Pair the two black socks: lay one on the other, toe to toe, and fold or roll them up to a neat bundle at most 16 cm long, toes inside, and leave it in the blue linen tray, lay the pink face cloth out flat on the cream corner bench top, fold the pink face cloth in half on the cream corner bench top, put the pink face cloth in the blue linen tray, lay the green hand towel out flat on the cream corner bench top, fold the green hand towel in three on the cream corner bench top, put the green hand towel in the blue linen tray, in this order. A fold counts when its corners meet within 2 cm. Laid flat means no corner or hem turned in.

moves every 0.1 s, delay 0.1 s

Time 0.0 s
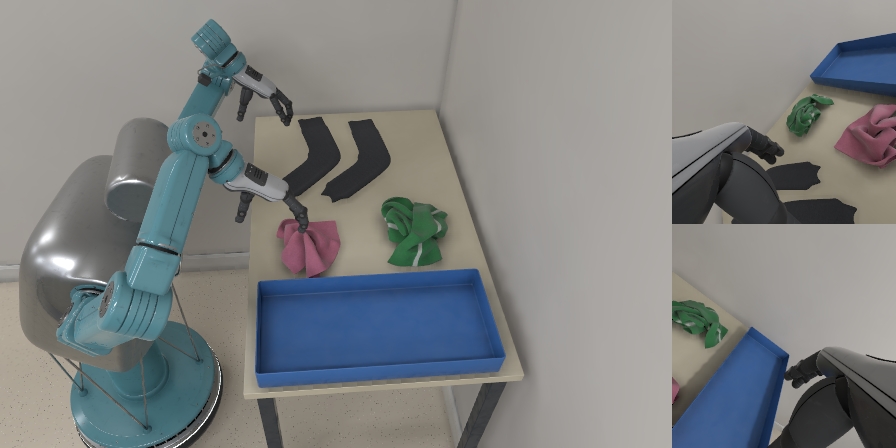C547 R470688424500600500599500489096t515488623i521606624m504606625e424679369 L455706528500600500401500511096t515512623i521394624m504394625e420708581

hold
R499498500 L500499500
R499494500e501497501 L499495500e498495500
R498489501e501493502 L498489500e497490500
R497484501500500499500e499488502 L498484500500500499500e496485500
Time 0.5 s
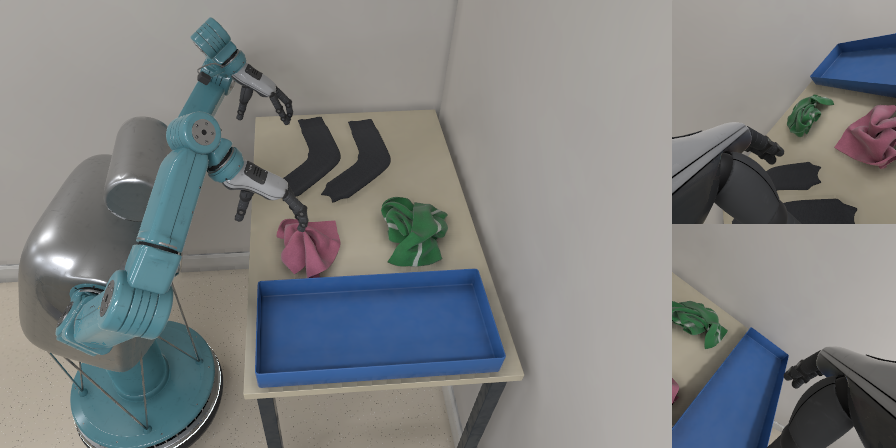C547 R470686424500600500599500489096t515488623i521606624m504606625e424678369 L455704528500600500401500511096t515512623i521394624m504394625e420707581

R498481500e496484503 L498480500e496482499
R499477500e495482505 L499477500e498479498
R500474500e495480507 L499475500e500478496
R500475500e494480506 L500475500e500478497
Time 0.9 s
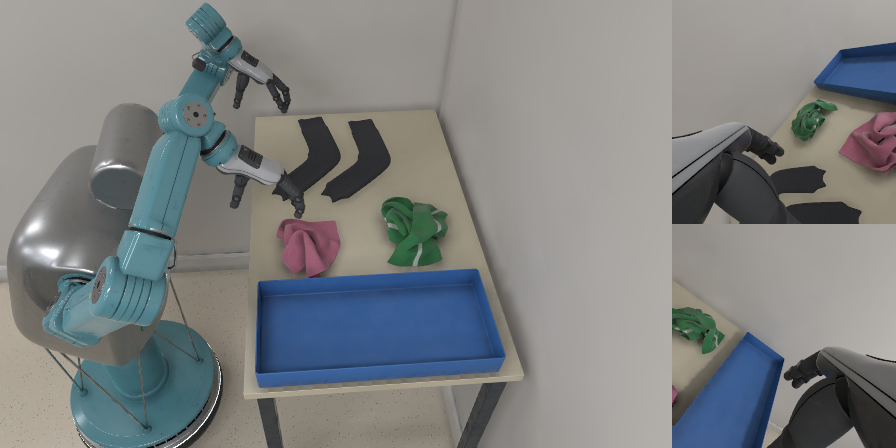C547 R469677424501600500599499489096t515488623i521606624m504606625e422672371 L454695528501600500401501511096t515512623i521394624m504394625e418700581

R499478500e494481504 L500478500e498480498
R500481500e495482502 L500481500e497482499
R500481500e495481502 L500481500e497481499
R500479500e494480503 L499479500e497480499
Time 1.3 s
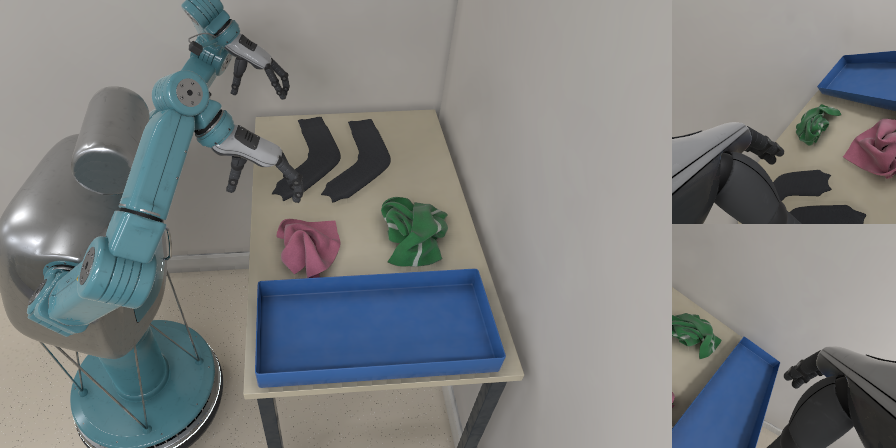C547 R469667424501600500599499489096t515488623i521606624m504606625e420663373 L454686528501600500401501511096t515512623i521394624m504394625e418691580

R500478500e493479504 L499478500e497480498
R500479500e494480503 L500479500e497481498
R500479500e494480503 L501479500e498480498
R500480500e494480503 L501479500e497480499
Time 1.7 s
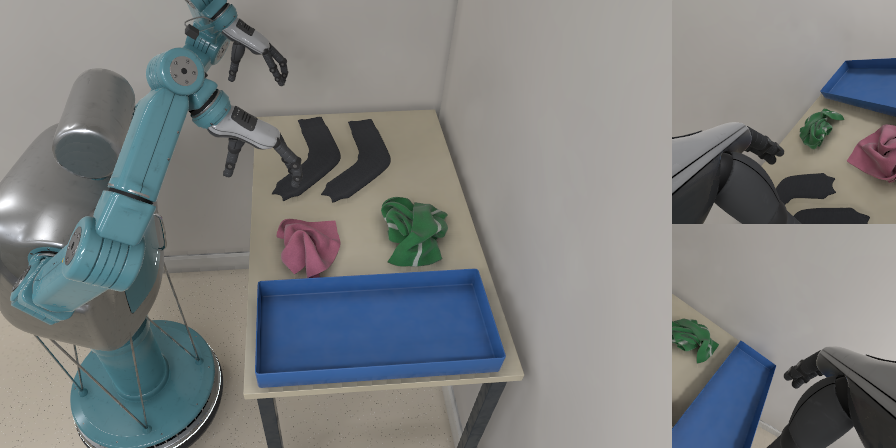C547 R469658424501600500599499489096t515488623i521606624m504606625e417655375 L454676528500600500401500511096t515512623i521394624m504394625e417682579

R501481500e495481503 L500480500e497481499
R501480500e495480503 L500480500e498481499
R501478500e494479503 L500479500e497480498
R500478500e494479504 L500478500e497479498
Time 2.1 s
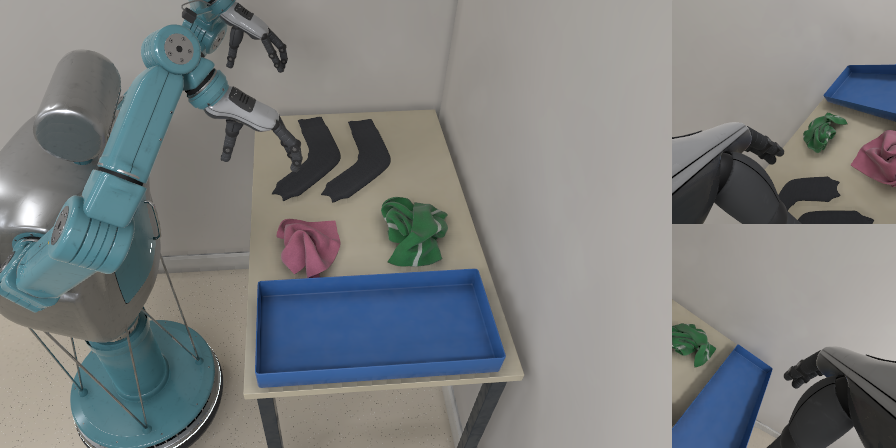C547 R469649424501600500599499489096t515488623i521606624m504606625e415646376 L454668528501600500401501511096t515512623i521394624m504394625e416674578

R500479500e495480504 L501478500e498480498
R501480500e495480503 L501479500e498481498
R501479500e495479504 L501479500e498480498
R501480500e495480503 L500480500e497481499
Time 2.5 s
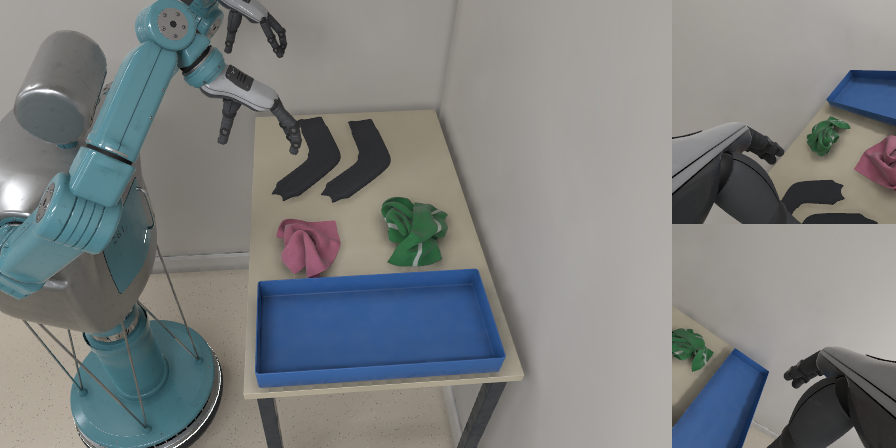C547 R469640424501600500599499489096t515488623i521606624m504606625e413637378 L454658528501600500401501511096t515512623i521394624m504394625e415665577

R501479500e495479504 L501480500e498481498
R501480500e496480504 L501480500e498481498
R501481499e496480503 L501480500e498481498
R501482500e496481502 L501482500e498481499
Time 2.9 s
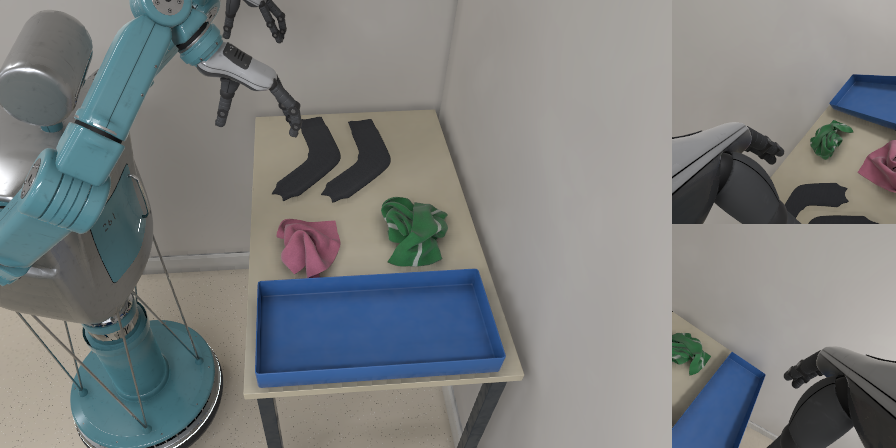C547 R469632424501600500599499489096t515488623i521606624m504606625e411629380 L455650528500600500401500511096t515512623i521394624m504394625e414656576

R501485500e497482501 L501485500e496483500
R501490500500500501500e499487500 L501490500e497487501
R501495500e500493500 L501495500500500501500e499493500
R502499500
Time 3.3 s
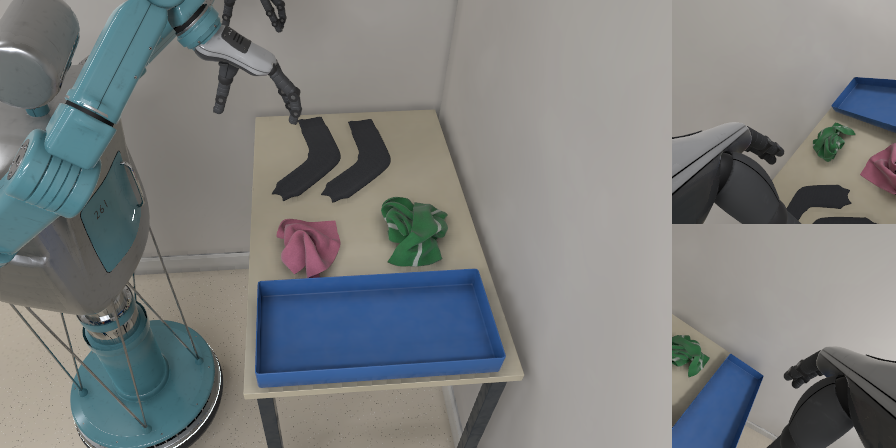C547 R470626424500600500599500489096t515488623i521606624m504606625e409621380 L455644528500600500401500511096t515512623i521394624m504394625e412650576

hold
hold
hold
hold
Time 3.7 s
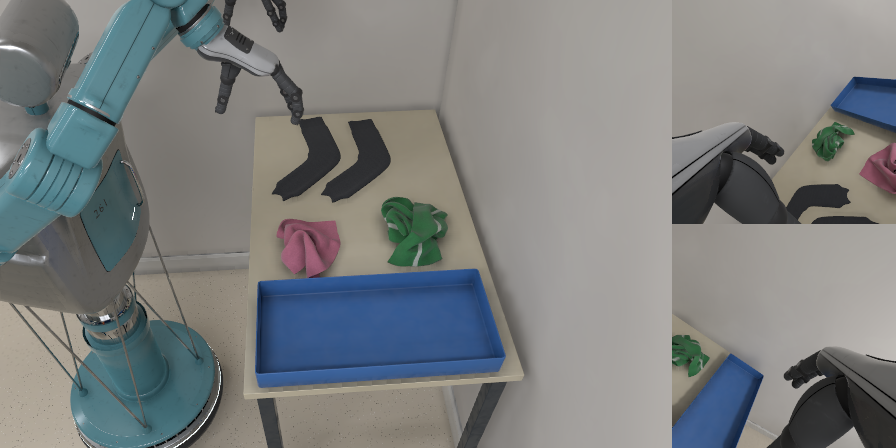C547 R470626424500600500599500489096t515488623i521606624m504606625e410621380 L455644528500600500401500511096t515512623i521394624m504394625e413649576

B502500503
R500499500 B508501513
L501500500 B516502528
B525504543
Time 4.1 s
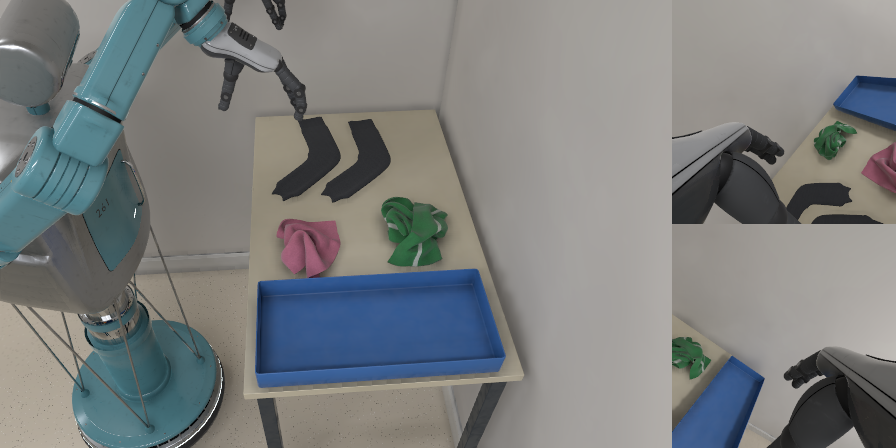C547 R473626427500600500600500491096t515488623i521606624m504606625e412621381 L455644531500600500400500508096t515512623i521394624m504394625e412649577

B533505556
B538506564
B540507569
B541508570
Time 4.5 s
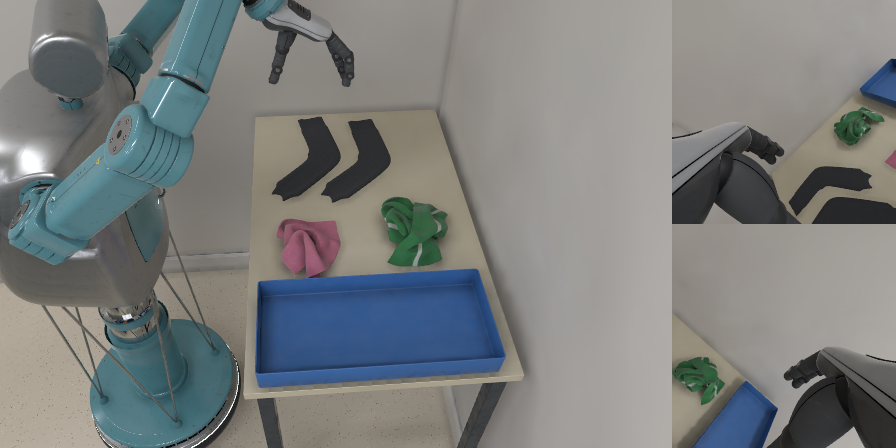C547 R492626451500600500600500509096t515488623i521606624m504606625e437621394 L456644550500600500400500491096t515512623i521394624m504394625e406649587

B539507567
B534506559
B528504549
B521503536
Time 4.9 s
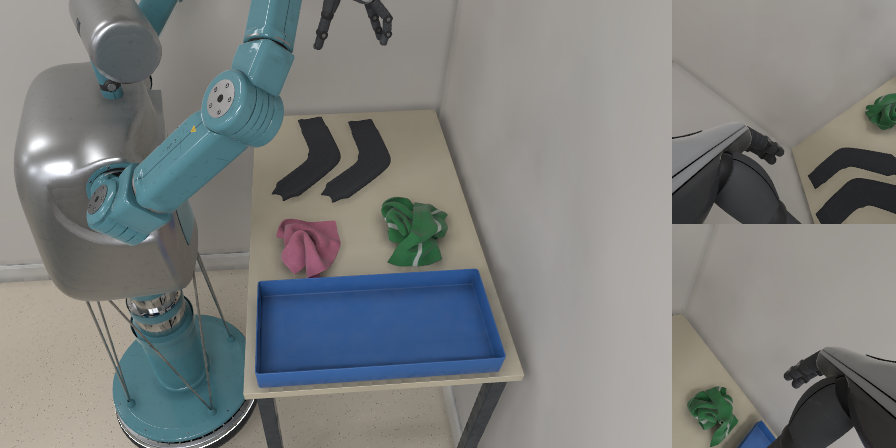C547 R508626482499600500596501528096t515488623i521606624m504606625e466621415 L454644571500600500404500472096t515512623i521394624m504394625e396649598

B512502521
hold
hold
hold
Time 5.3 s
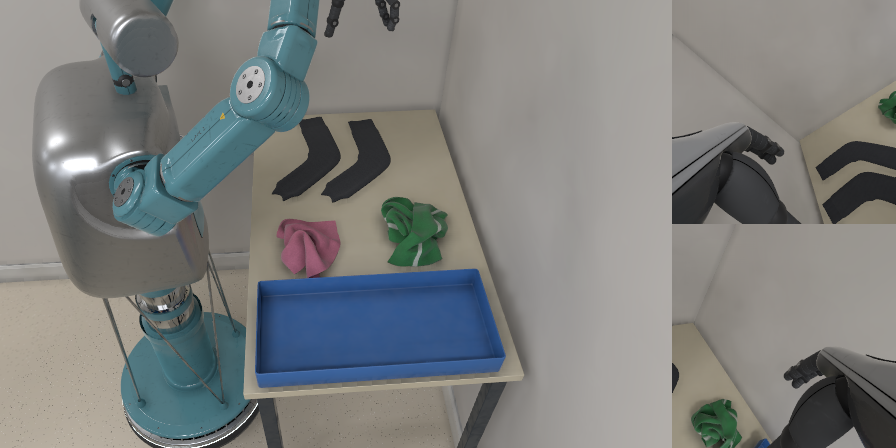C547 R511626490500600500594500533096t515488623i521606624m504606625e475621425 L452644577500600500406500467096t515512623i521394624m504394625e392649602

hold
hold
hold
hold
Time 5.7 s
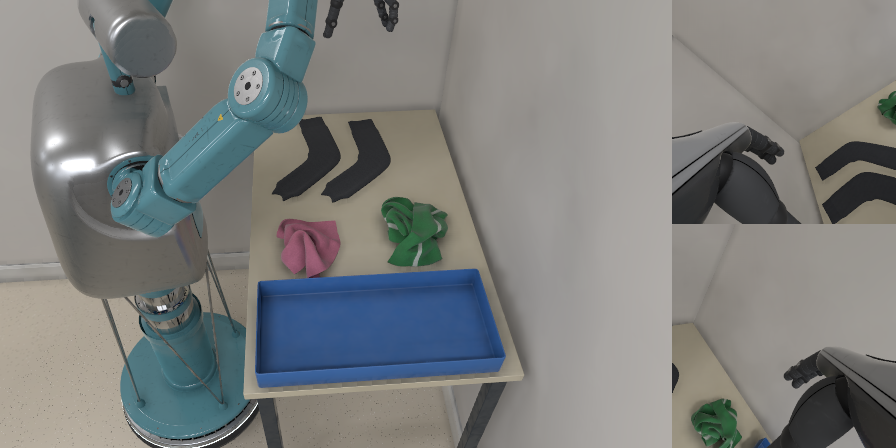C547 R510626490500600500594500533096t515488623i521606624m504606625e475621424 L452644577500600500406500467096t515512623i521394624m504394625e392649602

hold
L503500500
L509499501500501498500
L520497502499503496500e512505499
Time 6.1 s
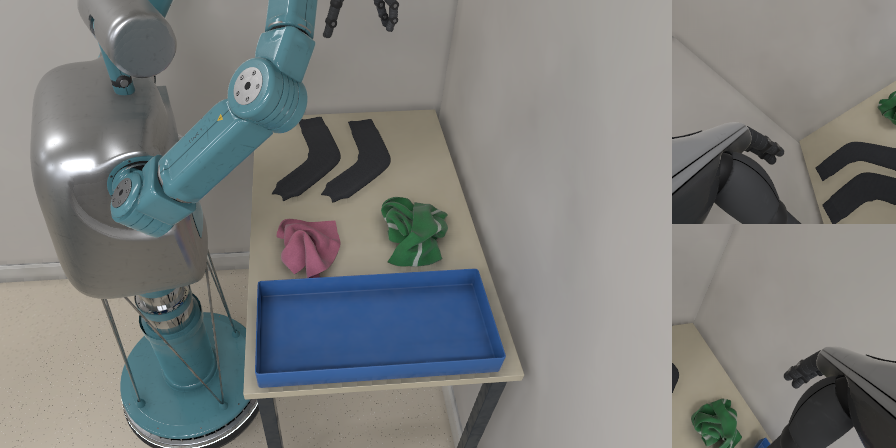C547 R510626490500600500594500533096t515488623i521606624m504606625e475621424 L453644577500600500406500467096t515512623i521394624m504394625e393649602

L532495504499505494500e521506497
L544496507499506492500e526510496
L553499510499505490500e531514494
L561505514498505489500e536522493
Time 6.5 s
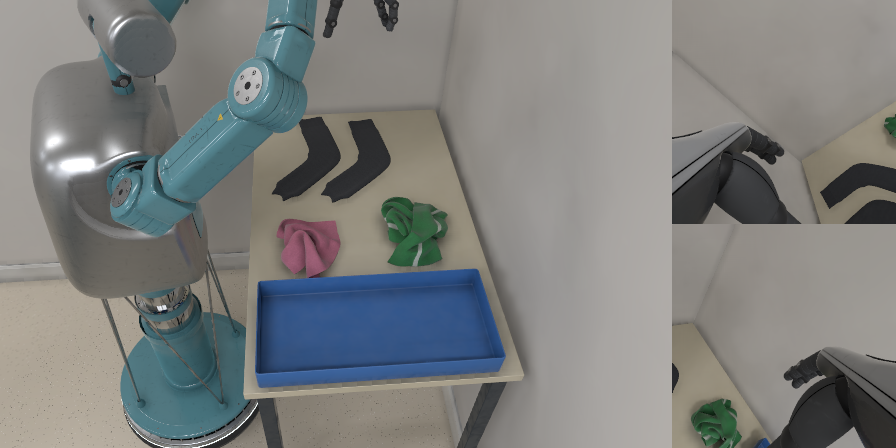C547 R510626490500600500594500533096t515488623i521606624m504606625e475621424 L468642579509600498404508474096t515512623i521394624m504394625e400651600

L567514519498504489500e537530490
L570527525499503490500e538535487
L570543530499501492500e538542483
L566562533500498495500e534548480
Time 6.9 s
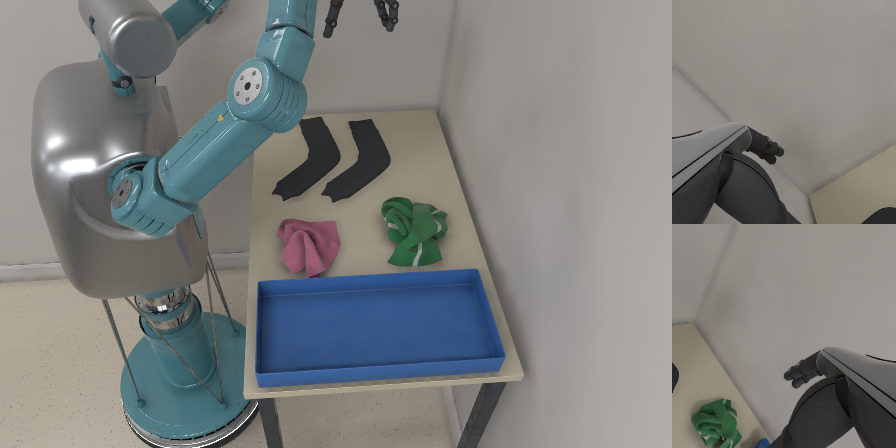C547 R510626490500600500594500533096t515488623i521606624m504606625e475621424 L497650587523597494405521479096t515512623i521394624m504394625e416662596

L559581534501497499500e528552477
L548597531502496503500e522553475
L534608525502496507500e516553474
L521613518503497509500e510551473
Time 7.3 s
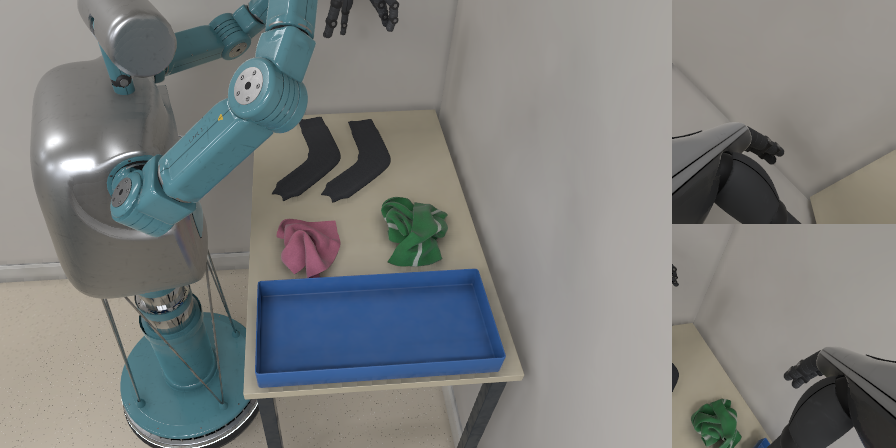C547 R510626490500600500594500533096t515488623i521606624m504606625e475621424 L520686600521598494405519475096t515512623i521394624m504394625e429683586

L509610511504498510500e505546474
L499600504504500511500e501539476
L493584499503501510500e499531480
L492563497502501508500e498523485
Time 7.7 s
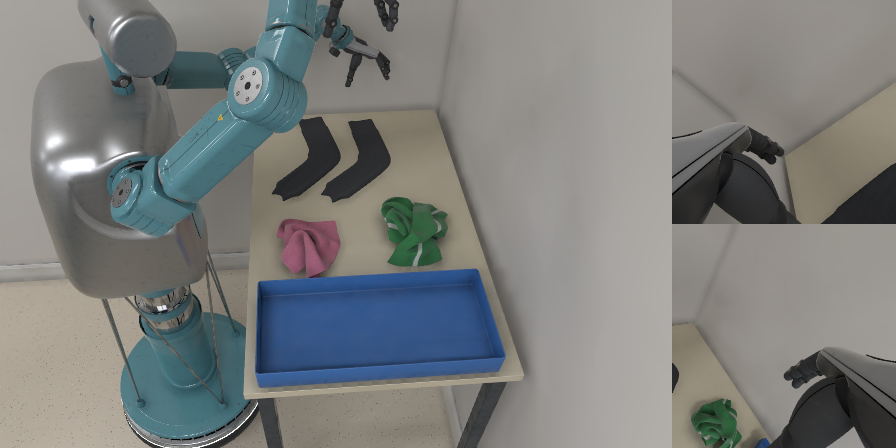C547 R510626490500600500594500533096t515488623i521606624m504606625e475621424 L522730604506600498403505475096t515512623i521394624m504394625e432701575

L494538497501500505500e498514491
L497516498501500502500e499506496
hold
hold
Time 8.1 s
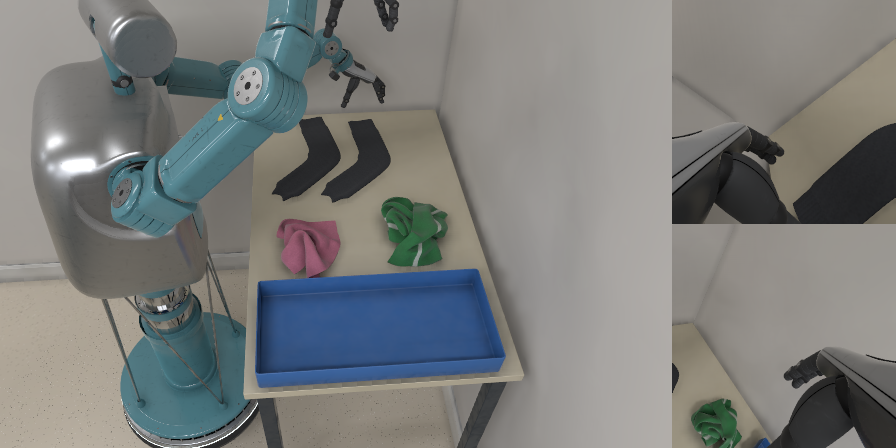C547 R510626490500600500594500533096t515488623i521606624m504606625e475621424 L520744603500600500403500475096t515512623i521394624m504394625e431708571

L500500500
hold
R500501501
R501504505502500501500
R502509512505500503500
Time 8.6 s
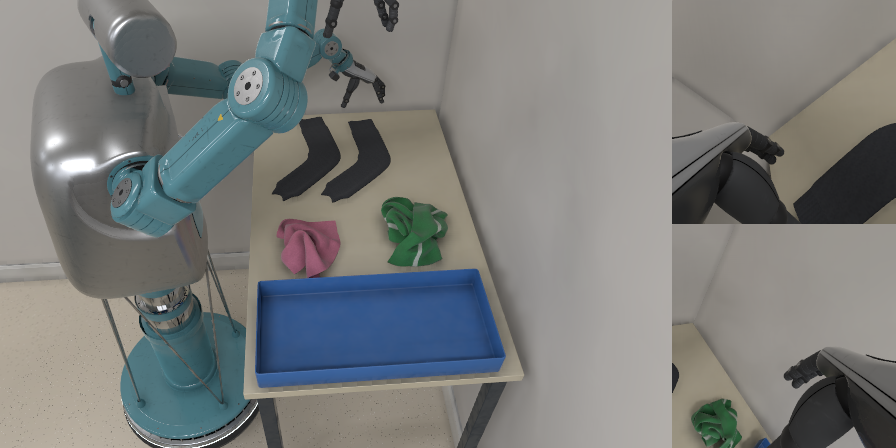C547 R510626490500600500594500533096t515488623i521606624m504606625e475621424 L520744603500600500403500475096t515512623i521394624m504394625e431708571

R503515520508501505500
R503521527510501507500
R502526533513502510500e510514507
R501530538516503513500e512518507
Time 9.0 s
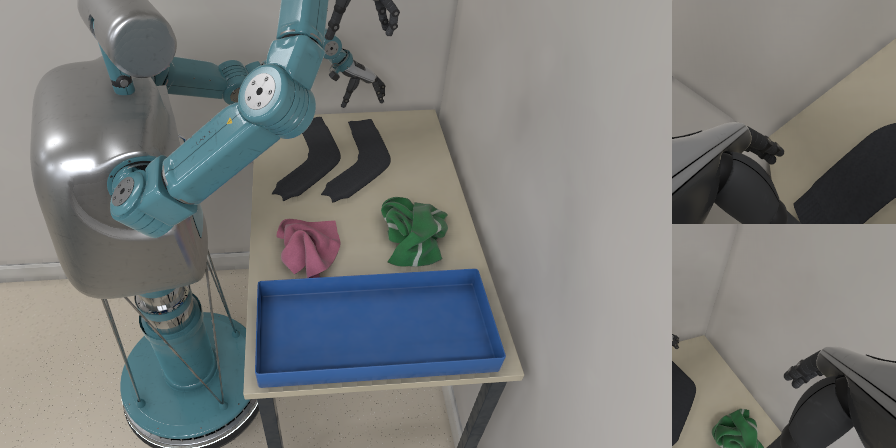C547 R511633500491599513595504532096t515488623i521606624m504606625e478625426 L520744603500600500403500475096t515512623i521394624m504394625e431708571

R498533543518504516500e513521509
R495537548520506520500e515528511
R491539552522507525500e515532511
R487540553524509530500e515536509
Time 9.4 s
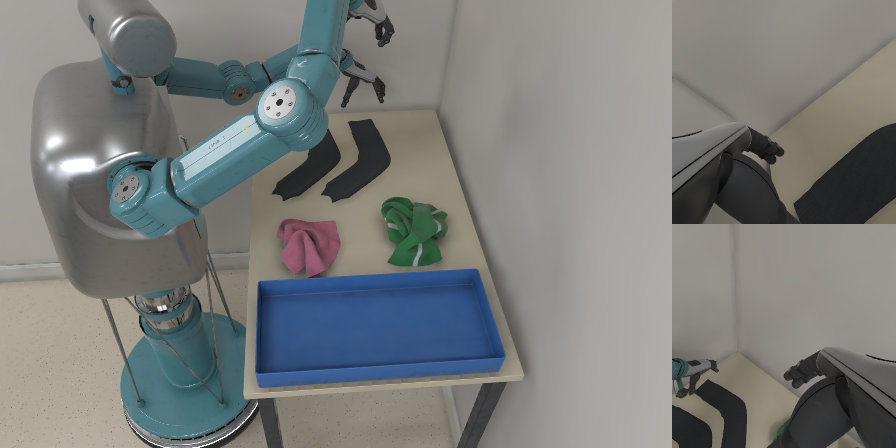C547 R509648520469587539594521528096t515488623i521606624m504606625e483634430 L520744603500600500403500475096t515512623i521394624m504394625e431708571

R484540552524512535500e514540509
R481539551524514540500e513545511
R479537550524516546500e511549511
R480534546523518552500e508552510
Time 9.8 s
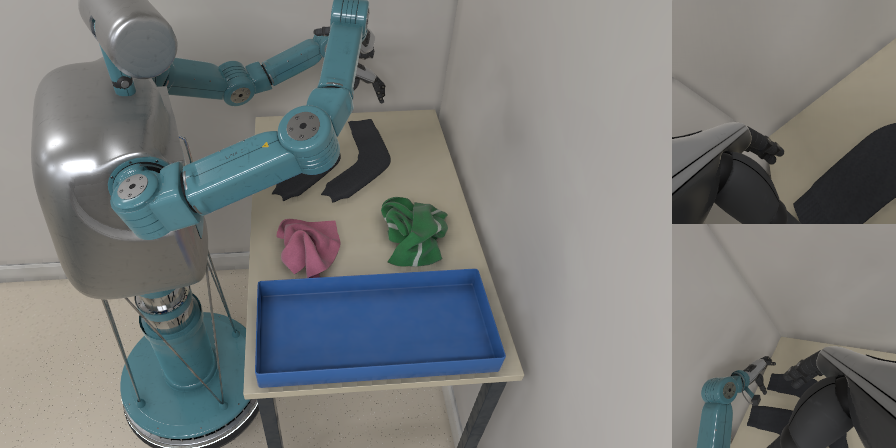C547 R501663544444543571577558526096t515488623i521606624m504606625e489650435 L520744603500600500403500475096t515512623i521394624m504394625e431708571

R483533540521519557500e504554509
R487534534518520562500
R492535528516521567500
R496540521515521571500
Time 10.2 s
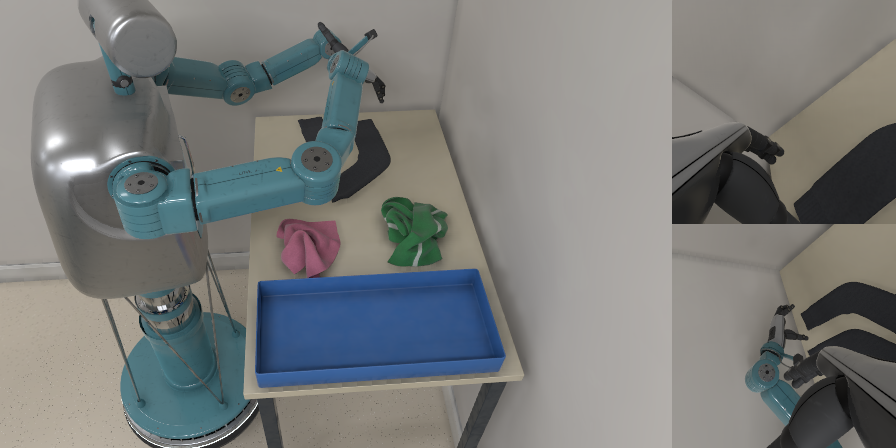C547 R495674561462474589518592535096t515488623i521606624m504606625e491673440 L520744603500600500403500475096t515512623i521394624m504394625e431708571

R501546514513522574500
R504553508512522576500
R504560502512521577500
R505564496512522577500e472551501
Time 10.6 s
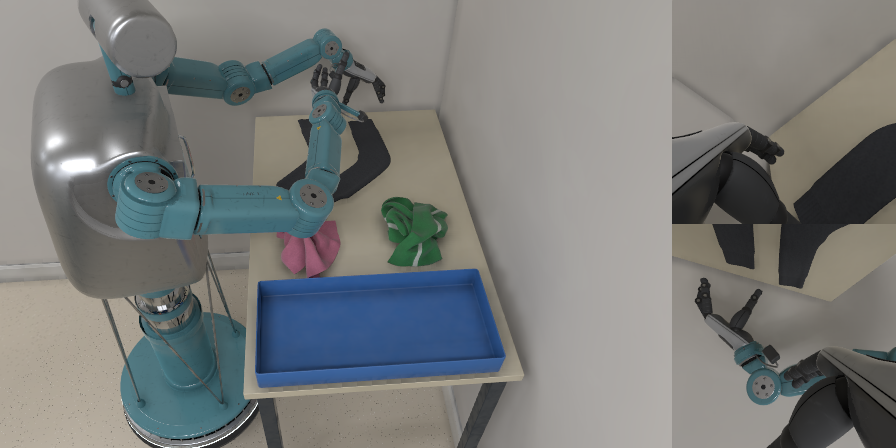C547 R499694566537454581443557559096t515488623i521606624m504606625e485698442 L520744603500600500403500475096t515512623i521394624m504394625e431708571

R508560492512523576500e475538502
R511553491513525573500e480525505
R514549490513527569500e485514509
R513545488513529565500e490505511
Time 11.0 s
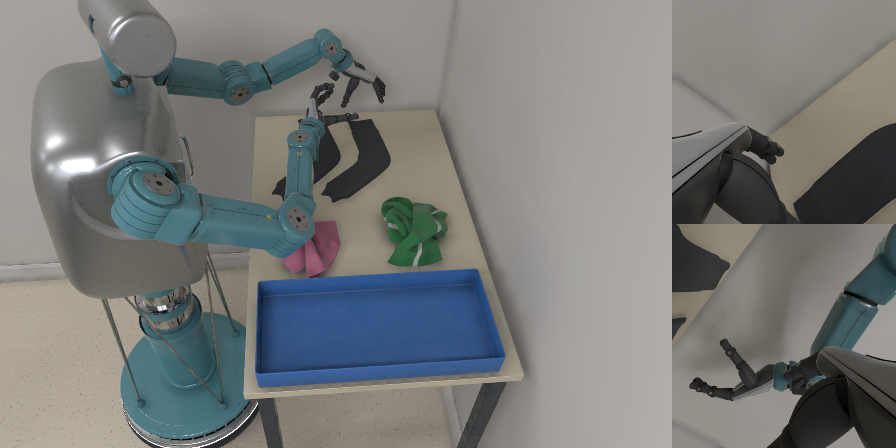C547 R504720562583513553451475583096t515488623i521606624m504606625e474715443 L520744603500600500403500475096t515512623i521394624m504394625e431708571

R510540487512531560500e494498513
R508535486510532554500e499491515
R507527486508531546500e503485516
R505518486505530539500e505481515
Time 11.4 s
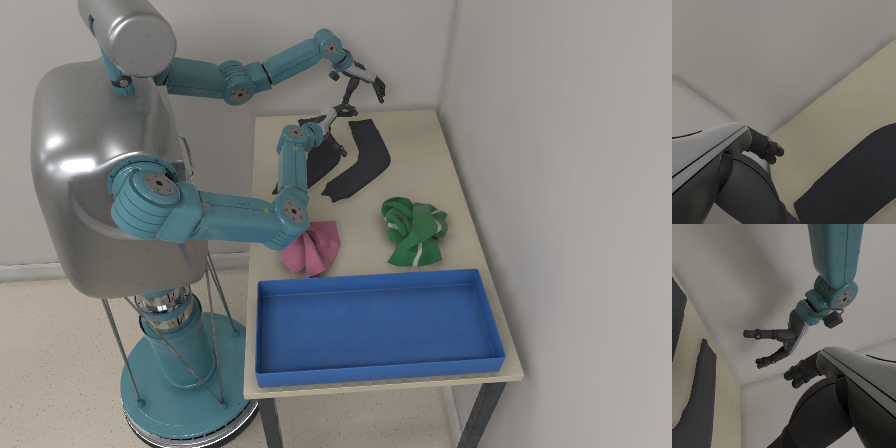C547 R508739555564572526526448581096t515488623i521606624m504606625e472715448 L520744603500600500403500475096t515512623i521394624m504394625e431708571

R503510486503528533500e506479515
R499506487502526528500e506478514
R498503486501525524500e505479513
R496501486499523520500e503480512
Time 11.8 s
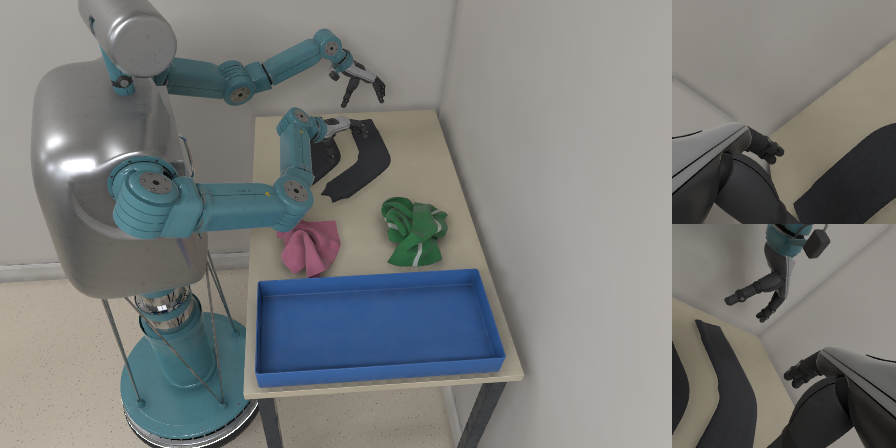C547 R507745548532594511576468557096t515488623i521606624m504606625e474707454 L520744603500600500403500475096t515512623i521394624m504394625e431708571

R494499486498521517500e502482510
R493498488498518514500e502484509
R493498489498516512500e502486507
R494498490498514509500e501488506
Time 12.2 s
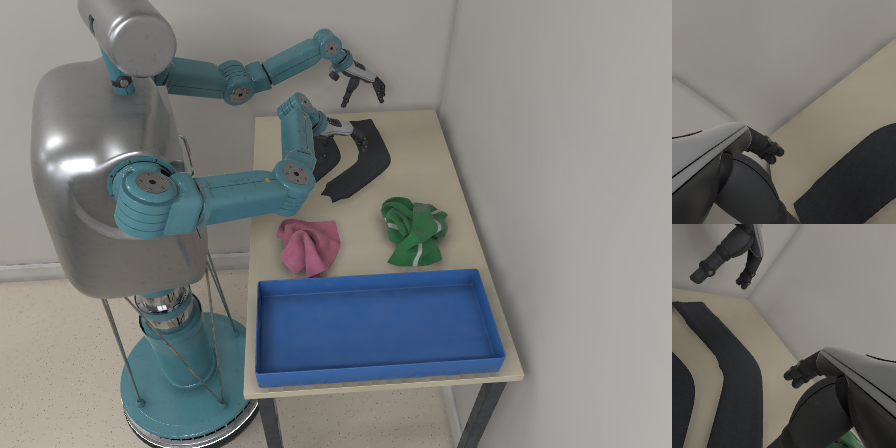C547 R504745543510599504594489532096t515488623i521606624m504606625e475699458 L520744603500600500403500475096t515512623i521394624m504394625e431708571

R494497492498511507500e500490505
R495497494498508505500e500493504
R497499496499505504500e500496503
R499500498499502502500
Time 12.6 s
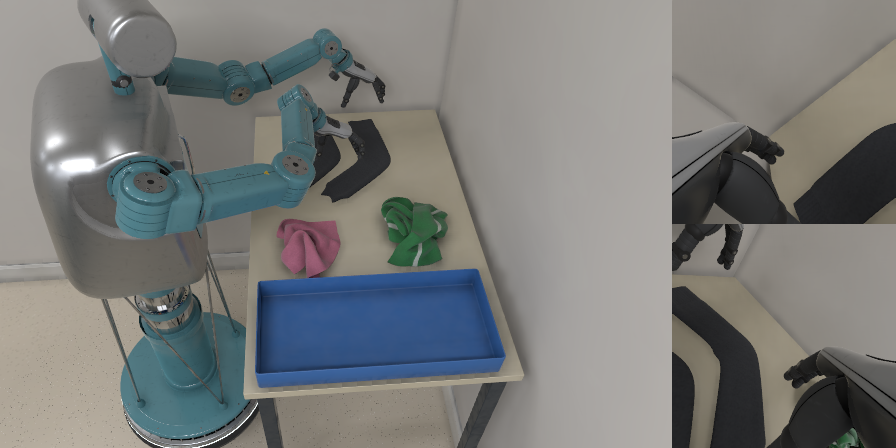C547 R501744539501600500598499517096t515488623i521606624m504606625e476695461 L519744603500600500403500475096t515512623i521394624m504394625e431708571

hold
hold
hold
R500505500t500505501i500495501m500495500 L500505500t500495501i500505501m500505500
R500511500t500510501i500490501m500489500e500500500 L500511500t500490501i500510501m500511500
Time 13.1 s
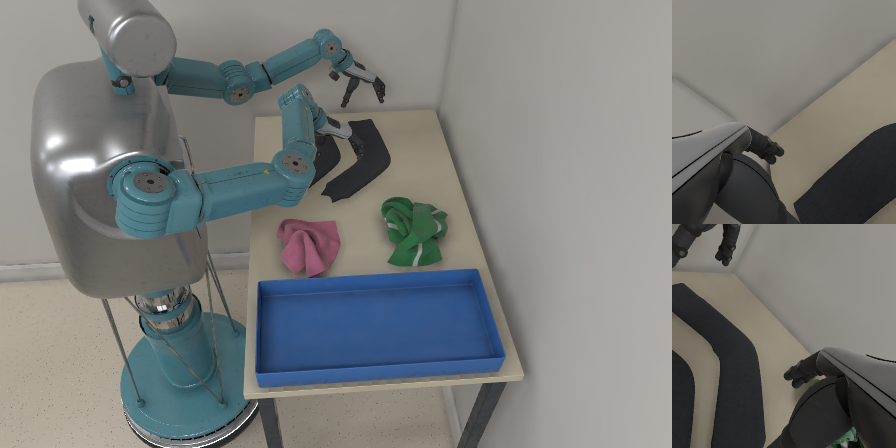C547 R501744539500600500599500517096t515488623i521606624m504606625e475695461 L520744603500600500403500475096t515512623i521394624m504394625e431708571

R500519500t500511501i500488501m500488500e499500501 L500520500t500489501i500512501m500512500
R501523500t500513500i500488500m500488500e497504501 L500524500t500487500i500512500m500512500
R500521500t500512500i500489500m500488500e496507501 L500522499t500488500i500511500m500512500
R499514500t500512500i500489500m500488500 L500516499t500488500i500511500m500512500
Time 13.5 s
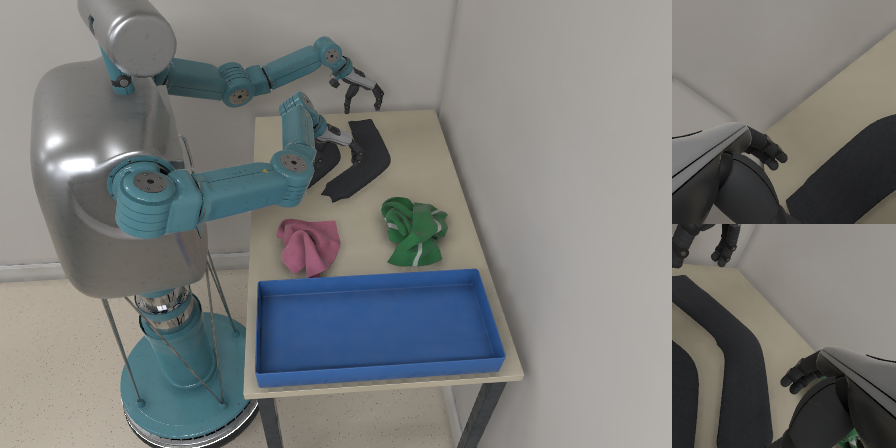C547 R501751539500600500599500517077t515501624i521592626m504593625e475696461 L520751603500600500403500475077t515499625i521408626m504407625e431709570

R500507500t500513500i500489500m500488500 L500508500t500487500i500511500m500512500
R500503500t500511500i500489500m500488500 Lt500489500i500511500m500512500
Rt500510500i500488500m500488500 Lt500490500i500512500m500512500
Rt500508500i500494500m500495500 Lt500492500i500506500m500505500
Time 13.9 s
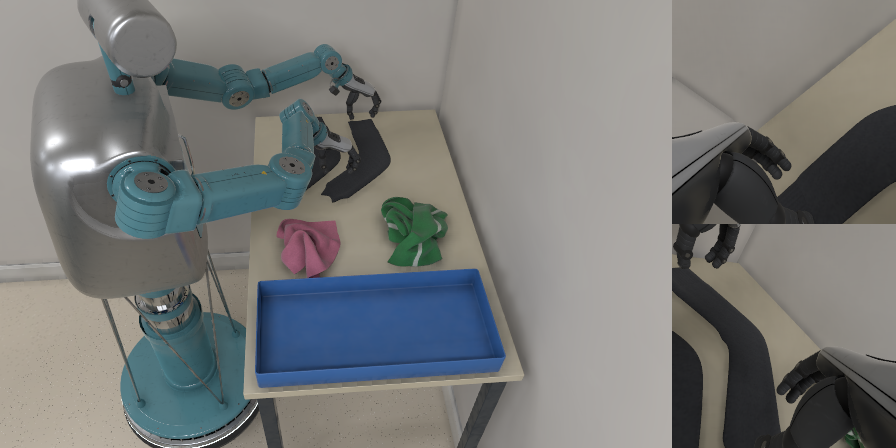C547 R501755539500600500599500517046t515516624i521577626m504578625e474697461 L520755603500600500403500475046t515484624i521423626m504423625e431710569

Rt500502500i500496500m500496500 Lt500498500i500504500m500504500
Rt500503500i500498500 Lt500497500i500502500
R500501500t500503499i500495499m500498499 L500501500t500497499i500505499m500502499
R500507500t500502500i500499500m500499500 L500508500t500498500i500501500m500501500
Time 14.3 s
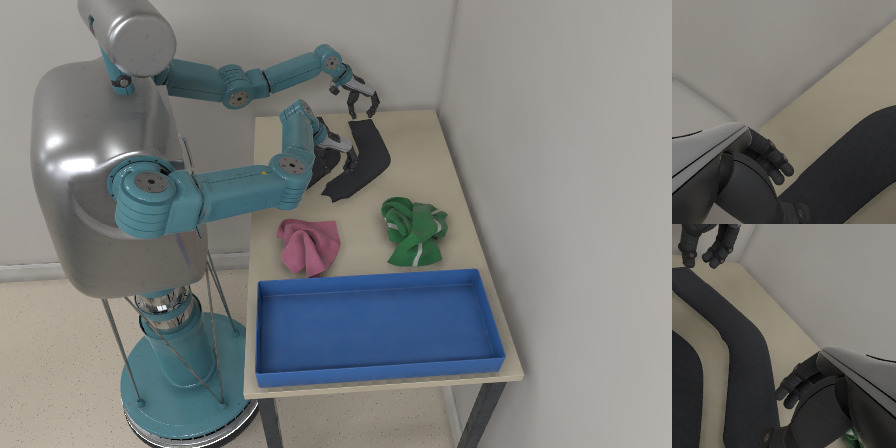C547 R501755539500600500599500517033t515522625i521570626m504570625e474698461 L520755603500600500403500475033t515478625i521430626m504430625e431710569

R500516500 L500516500
R500524500 L500525500
R499529500 L500529500
R500527500 L500527500
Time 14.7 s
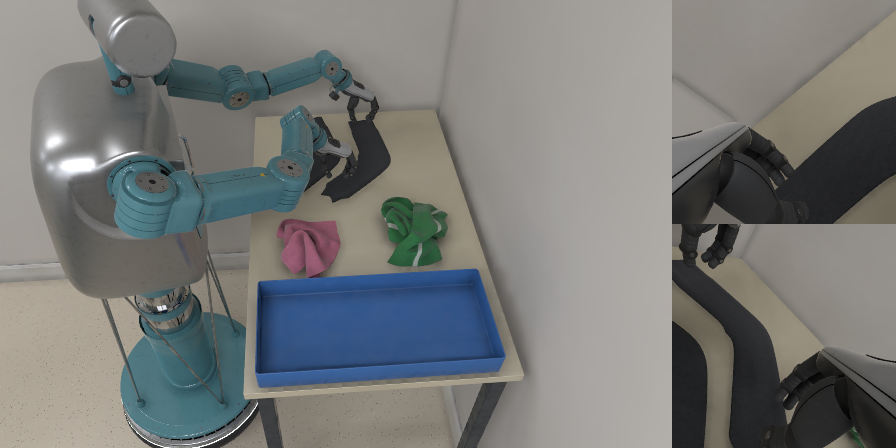C547 R501761539500600500599500517030t515524624i521569626m504569625e472700462 L519761603500600500403500475030t515476624i521431626m504431625e431710569

R500521500 L501521500
R500512500 L500513500
R500506500 L500506500
R500504500500501500500 Li500499500
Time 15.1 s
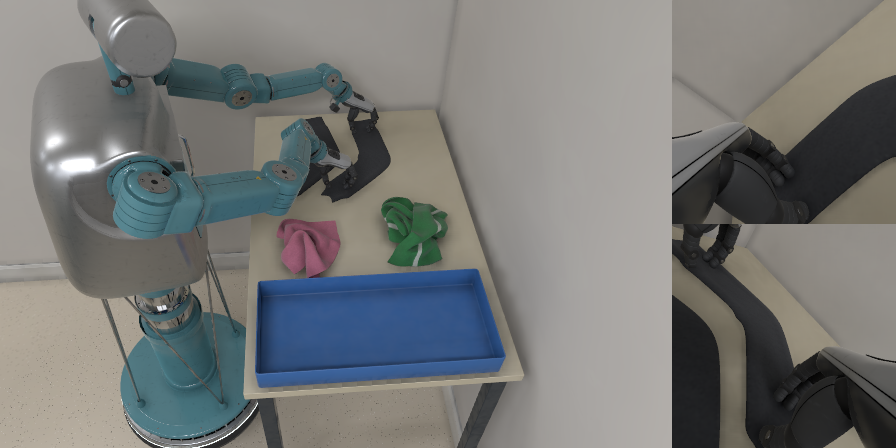C547 R501769539500600500599500517030t515524624i521569626m504569625e468704463 L520770603501600500403501475029t515476625i521432625m504431625e433708568

Ri500501500 L499505500
Li500498500
hold
Lm500499500
hold
Rt500503500i500498500m500498500 Lt500497500i500501500m500502500
Rt500505500i500495500m500495500 Lt500495500i500504500m500504500
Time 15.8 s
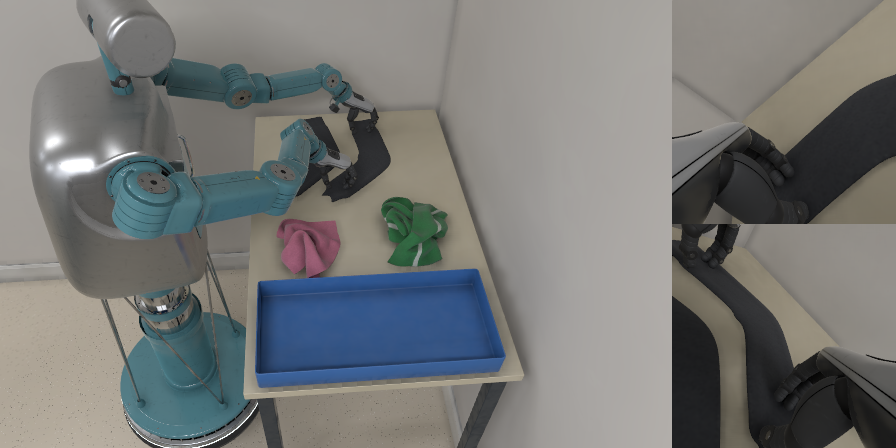C547 R501770539501600500599499516030t515524624i521569625m504569625e468704464 L520770603501600500403501475030t515476624i521431625m504431625e433708567

Rt500505500 Lm500504500
Rt500505500i500495500m500495500 Lt500495500i500504500m500504500
Rt500505500i500495500m500495500 Lt500495500i500504500m500504500
Rt500505500i500495500m500495500 Li500504500m500504500
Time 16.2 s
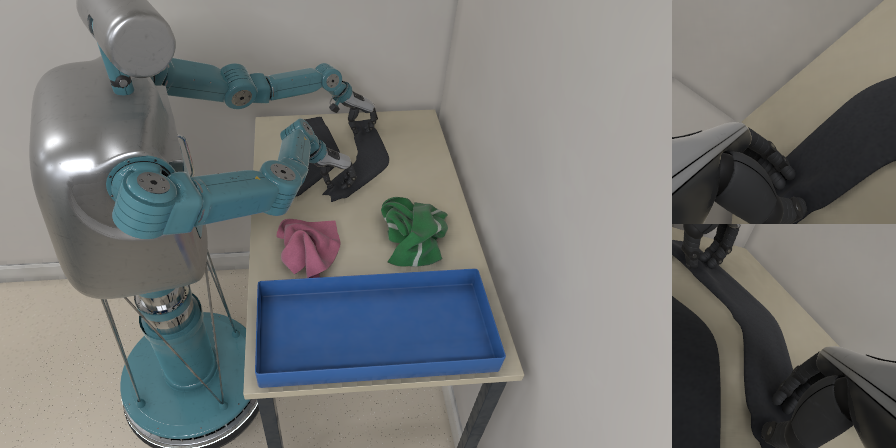C547 R501769539500600500599500516019t515529625i521563625m504563625e468704464 L520770603501600500403501475020t515471625i521435625m504436625e433708567

Rt500505500i500495500m500495500 Lt500495500i500504500m500504500
Rt500505500i500495500m500495500 L499506500t500495500i500504500m500504500
R500503499t500506500i500495500m500495500 Lt500495500i500504500m500504500
Rt500506500i500494500m500495500 L499505500t500495500i500504500m500504500
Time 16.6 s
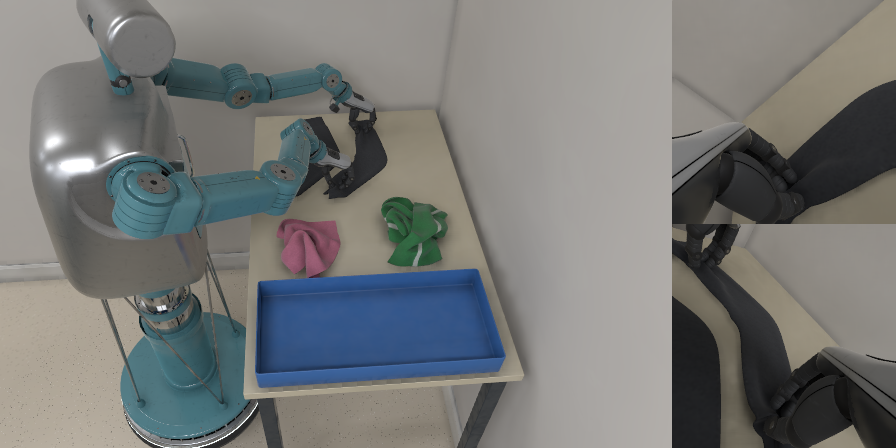C547 R501769539500600500599500516008t515534625i521557626m504557625e468704464 L520770603501600500403501475010t515466625i521441625m504441625e433708567

Rt500506500i500494500m500495500 Lt500495500i500504500m500504500
Rt500507499i500494499m500495500 Lt500495500i500504500m500504500
Rt500508499i500493498m500495500 Lt500494499i500505500m500505500
R501504500t500504499m500494500 Lt500493499i500505500m500505500
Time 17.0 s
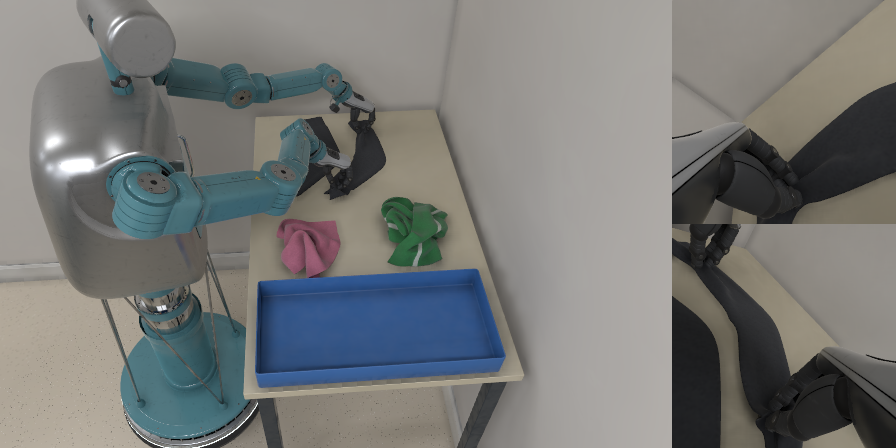C547 R501769539500600500599500516000t515538625i521553626m504552626e468704464 L520770603501600500403501475001t515462625i521445625m504445625e433708567

Rt501507498i500495499m500498499 Lt500495500i500506500m500505500
Rt501513496i499492497m500497498 Lt500497499i500507499m500506500
Rt502519494i499489496m500496497 Lt501495498i500504499m500502499
R500504499 Lt501488496i499507497m500503498
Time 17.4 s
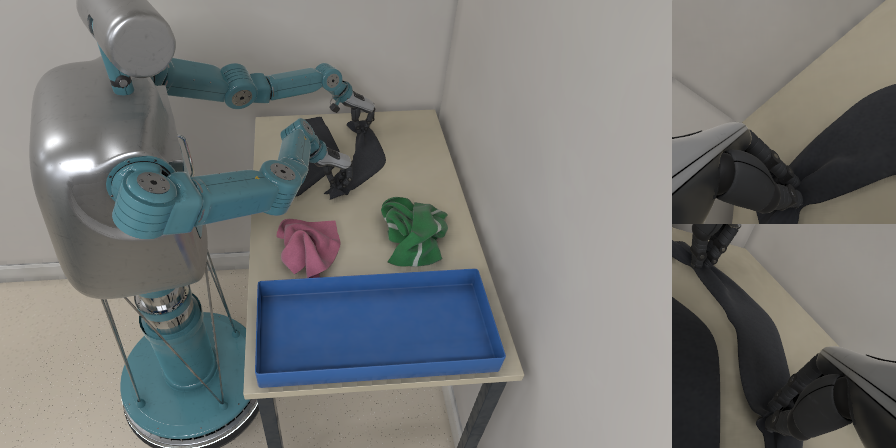C547 R501769539500600500599500516000t515538626i522552626m504550626e468704464 L520769603501600500403501475000t515463626i521448626m504450626e433708567

Lt501483495i499509497m500504498
L498506500t502480494i499511496m500505498
Rt502518494i497488496m501495498
hold
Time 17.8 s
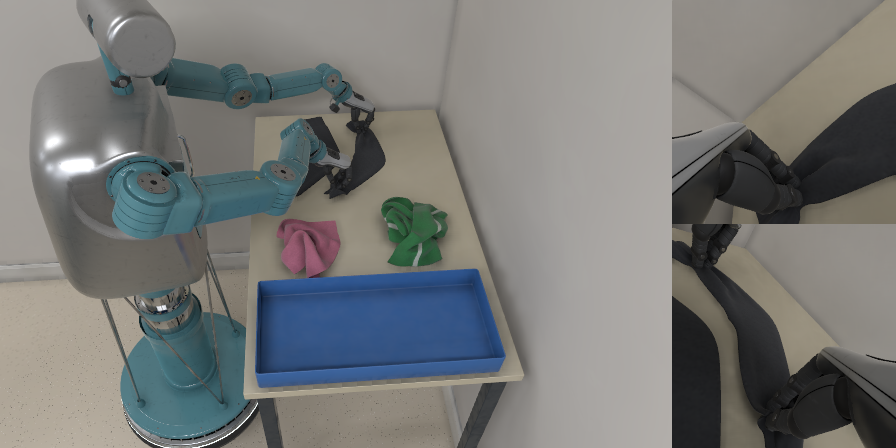C547 R501769539500600500599500516000t515538626i522551626m504550625e468704464 L520769603501600500403501475000t515461626i522448626m504450626e433708567

Li498512495
R500503499
hold
hold
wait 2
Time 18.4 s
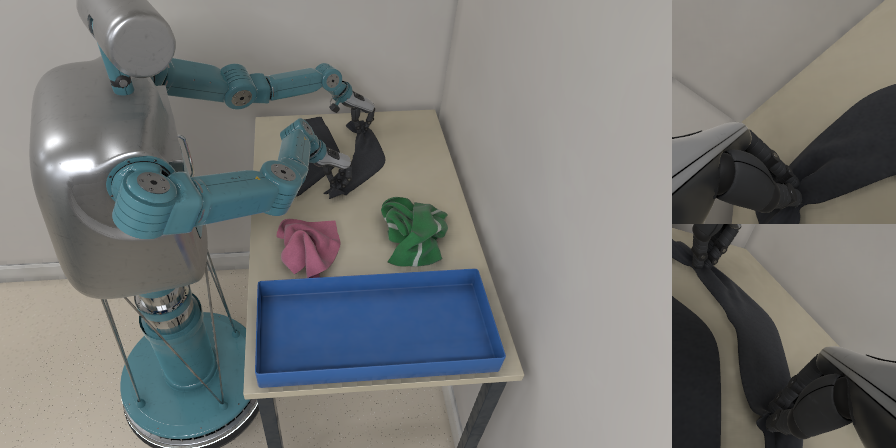C547 R501769539500600500599500516000t514538626i521551626m504549625e468704464 L520769603501600500403501475000t514461626i520447626m504450626e433708567

R499498499 L497501501
R497491499 L495494501
R493479500500499500500 L490481502
R488469500 L484469501500499500500m501505497
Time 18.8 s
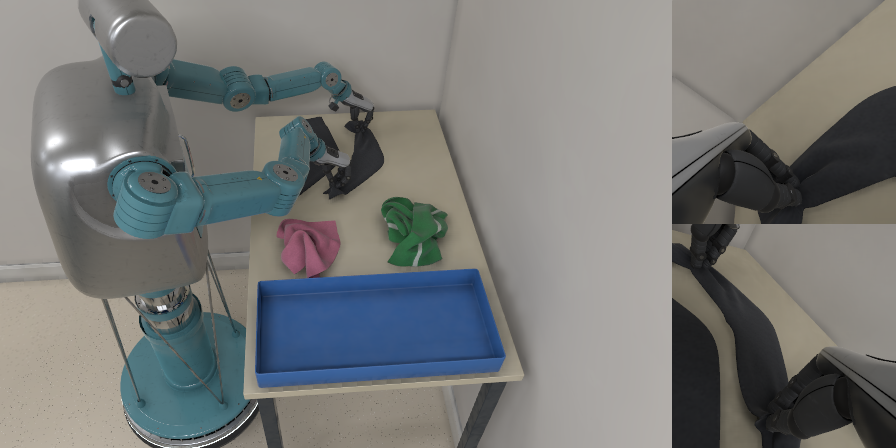C547 R500767539500600500599500516000t514538626i521551626m504549625e469704463 L519768603500600500403500475000t514461626i520447626m504450626e431710568

R481463501500499500500 L478462501
R477462501 L473462502499498501500
R472472501499498500500e504490502 L467472503499498501500
R468486501e499496503 L463486502499498501500
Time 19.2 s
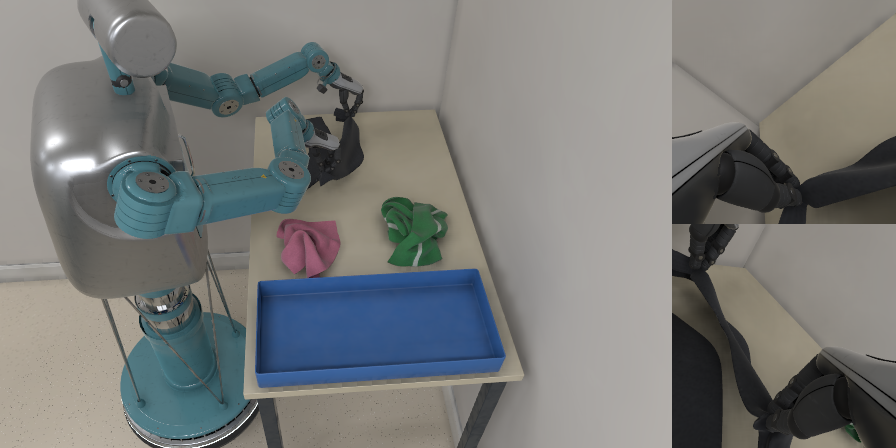C547 R491752539500600501598499518000t514538626i521551626m504549625e473700461 L509752604500600500404500473000t514460626i520447626m504450626e422718571

R466505501499498501500e493505505 L461504502500498501500
R466519501500498501500e489512505 L461518503500498501500
R469527501500498500500 L464527503
R473528501500498500500 L468529502499499500500
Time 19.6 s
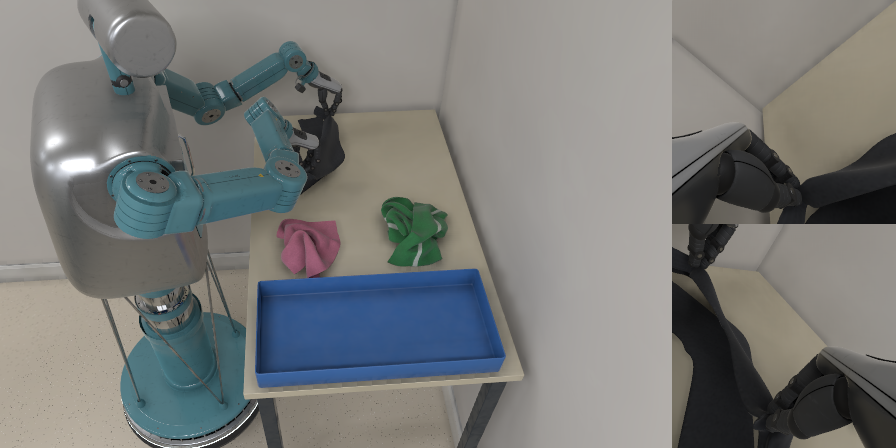C547 R477755540500600500598500521000t514538626i521551626m504549625e471701463 L493755605500600500404500470000t514460626i520447626m504450625e408726573

R478526501e485519503 L473526502499498500500
R482523501500499501500e484520501 L479523501
R487517500 L486517501500499501500
R492510500500499500500 L491510501
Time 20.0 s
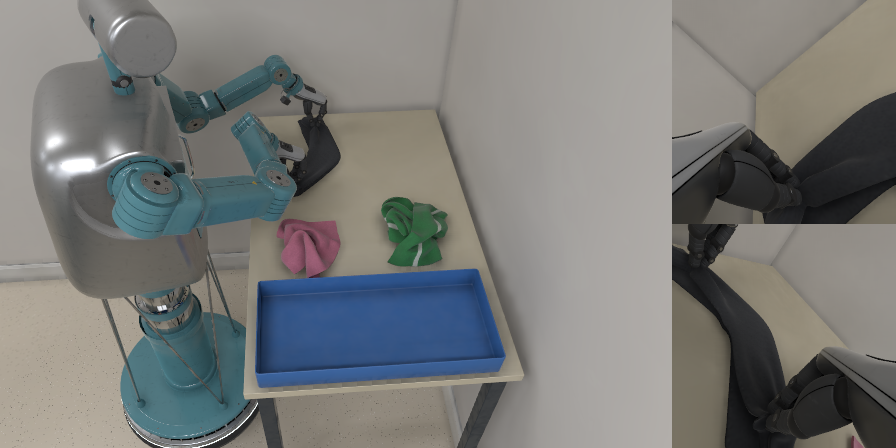C547 R468765540499600500597501523000t514538626i521551626m504549625e464709464 L482766606500600499405499469000t514460626i520447626m504450625e396732572

R496505500 L495505500
R499502500
hold
hold
Rt503516495i500491497m500498499 Lt502485495i500510496m500502498
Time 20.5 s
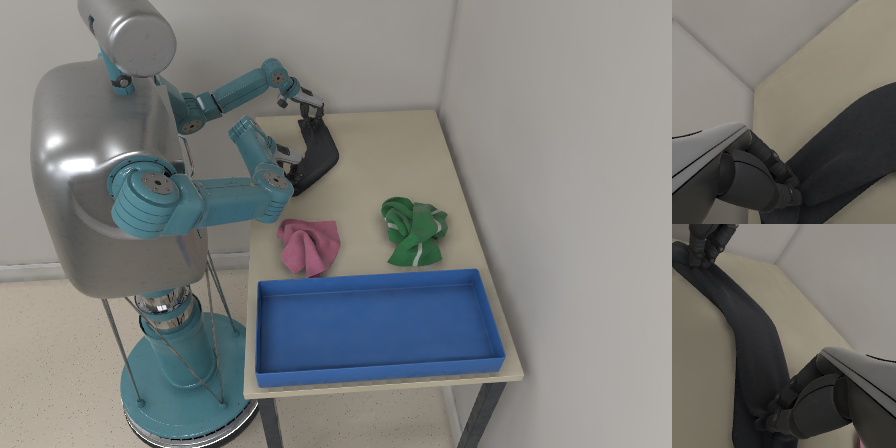C547 R467767540500600500597500523000t514538626i521551626m504549625e463711464 L480768606499600499405499468000t514460626i520447626m504450625e393733571

Rt502503498i501505501m500508500 Lt501499498i501498499m500492500
Rt501489499i500516501m500517501 Lt501515499i501483501m500480501
Rt501484499i499516500m500521501 Lt500521499i500481500m500484500
Rt500483500i499518499m500515500 Lt500519500i500482499m500484500
Rt500491499i500510498 Li500492499
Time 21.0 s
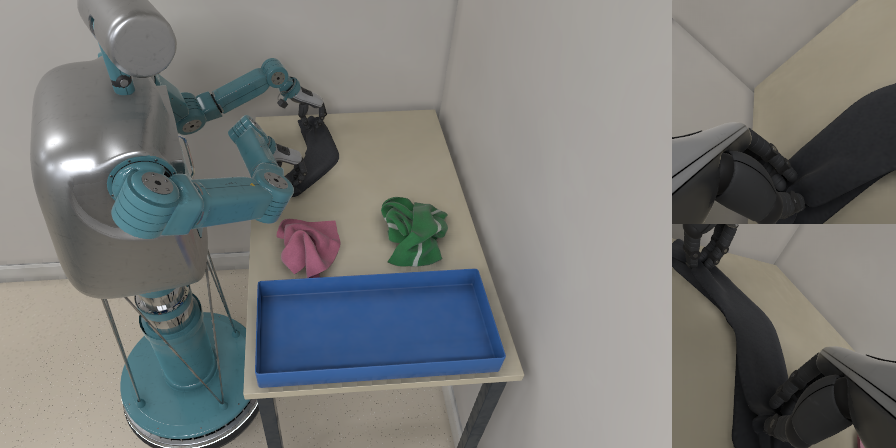C547 R467767540500600500597500523018t515530625i521562627m504565626e463711464 L480768606499600499405499468022t515471625i522434627m504434626e393733571

Ri500505499 Lt500503500m500495500
Rt500499500
hold
hold
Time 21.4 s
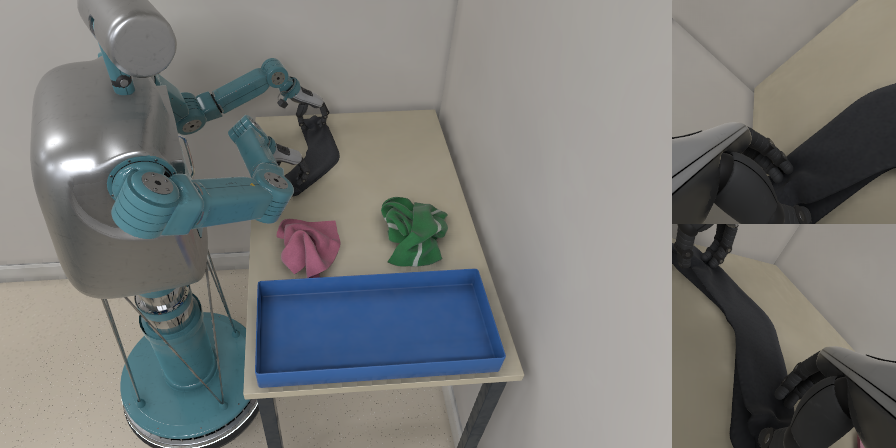C547 R467767540500600500597500523036t515521624i521572625m504572626e463711464 L480768606499600499405499468040t515481625i522426626m504426625e393733571

hold
Rt500501500
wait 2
R500498500 L500498500
R500494500 L500493500
R500487500 L500486500
R500479499 L500478499500501500500
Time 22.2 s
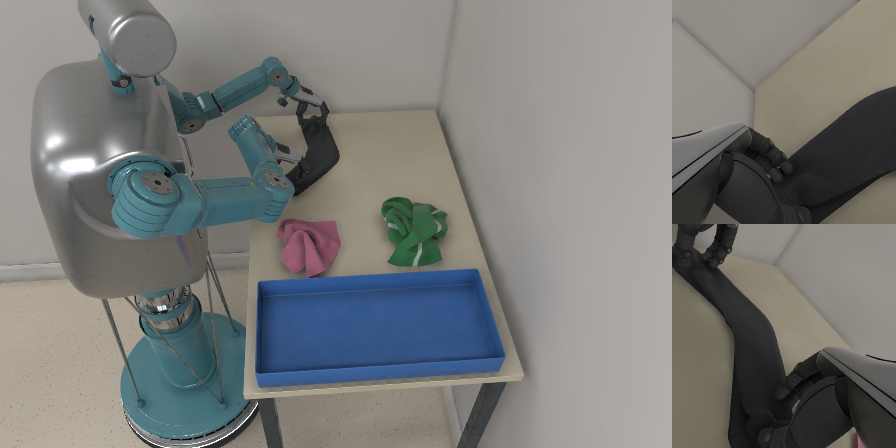C547 R467765540500600500597500523035t515522624i521572625m504572626e463710464 L480766606499600499405499468040t515481625i522426626m504426625e394733572

R502474495 L500474494500505500500
R506473488 L499476487500512500500
R509475480 L499481477500521500500
R513477472e524491478 L499486468500528500500
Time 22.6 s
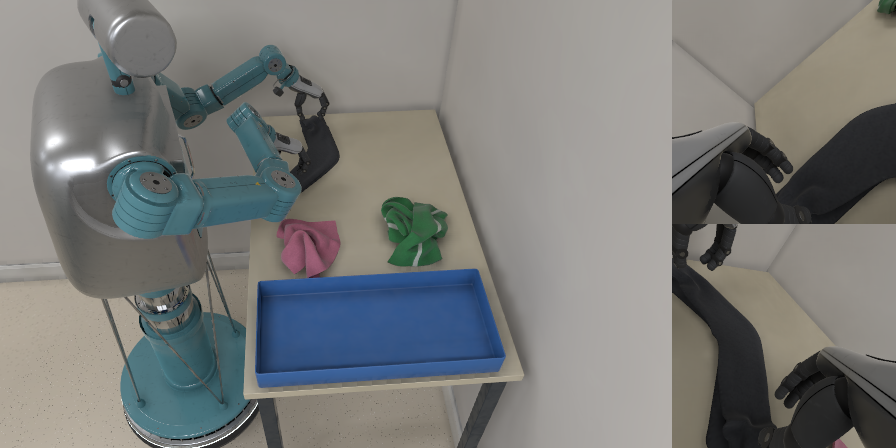C547 R468754537500600500597500523035t515522624i521572625m504572626e467707462 L480756602499600500402499480040t515481625i522426626m504426625e394731574

R515479467e529484474 L498490462500533500500
R516480465e529484472 L498491460500536500500
R516481465499499500500e524488470 L498492459499537500500
R516481465e520491468 L498492459499537500500
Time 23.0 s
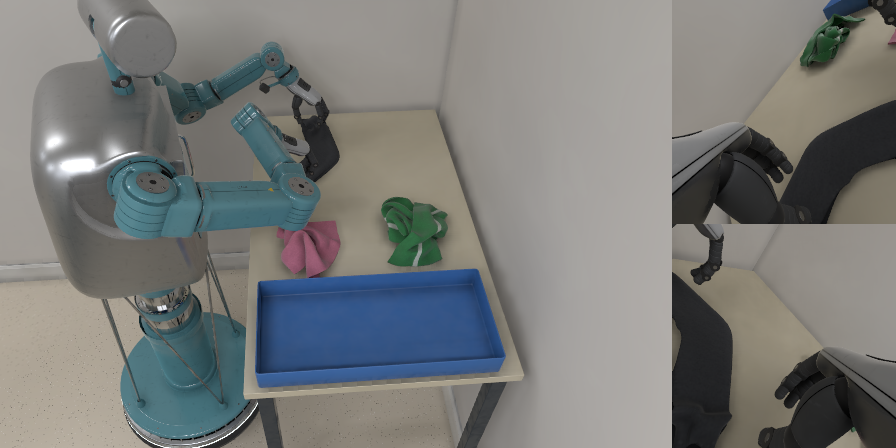C547 R474745523500600500597500524035t515522624i521572625m504572626e478702451 L479751586499600501404499528040t515481625i522426626m504426625e393729577

R519482463e521485465 L496493459499536499500
R522485461500499500500e522479460 L493496460499535500500
R528488459e519481453 L491499461499534500500
R533491456499498501500e514487446 L487503462499533500500
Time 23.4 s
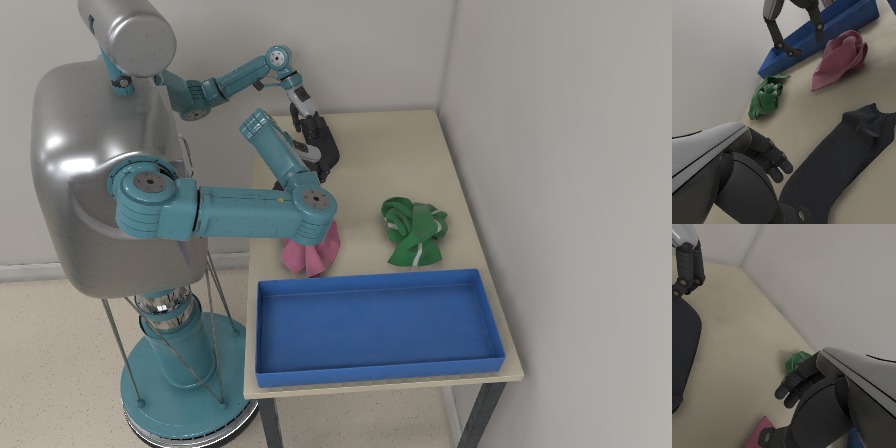C547 R483738507501600501597499525035t515522624i521572625m504572626e487696436 L477749569500600501431500572040t515481625i522426626m504426625e397727578

R536494454499497501500e509490441 L484505462499533500500
R538495453e504489440 L484506462500532501500e508499498
R538495453500498500500e498488440 L484506462500532501500e508495502
R538495453500497500500e492492442 L483507463500532500500e508491506
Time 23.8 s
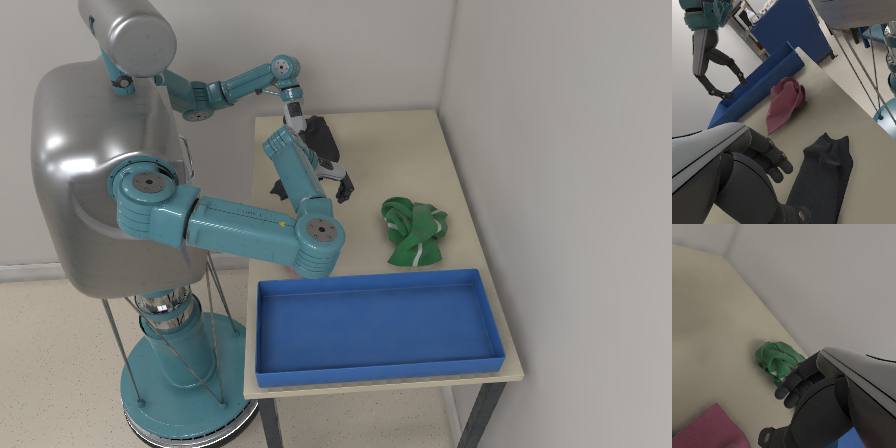C547 R498735487500600500596500528035t515522624i521572625m504572626e491691411 L470751553500600501472499596040t515481625i522426626m504426625e400727577

R537495454 L483507464499531500500e510491505
R535496456500498500500 L484506466499529501500e513490504
R530496464 L487505472500524501500e513490504
R521497475500499500500 L491504480500517500500e510493502
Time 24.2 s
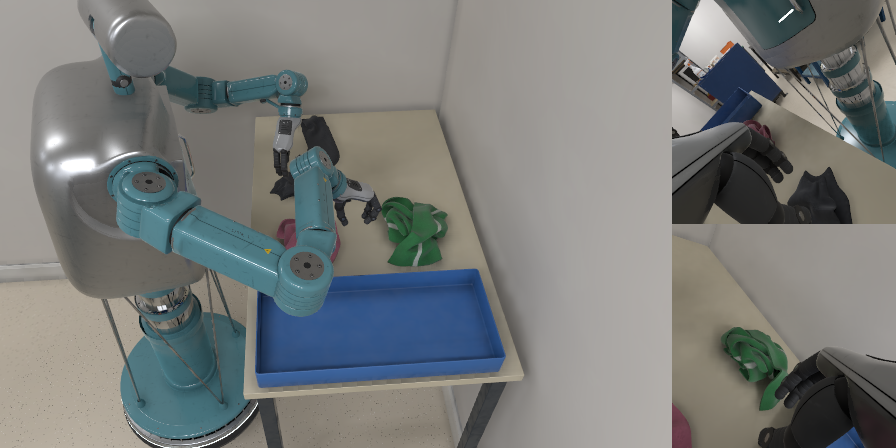C547 R513734468500600500595500532035t515522624i521572625m504572626e487687388 L463754538500600500516500599040t515481625i522426626m504426625e404723579

R512498486 L495502489499510500500
R505499494 L498500495
hold
L500500500500500500500
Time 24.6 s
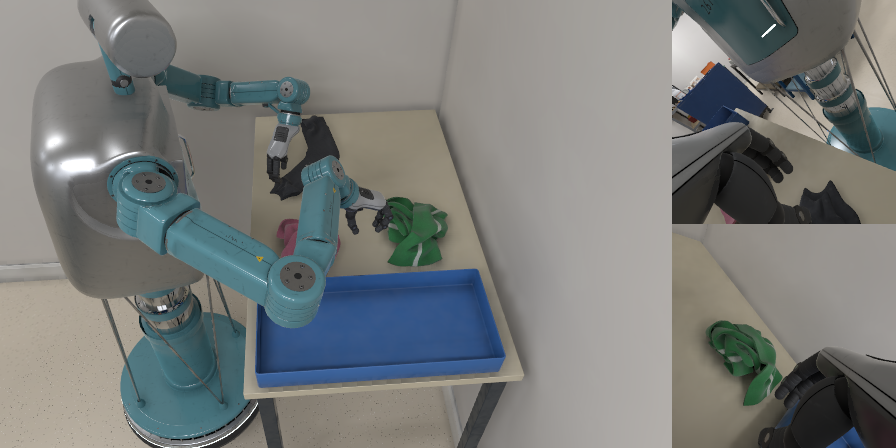C547 R518733462500600500595500533035t515522624i521572625m504572626e484685381 L461754534500600500528500596040t515481625i522426626m504426625e407721579

hold
L501505501
L502513501
L503522502
L503529503
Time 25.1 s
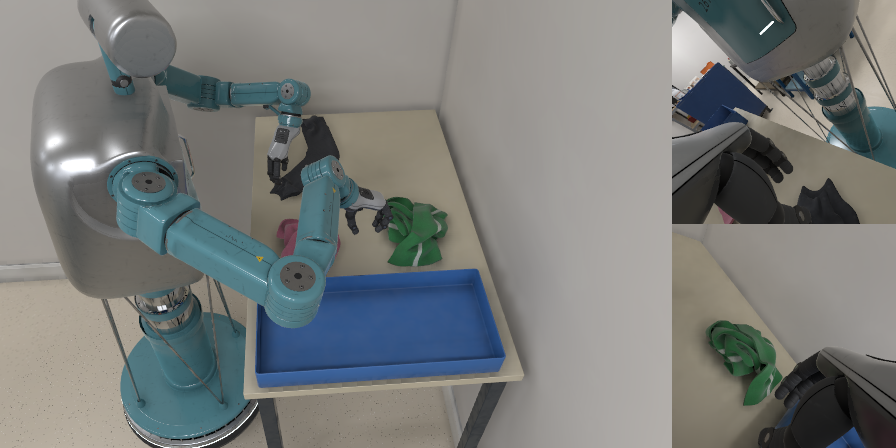C547 R517733463500600500595500532035t515522624i521572625m504572626e484685381 L462757534500600500529500596040t515481625i522426626m504426625e407722579

L502531503
L502527501
L501518501
L500510500
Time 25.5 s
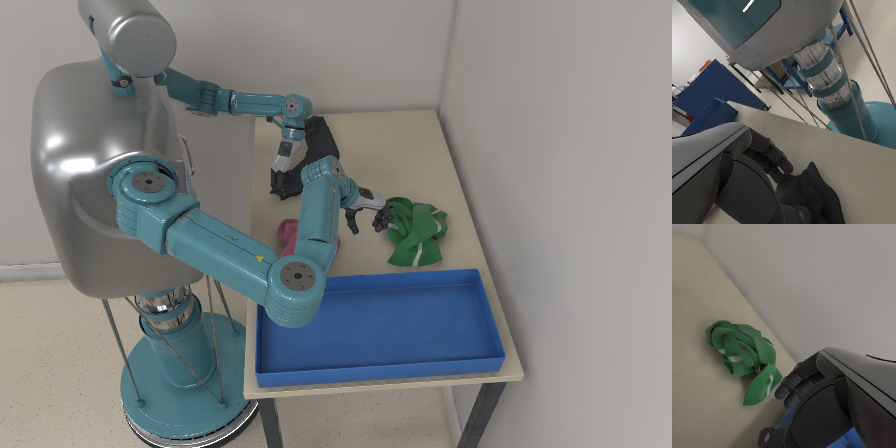C547 R517733463500600500595500532035t515522624i521572625m504572626e484685381 L463769535500600500529500596040t515481625i522426626m504426625e406725576

L499508500
hold
hold
hold
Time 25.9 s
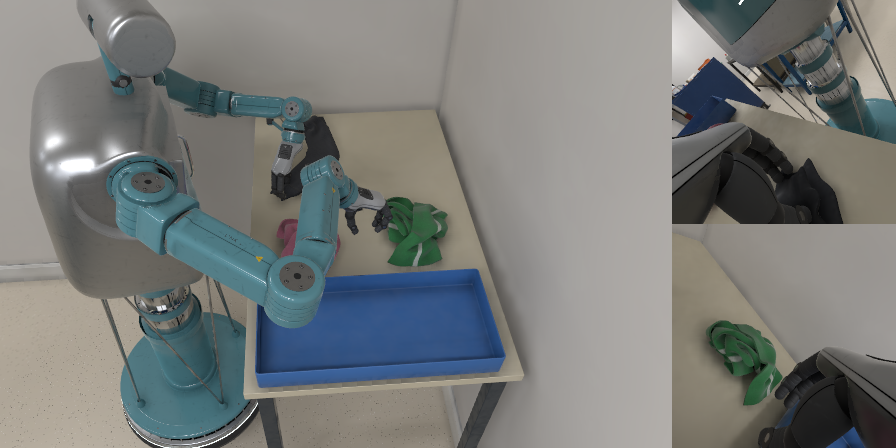C547 R517733462500600500595500532035t515522624i521572625m504572626e484685381 L463770535501600501528499596040t516481624i522426626m504426625e406725576

Lt499496500i500504500m500502501
L500505501t499494500i500506500m500504501
L499504501i500506500m500504500
L499504500i500506500m500505500
L499503500t500495500i500506500m500505500
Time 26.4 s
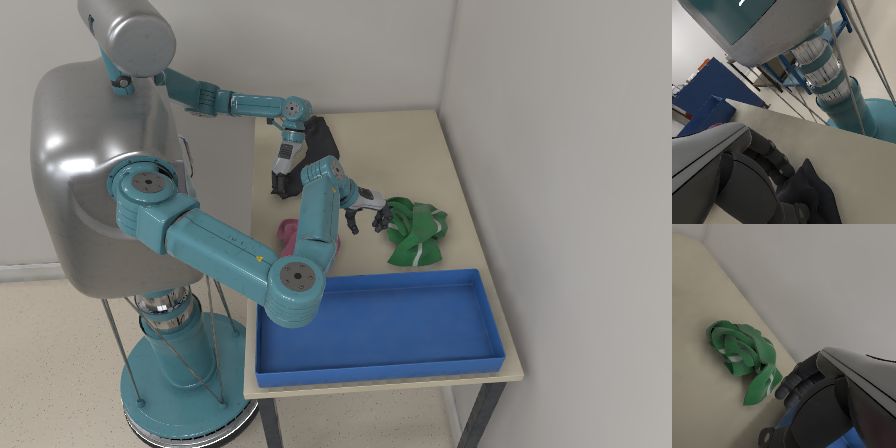C547 R517733463500600500595500532035t515522624i521572625m504572626e484685381 L463769535501600501528499596032t515478625i521432626m504430625e406725576

Li500507500m500505500
Lt500494500i500507500m500505500
L499503499t500494500i500507500m500505500
Lt500494499i500507499m500505500
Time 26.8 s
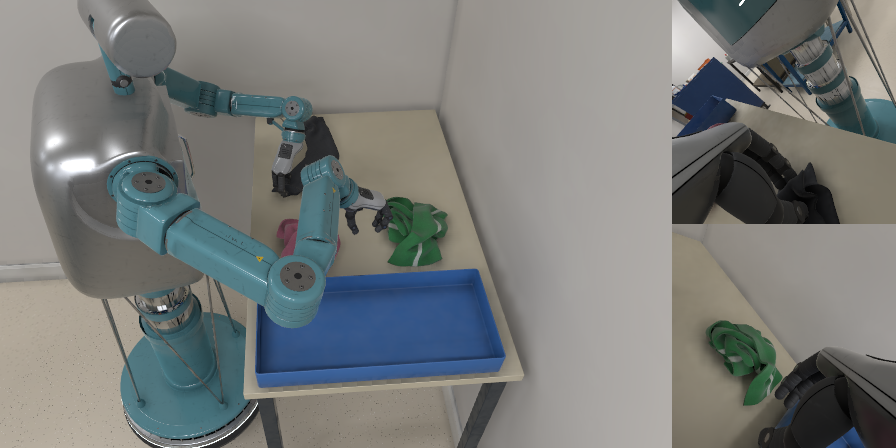C547 R517733463500600500595500532035t515522624i521572625m504572626e484685381 L463769535501600501528499596022t515475625i522440626m504436625e406725576

Lt501493499i500507499m500505500
Lt501494500i500506500m500505500
L499502500i500505500m500505500
Lt501495500i499506499m500505500
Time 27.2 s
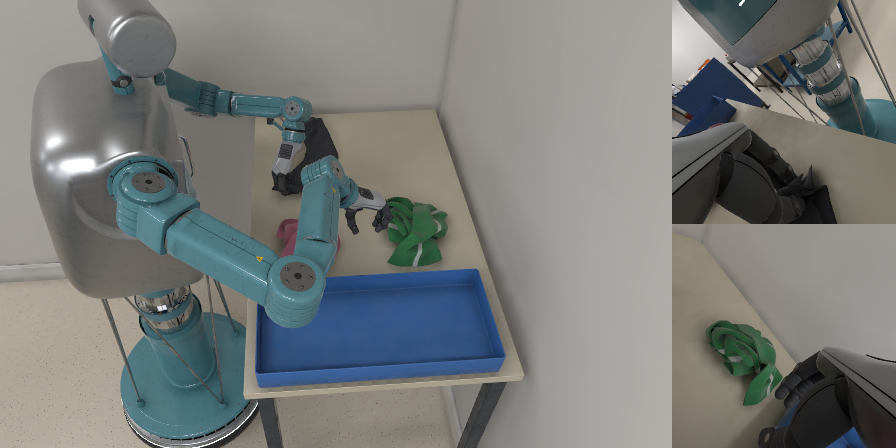C547 R517733463500600500595500532035t515522624i521572625m504572626e484685381 L463769535501600500528499596010t515470625i522447626m504443625e406725576

L499503500t501493500i499505498m500505500
Lt501495500m500505500
Lt501498499m500505500
Lm500506500
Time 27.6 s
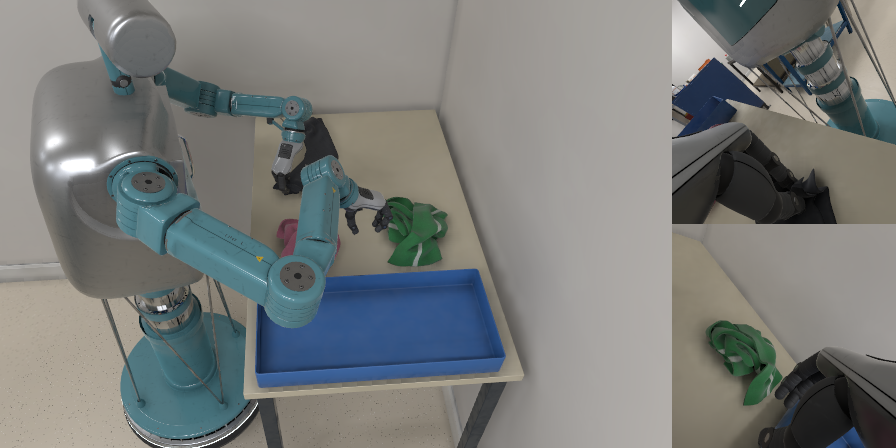C547 R517733462500600500595500532035t515522624i521572625m504572626e484685381 L463769535501600500528499596003t514469626i521453625m504448626e406725576

Lt501491498i500502499m500501499
Lt501486497i500505498m500501498
Lt502481495i499507497m500502497
Lt502480495i499508497
hold
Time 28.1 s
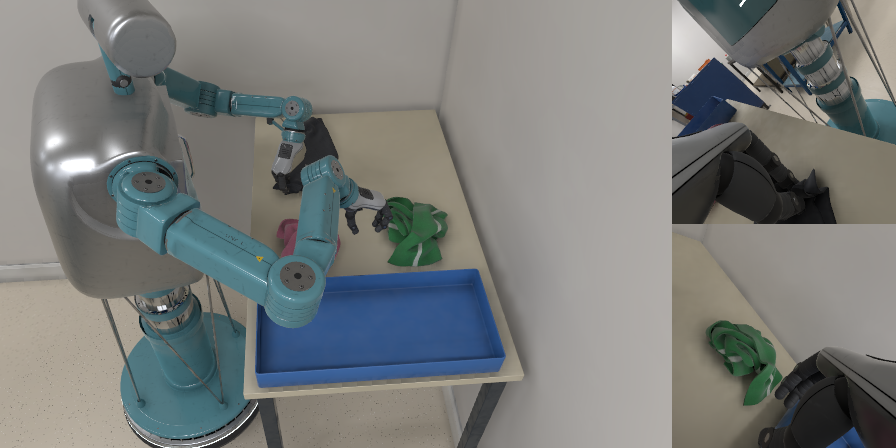C547 R517733463500600500595500532035t515522624i521572625m504572626e484685381 L463769535501600500528500596002t514468625i521453624m504450625e406725576

hold
Lt502482494i498510496m501504498
Lt502482494m501505498
L500499500
L500496502500500502500
L501491505501500504500
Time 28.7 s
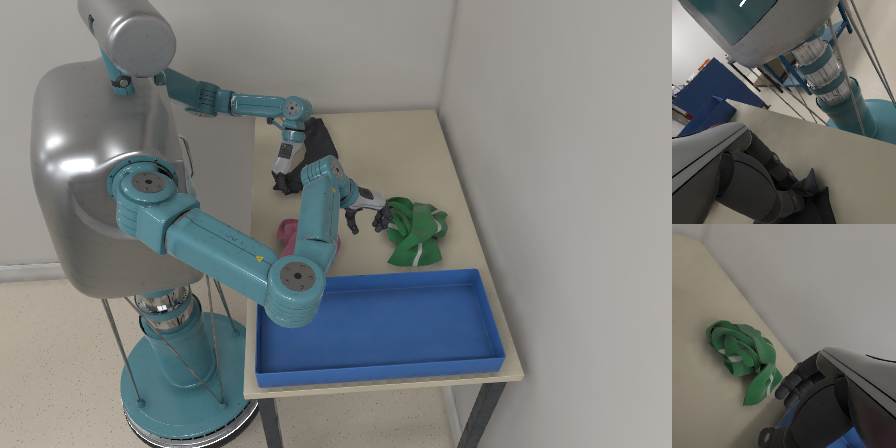C547 R517733463500600500595500532035t515522624i521572625m504572626e484685381 L463769535501600500528499596001t514467625i521452625m504449625e406725577

L504481512502500506500
L506471519503500508500e518480509
L509467529504500509500e522467517
L512467538506500509500e524458520
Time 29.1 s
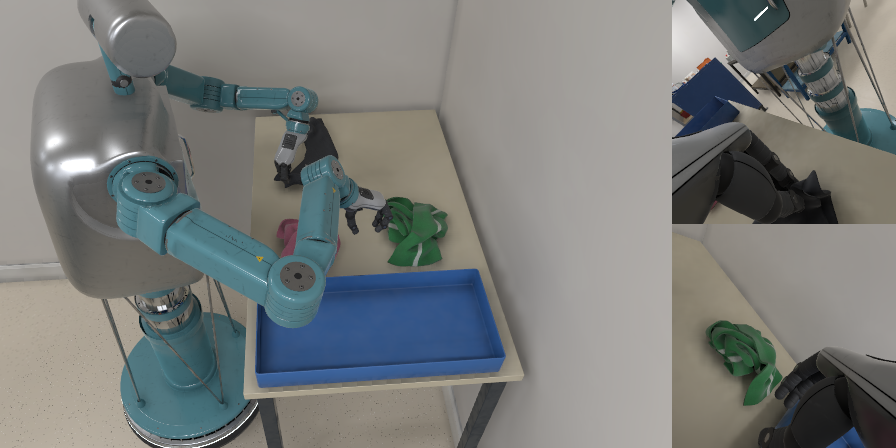C547 R517733463500600500595500532035t515522624i521572625m504572626e484685381 L464762540493600503528499596001t514467625i521452625m504449625e411720578

L514470544508500509500e523455518
L514474546509500507500e521456513
L515484550509499503500e515464509
L514495552509500499500e510476504
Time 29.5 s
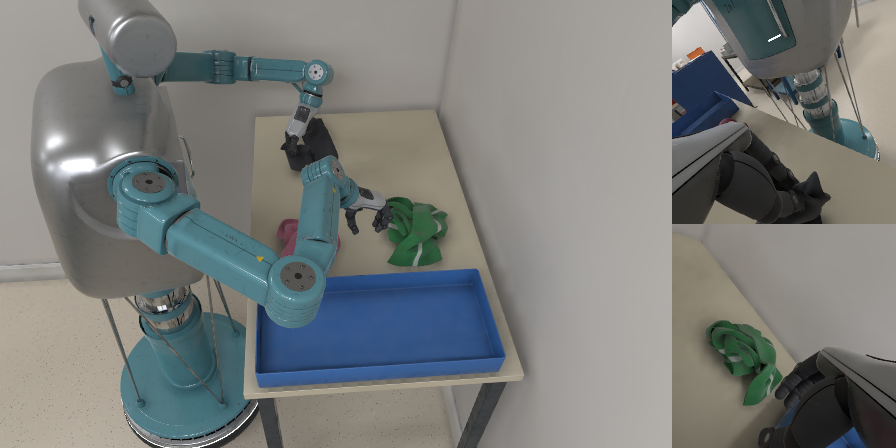C547 R517733463500600500595500532035t515522624i521572625m504572626e484685381 L469749558481597514529492595001t514467625i521452625m504449625e420702586

L513507552509500496500e506487502
L513514549509501493500e503492501
L511520543508502490500
L509523537506503488500
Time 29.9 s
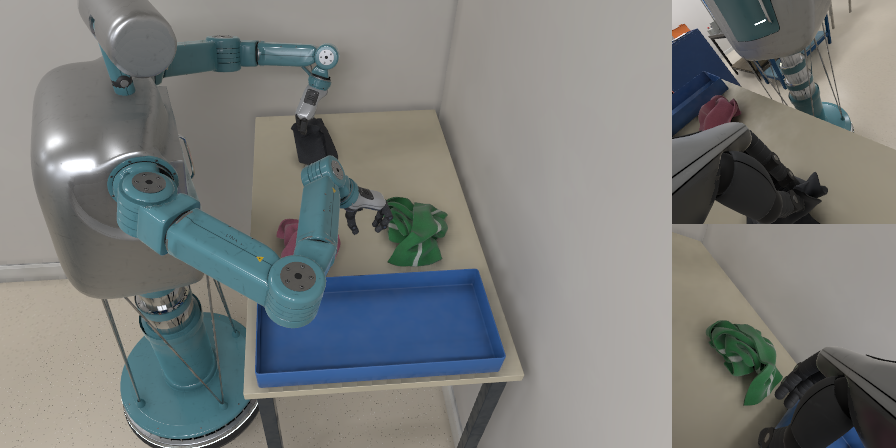C547 R517733463500600500595500532035t515522624i521572625m504572626e484685381 L475750580485596525528480594001t514467625i521452625m504449625e424695587

L507527532505504487500
L506526528504504487500
L504521520502503490500
L503513513501502493500
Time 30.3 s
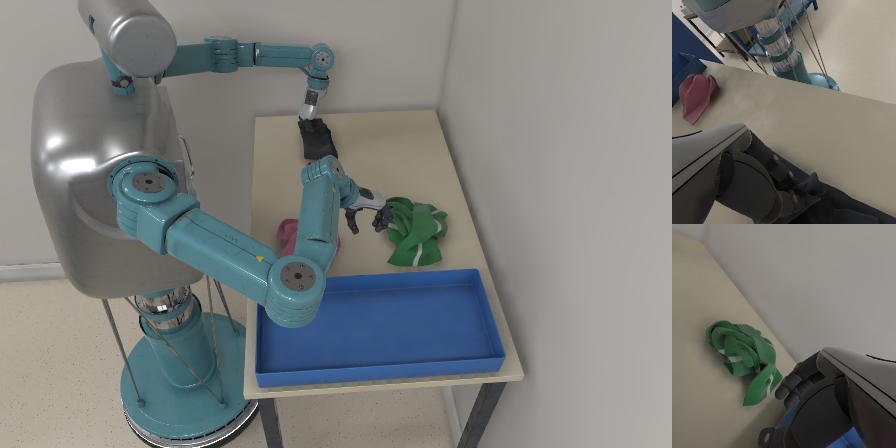C547 R517733463500600500595500532035t515522624i521572625m504572626e484685381 L479760595503595532528469591001t514467625i520452625m504450625e421696588

L501507506
hold
hold
hold
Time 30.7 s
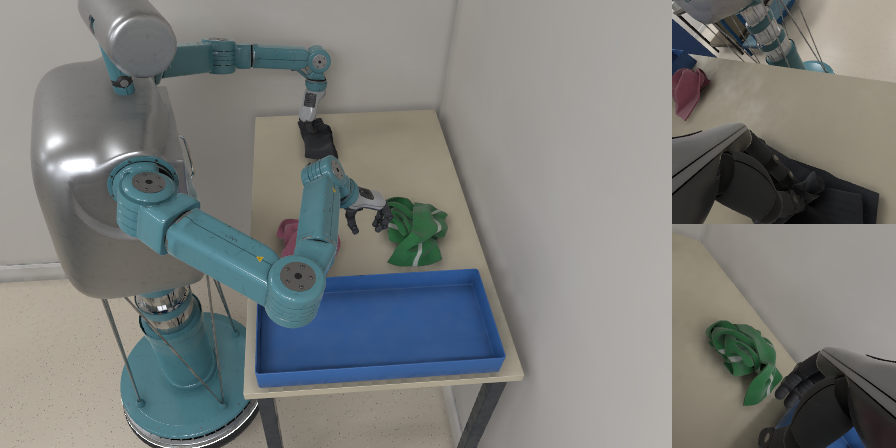C547 R517733463500600500595500532035t515522624i521572625m504572626e484685381 L480764598509594532527466590001t514467625i520452625m504450625e419698589

Lt502485495i500506497m500501499
Lt501498498i501492501m500489501
Lt501513499i501477502m500479500
Lt501518499i500469501m500476500
Lt500518500i500475498m500481500
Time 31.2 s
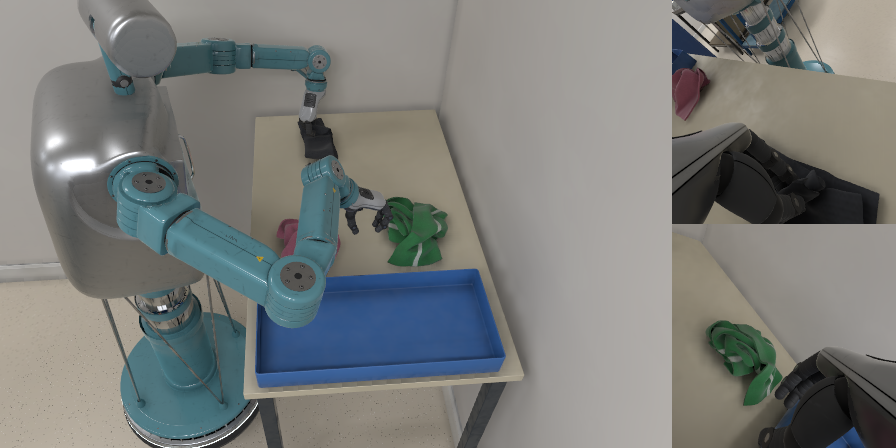C547 R517733463500600500595500532035t515522624i521572625m504572626e484685381 L480764598509594532527466590021t515473624i521440627m504435625e419698589

Lt500509500m500490500
hold
Li500499500
hold
hold
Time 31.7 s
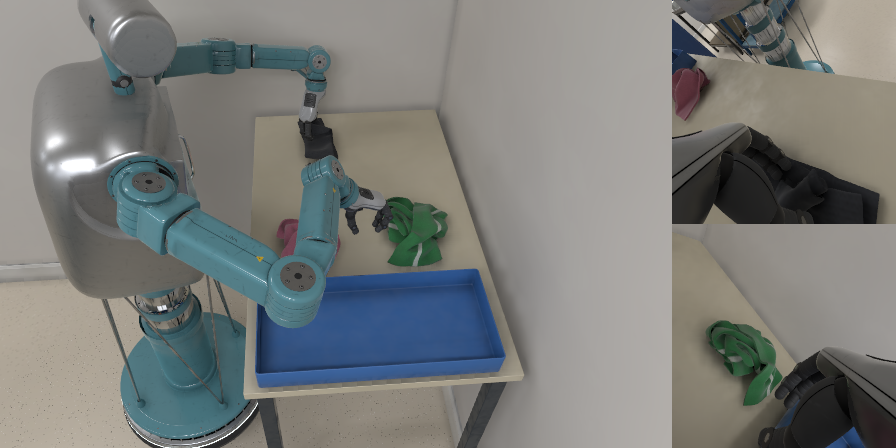C547 R517733463500600500595500532035t515522624i521572625m504572626e484685381 L480764598509594532527466590050t515486624i521421625m504421625e419698589

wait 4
L500498500
L500494499
L501487497500499500500
L502480495499498500500
L504477490497494501500
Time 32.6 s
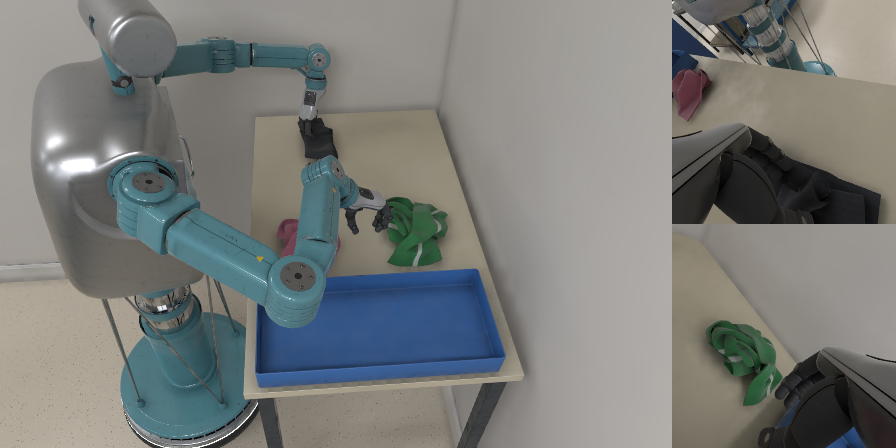C547 R517733463500600500595500532035t515522624i521572625m504572626e484685381 L480761598509594532527466590050t515486624i521421625m504421625e419697589

L506479482493489501500
L509484474490485501500
L511490469489482501500
L511497466490483501500
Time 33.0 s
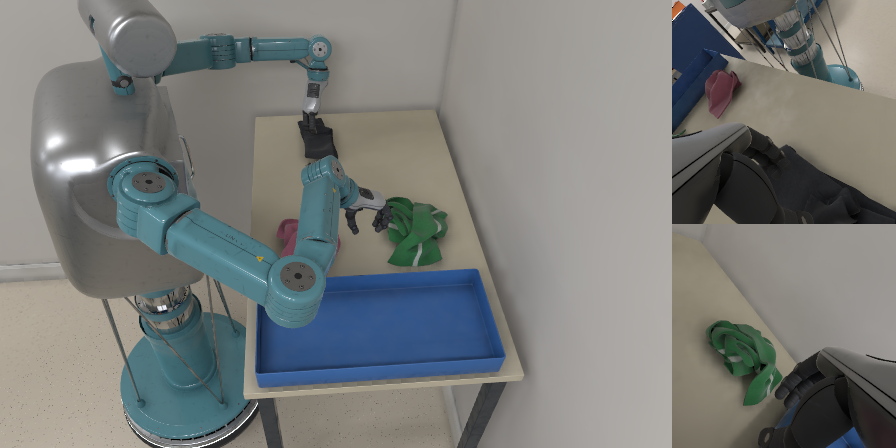C547 R517733463500600500595500532035t515522624i521572625m504572626e484685381 L483753590504597525514475596050t515486624i521421625m504421625e419695590

L510503465493488500500
L508506470496494500500
L505507479498498500500
L503505488
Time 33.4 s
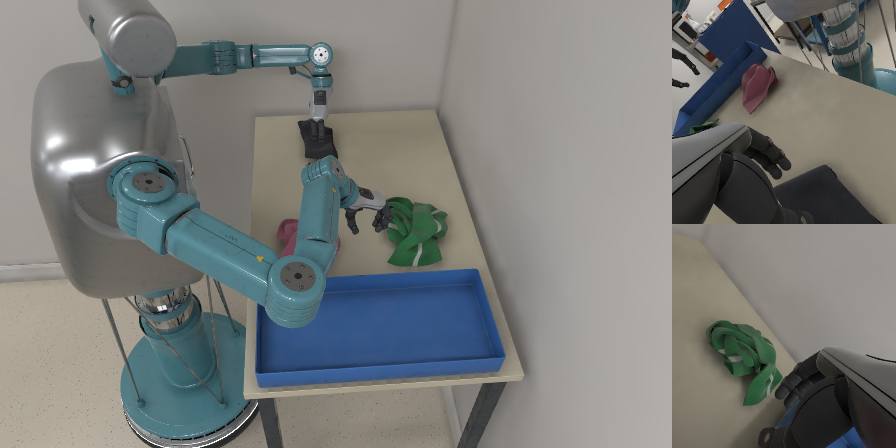C547 R517733463500600500595500532035t515522624i521572625m504572626e484685381 L486753576499599515496485599050t515486624i521421625m504421625e420699588

hold
hold
hold
L500504500
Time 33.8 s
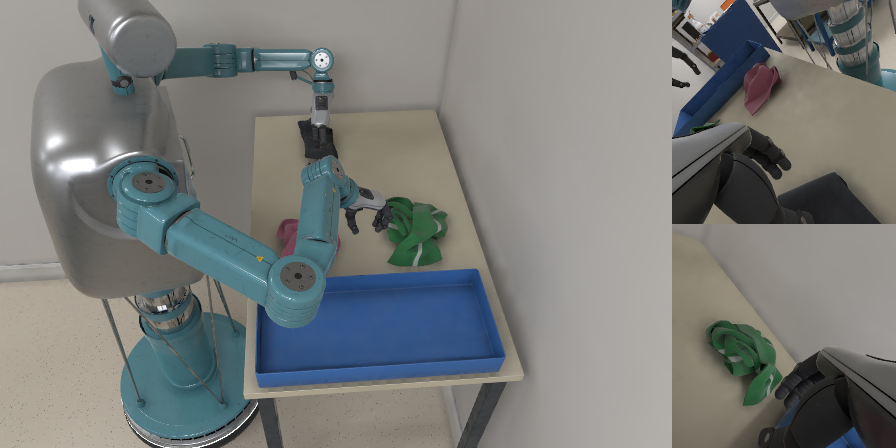C547 R517733463500600500595500532035t515522624i521572625m504572626e484685381 L487754573499599514496486599050t515486624i521421625m504421625e420700587

L500512500
L500521500
L500528501
L500529500
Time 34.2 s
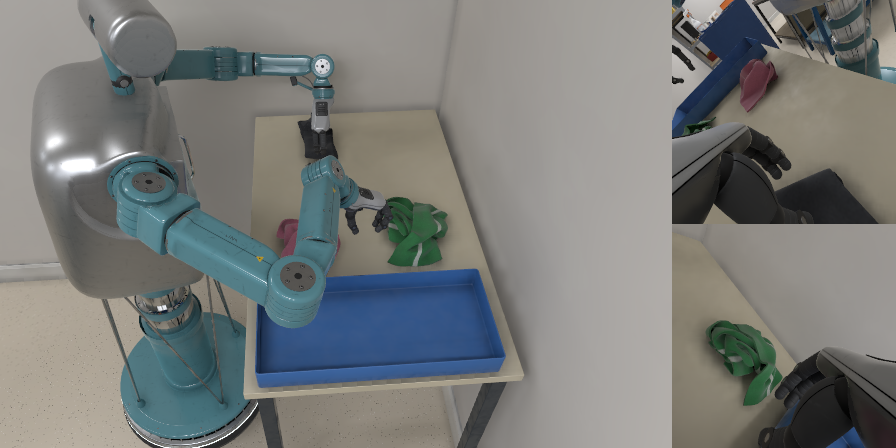C547 R517733463500600500595500532035t515522624i521572625m504572626e484685381 L487760573499599514496486599050t515486624i521421625m504421625e421702585

L500525500
L500517501
L500510500
L500506501
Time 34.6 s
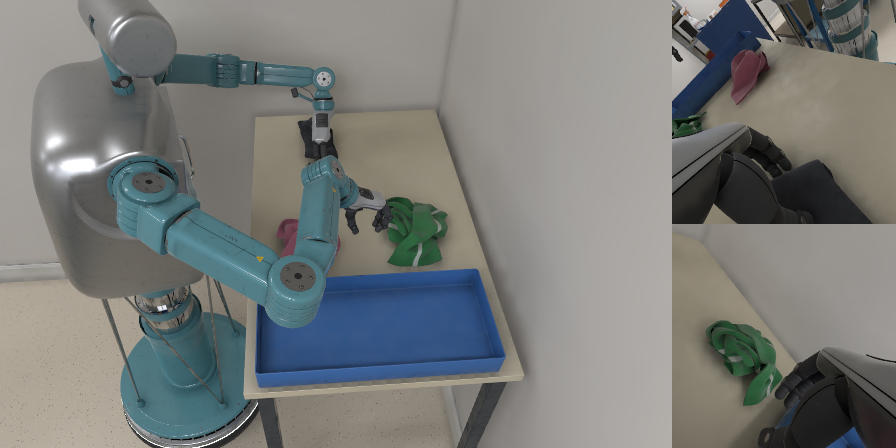C547 R517733462500600500595500532035t515522624i521572625m504572626e484685381 L487769573499599514496486599050t515486624i522421625m504421625e422705582

hold
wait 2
Lt500497500i499502501m500502501
L500504501t500495500i499504501m500504501
Lt500495500i499505500m500505500
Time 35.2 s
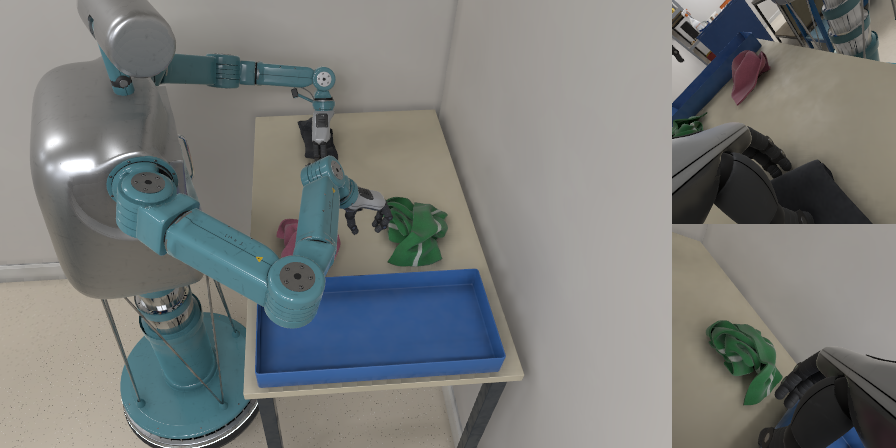C547 R517733462500600500595500532035t515522624i521572625m504572626e484685381 L487769572500599513496487599049t515486624i522422625m504422625e422705582

L499504502t500495500i500505500m500506500
Lt500495500i500505500m500506500
L499503502i500505500m500505500
Lt500495500i500505500m500506500
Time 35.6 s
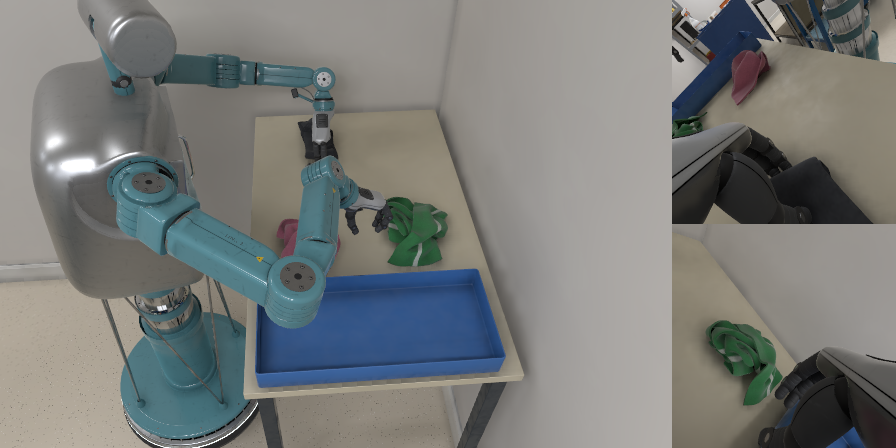C547 R517733462500600500595500532035t515522624i521572625m504572626e484685381 L487769572500599514496486599039t515481625i521426625m504429626e422706582

Lt500495500i500505500m500506500
Lt500495500i500505500m500506500
L499504501t500494500i500505500m500506500
Lt500493499i500505500m500506499
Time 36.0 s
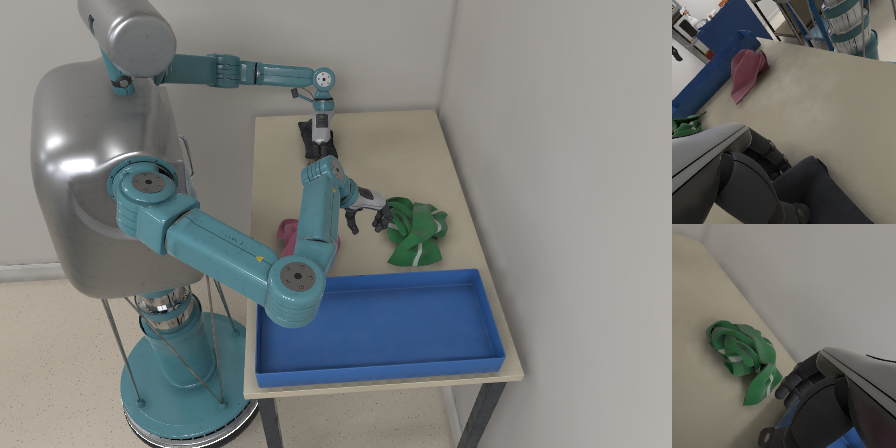C547 R517733463500600500595500532035t515522624i521572625m504572626e484685381 L487769573500599514496486599029t515478625i521432625m504435626e422706582

Lt500493499i500505500m500506499
Lt500497499i500505500m500506499
Li500505500m500505500
Li500505500m500505500
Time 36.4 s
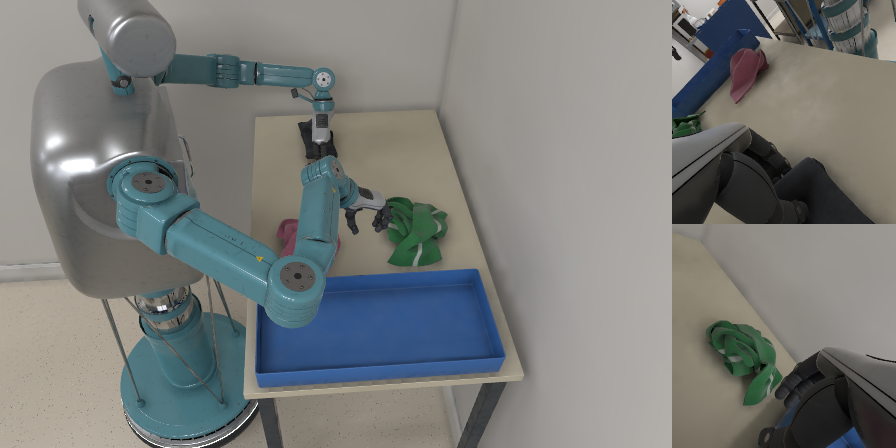C547 R517733463500600500595500532035t515522624i521572625m504572626e484685381 L487769573500599515496485599020t515476625i521439625m504442625e422706582

Lt500498500i500505500m500505500
Li500505500m500505500
Li500505500m500506500
Li500506500m500506500
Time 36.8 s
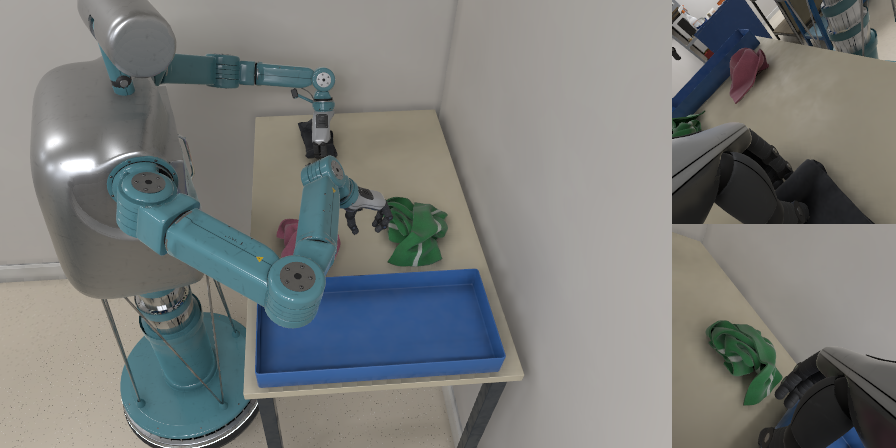C547 R517733462500600500595500532035t515522624i521572625m504572626e484685381 L487769573500599515496485599016t515477625i521444626m504447626e422706582

Li500506499m500506499
L499504501t500495500i500505499m500503499
Lt500489498i499504498m500504497
L499503501t501483497i499507497m501506497
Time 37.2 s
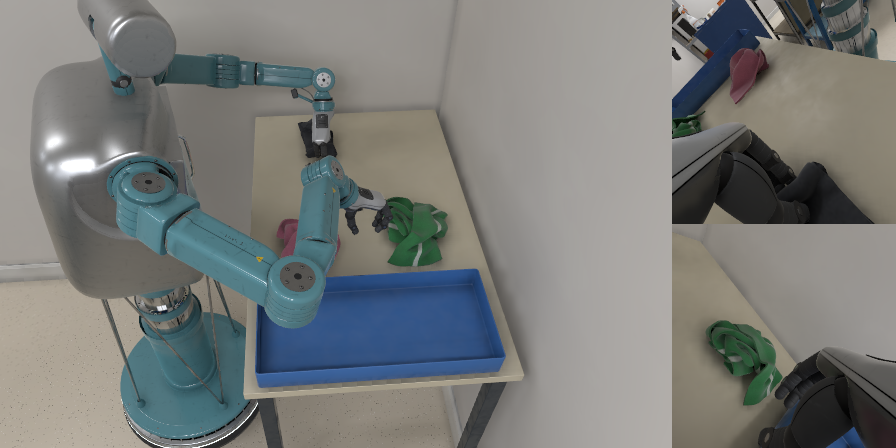C547 R517733462500600500595500532035t515522624i521572625m504572626e484685381 L487769573500599515496485599012t515477625i521450626m504451626e422706582

Lt501480496i499509497m501507497
Lt501481496
hold
Lt501482495i499509496
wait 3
L500500496498500500500
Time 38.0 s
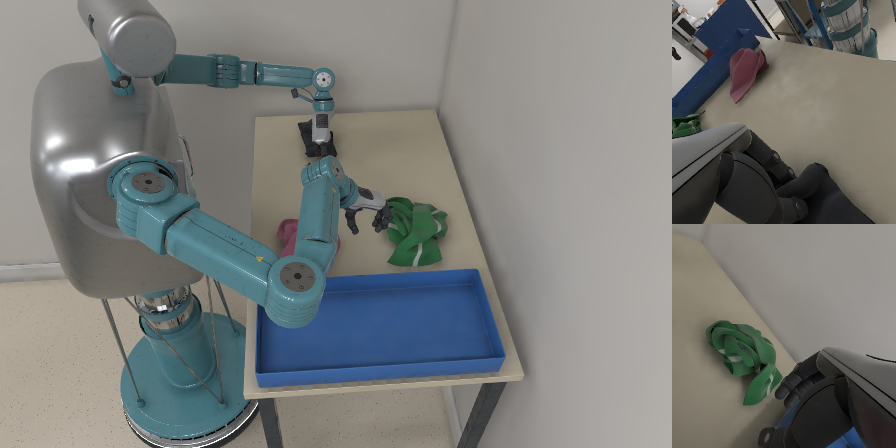C547 R517733462500600500595500532035t515522624i521572625m504572626e484685381 L487769573500599515496485599007t515473625i522452625m504451626e422706582

L501496489496500500500
L504491479494500501500
L507487469492500501500
L509487461492500500500t501483496
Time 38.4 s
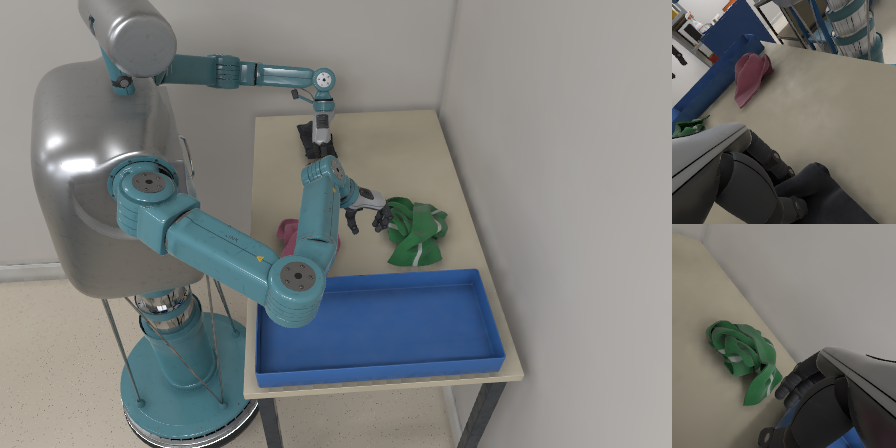C547 R517733463500600500595500532035t515522624i521572625m504572626e484685381 L488768568499599511496489599006t515473625i522452625m504451627e422706582

L509489460493500499500
L506484472495500499500
L503476488497499500500
L498471510
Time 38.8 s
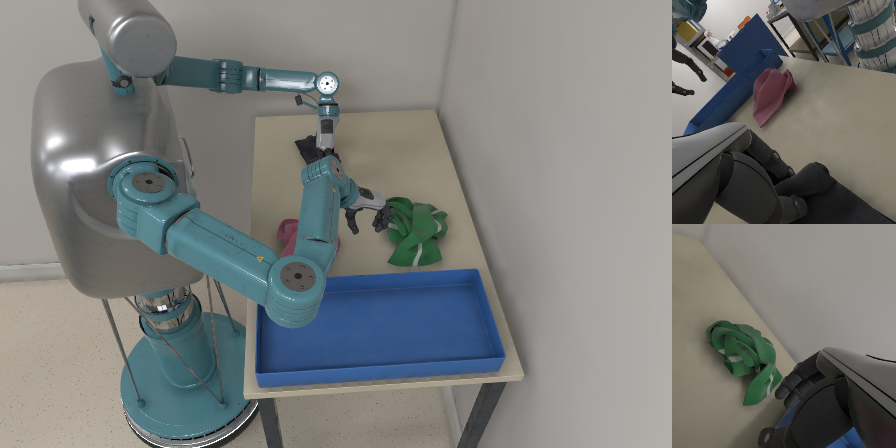C547 R517733463500600500595500532035t515522624i521572625m504572626e484685381 L491762553500600501496499600006t516472625i522451625m504451627e424707579

L494471527499500500500
L491479539
L490490543501500500500
L490504543503500501500e495490509
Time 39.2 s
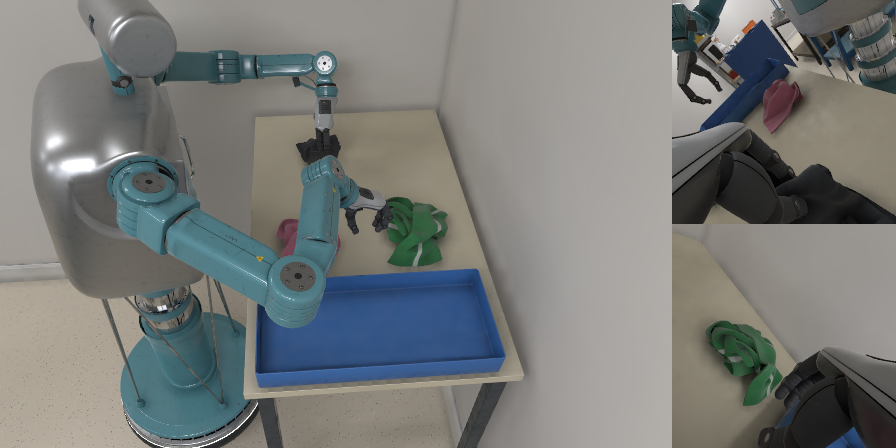C547 R517733463500600500595500532035t515522624i521572625m504572626e484685381 L489751562500600500495500600006t516472625i522451625m504451627e422703584

L491515540504500501500e497493506
L492522532505500500500e499499502
L494524524505500500500e501502499
L496520515
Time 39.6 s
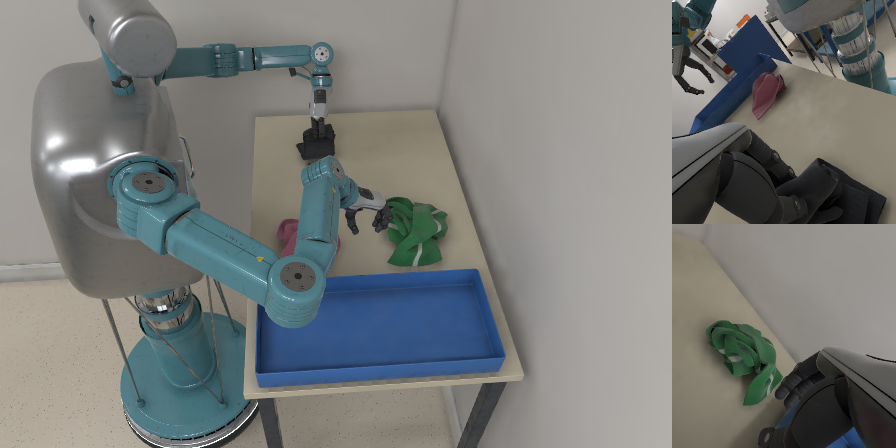C547 R517733463500600500595500532035t515522624i521572625m504572626e484685381 L486755579500600504495496600006t516472625i522451625m504451627e421700586

L498514509502500500500
L499508504
hold
hold
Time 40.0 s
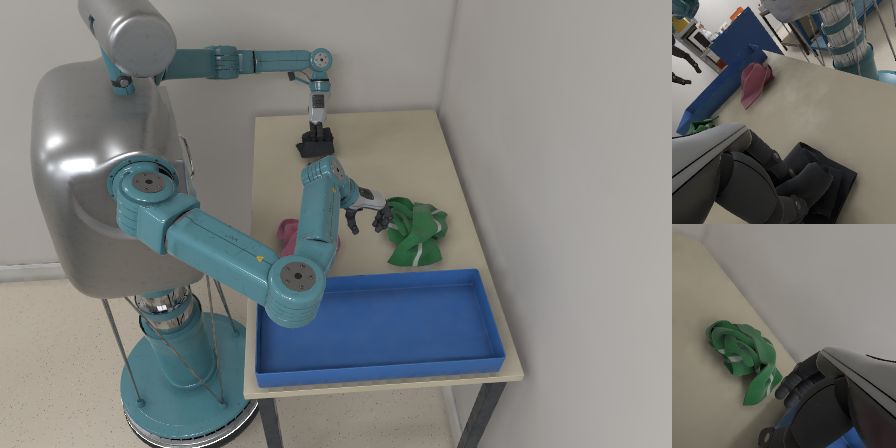C547 R517733463500600500595500532035t515522624i521572625m504572626e484685381 L484762583500600508495492600006t516472625i522451625m504451627e421701585

hold
Lt501486496i498506497m500504497
Lt500498499i499491502m500489500
Lt500511500i500475502m500476500
Lt499517500i500474501m500474500
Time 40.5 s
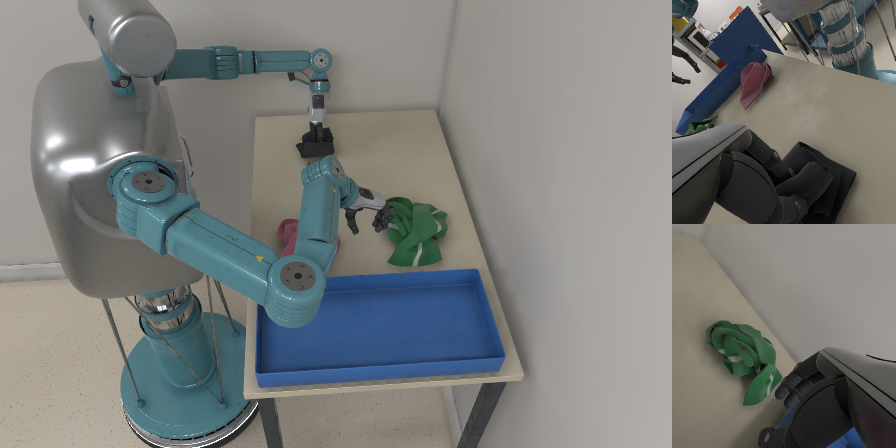C547 R517733463500600500595500532035t515522624i521572625m504572626e484685381 L484762583500600508495492600008t516472625i521448626m504448626e421701585

Lt499516499i500479498m501482498
Lt500508500i499482497m500488499
Li500486497
hold
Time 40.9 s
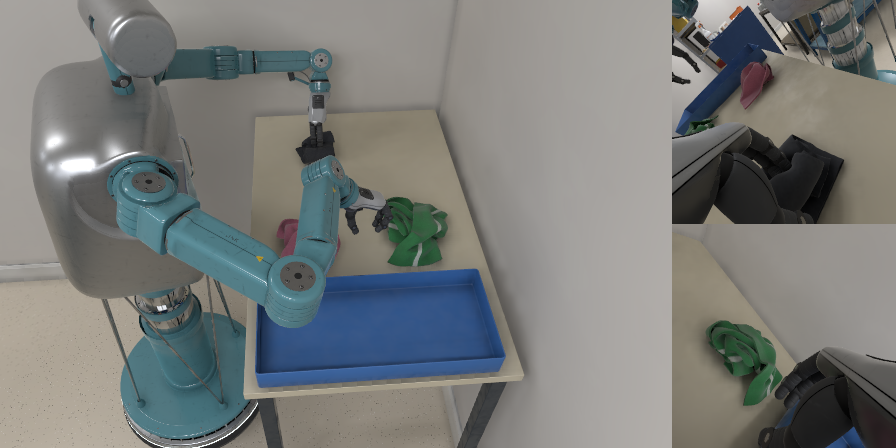C547 R517733463500600500595500532035t515522624i521572625m504572626e484685381 L484762583500600508495492600052t515488624i521420625m504422625e421701585

Li500499500
Li500505502
Li500506502
hold
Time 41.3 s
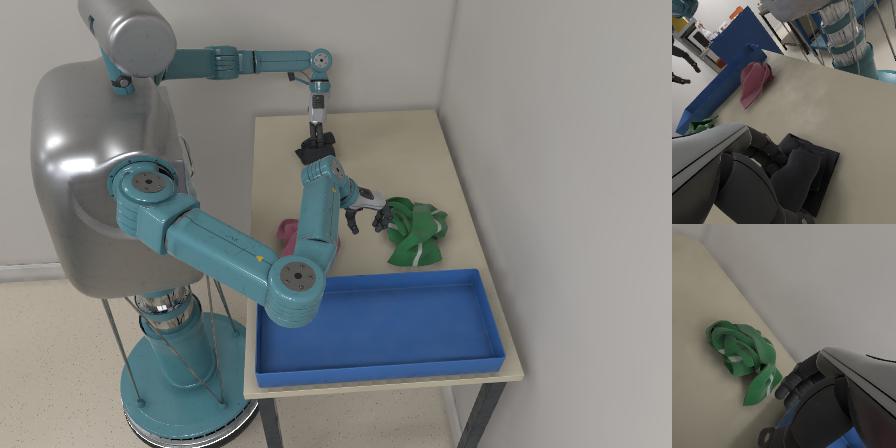C547 R517733463500600500595500532035t515522624i521572625m504572626e484685381 L484762583500600508495492600058t515489625i521414625m504418625e421701585

hold
Li500501500
L500499501501500500500
L500497503502500500500
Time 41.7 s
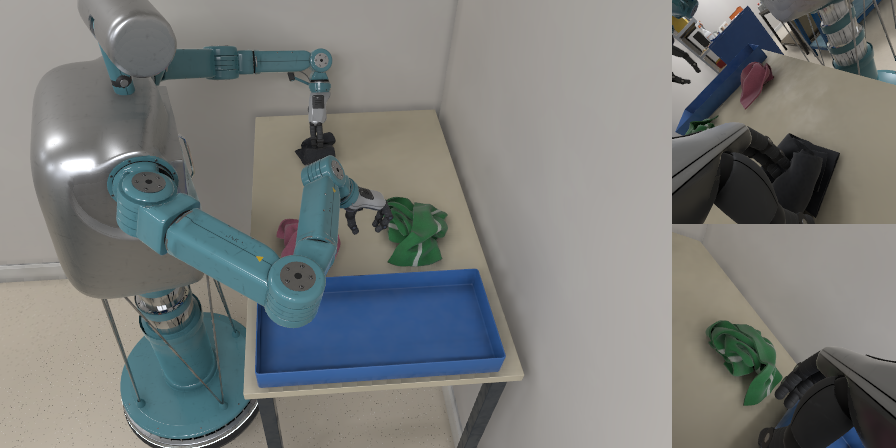C547 R517733463500600500595500532035t515522624i521572625m504572626e484685381 L484762583500600508495492600055t515489625i521418626m504418625e421701585

L499494506504500500500
L498490508505500501500
L498485507505500501500
L499479503505501500500
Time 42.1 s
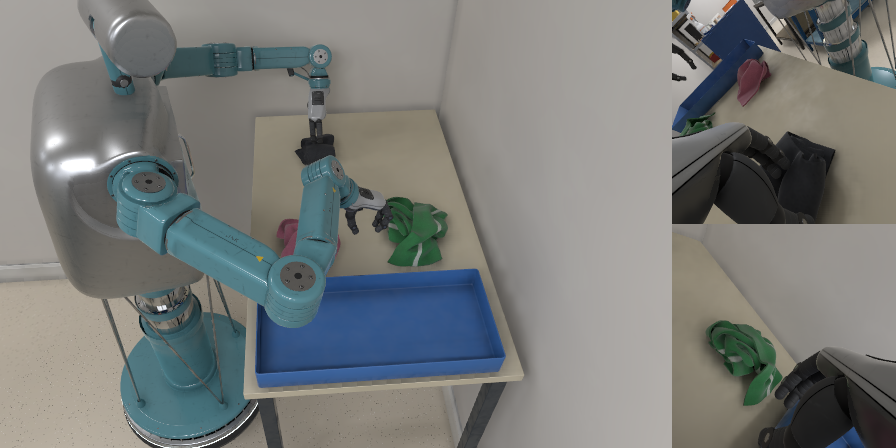C547 R517733463500600500595500532035t515522624i521572625m504572626e484685381 L484758586499599514495486599056t515489625i521418626m504418625e420700587

L501477493
L505479481500500500500
L507488472498500501500
L508500469497500500500
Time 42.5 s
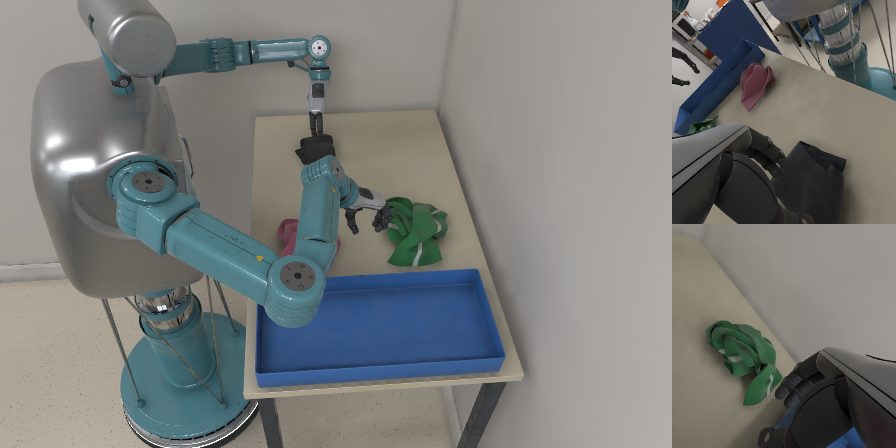C547 R517733463500600500595500532035t515522624i521572625m504572626e484685381 L485750582499599517496483598055t515489625i521418626m504418625e419697589

L506508473
L504510482
L502507490
hold
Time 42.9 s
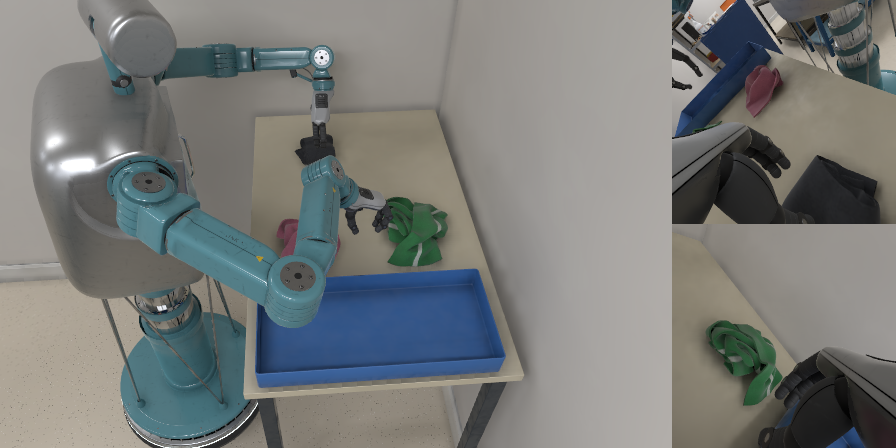C547 R517733463500600500595500532035t515522624i521572625m504572626e484685381 L487752572499599515496485599055t515489625i521418626m504418625e421700586

hold
L500500500
hold
L500505499
L500513498
L500522495
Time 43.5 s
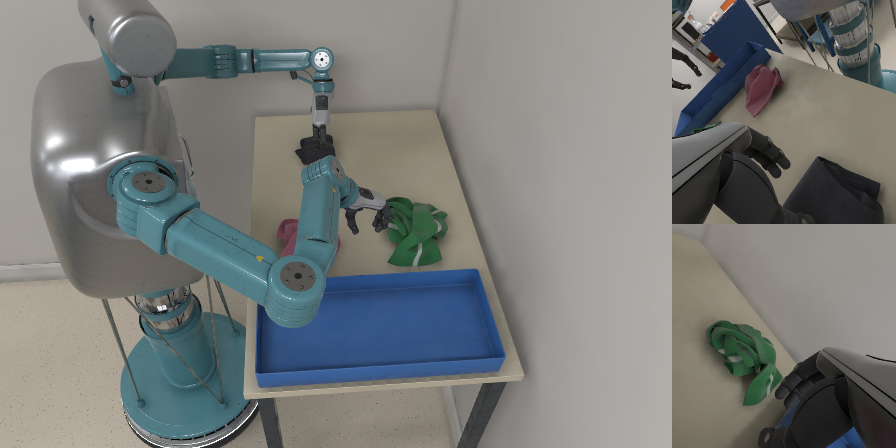C547 R517733463500600500595500532035t515522624i521572625m504572626e484685381 L487753571499599515496485599055t515489625i521418626m504418625e421701586

L501529493
L501530494
L500526497
L499519499500500500500
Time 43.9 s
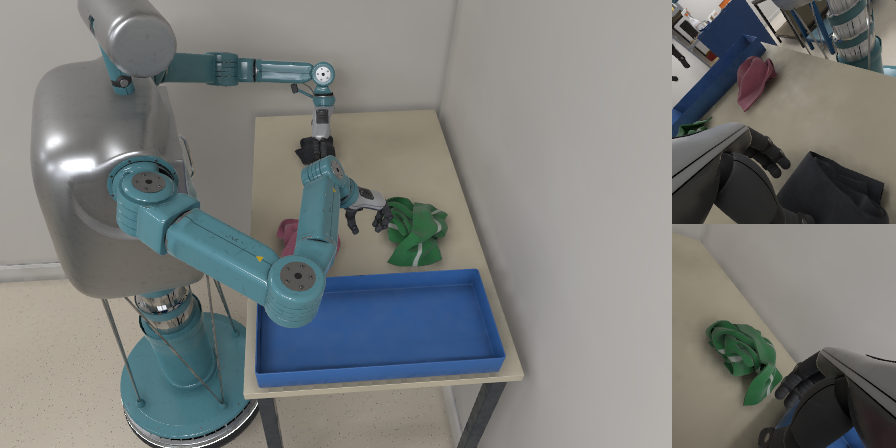C547 R517733463500600500595500532035t515522624i521572625m504572626e484685381 L488764569499599514496486599055t515489625i521418626m504418625e421705583

L499510500
L500506500
Lt500499500
L499505501
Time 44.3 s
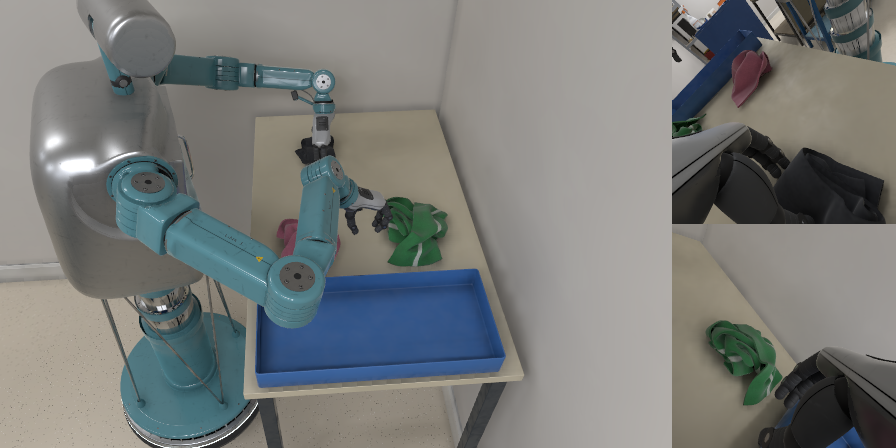C547 R517733462500600500595500532035t515522624i521572625m504572626e484685381 L488768568499599515496485599056t515489625i521418626m504418625e422707581

hold
hold
Lt499498500
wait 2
Lt499498500i500501500m500502500
Lt500495500i500505500m500505500
L499504500m500505500
L499503500i500505500m500505500
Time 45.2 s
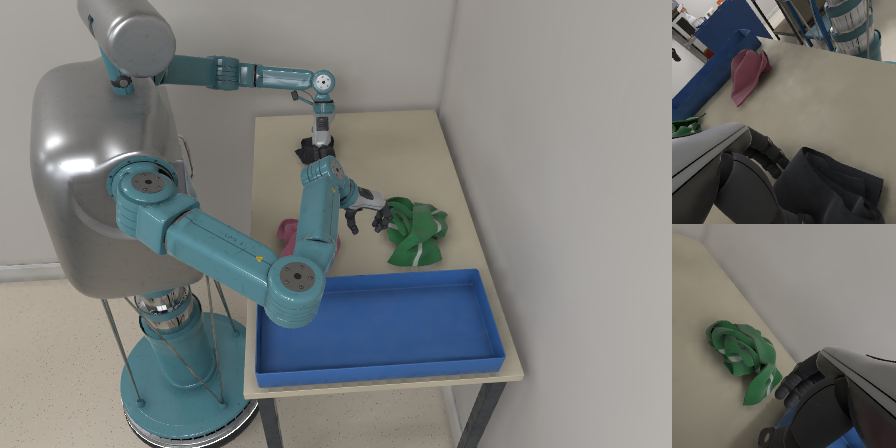C547 R517733462500600500595500532035t515522624i521572625m504572626e484685381 L488769569499599515496485599053t515488624i521419626m504420626e422707581

Lt500500501i500506500m500505500
Li500506500m500505500
Li500506500m500505500
Li500506500m500505500
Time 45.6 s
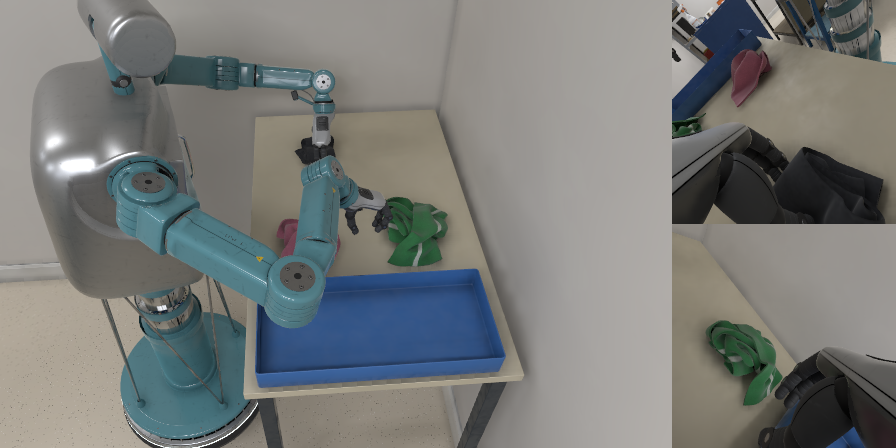C547 R517733462500600500595500532035t515522624i521572625m504572626e484685381 L488768569499599515496485599047t515489625i521427626m504427625e422707582

Lt500499500i500506500m500505500
L499503500i500506500m500506500
Li500507500m500506500
Li500507500m500506500
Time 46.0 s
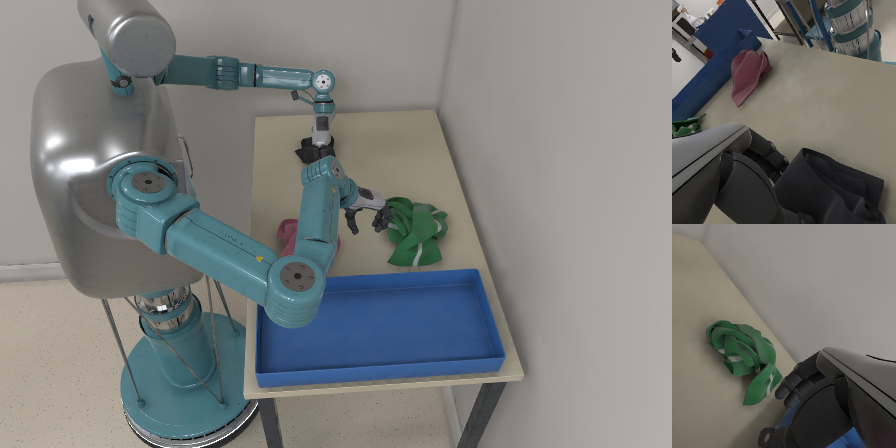C547 R517733462500600500595500532035t515522624i521572625m504572626e484685381 L488768568499599515496485599040t515489625i521434626m504433626e422707582

Li500507500m500506500
Li500507500m500506500
Li500508500m500506500
Li500508499m500506500
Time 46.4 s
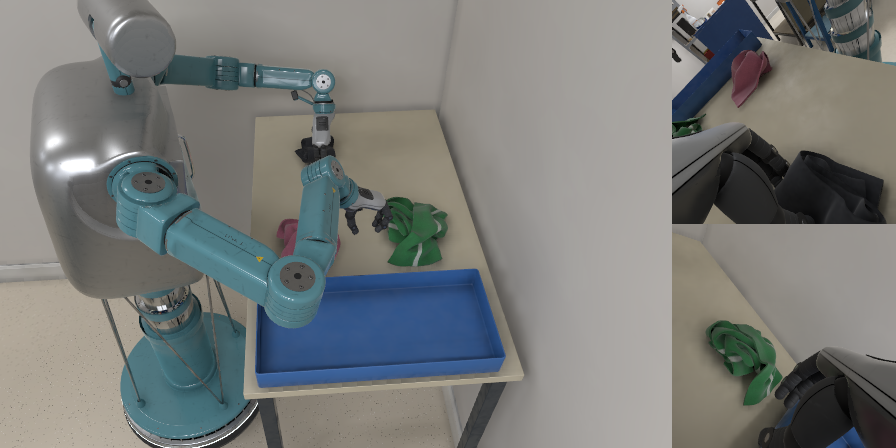C547 R517733462500600500595500532035t515522624i521572625m504572626e484685381 L488768568499599515496485599033t515489625i521442626m504441626e422707582

Li500509498m500506500
Li500508498m500506499
Lm500507499
Lt500492500i500502499m500502499
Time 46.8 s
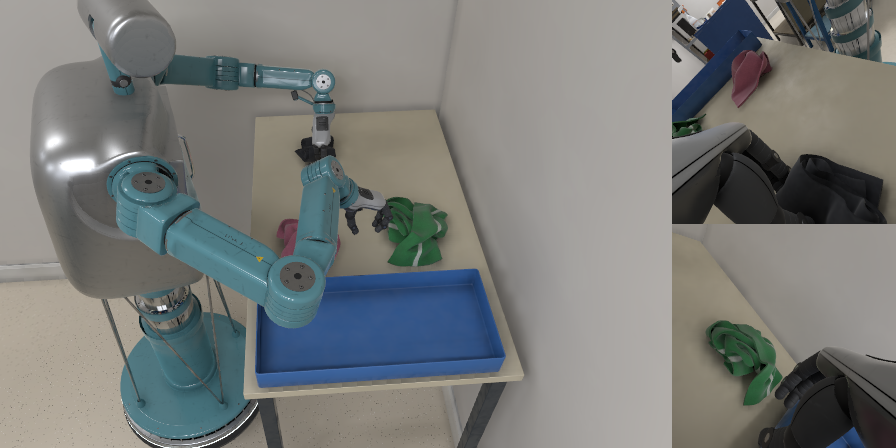C547 R517733462500600500595500532035t515522624i521572625m504572626e484685381 L488768568499599515496485599026t515490625i521450626m504448626e422707582

Lt501486499i499504499m500502499
Lt501480498i499507497m501504498
Lt501479497i499508496m501505498
Lm500505498
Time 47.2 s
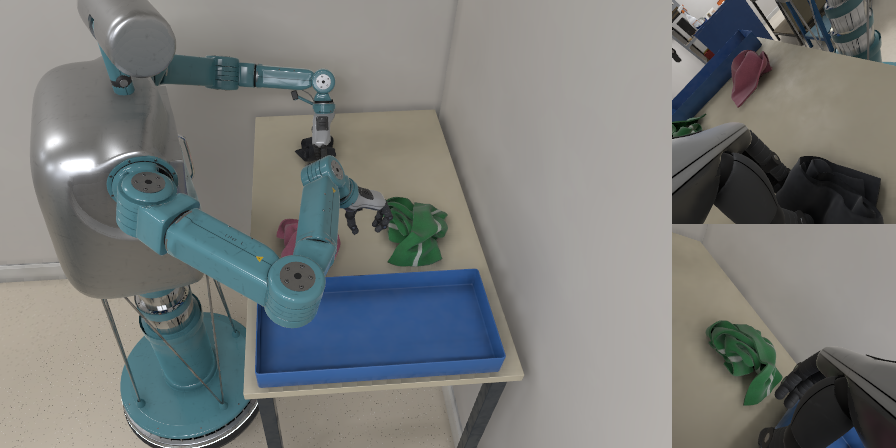C547 R517733463500600500595500532035t515522624i521572625m504572626e484685381 L488768569499599515496485599019t515486624i521454624m504451625e422707582

Lt501482498
Lm500503499
Lt502481497m501504499
hold
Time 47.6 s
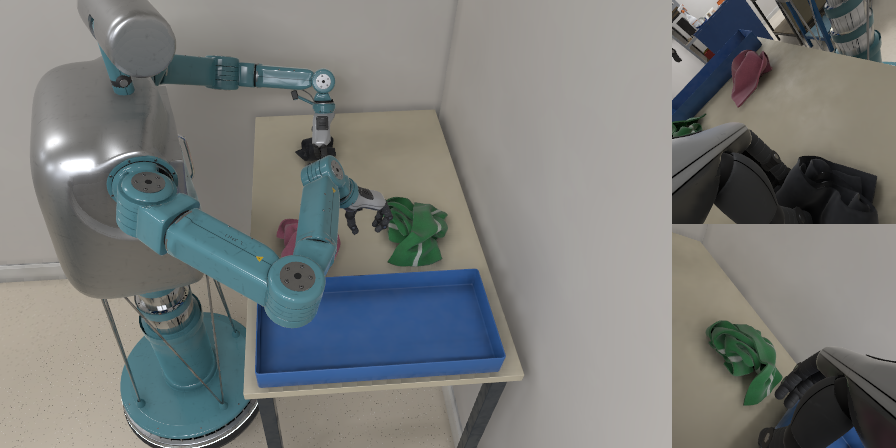C547 R517733462500600500595500532035t515522624i521572625m504572626e484685381 L488768569499599515496485599015t515484624i521455624m504454624e422707582

L500500500500500500500i499507497
L500498501498500500500t501481497
L499496503496500500500
L498488505493500500500t501482497m500504498
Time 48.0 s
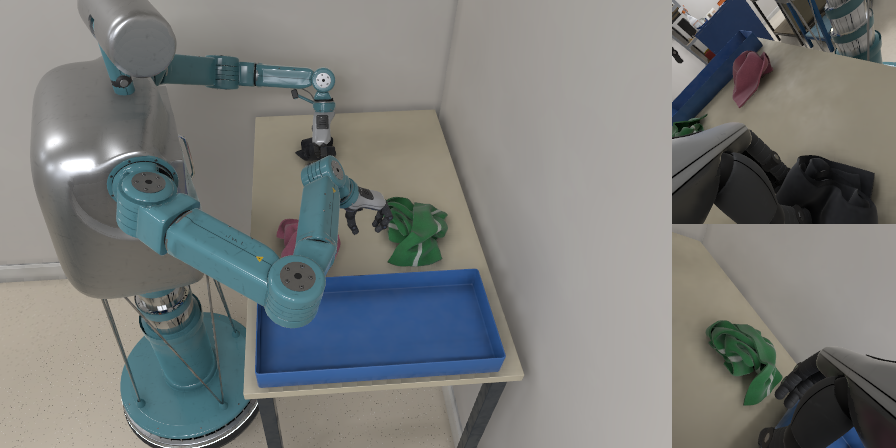C547 R517733463500600500595500532035t515522624i521572625m504572626e484685381 L488767569500599514496486599013t515482624i521454624m505454625e421706582

L497479508491499500500
L499471508490496500500
L502467506490491500500t501483497
L504465501490484499500
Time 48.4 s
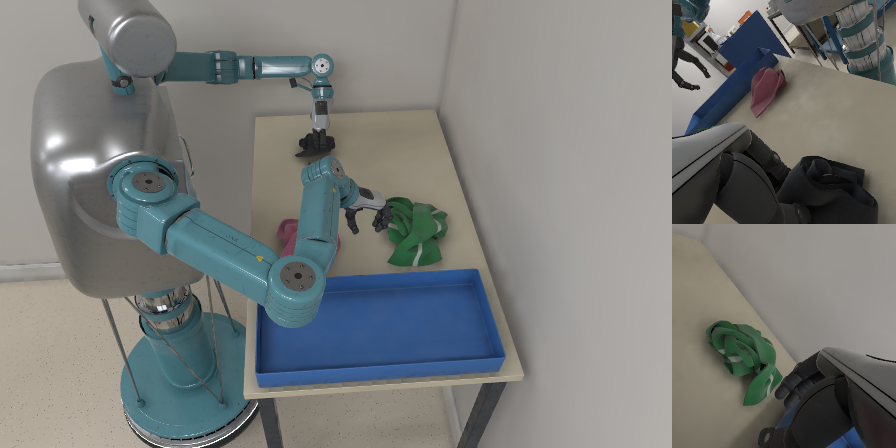C547 R517733463500600500595500532035t515522624i521572625m504572626e484685381 L487758571500600502492498600011t515480624i521454624m505454625e421704584

L506464497491478498500
L508465495492474498500t502483497
L510467493492473497500t502483497
L512471490493472497500e478499512
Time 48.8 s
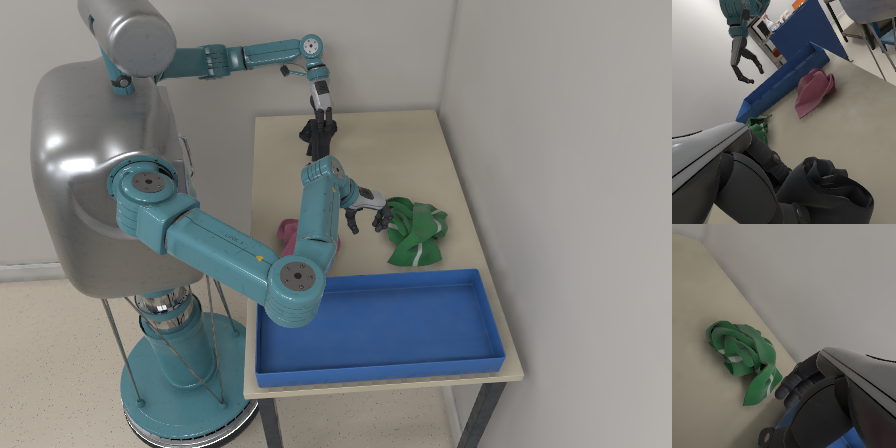C547 R517733463500600500595500532035t515522624i521572625m504572626e484685381 L490743570504599490460511591011t514479624i521454624m505453625e414703589

L514474488495471497500
L516477487496471497500
L517479486496471496500
L516480486496472496500
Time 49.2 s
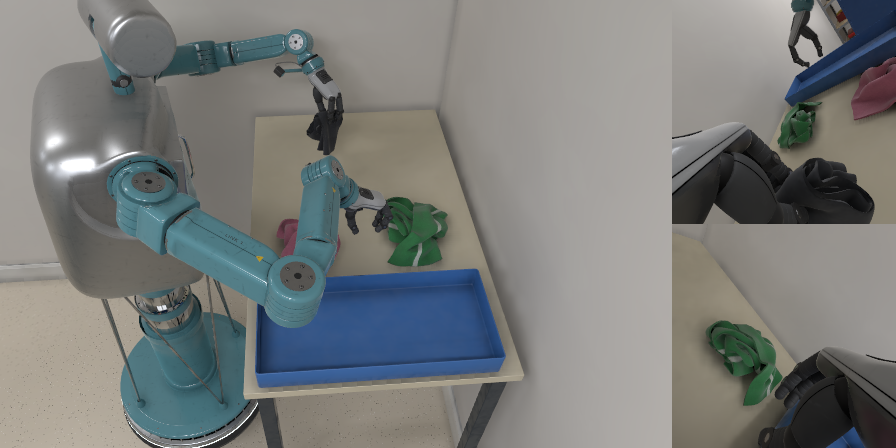C547 R517733463500600500595500532035t515522624i521572625m504572626e484685381 L497732564513598487427519566011t513479624i521454624m504453625e406703594

L515481487497474496500
L512485489498480497500
L508489492498486497500
L504494496
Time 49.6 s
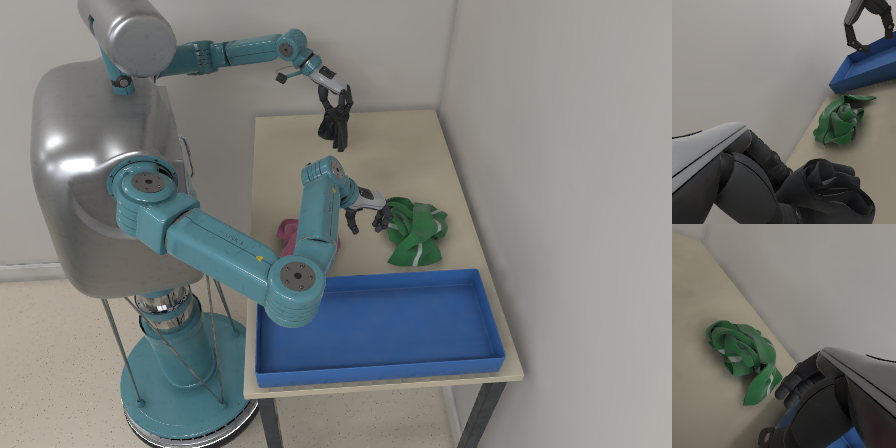C547 R517733463500600500595500532035t515522624i521572625m504572626e484685381 L503725559522597490411525538010t512479624i521454624m504453625e405703594

L501498499500497499500
L500500500500499500500
L500501501
hold
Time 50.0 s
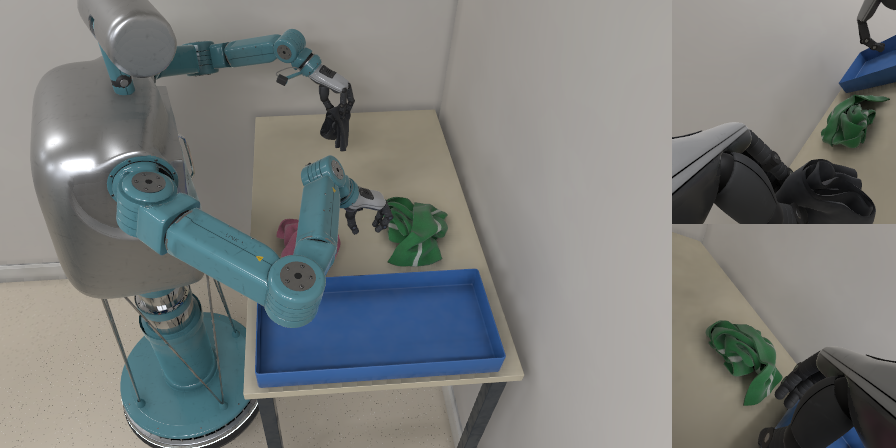C547 R517733463500600500595500532035t515522624i521572625m504572626e484685381 L504724559524597490410526534010t512479624i521454624m504453625e405703594

hold
hold
hold
hold
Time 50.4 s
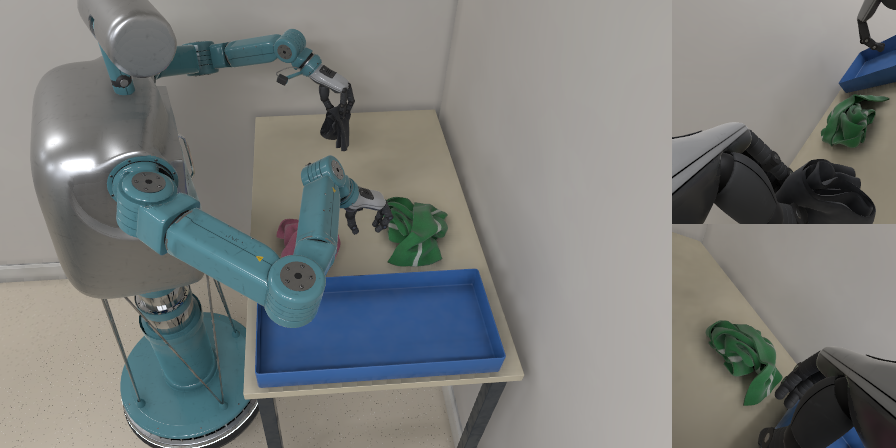C547 R517733463500600500595500532035t515522624i521572625m504572626e484685381 L504724559524597490410526534010t512479624i521454624m504453625e405703594

hold
hold
hold
hold
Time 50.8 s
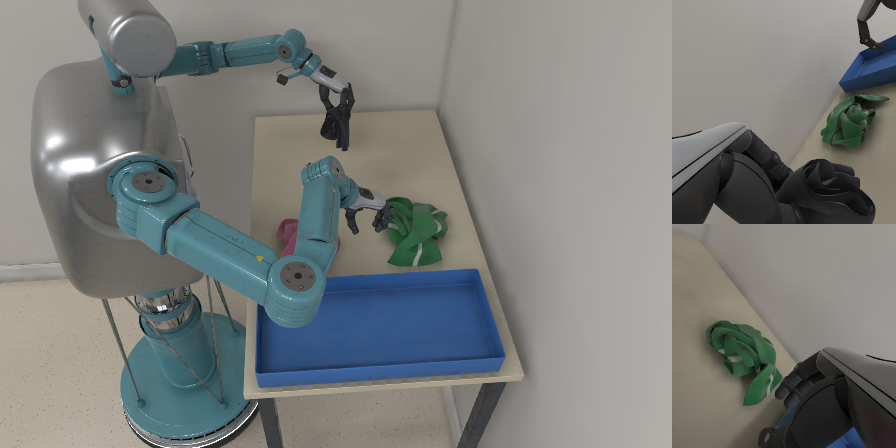C547 R517733463500600500595500532035t515522624i521572625m504572626e484685381 L504724559524597490410526534010t512479624i521454624m504453625e405703594

B500500499
B500500495
B500500487
B501501478
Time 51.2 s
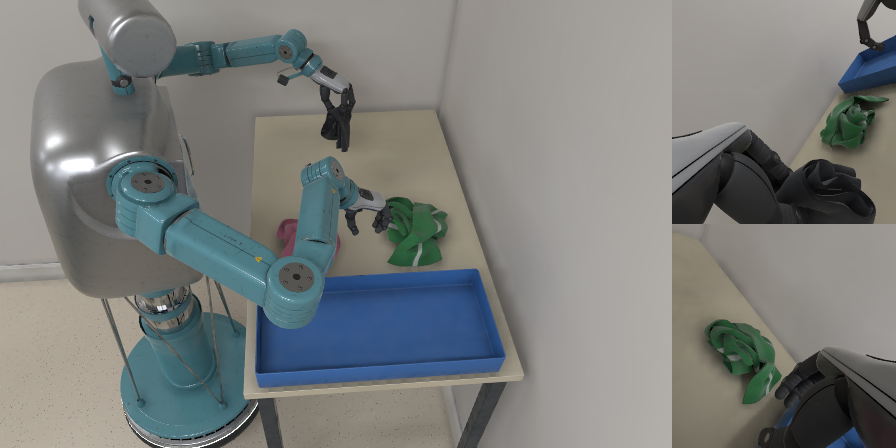C547 R517733461500600500595500531035t515522624i521572625m504572626e483685381 L505724558524597490410526535010t512479624i521454624m504453625e406703594

B501501470
B501501462
B501501454
B501502448
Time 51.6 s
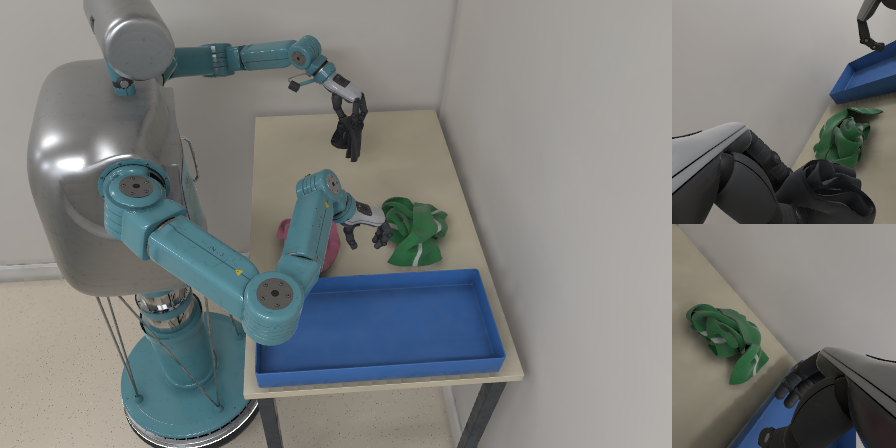C547 R516733448500600500598500522035t515522624i521572625m504572626e475685373 L513724546523597487414526544010t512479624i521454624m504453625e417703592

B501502442
L500500500 B501502436
B502502431
B502502427
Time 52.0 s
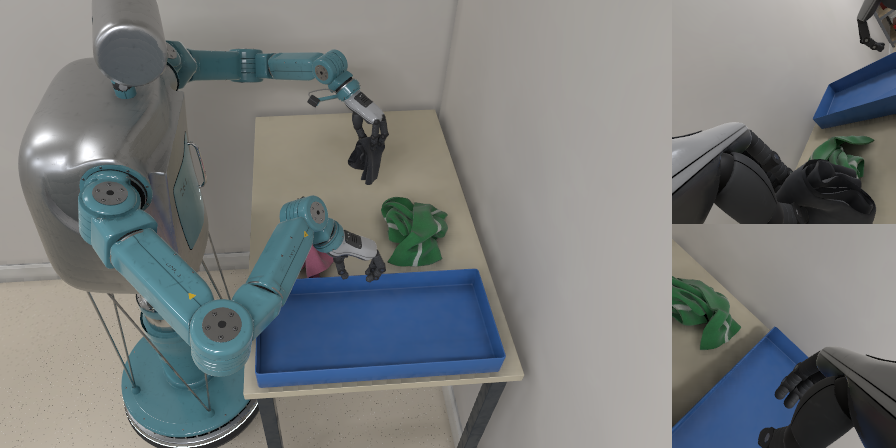C547 R510733425500600500600500503035t515522624i521572625m504572626e457685359 L525724521520597483423526559010t513479625i521454624m504453625e438703585

B502502423
B502502421
B502502419
B502502418
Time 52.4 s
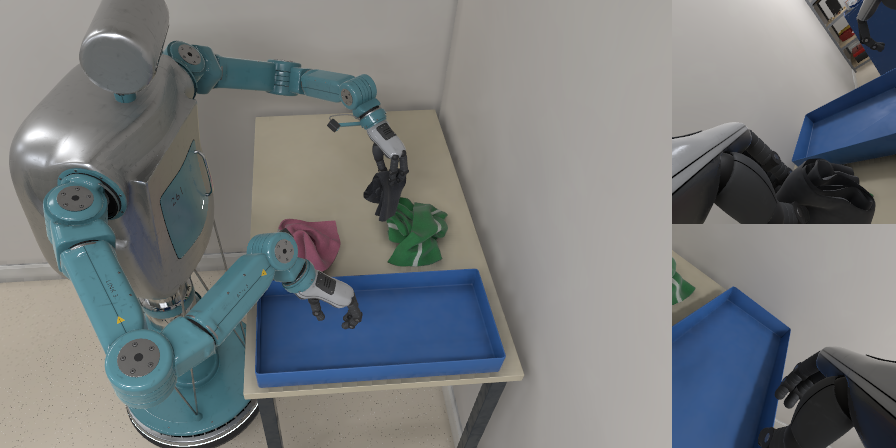C547 R497733398500600500598500480035t515522624i521572625m504572626e431685346 L535724487515597479439526575010t514479625i521454624m504453625e464703570

B502502418
B502502420
B502502422
B502502424
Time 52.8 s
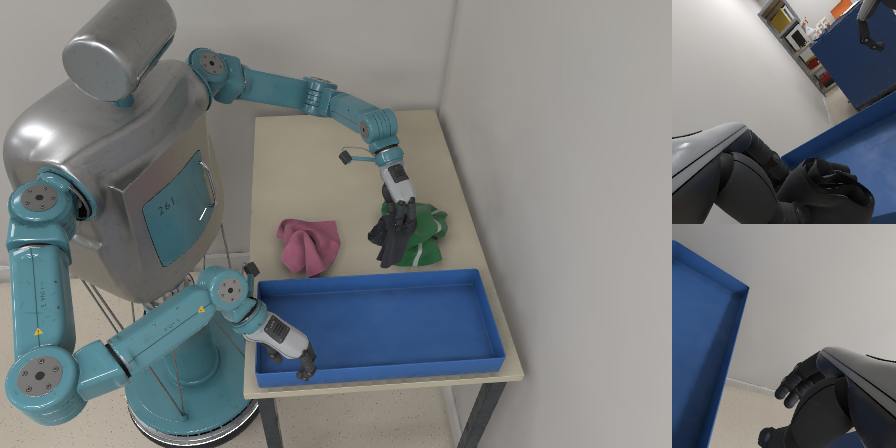C547 R477733373500600500590500456035t515522624i521572625m504572626e399685339 L535724451510597476460526588010t515479625i521454624m504453625e487703548

B501502427
B501502431
B502502437
B502502443
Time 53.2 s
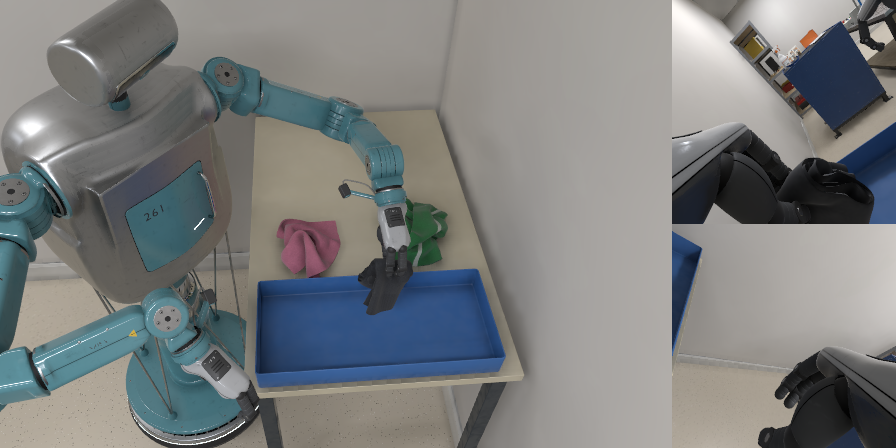C547 R454733356500600500578500438035t515522624i521572625m504572626e370685340 L528724419504597475480526594010t515479625i521454624m504453625e503703524

B501501449
B501501455
B501501463
B501501471
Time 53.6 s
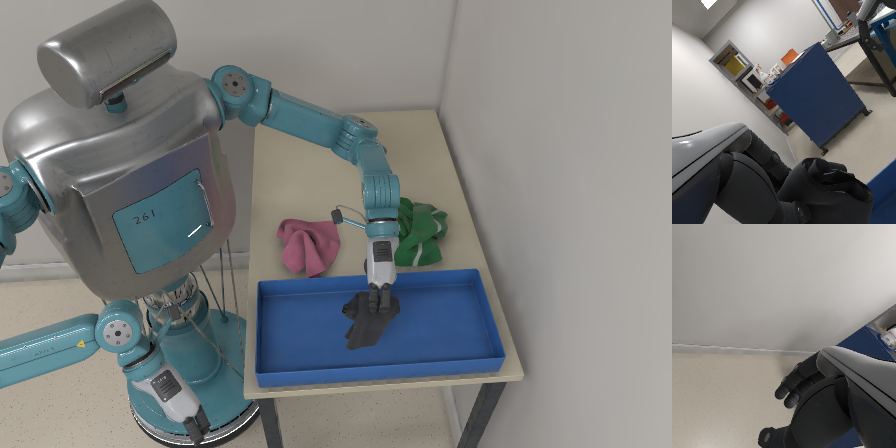C547 R437733347500600500568500427035t515522624i521572625m504572626e350685345 L519724399501597474494526596010t516479625i521454624m505453625e511703505

B500500479
B500500487
hold
hold
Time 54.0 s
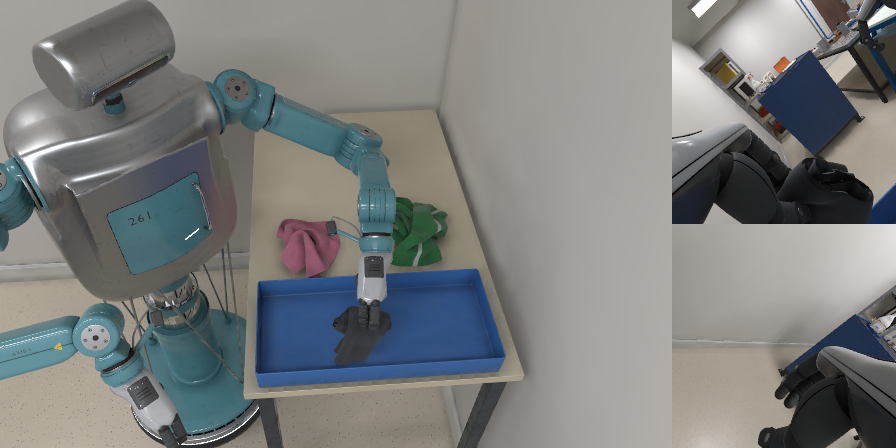C547 R430733345500600500564500423035t515522624i521572625m504572626e342685347 L515724391499597474499526597010t516479625i521454624m505454625e513703496

hold
hold
hold
hold
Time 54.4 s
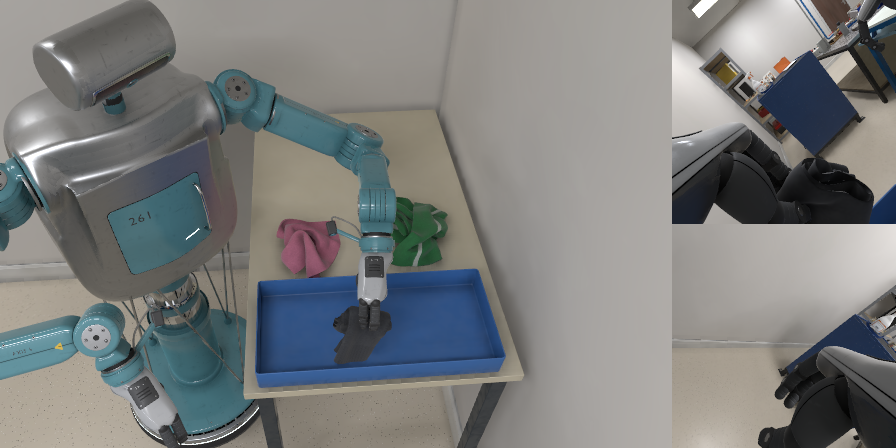C547 R430733345500600500564500423035t515522624i521572625m504572626e342685347 L515724392499597474499526597010t516479625i521454624m505454625e513703496

hold
hold
L506500505
L514500512500499500500
L526501522
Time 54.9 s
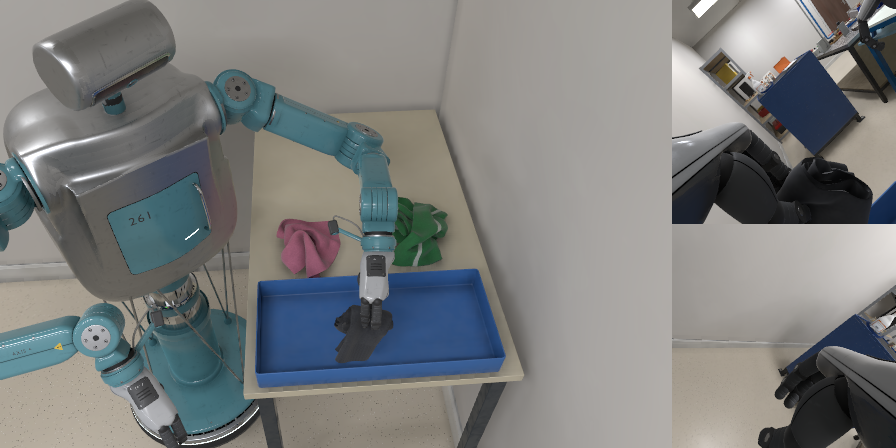C547 R430733345500600500564500423035t515522624i521572625m504572626e342685347 L517724393499597474499526597010t516479625i521454624m505454625e513703497

L536501530500499500500
L543501535500498500500
L545502538500498500500
L546502539500498499500
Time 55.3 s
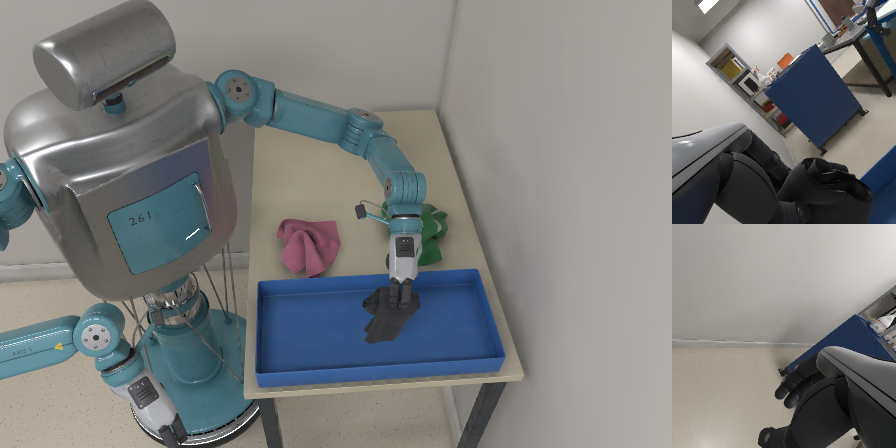C547 R430733345500600500564500423035t515522624i521572625m504572626e342685347 L533724406500597474497526597010t516479625i521454624m505454625e514700507

L546502539500498499500
L546502538501498500500
L544504536501498500500
L537510530501498499500
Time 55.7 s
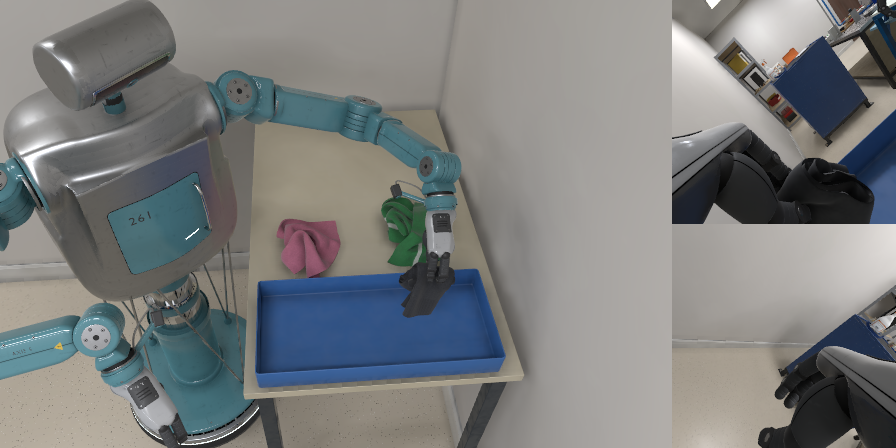C547 R430733345500600500564500423035t515522624i521572625m504572626e342685347 L552725422501597474494526596010t516479625i521454624m505454625e514696516

L528518523502498499500
L516529512504499500500
L508537503505500500500
L503541496505500500500
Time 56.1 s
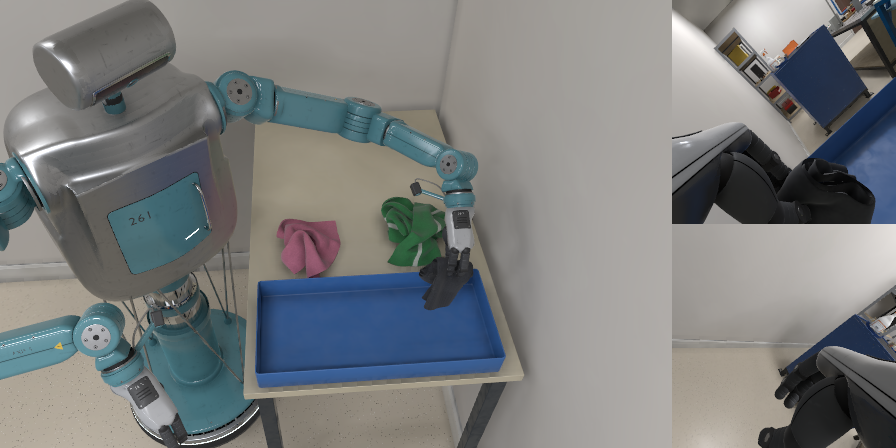C547 R430733345500600500564500423035t515522624i521572625m504572626e342685347 L562735430501597478493523597010t516479625i521454624m505454625e513697516

L501541491506499500500
L501538485506499501500
L502533480506500500500
L502528476507500500500
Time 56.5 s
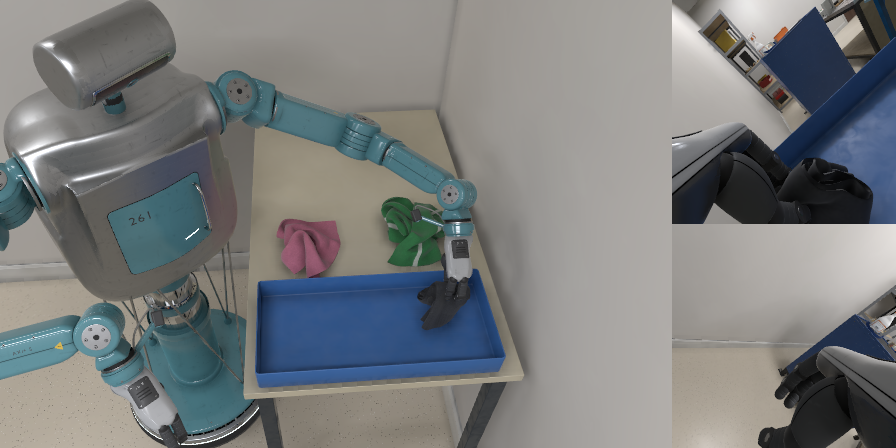C547 R430733345500600500564500423035t515522624i521572625m504572626e342685347 L563751426501599485492515599010t516479625i521454624m505454625e512703507

L502524474508500500500
L502519475507500500500
L502514477507500500500
L502509483505500500500
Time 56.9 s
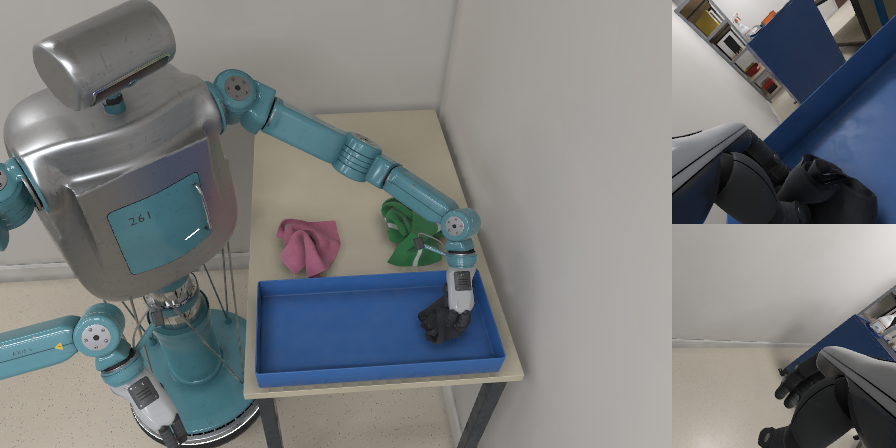C547 R430733345500600500564500423035t515522624i521572625m504572626e342685347 L564761416500600495492504600010t516479625i521454624m505454625e512704490

L501505489504500500500
L500502495
hold
hold
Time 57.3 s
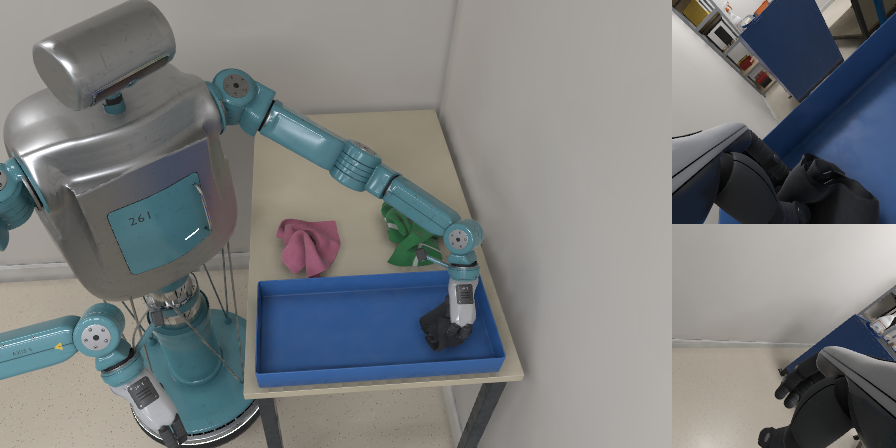C547 R430733345500600500564500423035t515522624i521572625m504572626e342685347 L564763412500600500492500600010t516479625i521454624m505454625e511701479

hold
hold
L500501499
hold
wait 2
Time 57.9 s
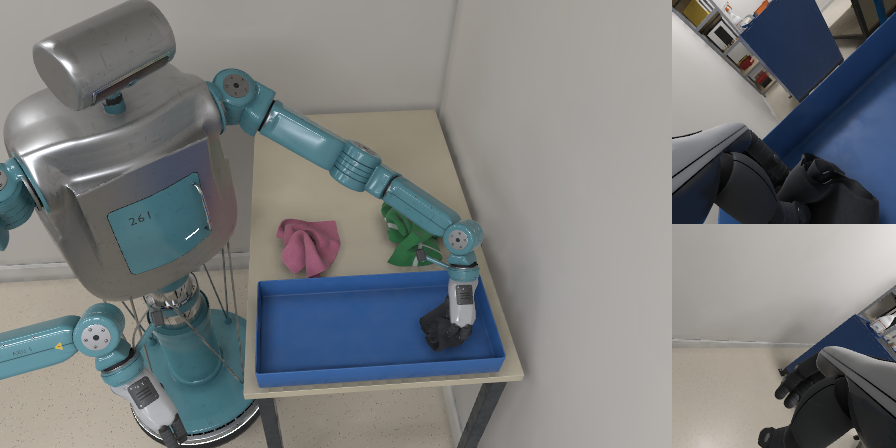C547 R430733345500600500564500423035t515522624i521572625m504572626e342685347 L564763412500600500492500600010t516479625i521454624m505454625e511701479

L500500500m500504498
Lt500489498i500499500m499495500
Lt500499499i500479503m499484501
Lt500506500i501470501m500472502
Lt500509500i499474499m501472500
Lt500509500i499484498m501482499
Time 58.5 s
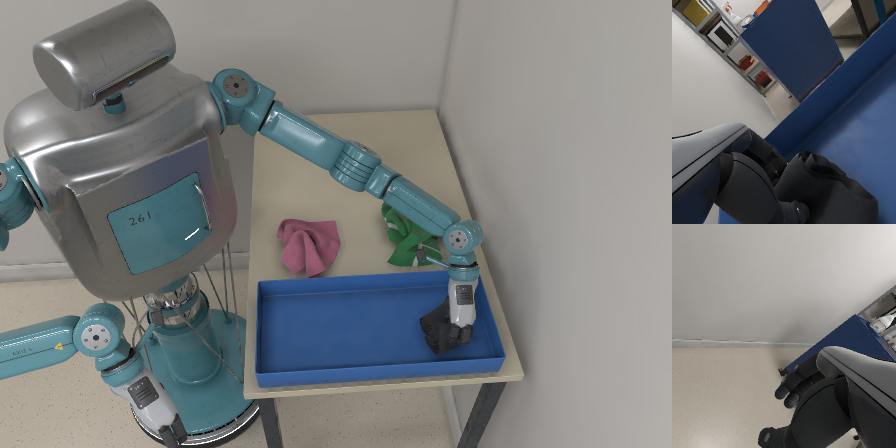C547 R430733345500600500564500423035t515522624i521572625m504572626e342685347 L564763412500600500492500600027t515479624i522436627m503438626e511701479

Lt500504500i499494499m500493498
Lt500501500
hold
hold
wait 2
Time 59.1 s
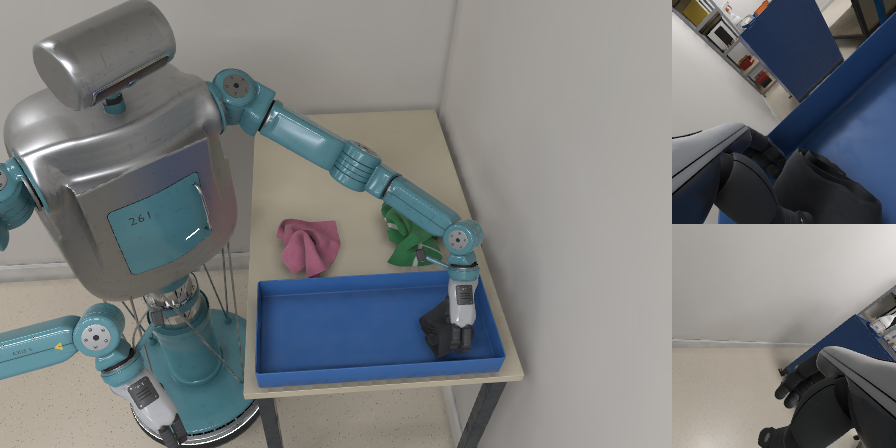C547 R430733345500600500564500423035t515522624i521572625m504572626e342685347 L564763412500600500492500600051t515486624i521420625m504420625e511701479

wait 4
L500499500
L500496500
L500491499
L500484499
L500476500
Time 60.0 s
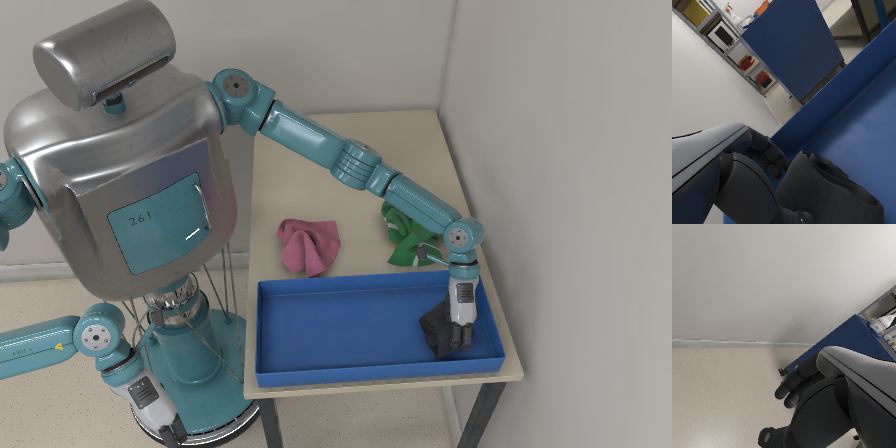C547 R430733345500600500564500423035t515522624i521572625m504572626e342685347 L564760412500600500492500600051t515486624i521420625m504420625e511701480

L499467505e509490521
L496462508500499500500e509489527
L487465506500497500500
L476471500500494500500
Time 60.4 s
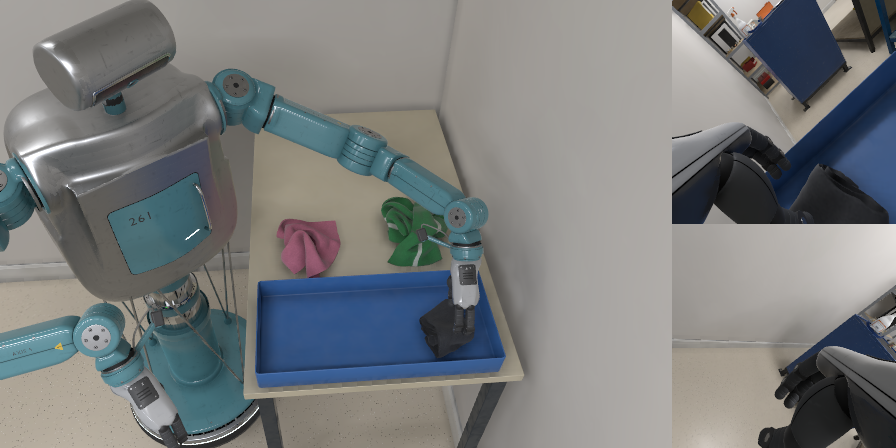C547 R430733345500600500564500423035t515522624i521572625m504572626e342685347 L563746414501600500491500600051t515486624i521420625m504420625e514698488

L462481489500490501500
L451489479499487501500
L445494473499486501500
L444496471500486501500
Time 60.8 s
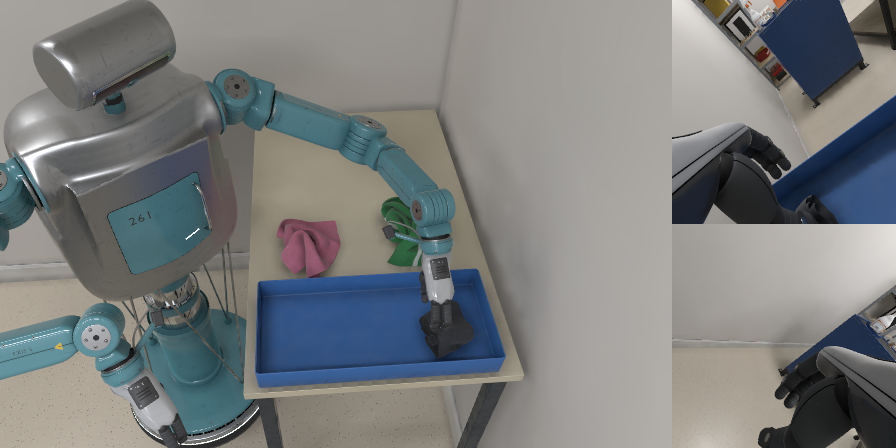C547 R430733345500600500564500423035t515522624i521572625m504572626e342685347 L546739408501600500476500597051t515486624i521420625m504420625e515698497

L443496470500485501500
L443496471500485501500
L444495471499485500500
L445495471499485500500
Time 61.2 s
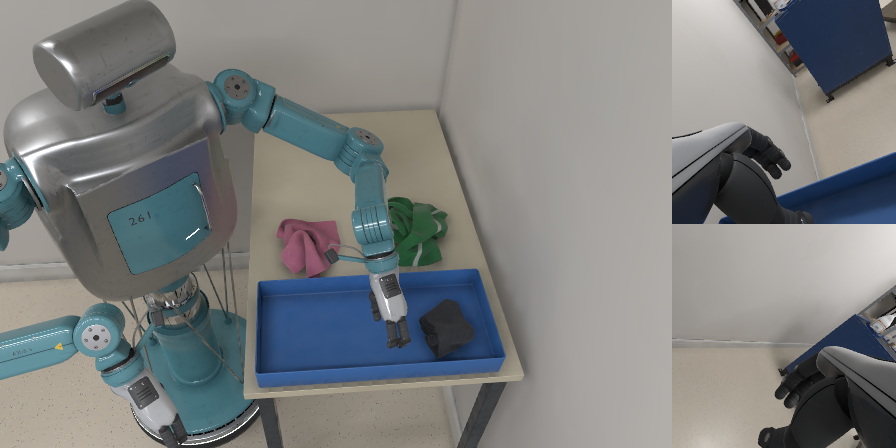C547 R430733345500600500564500423035t515522624i521572625m504572626e342685347 L522737396500600500456500590051t515486624i521420625m504420625e513703491

L446496472500486501500
L450496475500487501500e484506459
L462497481500490500500
L476498487500494500500
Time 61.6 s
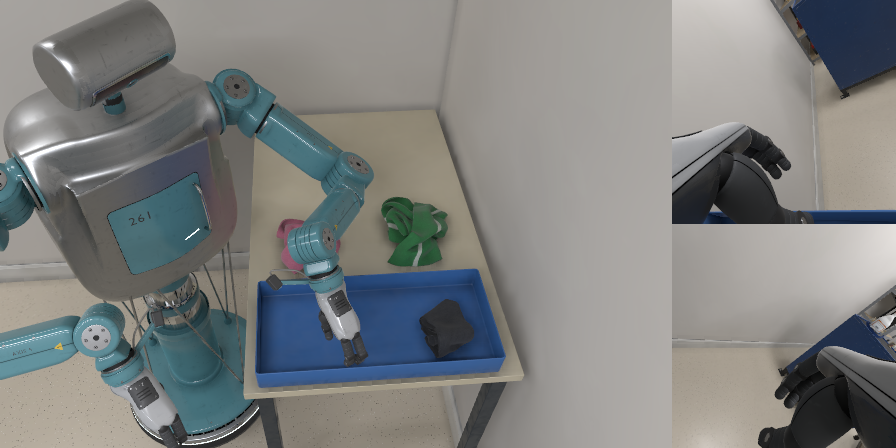C547 R430733345500600500564500423035t515522624i521572625m504572626e342685347 L500735385500600500439500579051t515486624i521420625m504420625e506707474

L488499494500497500500
L496500498
hold
hold
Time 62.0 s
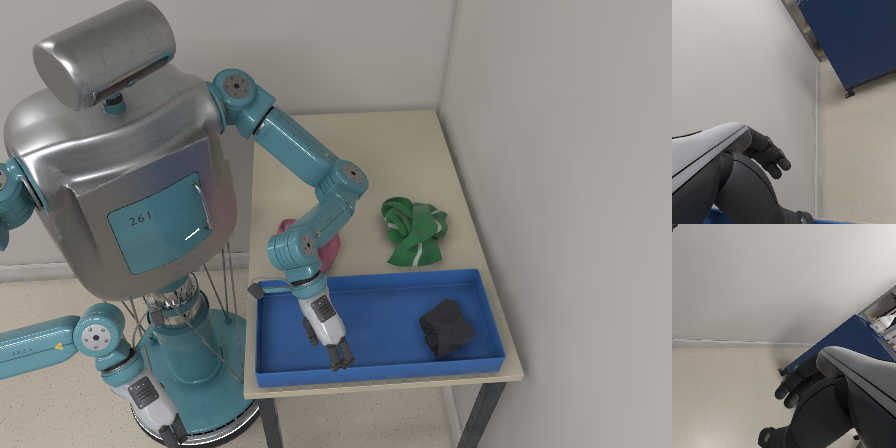C547 R430733345500600500564500423035t515522624i521572625m504572626e342685347 L496735383500600500435500576051t515486624i521420625m504420625e503708468

B500500501
B498499508
B496499519
B494498530
B493498538
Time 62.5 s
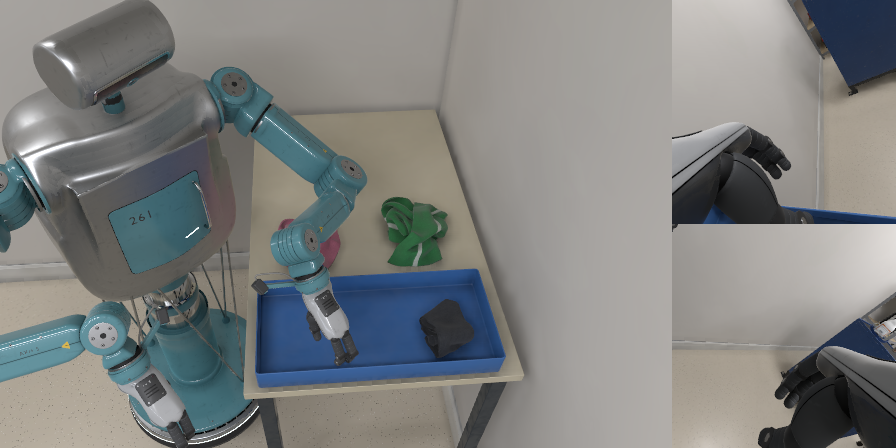C547 R434733347500600500567500426035t515522624i521572625m504572626e345685347 L498735387500600500433500574051t515486624i521420625m504420625e503708472

B492497547
B490497555
B488496562
B487496568
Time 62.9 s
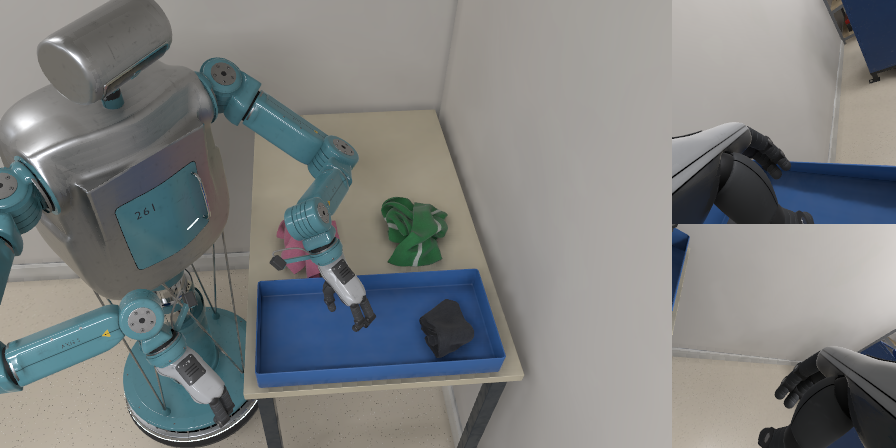C547 R449733357500600501577500437035t515522624i521572625m504572626e359685344 L506735407500600500422500563051t515486624i521420625m504420625e498708490

B487495572
B486495576
B486495578
B485495580
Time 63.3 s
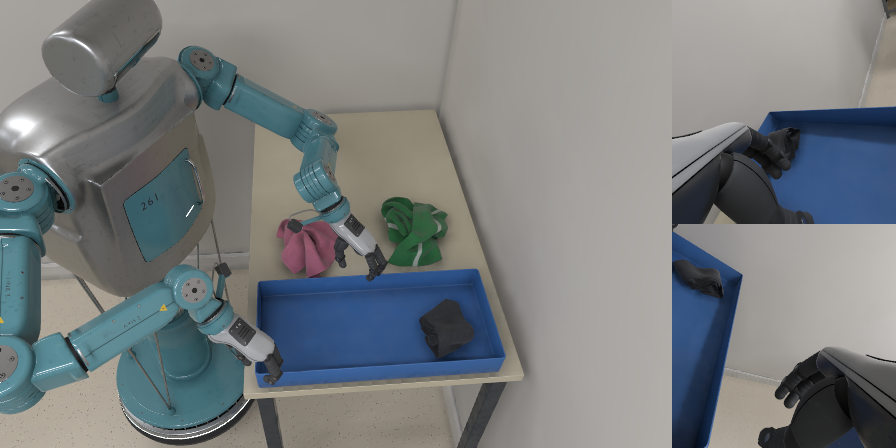C547 R467733377500600500590500455035t515522624i521572625m504572626e382685344 L512735438500600500410500544051t515486624i521420625m504420625e486708516

B485495580
B486495578
B486495575
B487495571
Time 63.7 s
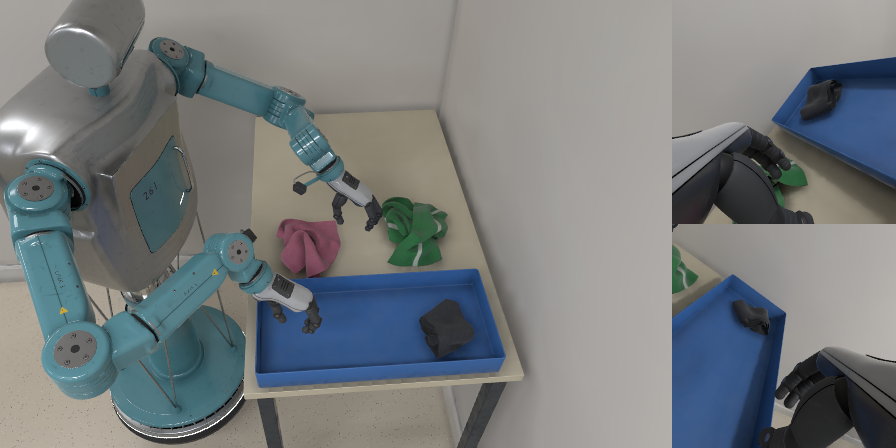C547 R482733402500600500598500478035t515522624i521572625m504572626e408685349 L510735472500600500402501521051t515486624i521420625m504420625e467708542

B488496566
B489496559
B490497552
B492497544
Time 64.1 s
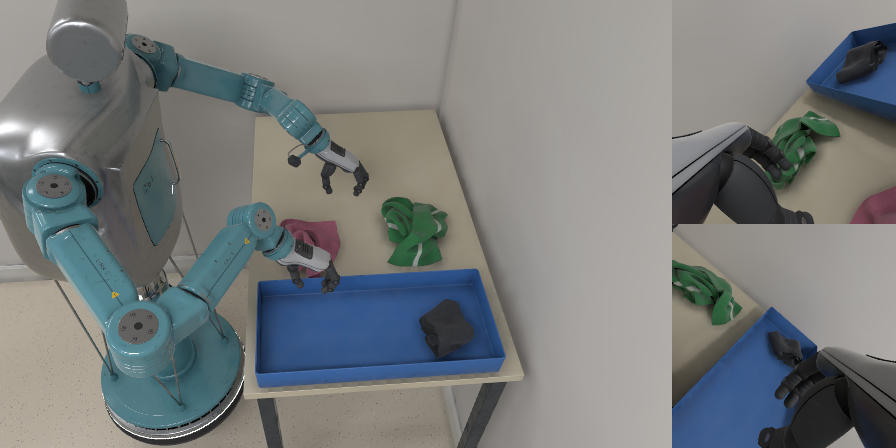C547 R489733424500600500600500498035t515522624i521572625m504572626e427685358 L503735498500600500400500502051t515486624i521420625m504420625e446708559

B494498535
B495499526
B497499516
B499499507
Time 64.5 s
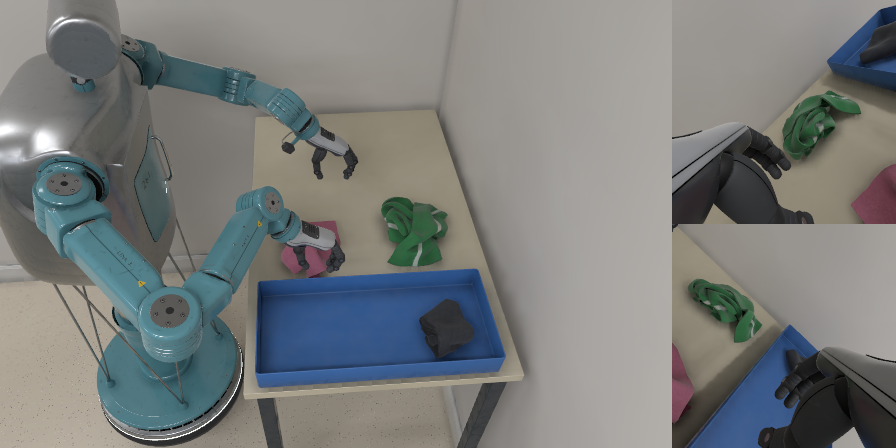C547 R491733436500600500600500507035t515522624i521572625m504572626e437685365 L498735511500600500400500492051t515486624i521420625m504420625e433708567

hold
hold
hold
hold
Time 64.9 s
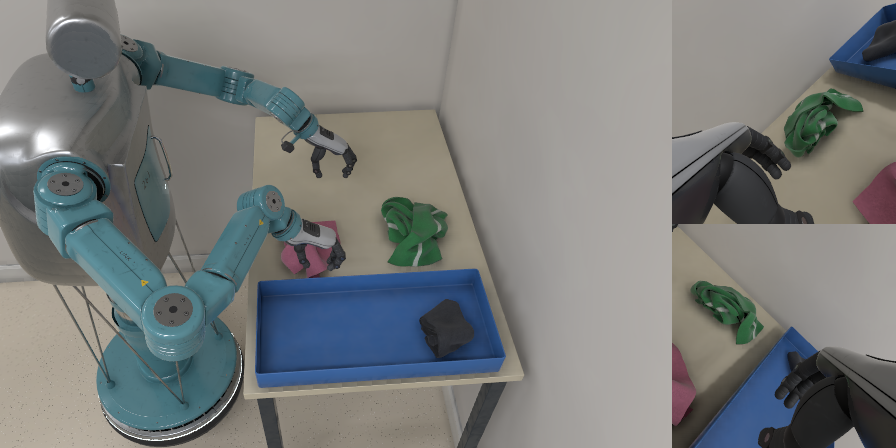C547 R491733436500600500600500508035t515522624i521572625m504572626e438685366 L498735512500600500400500491051t515486624i521420625m504420625e432708567

L500508494t500498500
L500518487t500494500i500503500m500501500
L500530479t500498500i500502500
L500537473500501500500t500497500
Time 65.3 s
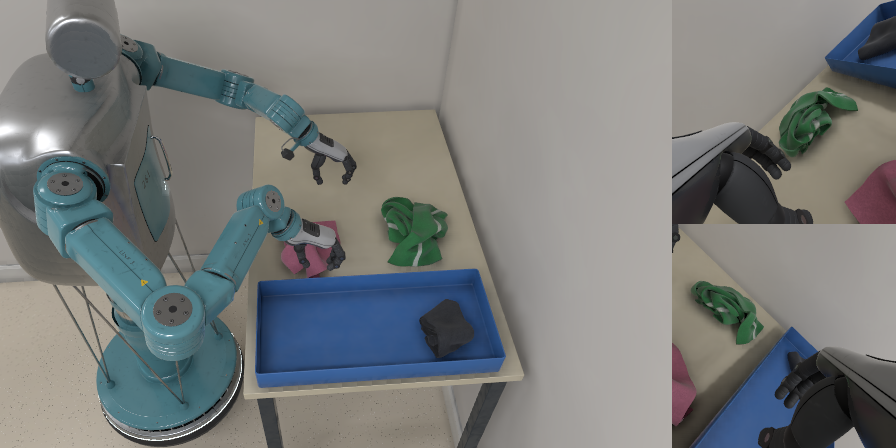C547 R491733436500600500600500508035t515522624i521572625m504572626e438685366 L498740508500600500400500491047t515483624i521422625m504421625e432709565

L500533476t500493499i500505500m500503500
L500523483t500499500i500501500m500500501
L500512491t500503500m500501500
Lm500501500
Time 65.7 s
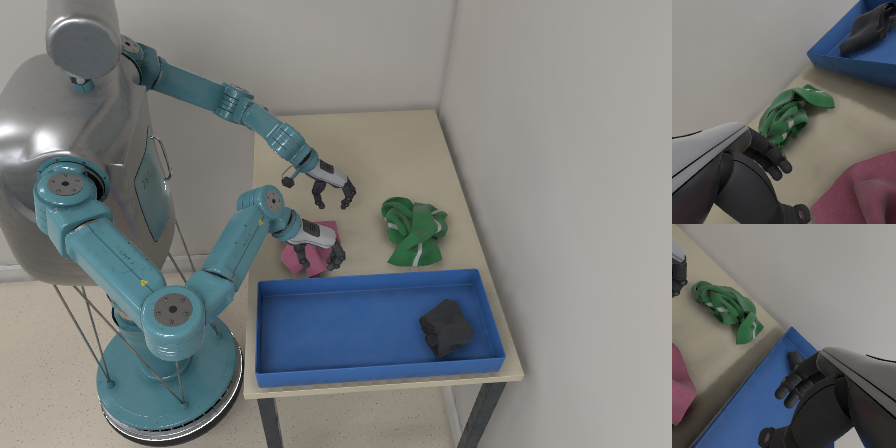C547 R491733436500600500600500508035t515522624i521572625m504572626e438685366 L497752499500600500400500492041t515480624i521425625m504422625e431715558

hold
Lt500501500
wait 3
L500499501
hold
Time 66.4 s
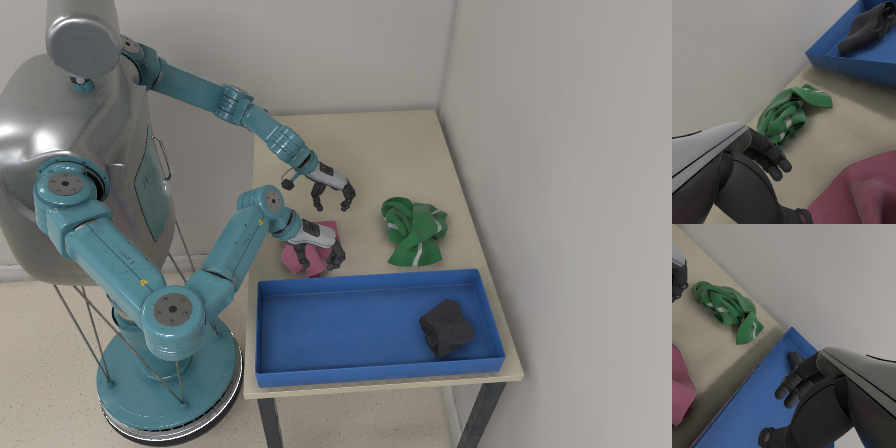C547 R491733436500600500600500508035t515522624i521572625m504572626e438685366 L497753499500600500400500492045t515483624i521423625m504423625e431715557

hold
hold
L499506500
L499515500500500501500
L499525500
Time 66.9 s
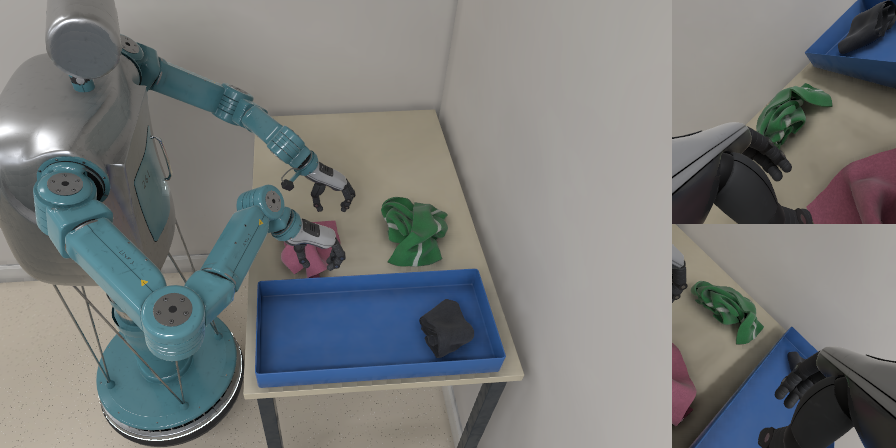C547 R491733436500600500600500508035t515522624i521572625m504572626e438685366 L497754499500600500400500492045t515483624i521423625m504423625e431716557

L498532499500500501500
L498534499500500501500
L499530500
L499522500
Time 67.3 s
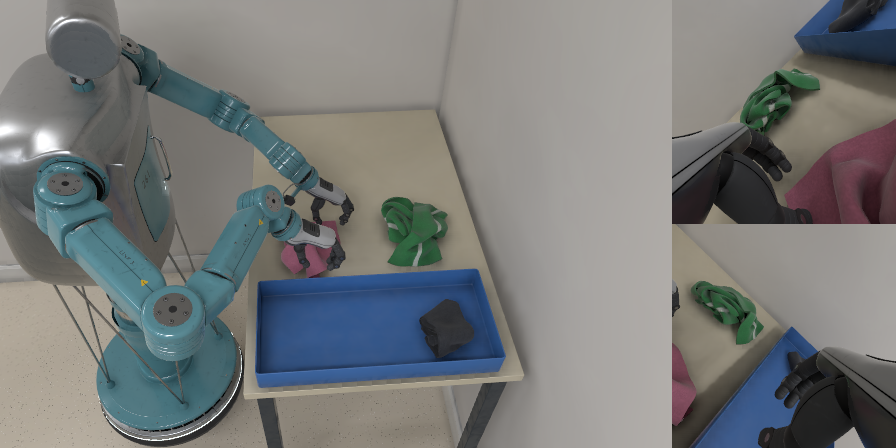C547 R491733436500600500600500508035t515522624i521572625m504572626e438685366 L497767499498600500400498492045t515483624i521423625m504423625e428720556

L499512500500500500500
L499508501
hold
hold
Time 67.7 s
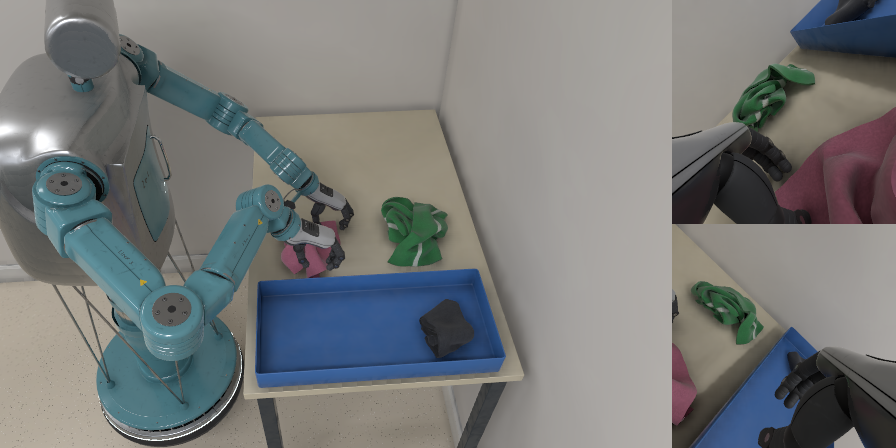C547 R491733436500600500600500508035t515522624i521572625m504572626e438685366 L497770499498600500400498492045t514484624i521424625m504424625e427721555

Li500499501
Lt502499501m500499501
Lt501495501i500504501m500504501
L499507501i500505500m500505500
L499506501i500506500m500506500
Lt501494500i500507500m500506500
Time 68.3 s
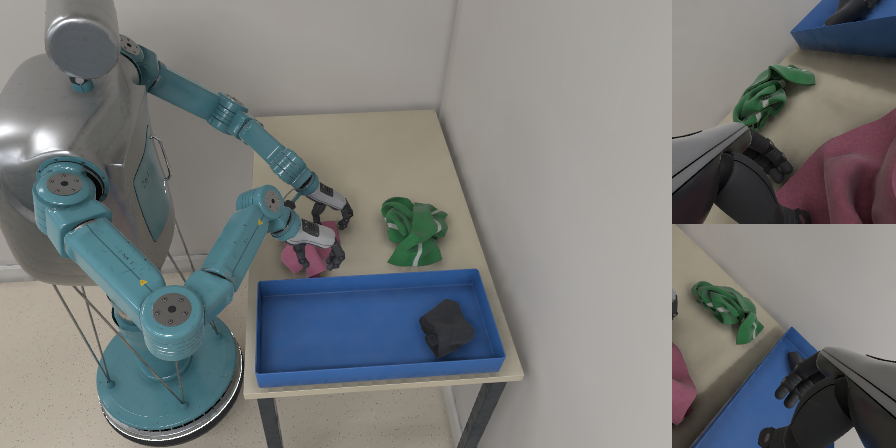C547 R491733436500600500600500508035t515522624i521572625m504572626e438685366 L497770499498600500400498492041t514483625i521427626m504427626e427721555

L499505502t501494500i500506500m500505500
Lt501498500i500507500m500506500
L499504502i500507500m500506500
Li500507500m500506500
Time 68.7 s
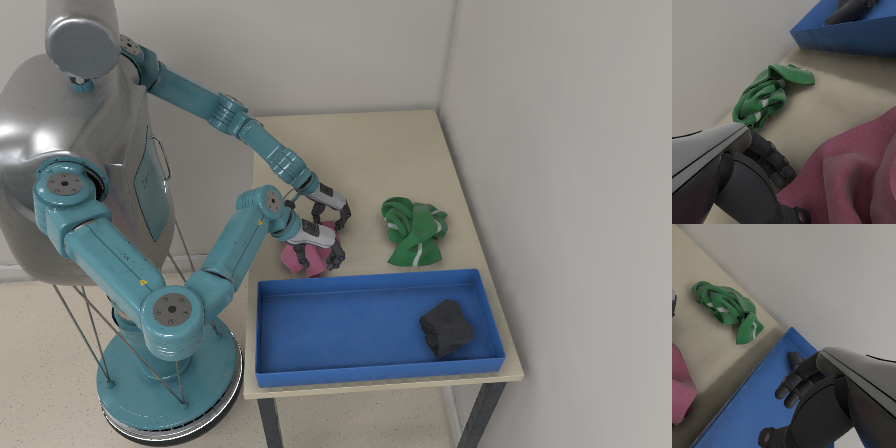C547 R491733436500600500600500508035t515522624i521572625m504572626e438685366 L496770499498600500400498492032t514482625i521435626m504434626e427721555

Li500507500m500506500
L500505501i500508499m500506499
Li500508499m500506499
Li500507500m500505500
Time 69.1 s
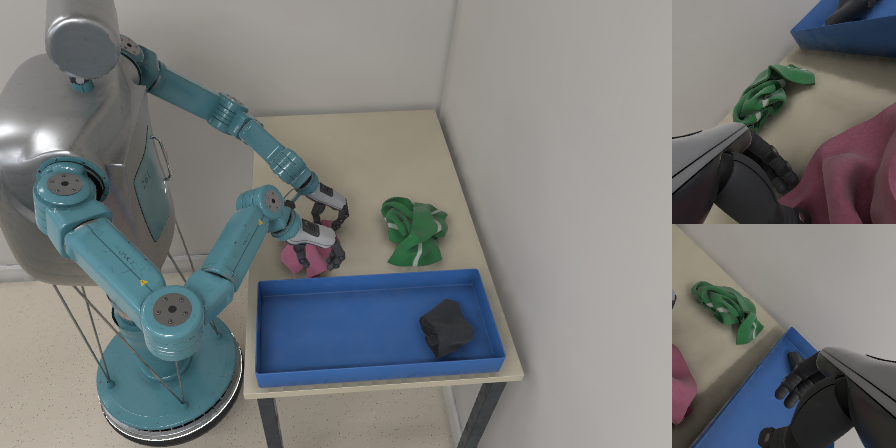C547 R491733436500600500600500508035t515522624i521572625m504572626e438685366 L496770499498600500400498492024t514482625i521444626m504442625e427721555

Li500506500m500505501
Li500507498m500505500
L499504502m500506499
Lm500506499
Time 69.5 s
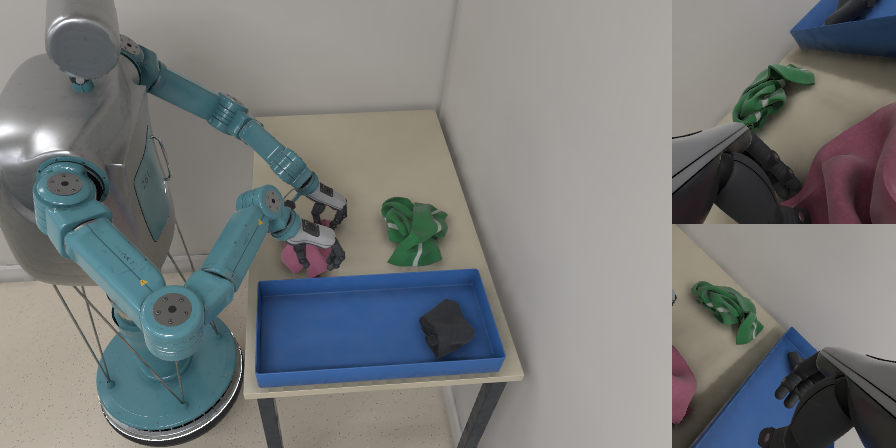C547 R491733436500600500600500508035t515522624i521572625m504572626e438685366 L496770499498600500400498492017t514482625i521452625m504448626e427721555

Lt501490499m500501499
Lt501484498i499504499m500501499
L500505501t502480496i499507497m500502498
Li499508497m501504499
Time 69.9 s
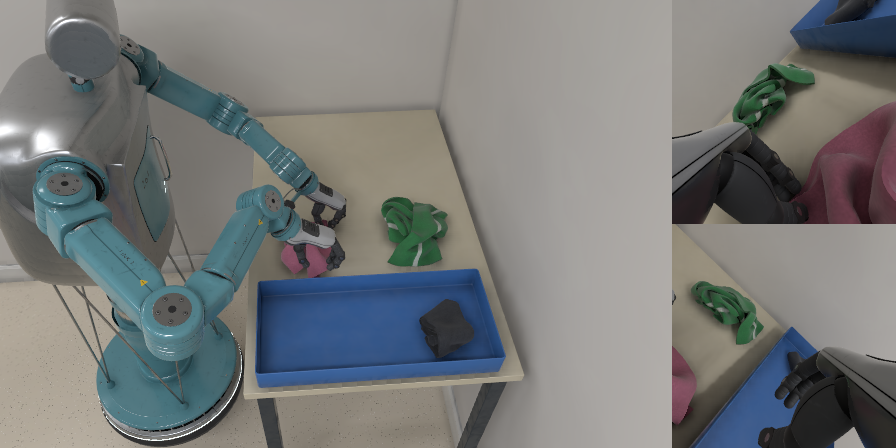C547 R491733436500600500600500508035t515522624i521572625m504572626e438685366 L496770499498600500400498492007t514475624i520454624m504451624e427721555

Lt502486497
Lm500503499
Lt502487497m500504499
Lt502486497
Lm500504499
Rt500501500m500499500 L500501502
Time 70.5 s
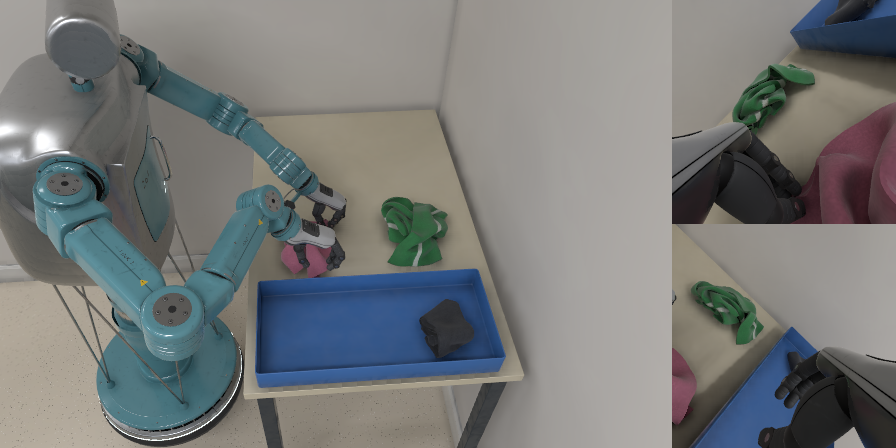C547 R491733436500600500600500508035t515522624i521572625m504572626e438685366 L496770499498600500400498492002t514472624i520456624m504454624e427721555

R499501500502500500500t500506499i500497500m500498499 L499496502501501499500t502485497
R498500499504500500500t500502500i500498500m500498500 L499487501501502497500
R496500498505500501500t500503500 L498475500501503495500
R494501498506500501500t501506499i500496500m500497500 L498466499501504494500t502485496
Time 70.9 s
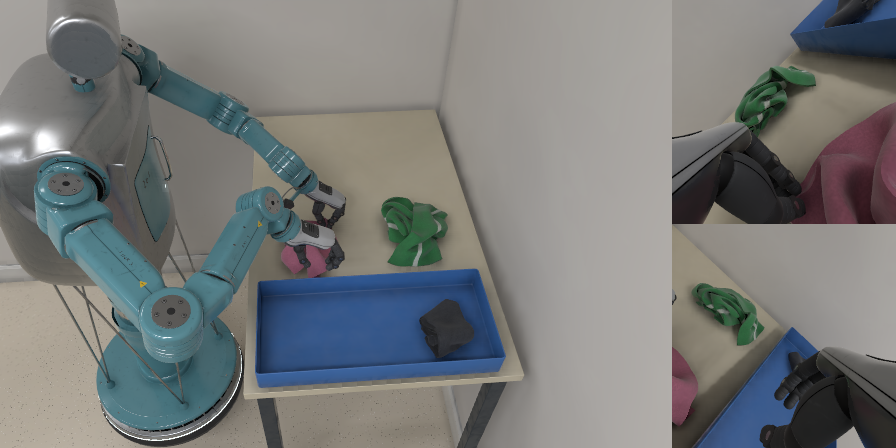C547 R490733436500600503600500508030t515525624i521570625m504570625e437685365 L496768499500600501400500494002t514471624i520455624m504454625e427721556

R494501499507500501500t500499500i500499500m500499500 L498463499502504493500
R495501498507500500500 L497458499502505492500
R495501498507500500500 L496453498502506489500e506486513
R494501498507500501500i500501500 L495449499503508486500
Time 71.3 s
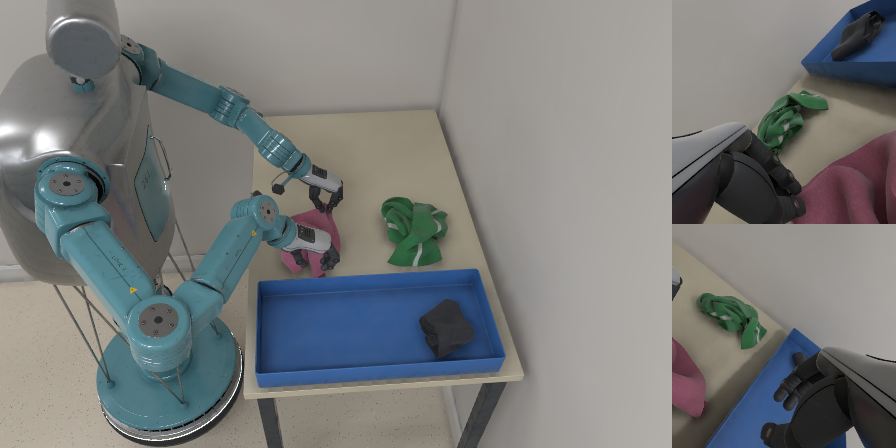C547 R488733436499599512600500508027t515526624i521568625m504569625e433686361 L496752499510599502401510500001t514471624i520455624m504454625e428718560

R495501499507500501500 L494446499503509485500
R495501499506500501500 L494443499502509484500
R495501498506500501500 L494443499501509483500
R495501498507500501500 L494443498500510481500e502483516
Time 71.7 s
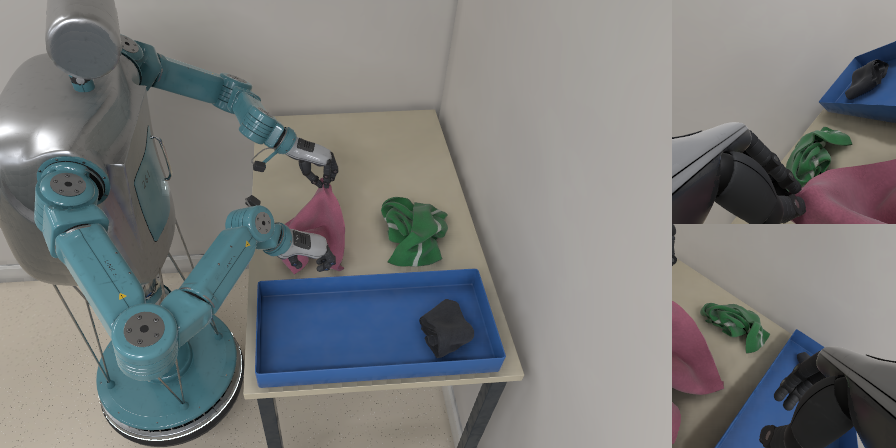C547 R486733436498598522600500508030t515524624i521569625m504569625e428686357 L494729498532595503406532513001t515470624i520454624m504454625e430712566

R495501498507500500500 L494444499499510480500e500483518
R495501499506500500500 L493444499498510479500e497486519
R495501499506500501500 L493445500497511478500e494489519
R495501499506500501500 L494447500496511479500e493489519
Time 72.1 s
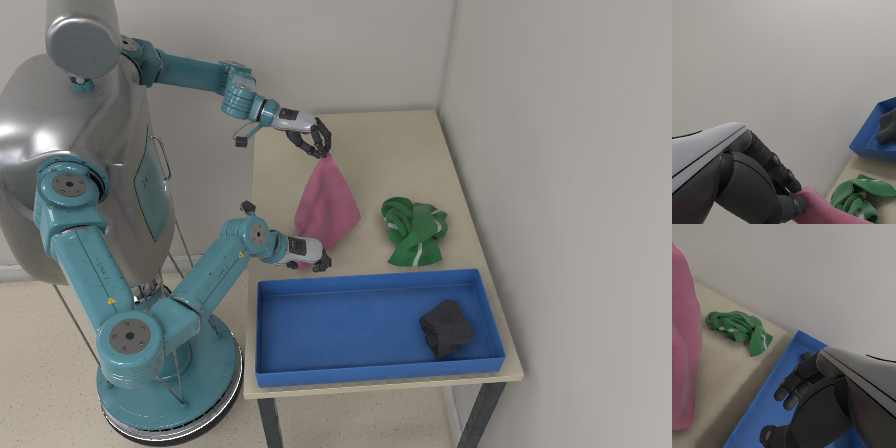C547 R484734435498595531600500508030t515524624i521569625m504569625e424685354 L492704497558581495422557525001t515470624i520454624m504454625e430705573

R495501498506500500500 L495451499496512481500e493489518
R496501498506500500500 L496461498497514485500e491488520
R496501499505500501500 L499474498501517490500
R496501499505500501500 L502486498505519494500
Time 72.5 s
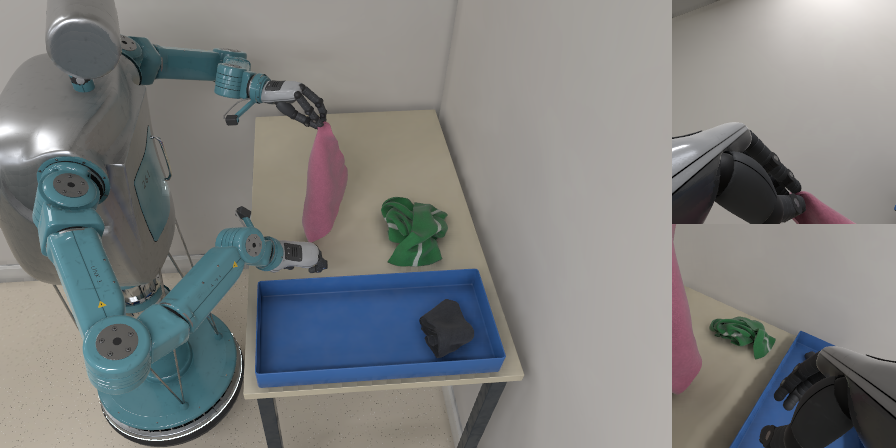C547 R482734435497592539600500508030t515524624i521569625m504569625e420685352 L491683496576562479446577533001t515469624i521453624m504454625e427700581

R496501499505500501500 L503495497508521496500i499509496
R497501499504499500500 L503500496509522497500
R497501499504500500500 L504501497509522496500
R498501499503500500500 L504500499506517496500
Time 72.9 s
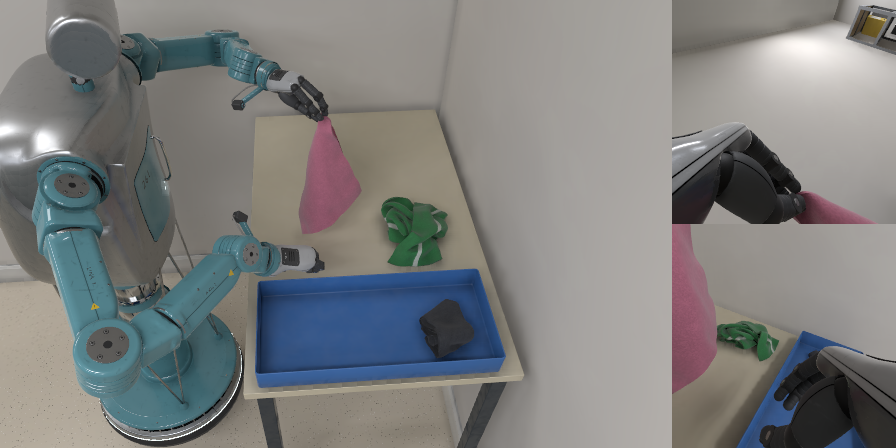C547 R480734435496589546600500509030t515524624i521569625m504569625e417684350 L491679494571560464465576555001t516469624i520453625m504454625e423691590

hold
hold
L500501499500501501500
hold
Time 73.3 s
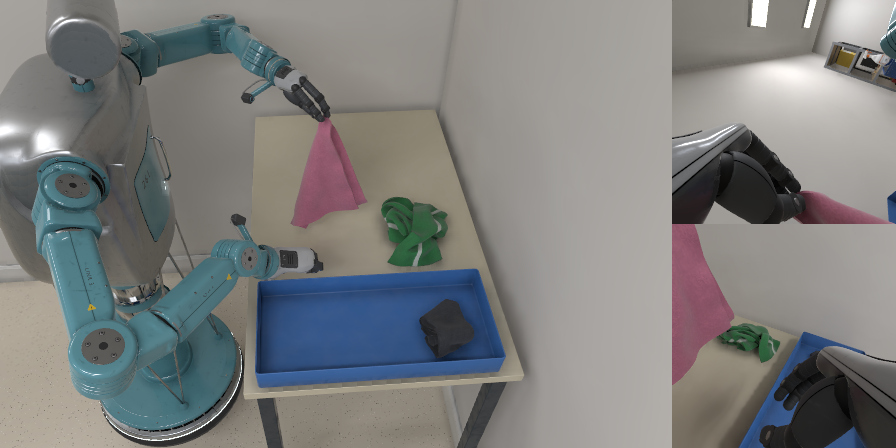C547 R479734435496588548600500509030t515524624i521569625m504569625e416684349 L492679494568559456476574563000t516469624i520453625m504454625e422684593

L500500500500500500500
hold
hold
hold
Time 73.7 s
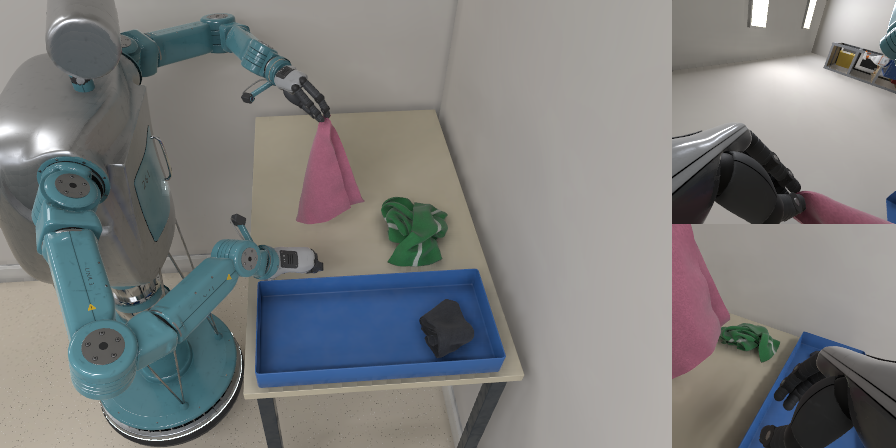C547 R479734435496588548600500509030t515524624i521569625m504569625e416684349 L492679494567559456476574563000t516469624i520453625m504454625e422684593

R498501500502500501500 L501501498503508498500
R497501499503500501500 L502502496506517495500
R497501499503500500500 L502500497506518494500
R498500499503500500500 L503498500505514495500
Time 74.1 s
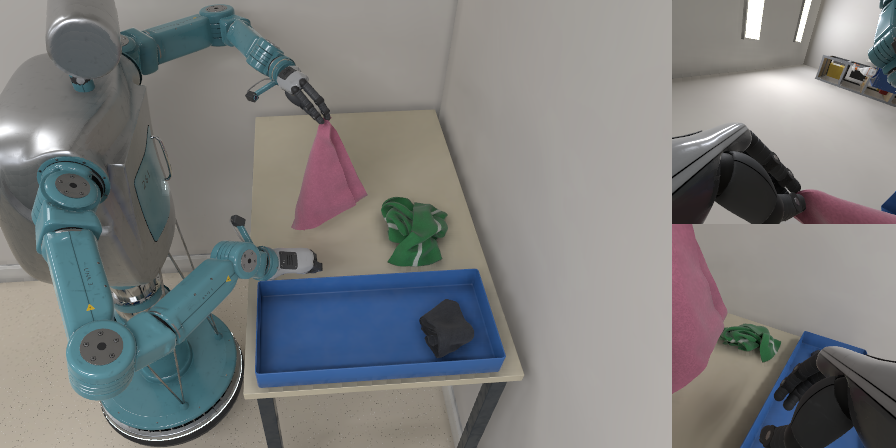C547 R479734435495587550600500509030t515524624i521569625m504569625e415684349 L492680492563559450487571569000t516469624i520453625m504454625e422675594

L503498501506512496500
R499501499502500500500 L502499501507512496500e502452485
R498501500503500500500 L501500501510517494500
R497501499503500501500 L500501501513523492500
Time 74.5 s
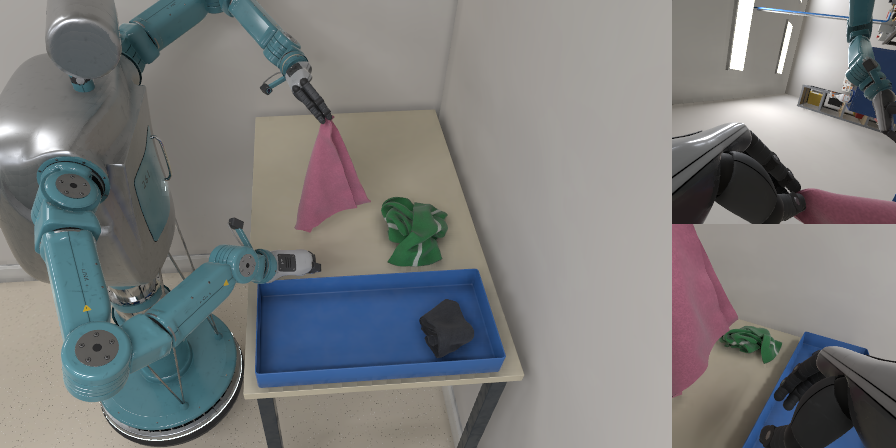C547 R478734435496585553600500509030t515524624i521569625m504569625e413684348 L493679492558559443506566575000t516468624i520453625m504454625e423651590

R497500499504500501500 L500500501514525490500e513478474
R497501499504500500500 L500501500513526488500
R497501500503500500500 L500501501511527487500e519504479
R497500499503500500500 L500501501509527486500
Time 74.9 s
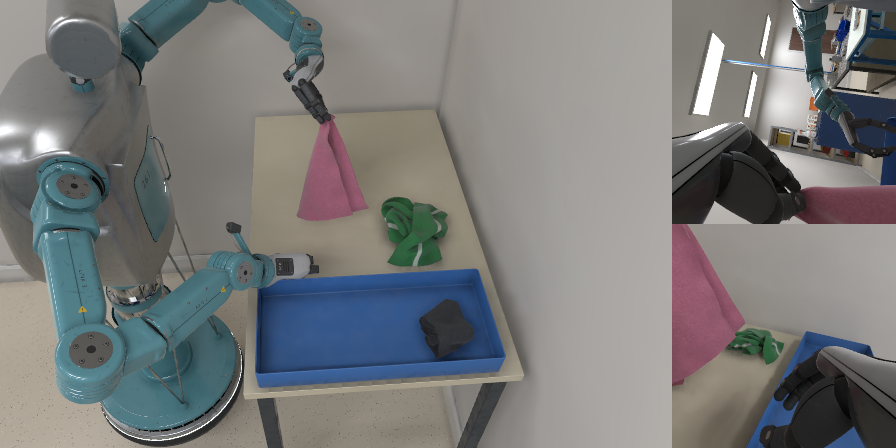C547 R477735434495582557600500509030t515524624i521569625m504569625e411683347 L493679492546562436542548577000t517468624i520452625m504455625e427641580

R497501499504500501500 L501501501507527484500
R497501499504500501500 L501501500505527483500
R497501499504500500500 L500507500503526484500
R496501499505500500500 L500514500502523486500
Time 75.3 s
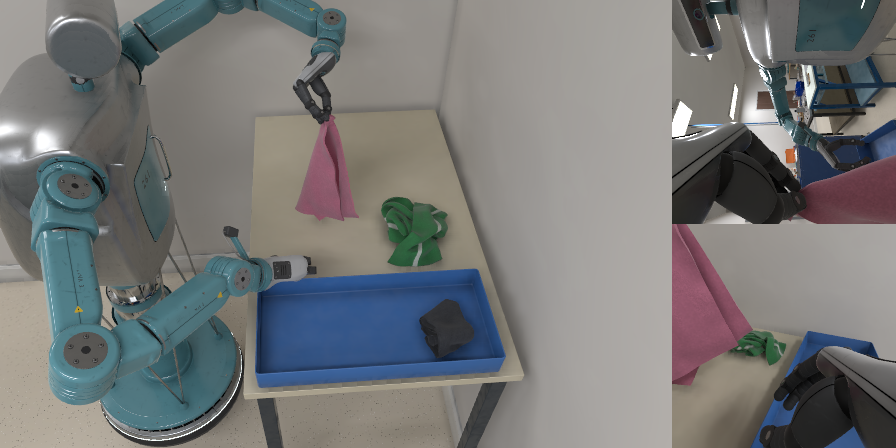C547 R476735434494579561600500509030t515524624i521569625m504569625e410683346 L492679493533560427578526557000t518468624i520452625m504455625e436644570

R495501499507500501500 L499524500502518489500
R494501499508500501500 L498532499502513491500
R494502499508499501500 L494534499501510493500e505511495
R494502498508499501500 L488530499501507495500
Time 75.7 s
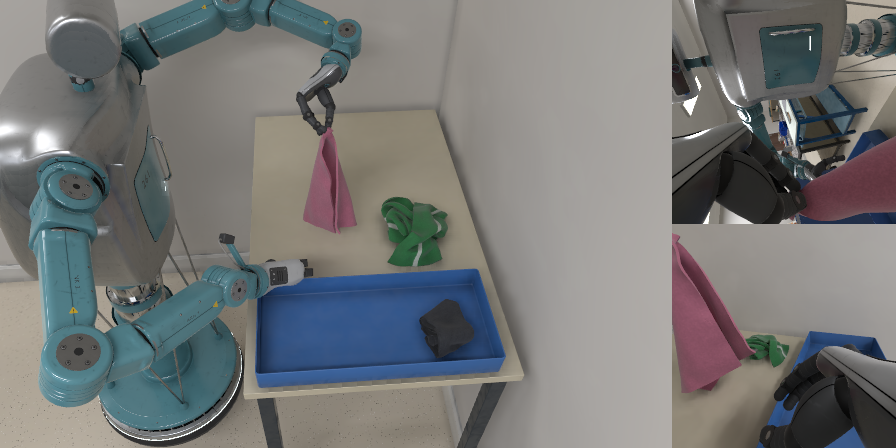C547 R474735434494573568600500509030t515524624i521569625m504569625e407682345 L492689492522558421594510533000t518468624i520452625m504455625e442651562

R495501498507500501500 L479520498501504496500
R495501499506500500500 L471510498501502498500
R495501500506500500500 L466503497
R495502499505500501500 L464500497
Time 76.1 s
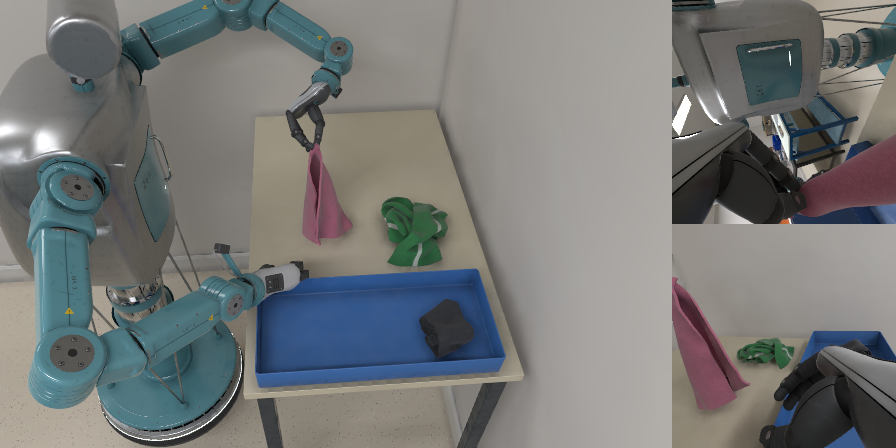C547 R471735434493565575600500509030t515524624i521569625m504569625e405681345 L483698491520557420596504526000t518467624i520452625m504455625e440651567

R496501499505500501500 L464499497e484487519
R496500499505500500500 L467499497
R497501499504500500500 L474500498
L483500498
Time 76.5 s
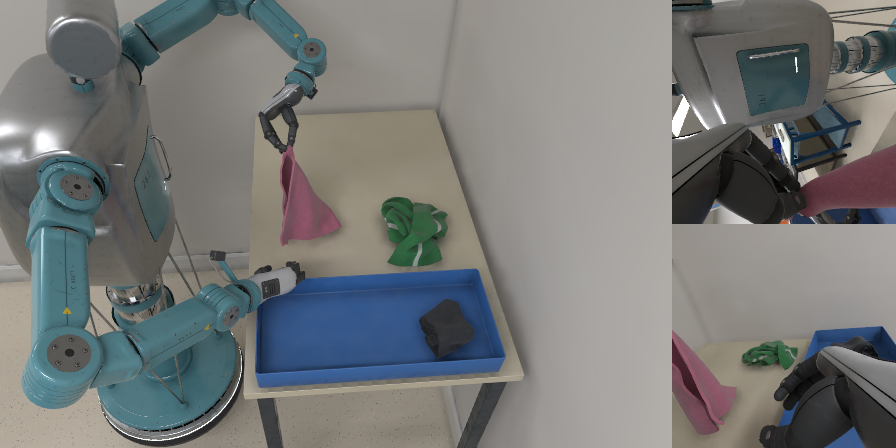C547 R469735434493559580600500509030t515524624i521569625m504569625e403680344 L468698490520558421596504527000t518467624i520452625m504455625e433646575

R500501500501500501500 L491500499
L497500500500501500500
hold
hold
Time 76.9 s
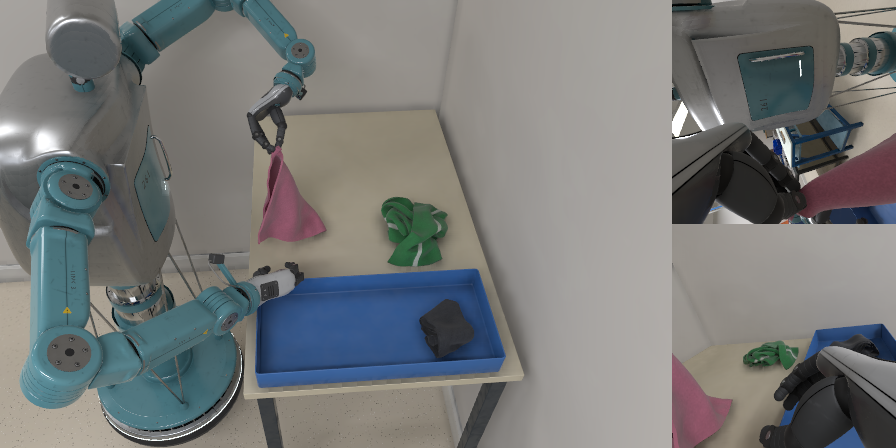C547 R469736434492557581600500509030t515524624i521569625m504569625e403680344 L464698490519558421596504526000t518467624i520452625m504455625e431645578

hold
hold
hold
hold
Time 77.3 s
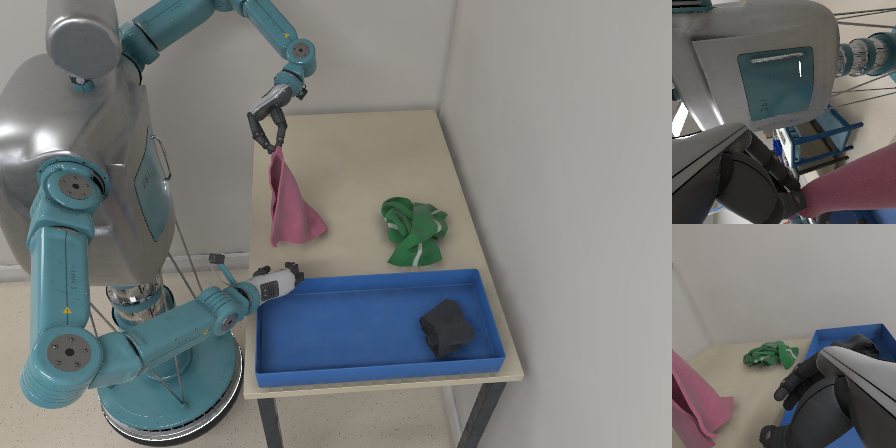C547 R469736434492557581600500509030t515524624i521569625m504569625e403680344 L464698490519558421596504526000t518467624i520452625m504455625e431645578

hold
hold
hold
hold
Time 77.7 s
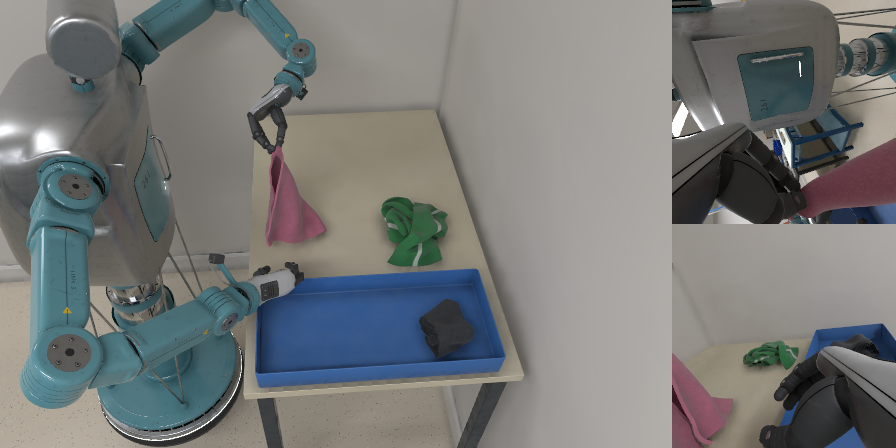C547 R469736434492557581600501509030t515524624i521569625m504569625e403680344 L464698490519558421596504526000t518467624i520452625m504455625e431645578

hold
hold
hold
hold
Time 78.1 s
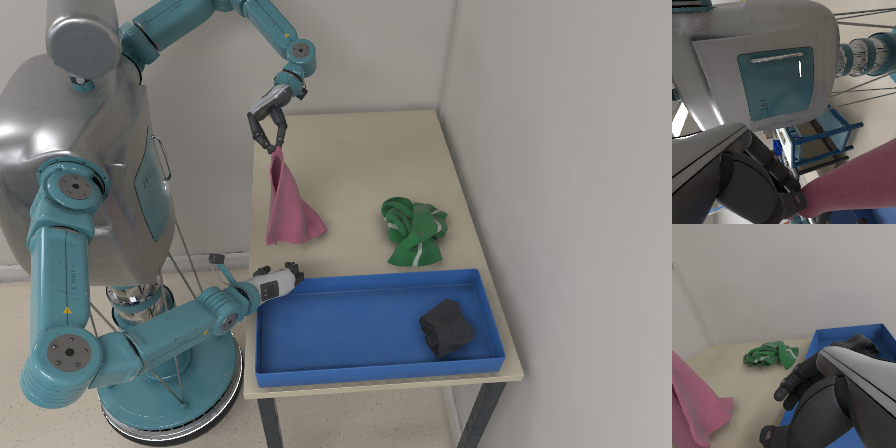C547 R469736434492557581600501509030t515524624i521569625m504569625e403680344 L464698490519558421596504526000t518467624i520452625m504455625e431645578

hold
hold
hold
hold
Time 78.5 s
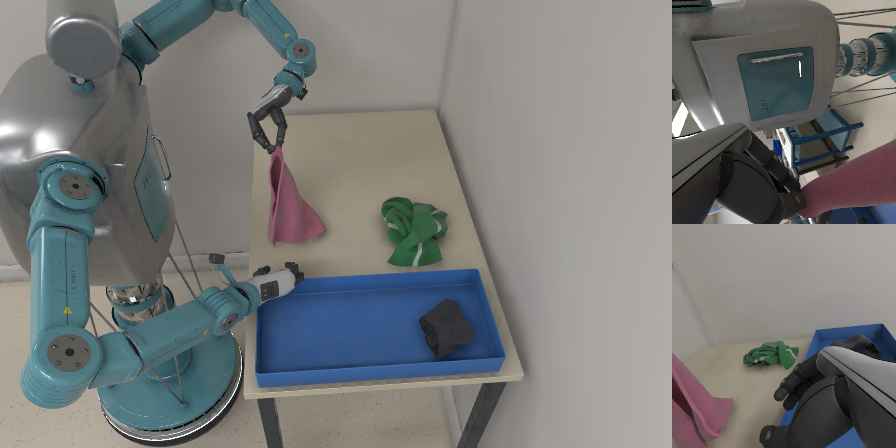C547 R469736434492557581600501509030t515524624i521569625m504569625e403680344 L464698490519558421596504526000t518467624i520452625m504455625e431645578

hold
hold
hold
hold
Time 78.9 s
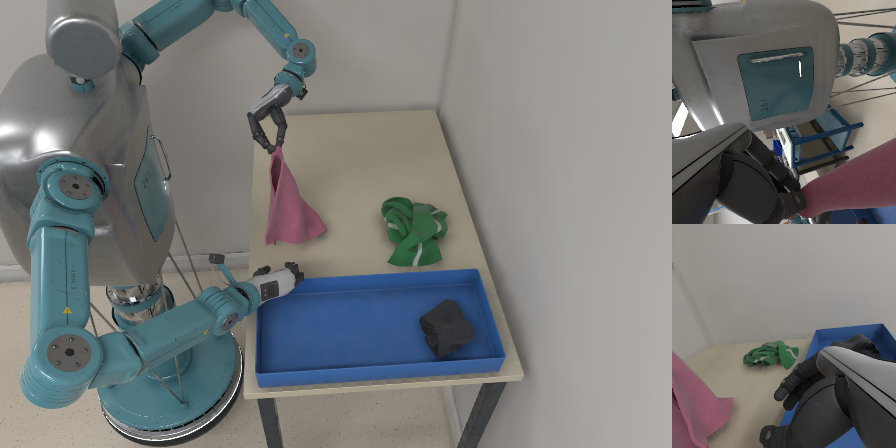C547 R469736434492557581600501509030t515524624i521569625m504569625e403680344 L464698490519558421596504526000t518467624i520452625m504455625e431645578

hold
hold
hold
hold
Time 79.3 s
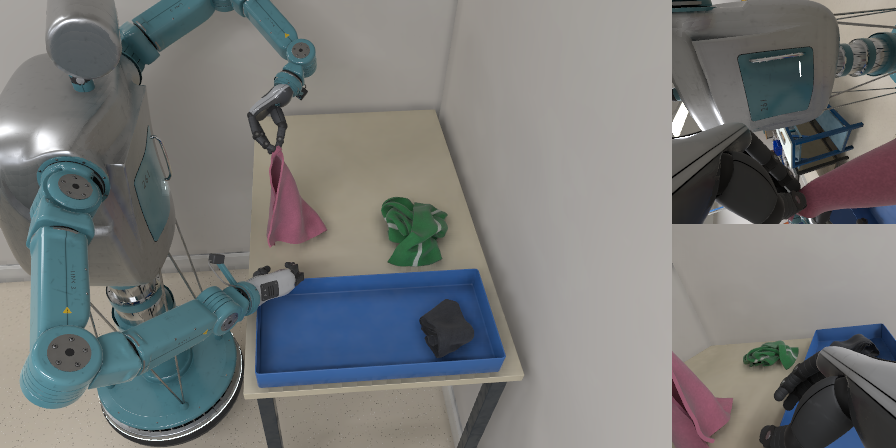C547 R469736434492557581600501509030t515524624i521569625m504569625e403680344 L464698490519558421596504526000t518467624i520452625m504455625e431645578

hold
hold
hold
R495502506
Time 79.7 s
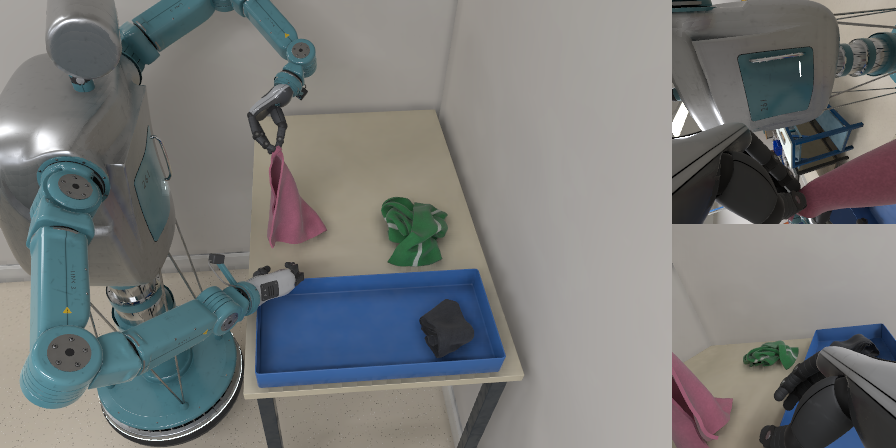C547 R469736434492557581600501509030t515524624i521569625m504569625e403680344 L464698490519558421596504526000t518467624i520452625m504455625e431645578

R490504512501500500500
R485506518
R482508523502501500500
R480508527503501500500
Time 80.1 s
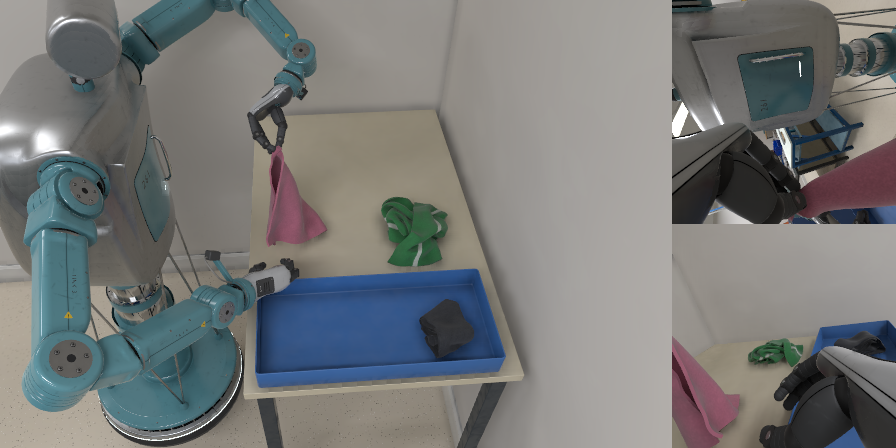C547 R465737438492557582600501510030t515524624i521569625m504569625e402685345 L464698490519558421596504526000t518467624i520452625m504455625e431645578

R478510530503501499500e492535509
R478511531502501499500e492537512
R483511530
R489512529501500500500
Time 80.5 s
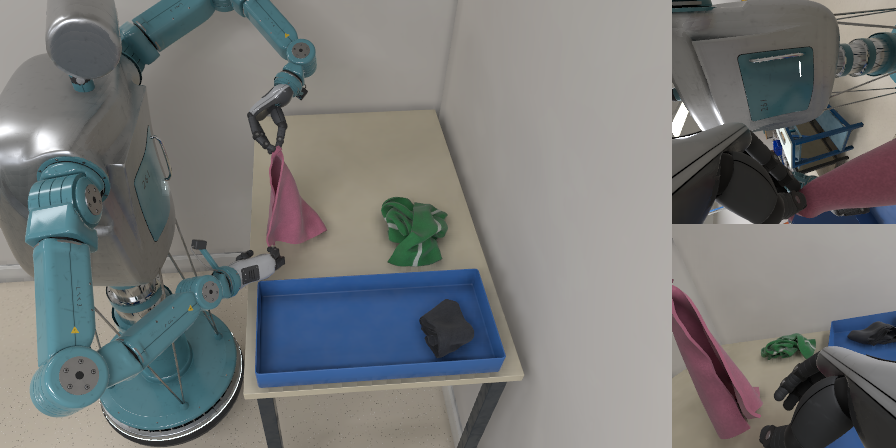C547 R457741451493554584600500508030t515524624i521569625m504569625e399700348 L464698490519558421596504526000t518467624i520452625m504455625e431645578

R493513528
R496514526
R502511521
R507509516
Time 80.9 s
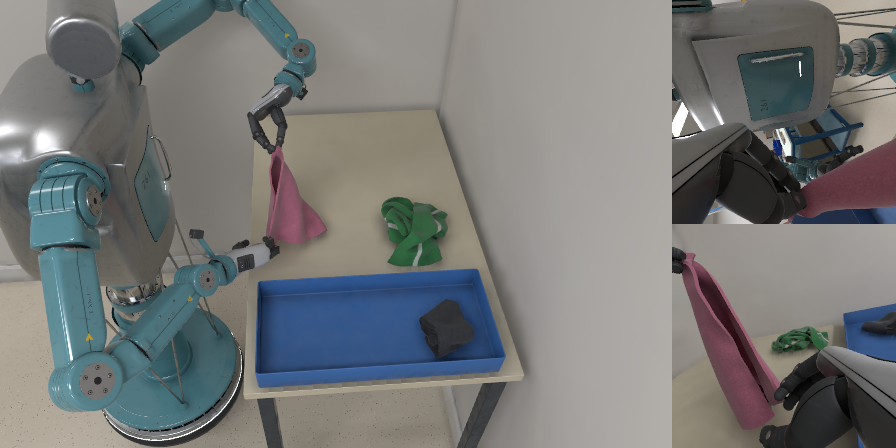C547 R453747462494553585600500508030t515524624i521569625m504569625e398714356 L464698490519558421596504526000t518467624i520452625m504455625e431645578

R512507511
R513506508
R511504505
R507503503
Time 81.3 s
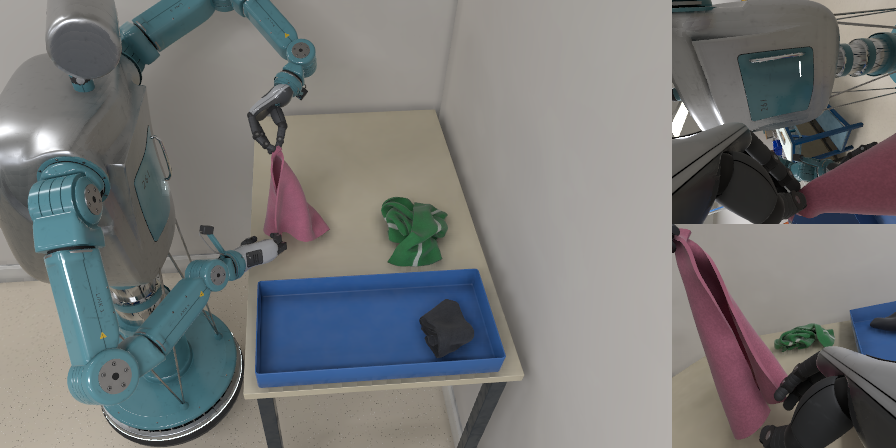C547 R458750468493553585600500508030t515524624i521569625m504569625e402719361 L464698490519558421596504526000t518467624i520452625m504455625e431645578

hold
hold
hold
hold
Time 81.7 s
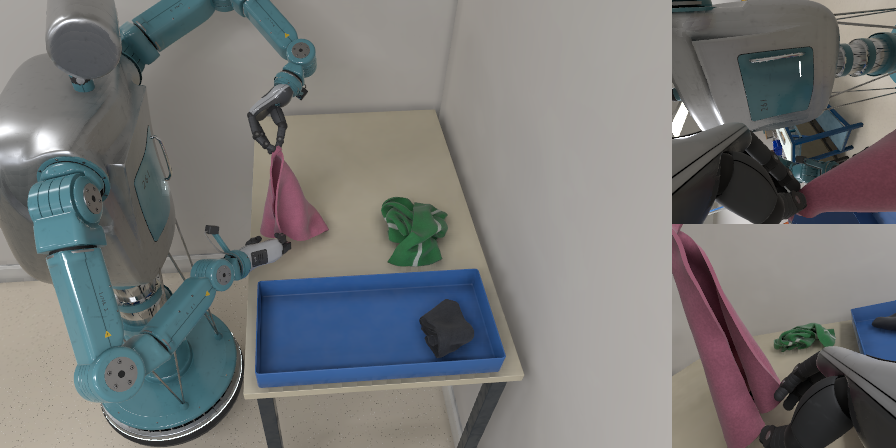C547 R459751469493553585600500508030t515524624i521569625m504569625e403720362 L464698490519558421596504526000t518467624i520452625m504455625e431645578

hold
hold
hold
hold
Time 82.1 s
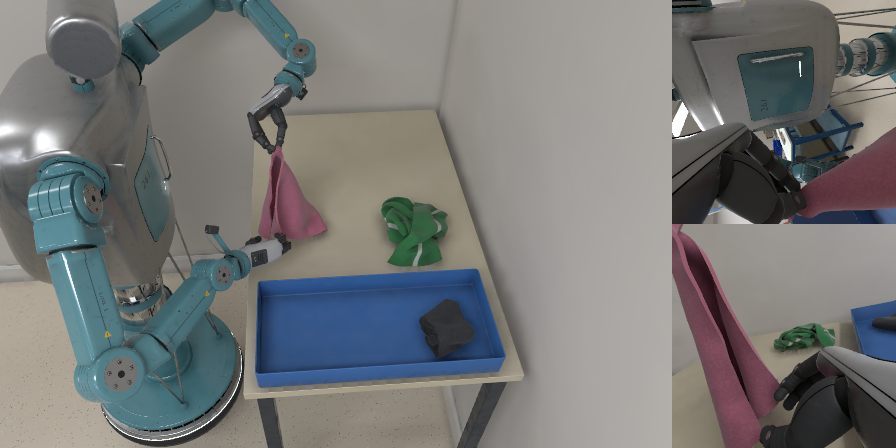C547 R459751469493553585600500508030t515524624i521569625m504569625e403720362 L464698490519558421596504526000t518467624i520452625m504455625e431645578

hold
R501500500
hold
hold
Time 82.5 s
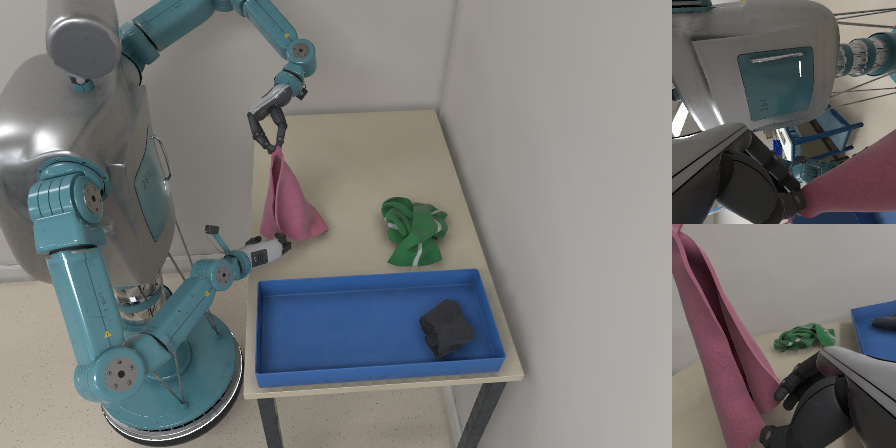C547 R459751469493553585600500508030t515524624i521569625m504569625e403720362 L464698490519558421596504526000t518467624i520452625m504455625e431645578

hold
hold
hold
hold
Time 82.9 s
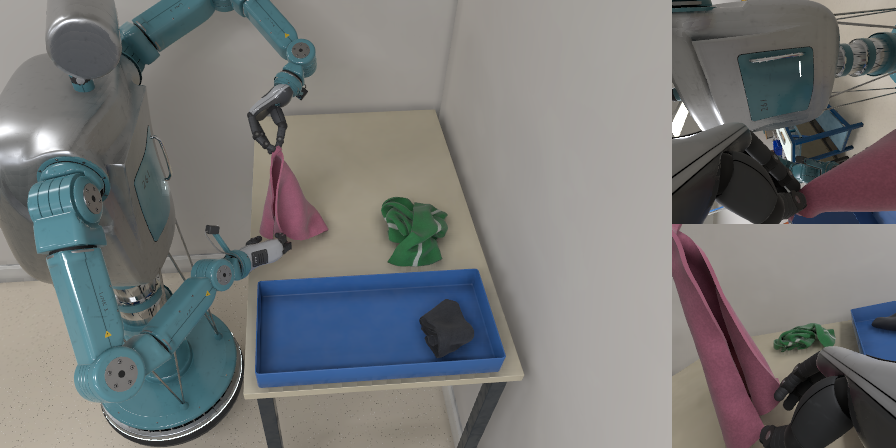C547 R460751469493553585600499508030t515524624i521569625m504569625e404720362 L464698490519558421596504526000t518467624i520452625m504455625e431645578

hold
hold
hold
hold
R500493502
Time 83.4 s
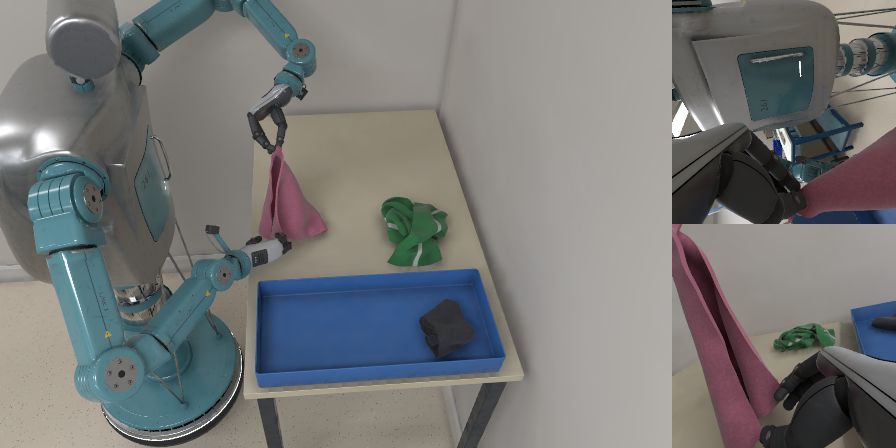C547 R460751469493553585600500508030t515524624i521569625m504569625e404720362 L464698490519558421596504526000t518467624i520452625m504455625e431645578

R500485505
R500477508
R501471511e515497503
R501467513e518497505
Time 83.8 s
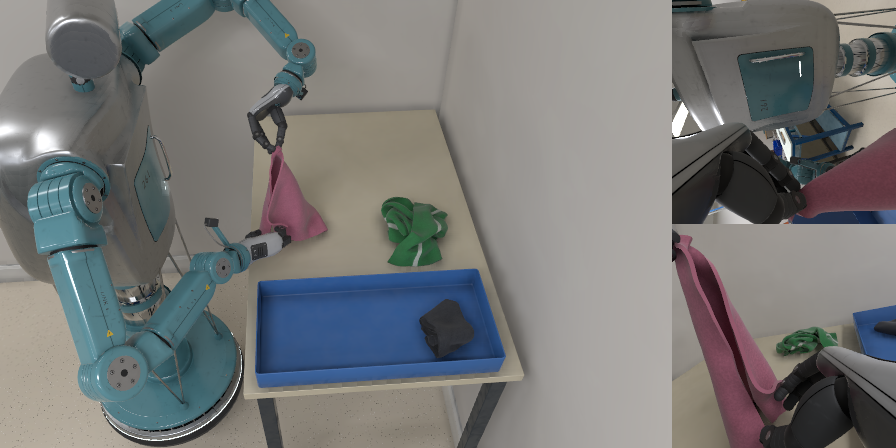C547 R459745471493553585600500508030t515524624i521569625m504569625e406720363 L464698490519558421596504526000t518467624i520452625m504455625e431645578

R501467514e518499508
R500467514e519500511
R500469514e519501513
R501475512e517501512
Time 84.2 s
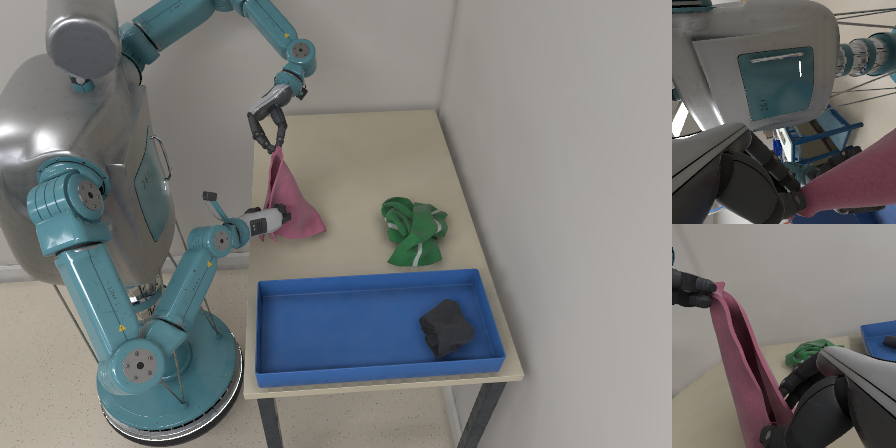C547 R460731476494553585600500508030t515524624i521569625m504569625e413719366 L464698490519558421596504526000t518467624i520452625m504455625e431645578

R501482509e513500509
R500490504
hold
hold
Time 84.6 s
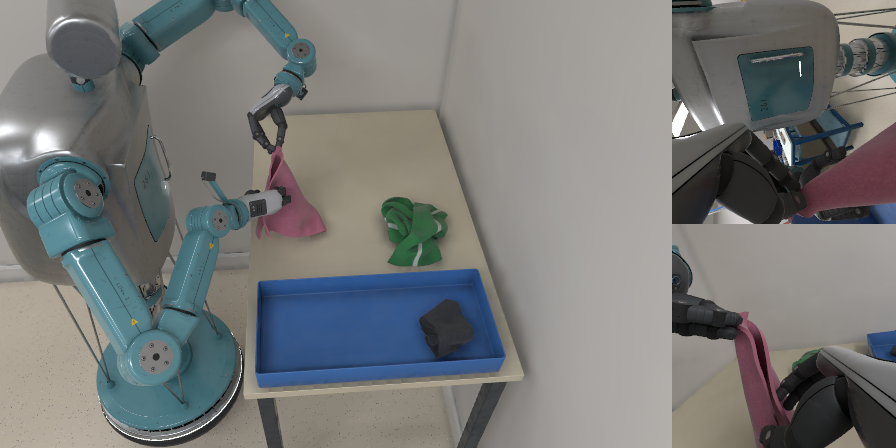C547 R460723480493553584600500508030t515524624i521569625m504569625e419719370 L464698490519558421596504526000t518467624i520452625m504455625e431645578

hold
hold
hold
hold
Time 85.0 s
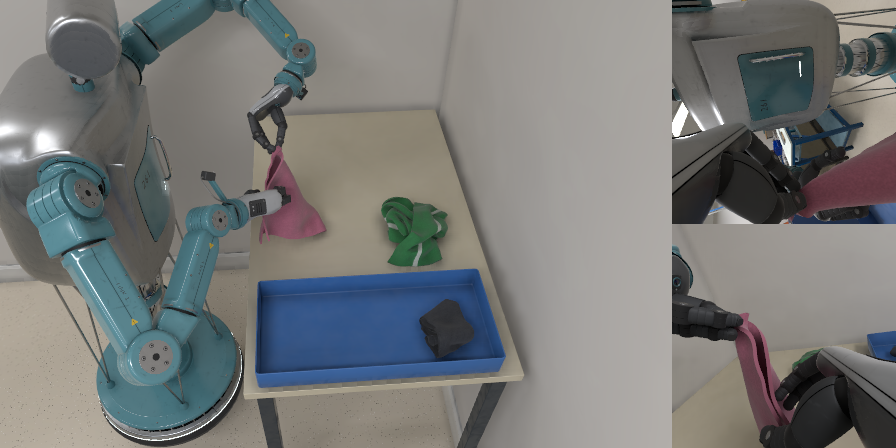C547 R460723480493553585600500508030t515524624i521569625m504569625e419719370 L464698490519558421596504526000t518467624i520452625m504455625e431645578

hold
hold
hold
hold
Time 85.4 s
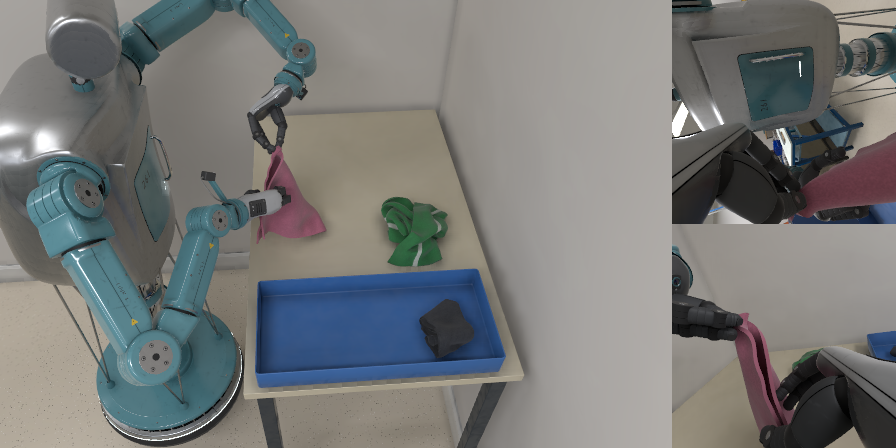C547 R460723480493553585600500508030t515524624i521569625m504569625e419719370 L464698490519558421596504526000t518467624i520452625m504455625e431645578

hold
hold
hold
hold
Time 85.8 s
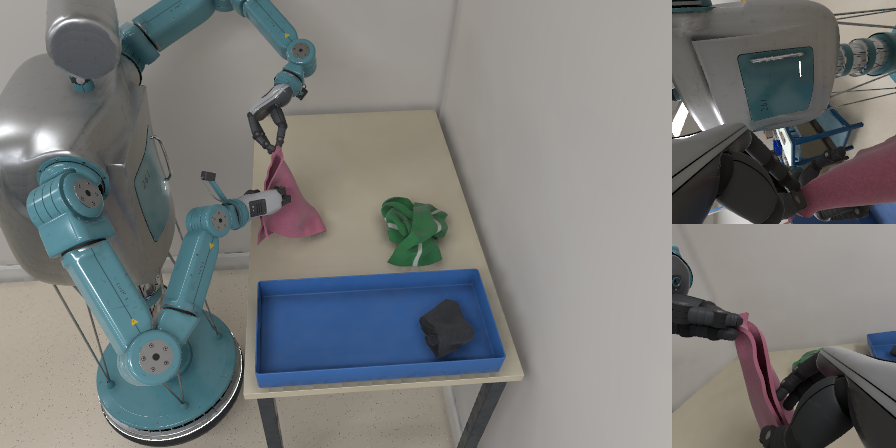C547 R460723480493553585600500508030t515524624i521569625m504569625e419719370 L464698490519558421596504526000t518467624i520452625m504455625e431645578

hold
hold
hold
hold
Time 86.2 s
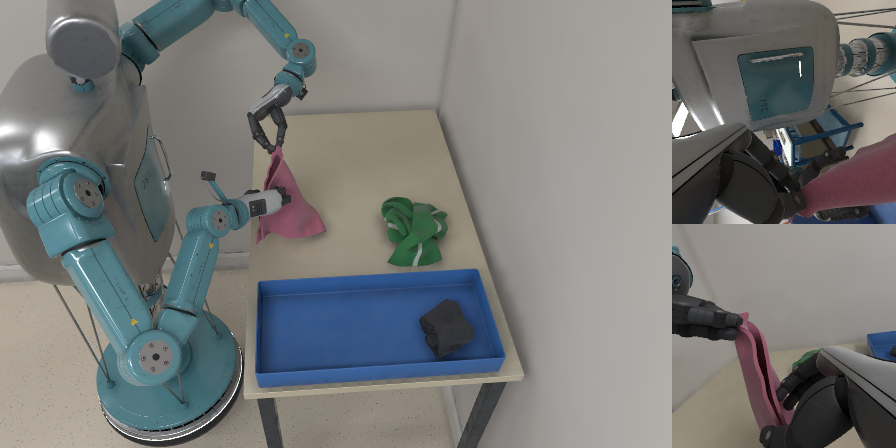C547 R460723480493553585600500508030t515524624i521569625m504569625e419719370 L464698490519558421596504526000t518467624i520452625m504455625e431645578

hold
hold
hold
hold
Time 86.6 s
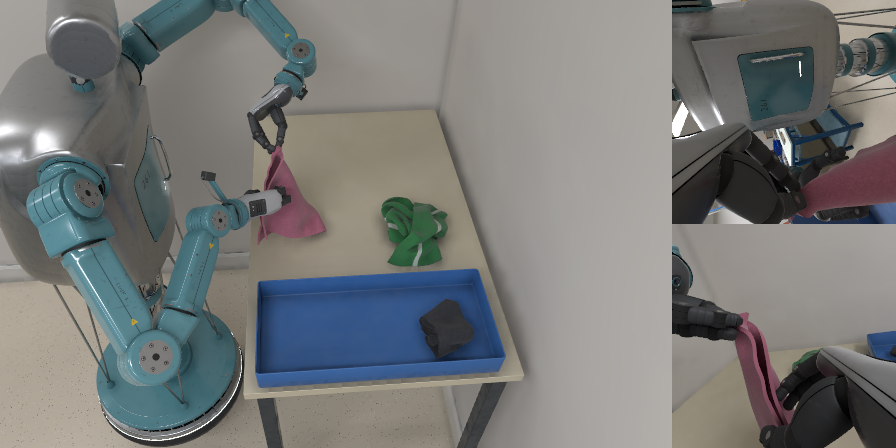C547 R460723480493553585600500508030t515524624i521569625m504569625e419719370 L464698490519558421596504526000t518467624i520452625m504455625e431645578

R500501497t500502500i500498500m500498500 L500500500500502498500
R500503493i500499500m500499500 L500499500501505496500
R501505486t501506499i500497499m500498499 L500499499502509493500
R501507481t500500501i500499500m500499500 L500499499503512491500
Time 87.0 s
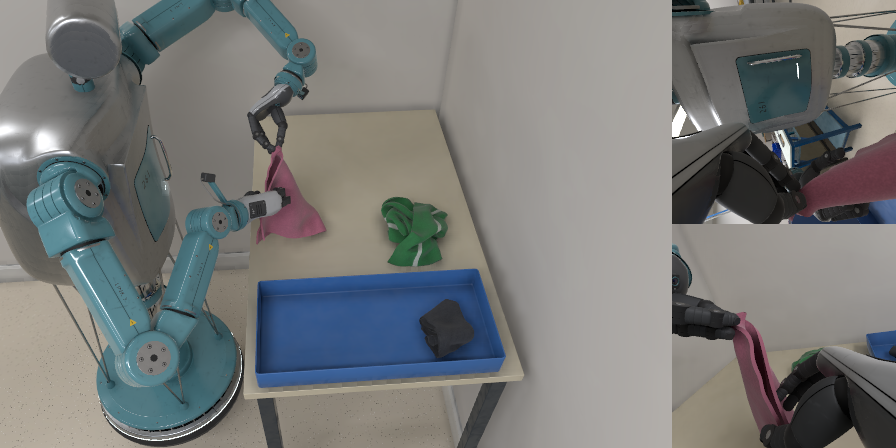C547 R460723479493553585600500508027t515526624i521568625m504568625e418718368 L464698490518557420597501523000t518467624i520452625m504455625e432645577

R501508477t500503500i500498500m500498500 L500499500502515489500
R500509476500501501500t500500501i500500501 L499499500502516488500
R498512477t500503499i500499500 L499499500501513489500
R495517479500502500500t500508498i500496499m500498499 L500499500501510492500
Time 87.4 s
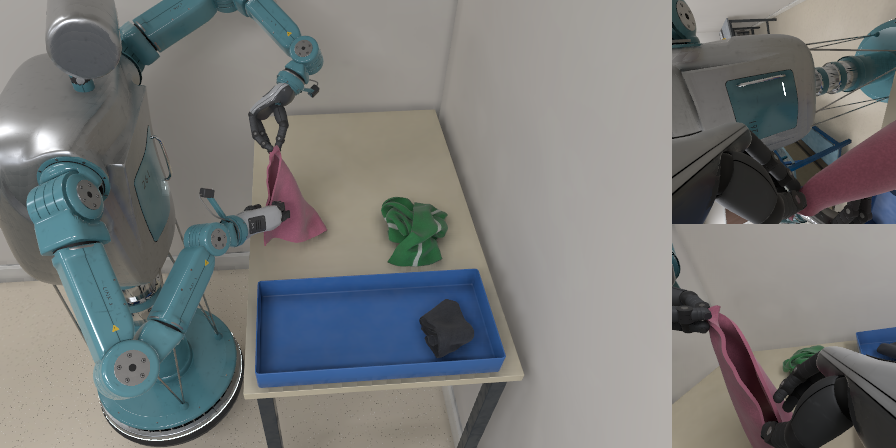C547 R460727470494553585600500507023t515528624i521566625m504566625e412713360 L463697490511558419599486503000t518467624i520452625m504455625e434643573

R490524481500504500500t500499500i500499500m500500501 L500500500500507495500
R486529483500505500500t500497501m500500501 L500500500
R485530486500505500500 L500500500500501499500
R485529488500505500500 L500500500
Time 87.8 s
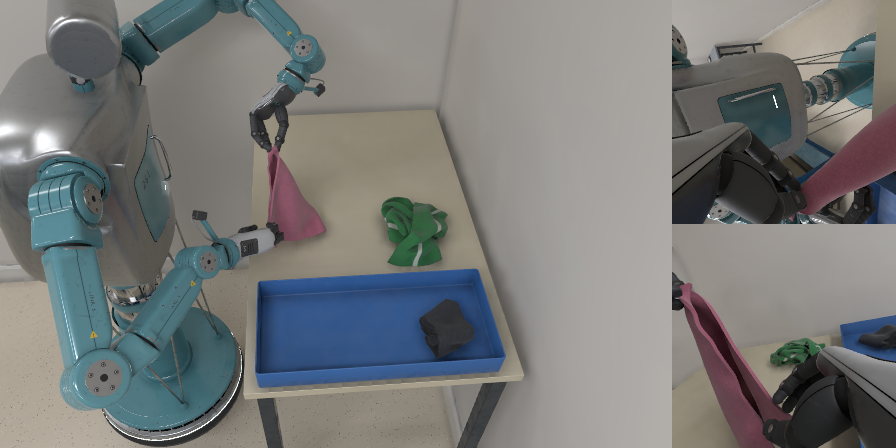C547 R457736461498553585600500503020t515530624i521565625m504565626e401711355 L463697490506557418597477492000t518467624i520452625m504455625e434643571

R488523491
R492515494500502500500
R497507497e495500499
R499502499 Le499497499
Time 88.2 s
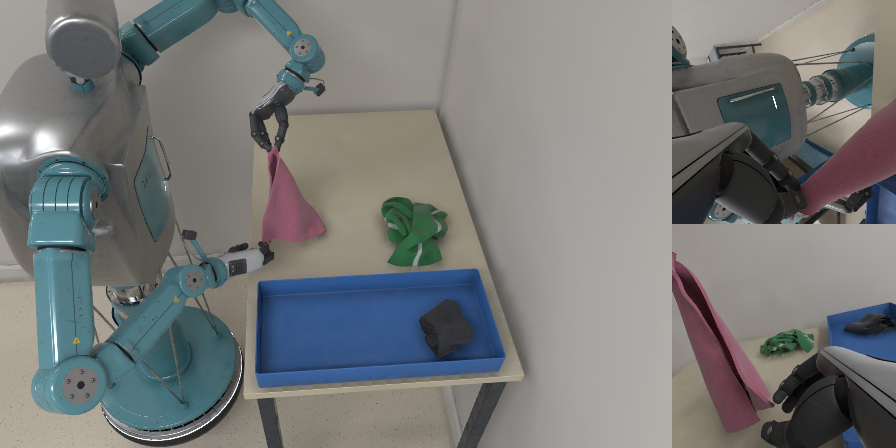C547 R452746457502553585600500498022t515528625i521565625m504565626e391713354 L463697490507557418597477492000t518467624i520452625m504455625e434643571

hold
hold
hold
hold
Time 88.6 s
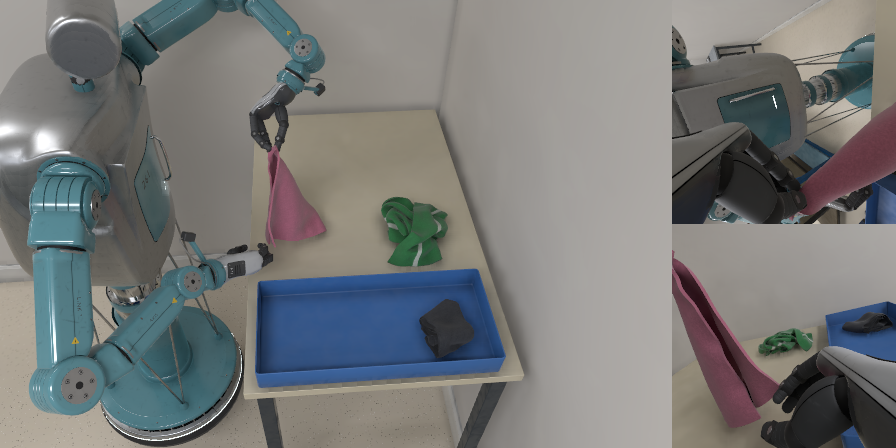C547 R451746457502553585600500497022t515528625i521565625m504565626e391713354 L463697490507557418597477492000t518467624i520452625m504455625e434642570

hold
hold
hold
hold
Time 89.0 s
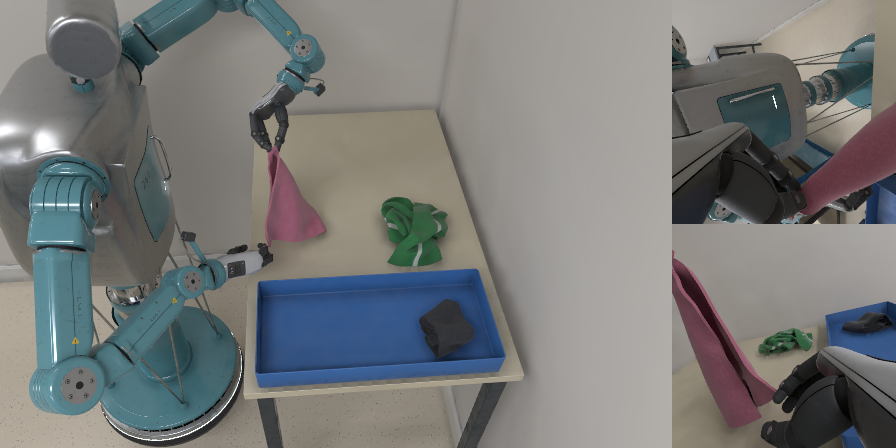C547 R452746457502553585600500497022t515528625i521565625m504565626e391713354 L463697490507557418597477492000t518467624i520452625m504455625e434642570

hold
hold
hold
hold
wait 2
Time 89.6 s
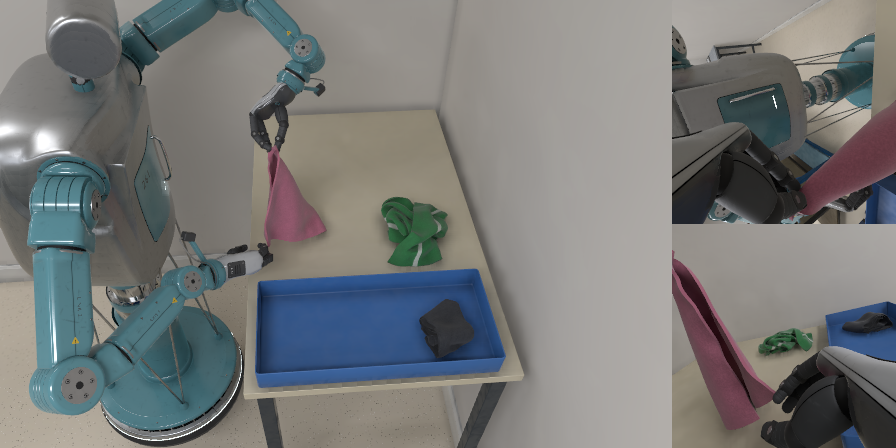C547 R452746457502553585600500497022t515528625i521565625m504565626e391713354 L463697490507557418597477492000t518467624i520452625m504455625e434642570

hold
hold
hold
hold
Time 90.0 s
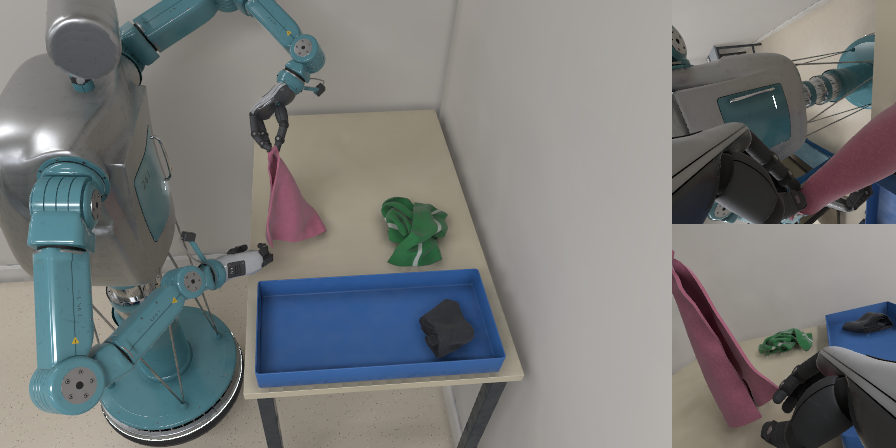C547 R452746457502553585600500497022t515528625i521565625m504565626e391713354 L463697490507557418597477492000t518467624i520452625m504455625e434642571

hold
hold
R501505504498499504500t500496500i500504500m500504500
R502510508497498508500
R504515512496496512500
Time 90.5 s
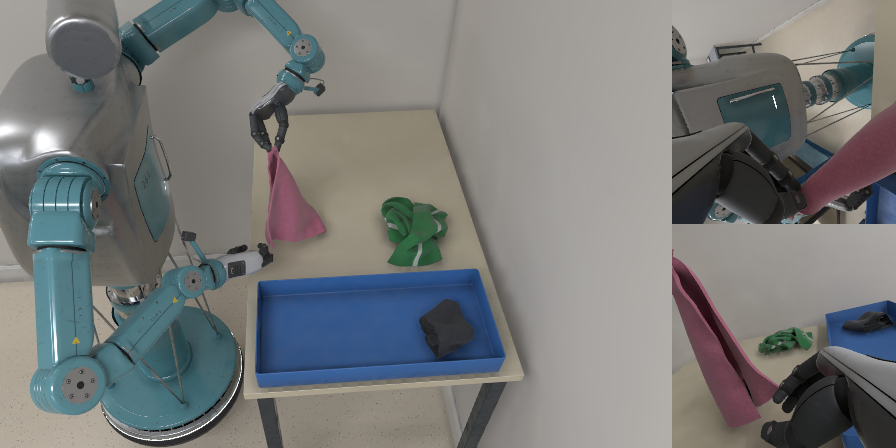C547 R451747458501554584600502498024t515528625i521566625m504566626e392713354 L463697490507557418597477492000t518467624i520452625m504455625e434642570

R506518514496495515500
R511516515496495516500
R514513514497495514500
R513511515498496510500
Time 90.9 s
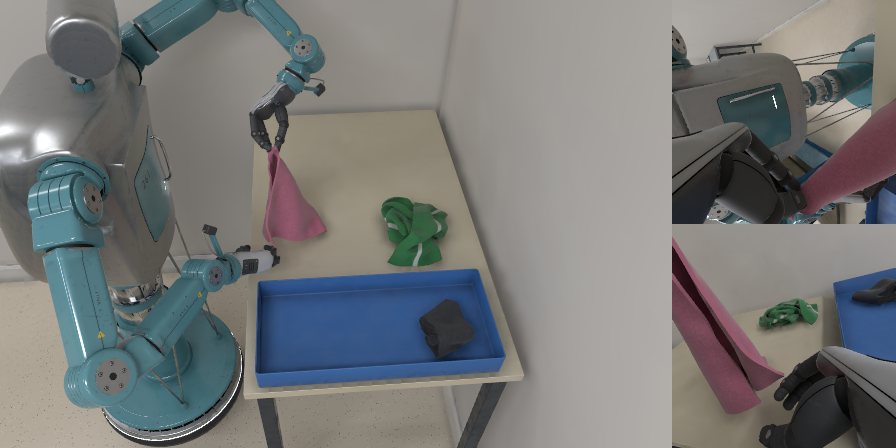C547 R454754463485556581597522503030t515524625i521569625m504569626e405714358 L463697490507557418597477492000t518467624i520452625m504455625e434642570

R510510517498497506500
R505508518499499503500
R502507518
R499503517
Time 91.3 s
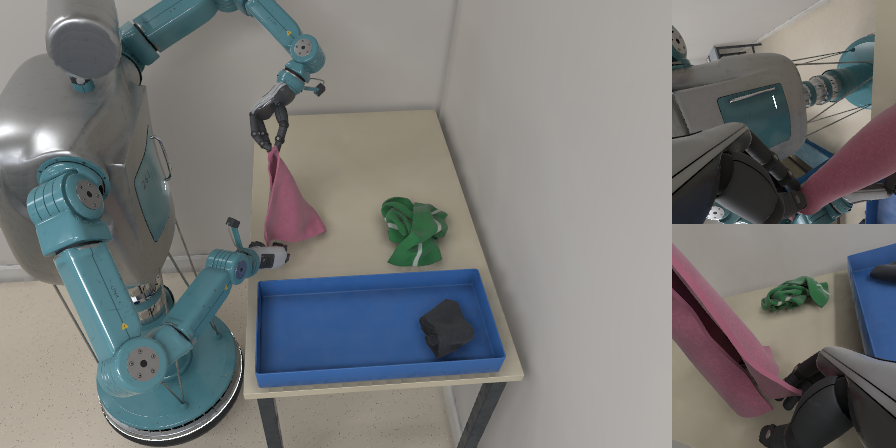C547 R458758470475556579594533507030t515524625i521569625m504569626e414717365 L463697490507557418597477492000t518467624i520452625m504455625e434642570

R498499514
R498496509
R498495504
hold
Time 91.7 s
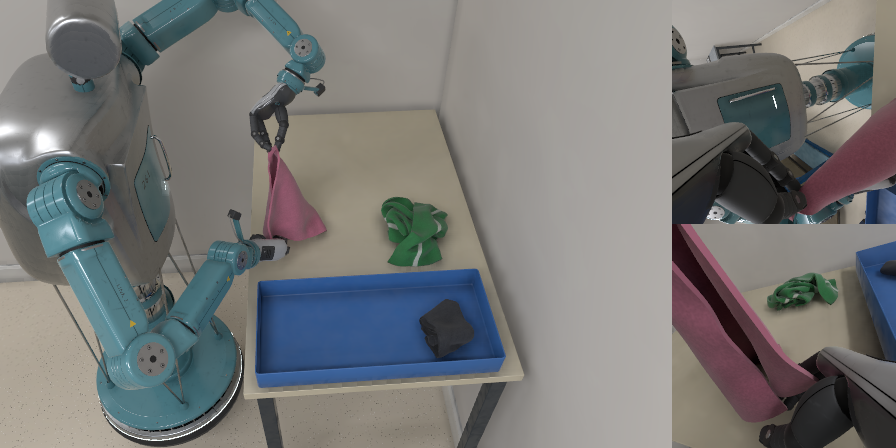C547 R457758476475556579594533507030t515524625i521569625m504569626e415722370 L463697490507557418597477492000t518467624i520452625m504455625e434642570

R499499501
hold
hold
hold
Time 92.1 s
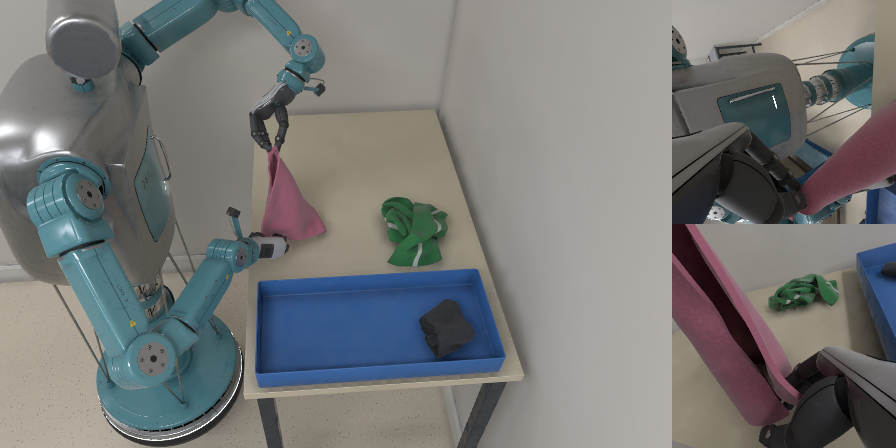C547 R457758476475556579594533506030t515524625i521569625m504569626e415722370 L463697490507557418597477492000t518467624i520452625m504455625e434642570

hold
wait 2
R500499500
R498497502e503498500
R496495504
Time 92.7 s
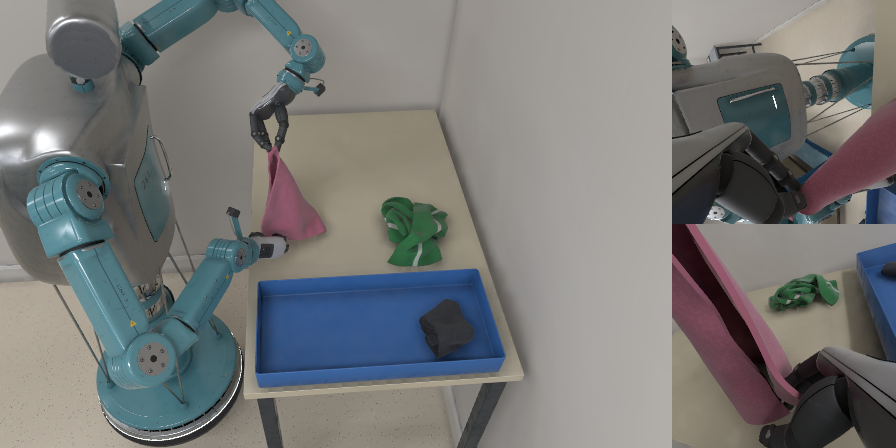C547 R457757476475556579594533507030t515524625i521569625m504569626e415722370 L463697490507557418597477492000t518467624i520452625m504455625e434642570

R497496504
hold
hold
hold
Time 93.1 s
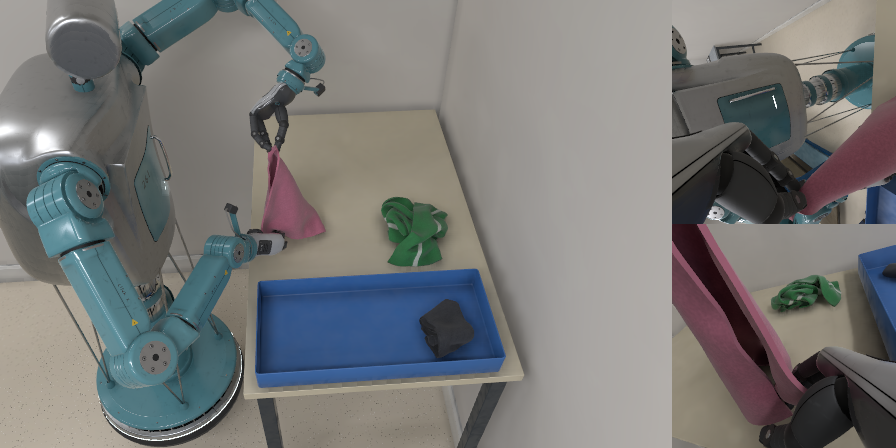C547 R456756478475556579594532506030t515524625i521569625m504569626e416722371 L463697490507557418597477492000t518467624i520452625m504455625e434642570

hold
hold
hold
hold
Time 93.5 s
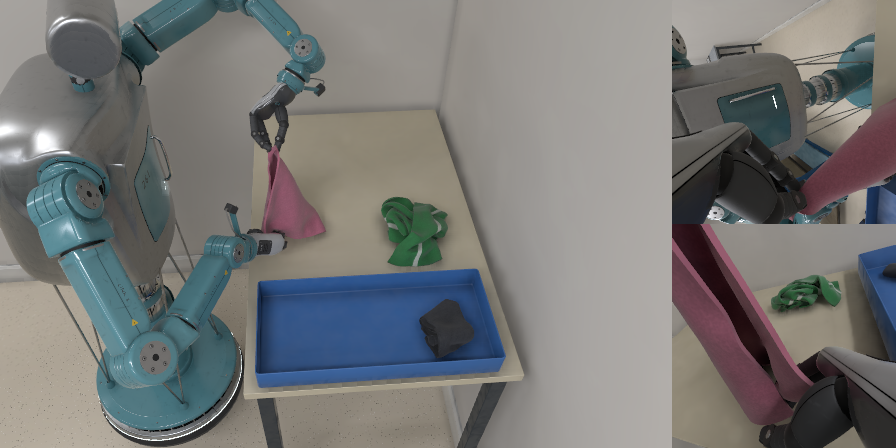C547 R456756478475556579594532507030t515524625i521569625m504569626e416722371 L463697490507557418597477492000t518467624i520452625m504455625e434642570

hold
Rt500505500i500497500m500495500
Rt500507500i500495500m500494500
Ri500495500m500494500
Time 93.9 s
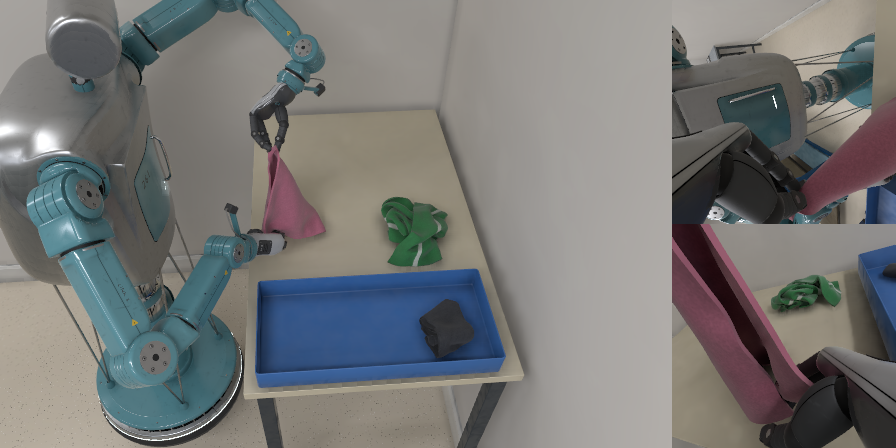C547 R456756478475556579594533507025t515527625i521568625m504567626e416722371 L463697490507557418597477492000t518467624i520452625m504455625e434642570

Rt500505500i500495500m500494500
Rt500505500i500495500m500494500
Rt500505500i500495500m500494499
Rt500505500i500495500m500494499
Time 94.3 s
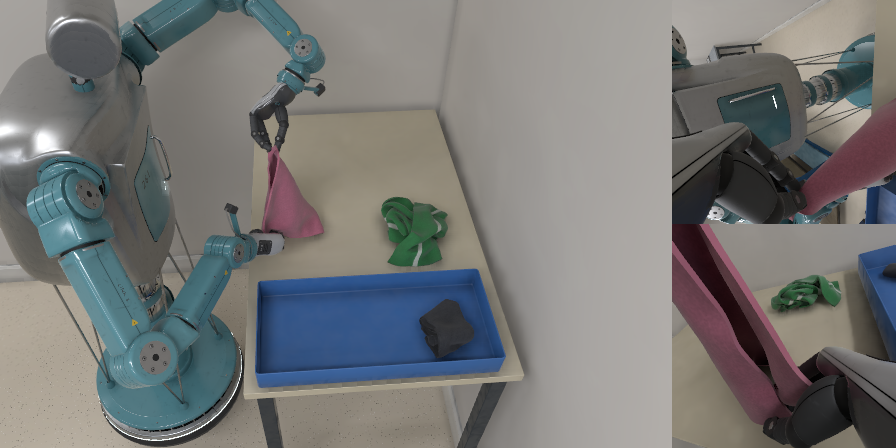C547 R456756478475556579594533507011t515534625i521561626m504559626e416722371 L463697490507557418597477492000t518467624i520452625m504455625e434642570

Rt500505500i500495500m500494500
Rt500505500i500494500m500495500
Rt500506500i500494500m500495500
Rt500507499i500494499m500494499
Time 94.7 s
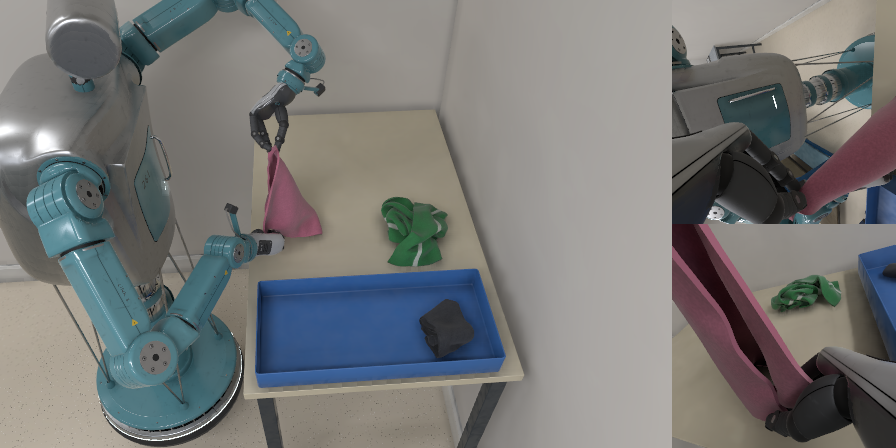C547 R456756478475556579594533507001t515538625i521556626m504553626e416722371 L463697490507557418597477492000t518467624i520452625m504455625e434642570

Rt500508499i500492498m500494499
Rt500504499
Rt500506498i500496499m500497498
Rt501512496i499493498m501495497
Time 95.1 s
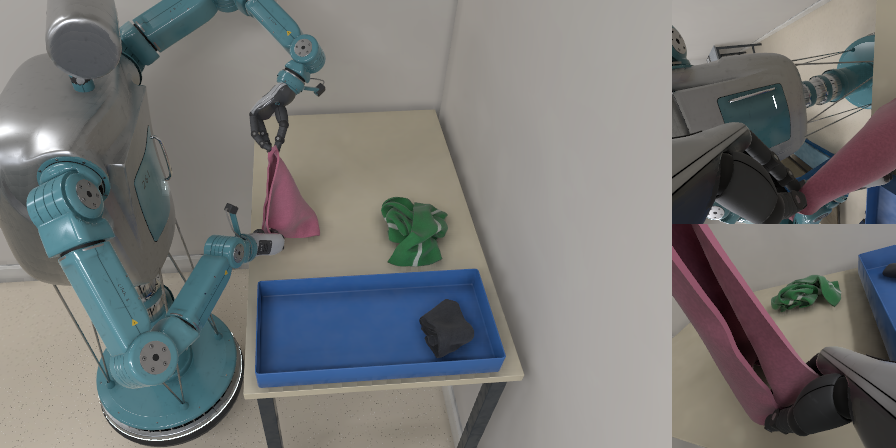C547 R456756478475556579594533507000t515537626i522553626m504551627e416722371 L463697490507557418597477492000t518467624i520452625m504455625e434642570

Rt501518494i498491496m501494496
Rt501520493i498489495m501493496
hold
Rm500493497
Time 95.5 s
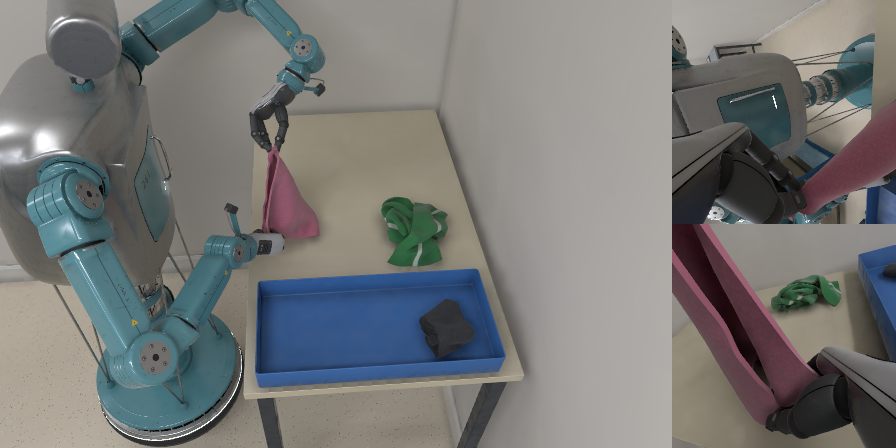C547 R456756478475556579594532507000t515539626i521553626m504551626e416722371 L463697490507557418597477492000t518467624i520452625m504455625e434642570

hold
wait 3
R503496498499499498500 L501498502501495502500
R506490497497498495500 L504495504503488504500
R510483495495497491500 L507492506506479508500
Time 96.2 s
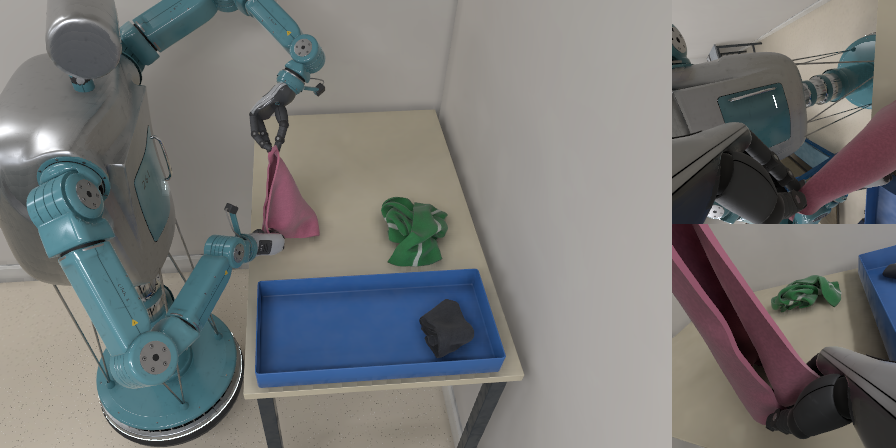C547 R456756477475557579595532507000t514539626i521553626m503550626e416721370 L463697490508558419597478494000t518467624i520452625m504455625e434642571

R514477493493496488500 L509489508507472511500
R517474490492496487500 L511488509506468514500e484490515
R518472490492497486500 L512487510505466515500e484492515
R518471491492497485500 L513487511503466516500e484496517
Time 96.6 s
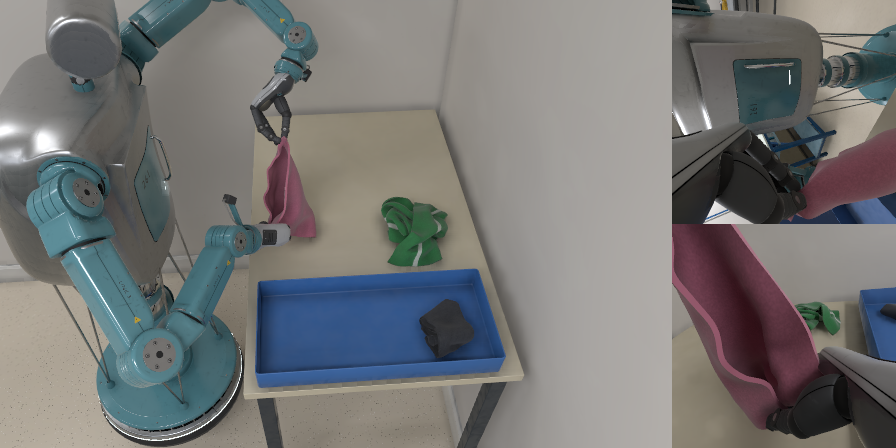C547 R462747474481567572598517509000t514539626i521553626m503550626e421717369 L468693493527567431595492530000t518468624i520452625m504455625e428637576

R518472490491497485500 L513486511501467516500e485496515
R518472490491498485500 L513488510499467517500e486498514
R517473491492498485500 L514491510497467517500e486498513
R518473491492499485500 L514494510495468516500e486501514
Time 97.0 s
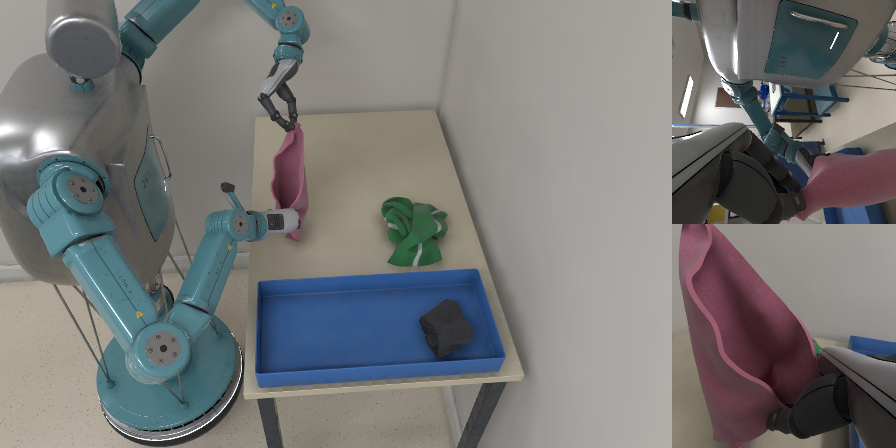C547 R470735469495578562599497512000t515539625i521553626m503550626e426710367 L474688499539577450569511571000t517468624i520452625m504455625e422635582

R518473491493499484500 L514496511494468515500e487503514
R518474491493500484500 L514498511492469513500e486501513
R518475491493500485500 L513499510489469512500
R517476492493501485500 L513501511488470511500
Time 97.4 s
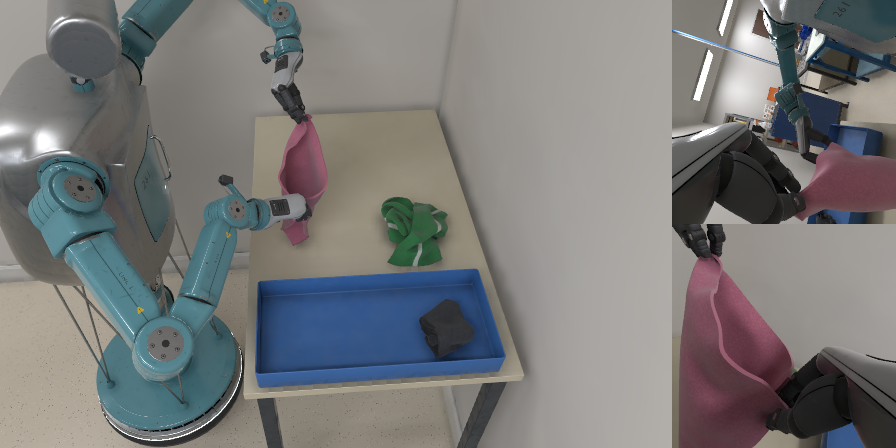C547 R478724465513584553596476515000t515539625i521554626m503551627e429705367 L480687503542583462525529592000t516468624i520453625m504454625e416636588

R517476492493502484500 L514501511487470509500
R517476492493502484500 L514501511486470507500
R517476492494502484500 L513502510485471505500
R518478493494503485500 L513504508485472503500
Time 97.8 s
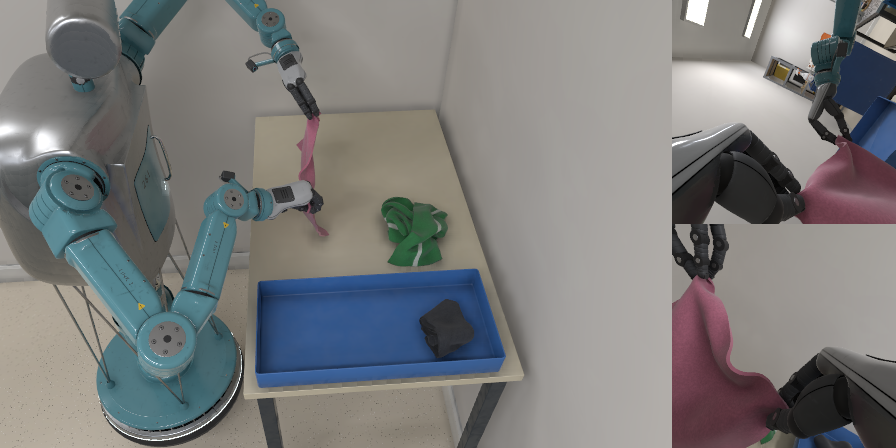C547 R486714461533584543589457517000t515539625i521554626m503551627e431702367 L486687508546582466479547586000t515468624i520453624m504454625e412638593

R518481495495504485500e506496503 L513507507485472501500
R517483496495504484500 L513508507485472498500
R517484496495504484500 L513509506486472496500
R517484496496504485500 L513508505486472494500
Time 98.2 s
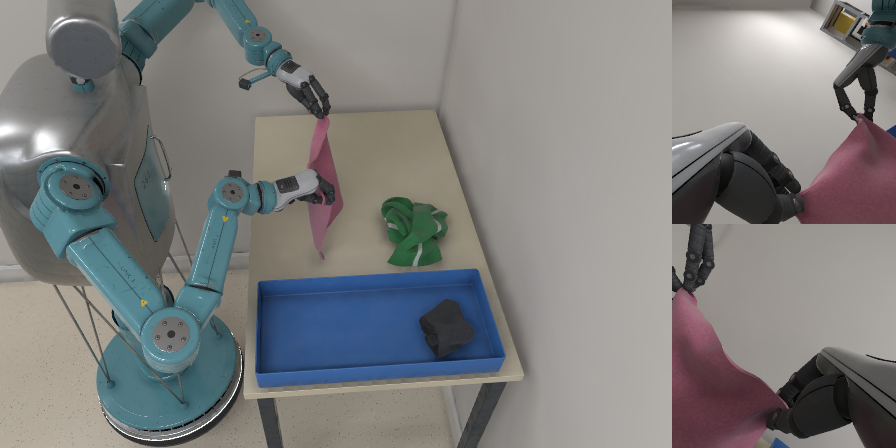C547 R495705458553578534578439517000t515540625i521554626m503551627e433701368 L492690511557576469448562558000t514468624i520453624m503453626e412651598

R517484497497505485500 L513508504487473492500e523529490
R516485497497505485500 L513508504489474491500e528524482
R515486497497505486500 L512508504491476490500e529520479
R512490498498504489500 L509507502494482492500
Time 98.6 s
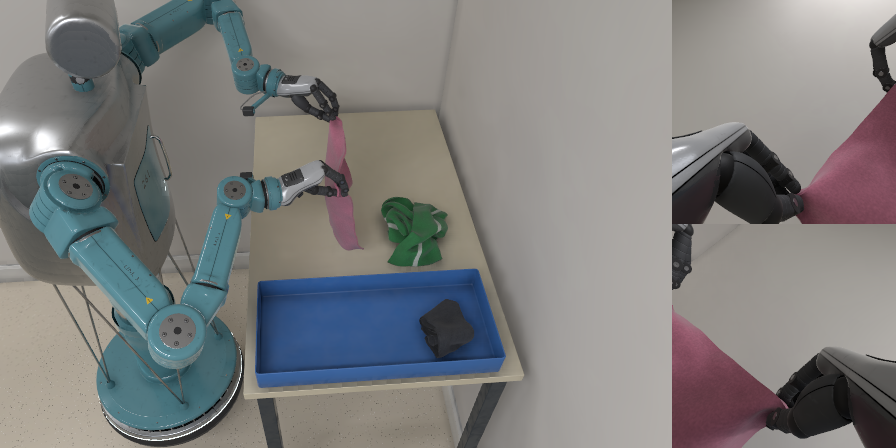C547 R502698456571566526564425516000t515540625i521554626m503551627e435702370 L498693514574565482438576522000t514468624i520453624m503453626e421663594

R508493499500503493500 L506504501496488494500
R503497500500501497500
R501499500 L500501501500498499500
R500500500500500499500
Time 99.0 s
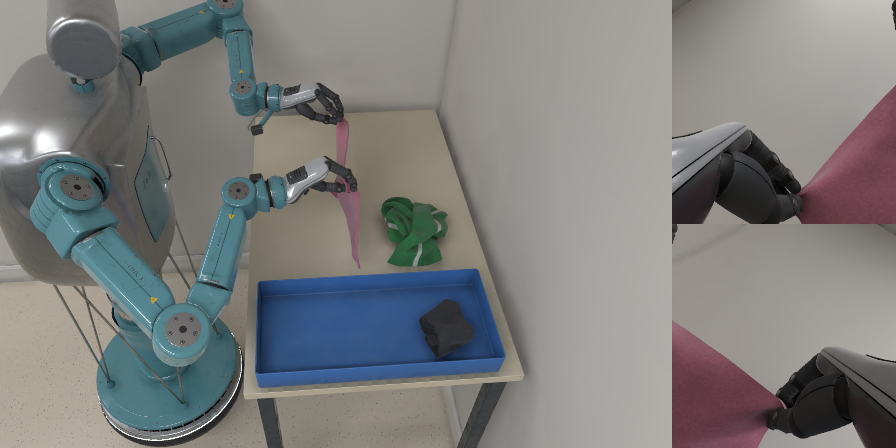C547 R506694456579558522556418515000t515540625i521554626m503551627e436704372 L501694515581558492442582505000t514468624i520453624m503453626e428669588

hold
R500500500
hold
hold
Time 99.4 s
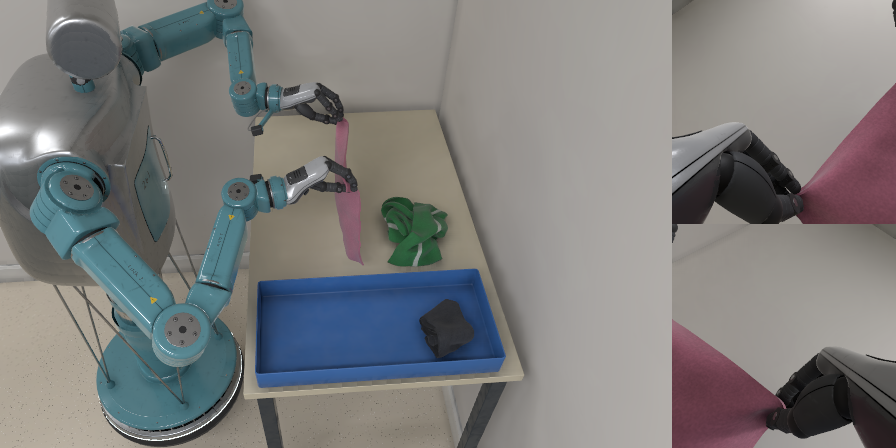C547 R506694456579557522555418515000t515540625i521554626m503551627e435704372 L501694515581558493443582505000t514468624i520453624m503453626e428669588

hold
hold
hold
hold
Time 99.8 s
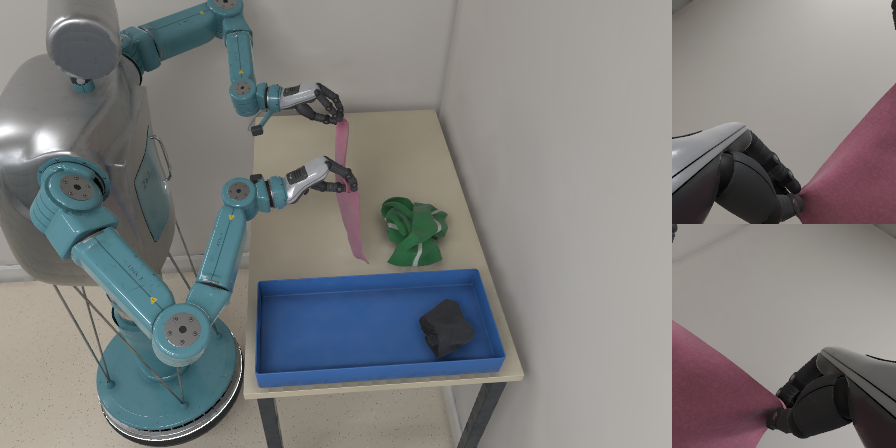C547 R506694456579557522555418515000t515540625i521554626m503551627e435704372 L501694515581558493443582505000t514468624i520453624m503453626e428669588

hold
hold
hold
hold
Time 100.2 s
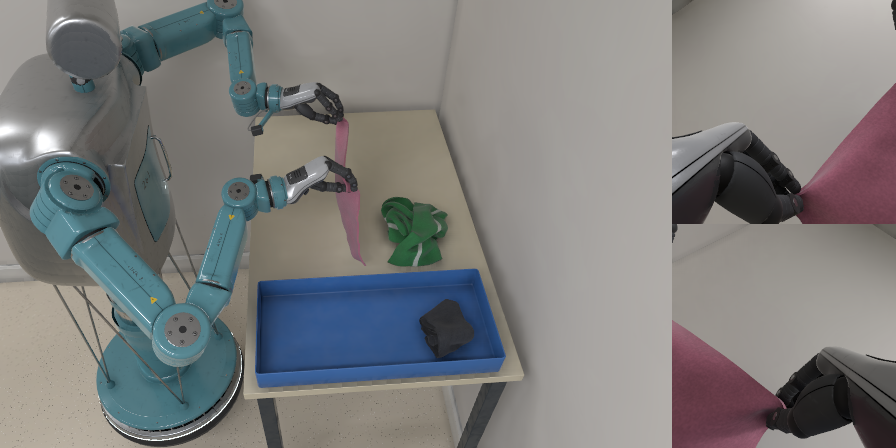C547 R506694456579557522555418515000t515540625i521554626m503551627e435704372 L501694515581558493443582505000t514468624i520453624m503453626e428669588

hold
hold
hold
hold
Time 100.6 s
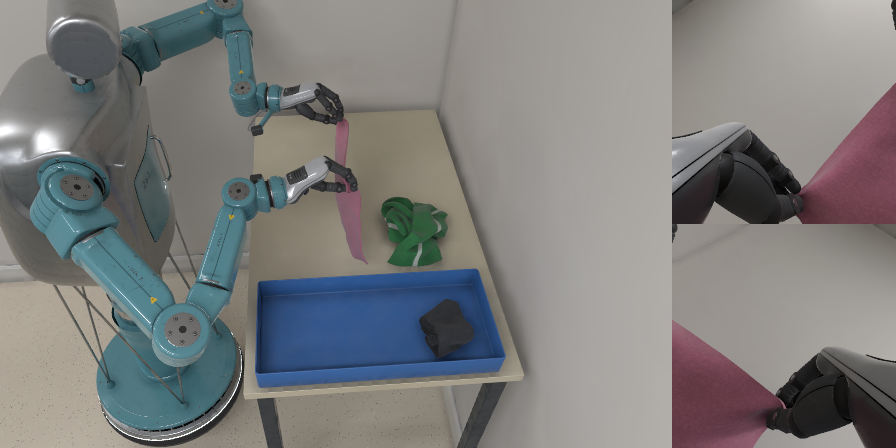C547 R506694456579557522555418515000t515540625i521554626m503551627e435704372 L501694515581558493443582505000t514468624i520453624m503453626e428669588

hold
hold
hold
hold
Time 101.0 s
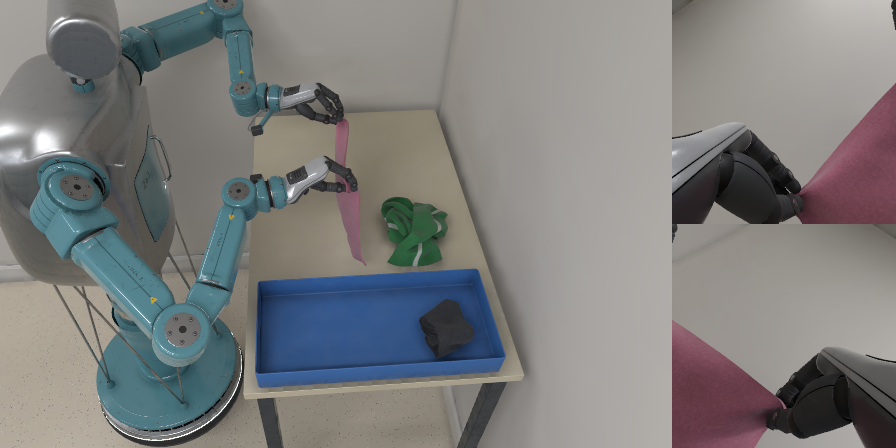C547 R506694456579557522555418515000t515540625i521554626m503551627e435704372 L501694515581558493443582505000t514468624i520453624m503453626e428669588

hold
hold
hold
hold
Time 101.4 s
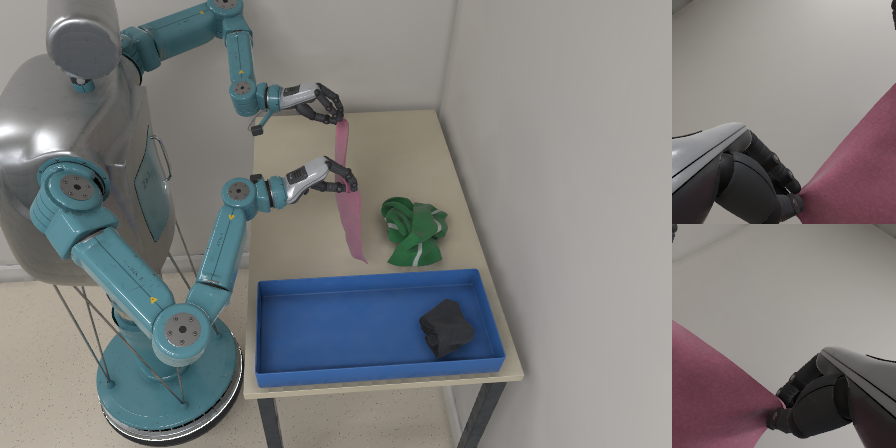C547 R506694456579557522555418515000t515540625i521554626m503551627e435704372 L501694515581558493443582505000t514468624i520453624m503453626e428669588

hold
hold
hold
R506501503 L507501504
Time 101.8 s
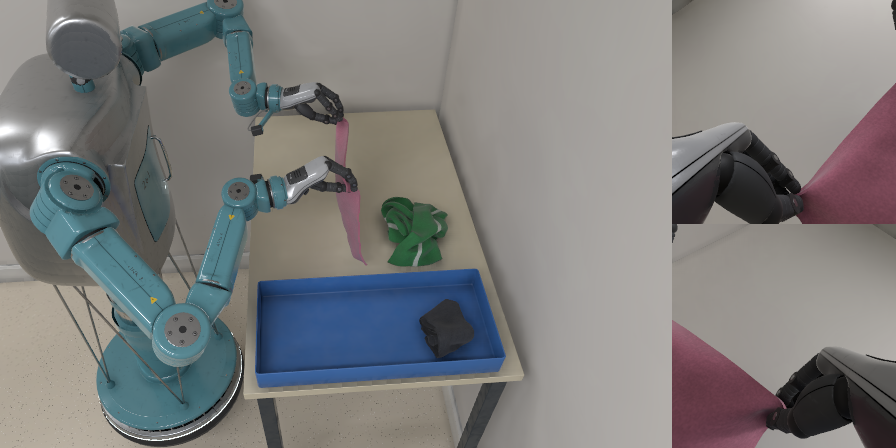C547 R506694456579557522555418515000t515540625i521554626m503551627e435704372 L501694515581558493443582505000t514468624i520453624m503453626e428669588

R513502508 L515502508
R523504515500501501500 L525504515
R530507519 L531507520e497501503
R527512518 L529512520e498503502
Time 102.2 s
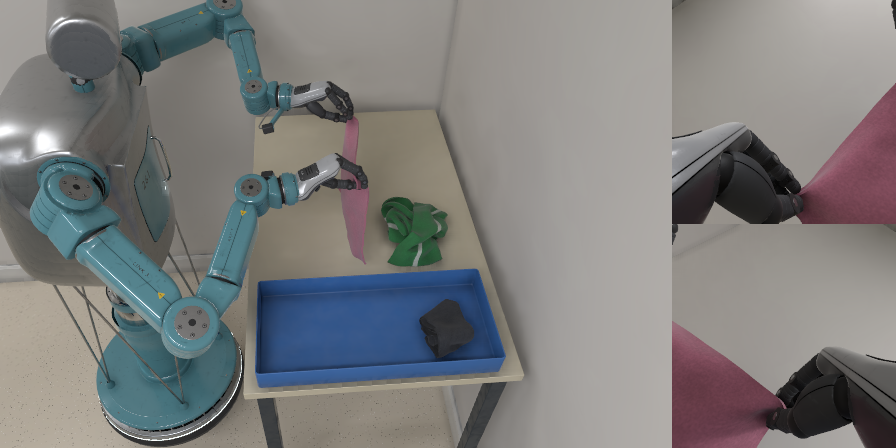C547 R514696460579558521556418515000t515540625i521554626m503551627e438705377 L509696519581558493443582505000t514468624i520453624m503453626e428670589

R520517514500501501500 L522517515e500507500
R509524508 L510524508500501501500
R500529503499500502500e495510503 L500528503501501502500
R495530500e493509498 L495529501501500503500
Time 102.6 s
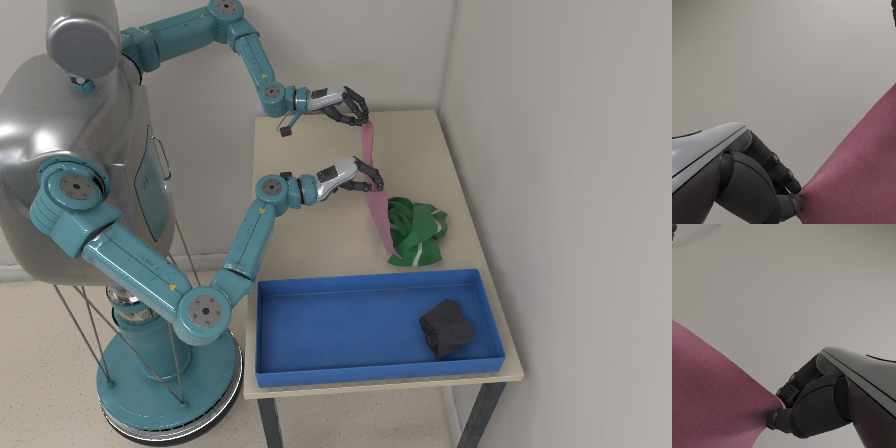C547 R520704465578559520557419514000t515540625i521554626m503551627e441708385 L516704524581559492442581506000t514468624i520453624m503453626e427672589

R494527499500500502500 L495527499
R496521500500500502500 L496522499500500502500
R498513500 L497514500
R498506500 L498506500
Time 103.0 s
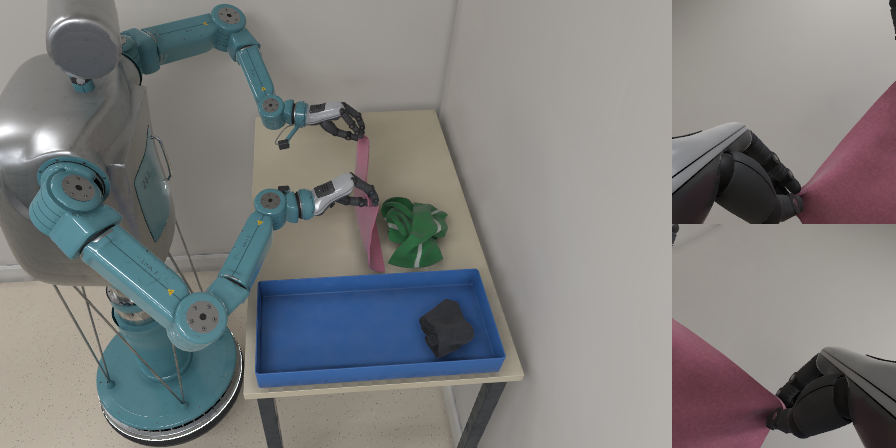C547 R519714465577561520559421515000t515540625i521554626m503551627e438712384 L514714524579561492439579506000t514468624i520453624m503453626e427678589

hold
R500500500 L500500500
hold
hold
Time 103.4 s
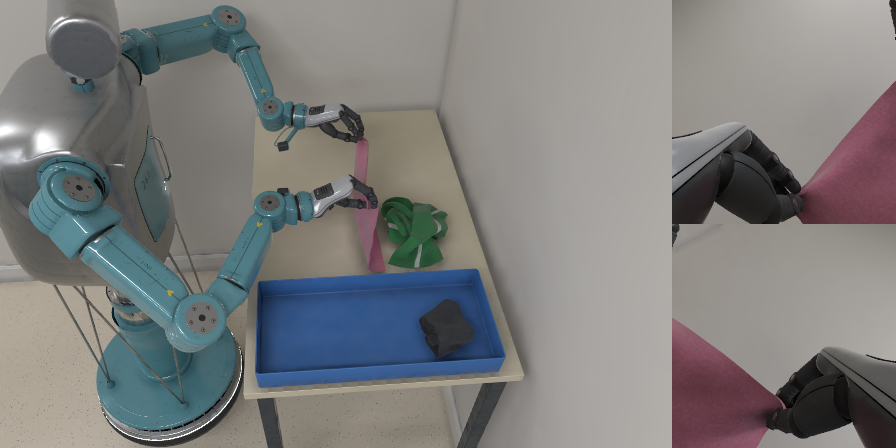C547 R518716465576561520560421515000t515540625i521554626m503551627e438713384 L514715524579561492439579506000t514468624i520453624m503453626e427679589

hold
hold
hold
hold
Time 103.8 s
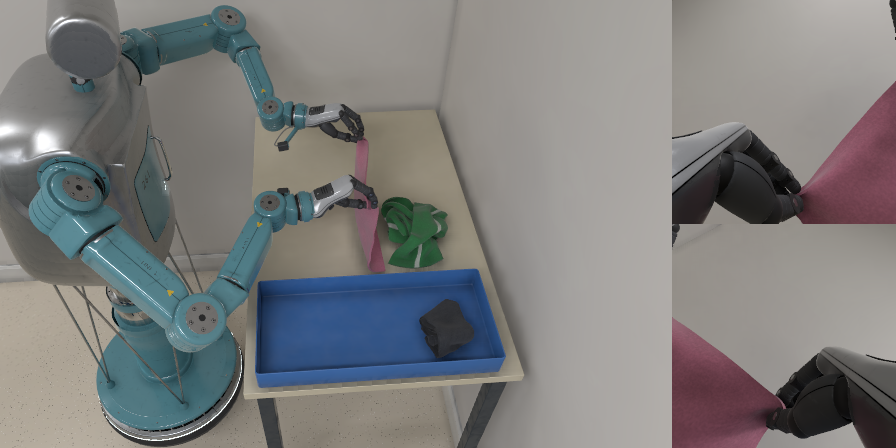C547 R518716465576561520560421515000t515540625i521554626m503551627e438713384 L514715524579561492439579506000t514468624i520453624m503453626e427679589

hold
hold
hold
hold
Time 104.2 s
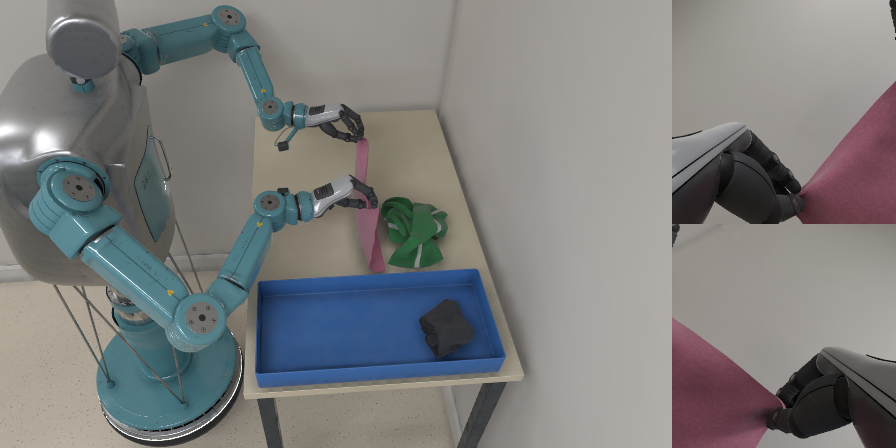C547 R518715465576561520560421515000t515540625i521554626m503551627e438713384 L514715524579561493439579506000t514468624i520453624m503453626e427679589

hold
hold
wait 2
R494507499499500503500 L494507500500500503500
R487515498498500506500 L487515499500500506500e499499501
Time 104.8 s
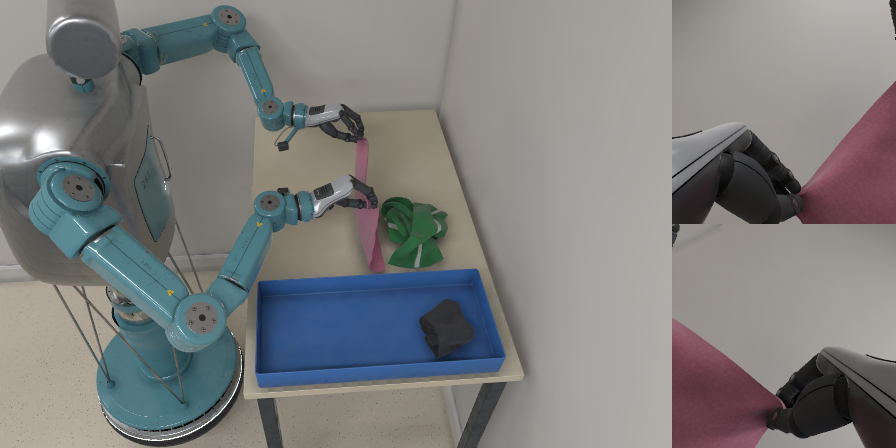C547 R518715465576561520560421515000t515540625i521554626m503551627e438713384 L514715524579561493439579506000t514468624i520453624m503453626e427679589

R477526498497500511500 L477527498501499511500e498500502
R469536497496500515500 L469535497501499515500e496503503
R463542497495500517500 L463542496501500518500e496506503
R460544497495500518500 L461544496502500519500e497506502
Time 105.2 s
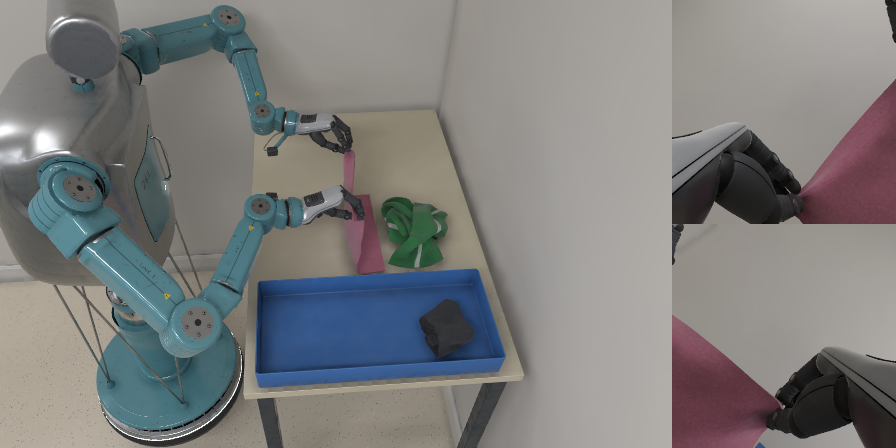C547 R509726464567573517570431518000t515540625i521554626m503551627e435714382 L504726524569572494428569506000t514468624i520453624m503453626e426679590

R460545497495500519500 L460546496502500520500e499507500
R460544497495500520500 L459544496502500521500e500506499
R459543497494500521500 L459543496502500522500e501506498
R460540497494500522500 L461540496502500522500e503505496
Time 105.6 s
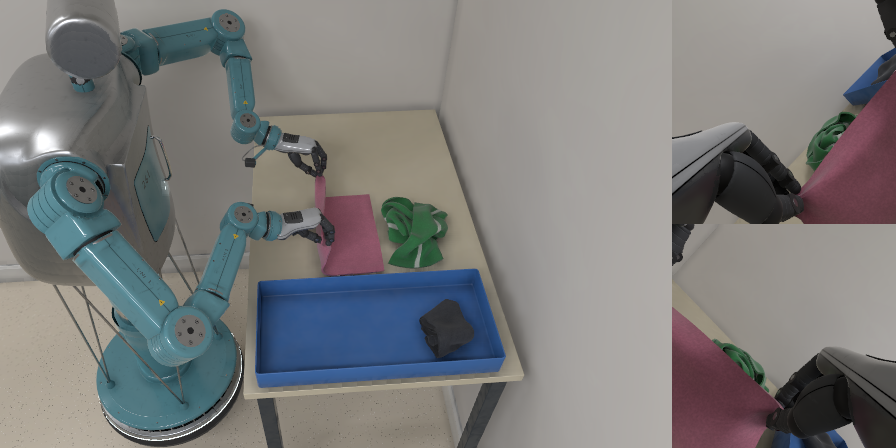C547 R491746463544589512586454522000t515540625i521554626m503551627e430718380 L486746522546589496412546508000t514468624i520454624m503453625e425682590

R462535498494500523500 L463535496502500523500e505501495
R466528498494500522500 L466529496502500523500e506498495
R470522498495500518500 L470521496501500519500e505499495
R473518498496500514500 L473517497501500515500e503501496
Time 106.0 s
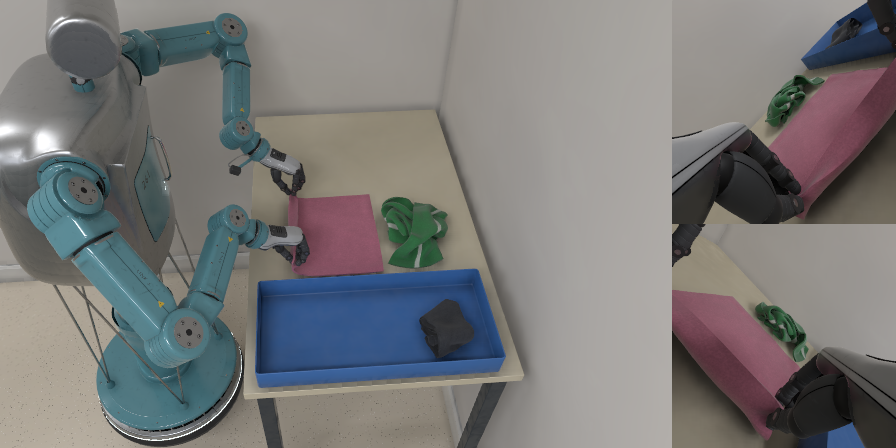C547 R474761461514599504596485525000t515540625i521554626m503551627e429720381 L469761521515599499402515509000t514469624i520454624m504454625e427684588

R480512499498500509500 L480512498501500509500e501503498
R487507499499500504500 L487508499500500504500e500503499
R494504499499500502500 L493504499500500502500
hold
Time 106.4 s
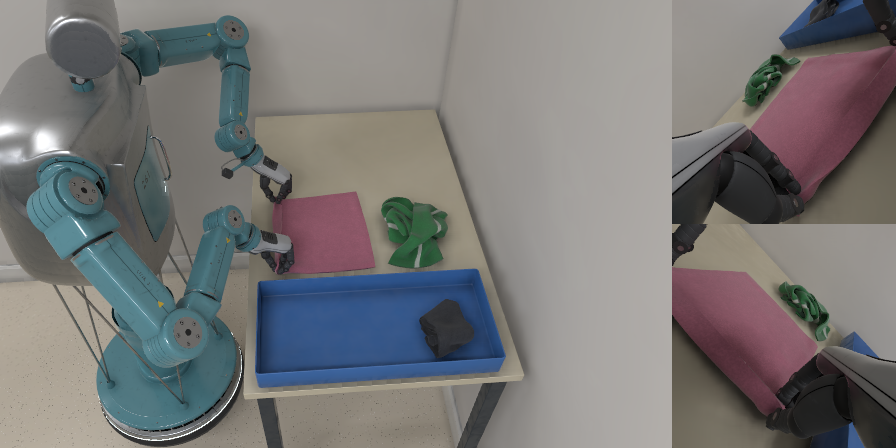C547 R464767461500600500597500525000t515540625i521554626m503551627e427722382 L460767520500600500400500509000t514469624i520454624m504454625e428685587

R500500500
L501500500
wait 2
Rt501515495i500491497m501495497 Lt502490497i500505498m501501499
Rt501502498i501502499m501506499 Lt502497499i501493501m500490500
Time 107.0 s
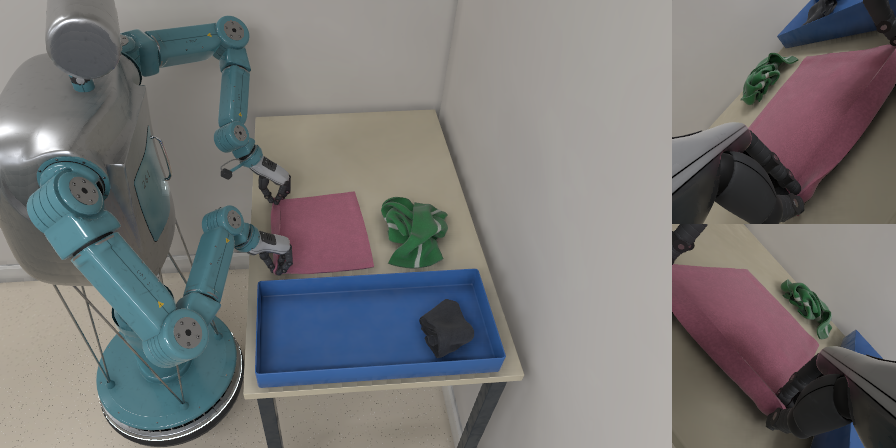C547 R464767460499600499597501525000t515540625i521554626m503550627e427722382 L459767520499600500400499509000t514469624i520454624m504454625e428685587

Rt500487499i500514499m501516499 Lt501506500i501481503m500481501
Rt500482499i500517499m501519499 Lt501510501i500480501m500478501
Rt500483500i500516500m500516500 Lt500510501i500480500m500484500
Rt500491500i500507500m500508500 Li500489499
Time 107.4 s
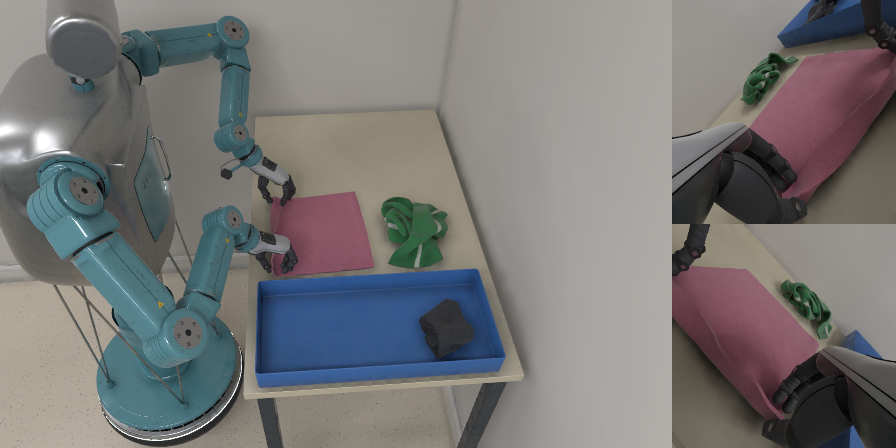C547 R464767460499600499597501525026t515527624i521568625m504567625e427722382 L459767520499600500400499509025t515475624i521436626m504434626e428685587

Rt500497500 Lm500496500
hold
Lm500499500
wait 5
R499500498 L499500502
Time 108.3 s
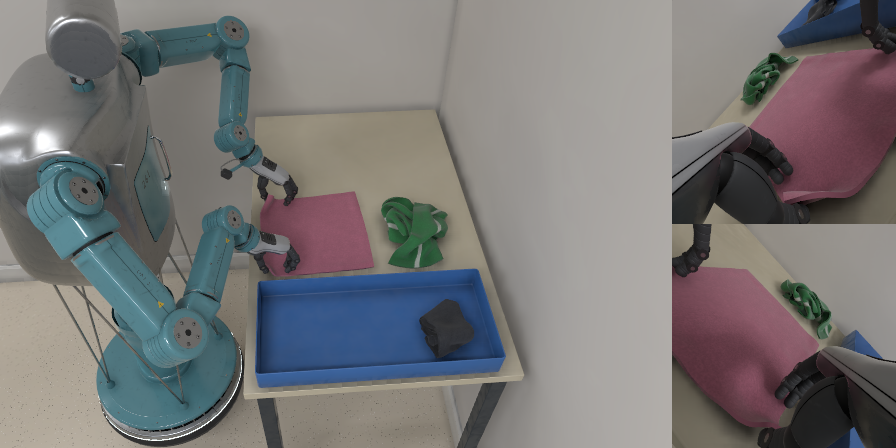C547 R464767460499600499597501525036t515521624i521572625m504572625e427722382 L459767520499600500400499509036t515479625i521428625m504428625e428685587

R498499495 L497500505
R496498490 L494499509
R493498484 L490498515
R495495482 L492494517
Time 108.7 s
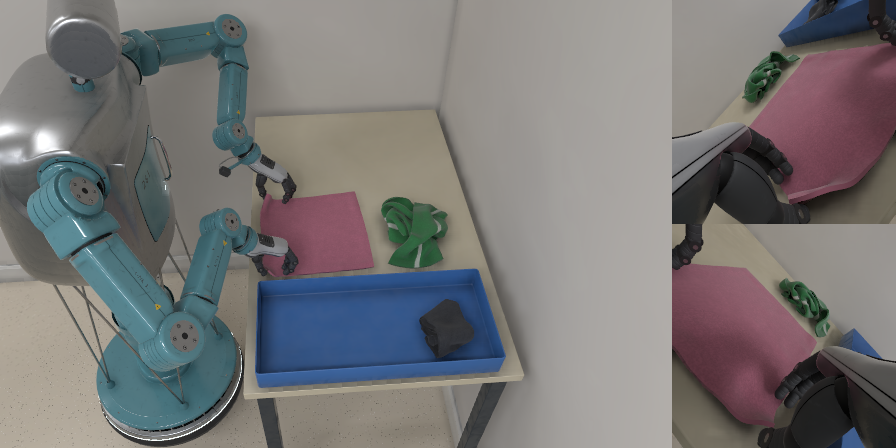C547 R462767457499600499597501525036t515521624i521572625m504572625e426721380 L458767523500600500400500509036t515479625i521428625m504428625e426684589

R500489484500501500500 L498489516500499500500
R510483489501505500500 L507483512500496500500
R519478495501509500500 L517478508500492500500e502484501
R522479499500511499500e515495510 L521479505500490500500
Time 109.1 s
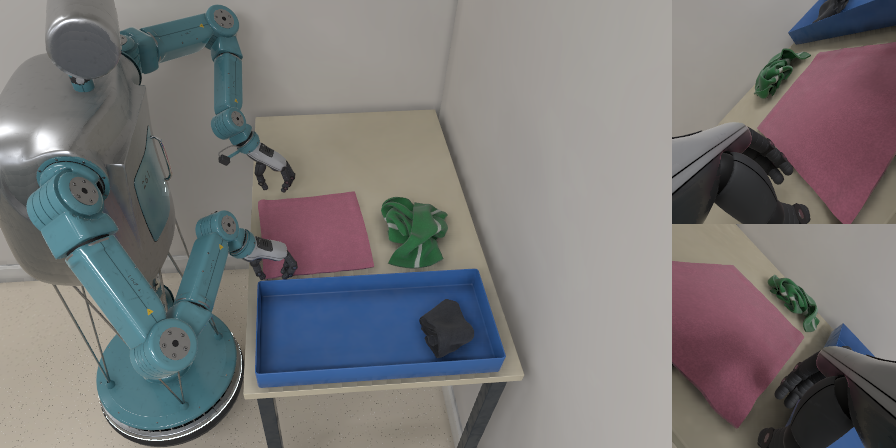C547 R464761451500600500598500520036t515521624i521572625m504572625e425718374 L458761529500600500400500505036t515479625i521428625m504428625e421681595

R518484501500510499500 L519484502501490500500
R511491501500507500500 L512491501501493500500
R505497500500504500500 L505496500
R501499500 L501499500500499499500
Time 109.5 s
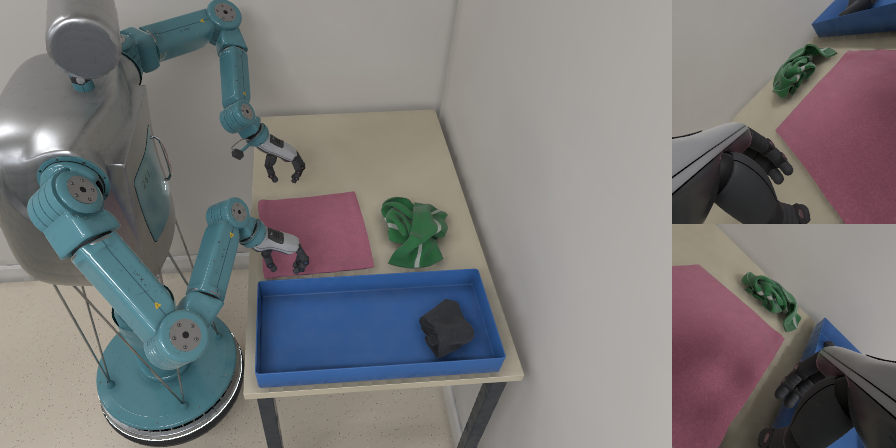C547 R471756452500600501600500508036t515521624i521572625m504572625e430717378 L465756529500600500400500493036t515479625i521428625m504428625e424676593

hold
hold
hold
R507500503t500495500i500505500m500505500 L507499500t500505500i500495500m500495500
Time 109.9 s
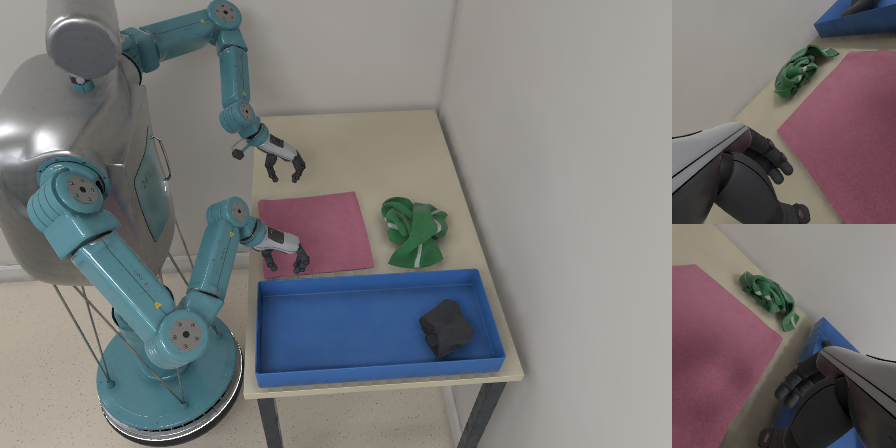C547 R471755452500600501600500507036t515521624i521572625m504572625e430717378 L465755529501600500400501493036t515479625i521428625m504428625e424676592

R517499506500499500500 L515499500
R530498511 L527499499500499500500
R541498514500498500500 L538498498500498500500
R548498517500498500500 L546497498e517493483
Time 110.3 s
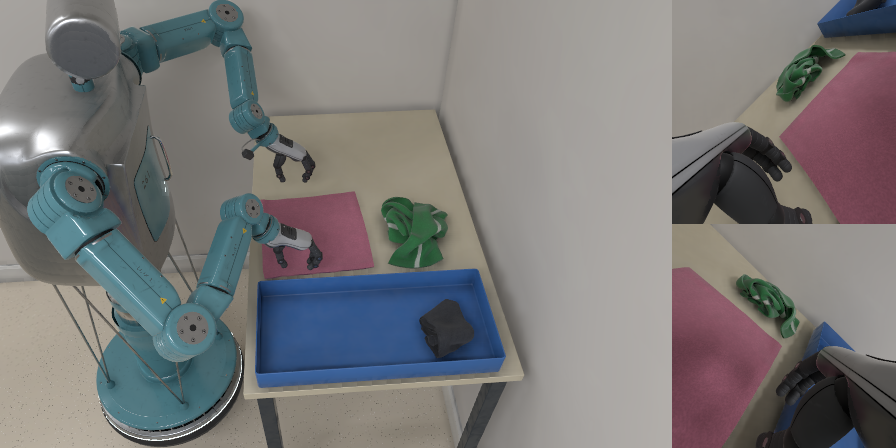C547 R480755455500600501600500508045t515517624i521577625m504577626e433716381 L473755529500600500400500492045t515483625i521423625m504423625e426676591

R552498519500498500500 L549497498500498500500e518493481
R554497520500498500500 L549497498499498500500e517496480
R554497520 L549497498499498500500e517498478
R551497518500498499500 L547497499
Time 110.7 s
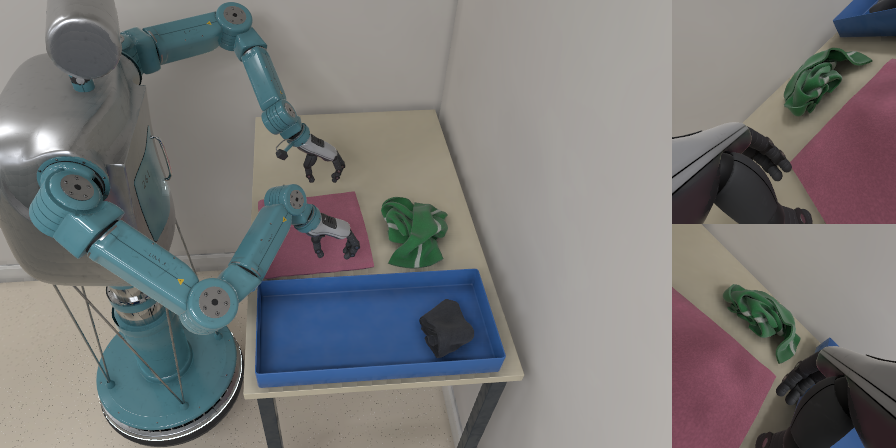C547 R502754463499600500599501511045t515517624i521577625m504577626e442713393 L494754528499600500401499489045t515483625i521423625m504423625e433674583

R546497516500498499500 L542497498500499499500
R534498512 L531498499
R522498509 L520498500500499499500
R511499504 L510499500
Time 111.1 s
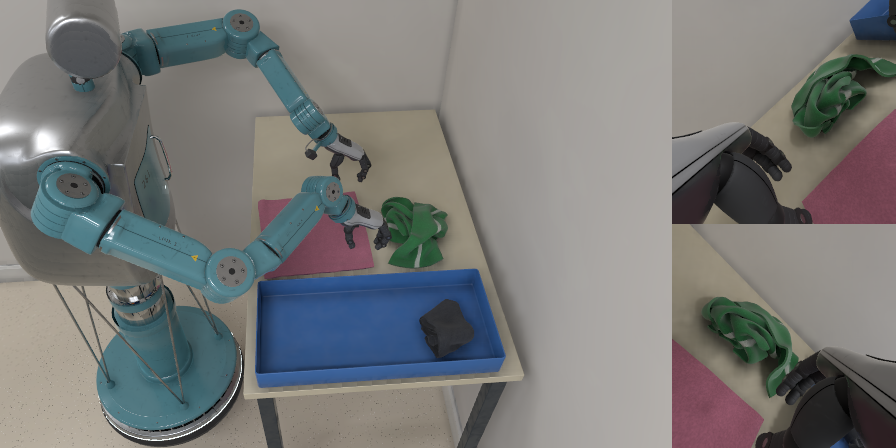C547 R519753469499600500599501513045t515517624i521577625m504577626e449708407 L510753527499600500401499488045t515483625i521423625m504423625e439674574

hold
hold
hold
hold
hold
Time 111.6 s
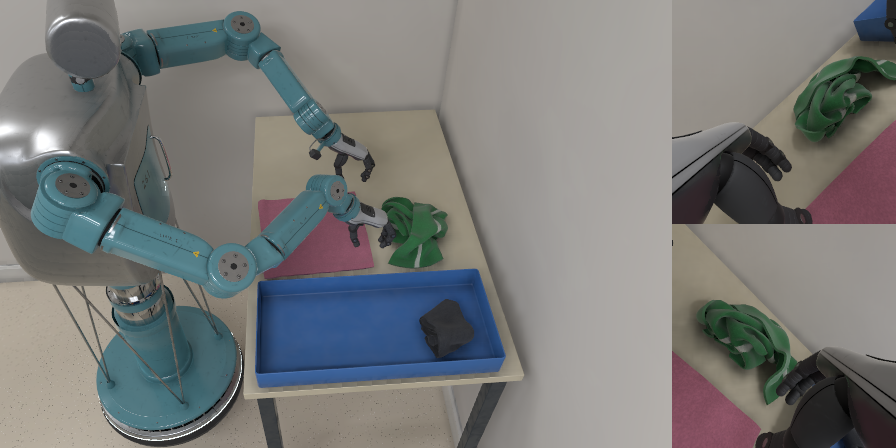C547 R520753469500600500599500513045t515517624i521577625m504577626e450707409 L511753527500600500401500487045t515483625i521423625m504423625e439675573

R500505500500499500500 L499506500500500501500
R498515500 L499515500
R497525501500499501500 L499525501500499501500
R496531501 L498532502501498501500
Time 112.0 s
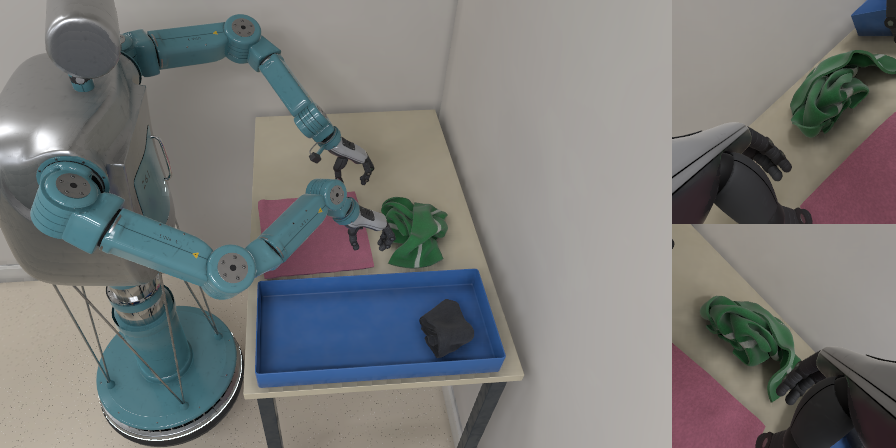C547 R520757469499600500599501514045t515517624i521577625m504577626e449708409 L511757527499600500401499487045t515483625i521423625m504423625e440677572

R496531501500499501500 L498533501
R497528500 L499529500
R499520500 L499520500
R500512500 L499512500
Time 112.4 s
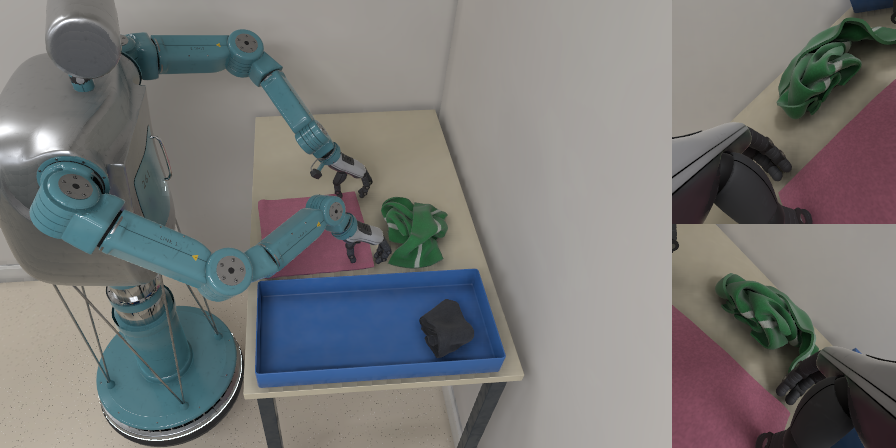C547 R519769469498600500599502515046t515516624i521577625m504577626e446713411 L510770528498600500401498485045t515483625i521423625m504423625e440685569

R500508500 L499509501
L499508501500500501500
hold
Lt502501500
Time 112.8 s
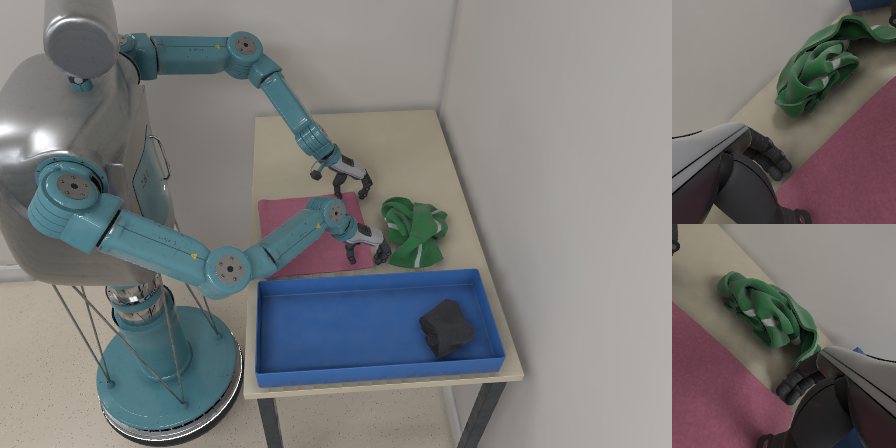C547 R519770470498600500599502515046t514516624i521577625m504577625e446713413 L510770528498600500401498485045t514483624i521423625m504423625e440686568

Rt502501500 L499508501
Rt501507500i500495500m500495500 Lt501494500i500504500m500505500
R499506499t501506500 L499507500t501495500
R499505499m500495500 Li500504500m500505500
Rt501500500i500496500m500495500 L499506501t501500500i500504500m500505500
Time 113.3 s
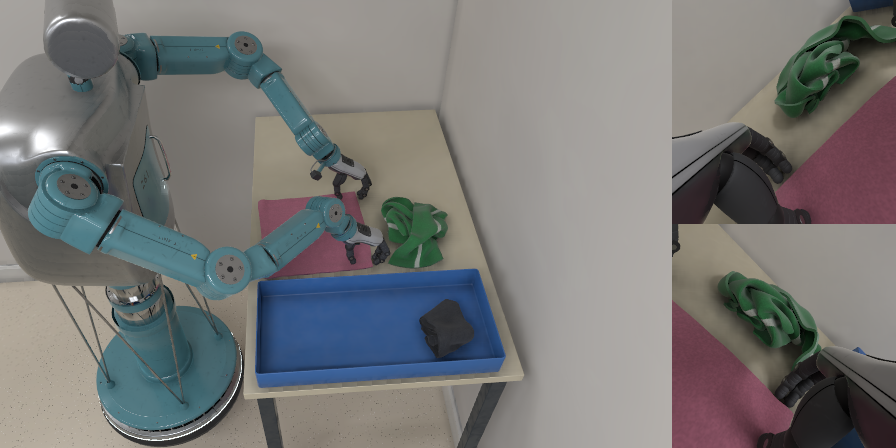C547 R518770470498600500599502515040t514518624i521573625m504573625e446713412 L510770528498600500401498485042t514483624i521425625m504427625e440686568

Ri500496500m500495500 Li500504500m500505500
Ri500496500m500495500 Li500505500m500505500
Ri500496500m500495500 L499505501m500505500
R500504499i500496500m500495500 Li500505500m500505500
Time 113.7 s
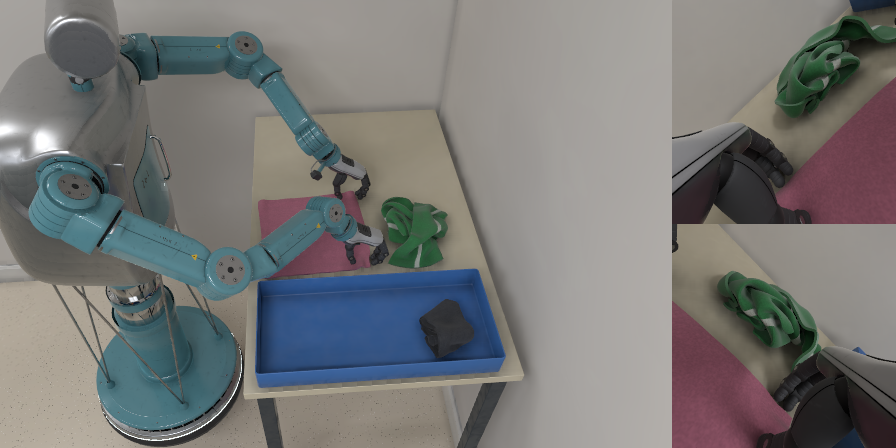C547 R519770470498600500599502515036t514517624i521568625m504567625e446713412 L510770528498600500401498485038t514484624i521429625m504433625e440686568

Ri500495500m500495500 Li500505500m500505500
R500505500i500495500m500495500 L499506500i500505500m500505500
Ri500495500m500495500 Li500505500m500505500
Ri500495500m500495500 Li500505500m500505500
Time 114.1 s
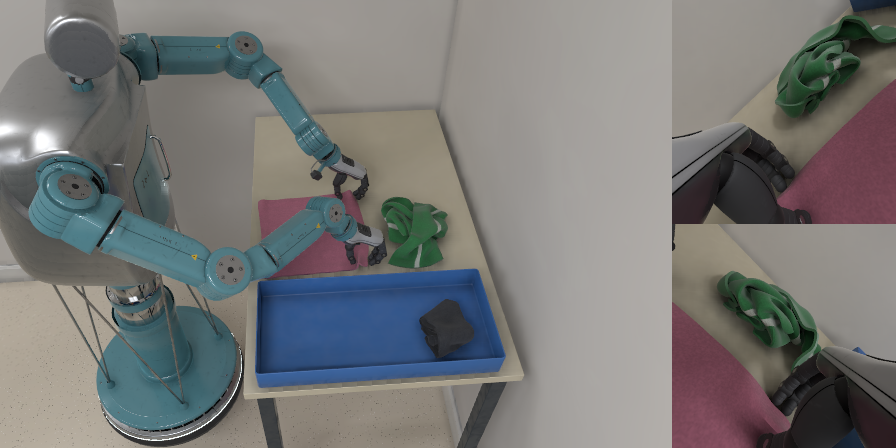C547 R519770470498600500599502515030t514516624i521562625m504560625e446713412 L510770528498600500401498485033t514484624i521433625m504440625e440686568

Ri500495500m500495500 Li500506500m500505500
Ri500495500m500495500 Li500506500m500505500
Ri500495500m500495500 Li500506500m500505500
Ri500495500m500494500 Li500507500m500505500
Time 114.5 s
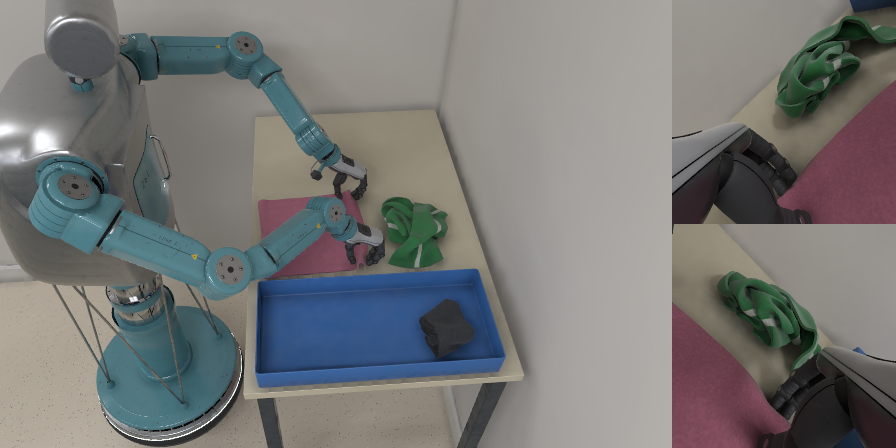C547 R519770470498600500599502515024t514516624i521557626m504554626e446713412 L510770528498600500401498485027t514484624i521438626m504446625e440686568

Ri500494500m500494500 L498506501i500507499m500506500
R500505499i500494499m500495499 Li500508499m500506500
Ri500494498 Li500507499
Rt501510500 Li500506500
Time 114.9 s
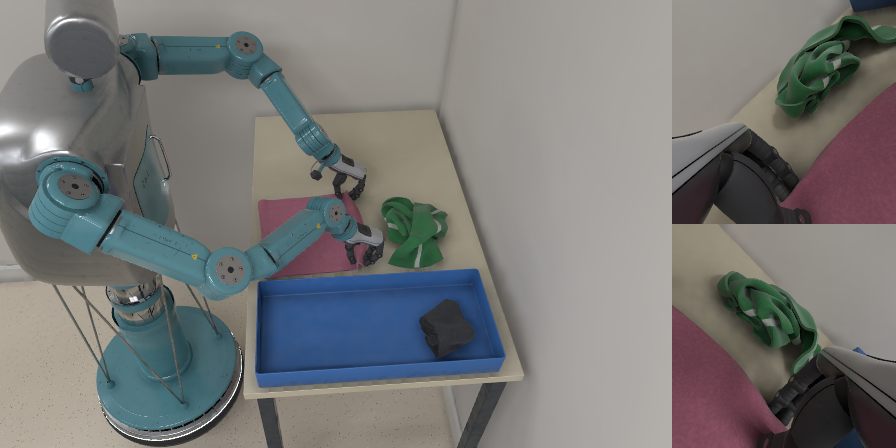C547 R519770470498600500599502515017t514516624i521550625m504548625e446713412 L510770528498600500401498485019t514483624i521446626m504453626e440686568

Rt502515498i499495498m500497498 Li500505499
Rt502519497i499494497m500496498 Lt501495500i500502499
Ri499493498m500496499 Lt501490500i500503499m500501499
Rt501512498 L499506500t501485498i499505498m501503498
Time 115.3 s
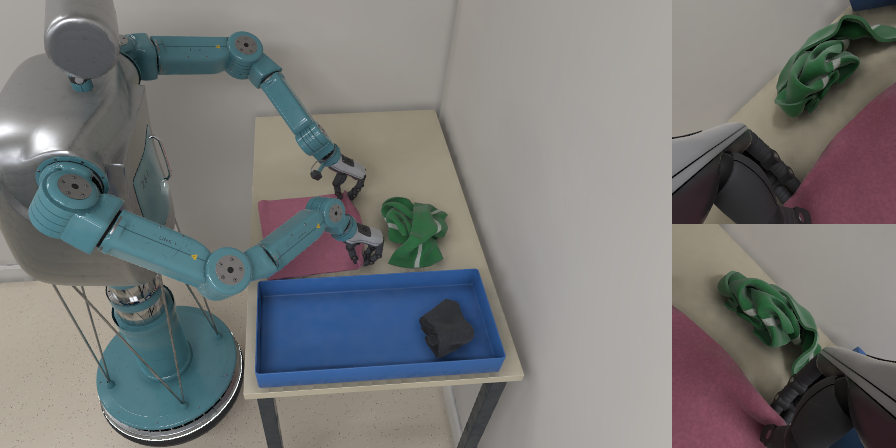C547 R519770470498600500599502515005t515526623i521545623m504546624e446713412 L510770528498600500401498485014t514482624i521452624m504454625e440686568

Rt501512498i499494498 L500506501t502482497i499507497m501504497
Rt501513498i499494497m501497498 Lt502484497i499507497m500503498
Rt501514497
hold
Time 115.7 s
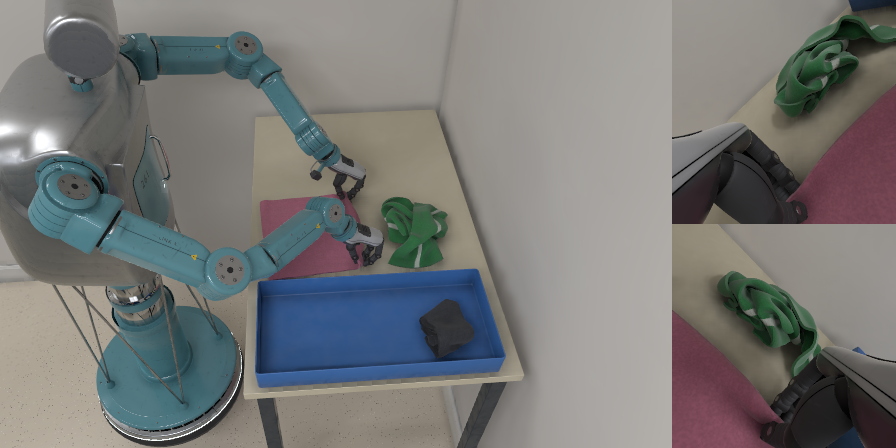C547 R518770470498600500599502515003t516527624i520544624m504545625e446713412 L510770528497600500401497485004t514475624i520457623m504456624e440686568

Lt502486497i500504498
hold
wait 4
R499499500500500499500 L499500501500500498500
R497492499500501498500 L498492501501500497500
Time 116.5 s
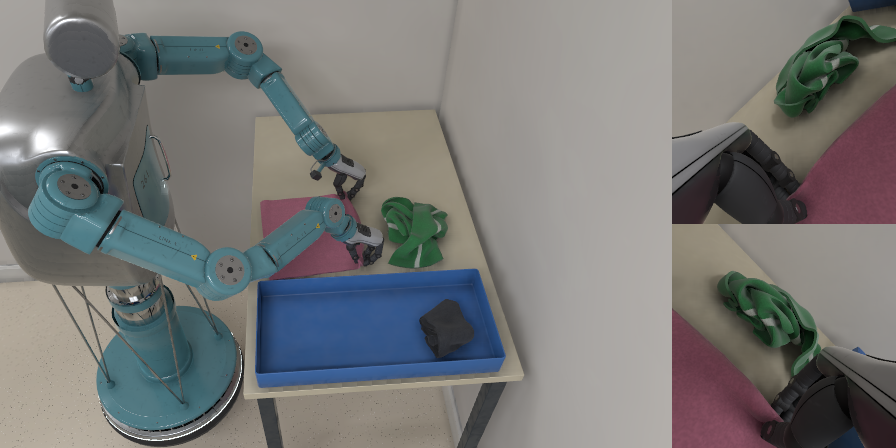C547 R518770470498600500599502515003t516528624i520545624m504546625e446713412 L510770528498600500401498485003t514474624i521457622m504456624e440686568

R493480498500501496500 L494480501501500495500
R487469497500501494500 L488469500501500494500i499505498
R478467497501500495500 L480466498500500495500
R472470496501500497500 L473470496500500496500e490482520
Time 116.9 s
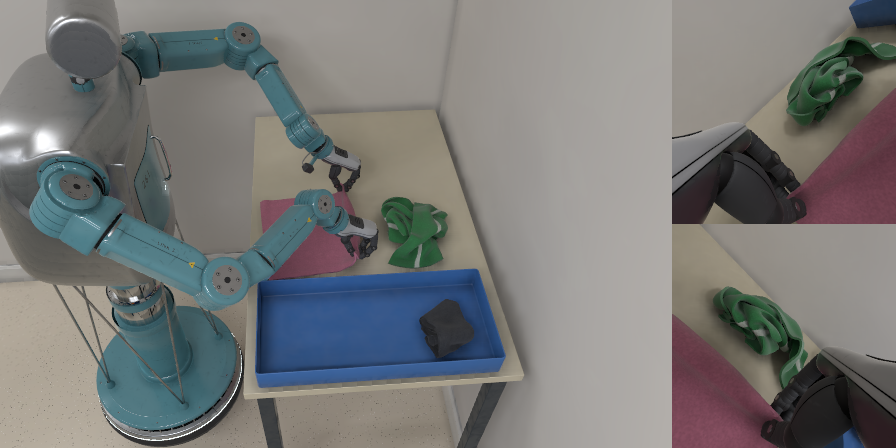C547 R514760469505600500599495514002t516528624i520545624m504546625e445714407 L506760528505600501401505485002t514473624i521456623m504456624e438683574

R468475495500500498500 L468475495
R464481495 L464481495501500499500t502487497
R462492495e493503483 L463492495500500501500
R463502494499500502500 L463503494
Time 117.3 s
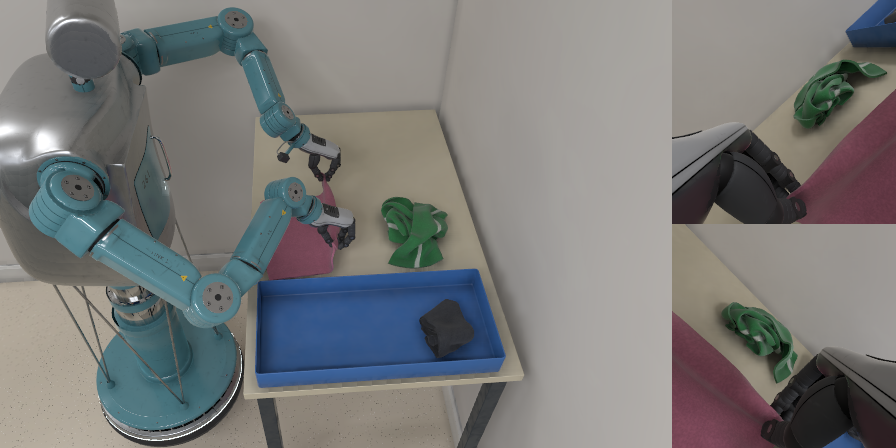C547 R500750467508600501599492514002t516528624i520546624m504546625e442715398 L493751526509600501401509486002t514473624i521456623m504456624e434677582

R465513494499500504500 L465514494500500504500e496506504
R469520495499500505500 L469521495500500504500e498508501
R473525496499500504500 L473524496500500504500
R476525496499500504500 L476525496499500504500
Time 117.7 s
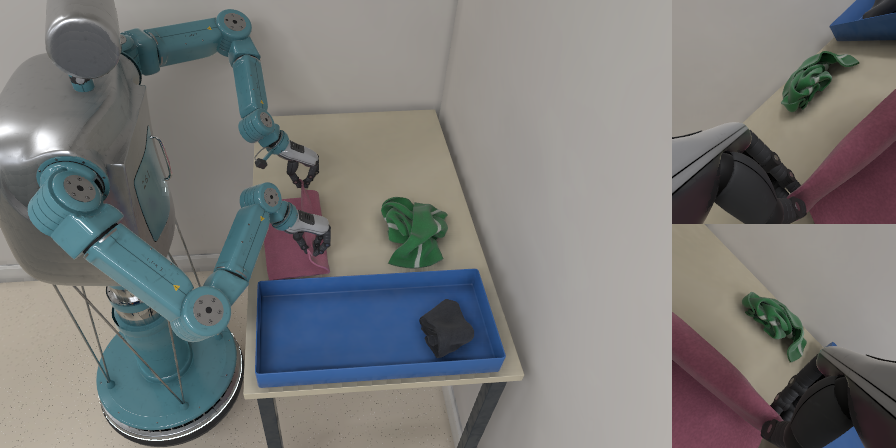C547 R486756465504600500599496514002t516528624i520545624m504546625e438718392 L478757524505600501401505486002t514473624i521456623m504456624e431679584

R477521497 L477521497500500503500
R478516497500500502500 L478516497500500502500
R479511497 L480511497
R482508497 L482509498
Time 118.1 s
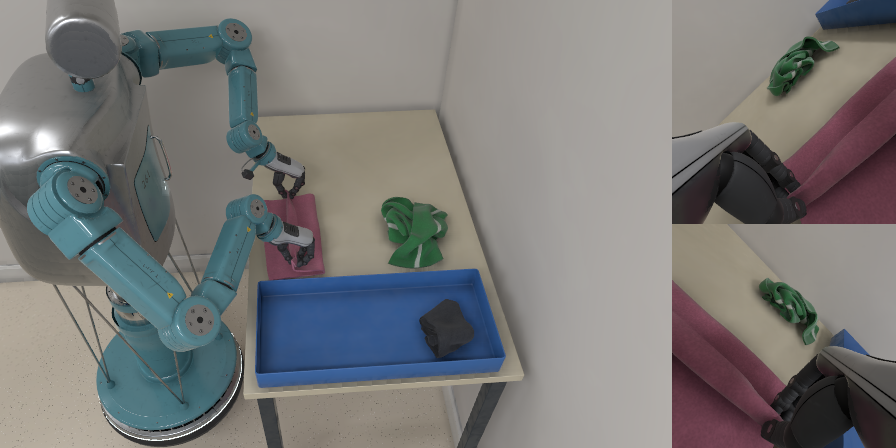C547 R476764464500600500599500514002t516528624i520545624m504546625e432722390 L469765522501600500401501485002t514473624i521456623m504456624e430685584

R488507498 L487507498e500504499
R493505499 L493505499
R497503500 L498502499
R499501500
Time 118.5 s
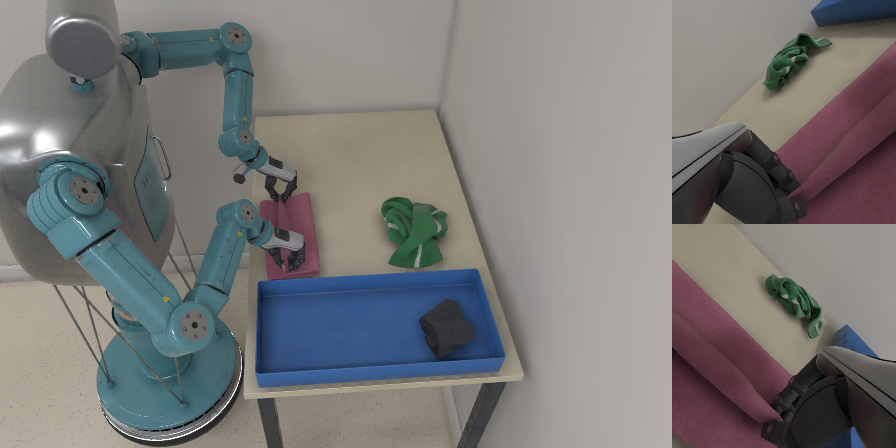C547 R472767463500600500599500514002t516528624i520545624m504546625e429724388 L464767522501600500401501485002t514473624i521456623m504456624e430688584

hold
hold
R499498499 L498499500
R498496499 L495496500
R497495498 L492495500500501501500
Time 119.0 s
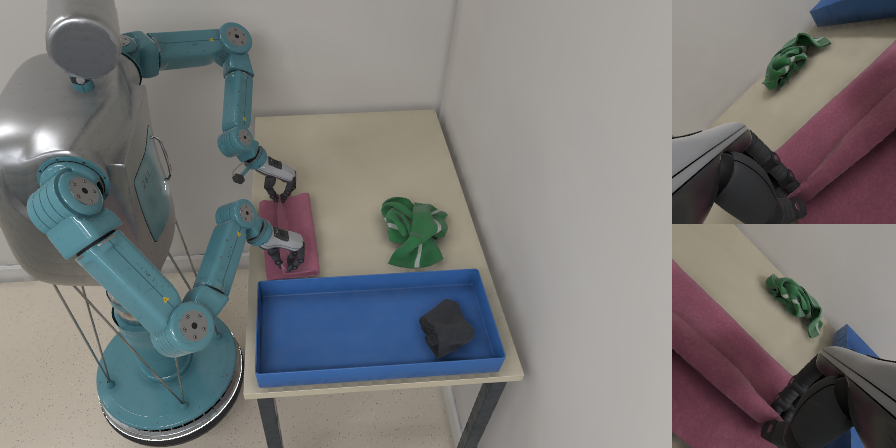C547 R471766463500600500599500514002t516528624i520545624m504546625e429724388 L463767522501600500401501486002t514473624i521456623m504456624e430688584

R496496497 L491495499
R496499498 L492499499
R497502499 L495502499
L497502500
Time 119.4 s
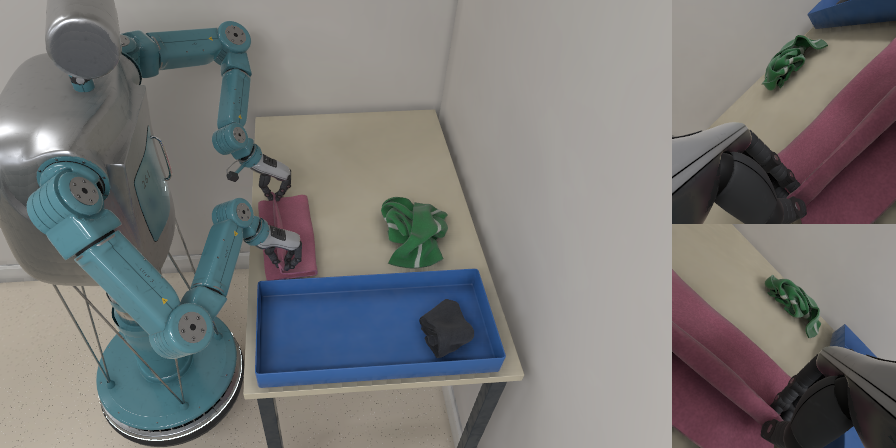C547 R470765462500600500599500514002t516528624i520545624m504546625e428724387 L460765521500600500401500486002t515473624i521456623m504456624e429687585

hold
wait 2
Rt500510498i500496498m500499499 Lt502489498i500503499m501499500
Rt500503500i501508502m500510501 Lt501495499i501491502m500489502
Rt499496501i501521503m500519501 Lt501503500i501476504m500476503
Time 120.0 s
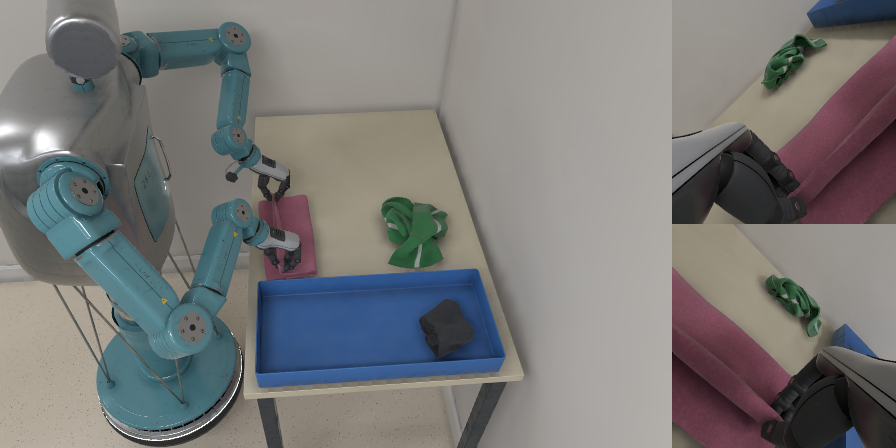C547 R470765462500600500599500514002t516528624i520546624m504546625e428724387 L459766521500600500401500486002t515472624i521456623m504455624e429688585

Rt499493500i500521501m500521500 Lt500507500i500479501m500476500
Rt499492501i500519500m500517500 Li499480499
Rt499496500i500509499m500509500 Li499489498m500493499
Li500495499
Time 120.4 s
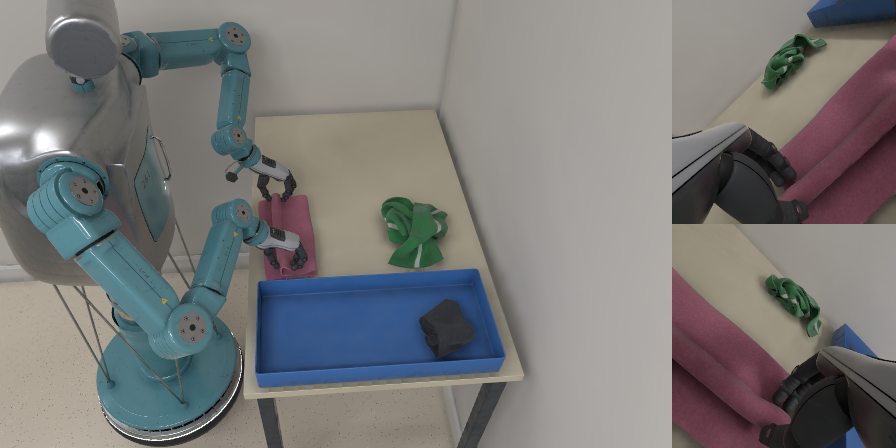C547 R470765462500600500599500514030t515523624i521568626m504568625e428724387 L459766521500600500401500486030t515477624i521433626m504430625e429688585

Li500499500
hold
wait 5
R499500498 L499500502
R499500494 L497499505
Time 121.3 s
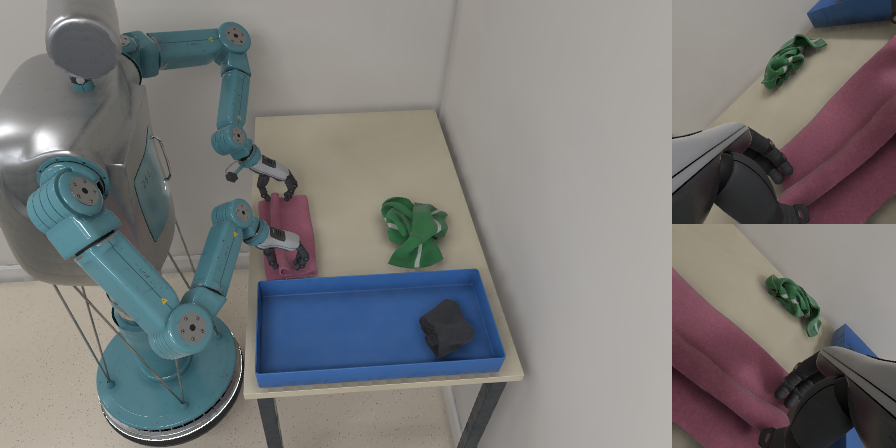C547 R470765462500600500599500514035t515522624i521572625m504572626e428724387 L460766521500600500401500486035t515478624i521428625m504428625e429688585

R498498488 L495498510
R498495483e497492482 L492496516
R500490482e499489482 L494490517499499500500
R504483487501499500500e503488487 L500482513499498500500
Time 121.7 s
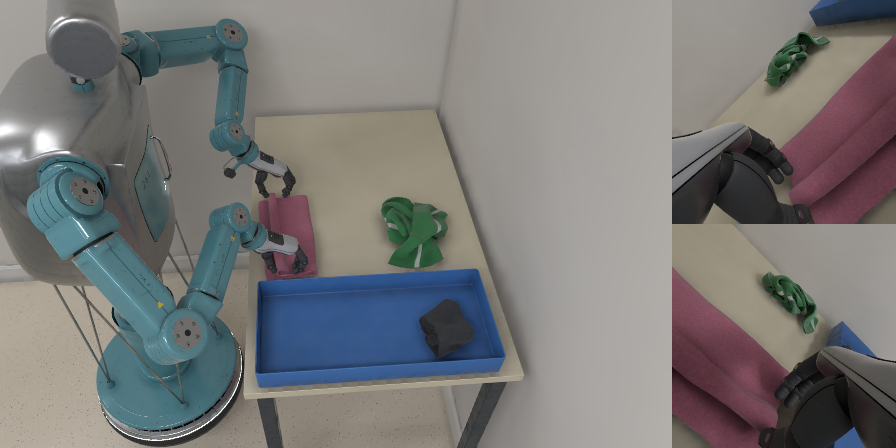C547 R469764457500600500599500514035t515522624i521572625m504572626e427723382 L458765525500600500401500486035t515478624i521428625m504428625e426687589

R512480498500499502500 L511479505500498501500
R520480510500500503500 L524480496500499503500e511481494
R527485520499501505500 L535485488499501505500e518481486
R530491525499502506500 L540491483499502506500
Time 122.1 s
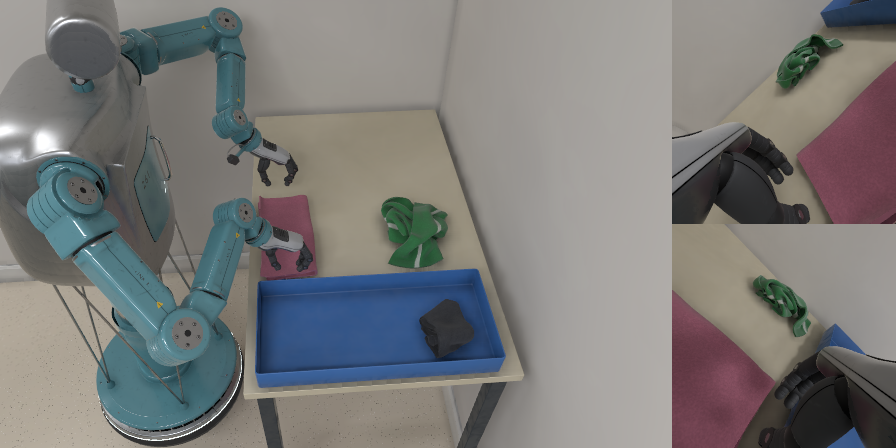C547 R473757456498600500599502515035t515522624i521572625m504572626e431719382 L462757528498600499401498484035t515478624i521428625m504428625e425680591

R526496524499502505500 L535495483499502506500
R519498518500501504500 L526497488499502504500
R511498510500501502500 L515498493
R504499504 L506500497
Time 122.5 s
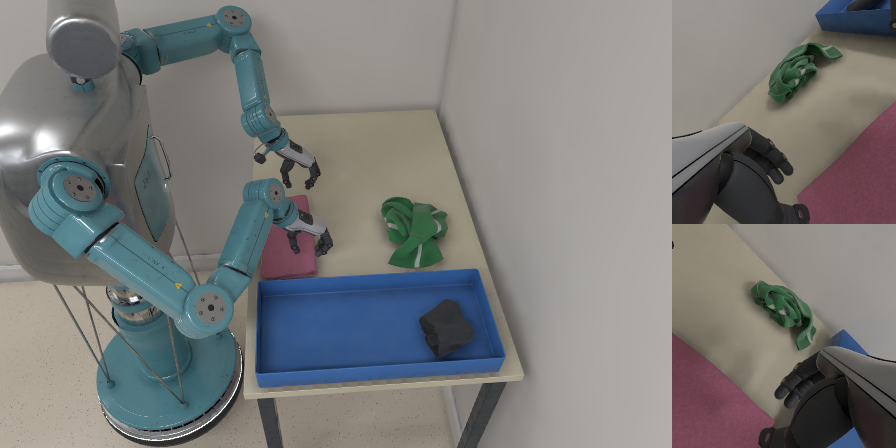C547 R484754465490599499599510513035t515522624i521572625m504572626e439717394 L476754521490599498401490487035t515478624i521428625m504428625e432677583

L501500499500500500500
R500501500
hold
R495501499500500499500t500505500i500496500m500494500 L500500500
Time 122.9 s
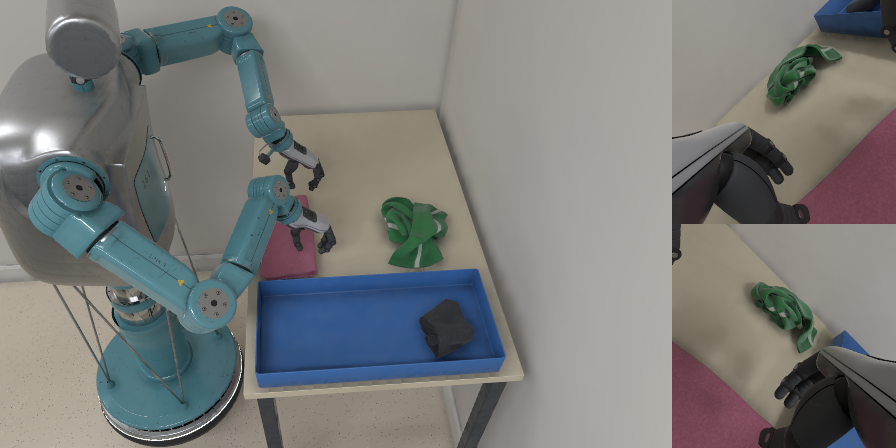C547 R485754466490599499599510512035t515522624i521572625m504572626e440717396 L477754521489599498401489487035t515478624i521428625m504428625e433677582

R487501498500500497500
R474503495501501494500t500505500i500496500m500495500
R460505492501502491500t500501500i500499500m500499500
R450506490501502489500t501505499i500497499m500498499e477514482
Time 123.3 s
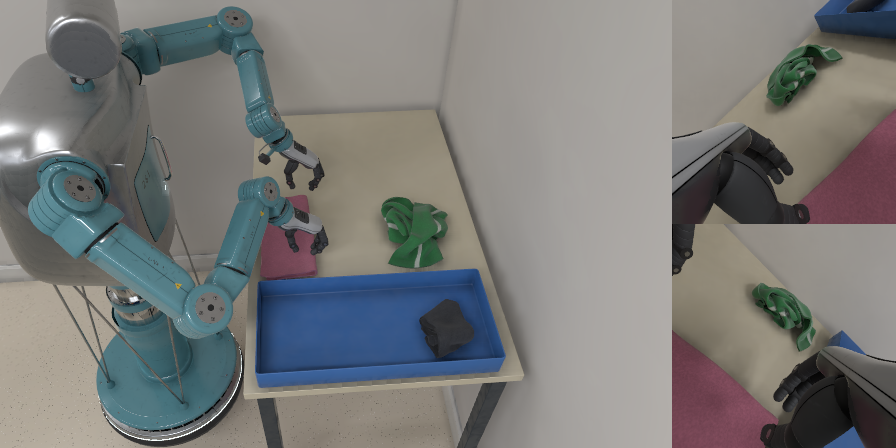C547 R480755465494600500599506512025t515527624i521568625m504566626e437719393 L477754521490599498401489487035t515478624i521428625m504428625e433677582

R448506491501502488500t501500500i500499500m500499500e476514484
R455506492501502490500t501505499i500497499m500498499e478513489
R467505494501502493500t501508498i500495499m500497499
R481503496500501496500t500499500i500501500m500499500
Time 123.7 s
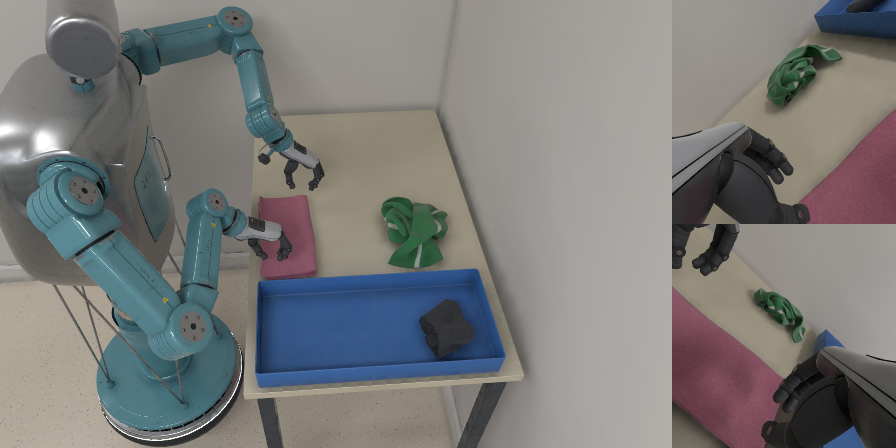C547 R460757462511599501599489509021t516529624i521566625m504565625e427725386 L477754521490599498401489487035t515478624i521428625m504428625e433677582

R492501499t500501500i500500501m500499500
Rt499495502i500502502m500502501
Rt499497501i500500501
hold
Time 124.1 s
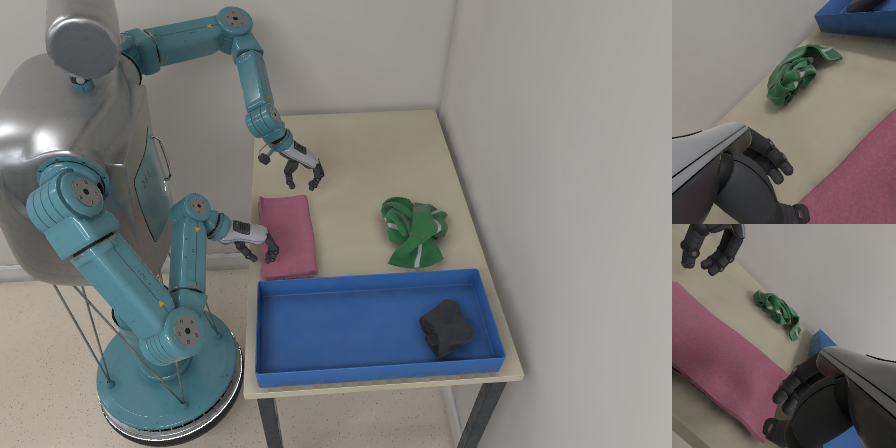C547 R455758461514599501599486508019t516530624i521565626m504564625e424727386 L477754521490599498401489487035t515478624i521428625m504428625e433677582

R500504500500500497500t500496500i500503499m500504500
R499511501501500491500
R498517501501500486500i500503500
R499521501501500484500
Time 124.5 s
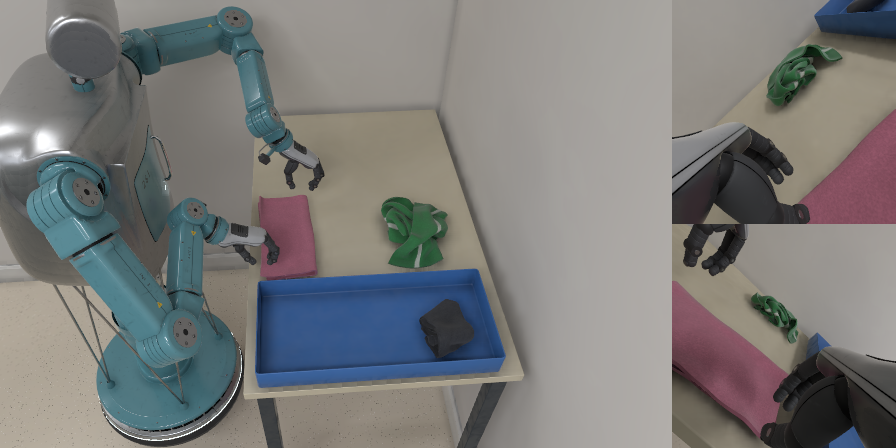C547 R455761461523597502597477507027t515526624i521568625m504568625e423728385 L477754521490599498401489487035t515478624i521428625m504428625e433677582

R500521501501500487500e490506499
R503516501501500493500e497502500
R506509501
R507503501
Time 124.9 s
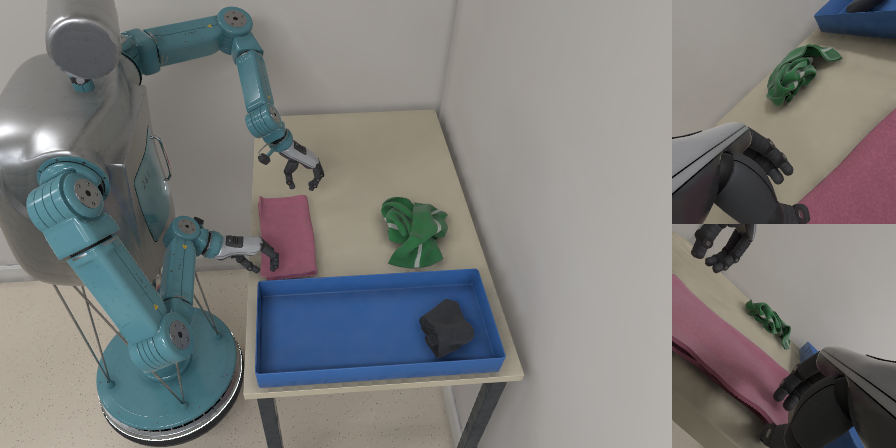C547 R456768462537593503592463507027t515526624i521569625m504569625e419730385 L477754521490599498401489487035t515478624i521428625m504428625e433677582

R505502500
Rt500498501
hold
hold
Rt500504500i500495500m500495500
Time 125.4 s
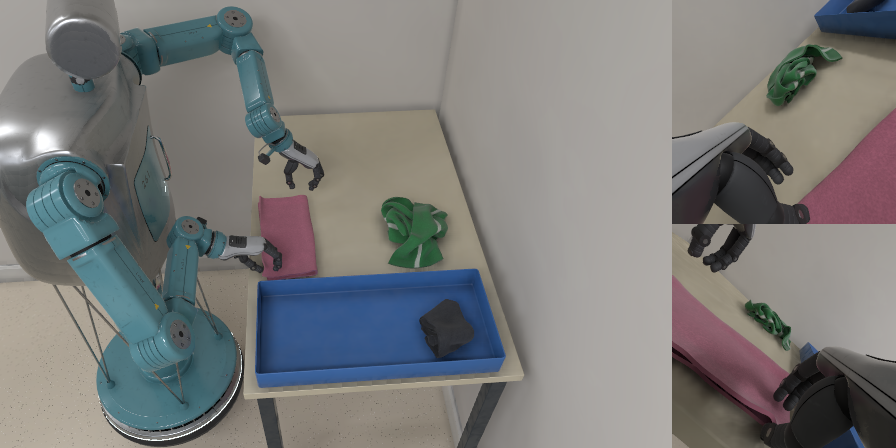C547 R458768462537593503593463507027t515527624i521569625m504569625e419730385 L477754521490599498401489487035t515478624i521428625m504428625e433677582

Rt500505500
Rt500505500i500494500m500495500
Rt500504500i500494500m500495500
Rt500504500i500494500m500495500
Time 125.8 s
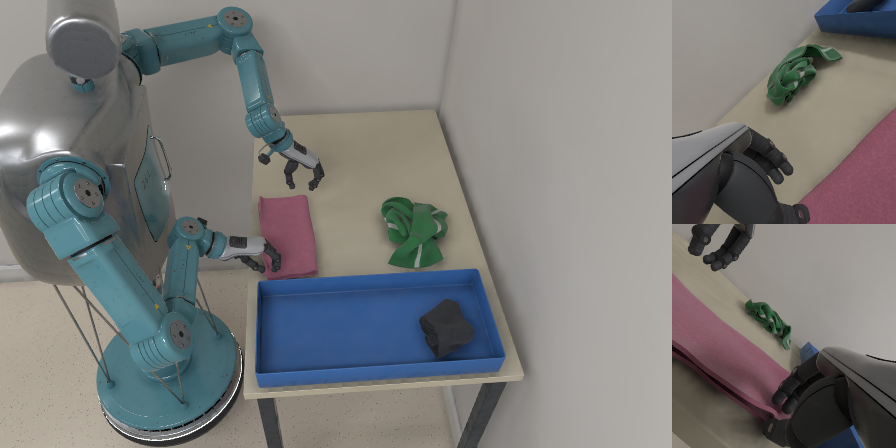C547 R458768462537593503593463507016t516532624i521563626m504563625e419730385 L477754521490599498401489487035t515478624i521428625m504428625e433677582

Rt500504500i500494500m500495500
Rt500504500i500494500m500495500
Rt499504500i500494500m500495500
Rt499504500i500493500m500494500
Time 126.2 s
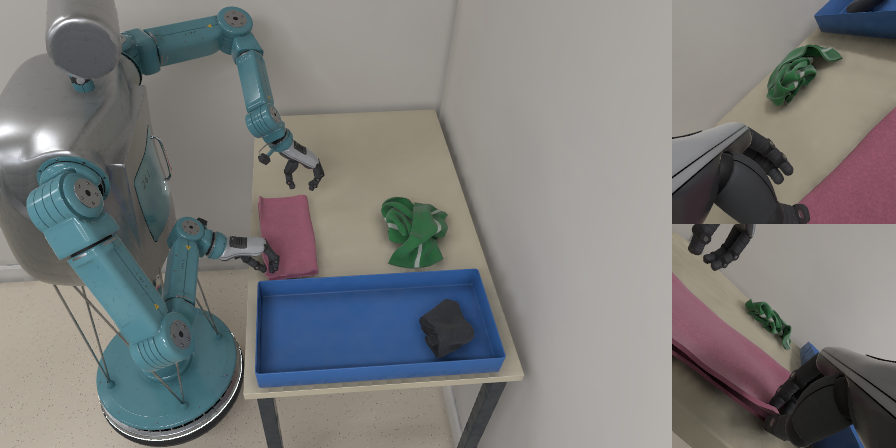C547 R458768462537593503593463507005t516536624i521556626m504557626e419730385 L477754521490599498401489487035t515478624i521428625m504428625e433677582

Rt500505500i500493499m500494500
Rt500506499i500493498m500494499
Rt500504499m500493499
Rt500508498i499493498m500497498
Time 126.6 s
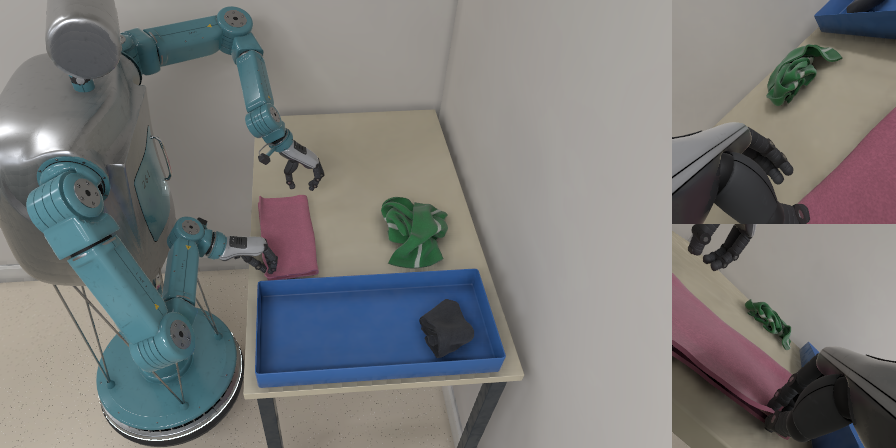C547 R458768462537593503593463507000t515537625i522552626m504552626e419730385 L477754521490599498401489487035t515478624i521428625m504428625e433677582

Rt501514495i498490496m501496497
Rt502518494i498488495m501495496
hold
hold
Rt501517494
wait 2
R502497500
R505491500
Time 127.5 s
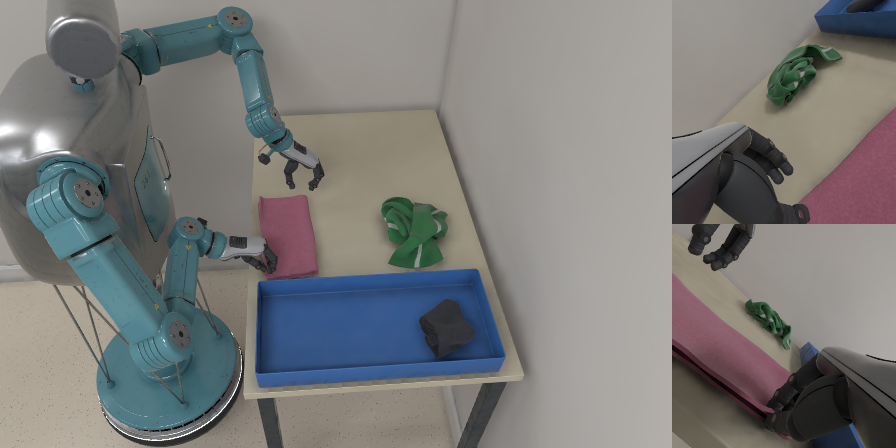C547 R458768462537593503593463507000t515538625i523552626m504552626e419730385 L477754521490599498401489487035t515478624i521428625m504428625e433677582

R509484500
R513478500
R519475500
R524474501e517488501
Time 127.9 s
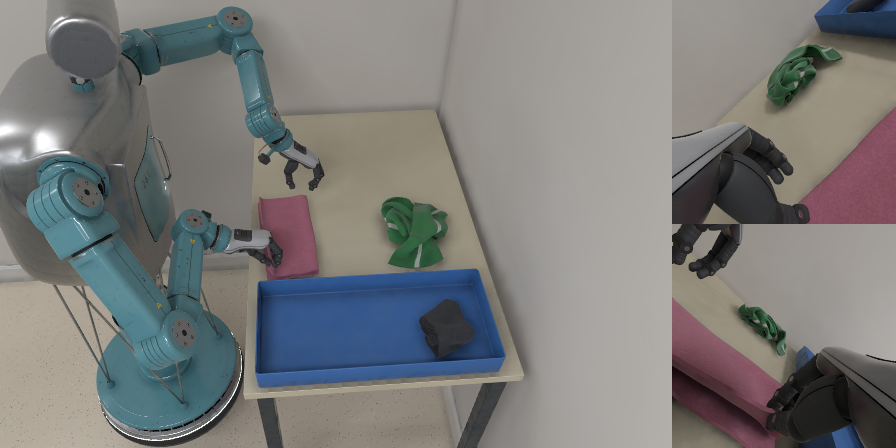C547 R462761462537593503593463507000t515538625i523552626m504552626e422728385 L477754521490599498401489487035t515478624i521428625m504428625e433677582

R527476501e519487502
R527479501e516488502
R518489500
R506500499
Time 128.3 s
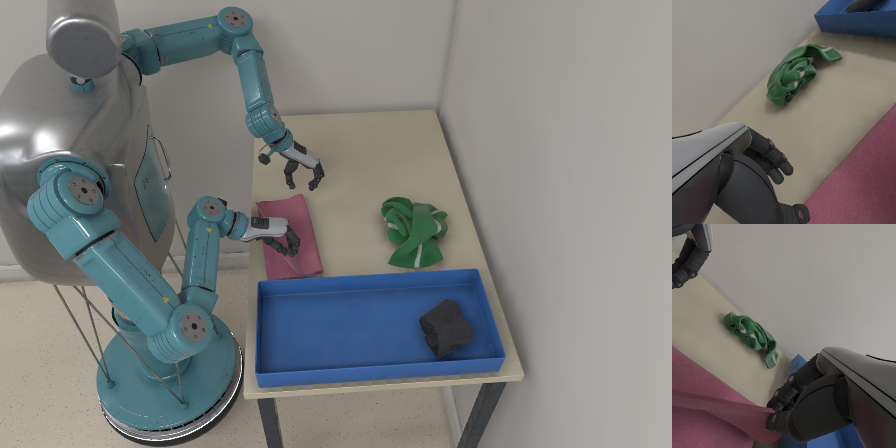C547 R473751462537593503593463507000t515538625i523552626m504552626e429723385 L477754521490599498401489487035t515478624i521428625m504428625e433677582

R492513497
R482523496
R478526496
R478525498e486509497
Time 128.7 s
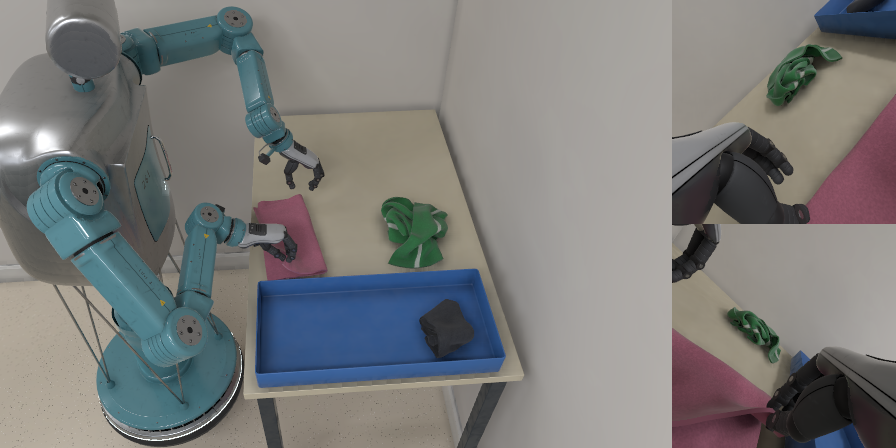C547 R469758461537593503593463507000t515538625i523552626m504552626e426725384 L477754521490599498401489487035t515478624i521428625m504428625e433677582

R482522499e490507499
R486518499
R491512500
R494507500
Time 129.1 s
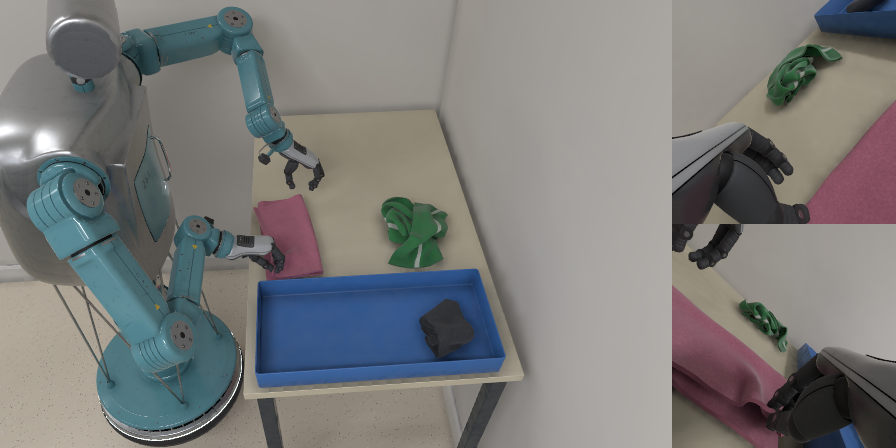C547 R462766460537593503593463507000t514539625i523551626m504551625e421728383 L477754521490599498401489487035t515478624i521428625m504428625e433677582

hold
R499502500
R500501500
hold
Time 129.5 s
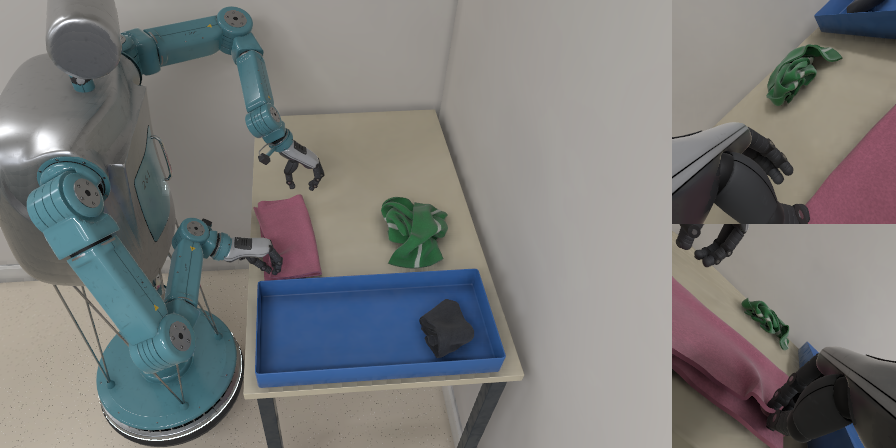C547 R461768460537593503593463507000t514539625i523551626m504551625e420729383 L477754521490599498401489487035t515478624i521428625m504428625e433677583

L499500500t500498500i500502500m500502500
L494501498501500498500i500501500m501500500
L487503496501501495500t501494499i500504499m500502499
L476505493501501490500t500501500i501500500m500500501e498509501
L467506491502501486500t500497500i500502500m500501500e499515499
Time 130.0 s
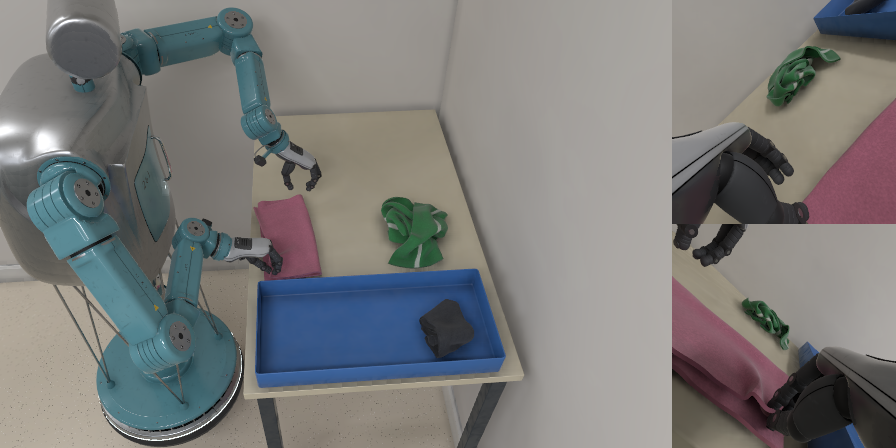C547 R461768460537593503593463507000t514539625i523551626m504551625e420729383 L475755520493600499401493488031t515476624i521430625m504429625e433678583

L459507488502502483500t500501501i500500501e501523494
L456508487502502482500t500499500i500501500e502531488
L458507487502502483500t500494499i500504499m500503500e503535482
L463507488502502485500t500499500i500501500m500499500e499539481
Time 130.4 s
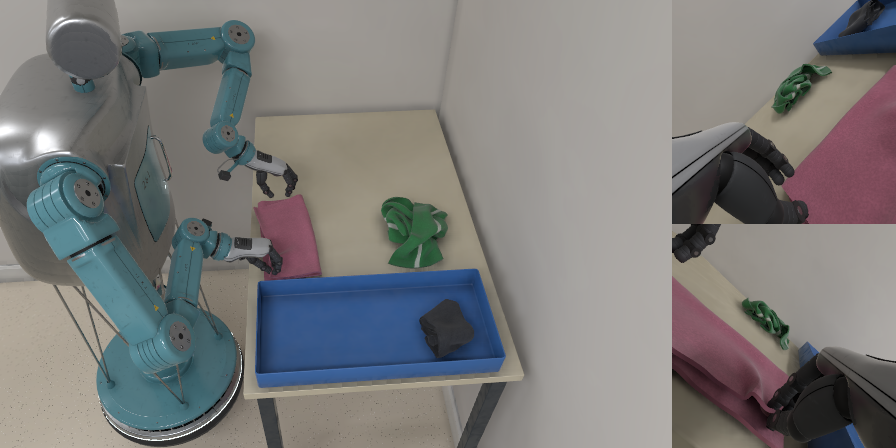C547 R461768460537593503593463507000t514539625i523551626m504551625e420729383 L460757516516599501402516490030t515475624i521431625m504430625e433687581

L472506491502501489500t500496499i500503499m500501500e496535486
L481504495501501492500t500503501i500498501e494526491
L490502498
hold
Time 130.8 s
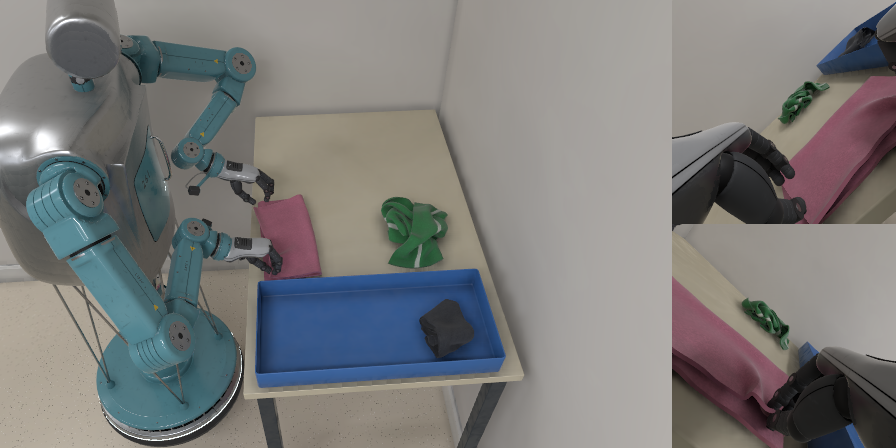C547 R461768460537593503593463507000t514539625i523551626m504551625e420729383 L448759512533594502406533493024t515472624i521434625m504431625e431700575

hold
hold
L499506497500500499500e495511498
L498513494500500498500e490521497
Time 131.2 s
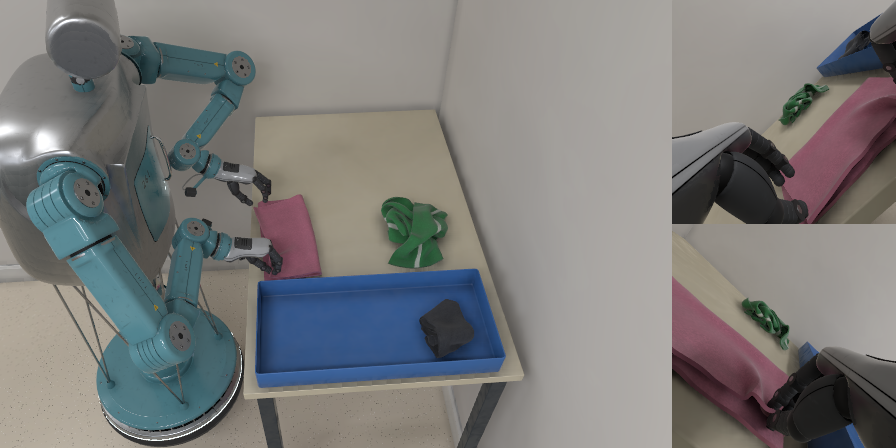C547 R461768460537593503593463507000t514539625i523551626m504551625e420729383 L447759512534594502406535493028t515474625i521431626m504431625e431701574

L497518493501500498500e487525496
L498519493500500498500e487522496
L502515496e489515499
L506509499500500499500e492508502
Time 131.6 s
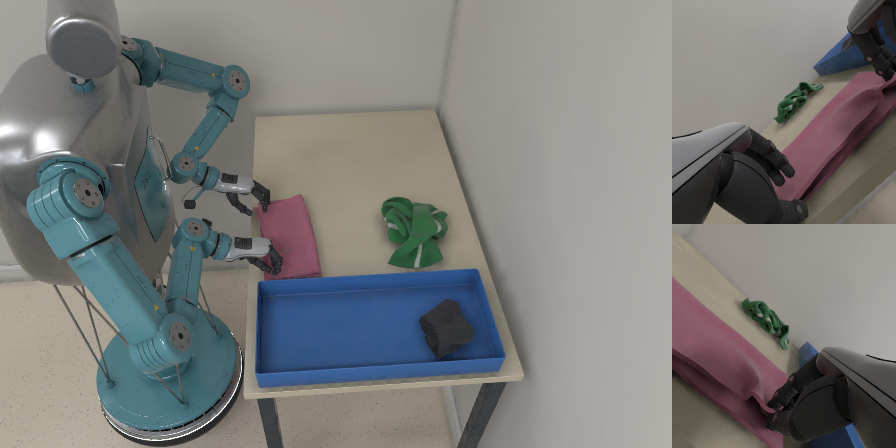C547 R461768460537593503593463507000t514539625i523551626m504551625e420729383 L446767509537593503407537493028t515474625i521431626m504431625e426711573

L508504501e494504503
L506501500e495502504
L504501501
hold
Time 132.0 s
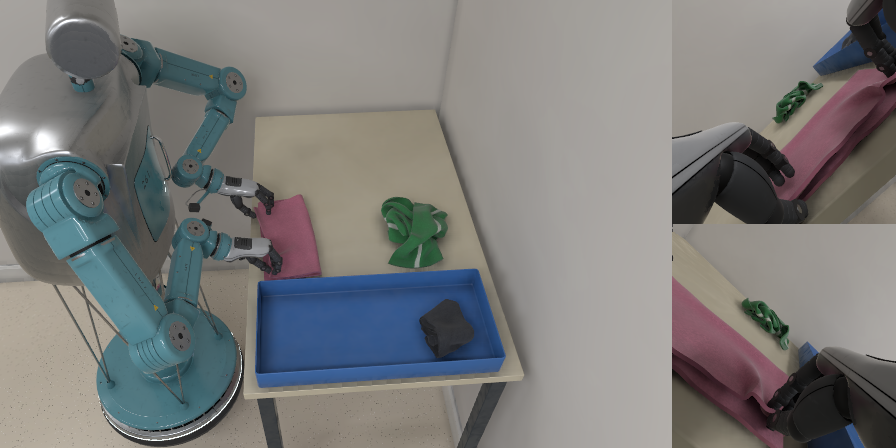C547 R461768460537593503593463507000t514539625i523551626m504551625e420729383 L449768509537593503408537493028t515474624i521431626m504431625e424713574

L501501500
Lt499501500
Lt499497500i500505500m500502501
Lt500495500i500507500m500504501
Li500507499m500505500
Lt500496500i500507500m500506500
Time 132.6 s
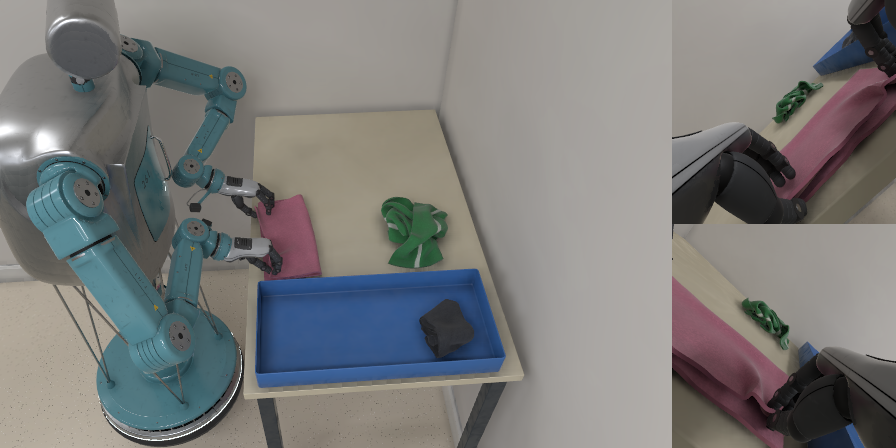C547 R461768460537593503593463507000t514539625i523551626m504551625e420729383 L449768509537593503408538493022t515472624i521435626m504433626e423713574

Lt500496500i500506500m500506500
Lt500496500i500506500m500505500
Lt500496500i500507500m500506500
Lt500495500i500506500m500506500
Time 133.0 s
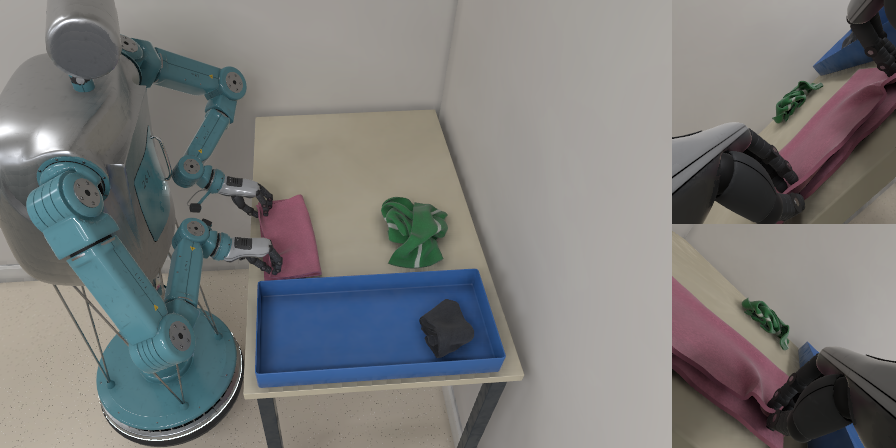C547 R461768460537593503593463507000t514539625i523551626m504551625e420729383 L449768509537593503408538493010t515467624i521443626m504440626e423713574

Lt500495500i500507499m500506500
Lt500495500i500507498m500506500
Lt500494499m500506499
Lt500495499m500507499
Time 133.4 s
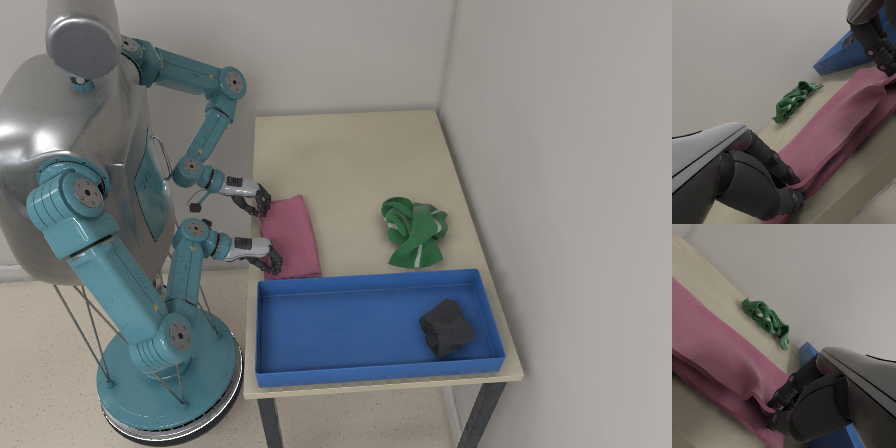C547 R461768460537593503593463507000t514539625i523551626m504551625e420729383 L449768509538593503408538493001t515464625i522449626m504447626e423713574

Lt500492498i499506498m500503499
Lt501486495i498510496m500504497
Lt501481494i498512495m500505496
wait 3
R501497500 L501498501
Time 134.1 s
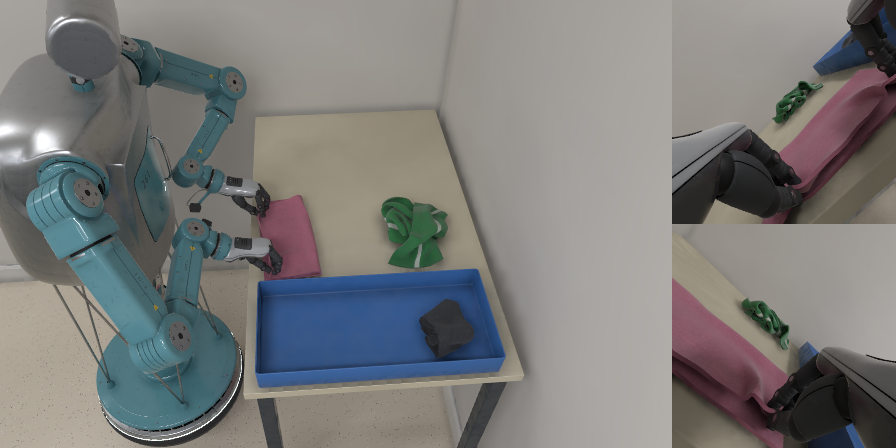C547 R461768460537593503593463507000t514539625i523551626m504551625e420729383 L449768509538593503408538493000t515462625i523450626m504450625e423713574

R502493500 L502494502
R504488500 L505487504
R506483500 L508482506
R509479500 L512479509
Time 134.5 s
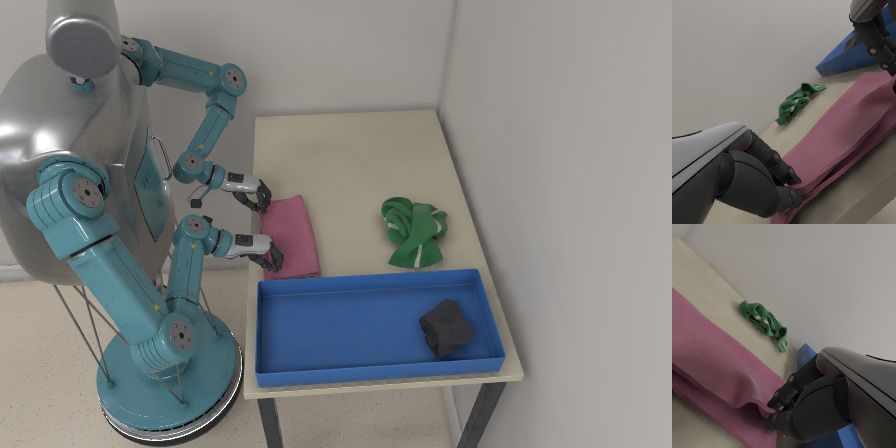C547 R462764460537593503593463507000t514539625i523551626m504551625e420728383 L451764510538593503408538493000t515462625i523450626m504450625e424711576

R512478501e512492501 L516478510e504480513
R513479501e514491502 L518479510e504479513
R513481501 L517480510e502481512
R510485501 L513485508e500486509
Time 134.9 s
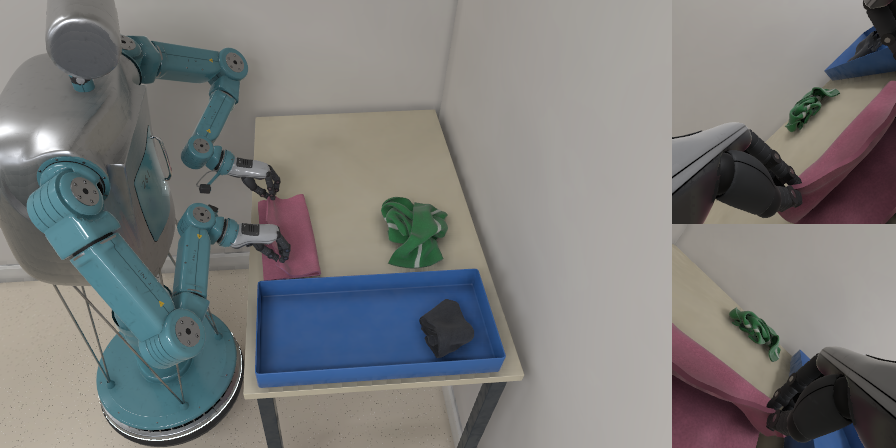C547 R467755460537593503593463507000t514539625i523551626m504551625e425725384 L457755514537593503408537493000t515462625i523450626m504450625e425704581

R507490501 L509490505e500490506
hold
R501499500 L501499501
hold
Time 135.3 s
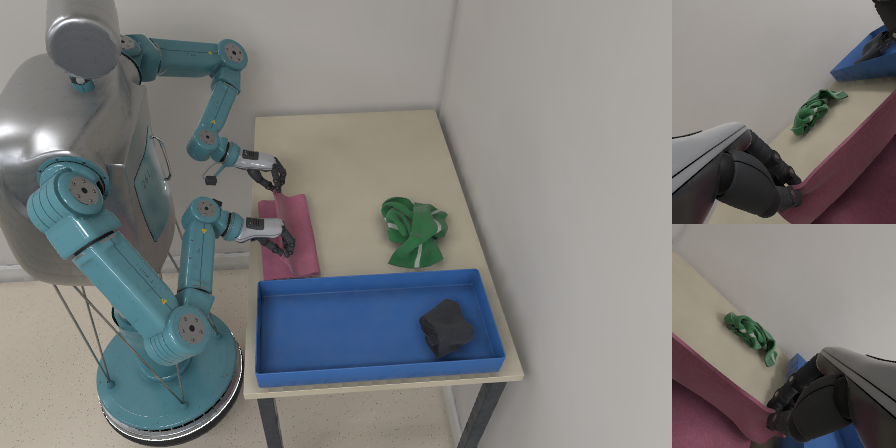C547 R469752461537593503593463507000t514539625i523551626m504551625e428723384 L461752516537593503408538493000t515462625i523450626m504450625e425699584

hold
R496504500 L497505501
R492509500 L493510501
R486516500 L488515502
R483520500 L485519503
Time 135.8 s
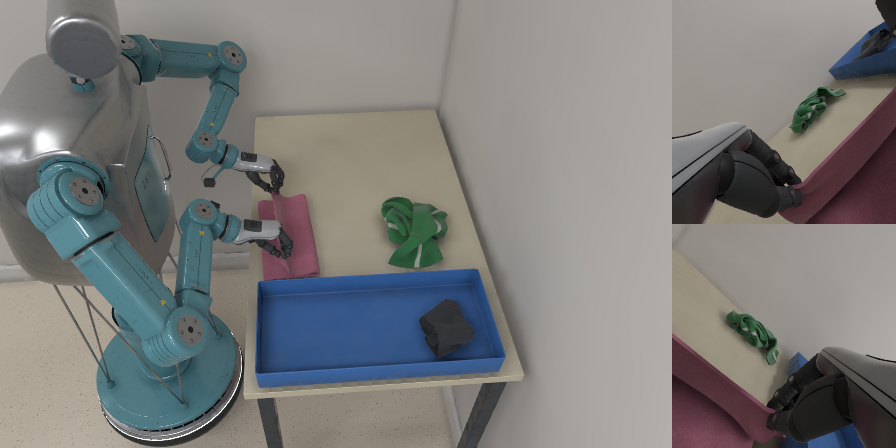C547 R467754461537593503593463507000t514539625i523551626m504551625e426724384 L459754516537593503408538493000t515462625i523450626m504450625e424701584

R483521499 L485521502
R485520498 L487521501e496511496
R489519498 L489519500
R492517499 L492516499
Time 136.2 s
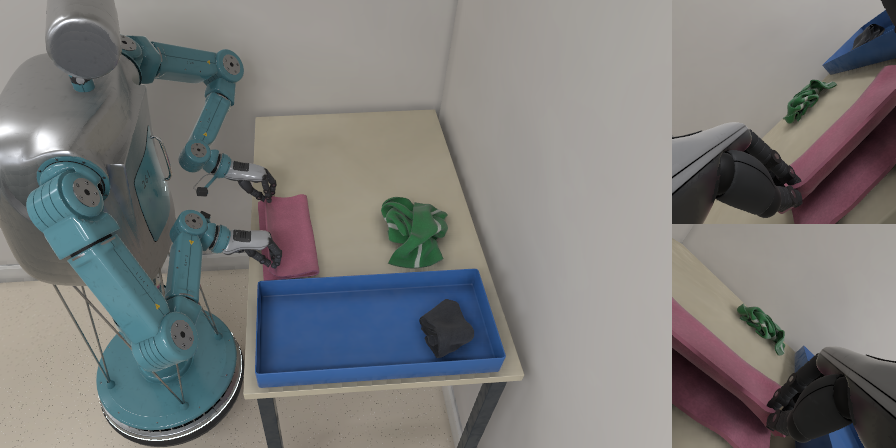C547 R460763460537593503593463507000t514539625i523551626m504551625e421728384 L453763517538593503408538493000t515462625i523450626m504450625e421706583

R495512499 L495511499
R497507499 L498507500
R499503499 L499503500
R500501500
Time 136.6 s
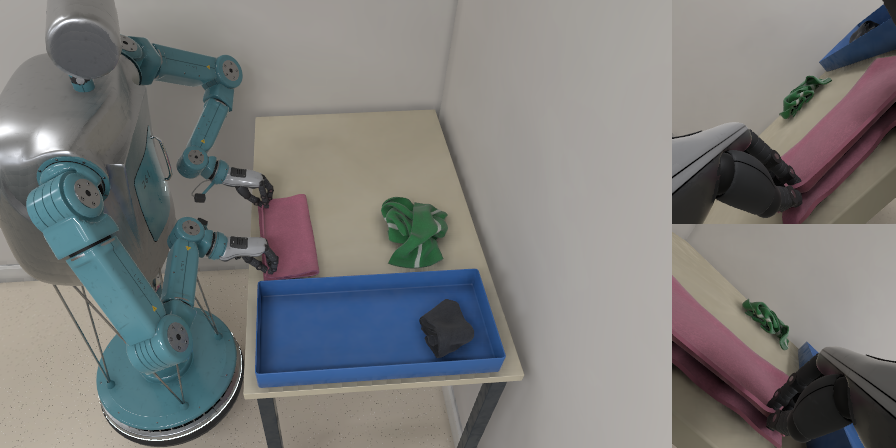C547 R458767460537593503593463507000t514539625i523551626m504551625e418729383 L451767517538593503408538493000t515462625i523450626m504450625e420709582

L500501500
hold
Rm500495498 Lm501505498
Rt502508497i498496498m500500499 Lt501491496i498504498m501499499
Rt501495499i499509500m500511500 Lt501505499i499490501m500488500
Rt501485500i500520501m500514500 Lt500514499i499481500m500486499
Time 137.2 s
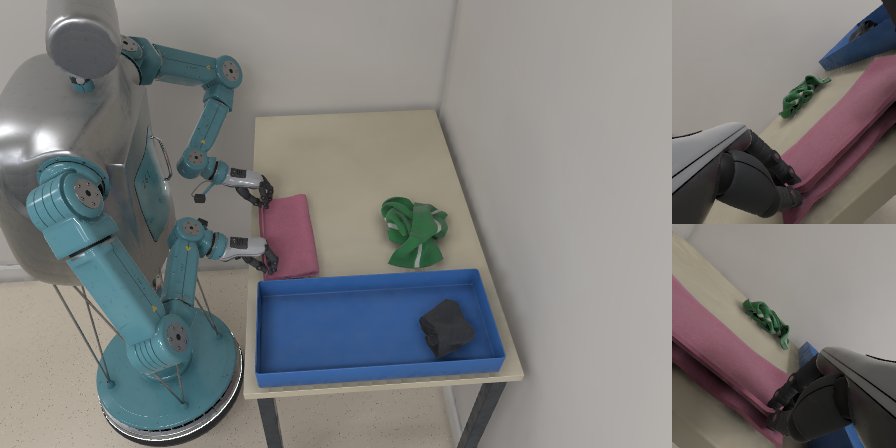C547 R458767460537593503593463507000t514539625i522551626m504552625e418729383 L451767517537593503408538493000t515462625i523450626m504449626e420709582

Rt501483500i499519499m500516500 Lt501516500i499480500m500484500
Rt500488500i499512499 Li499487499m500489500
Ri499503499 Li500496499
Rt500496500 Lt500504501
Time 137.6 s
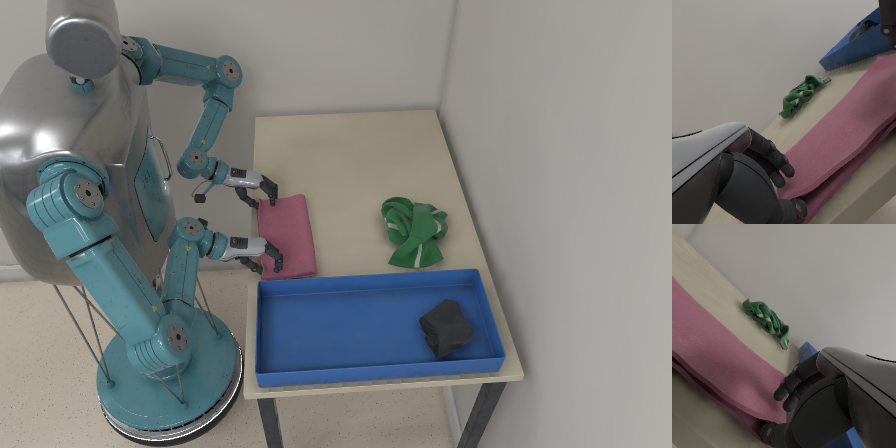C547 R459767460537593503593463507029t515525624i521570625m504568625e418729383 L451767517538593503408538493029t515474624i521430626m504431625e420709582

Lt500504500
hold
Rt500497501 Lt500504500
Lt500504501
L499500500
R497499500 L497499500
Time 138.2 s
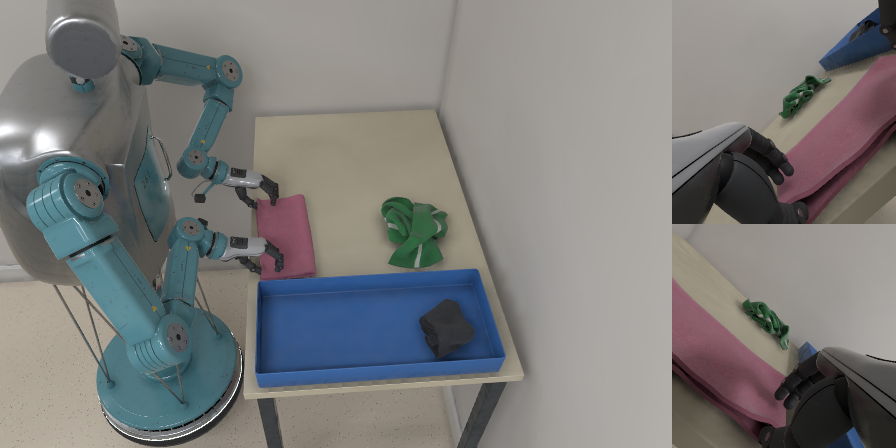C547 R459767460537593503593463507032t515523624i521570625m504570625e418729383 L451767517537593503408538493032t515476624i522430625m504429625e420709582

R495497499e502499500 L496497500
R495490499 L495490499500500501500i500500501
R499482500500500502500t500499500 L498482500500499502500
R509476501499499507500t500501500 L509476501499498507500t500499500e508481505
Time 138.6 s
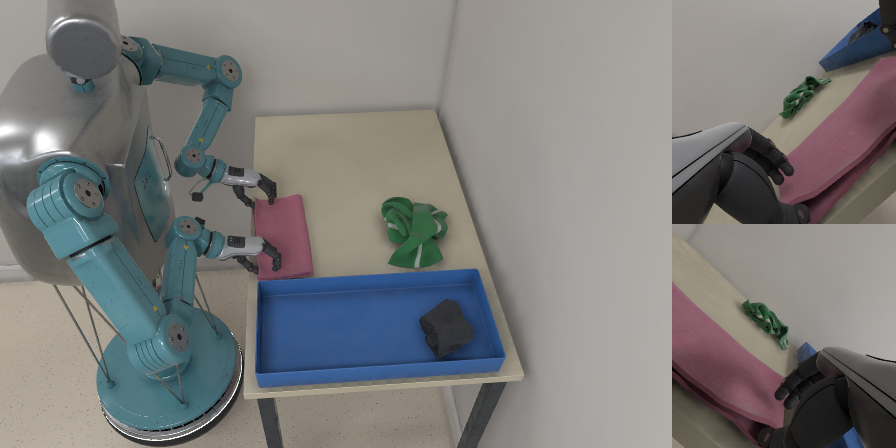C547 R457765460537593503593463507034t515521625i521570625m504570625e419729383 L449765517537593503407537493035t515479625i522430625m504429625e420709582

R522473502498498512500t500502500 L523474502499498512500t500498500e512470508
R536478505498497517500 L536478504498498517500t500497500e512465509
R545485508498497520500 L543485505498497521500t500498500e512466507
R549492510498497521500 L547492506497497522500e512471502
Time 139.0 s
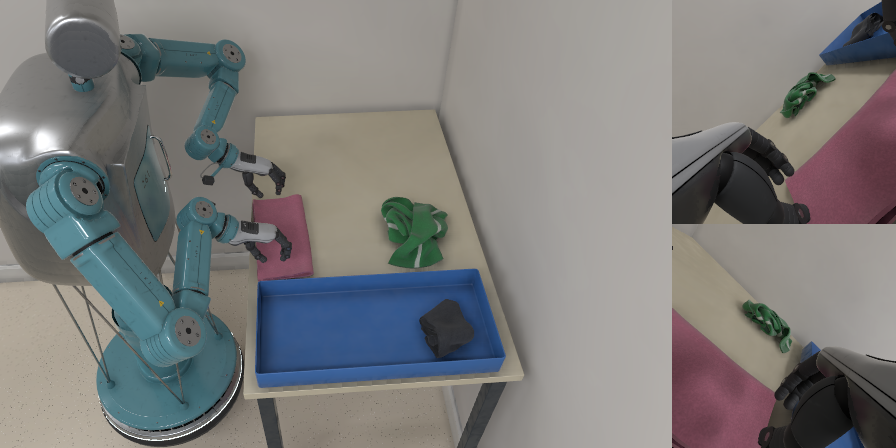C547 R465756461521598502597479510033t515523625i521570625m504570625e427724384 L457756517521598503403522490033t515478625i521430626m504429625e424698585

R548497510498498520500 L545497505497498520500e512477497
R537500509498499515500 L535500505497499515500e510486495
R525500506499499510500 L523500503498499509500e507492496
R511501503 L511500502499499504500
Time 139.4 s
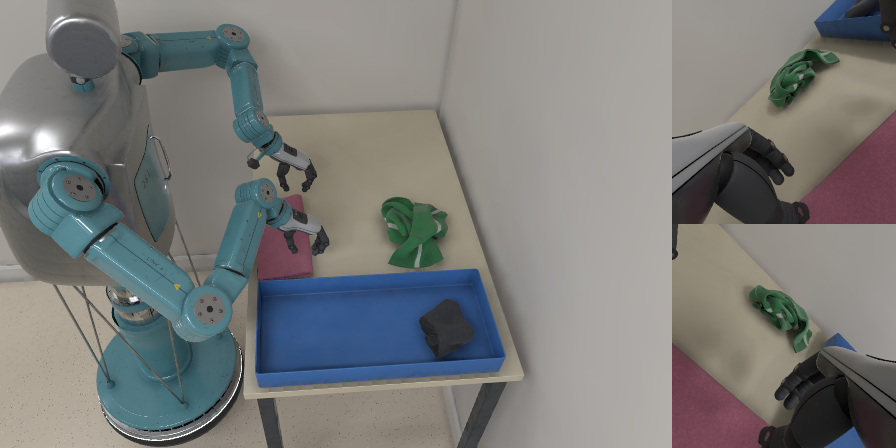C547 R483754465494600499599506513032t515523625i521570625m504570625e439716393 L474754519493600500401493487032t515477625i521430626m504429625e429689584

R504500501
L500500500500500500500
hold
hold
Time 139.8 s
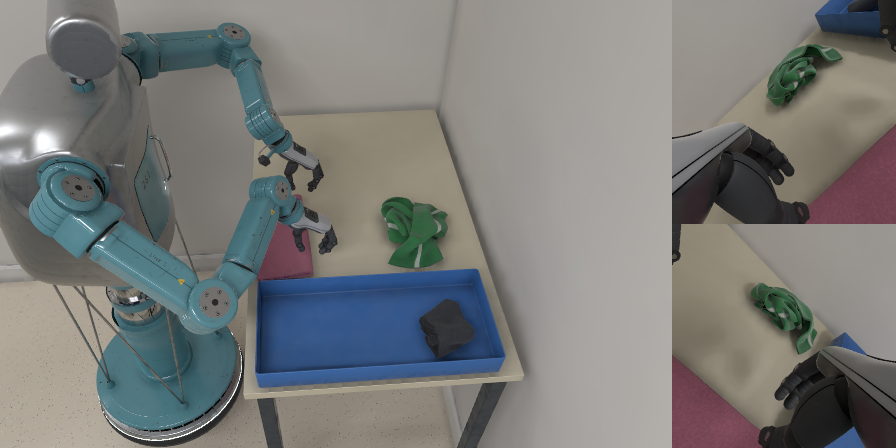C547 R486754465490599499599510514032t515523625i521570625m504570625e441715395 L477754520489599499402489486032t515477625i521430626m504429625e430688584

hold
L499501501
R500501499
L500501500
hold
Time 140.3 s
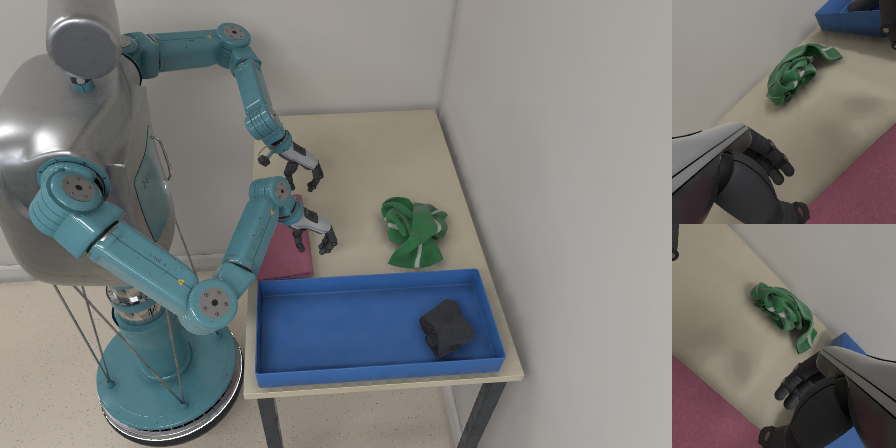C547 R486754465490599499599510514032t515523625i521570625m504570625e441715394 L477754520489599499402489486032t515477625i521430626m504429625e430688584

hold
hold
R498504499t500497499i500503500m500503500 L499505500t500503500i500497500m500498501
R496512498t500497499 L497513501
R493521497t500498500 L494521501m500498500
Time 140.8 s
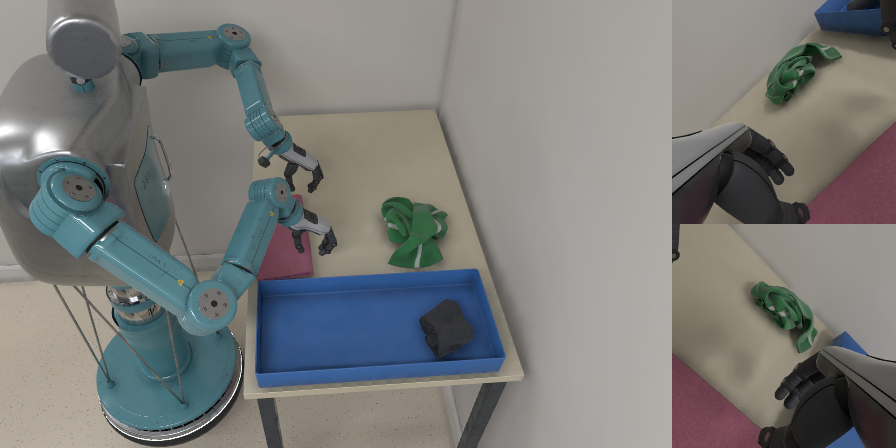C547 R485755465490599499599510514035t515522624i521572625m504572625e441715394 L477756520489599499402489486035t515478625i522428626m504428626e430688584

R491527497 L493528501
R491529497500500501500 L494529500
R494526498 L496526500
R498518499 L498519500
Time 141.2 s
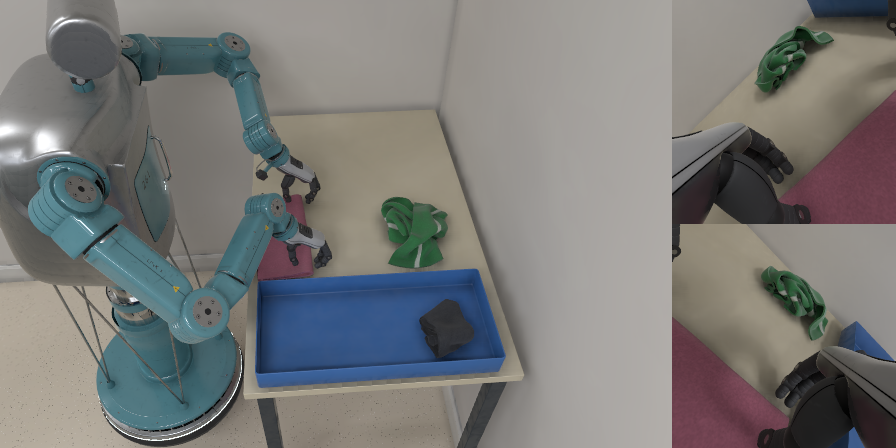C547 R482767464489599498598511514038t515520624i521573625m504573625e436720392 L474767520489599499402489486038t515480625i522427626m504427625e428694583

R499510500 L499511500
L498507500
L498507500i500498500
Ri501501501
Ri501501501 Li500497500
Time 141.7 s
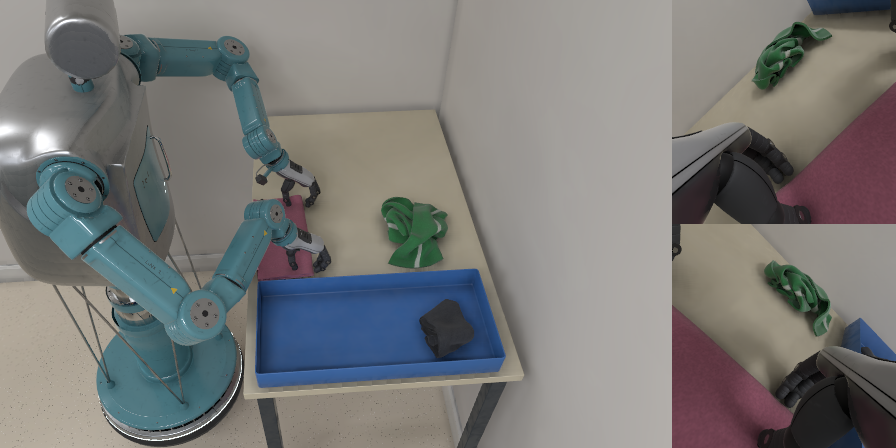C547 R482769464490599499599510514038t515520624i521573625m504573625e435721392 L474769520491600498401491486038t515480625i521428625m504427625e428697582

hold
Rt500505500i500496500m500496500 Lt500494500i500503501m500504501
L498505500
Rt500505500i500495500m500496500 Li500504500m500505500
R499503500t500505500i500496500m500496500 L498505500t500494500i500506500m500506500
Rt500505500i500496500m500496500 L498504500t500494500m500506500
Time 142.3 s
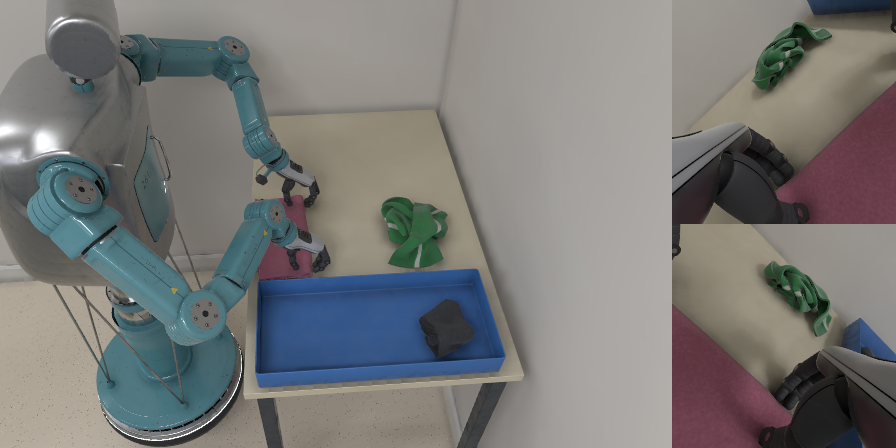C547 R482769464490599499599510514031t515523625i521570625m504569625e435721392 L474769520491600498401491486032t515477625i521429626m504431626e428697582

Rt500506500i500495500m500496500 Lt501494500i500505500m500505500
Rt501506499m500496500 L499504501t501493500i500506500m500506500
Rt501507499i500495500m500496500 Lt501498500i500506500m500506500
Ri500495500m500495500 Lt501498499i500506499m500506499
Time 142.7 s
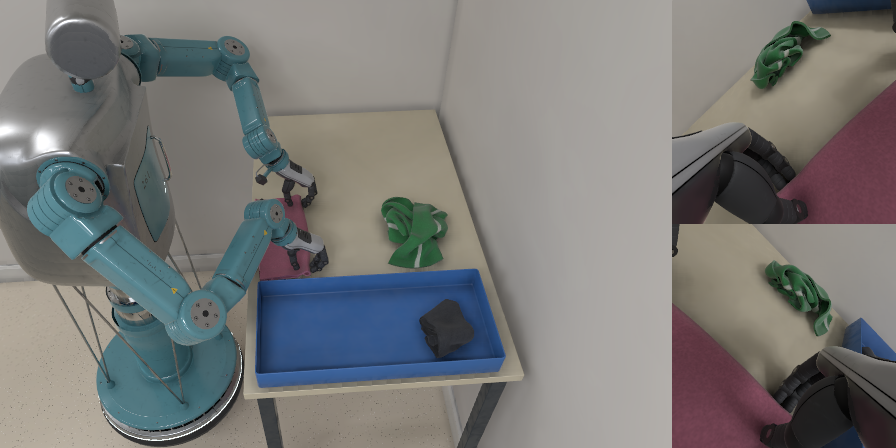C547 R481769464489599499598511514024t515526625i521565625m504565625e435721393 L474769520490599498402490486022t514474625i521436626m504437626e428697582

Ri500495500m500495500 Li500507499m500506499
Rt501500500i500495500m500495500 Li500506500m500506500
Ri500494500m500495500 Lm500505500
Ri500494500m500495500 Li500505500m500505500
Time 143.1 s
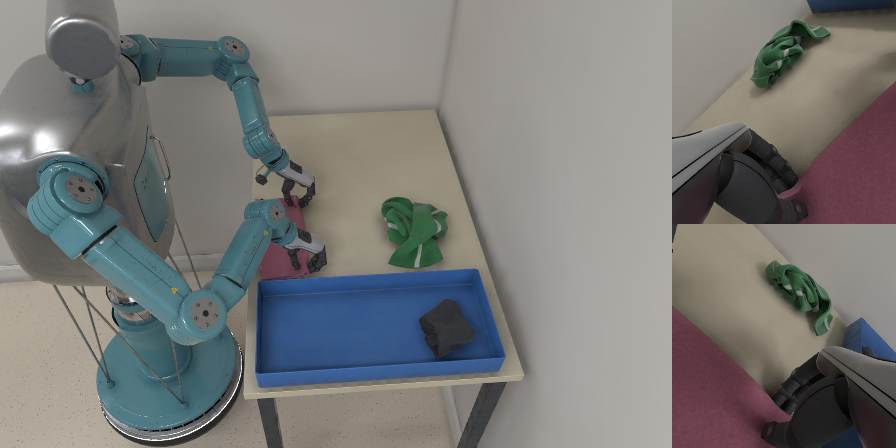C547 R481769464489599499598511514017t515528625i521560626m504559625e435721393 L474770520489599498402489486015t515474625i521443625m504445625e428697582

Rt500501500i500493500m500494500 Li500506500m500506500
Ri500492499m500494500 Li500506499m500505500
Ri500491498m500494500 Li500507499m500504500
R500504500m500493499 Lt501491499m500502499
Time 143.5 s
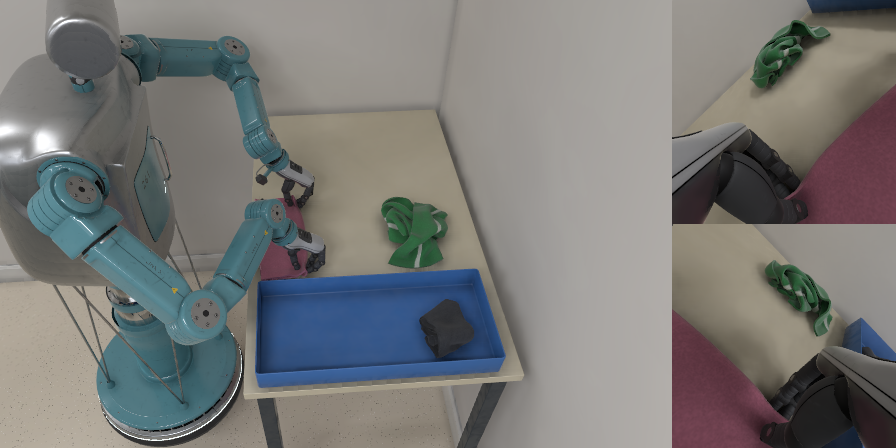C547 R482769464489599499598511514013t515526625i521554627m504554626e435721393 L474770520489599498402489486009t515474625i521448626m504451626e428697582

Rt501508499m500497498 Lt501486497i499507497m501503497
R499503499t501514497i499492497m500497497 Lt502481496i499509497m501505497
Rt502519495i499490496m501496497 Li499508497
Rt502518495i499490496
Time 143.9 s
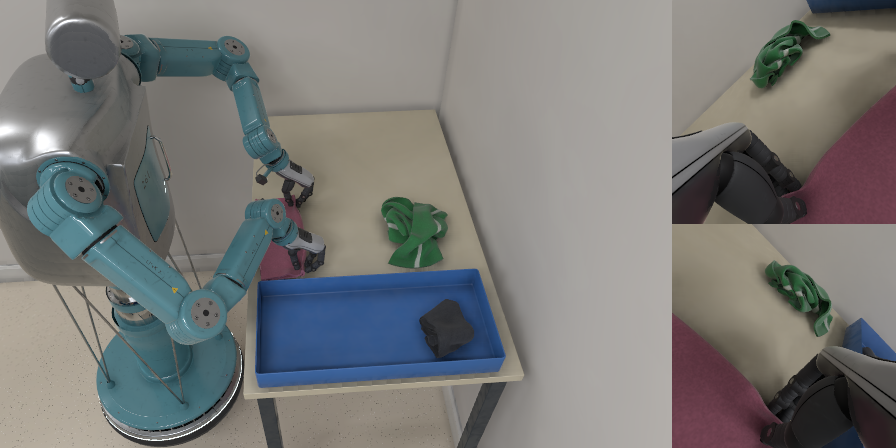C547 R482769464489599499598511514008t514527625i521549625m504549625e435721393 L474770520489599498402489486004t515472625i521453624m505453625e428697582

Lt501483496m500505498
Li498509496
Rt502516496m500496499 Lt501483495
Lt502482495
R499501498500500499500i498492496m500495498 L500501501501500499500
R497496498500500498500t502517496i498491496 L498496501501500498500
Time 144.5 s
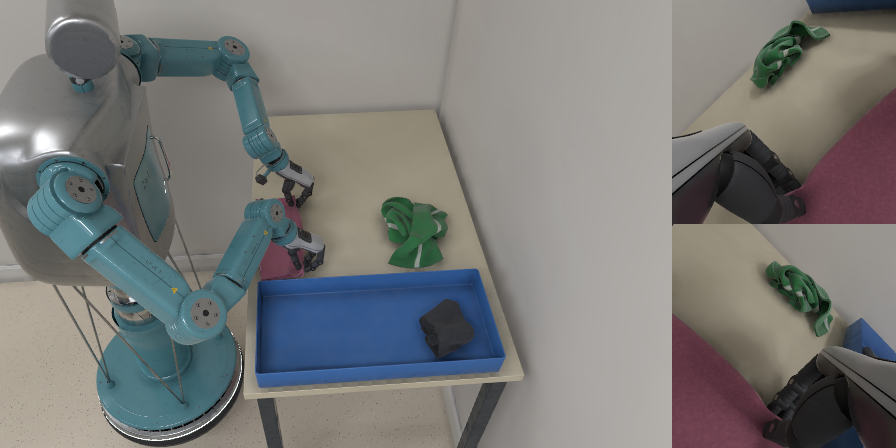C547 R481769464489599499598511514003t514530624i522547625m505549625e435721393 L474769520489599498402489486003t514471625i520452625m504453626e428697582

R494489498500500496500 L494488500501500495500
R491478498500500493500 L490478500501500493500
R487469498501500491500 L487469499501500491500
R484463498502500490500 L484463498501500490500e497489507
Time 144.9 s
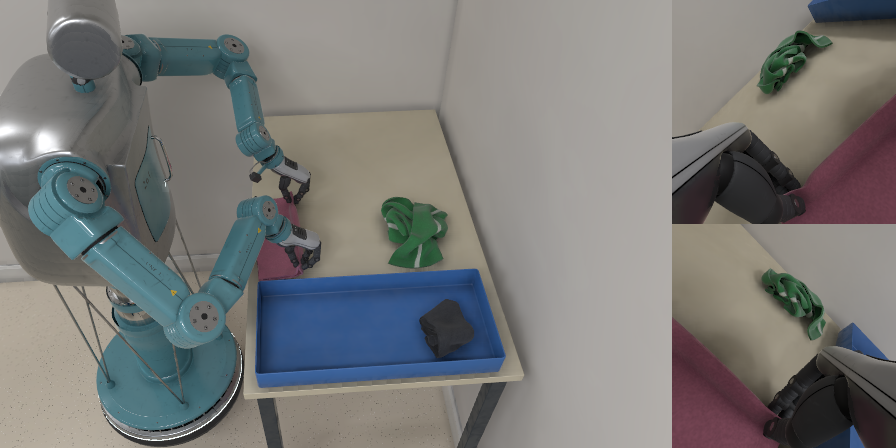C547 R479764463495600499599505514002t514531625i521548625m505549625e434721390 L472765520495600499401495486003t514470625i520452625m504453626e427696584

R481460497501500490500 L482459497502500490500e500487506
R479455497501500490500 L480456497502501491500e501487504
R478456501501502492500 L487456501502504492500e498482509
R480460506500505494500 L501459506501510493500
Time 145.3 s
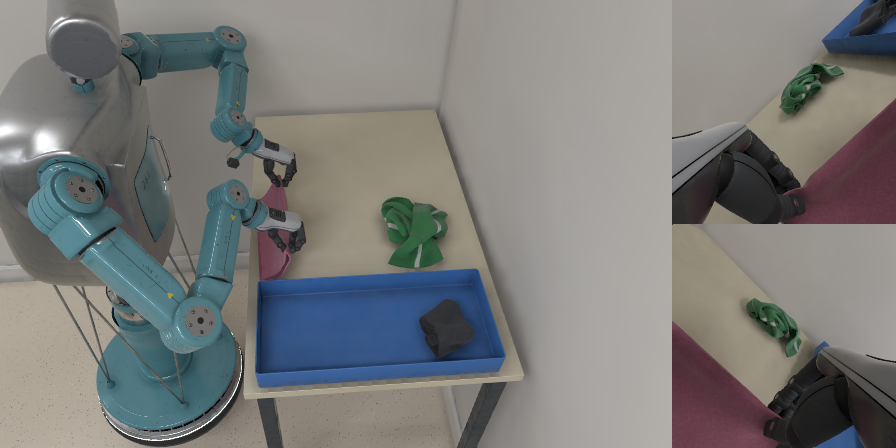C547 R472747463510599502598490514002t514532625i521548625m505549626e434719387 L465747519510599501401510487002t514469625i520452625m504452626e426691587

R484469511500506496500m500494497e515496526 L510470509501513496500
R490482511500505498500e514495523 L513483509500512498500
R494489514e521482518 L514490507500510500500
R494492515501502500500e537451512 L514493506500509500500
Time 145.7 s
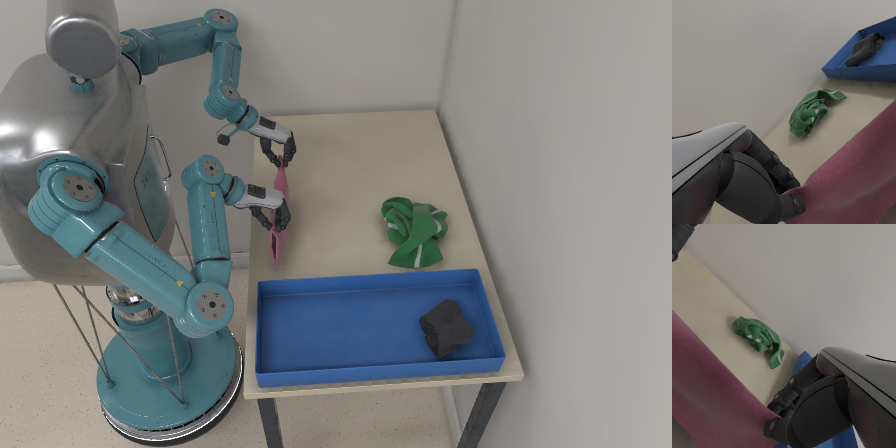C547 R466734466517598502598482507002t514532625i521548625m504549626e439718395 L467734522517598500402517502002t515469625i520451625m504452626e421682594

R496493508500504500500e542429508 L514492507500509500500
R498494502498506501500e529443510 L514493507500509500500
R496492506499506501500e518462518 L516492507500510500500
R492487518500507501500e518452535 L525488510500516500500
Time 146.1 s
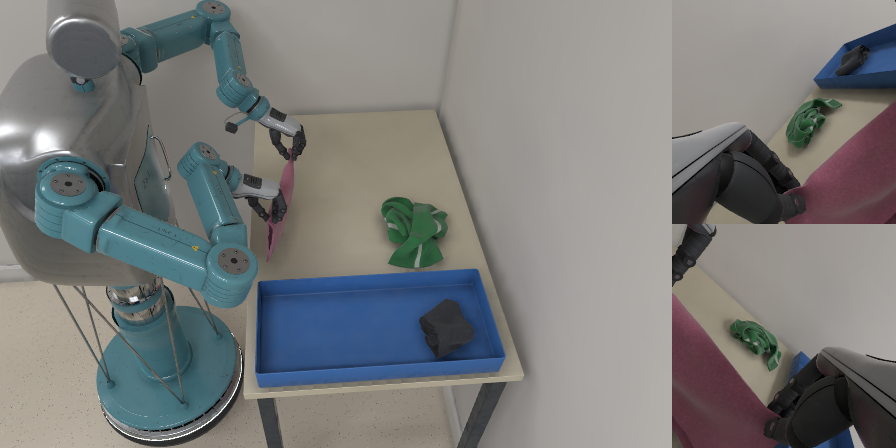C547 R464731470518598500598482502002t514532625i521548625m504549626e453696400 L473731524517599498403517515002t515469625i520451625m504452626e416678598

R491483525500510501500e516440550 L533483513500522500500
R492484523499509500500e509450544 L531483513499520499500
R494490515500506500500e502471529 L521488508499514499500
R497495507500503500500e500487514 L511493503500507499500
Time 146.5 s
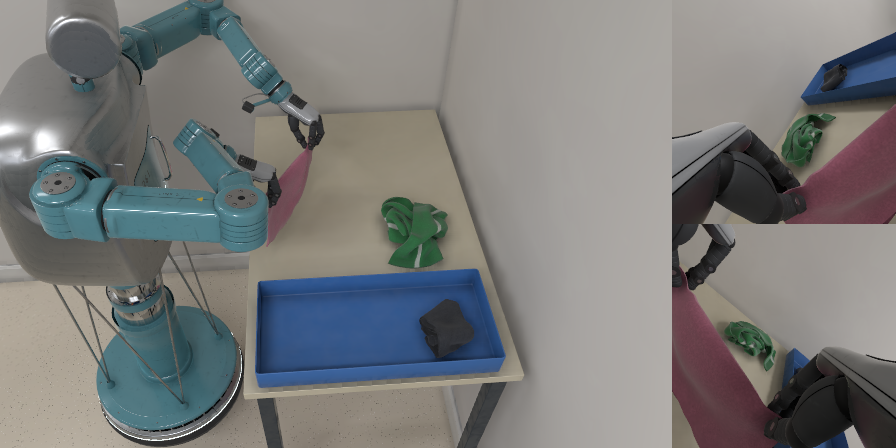C547 R461725478518598497598482490002t513532625i521548625m504550626e459676417 L485725529516599494410517540002t516469625i520451625m504453626e413672601

R499498502 L504497501500503500500
hold
hold
hold
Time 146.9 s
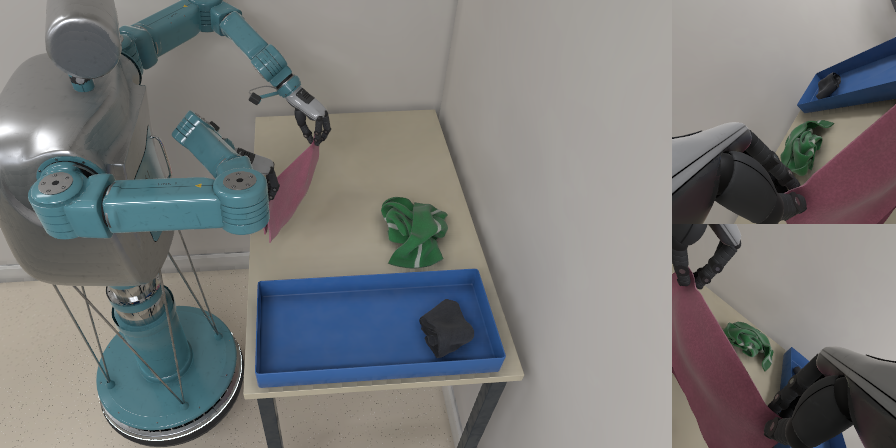C547 R460723480518598497597482487002t513532625i521548625m504549626e459672420 L488723529515598492413517546002t516469625i520451625m504453626e413671601

hold
hold
hold
hold
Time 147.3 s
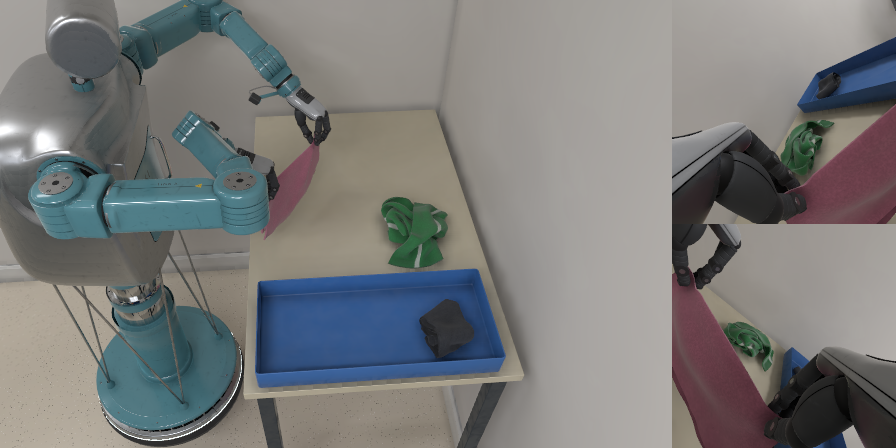C547 R460723480518598497598482487002t513532625i521548625m504549626e459672420 L487723529516598492413517546002t516469625i520451625m504453626e413671601

hold
hold
hold
hold
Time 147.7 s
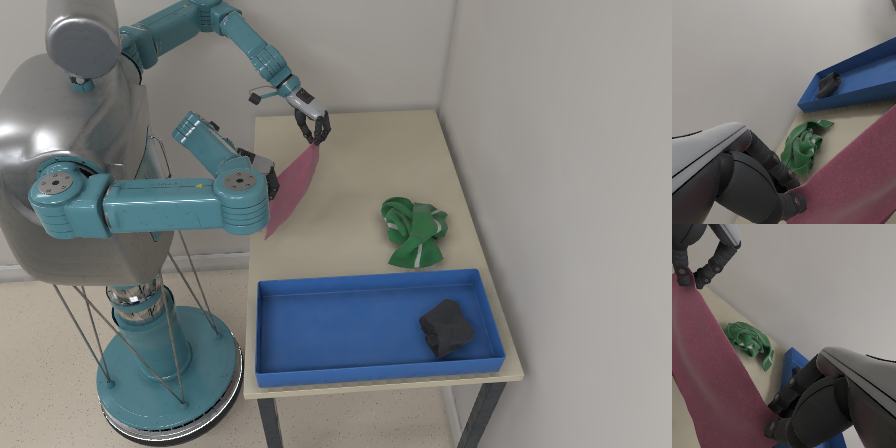C547 R460724480518598497598482487002t513532625i521548625m504549626e459672420 L487723529515598492413517546002t516469625i520451625m504453626e413671601

hold
hold
hold
hold
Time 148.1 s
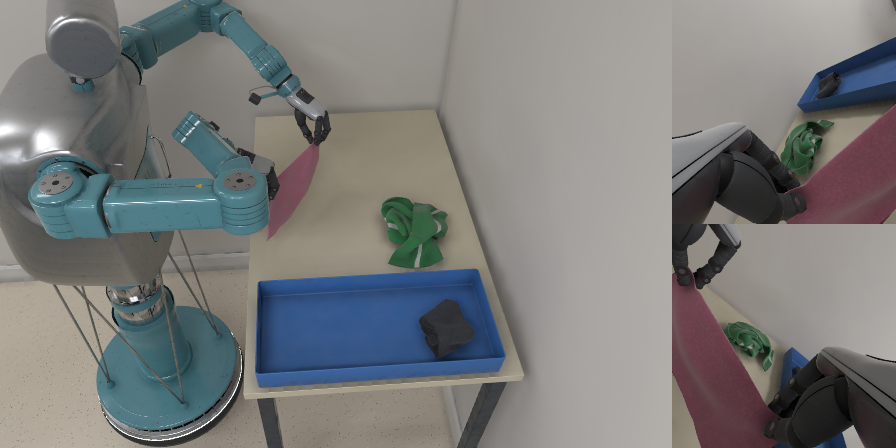C547 R460724480518598497598482487002t513532625i521548625m504549626e459672420 L487723529515598492413517546002t516469625i520451625m504453626e413671601

hold
hold
B500500499
B501502494
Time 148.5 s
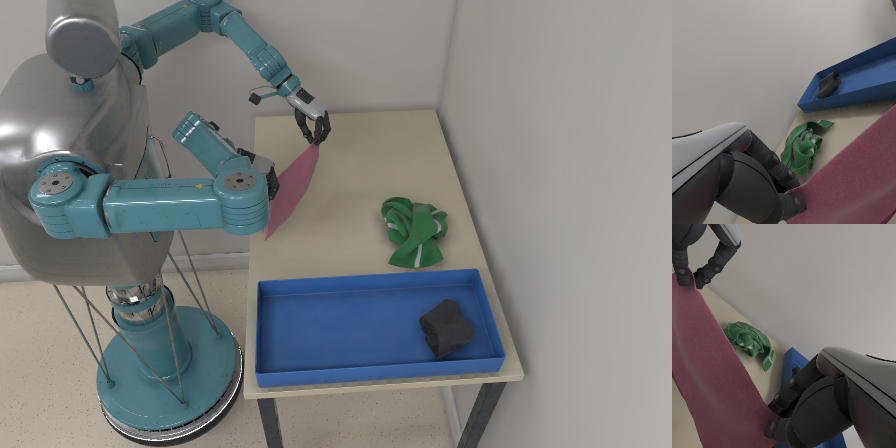C547 R460724480518598497598482487002t513532625i521548625m504549626e459672420 L487723529515598492413517546002t516469625i520451625m504453626e413671601

B501505485
B502508474
B503511465
B504513457
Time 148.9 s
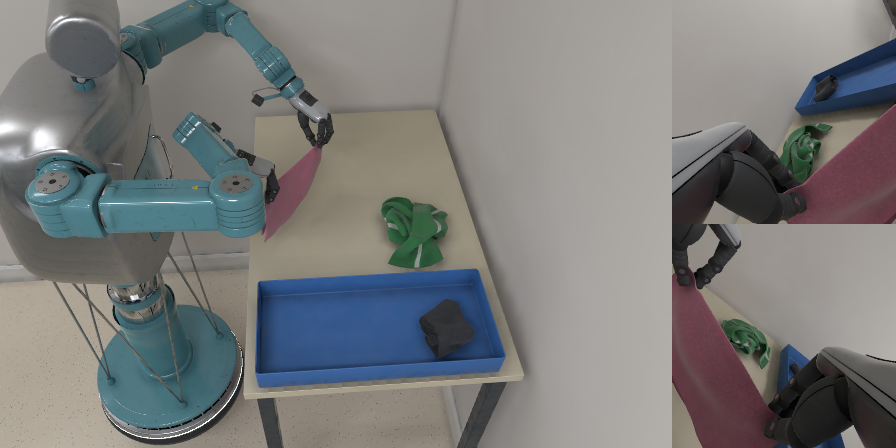C547 R460724478518598496597482483002t513532625i521548625m504549626e457672418 L490723526515598492415517550002t517469625i520451625m504453626e419671600

B505515449
B506518442
B507520435
B507521430
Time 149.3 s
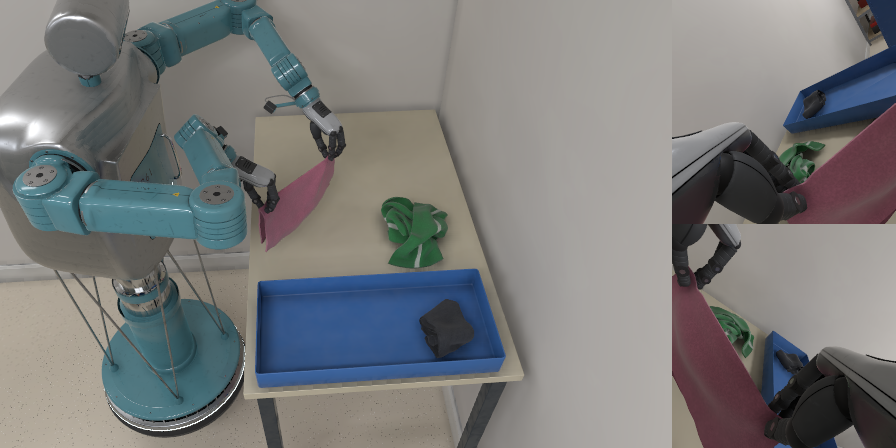C547 R461723469517598494593482469002t513532625i521548625m504550626e449672411 L498723513514599489424517562002t517469625i520451625m504453626e439671597

B507522426
B508523423
L500500500 B508524421
B508525420
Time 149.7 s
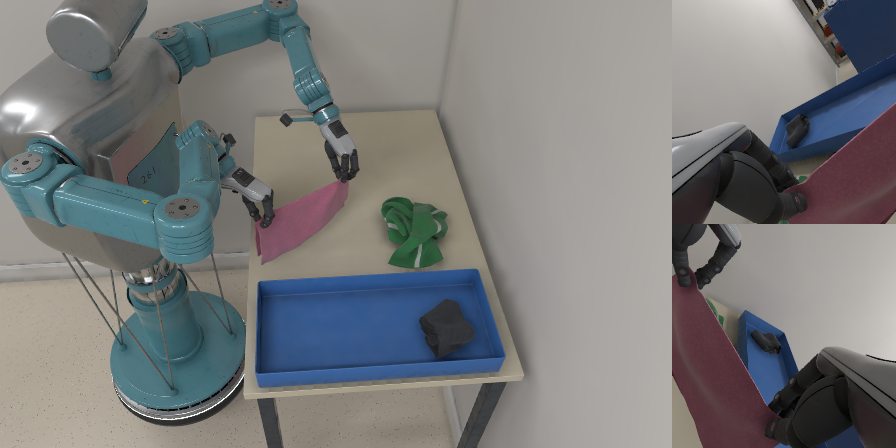C547 R460723457515598490584482449002t513532625i521548625m504550626e436672403 L506723491511599487439517578002t518469625i520451625m504453626e467671587

B508524420
B508523422
B508523425
B508522429
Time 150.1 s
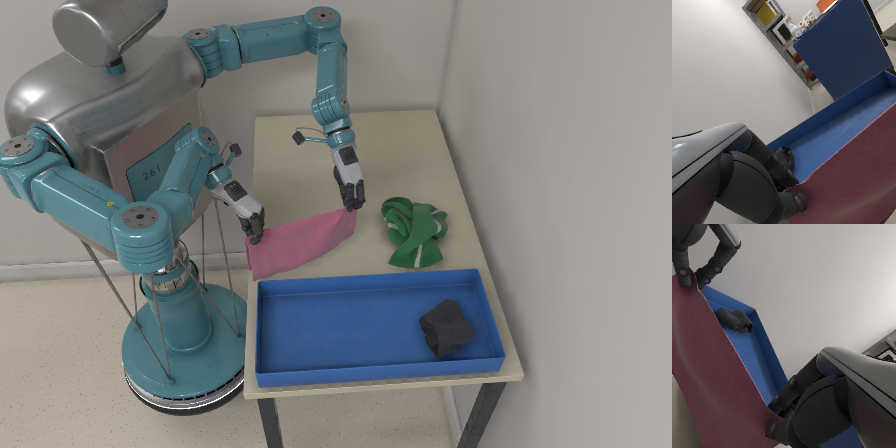C547 R456723445512598487569482430002t512532624i521548625m504550626e419672398 L509723467507599484460517590001t518469625i520451625m504453626e494671569

B507520434
B506518440
B505516446
B504514454
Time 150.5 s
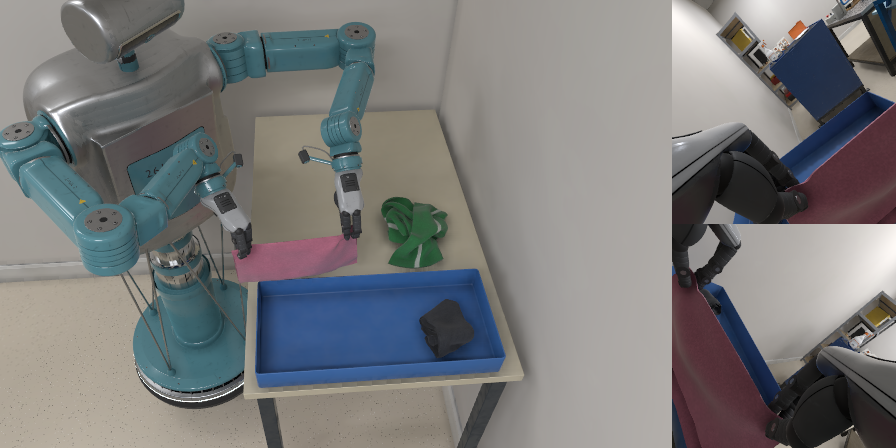C547 R451724435509598485553482417002t512532624i521548625m504550626e405672398 L507723446504599483479517596001t519468625i520451625m504454626e513671549

B503511463
B502508473
B502506482
B501503491
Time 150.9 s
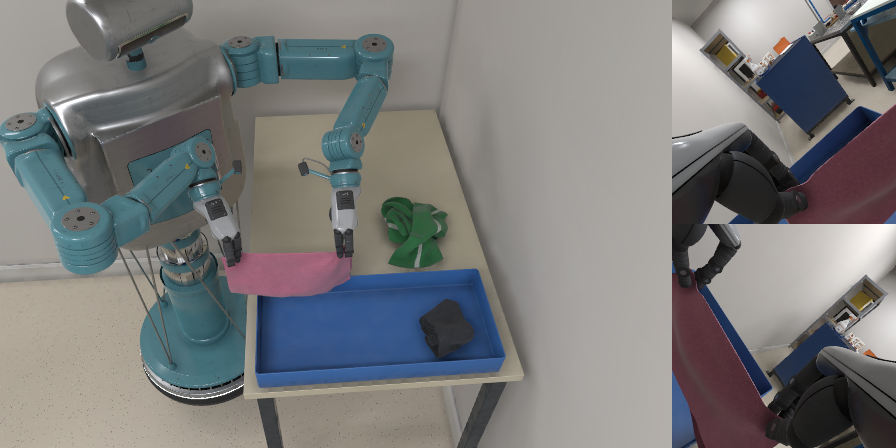C547 R447724431507598484543482412002t512532624i521548625m504550626e397672398 L503723435502599483491517598001t519468625i520451625m504454625e522671536

hold
hold
hold
hold
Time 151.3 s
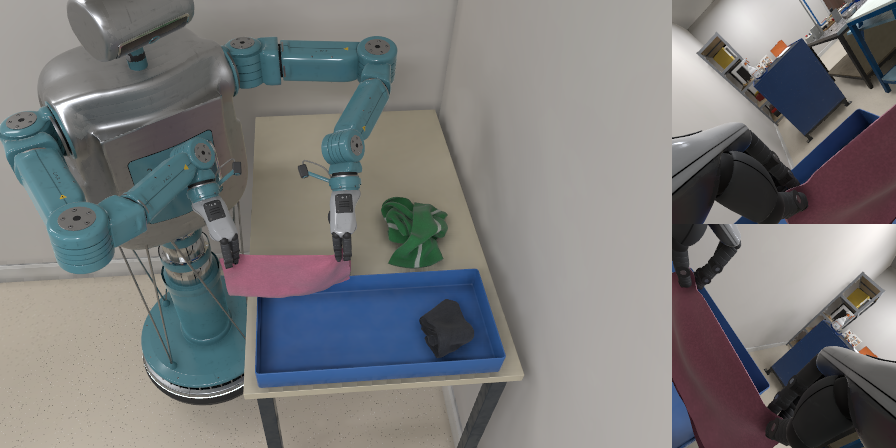C547 R446723430507598483542482411002t512532624i521548625m504550626e396672399 L503723433502598483492517598001t519468625i520451625m504454625e523671534

hold
hold
hold
hold
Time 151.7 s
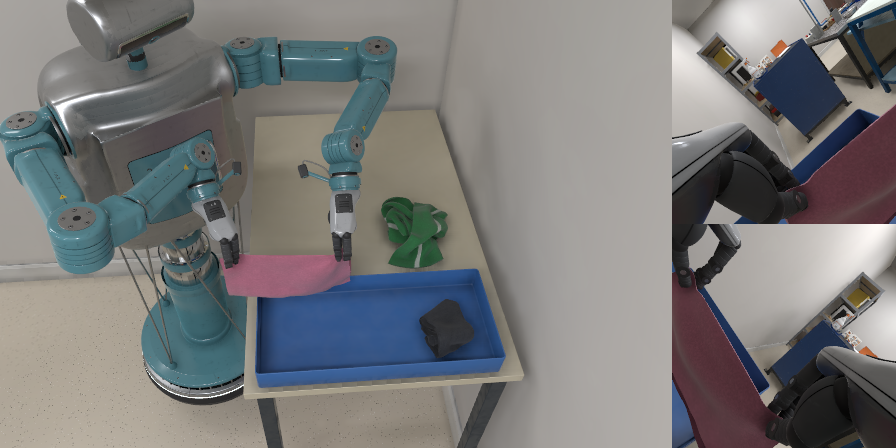C547 R446724430507598483542482411002t512532624i521548625m504550626e396672399 L503723433502598483492517598001t519468625i520451625m504454625e523671534

hold
hold
hold
hold
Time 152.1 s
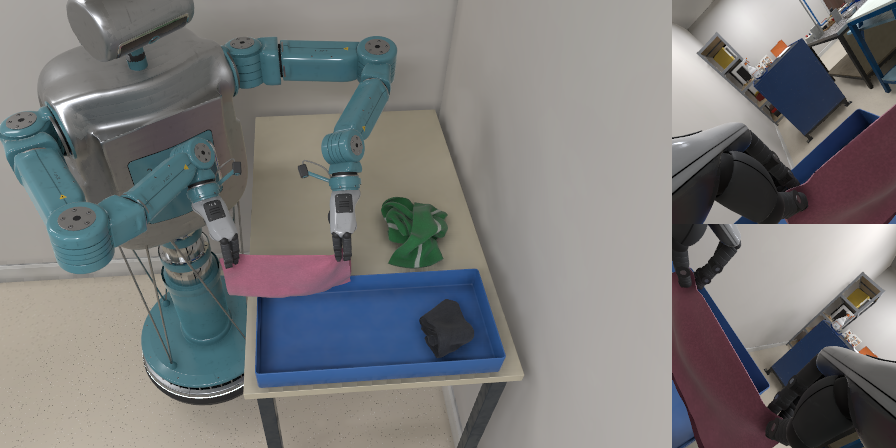C547 R446724430507598483542482411002t512532624i521548625m504550626e396672399 L503723433502598483492517598001t519468625i520451625m504454625e523671534

hold
hold
hold
hold
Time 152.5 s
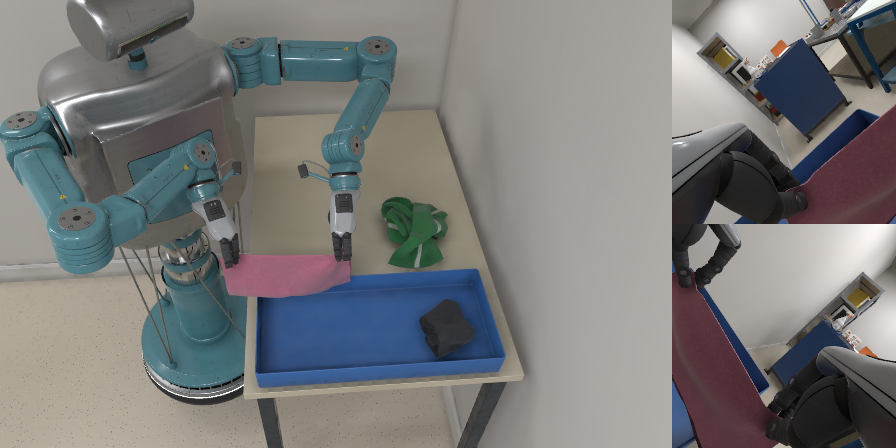C547 R446724430507598483542482411002t512532624i521548625m504550626e396672399 L503723433502598483492517598001t519468625i520451625m504454625e523671534

hold
hold
hold
R507500500e504493503 L507500500
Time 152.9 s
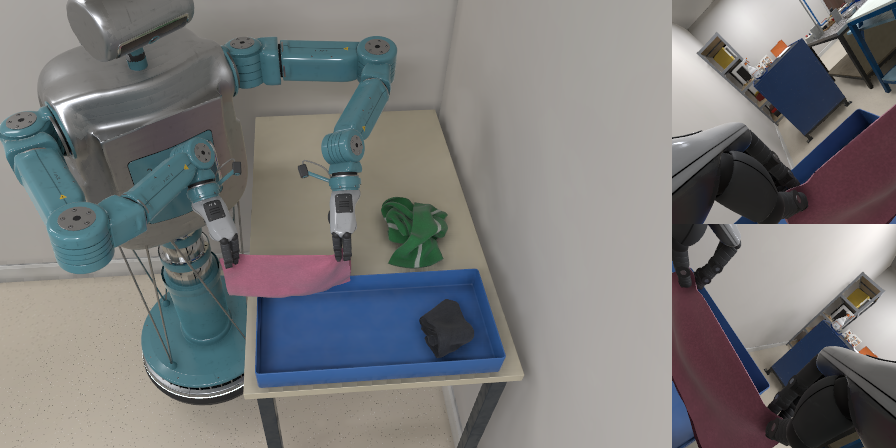C547 R446724430507598483542482411002t512532624i521548625m504550626e396672399 L503723433502598483492517598001t519468625i520451625m504454625e523671534

R516499500e507491505 L516499499
R529498500e512494509 L530499499
R540499499e516498513 L540499499
R545501499501501500500e520500518 L545502499
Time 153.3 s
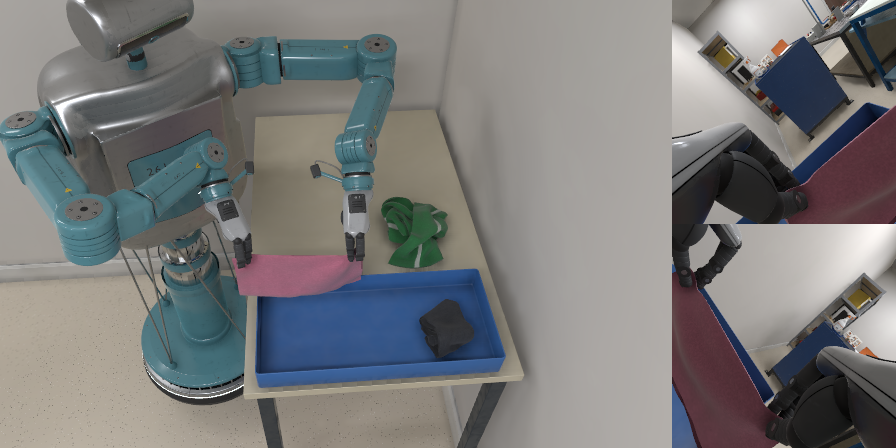C547 R455723430507598483542482411002t512532624i521548625m504550626e399670401 L512723433502599483492517598001t519468625i520451625m504454625e523670535

R544505500e519509518 L543506499
R534517502e514526515 L533517501
R522530503e508540512 L521529503
R511540502e499549508 L510540501
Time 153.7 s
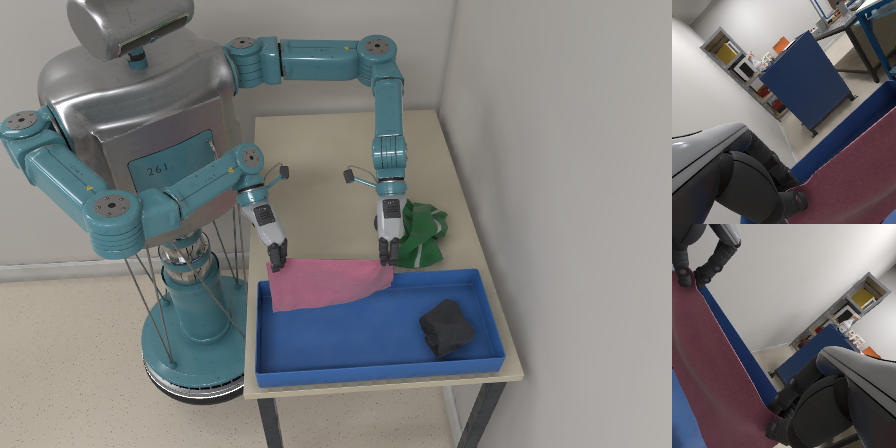C547 R471728430506599484541483410002t512532624i521547625m504550626e406674408 L528728433501599483492517598001t519468625i520451625m504454625e523671536

R504544498501499499500e492552506 L504545497501500500500
R501544490503500500500e485544501 L501543490503500500500
R501541482504500501500 L501539482505500500500
R501536476505500502500 L502535475505500500500
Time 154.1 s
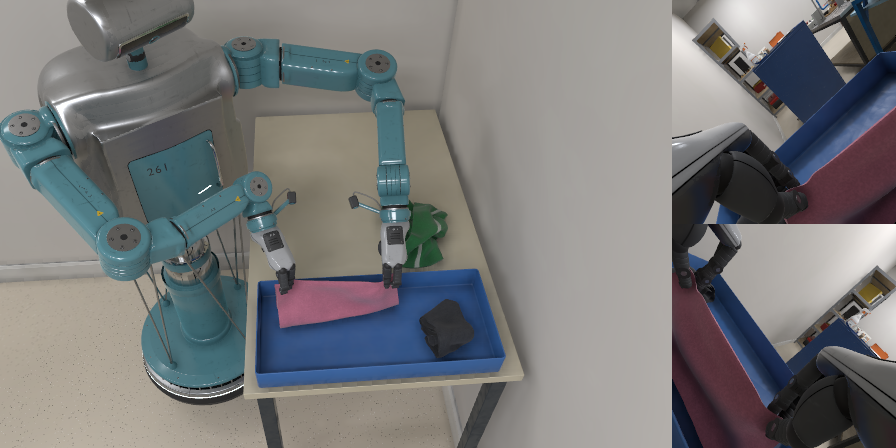C547 R473746428505599487541486410002t512532624i521547625m504550626e404694411 L529746431501599486492514599001t519468625i520451625m504454625e523677531

R502532471505500502500 L503531472505500500500
R503527469505500501500 L503526469505500500500
R503523468504500501500 L503522468505500500500
R502518469504500502500 L503518469504499500500
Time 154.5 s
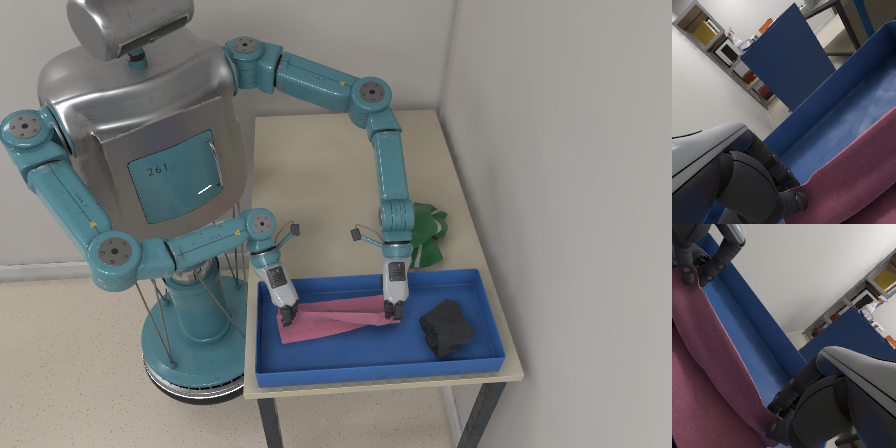C547 R474759416502600494541494409002t512532624i521547625m504550626e399699408 L530759419500600494493506600001t519468625i520451625m504454625e519685514

R502514473504500502500 L503514473504499500500
R501510480503500501500 L502509481503500499500
R501505488502500500500 L501505488502500499500
R500502495 L501502495
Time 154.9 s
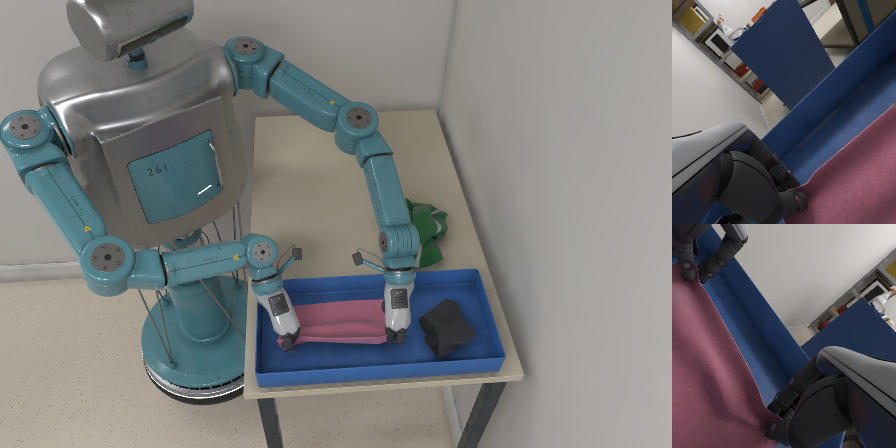C547 R475764406500600499541499409002t512532625i521547625m504550626e396701407 L531764409500600499492501600001t519468625i520451625m504454625e511691498

Re500497498
hold
hold
hold
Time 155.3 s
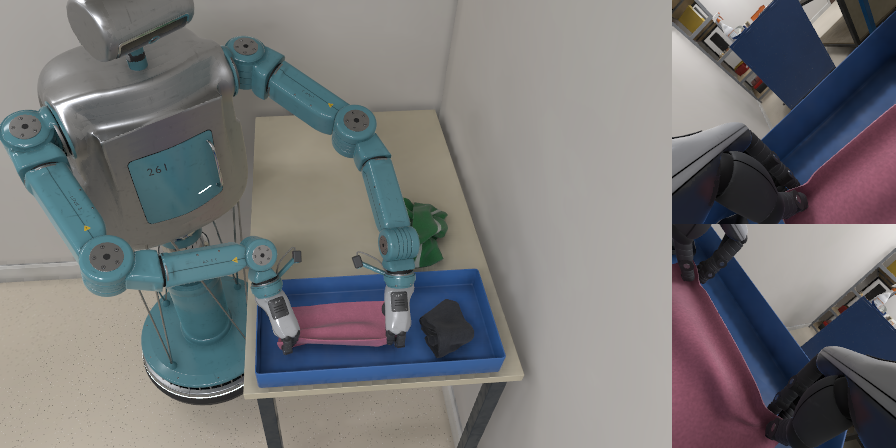C547 R475764405500600500541500409002t512532625i521547625m504550626e396700406 L531764408500600499492501600001t519468625i520451625m504454625e510691496

hold
R501500500
R501499500 L500499499
hold
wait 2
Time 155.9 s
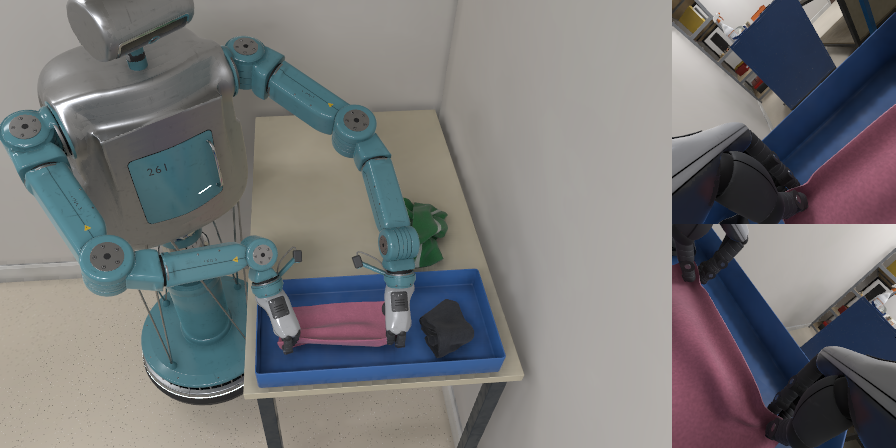C547 R475764405500600500541500409002t512532625i521547625m504550626e396700406 L531764408501600499492501600001t519468625i520451625m504454625e510691496

Rt504513496i499494497m500497498 Lt498488496i500507497m500501498
Rt504502499i500508501m499509500 Lt497498499i501493501m499488501
Rt503490500i500523502m500520500 Lt496510500i501476502m500475501
Rt503484500i500525501m500524500 Lt497515500i500477501m500472501
Rt501485500i500522499 Lt498515500i500480499m501482499
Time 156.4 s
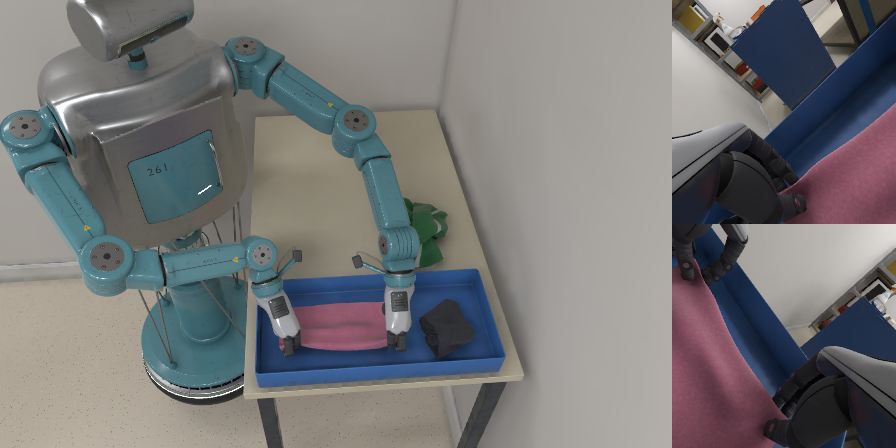C547 R475764405500600500541499409020t514528624i521561626m504563626e396700406 L531764408501600499492501600021t516472624i521437627m504436626e510691496

Ri500511499m500509499 Lt500508500m500492499
Rt500497500 Lt500503500i500496499
hold
hold
hold
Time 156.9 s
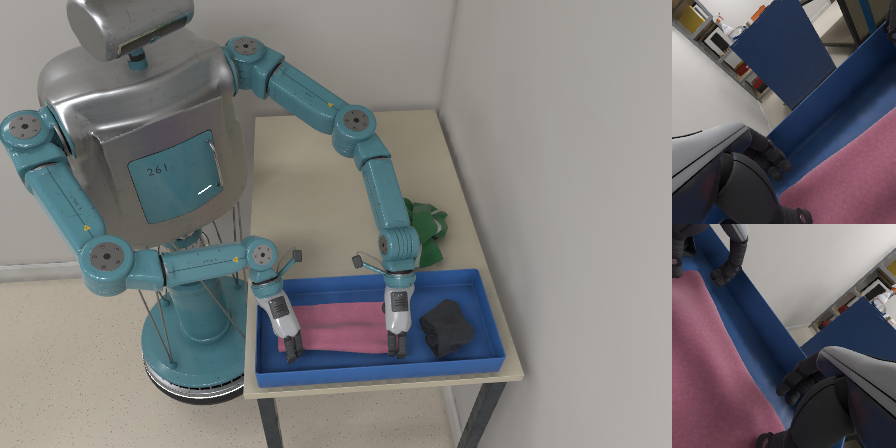C547 R475764405500600500541499409046t515516624i521577625m504577625e396700406 L531764408501600499492501600045t515484624i521423625m504423625e510691496

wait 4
R500499500 L501499501
R500496501 L500496501
R500490502 L500490503
R499483505 L499483505
R499475508 L499475508e512480513
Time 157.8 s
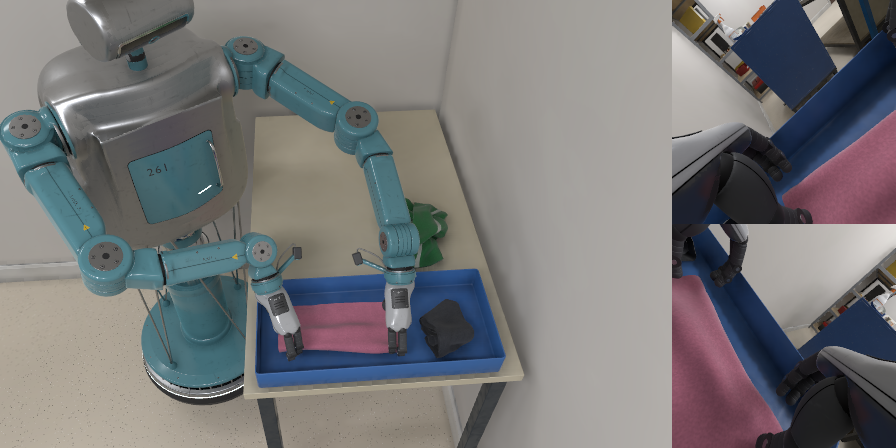C547 R475761406500600499541499409046t515516624i521577625m504577625e396699406 L531761409501600499492501600045t515484624i521423625m504423625e511690497

R499467512 L499466512e515474517
R499462515 L499461515501500501500e514473522
R498461516 L499461517e512476523
R499466514 L499467514e509481519
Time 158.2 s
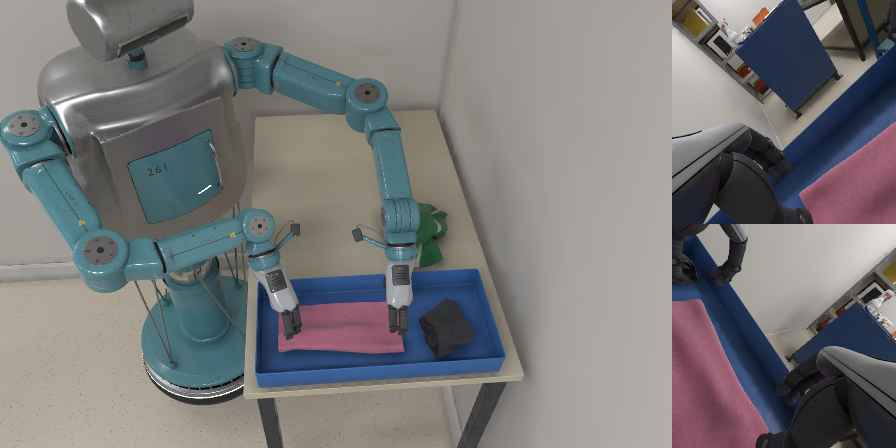C547 R475747411501600499541499409046t515516624i521577625m504577625e397694404 L531747414500600500492500600045t515484624i521423625m504423625e517680505

R499476510 L499476510e506486513
R500487506501500501500 L500487506
L500494502
hold
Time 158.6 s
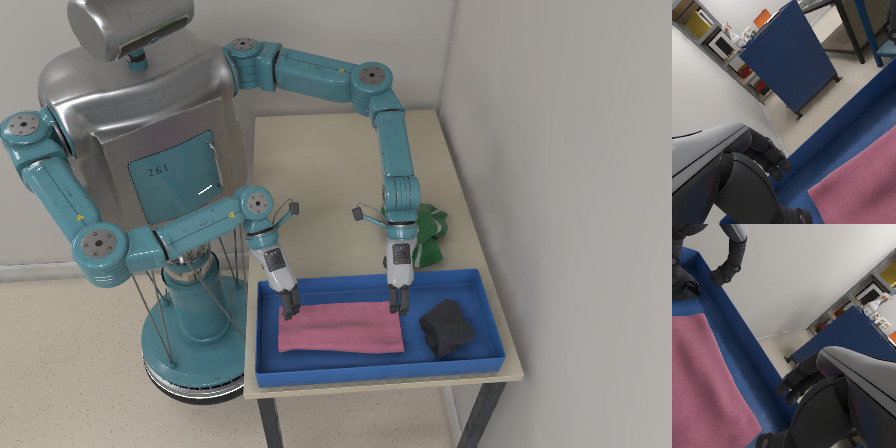C547 R474738415500600500541500409046t515516624i521577625m504577625e399689403 L531738418500600500492500600045t515484624i521423625m504423625e520674511

hold
hold
L501501507500506499500
L502502516500514498500
L503503529499523498500
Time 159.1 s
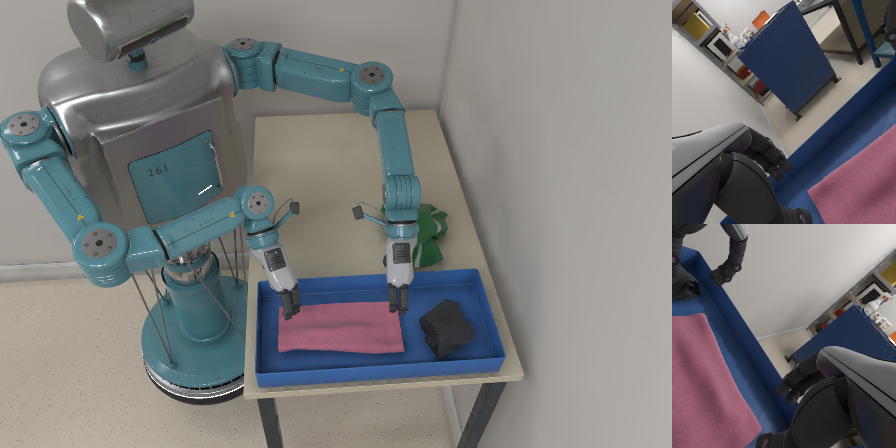C547 R474738415500600500541500409046t515516624i521577625m504577625e399689404 L531738419501600500495500600045t515484624i521423625m504423625e520674512

L504504539499531497500
L506505546499536496500
L506506547499539496500
L505509546499540498500e500508515
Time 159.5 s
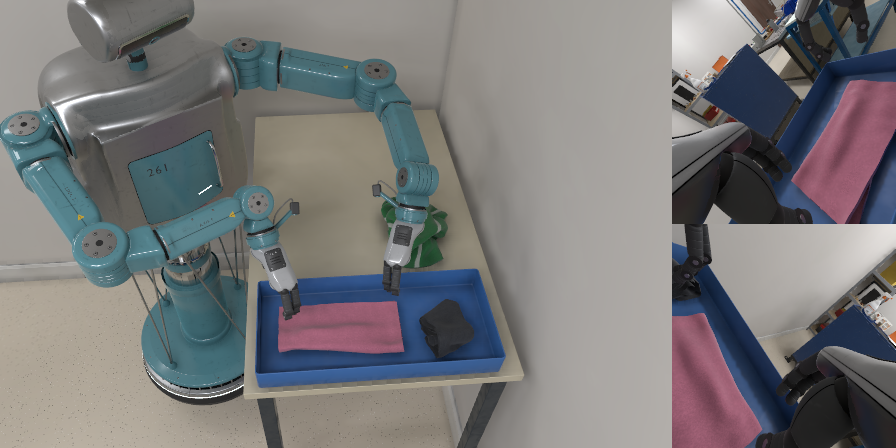C547 R474738415500600500541500409046t515516624i521577625m504577625e399689404 L533739434505600498536500593045t515484624i521423625m504423625e522679524

L505513544499540499500e499507507
L505516541500540500500e498508497
L505520539501540500500e498510489
L505520536502539500500e497509484
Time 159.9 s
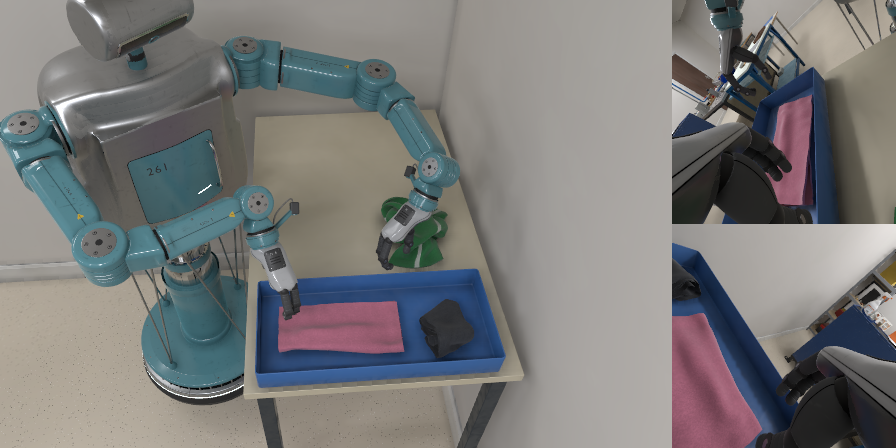C547 R474738415500600500541500409046t515516624i521577625m504577625e399689404 L535744452505600492581500558045t515484624i521423625m504423625e522682528

L504520534502536500500e497508484
L503515526502527500500
L502510518502518500500
L501505509501510500500
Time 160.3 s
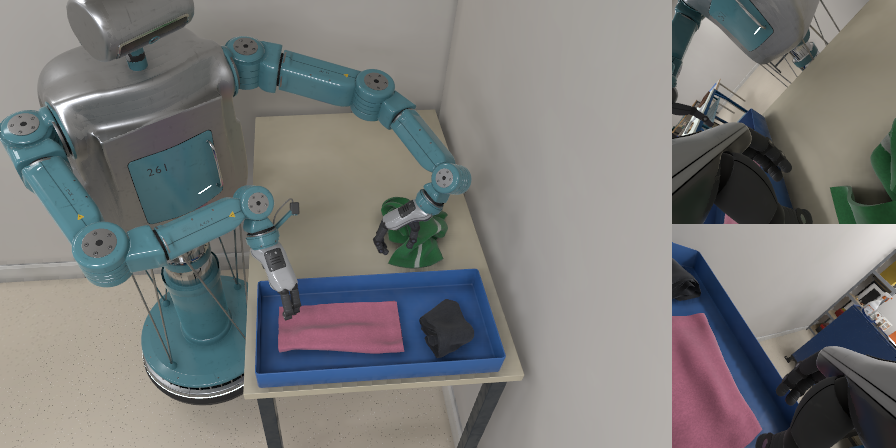C547 R474738415500600500541500409046t515516624i521577625m504577625e399689404 L537752466501600492599500512045t515484624i521423625m504423625e521686523

hold
hold
hold
L500505500501500500500
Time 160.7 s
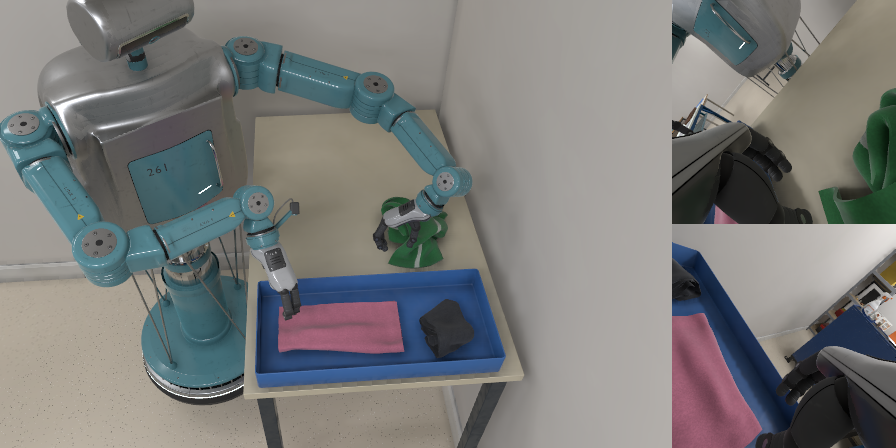C547 R474738415500600500541500409046t515516624i521577625m504577625e399689404 L537753468500600492600500503045t515484624i521423625m504423625e520686522

L500514500502500499500
L500524500
L500532500502501498500
L500533500
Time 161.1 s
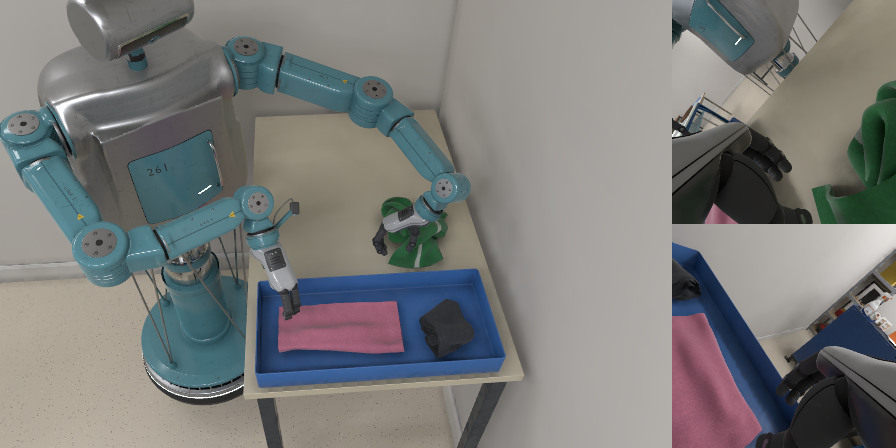C547 R474738415500600500541500409046t515516624i521577625m504577625e399689404 L537758468501600494600499503045t515484624i521423625m504423625e519689519

L500528500
L500520500
L500511499500500499500
R500500500 L500507500
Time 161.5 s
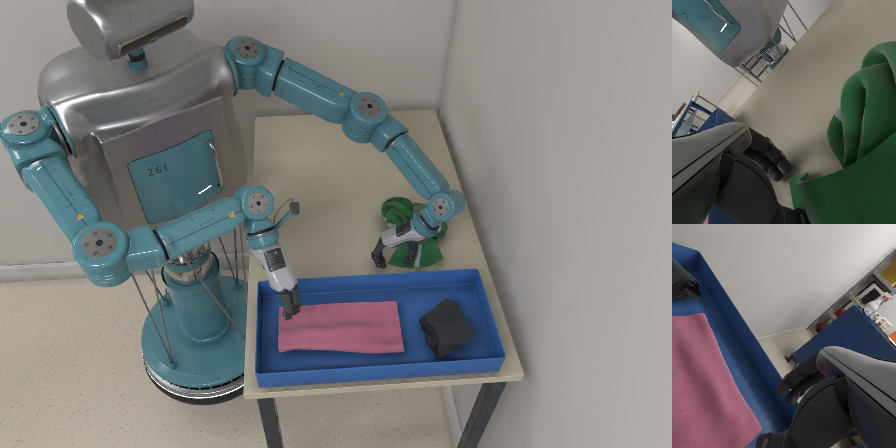C547 R474738415500600500541500409046t515516624i521577625m504577625e399689404 L537770468502600495600498503045t515483624i521423625m504423625e516695513

hold
hold
Lt500494500i500504500m500505500
L500505500
Lm500505500
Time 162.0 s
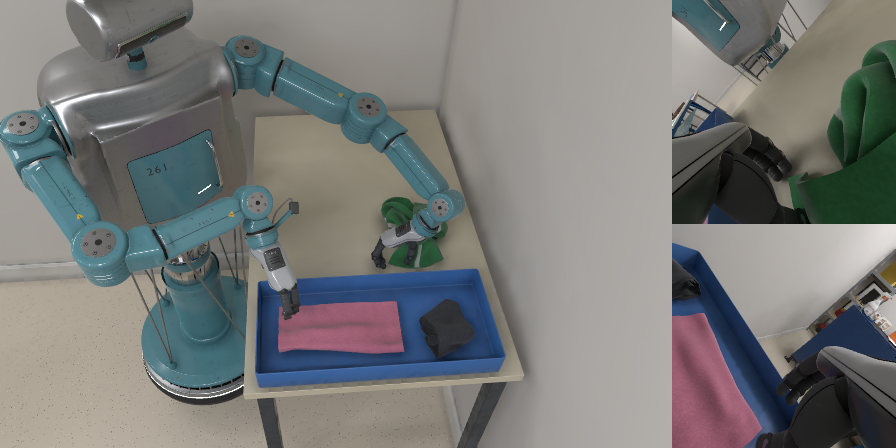C547 R474738415500600500541500409046t515516624i521577625m504577625e399689404 L537770468503600495600497503044t515483624i521423625m504425625e516695513

L500504501t500495500i500504500m500505500
Lt500495500i500504500m500505500
Lt500495500i500504500m500505500
Lt500495500i500504500m500505500
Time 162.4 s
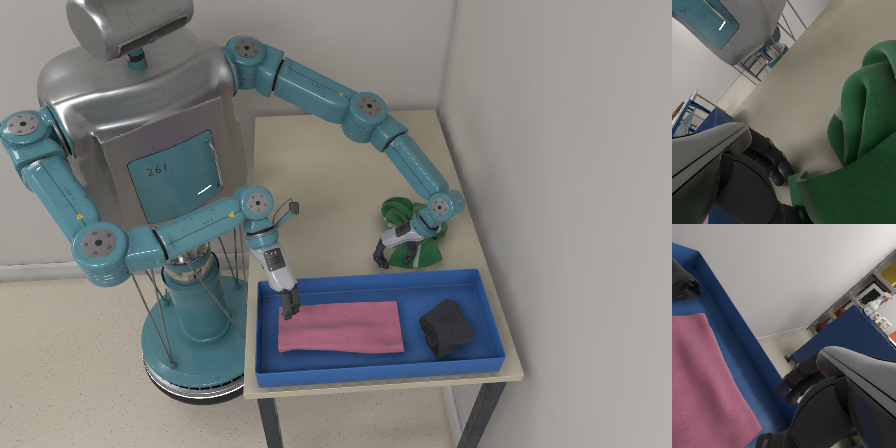C547 R474738415500600500541500409046t515516624i521577625m504577625e399689404 L537770468503600495600497503036t515480625i521426625m504432625e516695514

Lt500495500i500504500m500505500
Lt500494500i500504500m500505500
Lt500494500i500505500m500505500
L499504500t501496500i500505500m500505500
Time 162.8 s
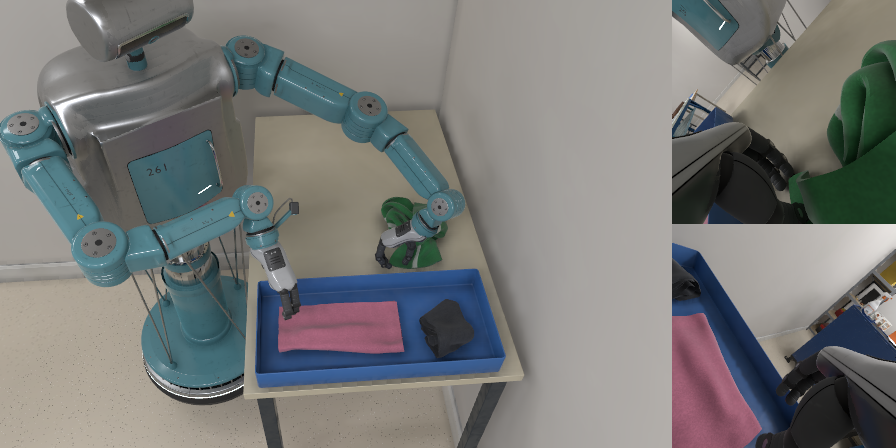C547 R474738415500600500541500409046t515516624i521577625m504577625e399689404 L537770468503600495600497503028t514477625i521430625m504438625e516695514

Lt501499499i500505500m500505500
Li500505500m500505500
Li500505500m500506500
Li500505500m500506500
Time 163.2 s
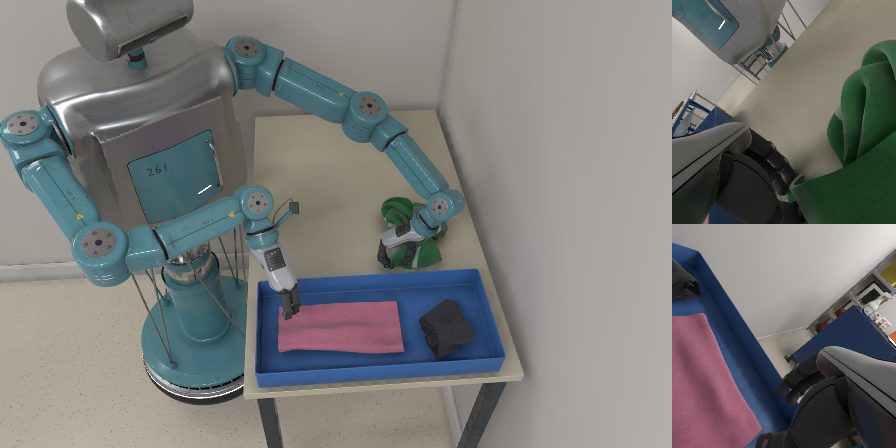C547 R474738415500600500541500409046t515516624i521577625m504577625e399689404 L537770468504600495600497503022t515476624i521436625m504444626e516695514

Li500506500m500506500
Lt500499500i500506499m500506499
Li500506499
Li500506500
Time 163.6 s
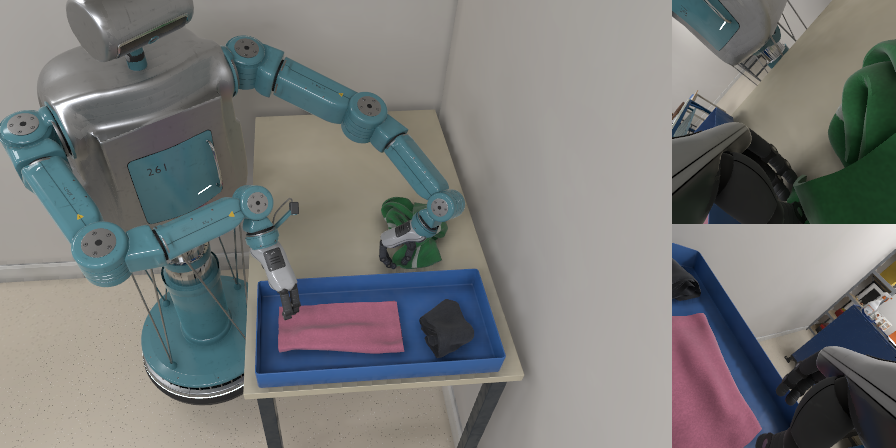C547 R474738415500600500541500409046t515516624i521577625m504577625e399689404 L537770468503600495600497503015t515476624i521441626m504450626e516695514

hold
Li500505500
Li500506499
Li500506499
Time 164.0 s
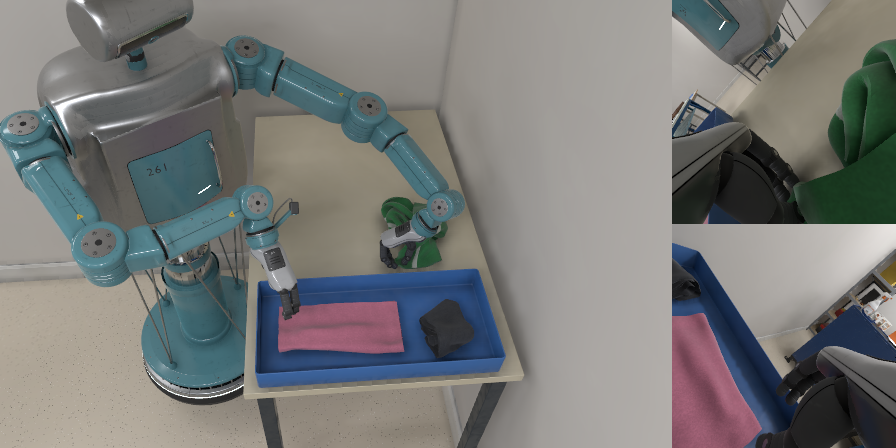C547 R474738415500600500541500409046t515516624i521577625m504577625e399689404 L537770468503600495600497503012t515476624i521447626m504452625e516695514

L500504501t501494500i500503499
Lt501489499i499505498m501504499
Lt502484497i499508496m501506497
Lt502483496i499509496
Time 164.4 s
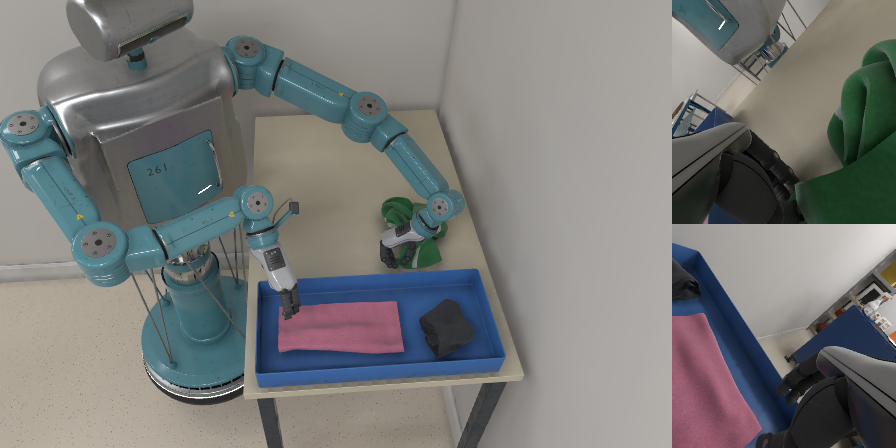C547 R474738415500600500541500409046t515516624i521577625m504577625e399689404 L537770468504600495600497503009t515475624i521450625m504452626e516695514

Li499508497
Lm500504498
hold
Li499508497
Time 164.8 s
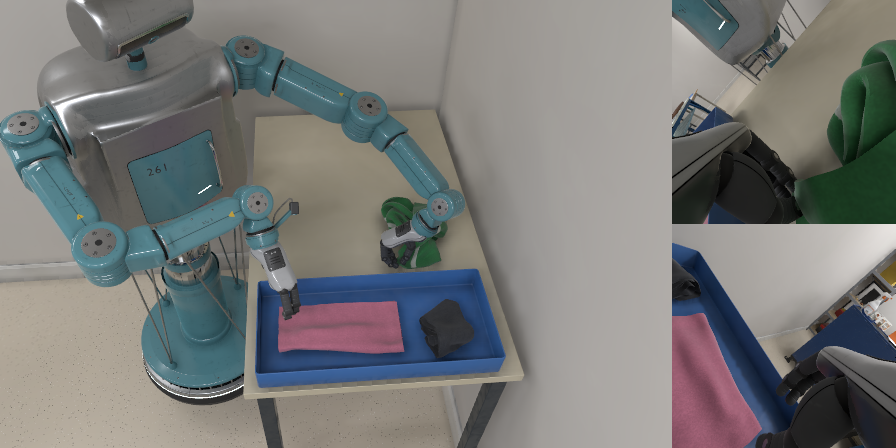C547 R474738415500600500541500409046t515516624i521577625m504577625e399689404 L537770468503600495600497503003t514471624i520452625m504454625e516695514

R500500500500499499500t500505500i500495500m500496500 L499502501
R500500499501498498500i500498500m500499500 L499497501499499501500t502486497
R499500498502497497500t500502500m500499500 L500488502496499501500i500508497
R498499497502495496500t500502500i500499500 L501476504493499501500t502486497
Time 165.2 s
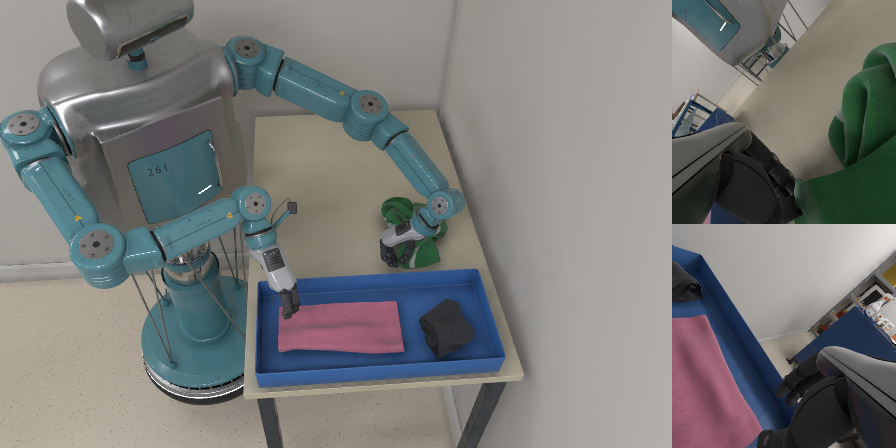C547 R474738415502600501543500410039t515520624i521574625m504575625e398689403 L537768468503600494600497503002t514470624i520453624m504454625e517694515

R498498498503494494500t500506499i500495499m500498500 L501467506492498501500
R497497497503493493500t500501500i500499500m500500501 L501464506491498501500
R497498497504493494500t500504500i500497500m500498500 L501463506491498501500t502486496i499508496
R498499497504493494500t500498500i500501500e482500489 L500462506490498501500
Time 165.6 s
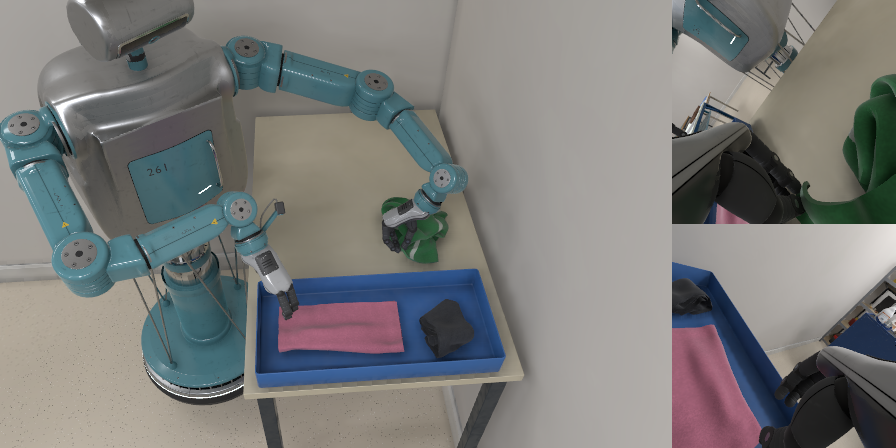C547 R473737414510599505551500414035t515523624i521572625m504574625e392690399 L538755470502598482600499506001t515470624i521453624m504454625e521689528

R498499497504493494500t500498500 L499458506489497502500e502482532
R498498497504493494500i500501500 L499454507489496502500e500481532
R498499497505494495500 L498450509488496502500e498482534
R498499497504495495500 L496446510487495501500
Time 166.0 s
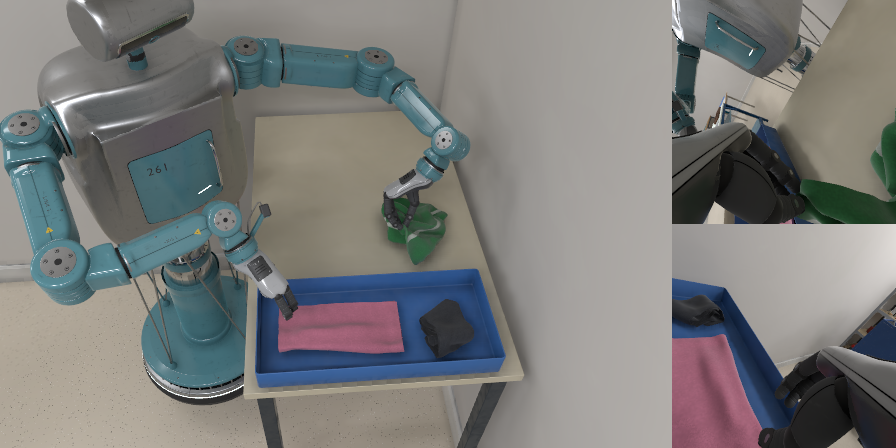C547 R473736413518598513560500420036t515522624i521572625m504573625e384691395 L537736472502594467599501511001t514469624i521453624m504454625e522682542

R498499497504494495500 L496444510487494501500
R498498497504494495500 L496444509487494501500
R498499497504494496500 L496444509487494501500
R498499497504495496500 L496444509486494501500
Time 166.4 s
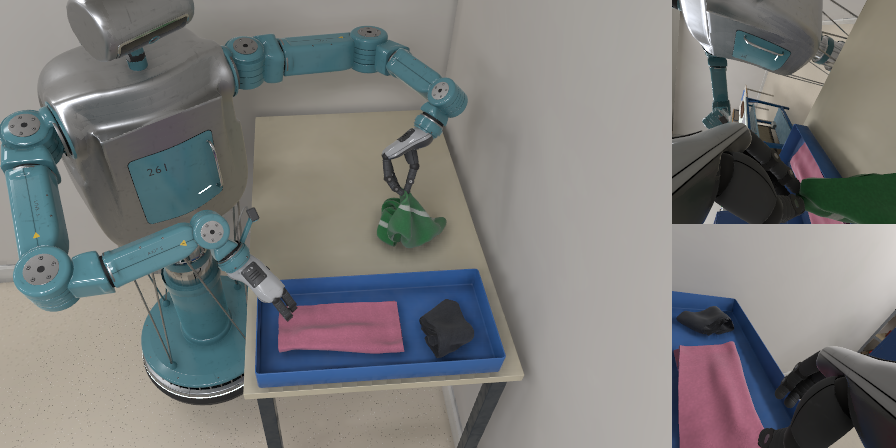C547 R472735412523595520566500425036t515521624i521572625m504573625e378692392 L536712476505586450598505519001t514469624i521453624m504454625e519675557

R498499497505495495500 L497444509487494500500
R498499497505494495500 L497444507489494499500
R498499496505493495500 L499444505492494499500
R498498496505493495500 L501444504493494499500
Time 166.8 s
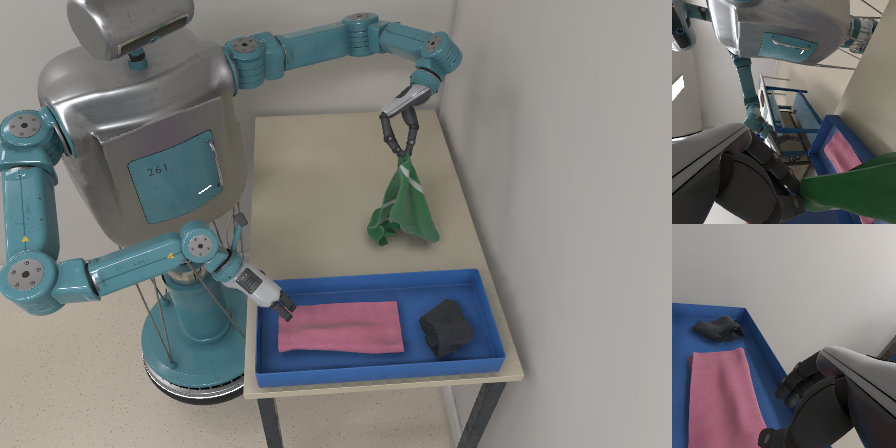C547 R472735411527592528572500431036t515521624i521572625m504573625e372693391 L534688479511576437596508527001t514469624i521453624m504454625e515671567

R498498496505494495500 L503443504494493499500
R498499496505494496500 L503443504495493499500
R498499497506493496500 L502447503495493499500e504490492
R498499496506493496500e493498499 L502453502496494498500e503489493
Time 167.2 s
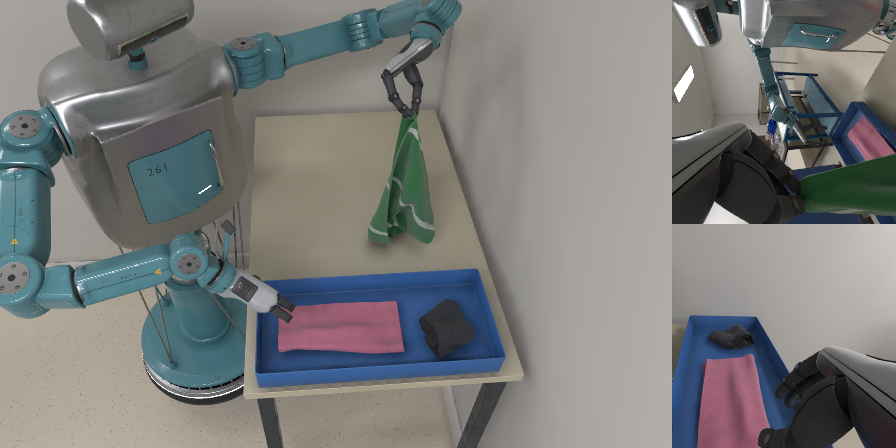C547 R471734410530588538579500438036t515521624i521572625m504573625e366694390 L536663480519571432593509535001t514469624i521453624m504454625e516668566

R498499497506493495500e491499498 L501471503496495498500
R498500496507493496500 L501497502497496499500
R499499496508492496500 L501522501
R499498495508491495500 L500539501
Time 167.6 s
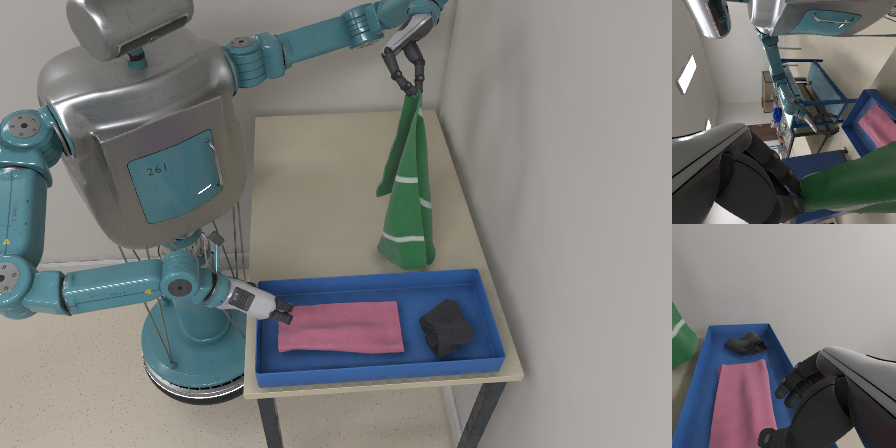C547 R470733409530582549585500447036t515521624i521572625m504573625e362693389 L536655481525567430591509541001t514469624i521453624m504454625e516665566

R498498495508492495500 L498546500
R498499496507492496500 L494545498
R499499496507493497500 L486535496499500501500
R499499497506494497500 L476522493498500502500
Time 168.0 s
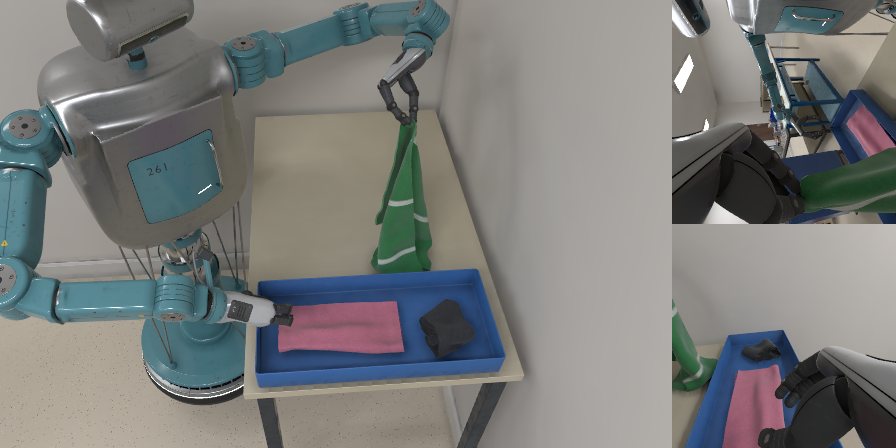C547 R469732408529574561591500458036t515521624i521572625m504573625e361695389 L535674481525567430591509541001t514469624i521453624m504454625e511668575

R499499498506494498500 L466511489497500503500
R499499498505495498500 L460504486496500503500
R499500497505495498500 L457502486496500503500
R499499498505495498500 L456500486497500504500
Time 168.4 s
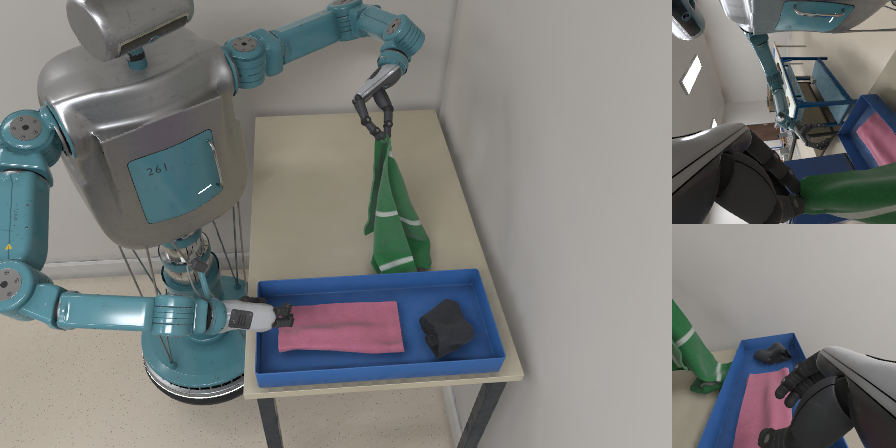C547 R469732407526567569594500465036t515521624i521572625m504573625e362698391 L520678476523565427590515541001t514469624i521453624m504454625e507667580

R500499498505495499500 L456499486497500504500e499503503
R500499497504496499500 L457500485496500503500
R500500498504496499500 L458500485496500503500
R499500498504496499500 L459500486496500504500
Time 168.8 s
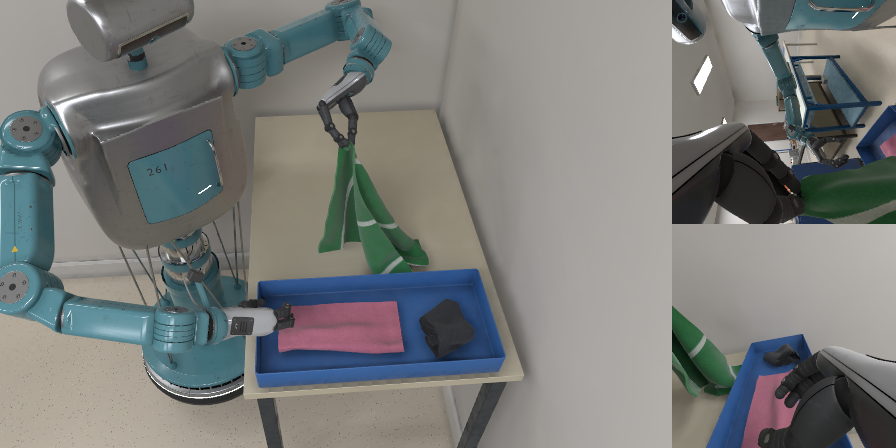C547 R469731406522562575596500472036t515521624i521572625m504573625e364701392 L501678469520562424589521541001t514469624i521453624m504454625e505668582

R499500498504496499500 L465499489497501503500
R500499499503497499500 L476499492498501502500
L486500495498500501500
L494501498499500501500
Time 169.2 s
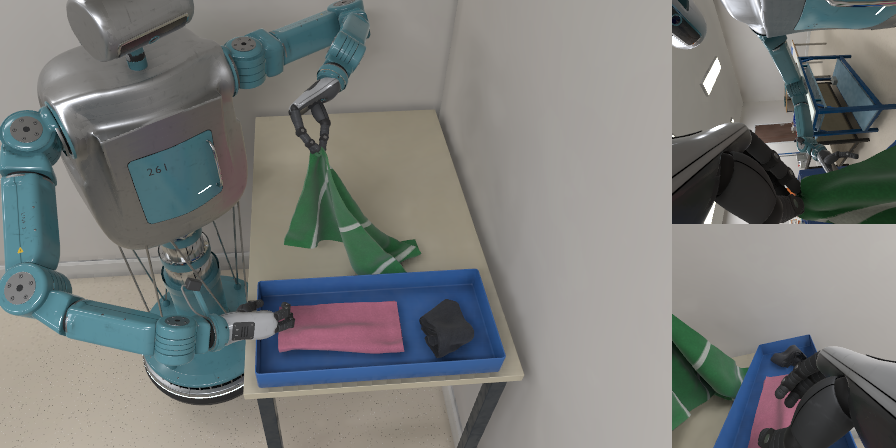C547 R468731406519558579597500476036t515521624i521572625m504573625e367703393 L489678465518560422588526540001t514469624i521453624m504454625e507668580

hold
hold
hold
hold
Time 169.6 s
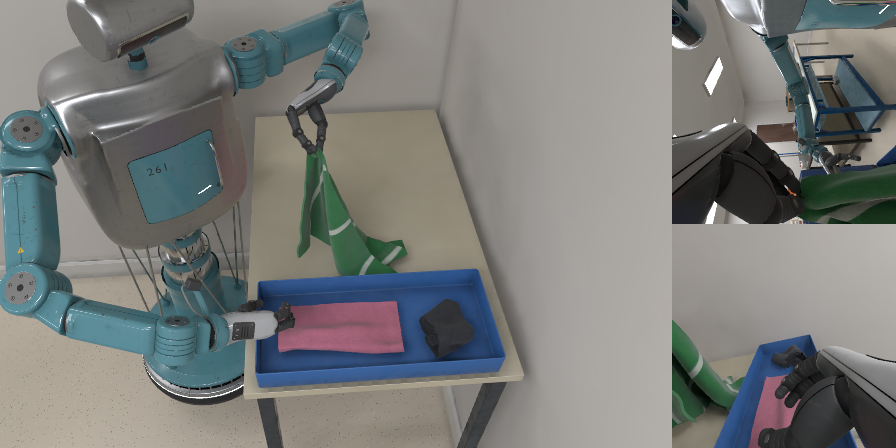C547 R468731406519558579597500476036t515521624i521572625m504573625e367703393 L488678465518560422588526540001t514469624i521453624m504454625e507668580

hold
hold
hold
hold
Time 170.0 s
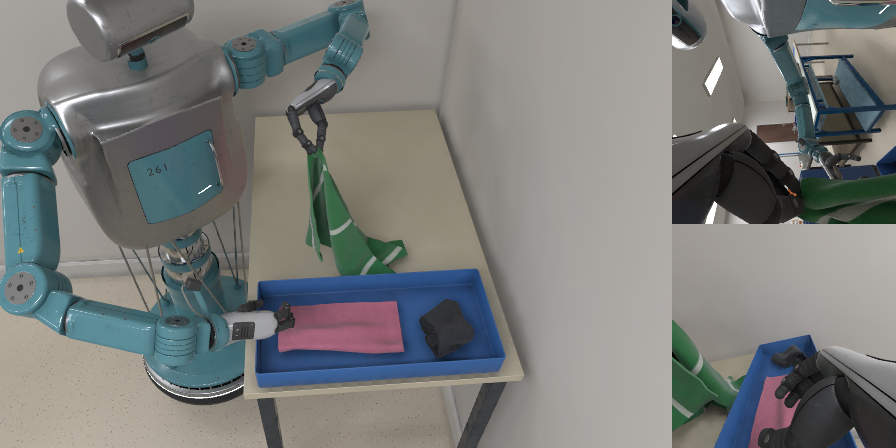C547 R468731406519558579597500476036t515521624i521572625m504573625e367703393 L488678465518560422588526540001t514469624i521453624m504454625e507668580

hold
hold
hold
hold
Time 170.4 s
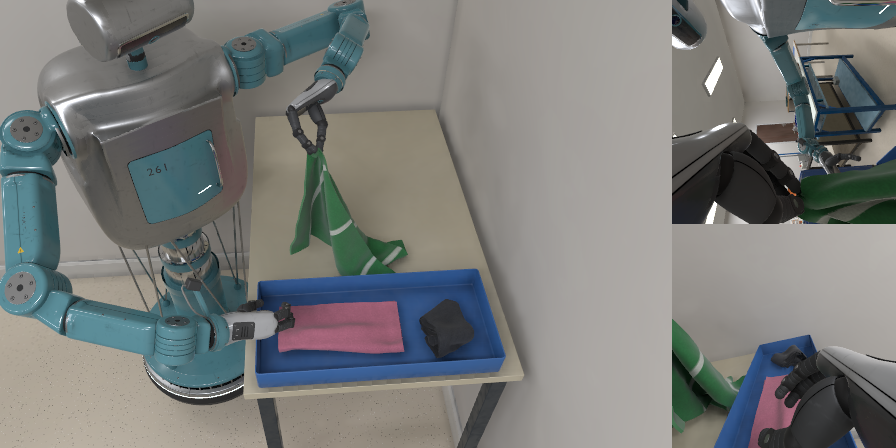C547 R468731406519558579597500476036t515521624i521572625m504573625e367703393 L488678465518560422588526540001t514469624i521453624m504454625e507668580

hold
hold
hold
hold
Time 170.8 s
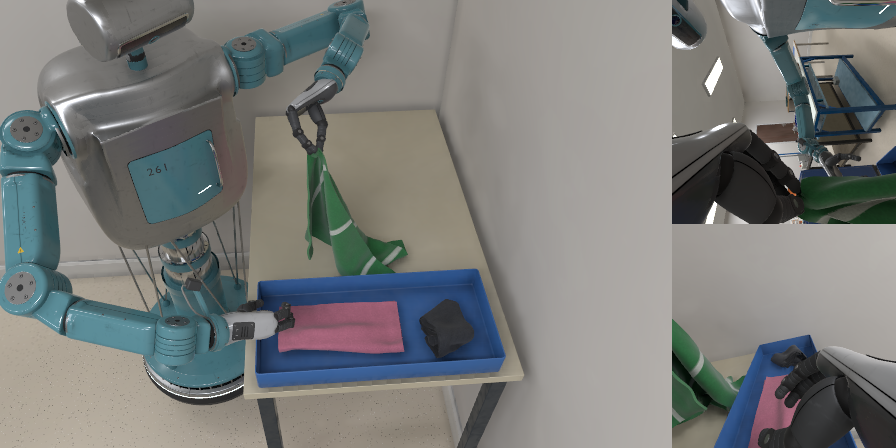C547 R468731406519558579597500476036t515521624i521572625m504573625e367703393 L488678465518560422588526540001t514469624i521453624m504454625e507668580

hold
hold
hold
hold
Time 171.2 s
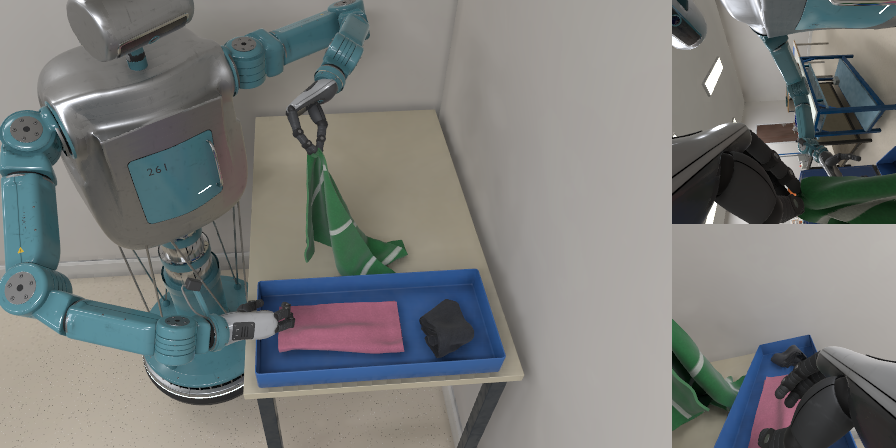C547 R468731406519558579597500476036t515521624i521572625m504573625e367703393 L488678465518560422588526540001t514469624i521453624m504454625e507668580

hold
hold
hold
hold
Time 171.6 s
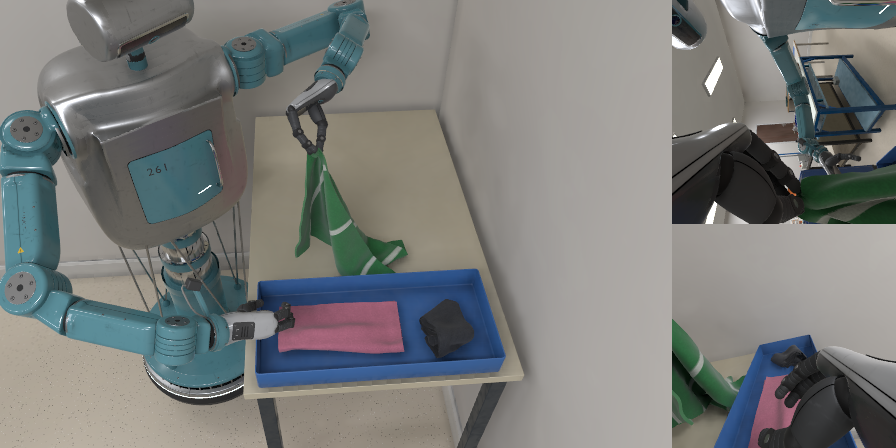C547 R468731406519558579597500476036t515521624i521572625m504573625e367703393 L488678465518560422588526540001t514469624i521453624m504454625e507668580

hold
hold
hold
hold
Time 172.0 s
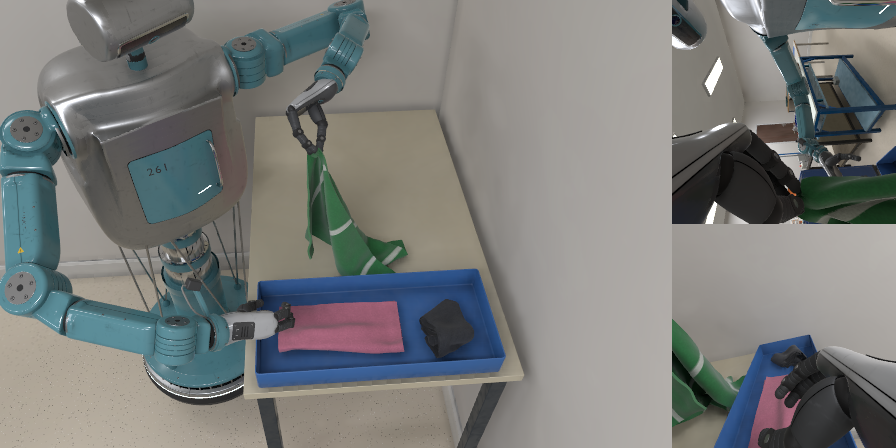C547 R468731406519558579597500476036t515521624i521572625m504573625e367703393 L488678465518560422588526540001t514469624i521453624m504454625e507668580

hold
hold
hold
hold
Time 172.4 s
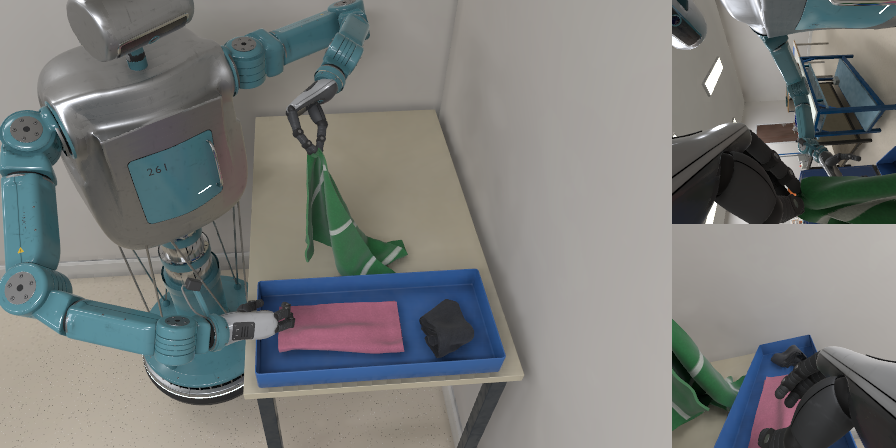C547 R468731406519558579597500476036t515521624i521572625m504573625e367703393 L488678465518560422588526540001t514469624i521453624m504454625e507668580

hold
hold
hold
hold
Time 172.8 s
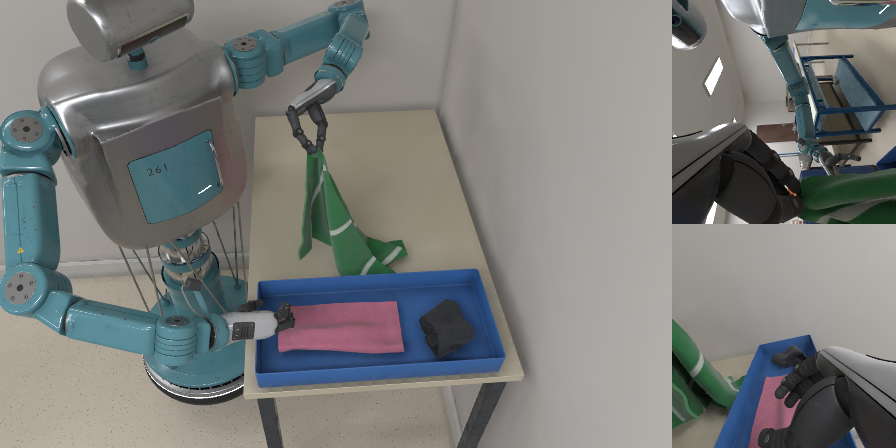C547 R468731406519558579597500476036t515521624i521572625m504573625e367703393 L488678465518560422588526540001t514469624i521453624m504454625e507668580

hold
hold
hold
hold
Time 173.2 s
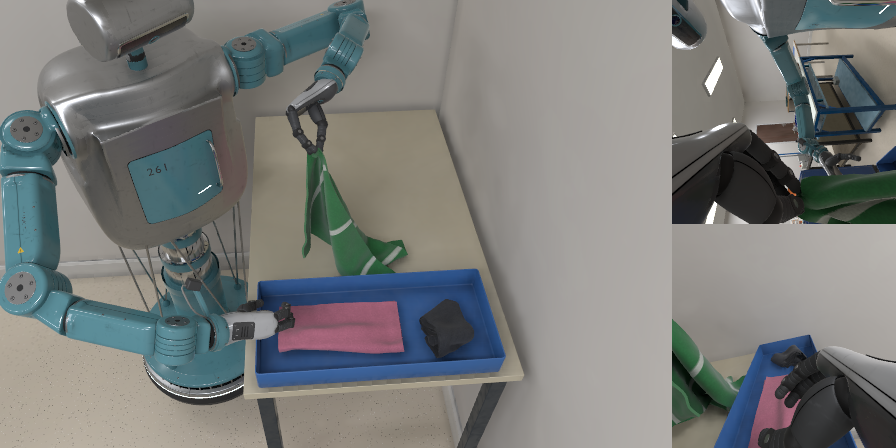C547 R468731406519558579597500476036t515521624i521572625m504573625e367703393 L488678465518560422588526540001t514469624i521453624m504454625e507668580

hold
hold
hold
hold
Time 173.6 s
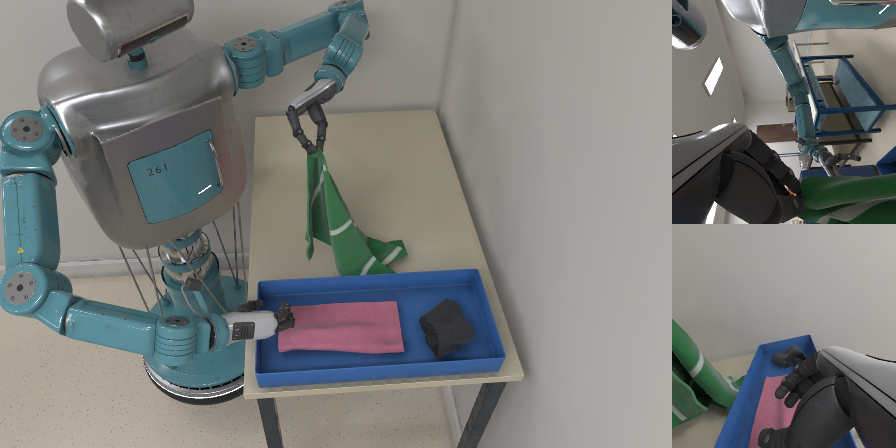C547 R468731406519558579597500476036t515521624i521572625m504573625e367703393 L488678465518560422588526540001t514469624i521453624m504454625e507668580

hold
hold
hold
hold
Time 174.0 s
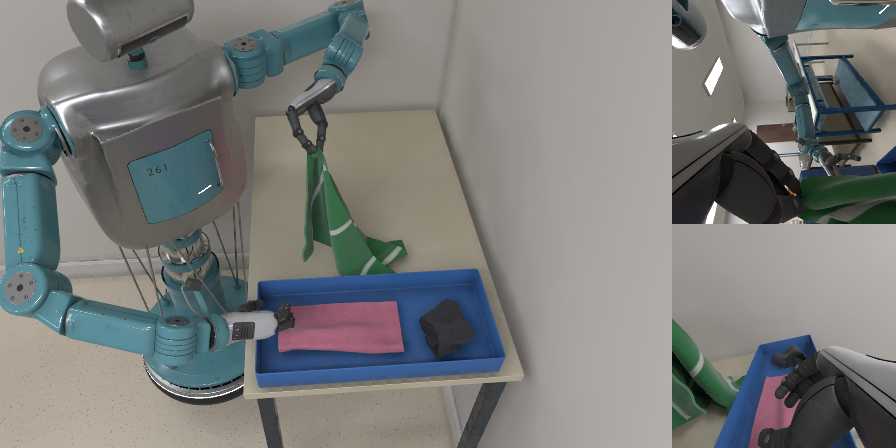C547 R468731406519558579597500476036t515521624i521572625m504573625e367703393 L488678465518560422588526540001t514469624i521453624m504454625e507668580

hold
hold
hold
hold
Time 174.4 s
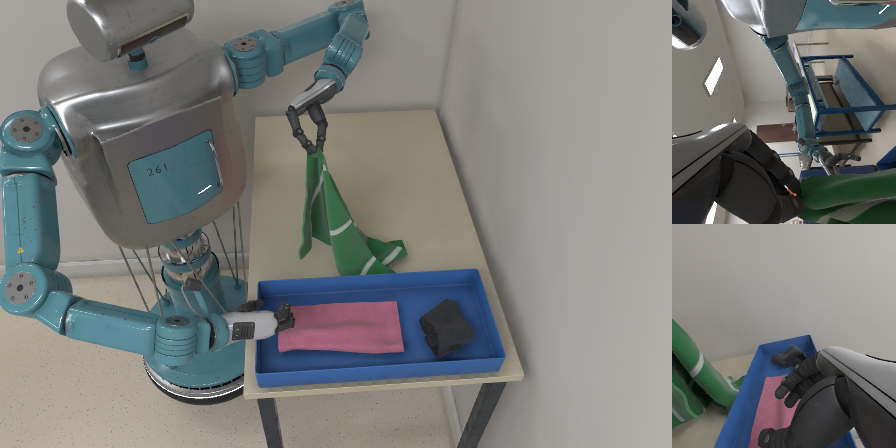C547 R468731406519558579597500476036t515521624i521572625m504573625e367703393 L488678465518560422588526540001t514469624i521453624m504454625e507668580

hold
hold
hold
hold
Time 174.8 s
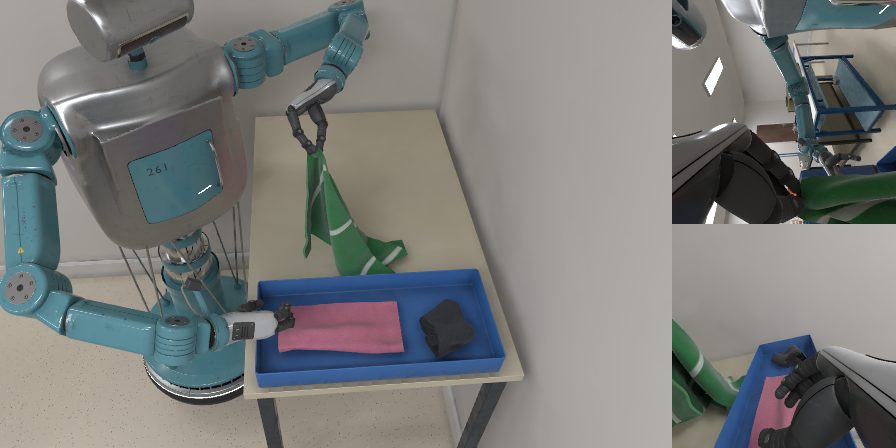C547 R468731406519558579597500476036t515521624i521572625m504573625e367703393 L488678465518560422588526540001t514469624i521453624m504454625e507668580

hold
hold
hold
hold
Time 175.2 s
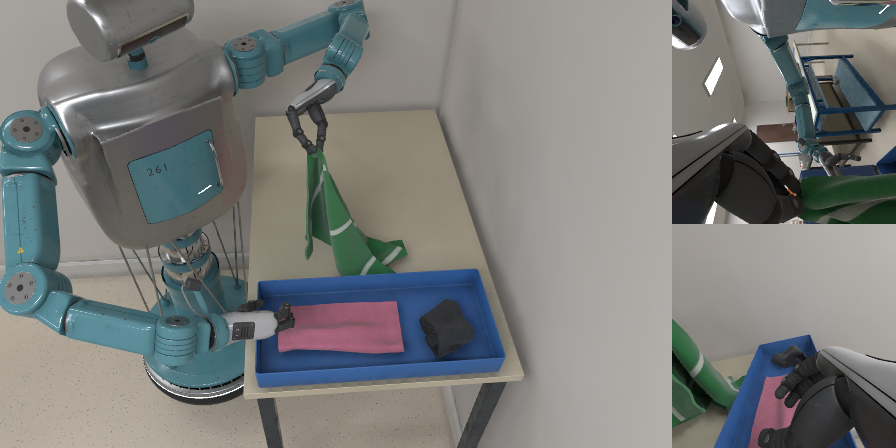C547 R468731406519558579597500476036t515521624i521572625m504573625e367703393 L488678465518560422588526540001t514469624i521453624m504454625e507668580

hold
hold
hold
hold
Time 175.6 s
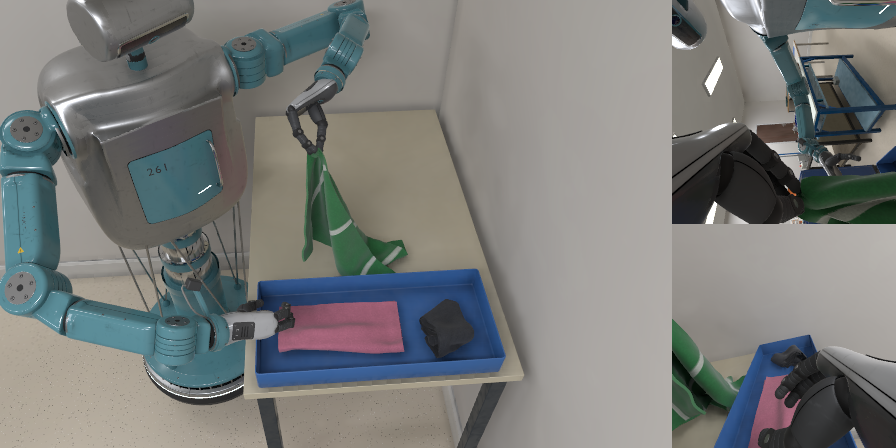C547 R468731406519558579597500476036t515521624i521572625m504573625e367703393 L488678465518560422588526540001t514469624i521453624m504454625e507668580

hold
hold
hold
hold
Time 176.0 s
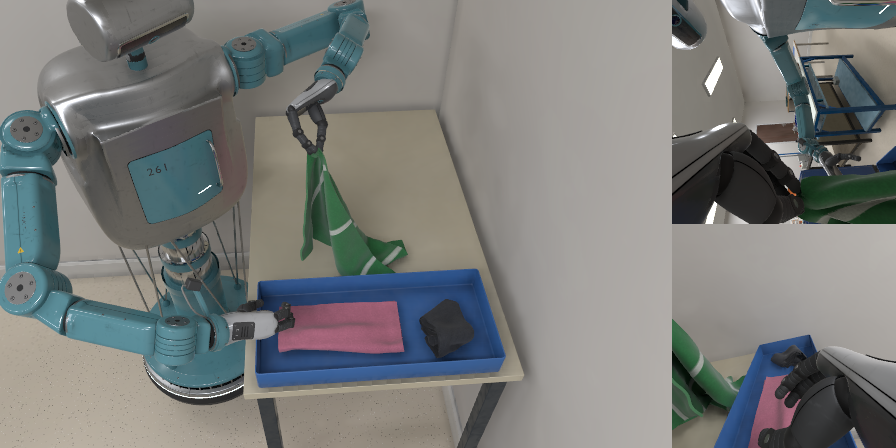C547 R468731406519558579597500476036t515521624i521572625m504573625e367703393 L488678465518560422588526540001t514469624i521453624m504454625e507668580

hold
hold
hold
hold
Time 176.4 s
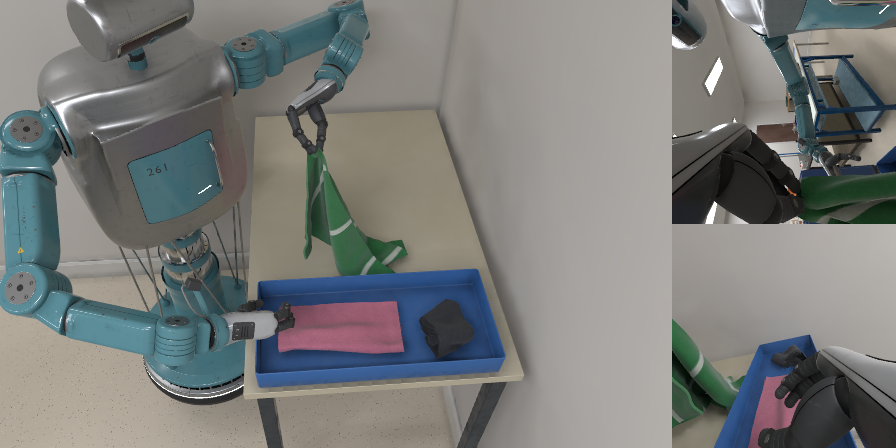C547 R468731406519558579597500476036t515521624i521572625m504573625e367703393 L488678465518560422588526540001t514469624i521453624m504454625e507668580

hold
hold
Rt500499500i500501500m500501500 L506500507501500500500
R500500500498501500500 L514501516502501499500
R501499500496504501500 L525501528503502498500
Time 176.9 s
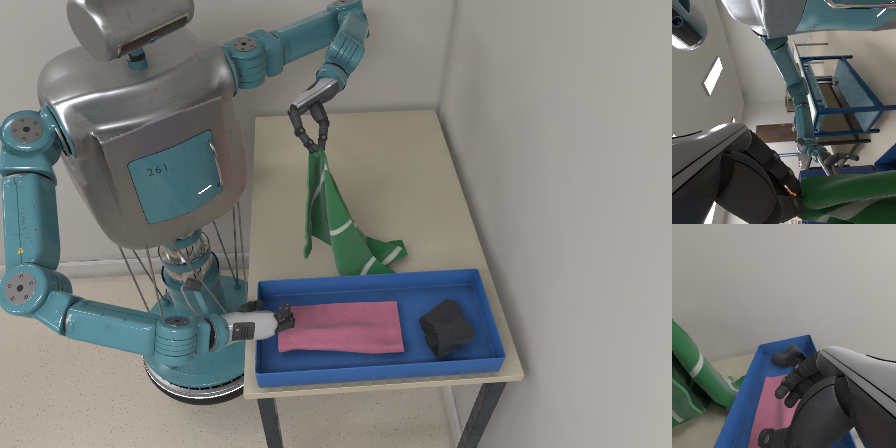C547 R468731405519558579597500476037t515521624i521573625m504573625e367703393 L489678467518561422588526540001t514469624i521453624m504454625e506668581

R501499499495505502500 L533502538504503498500
R501499499494506502500 L538502544504504498500
R502499500494506502500 L541502547505504498500
R502500500494506502500e494487494 L542502548505504498500
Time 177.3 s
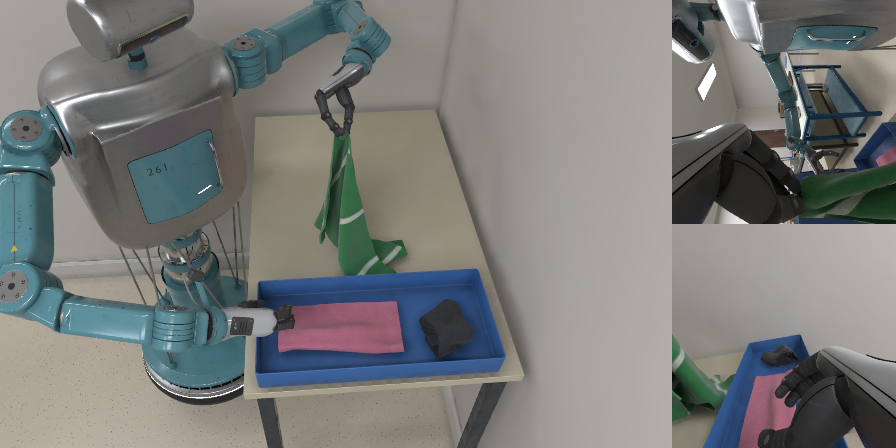C547 R469731405524564573595500469038t515521624i521573625m504574625e364701392 L504679483516564425590521537001t514469624i521453624m504454625e498667590

R502499500494506502500 L542503548506504497500
R501499500493506502500 L540507546507504497500
R502499500493506503500 L538512543508504497500
R502499500493507503500 L533523538510506498500
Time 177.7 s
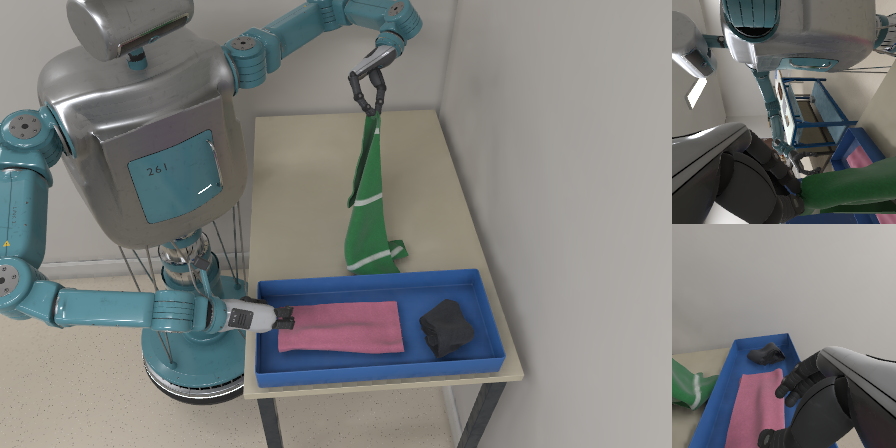C547 R470731405528572564592500461038t515521624i521573625m504574625e362695389 L521681503514569429593515533001t514469624i521453624m504454625e494667593

R502499500492508504500 L528533533512507497500
R502500500492508505500 L524542529513508497500
R503499500492508505500 L522546527514509497500
R504500500492509505500 L519549524515508497500
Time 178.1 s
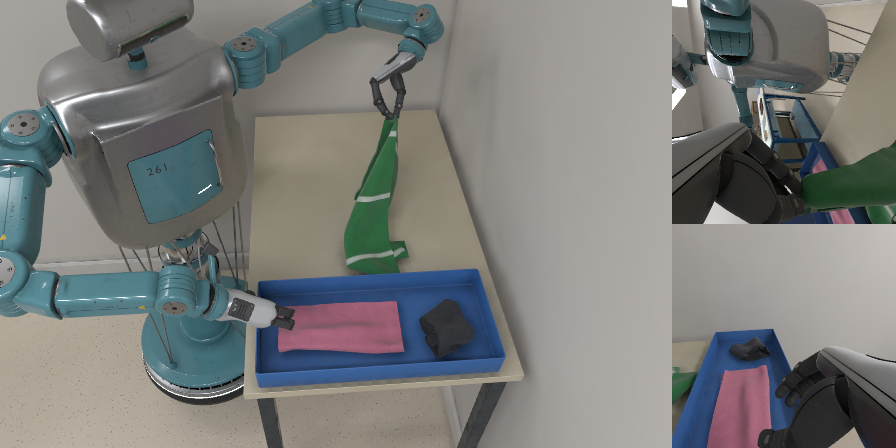C547 R471731404529580552587500450038t515521624i521573625m504574625e362689388 L532696517509579439597507524001t514469624i521453624m504454625e497667591

R504500500492509505500 L514549519515508497500
R503502500493509506500 L507549511515508498500
R503503501493509506500 L501550504514507499500
R503505501493509506500 L496550499514506500500
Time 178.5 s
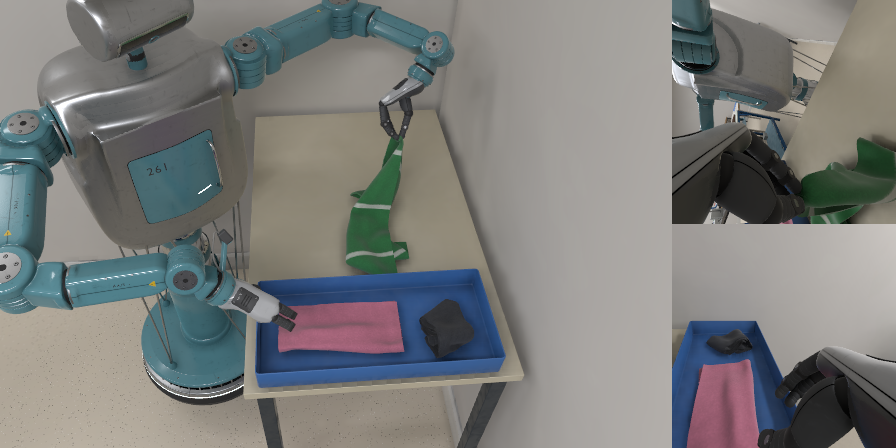C547 R472731404529587539579501439038t515521624i521573625m504574625e366687388 L537717524505589455599501513001t514469624i521453624m504454625e502667586

R503505502493509506500 L493550496514506501500
R503505501494509507500 L490547493513506501500
R503506502495509507500 L487544491511505500500
R503507502495509507500 L483537487510503500500
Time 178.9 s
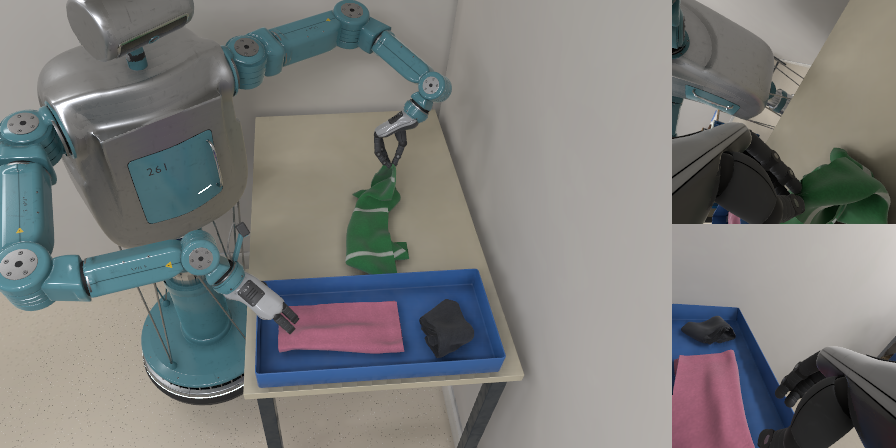C547 R474734404524593527570502429038t515521624i521573625m504574625e372686389 L533738523501596473600500504001t514469624i521453624m504454625e508670579

R502508502496508507500 L478532484509501500500
R502509502497508507500e517496506 L475529481507500500500
R502510503497508506500 L475527480506500500500
R502509503497508506500 L475526480506500500500
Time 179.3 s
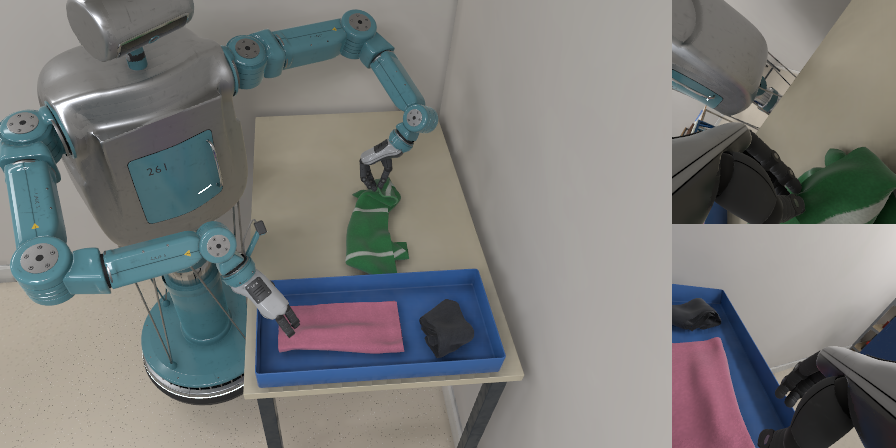C547 R474737404518596520561505421038t515521624i521573625m504574625e379685391 L524752516501599484600500502001t514469624i521453624m504454625e512674573

R502510502497508507500 L475525480506500500500
R503512502497510509500 L476522481505500500500
R504513503497511510500 L478520483504500501500
R504514503497511510500 L480517485e506508485
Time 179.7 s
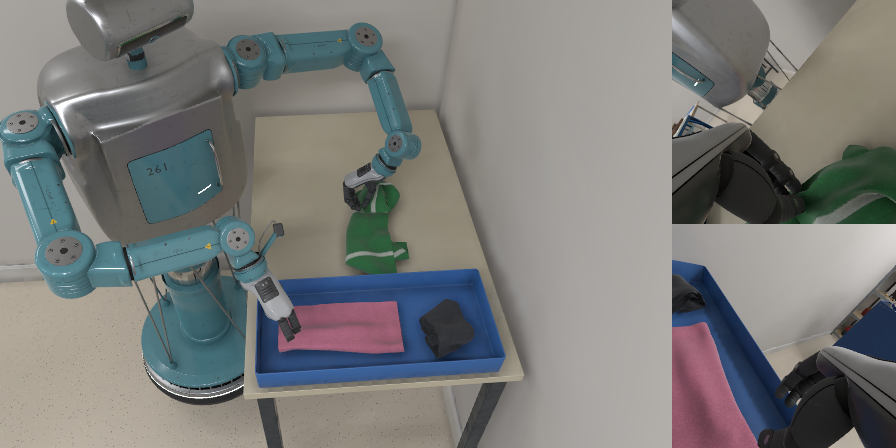C547 R475742405509599514549508413038t515521624i521573625m504574625e388685395 L513762509501600493600500502001t514469624i521453624m504454625e515679566

R504514503497511510500 L482513487501500500500e505504488
R503511502498509508500 L487509490
R502507502499506505500 L491506494
L496504497
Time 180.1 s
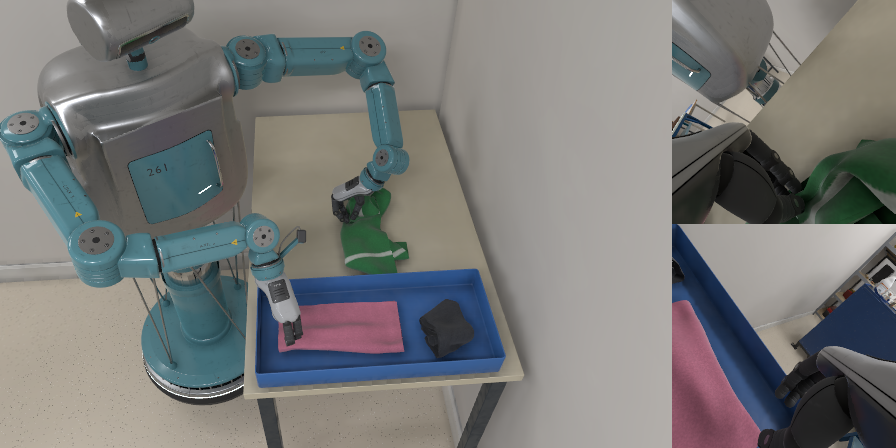C547 R476747406498599510535510407038t515521624i521573625m504574625e398687402 L507767504500600495600500502001t514469624i521453624m504454625e517682561

R500501501500500501500
L500501500
R500500500
L499500500
L496498500
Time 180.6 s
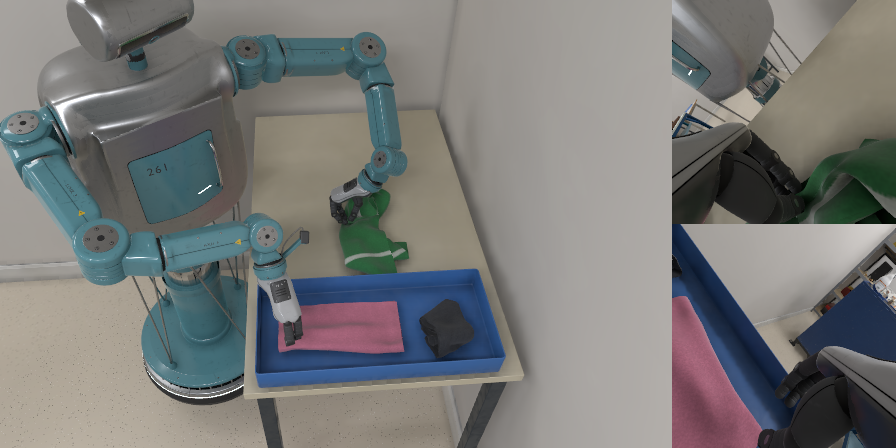C547 R476748406497599510534511406038t515521624i521573625m504574625e399687403 L506767503501600495600500502001t515469624i521453624m504454625e517682561

L492495499
L483493498
L475492497
L469496496
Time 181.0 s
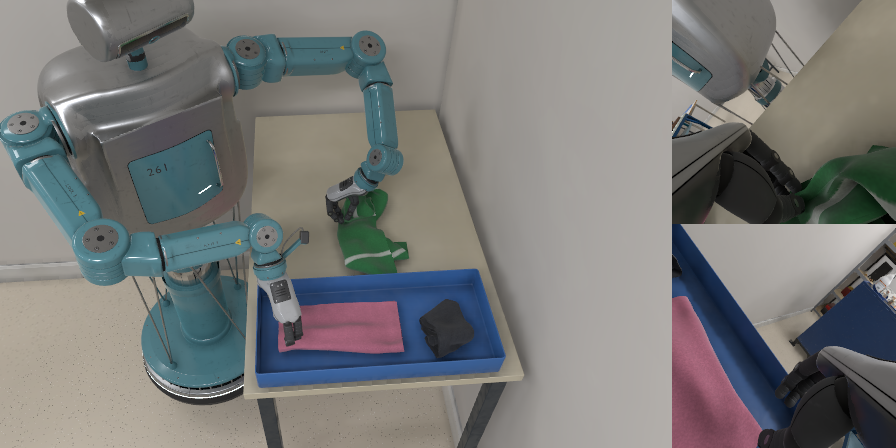C547 R476748406497599510534511407038t515521624i521573625m504574625e399687403 L502766503500600495600500502001t514469624i521453624m504454625e517681562

L466502495
L468507495
L474508496
L483507497
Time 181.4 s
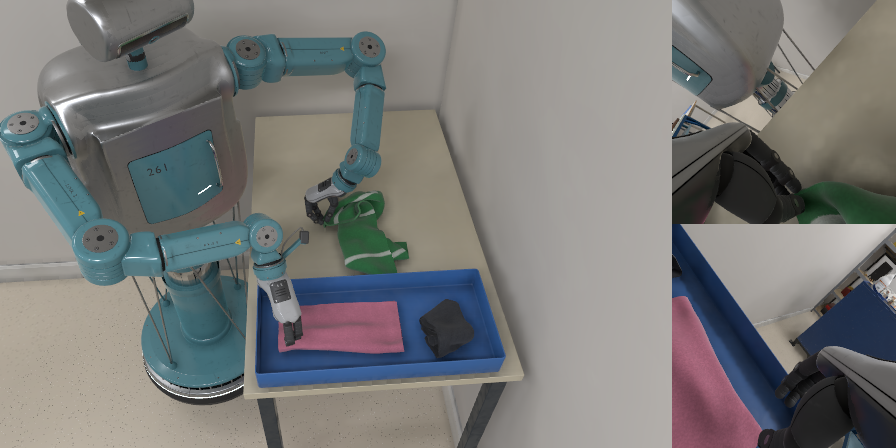C547 R476748406497599510534511407038t515521624i521573625m504574625e399687403 L489766501501600495600499502001t514469624i521453624m504454625e517683561

L490506499
hold
hold
hold
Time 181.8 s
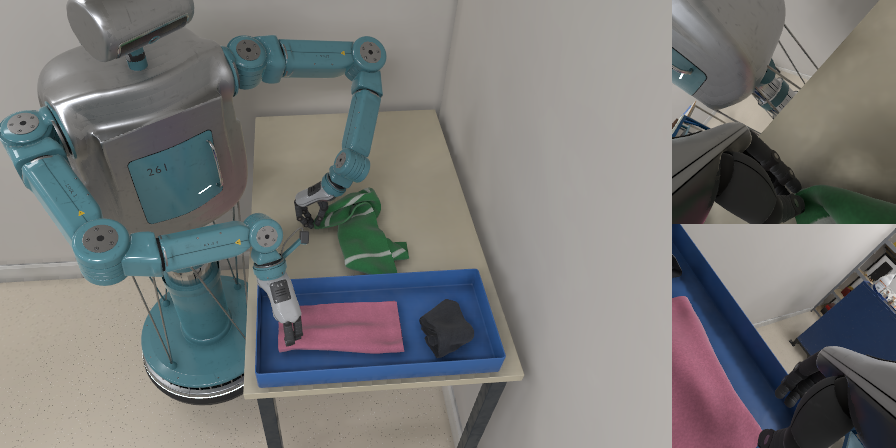C547 R476748406497599510534511407038t515521624i521573625m504574625e399687403 L483768500500600495600500502001t514469624i521453624m504454625e517684560

hold
Lt502489497i499506498m500502498
Lt501497499i500493501m500490500
Lt501507500i500481502m500481501
Lt501511500i500476501m501479500
Lt500513501i500479500m501484500
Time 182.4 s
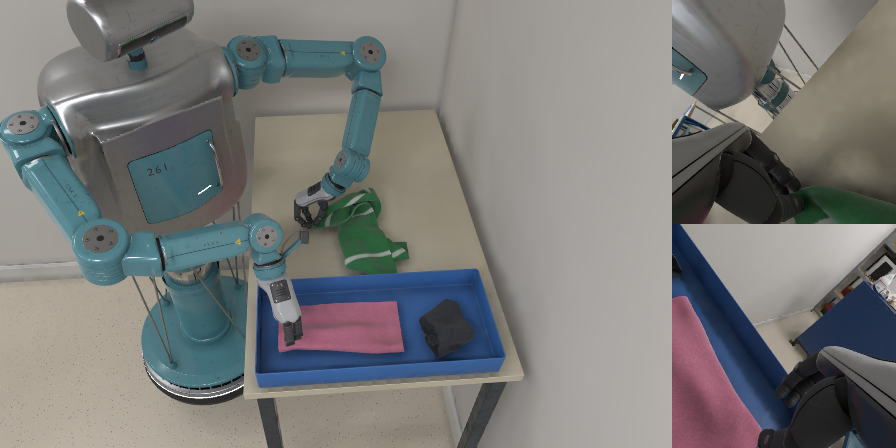C547 R476748406497599510534511407038t515521624i521573625m504574625e399687403 L483768500500600495600500502008t515469623i521447626m504444625e517684560

Lt500510501i500488499m500490500
Lt500507500i500496499m500495500
Lt500504500
Lt500502500
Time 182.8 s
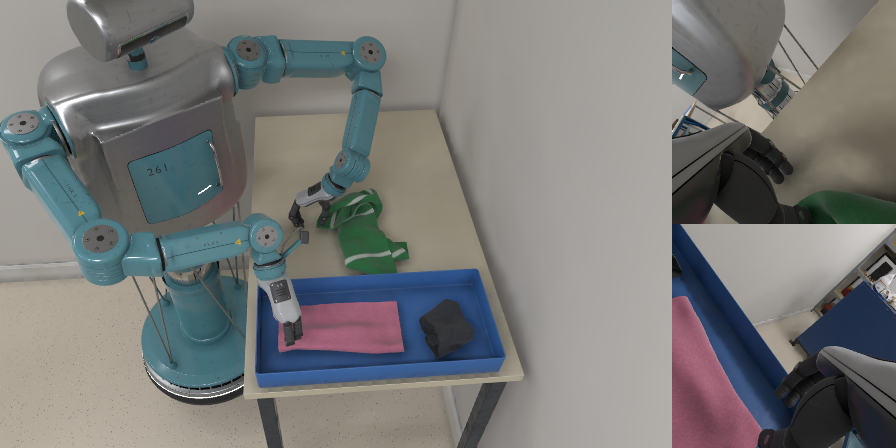C547 R476748406497599510534511407038t515521624i521573625m504574625e399687403 L484768500500600495600500502040t515482624i521427626m504427626e517684560

Lt500501500
Lt500499500
Lt500498500
Lt500497500
hold
L500498499t500497500
L500495499
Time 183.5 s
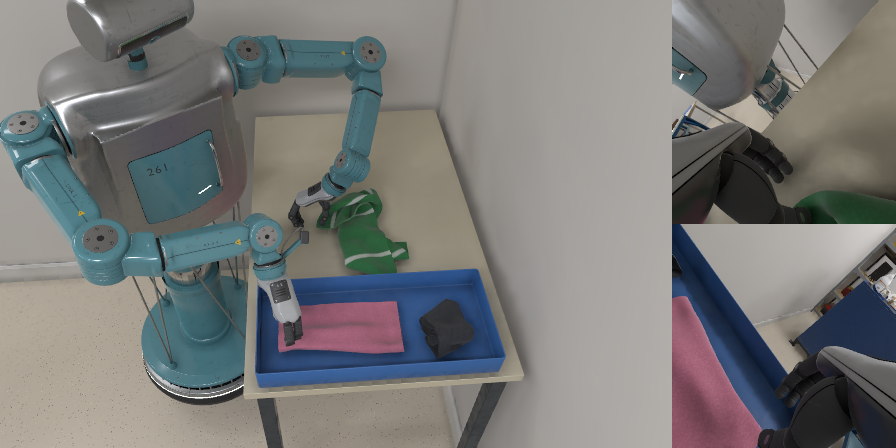C547 R476748406497599510534511407038t515521624i521573625m504574625e399687403 L484768500500600495600500502040t515481624i521427625m504427625e517684560

L500489499
L501482499
L504475495501497500500
L507471489502493500500
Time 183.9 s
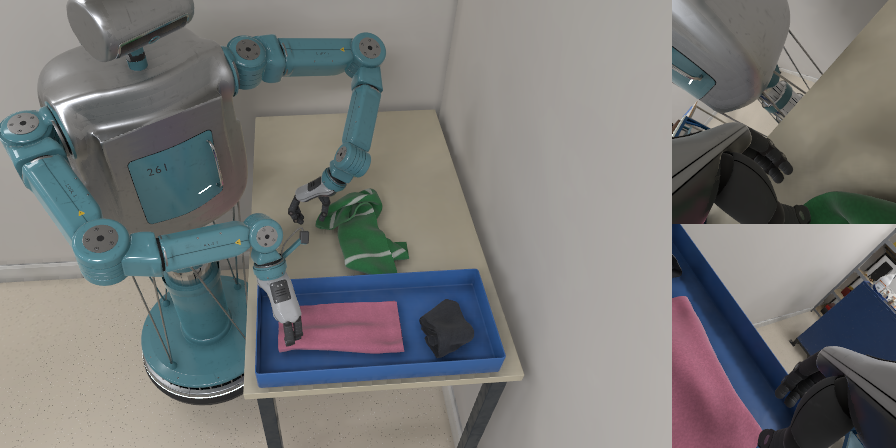C547 R476748406497599510534511407038t515521624i521573625m504574625e399687403 L484762500500600495600500503038t515480624i521427625m504427625e517683561

L511468480502489501500
L516466472502484501500
L520466465502480501500
L521468462503479501500e507492483
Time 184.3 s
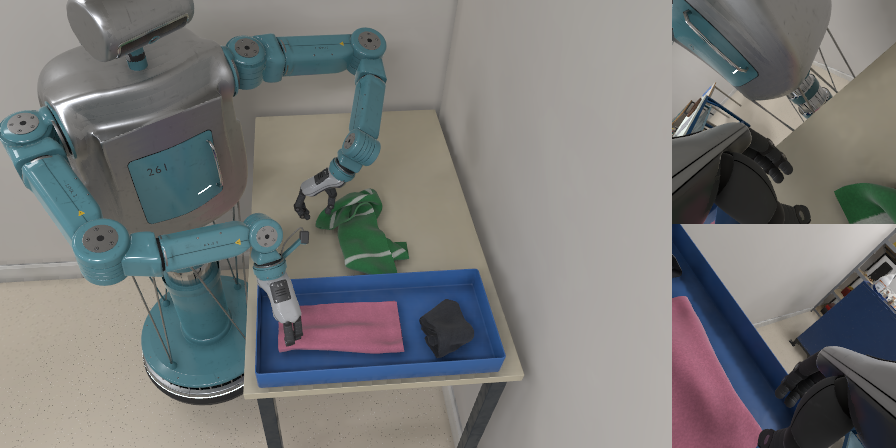C547 R476748406497599510534511406038t515521624i521573625m504574625e399687403 L489748490500600498598500522038t515480624i521427625m504427625e517680561

L523474458502477500500
L525483454501475499500
L527492451501475499500
L528498447501474499500
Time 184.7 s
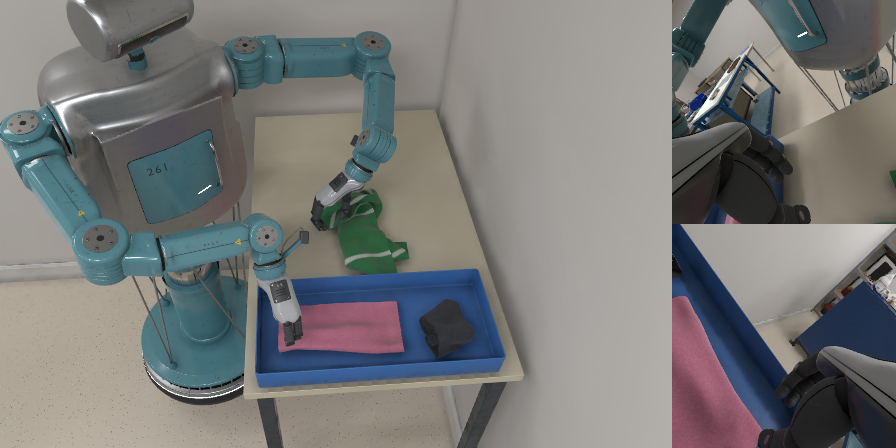C547 R476748406497599510534511406038t515521624i521573625m504574625e399687403 L499739472501600501584499554038t515480624i521427625m504427625e520677553

L529501445501473498500
L529502446501473498500e504500462
L529502446501473498500
L529502446501473498500
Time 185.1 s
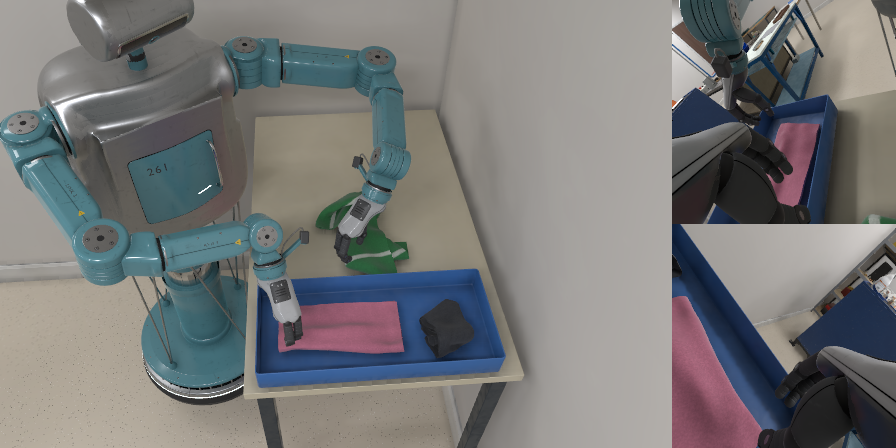C547 R476748406497599510534511406038t515521624i521573625m504574625e399687403 L511739449501600504558496582038t515480624i521427625m504427625e522679537

L528504447501474498500
L527505448501475498500
L524509451502477498500e490499453
L520514456502480498500
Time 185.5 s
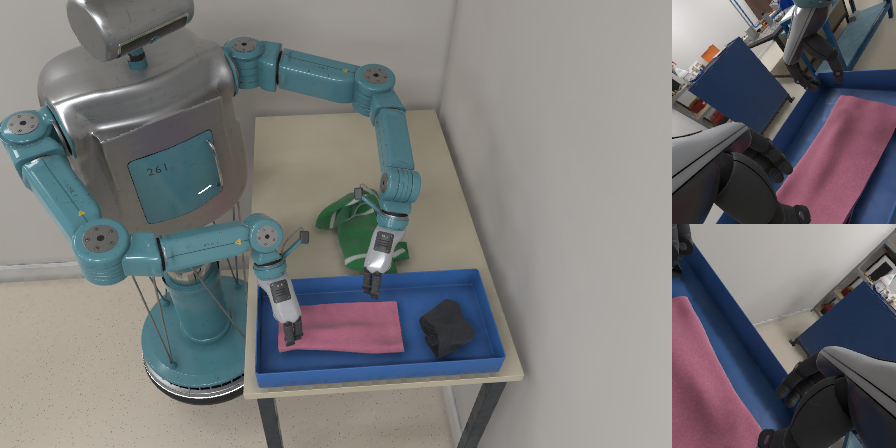C547 R476748406497599510534511406038t515521624i521573625m504574625e399687403 L523740427500600507524493597038t515480624i521427625m504427625e521679519

L516518460501482498500
L514521464501484498500
L511518470501488499500
L508514479501492499500
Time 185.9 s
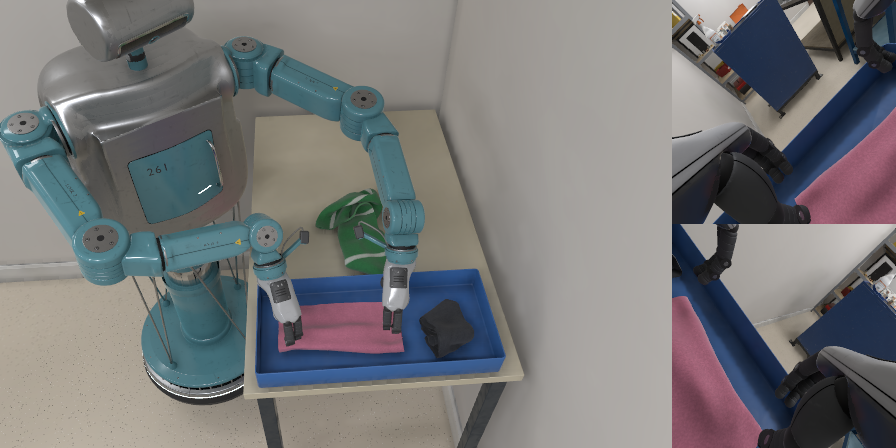C547 R476748406497599510534511406038t515521624i521573625m504574625e399687403 L529747411499599510498490599038t515480624i521427625m504427625e514681499

L505509489501496499500
hold
L500502499500499499500
hold
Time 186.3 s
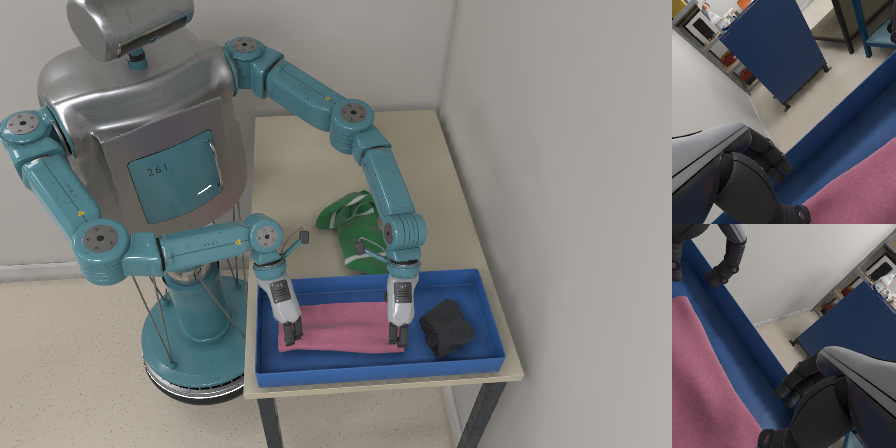C547 R476748406497599510534511407038t515521624i521573625m504574625e399687403 L530750406498599511493489599038t515480624i521427625m504427625e508684491

hold
hold
R500507500500501500500 L501506501
R500515500500502500500 L501513501
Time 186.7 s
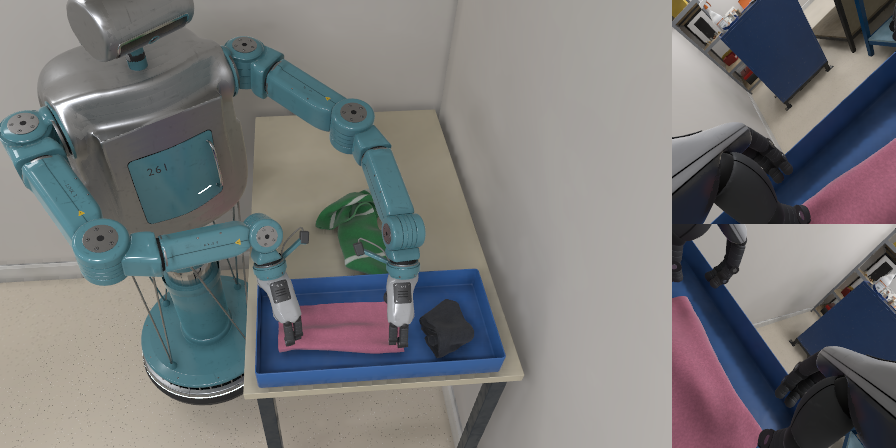C547 R476748406497599510534511406038t515521624i521573625m504574625e399687403 L530750406499599511492489599038t515480624i521427625m504427625e508684491

R500523501500503501500 L500521501500501500500
R500528500499503500500e504511508 L500525501
R500530501499503500500 L500527501499500499500
R499529501 L501526501
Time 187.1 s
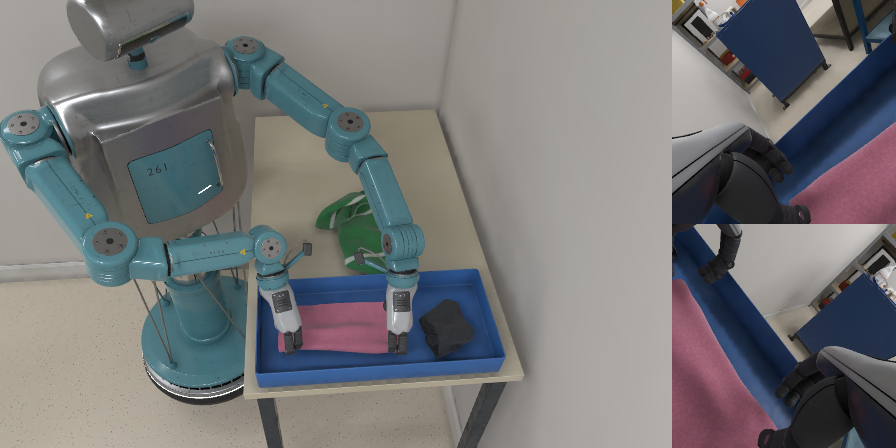C547 R476758406497599510530510405038t515521624i521573625m504574625e400691406 L531759407499599511493489599038t515480624i521427625m504427625e506689489

R499525501500502500500 L501523500
R500519500 L500518500
R500510500 L499510500
hold
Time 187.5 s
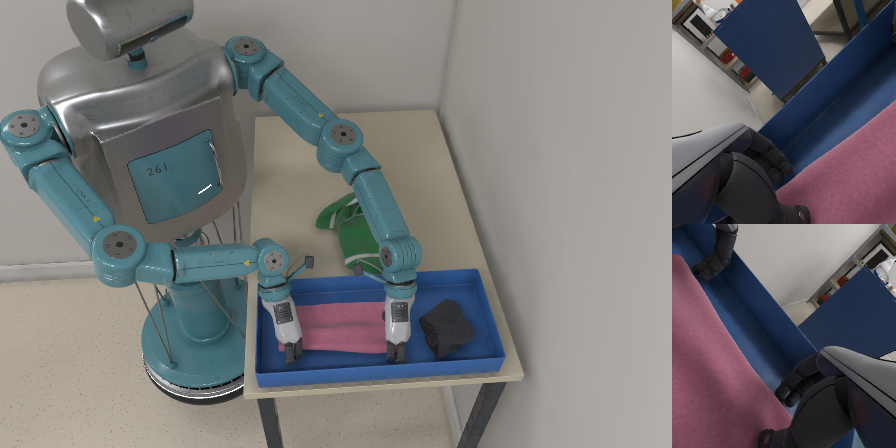C547 R476768406497599510527510404038t515520624i521573625m504574625e401697409 L531768407499599510493490599038t515480624i521427625m504427625e502694487

L500501500
hold
Rt501499501
R500502500 L500502500
R500503500 L500503500t500501500
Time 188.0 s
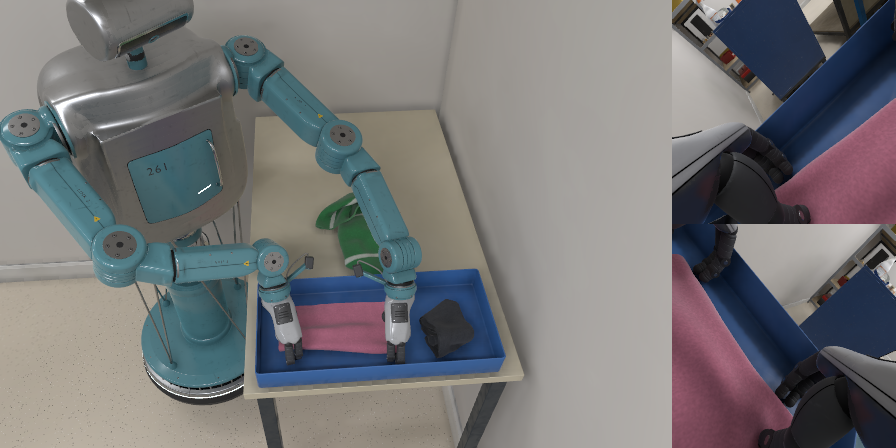C547 R476768407497599510528511404038t515521624i521573625m504574625e401697409 L531768407500599510493490599038t515479624i521427625m504427625e501695487

L500503500
hold
hold
Rt501505500i500496500m500496500 Lt500496500i500504500m500505500
hold
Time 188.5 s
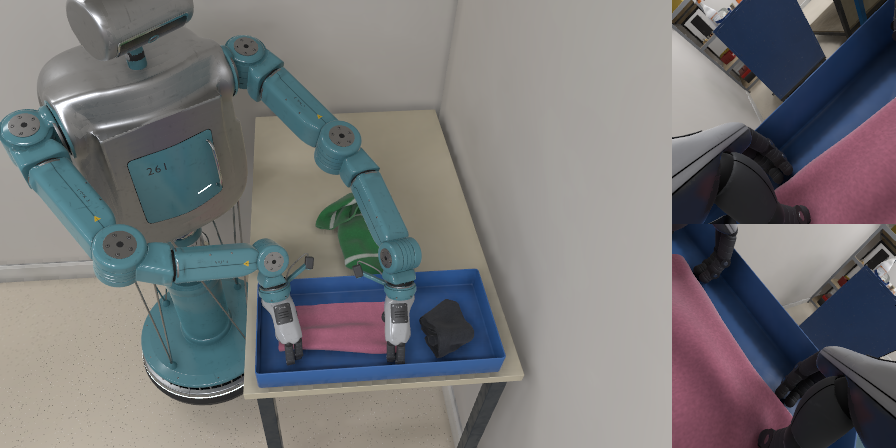C547 R476768407497599510528511404038t515521624i521573625m504574625e401697410 L531768407500600510493490599038t515480624i521427625m504427625e501695486

Ri500496500m500496500 Lt500496500i500504500m500505500
Rt501505500i500496500m500496500 Lt500496500i500504500m500505500
Rt501505500i500496500m500496500 L501502500t500496500i500504500m500505500
Rt501501500i500496500m500496500 L501504500t500495500i500504500m500505500
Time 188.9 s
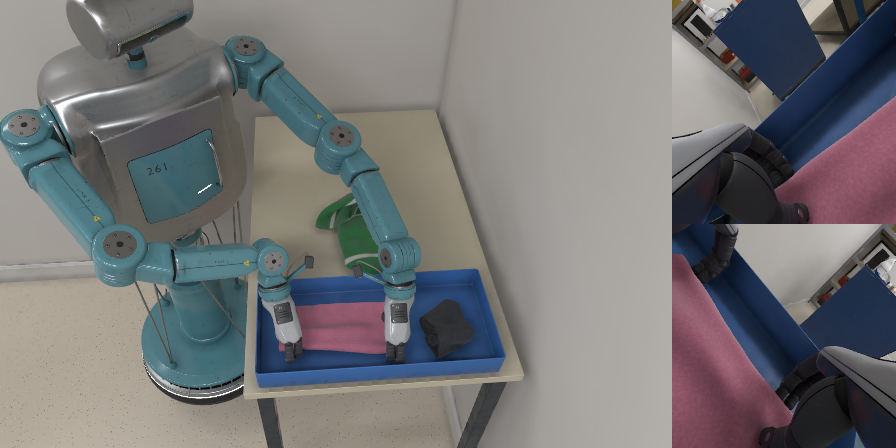C547 R476768407497599510528511405030t514523625i521568625m504569625e401697410 L531768407500599510493490599030t515477624i521432625m504433625e501695486

Ri500496500m500496500 Lt500495500i500504500m500505500
Ri500496500m500496500 Lt500494500i500504500m500505500
Ri500496500m500495500 L501505501t500499500i500504500m500505500
Ri500496500m500495500 Li500504500m500505499
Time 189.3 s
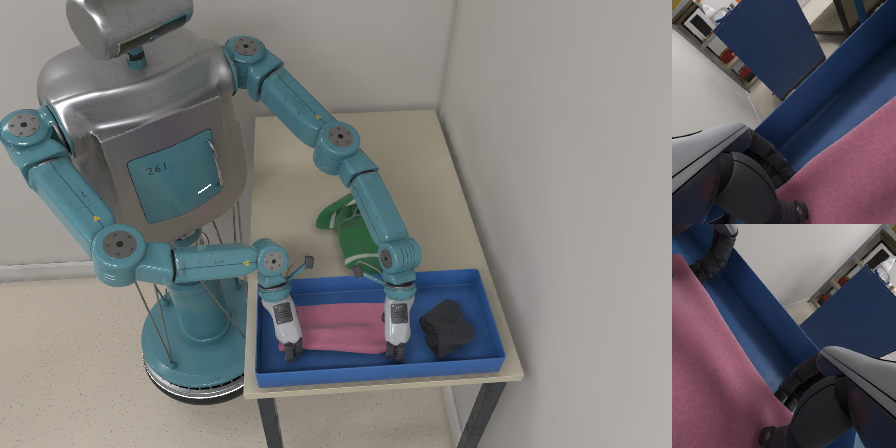C547 R476768407497599510528511404025t515523625i521563625m504563625e401697410 L531769407499599510492490599022t515475625i521437625m504439626e500695486

R500504499i500496500m500495500 Li500504500m500506499
Ri500496500m500495500 Li500505500m500505500
Ri500495500m500495500 Li500505500m500504500
Ri500495500m500495500 L501506501i500505500m500504500
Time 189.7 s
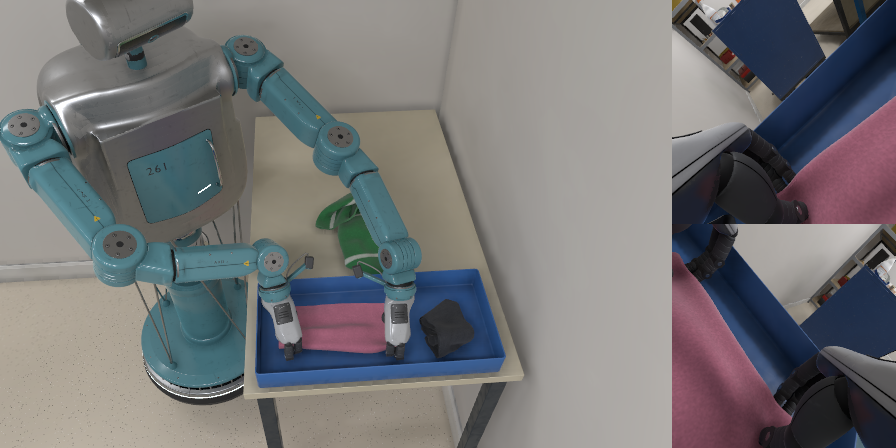C547 R476768407497599510528511404020t515523625i521559625m504557625e401697410 L531769407500599510493490599017t515475625i521442625m504445625e500695486

Ri500495500m500495500 Li500505500m500505500
Ri500495500m500495500 Li500506500m500505500
R500503499i500494500m500494500 Li500506499m500505500
Ri500494499m500495500 Lt500496500m500501500
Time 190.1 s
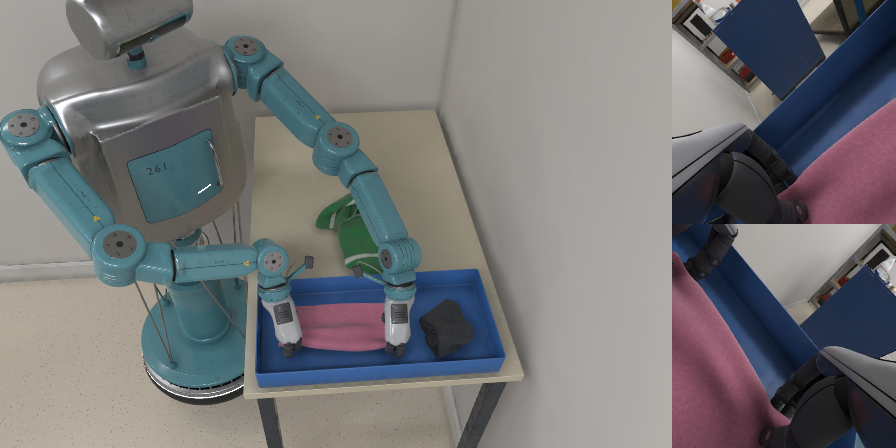C547 R476768407497599510528511404014t515523625i521553626m504552626e401697410 L531769407500599510493490599011t515475625i521447626m504451625e500695485

Rt501507500i499496499m500498499 L501505501t501490498i500504498m500501499
R499504499t501513498i499494498m501497498 Lt501485497i499507497m500503498
Rt501518496i499491496m501495497 Lt502482496i499509497m500504498
Rt502519496i499490496m500494497 Li499508497
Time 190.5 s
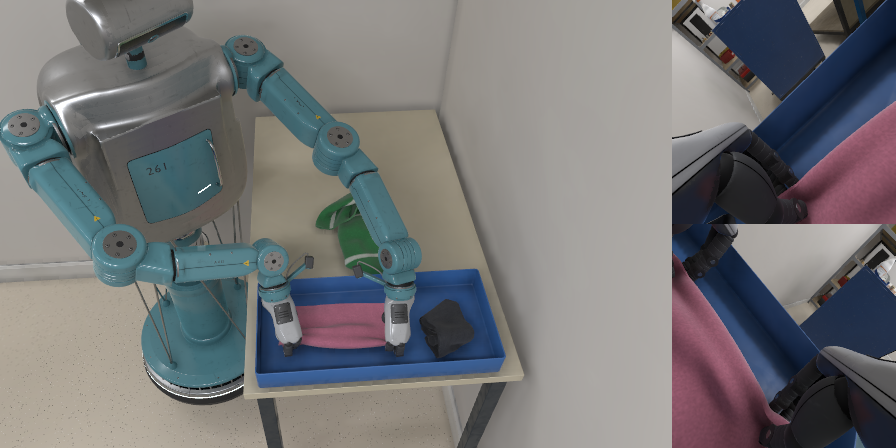C547 R476768407497599510528511405010t515524625i521549625m504549626e401697410 L531769407500599510493490599006t515473624i521451625m504453625e500695485

R500504498i499492497 Lt502484496
Rt501516496 Lt502483496i499508497m500504498
Rt501517496i499491496m501494498
hold
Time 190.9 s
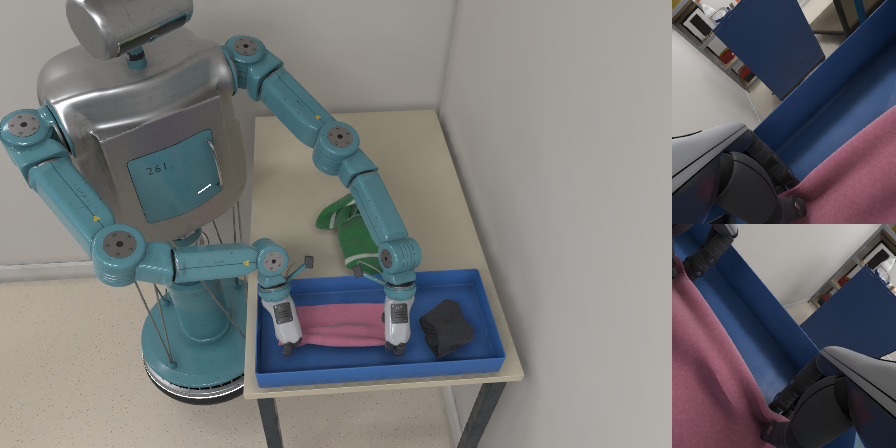C547 R476768407497599510528511405005t515527625i521547624m503547625e401697410 L531769407499599510493490599004t515472625i521452625m504454625e500695485

Li499509496m501504498
R500502499 L501503501t502482495
R499499500 L501500502
R499493501 L501493505
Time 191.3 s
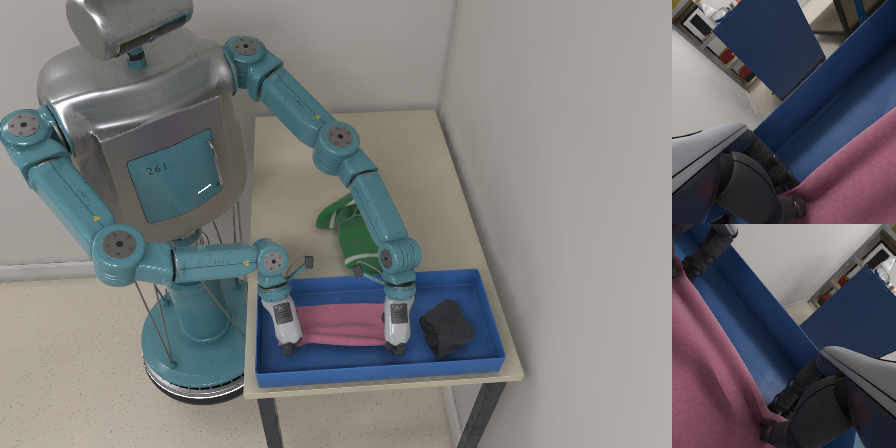C547 R476767407497599510528511404004t516527625i522545624m504547626e401697410 L531768407499599510493490599004t514472625i520452625m504454625e500695486

R499485502499502500500 L501484507
R499477505t501518495 L501476510500500500500
R498473507500502500500 L500472512
R498471510501502500500 L499470516
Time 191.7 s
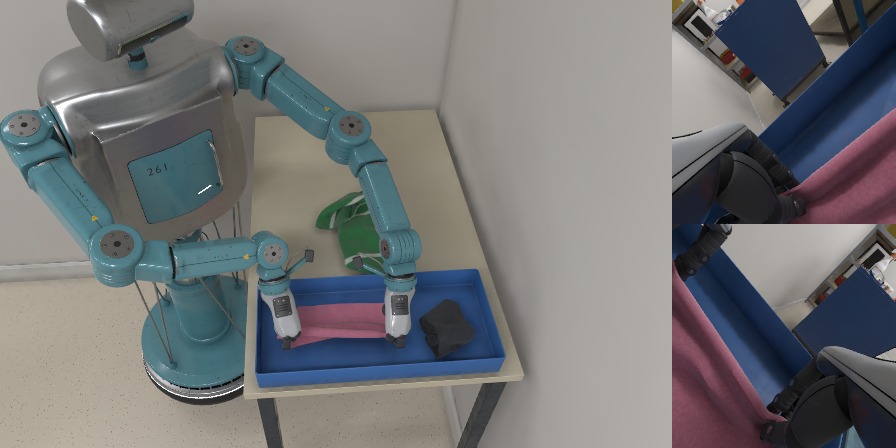C547 R476762408497600510526510404004t516527625i522546624m504546626e401695408 L531763410500599510493490599003t514471625i520452625m504454625e508691493

R498470515501502501500 L499468520501500501500
R498469519501502501500e506484499 L500467523502500501500
R498469522502502501500 L500467525503500500500e515477527
R498470522 L499470526e513478527
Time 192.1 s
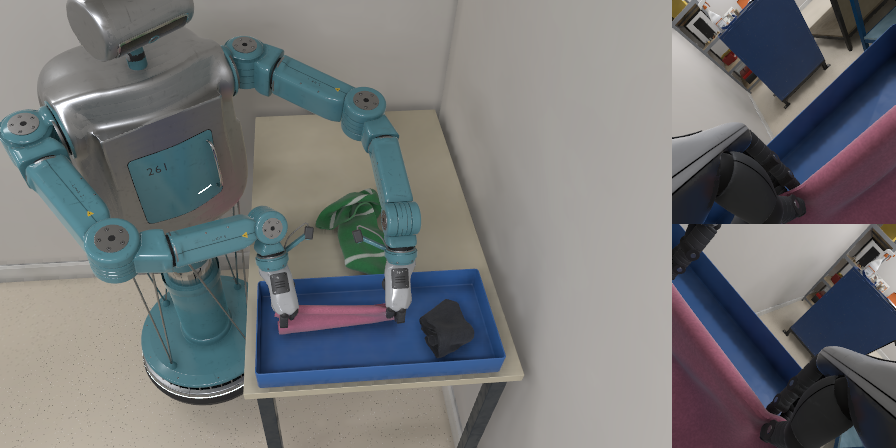C547 R475749414497599511523511403004t516527625i522546624m504546626e402689407 L530749417499599511493489599003t514471625i520452625m504454625e516683504

R497474523502501501500 L499473526
R497481523 L499480525501500501500
R498487521 L500486522
R499492517 L500491518
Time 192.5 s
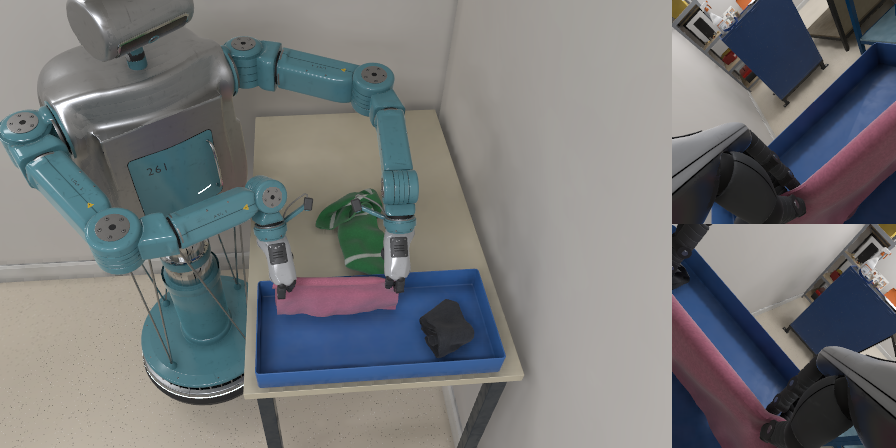C547 R474738424497599513521514403004t516527625i522546624m504546626e405684408 L530738428500599513492487599003t514471625i520452625m504454625e521676516

R499495512e505494503 L500493513
R499497508e504493502 L500496507
L501498503
hold
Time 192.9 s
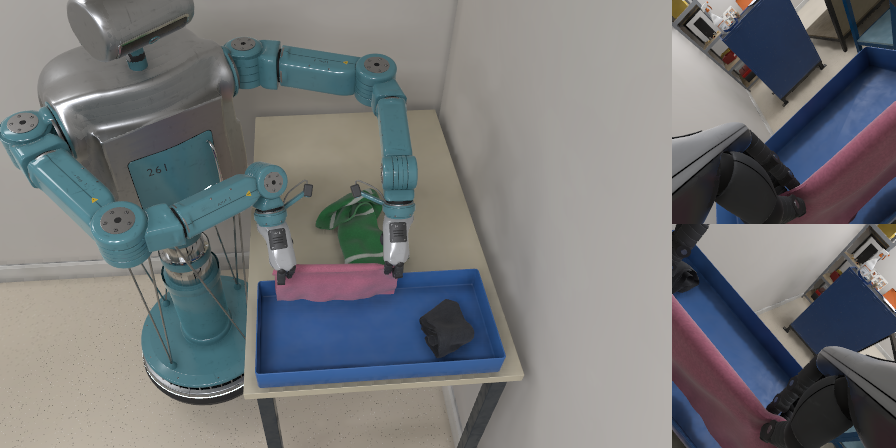C547 R474735429497599513521514403004t516527625i522546624m504546626e407682410 L529736434499599513492487599003t514471625i520452625m504454625e522675522

hold
hold
hold
hold
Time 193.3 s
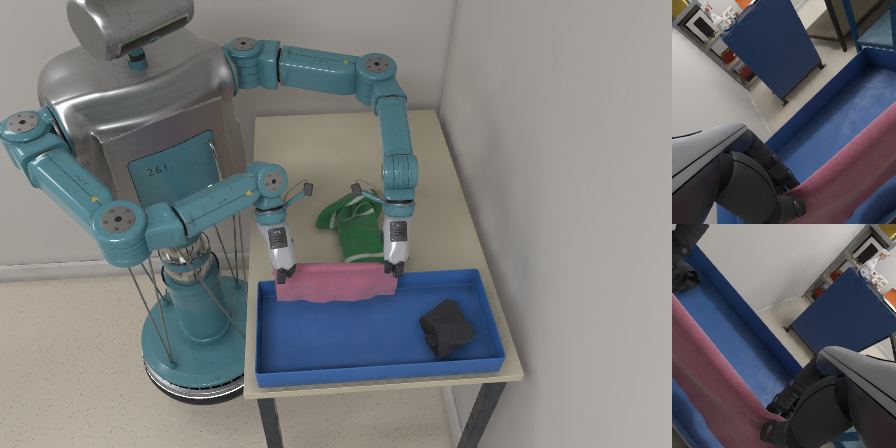C547 R474735430497599513521514403004t516527625i522546624m504546626e407682410 L529735434499599514492486599003t514471625i520452625m504454625e522675522

hold
hold
hold
hold
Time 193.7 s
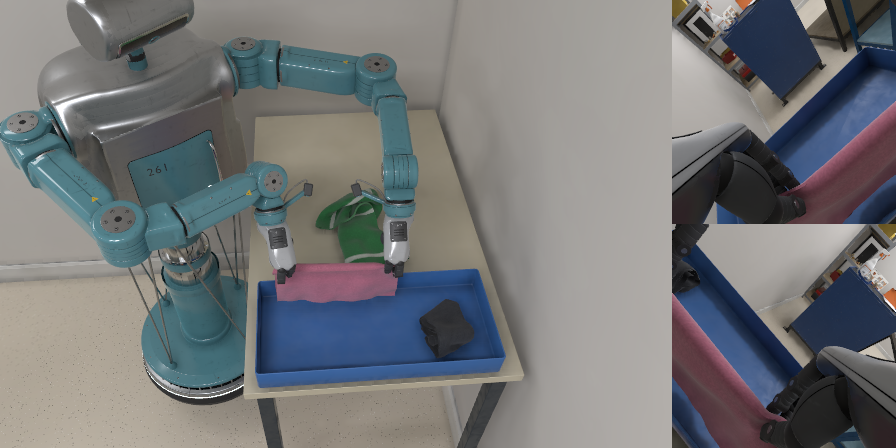C547 R474735430497599513521514403004t516527625i522546624m504546626e407682410 L529735434499599514492486599003t514471625i520452625m504454625e522675522

hold
hold
hold
R499504500 L500504500
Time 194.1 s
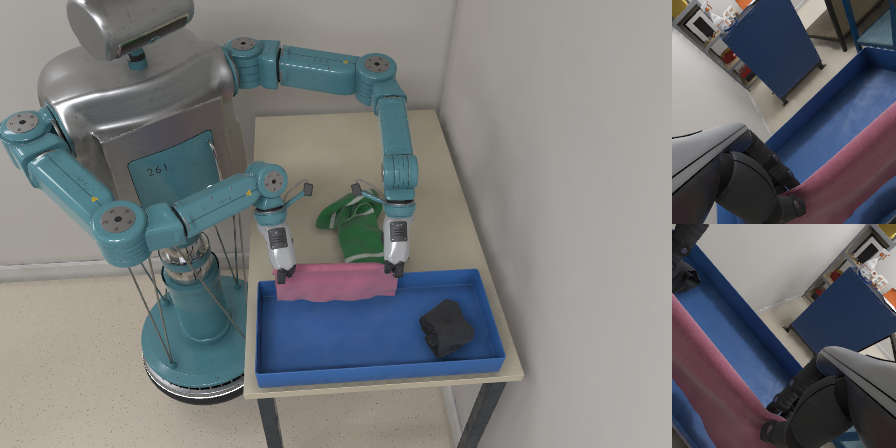C547 R474735430497599513521514403004t516527625i522546624m504546626e407682410 L529735434499599514492486599003t514471625i520452625m504454625e522675522

R499509501 L500509500
R500516499 L500516499
R500520496 L501520496
R500522489 L501521489
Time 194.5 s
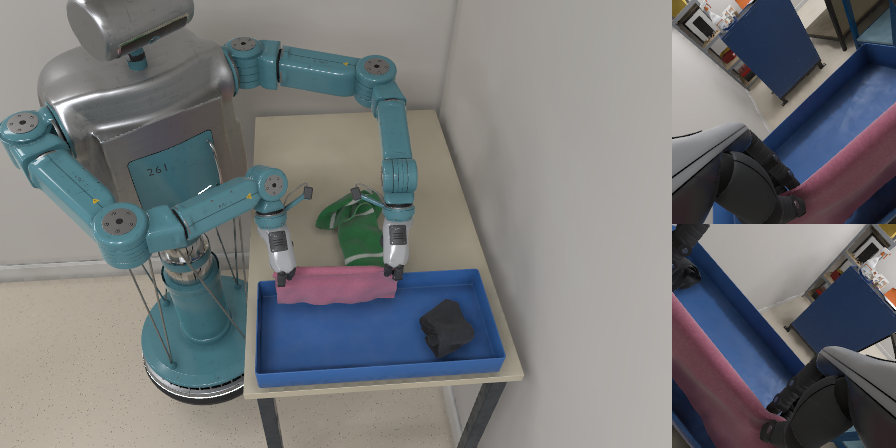C547 R474739429497599513521514403004t516527625i522546624m504546626e407684410 L529739434499599514492486599003t514471625i520452625m504454625e522676522

R501521481 L502520481
R502521474499500499500 L502520474
R502522470 L502521471499500500500
R502523469498500499500e493505495 L502523471498500499500
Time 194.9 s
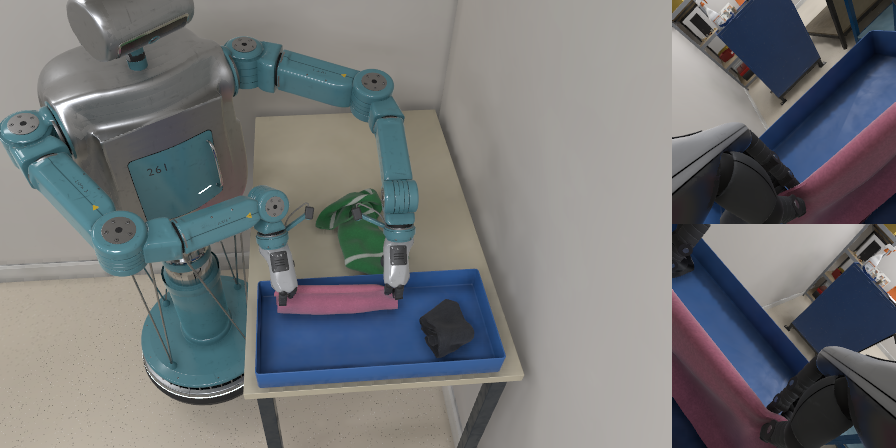C547 R474748422497599513521513403004t516527625i522546624m504546626e405688409 L530748427499599514493486599003t514471625i520452625m504454625e519681513

R502523470497500499500 L503524471497500499500
R502523472497500499500 L503523472496500499500
R502523474497500499500 L502522474496500499500
R501520477497500499500 L502520478497500499500
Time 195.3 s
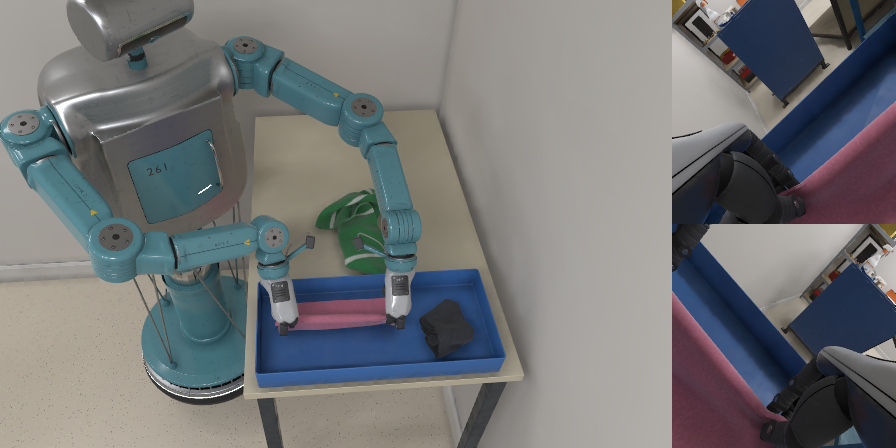C547 R475757410498599510521510403004t516527625i522546624m504546626e402691408 L531757414499599510493490599003t514471625i520452625m504454625e513688500

R501517481497500499500 L502517482497500499500
R501512486497500499500 L502512487
R501508492 L502507493498500499500
L501503497
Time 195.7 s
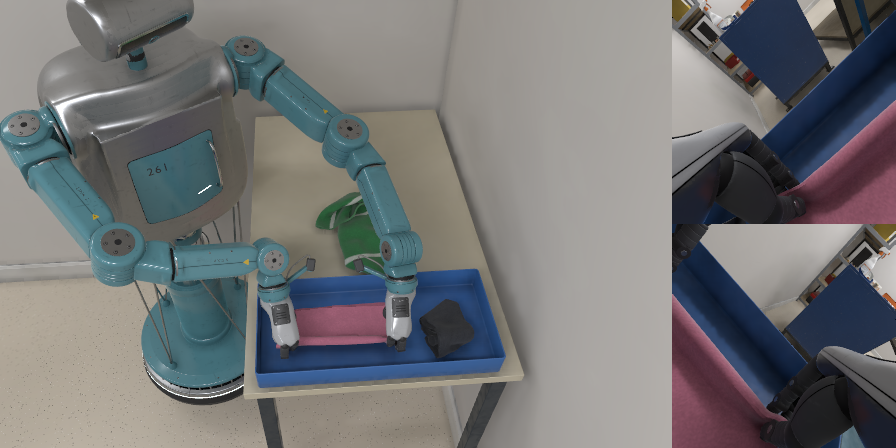C547 R475764402498600506521506402004t516527625i522546624m504547626e402695408 L531765406499600507493493600003t514471625i520452625m504454625e504694490

R500501499
L500500500500500500500
L500500500
hold
Ri498493497m501496497 Lt502484496
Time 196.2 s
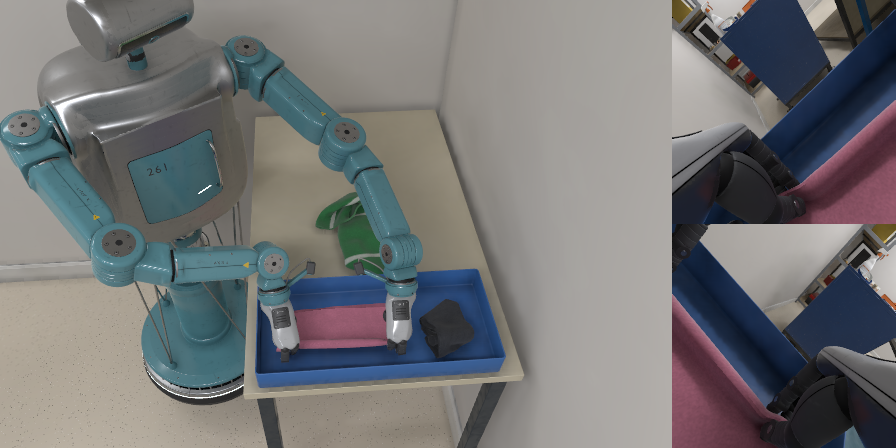C547 R476765401499600505521506402004t516527625i522546624m504547626e402695409 L531765405500600506493494600003t514471625i520452625m504454625e503695489

Rt500512497i499501500m500503499 Lt501490497i501501499m500496500
Rt500501499i500516503m500512499 Lt501501499i501485501m500483501
Rt500493499i501526501m500523501 Lt501509500i501478501m500479501
Rt500491500i500525501m501519500 Lt500512500i500477500m500478500
Ri499519498m501516500
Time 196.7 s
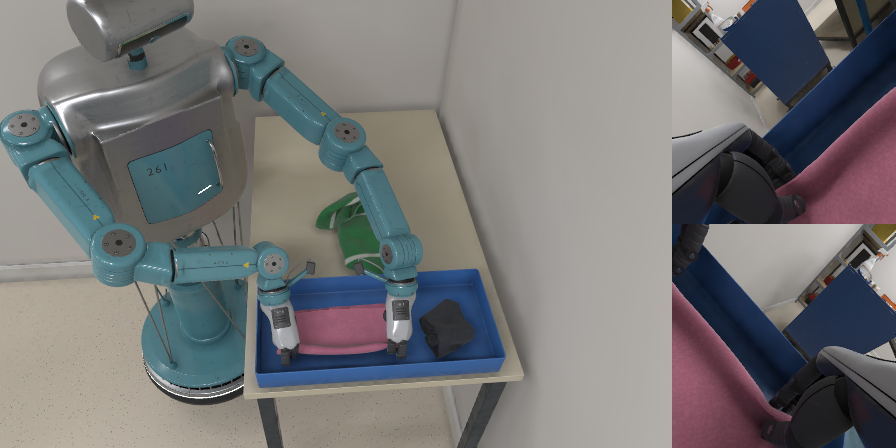C547 R476765401499600505521505402017t515527624i522559628m504559625e402695409 L531765405500600506493494600018t515472624i521439626m504439626e503695489

Ri499507498 Lt500504500i500494499
Ri499501499m500504500 Li500499500
hold
hold
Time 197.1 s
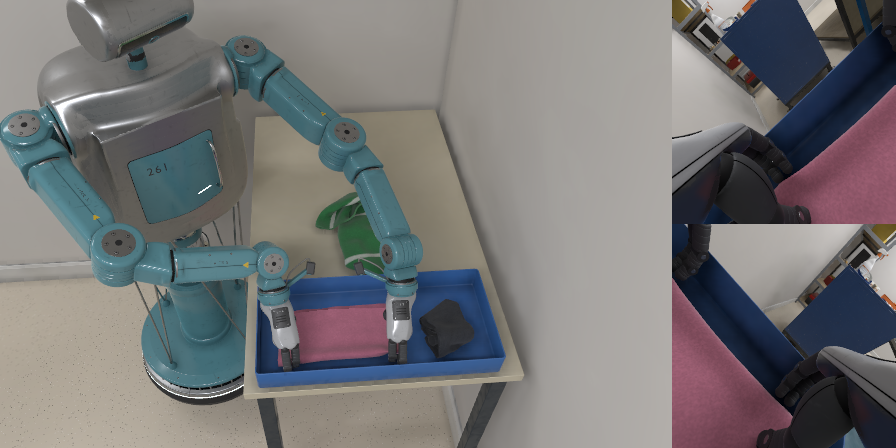C547 R476765401499600505521505402041t515519624i521574625m504575625e402695409 L531765405500600506493494600040t515481624i521426625m504426625e503695489

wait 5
R500497501 L500497500
R500493502 L500493501
R500485504499499500500 L501486504
R499477507499497500500 L501481507499500500500e517485516
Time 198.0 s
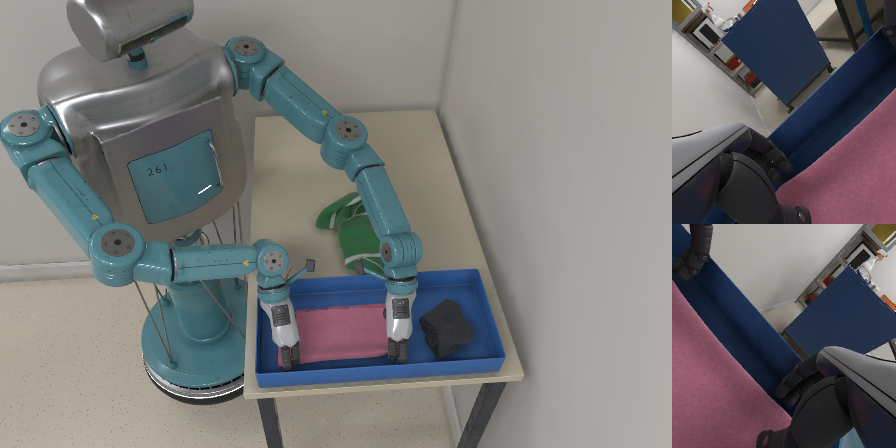C547 R476763401499600505521505402041t515519624i521574625m504575625e401695408 L531764406500600506493494600040t515481624i521426625m504426625e504694489

R499468512498493500500e497481490 L500475510498500500500e521482523
R499462515498491499500e497477489 L499473513498500500500e521483527
R499460516498490499500e496477490 L500472515498500500500e518484527
R498462515498490500500e497479492 L500474514497500501500e515485524
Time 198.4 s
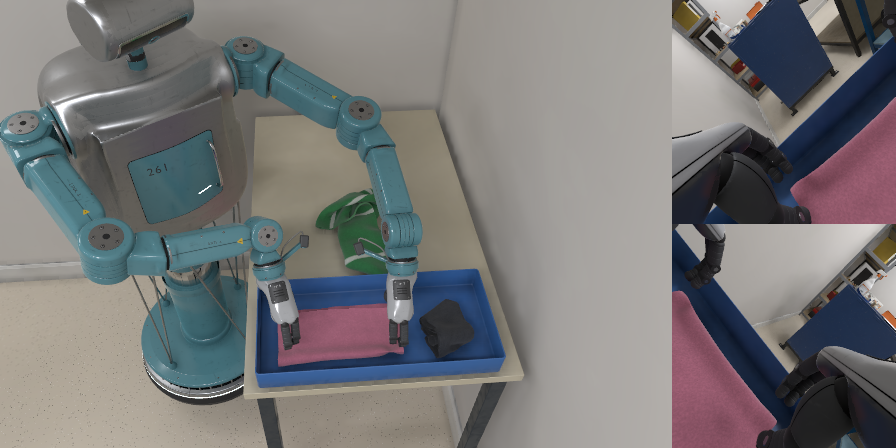C547 R475749407500600502531502405041t515519624i521574625m504575625e400688404 L531753410500600503493497600040t515481624i521426625m504426625e512687498

R498470512498492500500 L500480510
R499481508499495500500 L500487507
R500491504500497500500 L500494503500500500500
R500497501500499500500 L500498501
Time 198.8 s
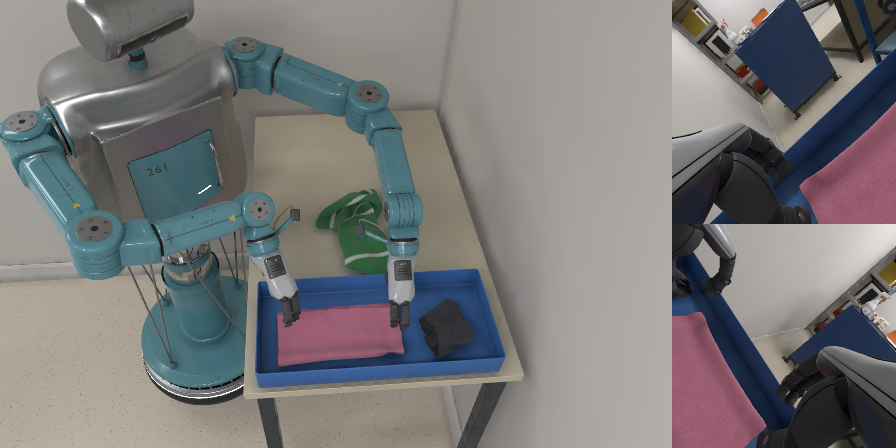C547 R475738411500600499541499409041t515519624i521574625m504575625e399681402 L532745414500600500492500600040t515481624i521426625m504426625e517682506

hold
hold
R501513496503504502500 L500507496503500500500
R502526492506508503500 L500516492506500501500
R502538487510511503500 L499524488509500501500
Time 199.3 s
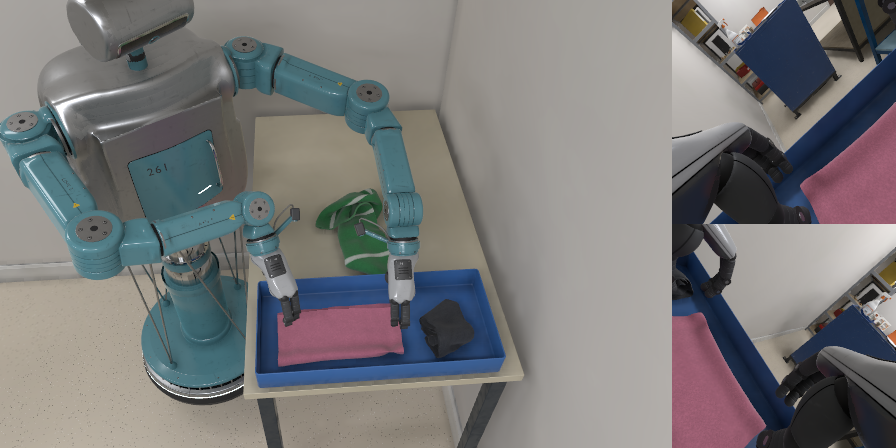C547 R475739411499600501539501408041t515519624i521574625m504575625e399681402 L532746414500600502492498600040t515481624i521426625m504426625e517682505

R502543485511513503500 L500527487510500501500
R501540488508511503500e505519511 L499526490508500500500
R501531493505506501500e504513509 L499523494506500500500
R500522498502503500500e501510505 L500519498
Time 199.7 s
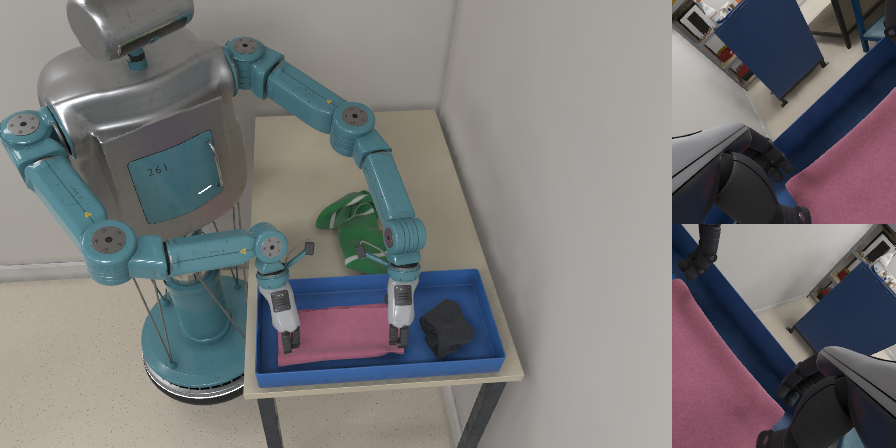C547 R475756406496599515523516404041t515519624i521574625m504575625e401691406 L531757409498599515493485599040t515481624i521426625m504426625e508688491

R499517500e501508504 L499516501
R500510502 L500510504
R501503504 L501504506
R500501505 L500501508
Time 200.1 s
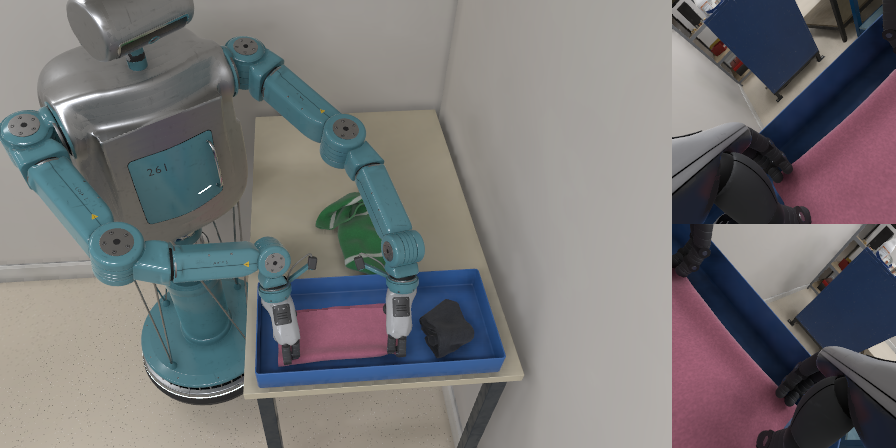C547 R475764405496598517521518404041t515519624i521574625m504575625e402694408 L531763410498598517493483598040t515481624i521426625m504426625e504691488

R499501505 L499501508
R499501504 L499501507
R500501503 L500501505
L500500503
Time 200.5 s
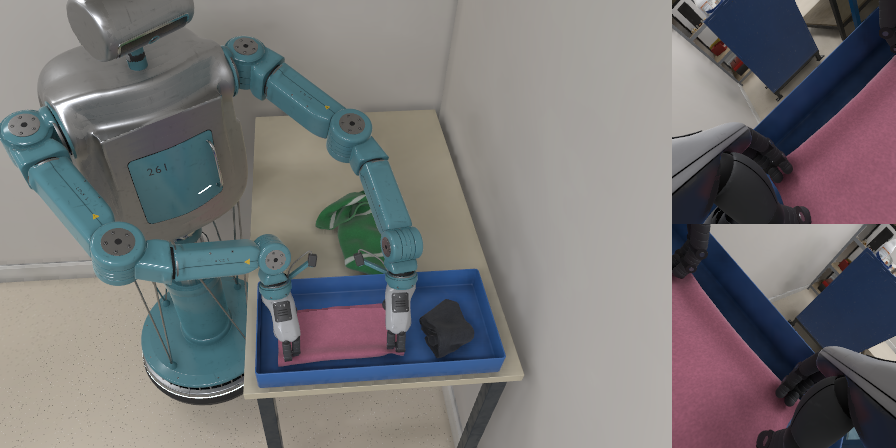C547 R475764408496598517521518404041t515519624i521574625m504575625e402694409 L531764413499599517493483598040t515481624i521426625m504426625e507691492

hold
hold
hold
R499497497 L500497495
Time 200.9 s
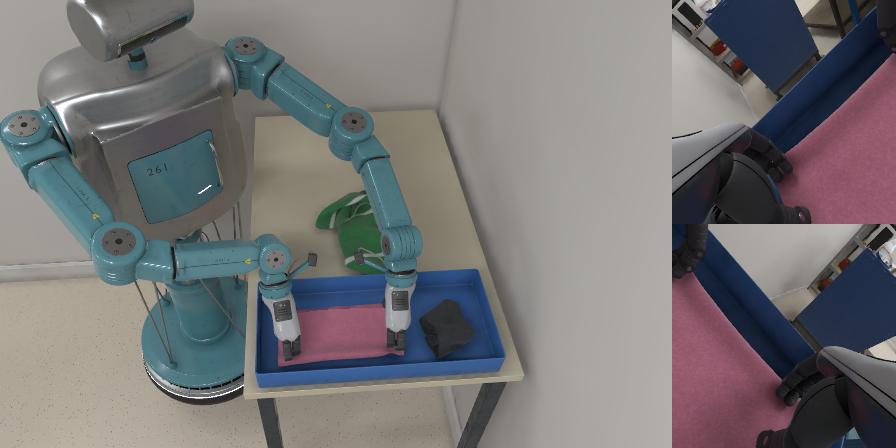C547 R475764408496598517521518404041t515519624i521574625m504575625e402694409 L531764414499599517493483598040t515481624i521426625m504426625e508691493

R499494495 L500494490
R500496494 L500496489
R500501495 L500501491
R500506498 L501506496
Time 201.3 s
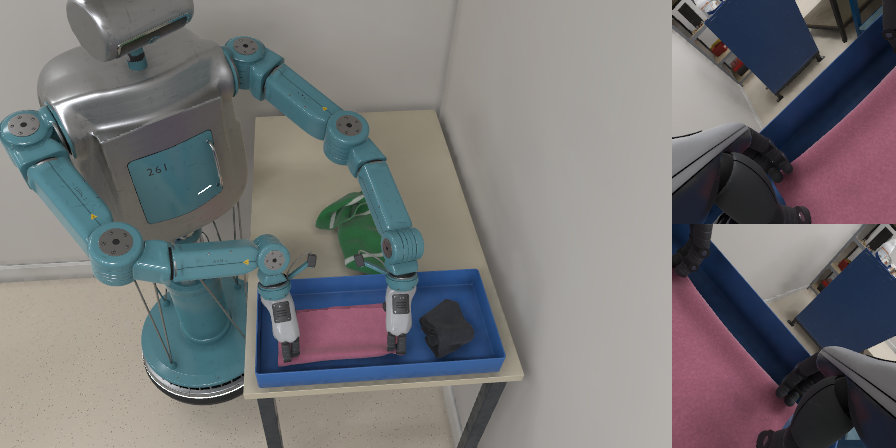C547 R475763406496598517521518404041t515519624i521574625m504575625e402694408 L531762410498599517493483598040t515481624i521426625m504426625e505691489

R500508500 L500509500
R500506503 L500507504
R500503504 L500503506
R500501505 L500501508
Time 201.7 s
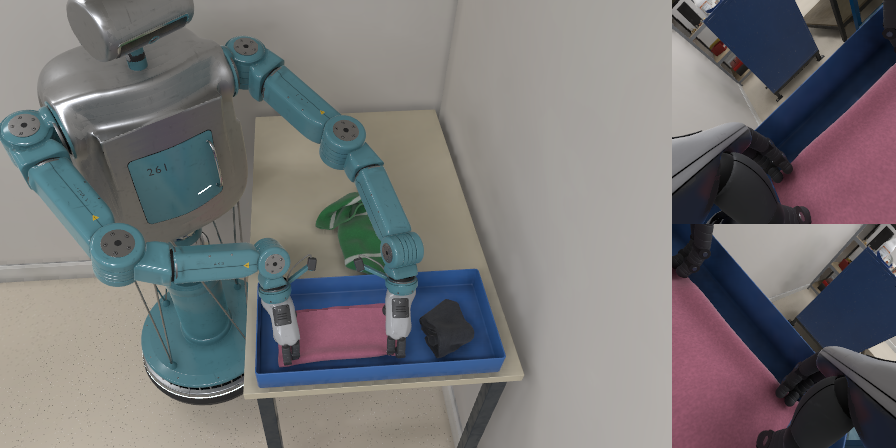C547 R475765406496598517521518404040t515519624i521574625m504575625e402695409 L531765411499599517493483598040t515481624i521426625m504426625e503692488

R500501505 L499501508
R500500504 L499500506
R499500503 L500500505
hold
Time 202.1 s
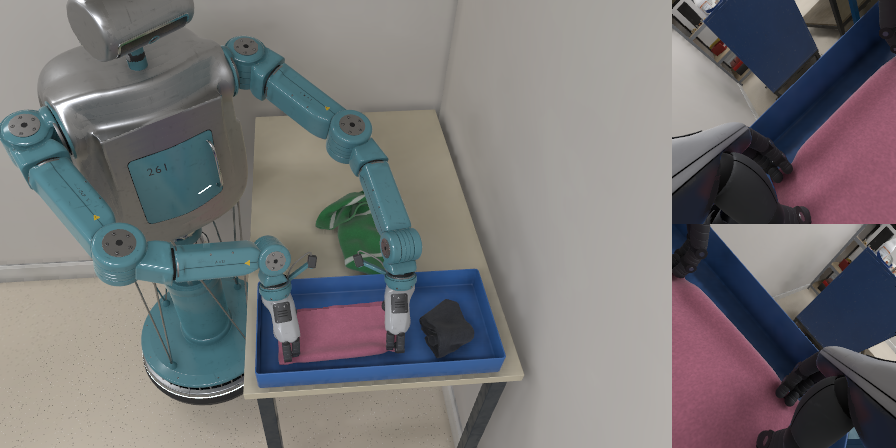C547 R475765408496598517521517404041t515519624i521574625m504575625e402695409 L531765413499599517493483598040t515481624i521426625m504426625e507692492

hold
hold
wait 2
R501500498 L500500497
R501500495 L500500494
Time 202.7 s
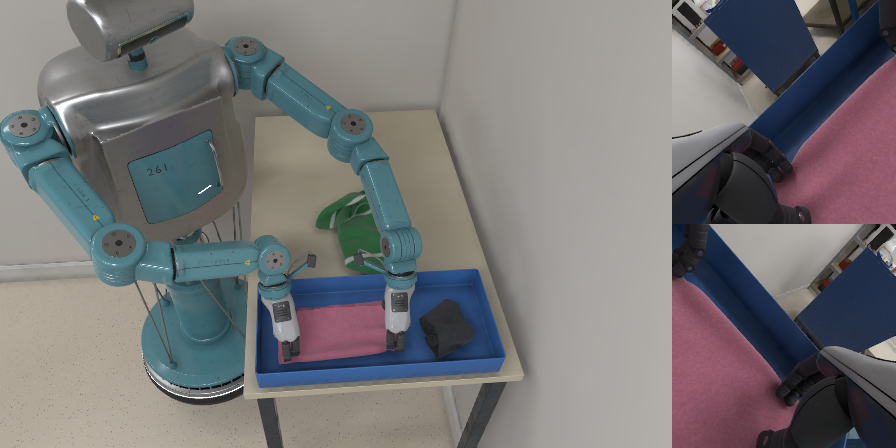C547 R475765408496598517521517404040t515519624i521574625m504575625e402695409 L531765414499599517493483598040t515481624i521426625m504426625e508692493

R501500493 L501501490
R500500491 L501501488
R500501491 L502500486
R501500491 L501499487
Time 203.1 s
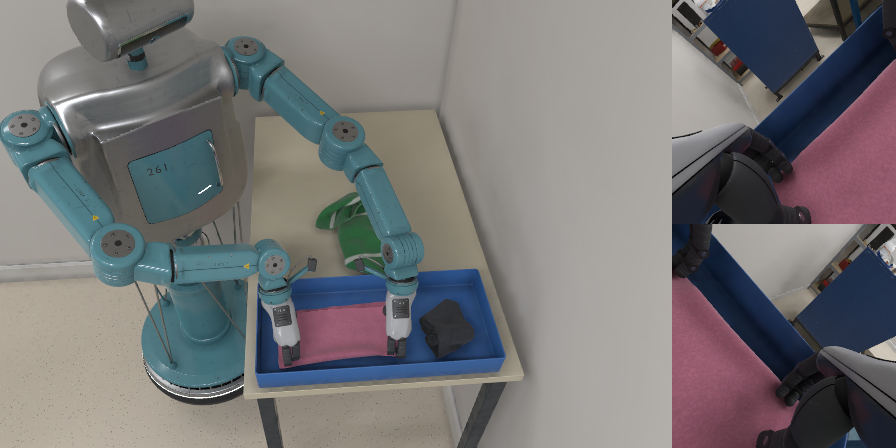C547 R475766405496598517521518404040t515519624i521574625m504575625e402695409 L531766410498599517493483598040t515481624i521426625m504426625e503693487

R501494493 L500495491
R501489497 L501490495
R500488503498500499500 L503487501497499499500
R499490509495500499500 L500489509495499499500
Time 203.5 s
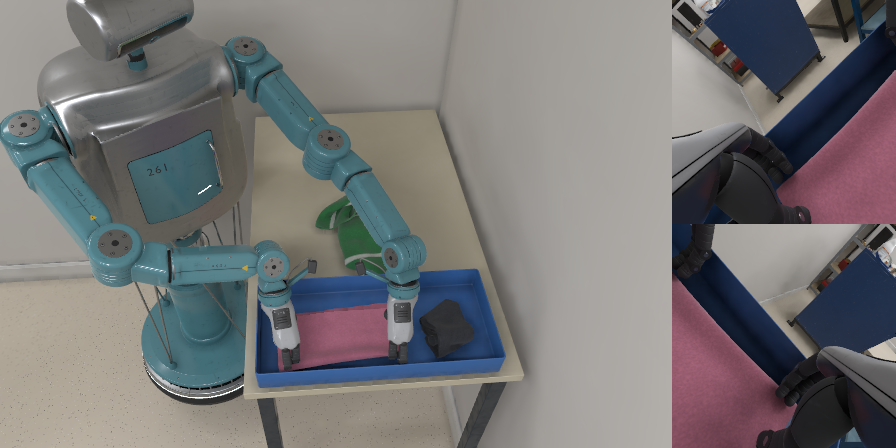C547 R475763403496598517521517404040t515519624i521574625m504575625e401694408 L531763406499599517493483598040t515481624i521426625m504426625e495692479

R499490512494501499500 L499491516494500500500e539491545
R498491519491502498500 L498492522491500500500
R497493526487502497500 L498494530487500499500
R498496531485502497500e510511516 L498495534485500499500
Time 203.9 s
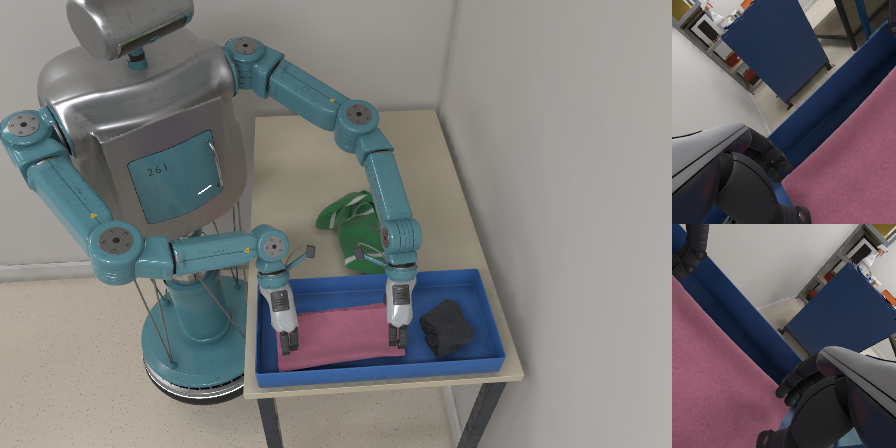C547 R475759409499600506519506402040t515519624i521574625m504575625e402693408 L531759413500600505492495600040t515481624i521426625m504426625e511689497

R498496528486502498500e509517518 L498496530486500500500
R498498519490502498500e506514515 L497497521490500500500
R499499508e503507508
L500500502
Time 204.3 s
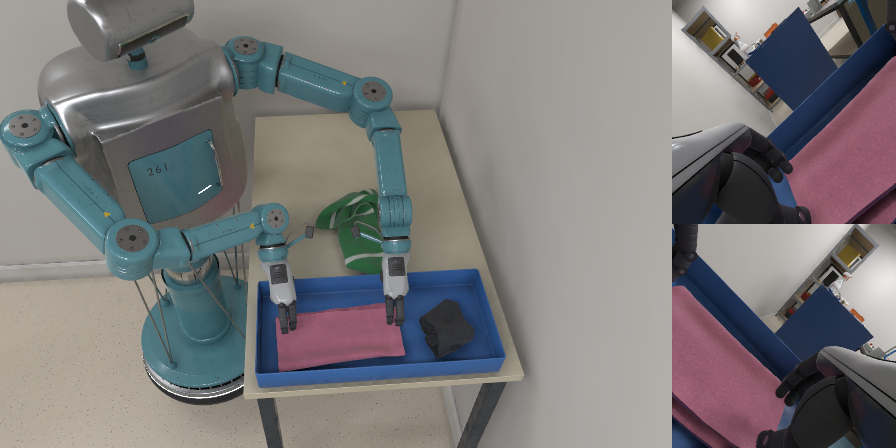C547 R474757418503599488517488402040t515519624i521574625m504575625e405698414 L531757423502599488492512599040t515481624i521426625m504426625e520688519

hold
hold
hold
R498504503500501500500t500503500i500498500m500498500 L500503505499501500500t500498500i500503500m500502500
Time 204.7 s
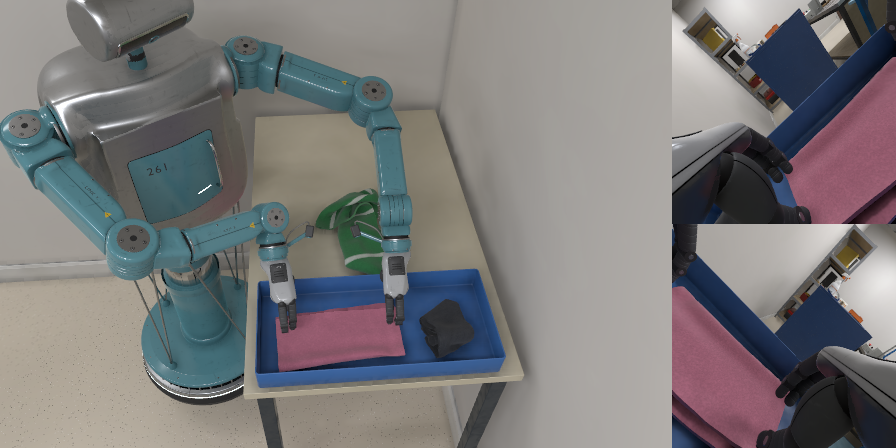C547 R474757418503599488516488402040t515519624i521574625m504575625e406698415 L531757423501599488492512599040t515481624i521426625m504426625e520688519

R496509506499502501500t500506500i500495500m500495500e500511506 L499508509t500495500i500505500m500505500
R495513509499503501500m500495500e499518510 L500512513499500500500i500505500
R495514509499503500500t500502500i500499500m500499500e497520511 L500514514499500500500t500496500m500504500
R497515507t500506499i500497499m500498499e497517510 L500515510t500497500i500503500m500501500
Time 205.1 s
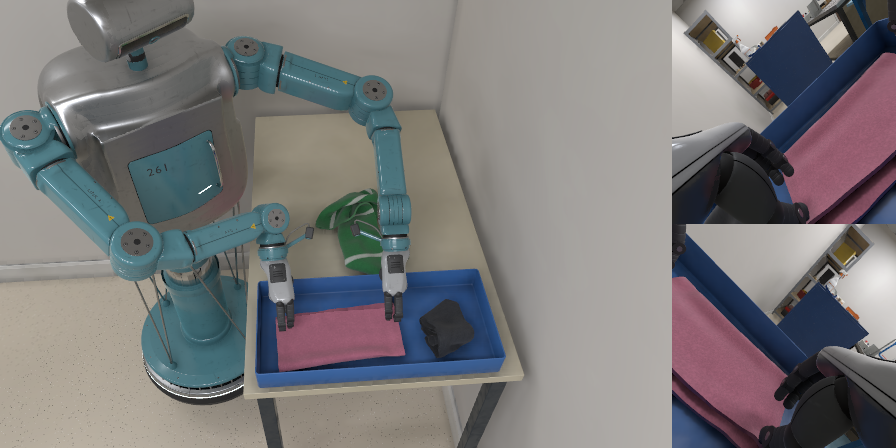C547 R473761421501599487513487402031t515524624i521570625m504570625e406702417 L530761427501599487492513599031t515477624i521431625m504430625e520689522

R499514504t500501500i500499500m500499500e497514508 L500515505t500499500i500501500m500501500
R500512501t500505499i500496500m500497500e497511506 L500513501t500498500i500502500m500501500
R500510499t500499500i500500501m500499500e497508505 L500509499t500499500i500499500
Re498505503 Lt499500500i500499500
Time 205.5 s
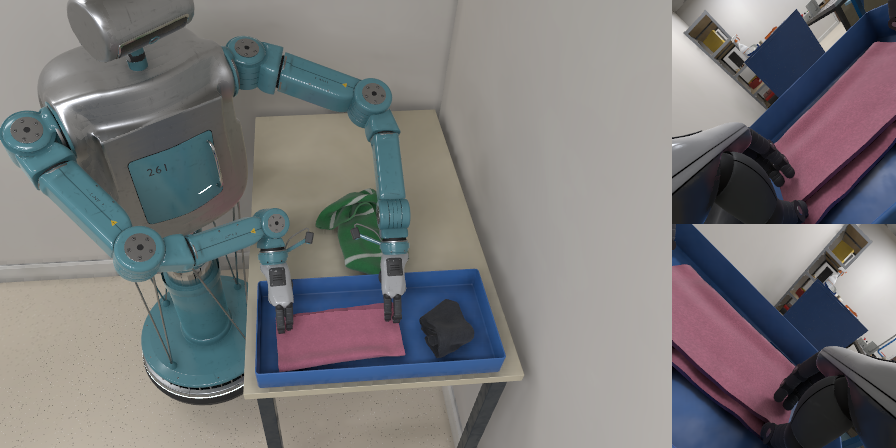C547 R472767422501599487513487402025t516528624i521567625m505568625e404709421 L531767429501599486493514599027t515474624i521433625m504432625e519692524

L500502500t500501500
R499501500t500498501
hold
Rt499500501i500496500m500498501 L500500500t500498500i500503500m500502500
Rt499504500i500494500m500496500 Lt500496500i500505500m500505500
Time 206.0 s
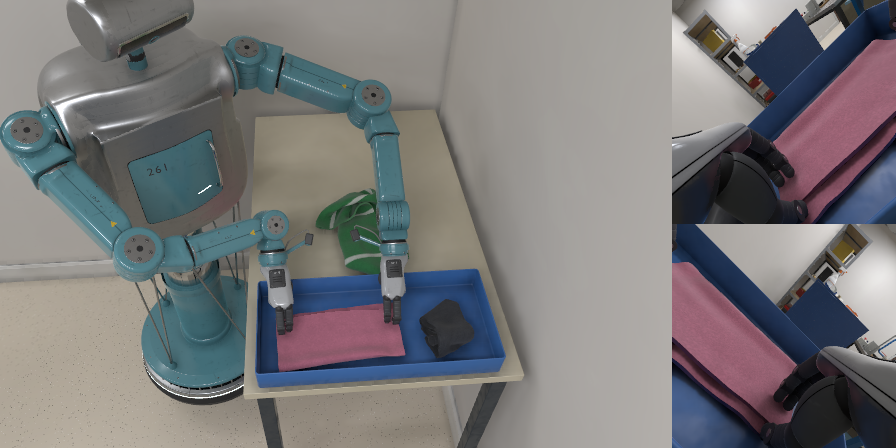C547 R472767422502599487513487402026t516527624i521568626m505568625e404710421 L530767429501599486493514599028t515475624i521432625m504432625e519692523

Rt499505500i500494500m500495500 Lt500496500i500505500
Rt500505500i500493500m500495500 Lt500496500i500506500m500505500
Rt500504500i500493500m500495500 Lt500496500i500506500m500505500
Rt500505500i500493499m500495500 Li500506500m500505500
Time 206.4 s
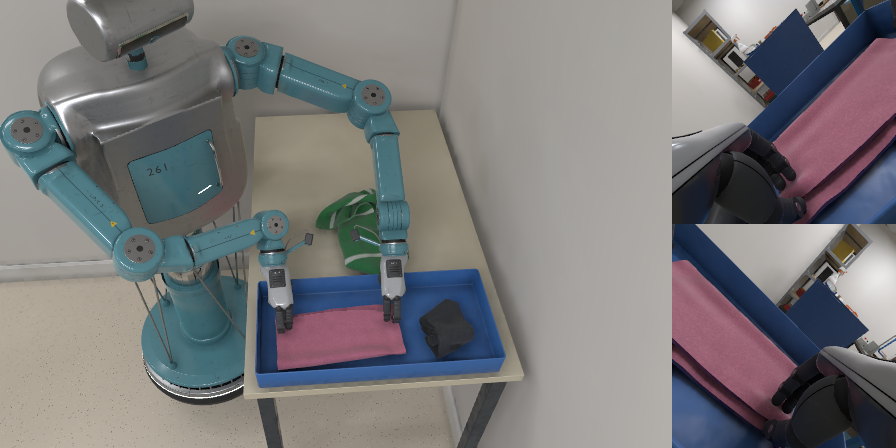C547 R472768422502599487513487402017t515531625i521562626m505563625e404710421 L530767429501599486493514599019t515471624i521437626m504437625e519692523

Rt500506500i500492499m500495500 Lt500496500i500506500m500505500
Rt500507499i500492499m500495500 Lt500496500i500507500m500505500
Rt500508499m500494499 Lt500495500i500507499m500505500
Rt500507499i500493498m500494499 Lt499495500i500508499m500506500
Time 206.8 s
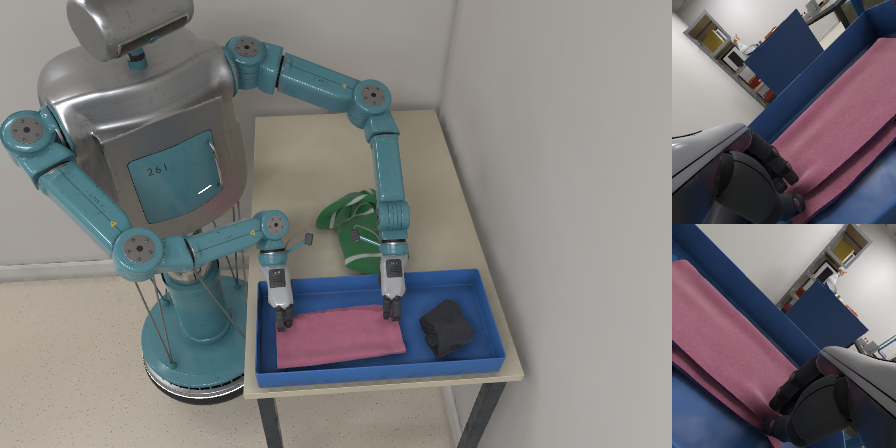C547 R472767422502599487513486402007t515534625i521555626m505558626e404710421 L530767429501599486493514599009t516468625i521443626m504443626e519692523

Rt500504499i500498499m500494499 Lt499495500i500507499m500506500
Rt500502499 Lt499494499i500507498m500506499
Rm500494500 Lt500492499m500506499
Rm500494499 Lt500493498m500502499
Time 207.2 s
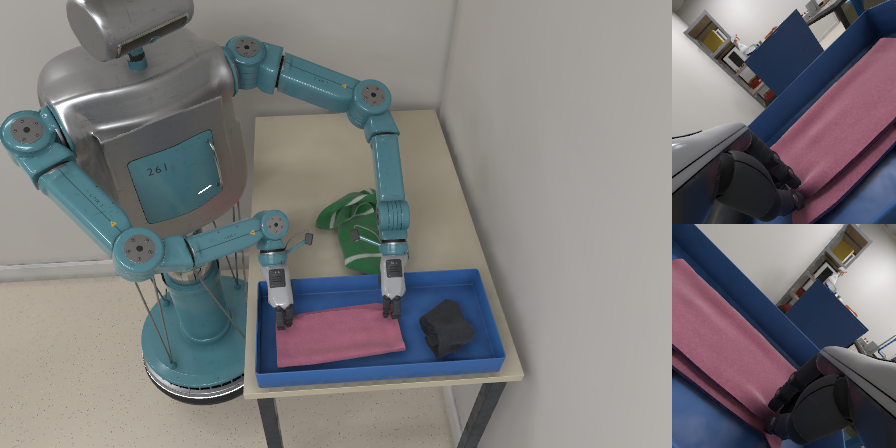C547 R472767422502599486513486402004t515535625i521554626m505554626e404710421 L530767429501599486493514599001t516466625i522450626m504449626e519692523

Rm500494499 Lt500487496i498507497m501503498
Rt501509498i500496499m500498498 Lt501482494i498511495m501505497
Rt501514496i499493497m500497497 Lt501481494m501506498
Rt501518494i499490496m500495497 Li499511496
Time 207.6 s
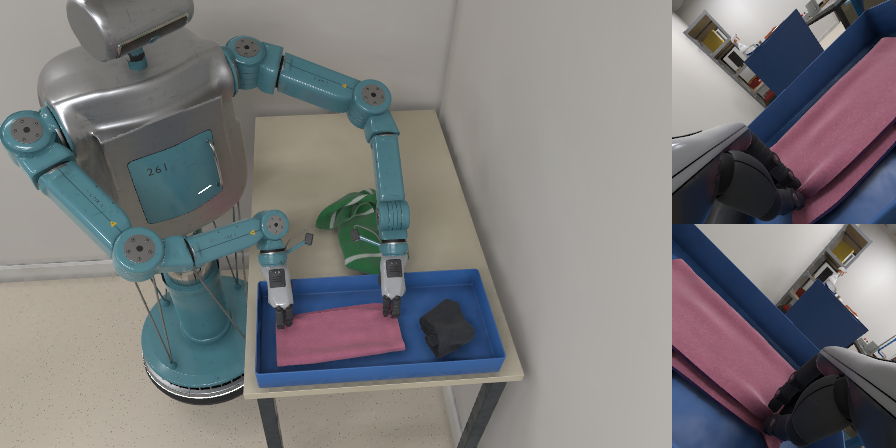C547 R472767422502599486513486402003t515535625i521553626m504552626e404710421 L530767429501599486493514599000t516465625i522451625m504450625e519692523

hold
Lm500506497
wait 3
R500498500 L500498499
R500494499501500500500 L500494499501500501500
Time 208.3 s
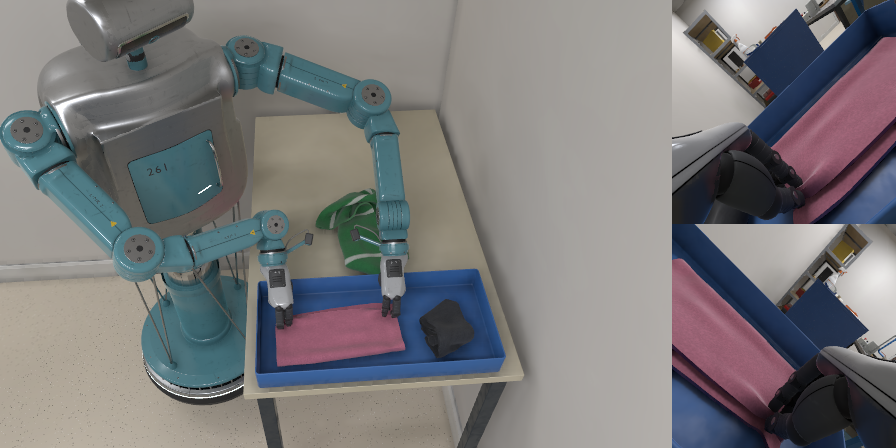C547 R472767422502599487513486402001t515536625i521552625m504552626e404710421 L530767429501599486493514599000t517464625i524451625m504451626e519692523

R500489498502500500500 L500488498502500501500
R501485497503500501500 L500484497503500501500
R501486497503500501500 L501486497503500500500
R500490498502500500500 L500490498502500500500
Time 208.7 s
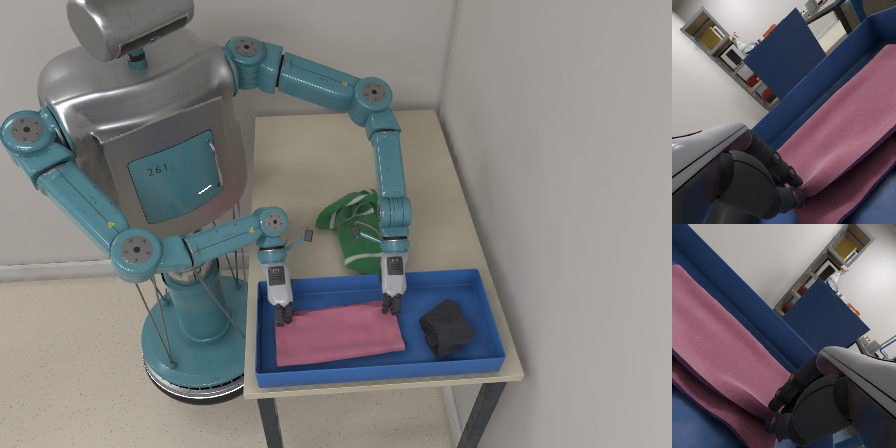C547 R472763422501599489513489401001t515536625i521552625m504552626e403708419 L530763428500599489492511599000t517464625i524451625m504452626e520690523

R500495499501500500500 L500495499
hold
hold
hold
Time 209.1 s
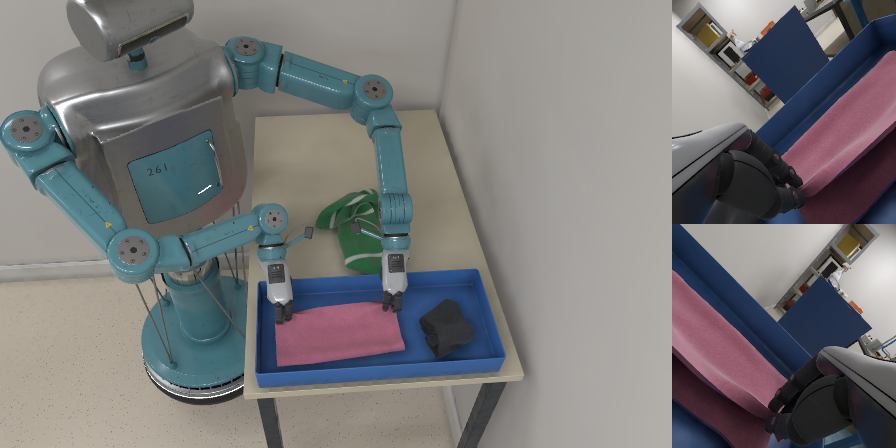C547 R472761421501600491513491401001t515536625i521552625m504552626e403707418 L531760428500600491492509599000t517464625i524451625m504452625e520688522

R499502503 L499502503
R499505507 L499505506
R499509509 L499509508501500500500
R499511509 L499511508
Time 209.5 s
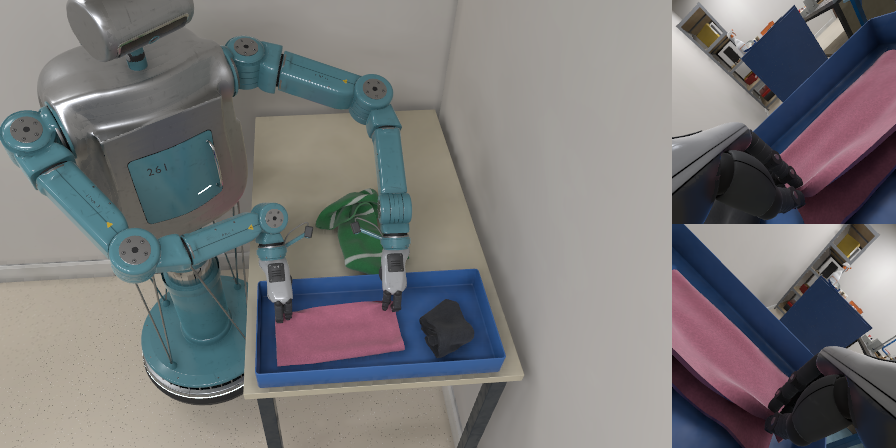C547 R472762423501600491513491401001t515536625i521552625m504552626e403708419 L530762429500600491492509599000t517464625i524451625m504452625e520689523

R499511506 L499511506
R500509503 L499509503
L499505501
R500502501
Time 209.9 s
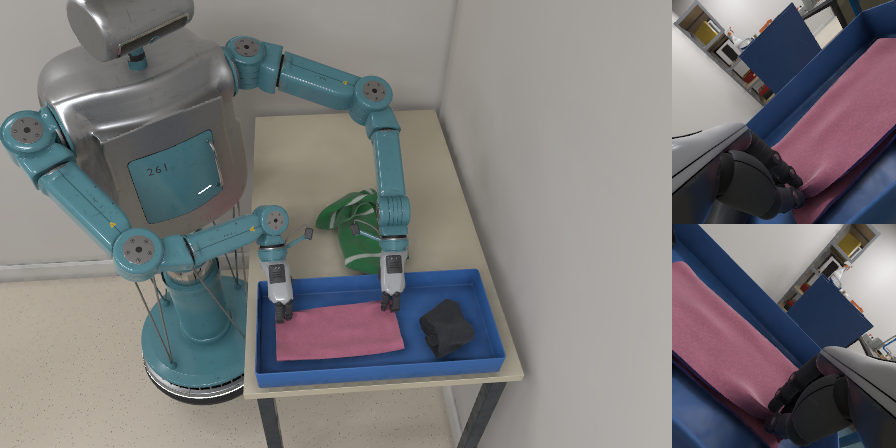C547 R472766425501600491513491401001t515536625i521552625m504552626e403710421 L530766432500600491492509599000t517464625i524451625m504452625e520690524

L500500500
hold
Ri499491497 Lm500504497
Rt501509497i500497499m500500499 Lt499489496i497504498m500498499
Rt501497499i500509500m500511500 Lt499503498i498491500m500486500
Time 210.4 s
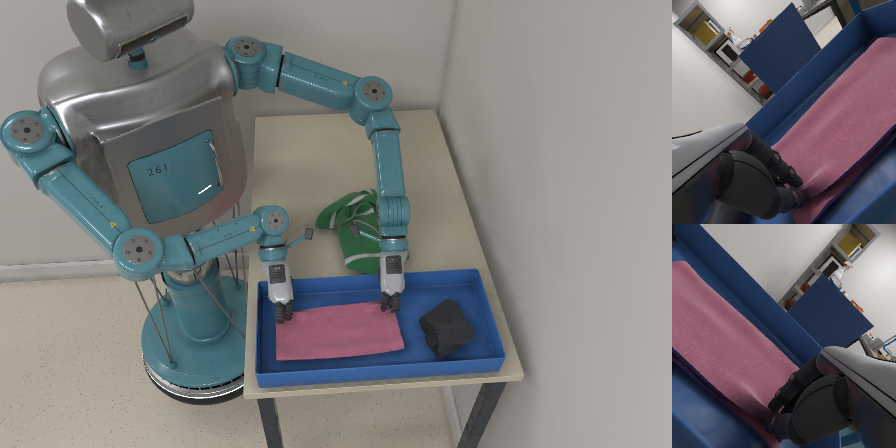C547 R472766425501600491513491401001t515536625i521552626m504552626e404710421 L530766432500600492492508599000t517464625i524451625m504452625e520691524

Rt500489500i500517500m500514500 Lt499512499i498481500m500481501
Rt500486500i500518500m500516500 Lt500514500i498480500m501484500
Rt500490500i500511500 Lm500489500
Ri500504500 Li500495500m500495500
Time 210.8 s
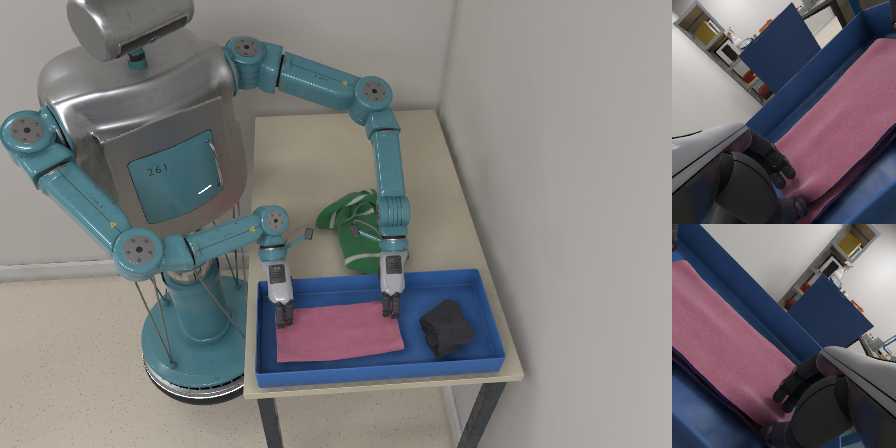C547 R472766425501600491513491401028t515525625i521569625m504568626e404710421 L530766432500600492492508599027t515475624i521431626m504433625e520691524

Rm500501500 Lt500501500
Li500501500
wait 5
R500499500
R500496500501500499500 L500496501
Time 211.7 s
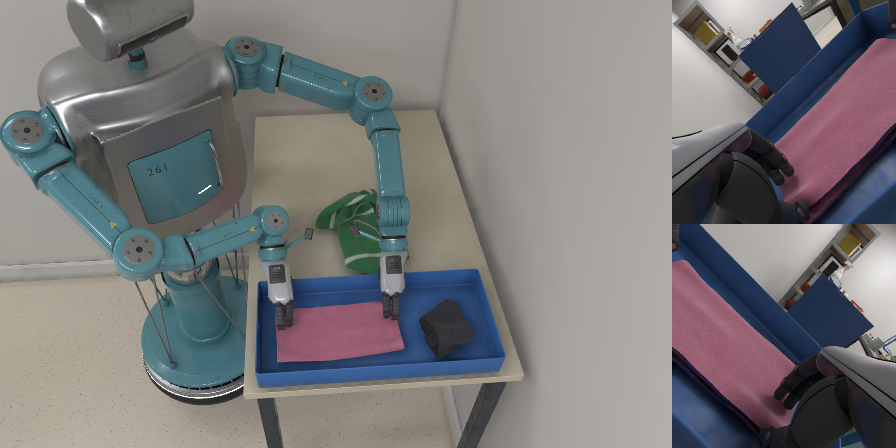C547 R472766425501600491513491401033t515523624i521571625m504570626e404710421 L530766432500600492492508599032t516477624i521430626m504430625e520691524

R499490500 L500491502501500499500
R499478500503500500500e501489490 L501478502503500499500e504484503
R500467501506500501500e502483487 L500467502505500500500
R500467500506500501500e503480487 L500466502506500501500
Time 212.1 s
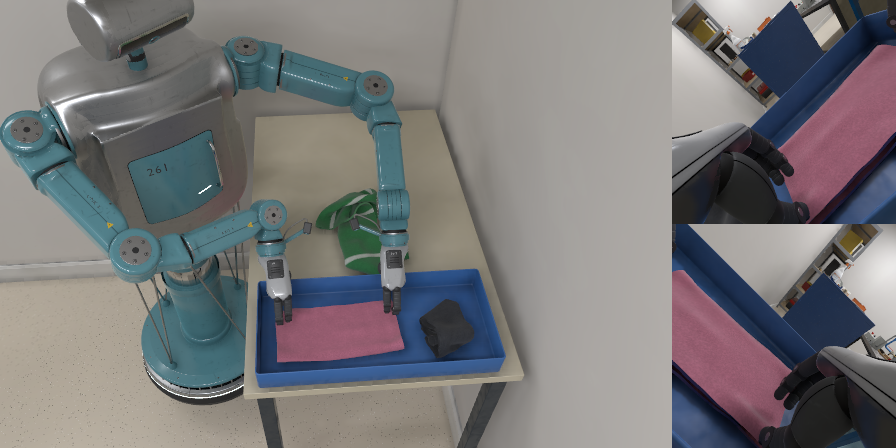C547 R471759425502600494513494401033t515523624i521571625m504570626e403708419 L530759432501600494492506600032t516477624i521430626m504430625e521688525

R500474500505500501500e503481490 L499474501505500501500
R500485500e502487494 L500485500
L500495500501500500500
hold
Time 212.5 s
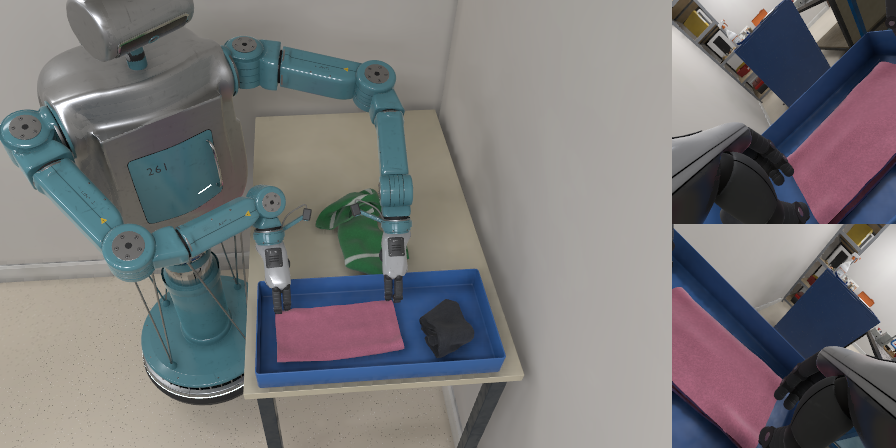C547 R471750426501600500513500401033t515523624i521571625m504570626e404701415 L530750433500600500492500600032t516477624i521430626m504430625e522681526

hold
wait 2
L497499506500505500500t500505500i500495500m500495500
L492498515500512500500t500506500i500494500m500493500
L486496528500520500500
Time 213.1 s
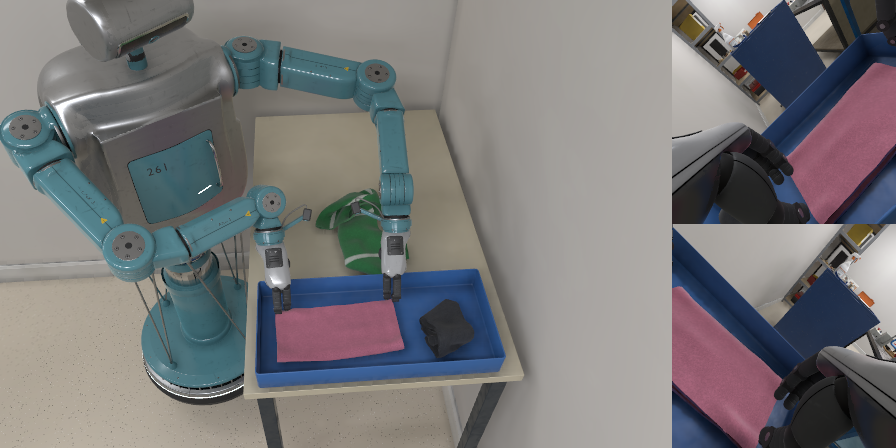C547 R471750426500600500513500401033t515523624i521571625m504570626e404701415 L529750435500600500497500600037t515479624i521427626m504427625e522681526

L480494538500527500500
L476492545500532500500
L474493548501535501500t500501500
L473495549501536501500
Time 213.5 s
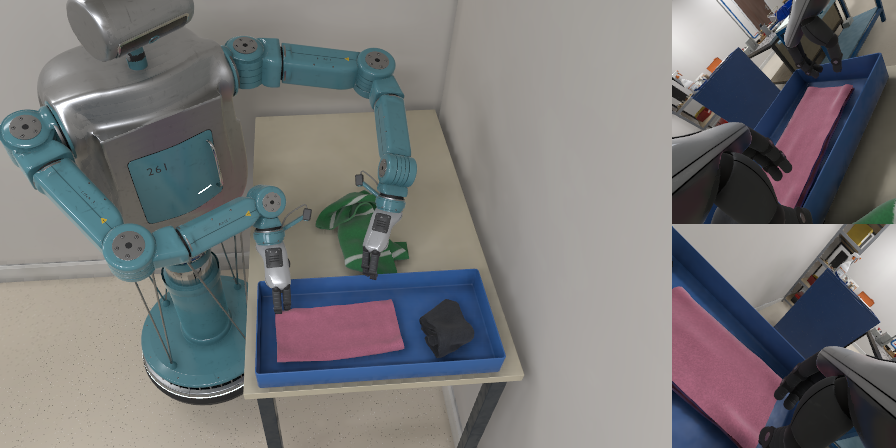C547 R471750426500600500513500401033t515523624i521571625m504570626e404701415 L521747451501600500537500593044t515482624i521424626m504423625e522681539

L472498549500536500500
L469503551500535499500
L467508552500535499500e495494523
L466511552500535499500e494496522
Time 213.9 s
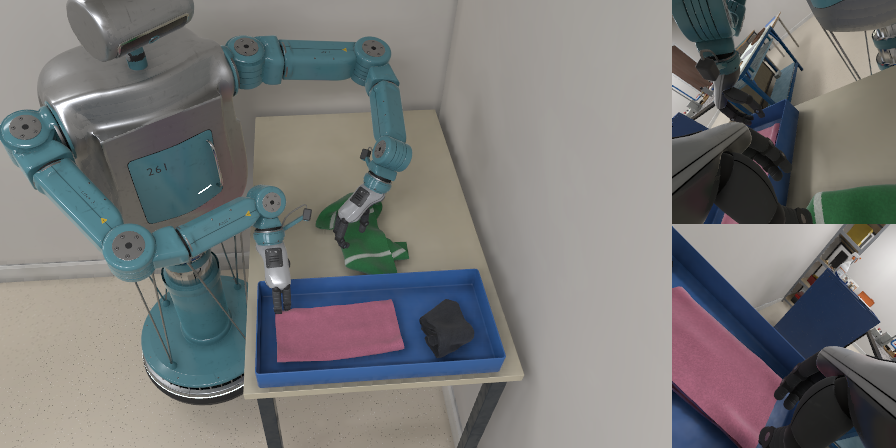C547 R471750426500600500513500401033t515523624i521571625m504570626e404701415 L508747472502600498578499563045t515483624i521424626m504423625e520681552

L466512551500535499500e493499522
L466512550500533499500e493498519
L469511546500531499500
L477508536500524499500
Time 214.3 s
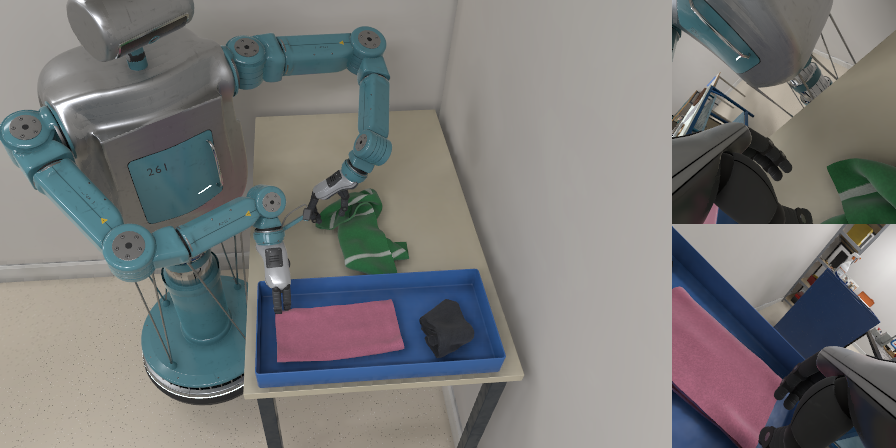C547 R471750426501600500513500401033t515523624i521571626m504570626e404701415 L494752493503600495598498519045t515483624i521424626m504423625e517679561

L485506524500516500500
L492503512
hold
hold
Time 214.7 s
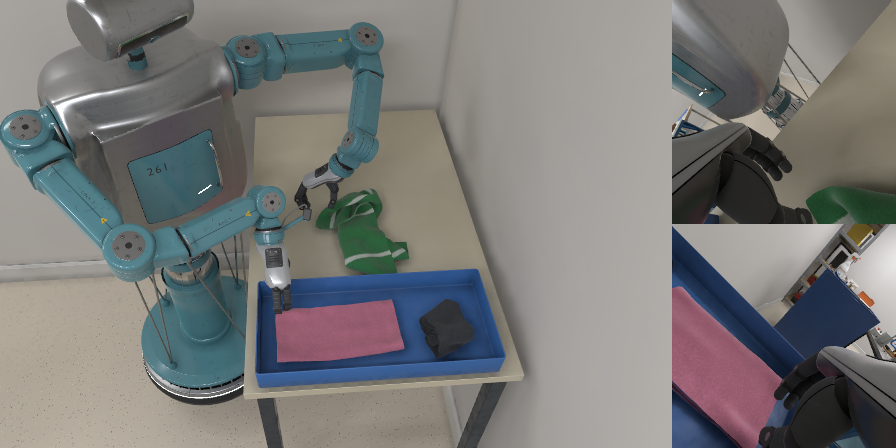C547 R471750426500600500513500401033t515523624i521571625m504570626e404701415 L489754502503600494600497499045t515483624i521424626m504423625e516678565

L500500500500501500500
hold
L500500500500500500500
L500502500
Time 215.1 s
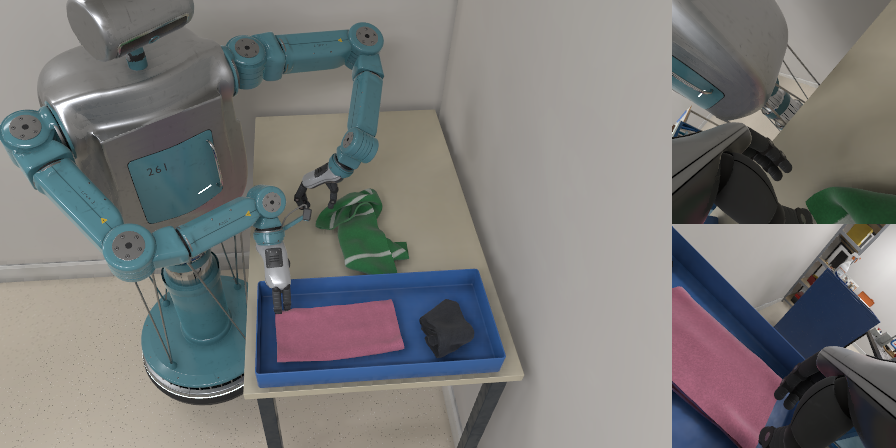C547 R471750426500600500513500401033t515523624i521571625m504570626e404701415 L489754502502600494600497498045t515483624i521424626m504423625e516678565

L500509499
L500518499
L499526499
L499530499501499500500
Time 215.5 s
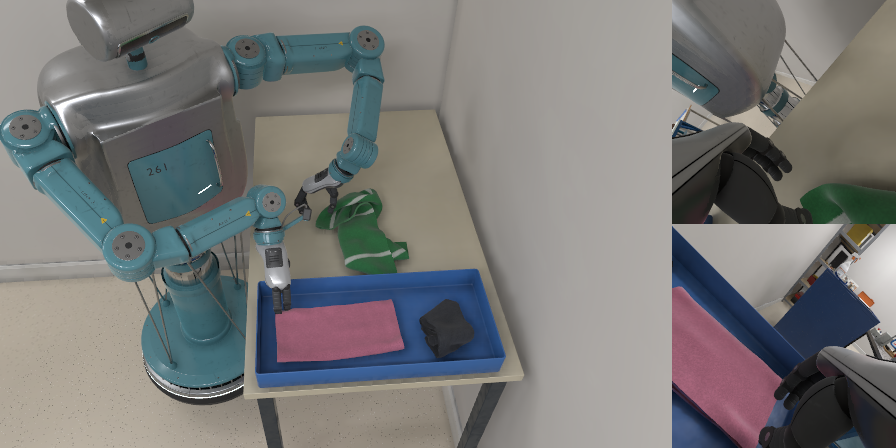C547 R471750426500600500513500401033t515523624i521571625m504570626e404701415 L489759502502600495600498499045t515483624i521424626m504423625e516680564

L499528499
L500523500
L500514500
L500507500
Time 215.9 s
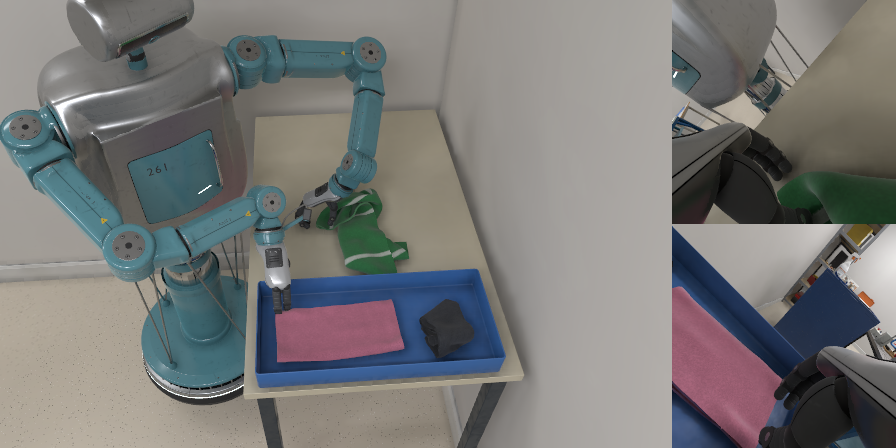C547 R471750426500600500513500401033t515523624i521571625m504570626e404701415 L488770501502600496600498499045t515483624i521424625m504423625e517684560

Li500499500
Li500498500
R501500500
hold
Lt500497500i500502500m500503500
L501504500t500495500i500504500m500505500
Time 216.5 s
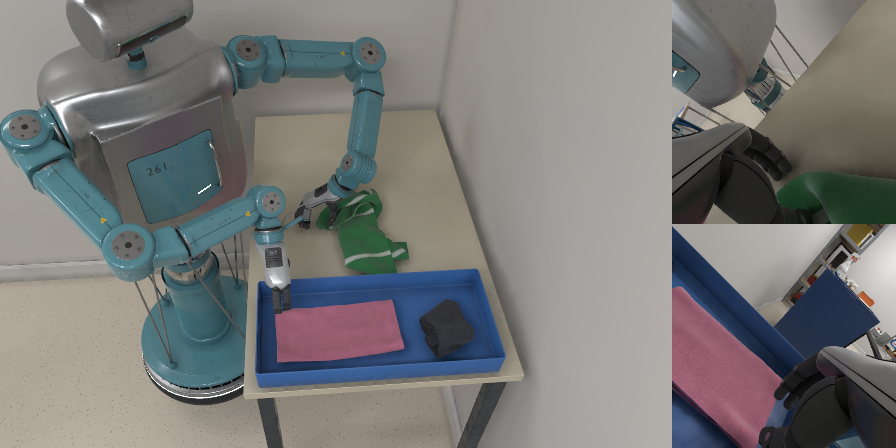C547 R471750426501600500513500401033t515523624i521571625m504570626e404701415 L488770501502600496600498499045t515484624i521424625m504423625e517685559

Lm500505500
L501503500t500495500m500505500
Lt500495500i500504500m500505500
Li500504500m500505500
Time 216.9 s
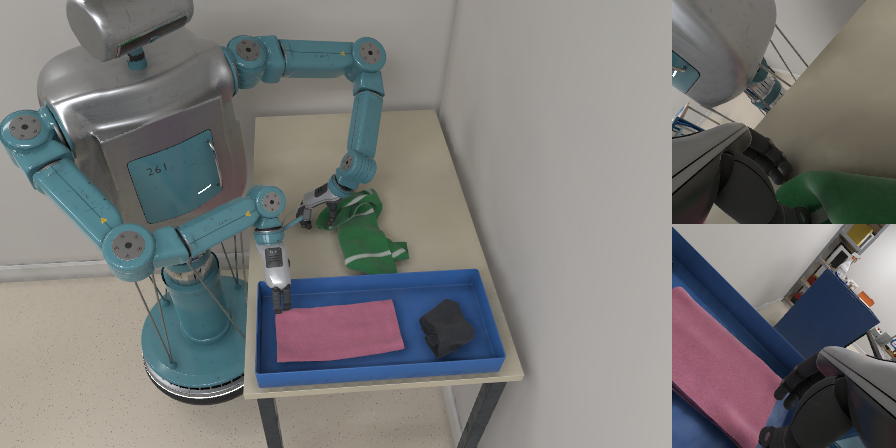C547 R471750426501600500513500401033t515523624i521571626m504570626e404701415 L488770501502600496600498500038t515481624i521426625m504429625e517685560

L500503501t500495500i500504500m500505500
Lt500495500i500504500m500505500
Lt500495500i500504500m500505500
Lt501494500i500504500m500505500
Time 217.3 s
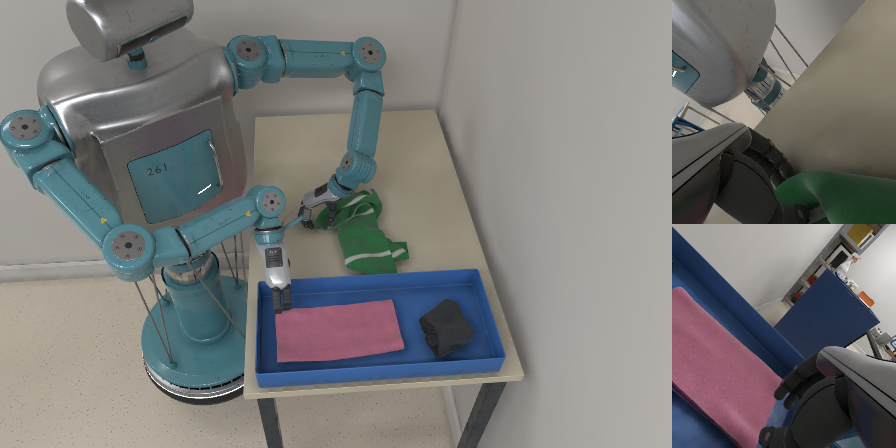C547 R471750426501600500513500401033t515523624i521571625m504570626e404701415 L488770501503600495600497500031t514478625i521429625m504436625e517684560

Lt501494500i500504500m500505500
Lt501494500i500505500m500505500
L500503500t501493500i500505500m500505500
Lt501493500i500505500m500505500
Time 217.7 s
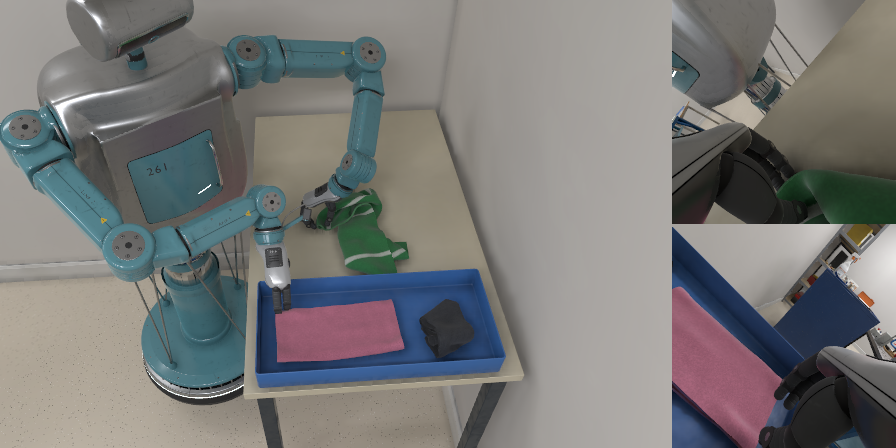C547 R471750426501600500513500401033t515523624i521571626m504570626e404701415 L489770501503600495600497500022t514474625i521433625m504442626e517684560

Lt501498500i500505500m500506500
Lt501499499i500505500m500506499
Li500505500m500506499
Li500505500m500506500
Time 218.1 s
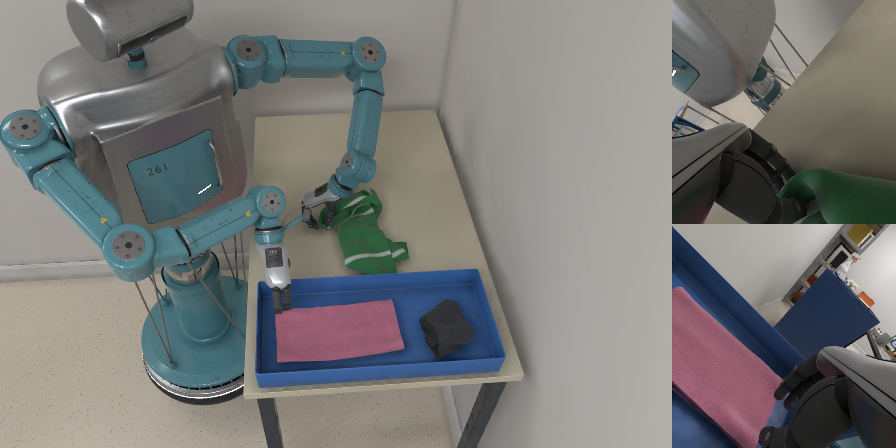C547 R471750426500600500513500401033t515523624i521571625m504570626e404701415 L489770501503600495600497500014t514473625i521440625m504448625e517684560

L500502501i500505500
Li500506500
L500503500i500506500
Li500506499
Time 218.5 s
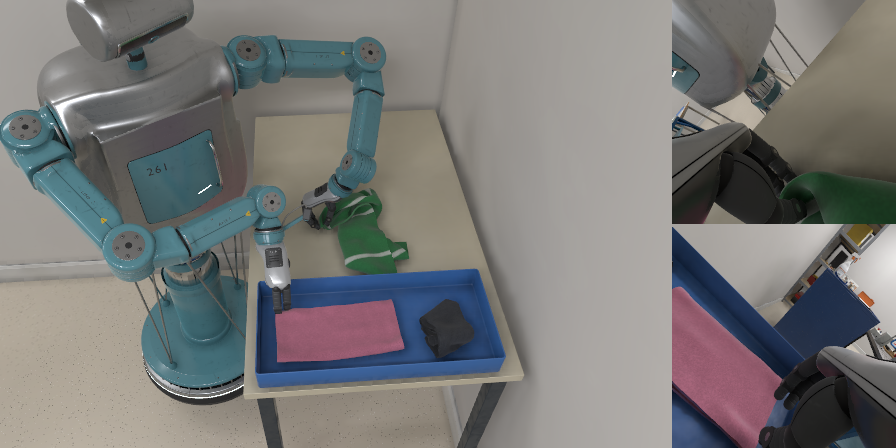C547 R471750426500600500513500401033t515523624i521571625m504570626e404701415 L488770501503600495600497500010t514474624i521445626m504452626e517684560

Li500507499
L501503501t501494499i500503499m500502498
Lt501489498i500504498m501504497
L500503501t502485497i499506497m501505497
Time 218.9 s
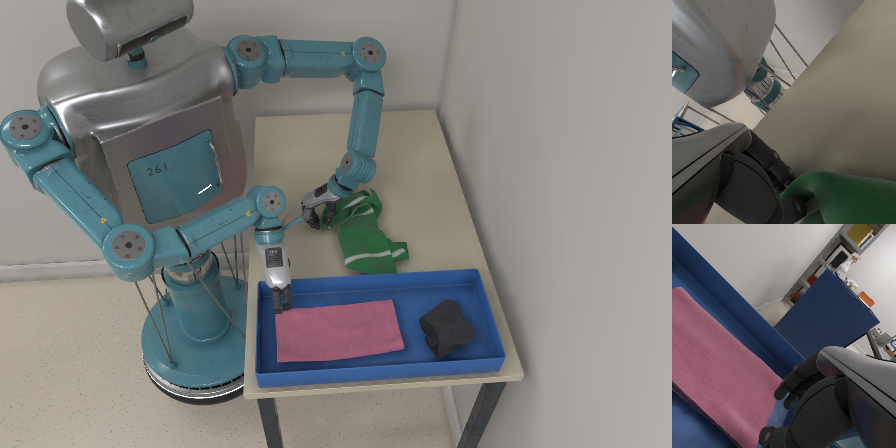C547 R471750426501600500513500401033t515523624i521571625m504570626e404701415 L489770501503600495600497500006t514473624i521451625m504452626e517685560

Lt502485496i499506497m501506497
L499503500
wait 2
R500499499500499499500t500498500i500502500m500502500 L499498501499500501500
R500498498501497498500e496494492 L499491502497500501500t502486497
R499497497501495496500i500501500e493490486 L500481504495499501500
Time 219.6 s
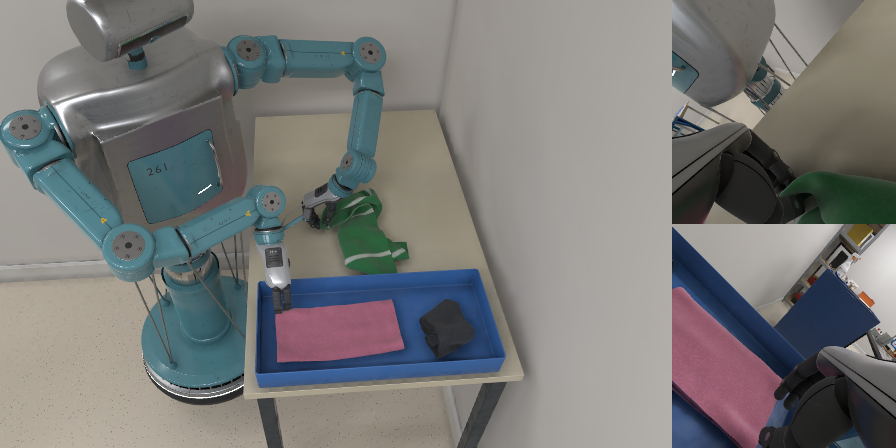C547 R471750426501600500513500401033t515523624i521571626m504571626e404701415 L489770502503600495600497500003t514470624i521452624m505452626e517684560

R497496496501493494500 L501472505493498501500
R497495495502491493500 L501467505492498501500i500507498
R498495494502491493500 L501464505491498501500
R498495494502491493500 L503464504491498501500t502486496i499508497
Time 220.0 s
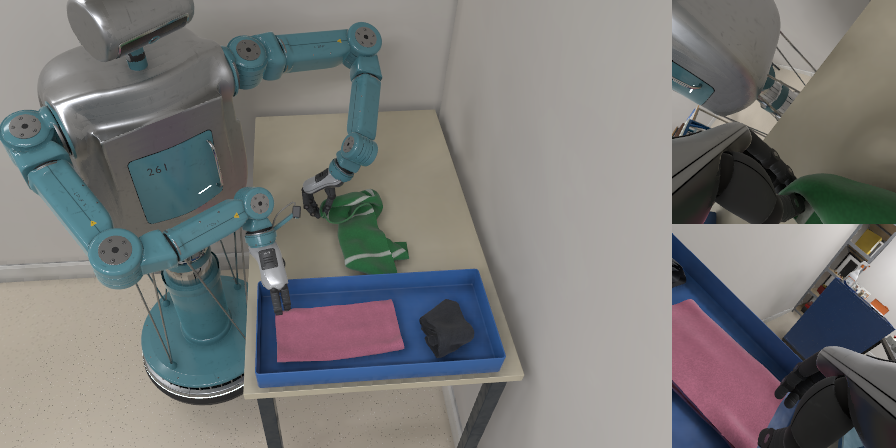C547 R471748424509600502523500403036t515521624i521572626m504572626e399699408 L489759503502599485600498502003t515469624i521451625m505452626e514678569

R498496494502491494500 L505464503491498501500
R499496495502492494500 L512463498491498502500
R499496495502493495500 L519462493491497502500
R499497496502494495500 L527461487490496501500
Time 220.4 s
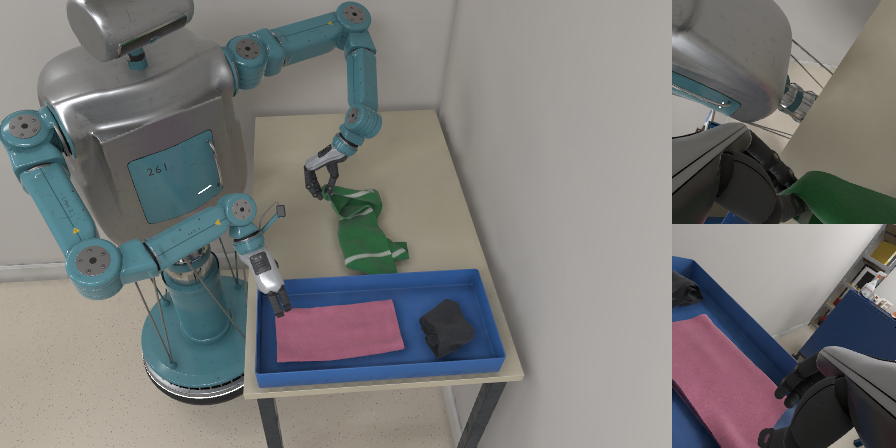C547 R471746422518598507535500406036t515521624i521572626m504572626e392698402 L491743503501596472600500505002t514469624i521452625m505452626e508671579

R499497496502494496500 L533461483490495501500
R499497497502494496500 L535461481491495501500
R499497496502495496500 L535460481491495501500
R499498496502495496500 L535460481490495501500
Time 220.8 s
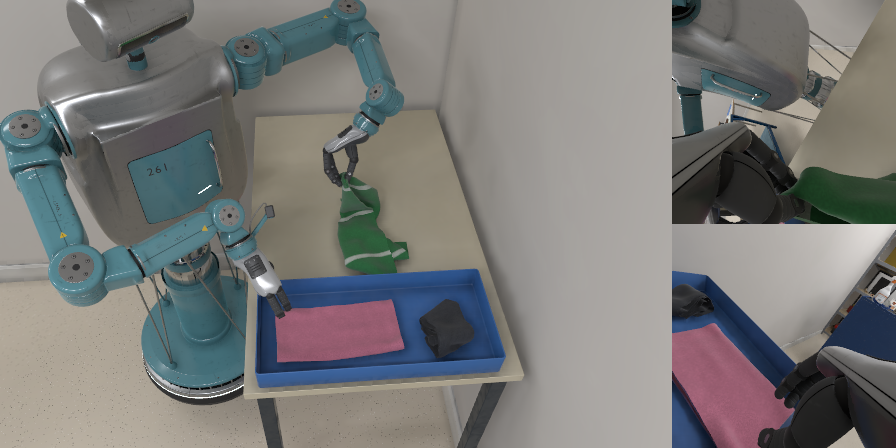C547 R470745421523597511544500410036t515521624i521572626m504572626e386698399 L504726496502591459599503511002t514469624i521452625m505452626e507669581

R499498496502495496500 L535460481490495501500
R499497496503495496500 L535461481490495500500
R499497496503494497500 L534461481490495500500
R499497496502494497500 L533460482491494499500
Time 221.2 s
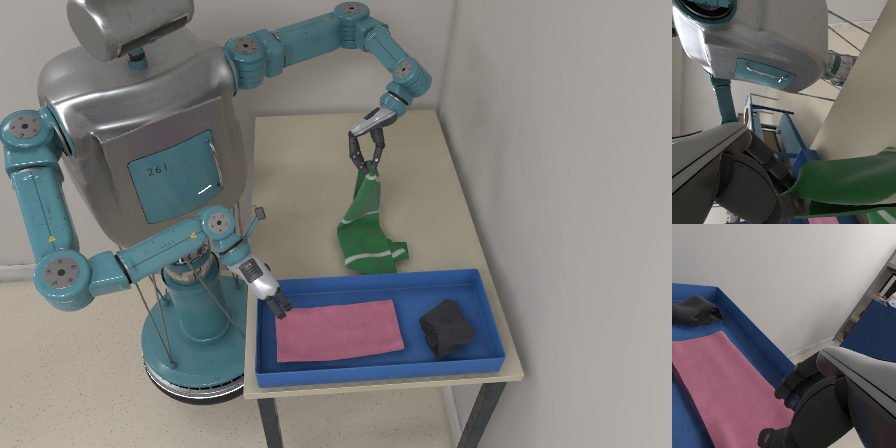C547 R470744419528595516550500414036t515521624i521572626m504572626e381698396 L519709488504585447598507518002t514469624i521452625m505451626e510670576

R499497496502494496500 L531458483491494499500
R499497496503494495500 L525455488492494499500
R498497495504493495500 L517452493493494499500
R498496494504492495500 L509448499494493499500
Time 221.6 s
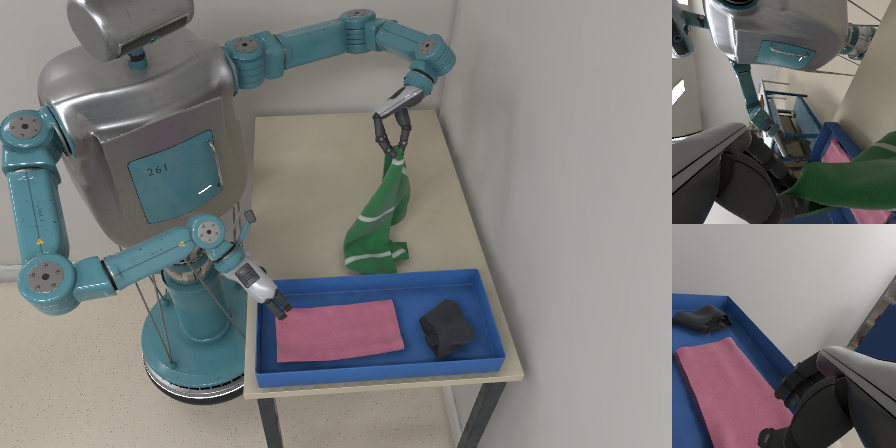C547 R470742418531592522558500418036t515521624i521572626m504572626e375698394 L532690481509577437597509524002t514469624i521452625m505451626e514670570

R499495494505492495500 L505445502494493498500
R499495494505492495500 L503444503495493498500
R499496494505491495500e490499498 L502446503495493498500e502489494
R499497493505491495500e485496495 L502453503495493498500
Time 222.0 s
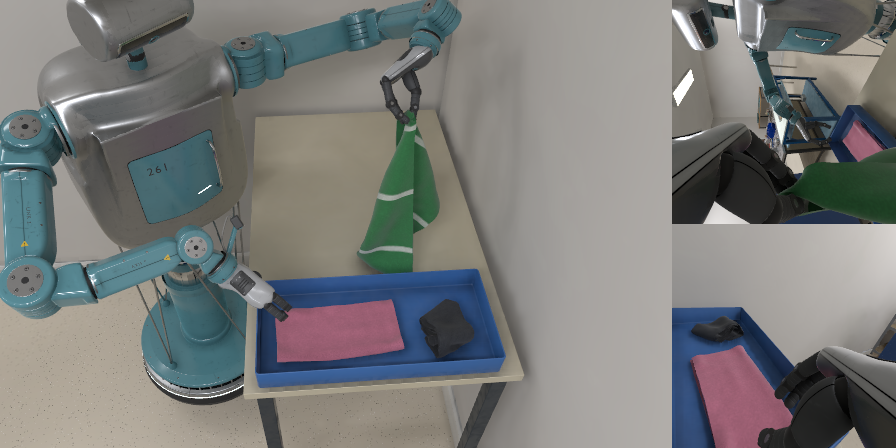C547 R470740416534588532567500426036t515521624i521572626m504572626e368697391 L535667481517572432594509533002t514469624i521452625m505451626e515667567

R498496493506491495500 L501465504496494498500
R498495493506490495500 L501491503497496499500
R499495493506489495500 L501515501
R500495493507489494500 L501536500499499500500
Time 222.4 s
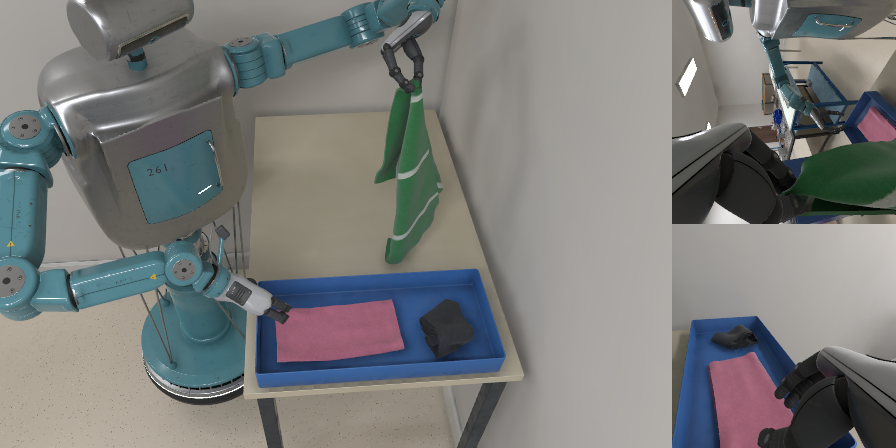C547 R469738413535583544577501436036t515521624i521572626m504572626e362695389 L536653482524567430591509540002t514469624i521452624m505451626e515665566

R499494492508489495500 L499545500
R499494492507490495500 L495545499
R500495492507491496500 L489538497499500501500
R500496494506491497500 L479526493498500502500
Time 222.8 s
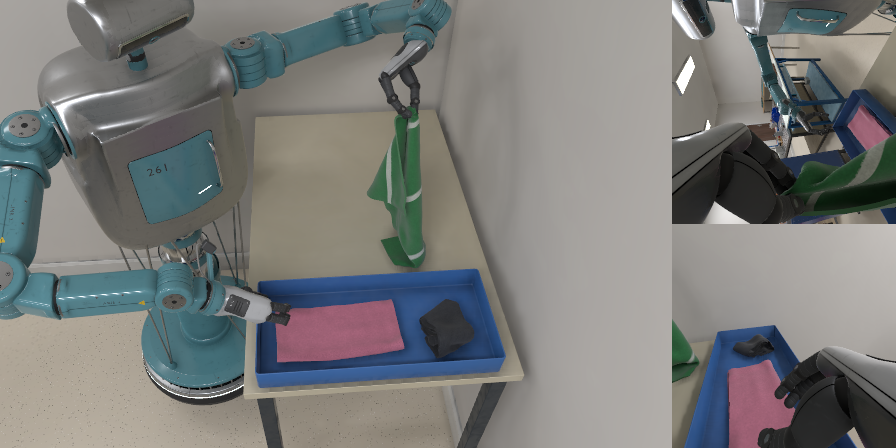C547 R469736411533575557586500449036t515521624i521572626m504572626e359691388 L535670482525566430591509541002t514469624i521452624m505451626e511668575

R500496495506492497500e502504502 L470515490498500502500
R500497496505493498500 L462506488497500503500
R499497496505494498500 L458502487497500503500
R500497496505494498500 L457500486497500504500
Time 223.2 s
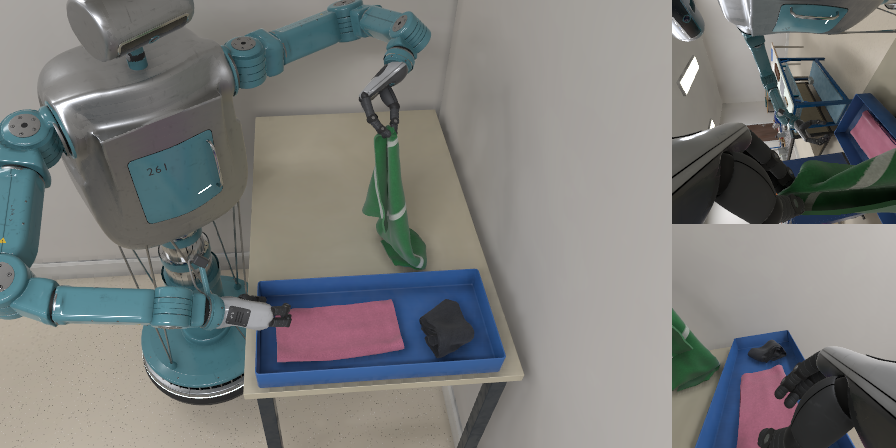C547 R468734408529569567591501459036t515521624i521572626m504572626e360693388 L523678478523565428590513541002t514469624i521452624m505451626e506668581

R500497496505494498500 L457499485496500504500
R500497496504493498500 L457500486496500504500
R500497496504494498500 L458500486496500503500
R500497496504494499500 L459500487496500503500
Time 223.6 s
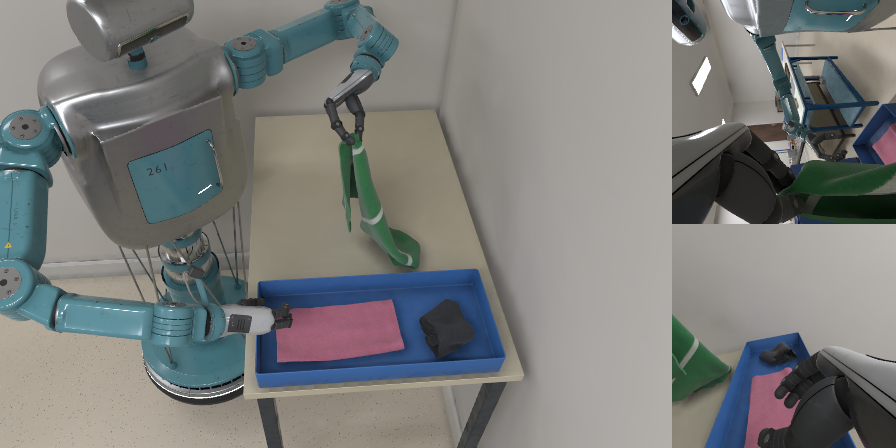C547 R468732407525563574595500468036t515521624i521572626m504572626e362697390 L505678472521562425589520541002t513469624i521452624m505451626e505667583

R500498497504494499500 L462500488497501503500
R500498498504496499500 L471500491498501503500
R500499499503498499500 L481499493498500502500
R500500499501499500500 L491499497
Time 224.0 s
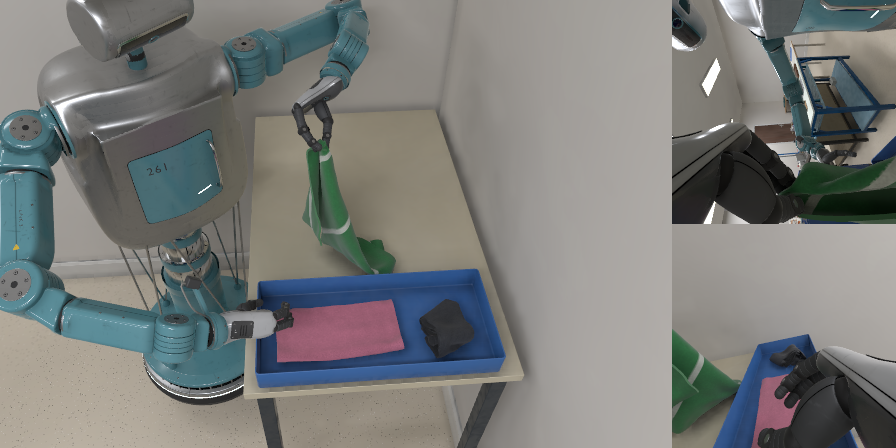C547 R468731406520558579597500476036t515521624i521572626m504572626e366700392 L490678467518560422588525540002t513469624i521452624m505451626e506667581

L497500499
hold
hold
hold
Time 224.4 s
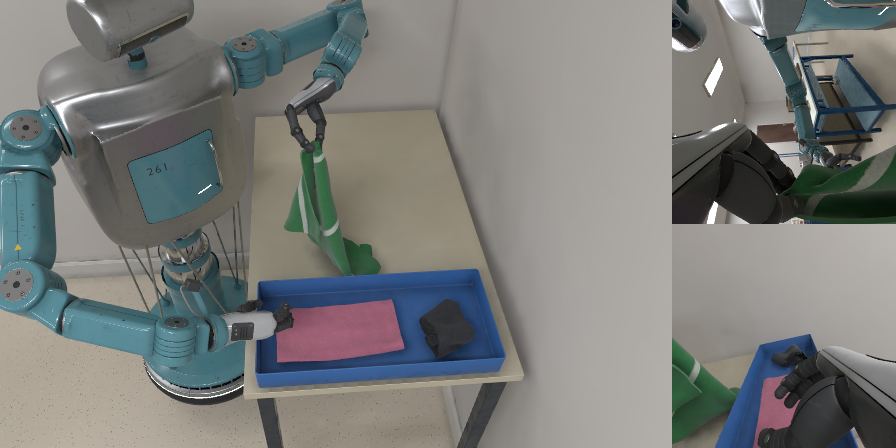C547 R468731406519557580597500476036t515521624i521572626m504572626e366700392 L487678466518559422588526540002t513469624i521452624m505451626e506667581

hold
hold
hold
hold
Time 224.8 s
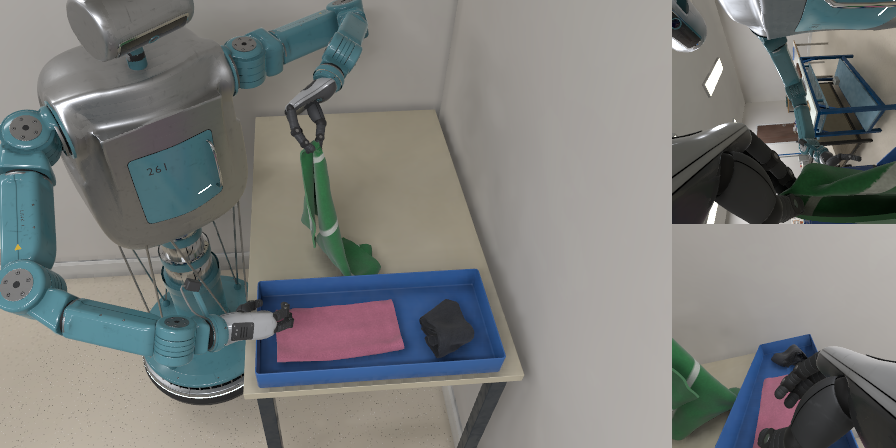C547 R468731406519557580597500476036t515521624i521572626m504572626e366700392 L487678466518559422588526540002t513469624i521452624m505451626e506667581

hold
hold
hold
hold
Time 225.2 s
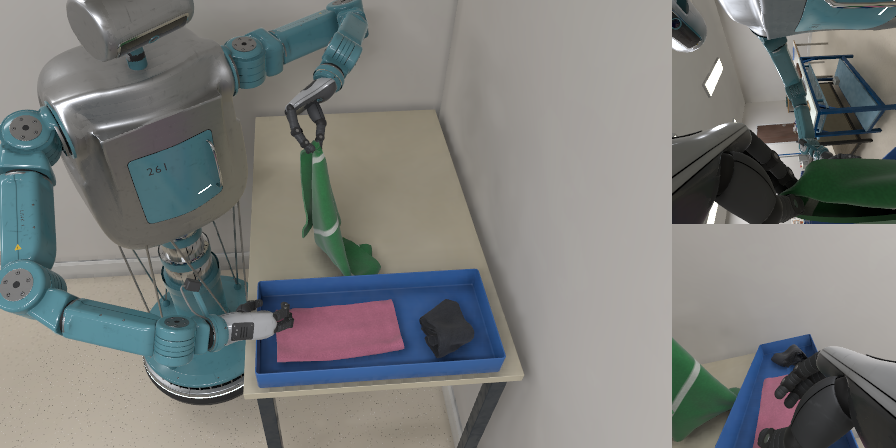C547 R468731406519557580597500476036t515521624i521572626m504572626e366700392 L487678466518559422588526540002t513469624i521452624m505451626e506667581

hold
hold
hold
hold
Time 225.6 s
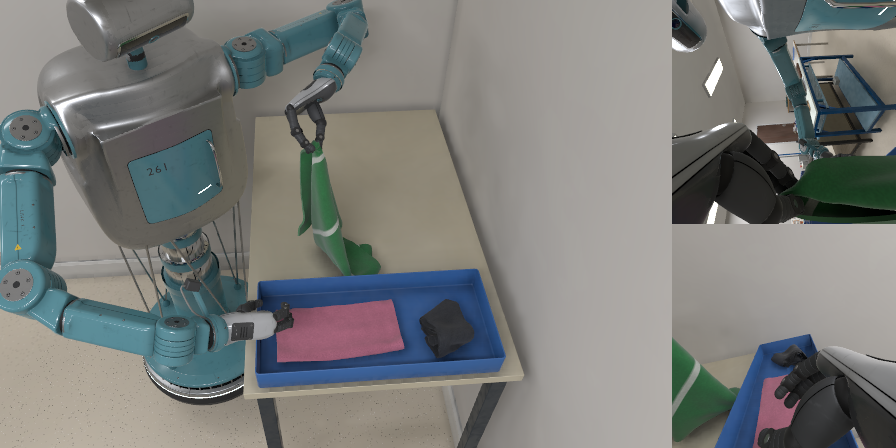C547 R468731406519557580597500476036t515521624i521572626m504572626e366700392 L487678466518559422588526540002t513469624i521452624m505451626e506667581

hold
hold
hold
hold
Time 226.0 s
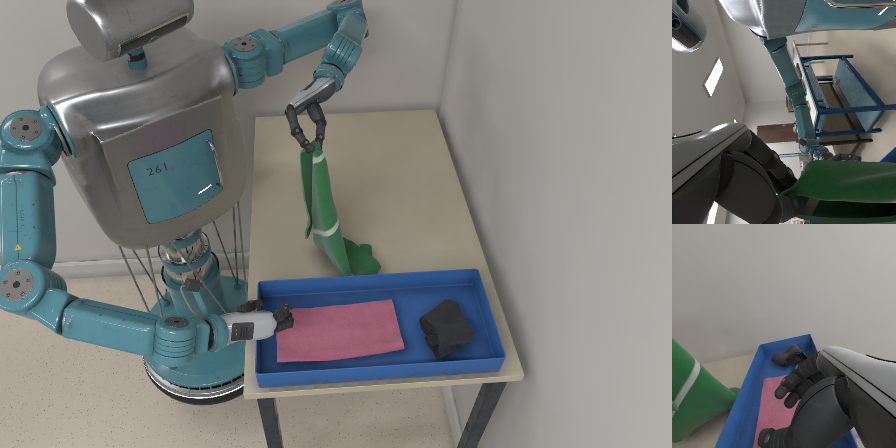C547 R468731406519557580597500476036t515521624i521572626m504572626e366700392 L487678466518559422588526540002t513469624i521452624m505451626e506667581

hold
hold
hold
hold
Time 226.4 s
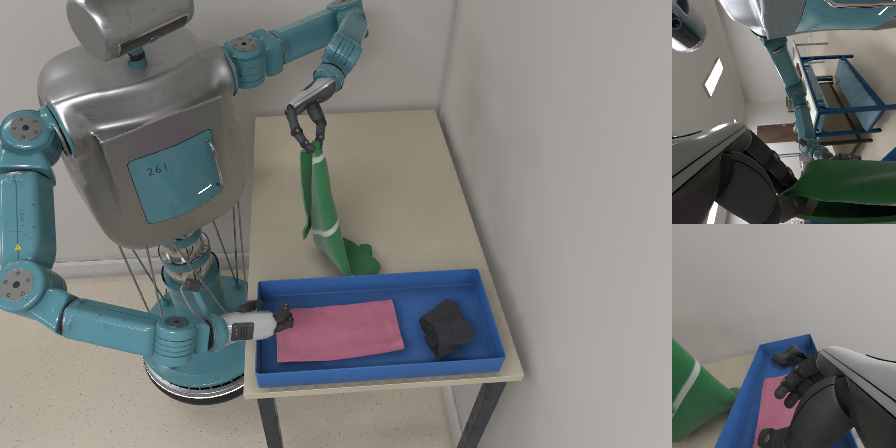C547 R468731406519557580597500476036t515521624i521572626m504572626e366700392 L487678466518559422588526540002t513469624i521452624m505451626e506667581

hold
hold
R500500501t500501500i500499500m500499500
R501500507
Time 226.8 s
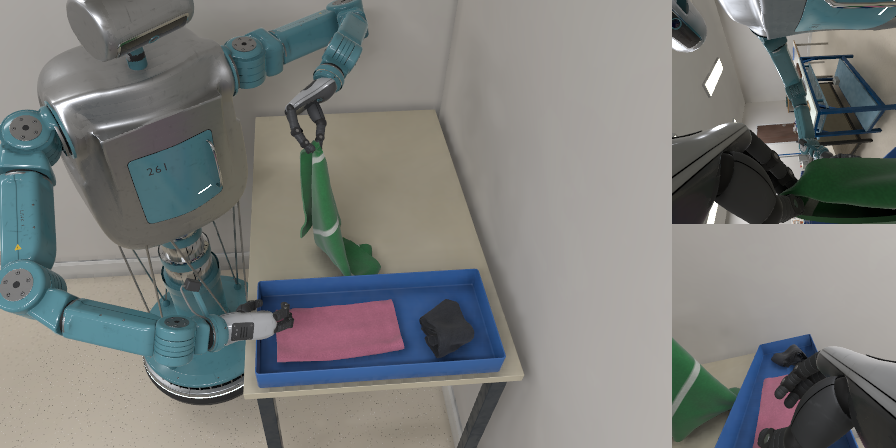C547 R468731406519557580597500476036t515521624i521572626m504572626e366700392 L487678466518559422588526540002t513469624i521452624m505451626e506667581

R503500515t500505499i500496499m500498499
R505500528501501500500t500502500i500497500m500497500
R507500539m500499500e498500499
R509500546501502499500t500506499i500496499m500497499e501498499
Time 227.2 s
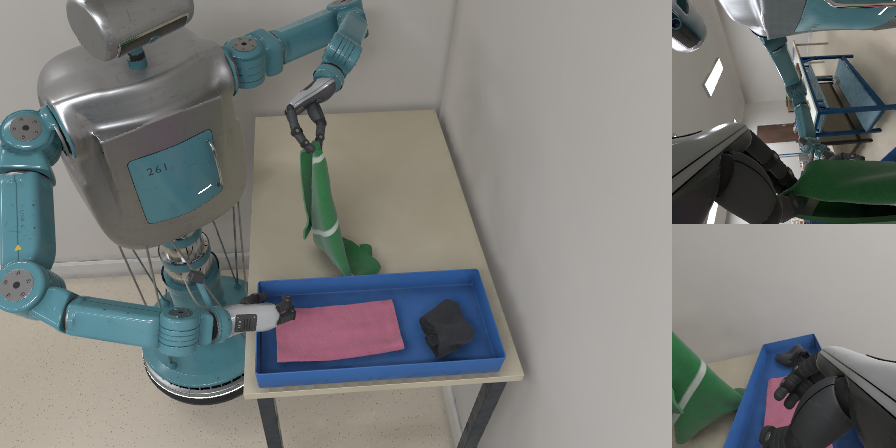C547 R469731412520557580597500476030t515524624i521569625m504570625e366700392 L487678466518559422588526540002t513469624i521452624m505451626e506667581

R510500549502502499500t500499500i500499500m500499500e506496499
R510500551502502499500t500504500i500497500m500498500e510494500
R510500551t500499501i500502501m500500501
R509500549501501500500t500503500i500498500m500499500
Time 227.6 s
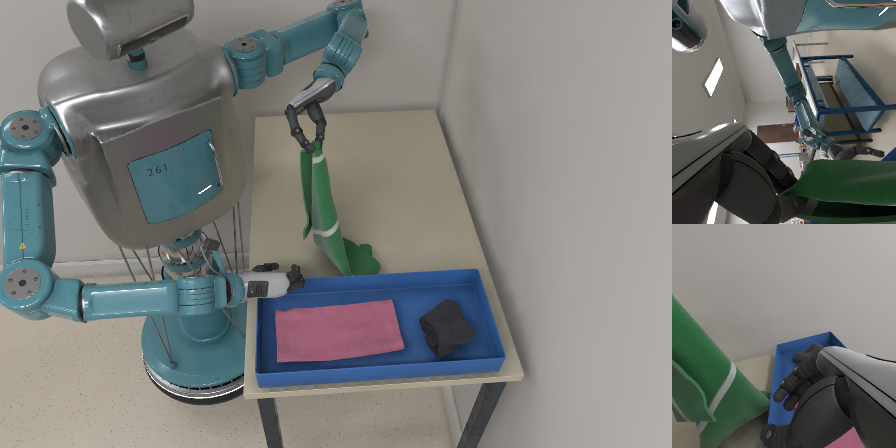C547 R474731433522555580596500473027t515526624i521567625m504568625e368699392 L487678466518559422588526540002t513469624i521452624m505451626e506667581

R509501546502502500500t500498500i500502500m500501500
R508504540
R507507534
R506510526
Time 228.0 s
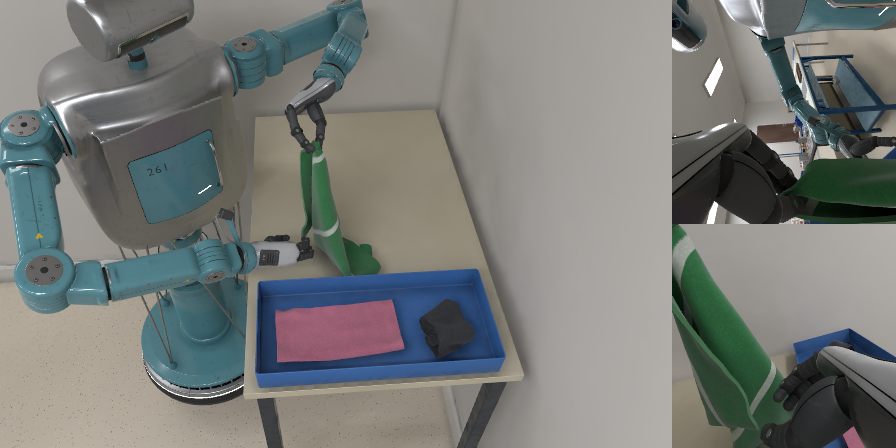C547 R478732452524554581596500472027t515526624i521568625m504569625e377693392 L487678466518559422588526540002t513469624i521452624m505451626e506667581

R506512521
R506511518
R505511516
R504508511
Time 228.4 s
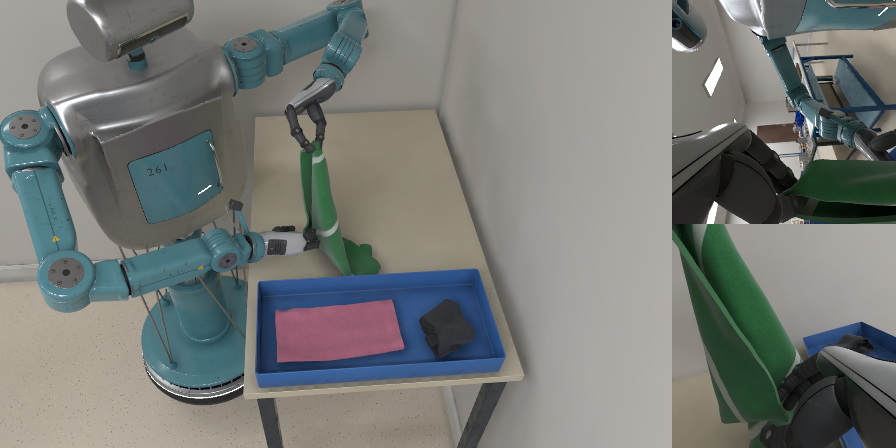C547 R480736462524553581596500472029t515525624i521568625m504569625e382700397 L487678466518559422588526540002t513469624i521452624m505451626e506667581

R503505508
R501503504
hold
hold
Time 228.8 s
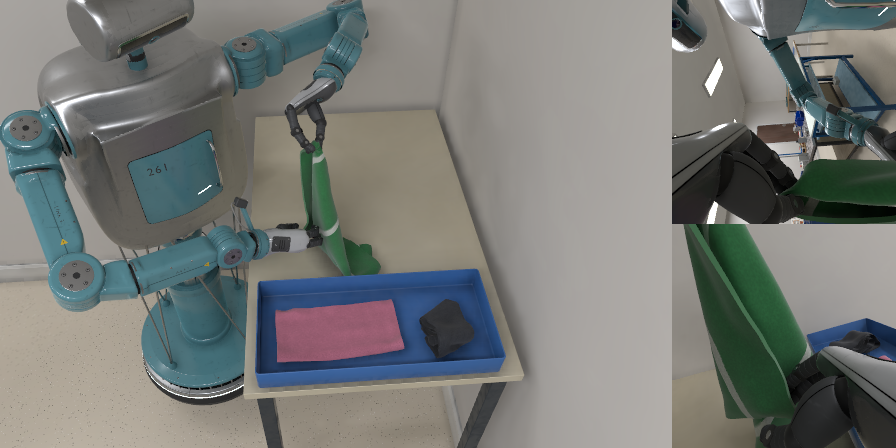C547 R482739466524553581596500471029t515525624i521568625m504569625e383705400 L487678466518559422588526540002t513469624i521452624m505451626e506667581

hold
hold
hold
hold
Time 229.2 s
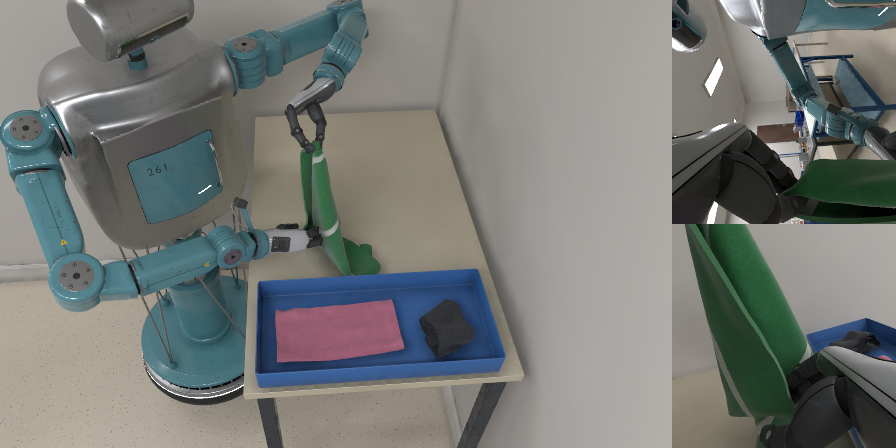C547 R481739466524553581596500471029t515525624i521568625m504569625e383705400 L487678466518559422588526540002t513469624i521452624m505451626e506667581

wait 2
Rt500501500i500498500m500498500
Rt500504500i500495500m500495500
Rm500495500
Rt500504500i500495500m500495500
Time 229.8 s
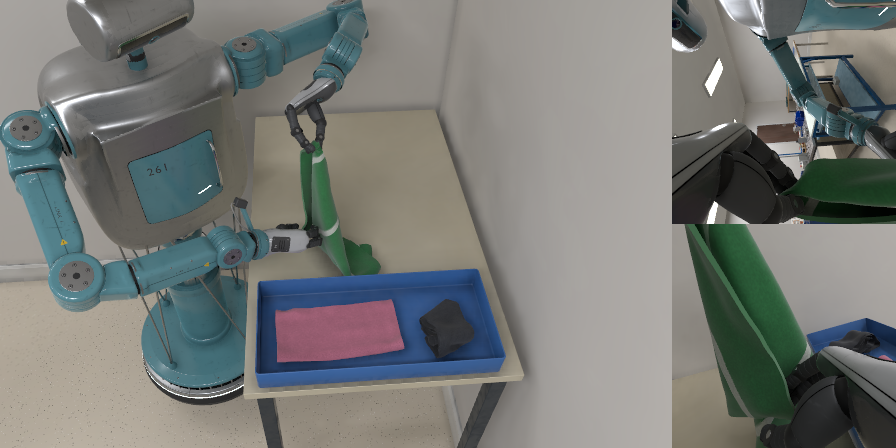C547 R481739466524553581596500471025t515526624i521566625m504567625e383705400 L487678466518559422588526540002t513469624i521452624m505451626e506667581

Rt500503500i500495500m500495500
Rt500503500i500495500m500495500
Rt500503500i500495500m500495500
Rt500504500i500495500m500495500
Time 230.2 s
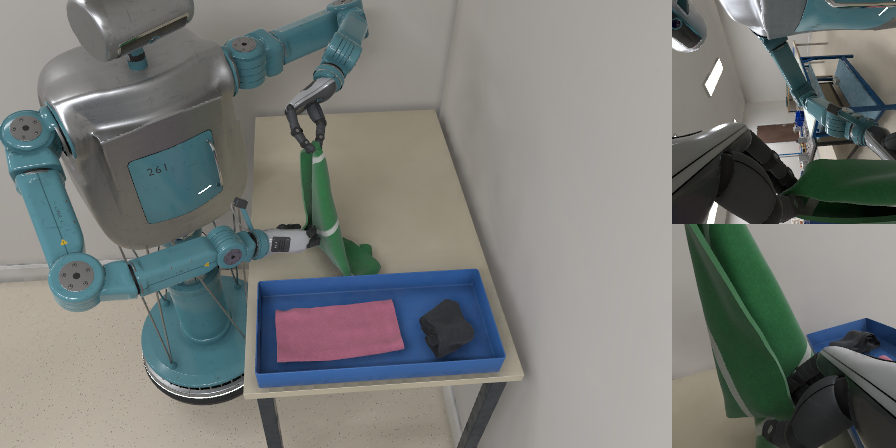C547 R481739466524553581596500471015t515531624i521560625m504560625e383705400 L487678466518559422588526540002t513469624i521452624m505451626e506667581

Rt500504500i500494500m500495500
Rt500504500i500494500m500494500
Rt500504501i500494500m500494500
Rt500504500i500494499m500494500
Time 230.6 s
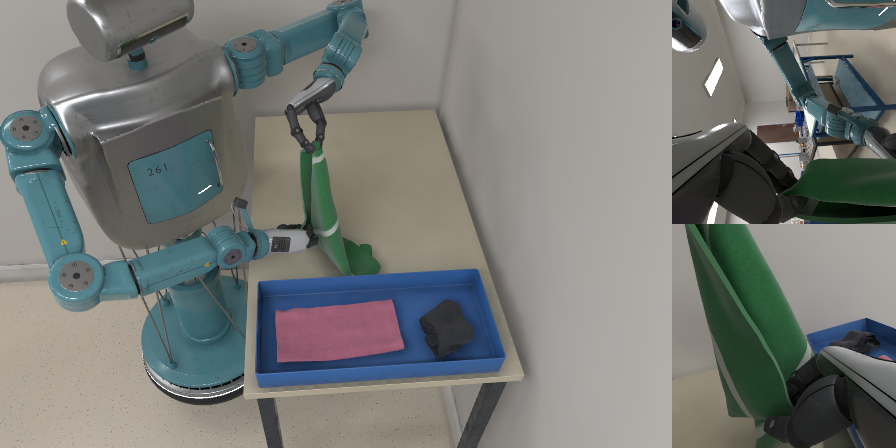C547 R481739466524553581596500471004t515535624i521554626m504554626e383705400 L487678466518559422588526540002t513469624i521452624m505451626e506667581

Rt500506500i500494499m500494500
Rt500508499
Rt500506498m500498498
Rt500512496i498491497m501496497
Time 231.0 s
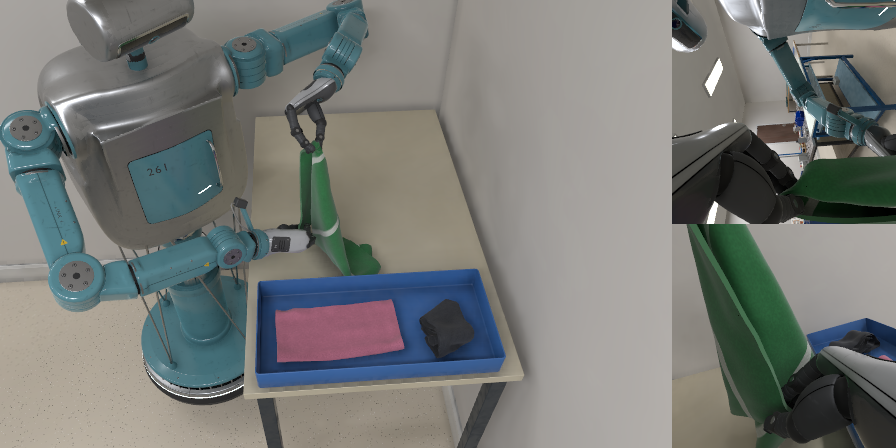C547 R481739466524553581596500471000t515536626i522552626m504548627e383705400 L487678466518559422588526540002t513469624i521452624m505451626e506667581

Rt501516494i498488495m501494497
Rt501518494i498487495
hold
hold
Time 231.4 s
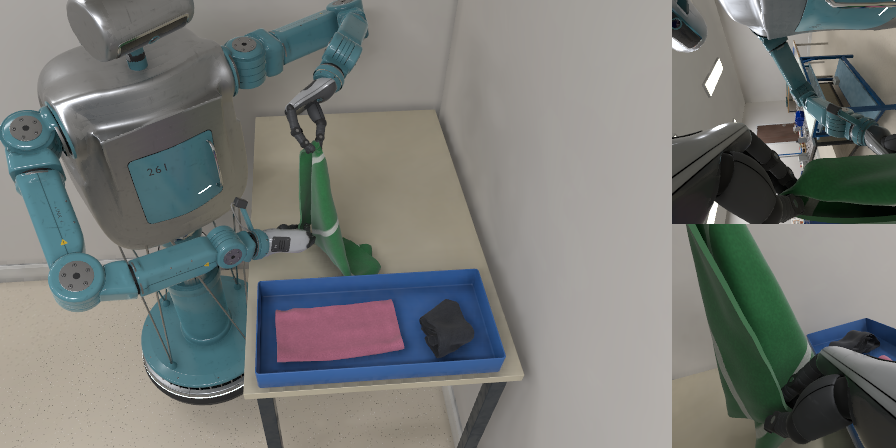C547 R481739466524553581596500471000t516536625i522551626m504547626e383705400 L487678466518559422588526540002t513469624i521452624m505451626e506667581

hold
hold
hold
hold
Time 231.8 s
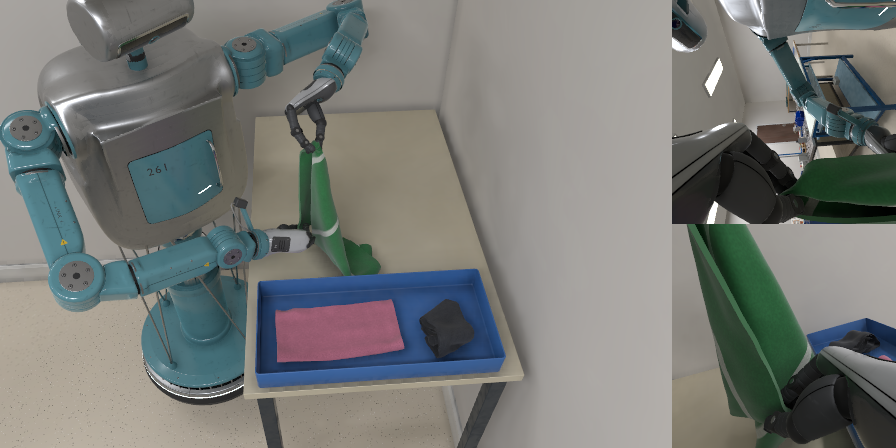C547 R481739466524553581596500471000t516536625i522550626m504547626e383705400 L487678466518559422588526540002t513469624i521452624m505451626e506667581

hold
R498492495498501498500 L502494498501498502500
R495483489495502497500 L504488496502494505500
R491470480490504495500 L506479492503489508500
R488459475487506494500 L509471489504486511500
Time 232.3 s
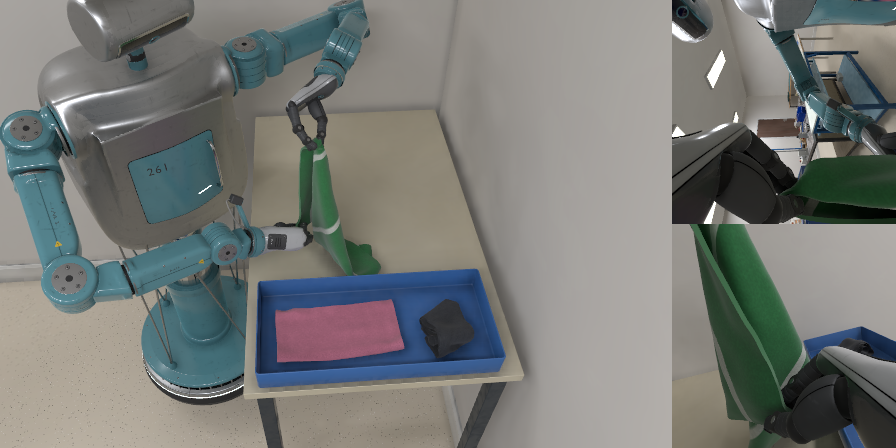C547 R480734463527557578595496470000t516536625i522550626m504547626e380705399 L488674465519562424584529545002t513469624i521452624m505451626e507667580

R485451470485507493500e479481483 L511465488503484513500
R485449468483508493500e481474482 L512464487502482515500
R484448468483509493500e482472484 L512465487501482515500
R484448469483509493500e484471486 L512467487500483515500e512491476
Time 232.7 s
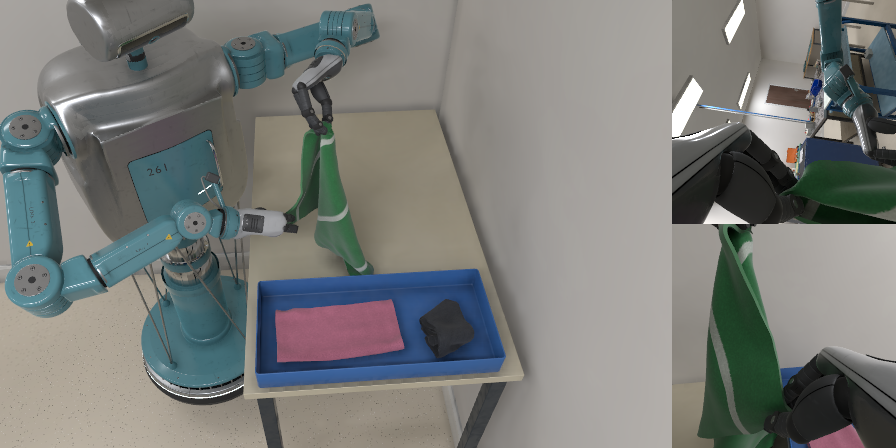C547 R474714449542569559590478462000t516536625i522550626m504546626e372698392 L493660460524569432564541565002t513469624i521453624m505451626e513667571

R485448469483509493500e485468487 L511471488499484514500
R486449469483510494500e487466489 L511476488497484514500
R486449469483511495500e488465491 L512481488496484514500
R485450469483512495500e488465494 L512483489495485513500
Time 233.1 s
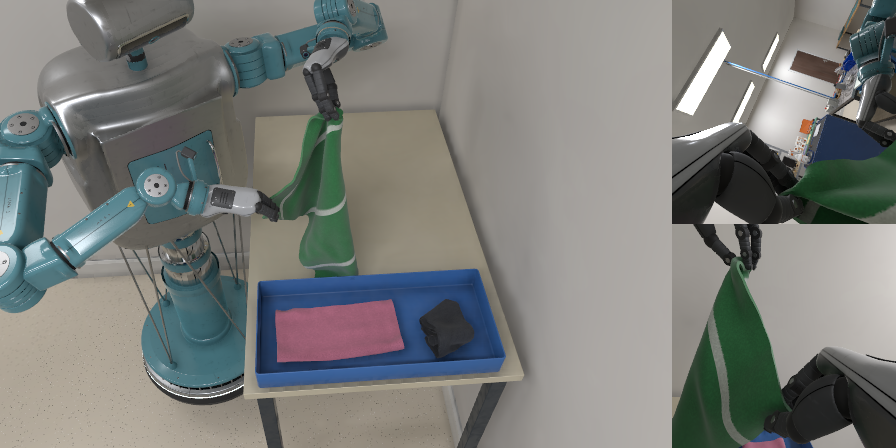C547 R468692435555577533581460457000t516536625i522550626m504546626e365685387 L498649454524573436537553576002t512469624i521453624m505451626e517664561

R485450469483512495500e488466496 L512483489494485512500
R486449469483513495500e489466497 L511484489493485512500t504486496
R488450469483514495500e494467500 L510486487491485511500
R489450469483516495500e495467501 L509488484490485510500
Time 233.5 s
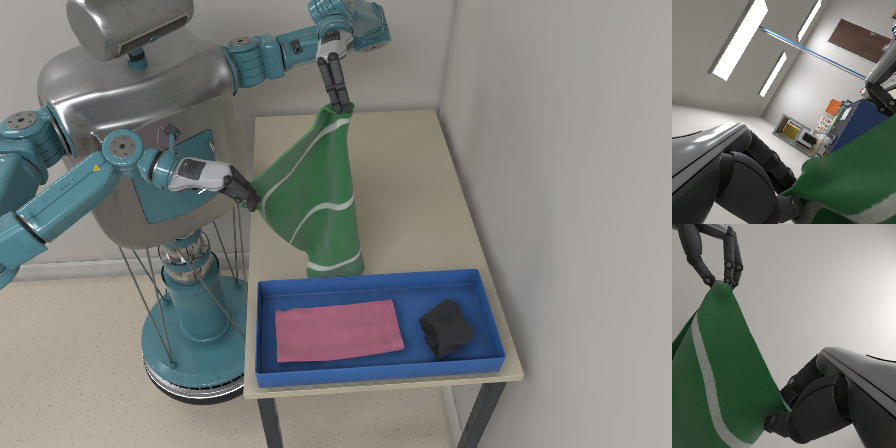C547 R462671420564577503569443455000t516536625i522550626m504546626e360670385 L503642449525572435510564576002t512469624i521453624m505451626e519661556

R491449469482517495500 L507490482489485510500
R492450469481518495500 L505492481488484509500
R493453471482518495500 L504493481487485507500
R494457473484518495500 L504493482488486505500
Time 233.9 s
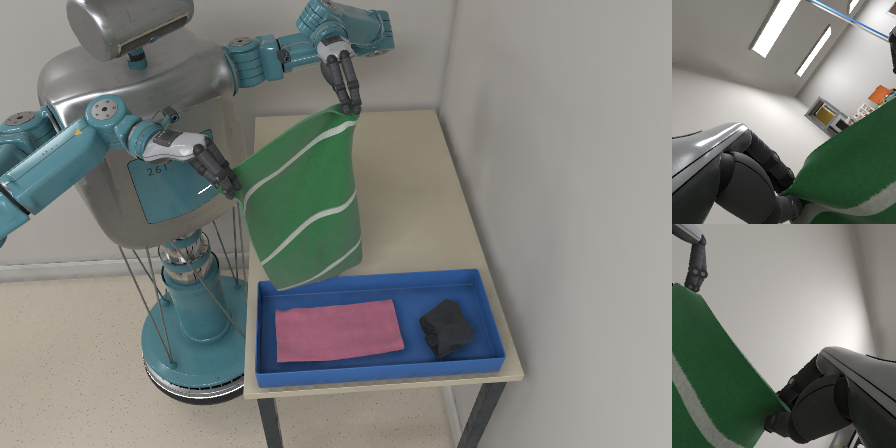C547 R458649406566568467553427457000t516536625i522550626m504547626e359657386 L506638441531565431484575564002t511469624i521453624m505451627e521660547

R496466479487514496500e505480506 L503495486490490503500
R497478486491509497500 L502497491493493501500
R498489493 L501498496
R499496498499502499500
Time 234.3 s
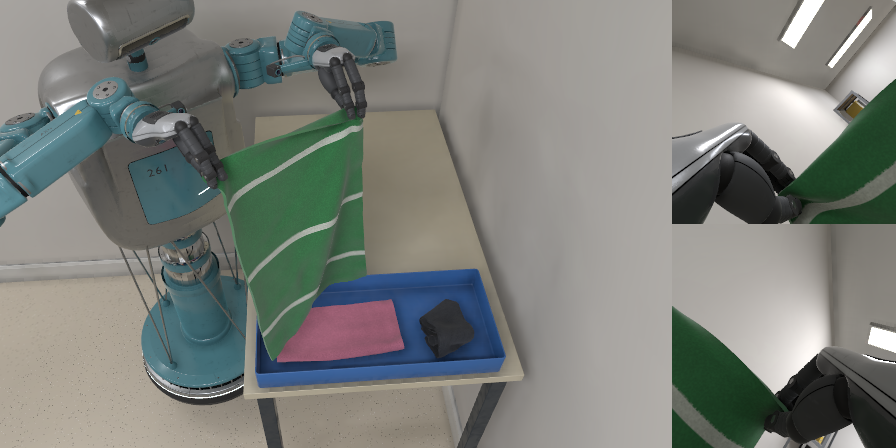C547 R456636397561558445543418461000t516536625i522550626m504547626e361649388 L507636436537558427474582551002t511469624i521453624m505450627e522661537

hold
hold
hold
hold
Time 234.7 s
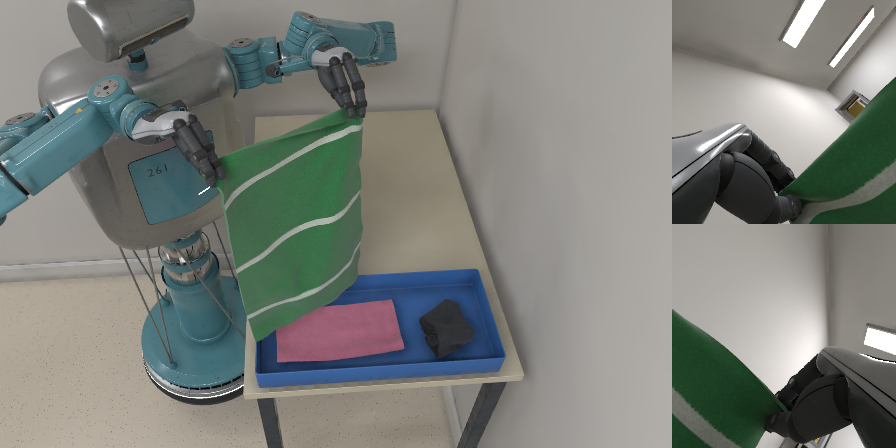C547 R456636397561557445542418461000t516536625i522550626m504547626e362649388 L507635436538557427474582551002t511469624i521453624m505450627e522661536

hold
hold
hold
hold
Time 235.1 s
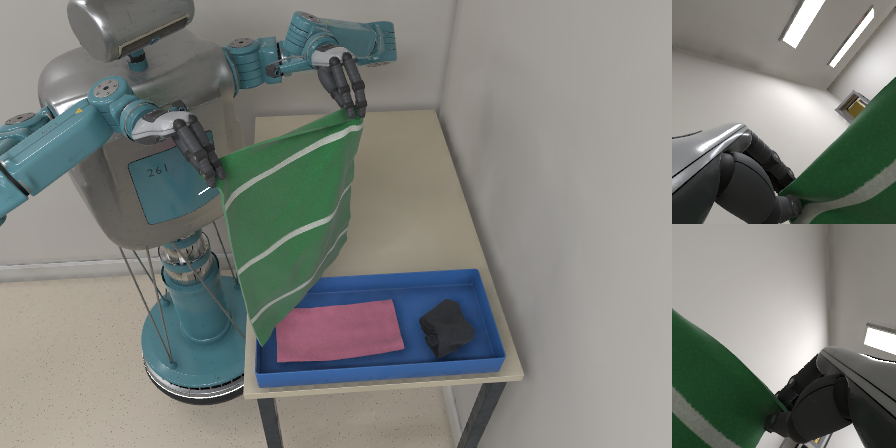C547 R456636397561557445542418461000t516536625i522550626m504547626e362649388 L507635436538557427474582551002t511469624i521453624m505450627e522661537

hold
hold
hold
hold
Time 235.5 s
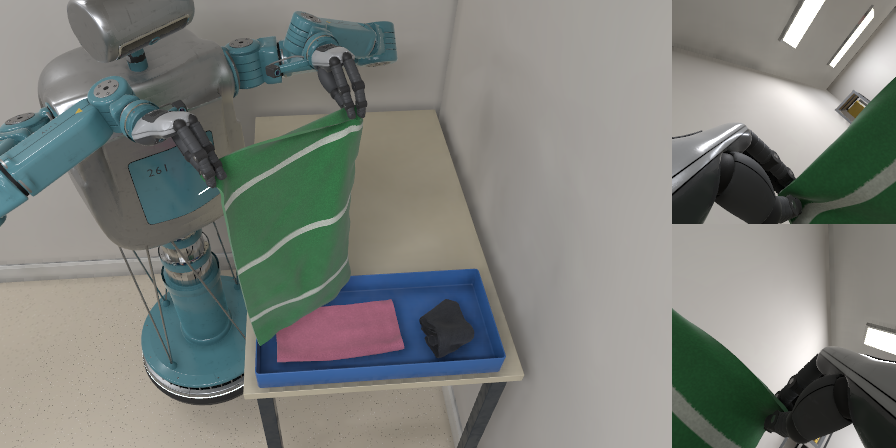C547 R456636397561557445542418461000t516536625i522550626m504547626e362649388 L507635436538557427474582551002t511469624i521453624m505450627e522661537

hold
hold
hold
R500500500
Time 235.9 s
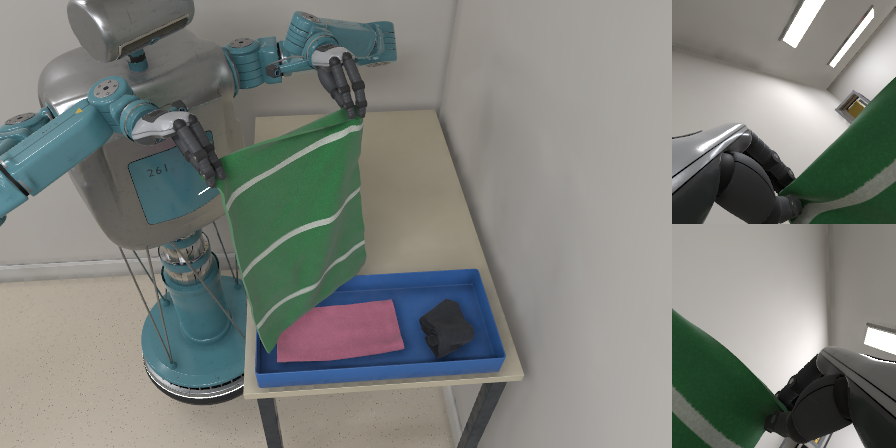C547 R456636397561557445542418461000t516536625i522550626m504547626e362649388 L507635436538557427474582551002t511469624i521453624m505450627e522661537

hold
B500498506
B500495516
B500492526
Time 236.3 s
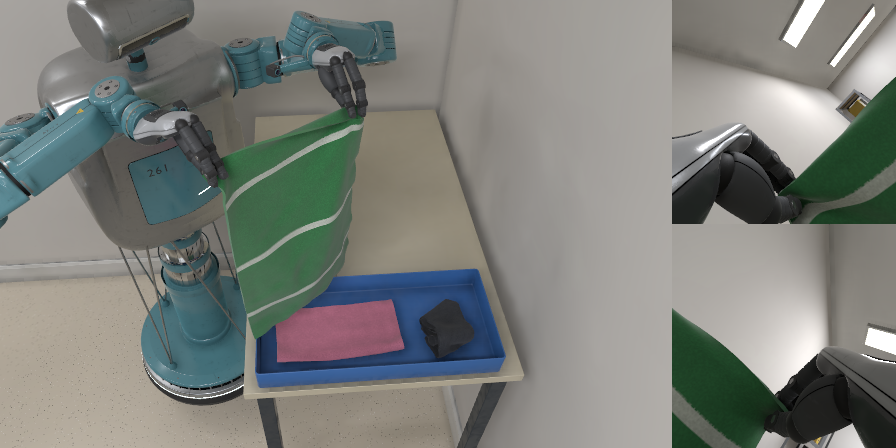C547 R457636397561557445542418461000t516536625i522550626m504547626e362649388 L508635437539557428473582551002t511469624i521453624m505450627e522661537

B500490535
B500487544
B500485552
B500482559
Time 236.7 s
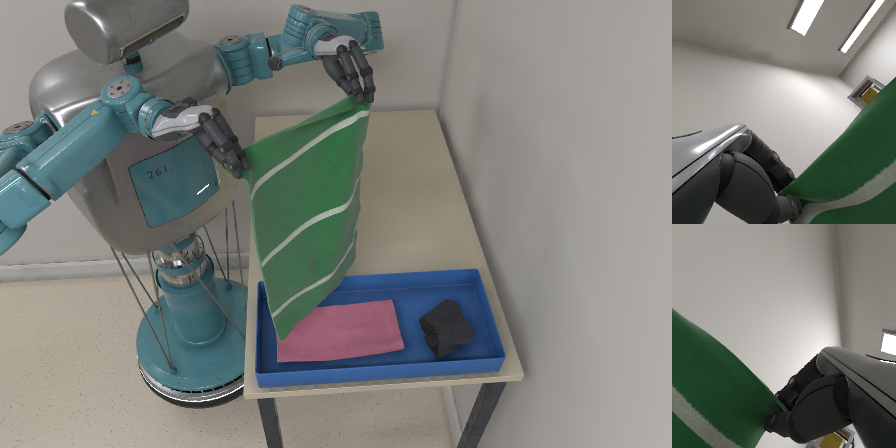C547 R466636403567557453546418466000t516536625i522550626m504546626e371649383 L512635448547557433467582547002t511469624i521453624m505450627e515661548

B500481566
B501479571
B501478575
B501477578
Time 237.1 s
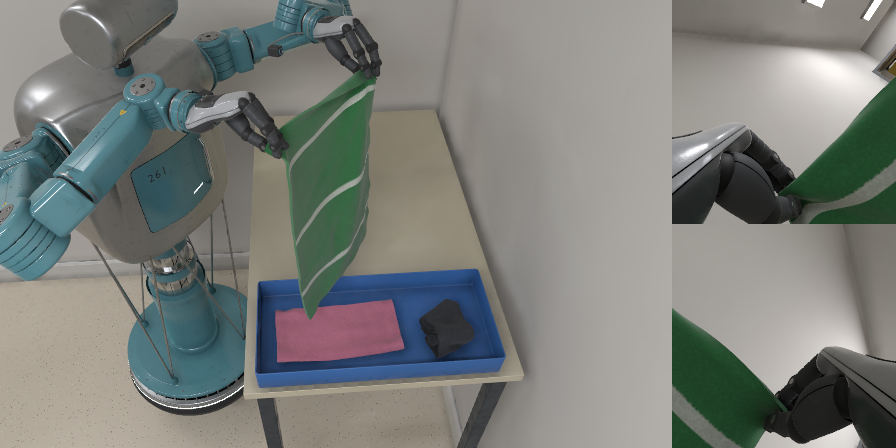C547 R480636415575557468552418477000t516536625i522550626m504546626e390649377 L515635469560557444458582540002t511469624i521453624m505450627e499661566

B500477580
B500476580
B501477579
B501477577
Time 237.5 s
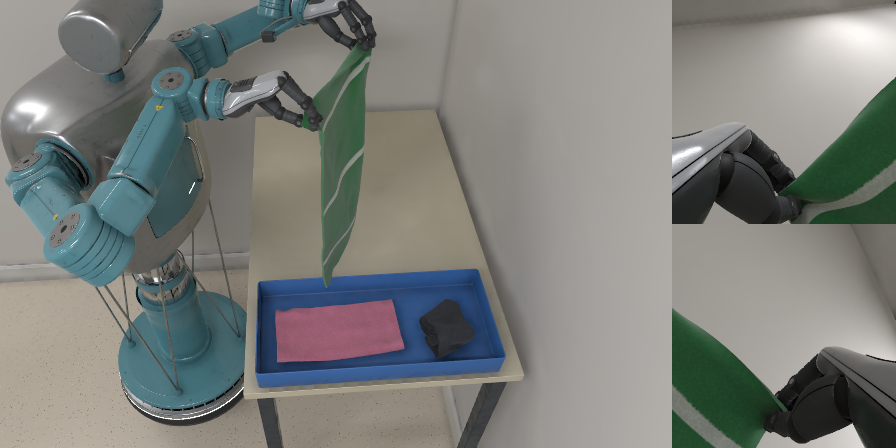C547 R492636433581557487556418490000t516536625i522550626m504546625e414649374 L513635494571557460450582528002t511469624i521453624m505450627e474661584

B501478573
B500480569
B500482564
B500483557
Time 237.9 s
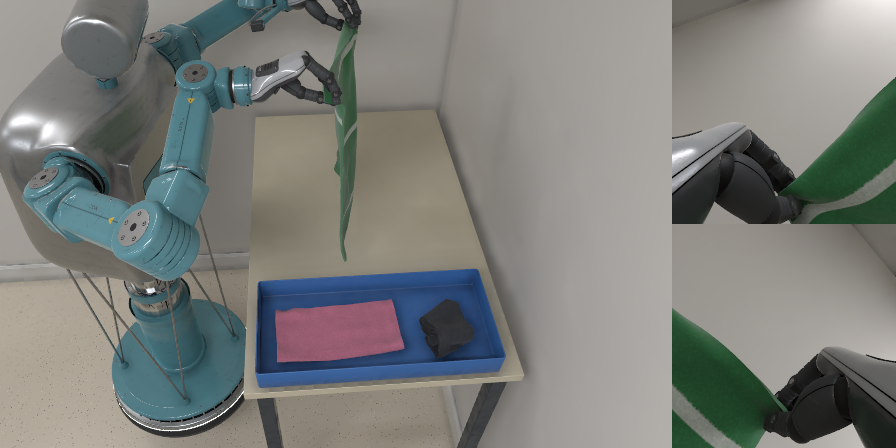C547 R500636451582557505557418503000t516536625i522550626m504546625e437649376 L507635515578557477445582517002t511469624i521454624m505450627e448661595

B500485549
B500488541
B500491532
B500493523
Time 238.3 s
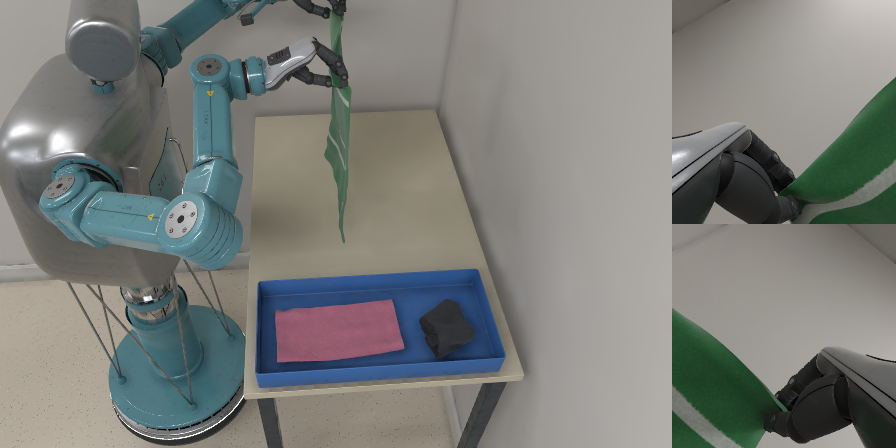C547 R502636463580557517556418511000t516536625i522550626m504546625e452649381 L500635527581557488443582509002t511469624i521454624m505450627e429661598

B500496513
hold
hold
hold
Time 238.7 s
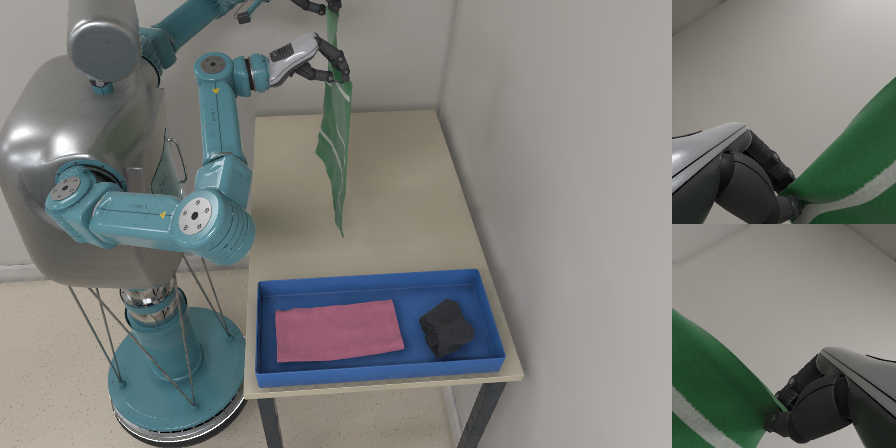C547 R503636466580557519556418513000t516536625i522550626m504546625e457649383 L499635530581557491443582507002t511469624i521454624m505450627e424661599

hold
hold
hold
hold
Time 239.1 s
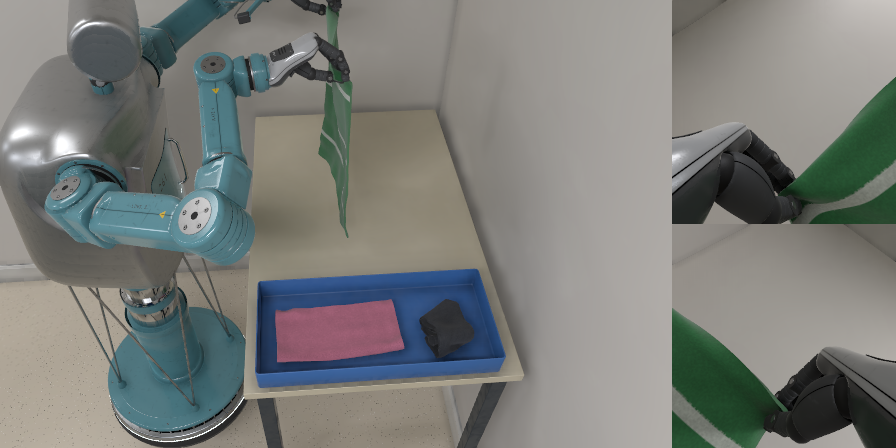C547 R503636466580557519556418512000t516536625i522550626m504546625e456649383 L499635530581557491443582507002t511469624i521454624m505450627e424661599

hold
hold
hold
hold
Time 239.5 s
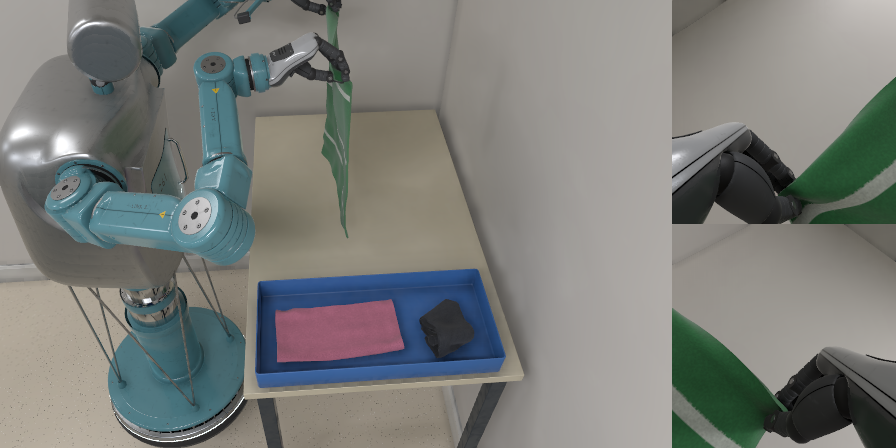C547 R503636466580557519556418513000t516536625i522550626m504546625e456649383 L499635530581557491443582507002t511469624i521454624m505450627e424661599

hold
hold
hold
hold
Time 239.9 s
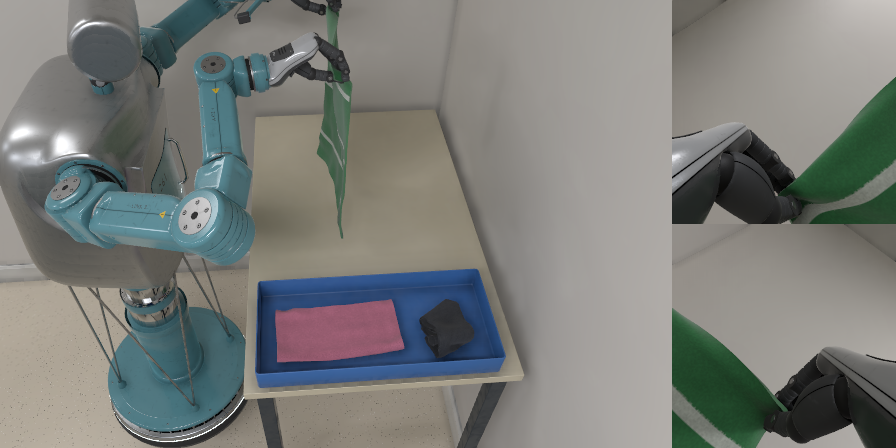C547 R503636466580557519556418513000t516536625i522550626m504546625e456649383 L499635530581557491443582507002t511469624i521454624m505450627e424661599

hold
hold
hold
hold
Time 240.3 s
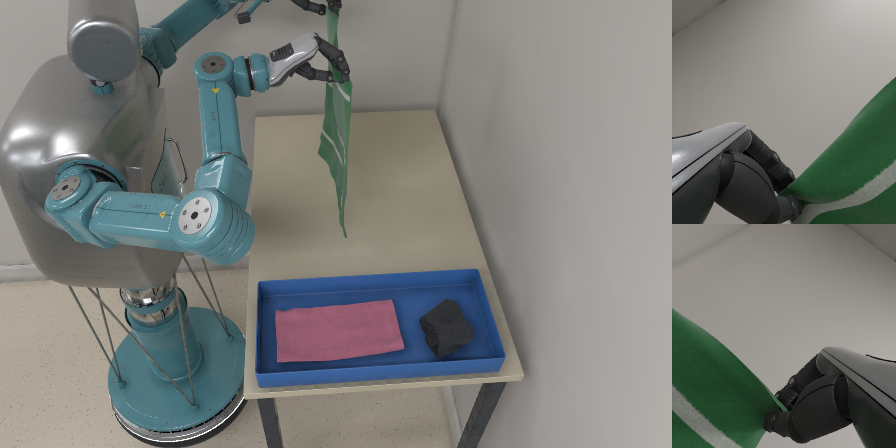C547 R503636466580557519556418513000t516536625i522550626m504546625e456649383 L499635530581557491443582507002t511469624i521454624m505450627e424661599

hold
hold
R507501501 L507502501
R517503503 L516505503
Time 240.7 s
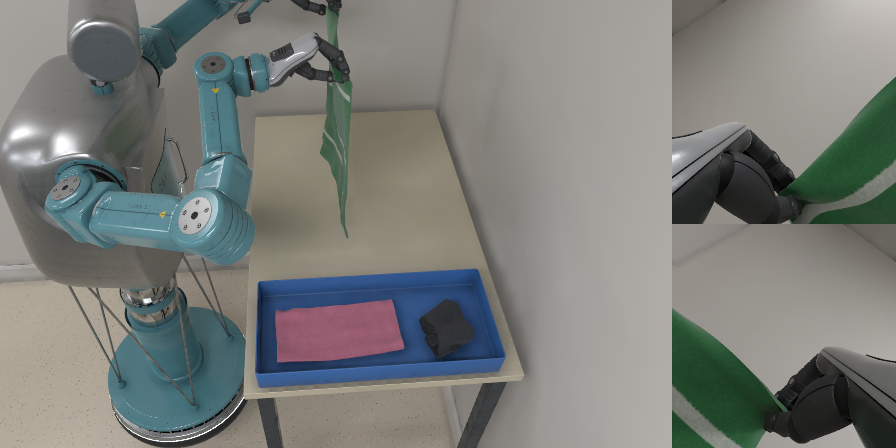C547 R503636466580557519556418513000t516536625i522550626m504546625e456649383 L499635530581557491443582507002t511469624i521454624m505450627e424661599

R530506505 L530509505
R541507507 L541512507
R548509508500499500500e506510509 L547514507
R551509508e507510511 L550515508500499500500
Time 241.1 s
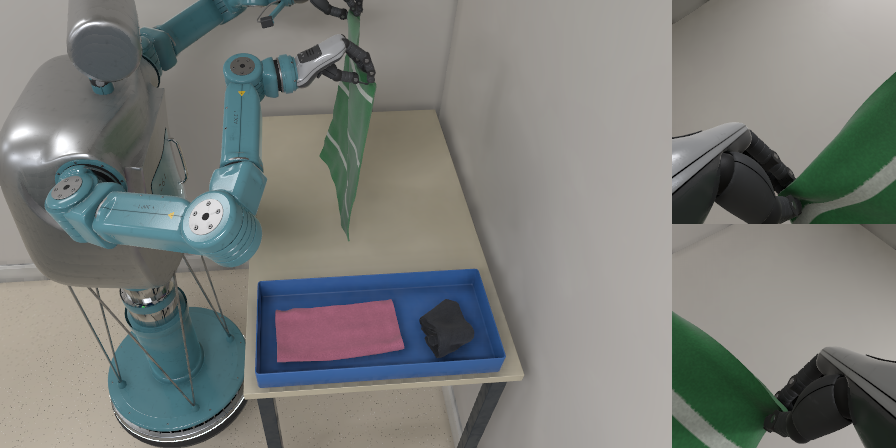C547 R517638469579558519556418513000t516536625i522550626m504546625e459652385 L513639533581558491443582507002t511469624i521454624m505450627e427664597

R552508508e508508516 L551514508
R553509509e509509520 L552515508
R553509509500499499500e509507523 L552515509
R553510509 L552516508
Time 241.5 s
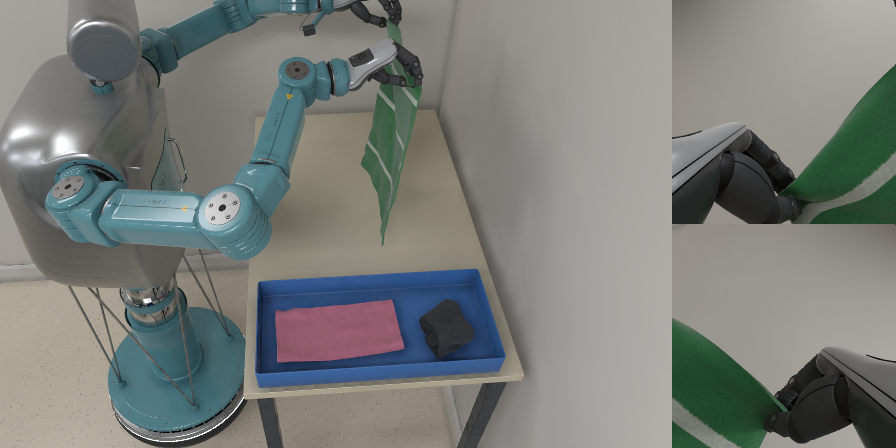C547 R539642472579558520556418513000t516536625i522550626m504546625e462656392 L534646536581558491442581507002t511469624i521454624m505450627e435668591

R552509508 L551515508500499499500e520502479
R549510508500499499500 L548515508
R540514507500499500500 L539517507
R528519505 L528522505500500500500
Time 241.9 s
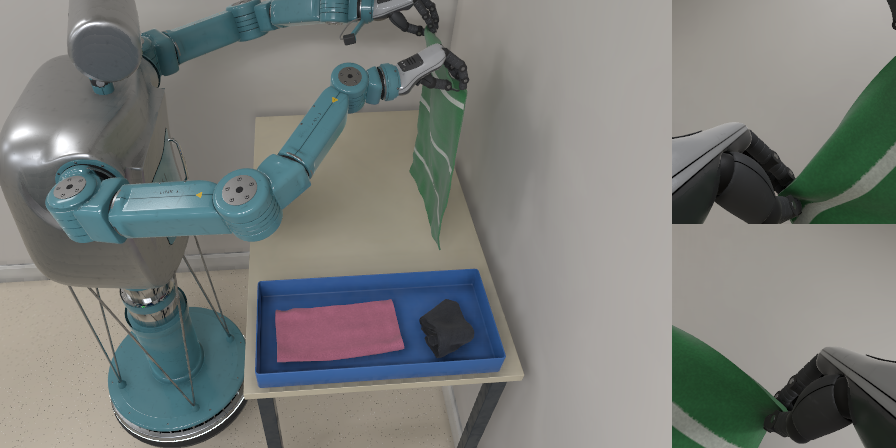C547 R560646475579558520556418514000t516536625i522550626m504546625e465658404 L555652539581558492442582506002t511469624i521454624m505450627e443669583

R514523502499500501500 L514526502500500501500
R502528500499500502500 L503529500500499502500
R496529500e501513493 L497529500500499502500
R495529499500500502500 L495527500500500502500
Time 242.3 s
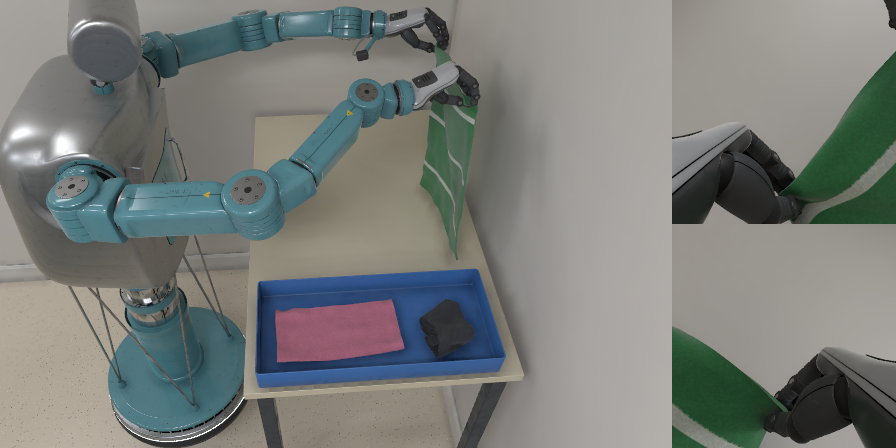C547 R565657476578560520558420515000t516536625i522550626m504546625e467663409 L560664540580560492441580506002t511469624i521454624m505450627e446674579

R496522500 L496521500
R497514500 L498514500500500501500
R498506500500500501500 L499507500
R499502499
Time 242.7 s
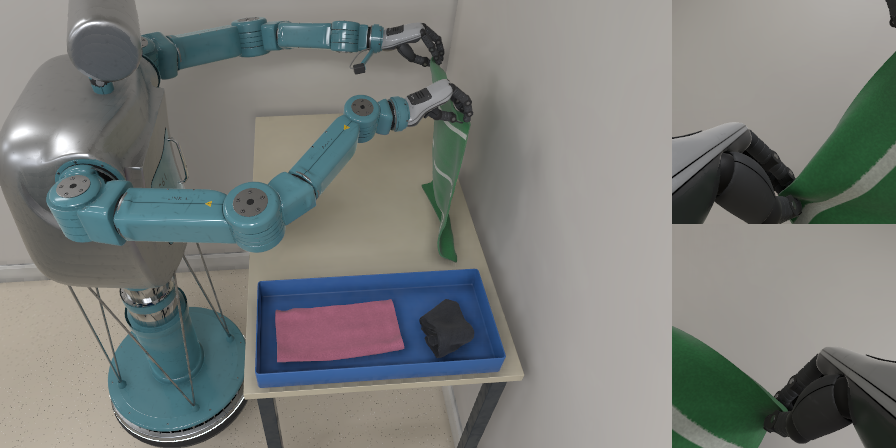C547 R563665476577561520559421515000t516536625i522550626m504546625e467668407 L559672540579561492439579506002t511469624i521454624m505450627e445679580

hold
hold
hold
hold
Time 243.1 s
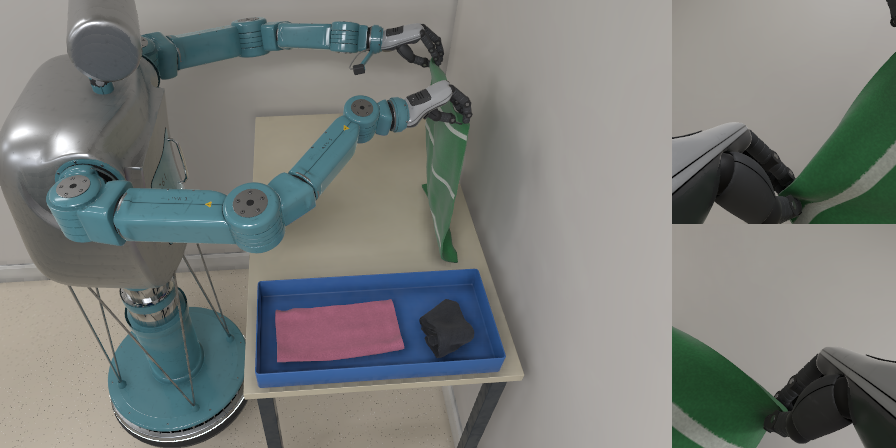C547 R563666476576562520560421515000t516536625i522550626m504546625e467668406 L559672540579561492439579506002t511469624i521454624m505450627e445680580

hold
hold
hold
hold
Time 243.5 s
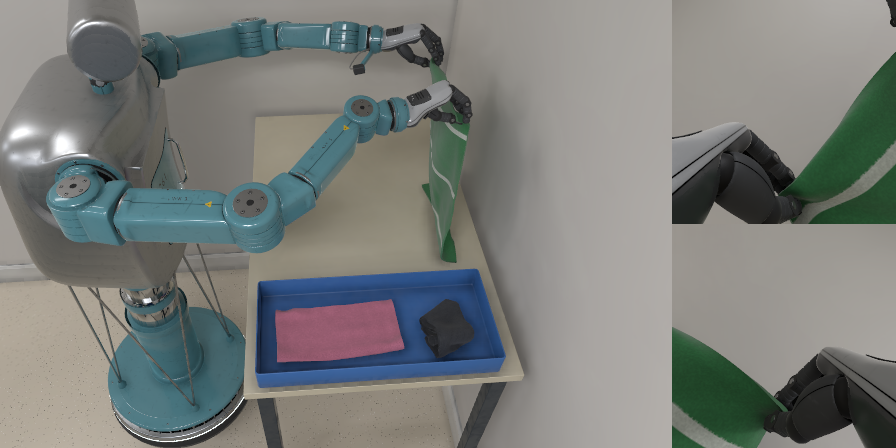C547 R563666476576562520560421515000t516536625i522550626m504546625e467668406 L559672540579561492439579506002t511469624i521454624m505450627e445679580

hold
hold
hold
hold
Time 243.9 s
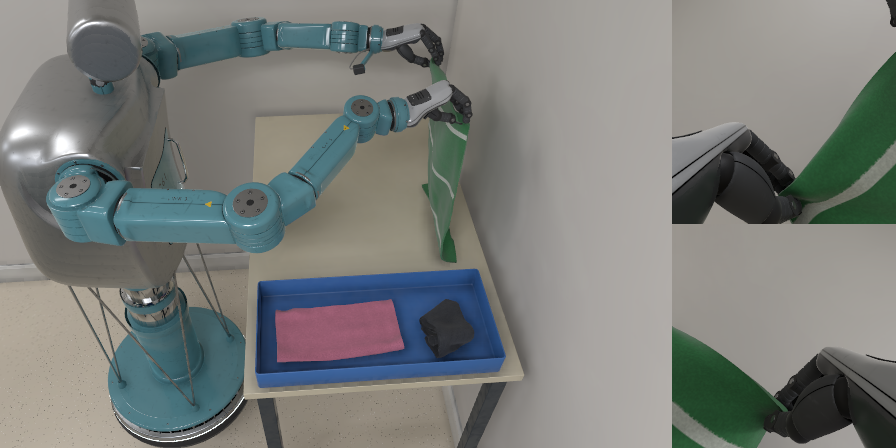C547 R563666476576562520560421515000t516536625i522550626m504546625e467668406 L559672540579561492439579506002t511469624i521454624m505450627e445679580

hold
hold
hold
hold
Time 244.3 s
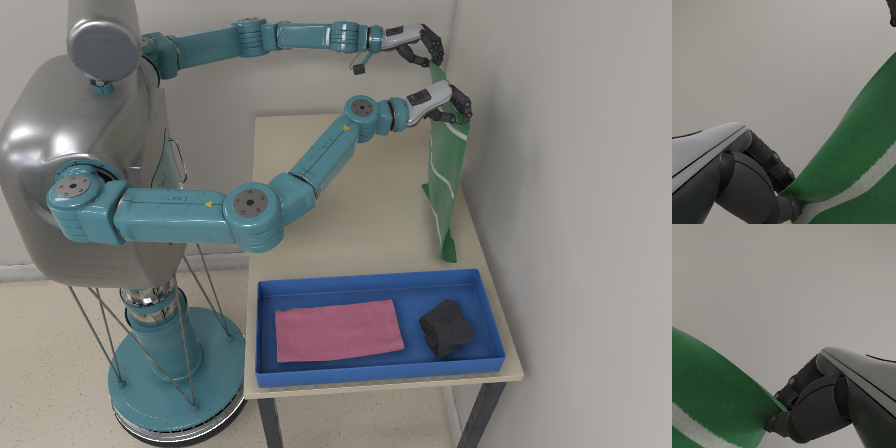C547 R563666476576562520560421515000t516536625i522550626m504546625e467668406 L559672540579561492439579506002t511469624i521454624m505450627e445679580

hold
hold
R497495500499500501500 L497495500500500501500
R493489499 L493489500500500502500
R486485499499499502500 L486484499500500503500
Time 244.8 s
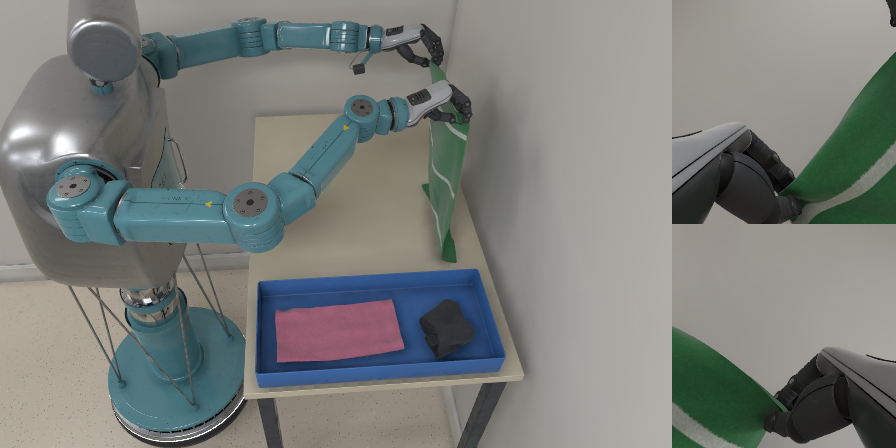C547 R563665476576562519560422515000t516536625i522550626m504546625e467667406 L558672540578562492439579506002t511469624i521454624m505450627e445679580

R480486498499499503500 L481485499500500504500
R474493498499500504500 L474492499500500504500e489488515
R469502497499500504500e496494481 L469500498500500504500
R467508497499500504500 L468507498500500504500
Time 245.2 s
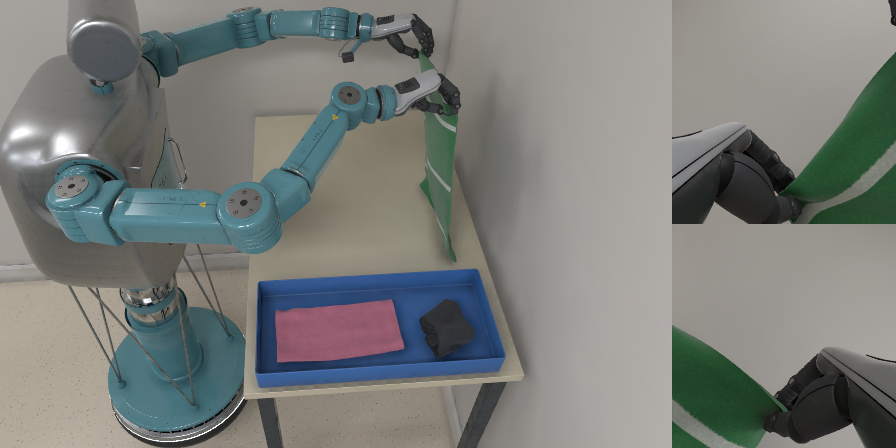C547 R555660475574565519563424517000t516536625i522550626m504545625e466664401 L551666539575565492435576506002t511469624i521454624m505450627e441674585

R468512497499500503500 L469512497501500504500
R473522498499500503500 L474521498501500503500
R479529498499500503500 L480529499500500503500
R485529498500500503500 L485529499500500503500
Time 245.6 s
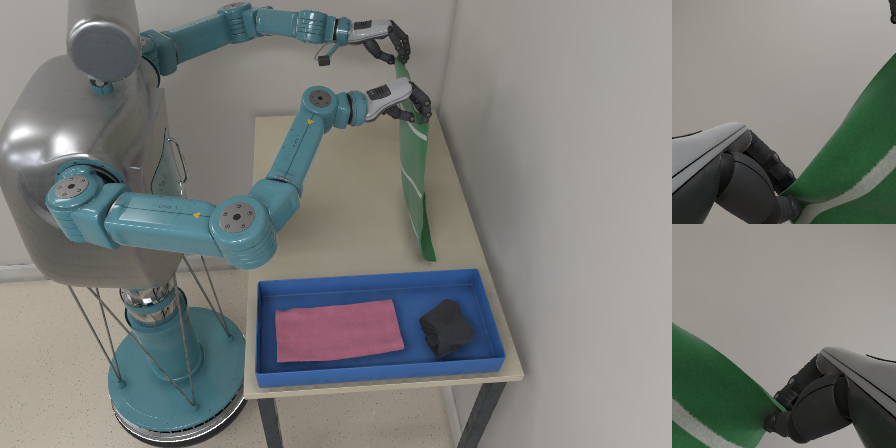C547 R541666474571568518566427518000t516536625i522550626m504545625e464665394 L538671538572569493432573507002t511469624i521454624m505450627e434676592

R490522499500500502500e499508495 L490522499500500502500
R495512499 L495511499
R498505500499500501500 L498504500
L500500500500500501500
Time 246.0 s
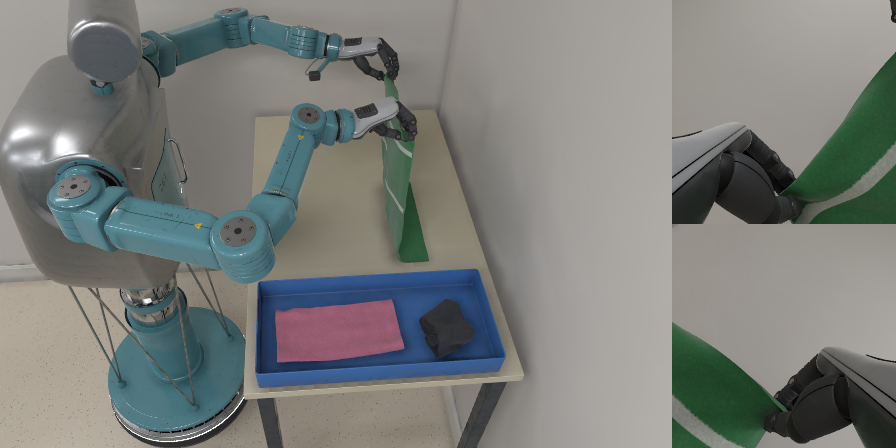C547 R537675474569570518568429518000t516536625i522550626m504545625e464670392 L533681538571571493430571507002t511469624i520454624m505451627e431680594

L500500500
R500499500
hold
hold
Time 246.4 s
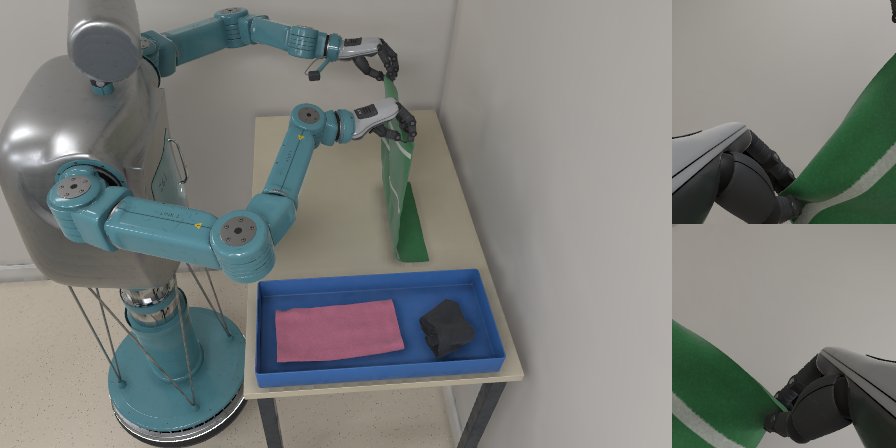C547 R536676474568571517568429518000t516536625i522550626m504545625e464669392 L533681538570571493429570507002t511469624i520454624m505451627e431680594

hold
hold
hold
hold
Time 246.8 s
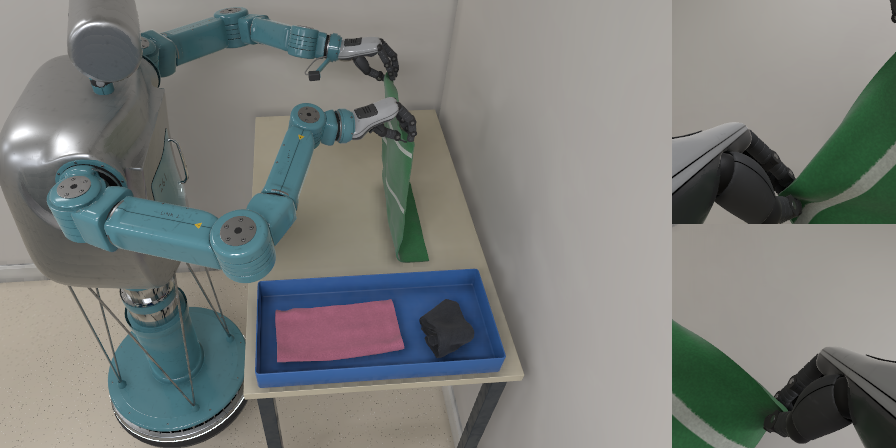C547 R536675474568571517568429518000t516536625i522550626m504545625e464669392 L533681538570571493429570507002t511469624i520454624m505451627e431680594

hold
hold
hold
hold
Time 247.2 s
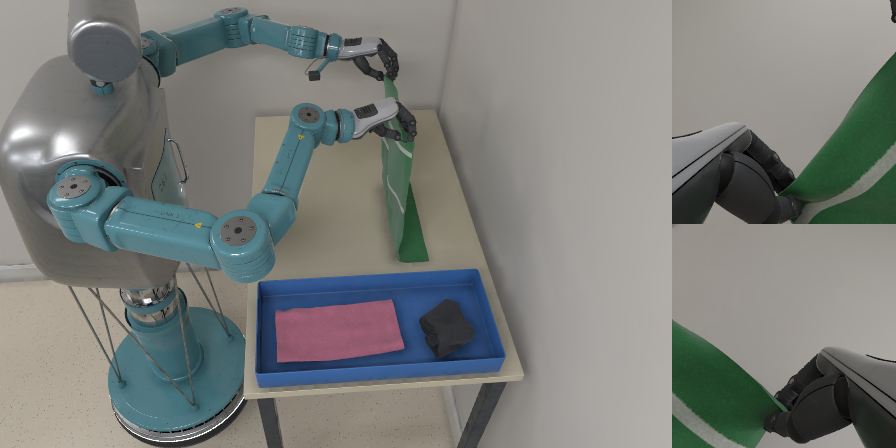C547 R536675474568571517568429518000t516536625i522550626m504545625e464669392 L533681538570571493429570507002t511469624i520454624m505451627e431680594

hold
hold
hold
hold
hold
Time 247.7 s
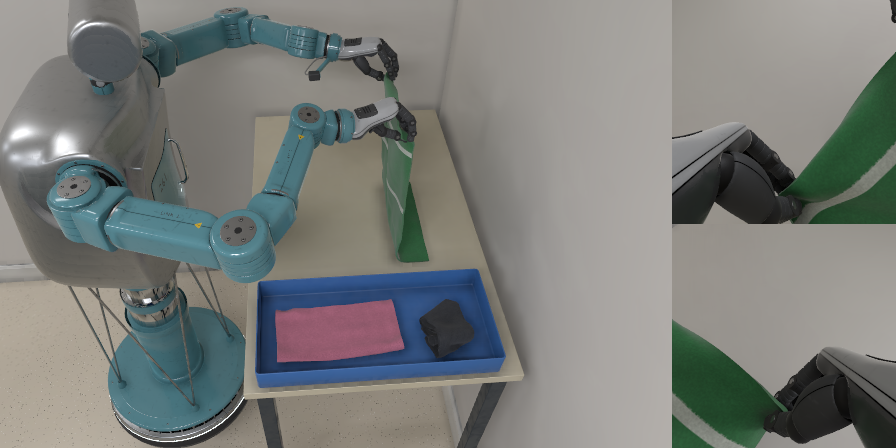C547 R536675474568571517568429518000t516536625i522550626m504545625e464669392 L533681538570571493429570507002t511469624i520454624m505451627e431680594

hold
R505493500501500499500 L504494501500500499500
R510485501501500498500 L509486502500500498500
R516474502501500496500 L516476502500500496500
R522467502501500495500 L521468503499500495500
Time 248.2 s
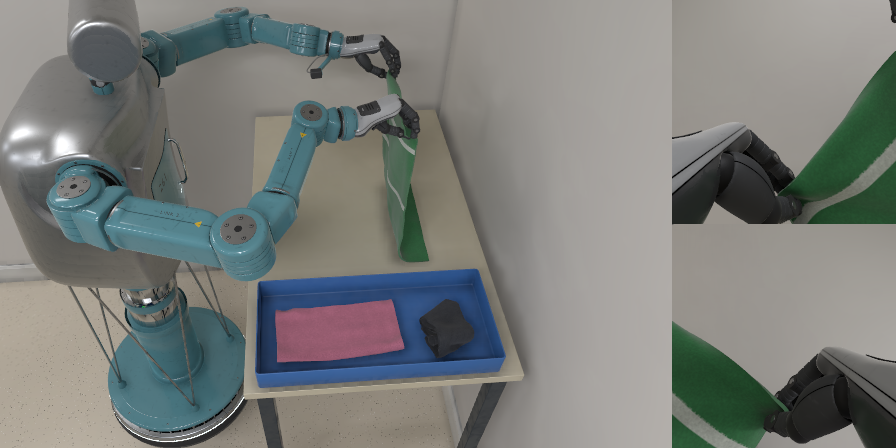C547 R539672474569570518568428517000t516536625i522550626m504545625e464669393 L535678538571570493430571507002t511469624i520454624m505451627e432679593

R525463502502500495500e502483513 L523463503499500494500e512485490
R525463502502500495500e502483515 L523464503500500494500
R524469503502500495500e502488516 L523471503500500494500
R524478502501500496500e502492516 L524480503500500496500
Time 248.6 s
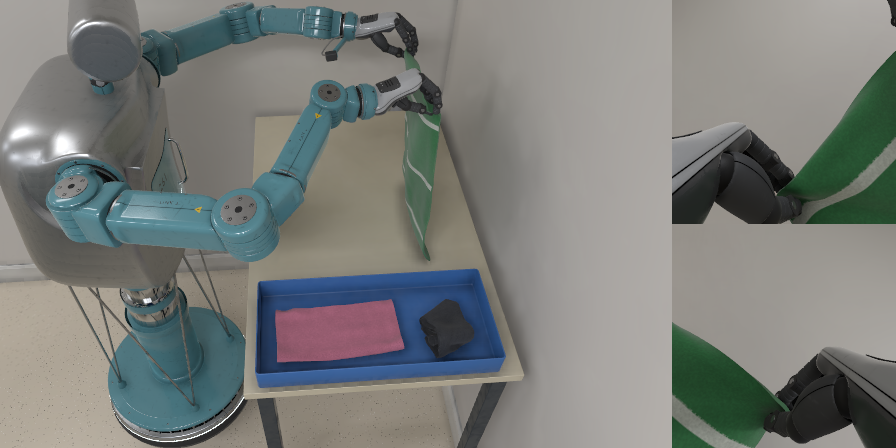C547 R549657475574564519562424516000t516536625i522550626m504545625e465662398 L544664539576564493436577506002t511469624i521454624m505450627e438674589

R524487502501500497500e501496514 L524489503500500497500
R524495502501500497500e502498516 L522496502499500497500
R524500502e502502517 L522500502
R523501502500500498500e502502518 L523500502500500498500
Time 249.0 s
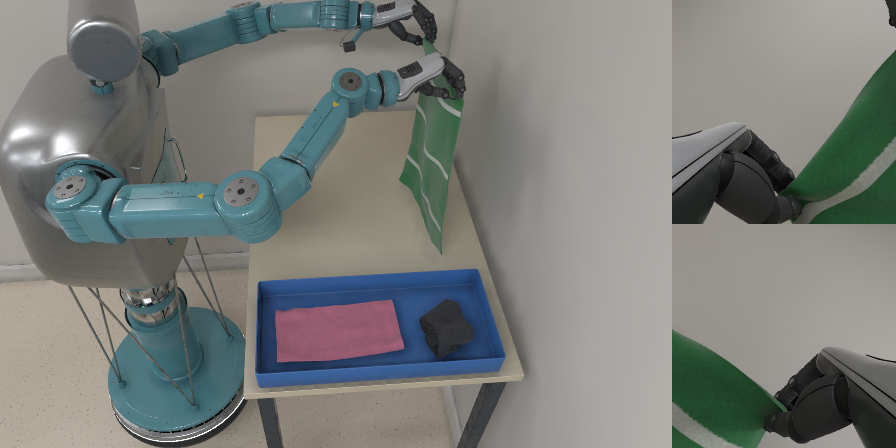C547 R559651476577561520559421515000t516536625i522550626m504545625e466660405 L554658540579561492440580506002t511469624i521454624m505450627e443671583

R523502501501500498500e501502518 L523501502500500498500
R523501501 L522501502500500498500
R521501502500500498500 L520501502
R517503502 L516503502
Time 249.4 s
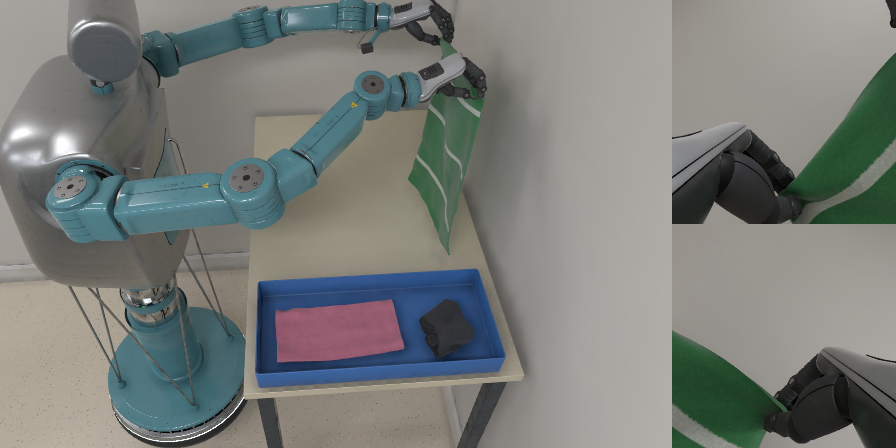C547 R569651477578559520557419514000t516536625i522550626m504545625e467660414 L564658541580559492442581506002t511469624i521454624m505450627e448670576

R508509501500500501500 L508508501500500501500
R498514499500500503500 L499512500500500502500
R487515498499500504500 L488514499500500504500
R479513498499500504500 L480513499501500505500
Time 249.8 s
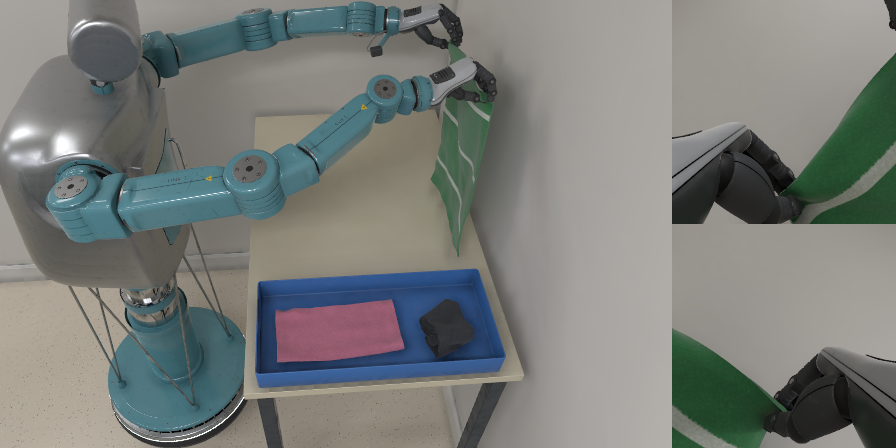C547 R573655477578560520558420514000t516536625i522550626m504545625e467661418 L568662541580560492441580506002t511469624i521454624m505450627e450671573

R472511498499500505500 L473510498501500505500
R469511497498500505500e498500472 L470509498500500505500
R469513497498500505500 L470512498500500505500
R471517497499500505500 L472516498500500505500e485503518
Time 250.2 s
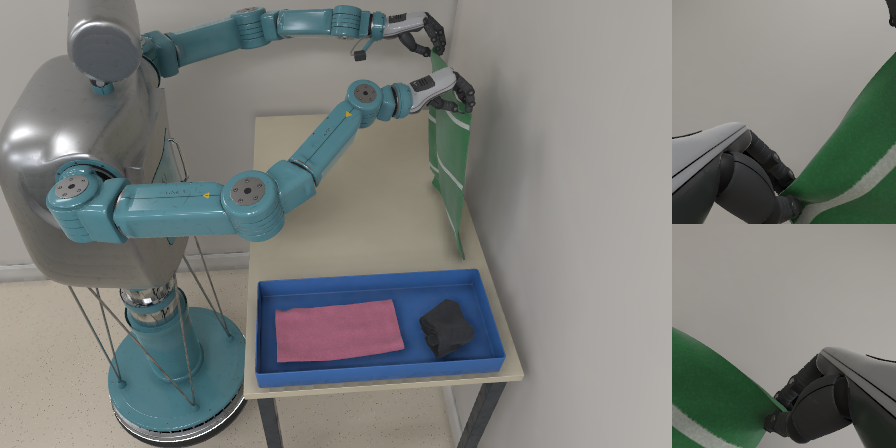C547 R562660476574565519563424516000t516536625i522550626m504545625e467663407 L557666540576565492435576507002t511469624i521454624m505450627e445673581

R475525498499499505500 L476524498501500504500
R480530498499499504500 L481530498500500504500
R486528499499500503500 L487527499500500503500
R491519499 L491519499500500502500
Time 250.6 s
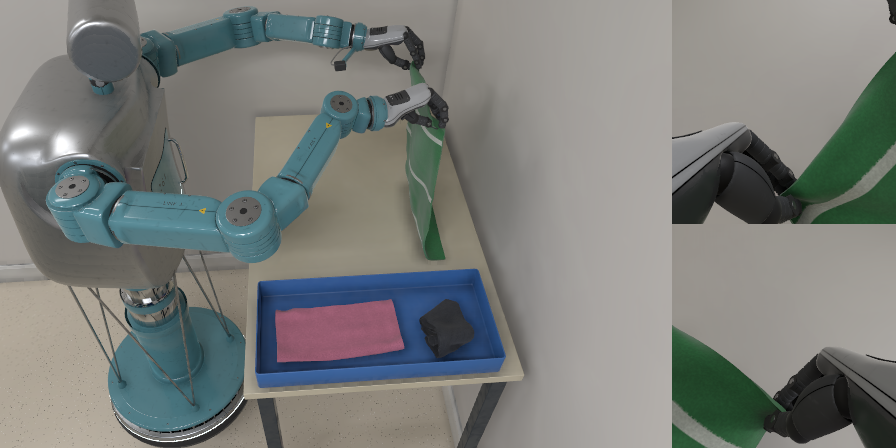C547 R551670476570569519567428517000t516536625i522550626m504545625e466667399 L547676539572569493431572507002t511469624i521454624m505450627e439677588

R495510500 L495510500
R498504499500500501500
hold
R500499500
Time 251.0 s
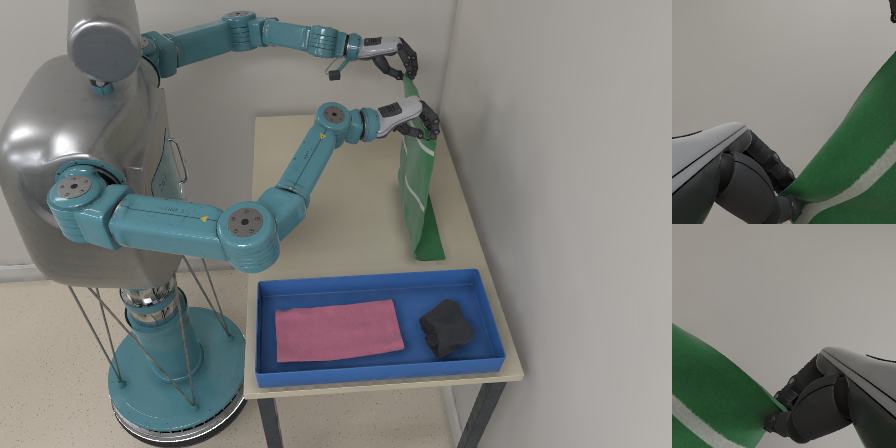C547 R548676475569571518568429517000t516536625i522550626m504545625e465670398 L544681539571570493430571507002t511469624i521454624m505451627e437680589

hold
hold
hold
hold
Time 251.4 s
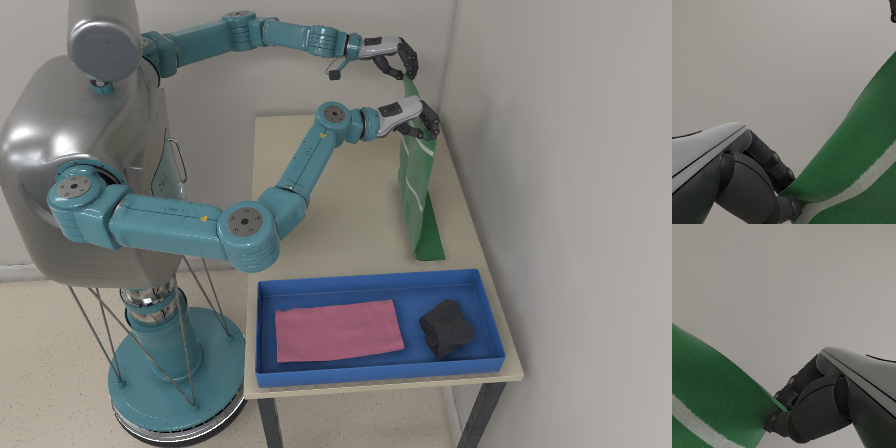C547 R548675475568571518569429517000t516536625i522550626m504545625e465670398 L544681539570571493430571507002t511469624i521454624m505451627e437680589

hold
hold
hold
hold
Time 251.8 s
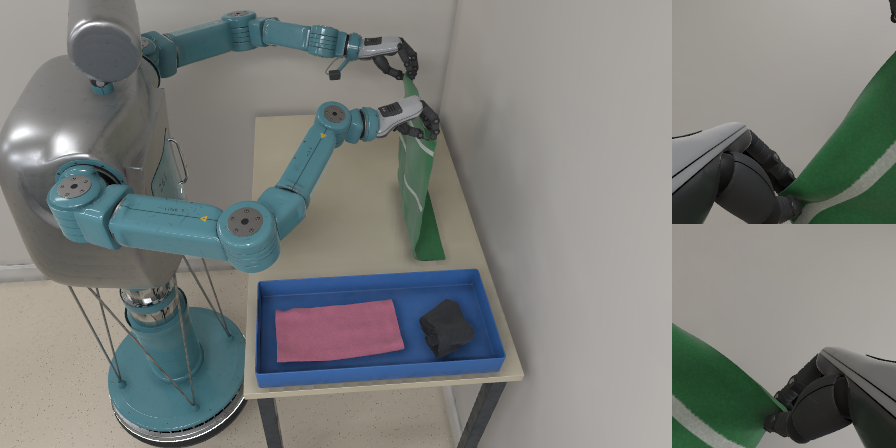C547 R548675475568571518569429517000t516536625i522550626m504545625e465670398 L544681539570571493430571507002t511469624i520454624m505451627e437680589

hold
hold
hold
hold
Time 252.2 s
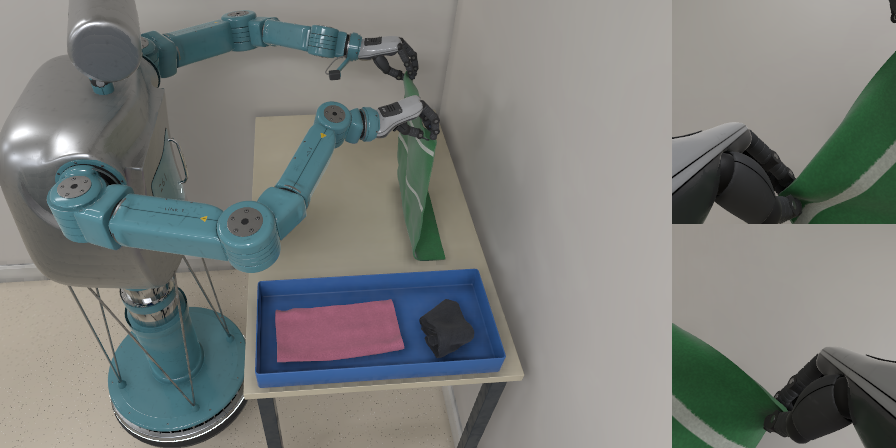C547 R548675475568571518569429517000t516536625i522550626m504545625e465670398 L544681539571571493430571507002t511469624i520454624m505451627e437680589

hold
hold
hold
hold
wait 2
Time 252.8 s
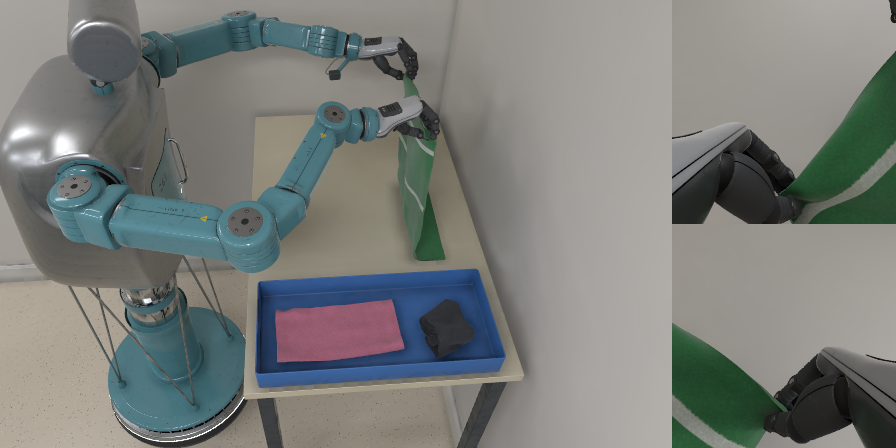C547 R548675475568571518569429517000t516536625i522550626m504545625e465670398 L544681539570571493430571507002t511469624i520454624m505451627e437680589

hold
hold
R499501500 L499501500
R495507499500500501500e499500496 L495507500500500501500
R489516498499500502500e498503493 L489515499500500503500
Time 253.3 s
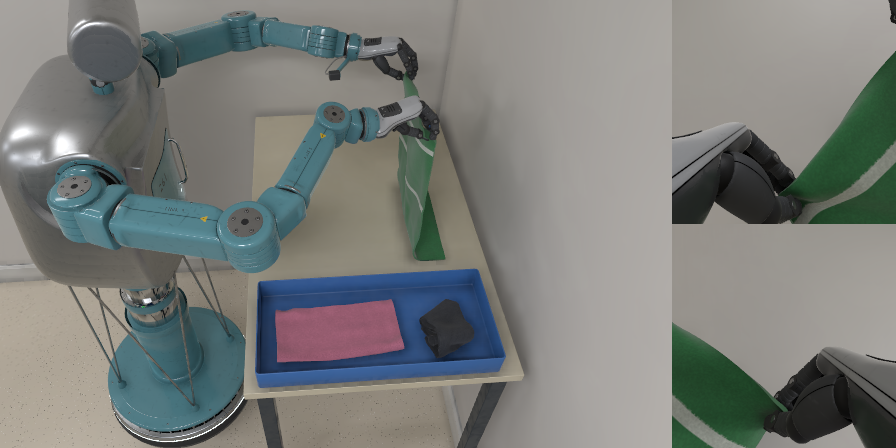C547 R548676475568571518569429517000t516536625i522550626m504545625e465670398 L544682539570571493430571507002t511469624i520454624m505451627e437680589

R479528497499500504500e497510489 L480527498501500504500
R471539497498500505500e496517487 L472538497501500506500
R466546497498500506500e495521486 L468545497501500507500
R464548497498500507500e495521488 L466547497500500507500
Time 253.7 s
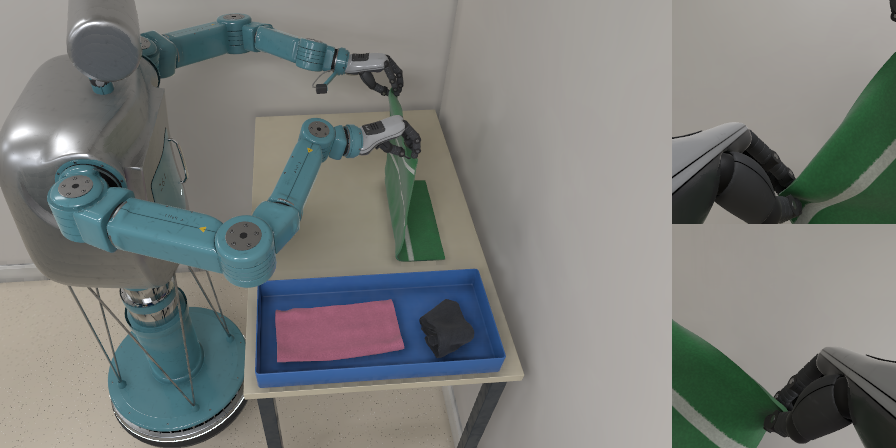C547 R538689474564575516572434519000t516536625i522550626m504545625e464674393 L535694538566575494425566508002t511469624i520454624m505451626e432683592

R463549496498500508500e494521489 L465548496500500508500
R462549496497500508500e494520491 L464546496501500509500
R461547496497500509500e494519494 L464544496501500509500
R460547497497500511500e494519495 L463544497501500510500
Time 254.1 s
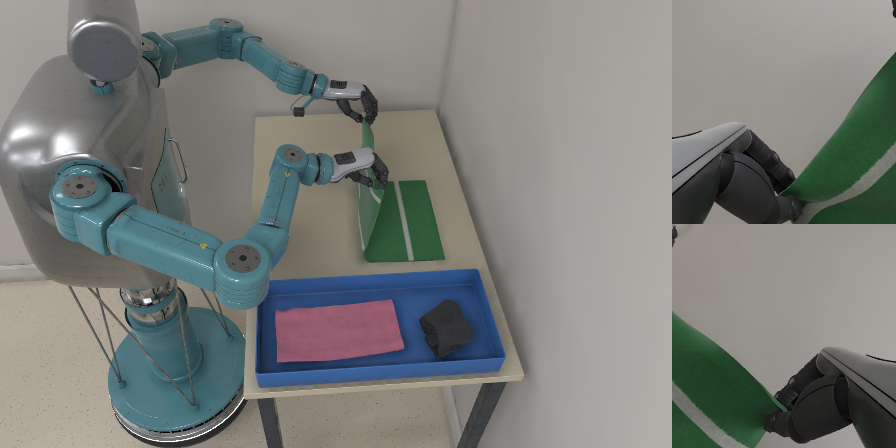C547 R521710473556582514579443521000t516536625i522550626m504545625e462683389 L519714537557582495418557508002t511469624i520454624m505451626e424689597

R459545497497500511500e494518497 L462543497501500512500
R459545497497500512500e495518498 L461542497501500513500
R459545497497500512500e495518499 L461542496501500513500
R458544497497500512500 L461541497501500512500
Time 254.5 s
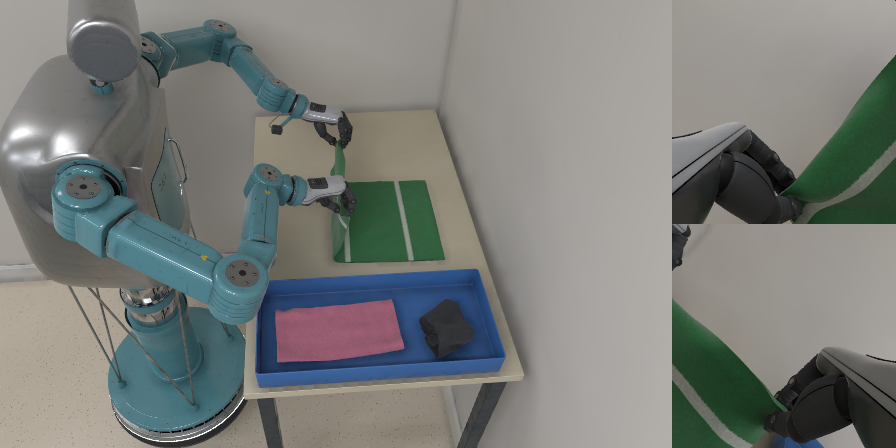C547 R504730471542590511587457522000t516536625i522550626m504545625e459691387 L502733536542590496410543509002t511469624i520454624m505451626e418693600

R458543497496500512500 L462540497501500512500
R459542497496500513500 L462539496501500513500
R460539497497500513500e493517503 L463536496502500514500e495504501
R461536497497500513500e494514503 L464532497502500514500e497502500
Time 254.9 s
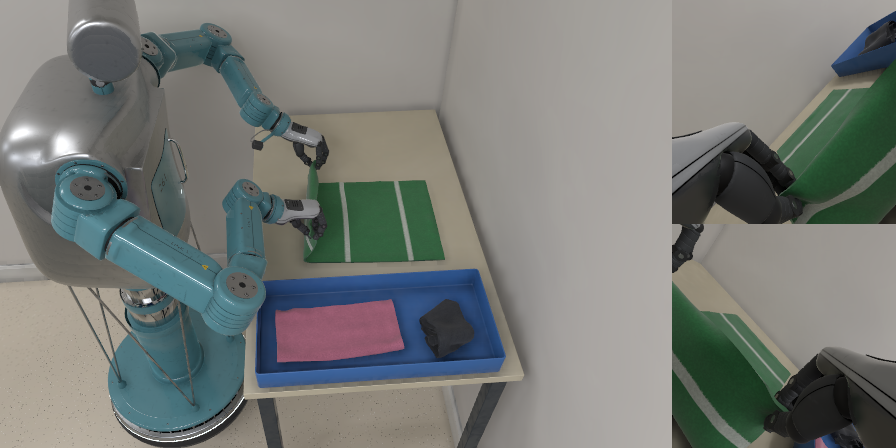C547 R485748470525597506594474524000t516536625i522550626m504545625e456701388 L485750534526597497404526509002t511469624i520454624m505451626e413696601

R462532497496500513500 L466528497501500513500
R463529497496500513500 L467527497501500513500
R467525497497500510500 L470523497501500511500
R472521497498500508500 L474518497501500508500
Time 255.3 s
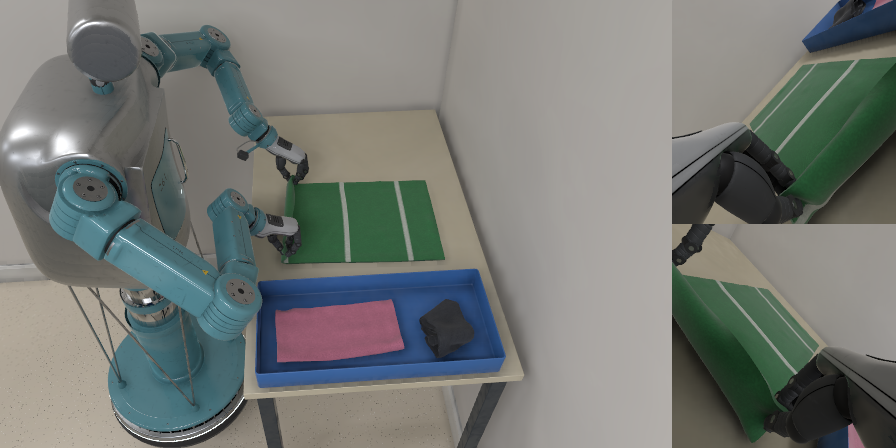C547 R469762469507600502597493525000t516536625i522550625m504545625e453707389 L470762533507600500401507510002t512470624i520454624m505451626e411698601

R479514498499500506500e497507502 L480513498500500506500
R487508499 L488508499500500504500
R494504500499500501500 L494504500
hold
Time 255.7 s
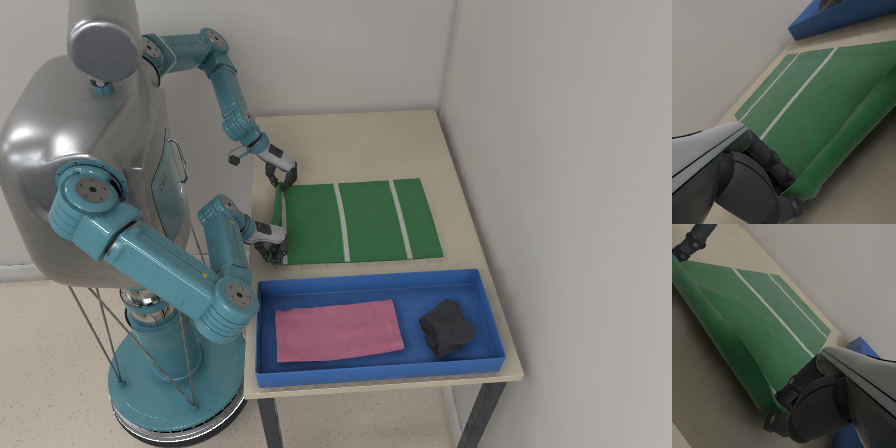C547 R460767468501600500597499525000t516536625i522550625m504545625e451711390 L463767533500600500400500510002t512470624i520454624m505451626e410700601

R500500500
hold
Lm500506497
Rt500509497i499497499m500505500 Lt504491498i500497501m499499499
Rt499495499i500513501m500519501 Lt504503499i501483502m499486500
Rt499484499i500523500m500522501 Lt503510500i500477502m500477500
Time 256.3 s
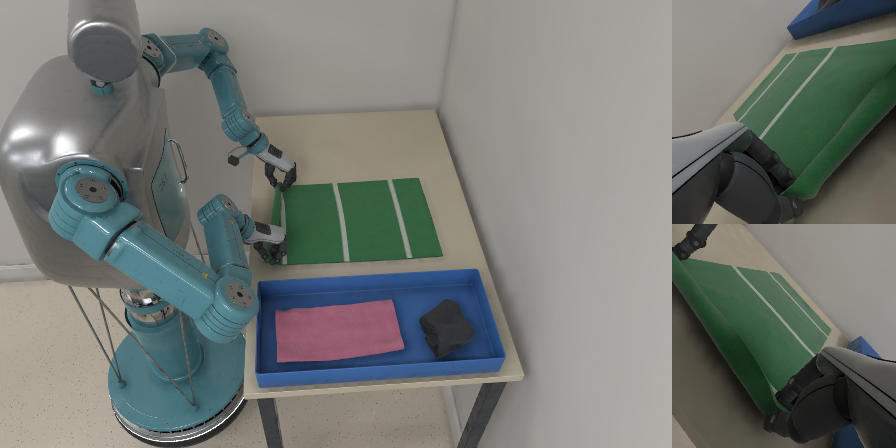C547 R460767468500600500597500525000t516536625i522550626m504546625e451712390 L462767533500600500400500510003t512470624i521453624m504451626e410700601

Rt500482499i499523499m500523500 Lt502513501i500476500
Rt500487500i499515499 Li500485500m500487500
Rt500495500i499505500m500507500 Lt500504500i500494499
Li500499500
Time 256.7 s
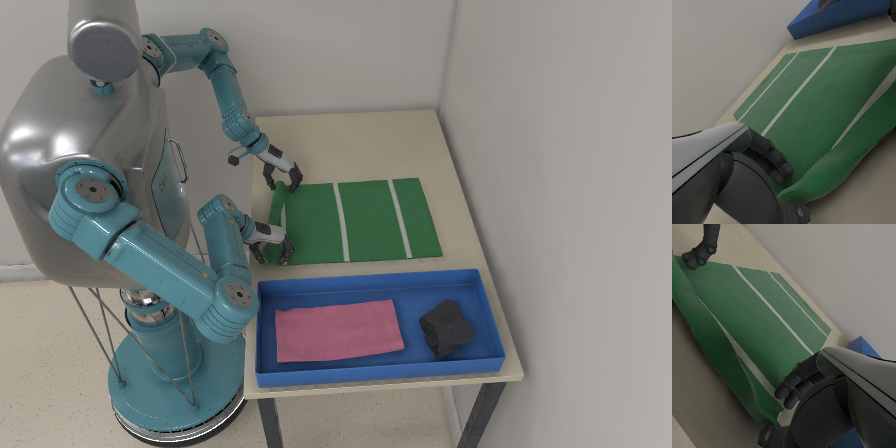C547 R460767468500600500597500525038t515520624i521574625m504573625e451712390 L462767533500600500400500510037t515480625i521427626m504428626e410700601

hold
hold
hold
hold
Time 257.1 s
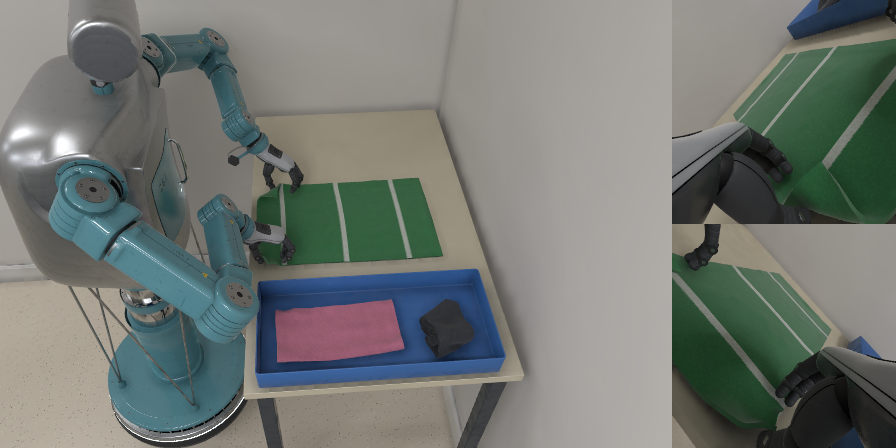C547 R460767468500600500597500525040t515519624i521574626m504574625e451712390 L462767533500600500400500510040t515481624i521426626m504426626e410700601

hold
hold
hold
hold
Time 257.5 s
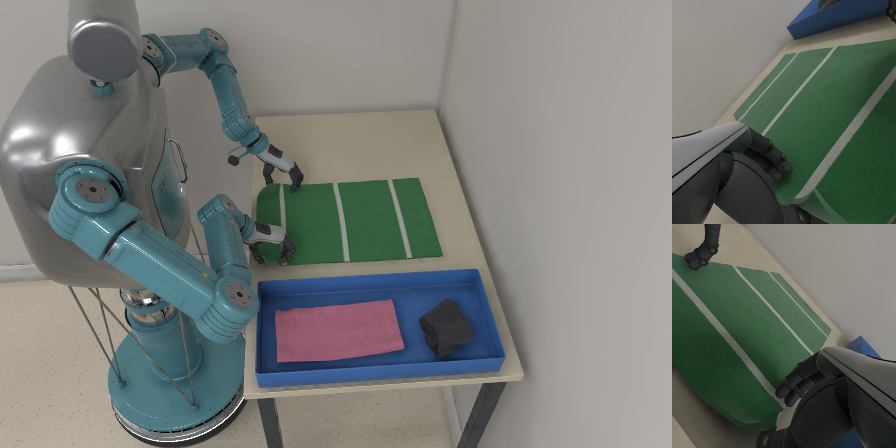C547 R460767468500600500597500525040t515519624i521574626m504574625e451712390 L462767533500600500400500510040t515481624i521426626m504426626e410700601

hold
hold
hold
R500500497 L499500504
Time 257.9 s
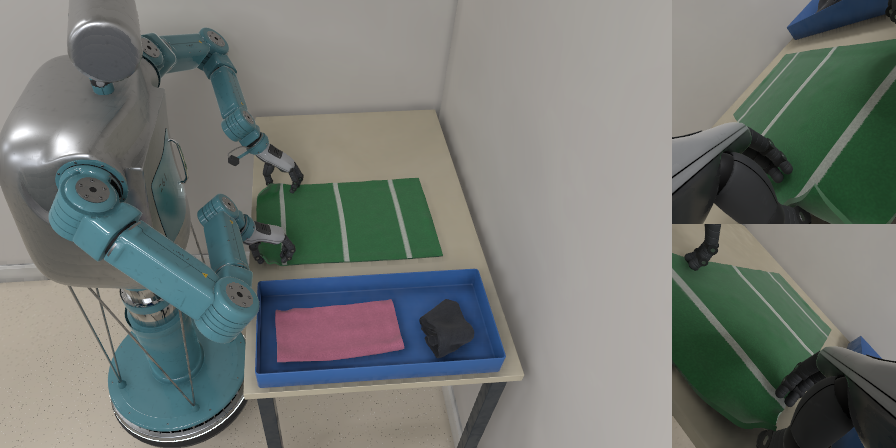C547 R460767468500600500597500525040t515519624i521574626m504574625e451712390 L462767533500600500400500510040t515481624i521426626m504426626e410700601

R499499493 L498499509
R498498487 L496498516
R498497484 L495497522
R500493483 L496493522
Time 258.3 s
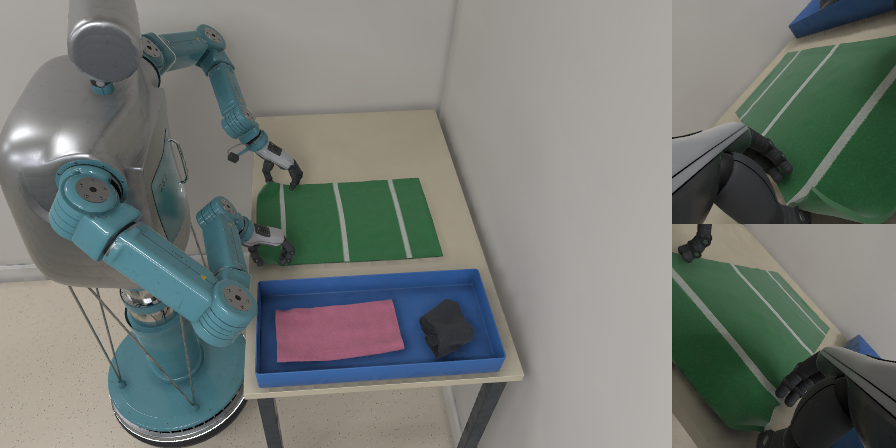C547 R460767465500600500597500525040t515519624i521574626m504574625e450711387 L461767536500600500400500510040t515481624i521426626m504426626e407698603

R503487486500502500500 L499487519500498500500
R510479491500506500500e504487494 L505479511500494500500
R517474497500510501500e509487503 L510474503500490500500
R517477501500511501500e509491508 L512477499500489500500
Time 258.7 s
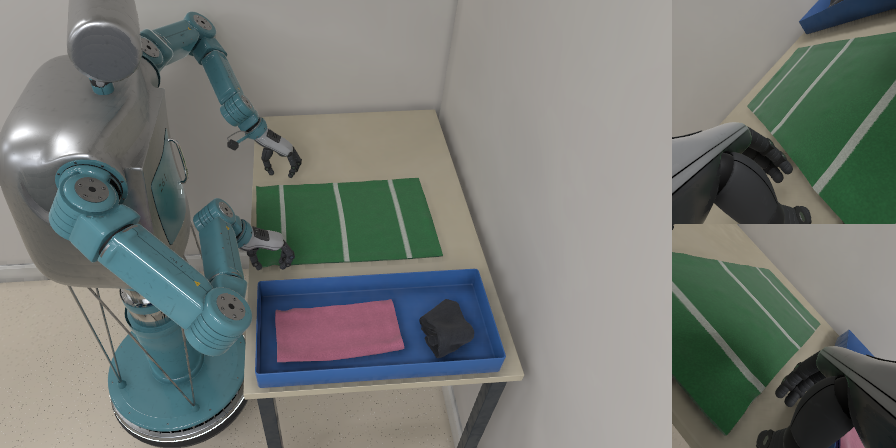C547 R461761459500600500598500521040t515519624i521574626m504574625e450707382 L461761544500600500400500506040t515481624i521426626m504426626e401691606

R514485502500510500500e507496509 L510485497500490500500
R508492501 L506492497
R503497500500502500500
hold
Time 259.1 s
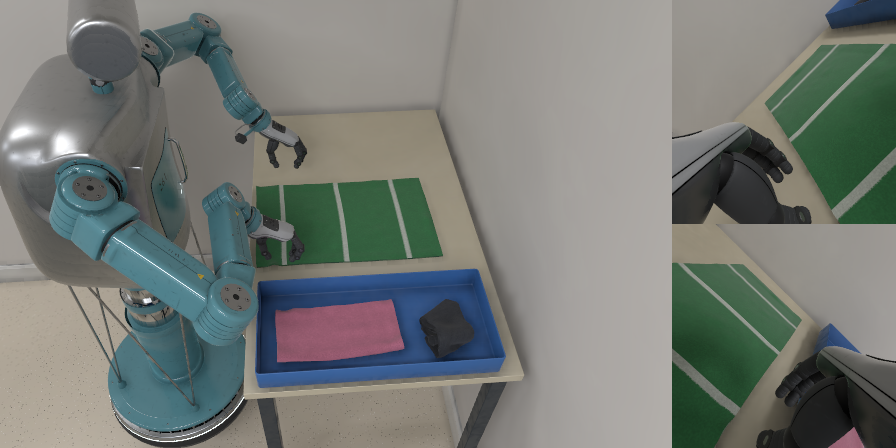C547 R467754460500600500600500508040t515519624i521574626m504574625e452704385 L465754543500600500400500493040t515481624i521426626m504426626e406691605

hold
B501500500
B510500501
B525500502
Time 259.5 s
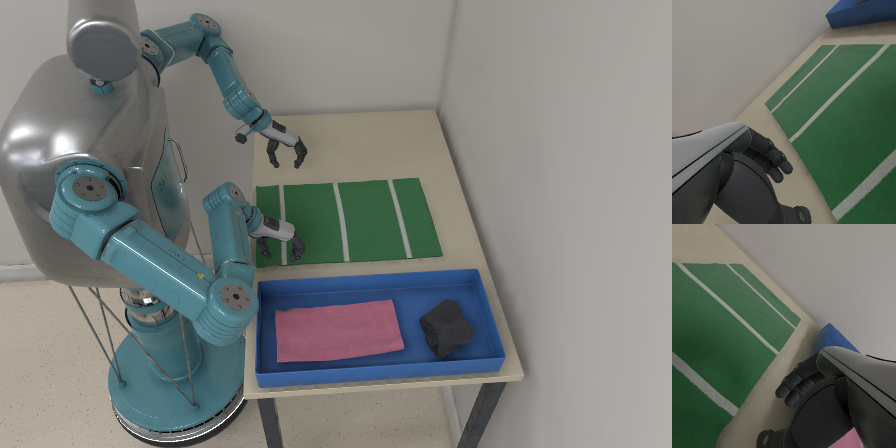C547 R468754460500600500600500508040t515519624i521574626m504574625e453704385 L465754543500600500400500493040t515481624i521426626m504426626e406692605

B539501503
B547501504
B545500504
B534500503
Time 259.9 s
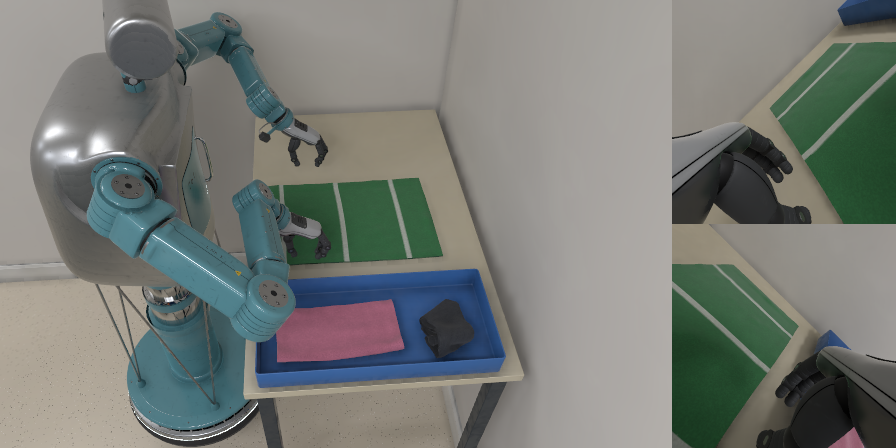C547 R485754462499600500600501509040t515519624i521574626m504574625e468704387 L482754545500600500400500492040t515481624i521426626m504426626e420692606

B517500501
hold
hold
L499499500
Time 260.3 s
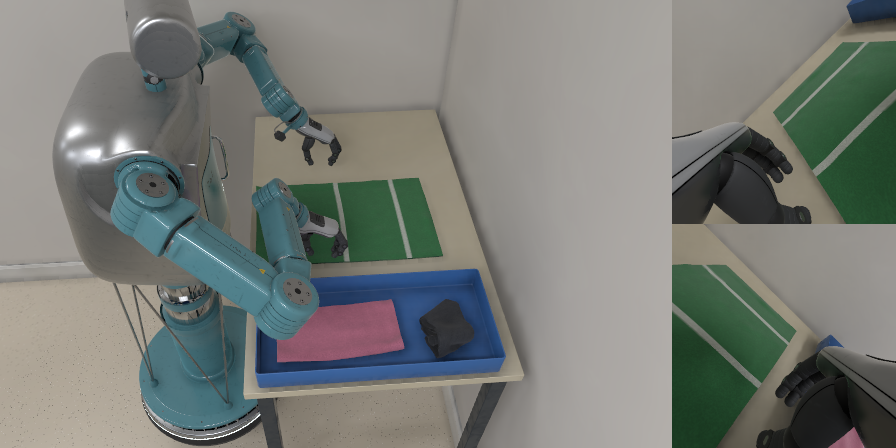C547 R492754463499600500600501509040t515519624i521574626m504574625e478704388 L489754546500600500400500492040t515481624i521426626m504426626e429692607

hold
hold
hold
R509500502 L508500499i500499500
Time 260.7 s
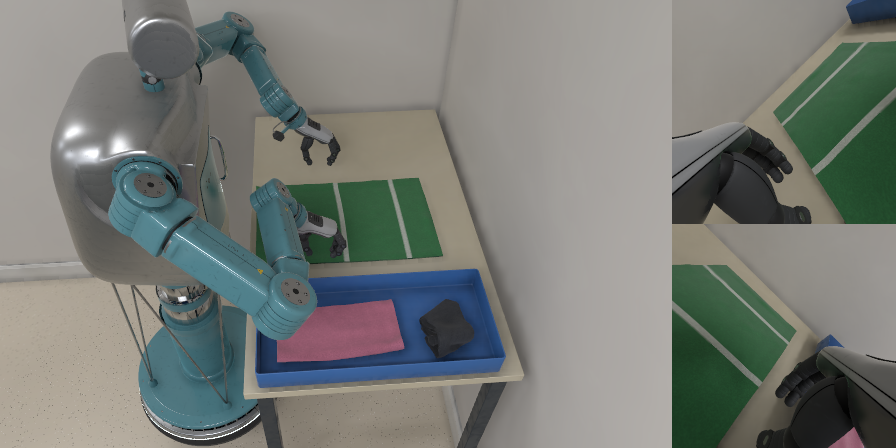C547 R491754463500600500600500509040t515519624i521574626m504574625e478704388 L488754546500600500400500492040t515481624i521426626m504426626e428691607

R521500505t500497500i500503500m500503500 L520500499t500503500i500497500m500497499
R537499508 L536499498
R550499510e509489509 L547499498m500498500
R559499512e511488513 L555499497
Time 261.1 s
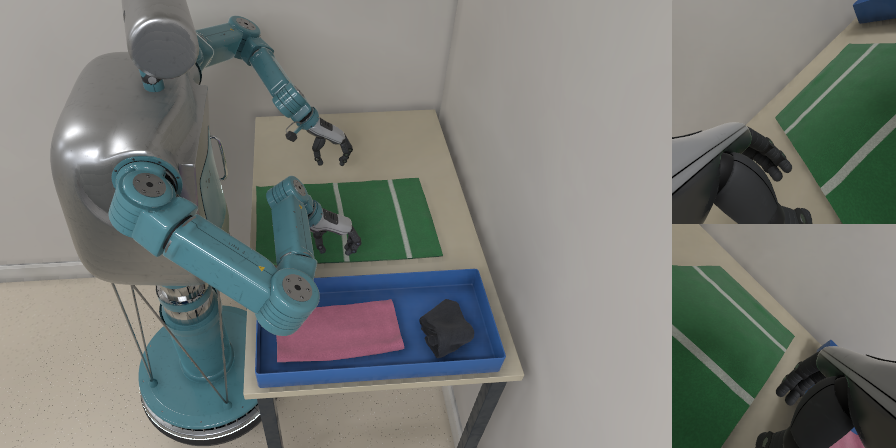C547 R503754465499600500600501509045t515517624i521577626m504577626e479703389 L499754545500600500400500492045t515483624i521423626m504423625e433693605

R562498514e512489518 L559498497
R563498514500501499500e512491523 L559498497
R563498513e511491527 L559499497
R563498513e510492531 L559499497
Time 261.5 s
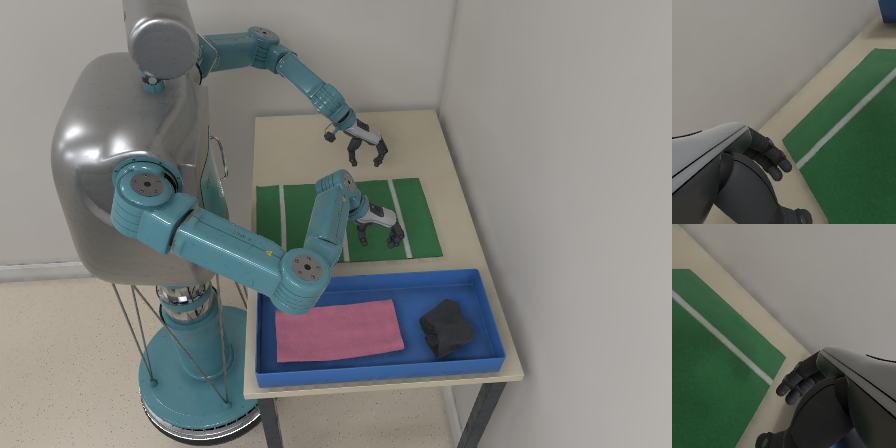C547 R529754471499600499600501508046t515516624i521577626m504577626e484698396 L523754544499600500400499492046t515484624i521423626m504423625e447696597

R563498513e509492536 L559498497500501499500
R559499513e507493540 L556498497
R555499512e505493545 L551498498
R542499509e502494540 L540499498
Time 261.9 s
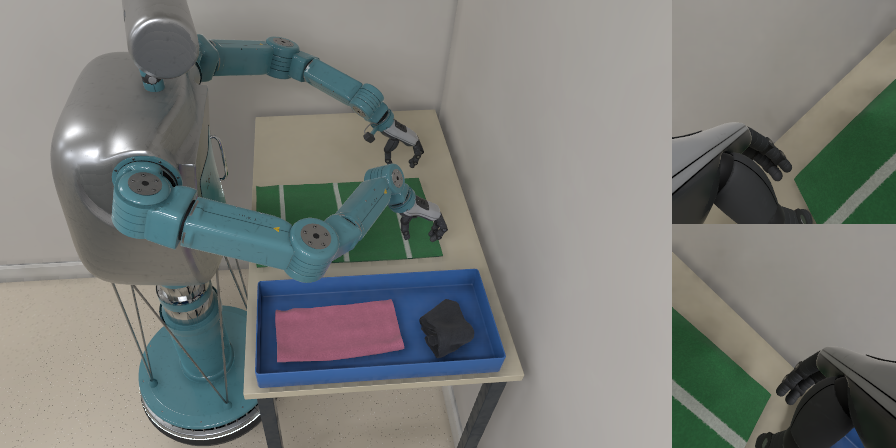C547 R554753476499600500600501508046t515516624i521577626m504577626e488695412 L548753542499600500400499493046t515484624i521423626m504423625e462696584

R529499507e500495532 L528500499
R515499504500501499500 L514500499
R506500501500501499500
hold
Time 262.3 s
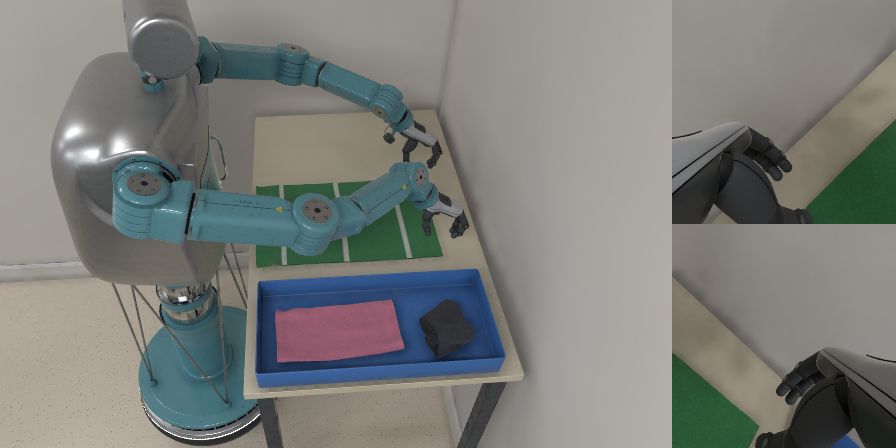C547 R565753478499600500600501507046t515516624i521577626m504577626e489692426 L558753542499600500400499493046t515484624i521423626m504423625e469695574

hold
hold
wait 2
L500501501
hold
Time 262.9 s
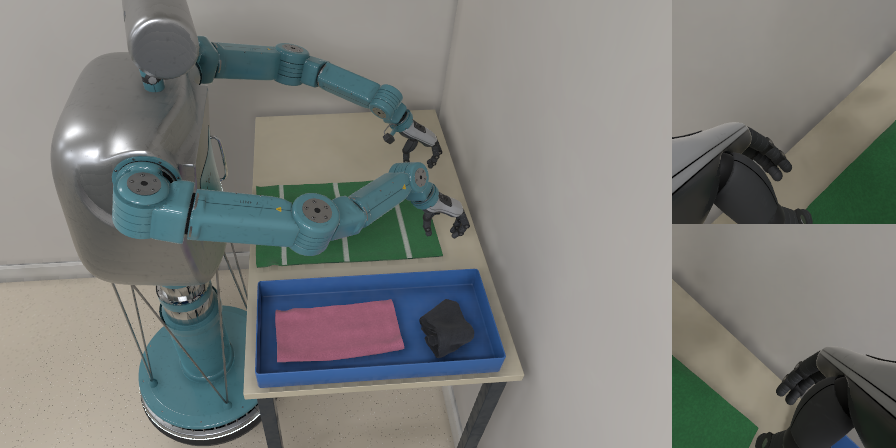C547 R565753478500600500600500507046t515516624i521577626m504577626e489693426 L558753542500600500400500492046t515484624i521423626m504423625e469695574

hold
hold
R499504501 L500504500
R497513502500499500500 L499513501500499501500
R496523503500499501500 L498524502
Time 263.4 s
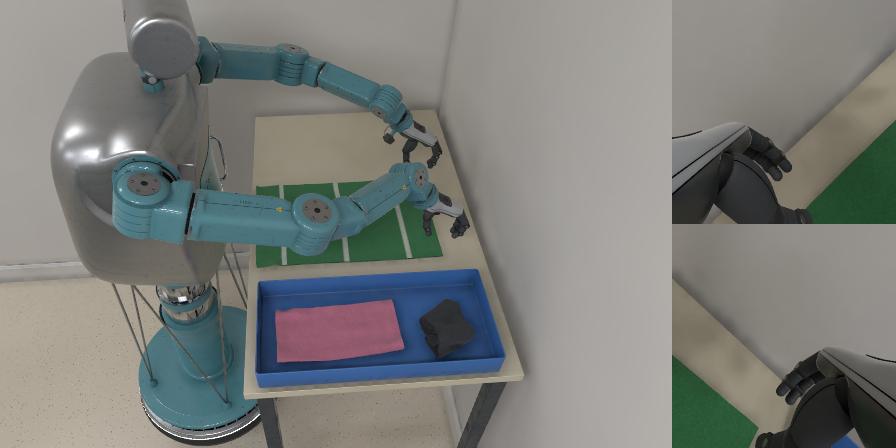C547 R565753478500600500600500507046t515516624i521577626m504577626e488693426 L558753542500600500400500492046t515484624i521423626m504423625e469696574

R495531502500498502500 L498532502500499502500
R495532503 L498533502500499502500
R497529502 L498529501500499501500
R499522501 L499522501
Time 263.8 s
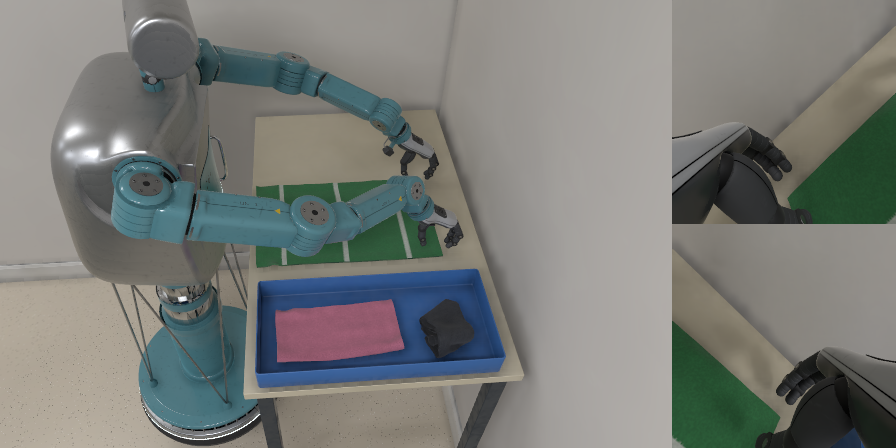C547 R563765479498600500600502510046t515516624i521577626m504577626e486698430 L557765543497600500400497491046t515484624i521423626m504423625e469701570

R500512500500500500500 L500513500
R499507500 L499508501
Lm500499500
Li500499500
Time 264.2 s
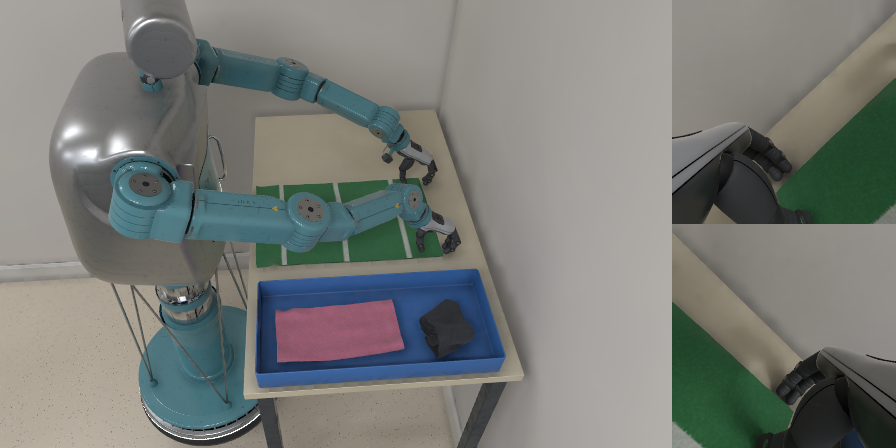C547 R563770479498600500599502510046t515516624i521577626m504577625e484700434 L557770543498600500400498490046t515484624i521424625m504423625e469703568

Ri501500499 Li500498500
Lt500499501
Rt501505500i500495500m500495500 Lt500495500i500504500m500505500
R500506500i500496500
R500505500i500496500m500495500 L499507501i500505500m500505500
Rt501505500i500496500m500495500 Lt500495500i500505500m500505500
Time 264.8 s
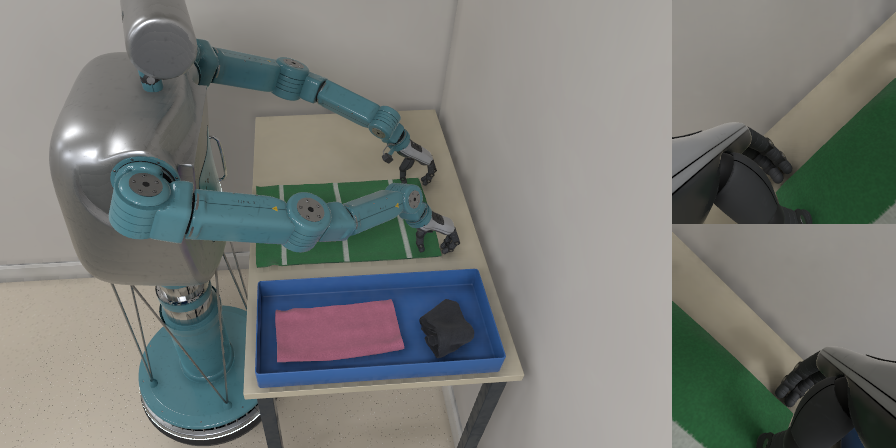C547 R563770479498600500599502510041t514517624i521574625m504573625e484700434 L557770543498600499400497490042t515484624i521426625m504427625e469703568

Ri500496500m500495500 L500506501i500505500m500505500
Ri500496500m500495500 Lt501495500i500505500m500505500
Rt501505500i500496500m500495500 Lt501495500i500505500m500505500
Ri500496500m500495500 Lt501494500i500505500m500505500
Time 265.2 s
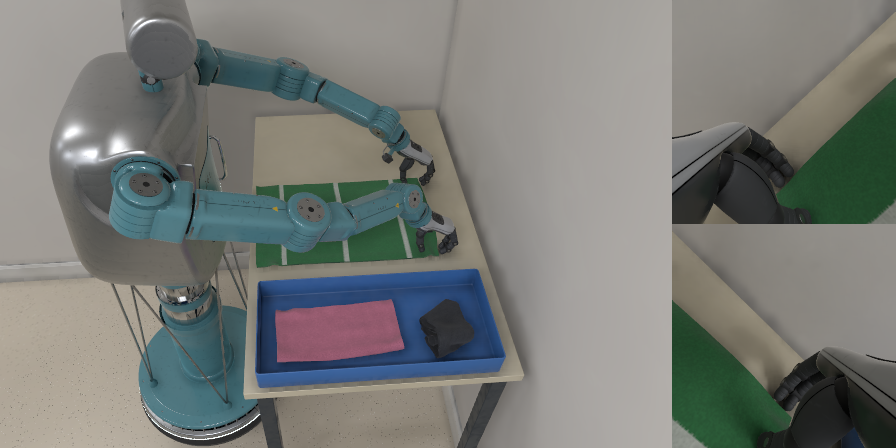C547 R563770480497600500599503510035t514518624i521569625m504567625e484700434 L557770543497600499400497490036t514482624i521431625m504433625e469703568

Rt501501500i500496500m500495500 Li500505500m500505500
Ri500496500m500495500 Lt501499500i500505500m500505500
Ri500496500m500495500 Li500506500m500505500
Ri500496500m500495500 Li500506500m500505500
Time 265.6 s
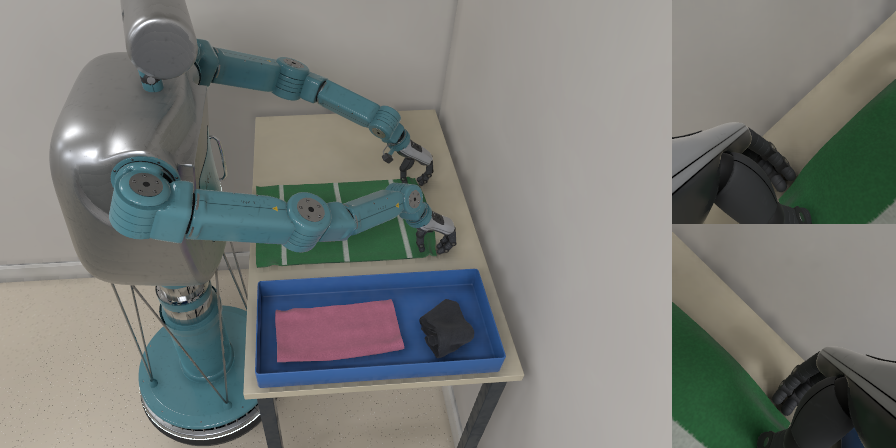C547 R563770480497600500599503510030t514518624i521564625m504561625e484700434 L557770543497600500400497490029t515482625i521437626m504439625e469703568

Ri500496500m500495500 Li500506500m500505500
Ri500496500m500495500 Li500507500m500505500
Ri500496500m500494500 L499507501i500507500m500505500
Ri500495500m500494500 Li500508499m500506500
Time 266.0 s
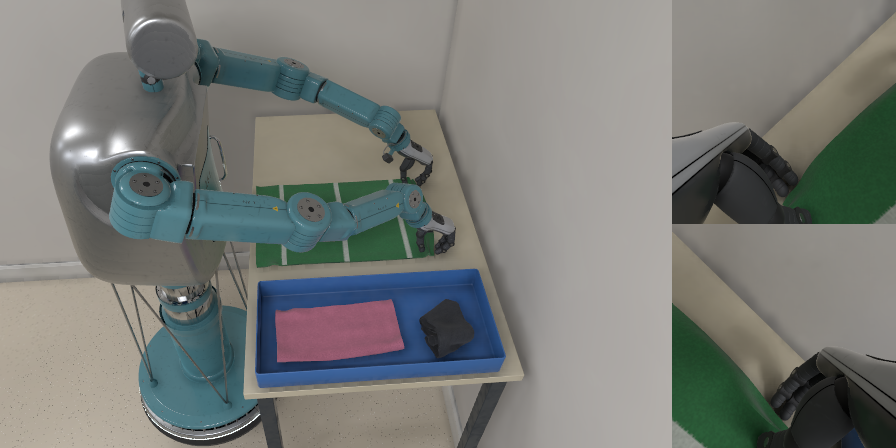C547 R563770480497600500599503510024t514518624i521559625m504555626e484700434 L557770543498600500400497490024t515483625i521443626m504445626e469703568

Ri500495500m500494499 Li500508499m500506500
Ri500495500m500494499 Li500507498m500506500
Ri500495500m500496500 Lt501490499m500501499
R500506499i500495500 L500506501t501484498i499506498m501502498
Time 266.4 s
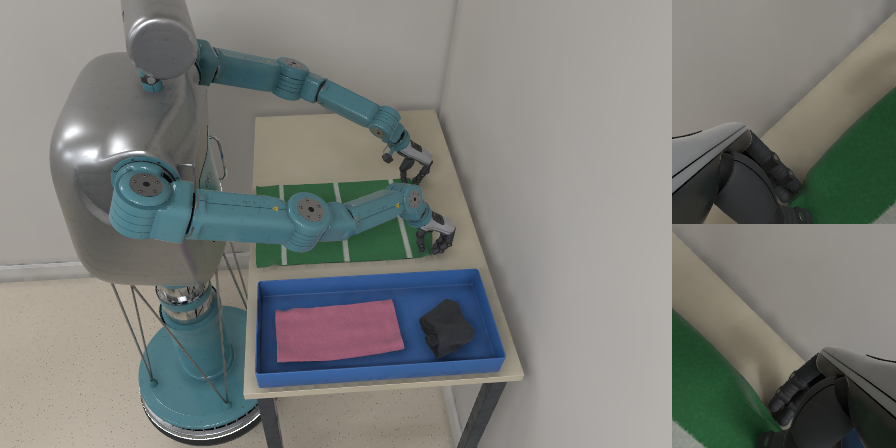C547 R563770480497600500599503510018t514518624i521553626m504548625e484700434 L557770543497600500400497490014t515482624i521453624m504453626e469703568

Ri500494499 Lt501480497i499506498m501504498
Rt501507500i500498499m500498499 Lt501483497
Rt501513499i499496498m500497498 Li500505498m500504499
Rt502519497i499493497m501496497 Lt502486497i500506498
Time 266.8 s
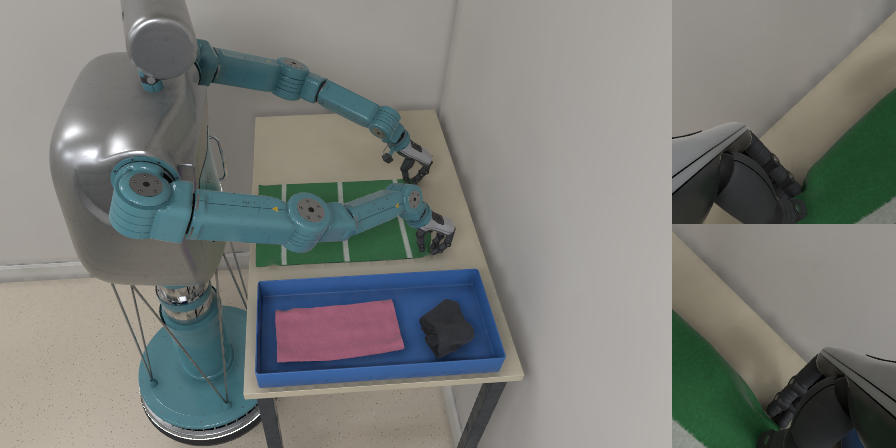C547 R562770479497600500599503510013t514519624i521547625m504546625e484700434 L556770543497600500400497490003t515473624i520456623m505455624e469703568

Rt502519497i499494498m501496498 Lt502485497
Rt501518496
R501506500i500497499
Ri500495498
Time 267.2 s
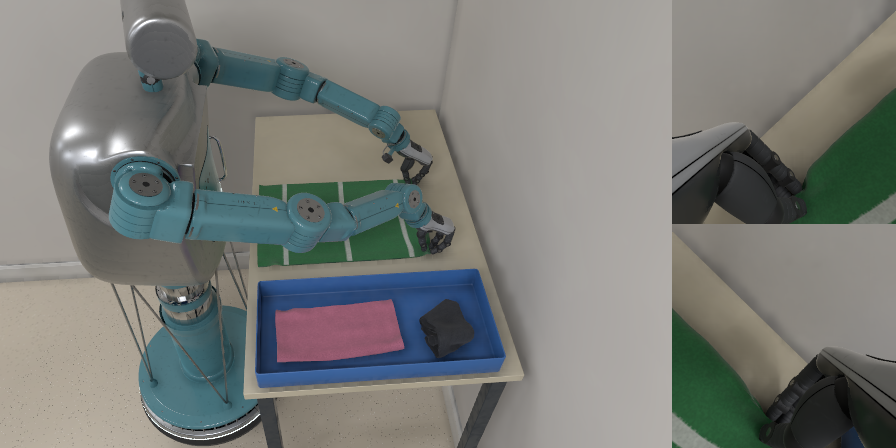C547 R562770479497600500599503510003t516526624i520543623m505545625e484700434 L556770543497600500400497490002t515472624i521455624m504455624e469703568

Rt500515497
hold
R500503499 L500504501
R500498499500500498500t500516496 L499498501500500498500
R497488499500501497500 L498488500501500496500
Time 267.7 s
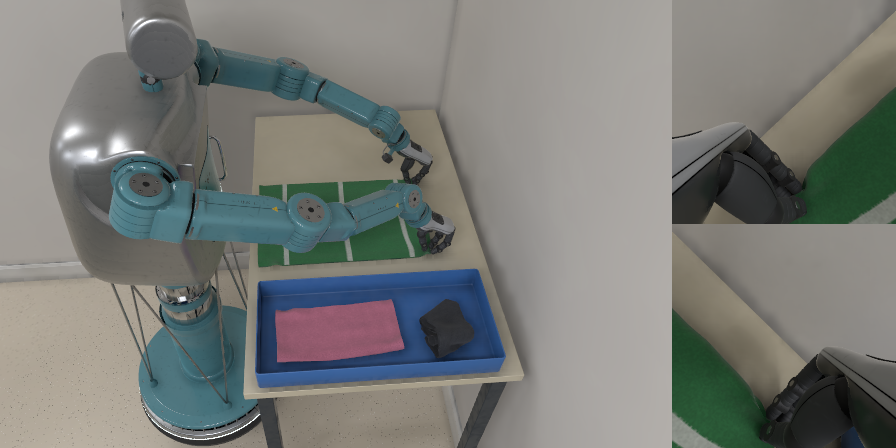C547 R562769479498600500599502510003t516526624i521543623m505546625e485700433 L556770543497600500400497490002t515472624i521455624m504455625e469703568

R493474499500501495500 L494475500501500495500
R486464498500501494500 L488464498501501495500
R477460497500501495500 L479460498500501495500
R470459496501501497500e505486464 L471459497500500496500
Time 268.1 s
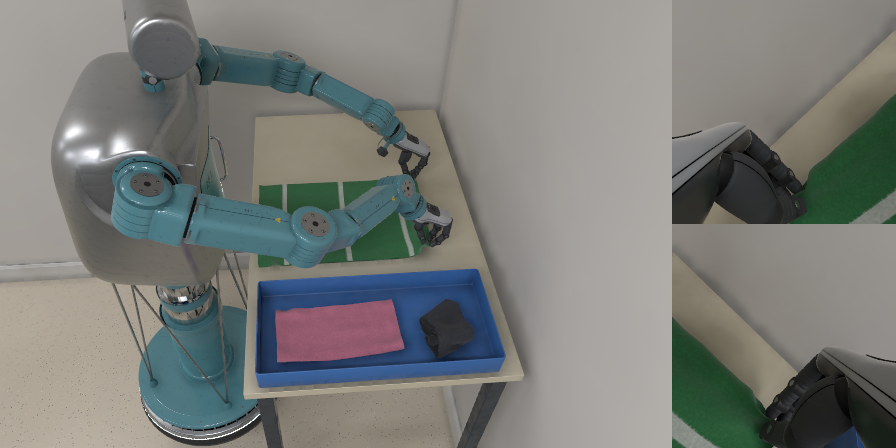C547 R560760479504600500600496509003t516527624i521543623m505546625e487699421 L554761543504600501400504491002t515471624i521454624m504454625e465701576

R464459496 L464459497500500498500
R459462496500500500500 L459461496e482483527
R455467496499500501500 L455466496500500502500e482483525
R454472496499500503500 L453472496500500504500
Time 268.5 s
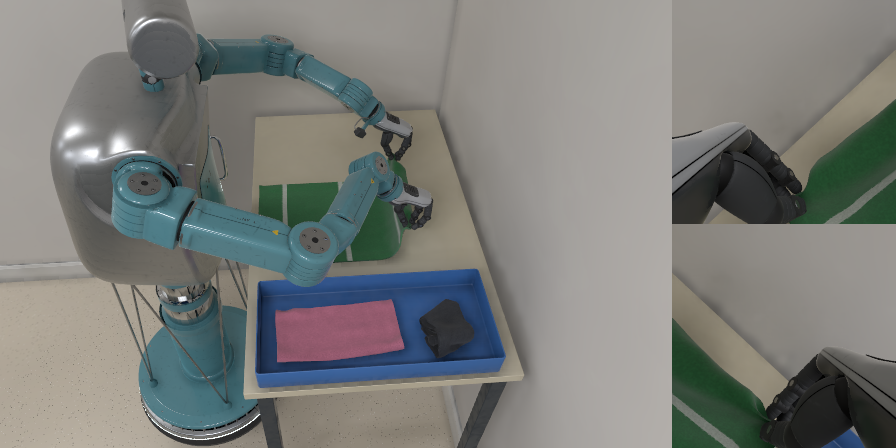C547 R545743478508600501599492508003t516527624i521543623m505546625e488693407 L540743541508600501401509491002t515471624i521454624m504454625e457695589

R453478496499500506500 L453479496499500505500
R457485496499500506500e500494492 L458485496499500506500
R468490497499500505500 L468491497500500505500
R481494498 L481494498500500504500
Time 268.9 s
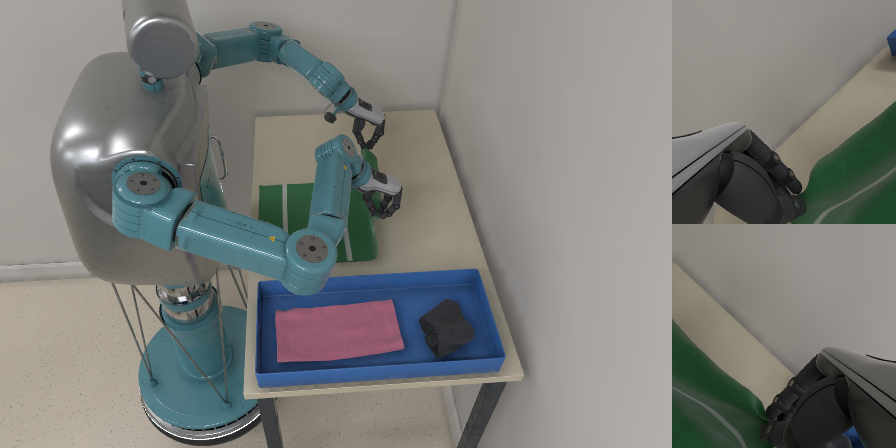C547 R526733476503600501600497508003t516527624i521543623m505546625e488691401 L521734540503600500400503491002t515471624i521454624m504454625e450691596

L492498499
hold
hold
R499500500500500501500
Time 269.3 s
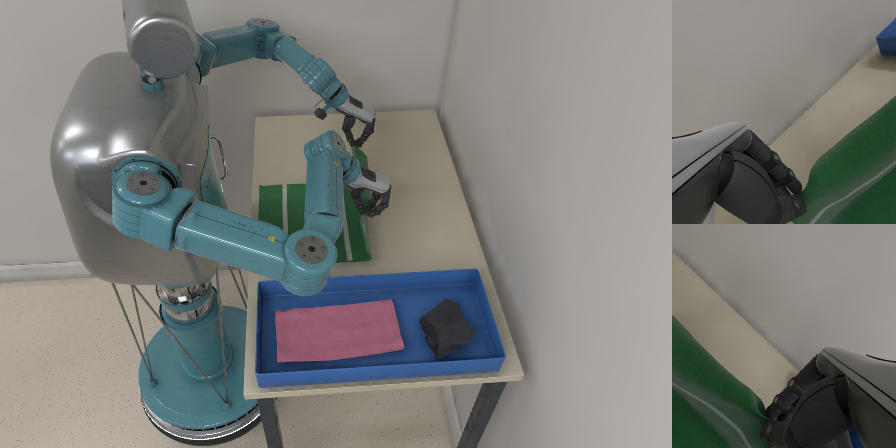C547 R521732476501600500600499508003t516527624i521543623m505546625e488690401 L515732539500600500400500491002t515471624i521454624m504454625e449690598

hold
hold
hold
hold
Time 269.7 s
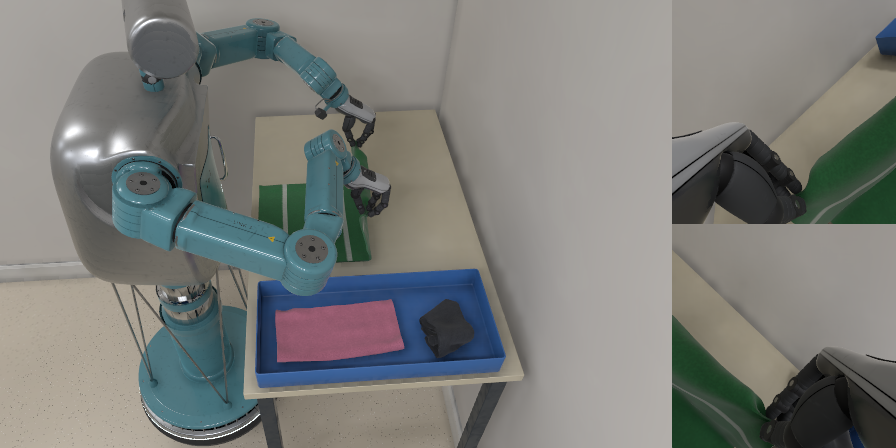C547 R521732476500600500600500508002t516527624i521543623m505546625e488690401 L515732539500600500400500491002t515471624i521454624m504454625e449690598

R500501500
hold
hold
hold
hold
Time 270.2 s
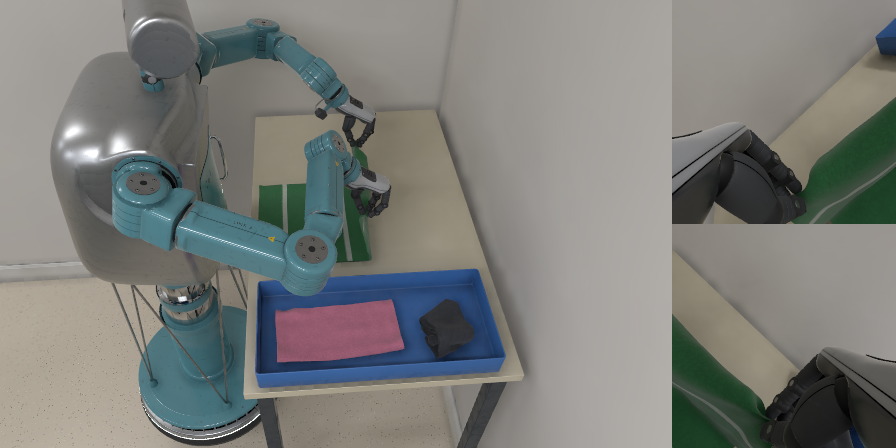C547 R521732476500600500600500508002t516527624i521543623m505546625e488690401 L515732539500600500400500491002t515471624i521454624m504454625e449690597

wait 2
B497500500
B490500500
B479500500
R498499500 B467500500
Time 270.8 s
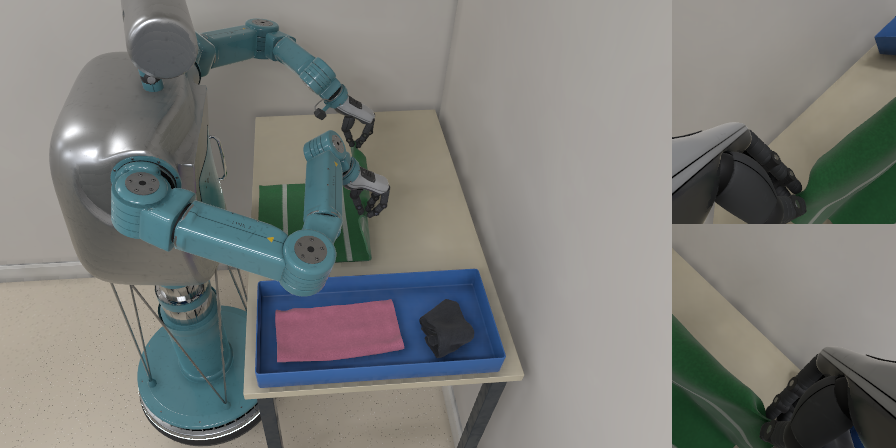C547 R519732476500600500600500508002t516527624i521543623m505546625e486690400 L514733539500600500400500491002t515471624i521454624m504454625e447690597

B456500500
B448499500
B442499500
B438499500
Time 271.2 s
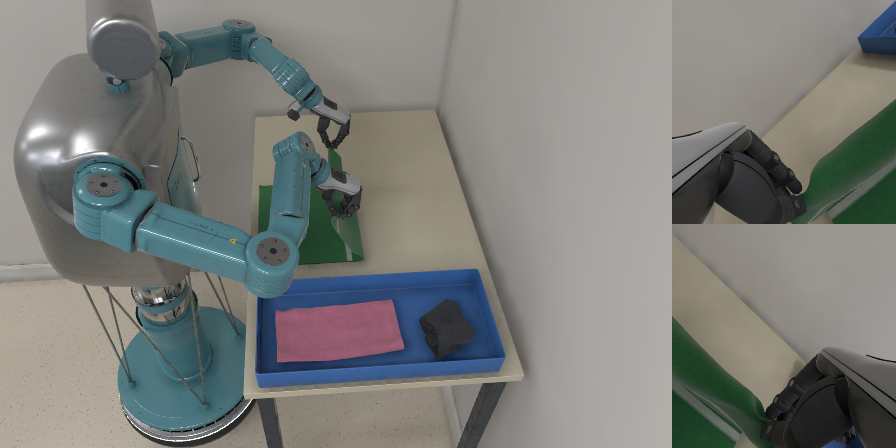C547 R501732474500600500600500508002t516527624i521543623m505546625e468690399 L496732538500600500400500491002t515471624i521454624m504454625e429690596

B435500500
B435500500
B438500500
B443499500
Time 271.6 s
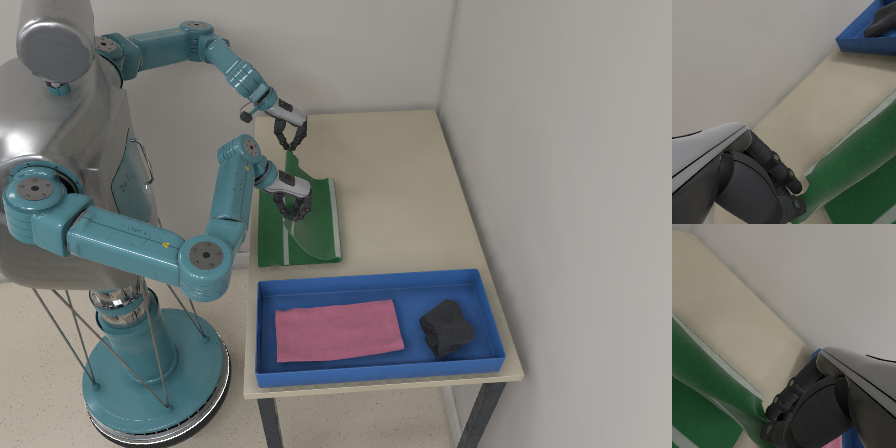C547 R473732472500600500600500508002t516527624i521543623m505546625e440690397 L468732535500600500400500491001t515471624i521454624m504454625e401690594

B450499500
B458500500
B468500500
B479500500
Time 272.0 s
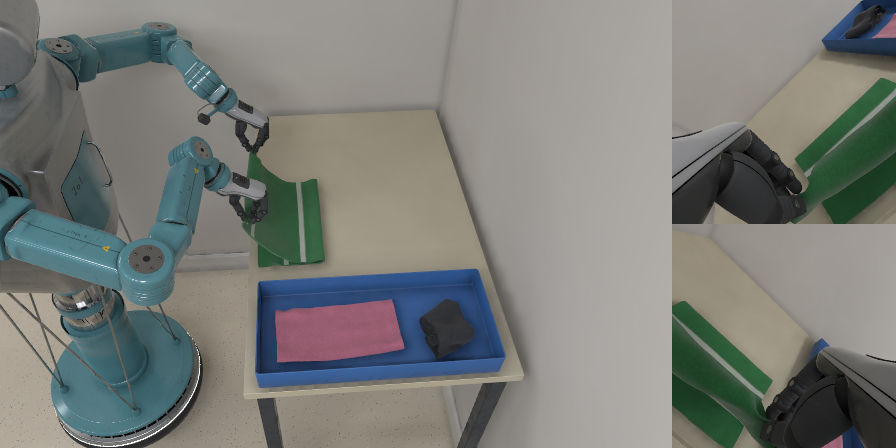C547 R450732470500600500600500508002t516527624i521543623m505546625e418690395 L445732533500600500400500491001t515471624i521454624m504454625e379690592

B490500500
hold
hold
hold
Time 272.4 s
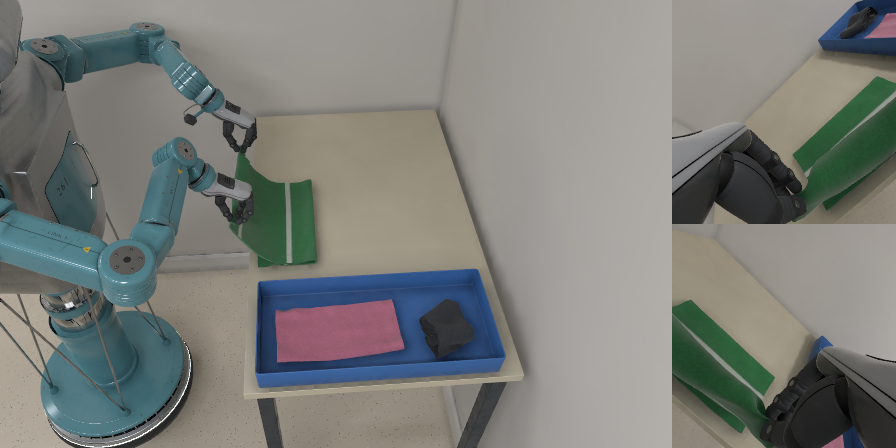C547 R445732469500600500600500508002t516527624i521543623m505546625e412690394 L439732533500600500400500491001t515471624i521454624m504454625e373690591

hold
hold
hold
hold
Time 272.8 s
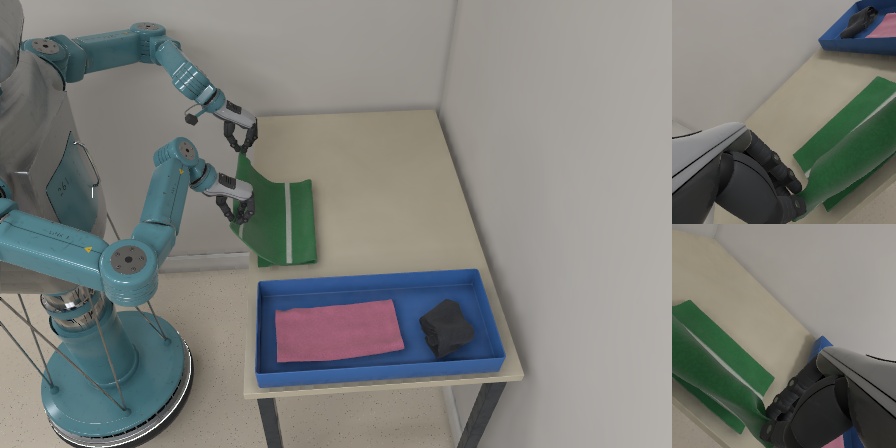C547 R445732469500600500600500508002t516527624i521543623m505546625e412690394 L440732533500600500400500491001t515471624i521454624m504454625e373690591

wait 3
R500502499 L501502501
R502507499 L503507502500501500500
R506514499 L507513502
R513521500 L513520502
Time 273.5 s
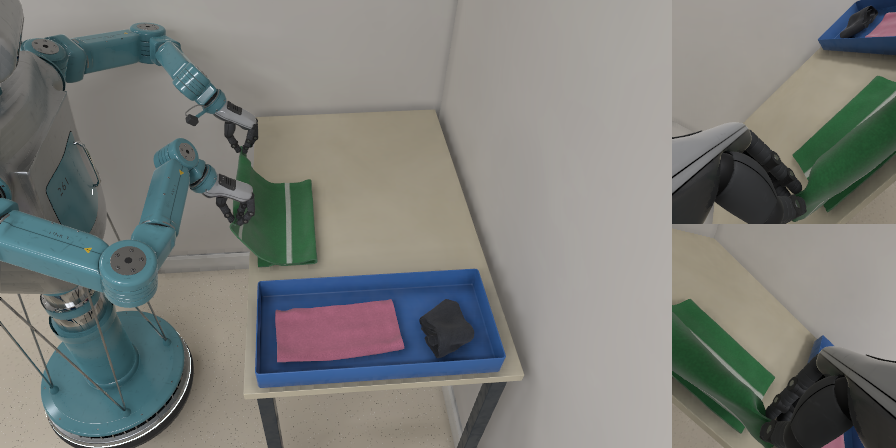C547 R445733469500600500600500508002t516527624i521543623m505546625e412691394 L440733533500600500400500492001t515471624i521454624m504454625e373690591

R519525501 L520525502500500499500
R526526502500500498500 L527526503500500498500
R533523503501500496500 L533524503500500496500
R537521503501500494500e500505510 L537521503500500494500
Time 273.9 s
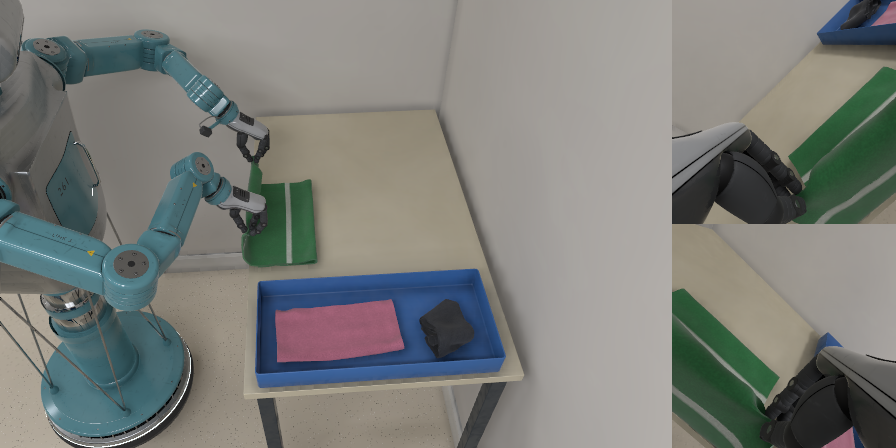C547 R453743470501600500600499508002t516527624i521543623m505546625e411695396 L448743534501600500400501492001t515471624i521454624m504454625e375695588

R538519503501500492500 L538519504501500492500
R537521504501500489500 L536521504501500489500
R534524503501500488500 L534524503501500487500
R528526503501500487500 L529526503501500487500e504516486
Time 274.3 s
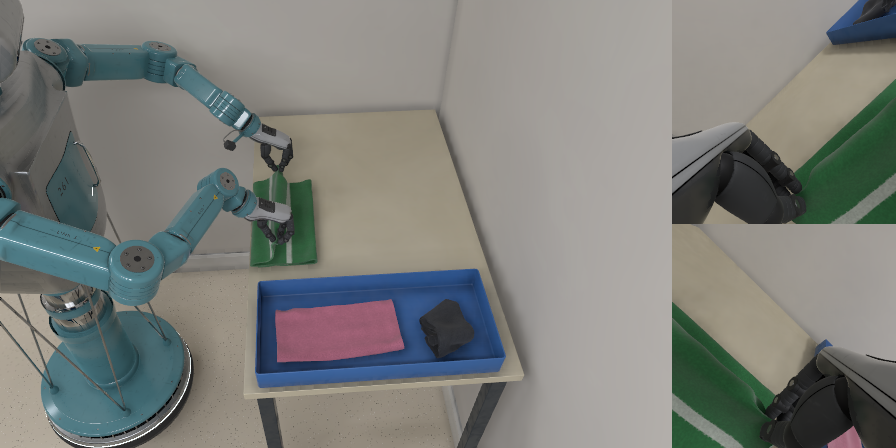C547 R469752471511599501599489508002t516527624i522544623m505546625e410698401 L464752536511599501401511492001t515470624i521454624m504454625e379700582

R523525502502500487500 L524524502501500487500
R516519501502500489500 L516519501501500489500
R509512501501500492500 L509512500501500493500
R504505501 L504505501500500496500
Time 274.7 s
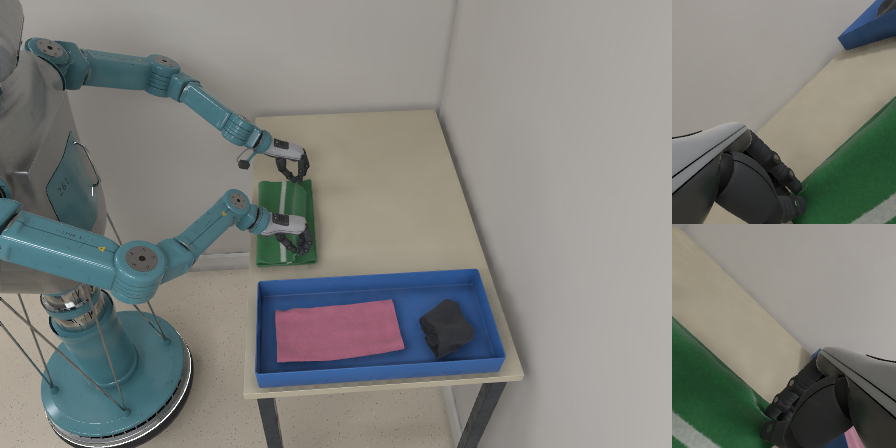C547 R480762472527596502596473507002t516528624i522544623m505546625e408704406 L475762536527596502404528492001t515470624i521454624m504454625e380707576

hold
L500500500
R500500500
hold
hold
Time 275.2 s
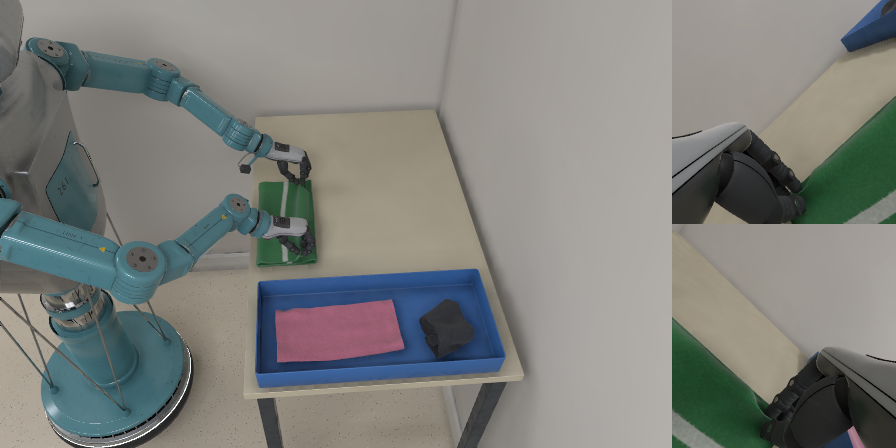C547 R481763472531595502595469507002t516528624i522544623m505546625e408706407 L476763536531595502405531492001t515470624i521454624m504454625e380708575

R501500500
L501499500
hold
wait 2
R499498500500499494500 L498499500501500494500
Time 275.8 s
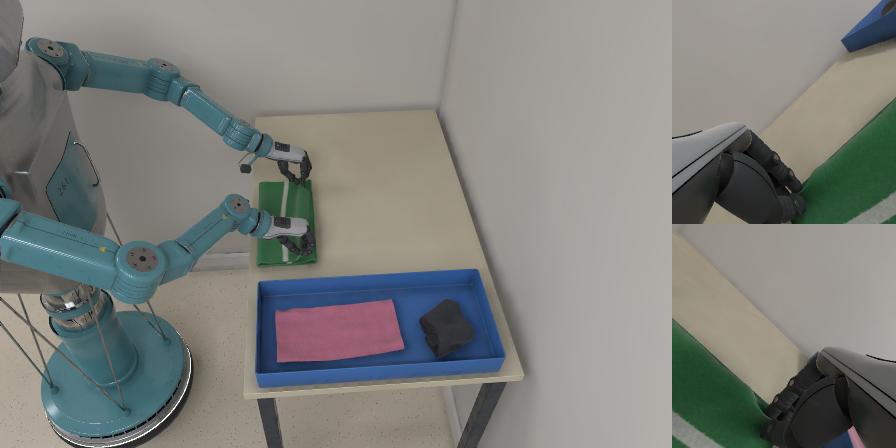C547 R481763472531595502595469507002t516528624i522544623m505546625e408706407 L476763536531595502405531492001t515470624i521454624m504454625e380708575

R497496500501499488500 L497497499501500488500
R496495499502500486500e496507493 L496496499501500486500
R497495499502500487500 L497495500501500487500
R498497500501500491500 L498498501501500492500
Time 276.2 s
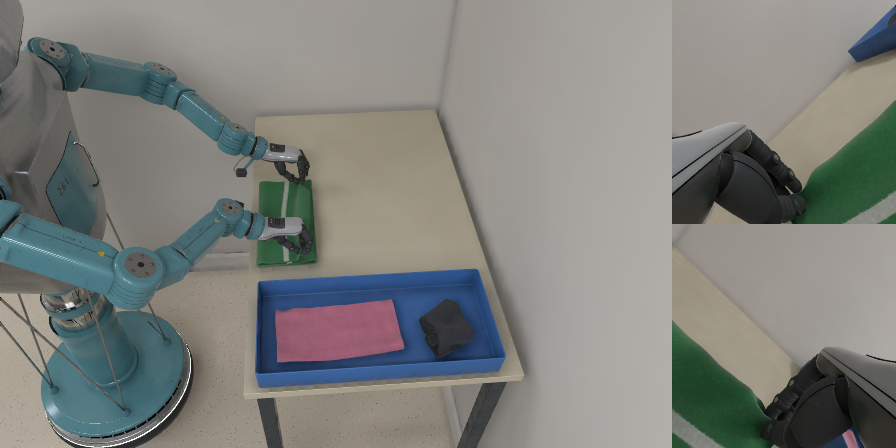C547 R480761472543590504590457507002t516528624i522544624m505546625e406708405 L476761536543590503410543493001t516470624i521454624m504454625e376712576

Lt501488497
L500500500
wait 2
Rt499507498i499504501m499505500 Lt500495498i499499500m500494500
Rt499495500i501521504m499521502 Lt500507500i500478503m499480501
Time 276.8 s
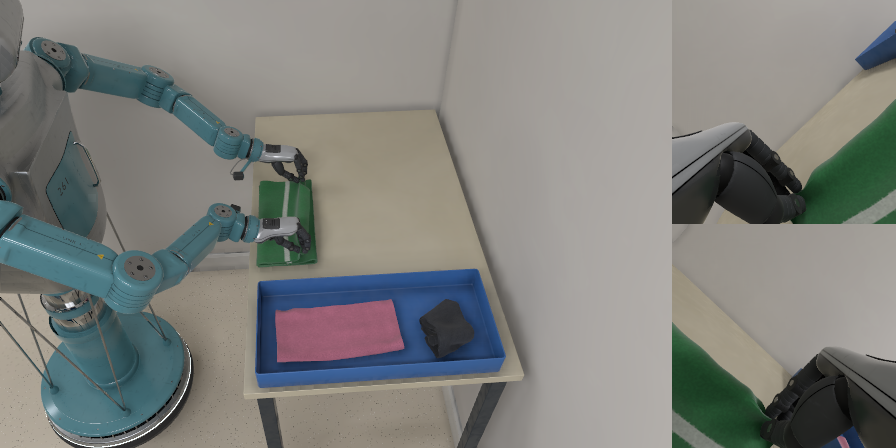C547 R480761472550586504586450507002t516528624i522544624m505546625e405709404 L476761536549587504413550493001t516470624i522453624m504454625e374714576

Rt499487500i501528502m500529500 Lt500515501i500470501m500468502
Rt500485501i500530501m500521500 Lt500517501i500474500m500477500
Rm500515499 Li500485498m500485499
Rt500496500i499510498 Li500494499
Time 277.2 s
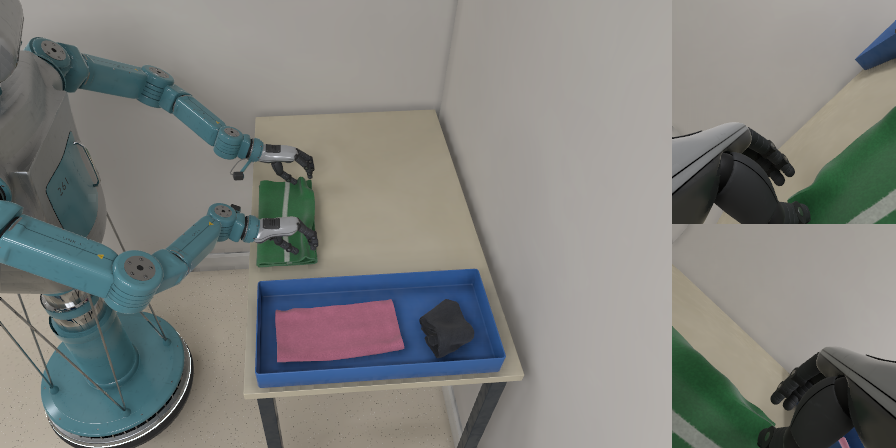C547 R480761472550586504586450507037t515518624i522569627m504572626e405709404 L476761536549587504413550493040t515481625i521427626m504426626e374714576

Lt500501500
hold
Ri500501500
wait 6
R501500500500500501500
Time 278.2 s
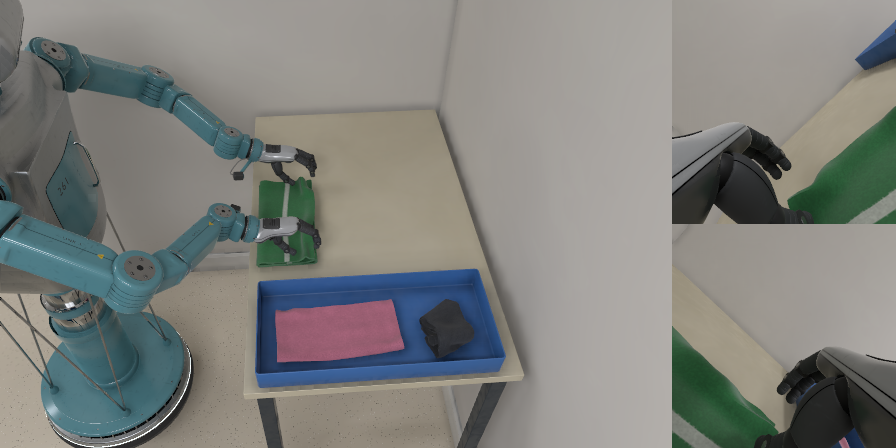C547 R480761472550586504586450507050t515514624i521579625m504579626e405709404 L476761536549587504413550493050t515486624i521421625m504420625e374714576

R501497500499500504500 L501497500500500503500
R502494500499500508500 L501494500500500507500
R504491501498501514500 L503491500499500514500
R506490502498501519500 L505490499498500520500
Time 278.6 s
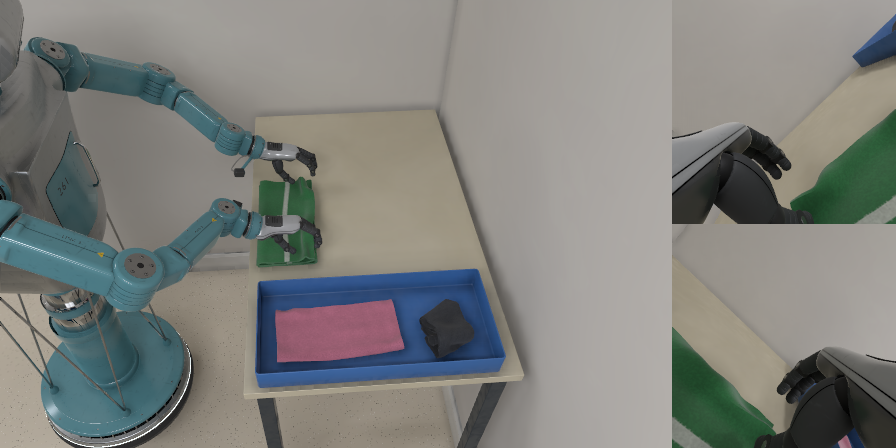C547 R481759472543590503590457507050t515514624i521579625m504580626e406707404 L476759536543590504410543493050t515486624i521421625m504420625e375712577

R508490503498500524500 L508489498498500524500e529469494
R509492503498500526500 L509491498498499526500e531470486
R509492505498500526500 L509492497497499526500e530475479
R508494505498499523500 L507494497497500523500e527480475
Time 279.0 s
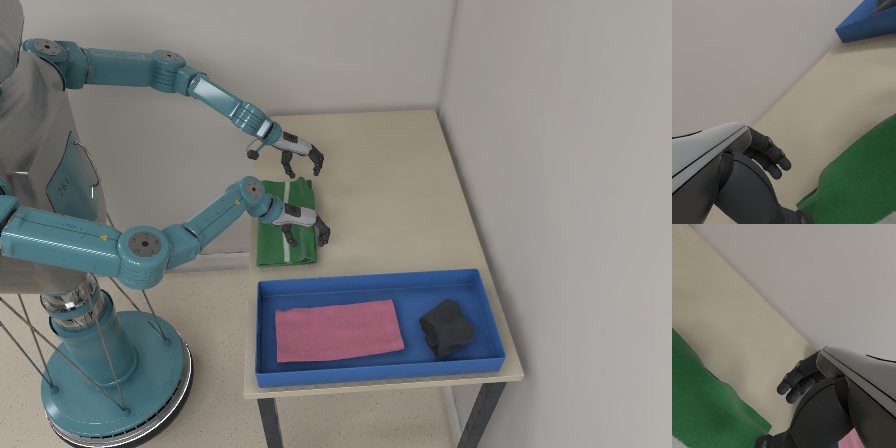C547 R483756473509600500599491507050t515514624i521579625m504580626e411699410 L478756536510600502401510491050t515486624i521421625m504420625e386701574

R506495504498499517500 L505496497498500517500
R503497503499500511500 L503497498499500511500
R501499501500500506500 L501499499499500506500
hold
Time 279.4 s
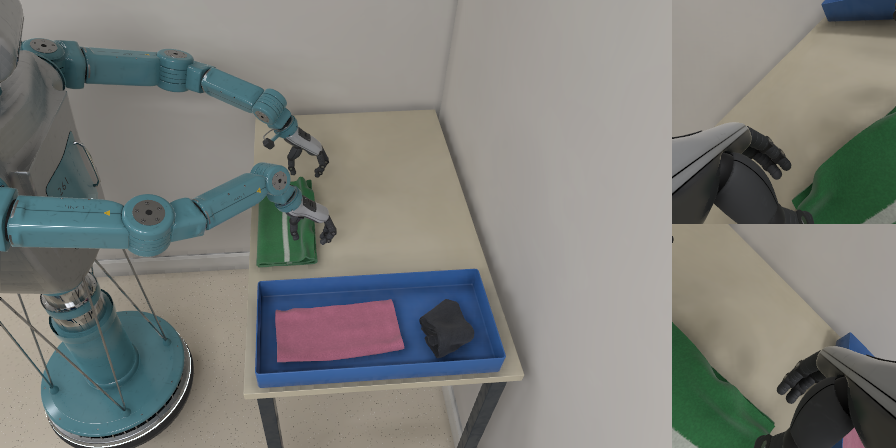C547 R484754474487599499599514508050t515514624i521579625m504580626e412692424 L479754535487599499401487492050t515486624i521421625m504420625e395695565

hold
hold
L497506504501500496500t500496500i500503500m500503500
L494513507501500492500t500494500i500505500m500505500
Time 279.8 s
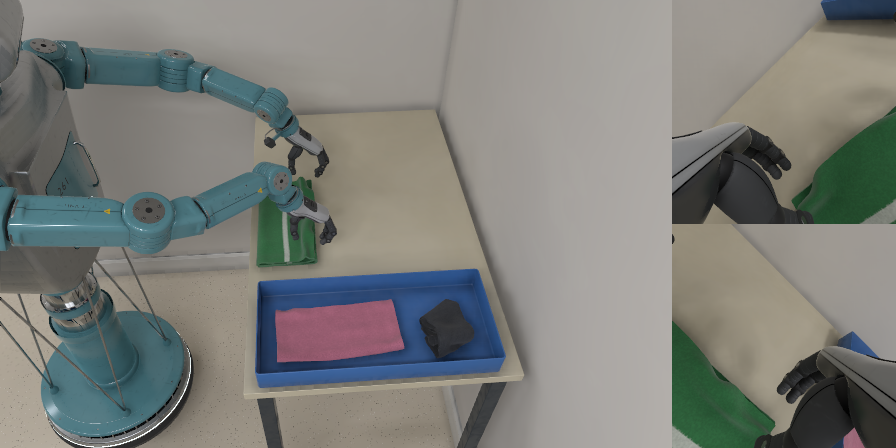C547 R484754474486599499599514508050t515514624i521579625m504580626e412692425 L479754535487599499401487492050t515485624i521421625m504420625e395694564

L491519509501500490500m500505500
L492521508501501491500t500496500i500505500m500505500
L495519504t500499500i500501500m500501500
L498514501t500494499i500503500m500502500
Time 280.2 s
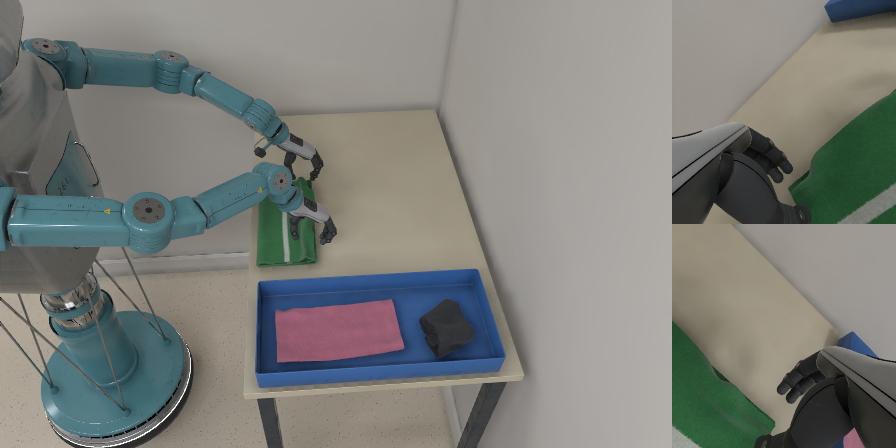C547 R484754474486599499599514508050t515514624i521579625m504580626e412692425 L476762538499600501400499492038t516480625i521427625m504427625e389699570

L499508500t499500500i499500500m500501500
Lt500495499i500503499m500503499
L500500500500500499500t500501500i500501500m500501500
Lt500497500i500502500m500501500
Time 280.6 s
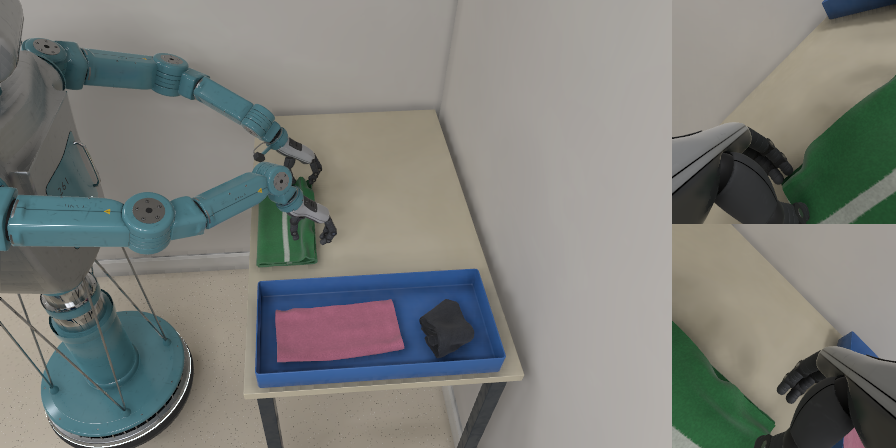C547 R484754474486599499599514508050t515514624i521579625m504580626e412692425 L476765538500600501400500492032t515476624i521429625m504429625e388701570

Lt500493499i500504500m500502500
Lt500499500i500501500
Lt500498500i500503500m500505500
Lt500499501i500503501
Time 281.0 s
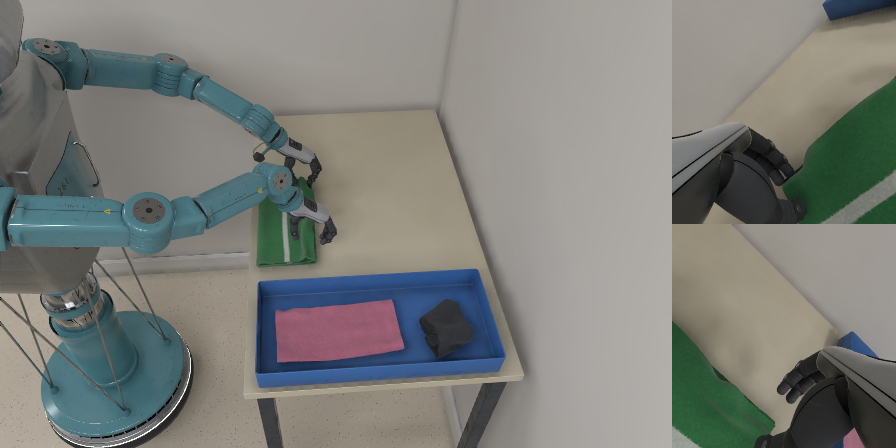C547 R484754474486599499599514508050t515514624i521579625m504580626e412692425 L476765538500600501400501492027t515473624i521431625m504431625e388701571

Lm500504500
Lt500497500i500504500m500505500
Lt500496500i500506500
Lt500496500i500506500m500505500
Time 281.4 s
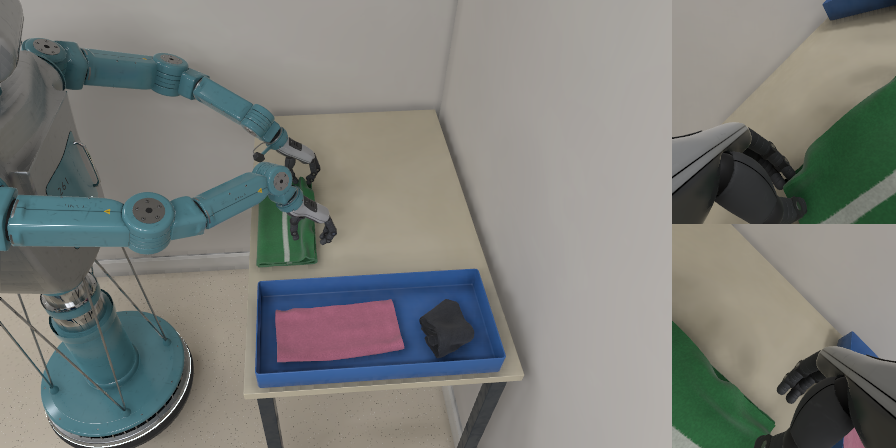C547 R484754474486599499599514508050t515514624i521579625m504580626e412692425 L476765538500600501400501492020t516471624i521436626m504437625e388701571

Lt500496500i500506500m500505500
Lt499496500i500506500m500505500
Lt499496500i500506500m500505500
Lt500496500i500507500m500505500
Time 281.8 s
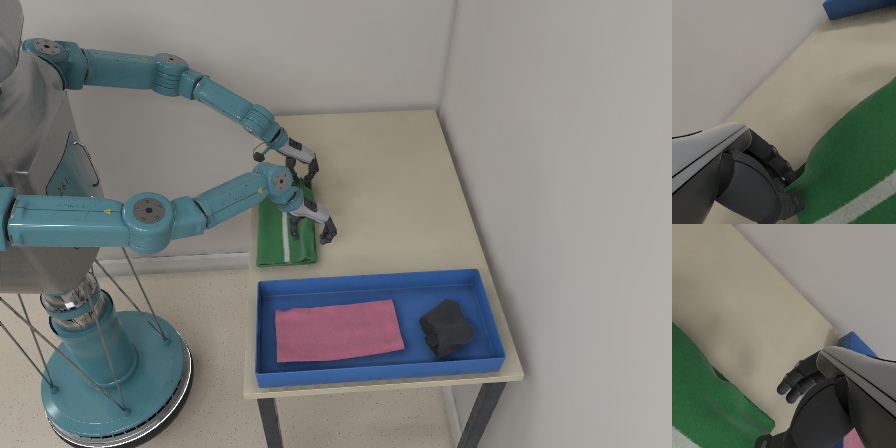C547 R484754474486599499599514508050t515514624i521579625m504580626e412692425 L476765538500600501400501492008t515466624i521443626m504443625e388701571

Lt500495500i500507499m500505500
Lt500494500i500509498m500505500
Lt500493500m500505500
Lt500497499i499504499m500506500
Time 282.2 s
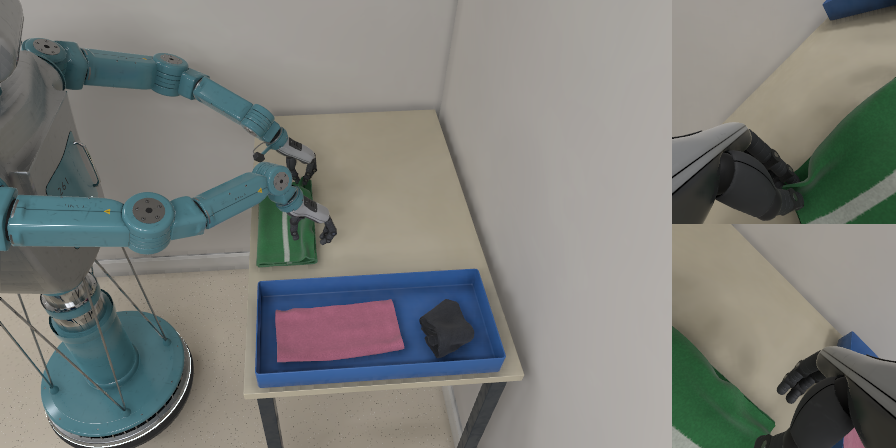C547 R484754474486599499599514508050t515514624i521579625m504580626e412692425 L476765538500600501400501492002t515465626i522447626m504448626e388701571

Lt500492498i499506498m500503499
Lt501487496i499510497m501503498
Lt502482495i499512496m501504497
hold
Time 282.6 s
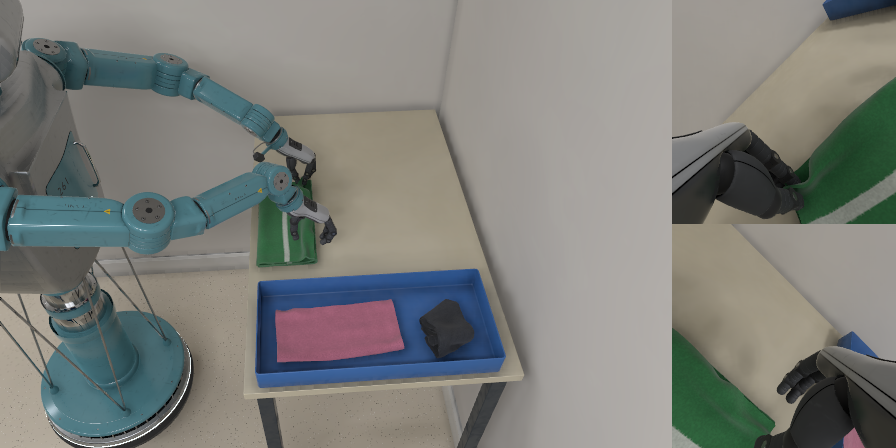C547 R484754474486599499599514508050t515514624i521579625m504580626e412692425 L476765538500600501400501492001t515465626i522449626m504449626e388701571

hold
L500499500500500495500
L499497500501500490500
L498496501502500483500
L498495500502500476500
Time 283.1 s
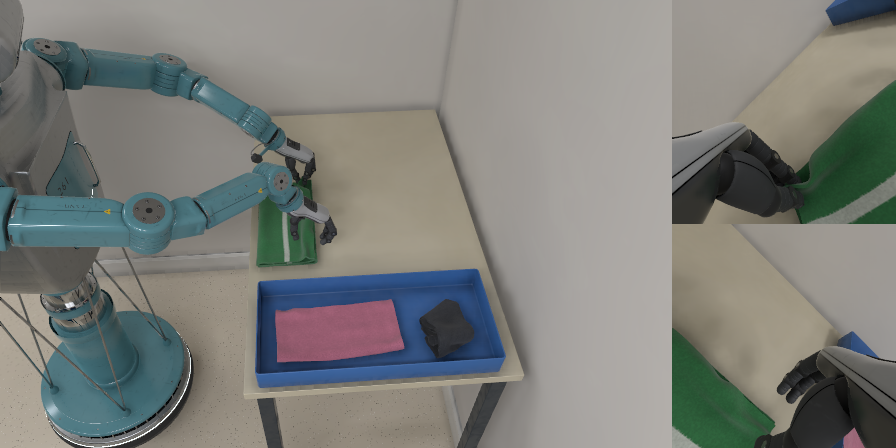C547 R484754474486599499599514508050t515514624i521579625m504580626e412692425 L476764538507600501401507492000t516464626i523448626m504450626e386703572

L498495500501500473500
L498494500501500474500e476523507
L498495499502500479500e481519502
L498497499501500485500
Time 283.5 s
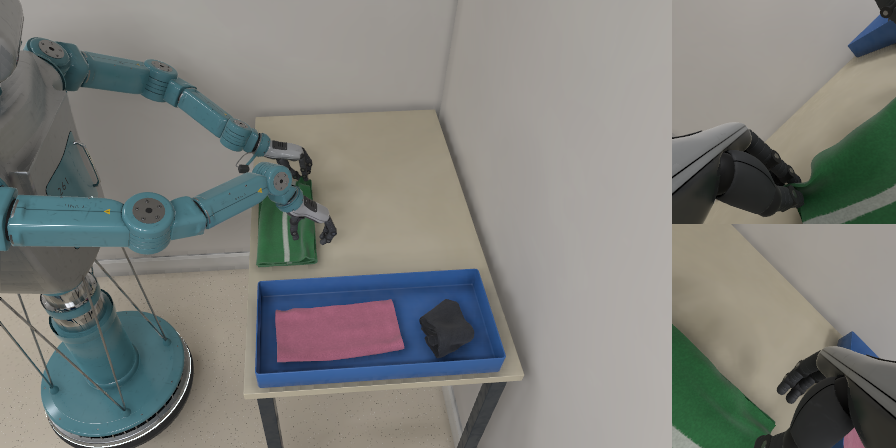C547 R484754474486599499599514508050t515514624i521579625m504580626e412692425 L476762538542591503409542493000t516463626i523448626m504449626e376711577

L499499500500500492500
L500500500
hold
hold
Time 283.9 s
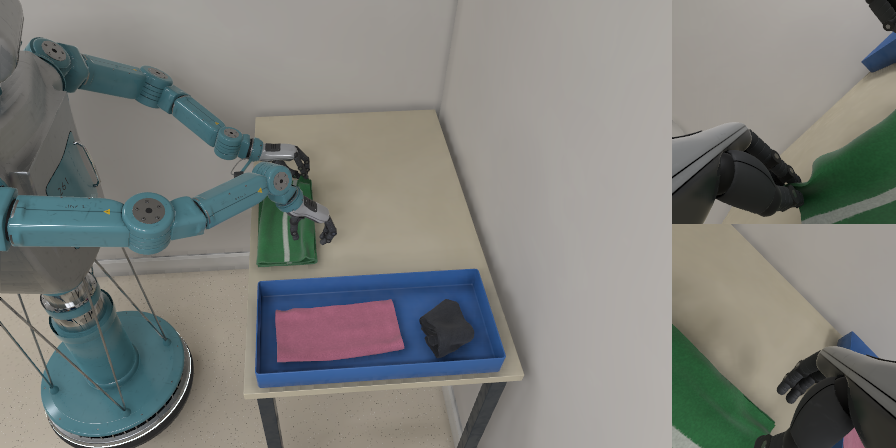C547 R484754474486599499599514508050t515514624i521579625m504580626e412692425 L476760538554584504416554493000t516463626i523447626m504449626e373715577

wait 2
L500503501501500499500
L501506501
L501508501
L501507501
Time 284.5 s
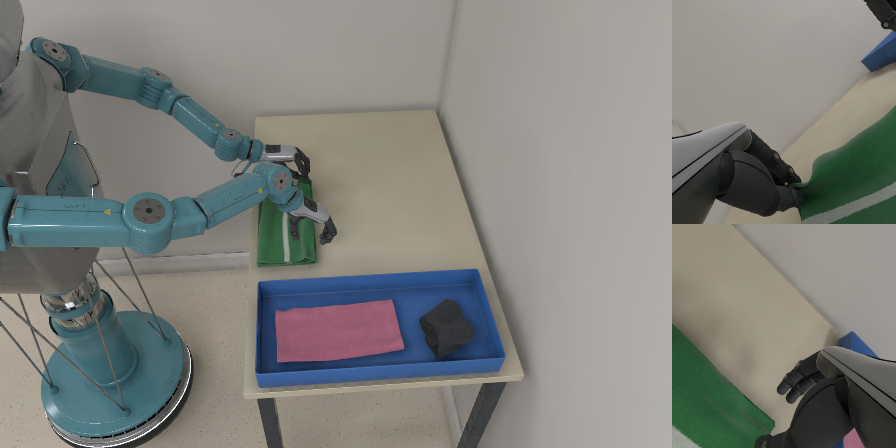C547 R484754474486599499599514508050t515514624i521579625m504580626e412692425 L477762538554584504416555494000t516463626i523447626m504449626e373716576

L500504500
hold
hold
hold
Lt500494497i498503498m500497499
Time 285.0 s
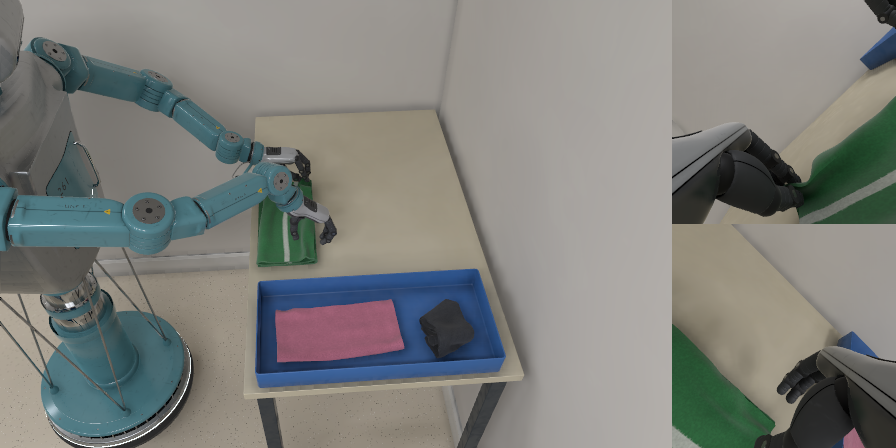C547 R484754474486599499599514508050t515514624i521579625m504580626e412692425 L477763539554584505416555494000t516463626i523447626m504449626e372717575

Lt499510499i499484501m500483500
Lt500522499i500478500m500478500
Lt500524500i499476499m500477500
Lt500515499
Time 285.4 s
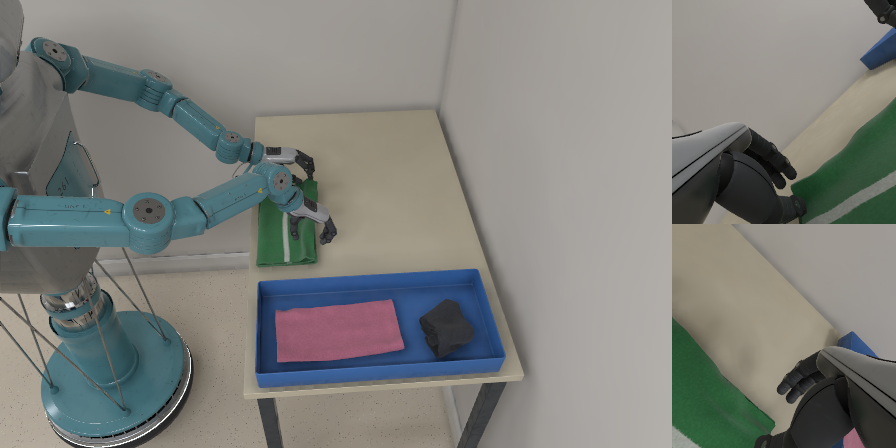C547 R484754474486599499599514508050t515514624i521579625m504580626e412692425 L477763539554584505416555494030t515476625i522430627m504431626e372717575

Lt500507500i499494499
Lt500504500
Lt500504500m500499500
hold
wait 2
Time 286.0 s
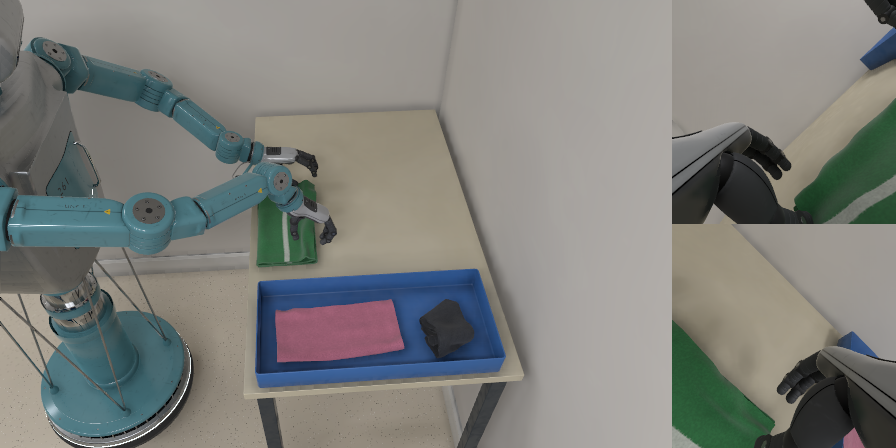C547 R484754474486599499599514508050t515514624i521579625m504580626e412692425 L477763539554584505416555494050t515486624i521421626m504421625e372717575

hold
L500499500500500501500
L500496500500500503500
L501492500499500506500
L502488499499500509500
L503487498499500513500t501500500
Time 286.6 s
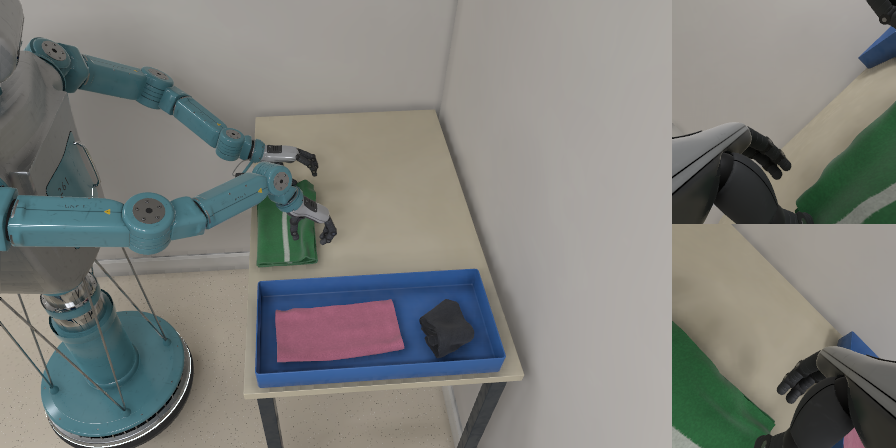C547 R484754474486599499599514508050t515514624i521579625m504580626e412692425 L477762539551586504414551493051t515487624i521421626m504421625e374714576

L504488497498500517500t500498500
L505489496498500522500
L506490495498500526500
L507492494497500528500e533469481
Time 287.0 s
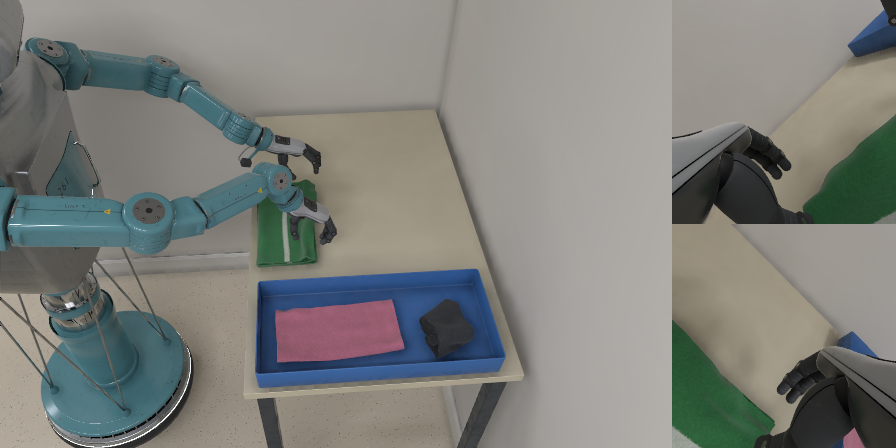C547 R484754474486599499599514508050t515514624i521579625m504580626e412692425 L478757538529596503405529492051t515486624i521421626m504421625e382705576

L506493494497500527500
L505494495498500521500
L502496495498500514500
L501498498499500507500
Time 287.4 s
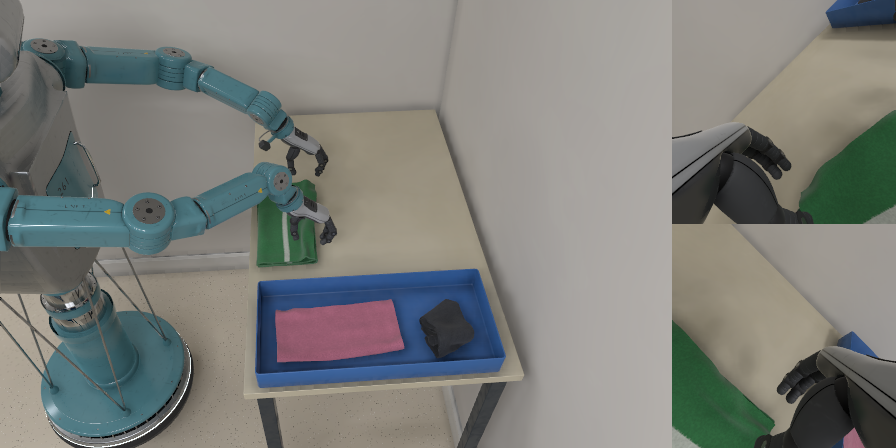C547 R484754474486599499599514508050t515514624i521579625m504580626e412692425 L479755535492600500401492492050t515486624i521421626m504421625e394695567

hold
hold
hold
R498503497500500497500t500506500i500495500m500494500 L504506493500500503500
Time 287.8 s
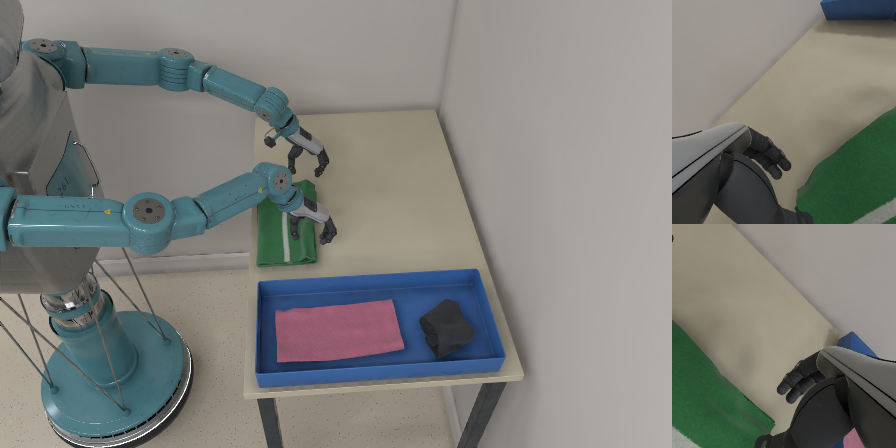C547 R484754474486599499599514508050t515514624i521579625m504580626e412692425 L479754535486599499401486492050t515486624i521421626m504421625e396694564

R495506495500500494500t500511500i500489500m500488500 L508513486500499506500
R494510493501499492500t500503500i500498500m500499500 L510518483500499507500
R494511493501499491500t500507499i500496499m500498499 L509520485500499506500
R494511495501500490500t500502500i500496500m500496500 L505521491
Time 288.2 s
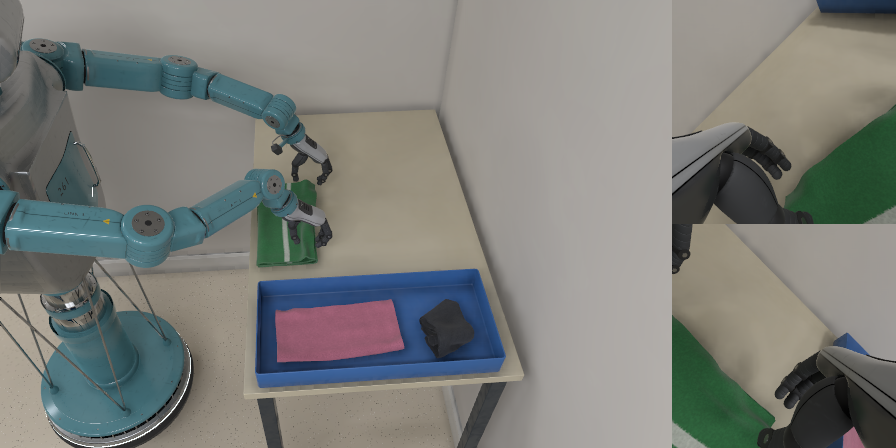C547 R483756472493600499599507509035t515521624i521572625m504572626e412695418 L481759530479598498403479491050t515486624i521421626m504421625e400694554

R495510496501500491500t500503500i500496500m500495500e498507483 L500520497500500501500
R496509498501499494500t500502500i500497500m500496500 L496515501
R497507499501500497500t500504500 L494509500
R498507500t500501500i500499500 L492503500
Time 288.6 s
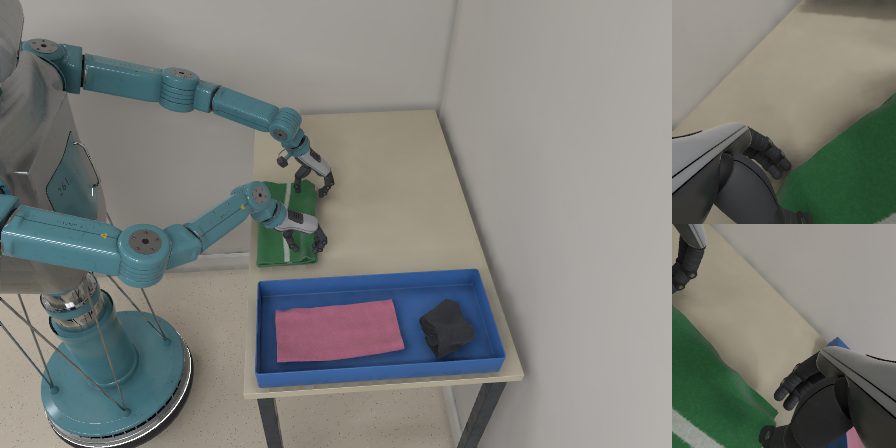C547 R481760471506600500599494509029t515524624i521569625m504569625e411698410 L482766528476597498403476491050t515486624i521421626m504421625e401697545

R500506500t500502500i500499500m500499500 L490499499
R500505500t500499500 L490496501
R500504500 L492493501
R500504500 L493491502500500499500
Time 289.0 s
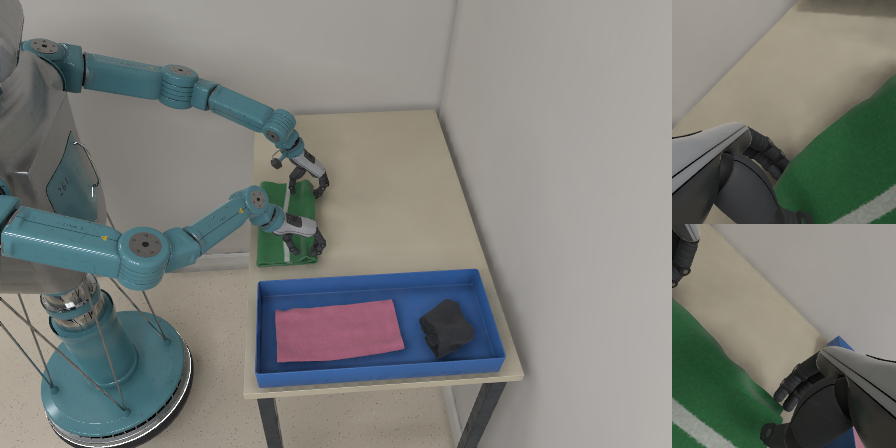C547 R481763471507600501599493509026t516526624i521568625m504567625e411700410 L478766528476597498403476491050t515486624i521421626m504421625e399698552

R500504500m500501500 L493491502500500498500
R500503500 L493494504500500498500
R500502500 L494495504500500498500
L496497502
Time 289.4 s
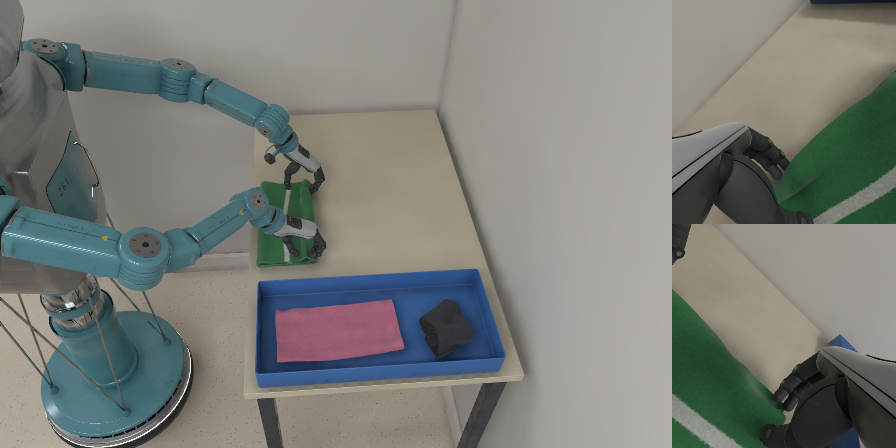C547 R481765471507600501599493509027t515525624i521568625m504568625e410701411 L475763529479598498403479491050t515486624i521421626m504421625e397698559

hold
hold
hold
Rt500504500i500497500m500495500 L501501501500500494500t500495500i500505500m500505500
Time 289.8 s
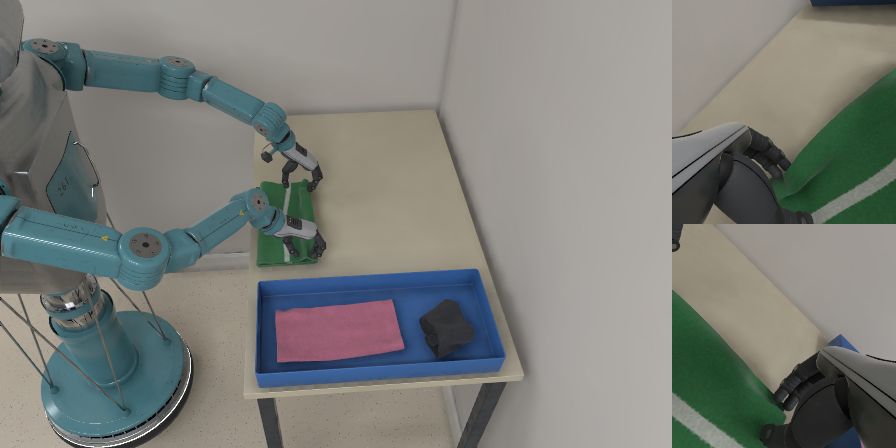C547 R481765471507600501599493509027t515525624i521568625m504568625e410701411 L474762529480598498402480491050t515486624i521421626m504421625e396698561

R500500500500499500500 L501503502501500489500e491503515
R500501500t500504500i500497500m500495500 L500504502501499487500t500495500i500506500m500505500
R501501500t500504500i500497500m500495500 L500504501501499487500t500496500i500506500m500505500
Ri500497500m500495500 L499503500501500492500t500496500i500506500m500505500
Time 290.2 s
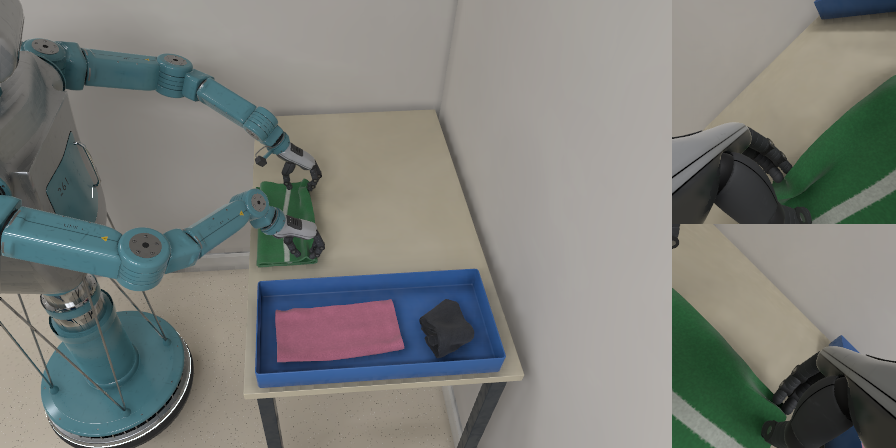C547 R481765471507600501599493510019t516530624i521564625m504563625e410701411 L475763530495600499401495490040t515481624i521427626m504426625e393699565

Rt499503500i500496500m500495500 Lt500496500i500506500m500505500
Rt499504500i500496500m500494499 Lt500496500i500506500m500505500
Ri500496500m500494500 Lt500496500i500506500m500505500
Rt500504500i500496500m500495500 Lt500496500i500506500m500505500
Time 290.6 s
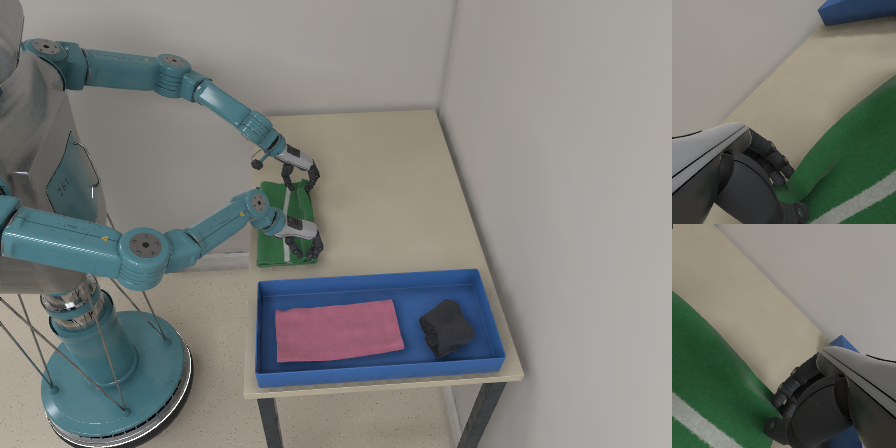C547 R481765471507600501599493510009t515534624i521560625m504556625e410701411 L475764530499600500400500490028t515476624i521434626m504433625e391701567

Rt500504500i500496500m500495500 Lt500496500i500506500m500505500
Rt500504500i500496500m500494500 Lt500496500i500506500m500505500
Rt500505500i500496500m500494500 Lt500496500i500507500m500505500
Rt500506500i500495500 Lt500495500i500507500m500505500
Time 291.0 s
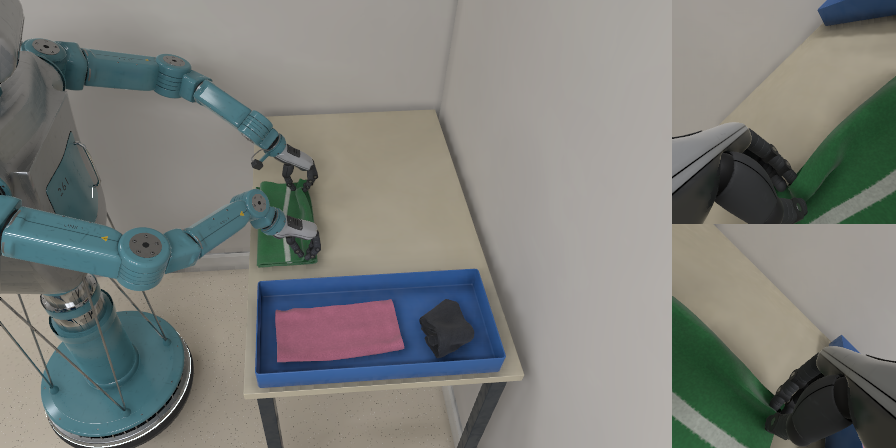C547 R481765471507600501599493510002t515536625i521556625m504550626e410701411 L475764530499600500400499490017t515472624i521442626m504439626e391701567

Ri500495500 Lt500495500i500507499m500506500
Rt501503499i500494499 Lt500495500i500508499m500506500
Rt501505498i500493498 Lt500495500i500506499m500506500
Rt501512497i499494498m501495498 Lt499495500i500504499m500506500
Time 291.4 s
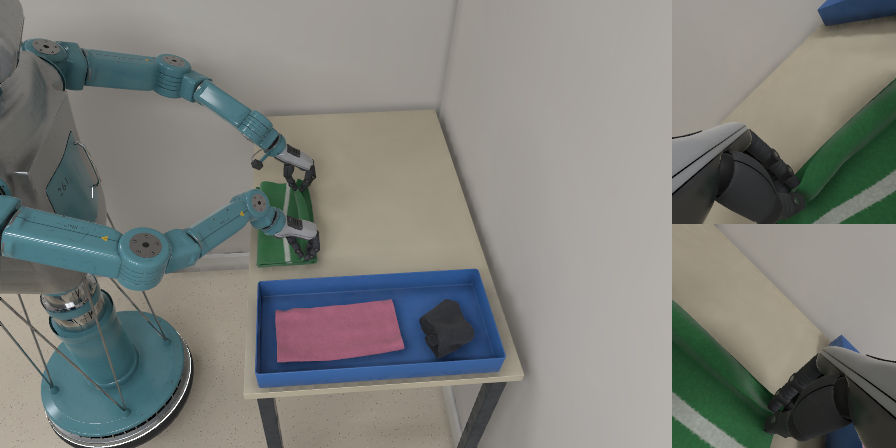C547 R481765471507600501599493510001t515535626i522553626m504549627e410701411 L475764530499600500400499490004t516466625i521450625m504446626e391701567

Rt501518495i499492497m501494497 Lt499494500m500506500
Rt502521494i499490496m501493496 Lt500493499m500505499
Li500504499m500502499
Lt501488496i499507497m500503498
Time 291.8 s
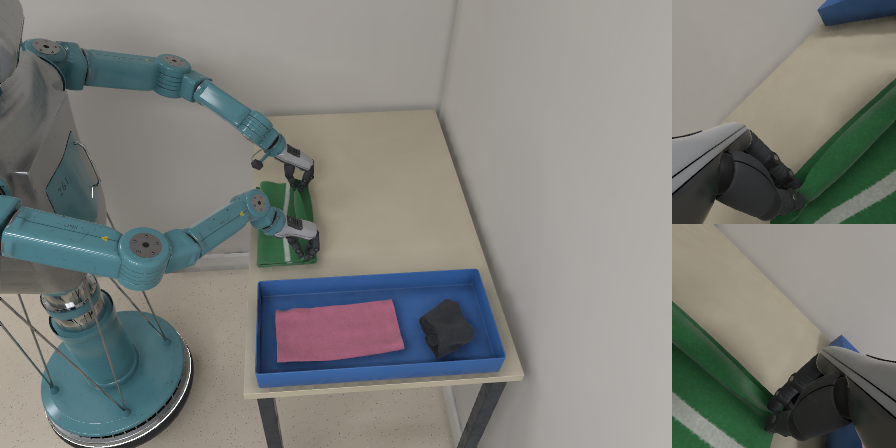C547 R481765471507600501599493510000t515536626i522553626m504549627e410701411 L475764530499600500400499490000t515465625i521451625m504452626e391701567

Rt502520493 Lt502483494i498511495m500505497
Lt502483494
hold
hold
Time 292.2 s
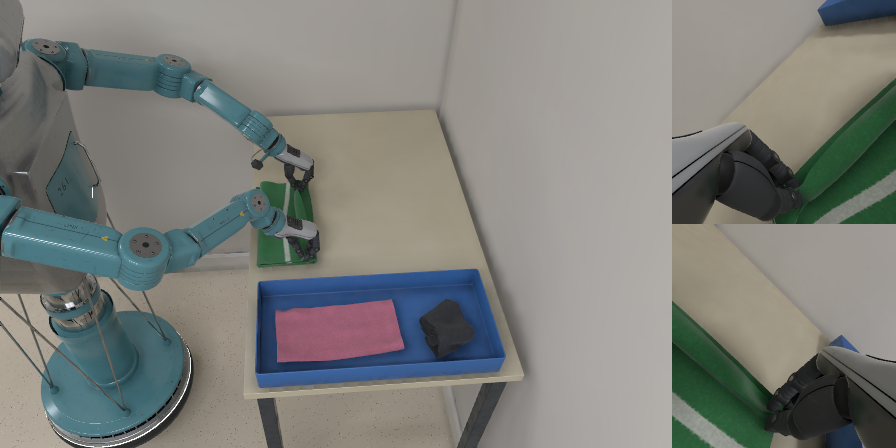C547 R481765471507600501599493510000t515537626i523552626m504549627e410701411 L475764530499600500400499490000t514463625i520451625m504454624e391701567

R499497500 L499497500500500499500
R497494500500500501500 L497492500
R495489500499499503500 L495485500
R492486499499499504500 L493479500500499500500
R489482498500499503500 L489475500
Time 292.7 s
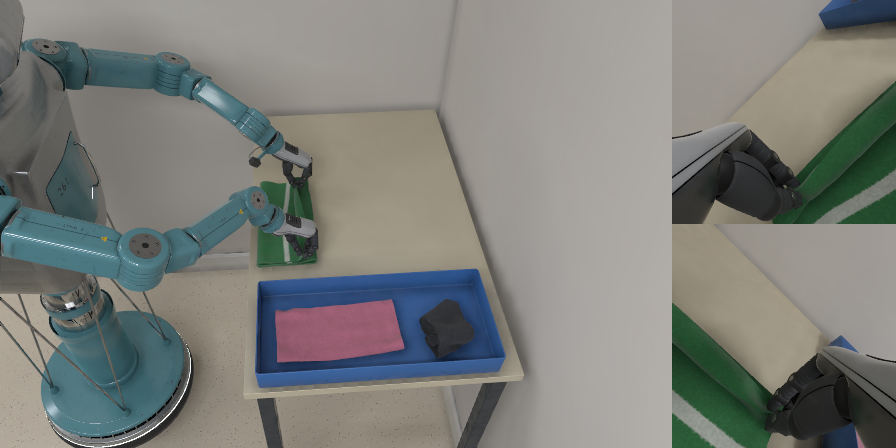C547 R480763471505600500599495510000t515537626i523552626m504549627e411700410 L474761530500600500400500490000t514463625i520450625m504455624e390700569

R485479498500500503500 L485472498
R481477498e503488485 L480470497
R477475498 L475470497
R474474497 L471471497e490486518
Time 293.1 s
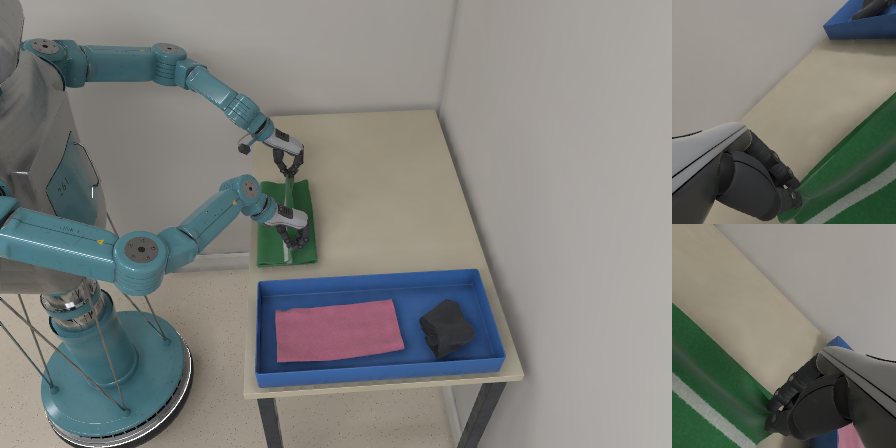C547 R473754470501600500599499511000t515537626i523552626m504549627e412696404 L468749529501600500401501489000t514463625i520450625m504456623e388696575

R471474496 L469471496e490486517
R468474496 L467473496e489488516
R466475496 L465474496e489490515
R466477496 L465478496e490491513
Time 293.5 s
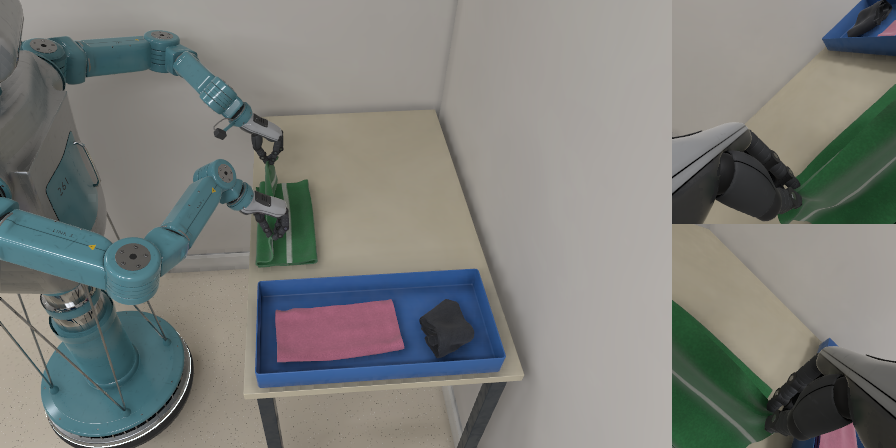C547 R461743469501600500599499511000t515537626i523552626m504549627e412692396 L455737528501600500401501489000t514463625i520450625m504456623e383690583

R469480496 L468482496
R476486497 L476487497
R484491499 L485492498
R493496499 L493497499
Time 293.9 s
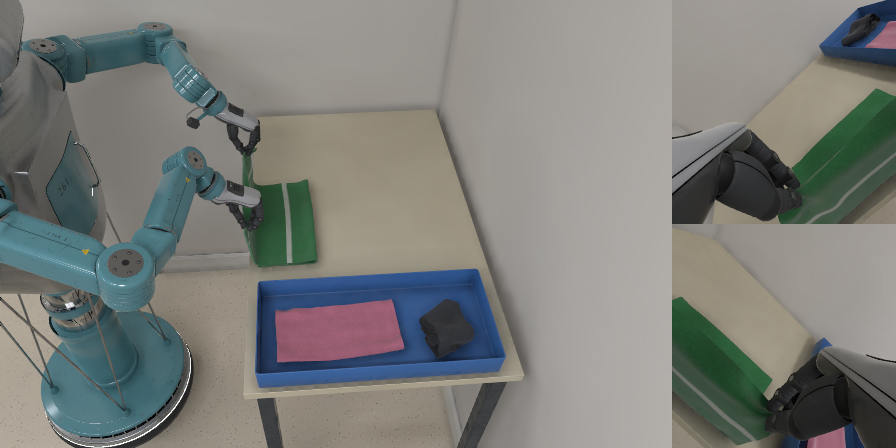C547 R448735467501600500599499511000t515537626i523552626m504549627e411689392 L441729526501600500401501489000t514463625i520450625m504456623e379687587

R498499500 L498499500
hold
hold
hold
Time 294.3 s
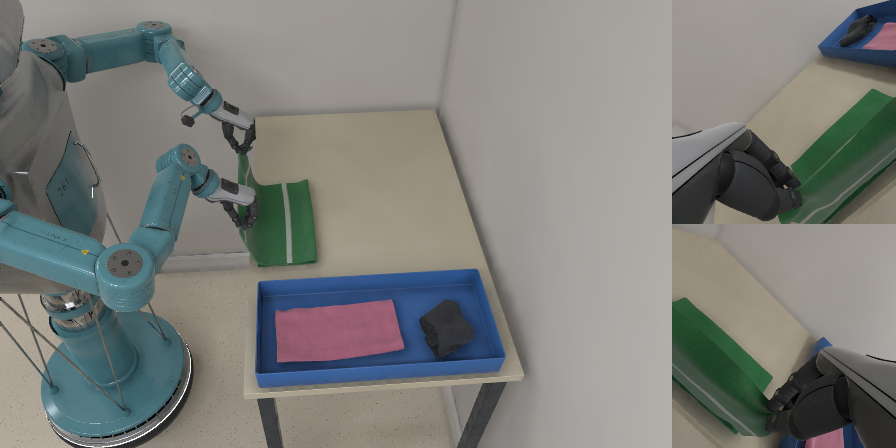C547 R447734467501600500599499511000t515537626i523552626m504549627e411689391 L440728526500600500401500489000t514463625i520450625m504456623e379687588

hold
hold
hold
hold
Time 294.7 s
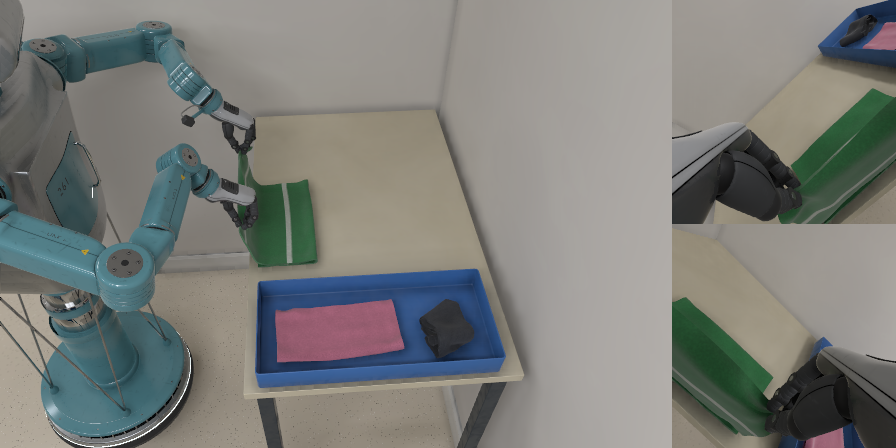C547 R447734467501600500599499511000t514537626i523552626m504549627e411689391 L440728526500600500401500489000t514463625i520450625m504456623e379687588

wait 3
R501504500500499501500 L501504500
R502509500 L502509500
R507516500 L507517501500499500500
R513521501 L515523502
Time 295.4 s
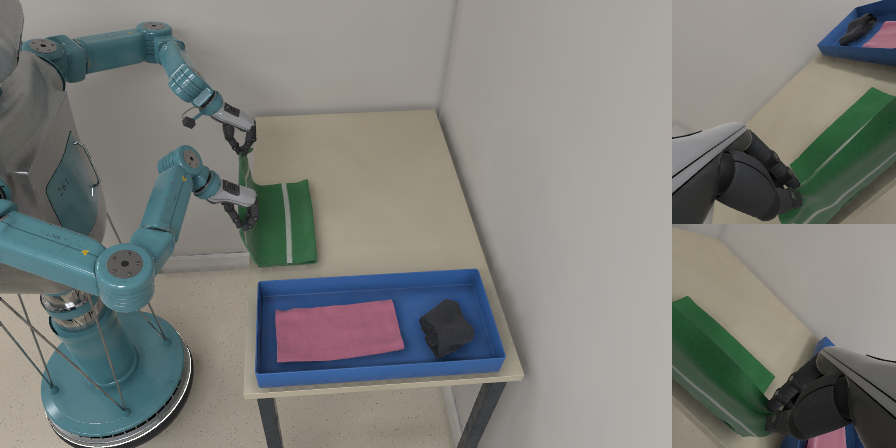C547 R447735467500600500599500512000t514537626i523552626m504549627e411690391 L440730526500600500401500489000t514463625i520450625m504456623e379688588

R521522502500500499500e500506506 L524525503
R527521503500500498500e500504508 L532523504
R533517504501500496500e501504511 L539520505
R535515504501500494500 L542518506
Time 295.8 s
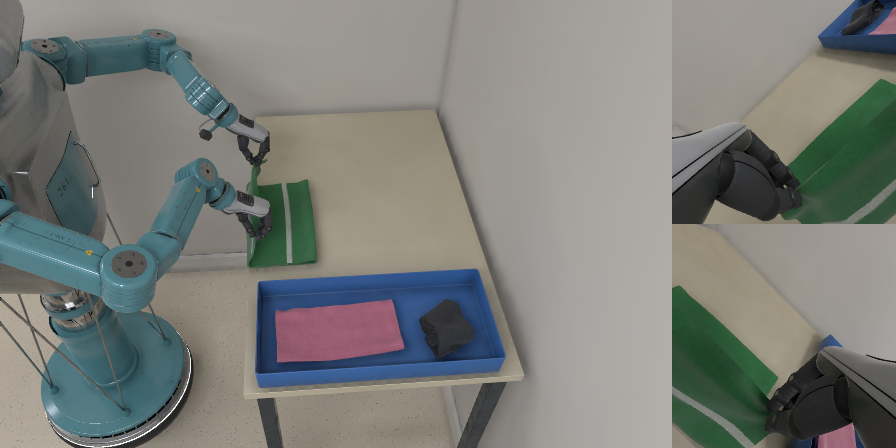C547 R455744468501600500599499511000t514537626i523552626m504549627e411693394 L449740527500600500401500488000t514463625i520450625m504456623e381692584

R534516504501500493500 L541519505500500498500
R532518503501500493500 L538521505500500497500
R527521503501500492500 L532524505500500496500e510508484
R524523503501500492500 L528527505500500495500e508509485
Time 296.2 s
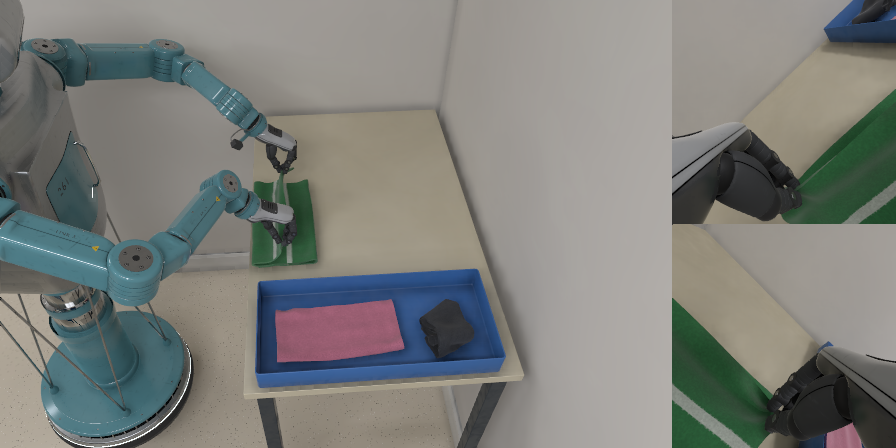C547 R470751470509600501599491511000t514537626i523552626m504549627e411696399 L466748529501600500401501489000t514463625i520450625m504456623e387695576

R519523503501499492500 L522527504500500495500
R515520502501500492500 L516526503500500496500
R509514501501500494500 L510519502501500496500
R505509501501500496500 L506512501
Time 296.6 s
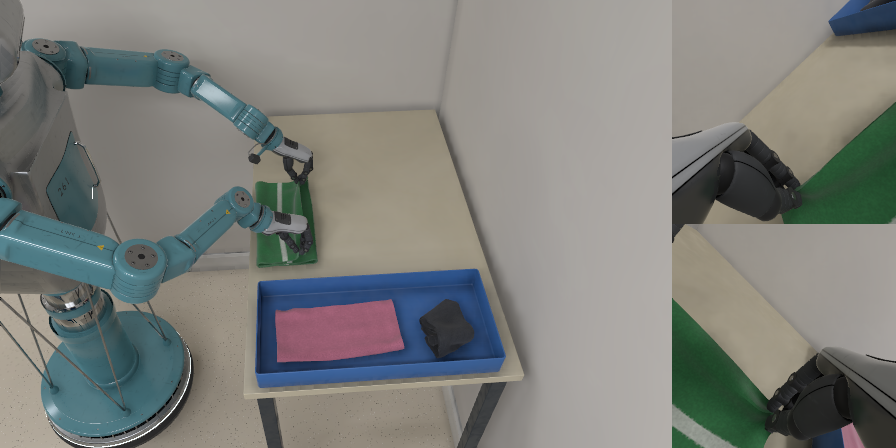C547 R479761470520598501597480511000t514537626i523553626m504549627e410701404 L476759531506600500401506489000t514463625i520450625m504456623e390700570

R502505500 L503506500
L501502500500500499500
hold
hold
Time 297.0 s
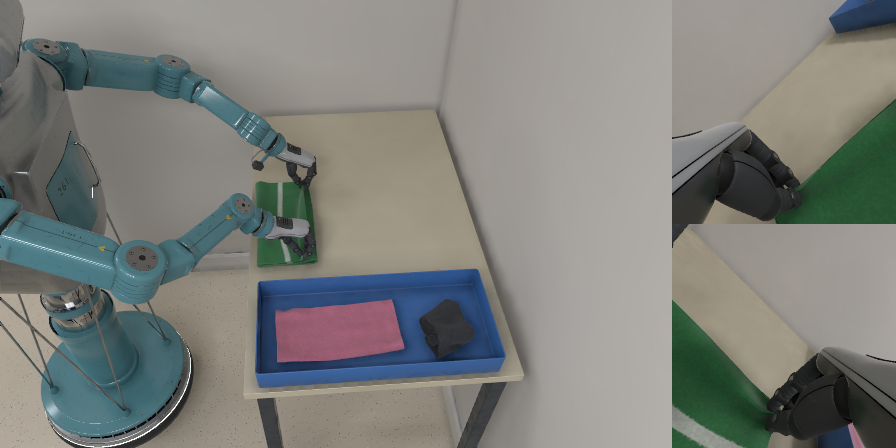C547 R480763471523597502597477511000t514537626i523553626m504549627e409703405 L478763531509600501401509489000t514463625i520450625m504456623e390701568

Rt502519494m500493496 Lt502485495i500511496m501500500
Rt501509496i498498498m500502498 Lt502494498i501502499m500492502
Rt501491499i499516501m500512499 Lt501511500i501484501m499479503
Rt501478499i499525500m500528499 Lt501522500i499472500m499470504
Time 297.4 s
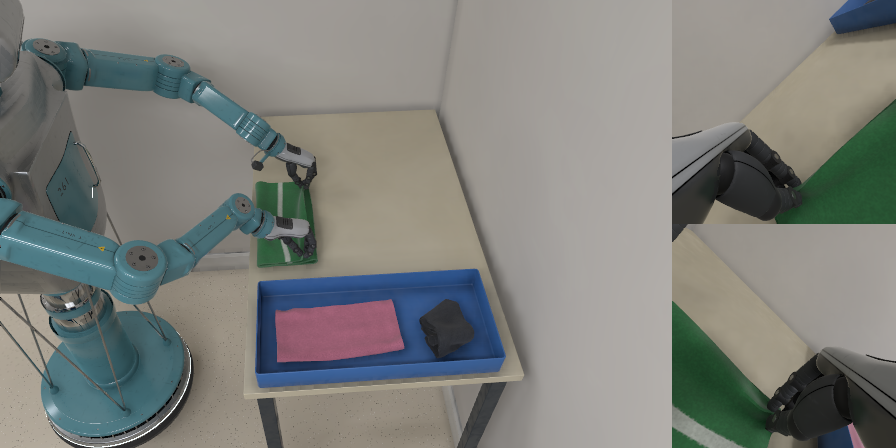C547 R480763471523597502597477511000t514538625i522554626m504552626e409703405 L478763531509600501401509489000t514462624i522450626m504452624e390701568

Rt501476500i499523499m500526500 Lt501525500i499474500m500472501
Rm500517499 Lt500515500i499483499m501484499
Rt500494499i500505499 Li500494499
Lt500501500
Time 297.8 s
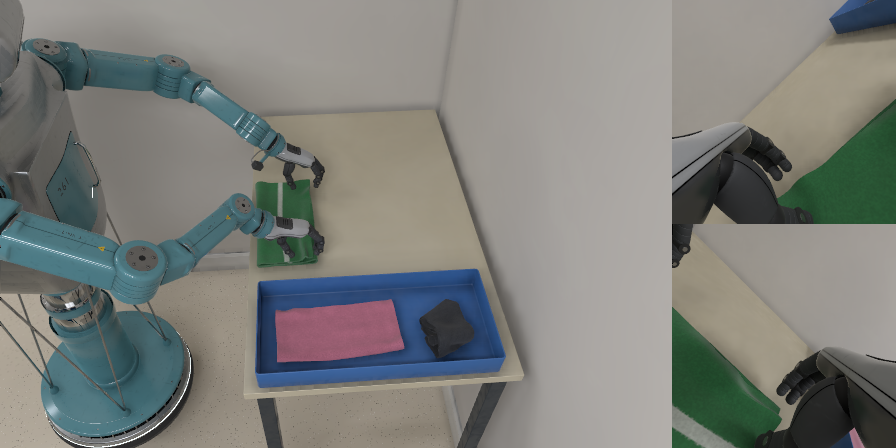C547 R480763471523597502597477511049t515515625i521578625m504579625e409703405 L478763531509600501401509489049t515486625i521421625m504422626e390701568

hold
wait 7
R501499500
R501496500 L501497500500500501500
R501493501500500502500 L501494501500500502500
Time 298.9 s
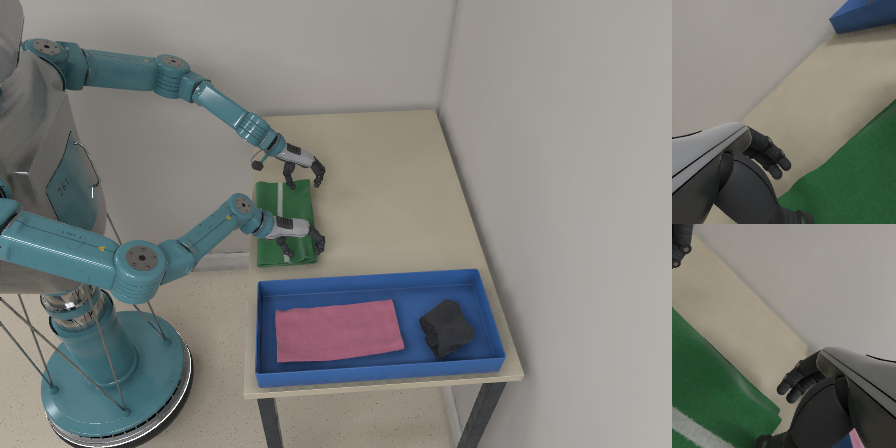C547 R480763471523597502597477511050t515515624i521579625m504580625e409703405 L478763531509600501401509489050t515486625i521421625m504421625e390701568

R502488501500500507500 L501488503499500504500
R505485503499500512500 L501485505499500507500
R509484506497500517500 L500485508499500511500
R511486509497500521500 L499487508499500513500
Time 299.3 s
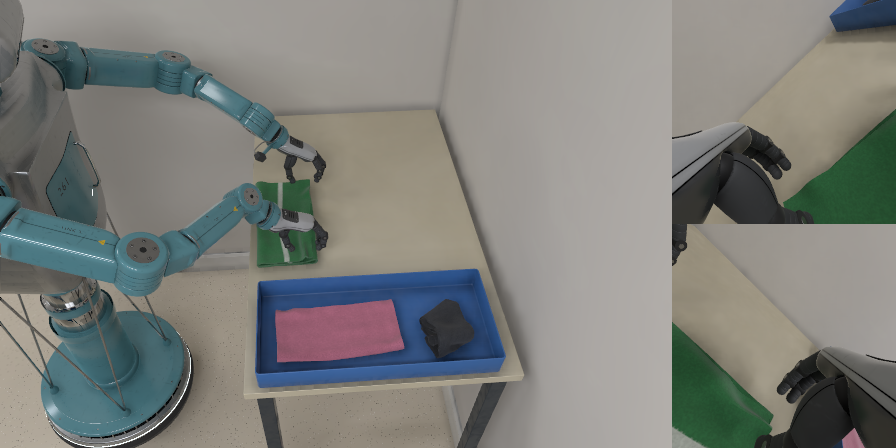C547 R481758471511599501599489511050t515514624i521579625m504580625e411699407 L478758533501600500401501489050t515486625i521421625m504421625e391698569

R509490509498500518500 L499491507499500511500
R505494507499500513500 L499495504499500508500
R502497503499500507500 L499497502499500504500
hold
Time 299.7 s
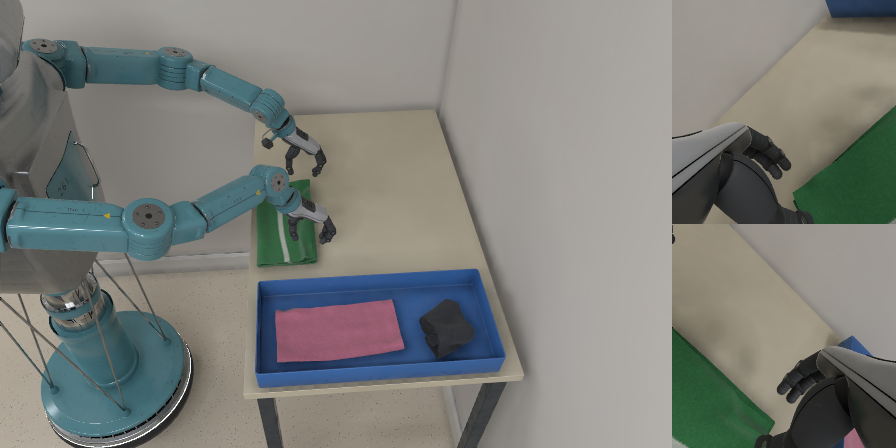C547 R484754474487599499599513511050t515514624i521579625m504580625e412692422 L477754535487599498402487489050t515486625i521421625m504421625e394694566

hold
hold
R506508496501500495500 L500501500
R511516492501500491500 L500503500
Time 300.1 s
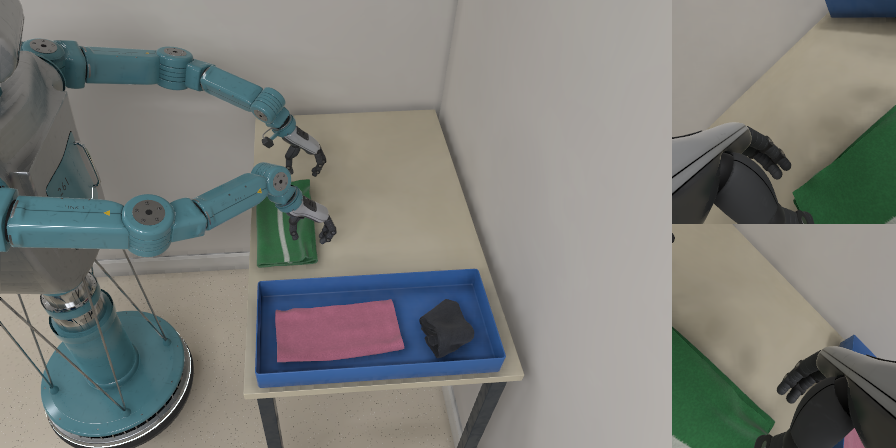C547 R484754474487599499599513511050t515514624i521579625m504580625e412692424 L477754535486599498402486489050t515486625i521421625m504421625e394694566

R512520491501500490500 L500504500
R510519493501500492500 L500504500
R505518496501501495500 L500504500
R501515499 L500504500
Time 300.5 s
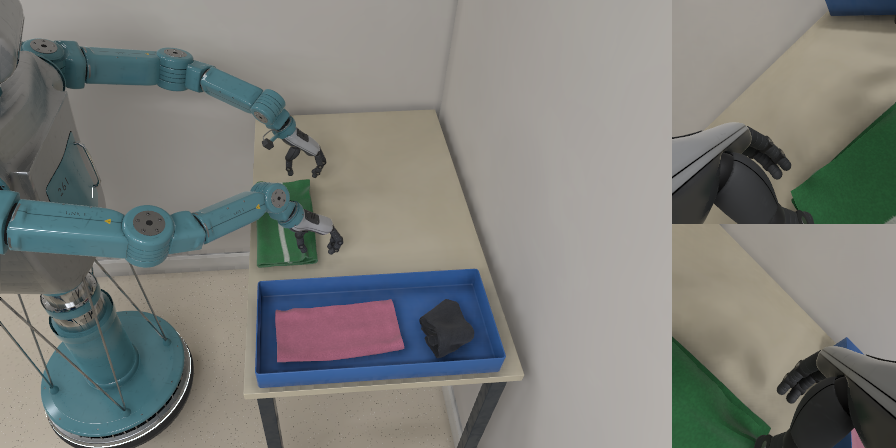C547 R489762471499600500599501511050t515514624i521579625m504580625e411696421 L477756535486599498402486489050t515486625i521421625m504421625e394695566

R500509501500500500500 L500505500
R499502502500500501500 L500507500501500501500
R496494504500500503500e502492502 L500507500
R493487505499500506500e504488502 L500506500
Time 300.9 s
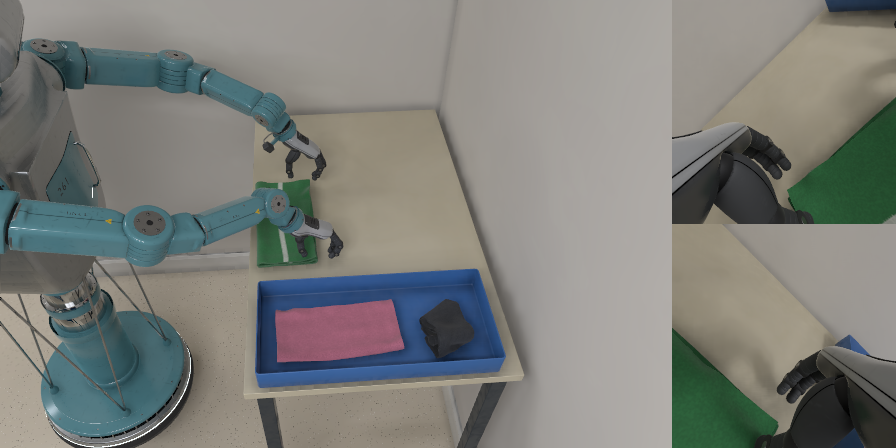C547 R489765472499600500599501511050t515514624i521579625m504580625e410698423 L477758535486599499402486489050t515486625i521421625m504421625e395696565

R490487506499500509500 L499505500
R489491507499500510500 L499505500
R493495505 L500503500
R497498502
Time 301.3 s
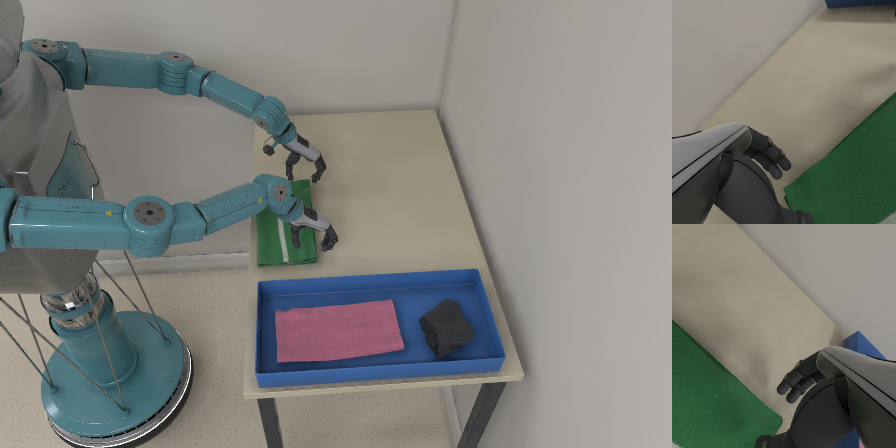C547 R484760474488599499599513511050t515514624i521579625m504580625e411694425 L477760535486599499402486489050t515486625i521421625m504421625e395696564

R499500500
hold
R500502500 L500501500
R500508500500500501500 L500508500
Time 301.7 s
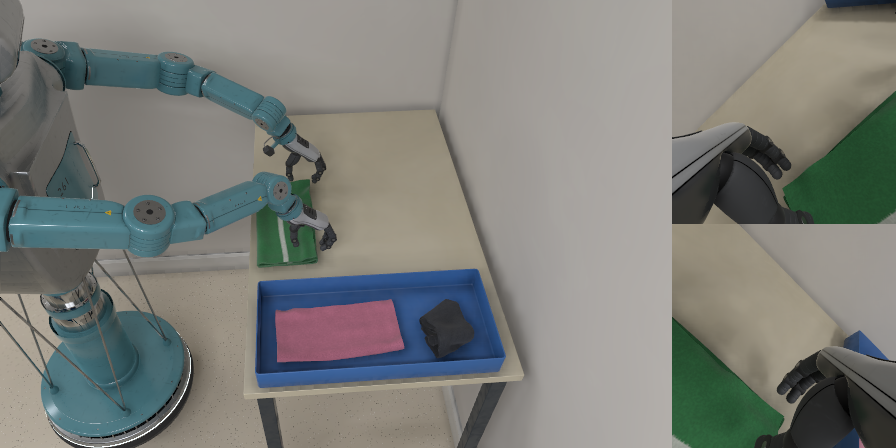C547 R484760474487599499599513511050t515514624i521579625m504580625e411694426 L477760535486599499402486489050t515486625i521421625m504421625e395697564

R499516500 L501516499499501499500
R499520500499499501500 L501520499
R499519500 L500519500
R499513501 L499513500
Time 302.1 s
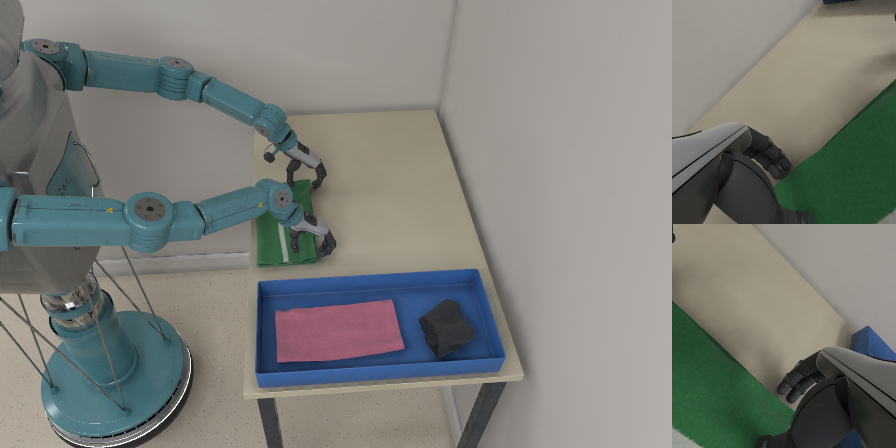C547 R484767474486599498598515511050t515514624i521579625m504580625e410696430 L477767535486599498402486490050t515486625i521421625m504421625e394699563

R500507500 L500507500
L500503500
hold
Rt500500501
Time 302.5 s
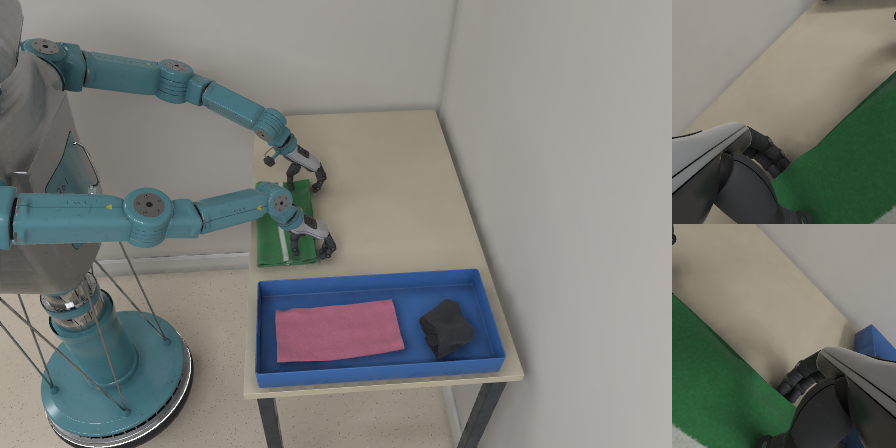C547 R484769474486599498598514511050t515514624i521579625m504580625e408697434 L477769535487599498401487490050t515486624i521421625m504421625e394701561

Ri500501501 Li500500501m499499500
Rt500503500i500498500m500498500 Lt500497500i500502501m500502500
Rt500505500i500495500m500495500 Lt500494500i500505500m500505500
Rt500505500 Li500506500
Rt500505500i500496500m500496500 Lt500495500i500506500m500505500
Rt500505500i500496500m500496500 Lt500495500i500505500m500505500
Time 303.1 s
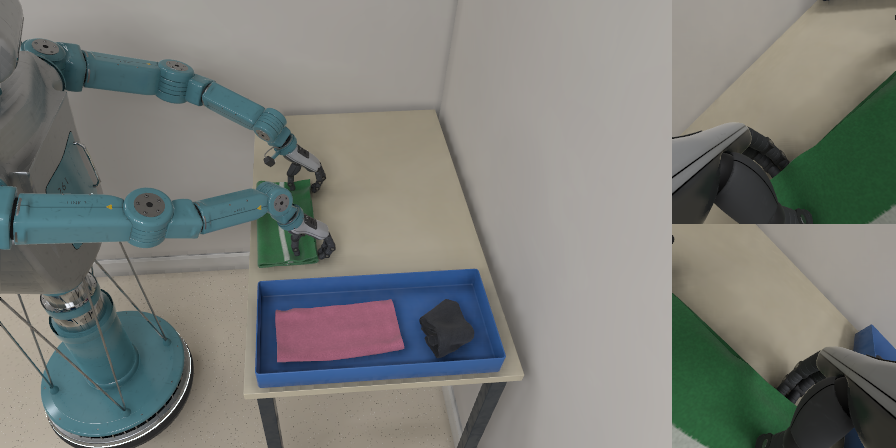C547 R484769474486599498598514511044t515516625i521575625m504576625e408697434 L477769535487599498401487490043t515483625i521425625m504425625e394701561

Ri500496500m500496500 Li500506500m500505500
Rt500505499i500496500m500496500 Lt500495500i500506500m500505500
R500503499t500506499i500496500m500496500 Lt500494500i500506500m500505500
Rt500506500i500496500m500496500 L500503500t500493500i500506500m500505500
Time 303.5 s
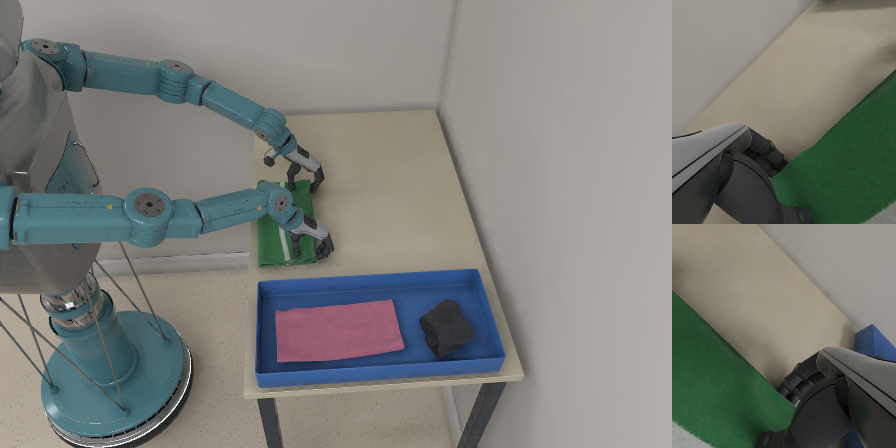C547 R483769474486599498598514511037t515519625i521570625m504571625e408697434 L477769535486599498401486490035t515481625i521432626m504431625e394701561

R500503500i500496500m500496500 L500504500t500493499i500506500m500505500
R500504500t500505500i500496500m500495500 L500505501t500497499i500506500m500505500
Rt500507500i500495500m500495500 Li500507499m500505500
Rt501502500i500495500m500495500 Li500507500m500505500
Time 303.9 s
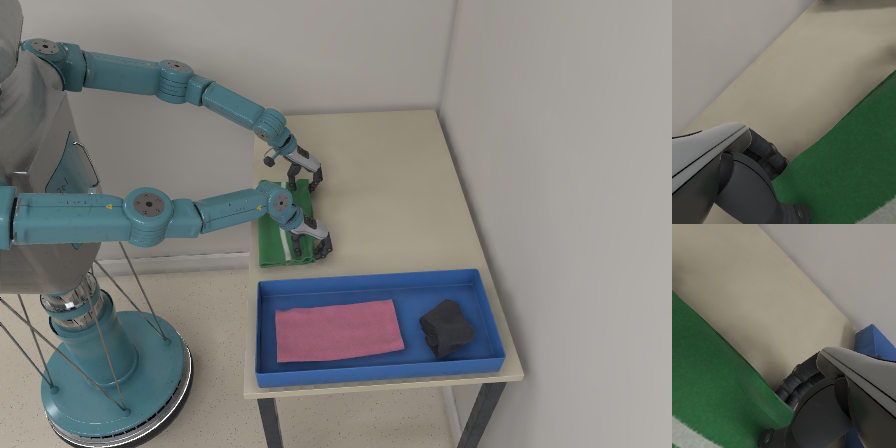C547 R483769474486599498598514512030t514521625i521566625m504566625e408697434 L477769535486599498401486490027t515479625i521438626m504437625e394701561

Ri500495500m500495500 L500505501i500506500m500505500
Ri500495500m500495500 Lt500498500i500507500m500505500
Ri500494500m500495500 L499505501i500508499m500506500
Ri500494500m500495500 Li500509498m500506500
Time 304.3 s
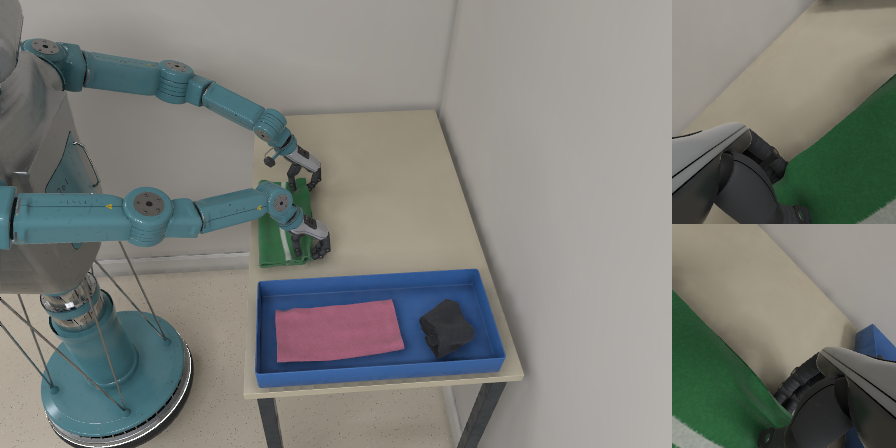C547 R483769474486599498598515512025t514521625i521561626m504560625e408697434 L477769535486599498401486490022t515480624i522444627m504442626e394701561

R500503499i500493500m500494500 Lm500506500
Ri500493499m500494499 L499505501m500506500
R500504499i500492498m500494499 Lt500495500i499503499m500502499
Ri500492498m500494499 Lt501489499i499506498m500503498
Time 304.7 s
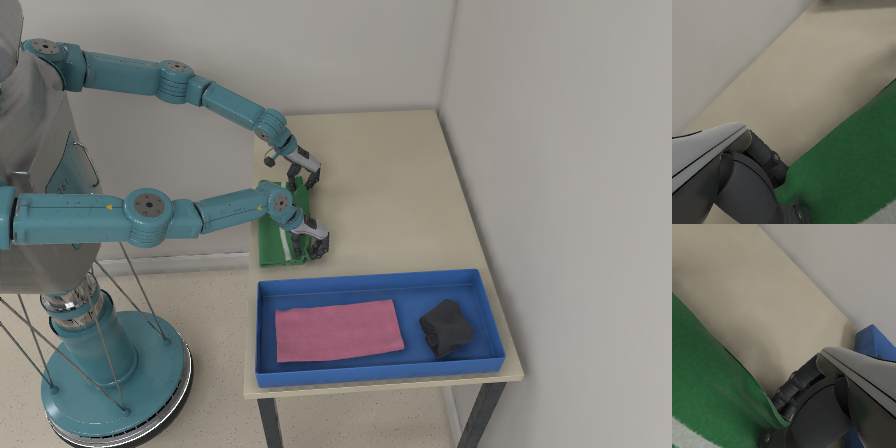C547 R483769474486599498598514512019t514521625i521555626m504555626e408697434 L477769535486599498401486490015t515480625i522451625m504449626e394701561

R500504499m500494500 Lt501484497i498509496m500504497
Rt501506499i499496499m500496500 L499506501t502481496i498510495m500505497
Rt501512498i499496498m501498498 Lt502482496i499508496m500505498
Rt501518497i499492497m501497497 L500505502
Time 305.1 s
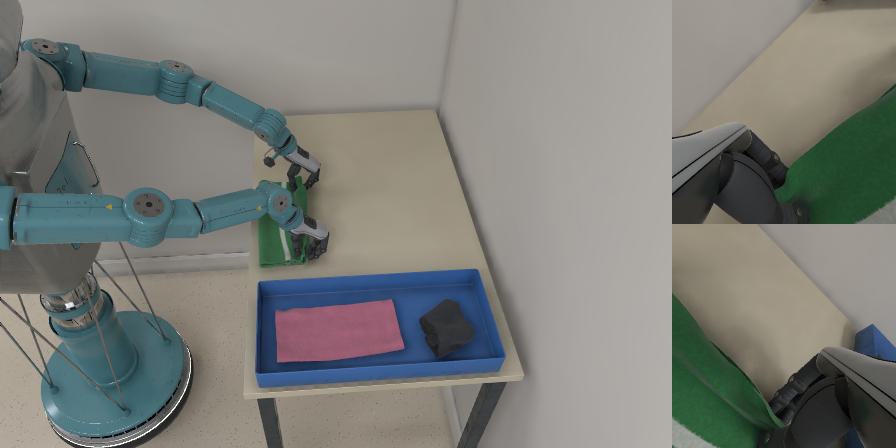C547 R483769474486599498598514512015t515520625i521551626m504550626e408697434 L477769534486599498402486490009t514477624i520454624m504451624e394701561

Rt502521496i499490496m501496497
R501505499 Li498507497
Rm500496499 Lt502483497
Lm501504498
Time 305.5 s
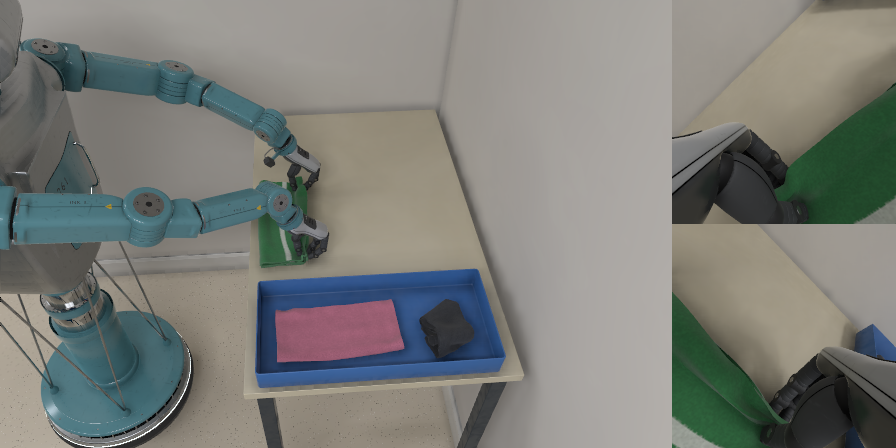C547 R483769474486599498598514512009t514525625i521549625m505549625e408697434 L477769534486599498402486490008t514476624i521454624m504452625e394701561

Rt502517496m500495498
Ri499491497
R501504499t502518496 L499505502t502483496
R500499499500500499500 L498501502501500498500
R497494499500500497500t502519496i498491496m500494498 L495495501501500497500
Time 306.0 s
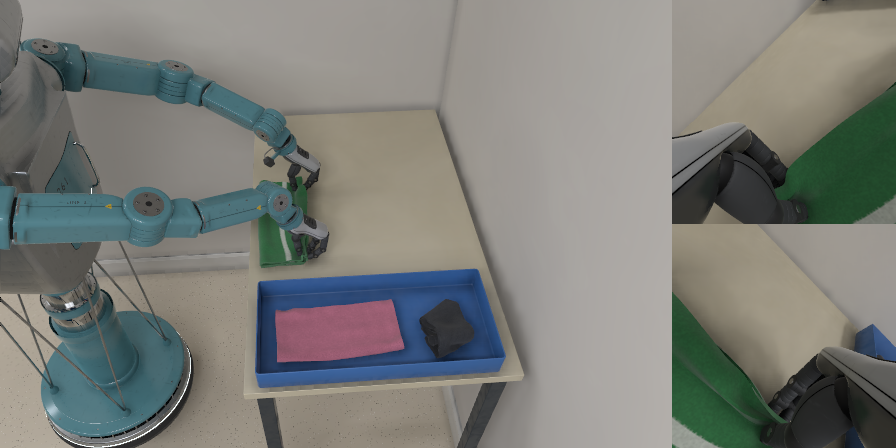C547 R483769475486599498598514512007t515526625i522548625m504548625e408697434 L477769534487599498401487490008t514476625i520454624m505452625e394701561

R492484498501500494500 L491484500501500494500
R487473497501501492500 L488473500501500492500m500505498
R484465496501501491500t502518495 L485464499501500491500
R483460497501500490500e506486462 L483460498501500491500
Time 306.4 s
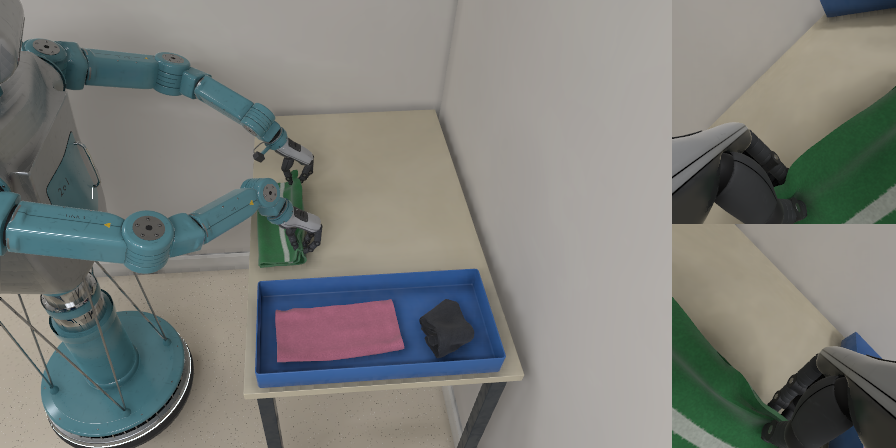C547 R480760474495600499599505511005t514528625i522548625m503548626e411697418 L473761534496600500401496490006t514474624i520454624m504452625e390700569

R481454497501500491500i497490496e505482466 L481455498501500491500
R478451498501501491500e504481472 L481451498500501491500
R474453500501504492500 L486453500500506492500
R469457503501508494500 L494457502500512494500
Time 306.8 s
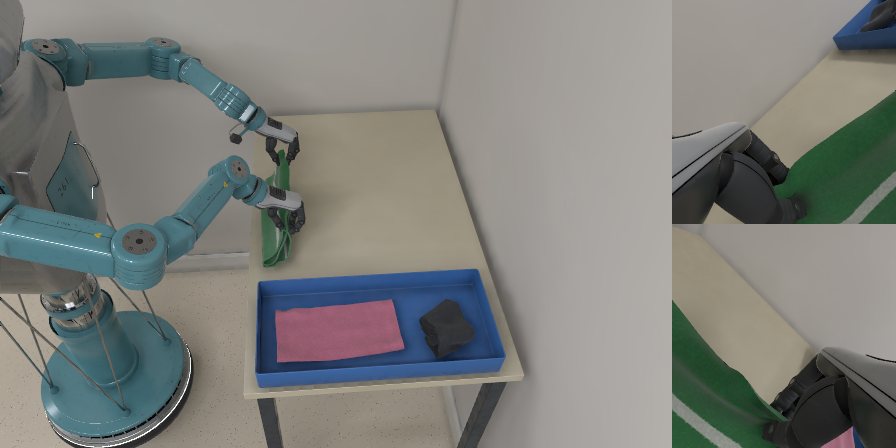C547 R472741473510600501599490510005t514528625i520548625m503549626e413690404 L466741533510599500401510491006t514473624i521453624m504452626e384695580

R463464507500515496500 L504466504501520496500e493479514
R458471511499520498500 L513471504500526498500
R457475516499521498500 L517475504500528499500
R460478517499520499500e502488539 L517477502499527498500
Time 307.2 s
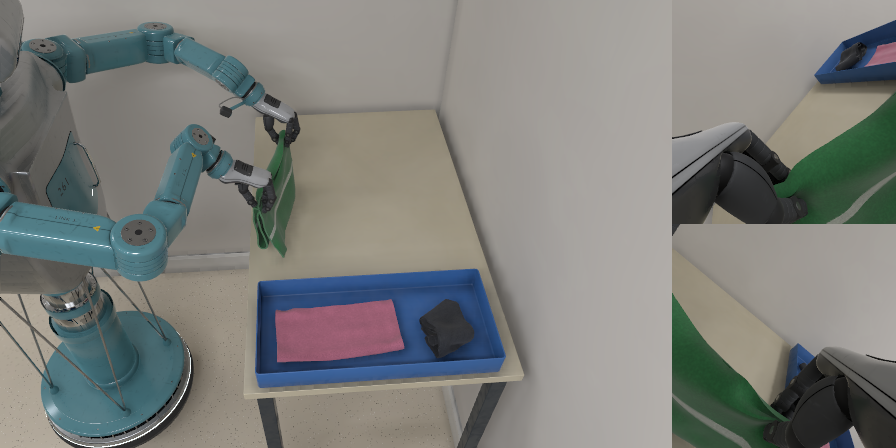C547 R456727477516599499598484488005t513529624i519548625m503549626e415686406 L469727535515599497404515522006t516473624i521453625m504452626e380687586

R469483514499516499500e501482534 L514482500499522498500
R479488510499511499500e501481524 L510488500499515499500
R489495505499506500500 L505494500500507499500
hold
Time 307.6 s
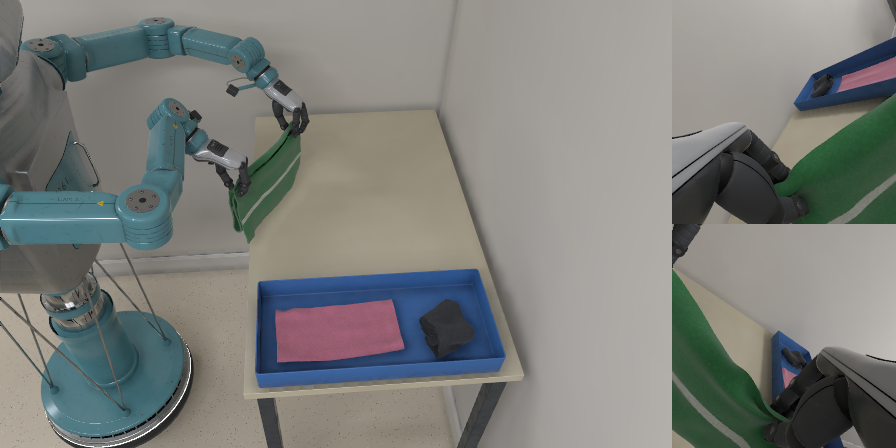C547 R444721482517598495593482468005t512529624i519548625m503549626e415681419 L474721535515599492413517547005t517473624i521452625m504452626e383683585

hold
hold
hold
hold
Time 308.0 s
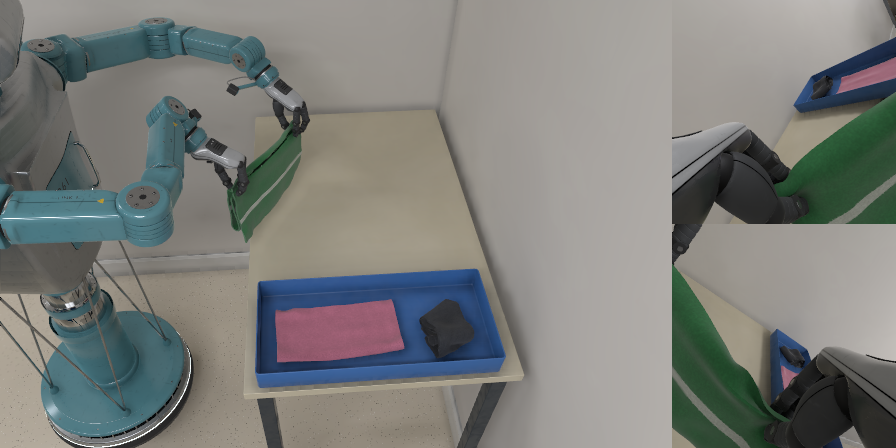C547 R444721482517598494593482468005t512529624i519548625m503549626e415680420 L474720535516598492414518547005t518473624i521452625m504452626e383683585

L499501500
L499502500
hold
hold
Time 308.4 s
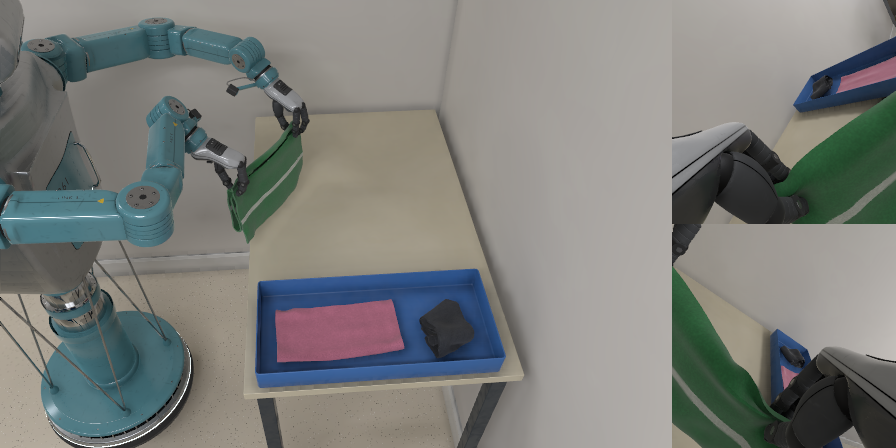C547 R444721482516598494593483468005t512529624i519548625m503549626e415680420 L474721535516598492414518547005t518473624i521452625m504452626e383683585

hold
hold
hold
hold
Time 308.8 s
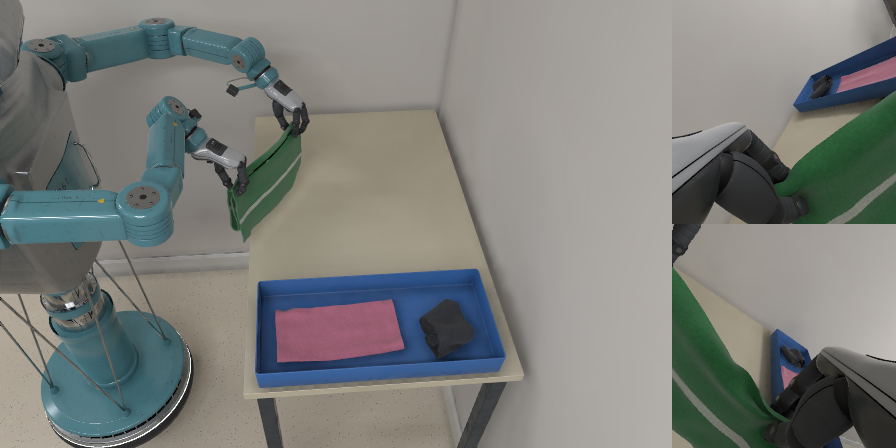C547 R444721482516598494593483468005t512529624i519548625m503549626e415680420 L474721535516598492414518547005t518473624i521452625m504452626e383683585

hold
hold
hold
hold
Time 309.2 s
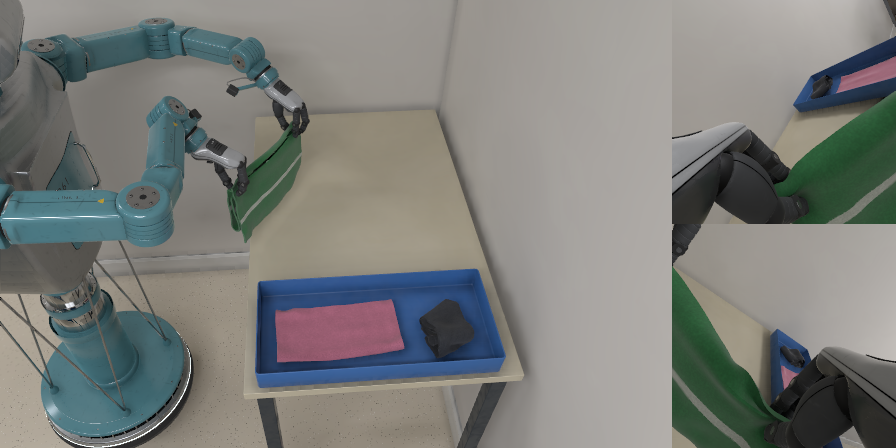C547 R444721482516598494593483468005t512529624i519548625m503549626e415680420 L474721535516598492414518547005t518473624i521452625m504452626e383683585

hold
R500499500
hold
hold
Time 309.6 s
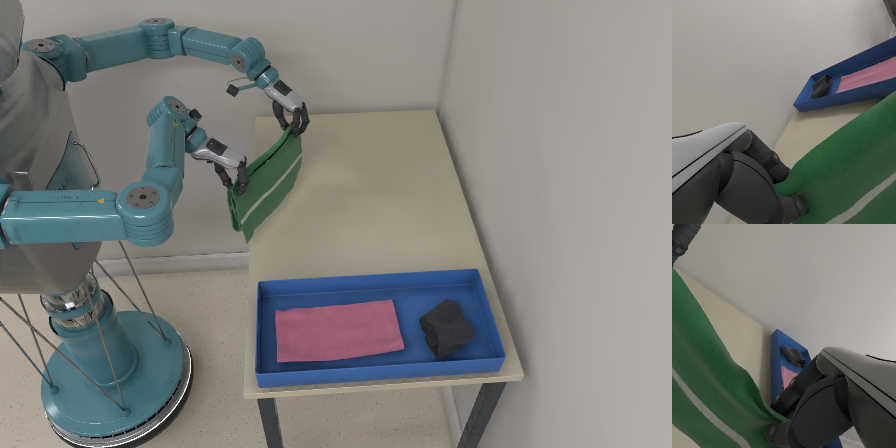C547 R444720482516598494593483468005t512529624i519548625m503549626e415680420 L474721535516598492414518547005t518473624i521452625m504452626e383683585

hold
hold
hold
B501500499
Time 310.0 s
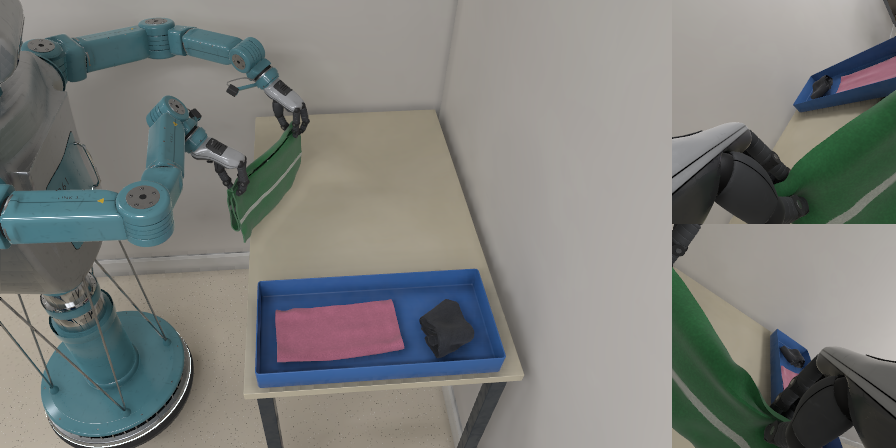C547 R444720482516598494593483468005t512529624i519548625m503549626e415680420 L474721535516598492414518547005t518473624i521452625m504452626e383683585

B503503494
B505507486
B509512476
B513517466
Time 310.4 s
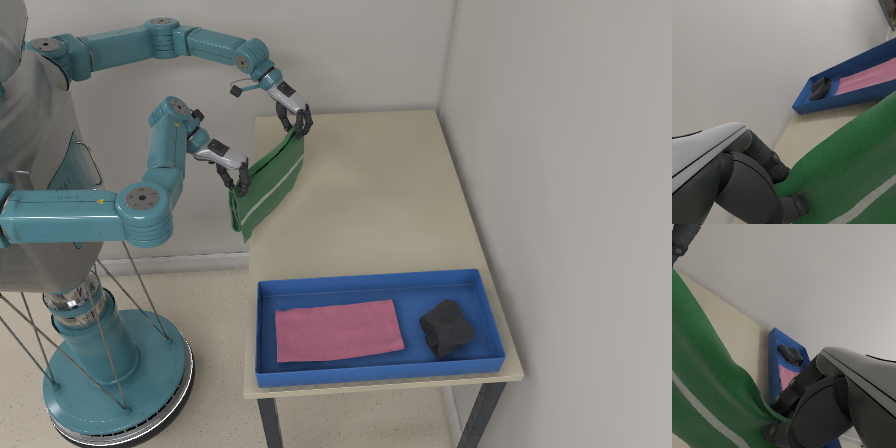C547 R446720480516598494592482465005t512529624i519548625m503549626e415680420 L477721532515598492415518550005t518473624i521452625m504452626e386683585

L501500501500501501500 B516521457
B519525449
B522528442
B525531435
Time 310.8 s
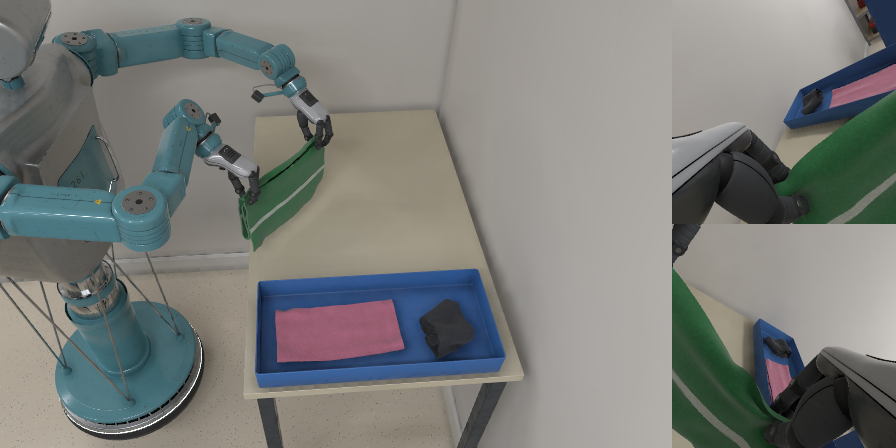C547 R453720473515598492586482453005t511529624i519548625m503549626e415680417 L491721520513599490423517562005t518473624i521452625m504453625e407683585

B527534430
B529536426
B531537423
B531537420
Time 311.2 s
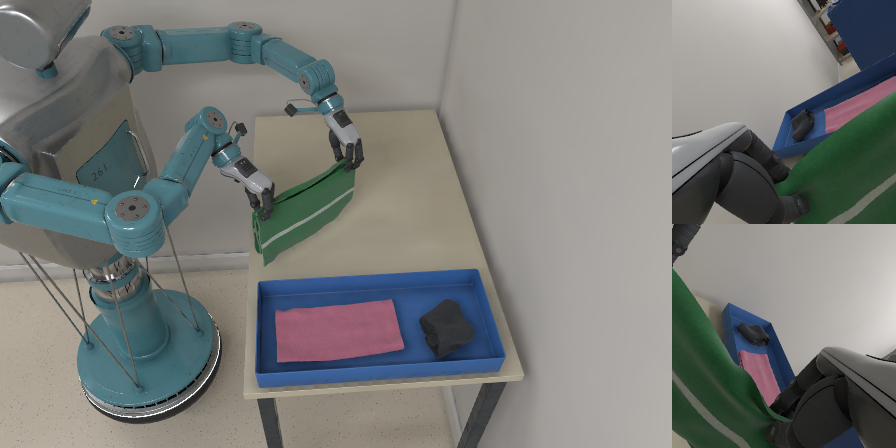C547 R462720460513598488574482435005t511529624i519547625m503549626e413680413 L510721498511599487438517577005t519472624i521452625m504453625e440683579

B531537420
B531537420
B531537422
B529536425
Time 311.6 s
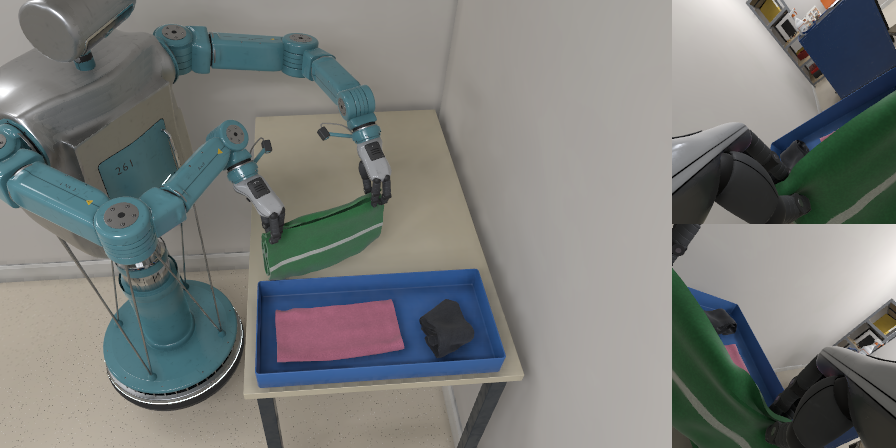C547 R469720442510598486556482419004t510529624i519547624m503549626e409680409 L524721467507599485459517590005t520472624i521452625m504453625e476683564

B527534430
B525531435
B523528441
B520525447
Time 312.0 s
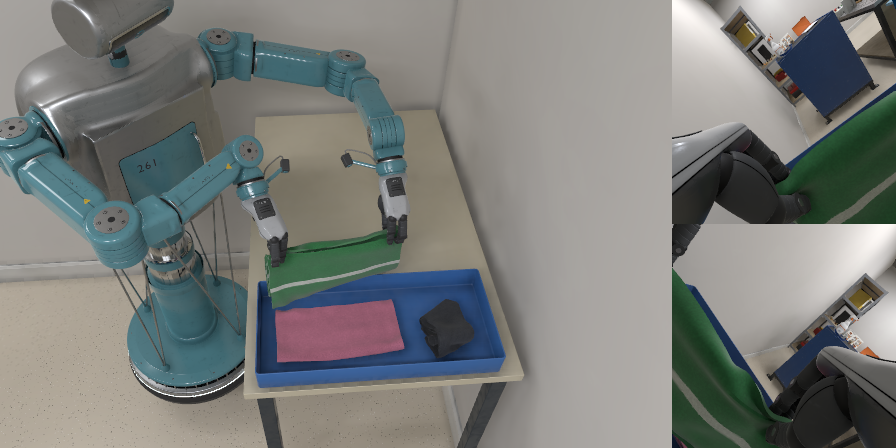C547 R471720427507598484538483409004t510529624i519547624m503549626e406680407 L530721440504599484478517596004t521472624i520452625m504454625e505683543

B517522455
B513517465
B510513474
B506508483
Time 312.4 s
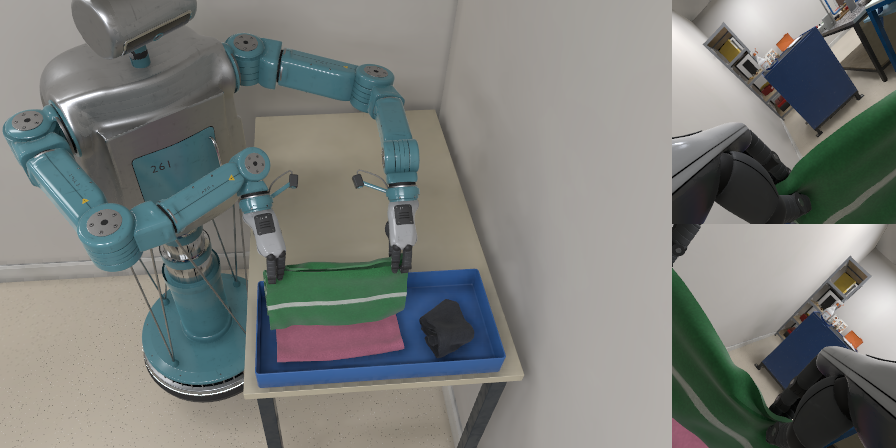C547 R471720417504598483526483405004t509529624i519547624m503549626e404680406 L532721422502599483491517598004t521472624i520452625m504454625e520683527

R499500500
hold
hold
L500500500
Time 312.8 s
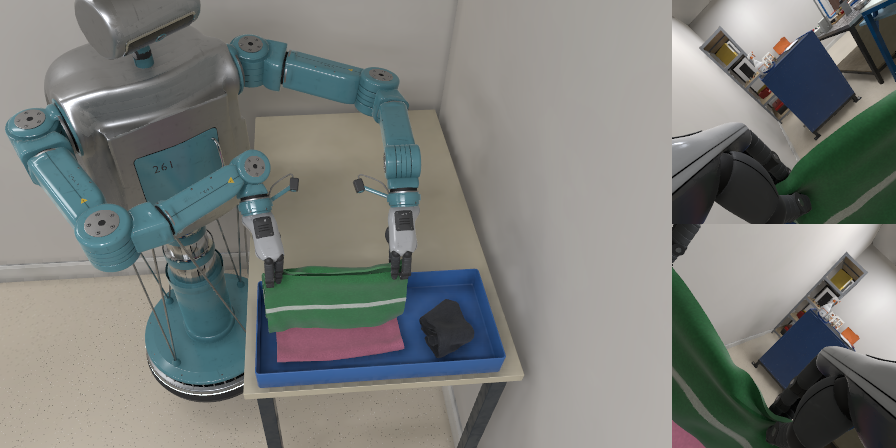C547 R470720415504598483524482405004t509529624i519547624m503549626e403680405 L531721420501599483493517598004t521472624i520452625m504454625e523683523

hold
hold
hold
hold
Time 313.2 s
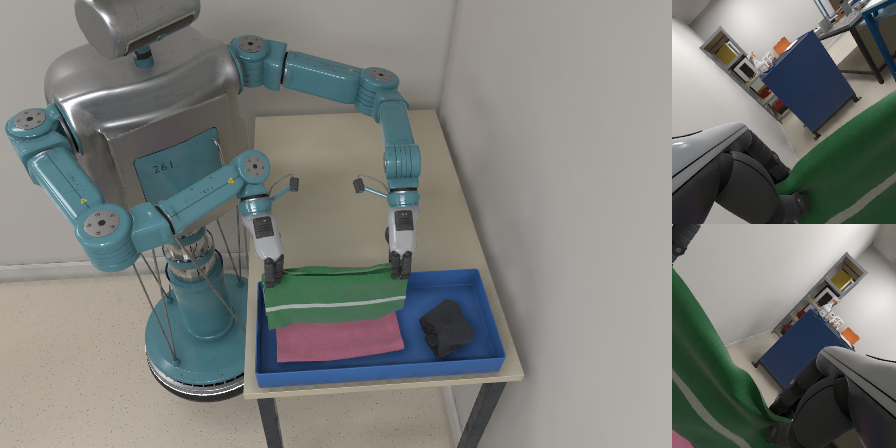C547 R471720415504598483524483405004t509529624i519547624m503549626e403680405 L531721420501599483493517598004t521472624i520452625m504454625e523683523

hold
hold
hold
hold
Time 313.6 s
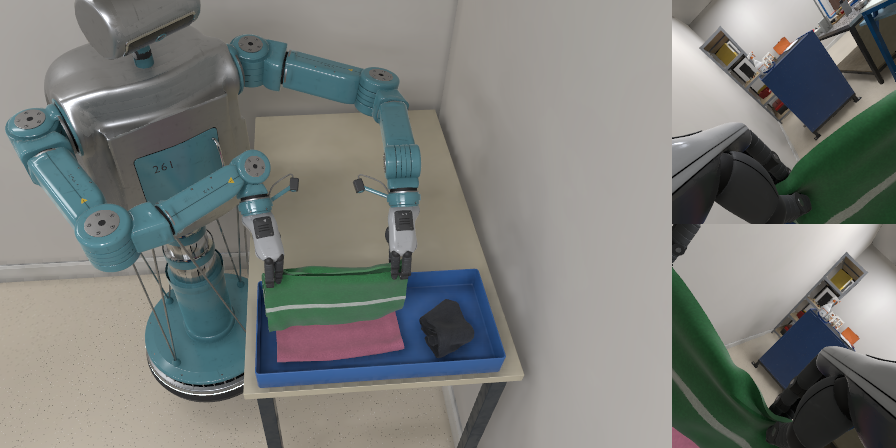C547 R471720415504598483524483405004t509529624i519547624m503549626e403680405 L531721420501599483493517598004t521472624i520452625m504454625e523683523

hold
hold
hold
R500499501 L500499501
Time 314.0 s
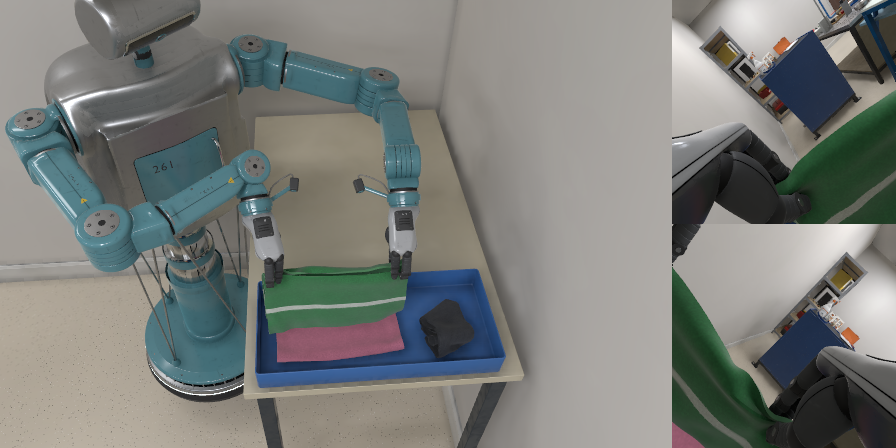C547 R471720415504598483524483405004t509529624i519547624m503549626e403680405 L531721420501599483493517598004t521472624i520452625m504454625e523683523

R501493506501498500500e502490500 L501492507501500500500
R502485514502495501500e504480501 L503485514502500500500
R502482526503494501500e507474505 L502482526502500500500
R501485536503494501500e511471510 L501485537503500500500
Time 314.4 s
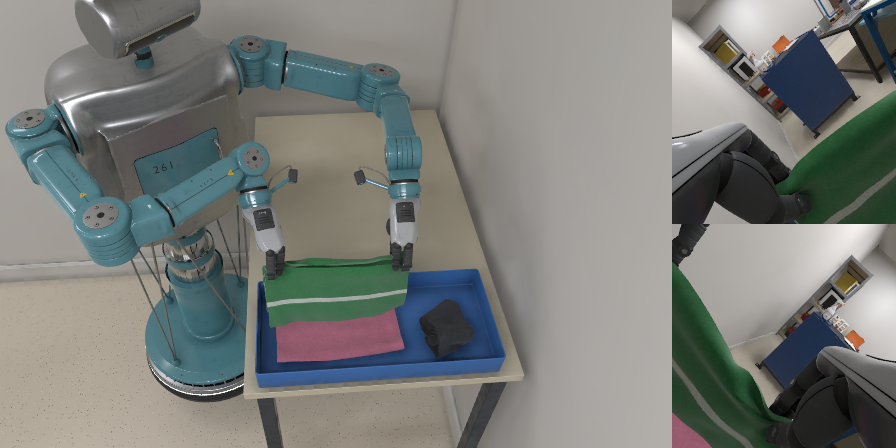C547 R471716419504599485529484405004t509529624i519547624m503549626e404676405 L532717424501599485493515599004t521472624i520452625m504454625e524682525

R499491543503494501500e514471514 L499491544503500500500
R497497547503495501500e516475518 L497497547503500501500
R496499548503496501500e517477522 L497500548503500501500
R495500547502496501500e517485523 L497500548
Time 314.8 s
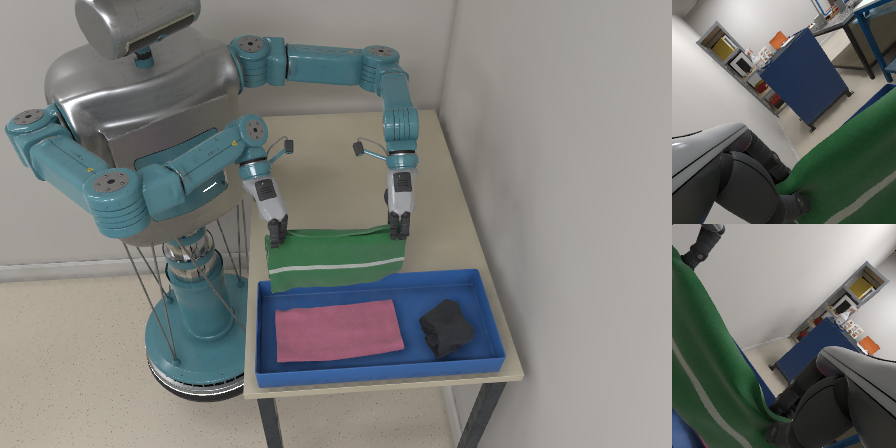C547 R471714438505599489536489407004t510528624i519547624m503549626e410664411 L531714442502599488492512599004t521472624i520452625m504454625e525679541

R496503540502496501500t506517496e515497520 L496504541502501501500
R497508530502497501500 L497509531502501501500
R498516516 L499517517
R499524505e504518503 L500524506501500500500
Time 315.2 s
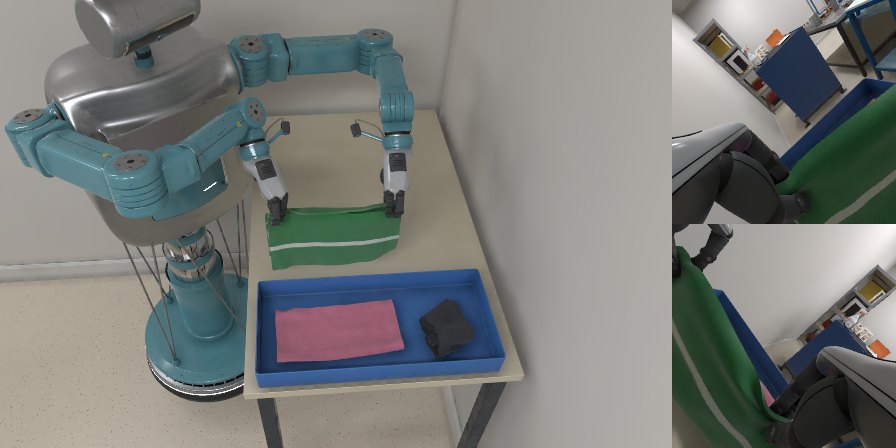C547 R469716453504600492541491409005t510528624i519547624m503549626e416662420 L530716458501600490493510599004t521472624i520452625m504454625e523676557

R500524500e501519499 L501524500
R500519498 L501519498
R500511498 L500510499
hold
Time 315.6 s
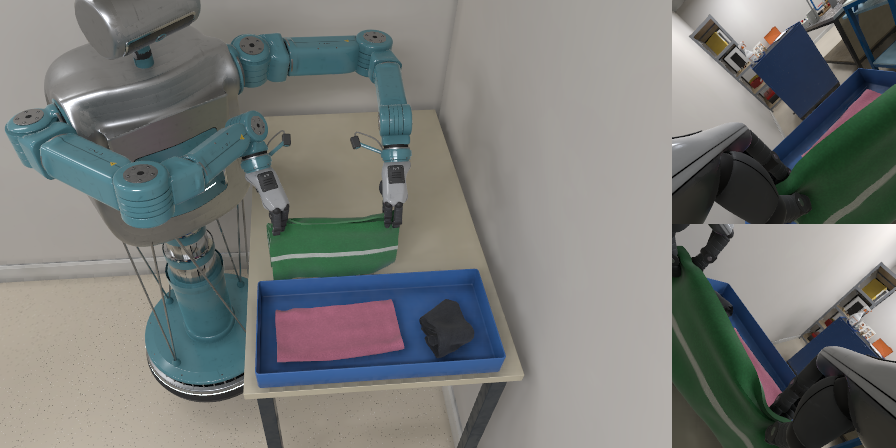C547 R469725454504600492541491409005t510528624i519547624m503549626e417668421 L530725458501600491492509599004t521472624i520452625m504454625e522678558

hold
hold
hold
hold
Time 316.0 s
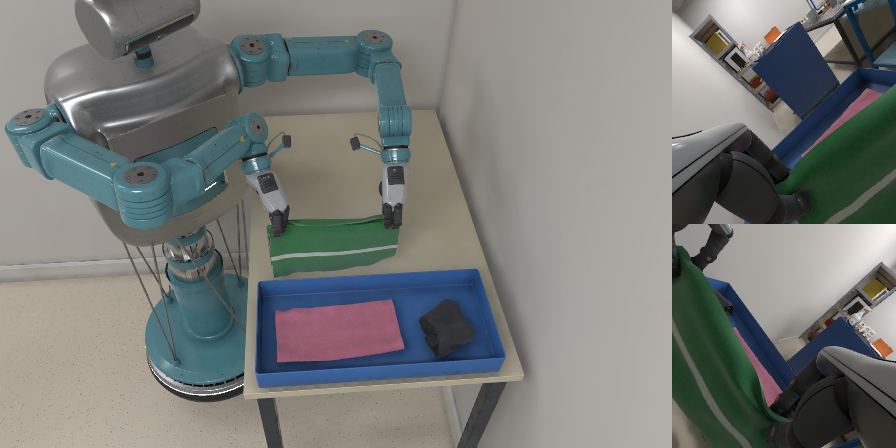C547 R470725453504600492541491409005t510528624i519547624m503549626e417669421 L530725458501600491492509599004t521472624i520452625m504454625e522679558

hold
hold
hold
hold
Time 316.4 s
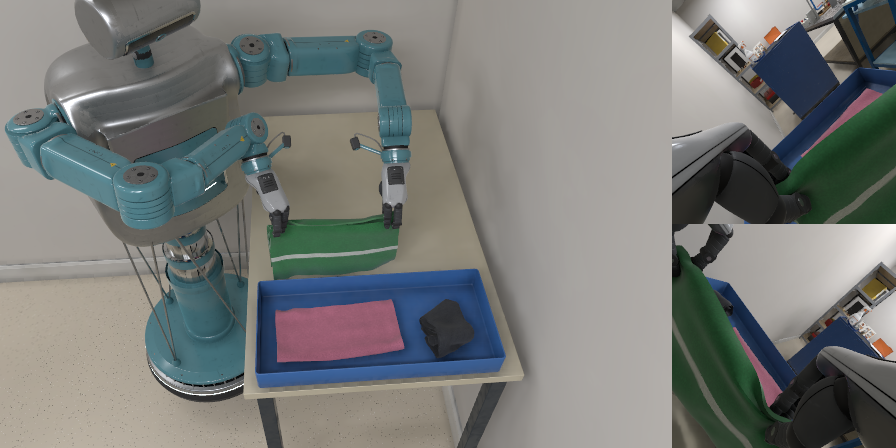C547 R470725453504600492541491409005t510528624i519547624m503549626e417669420 L530725458501600491492509599004t521472624i520452625m504454625e522679558

hold
R500503494 L501504494
R500507488499501500500 L502508487
R501512479499502500500e492514489 L502513479499500500500
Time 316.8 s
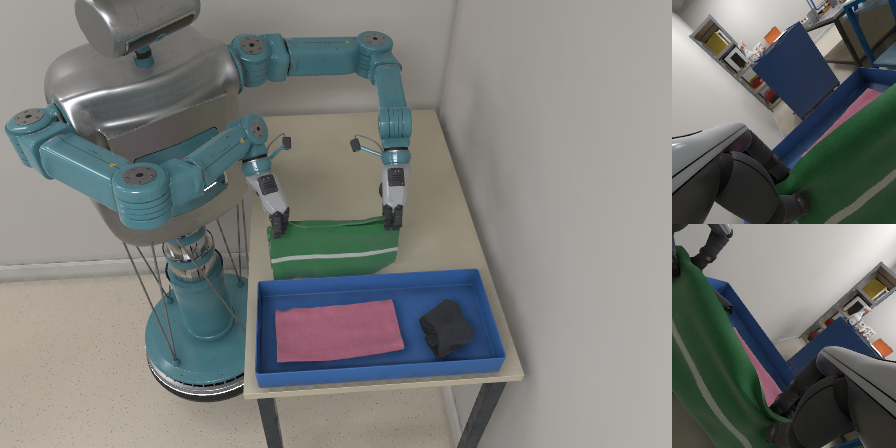C547 R470726452504600492540491409005t510528624i519547624m503549626e417669420 L530726456501600491493509599004t521472624i520452625m504454625e522679557

R502515472498503500500e488525485 L503516473
R502517468498503500500e486527484 L503517469499500500500
R502518467498504499500e486525486 L503517468498500500500
R503518467498505499500e486522488 L503517468
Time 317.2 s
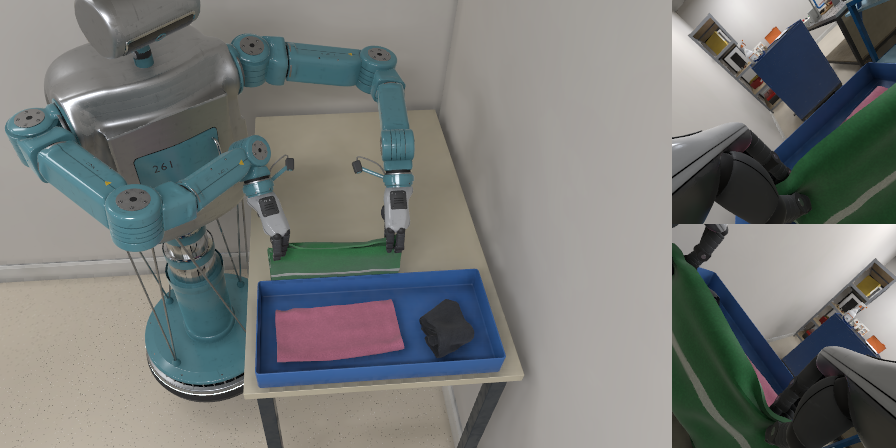C547 R470732440504599490537489408004t510528624i519547624m503549626e413677415 L531733445500599490492510599004t521472624i520452625m504454625e524683547

R503517467498505499500e489511490 L503517468498500499500
R502516469498505499500e491503491 L503517470497500499500
R502515470498505499500e492502492 L502516472
R502514472498504500500 L502514474498500500500
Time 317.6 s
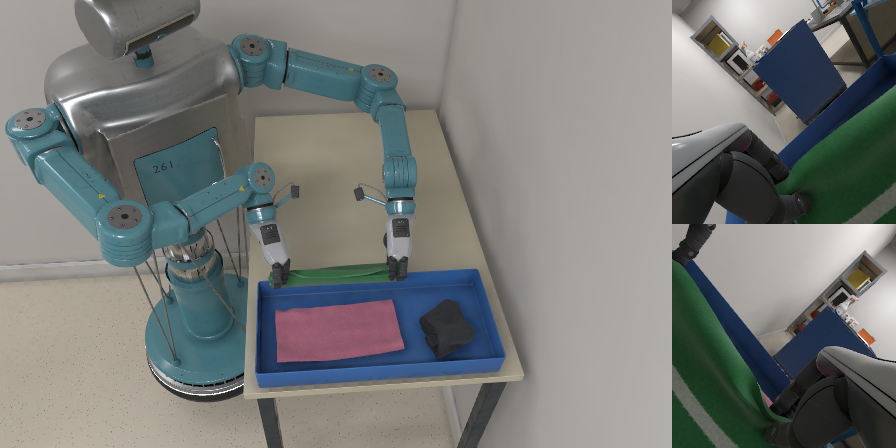C547 R471739427504599487530486405004t510528624i519547624m503549626e408683411 L532740431501599487492513599004t521472624i520452625m504454625e523689534

R502514474498504500500 L502513475498500499500
R502513476498504499500 L502512476498500499500
R502512477498504499500 L502512477
R501509481 L502509482498500500500
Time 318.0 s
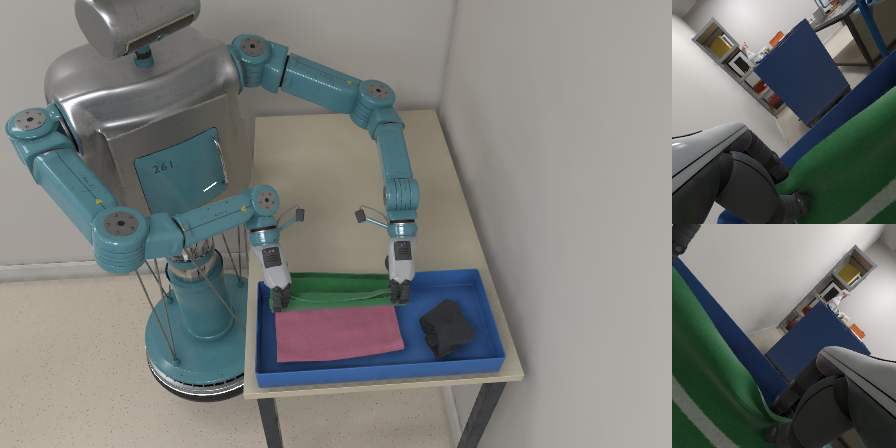C547 R472745416503599484524484404004t509528624i519547624m503549626e406685409 L533746421501599484492516598004t521472624i520452625m504454625e521693524

R501506487499502500500 L501506488
R501503494 L501503494
hold
hold
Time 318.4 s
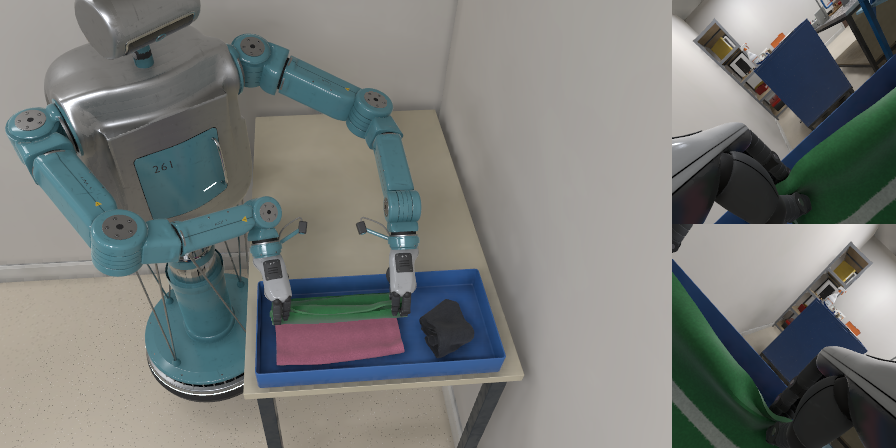C547 R473747411503599483522483404004t509529624i519546624m503549626e405686408 L533748416501599483492517598004t521472624i520452625m504454625e519695518

hold
hold
hold
R499500501 L500499501
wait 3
R500505497502501500500 L500505497501500500500
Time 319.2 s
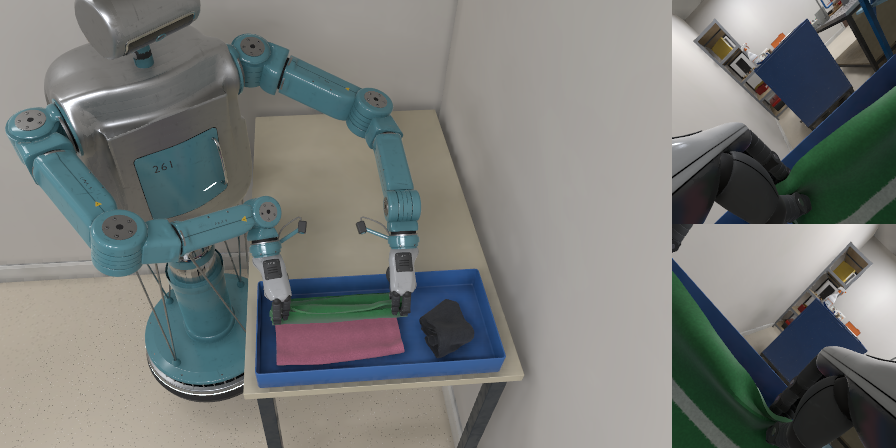C547 R472747412503598483522483404004t509529624i519546624m503549626e404686408 L533748416501599483492517598004t521472624i520452625m504454625e519695518

R501512494503501500500 L500511494503500500500
R501519490505502500500 L501519490506500500500
R501523487507503501500e497508499 L501523487507500500500
R501524488508504501500 L501523487508500501500
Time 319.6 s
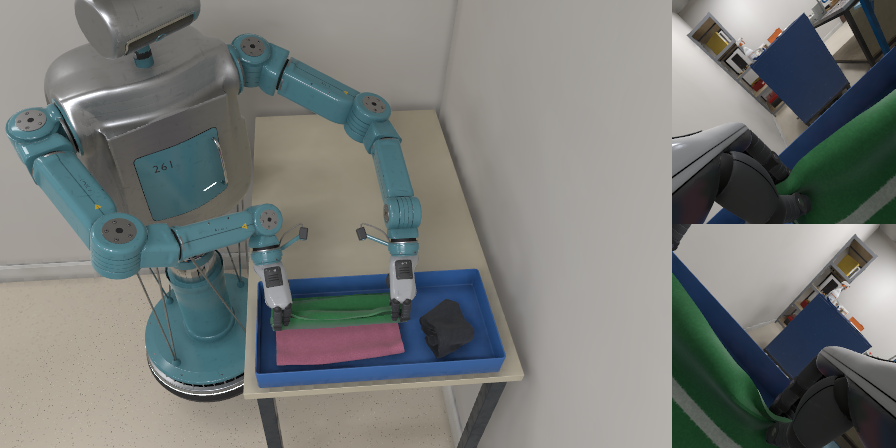C547 R473752410503599487520487403004t509528624i519546624m503549626e403689408 L533752414501599487492513599004t521472624i520452625m504454625e518696513

R502521490508503501500 L501521490508500501500
R501515493506502501500 L501515493506501500500
R500510495504502500500 L500510495504500499500
R500505498 L500505497502500500500
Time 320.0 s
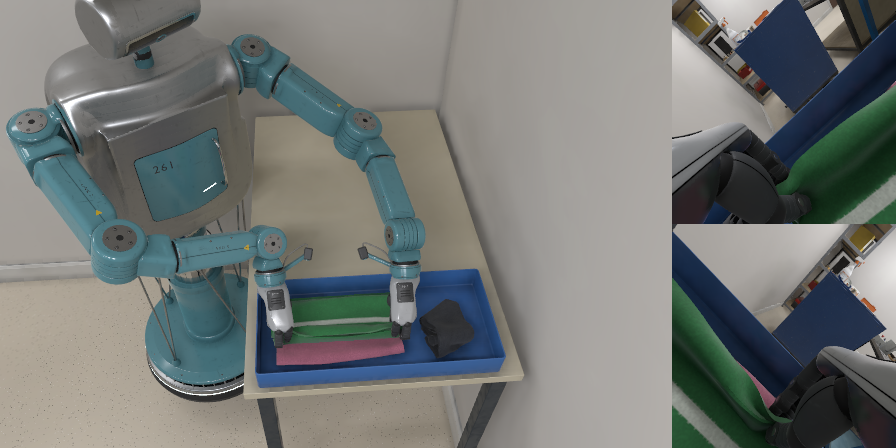C547 R473761406500600498516498401004t509528624i519546624m503549626e403693408 L534761410500600498493502600004t521472624i520453625m504454624e512698502

R500502500501501500500 L500502499501500500500
hold
hold
hold
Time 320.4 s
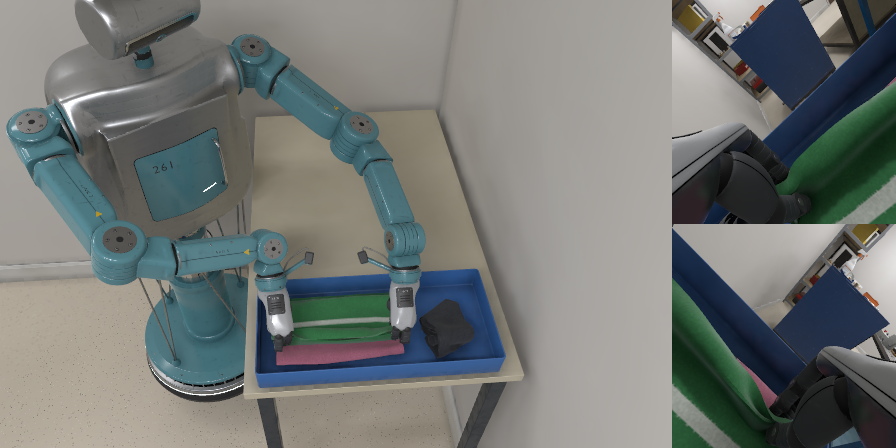C547 R473762405500600500514500401004t509528624i519546624m503549626e402693408 L534762410500600500493500600004t521472624i520453625m504454624e510698499

hold
R500494504499499500500 L500494505499500500500
R499487508498498500500 L499487509498500500500e512492518
R499479514497498500500 L499479515497500500500
R498474518497498500500 L498474519497500500500
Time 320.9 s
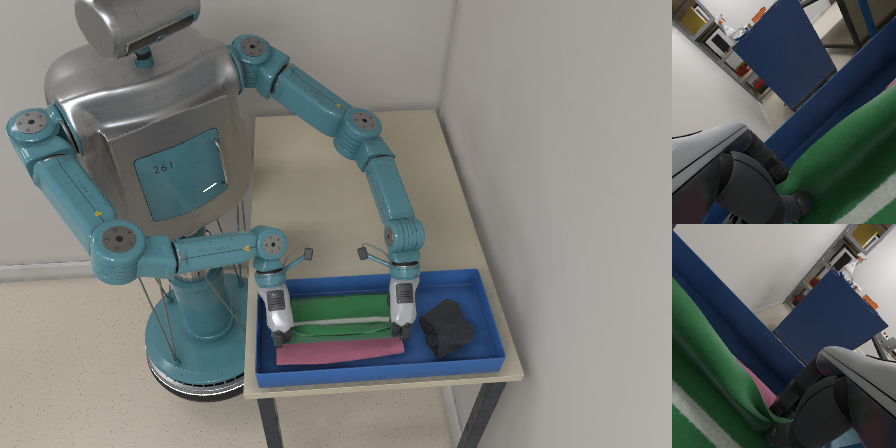C547 R473760407501600499516499401004t509528624i519546624m503549626e402692408 L533760411500600499492501600004t521472624i520453625m504454624e513697503

R498473522497497500500 L498474522497500500500
R498475524497497500500e507487502 L498474524497500500500
R498477526497498500500e509487504 L498476526498500500500
R497479527498498500500e509491506 L498478527498501500500
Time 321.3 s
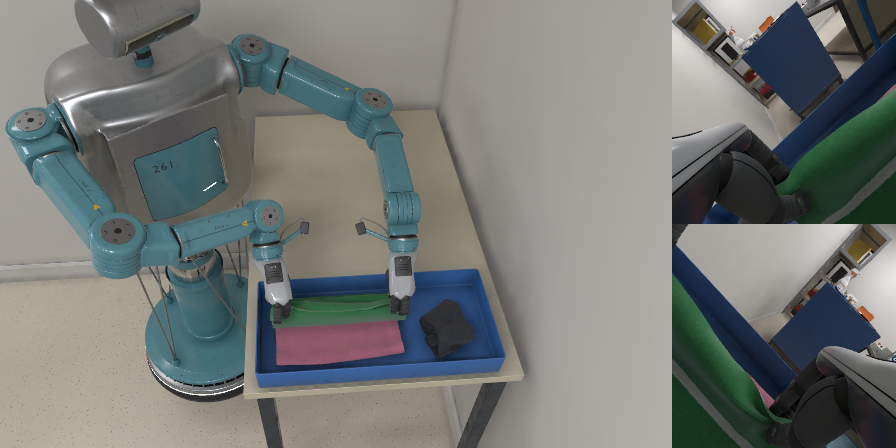C547 R472749415501600494520494402004t509528624i519546624m503549626e404687408 L533749420501600494492506599004t521472624i520452625m504454624e520692517

R497481526499498500500e507499507 L498481526
R498483523499498500500e506504507 L498483524
R498487522e506504507 L498486522
R498489520500498500500 L499488520500500500500
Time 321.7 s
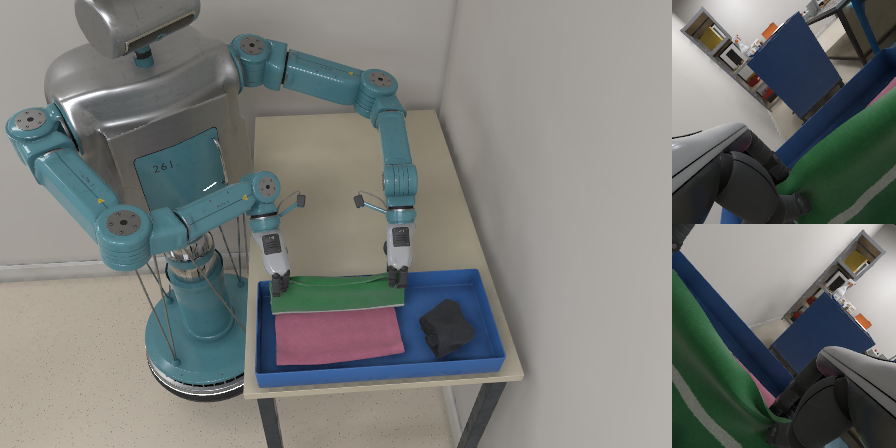C547 R471740426502600492523491403004t509528624i519546624m503549626e407686411 L532741431501600492493509599004t521472624i520452625m504454624e523688530

R499490516500498500500 L499490516
R499493512 L499494512
R499497506 L499497506
L500499502500500501500
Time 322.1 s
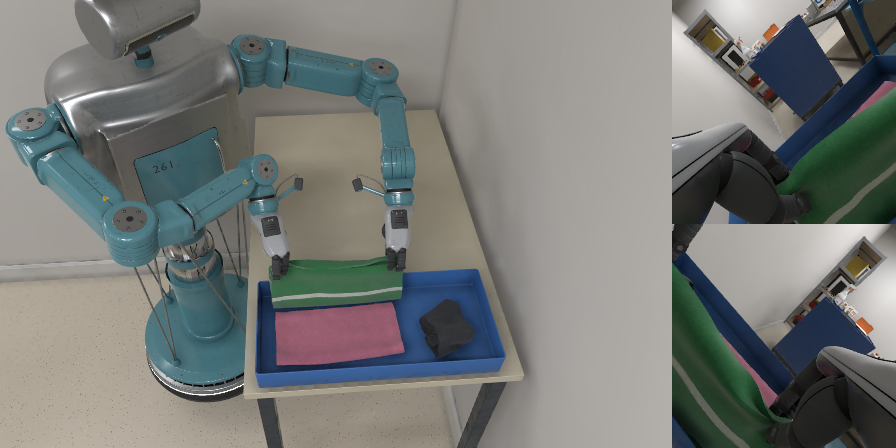C547 R471736433502600491525491404004t510528624i519546624m503549626e410686413 L531736438502600491493509599004t521472624i520452625m504454624e524686538

hold
hold
hold
hold
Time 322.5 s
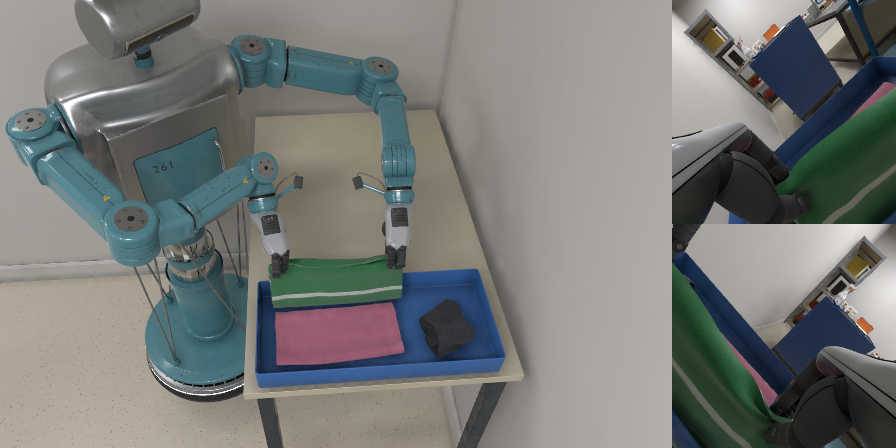C547 R471736434502600492525491404004t510528624i519546624m503549626e410686413 L531736438501600491492509599004t521472624i520452625m504454624e524686538

hold
hold
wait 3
R500499502
R500499505 L500501500
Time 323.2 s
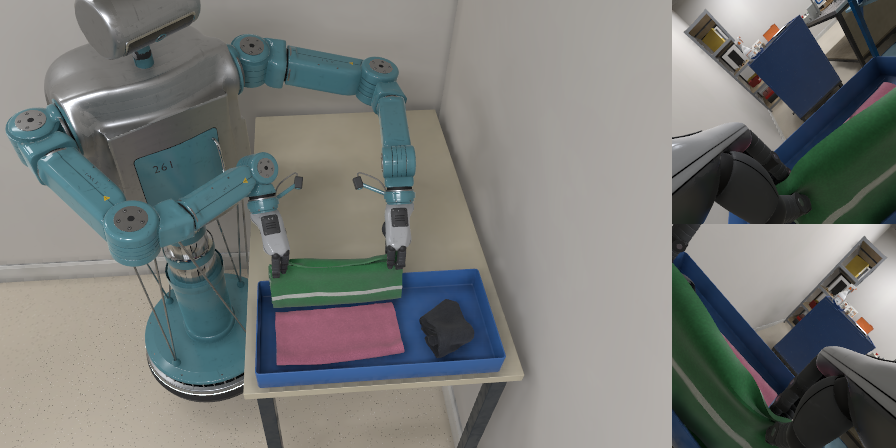C547 R471736434502600492525491403004t510528624i519546624m503549626e410686413 L531736438501600491492509599004t521472624i520452625m504454624e524686538

R500500507 L500502501
R501503507 L500504501
R501508504 L501508500
R500513499 L501512499
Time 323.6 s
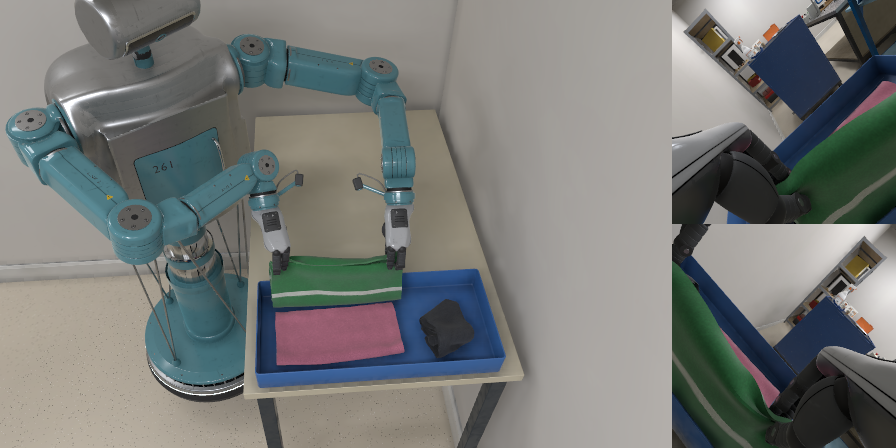C547 R471737436502600492525491404004t510528624i519546624m503549626e411686415 L531737439501600491492509599004t521472624i520452625m504454624e524686538

R500515493 L500514495
R501515487 L500514490
R502516481501500501500 L501516484501500500500
R502518476501501501500e489514493 L502518480
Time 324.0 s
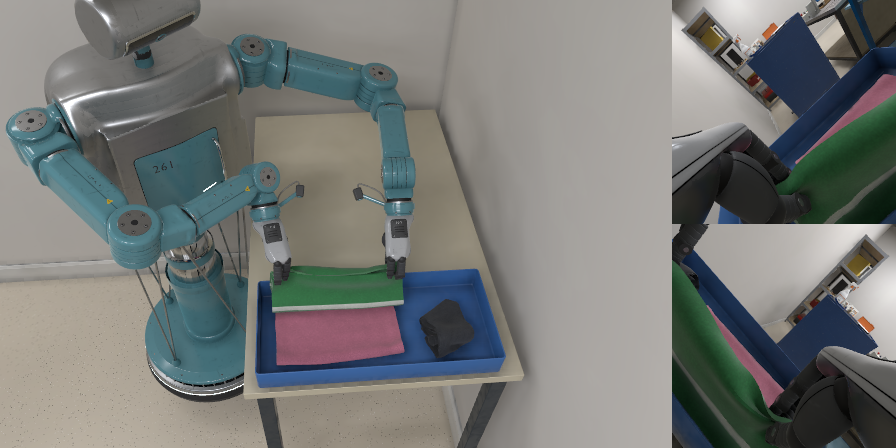C547 R471743433502600492525491403004t510528624i519546624m503549626e410689414 L531743436501600491492509599004t521472624i520452625m504454624e523689536

R502520473501503500500e487516493 L502519476501500500500
R502521473502503500500 L502520475502500500500
R502520472502503500500 L502521474502500500500
R502521473502503500500 L502522475502500500500
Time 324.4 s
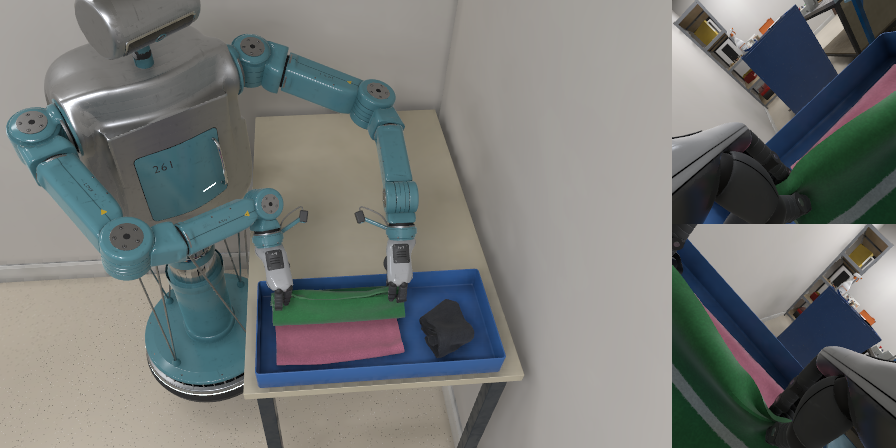C547 R472752422501600494521494403004t509528624i519546624m503549626e405694412 L532752426500600494492506600004t521472624i520452625m504454624e521693524

R502521476503503500500 L502521477503500500500
R502519480504503500500 L502519480503500499500
R501515485503503500500 L502515484503500499500
R500511489502503500500 L501512489502500500500
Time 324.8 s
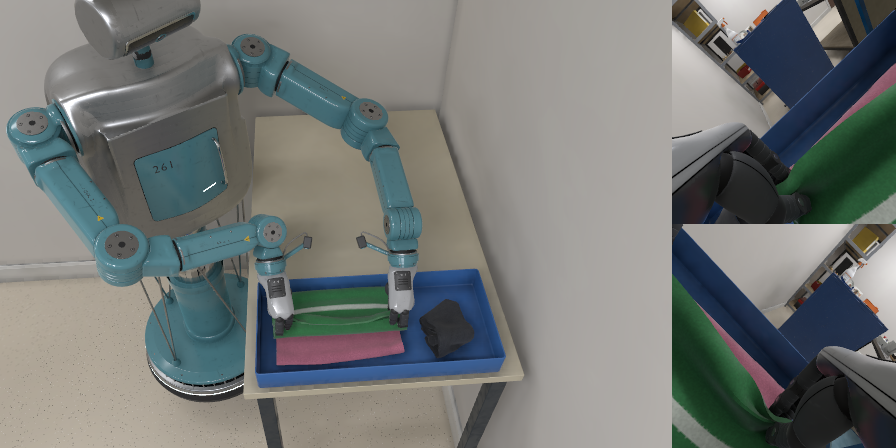C547 R473760412500600499517499401004t509528624i519546624m503549626e402697410 L533760417500600498493502600004t521472624i520453625m504454624e516697511

R501506494 L501506494501500500500
hold
hold
hold
hold
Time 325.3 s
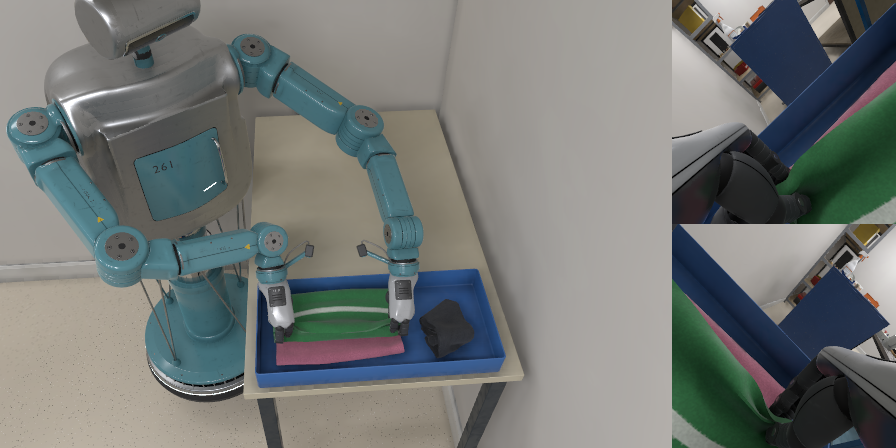C547 R473762410500600500515500401004t509528624i519546624m503549626e402699411 L533763415500600500493500600004t521473624i520453625m504454624e514698505

Rt507515496i501495498m501496497 L500500500t496488497i500506497m500500499
Rt506505499i502509502m501509500 Lt495497499i501492501m499487501
R500500500t506493500i501523503m500520501 Lt494507500i501478502m499473503
Rt505488500i500529501m501521500 Lt495511500i500476501m500473501
Rt503487500i500525498m501515498 Lt497512500i499478499
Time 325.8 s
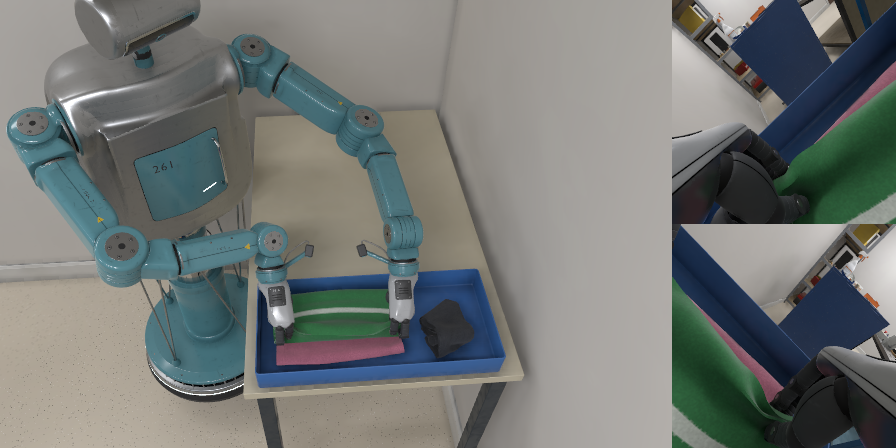C547 R473762410500600500515500401013t513528624i521555627m503558626e402699411 L533763415500600500493500600016t517473624i522443626m504441626e514698506

Rt501490499i500513498m501511498 Lt499506500i499489499
Rt500497500
Rt499500500i500499500m500503500
Ri500499500
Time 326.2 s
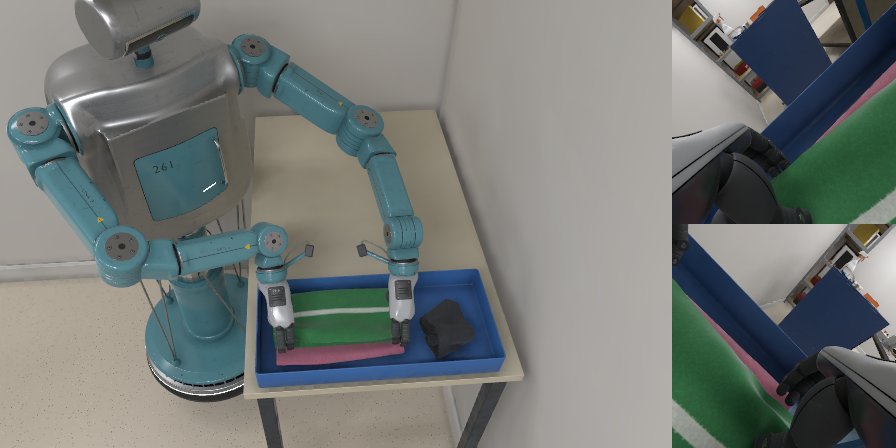C547 R473762410500600500515500401047t516515624i521578625m504576625e402699411 L533763415500600500493500600045t515483624i521423625m504424626e514698505

hold
Rt500501500 L500499500
R500499500
R500498499 L500498499
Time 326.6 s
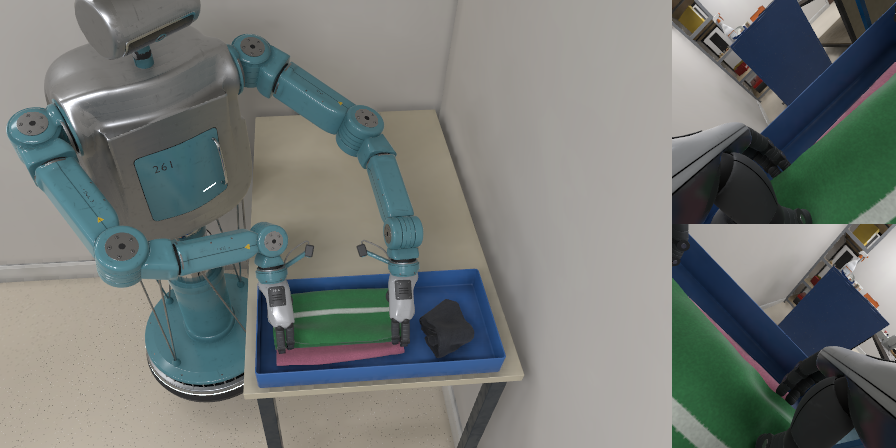C547 R473762410500600500515500401045t515516624i521577625m504577625e402699411 L533763414500600500493500600045t515483624i521423625m504424626e514698506

L500498499
R500499499 L500498499
R500499500 L500498500
R500496499 L500496499
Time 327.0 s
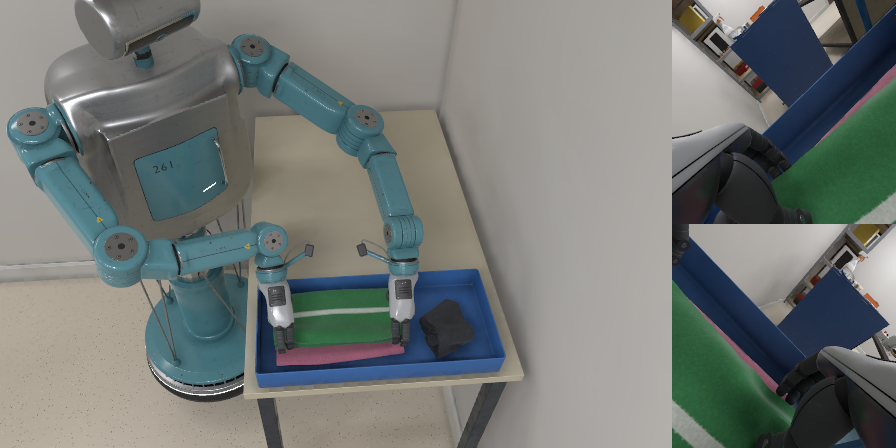C547 R473762410500600500515500401045t515516624i521577625m504577625e402698410 L533762414500600500493500600045t515483624i521423625m504424626e514698505

R500492499 L500492499e503493500
R500487499 L500486499
R500482499e501488495 L500481499
R500476501500498500500 L500475501
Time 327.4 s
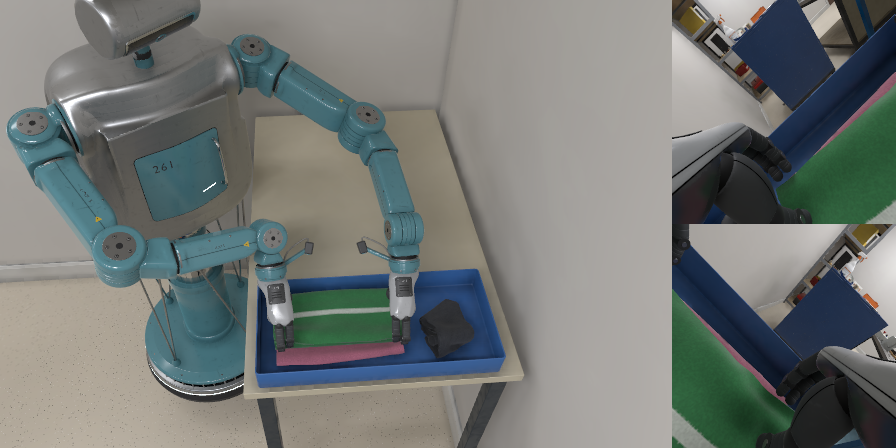C547 R473758409500600500515500401045t515516624i521577625m504577625e402697409 L533758414500600500493500600045t515483624i521423625m504424626e515695506

R500469504500495500500 L500468505
R500468507500493500500 L500467507
R499472507500494501500 L499472508
R499482505500496501500 L499482506
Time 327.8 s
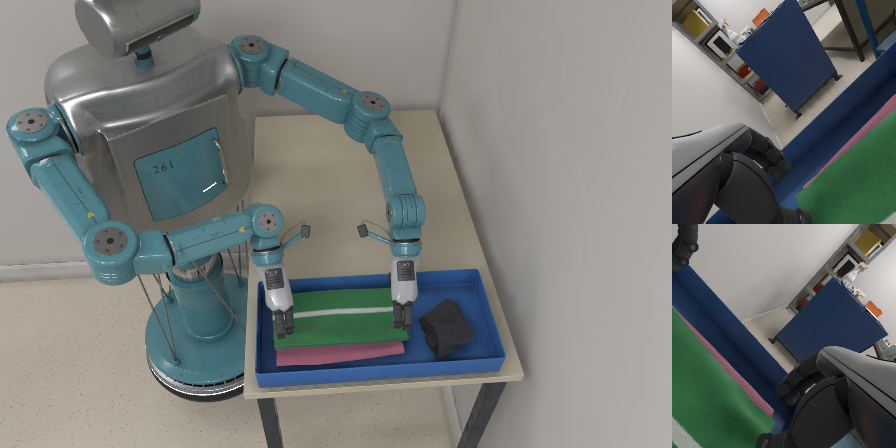C547 R473747411500600500521500402045t515517624i521577625m504577625e401691406 L533746415500600500493500600045t515483624i521423625m504424626e518690509

R500492502501498500500
hold
R500500500500500500500
hold
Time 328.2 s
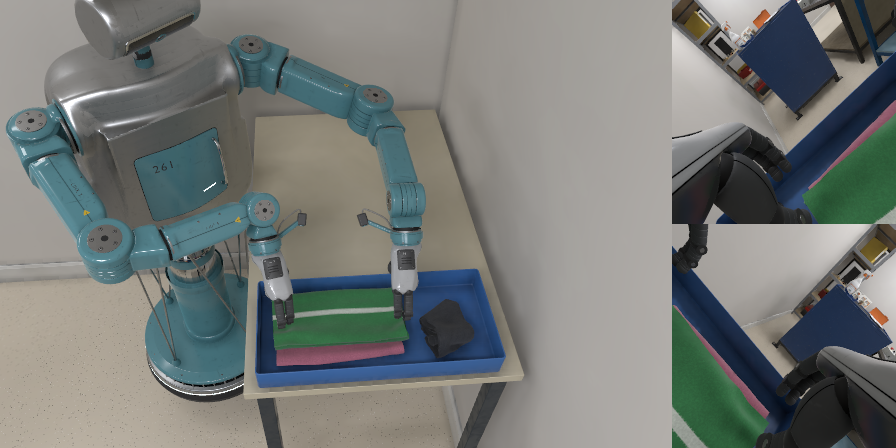C547 R473742412500600500525500403045t515517624i521577625m504577625e400689405 L533742417500600500493500600045t515483624i521423625m504424626e519688511

hold
R499495502500498500500 L499495506500499500500
R498489503500496500500 L498489513500497500500
R496481505500493500500e495487493 L497481524500495500500
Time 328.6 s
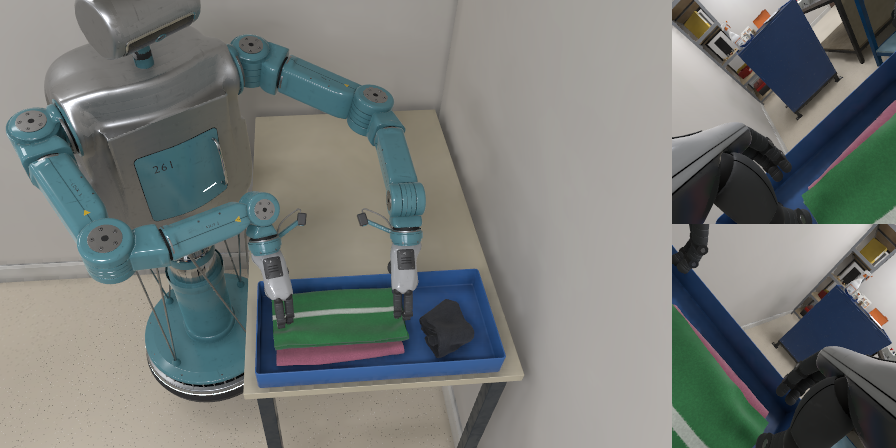C547 R473741413500600500526500403045t515517624i521577625m504577625e400688405 L533741418500600500492500600045t515483624i521423625m504424626e520688512

R494476507500491500500e493484491 L495476534501494500500
R489476506500489500500 L494475542501492500500
R484480503500489500500 L492479547500490501500e507485548
R479485499500489500500 L491484551500489501500
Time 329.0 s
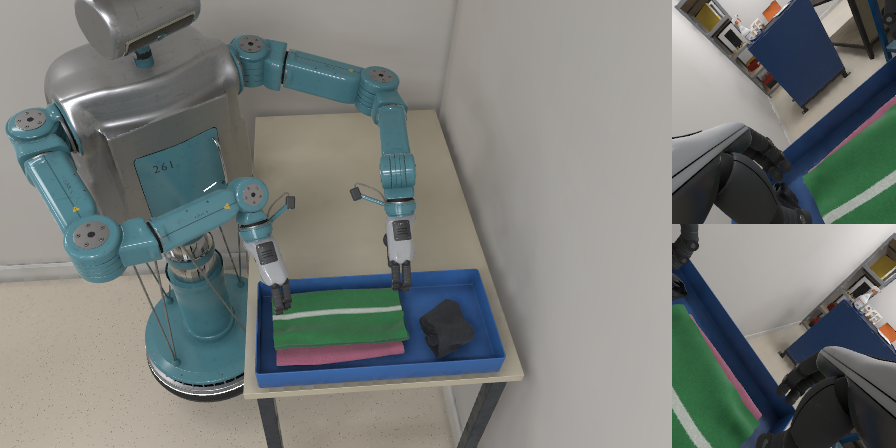C547 R470732415500600500538500407045t515517624i521577625m504577625e397683401 L531732431501600500483500599045t515483624i521423625m504424626e524683527

R476489496500489501500 L490489553501488501500
R475491495500490501500 L489492554501488500500
R476491494500490500500 L489492553501488500500
R477491495500491500500 L490492551501489501500
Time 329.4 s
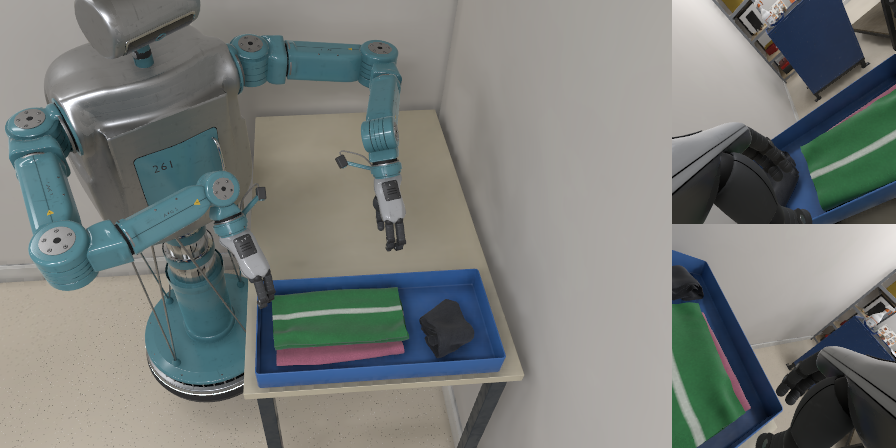C547 R460727414500600499552499415045t515517624i521577625m504577625e386680395 L527726453501600500466500594045t515483624i521423625m504424626e524678549

R478492496501491501500 L491492546500490501500
R483494497501493501500 L493494536500492501500
R489496497500496500500 L495497523501494501500
L498499511
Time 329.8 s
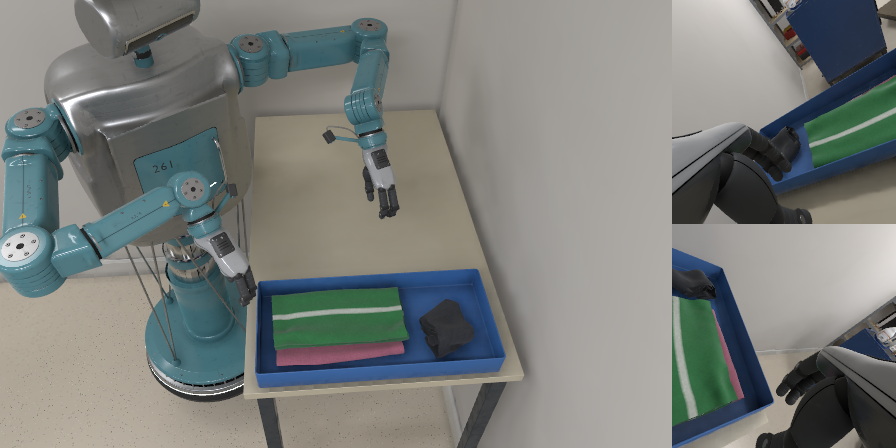C547 R451723412500600500562500422045t515517624i521577625m504577625e375678390 L523723472500600499453501588045t515483624i521423625m504424626e519674567

R499500499
hold
hold
hold
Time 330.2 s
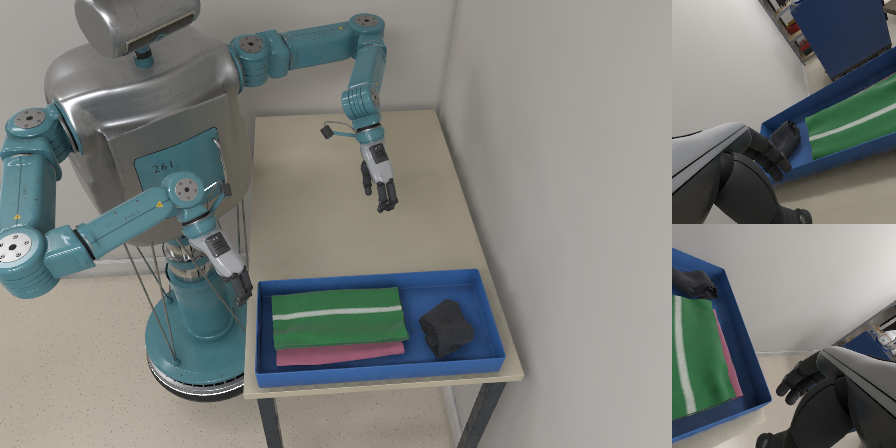C547 R450723412500600500563500423045t515517624i521577625m504577625e373678390 L523723475500600500451500587045t515483624i521423625m504424626e518674569

hold
hold
hold
hold
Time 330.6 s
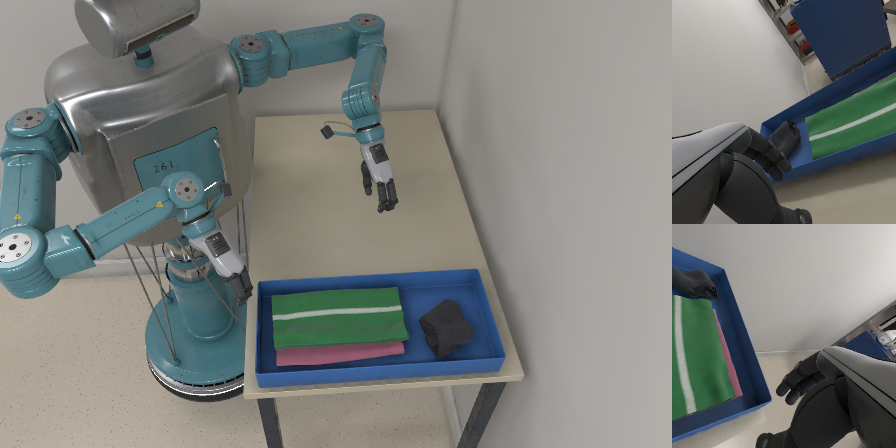C547 R450723412500600500563500423045t515517624i521577625m504577625e373678390 L523723475500600500451499587045t515483624i521423625m504424626e518674569

hold
hold
hold
hold
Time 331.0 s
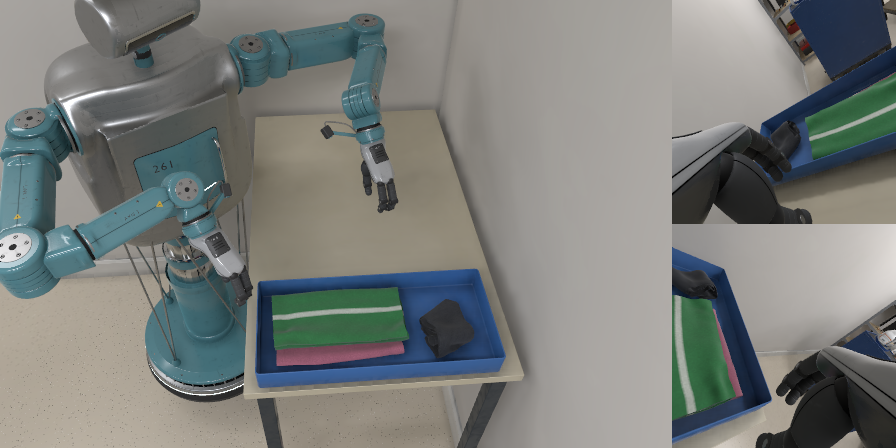C547 R450723412500600500563500423045t515517624i521577625m504577625e373678390 L523723475500600500451499587045t515483624i521423625m504424626e518674569

done
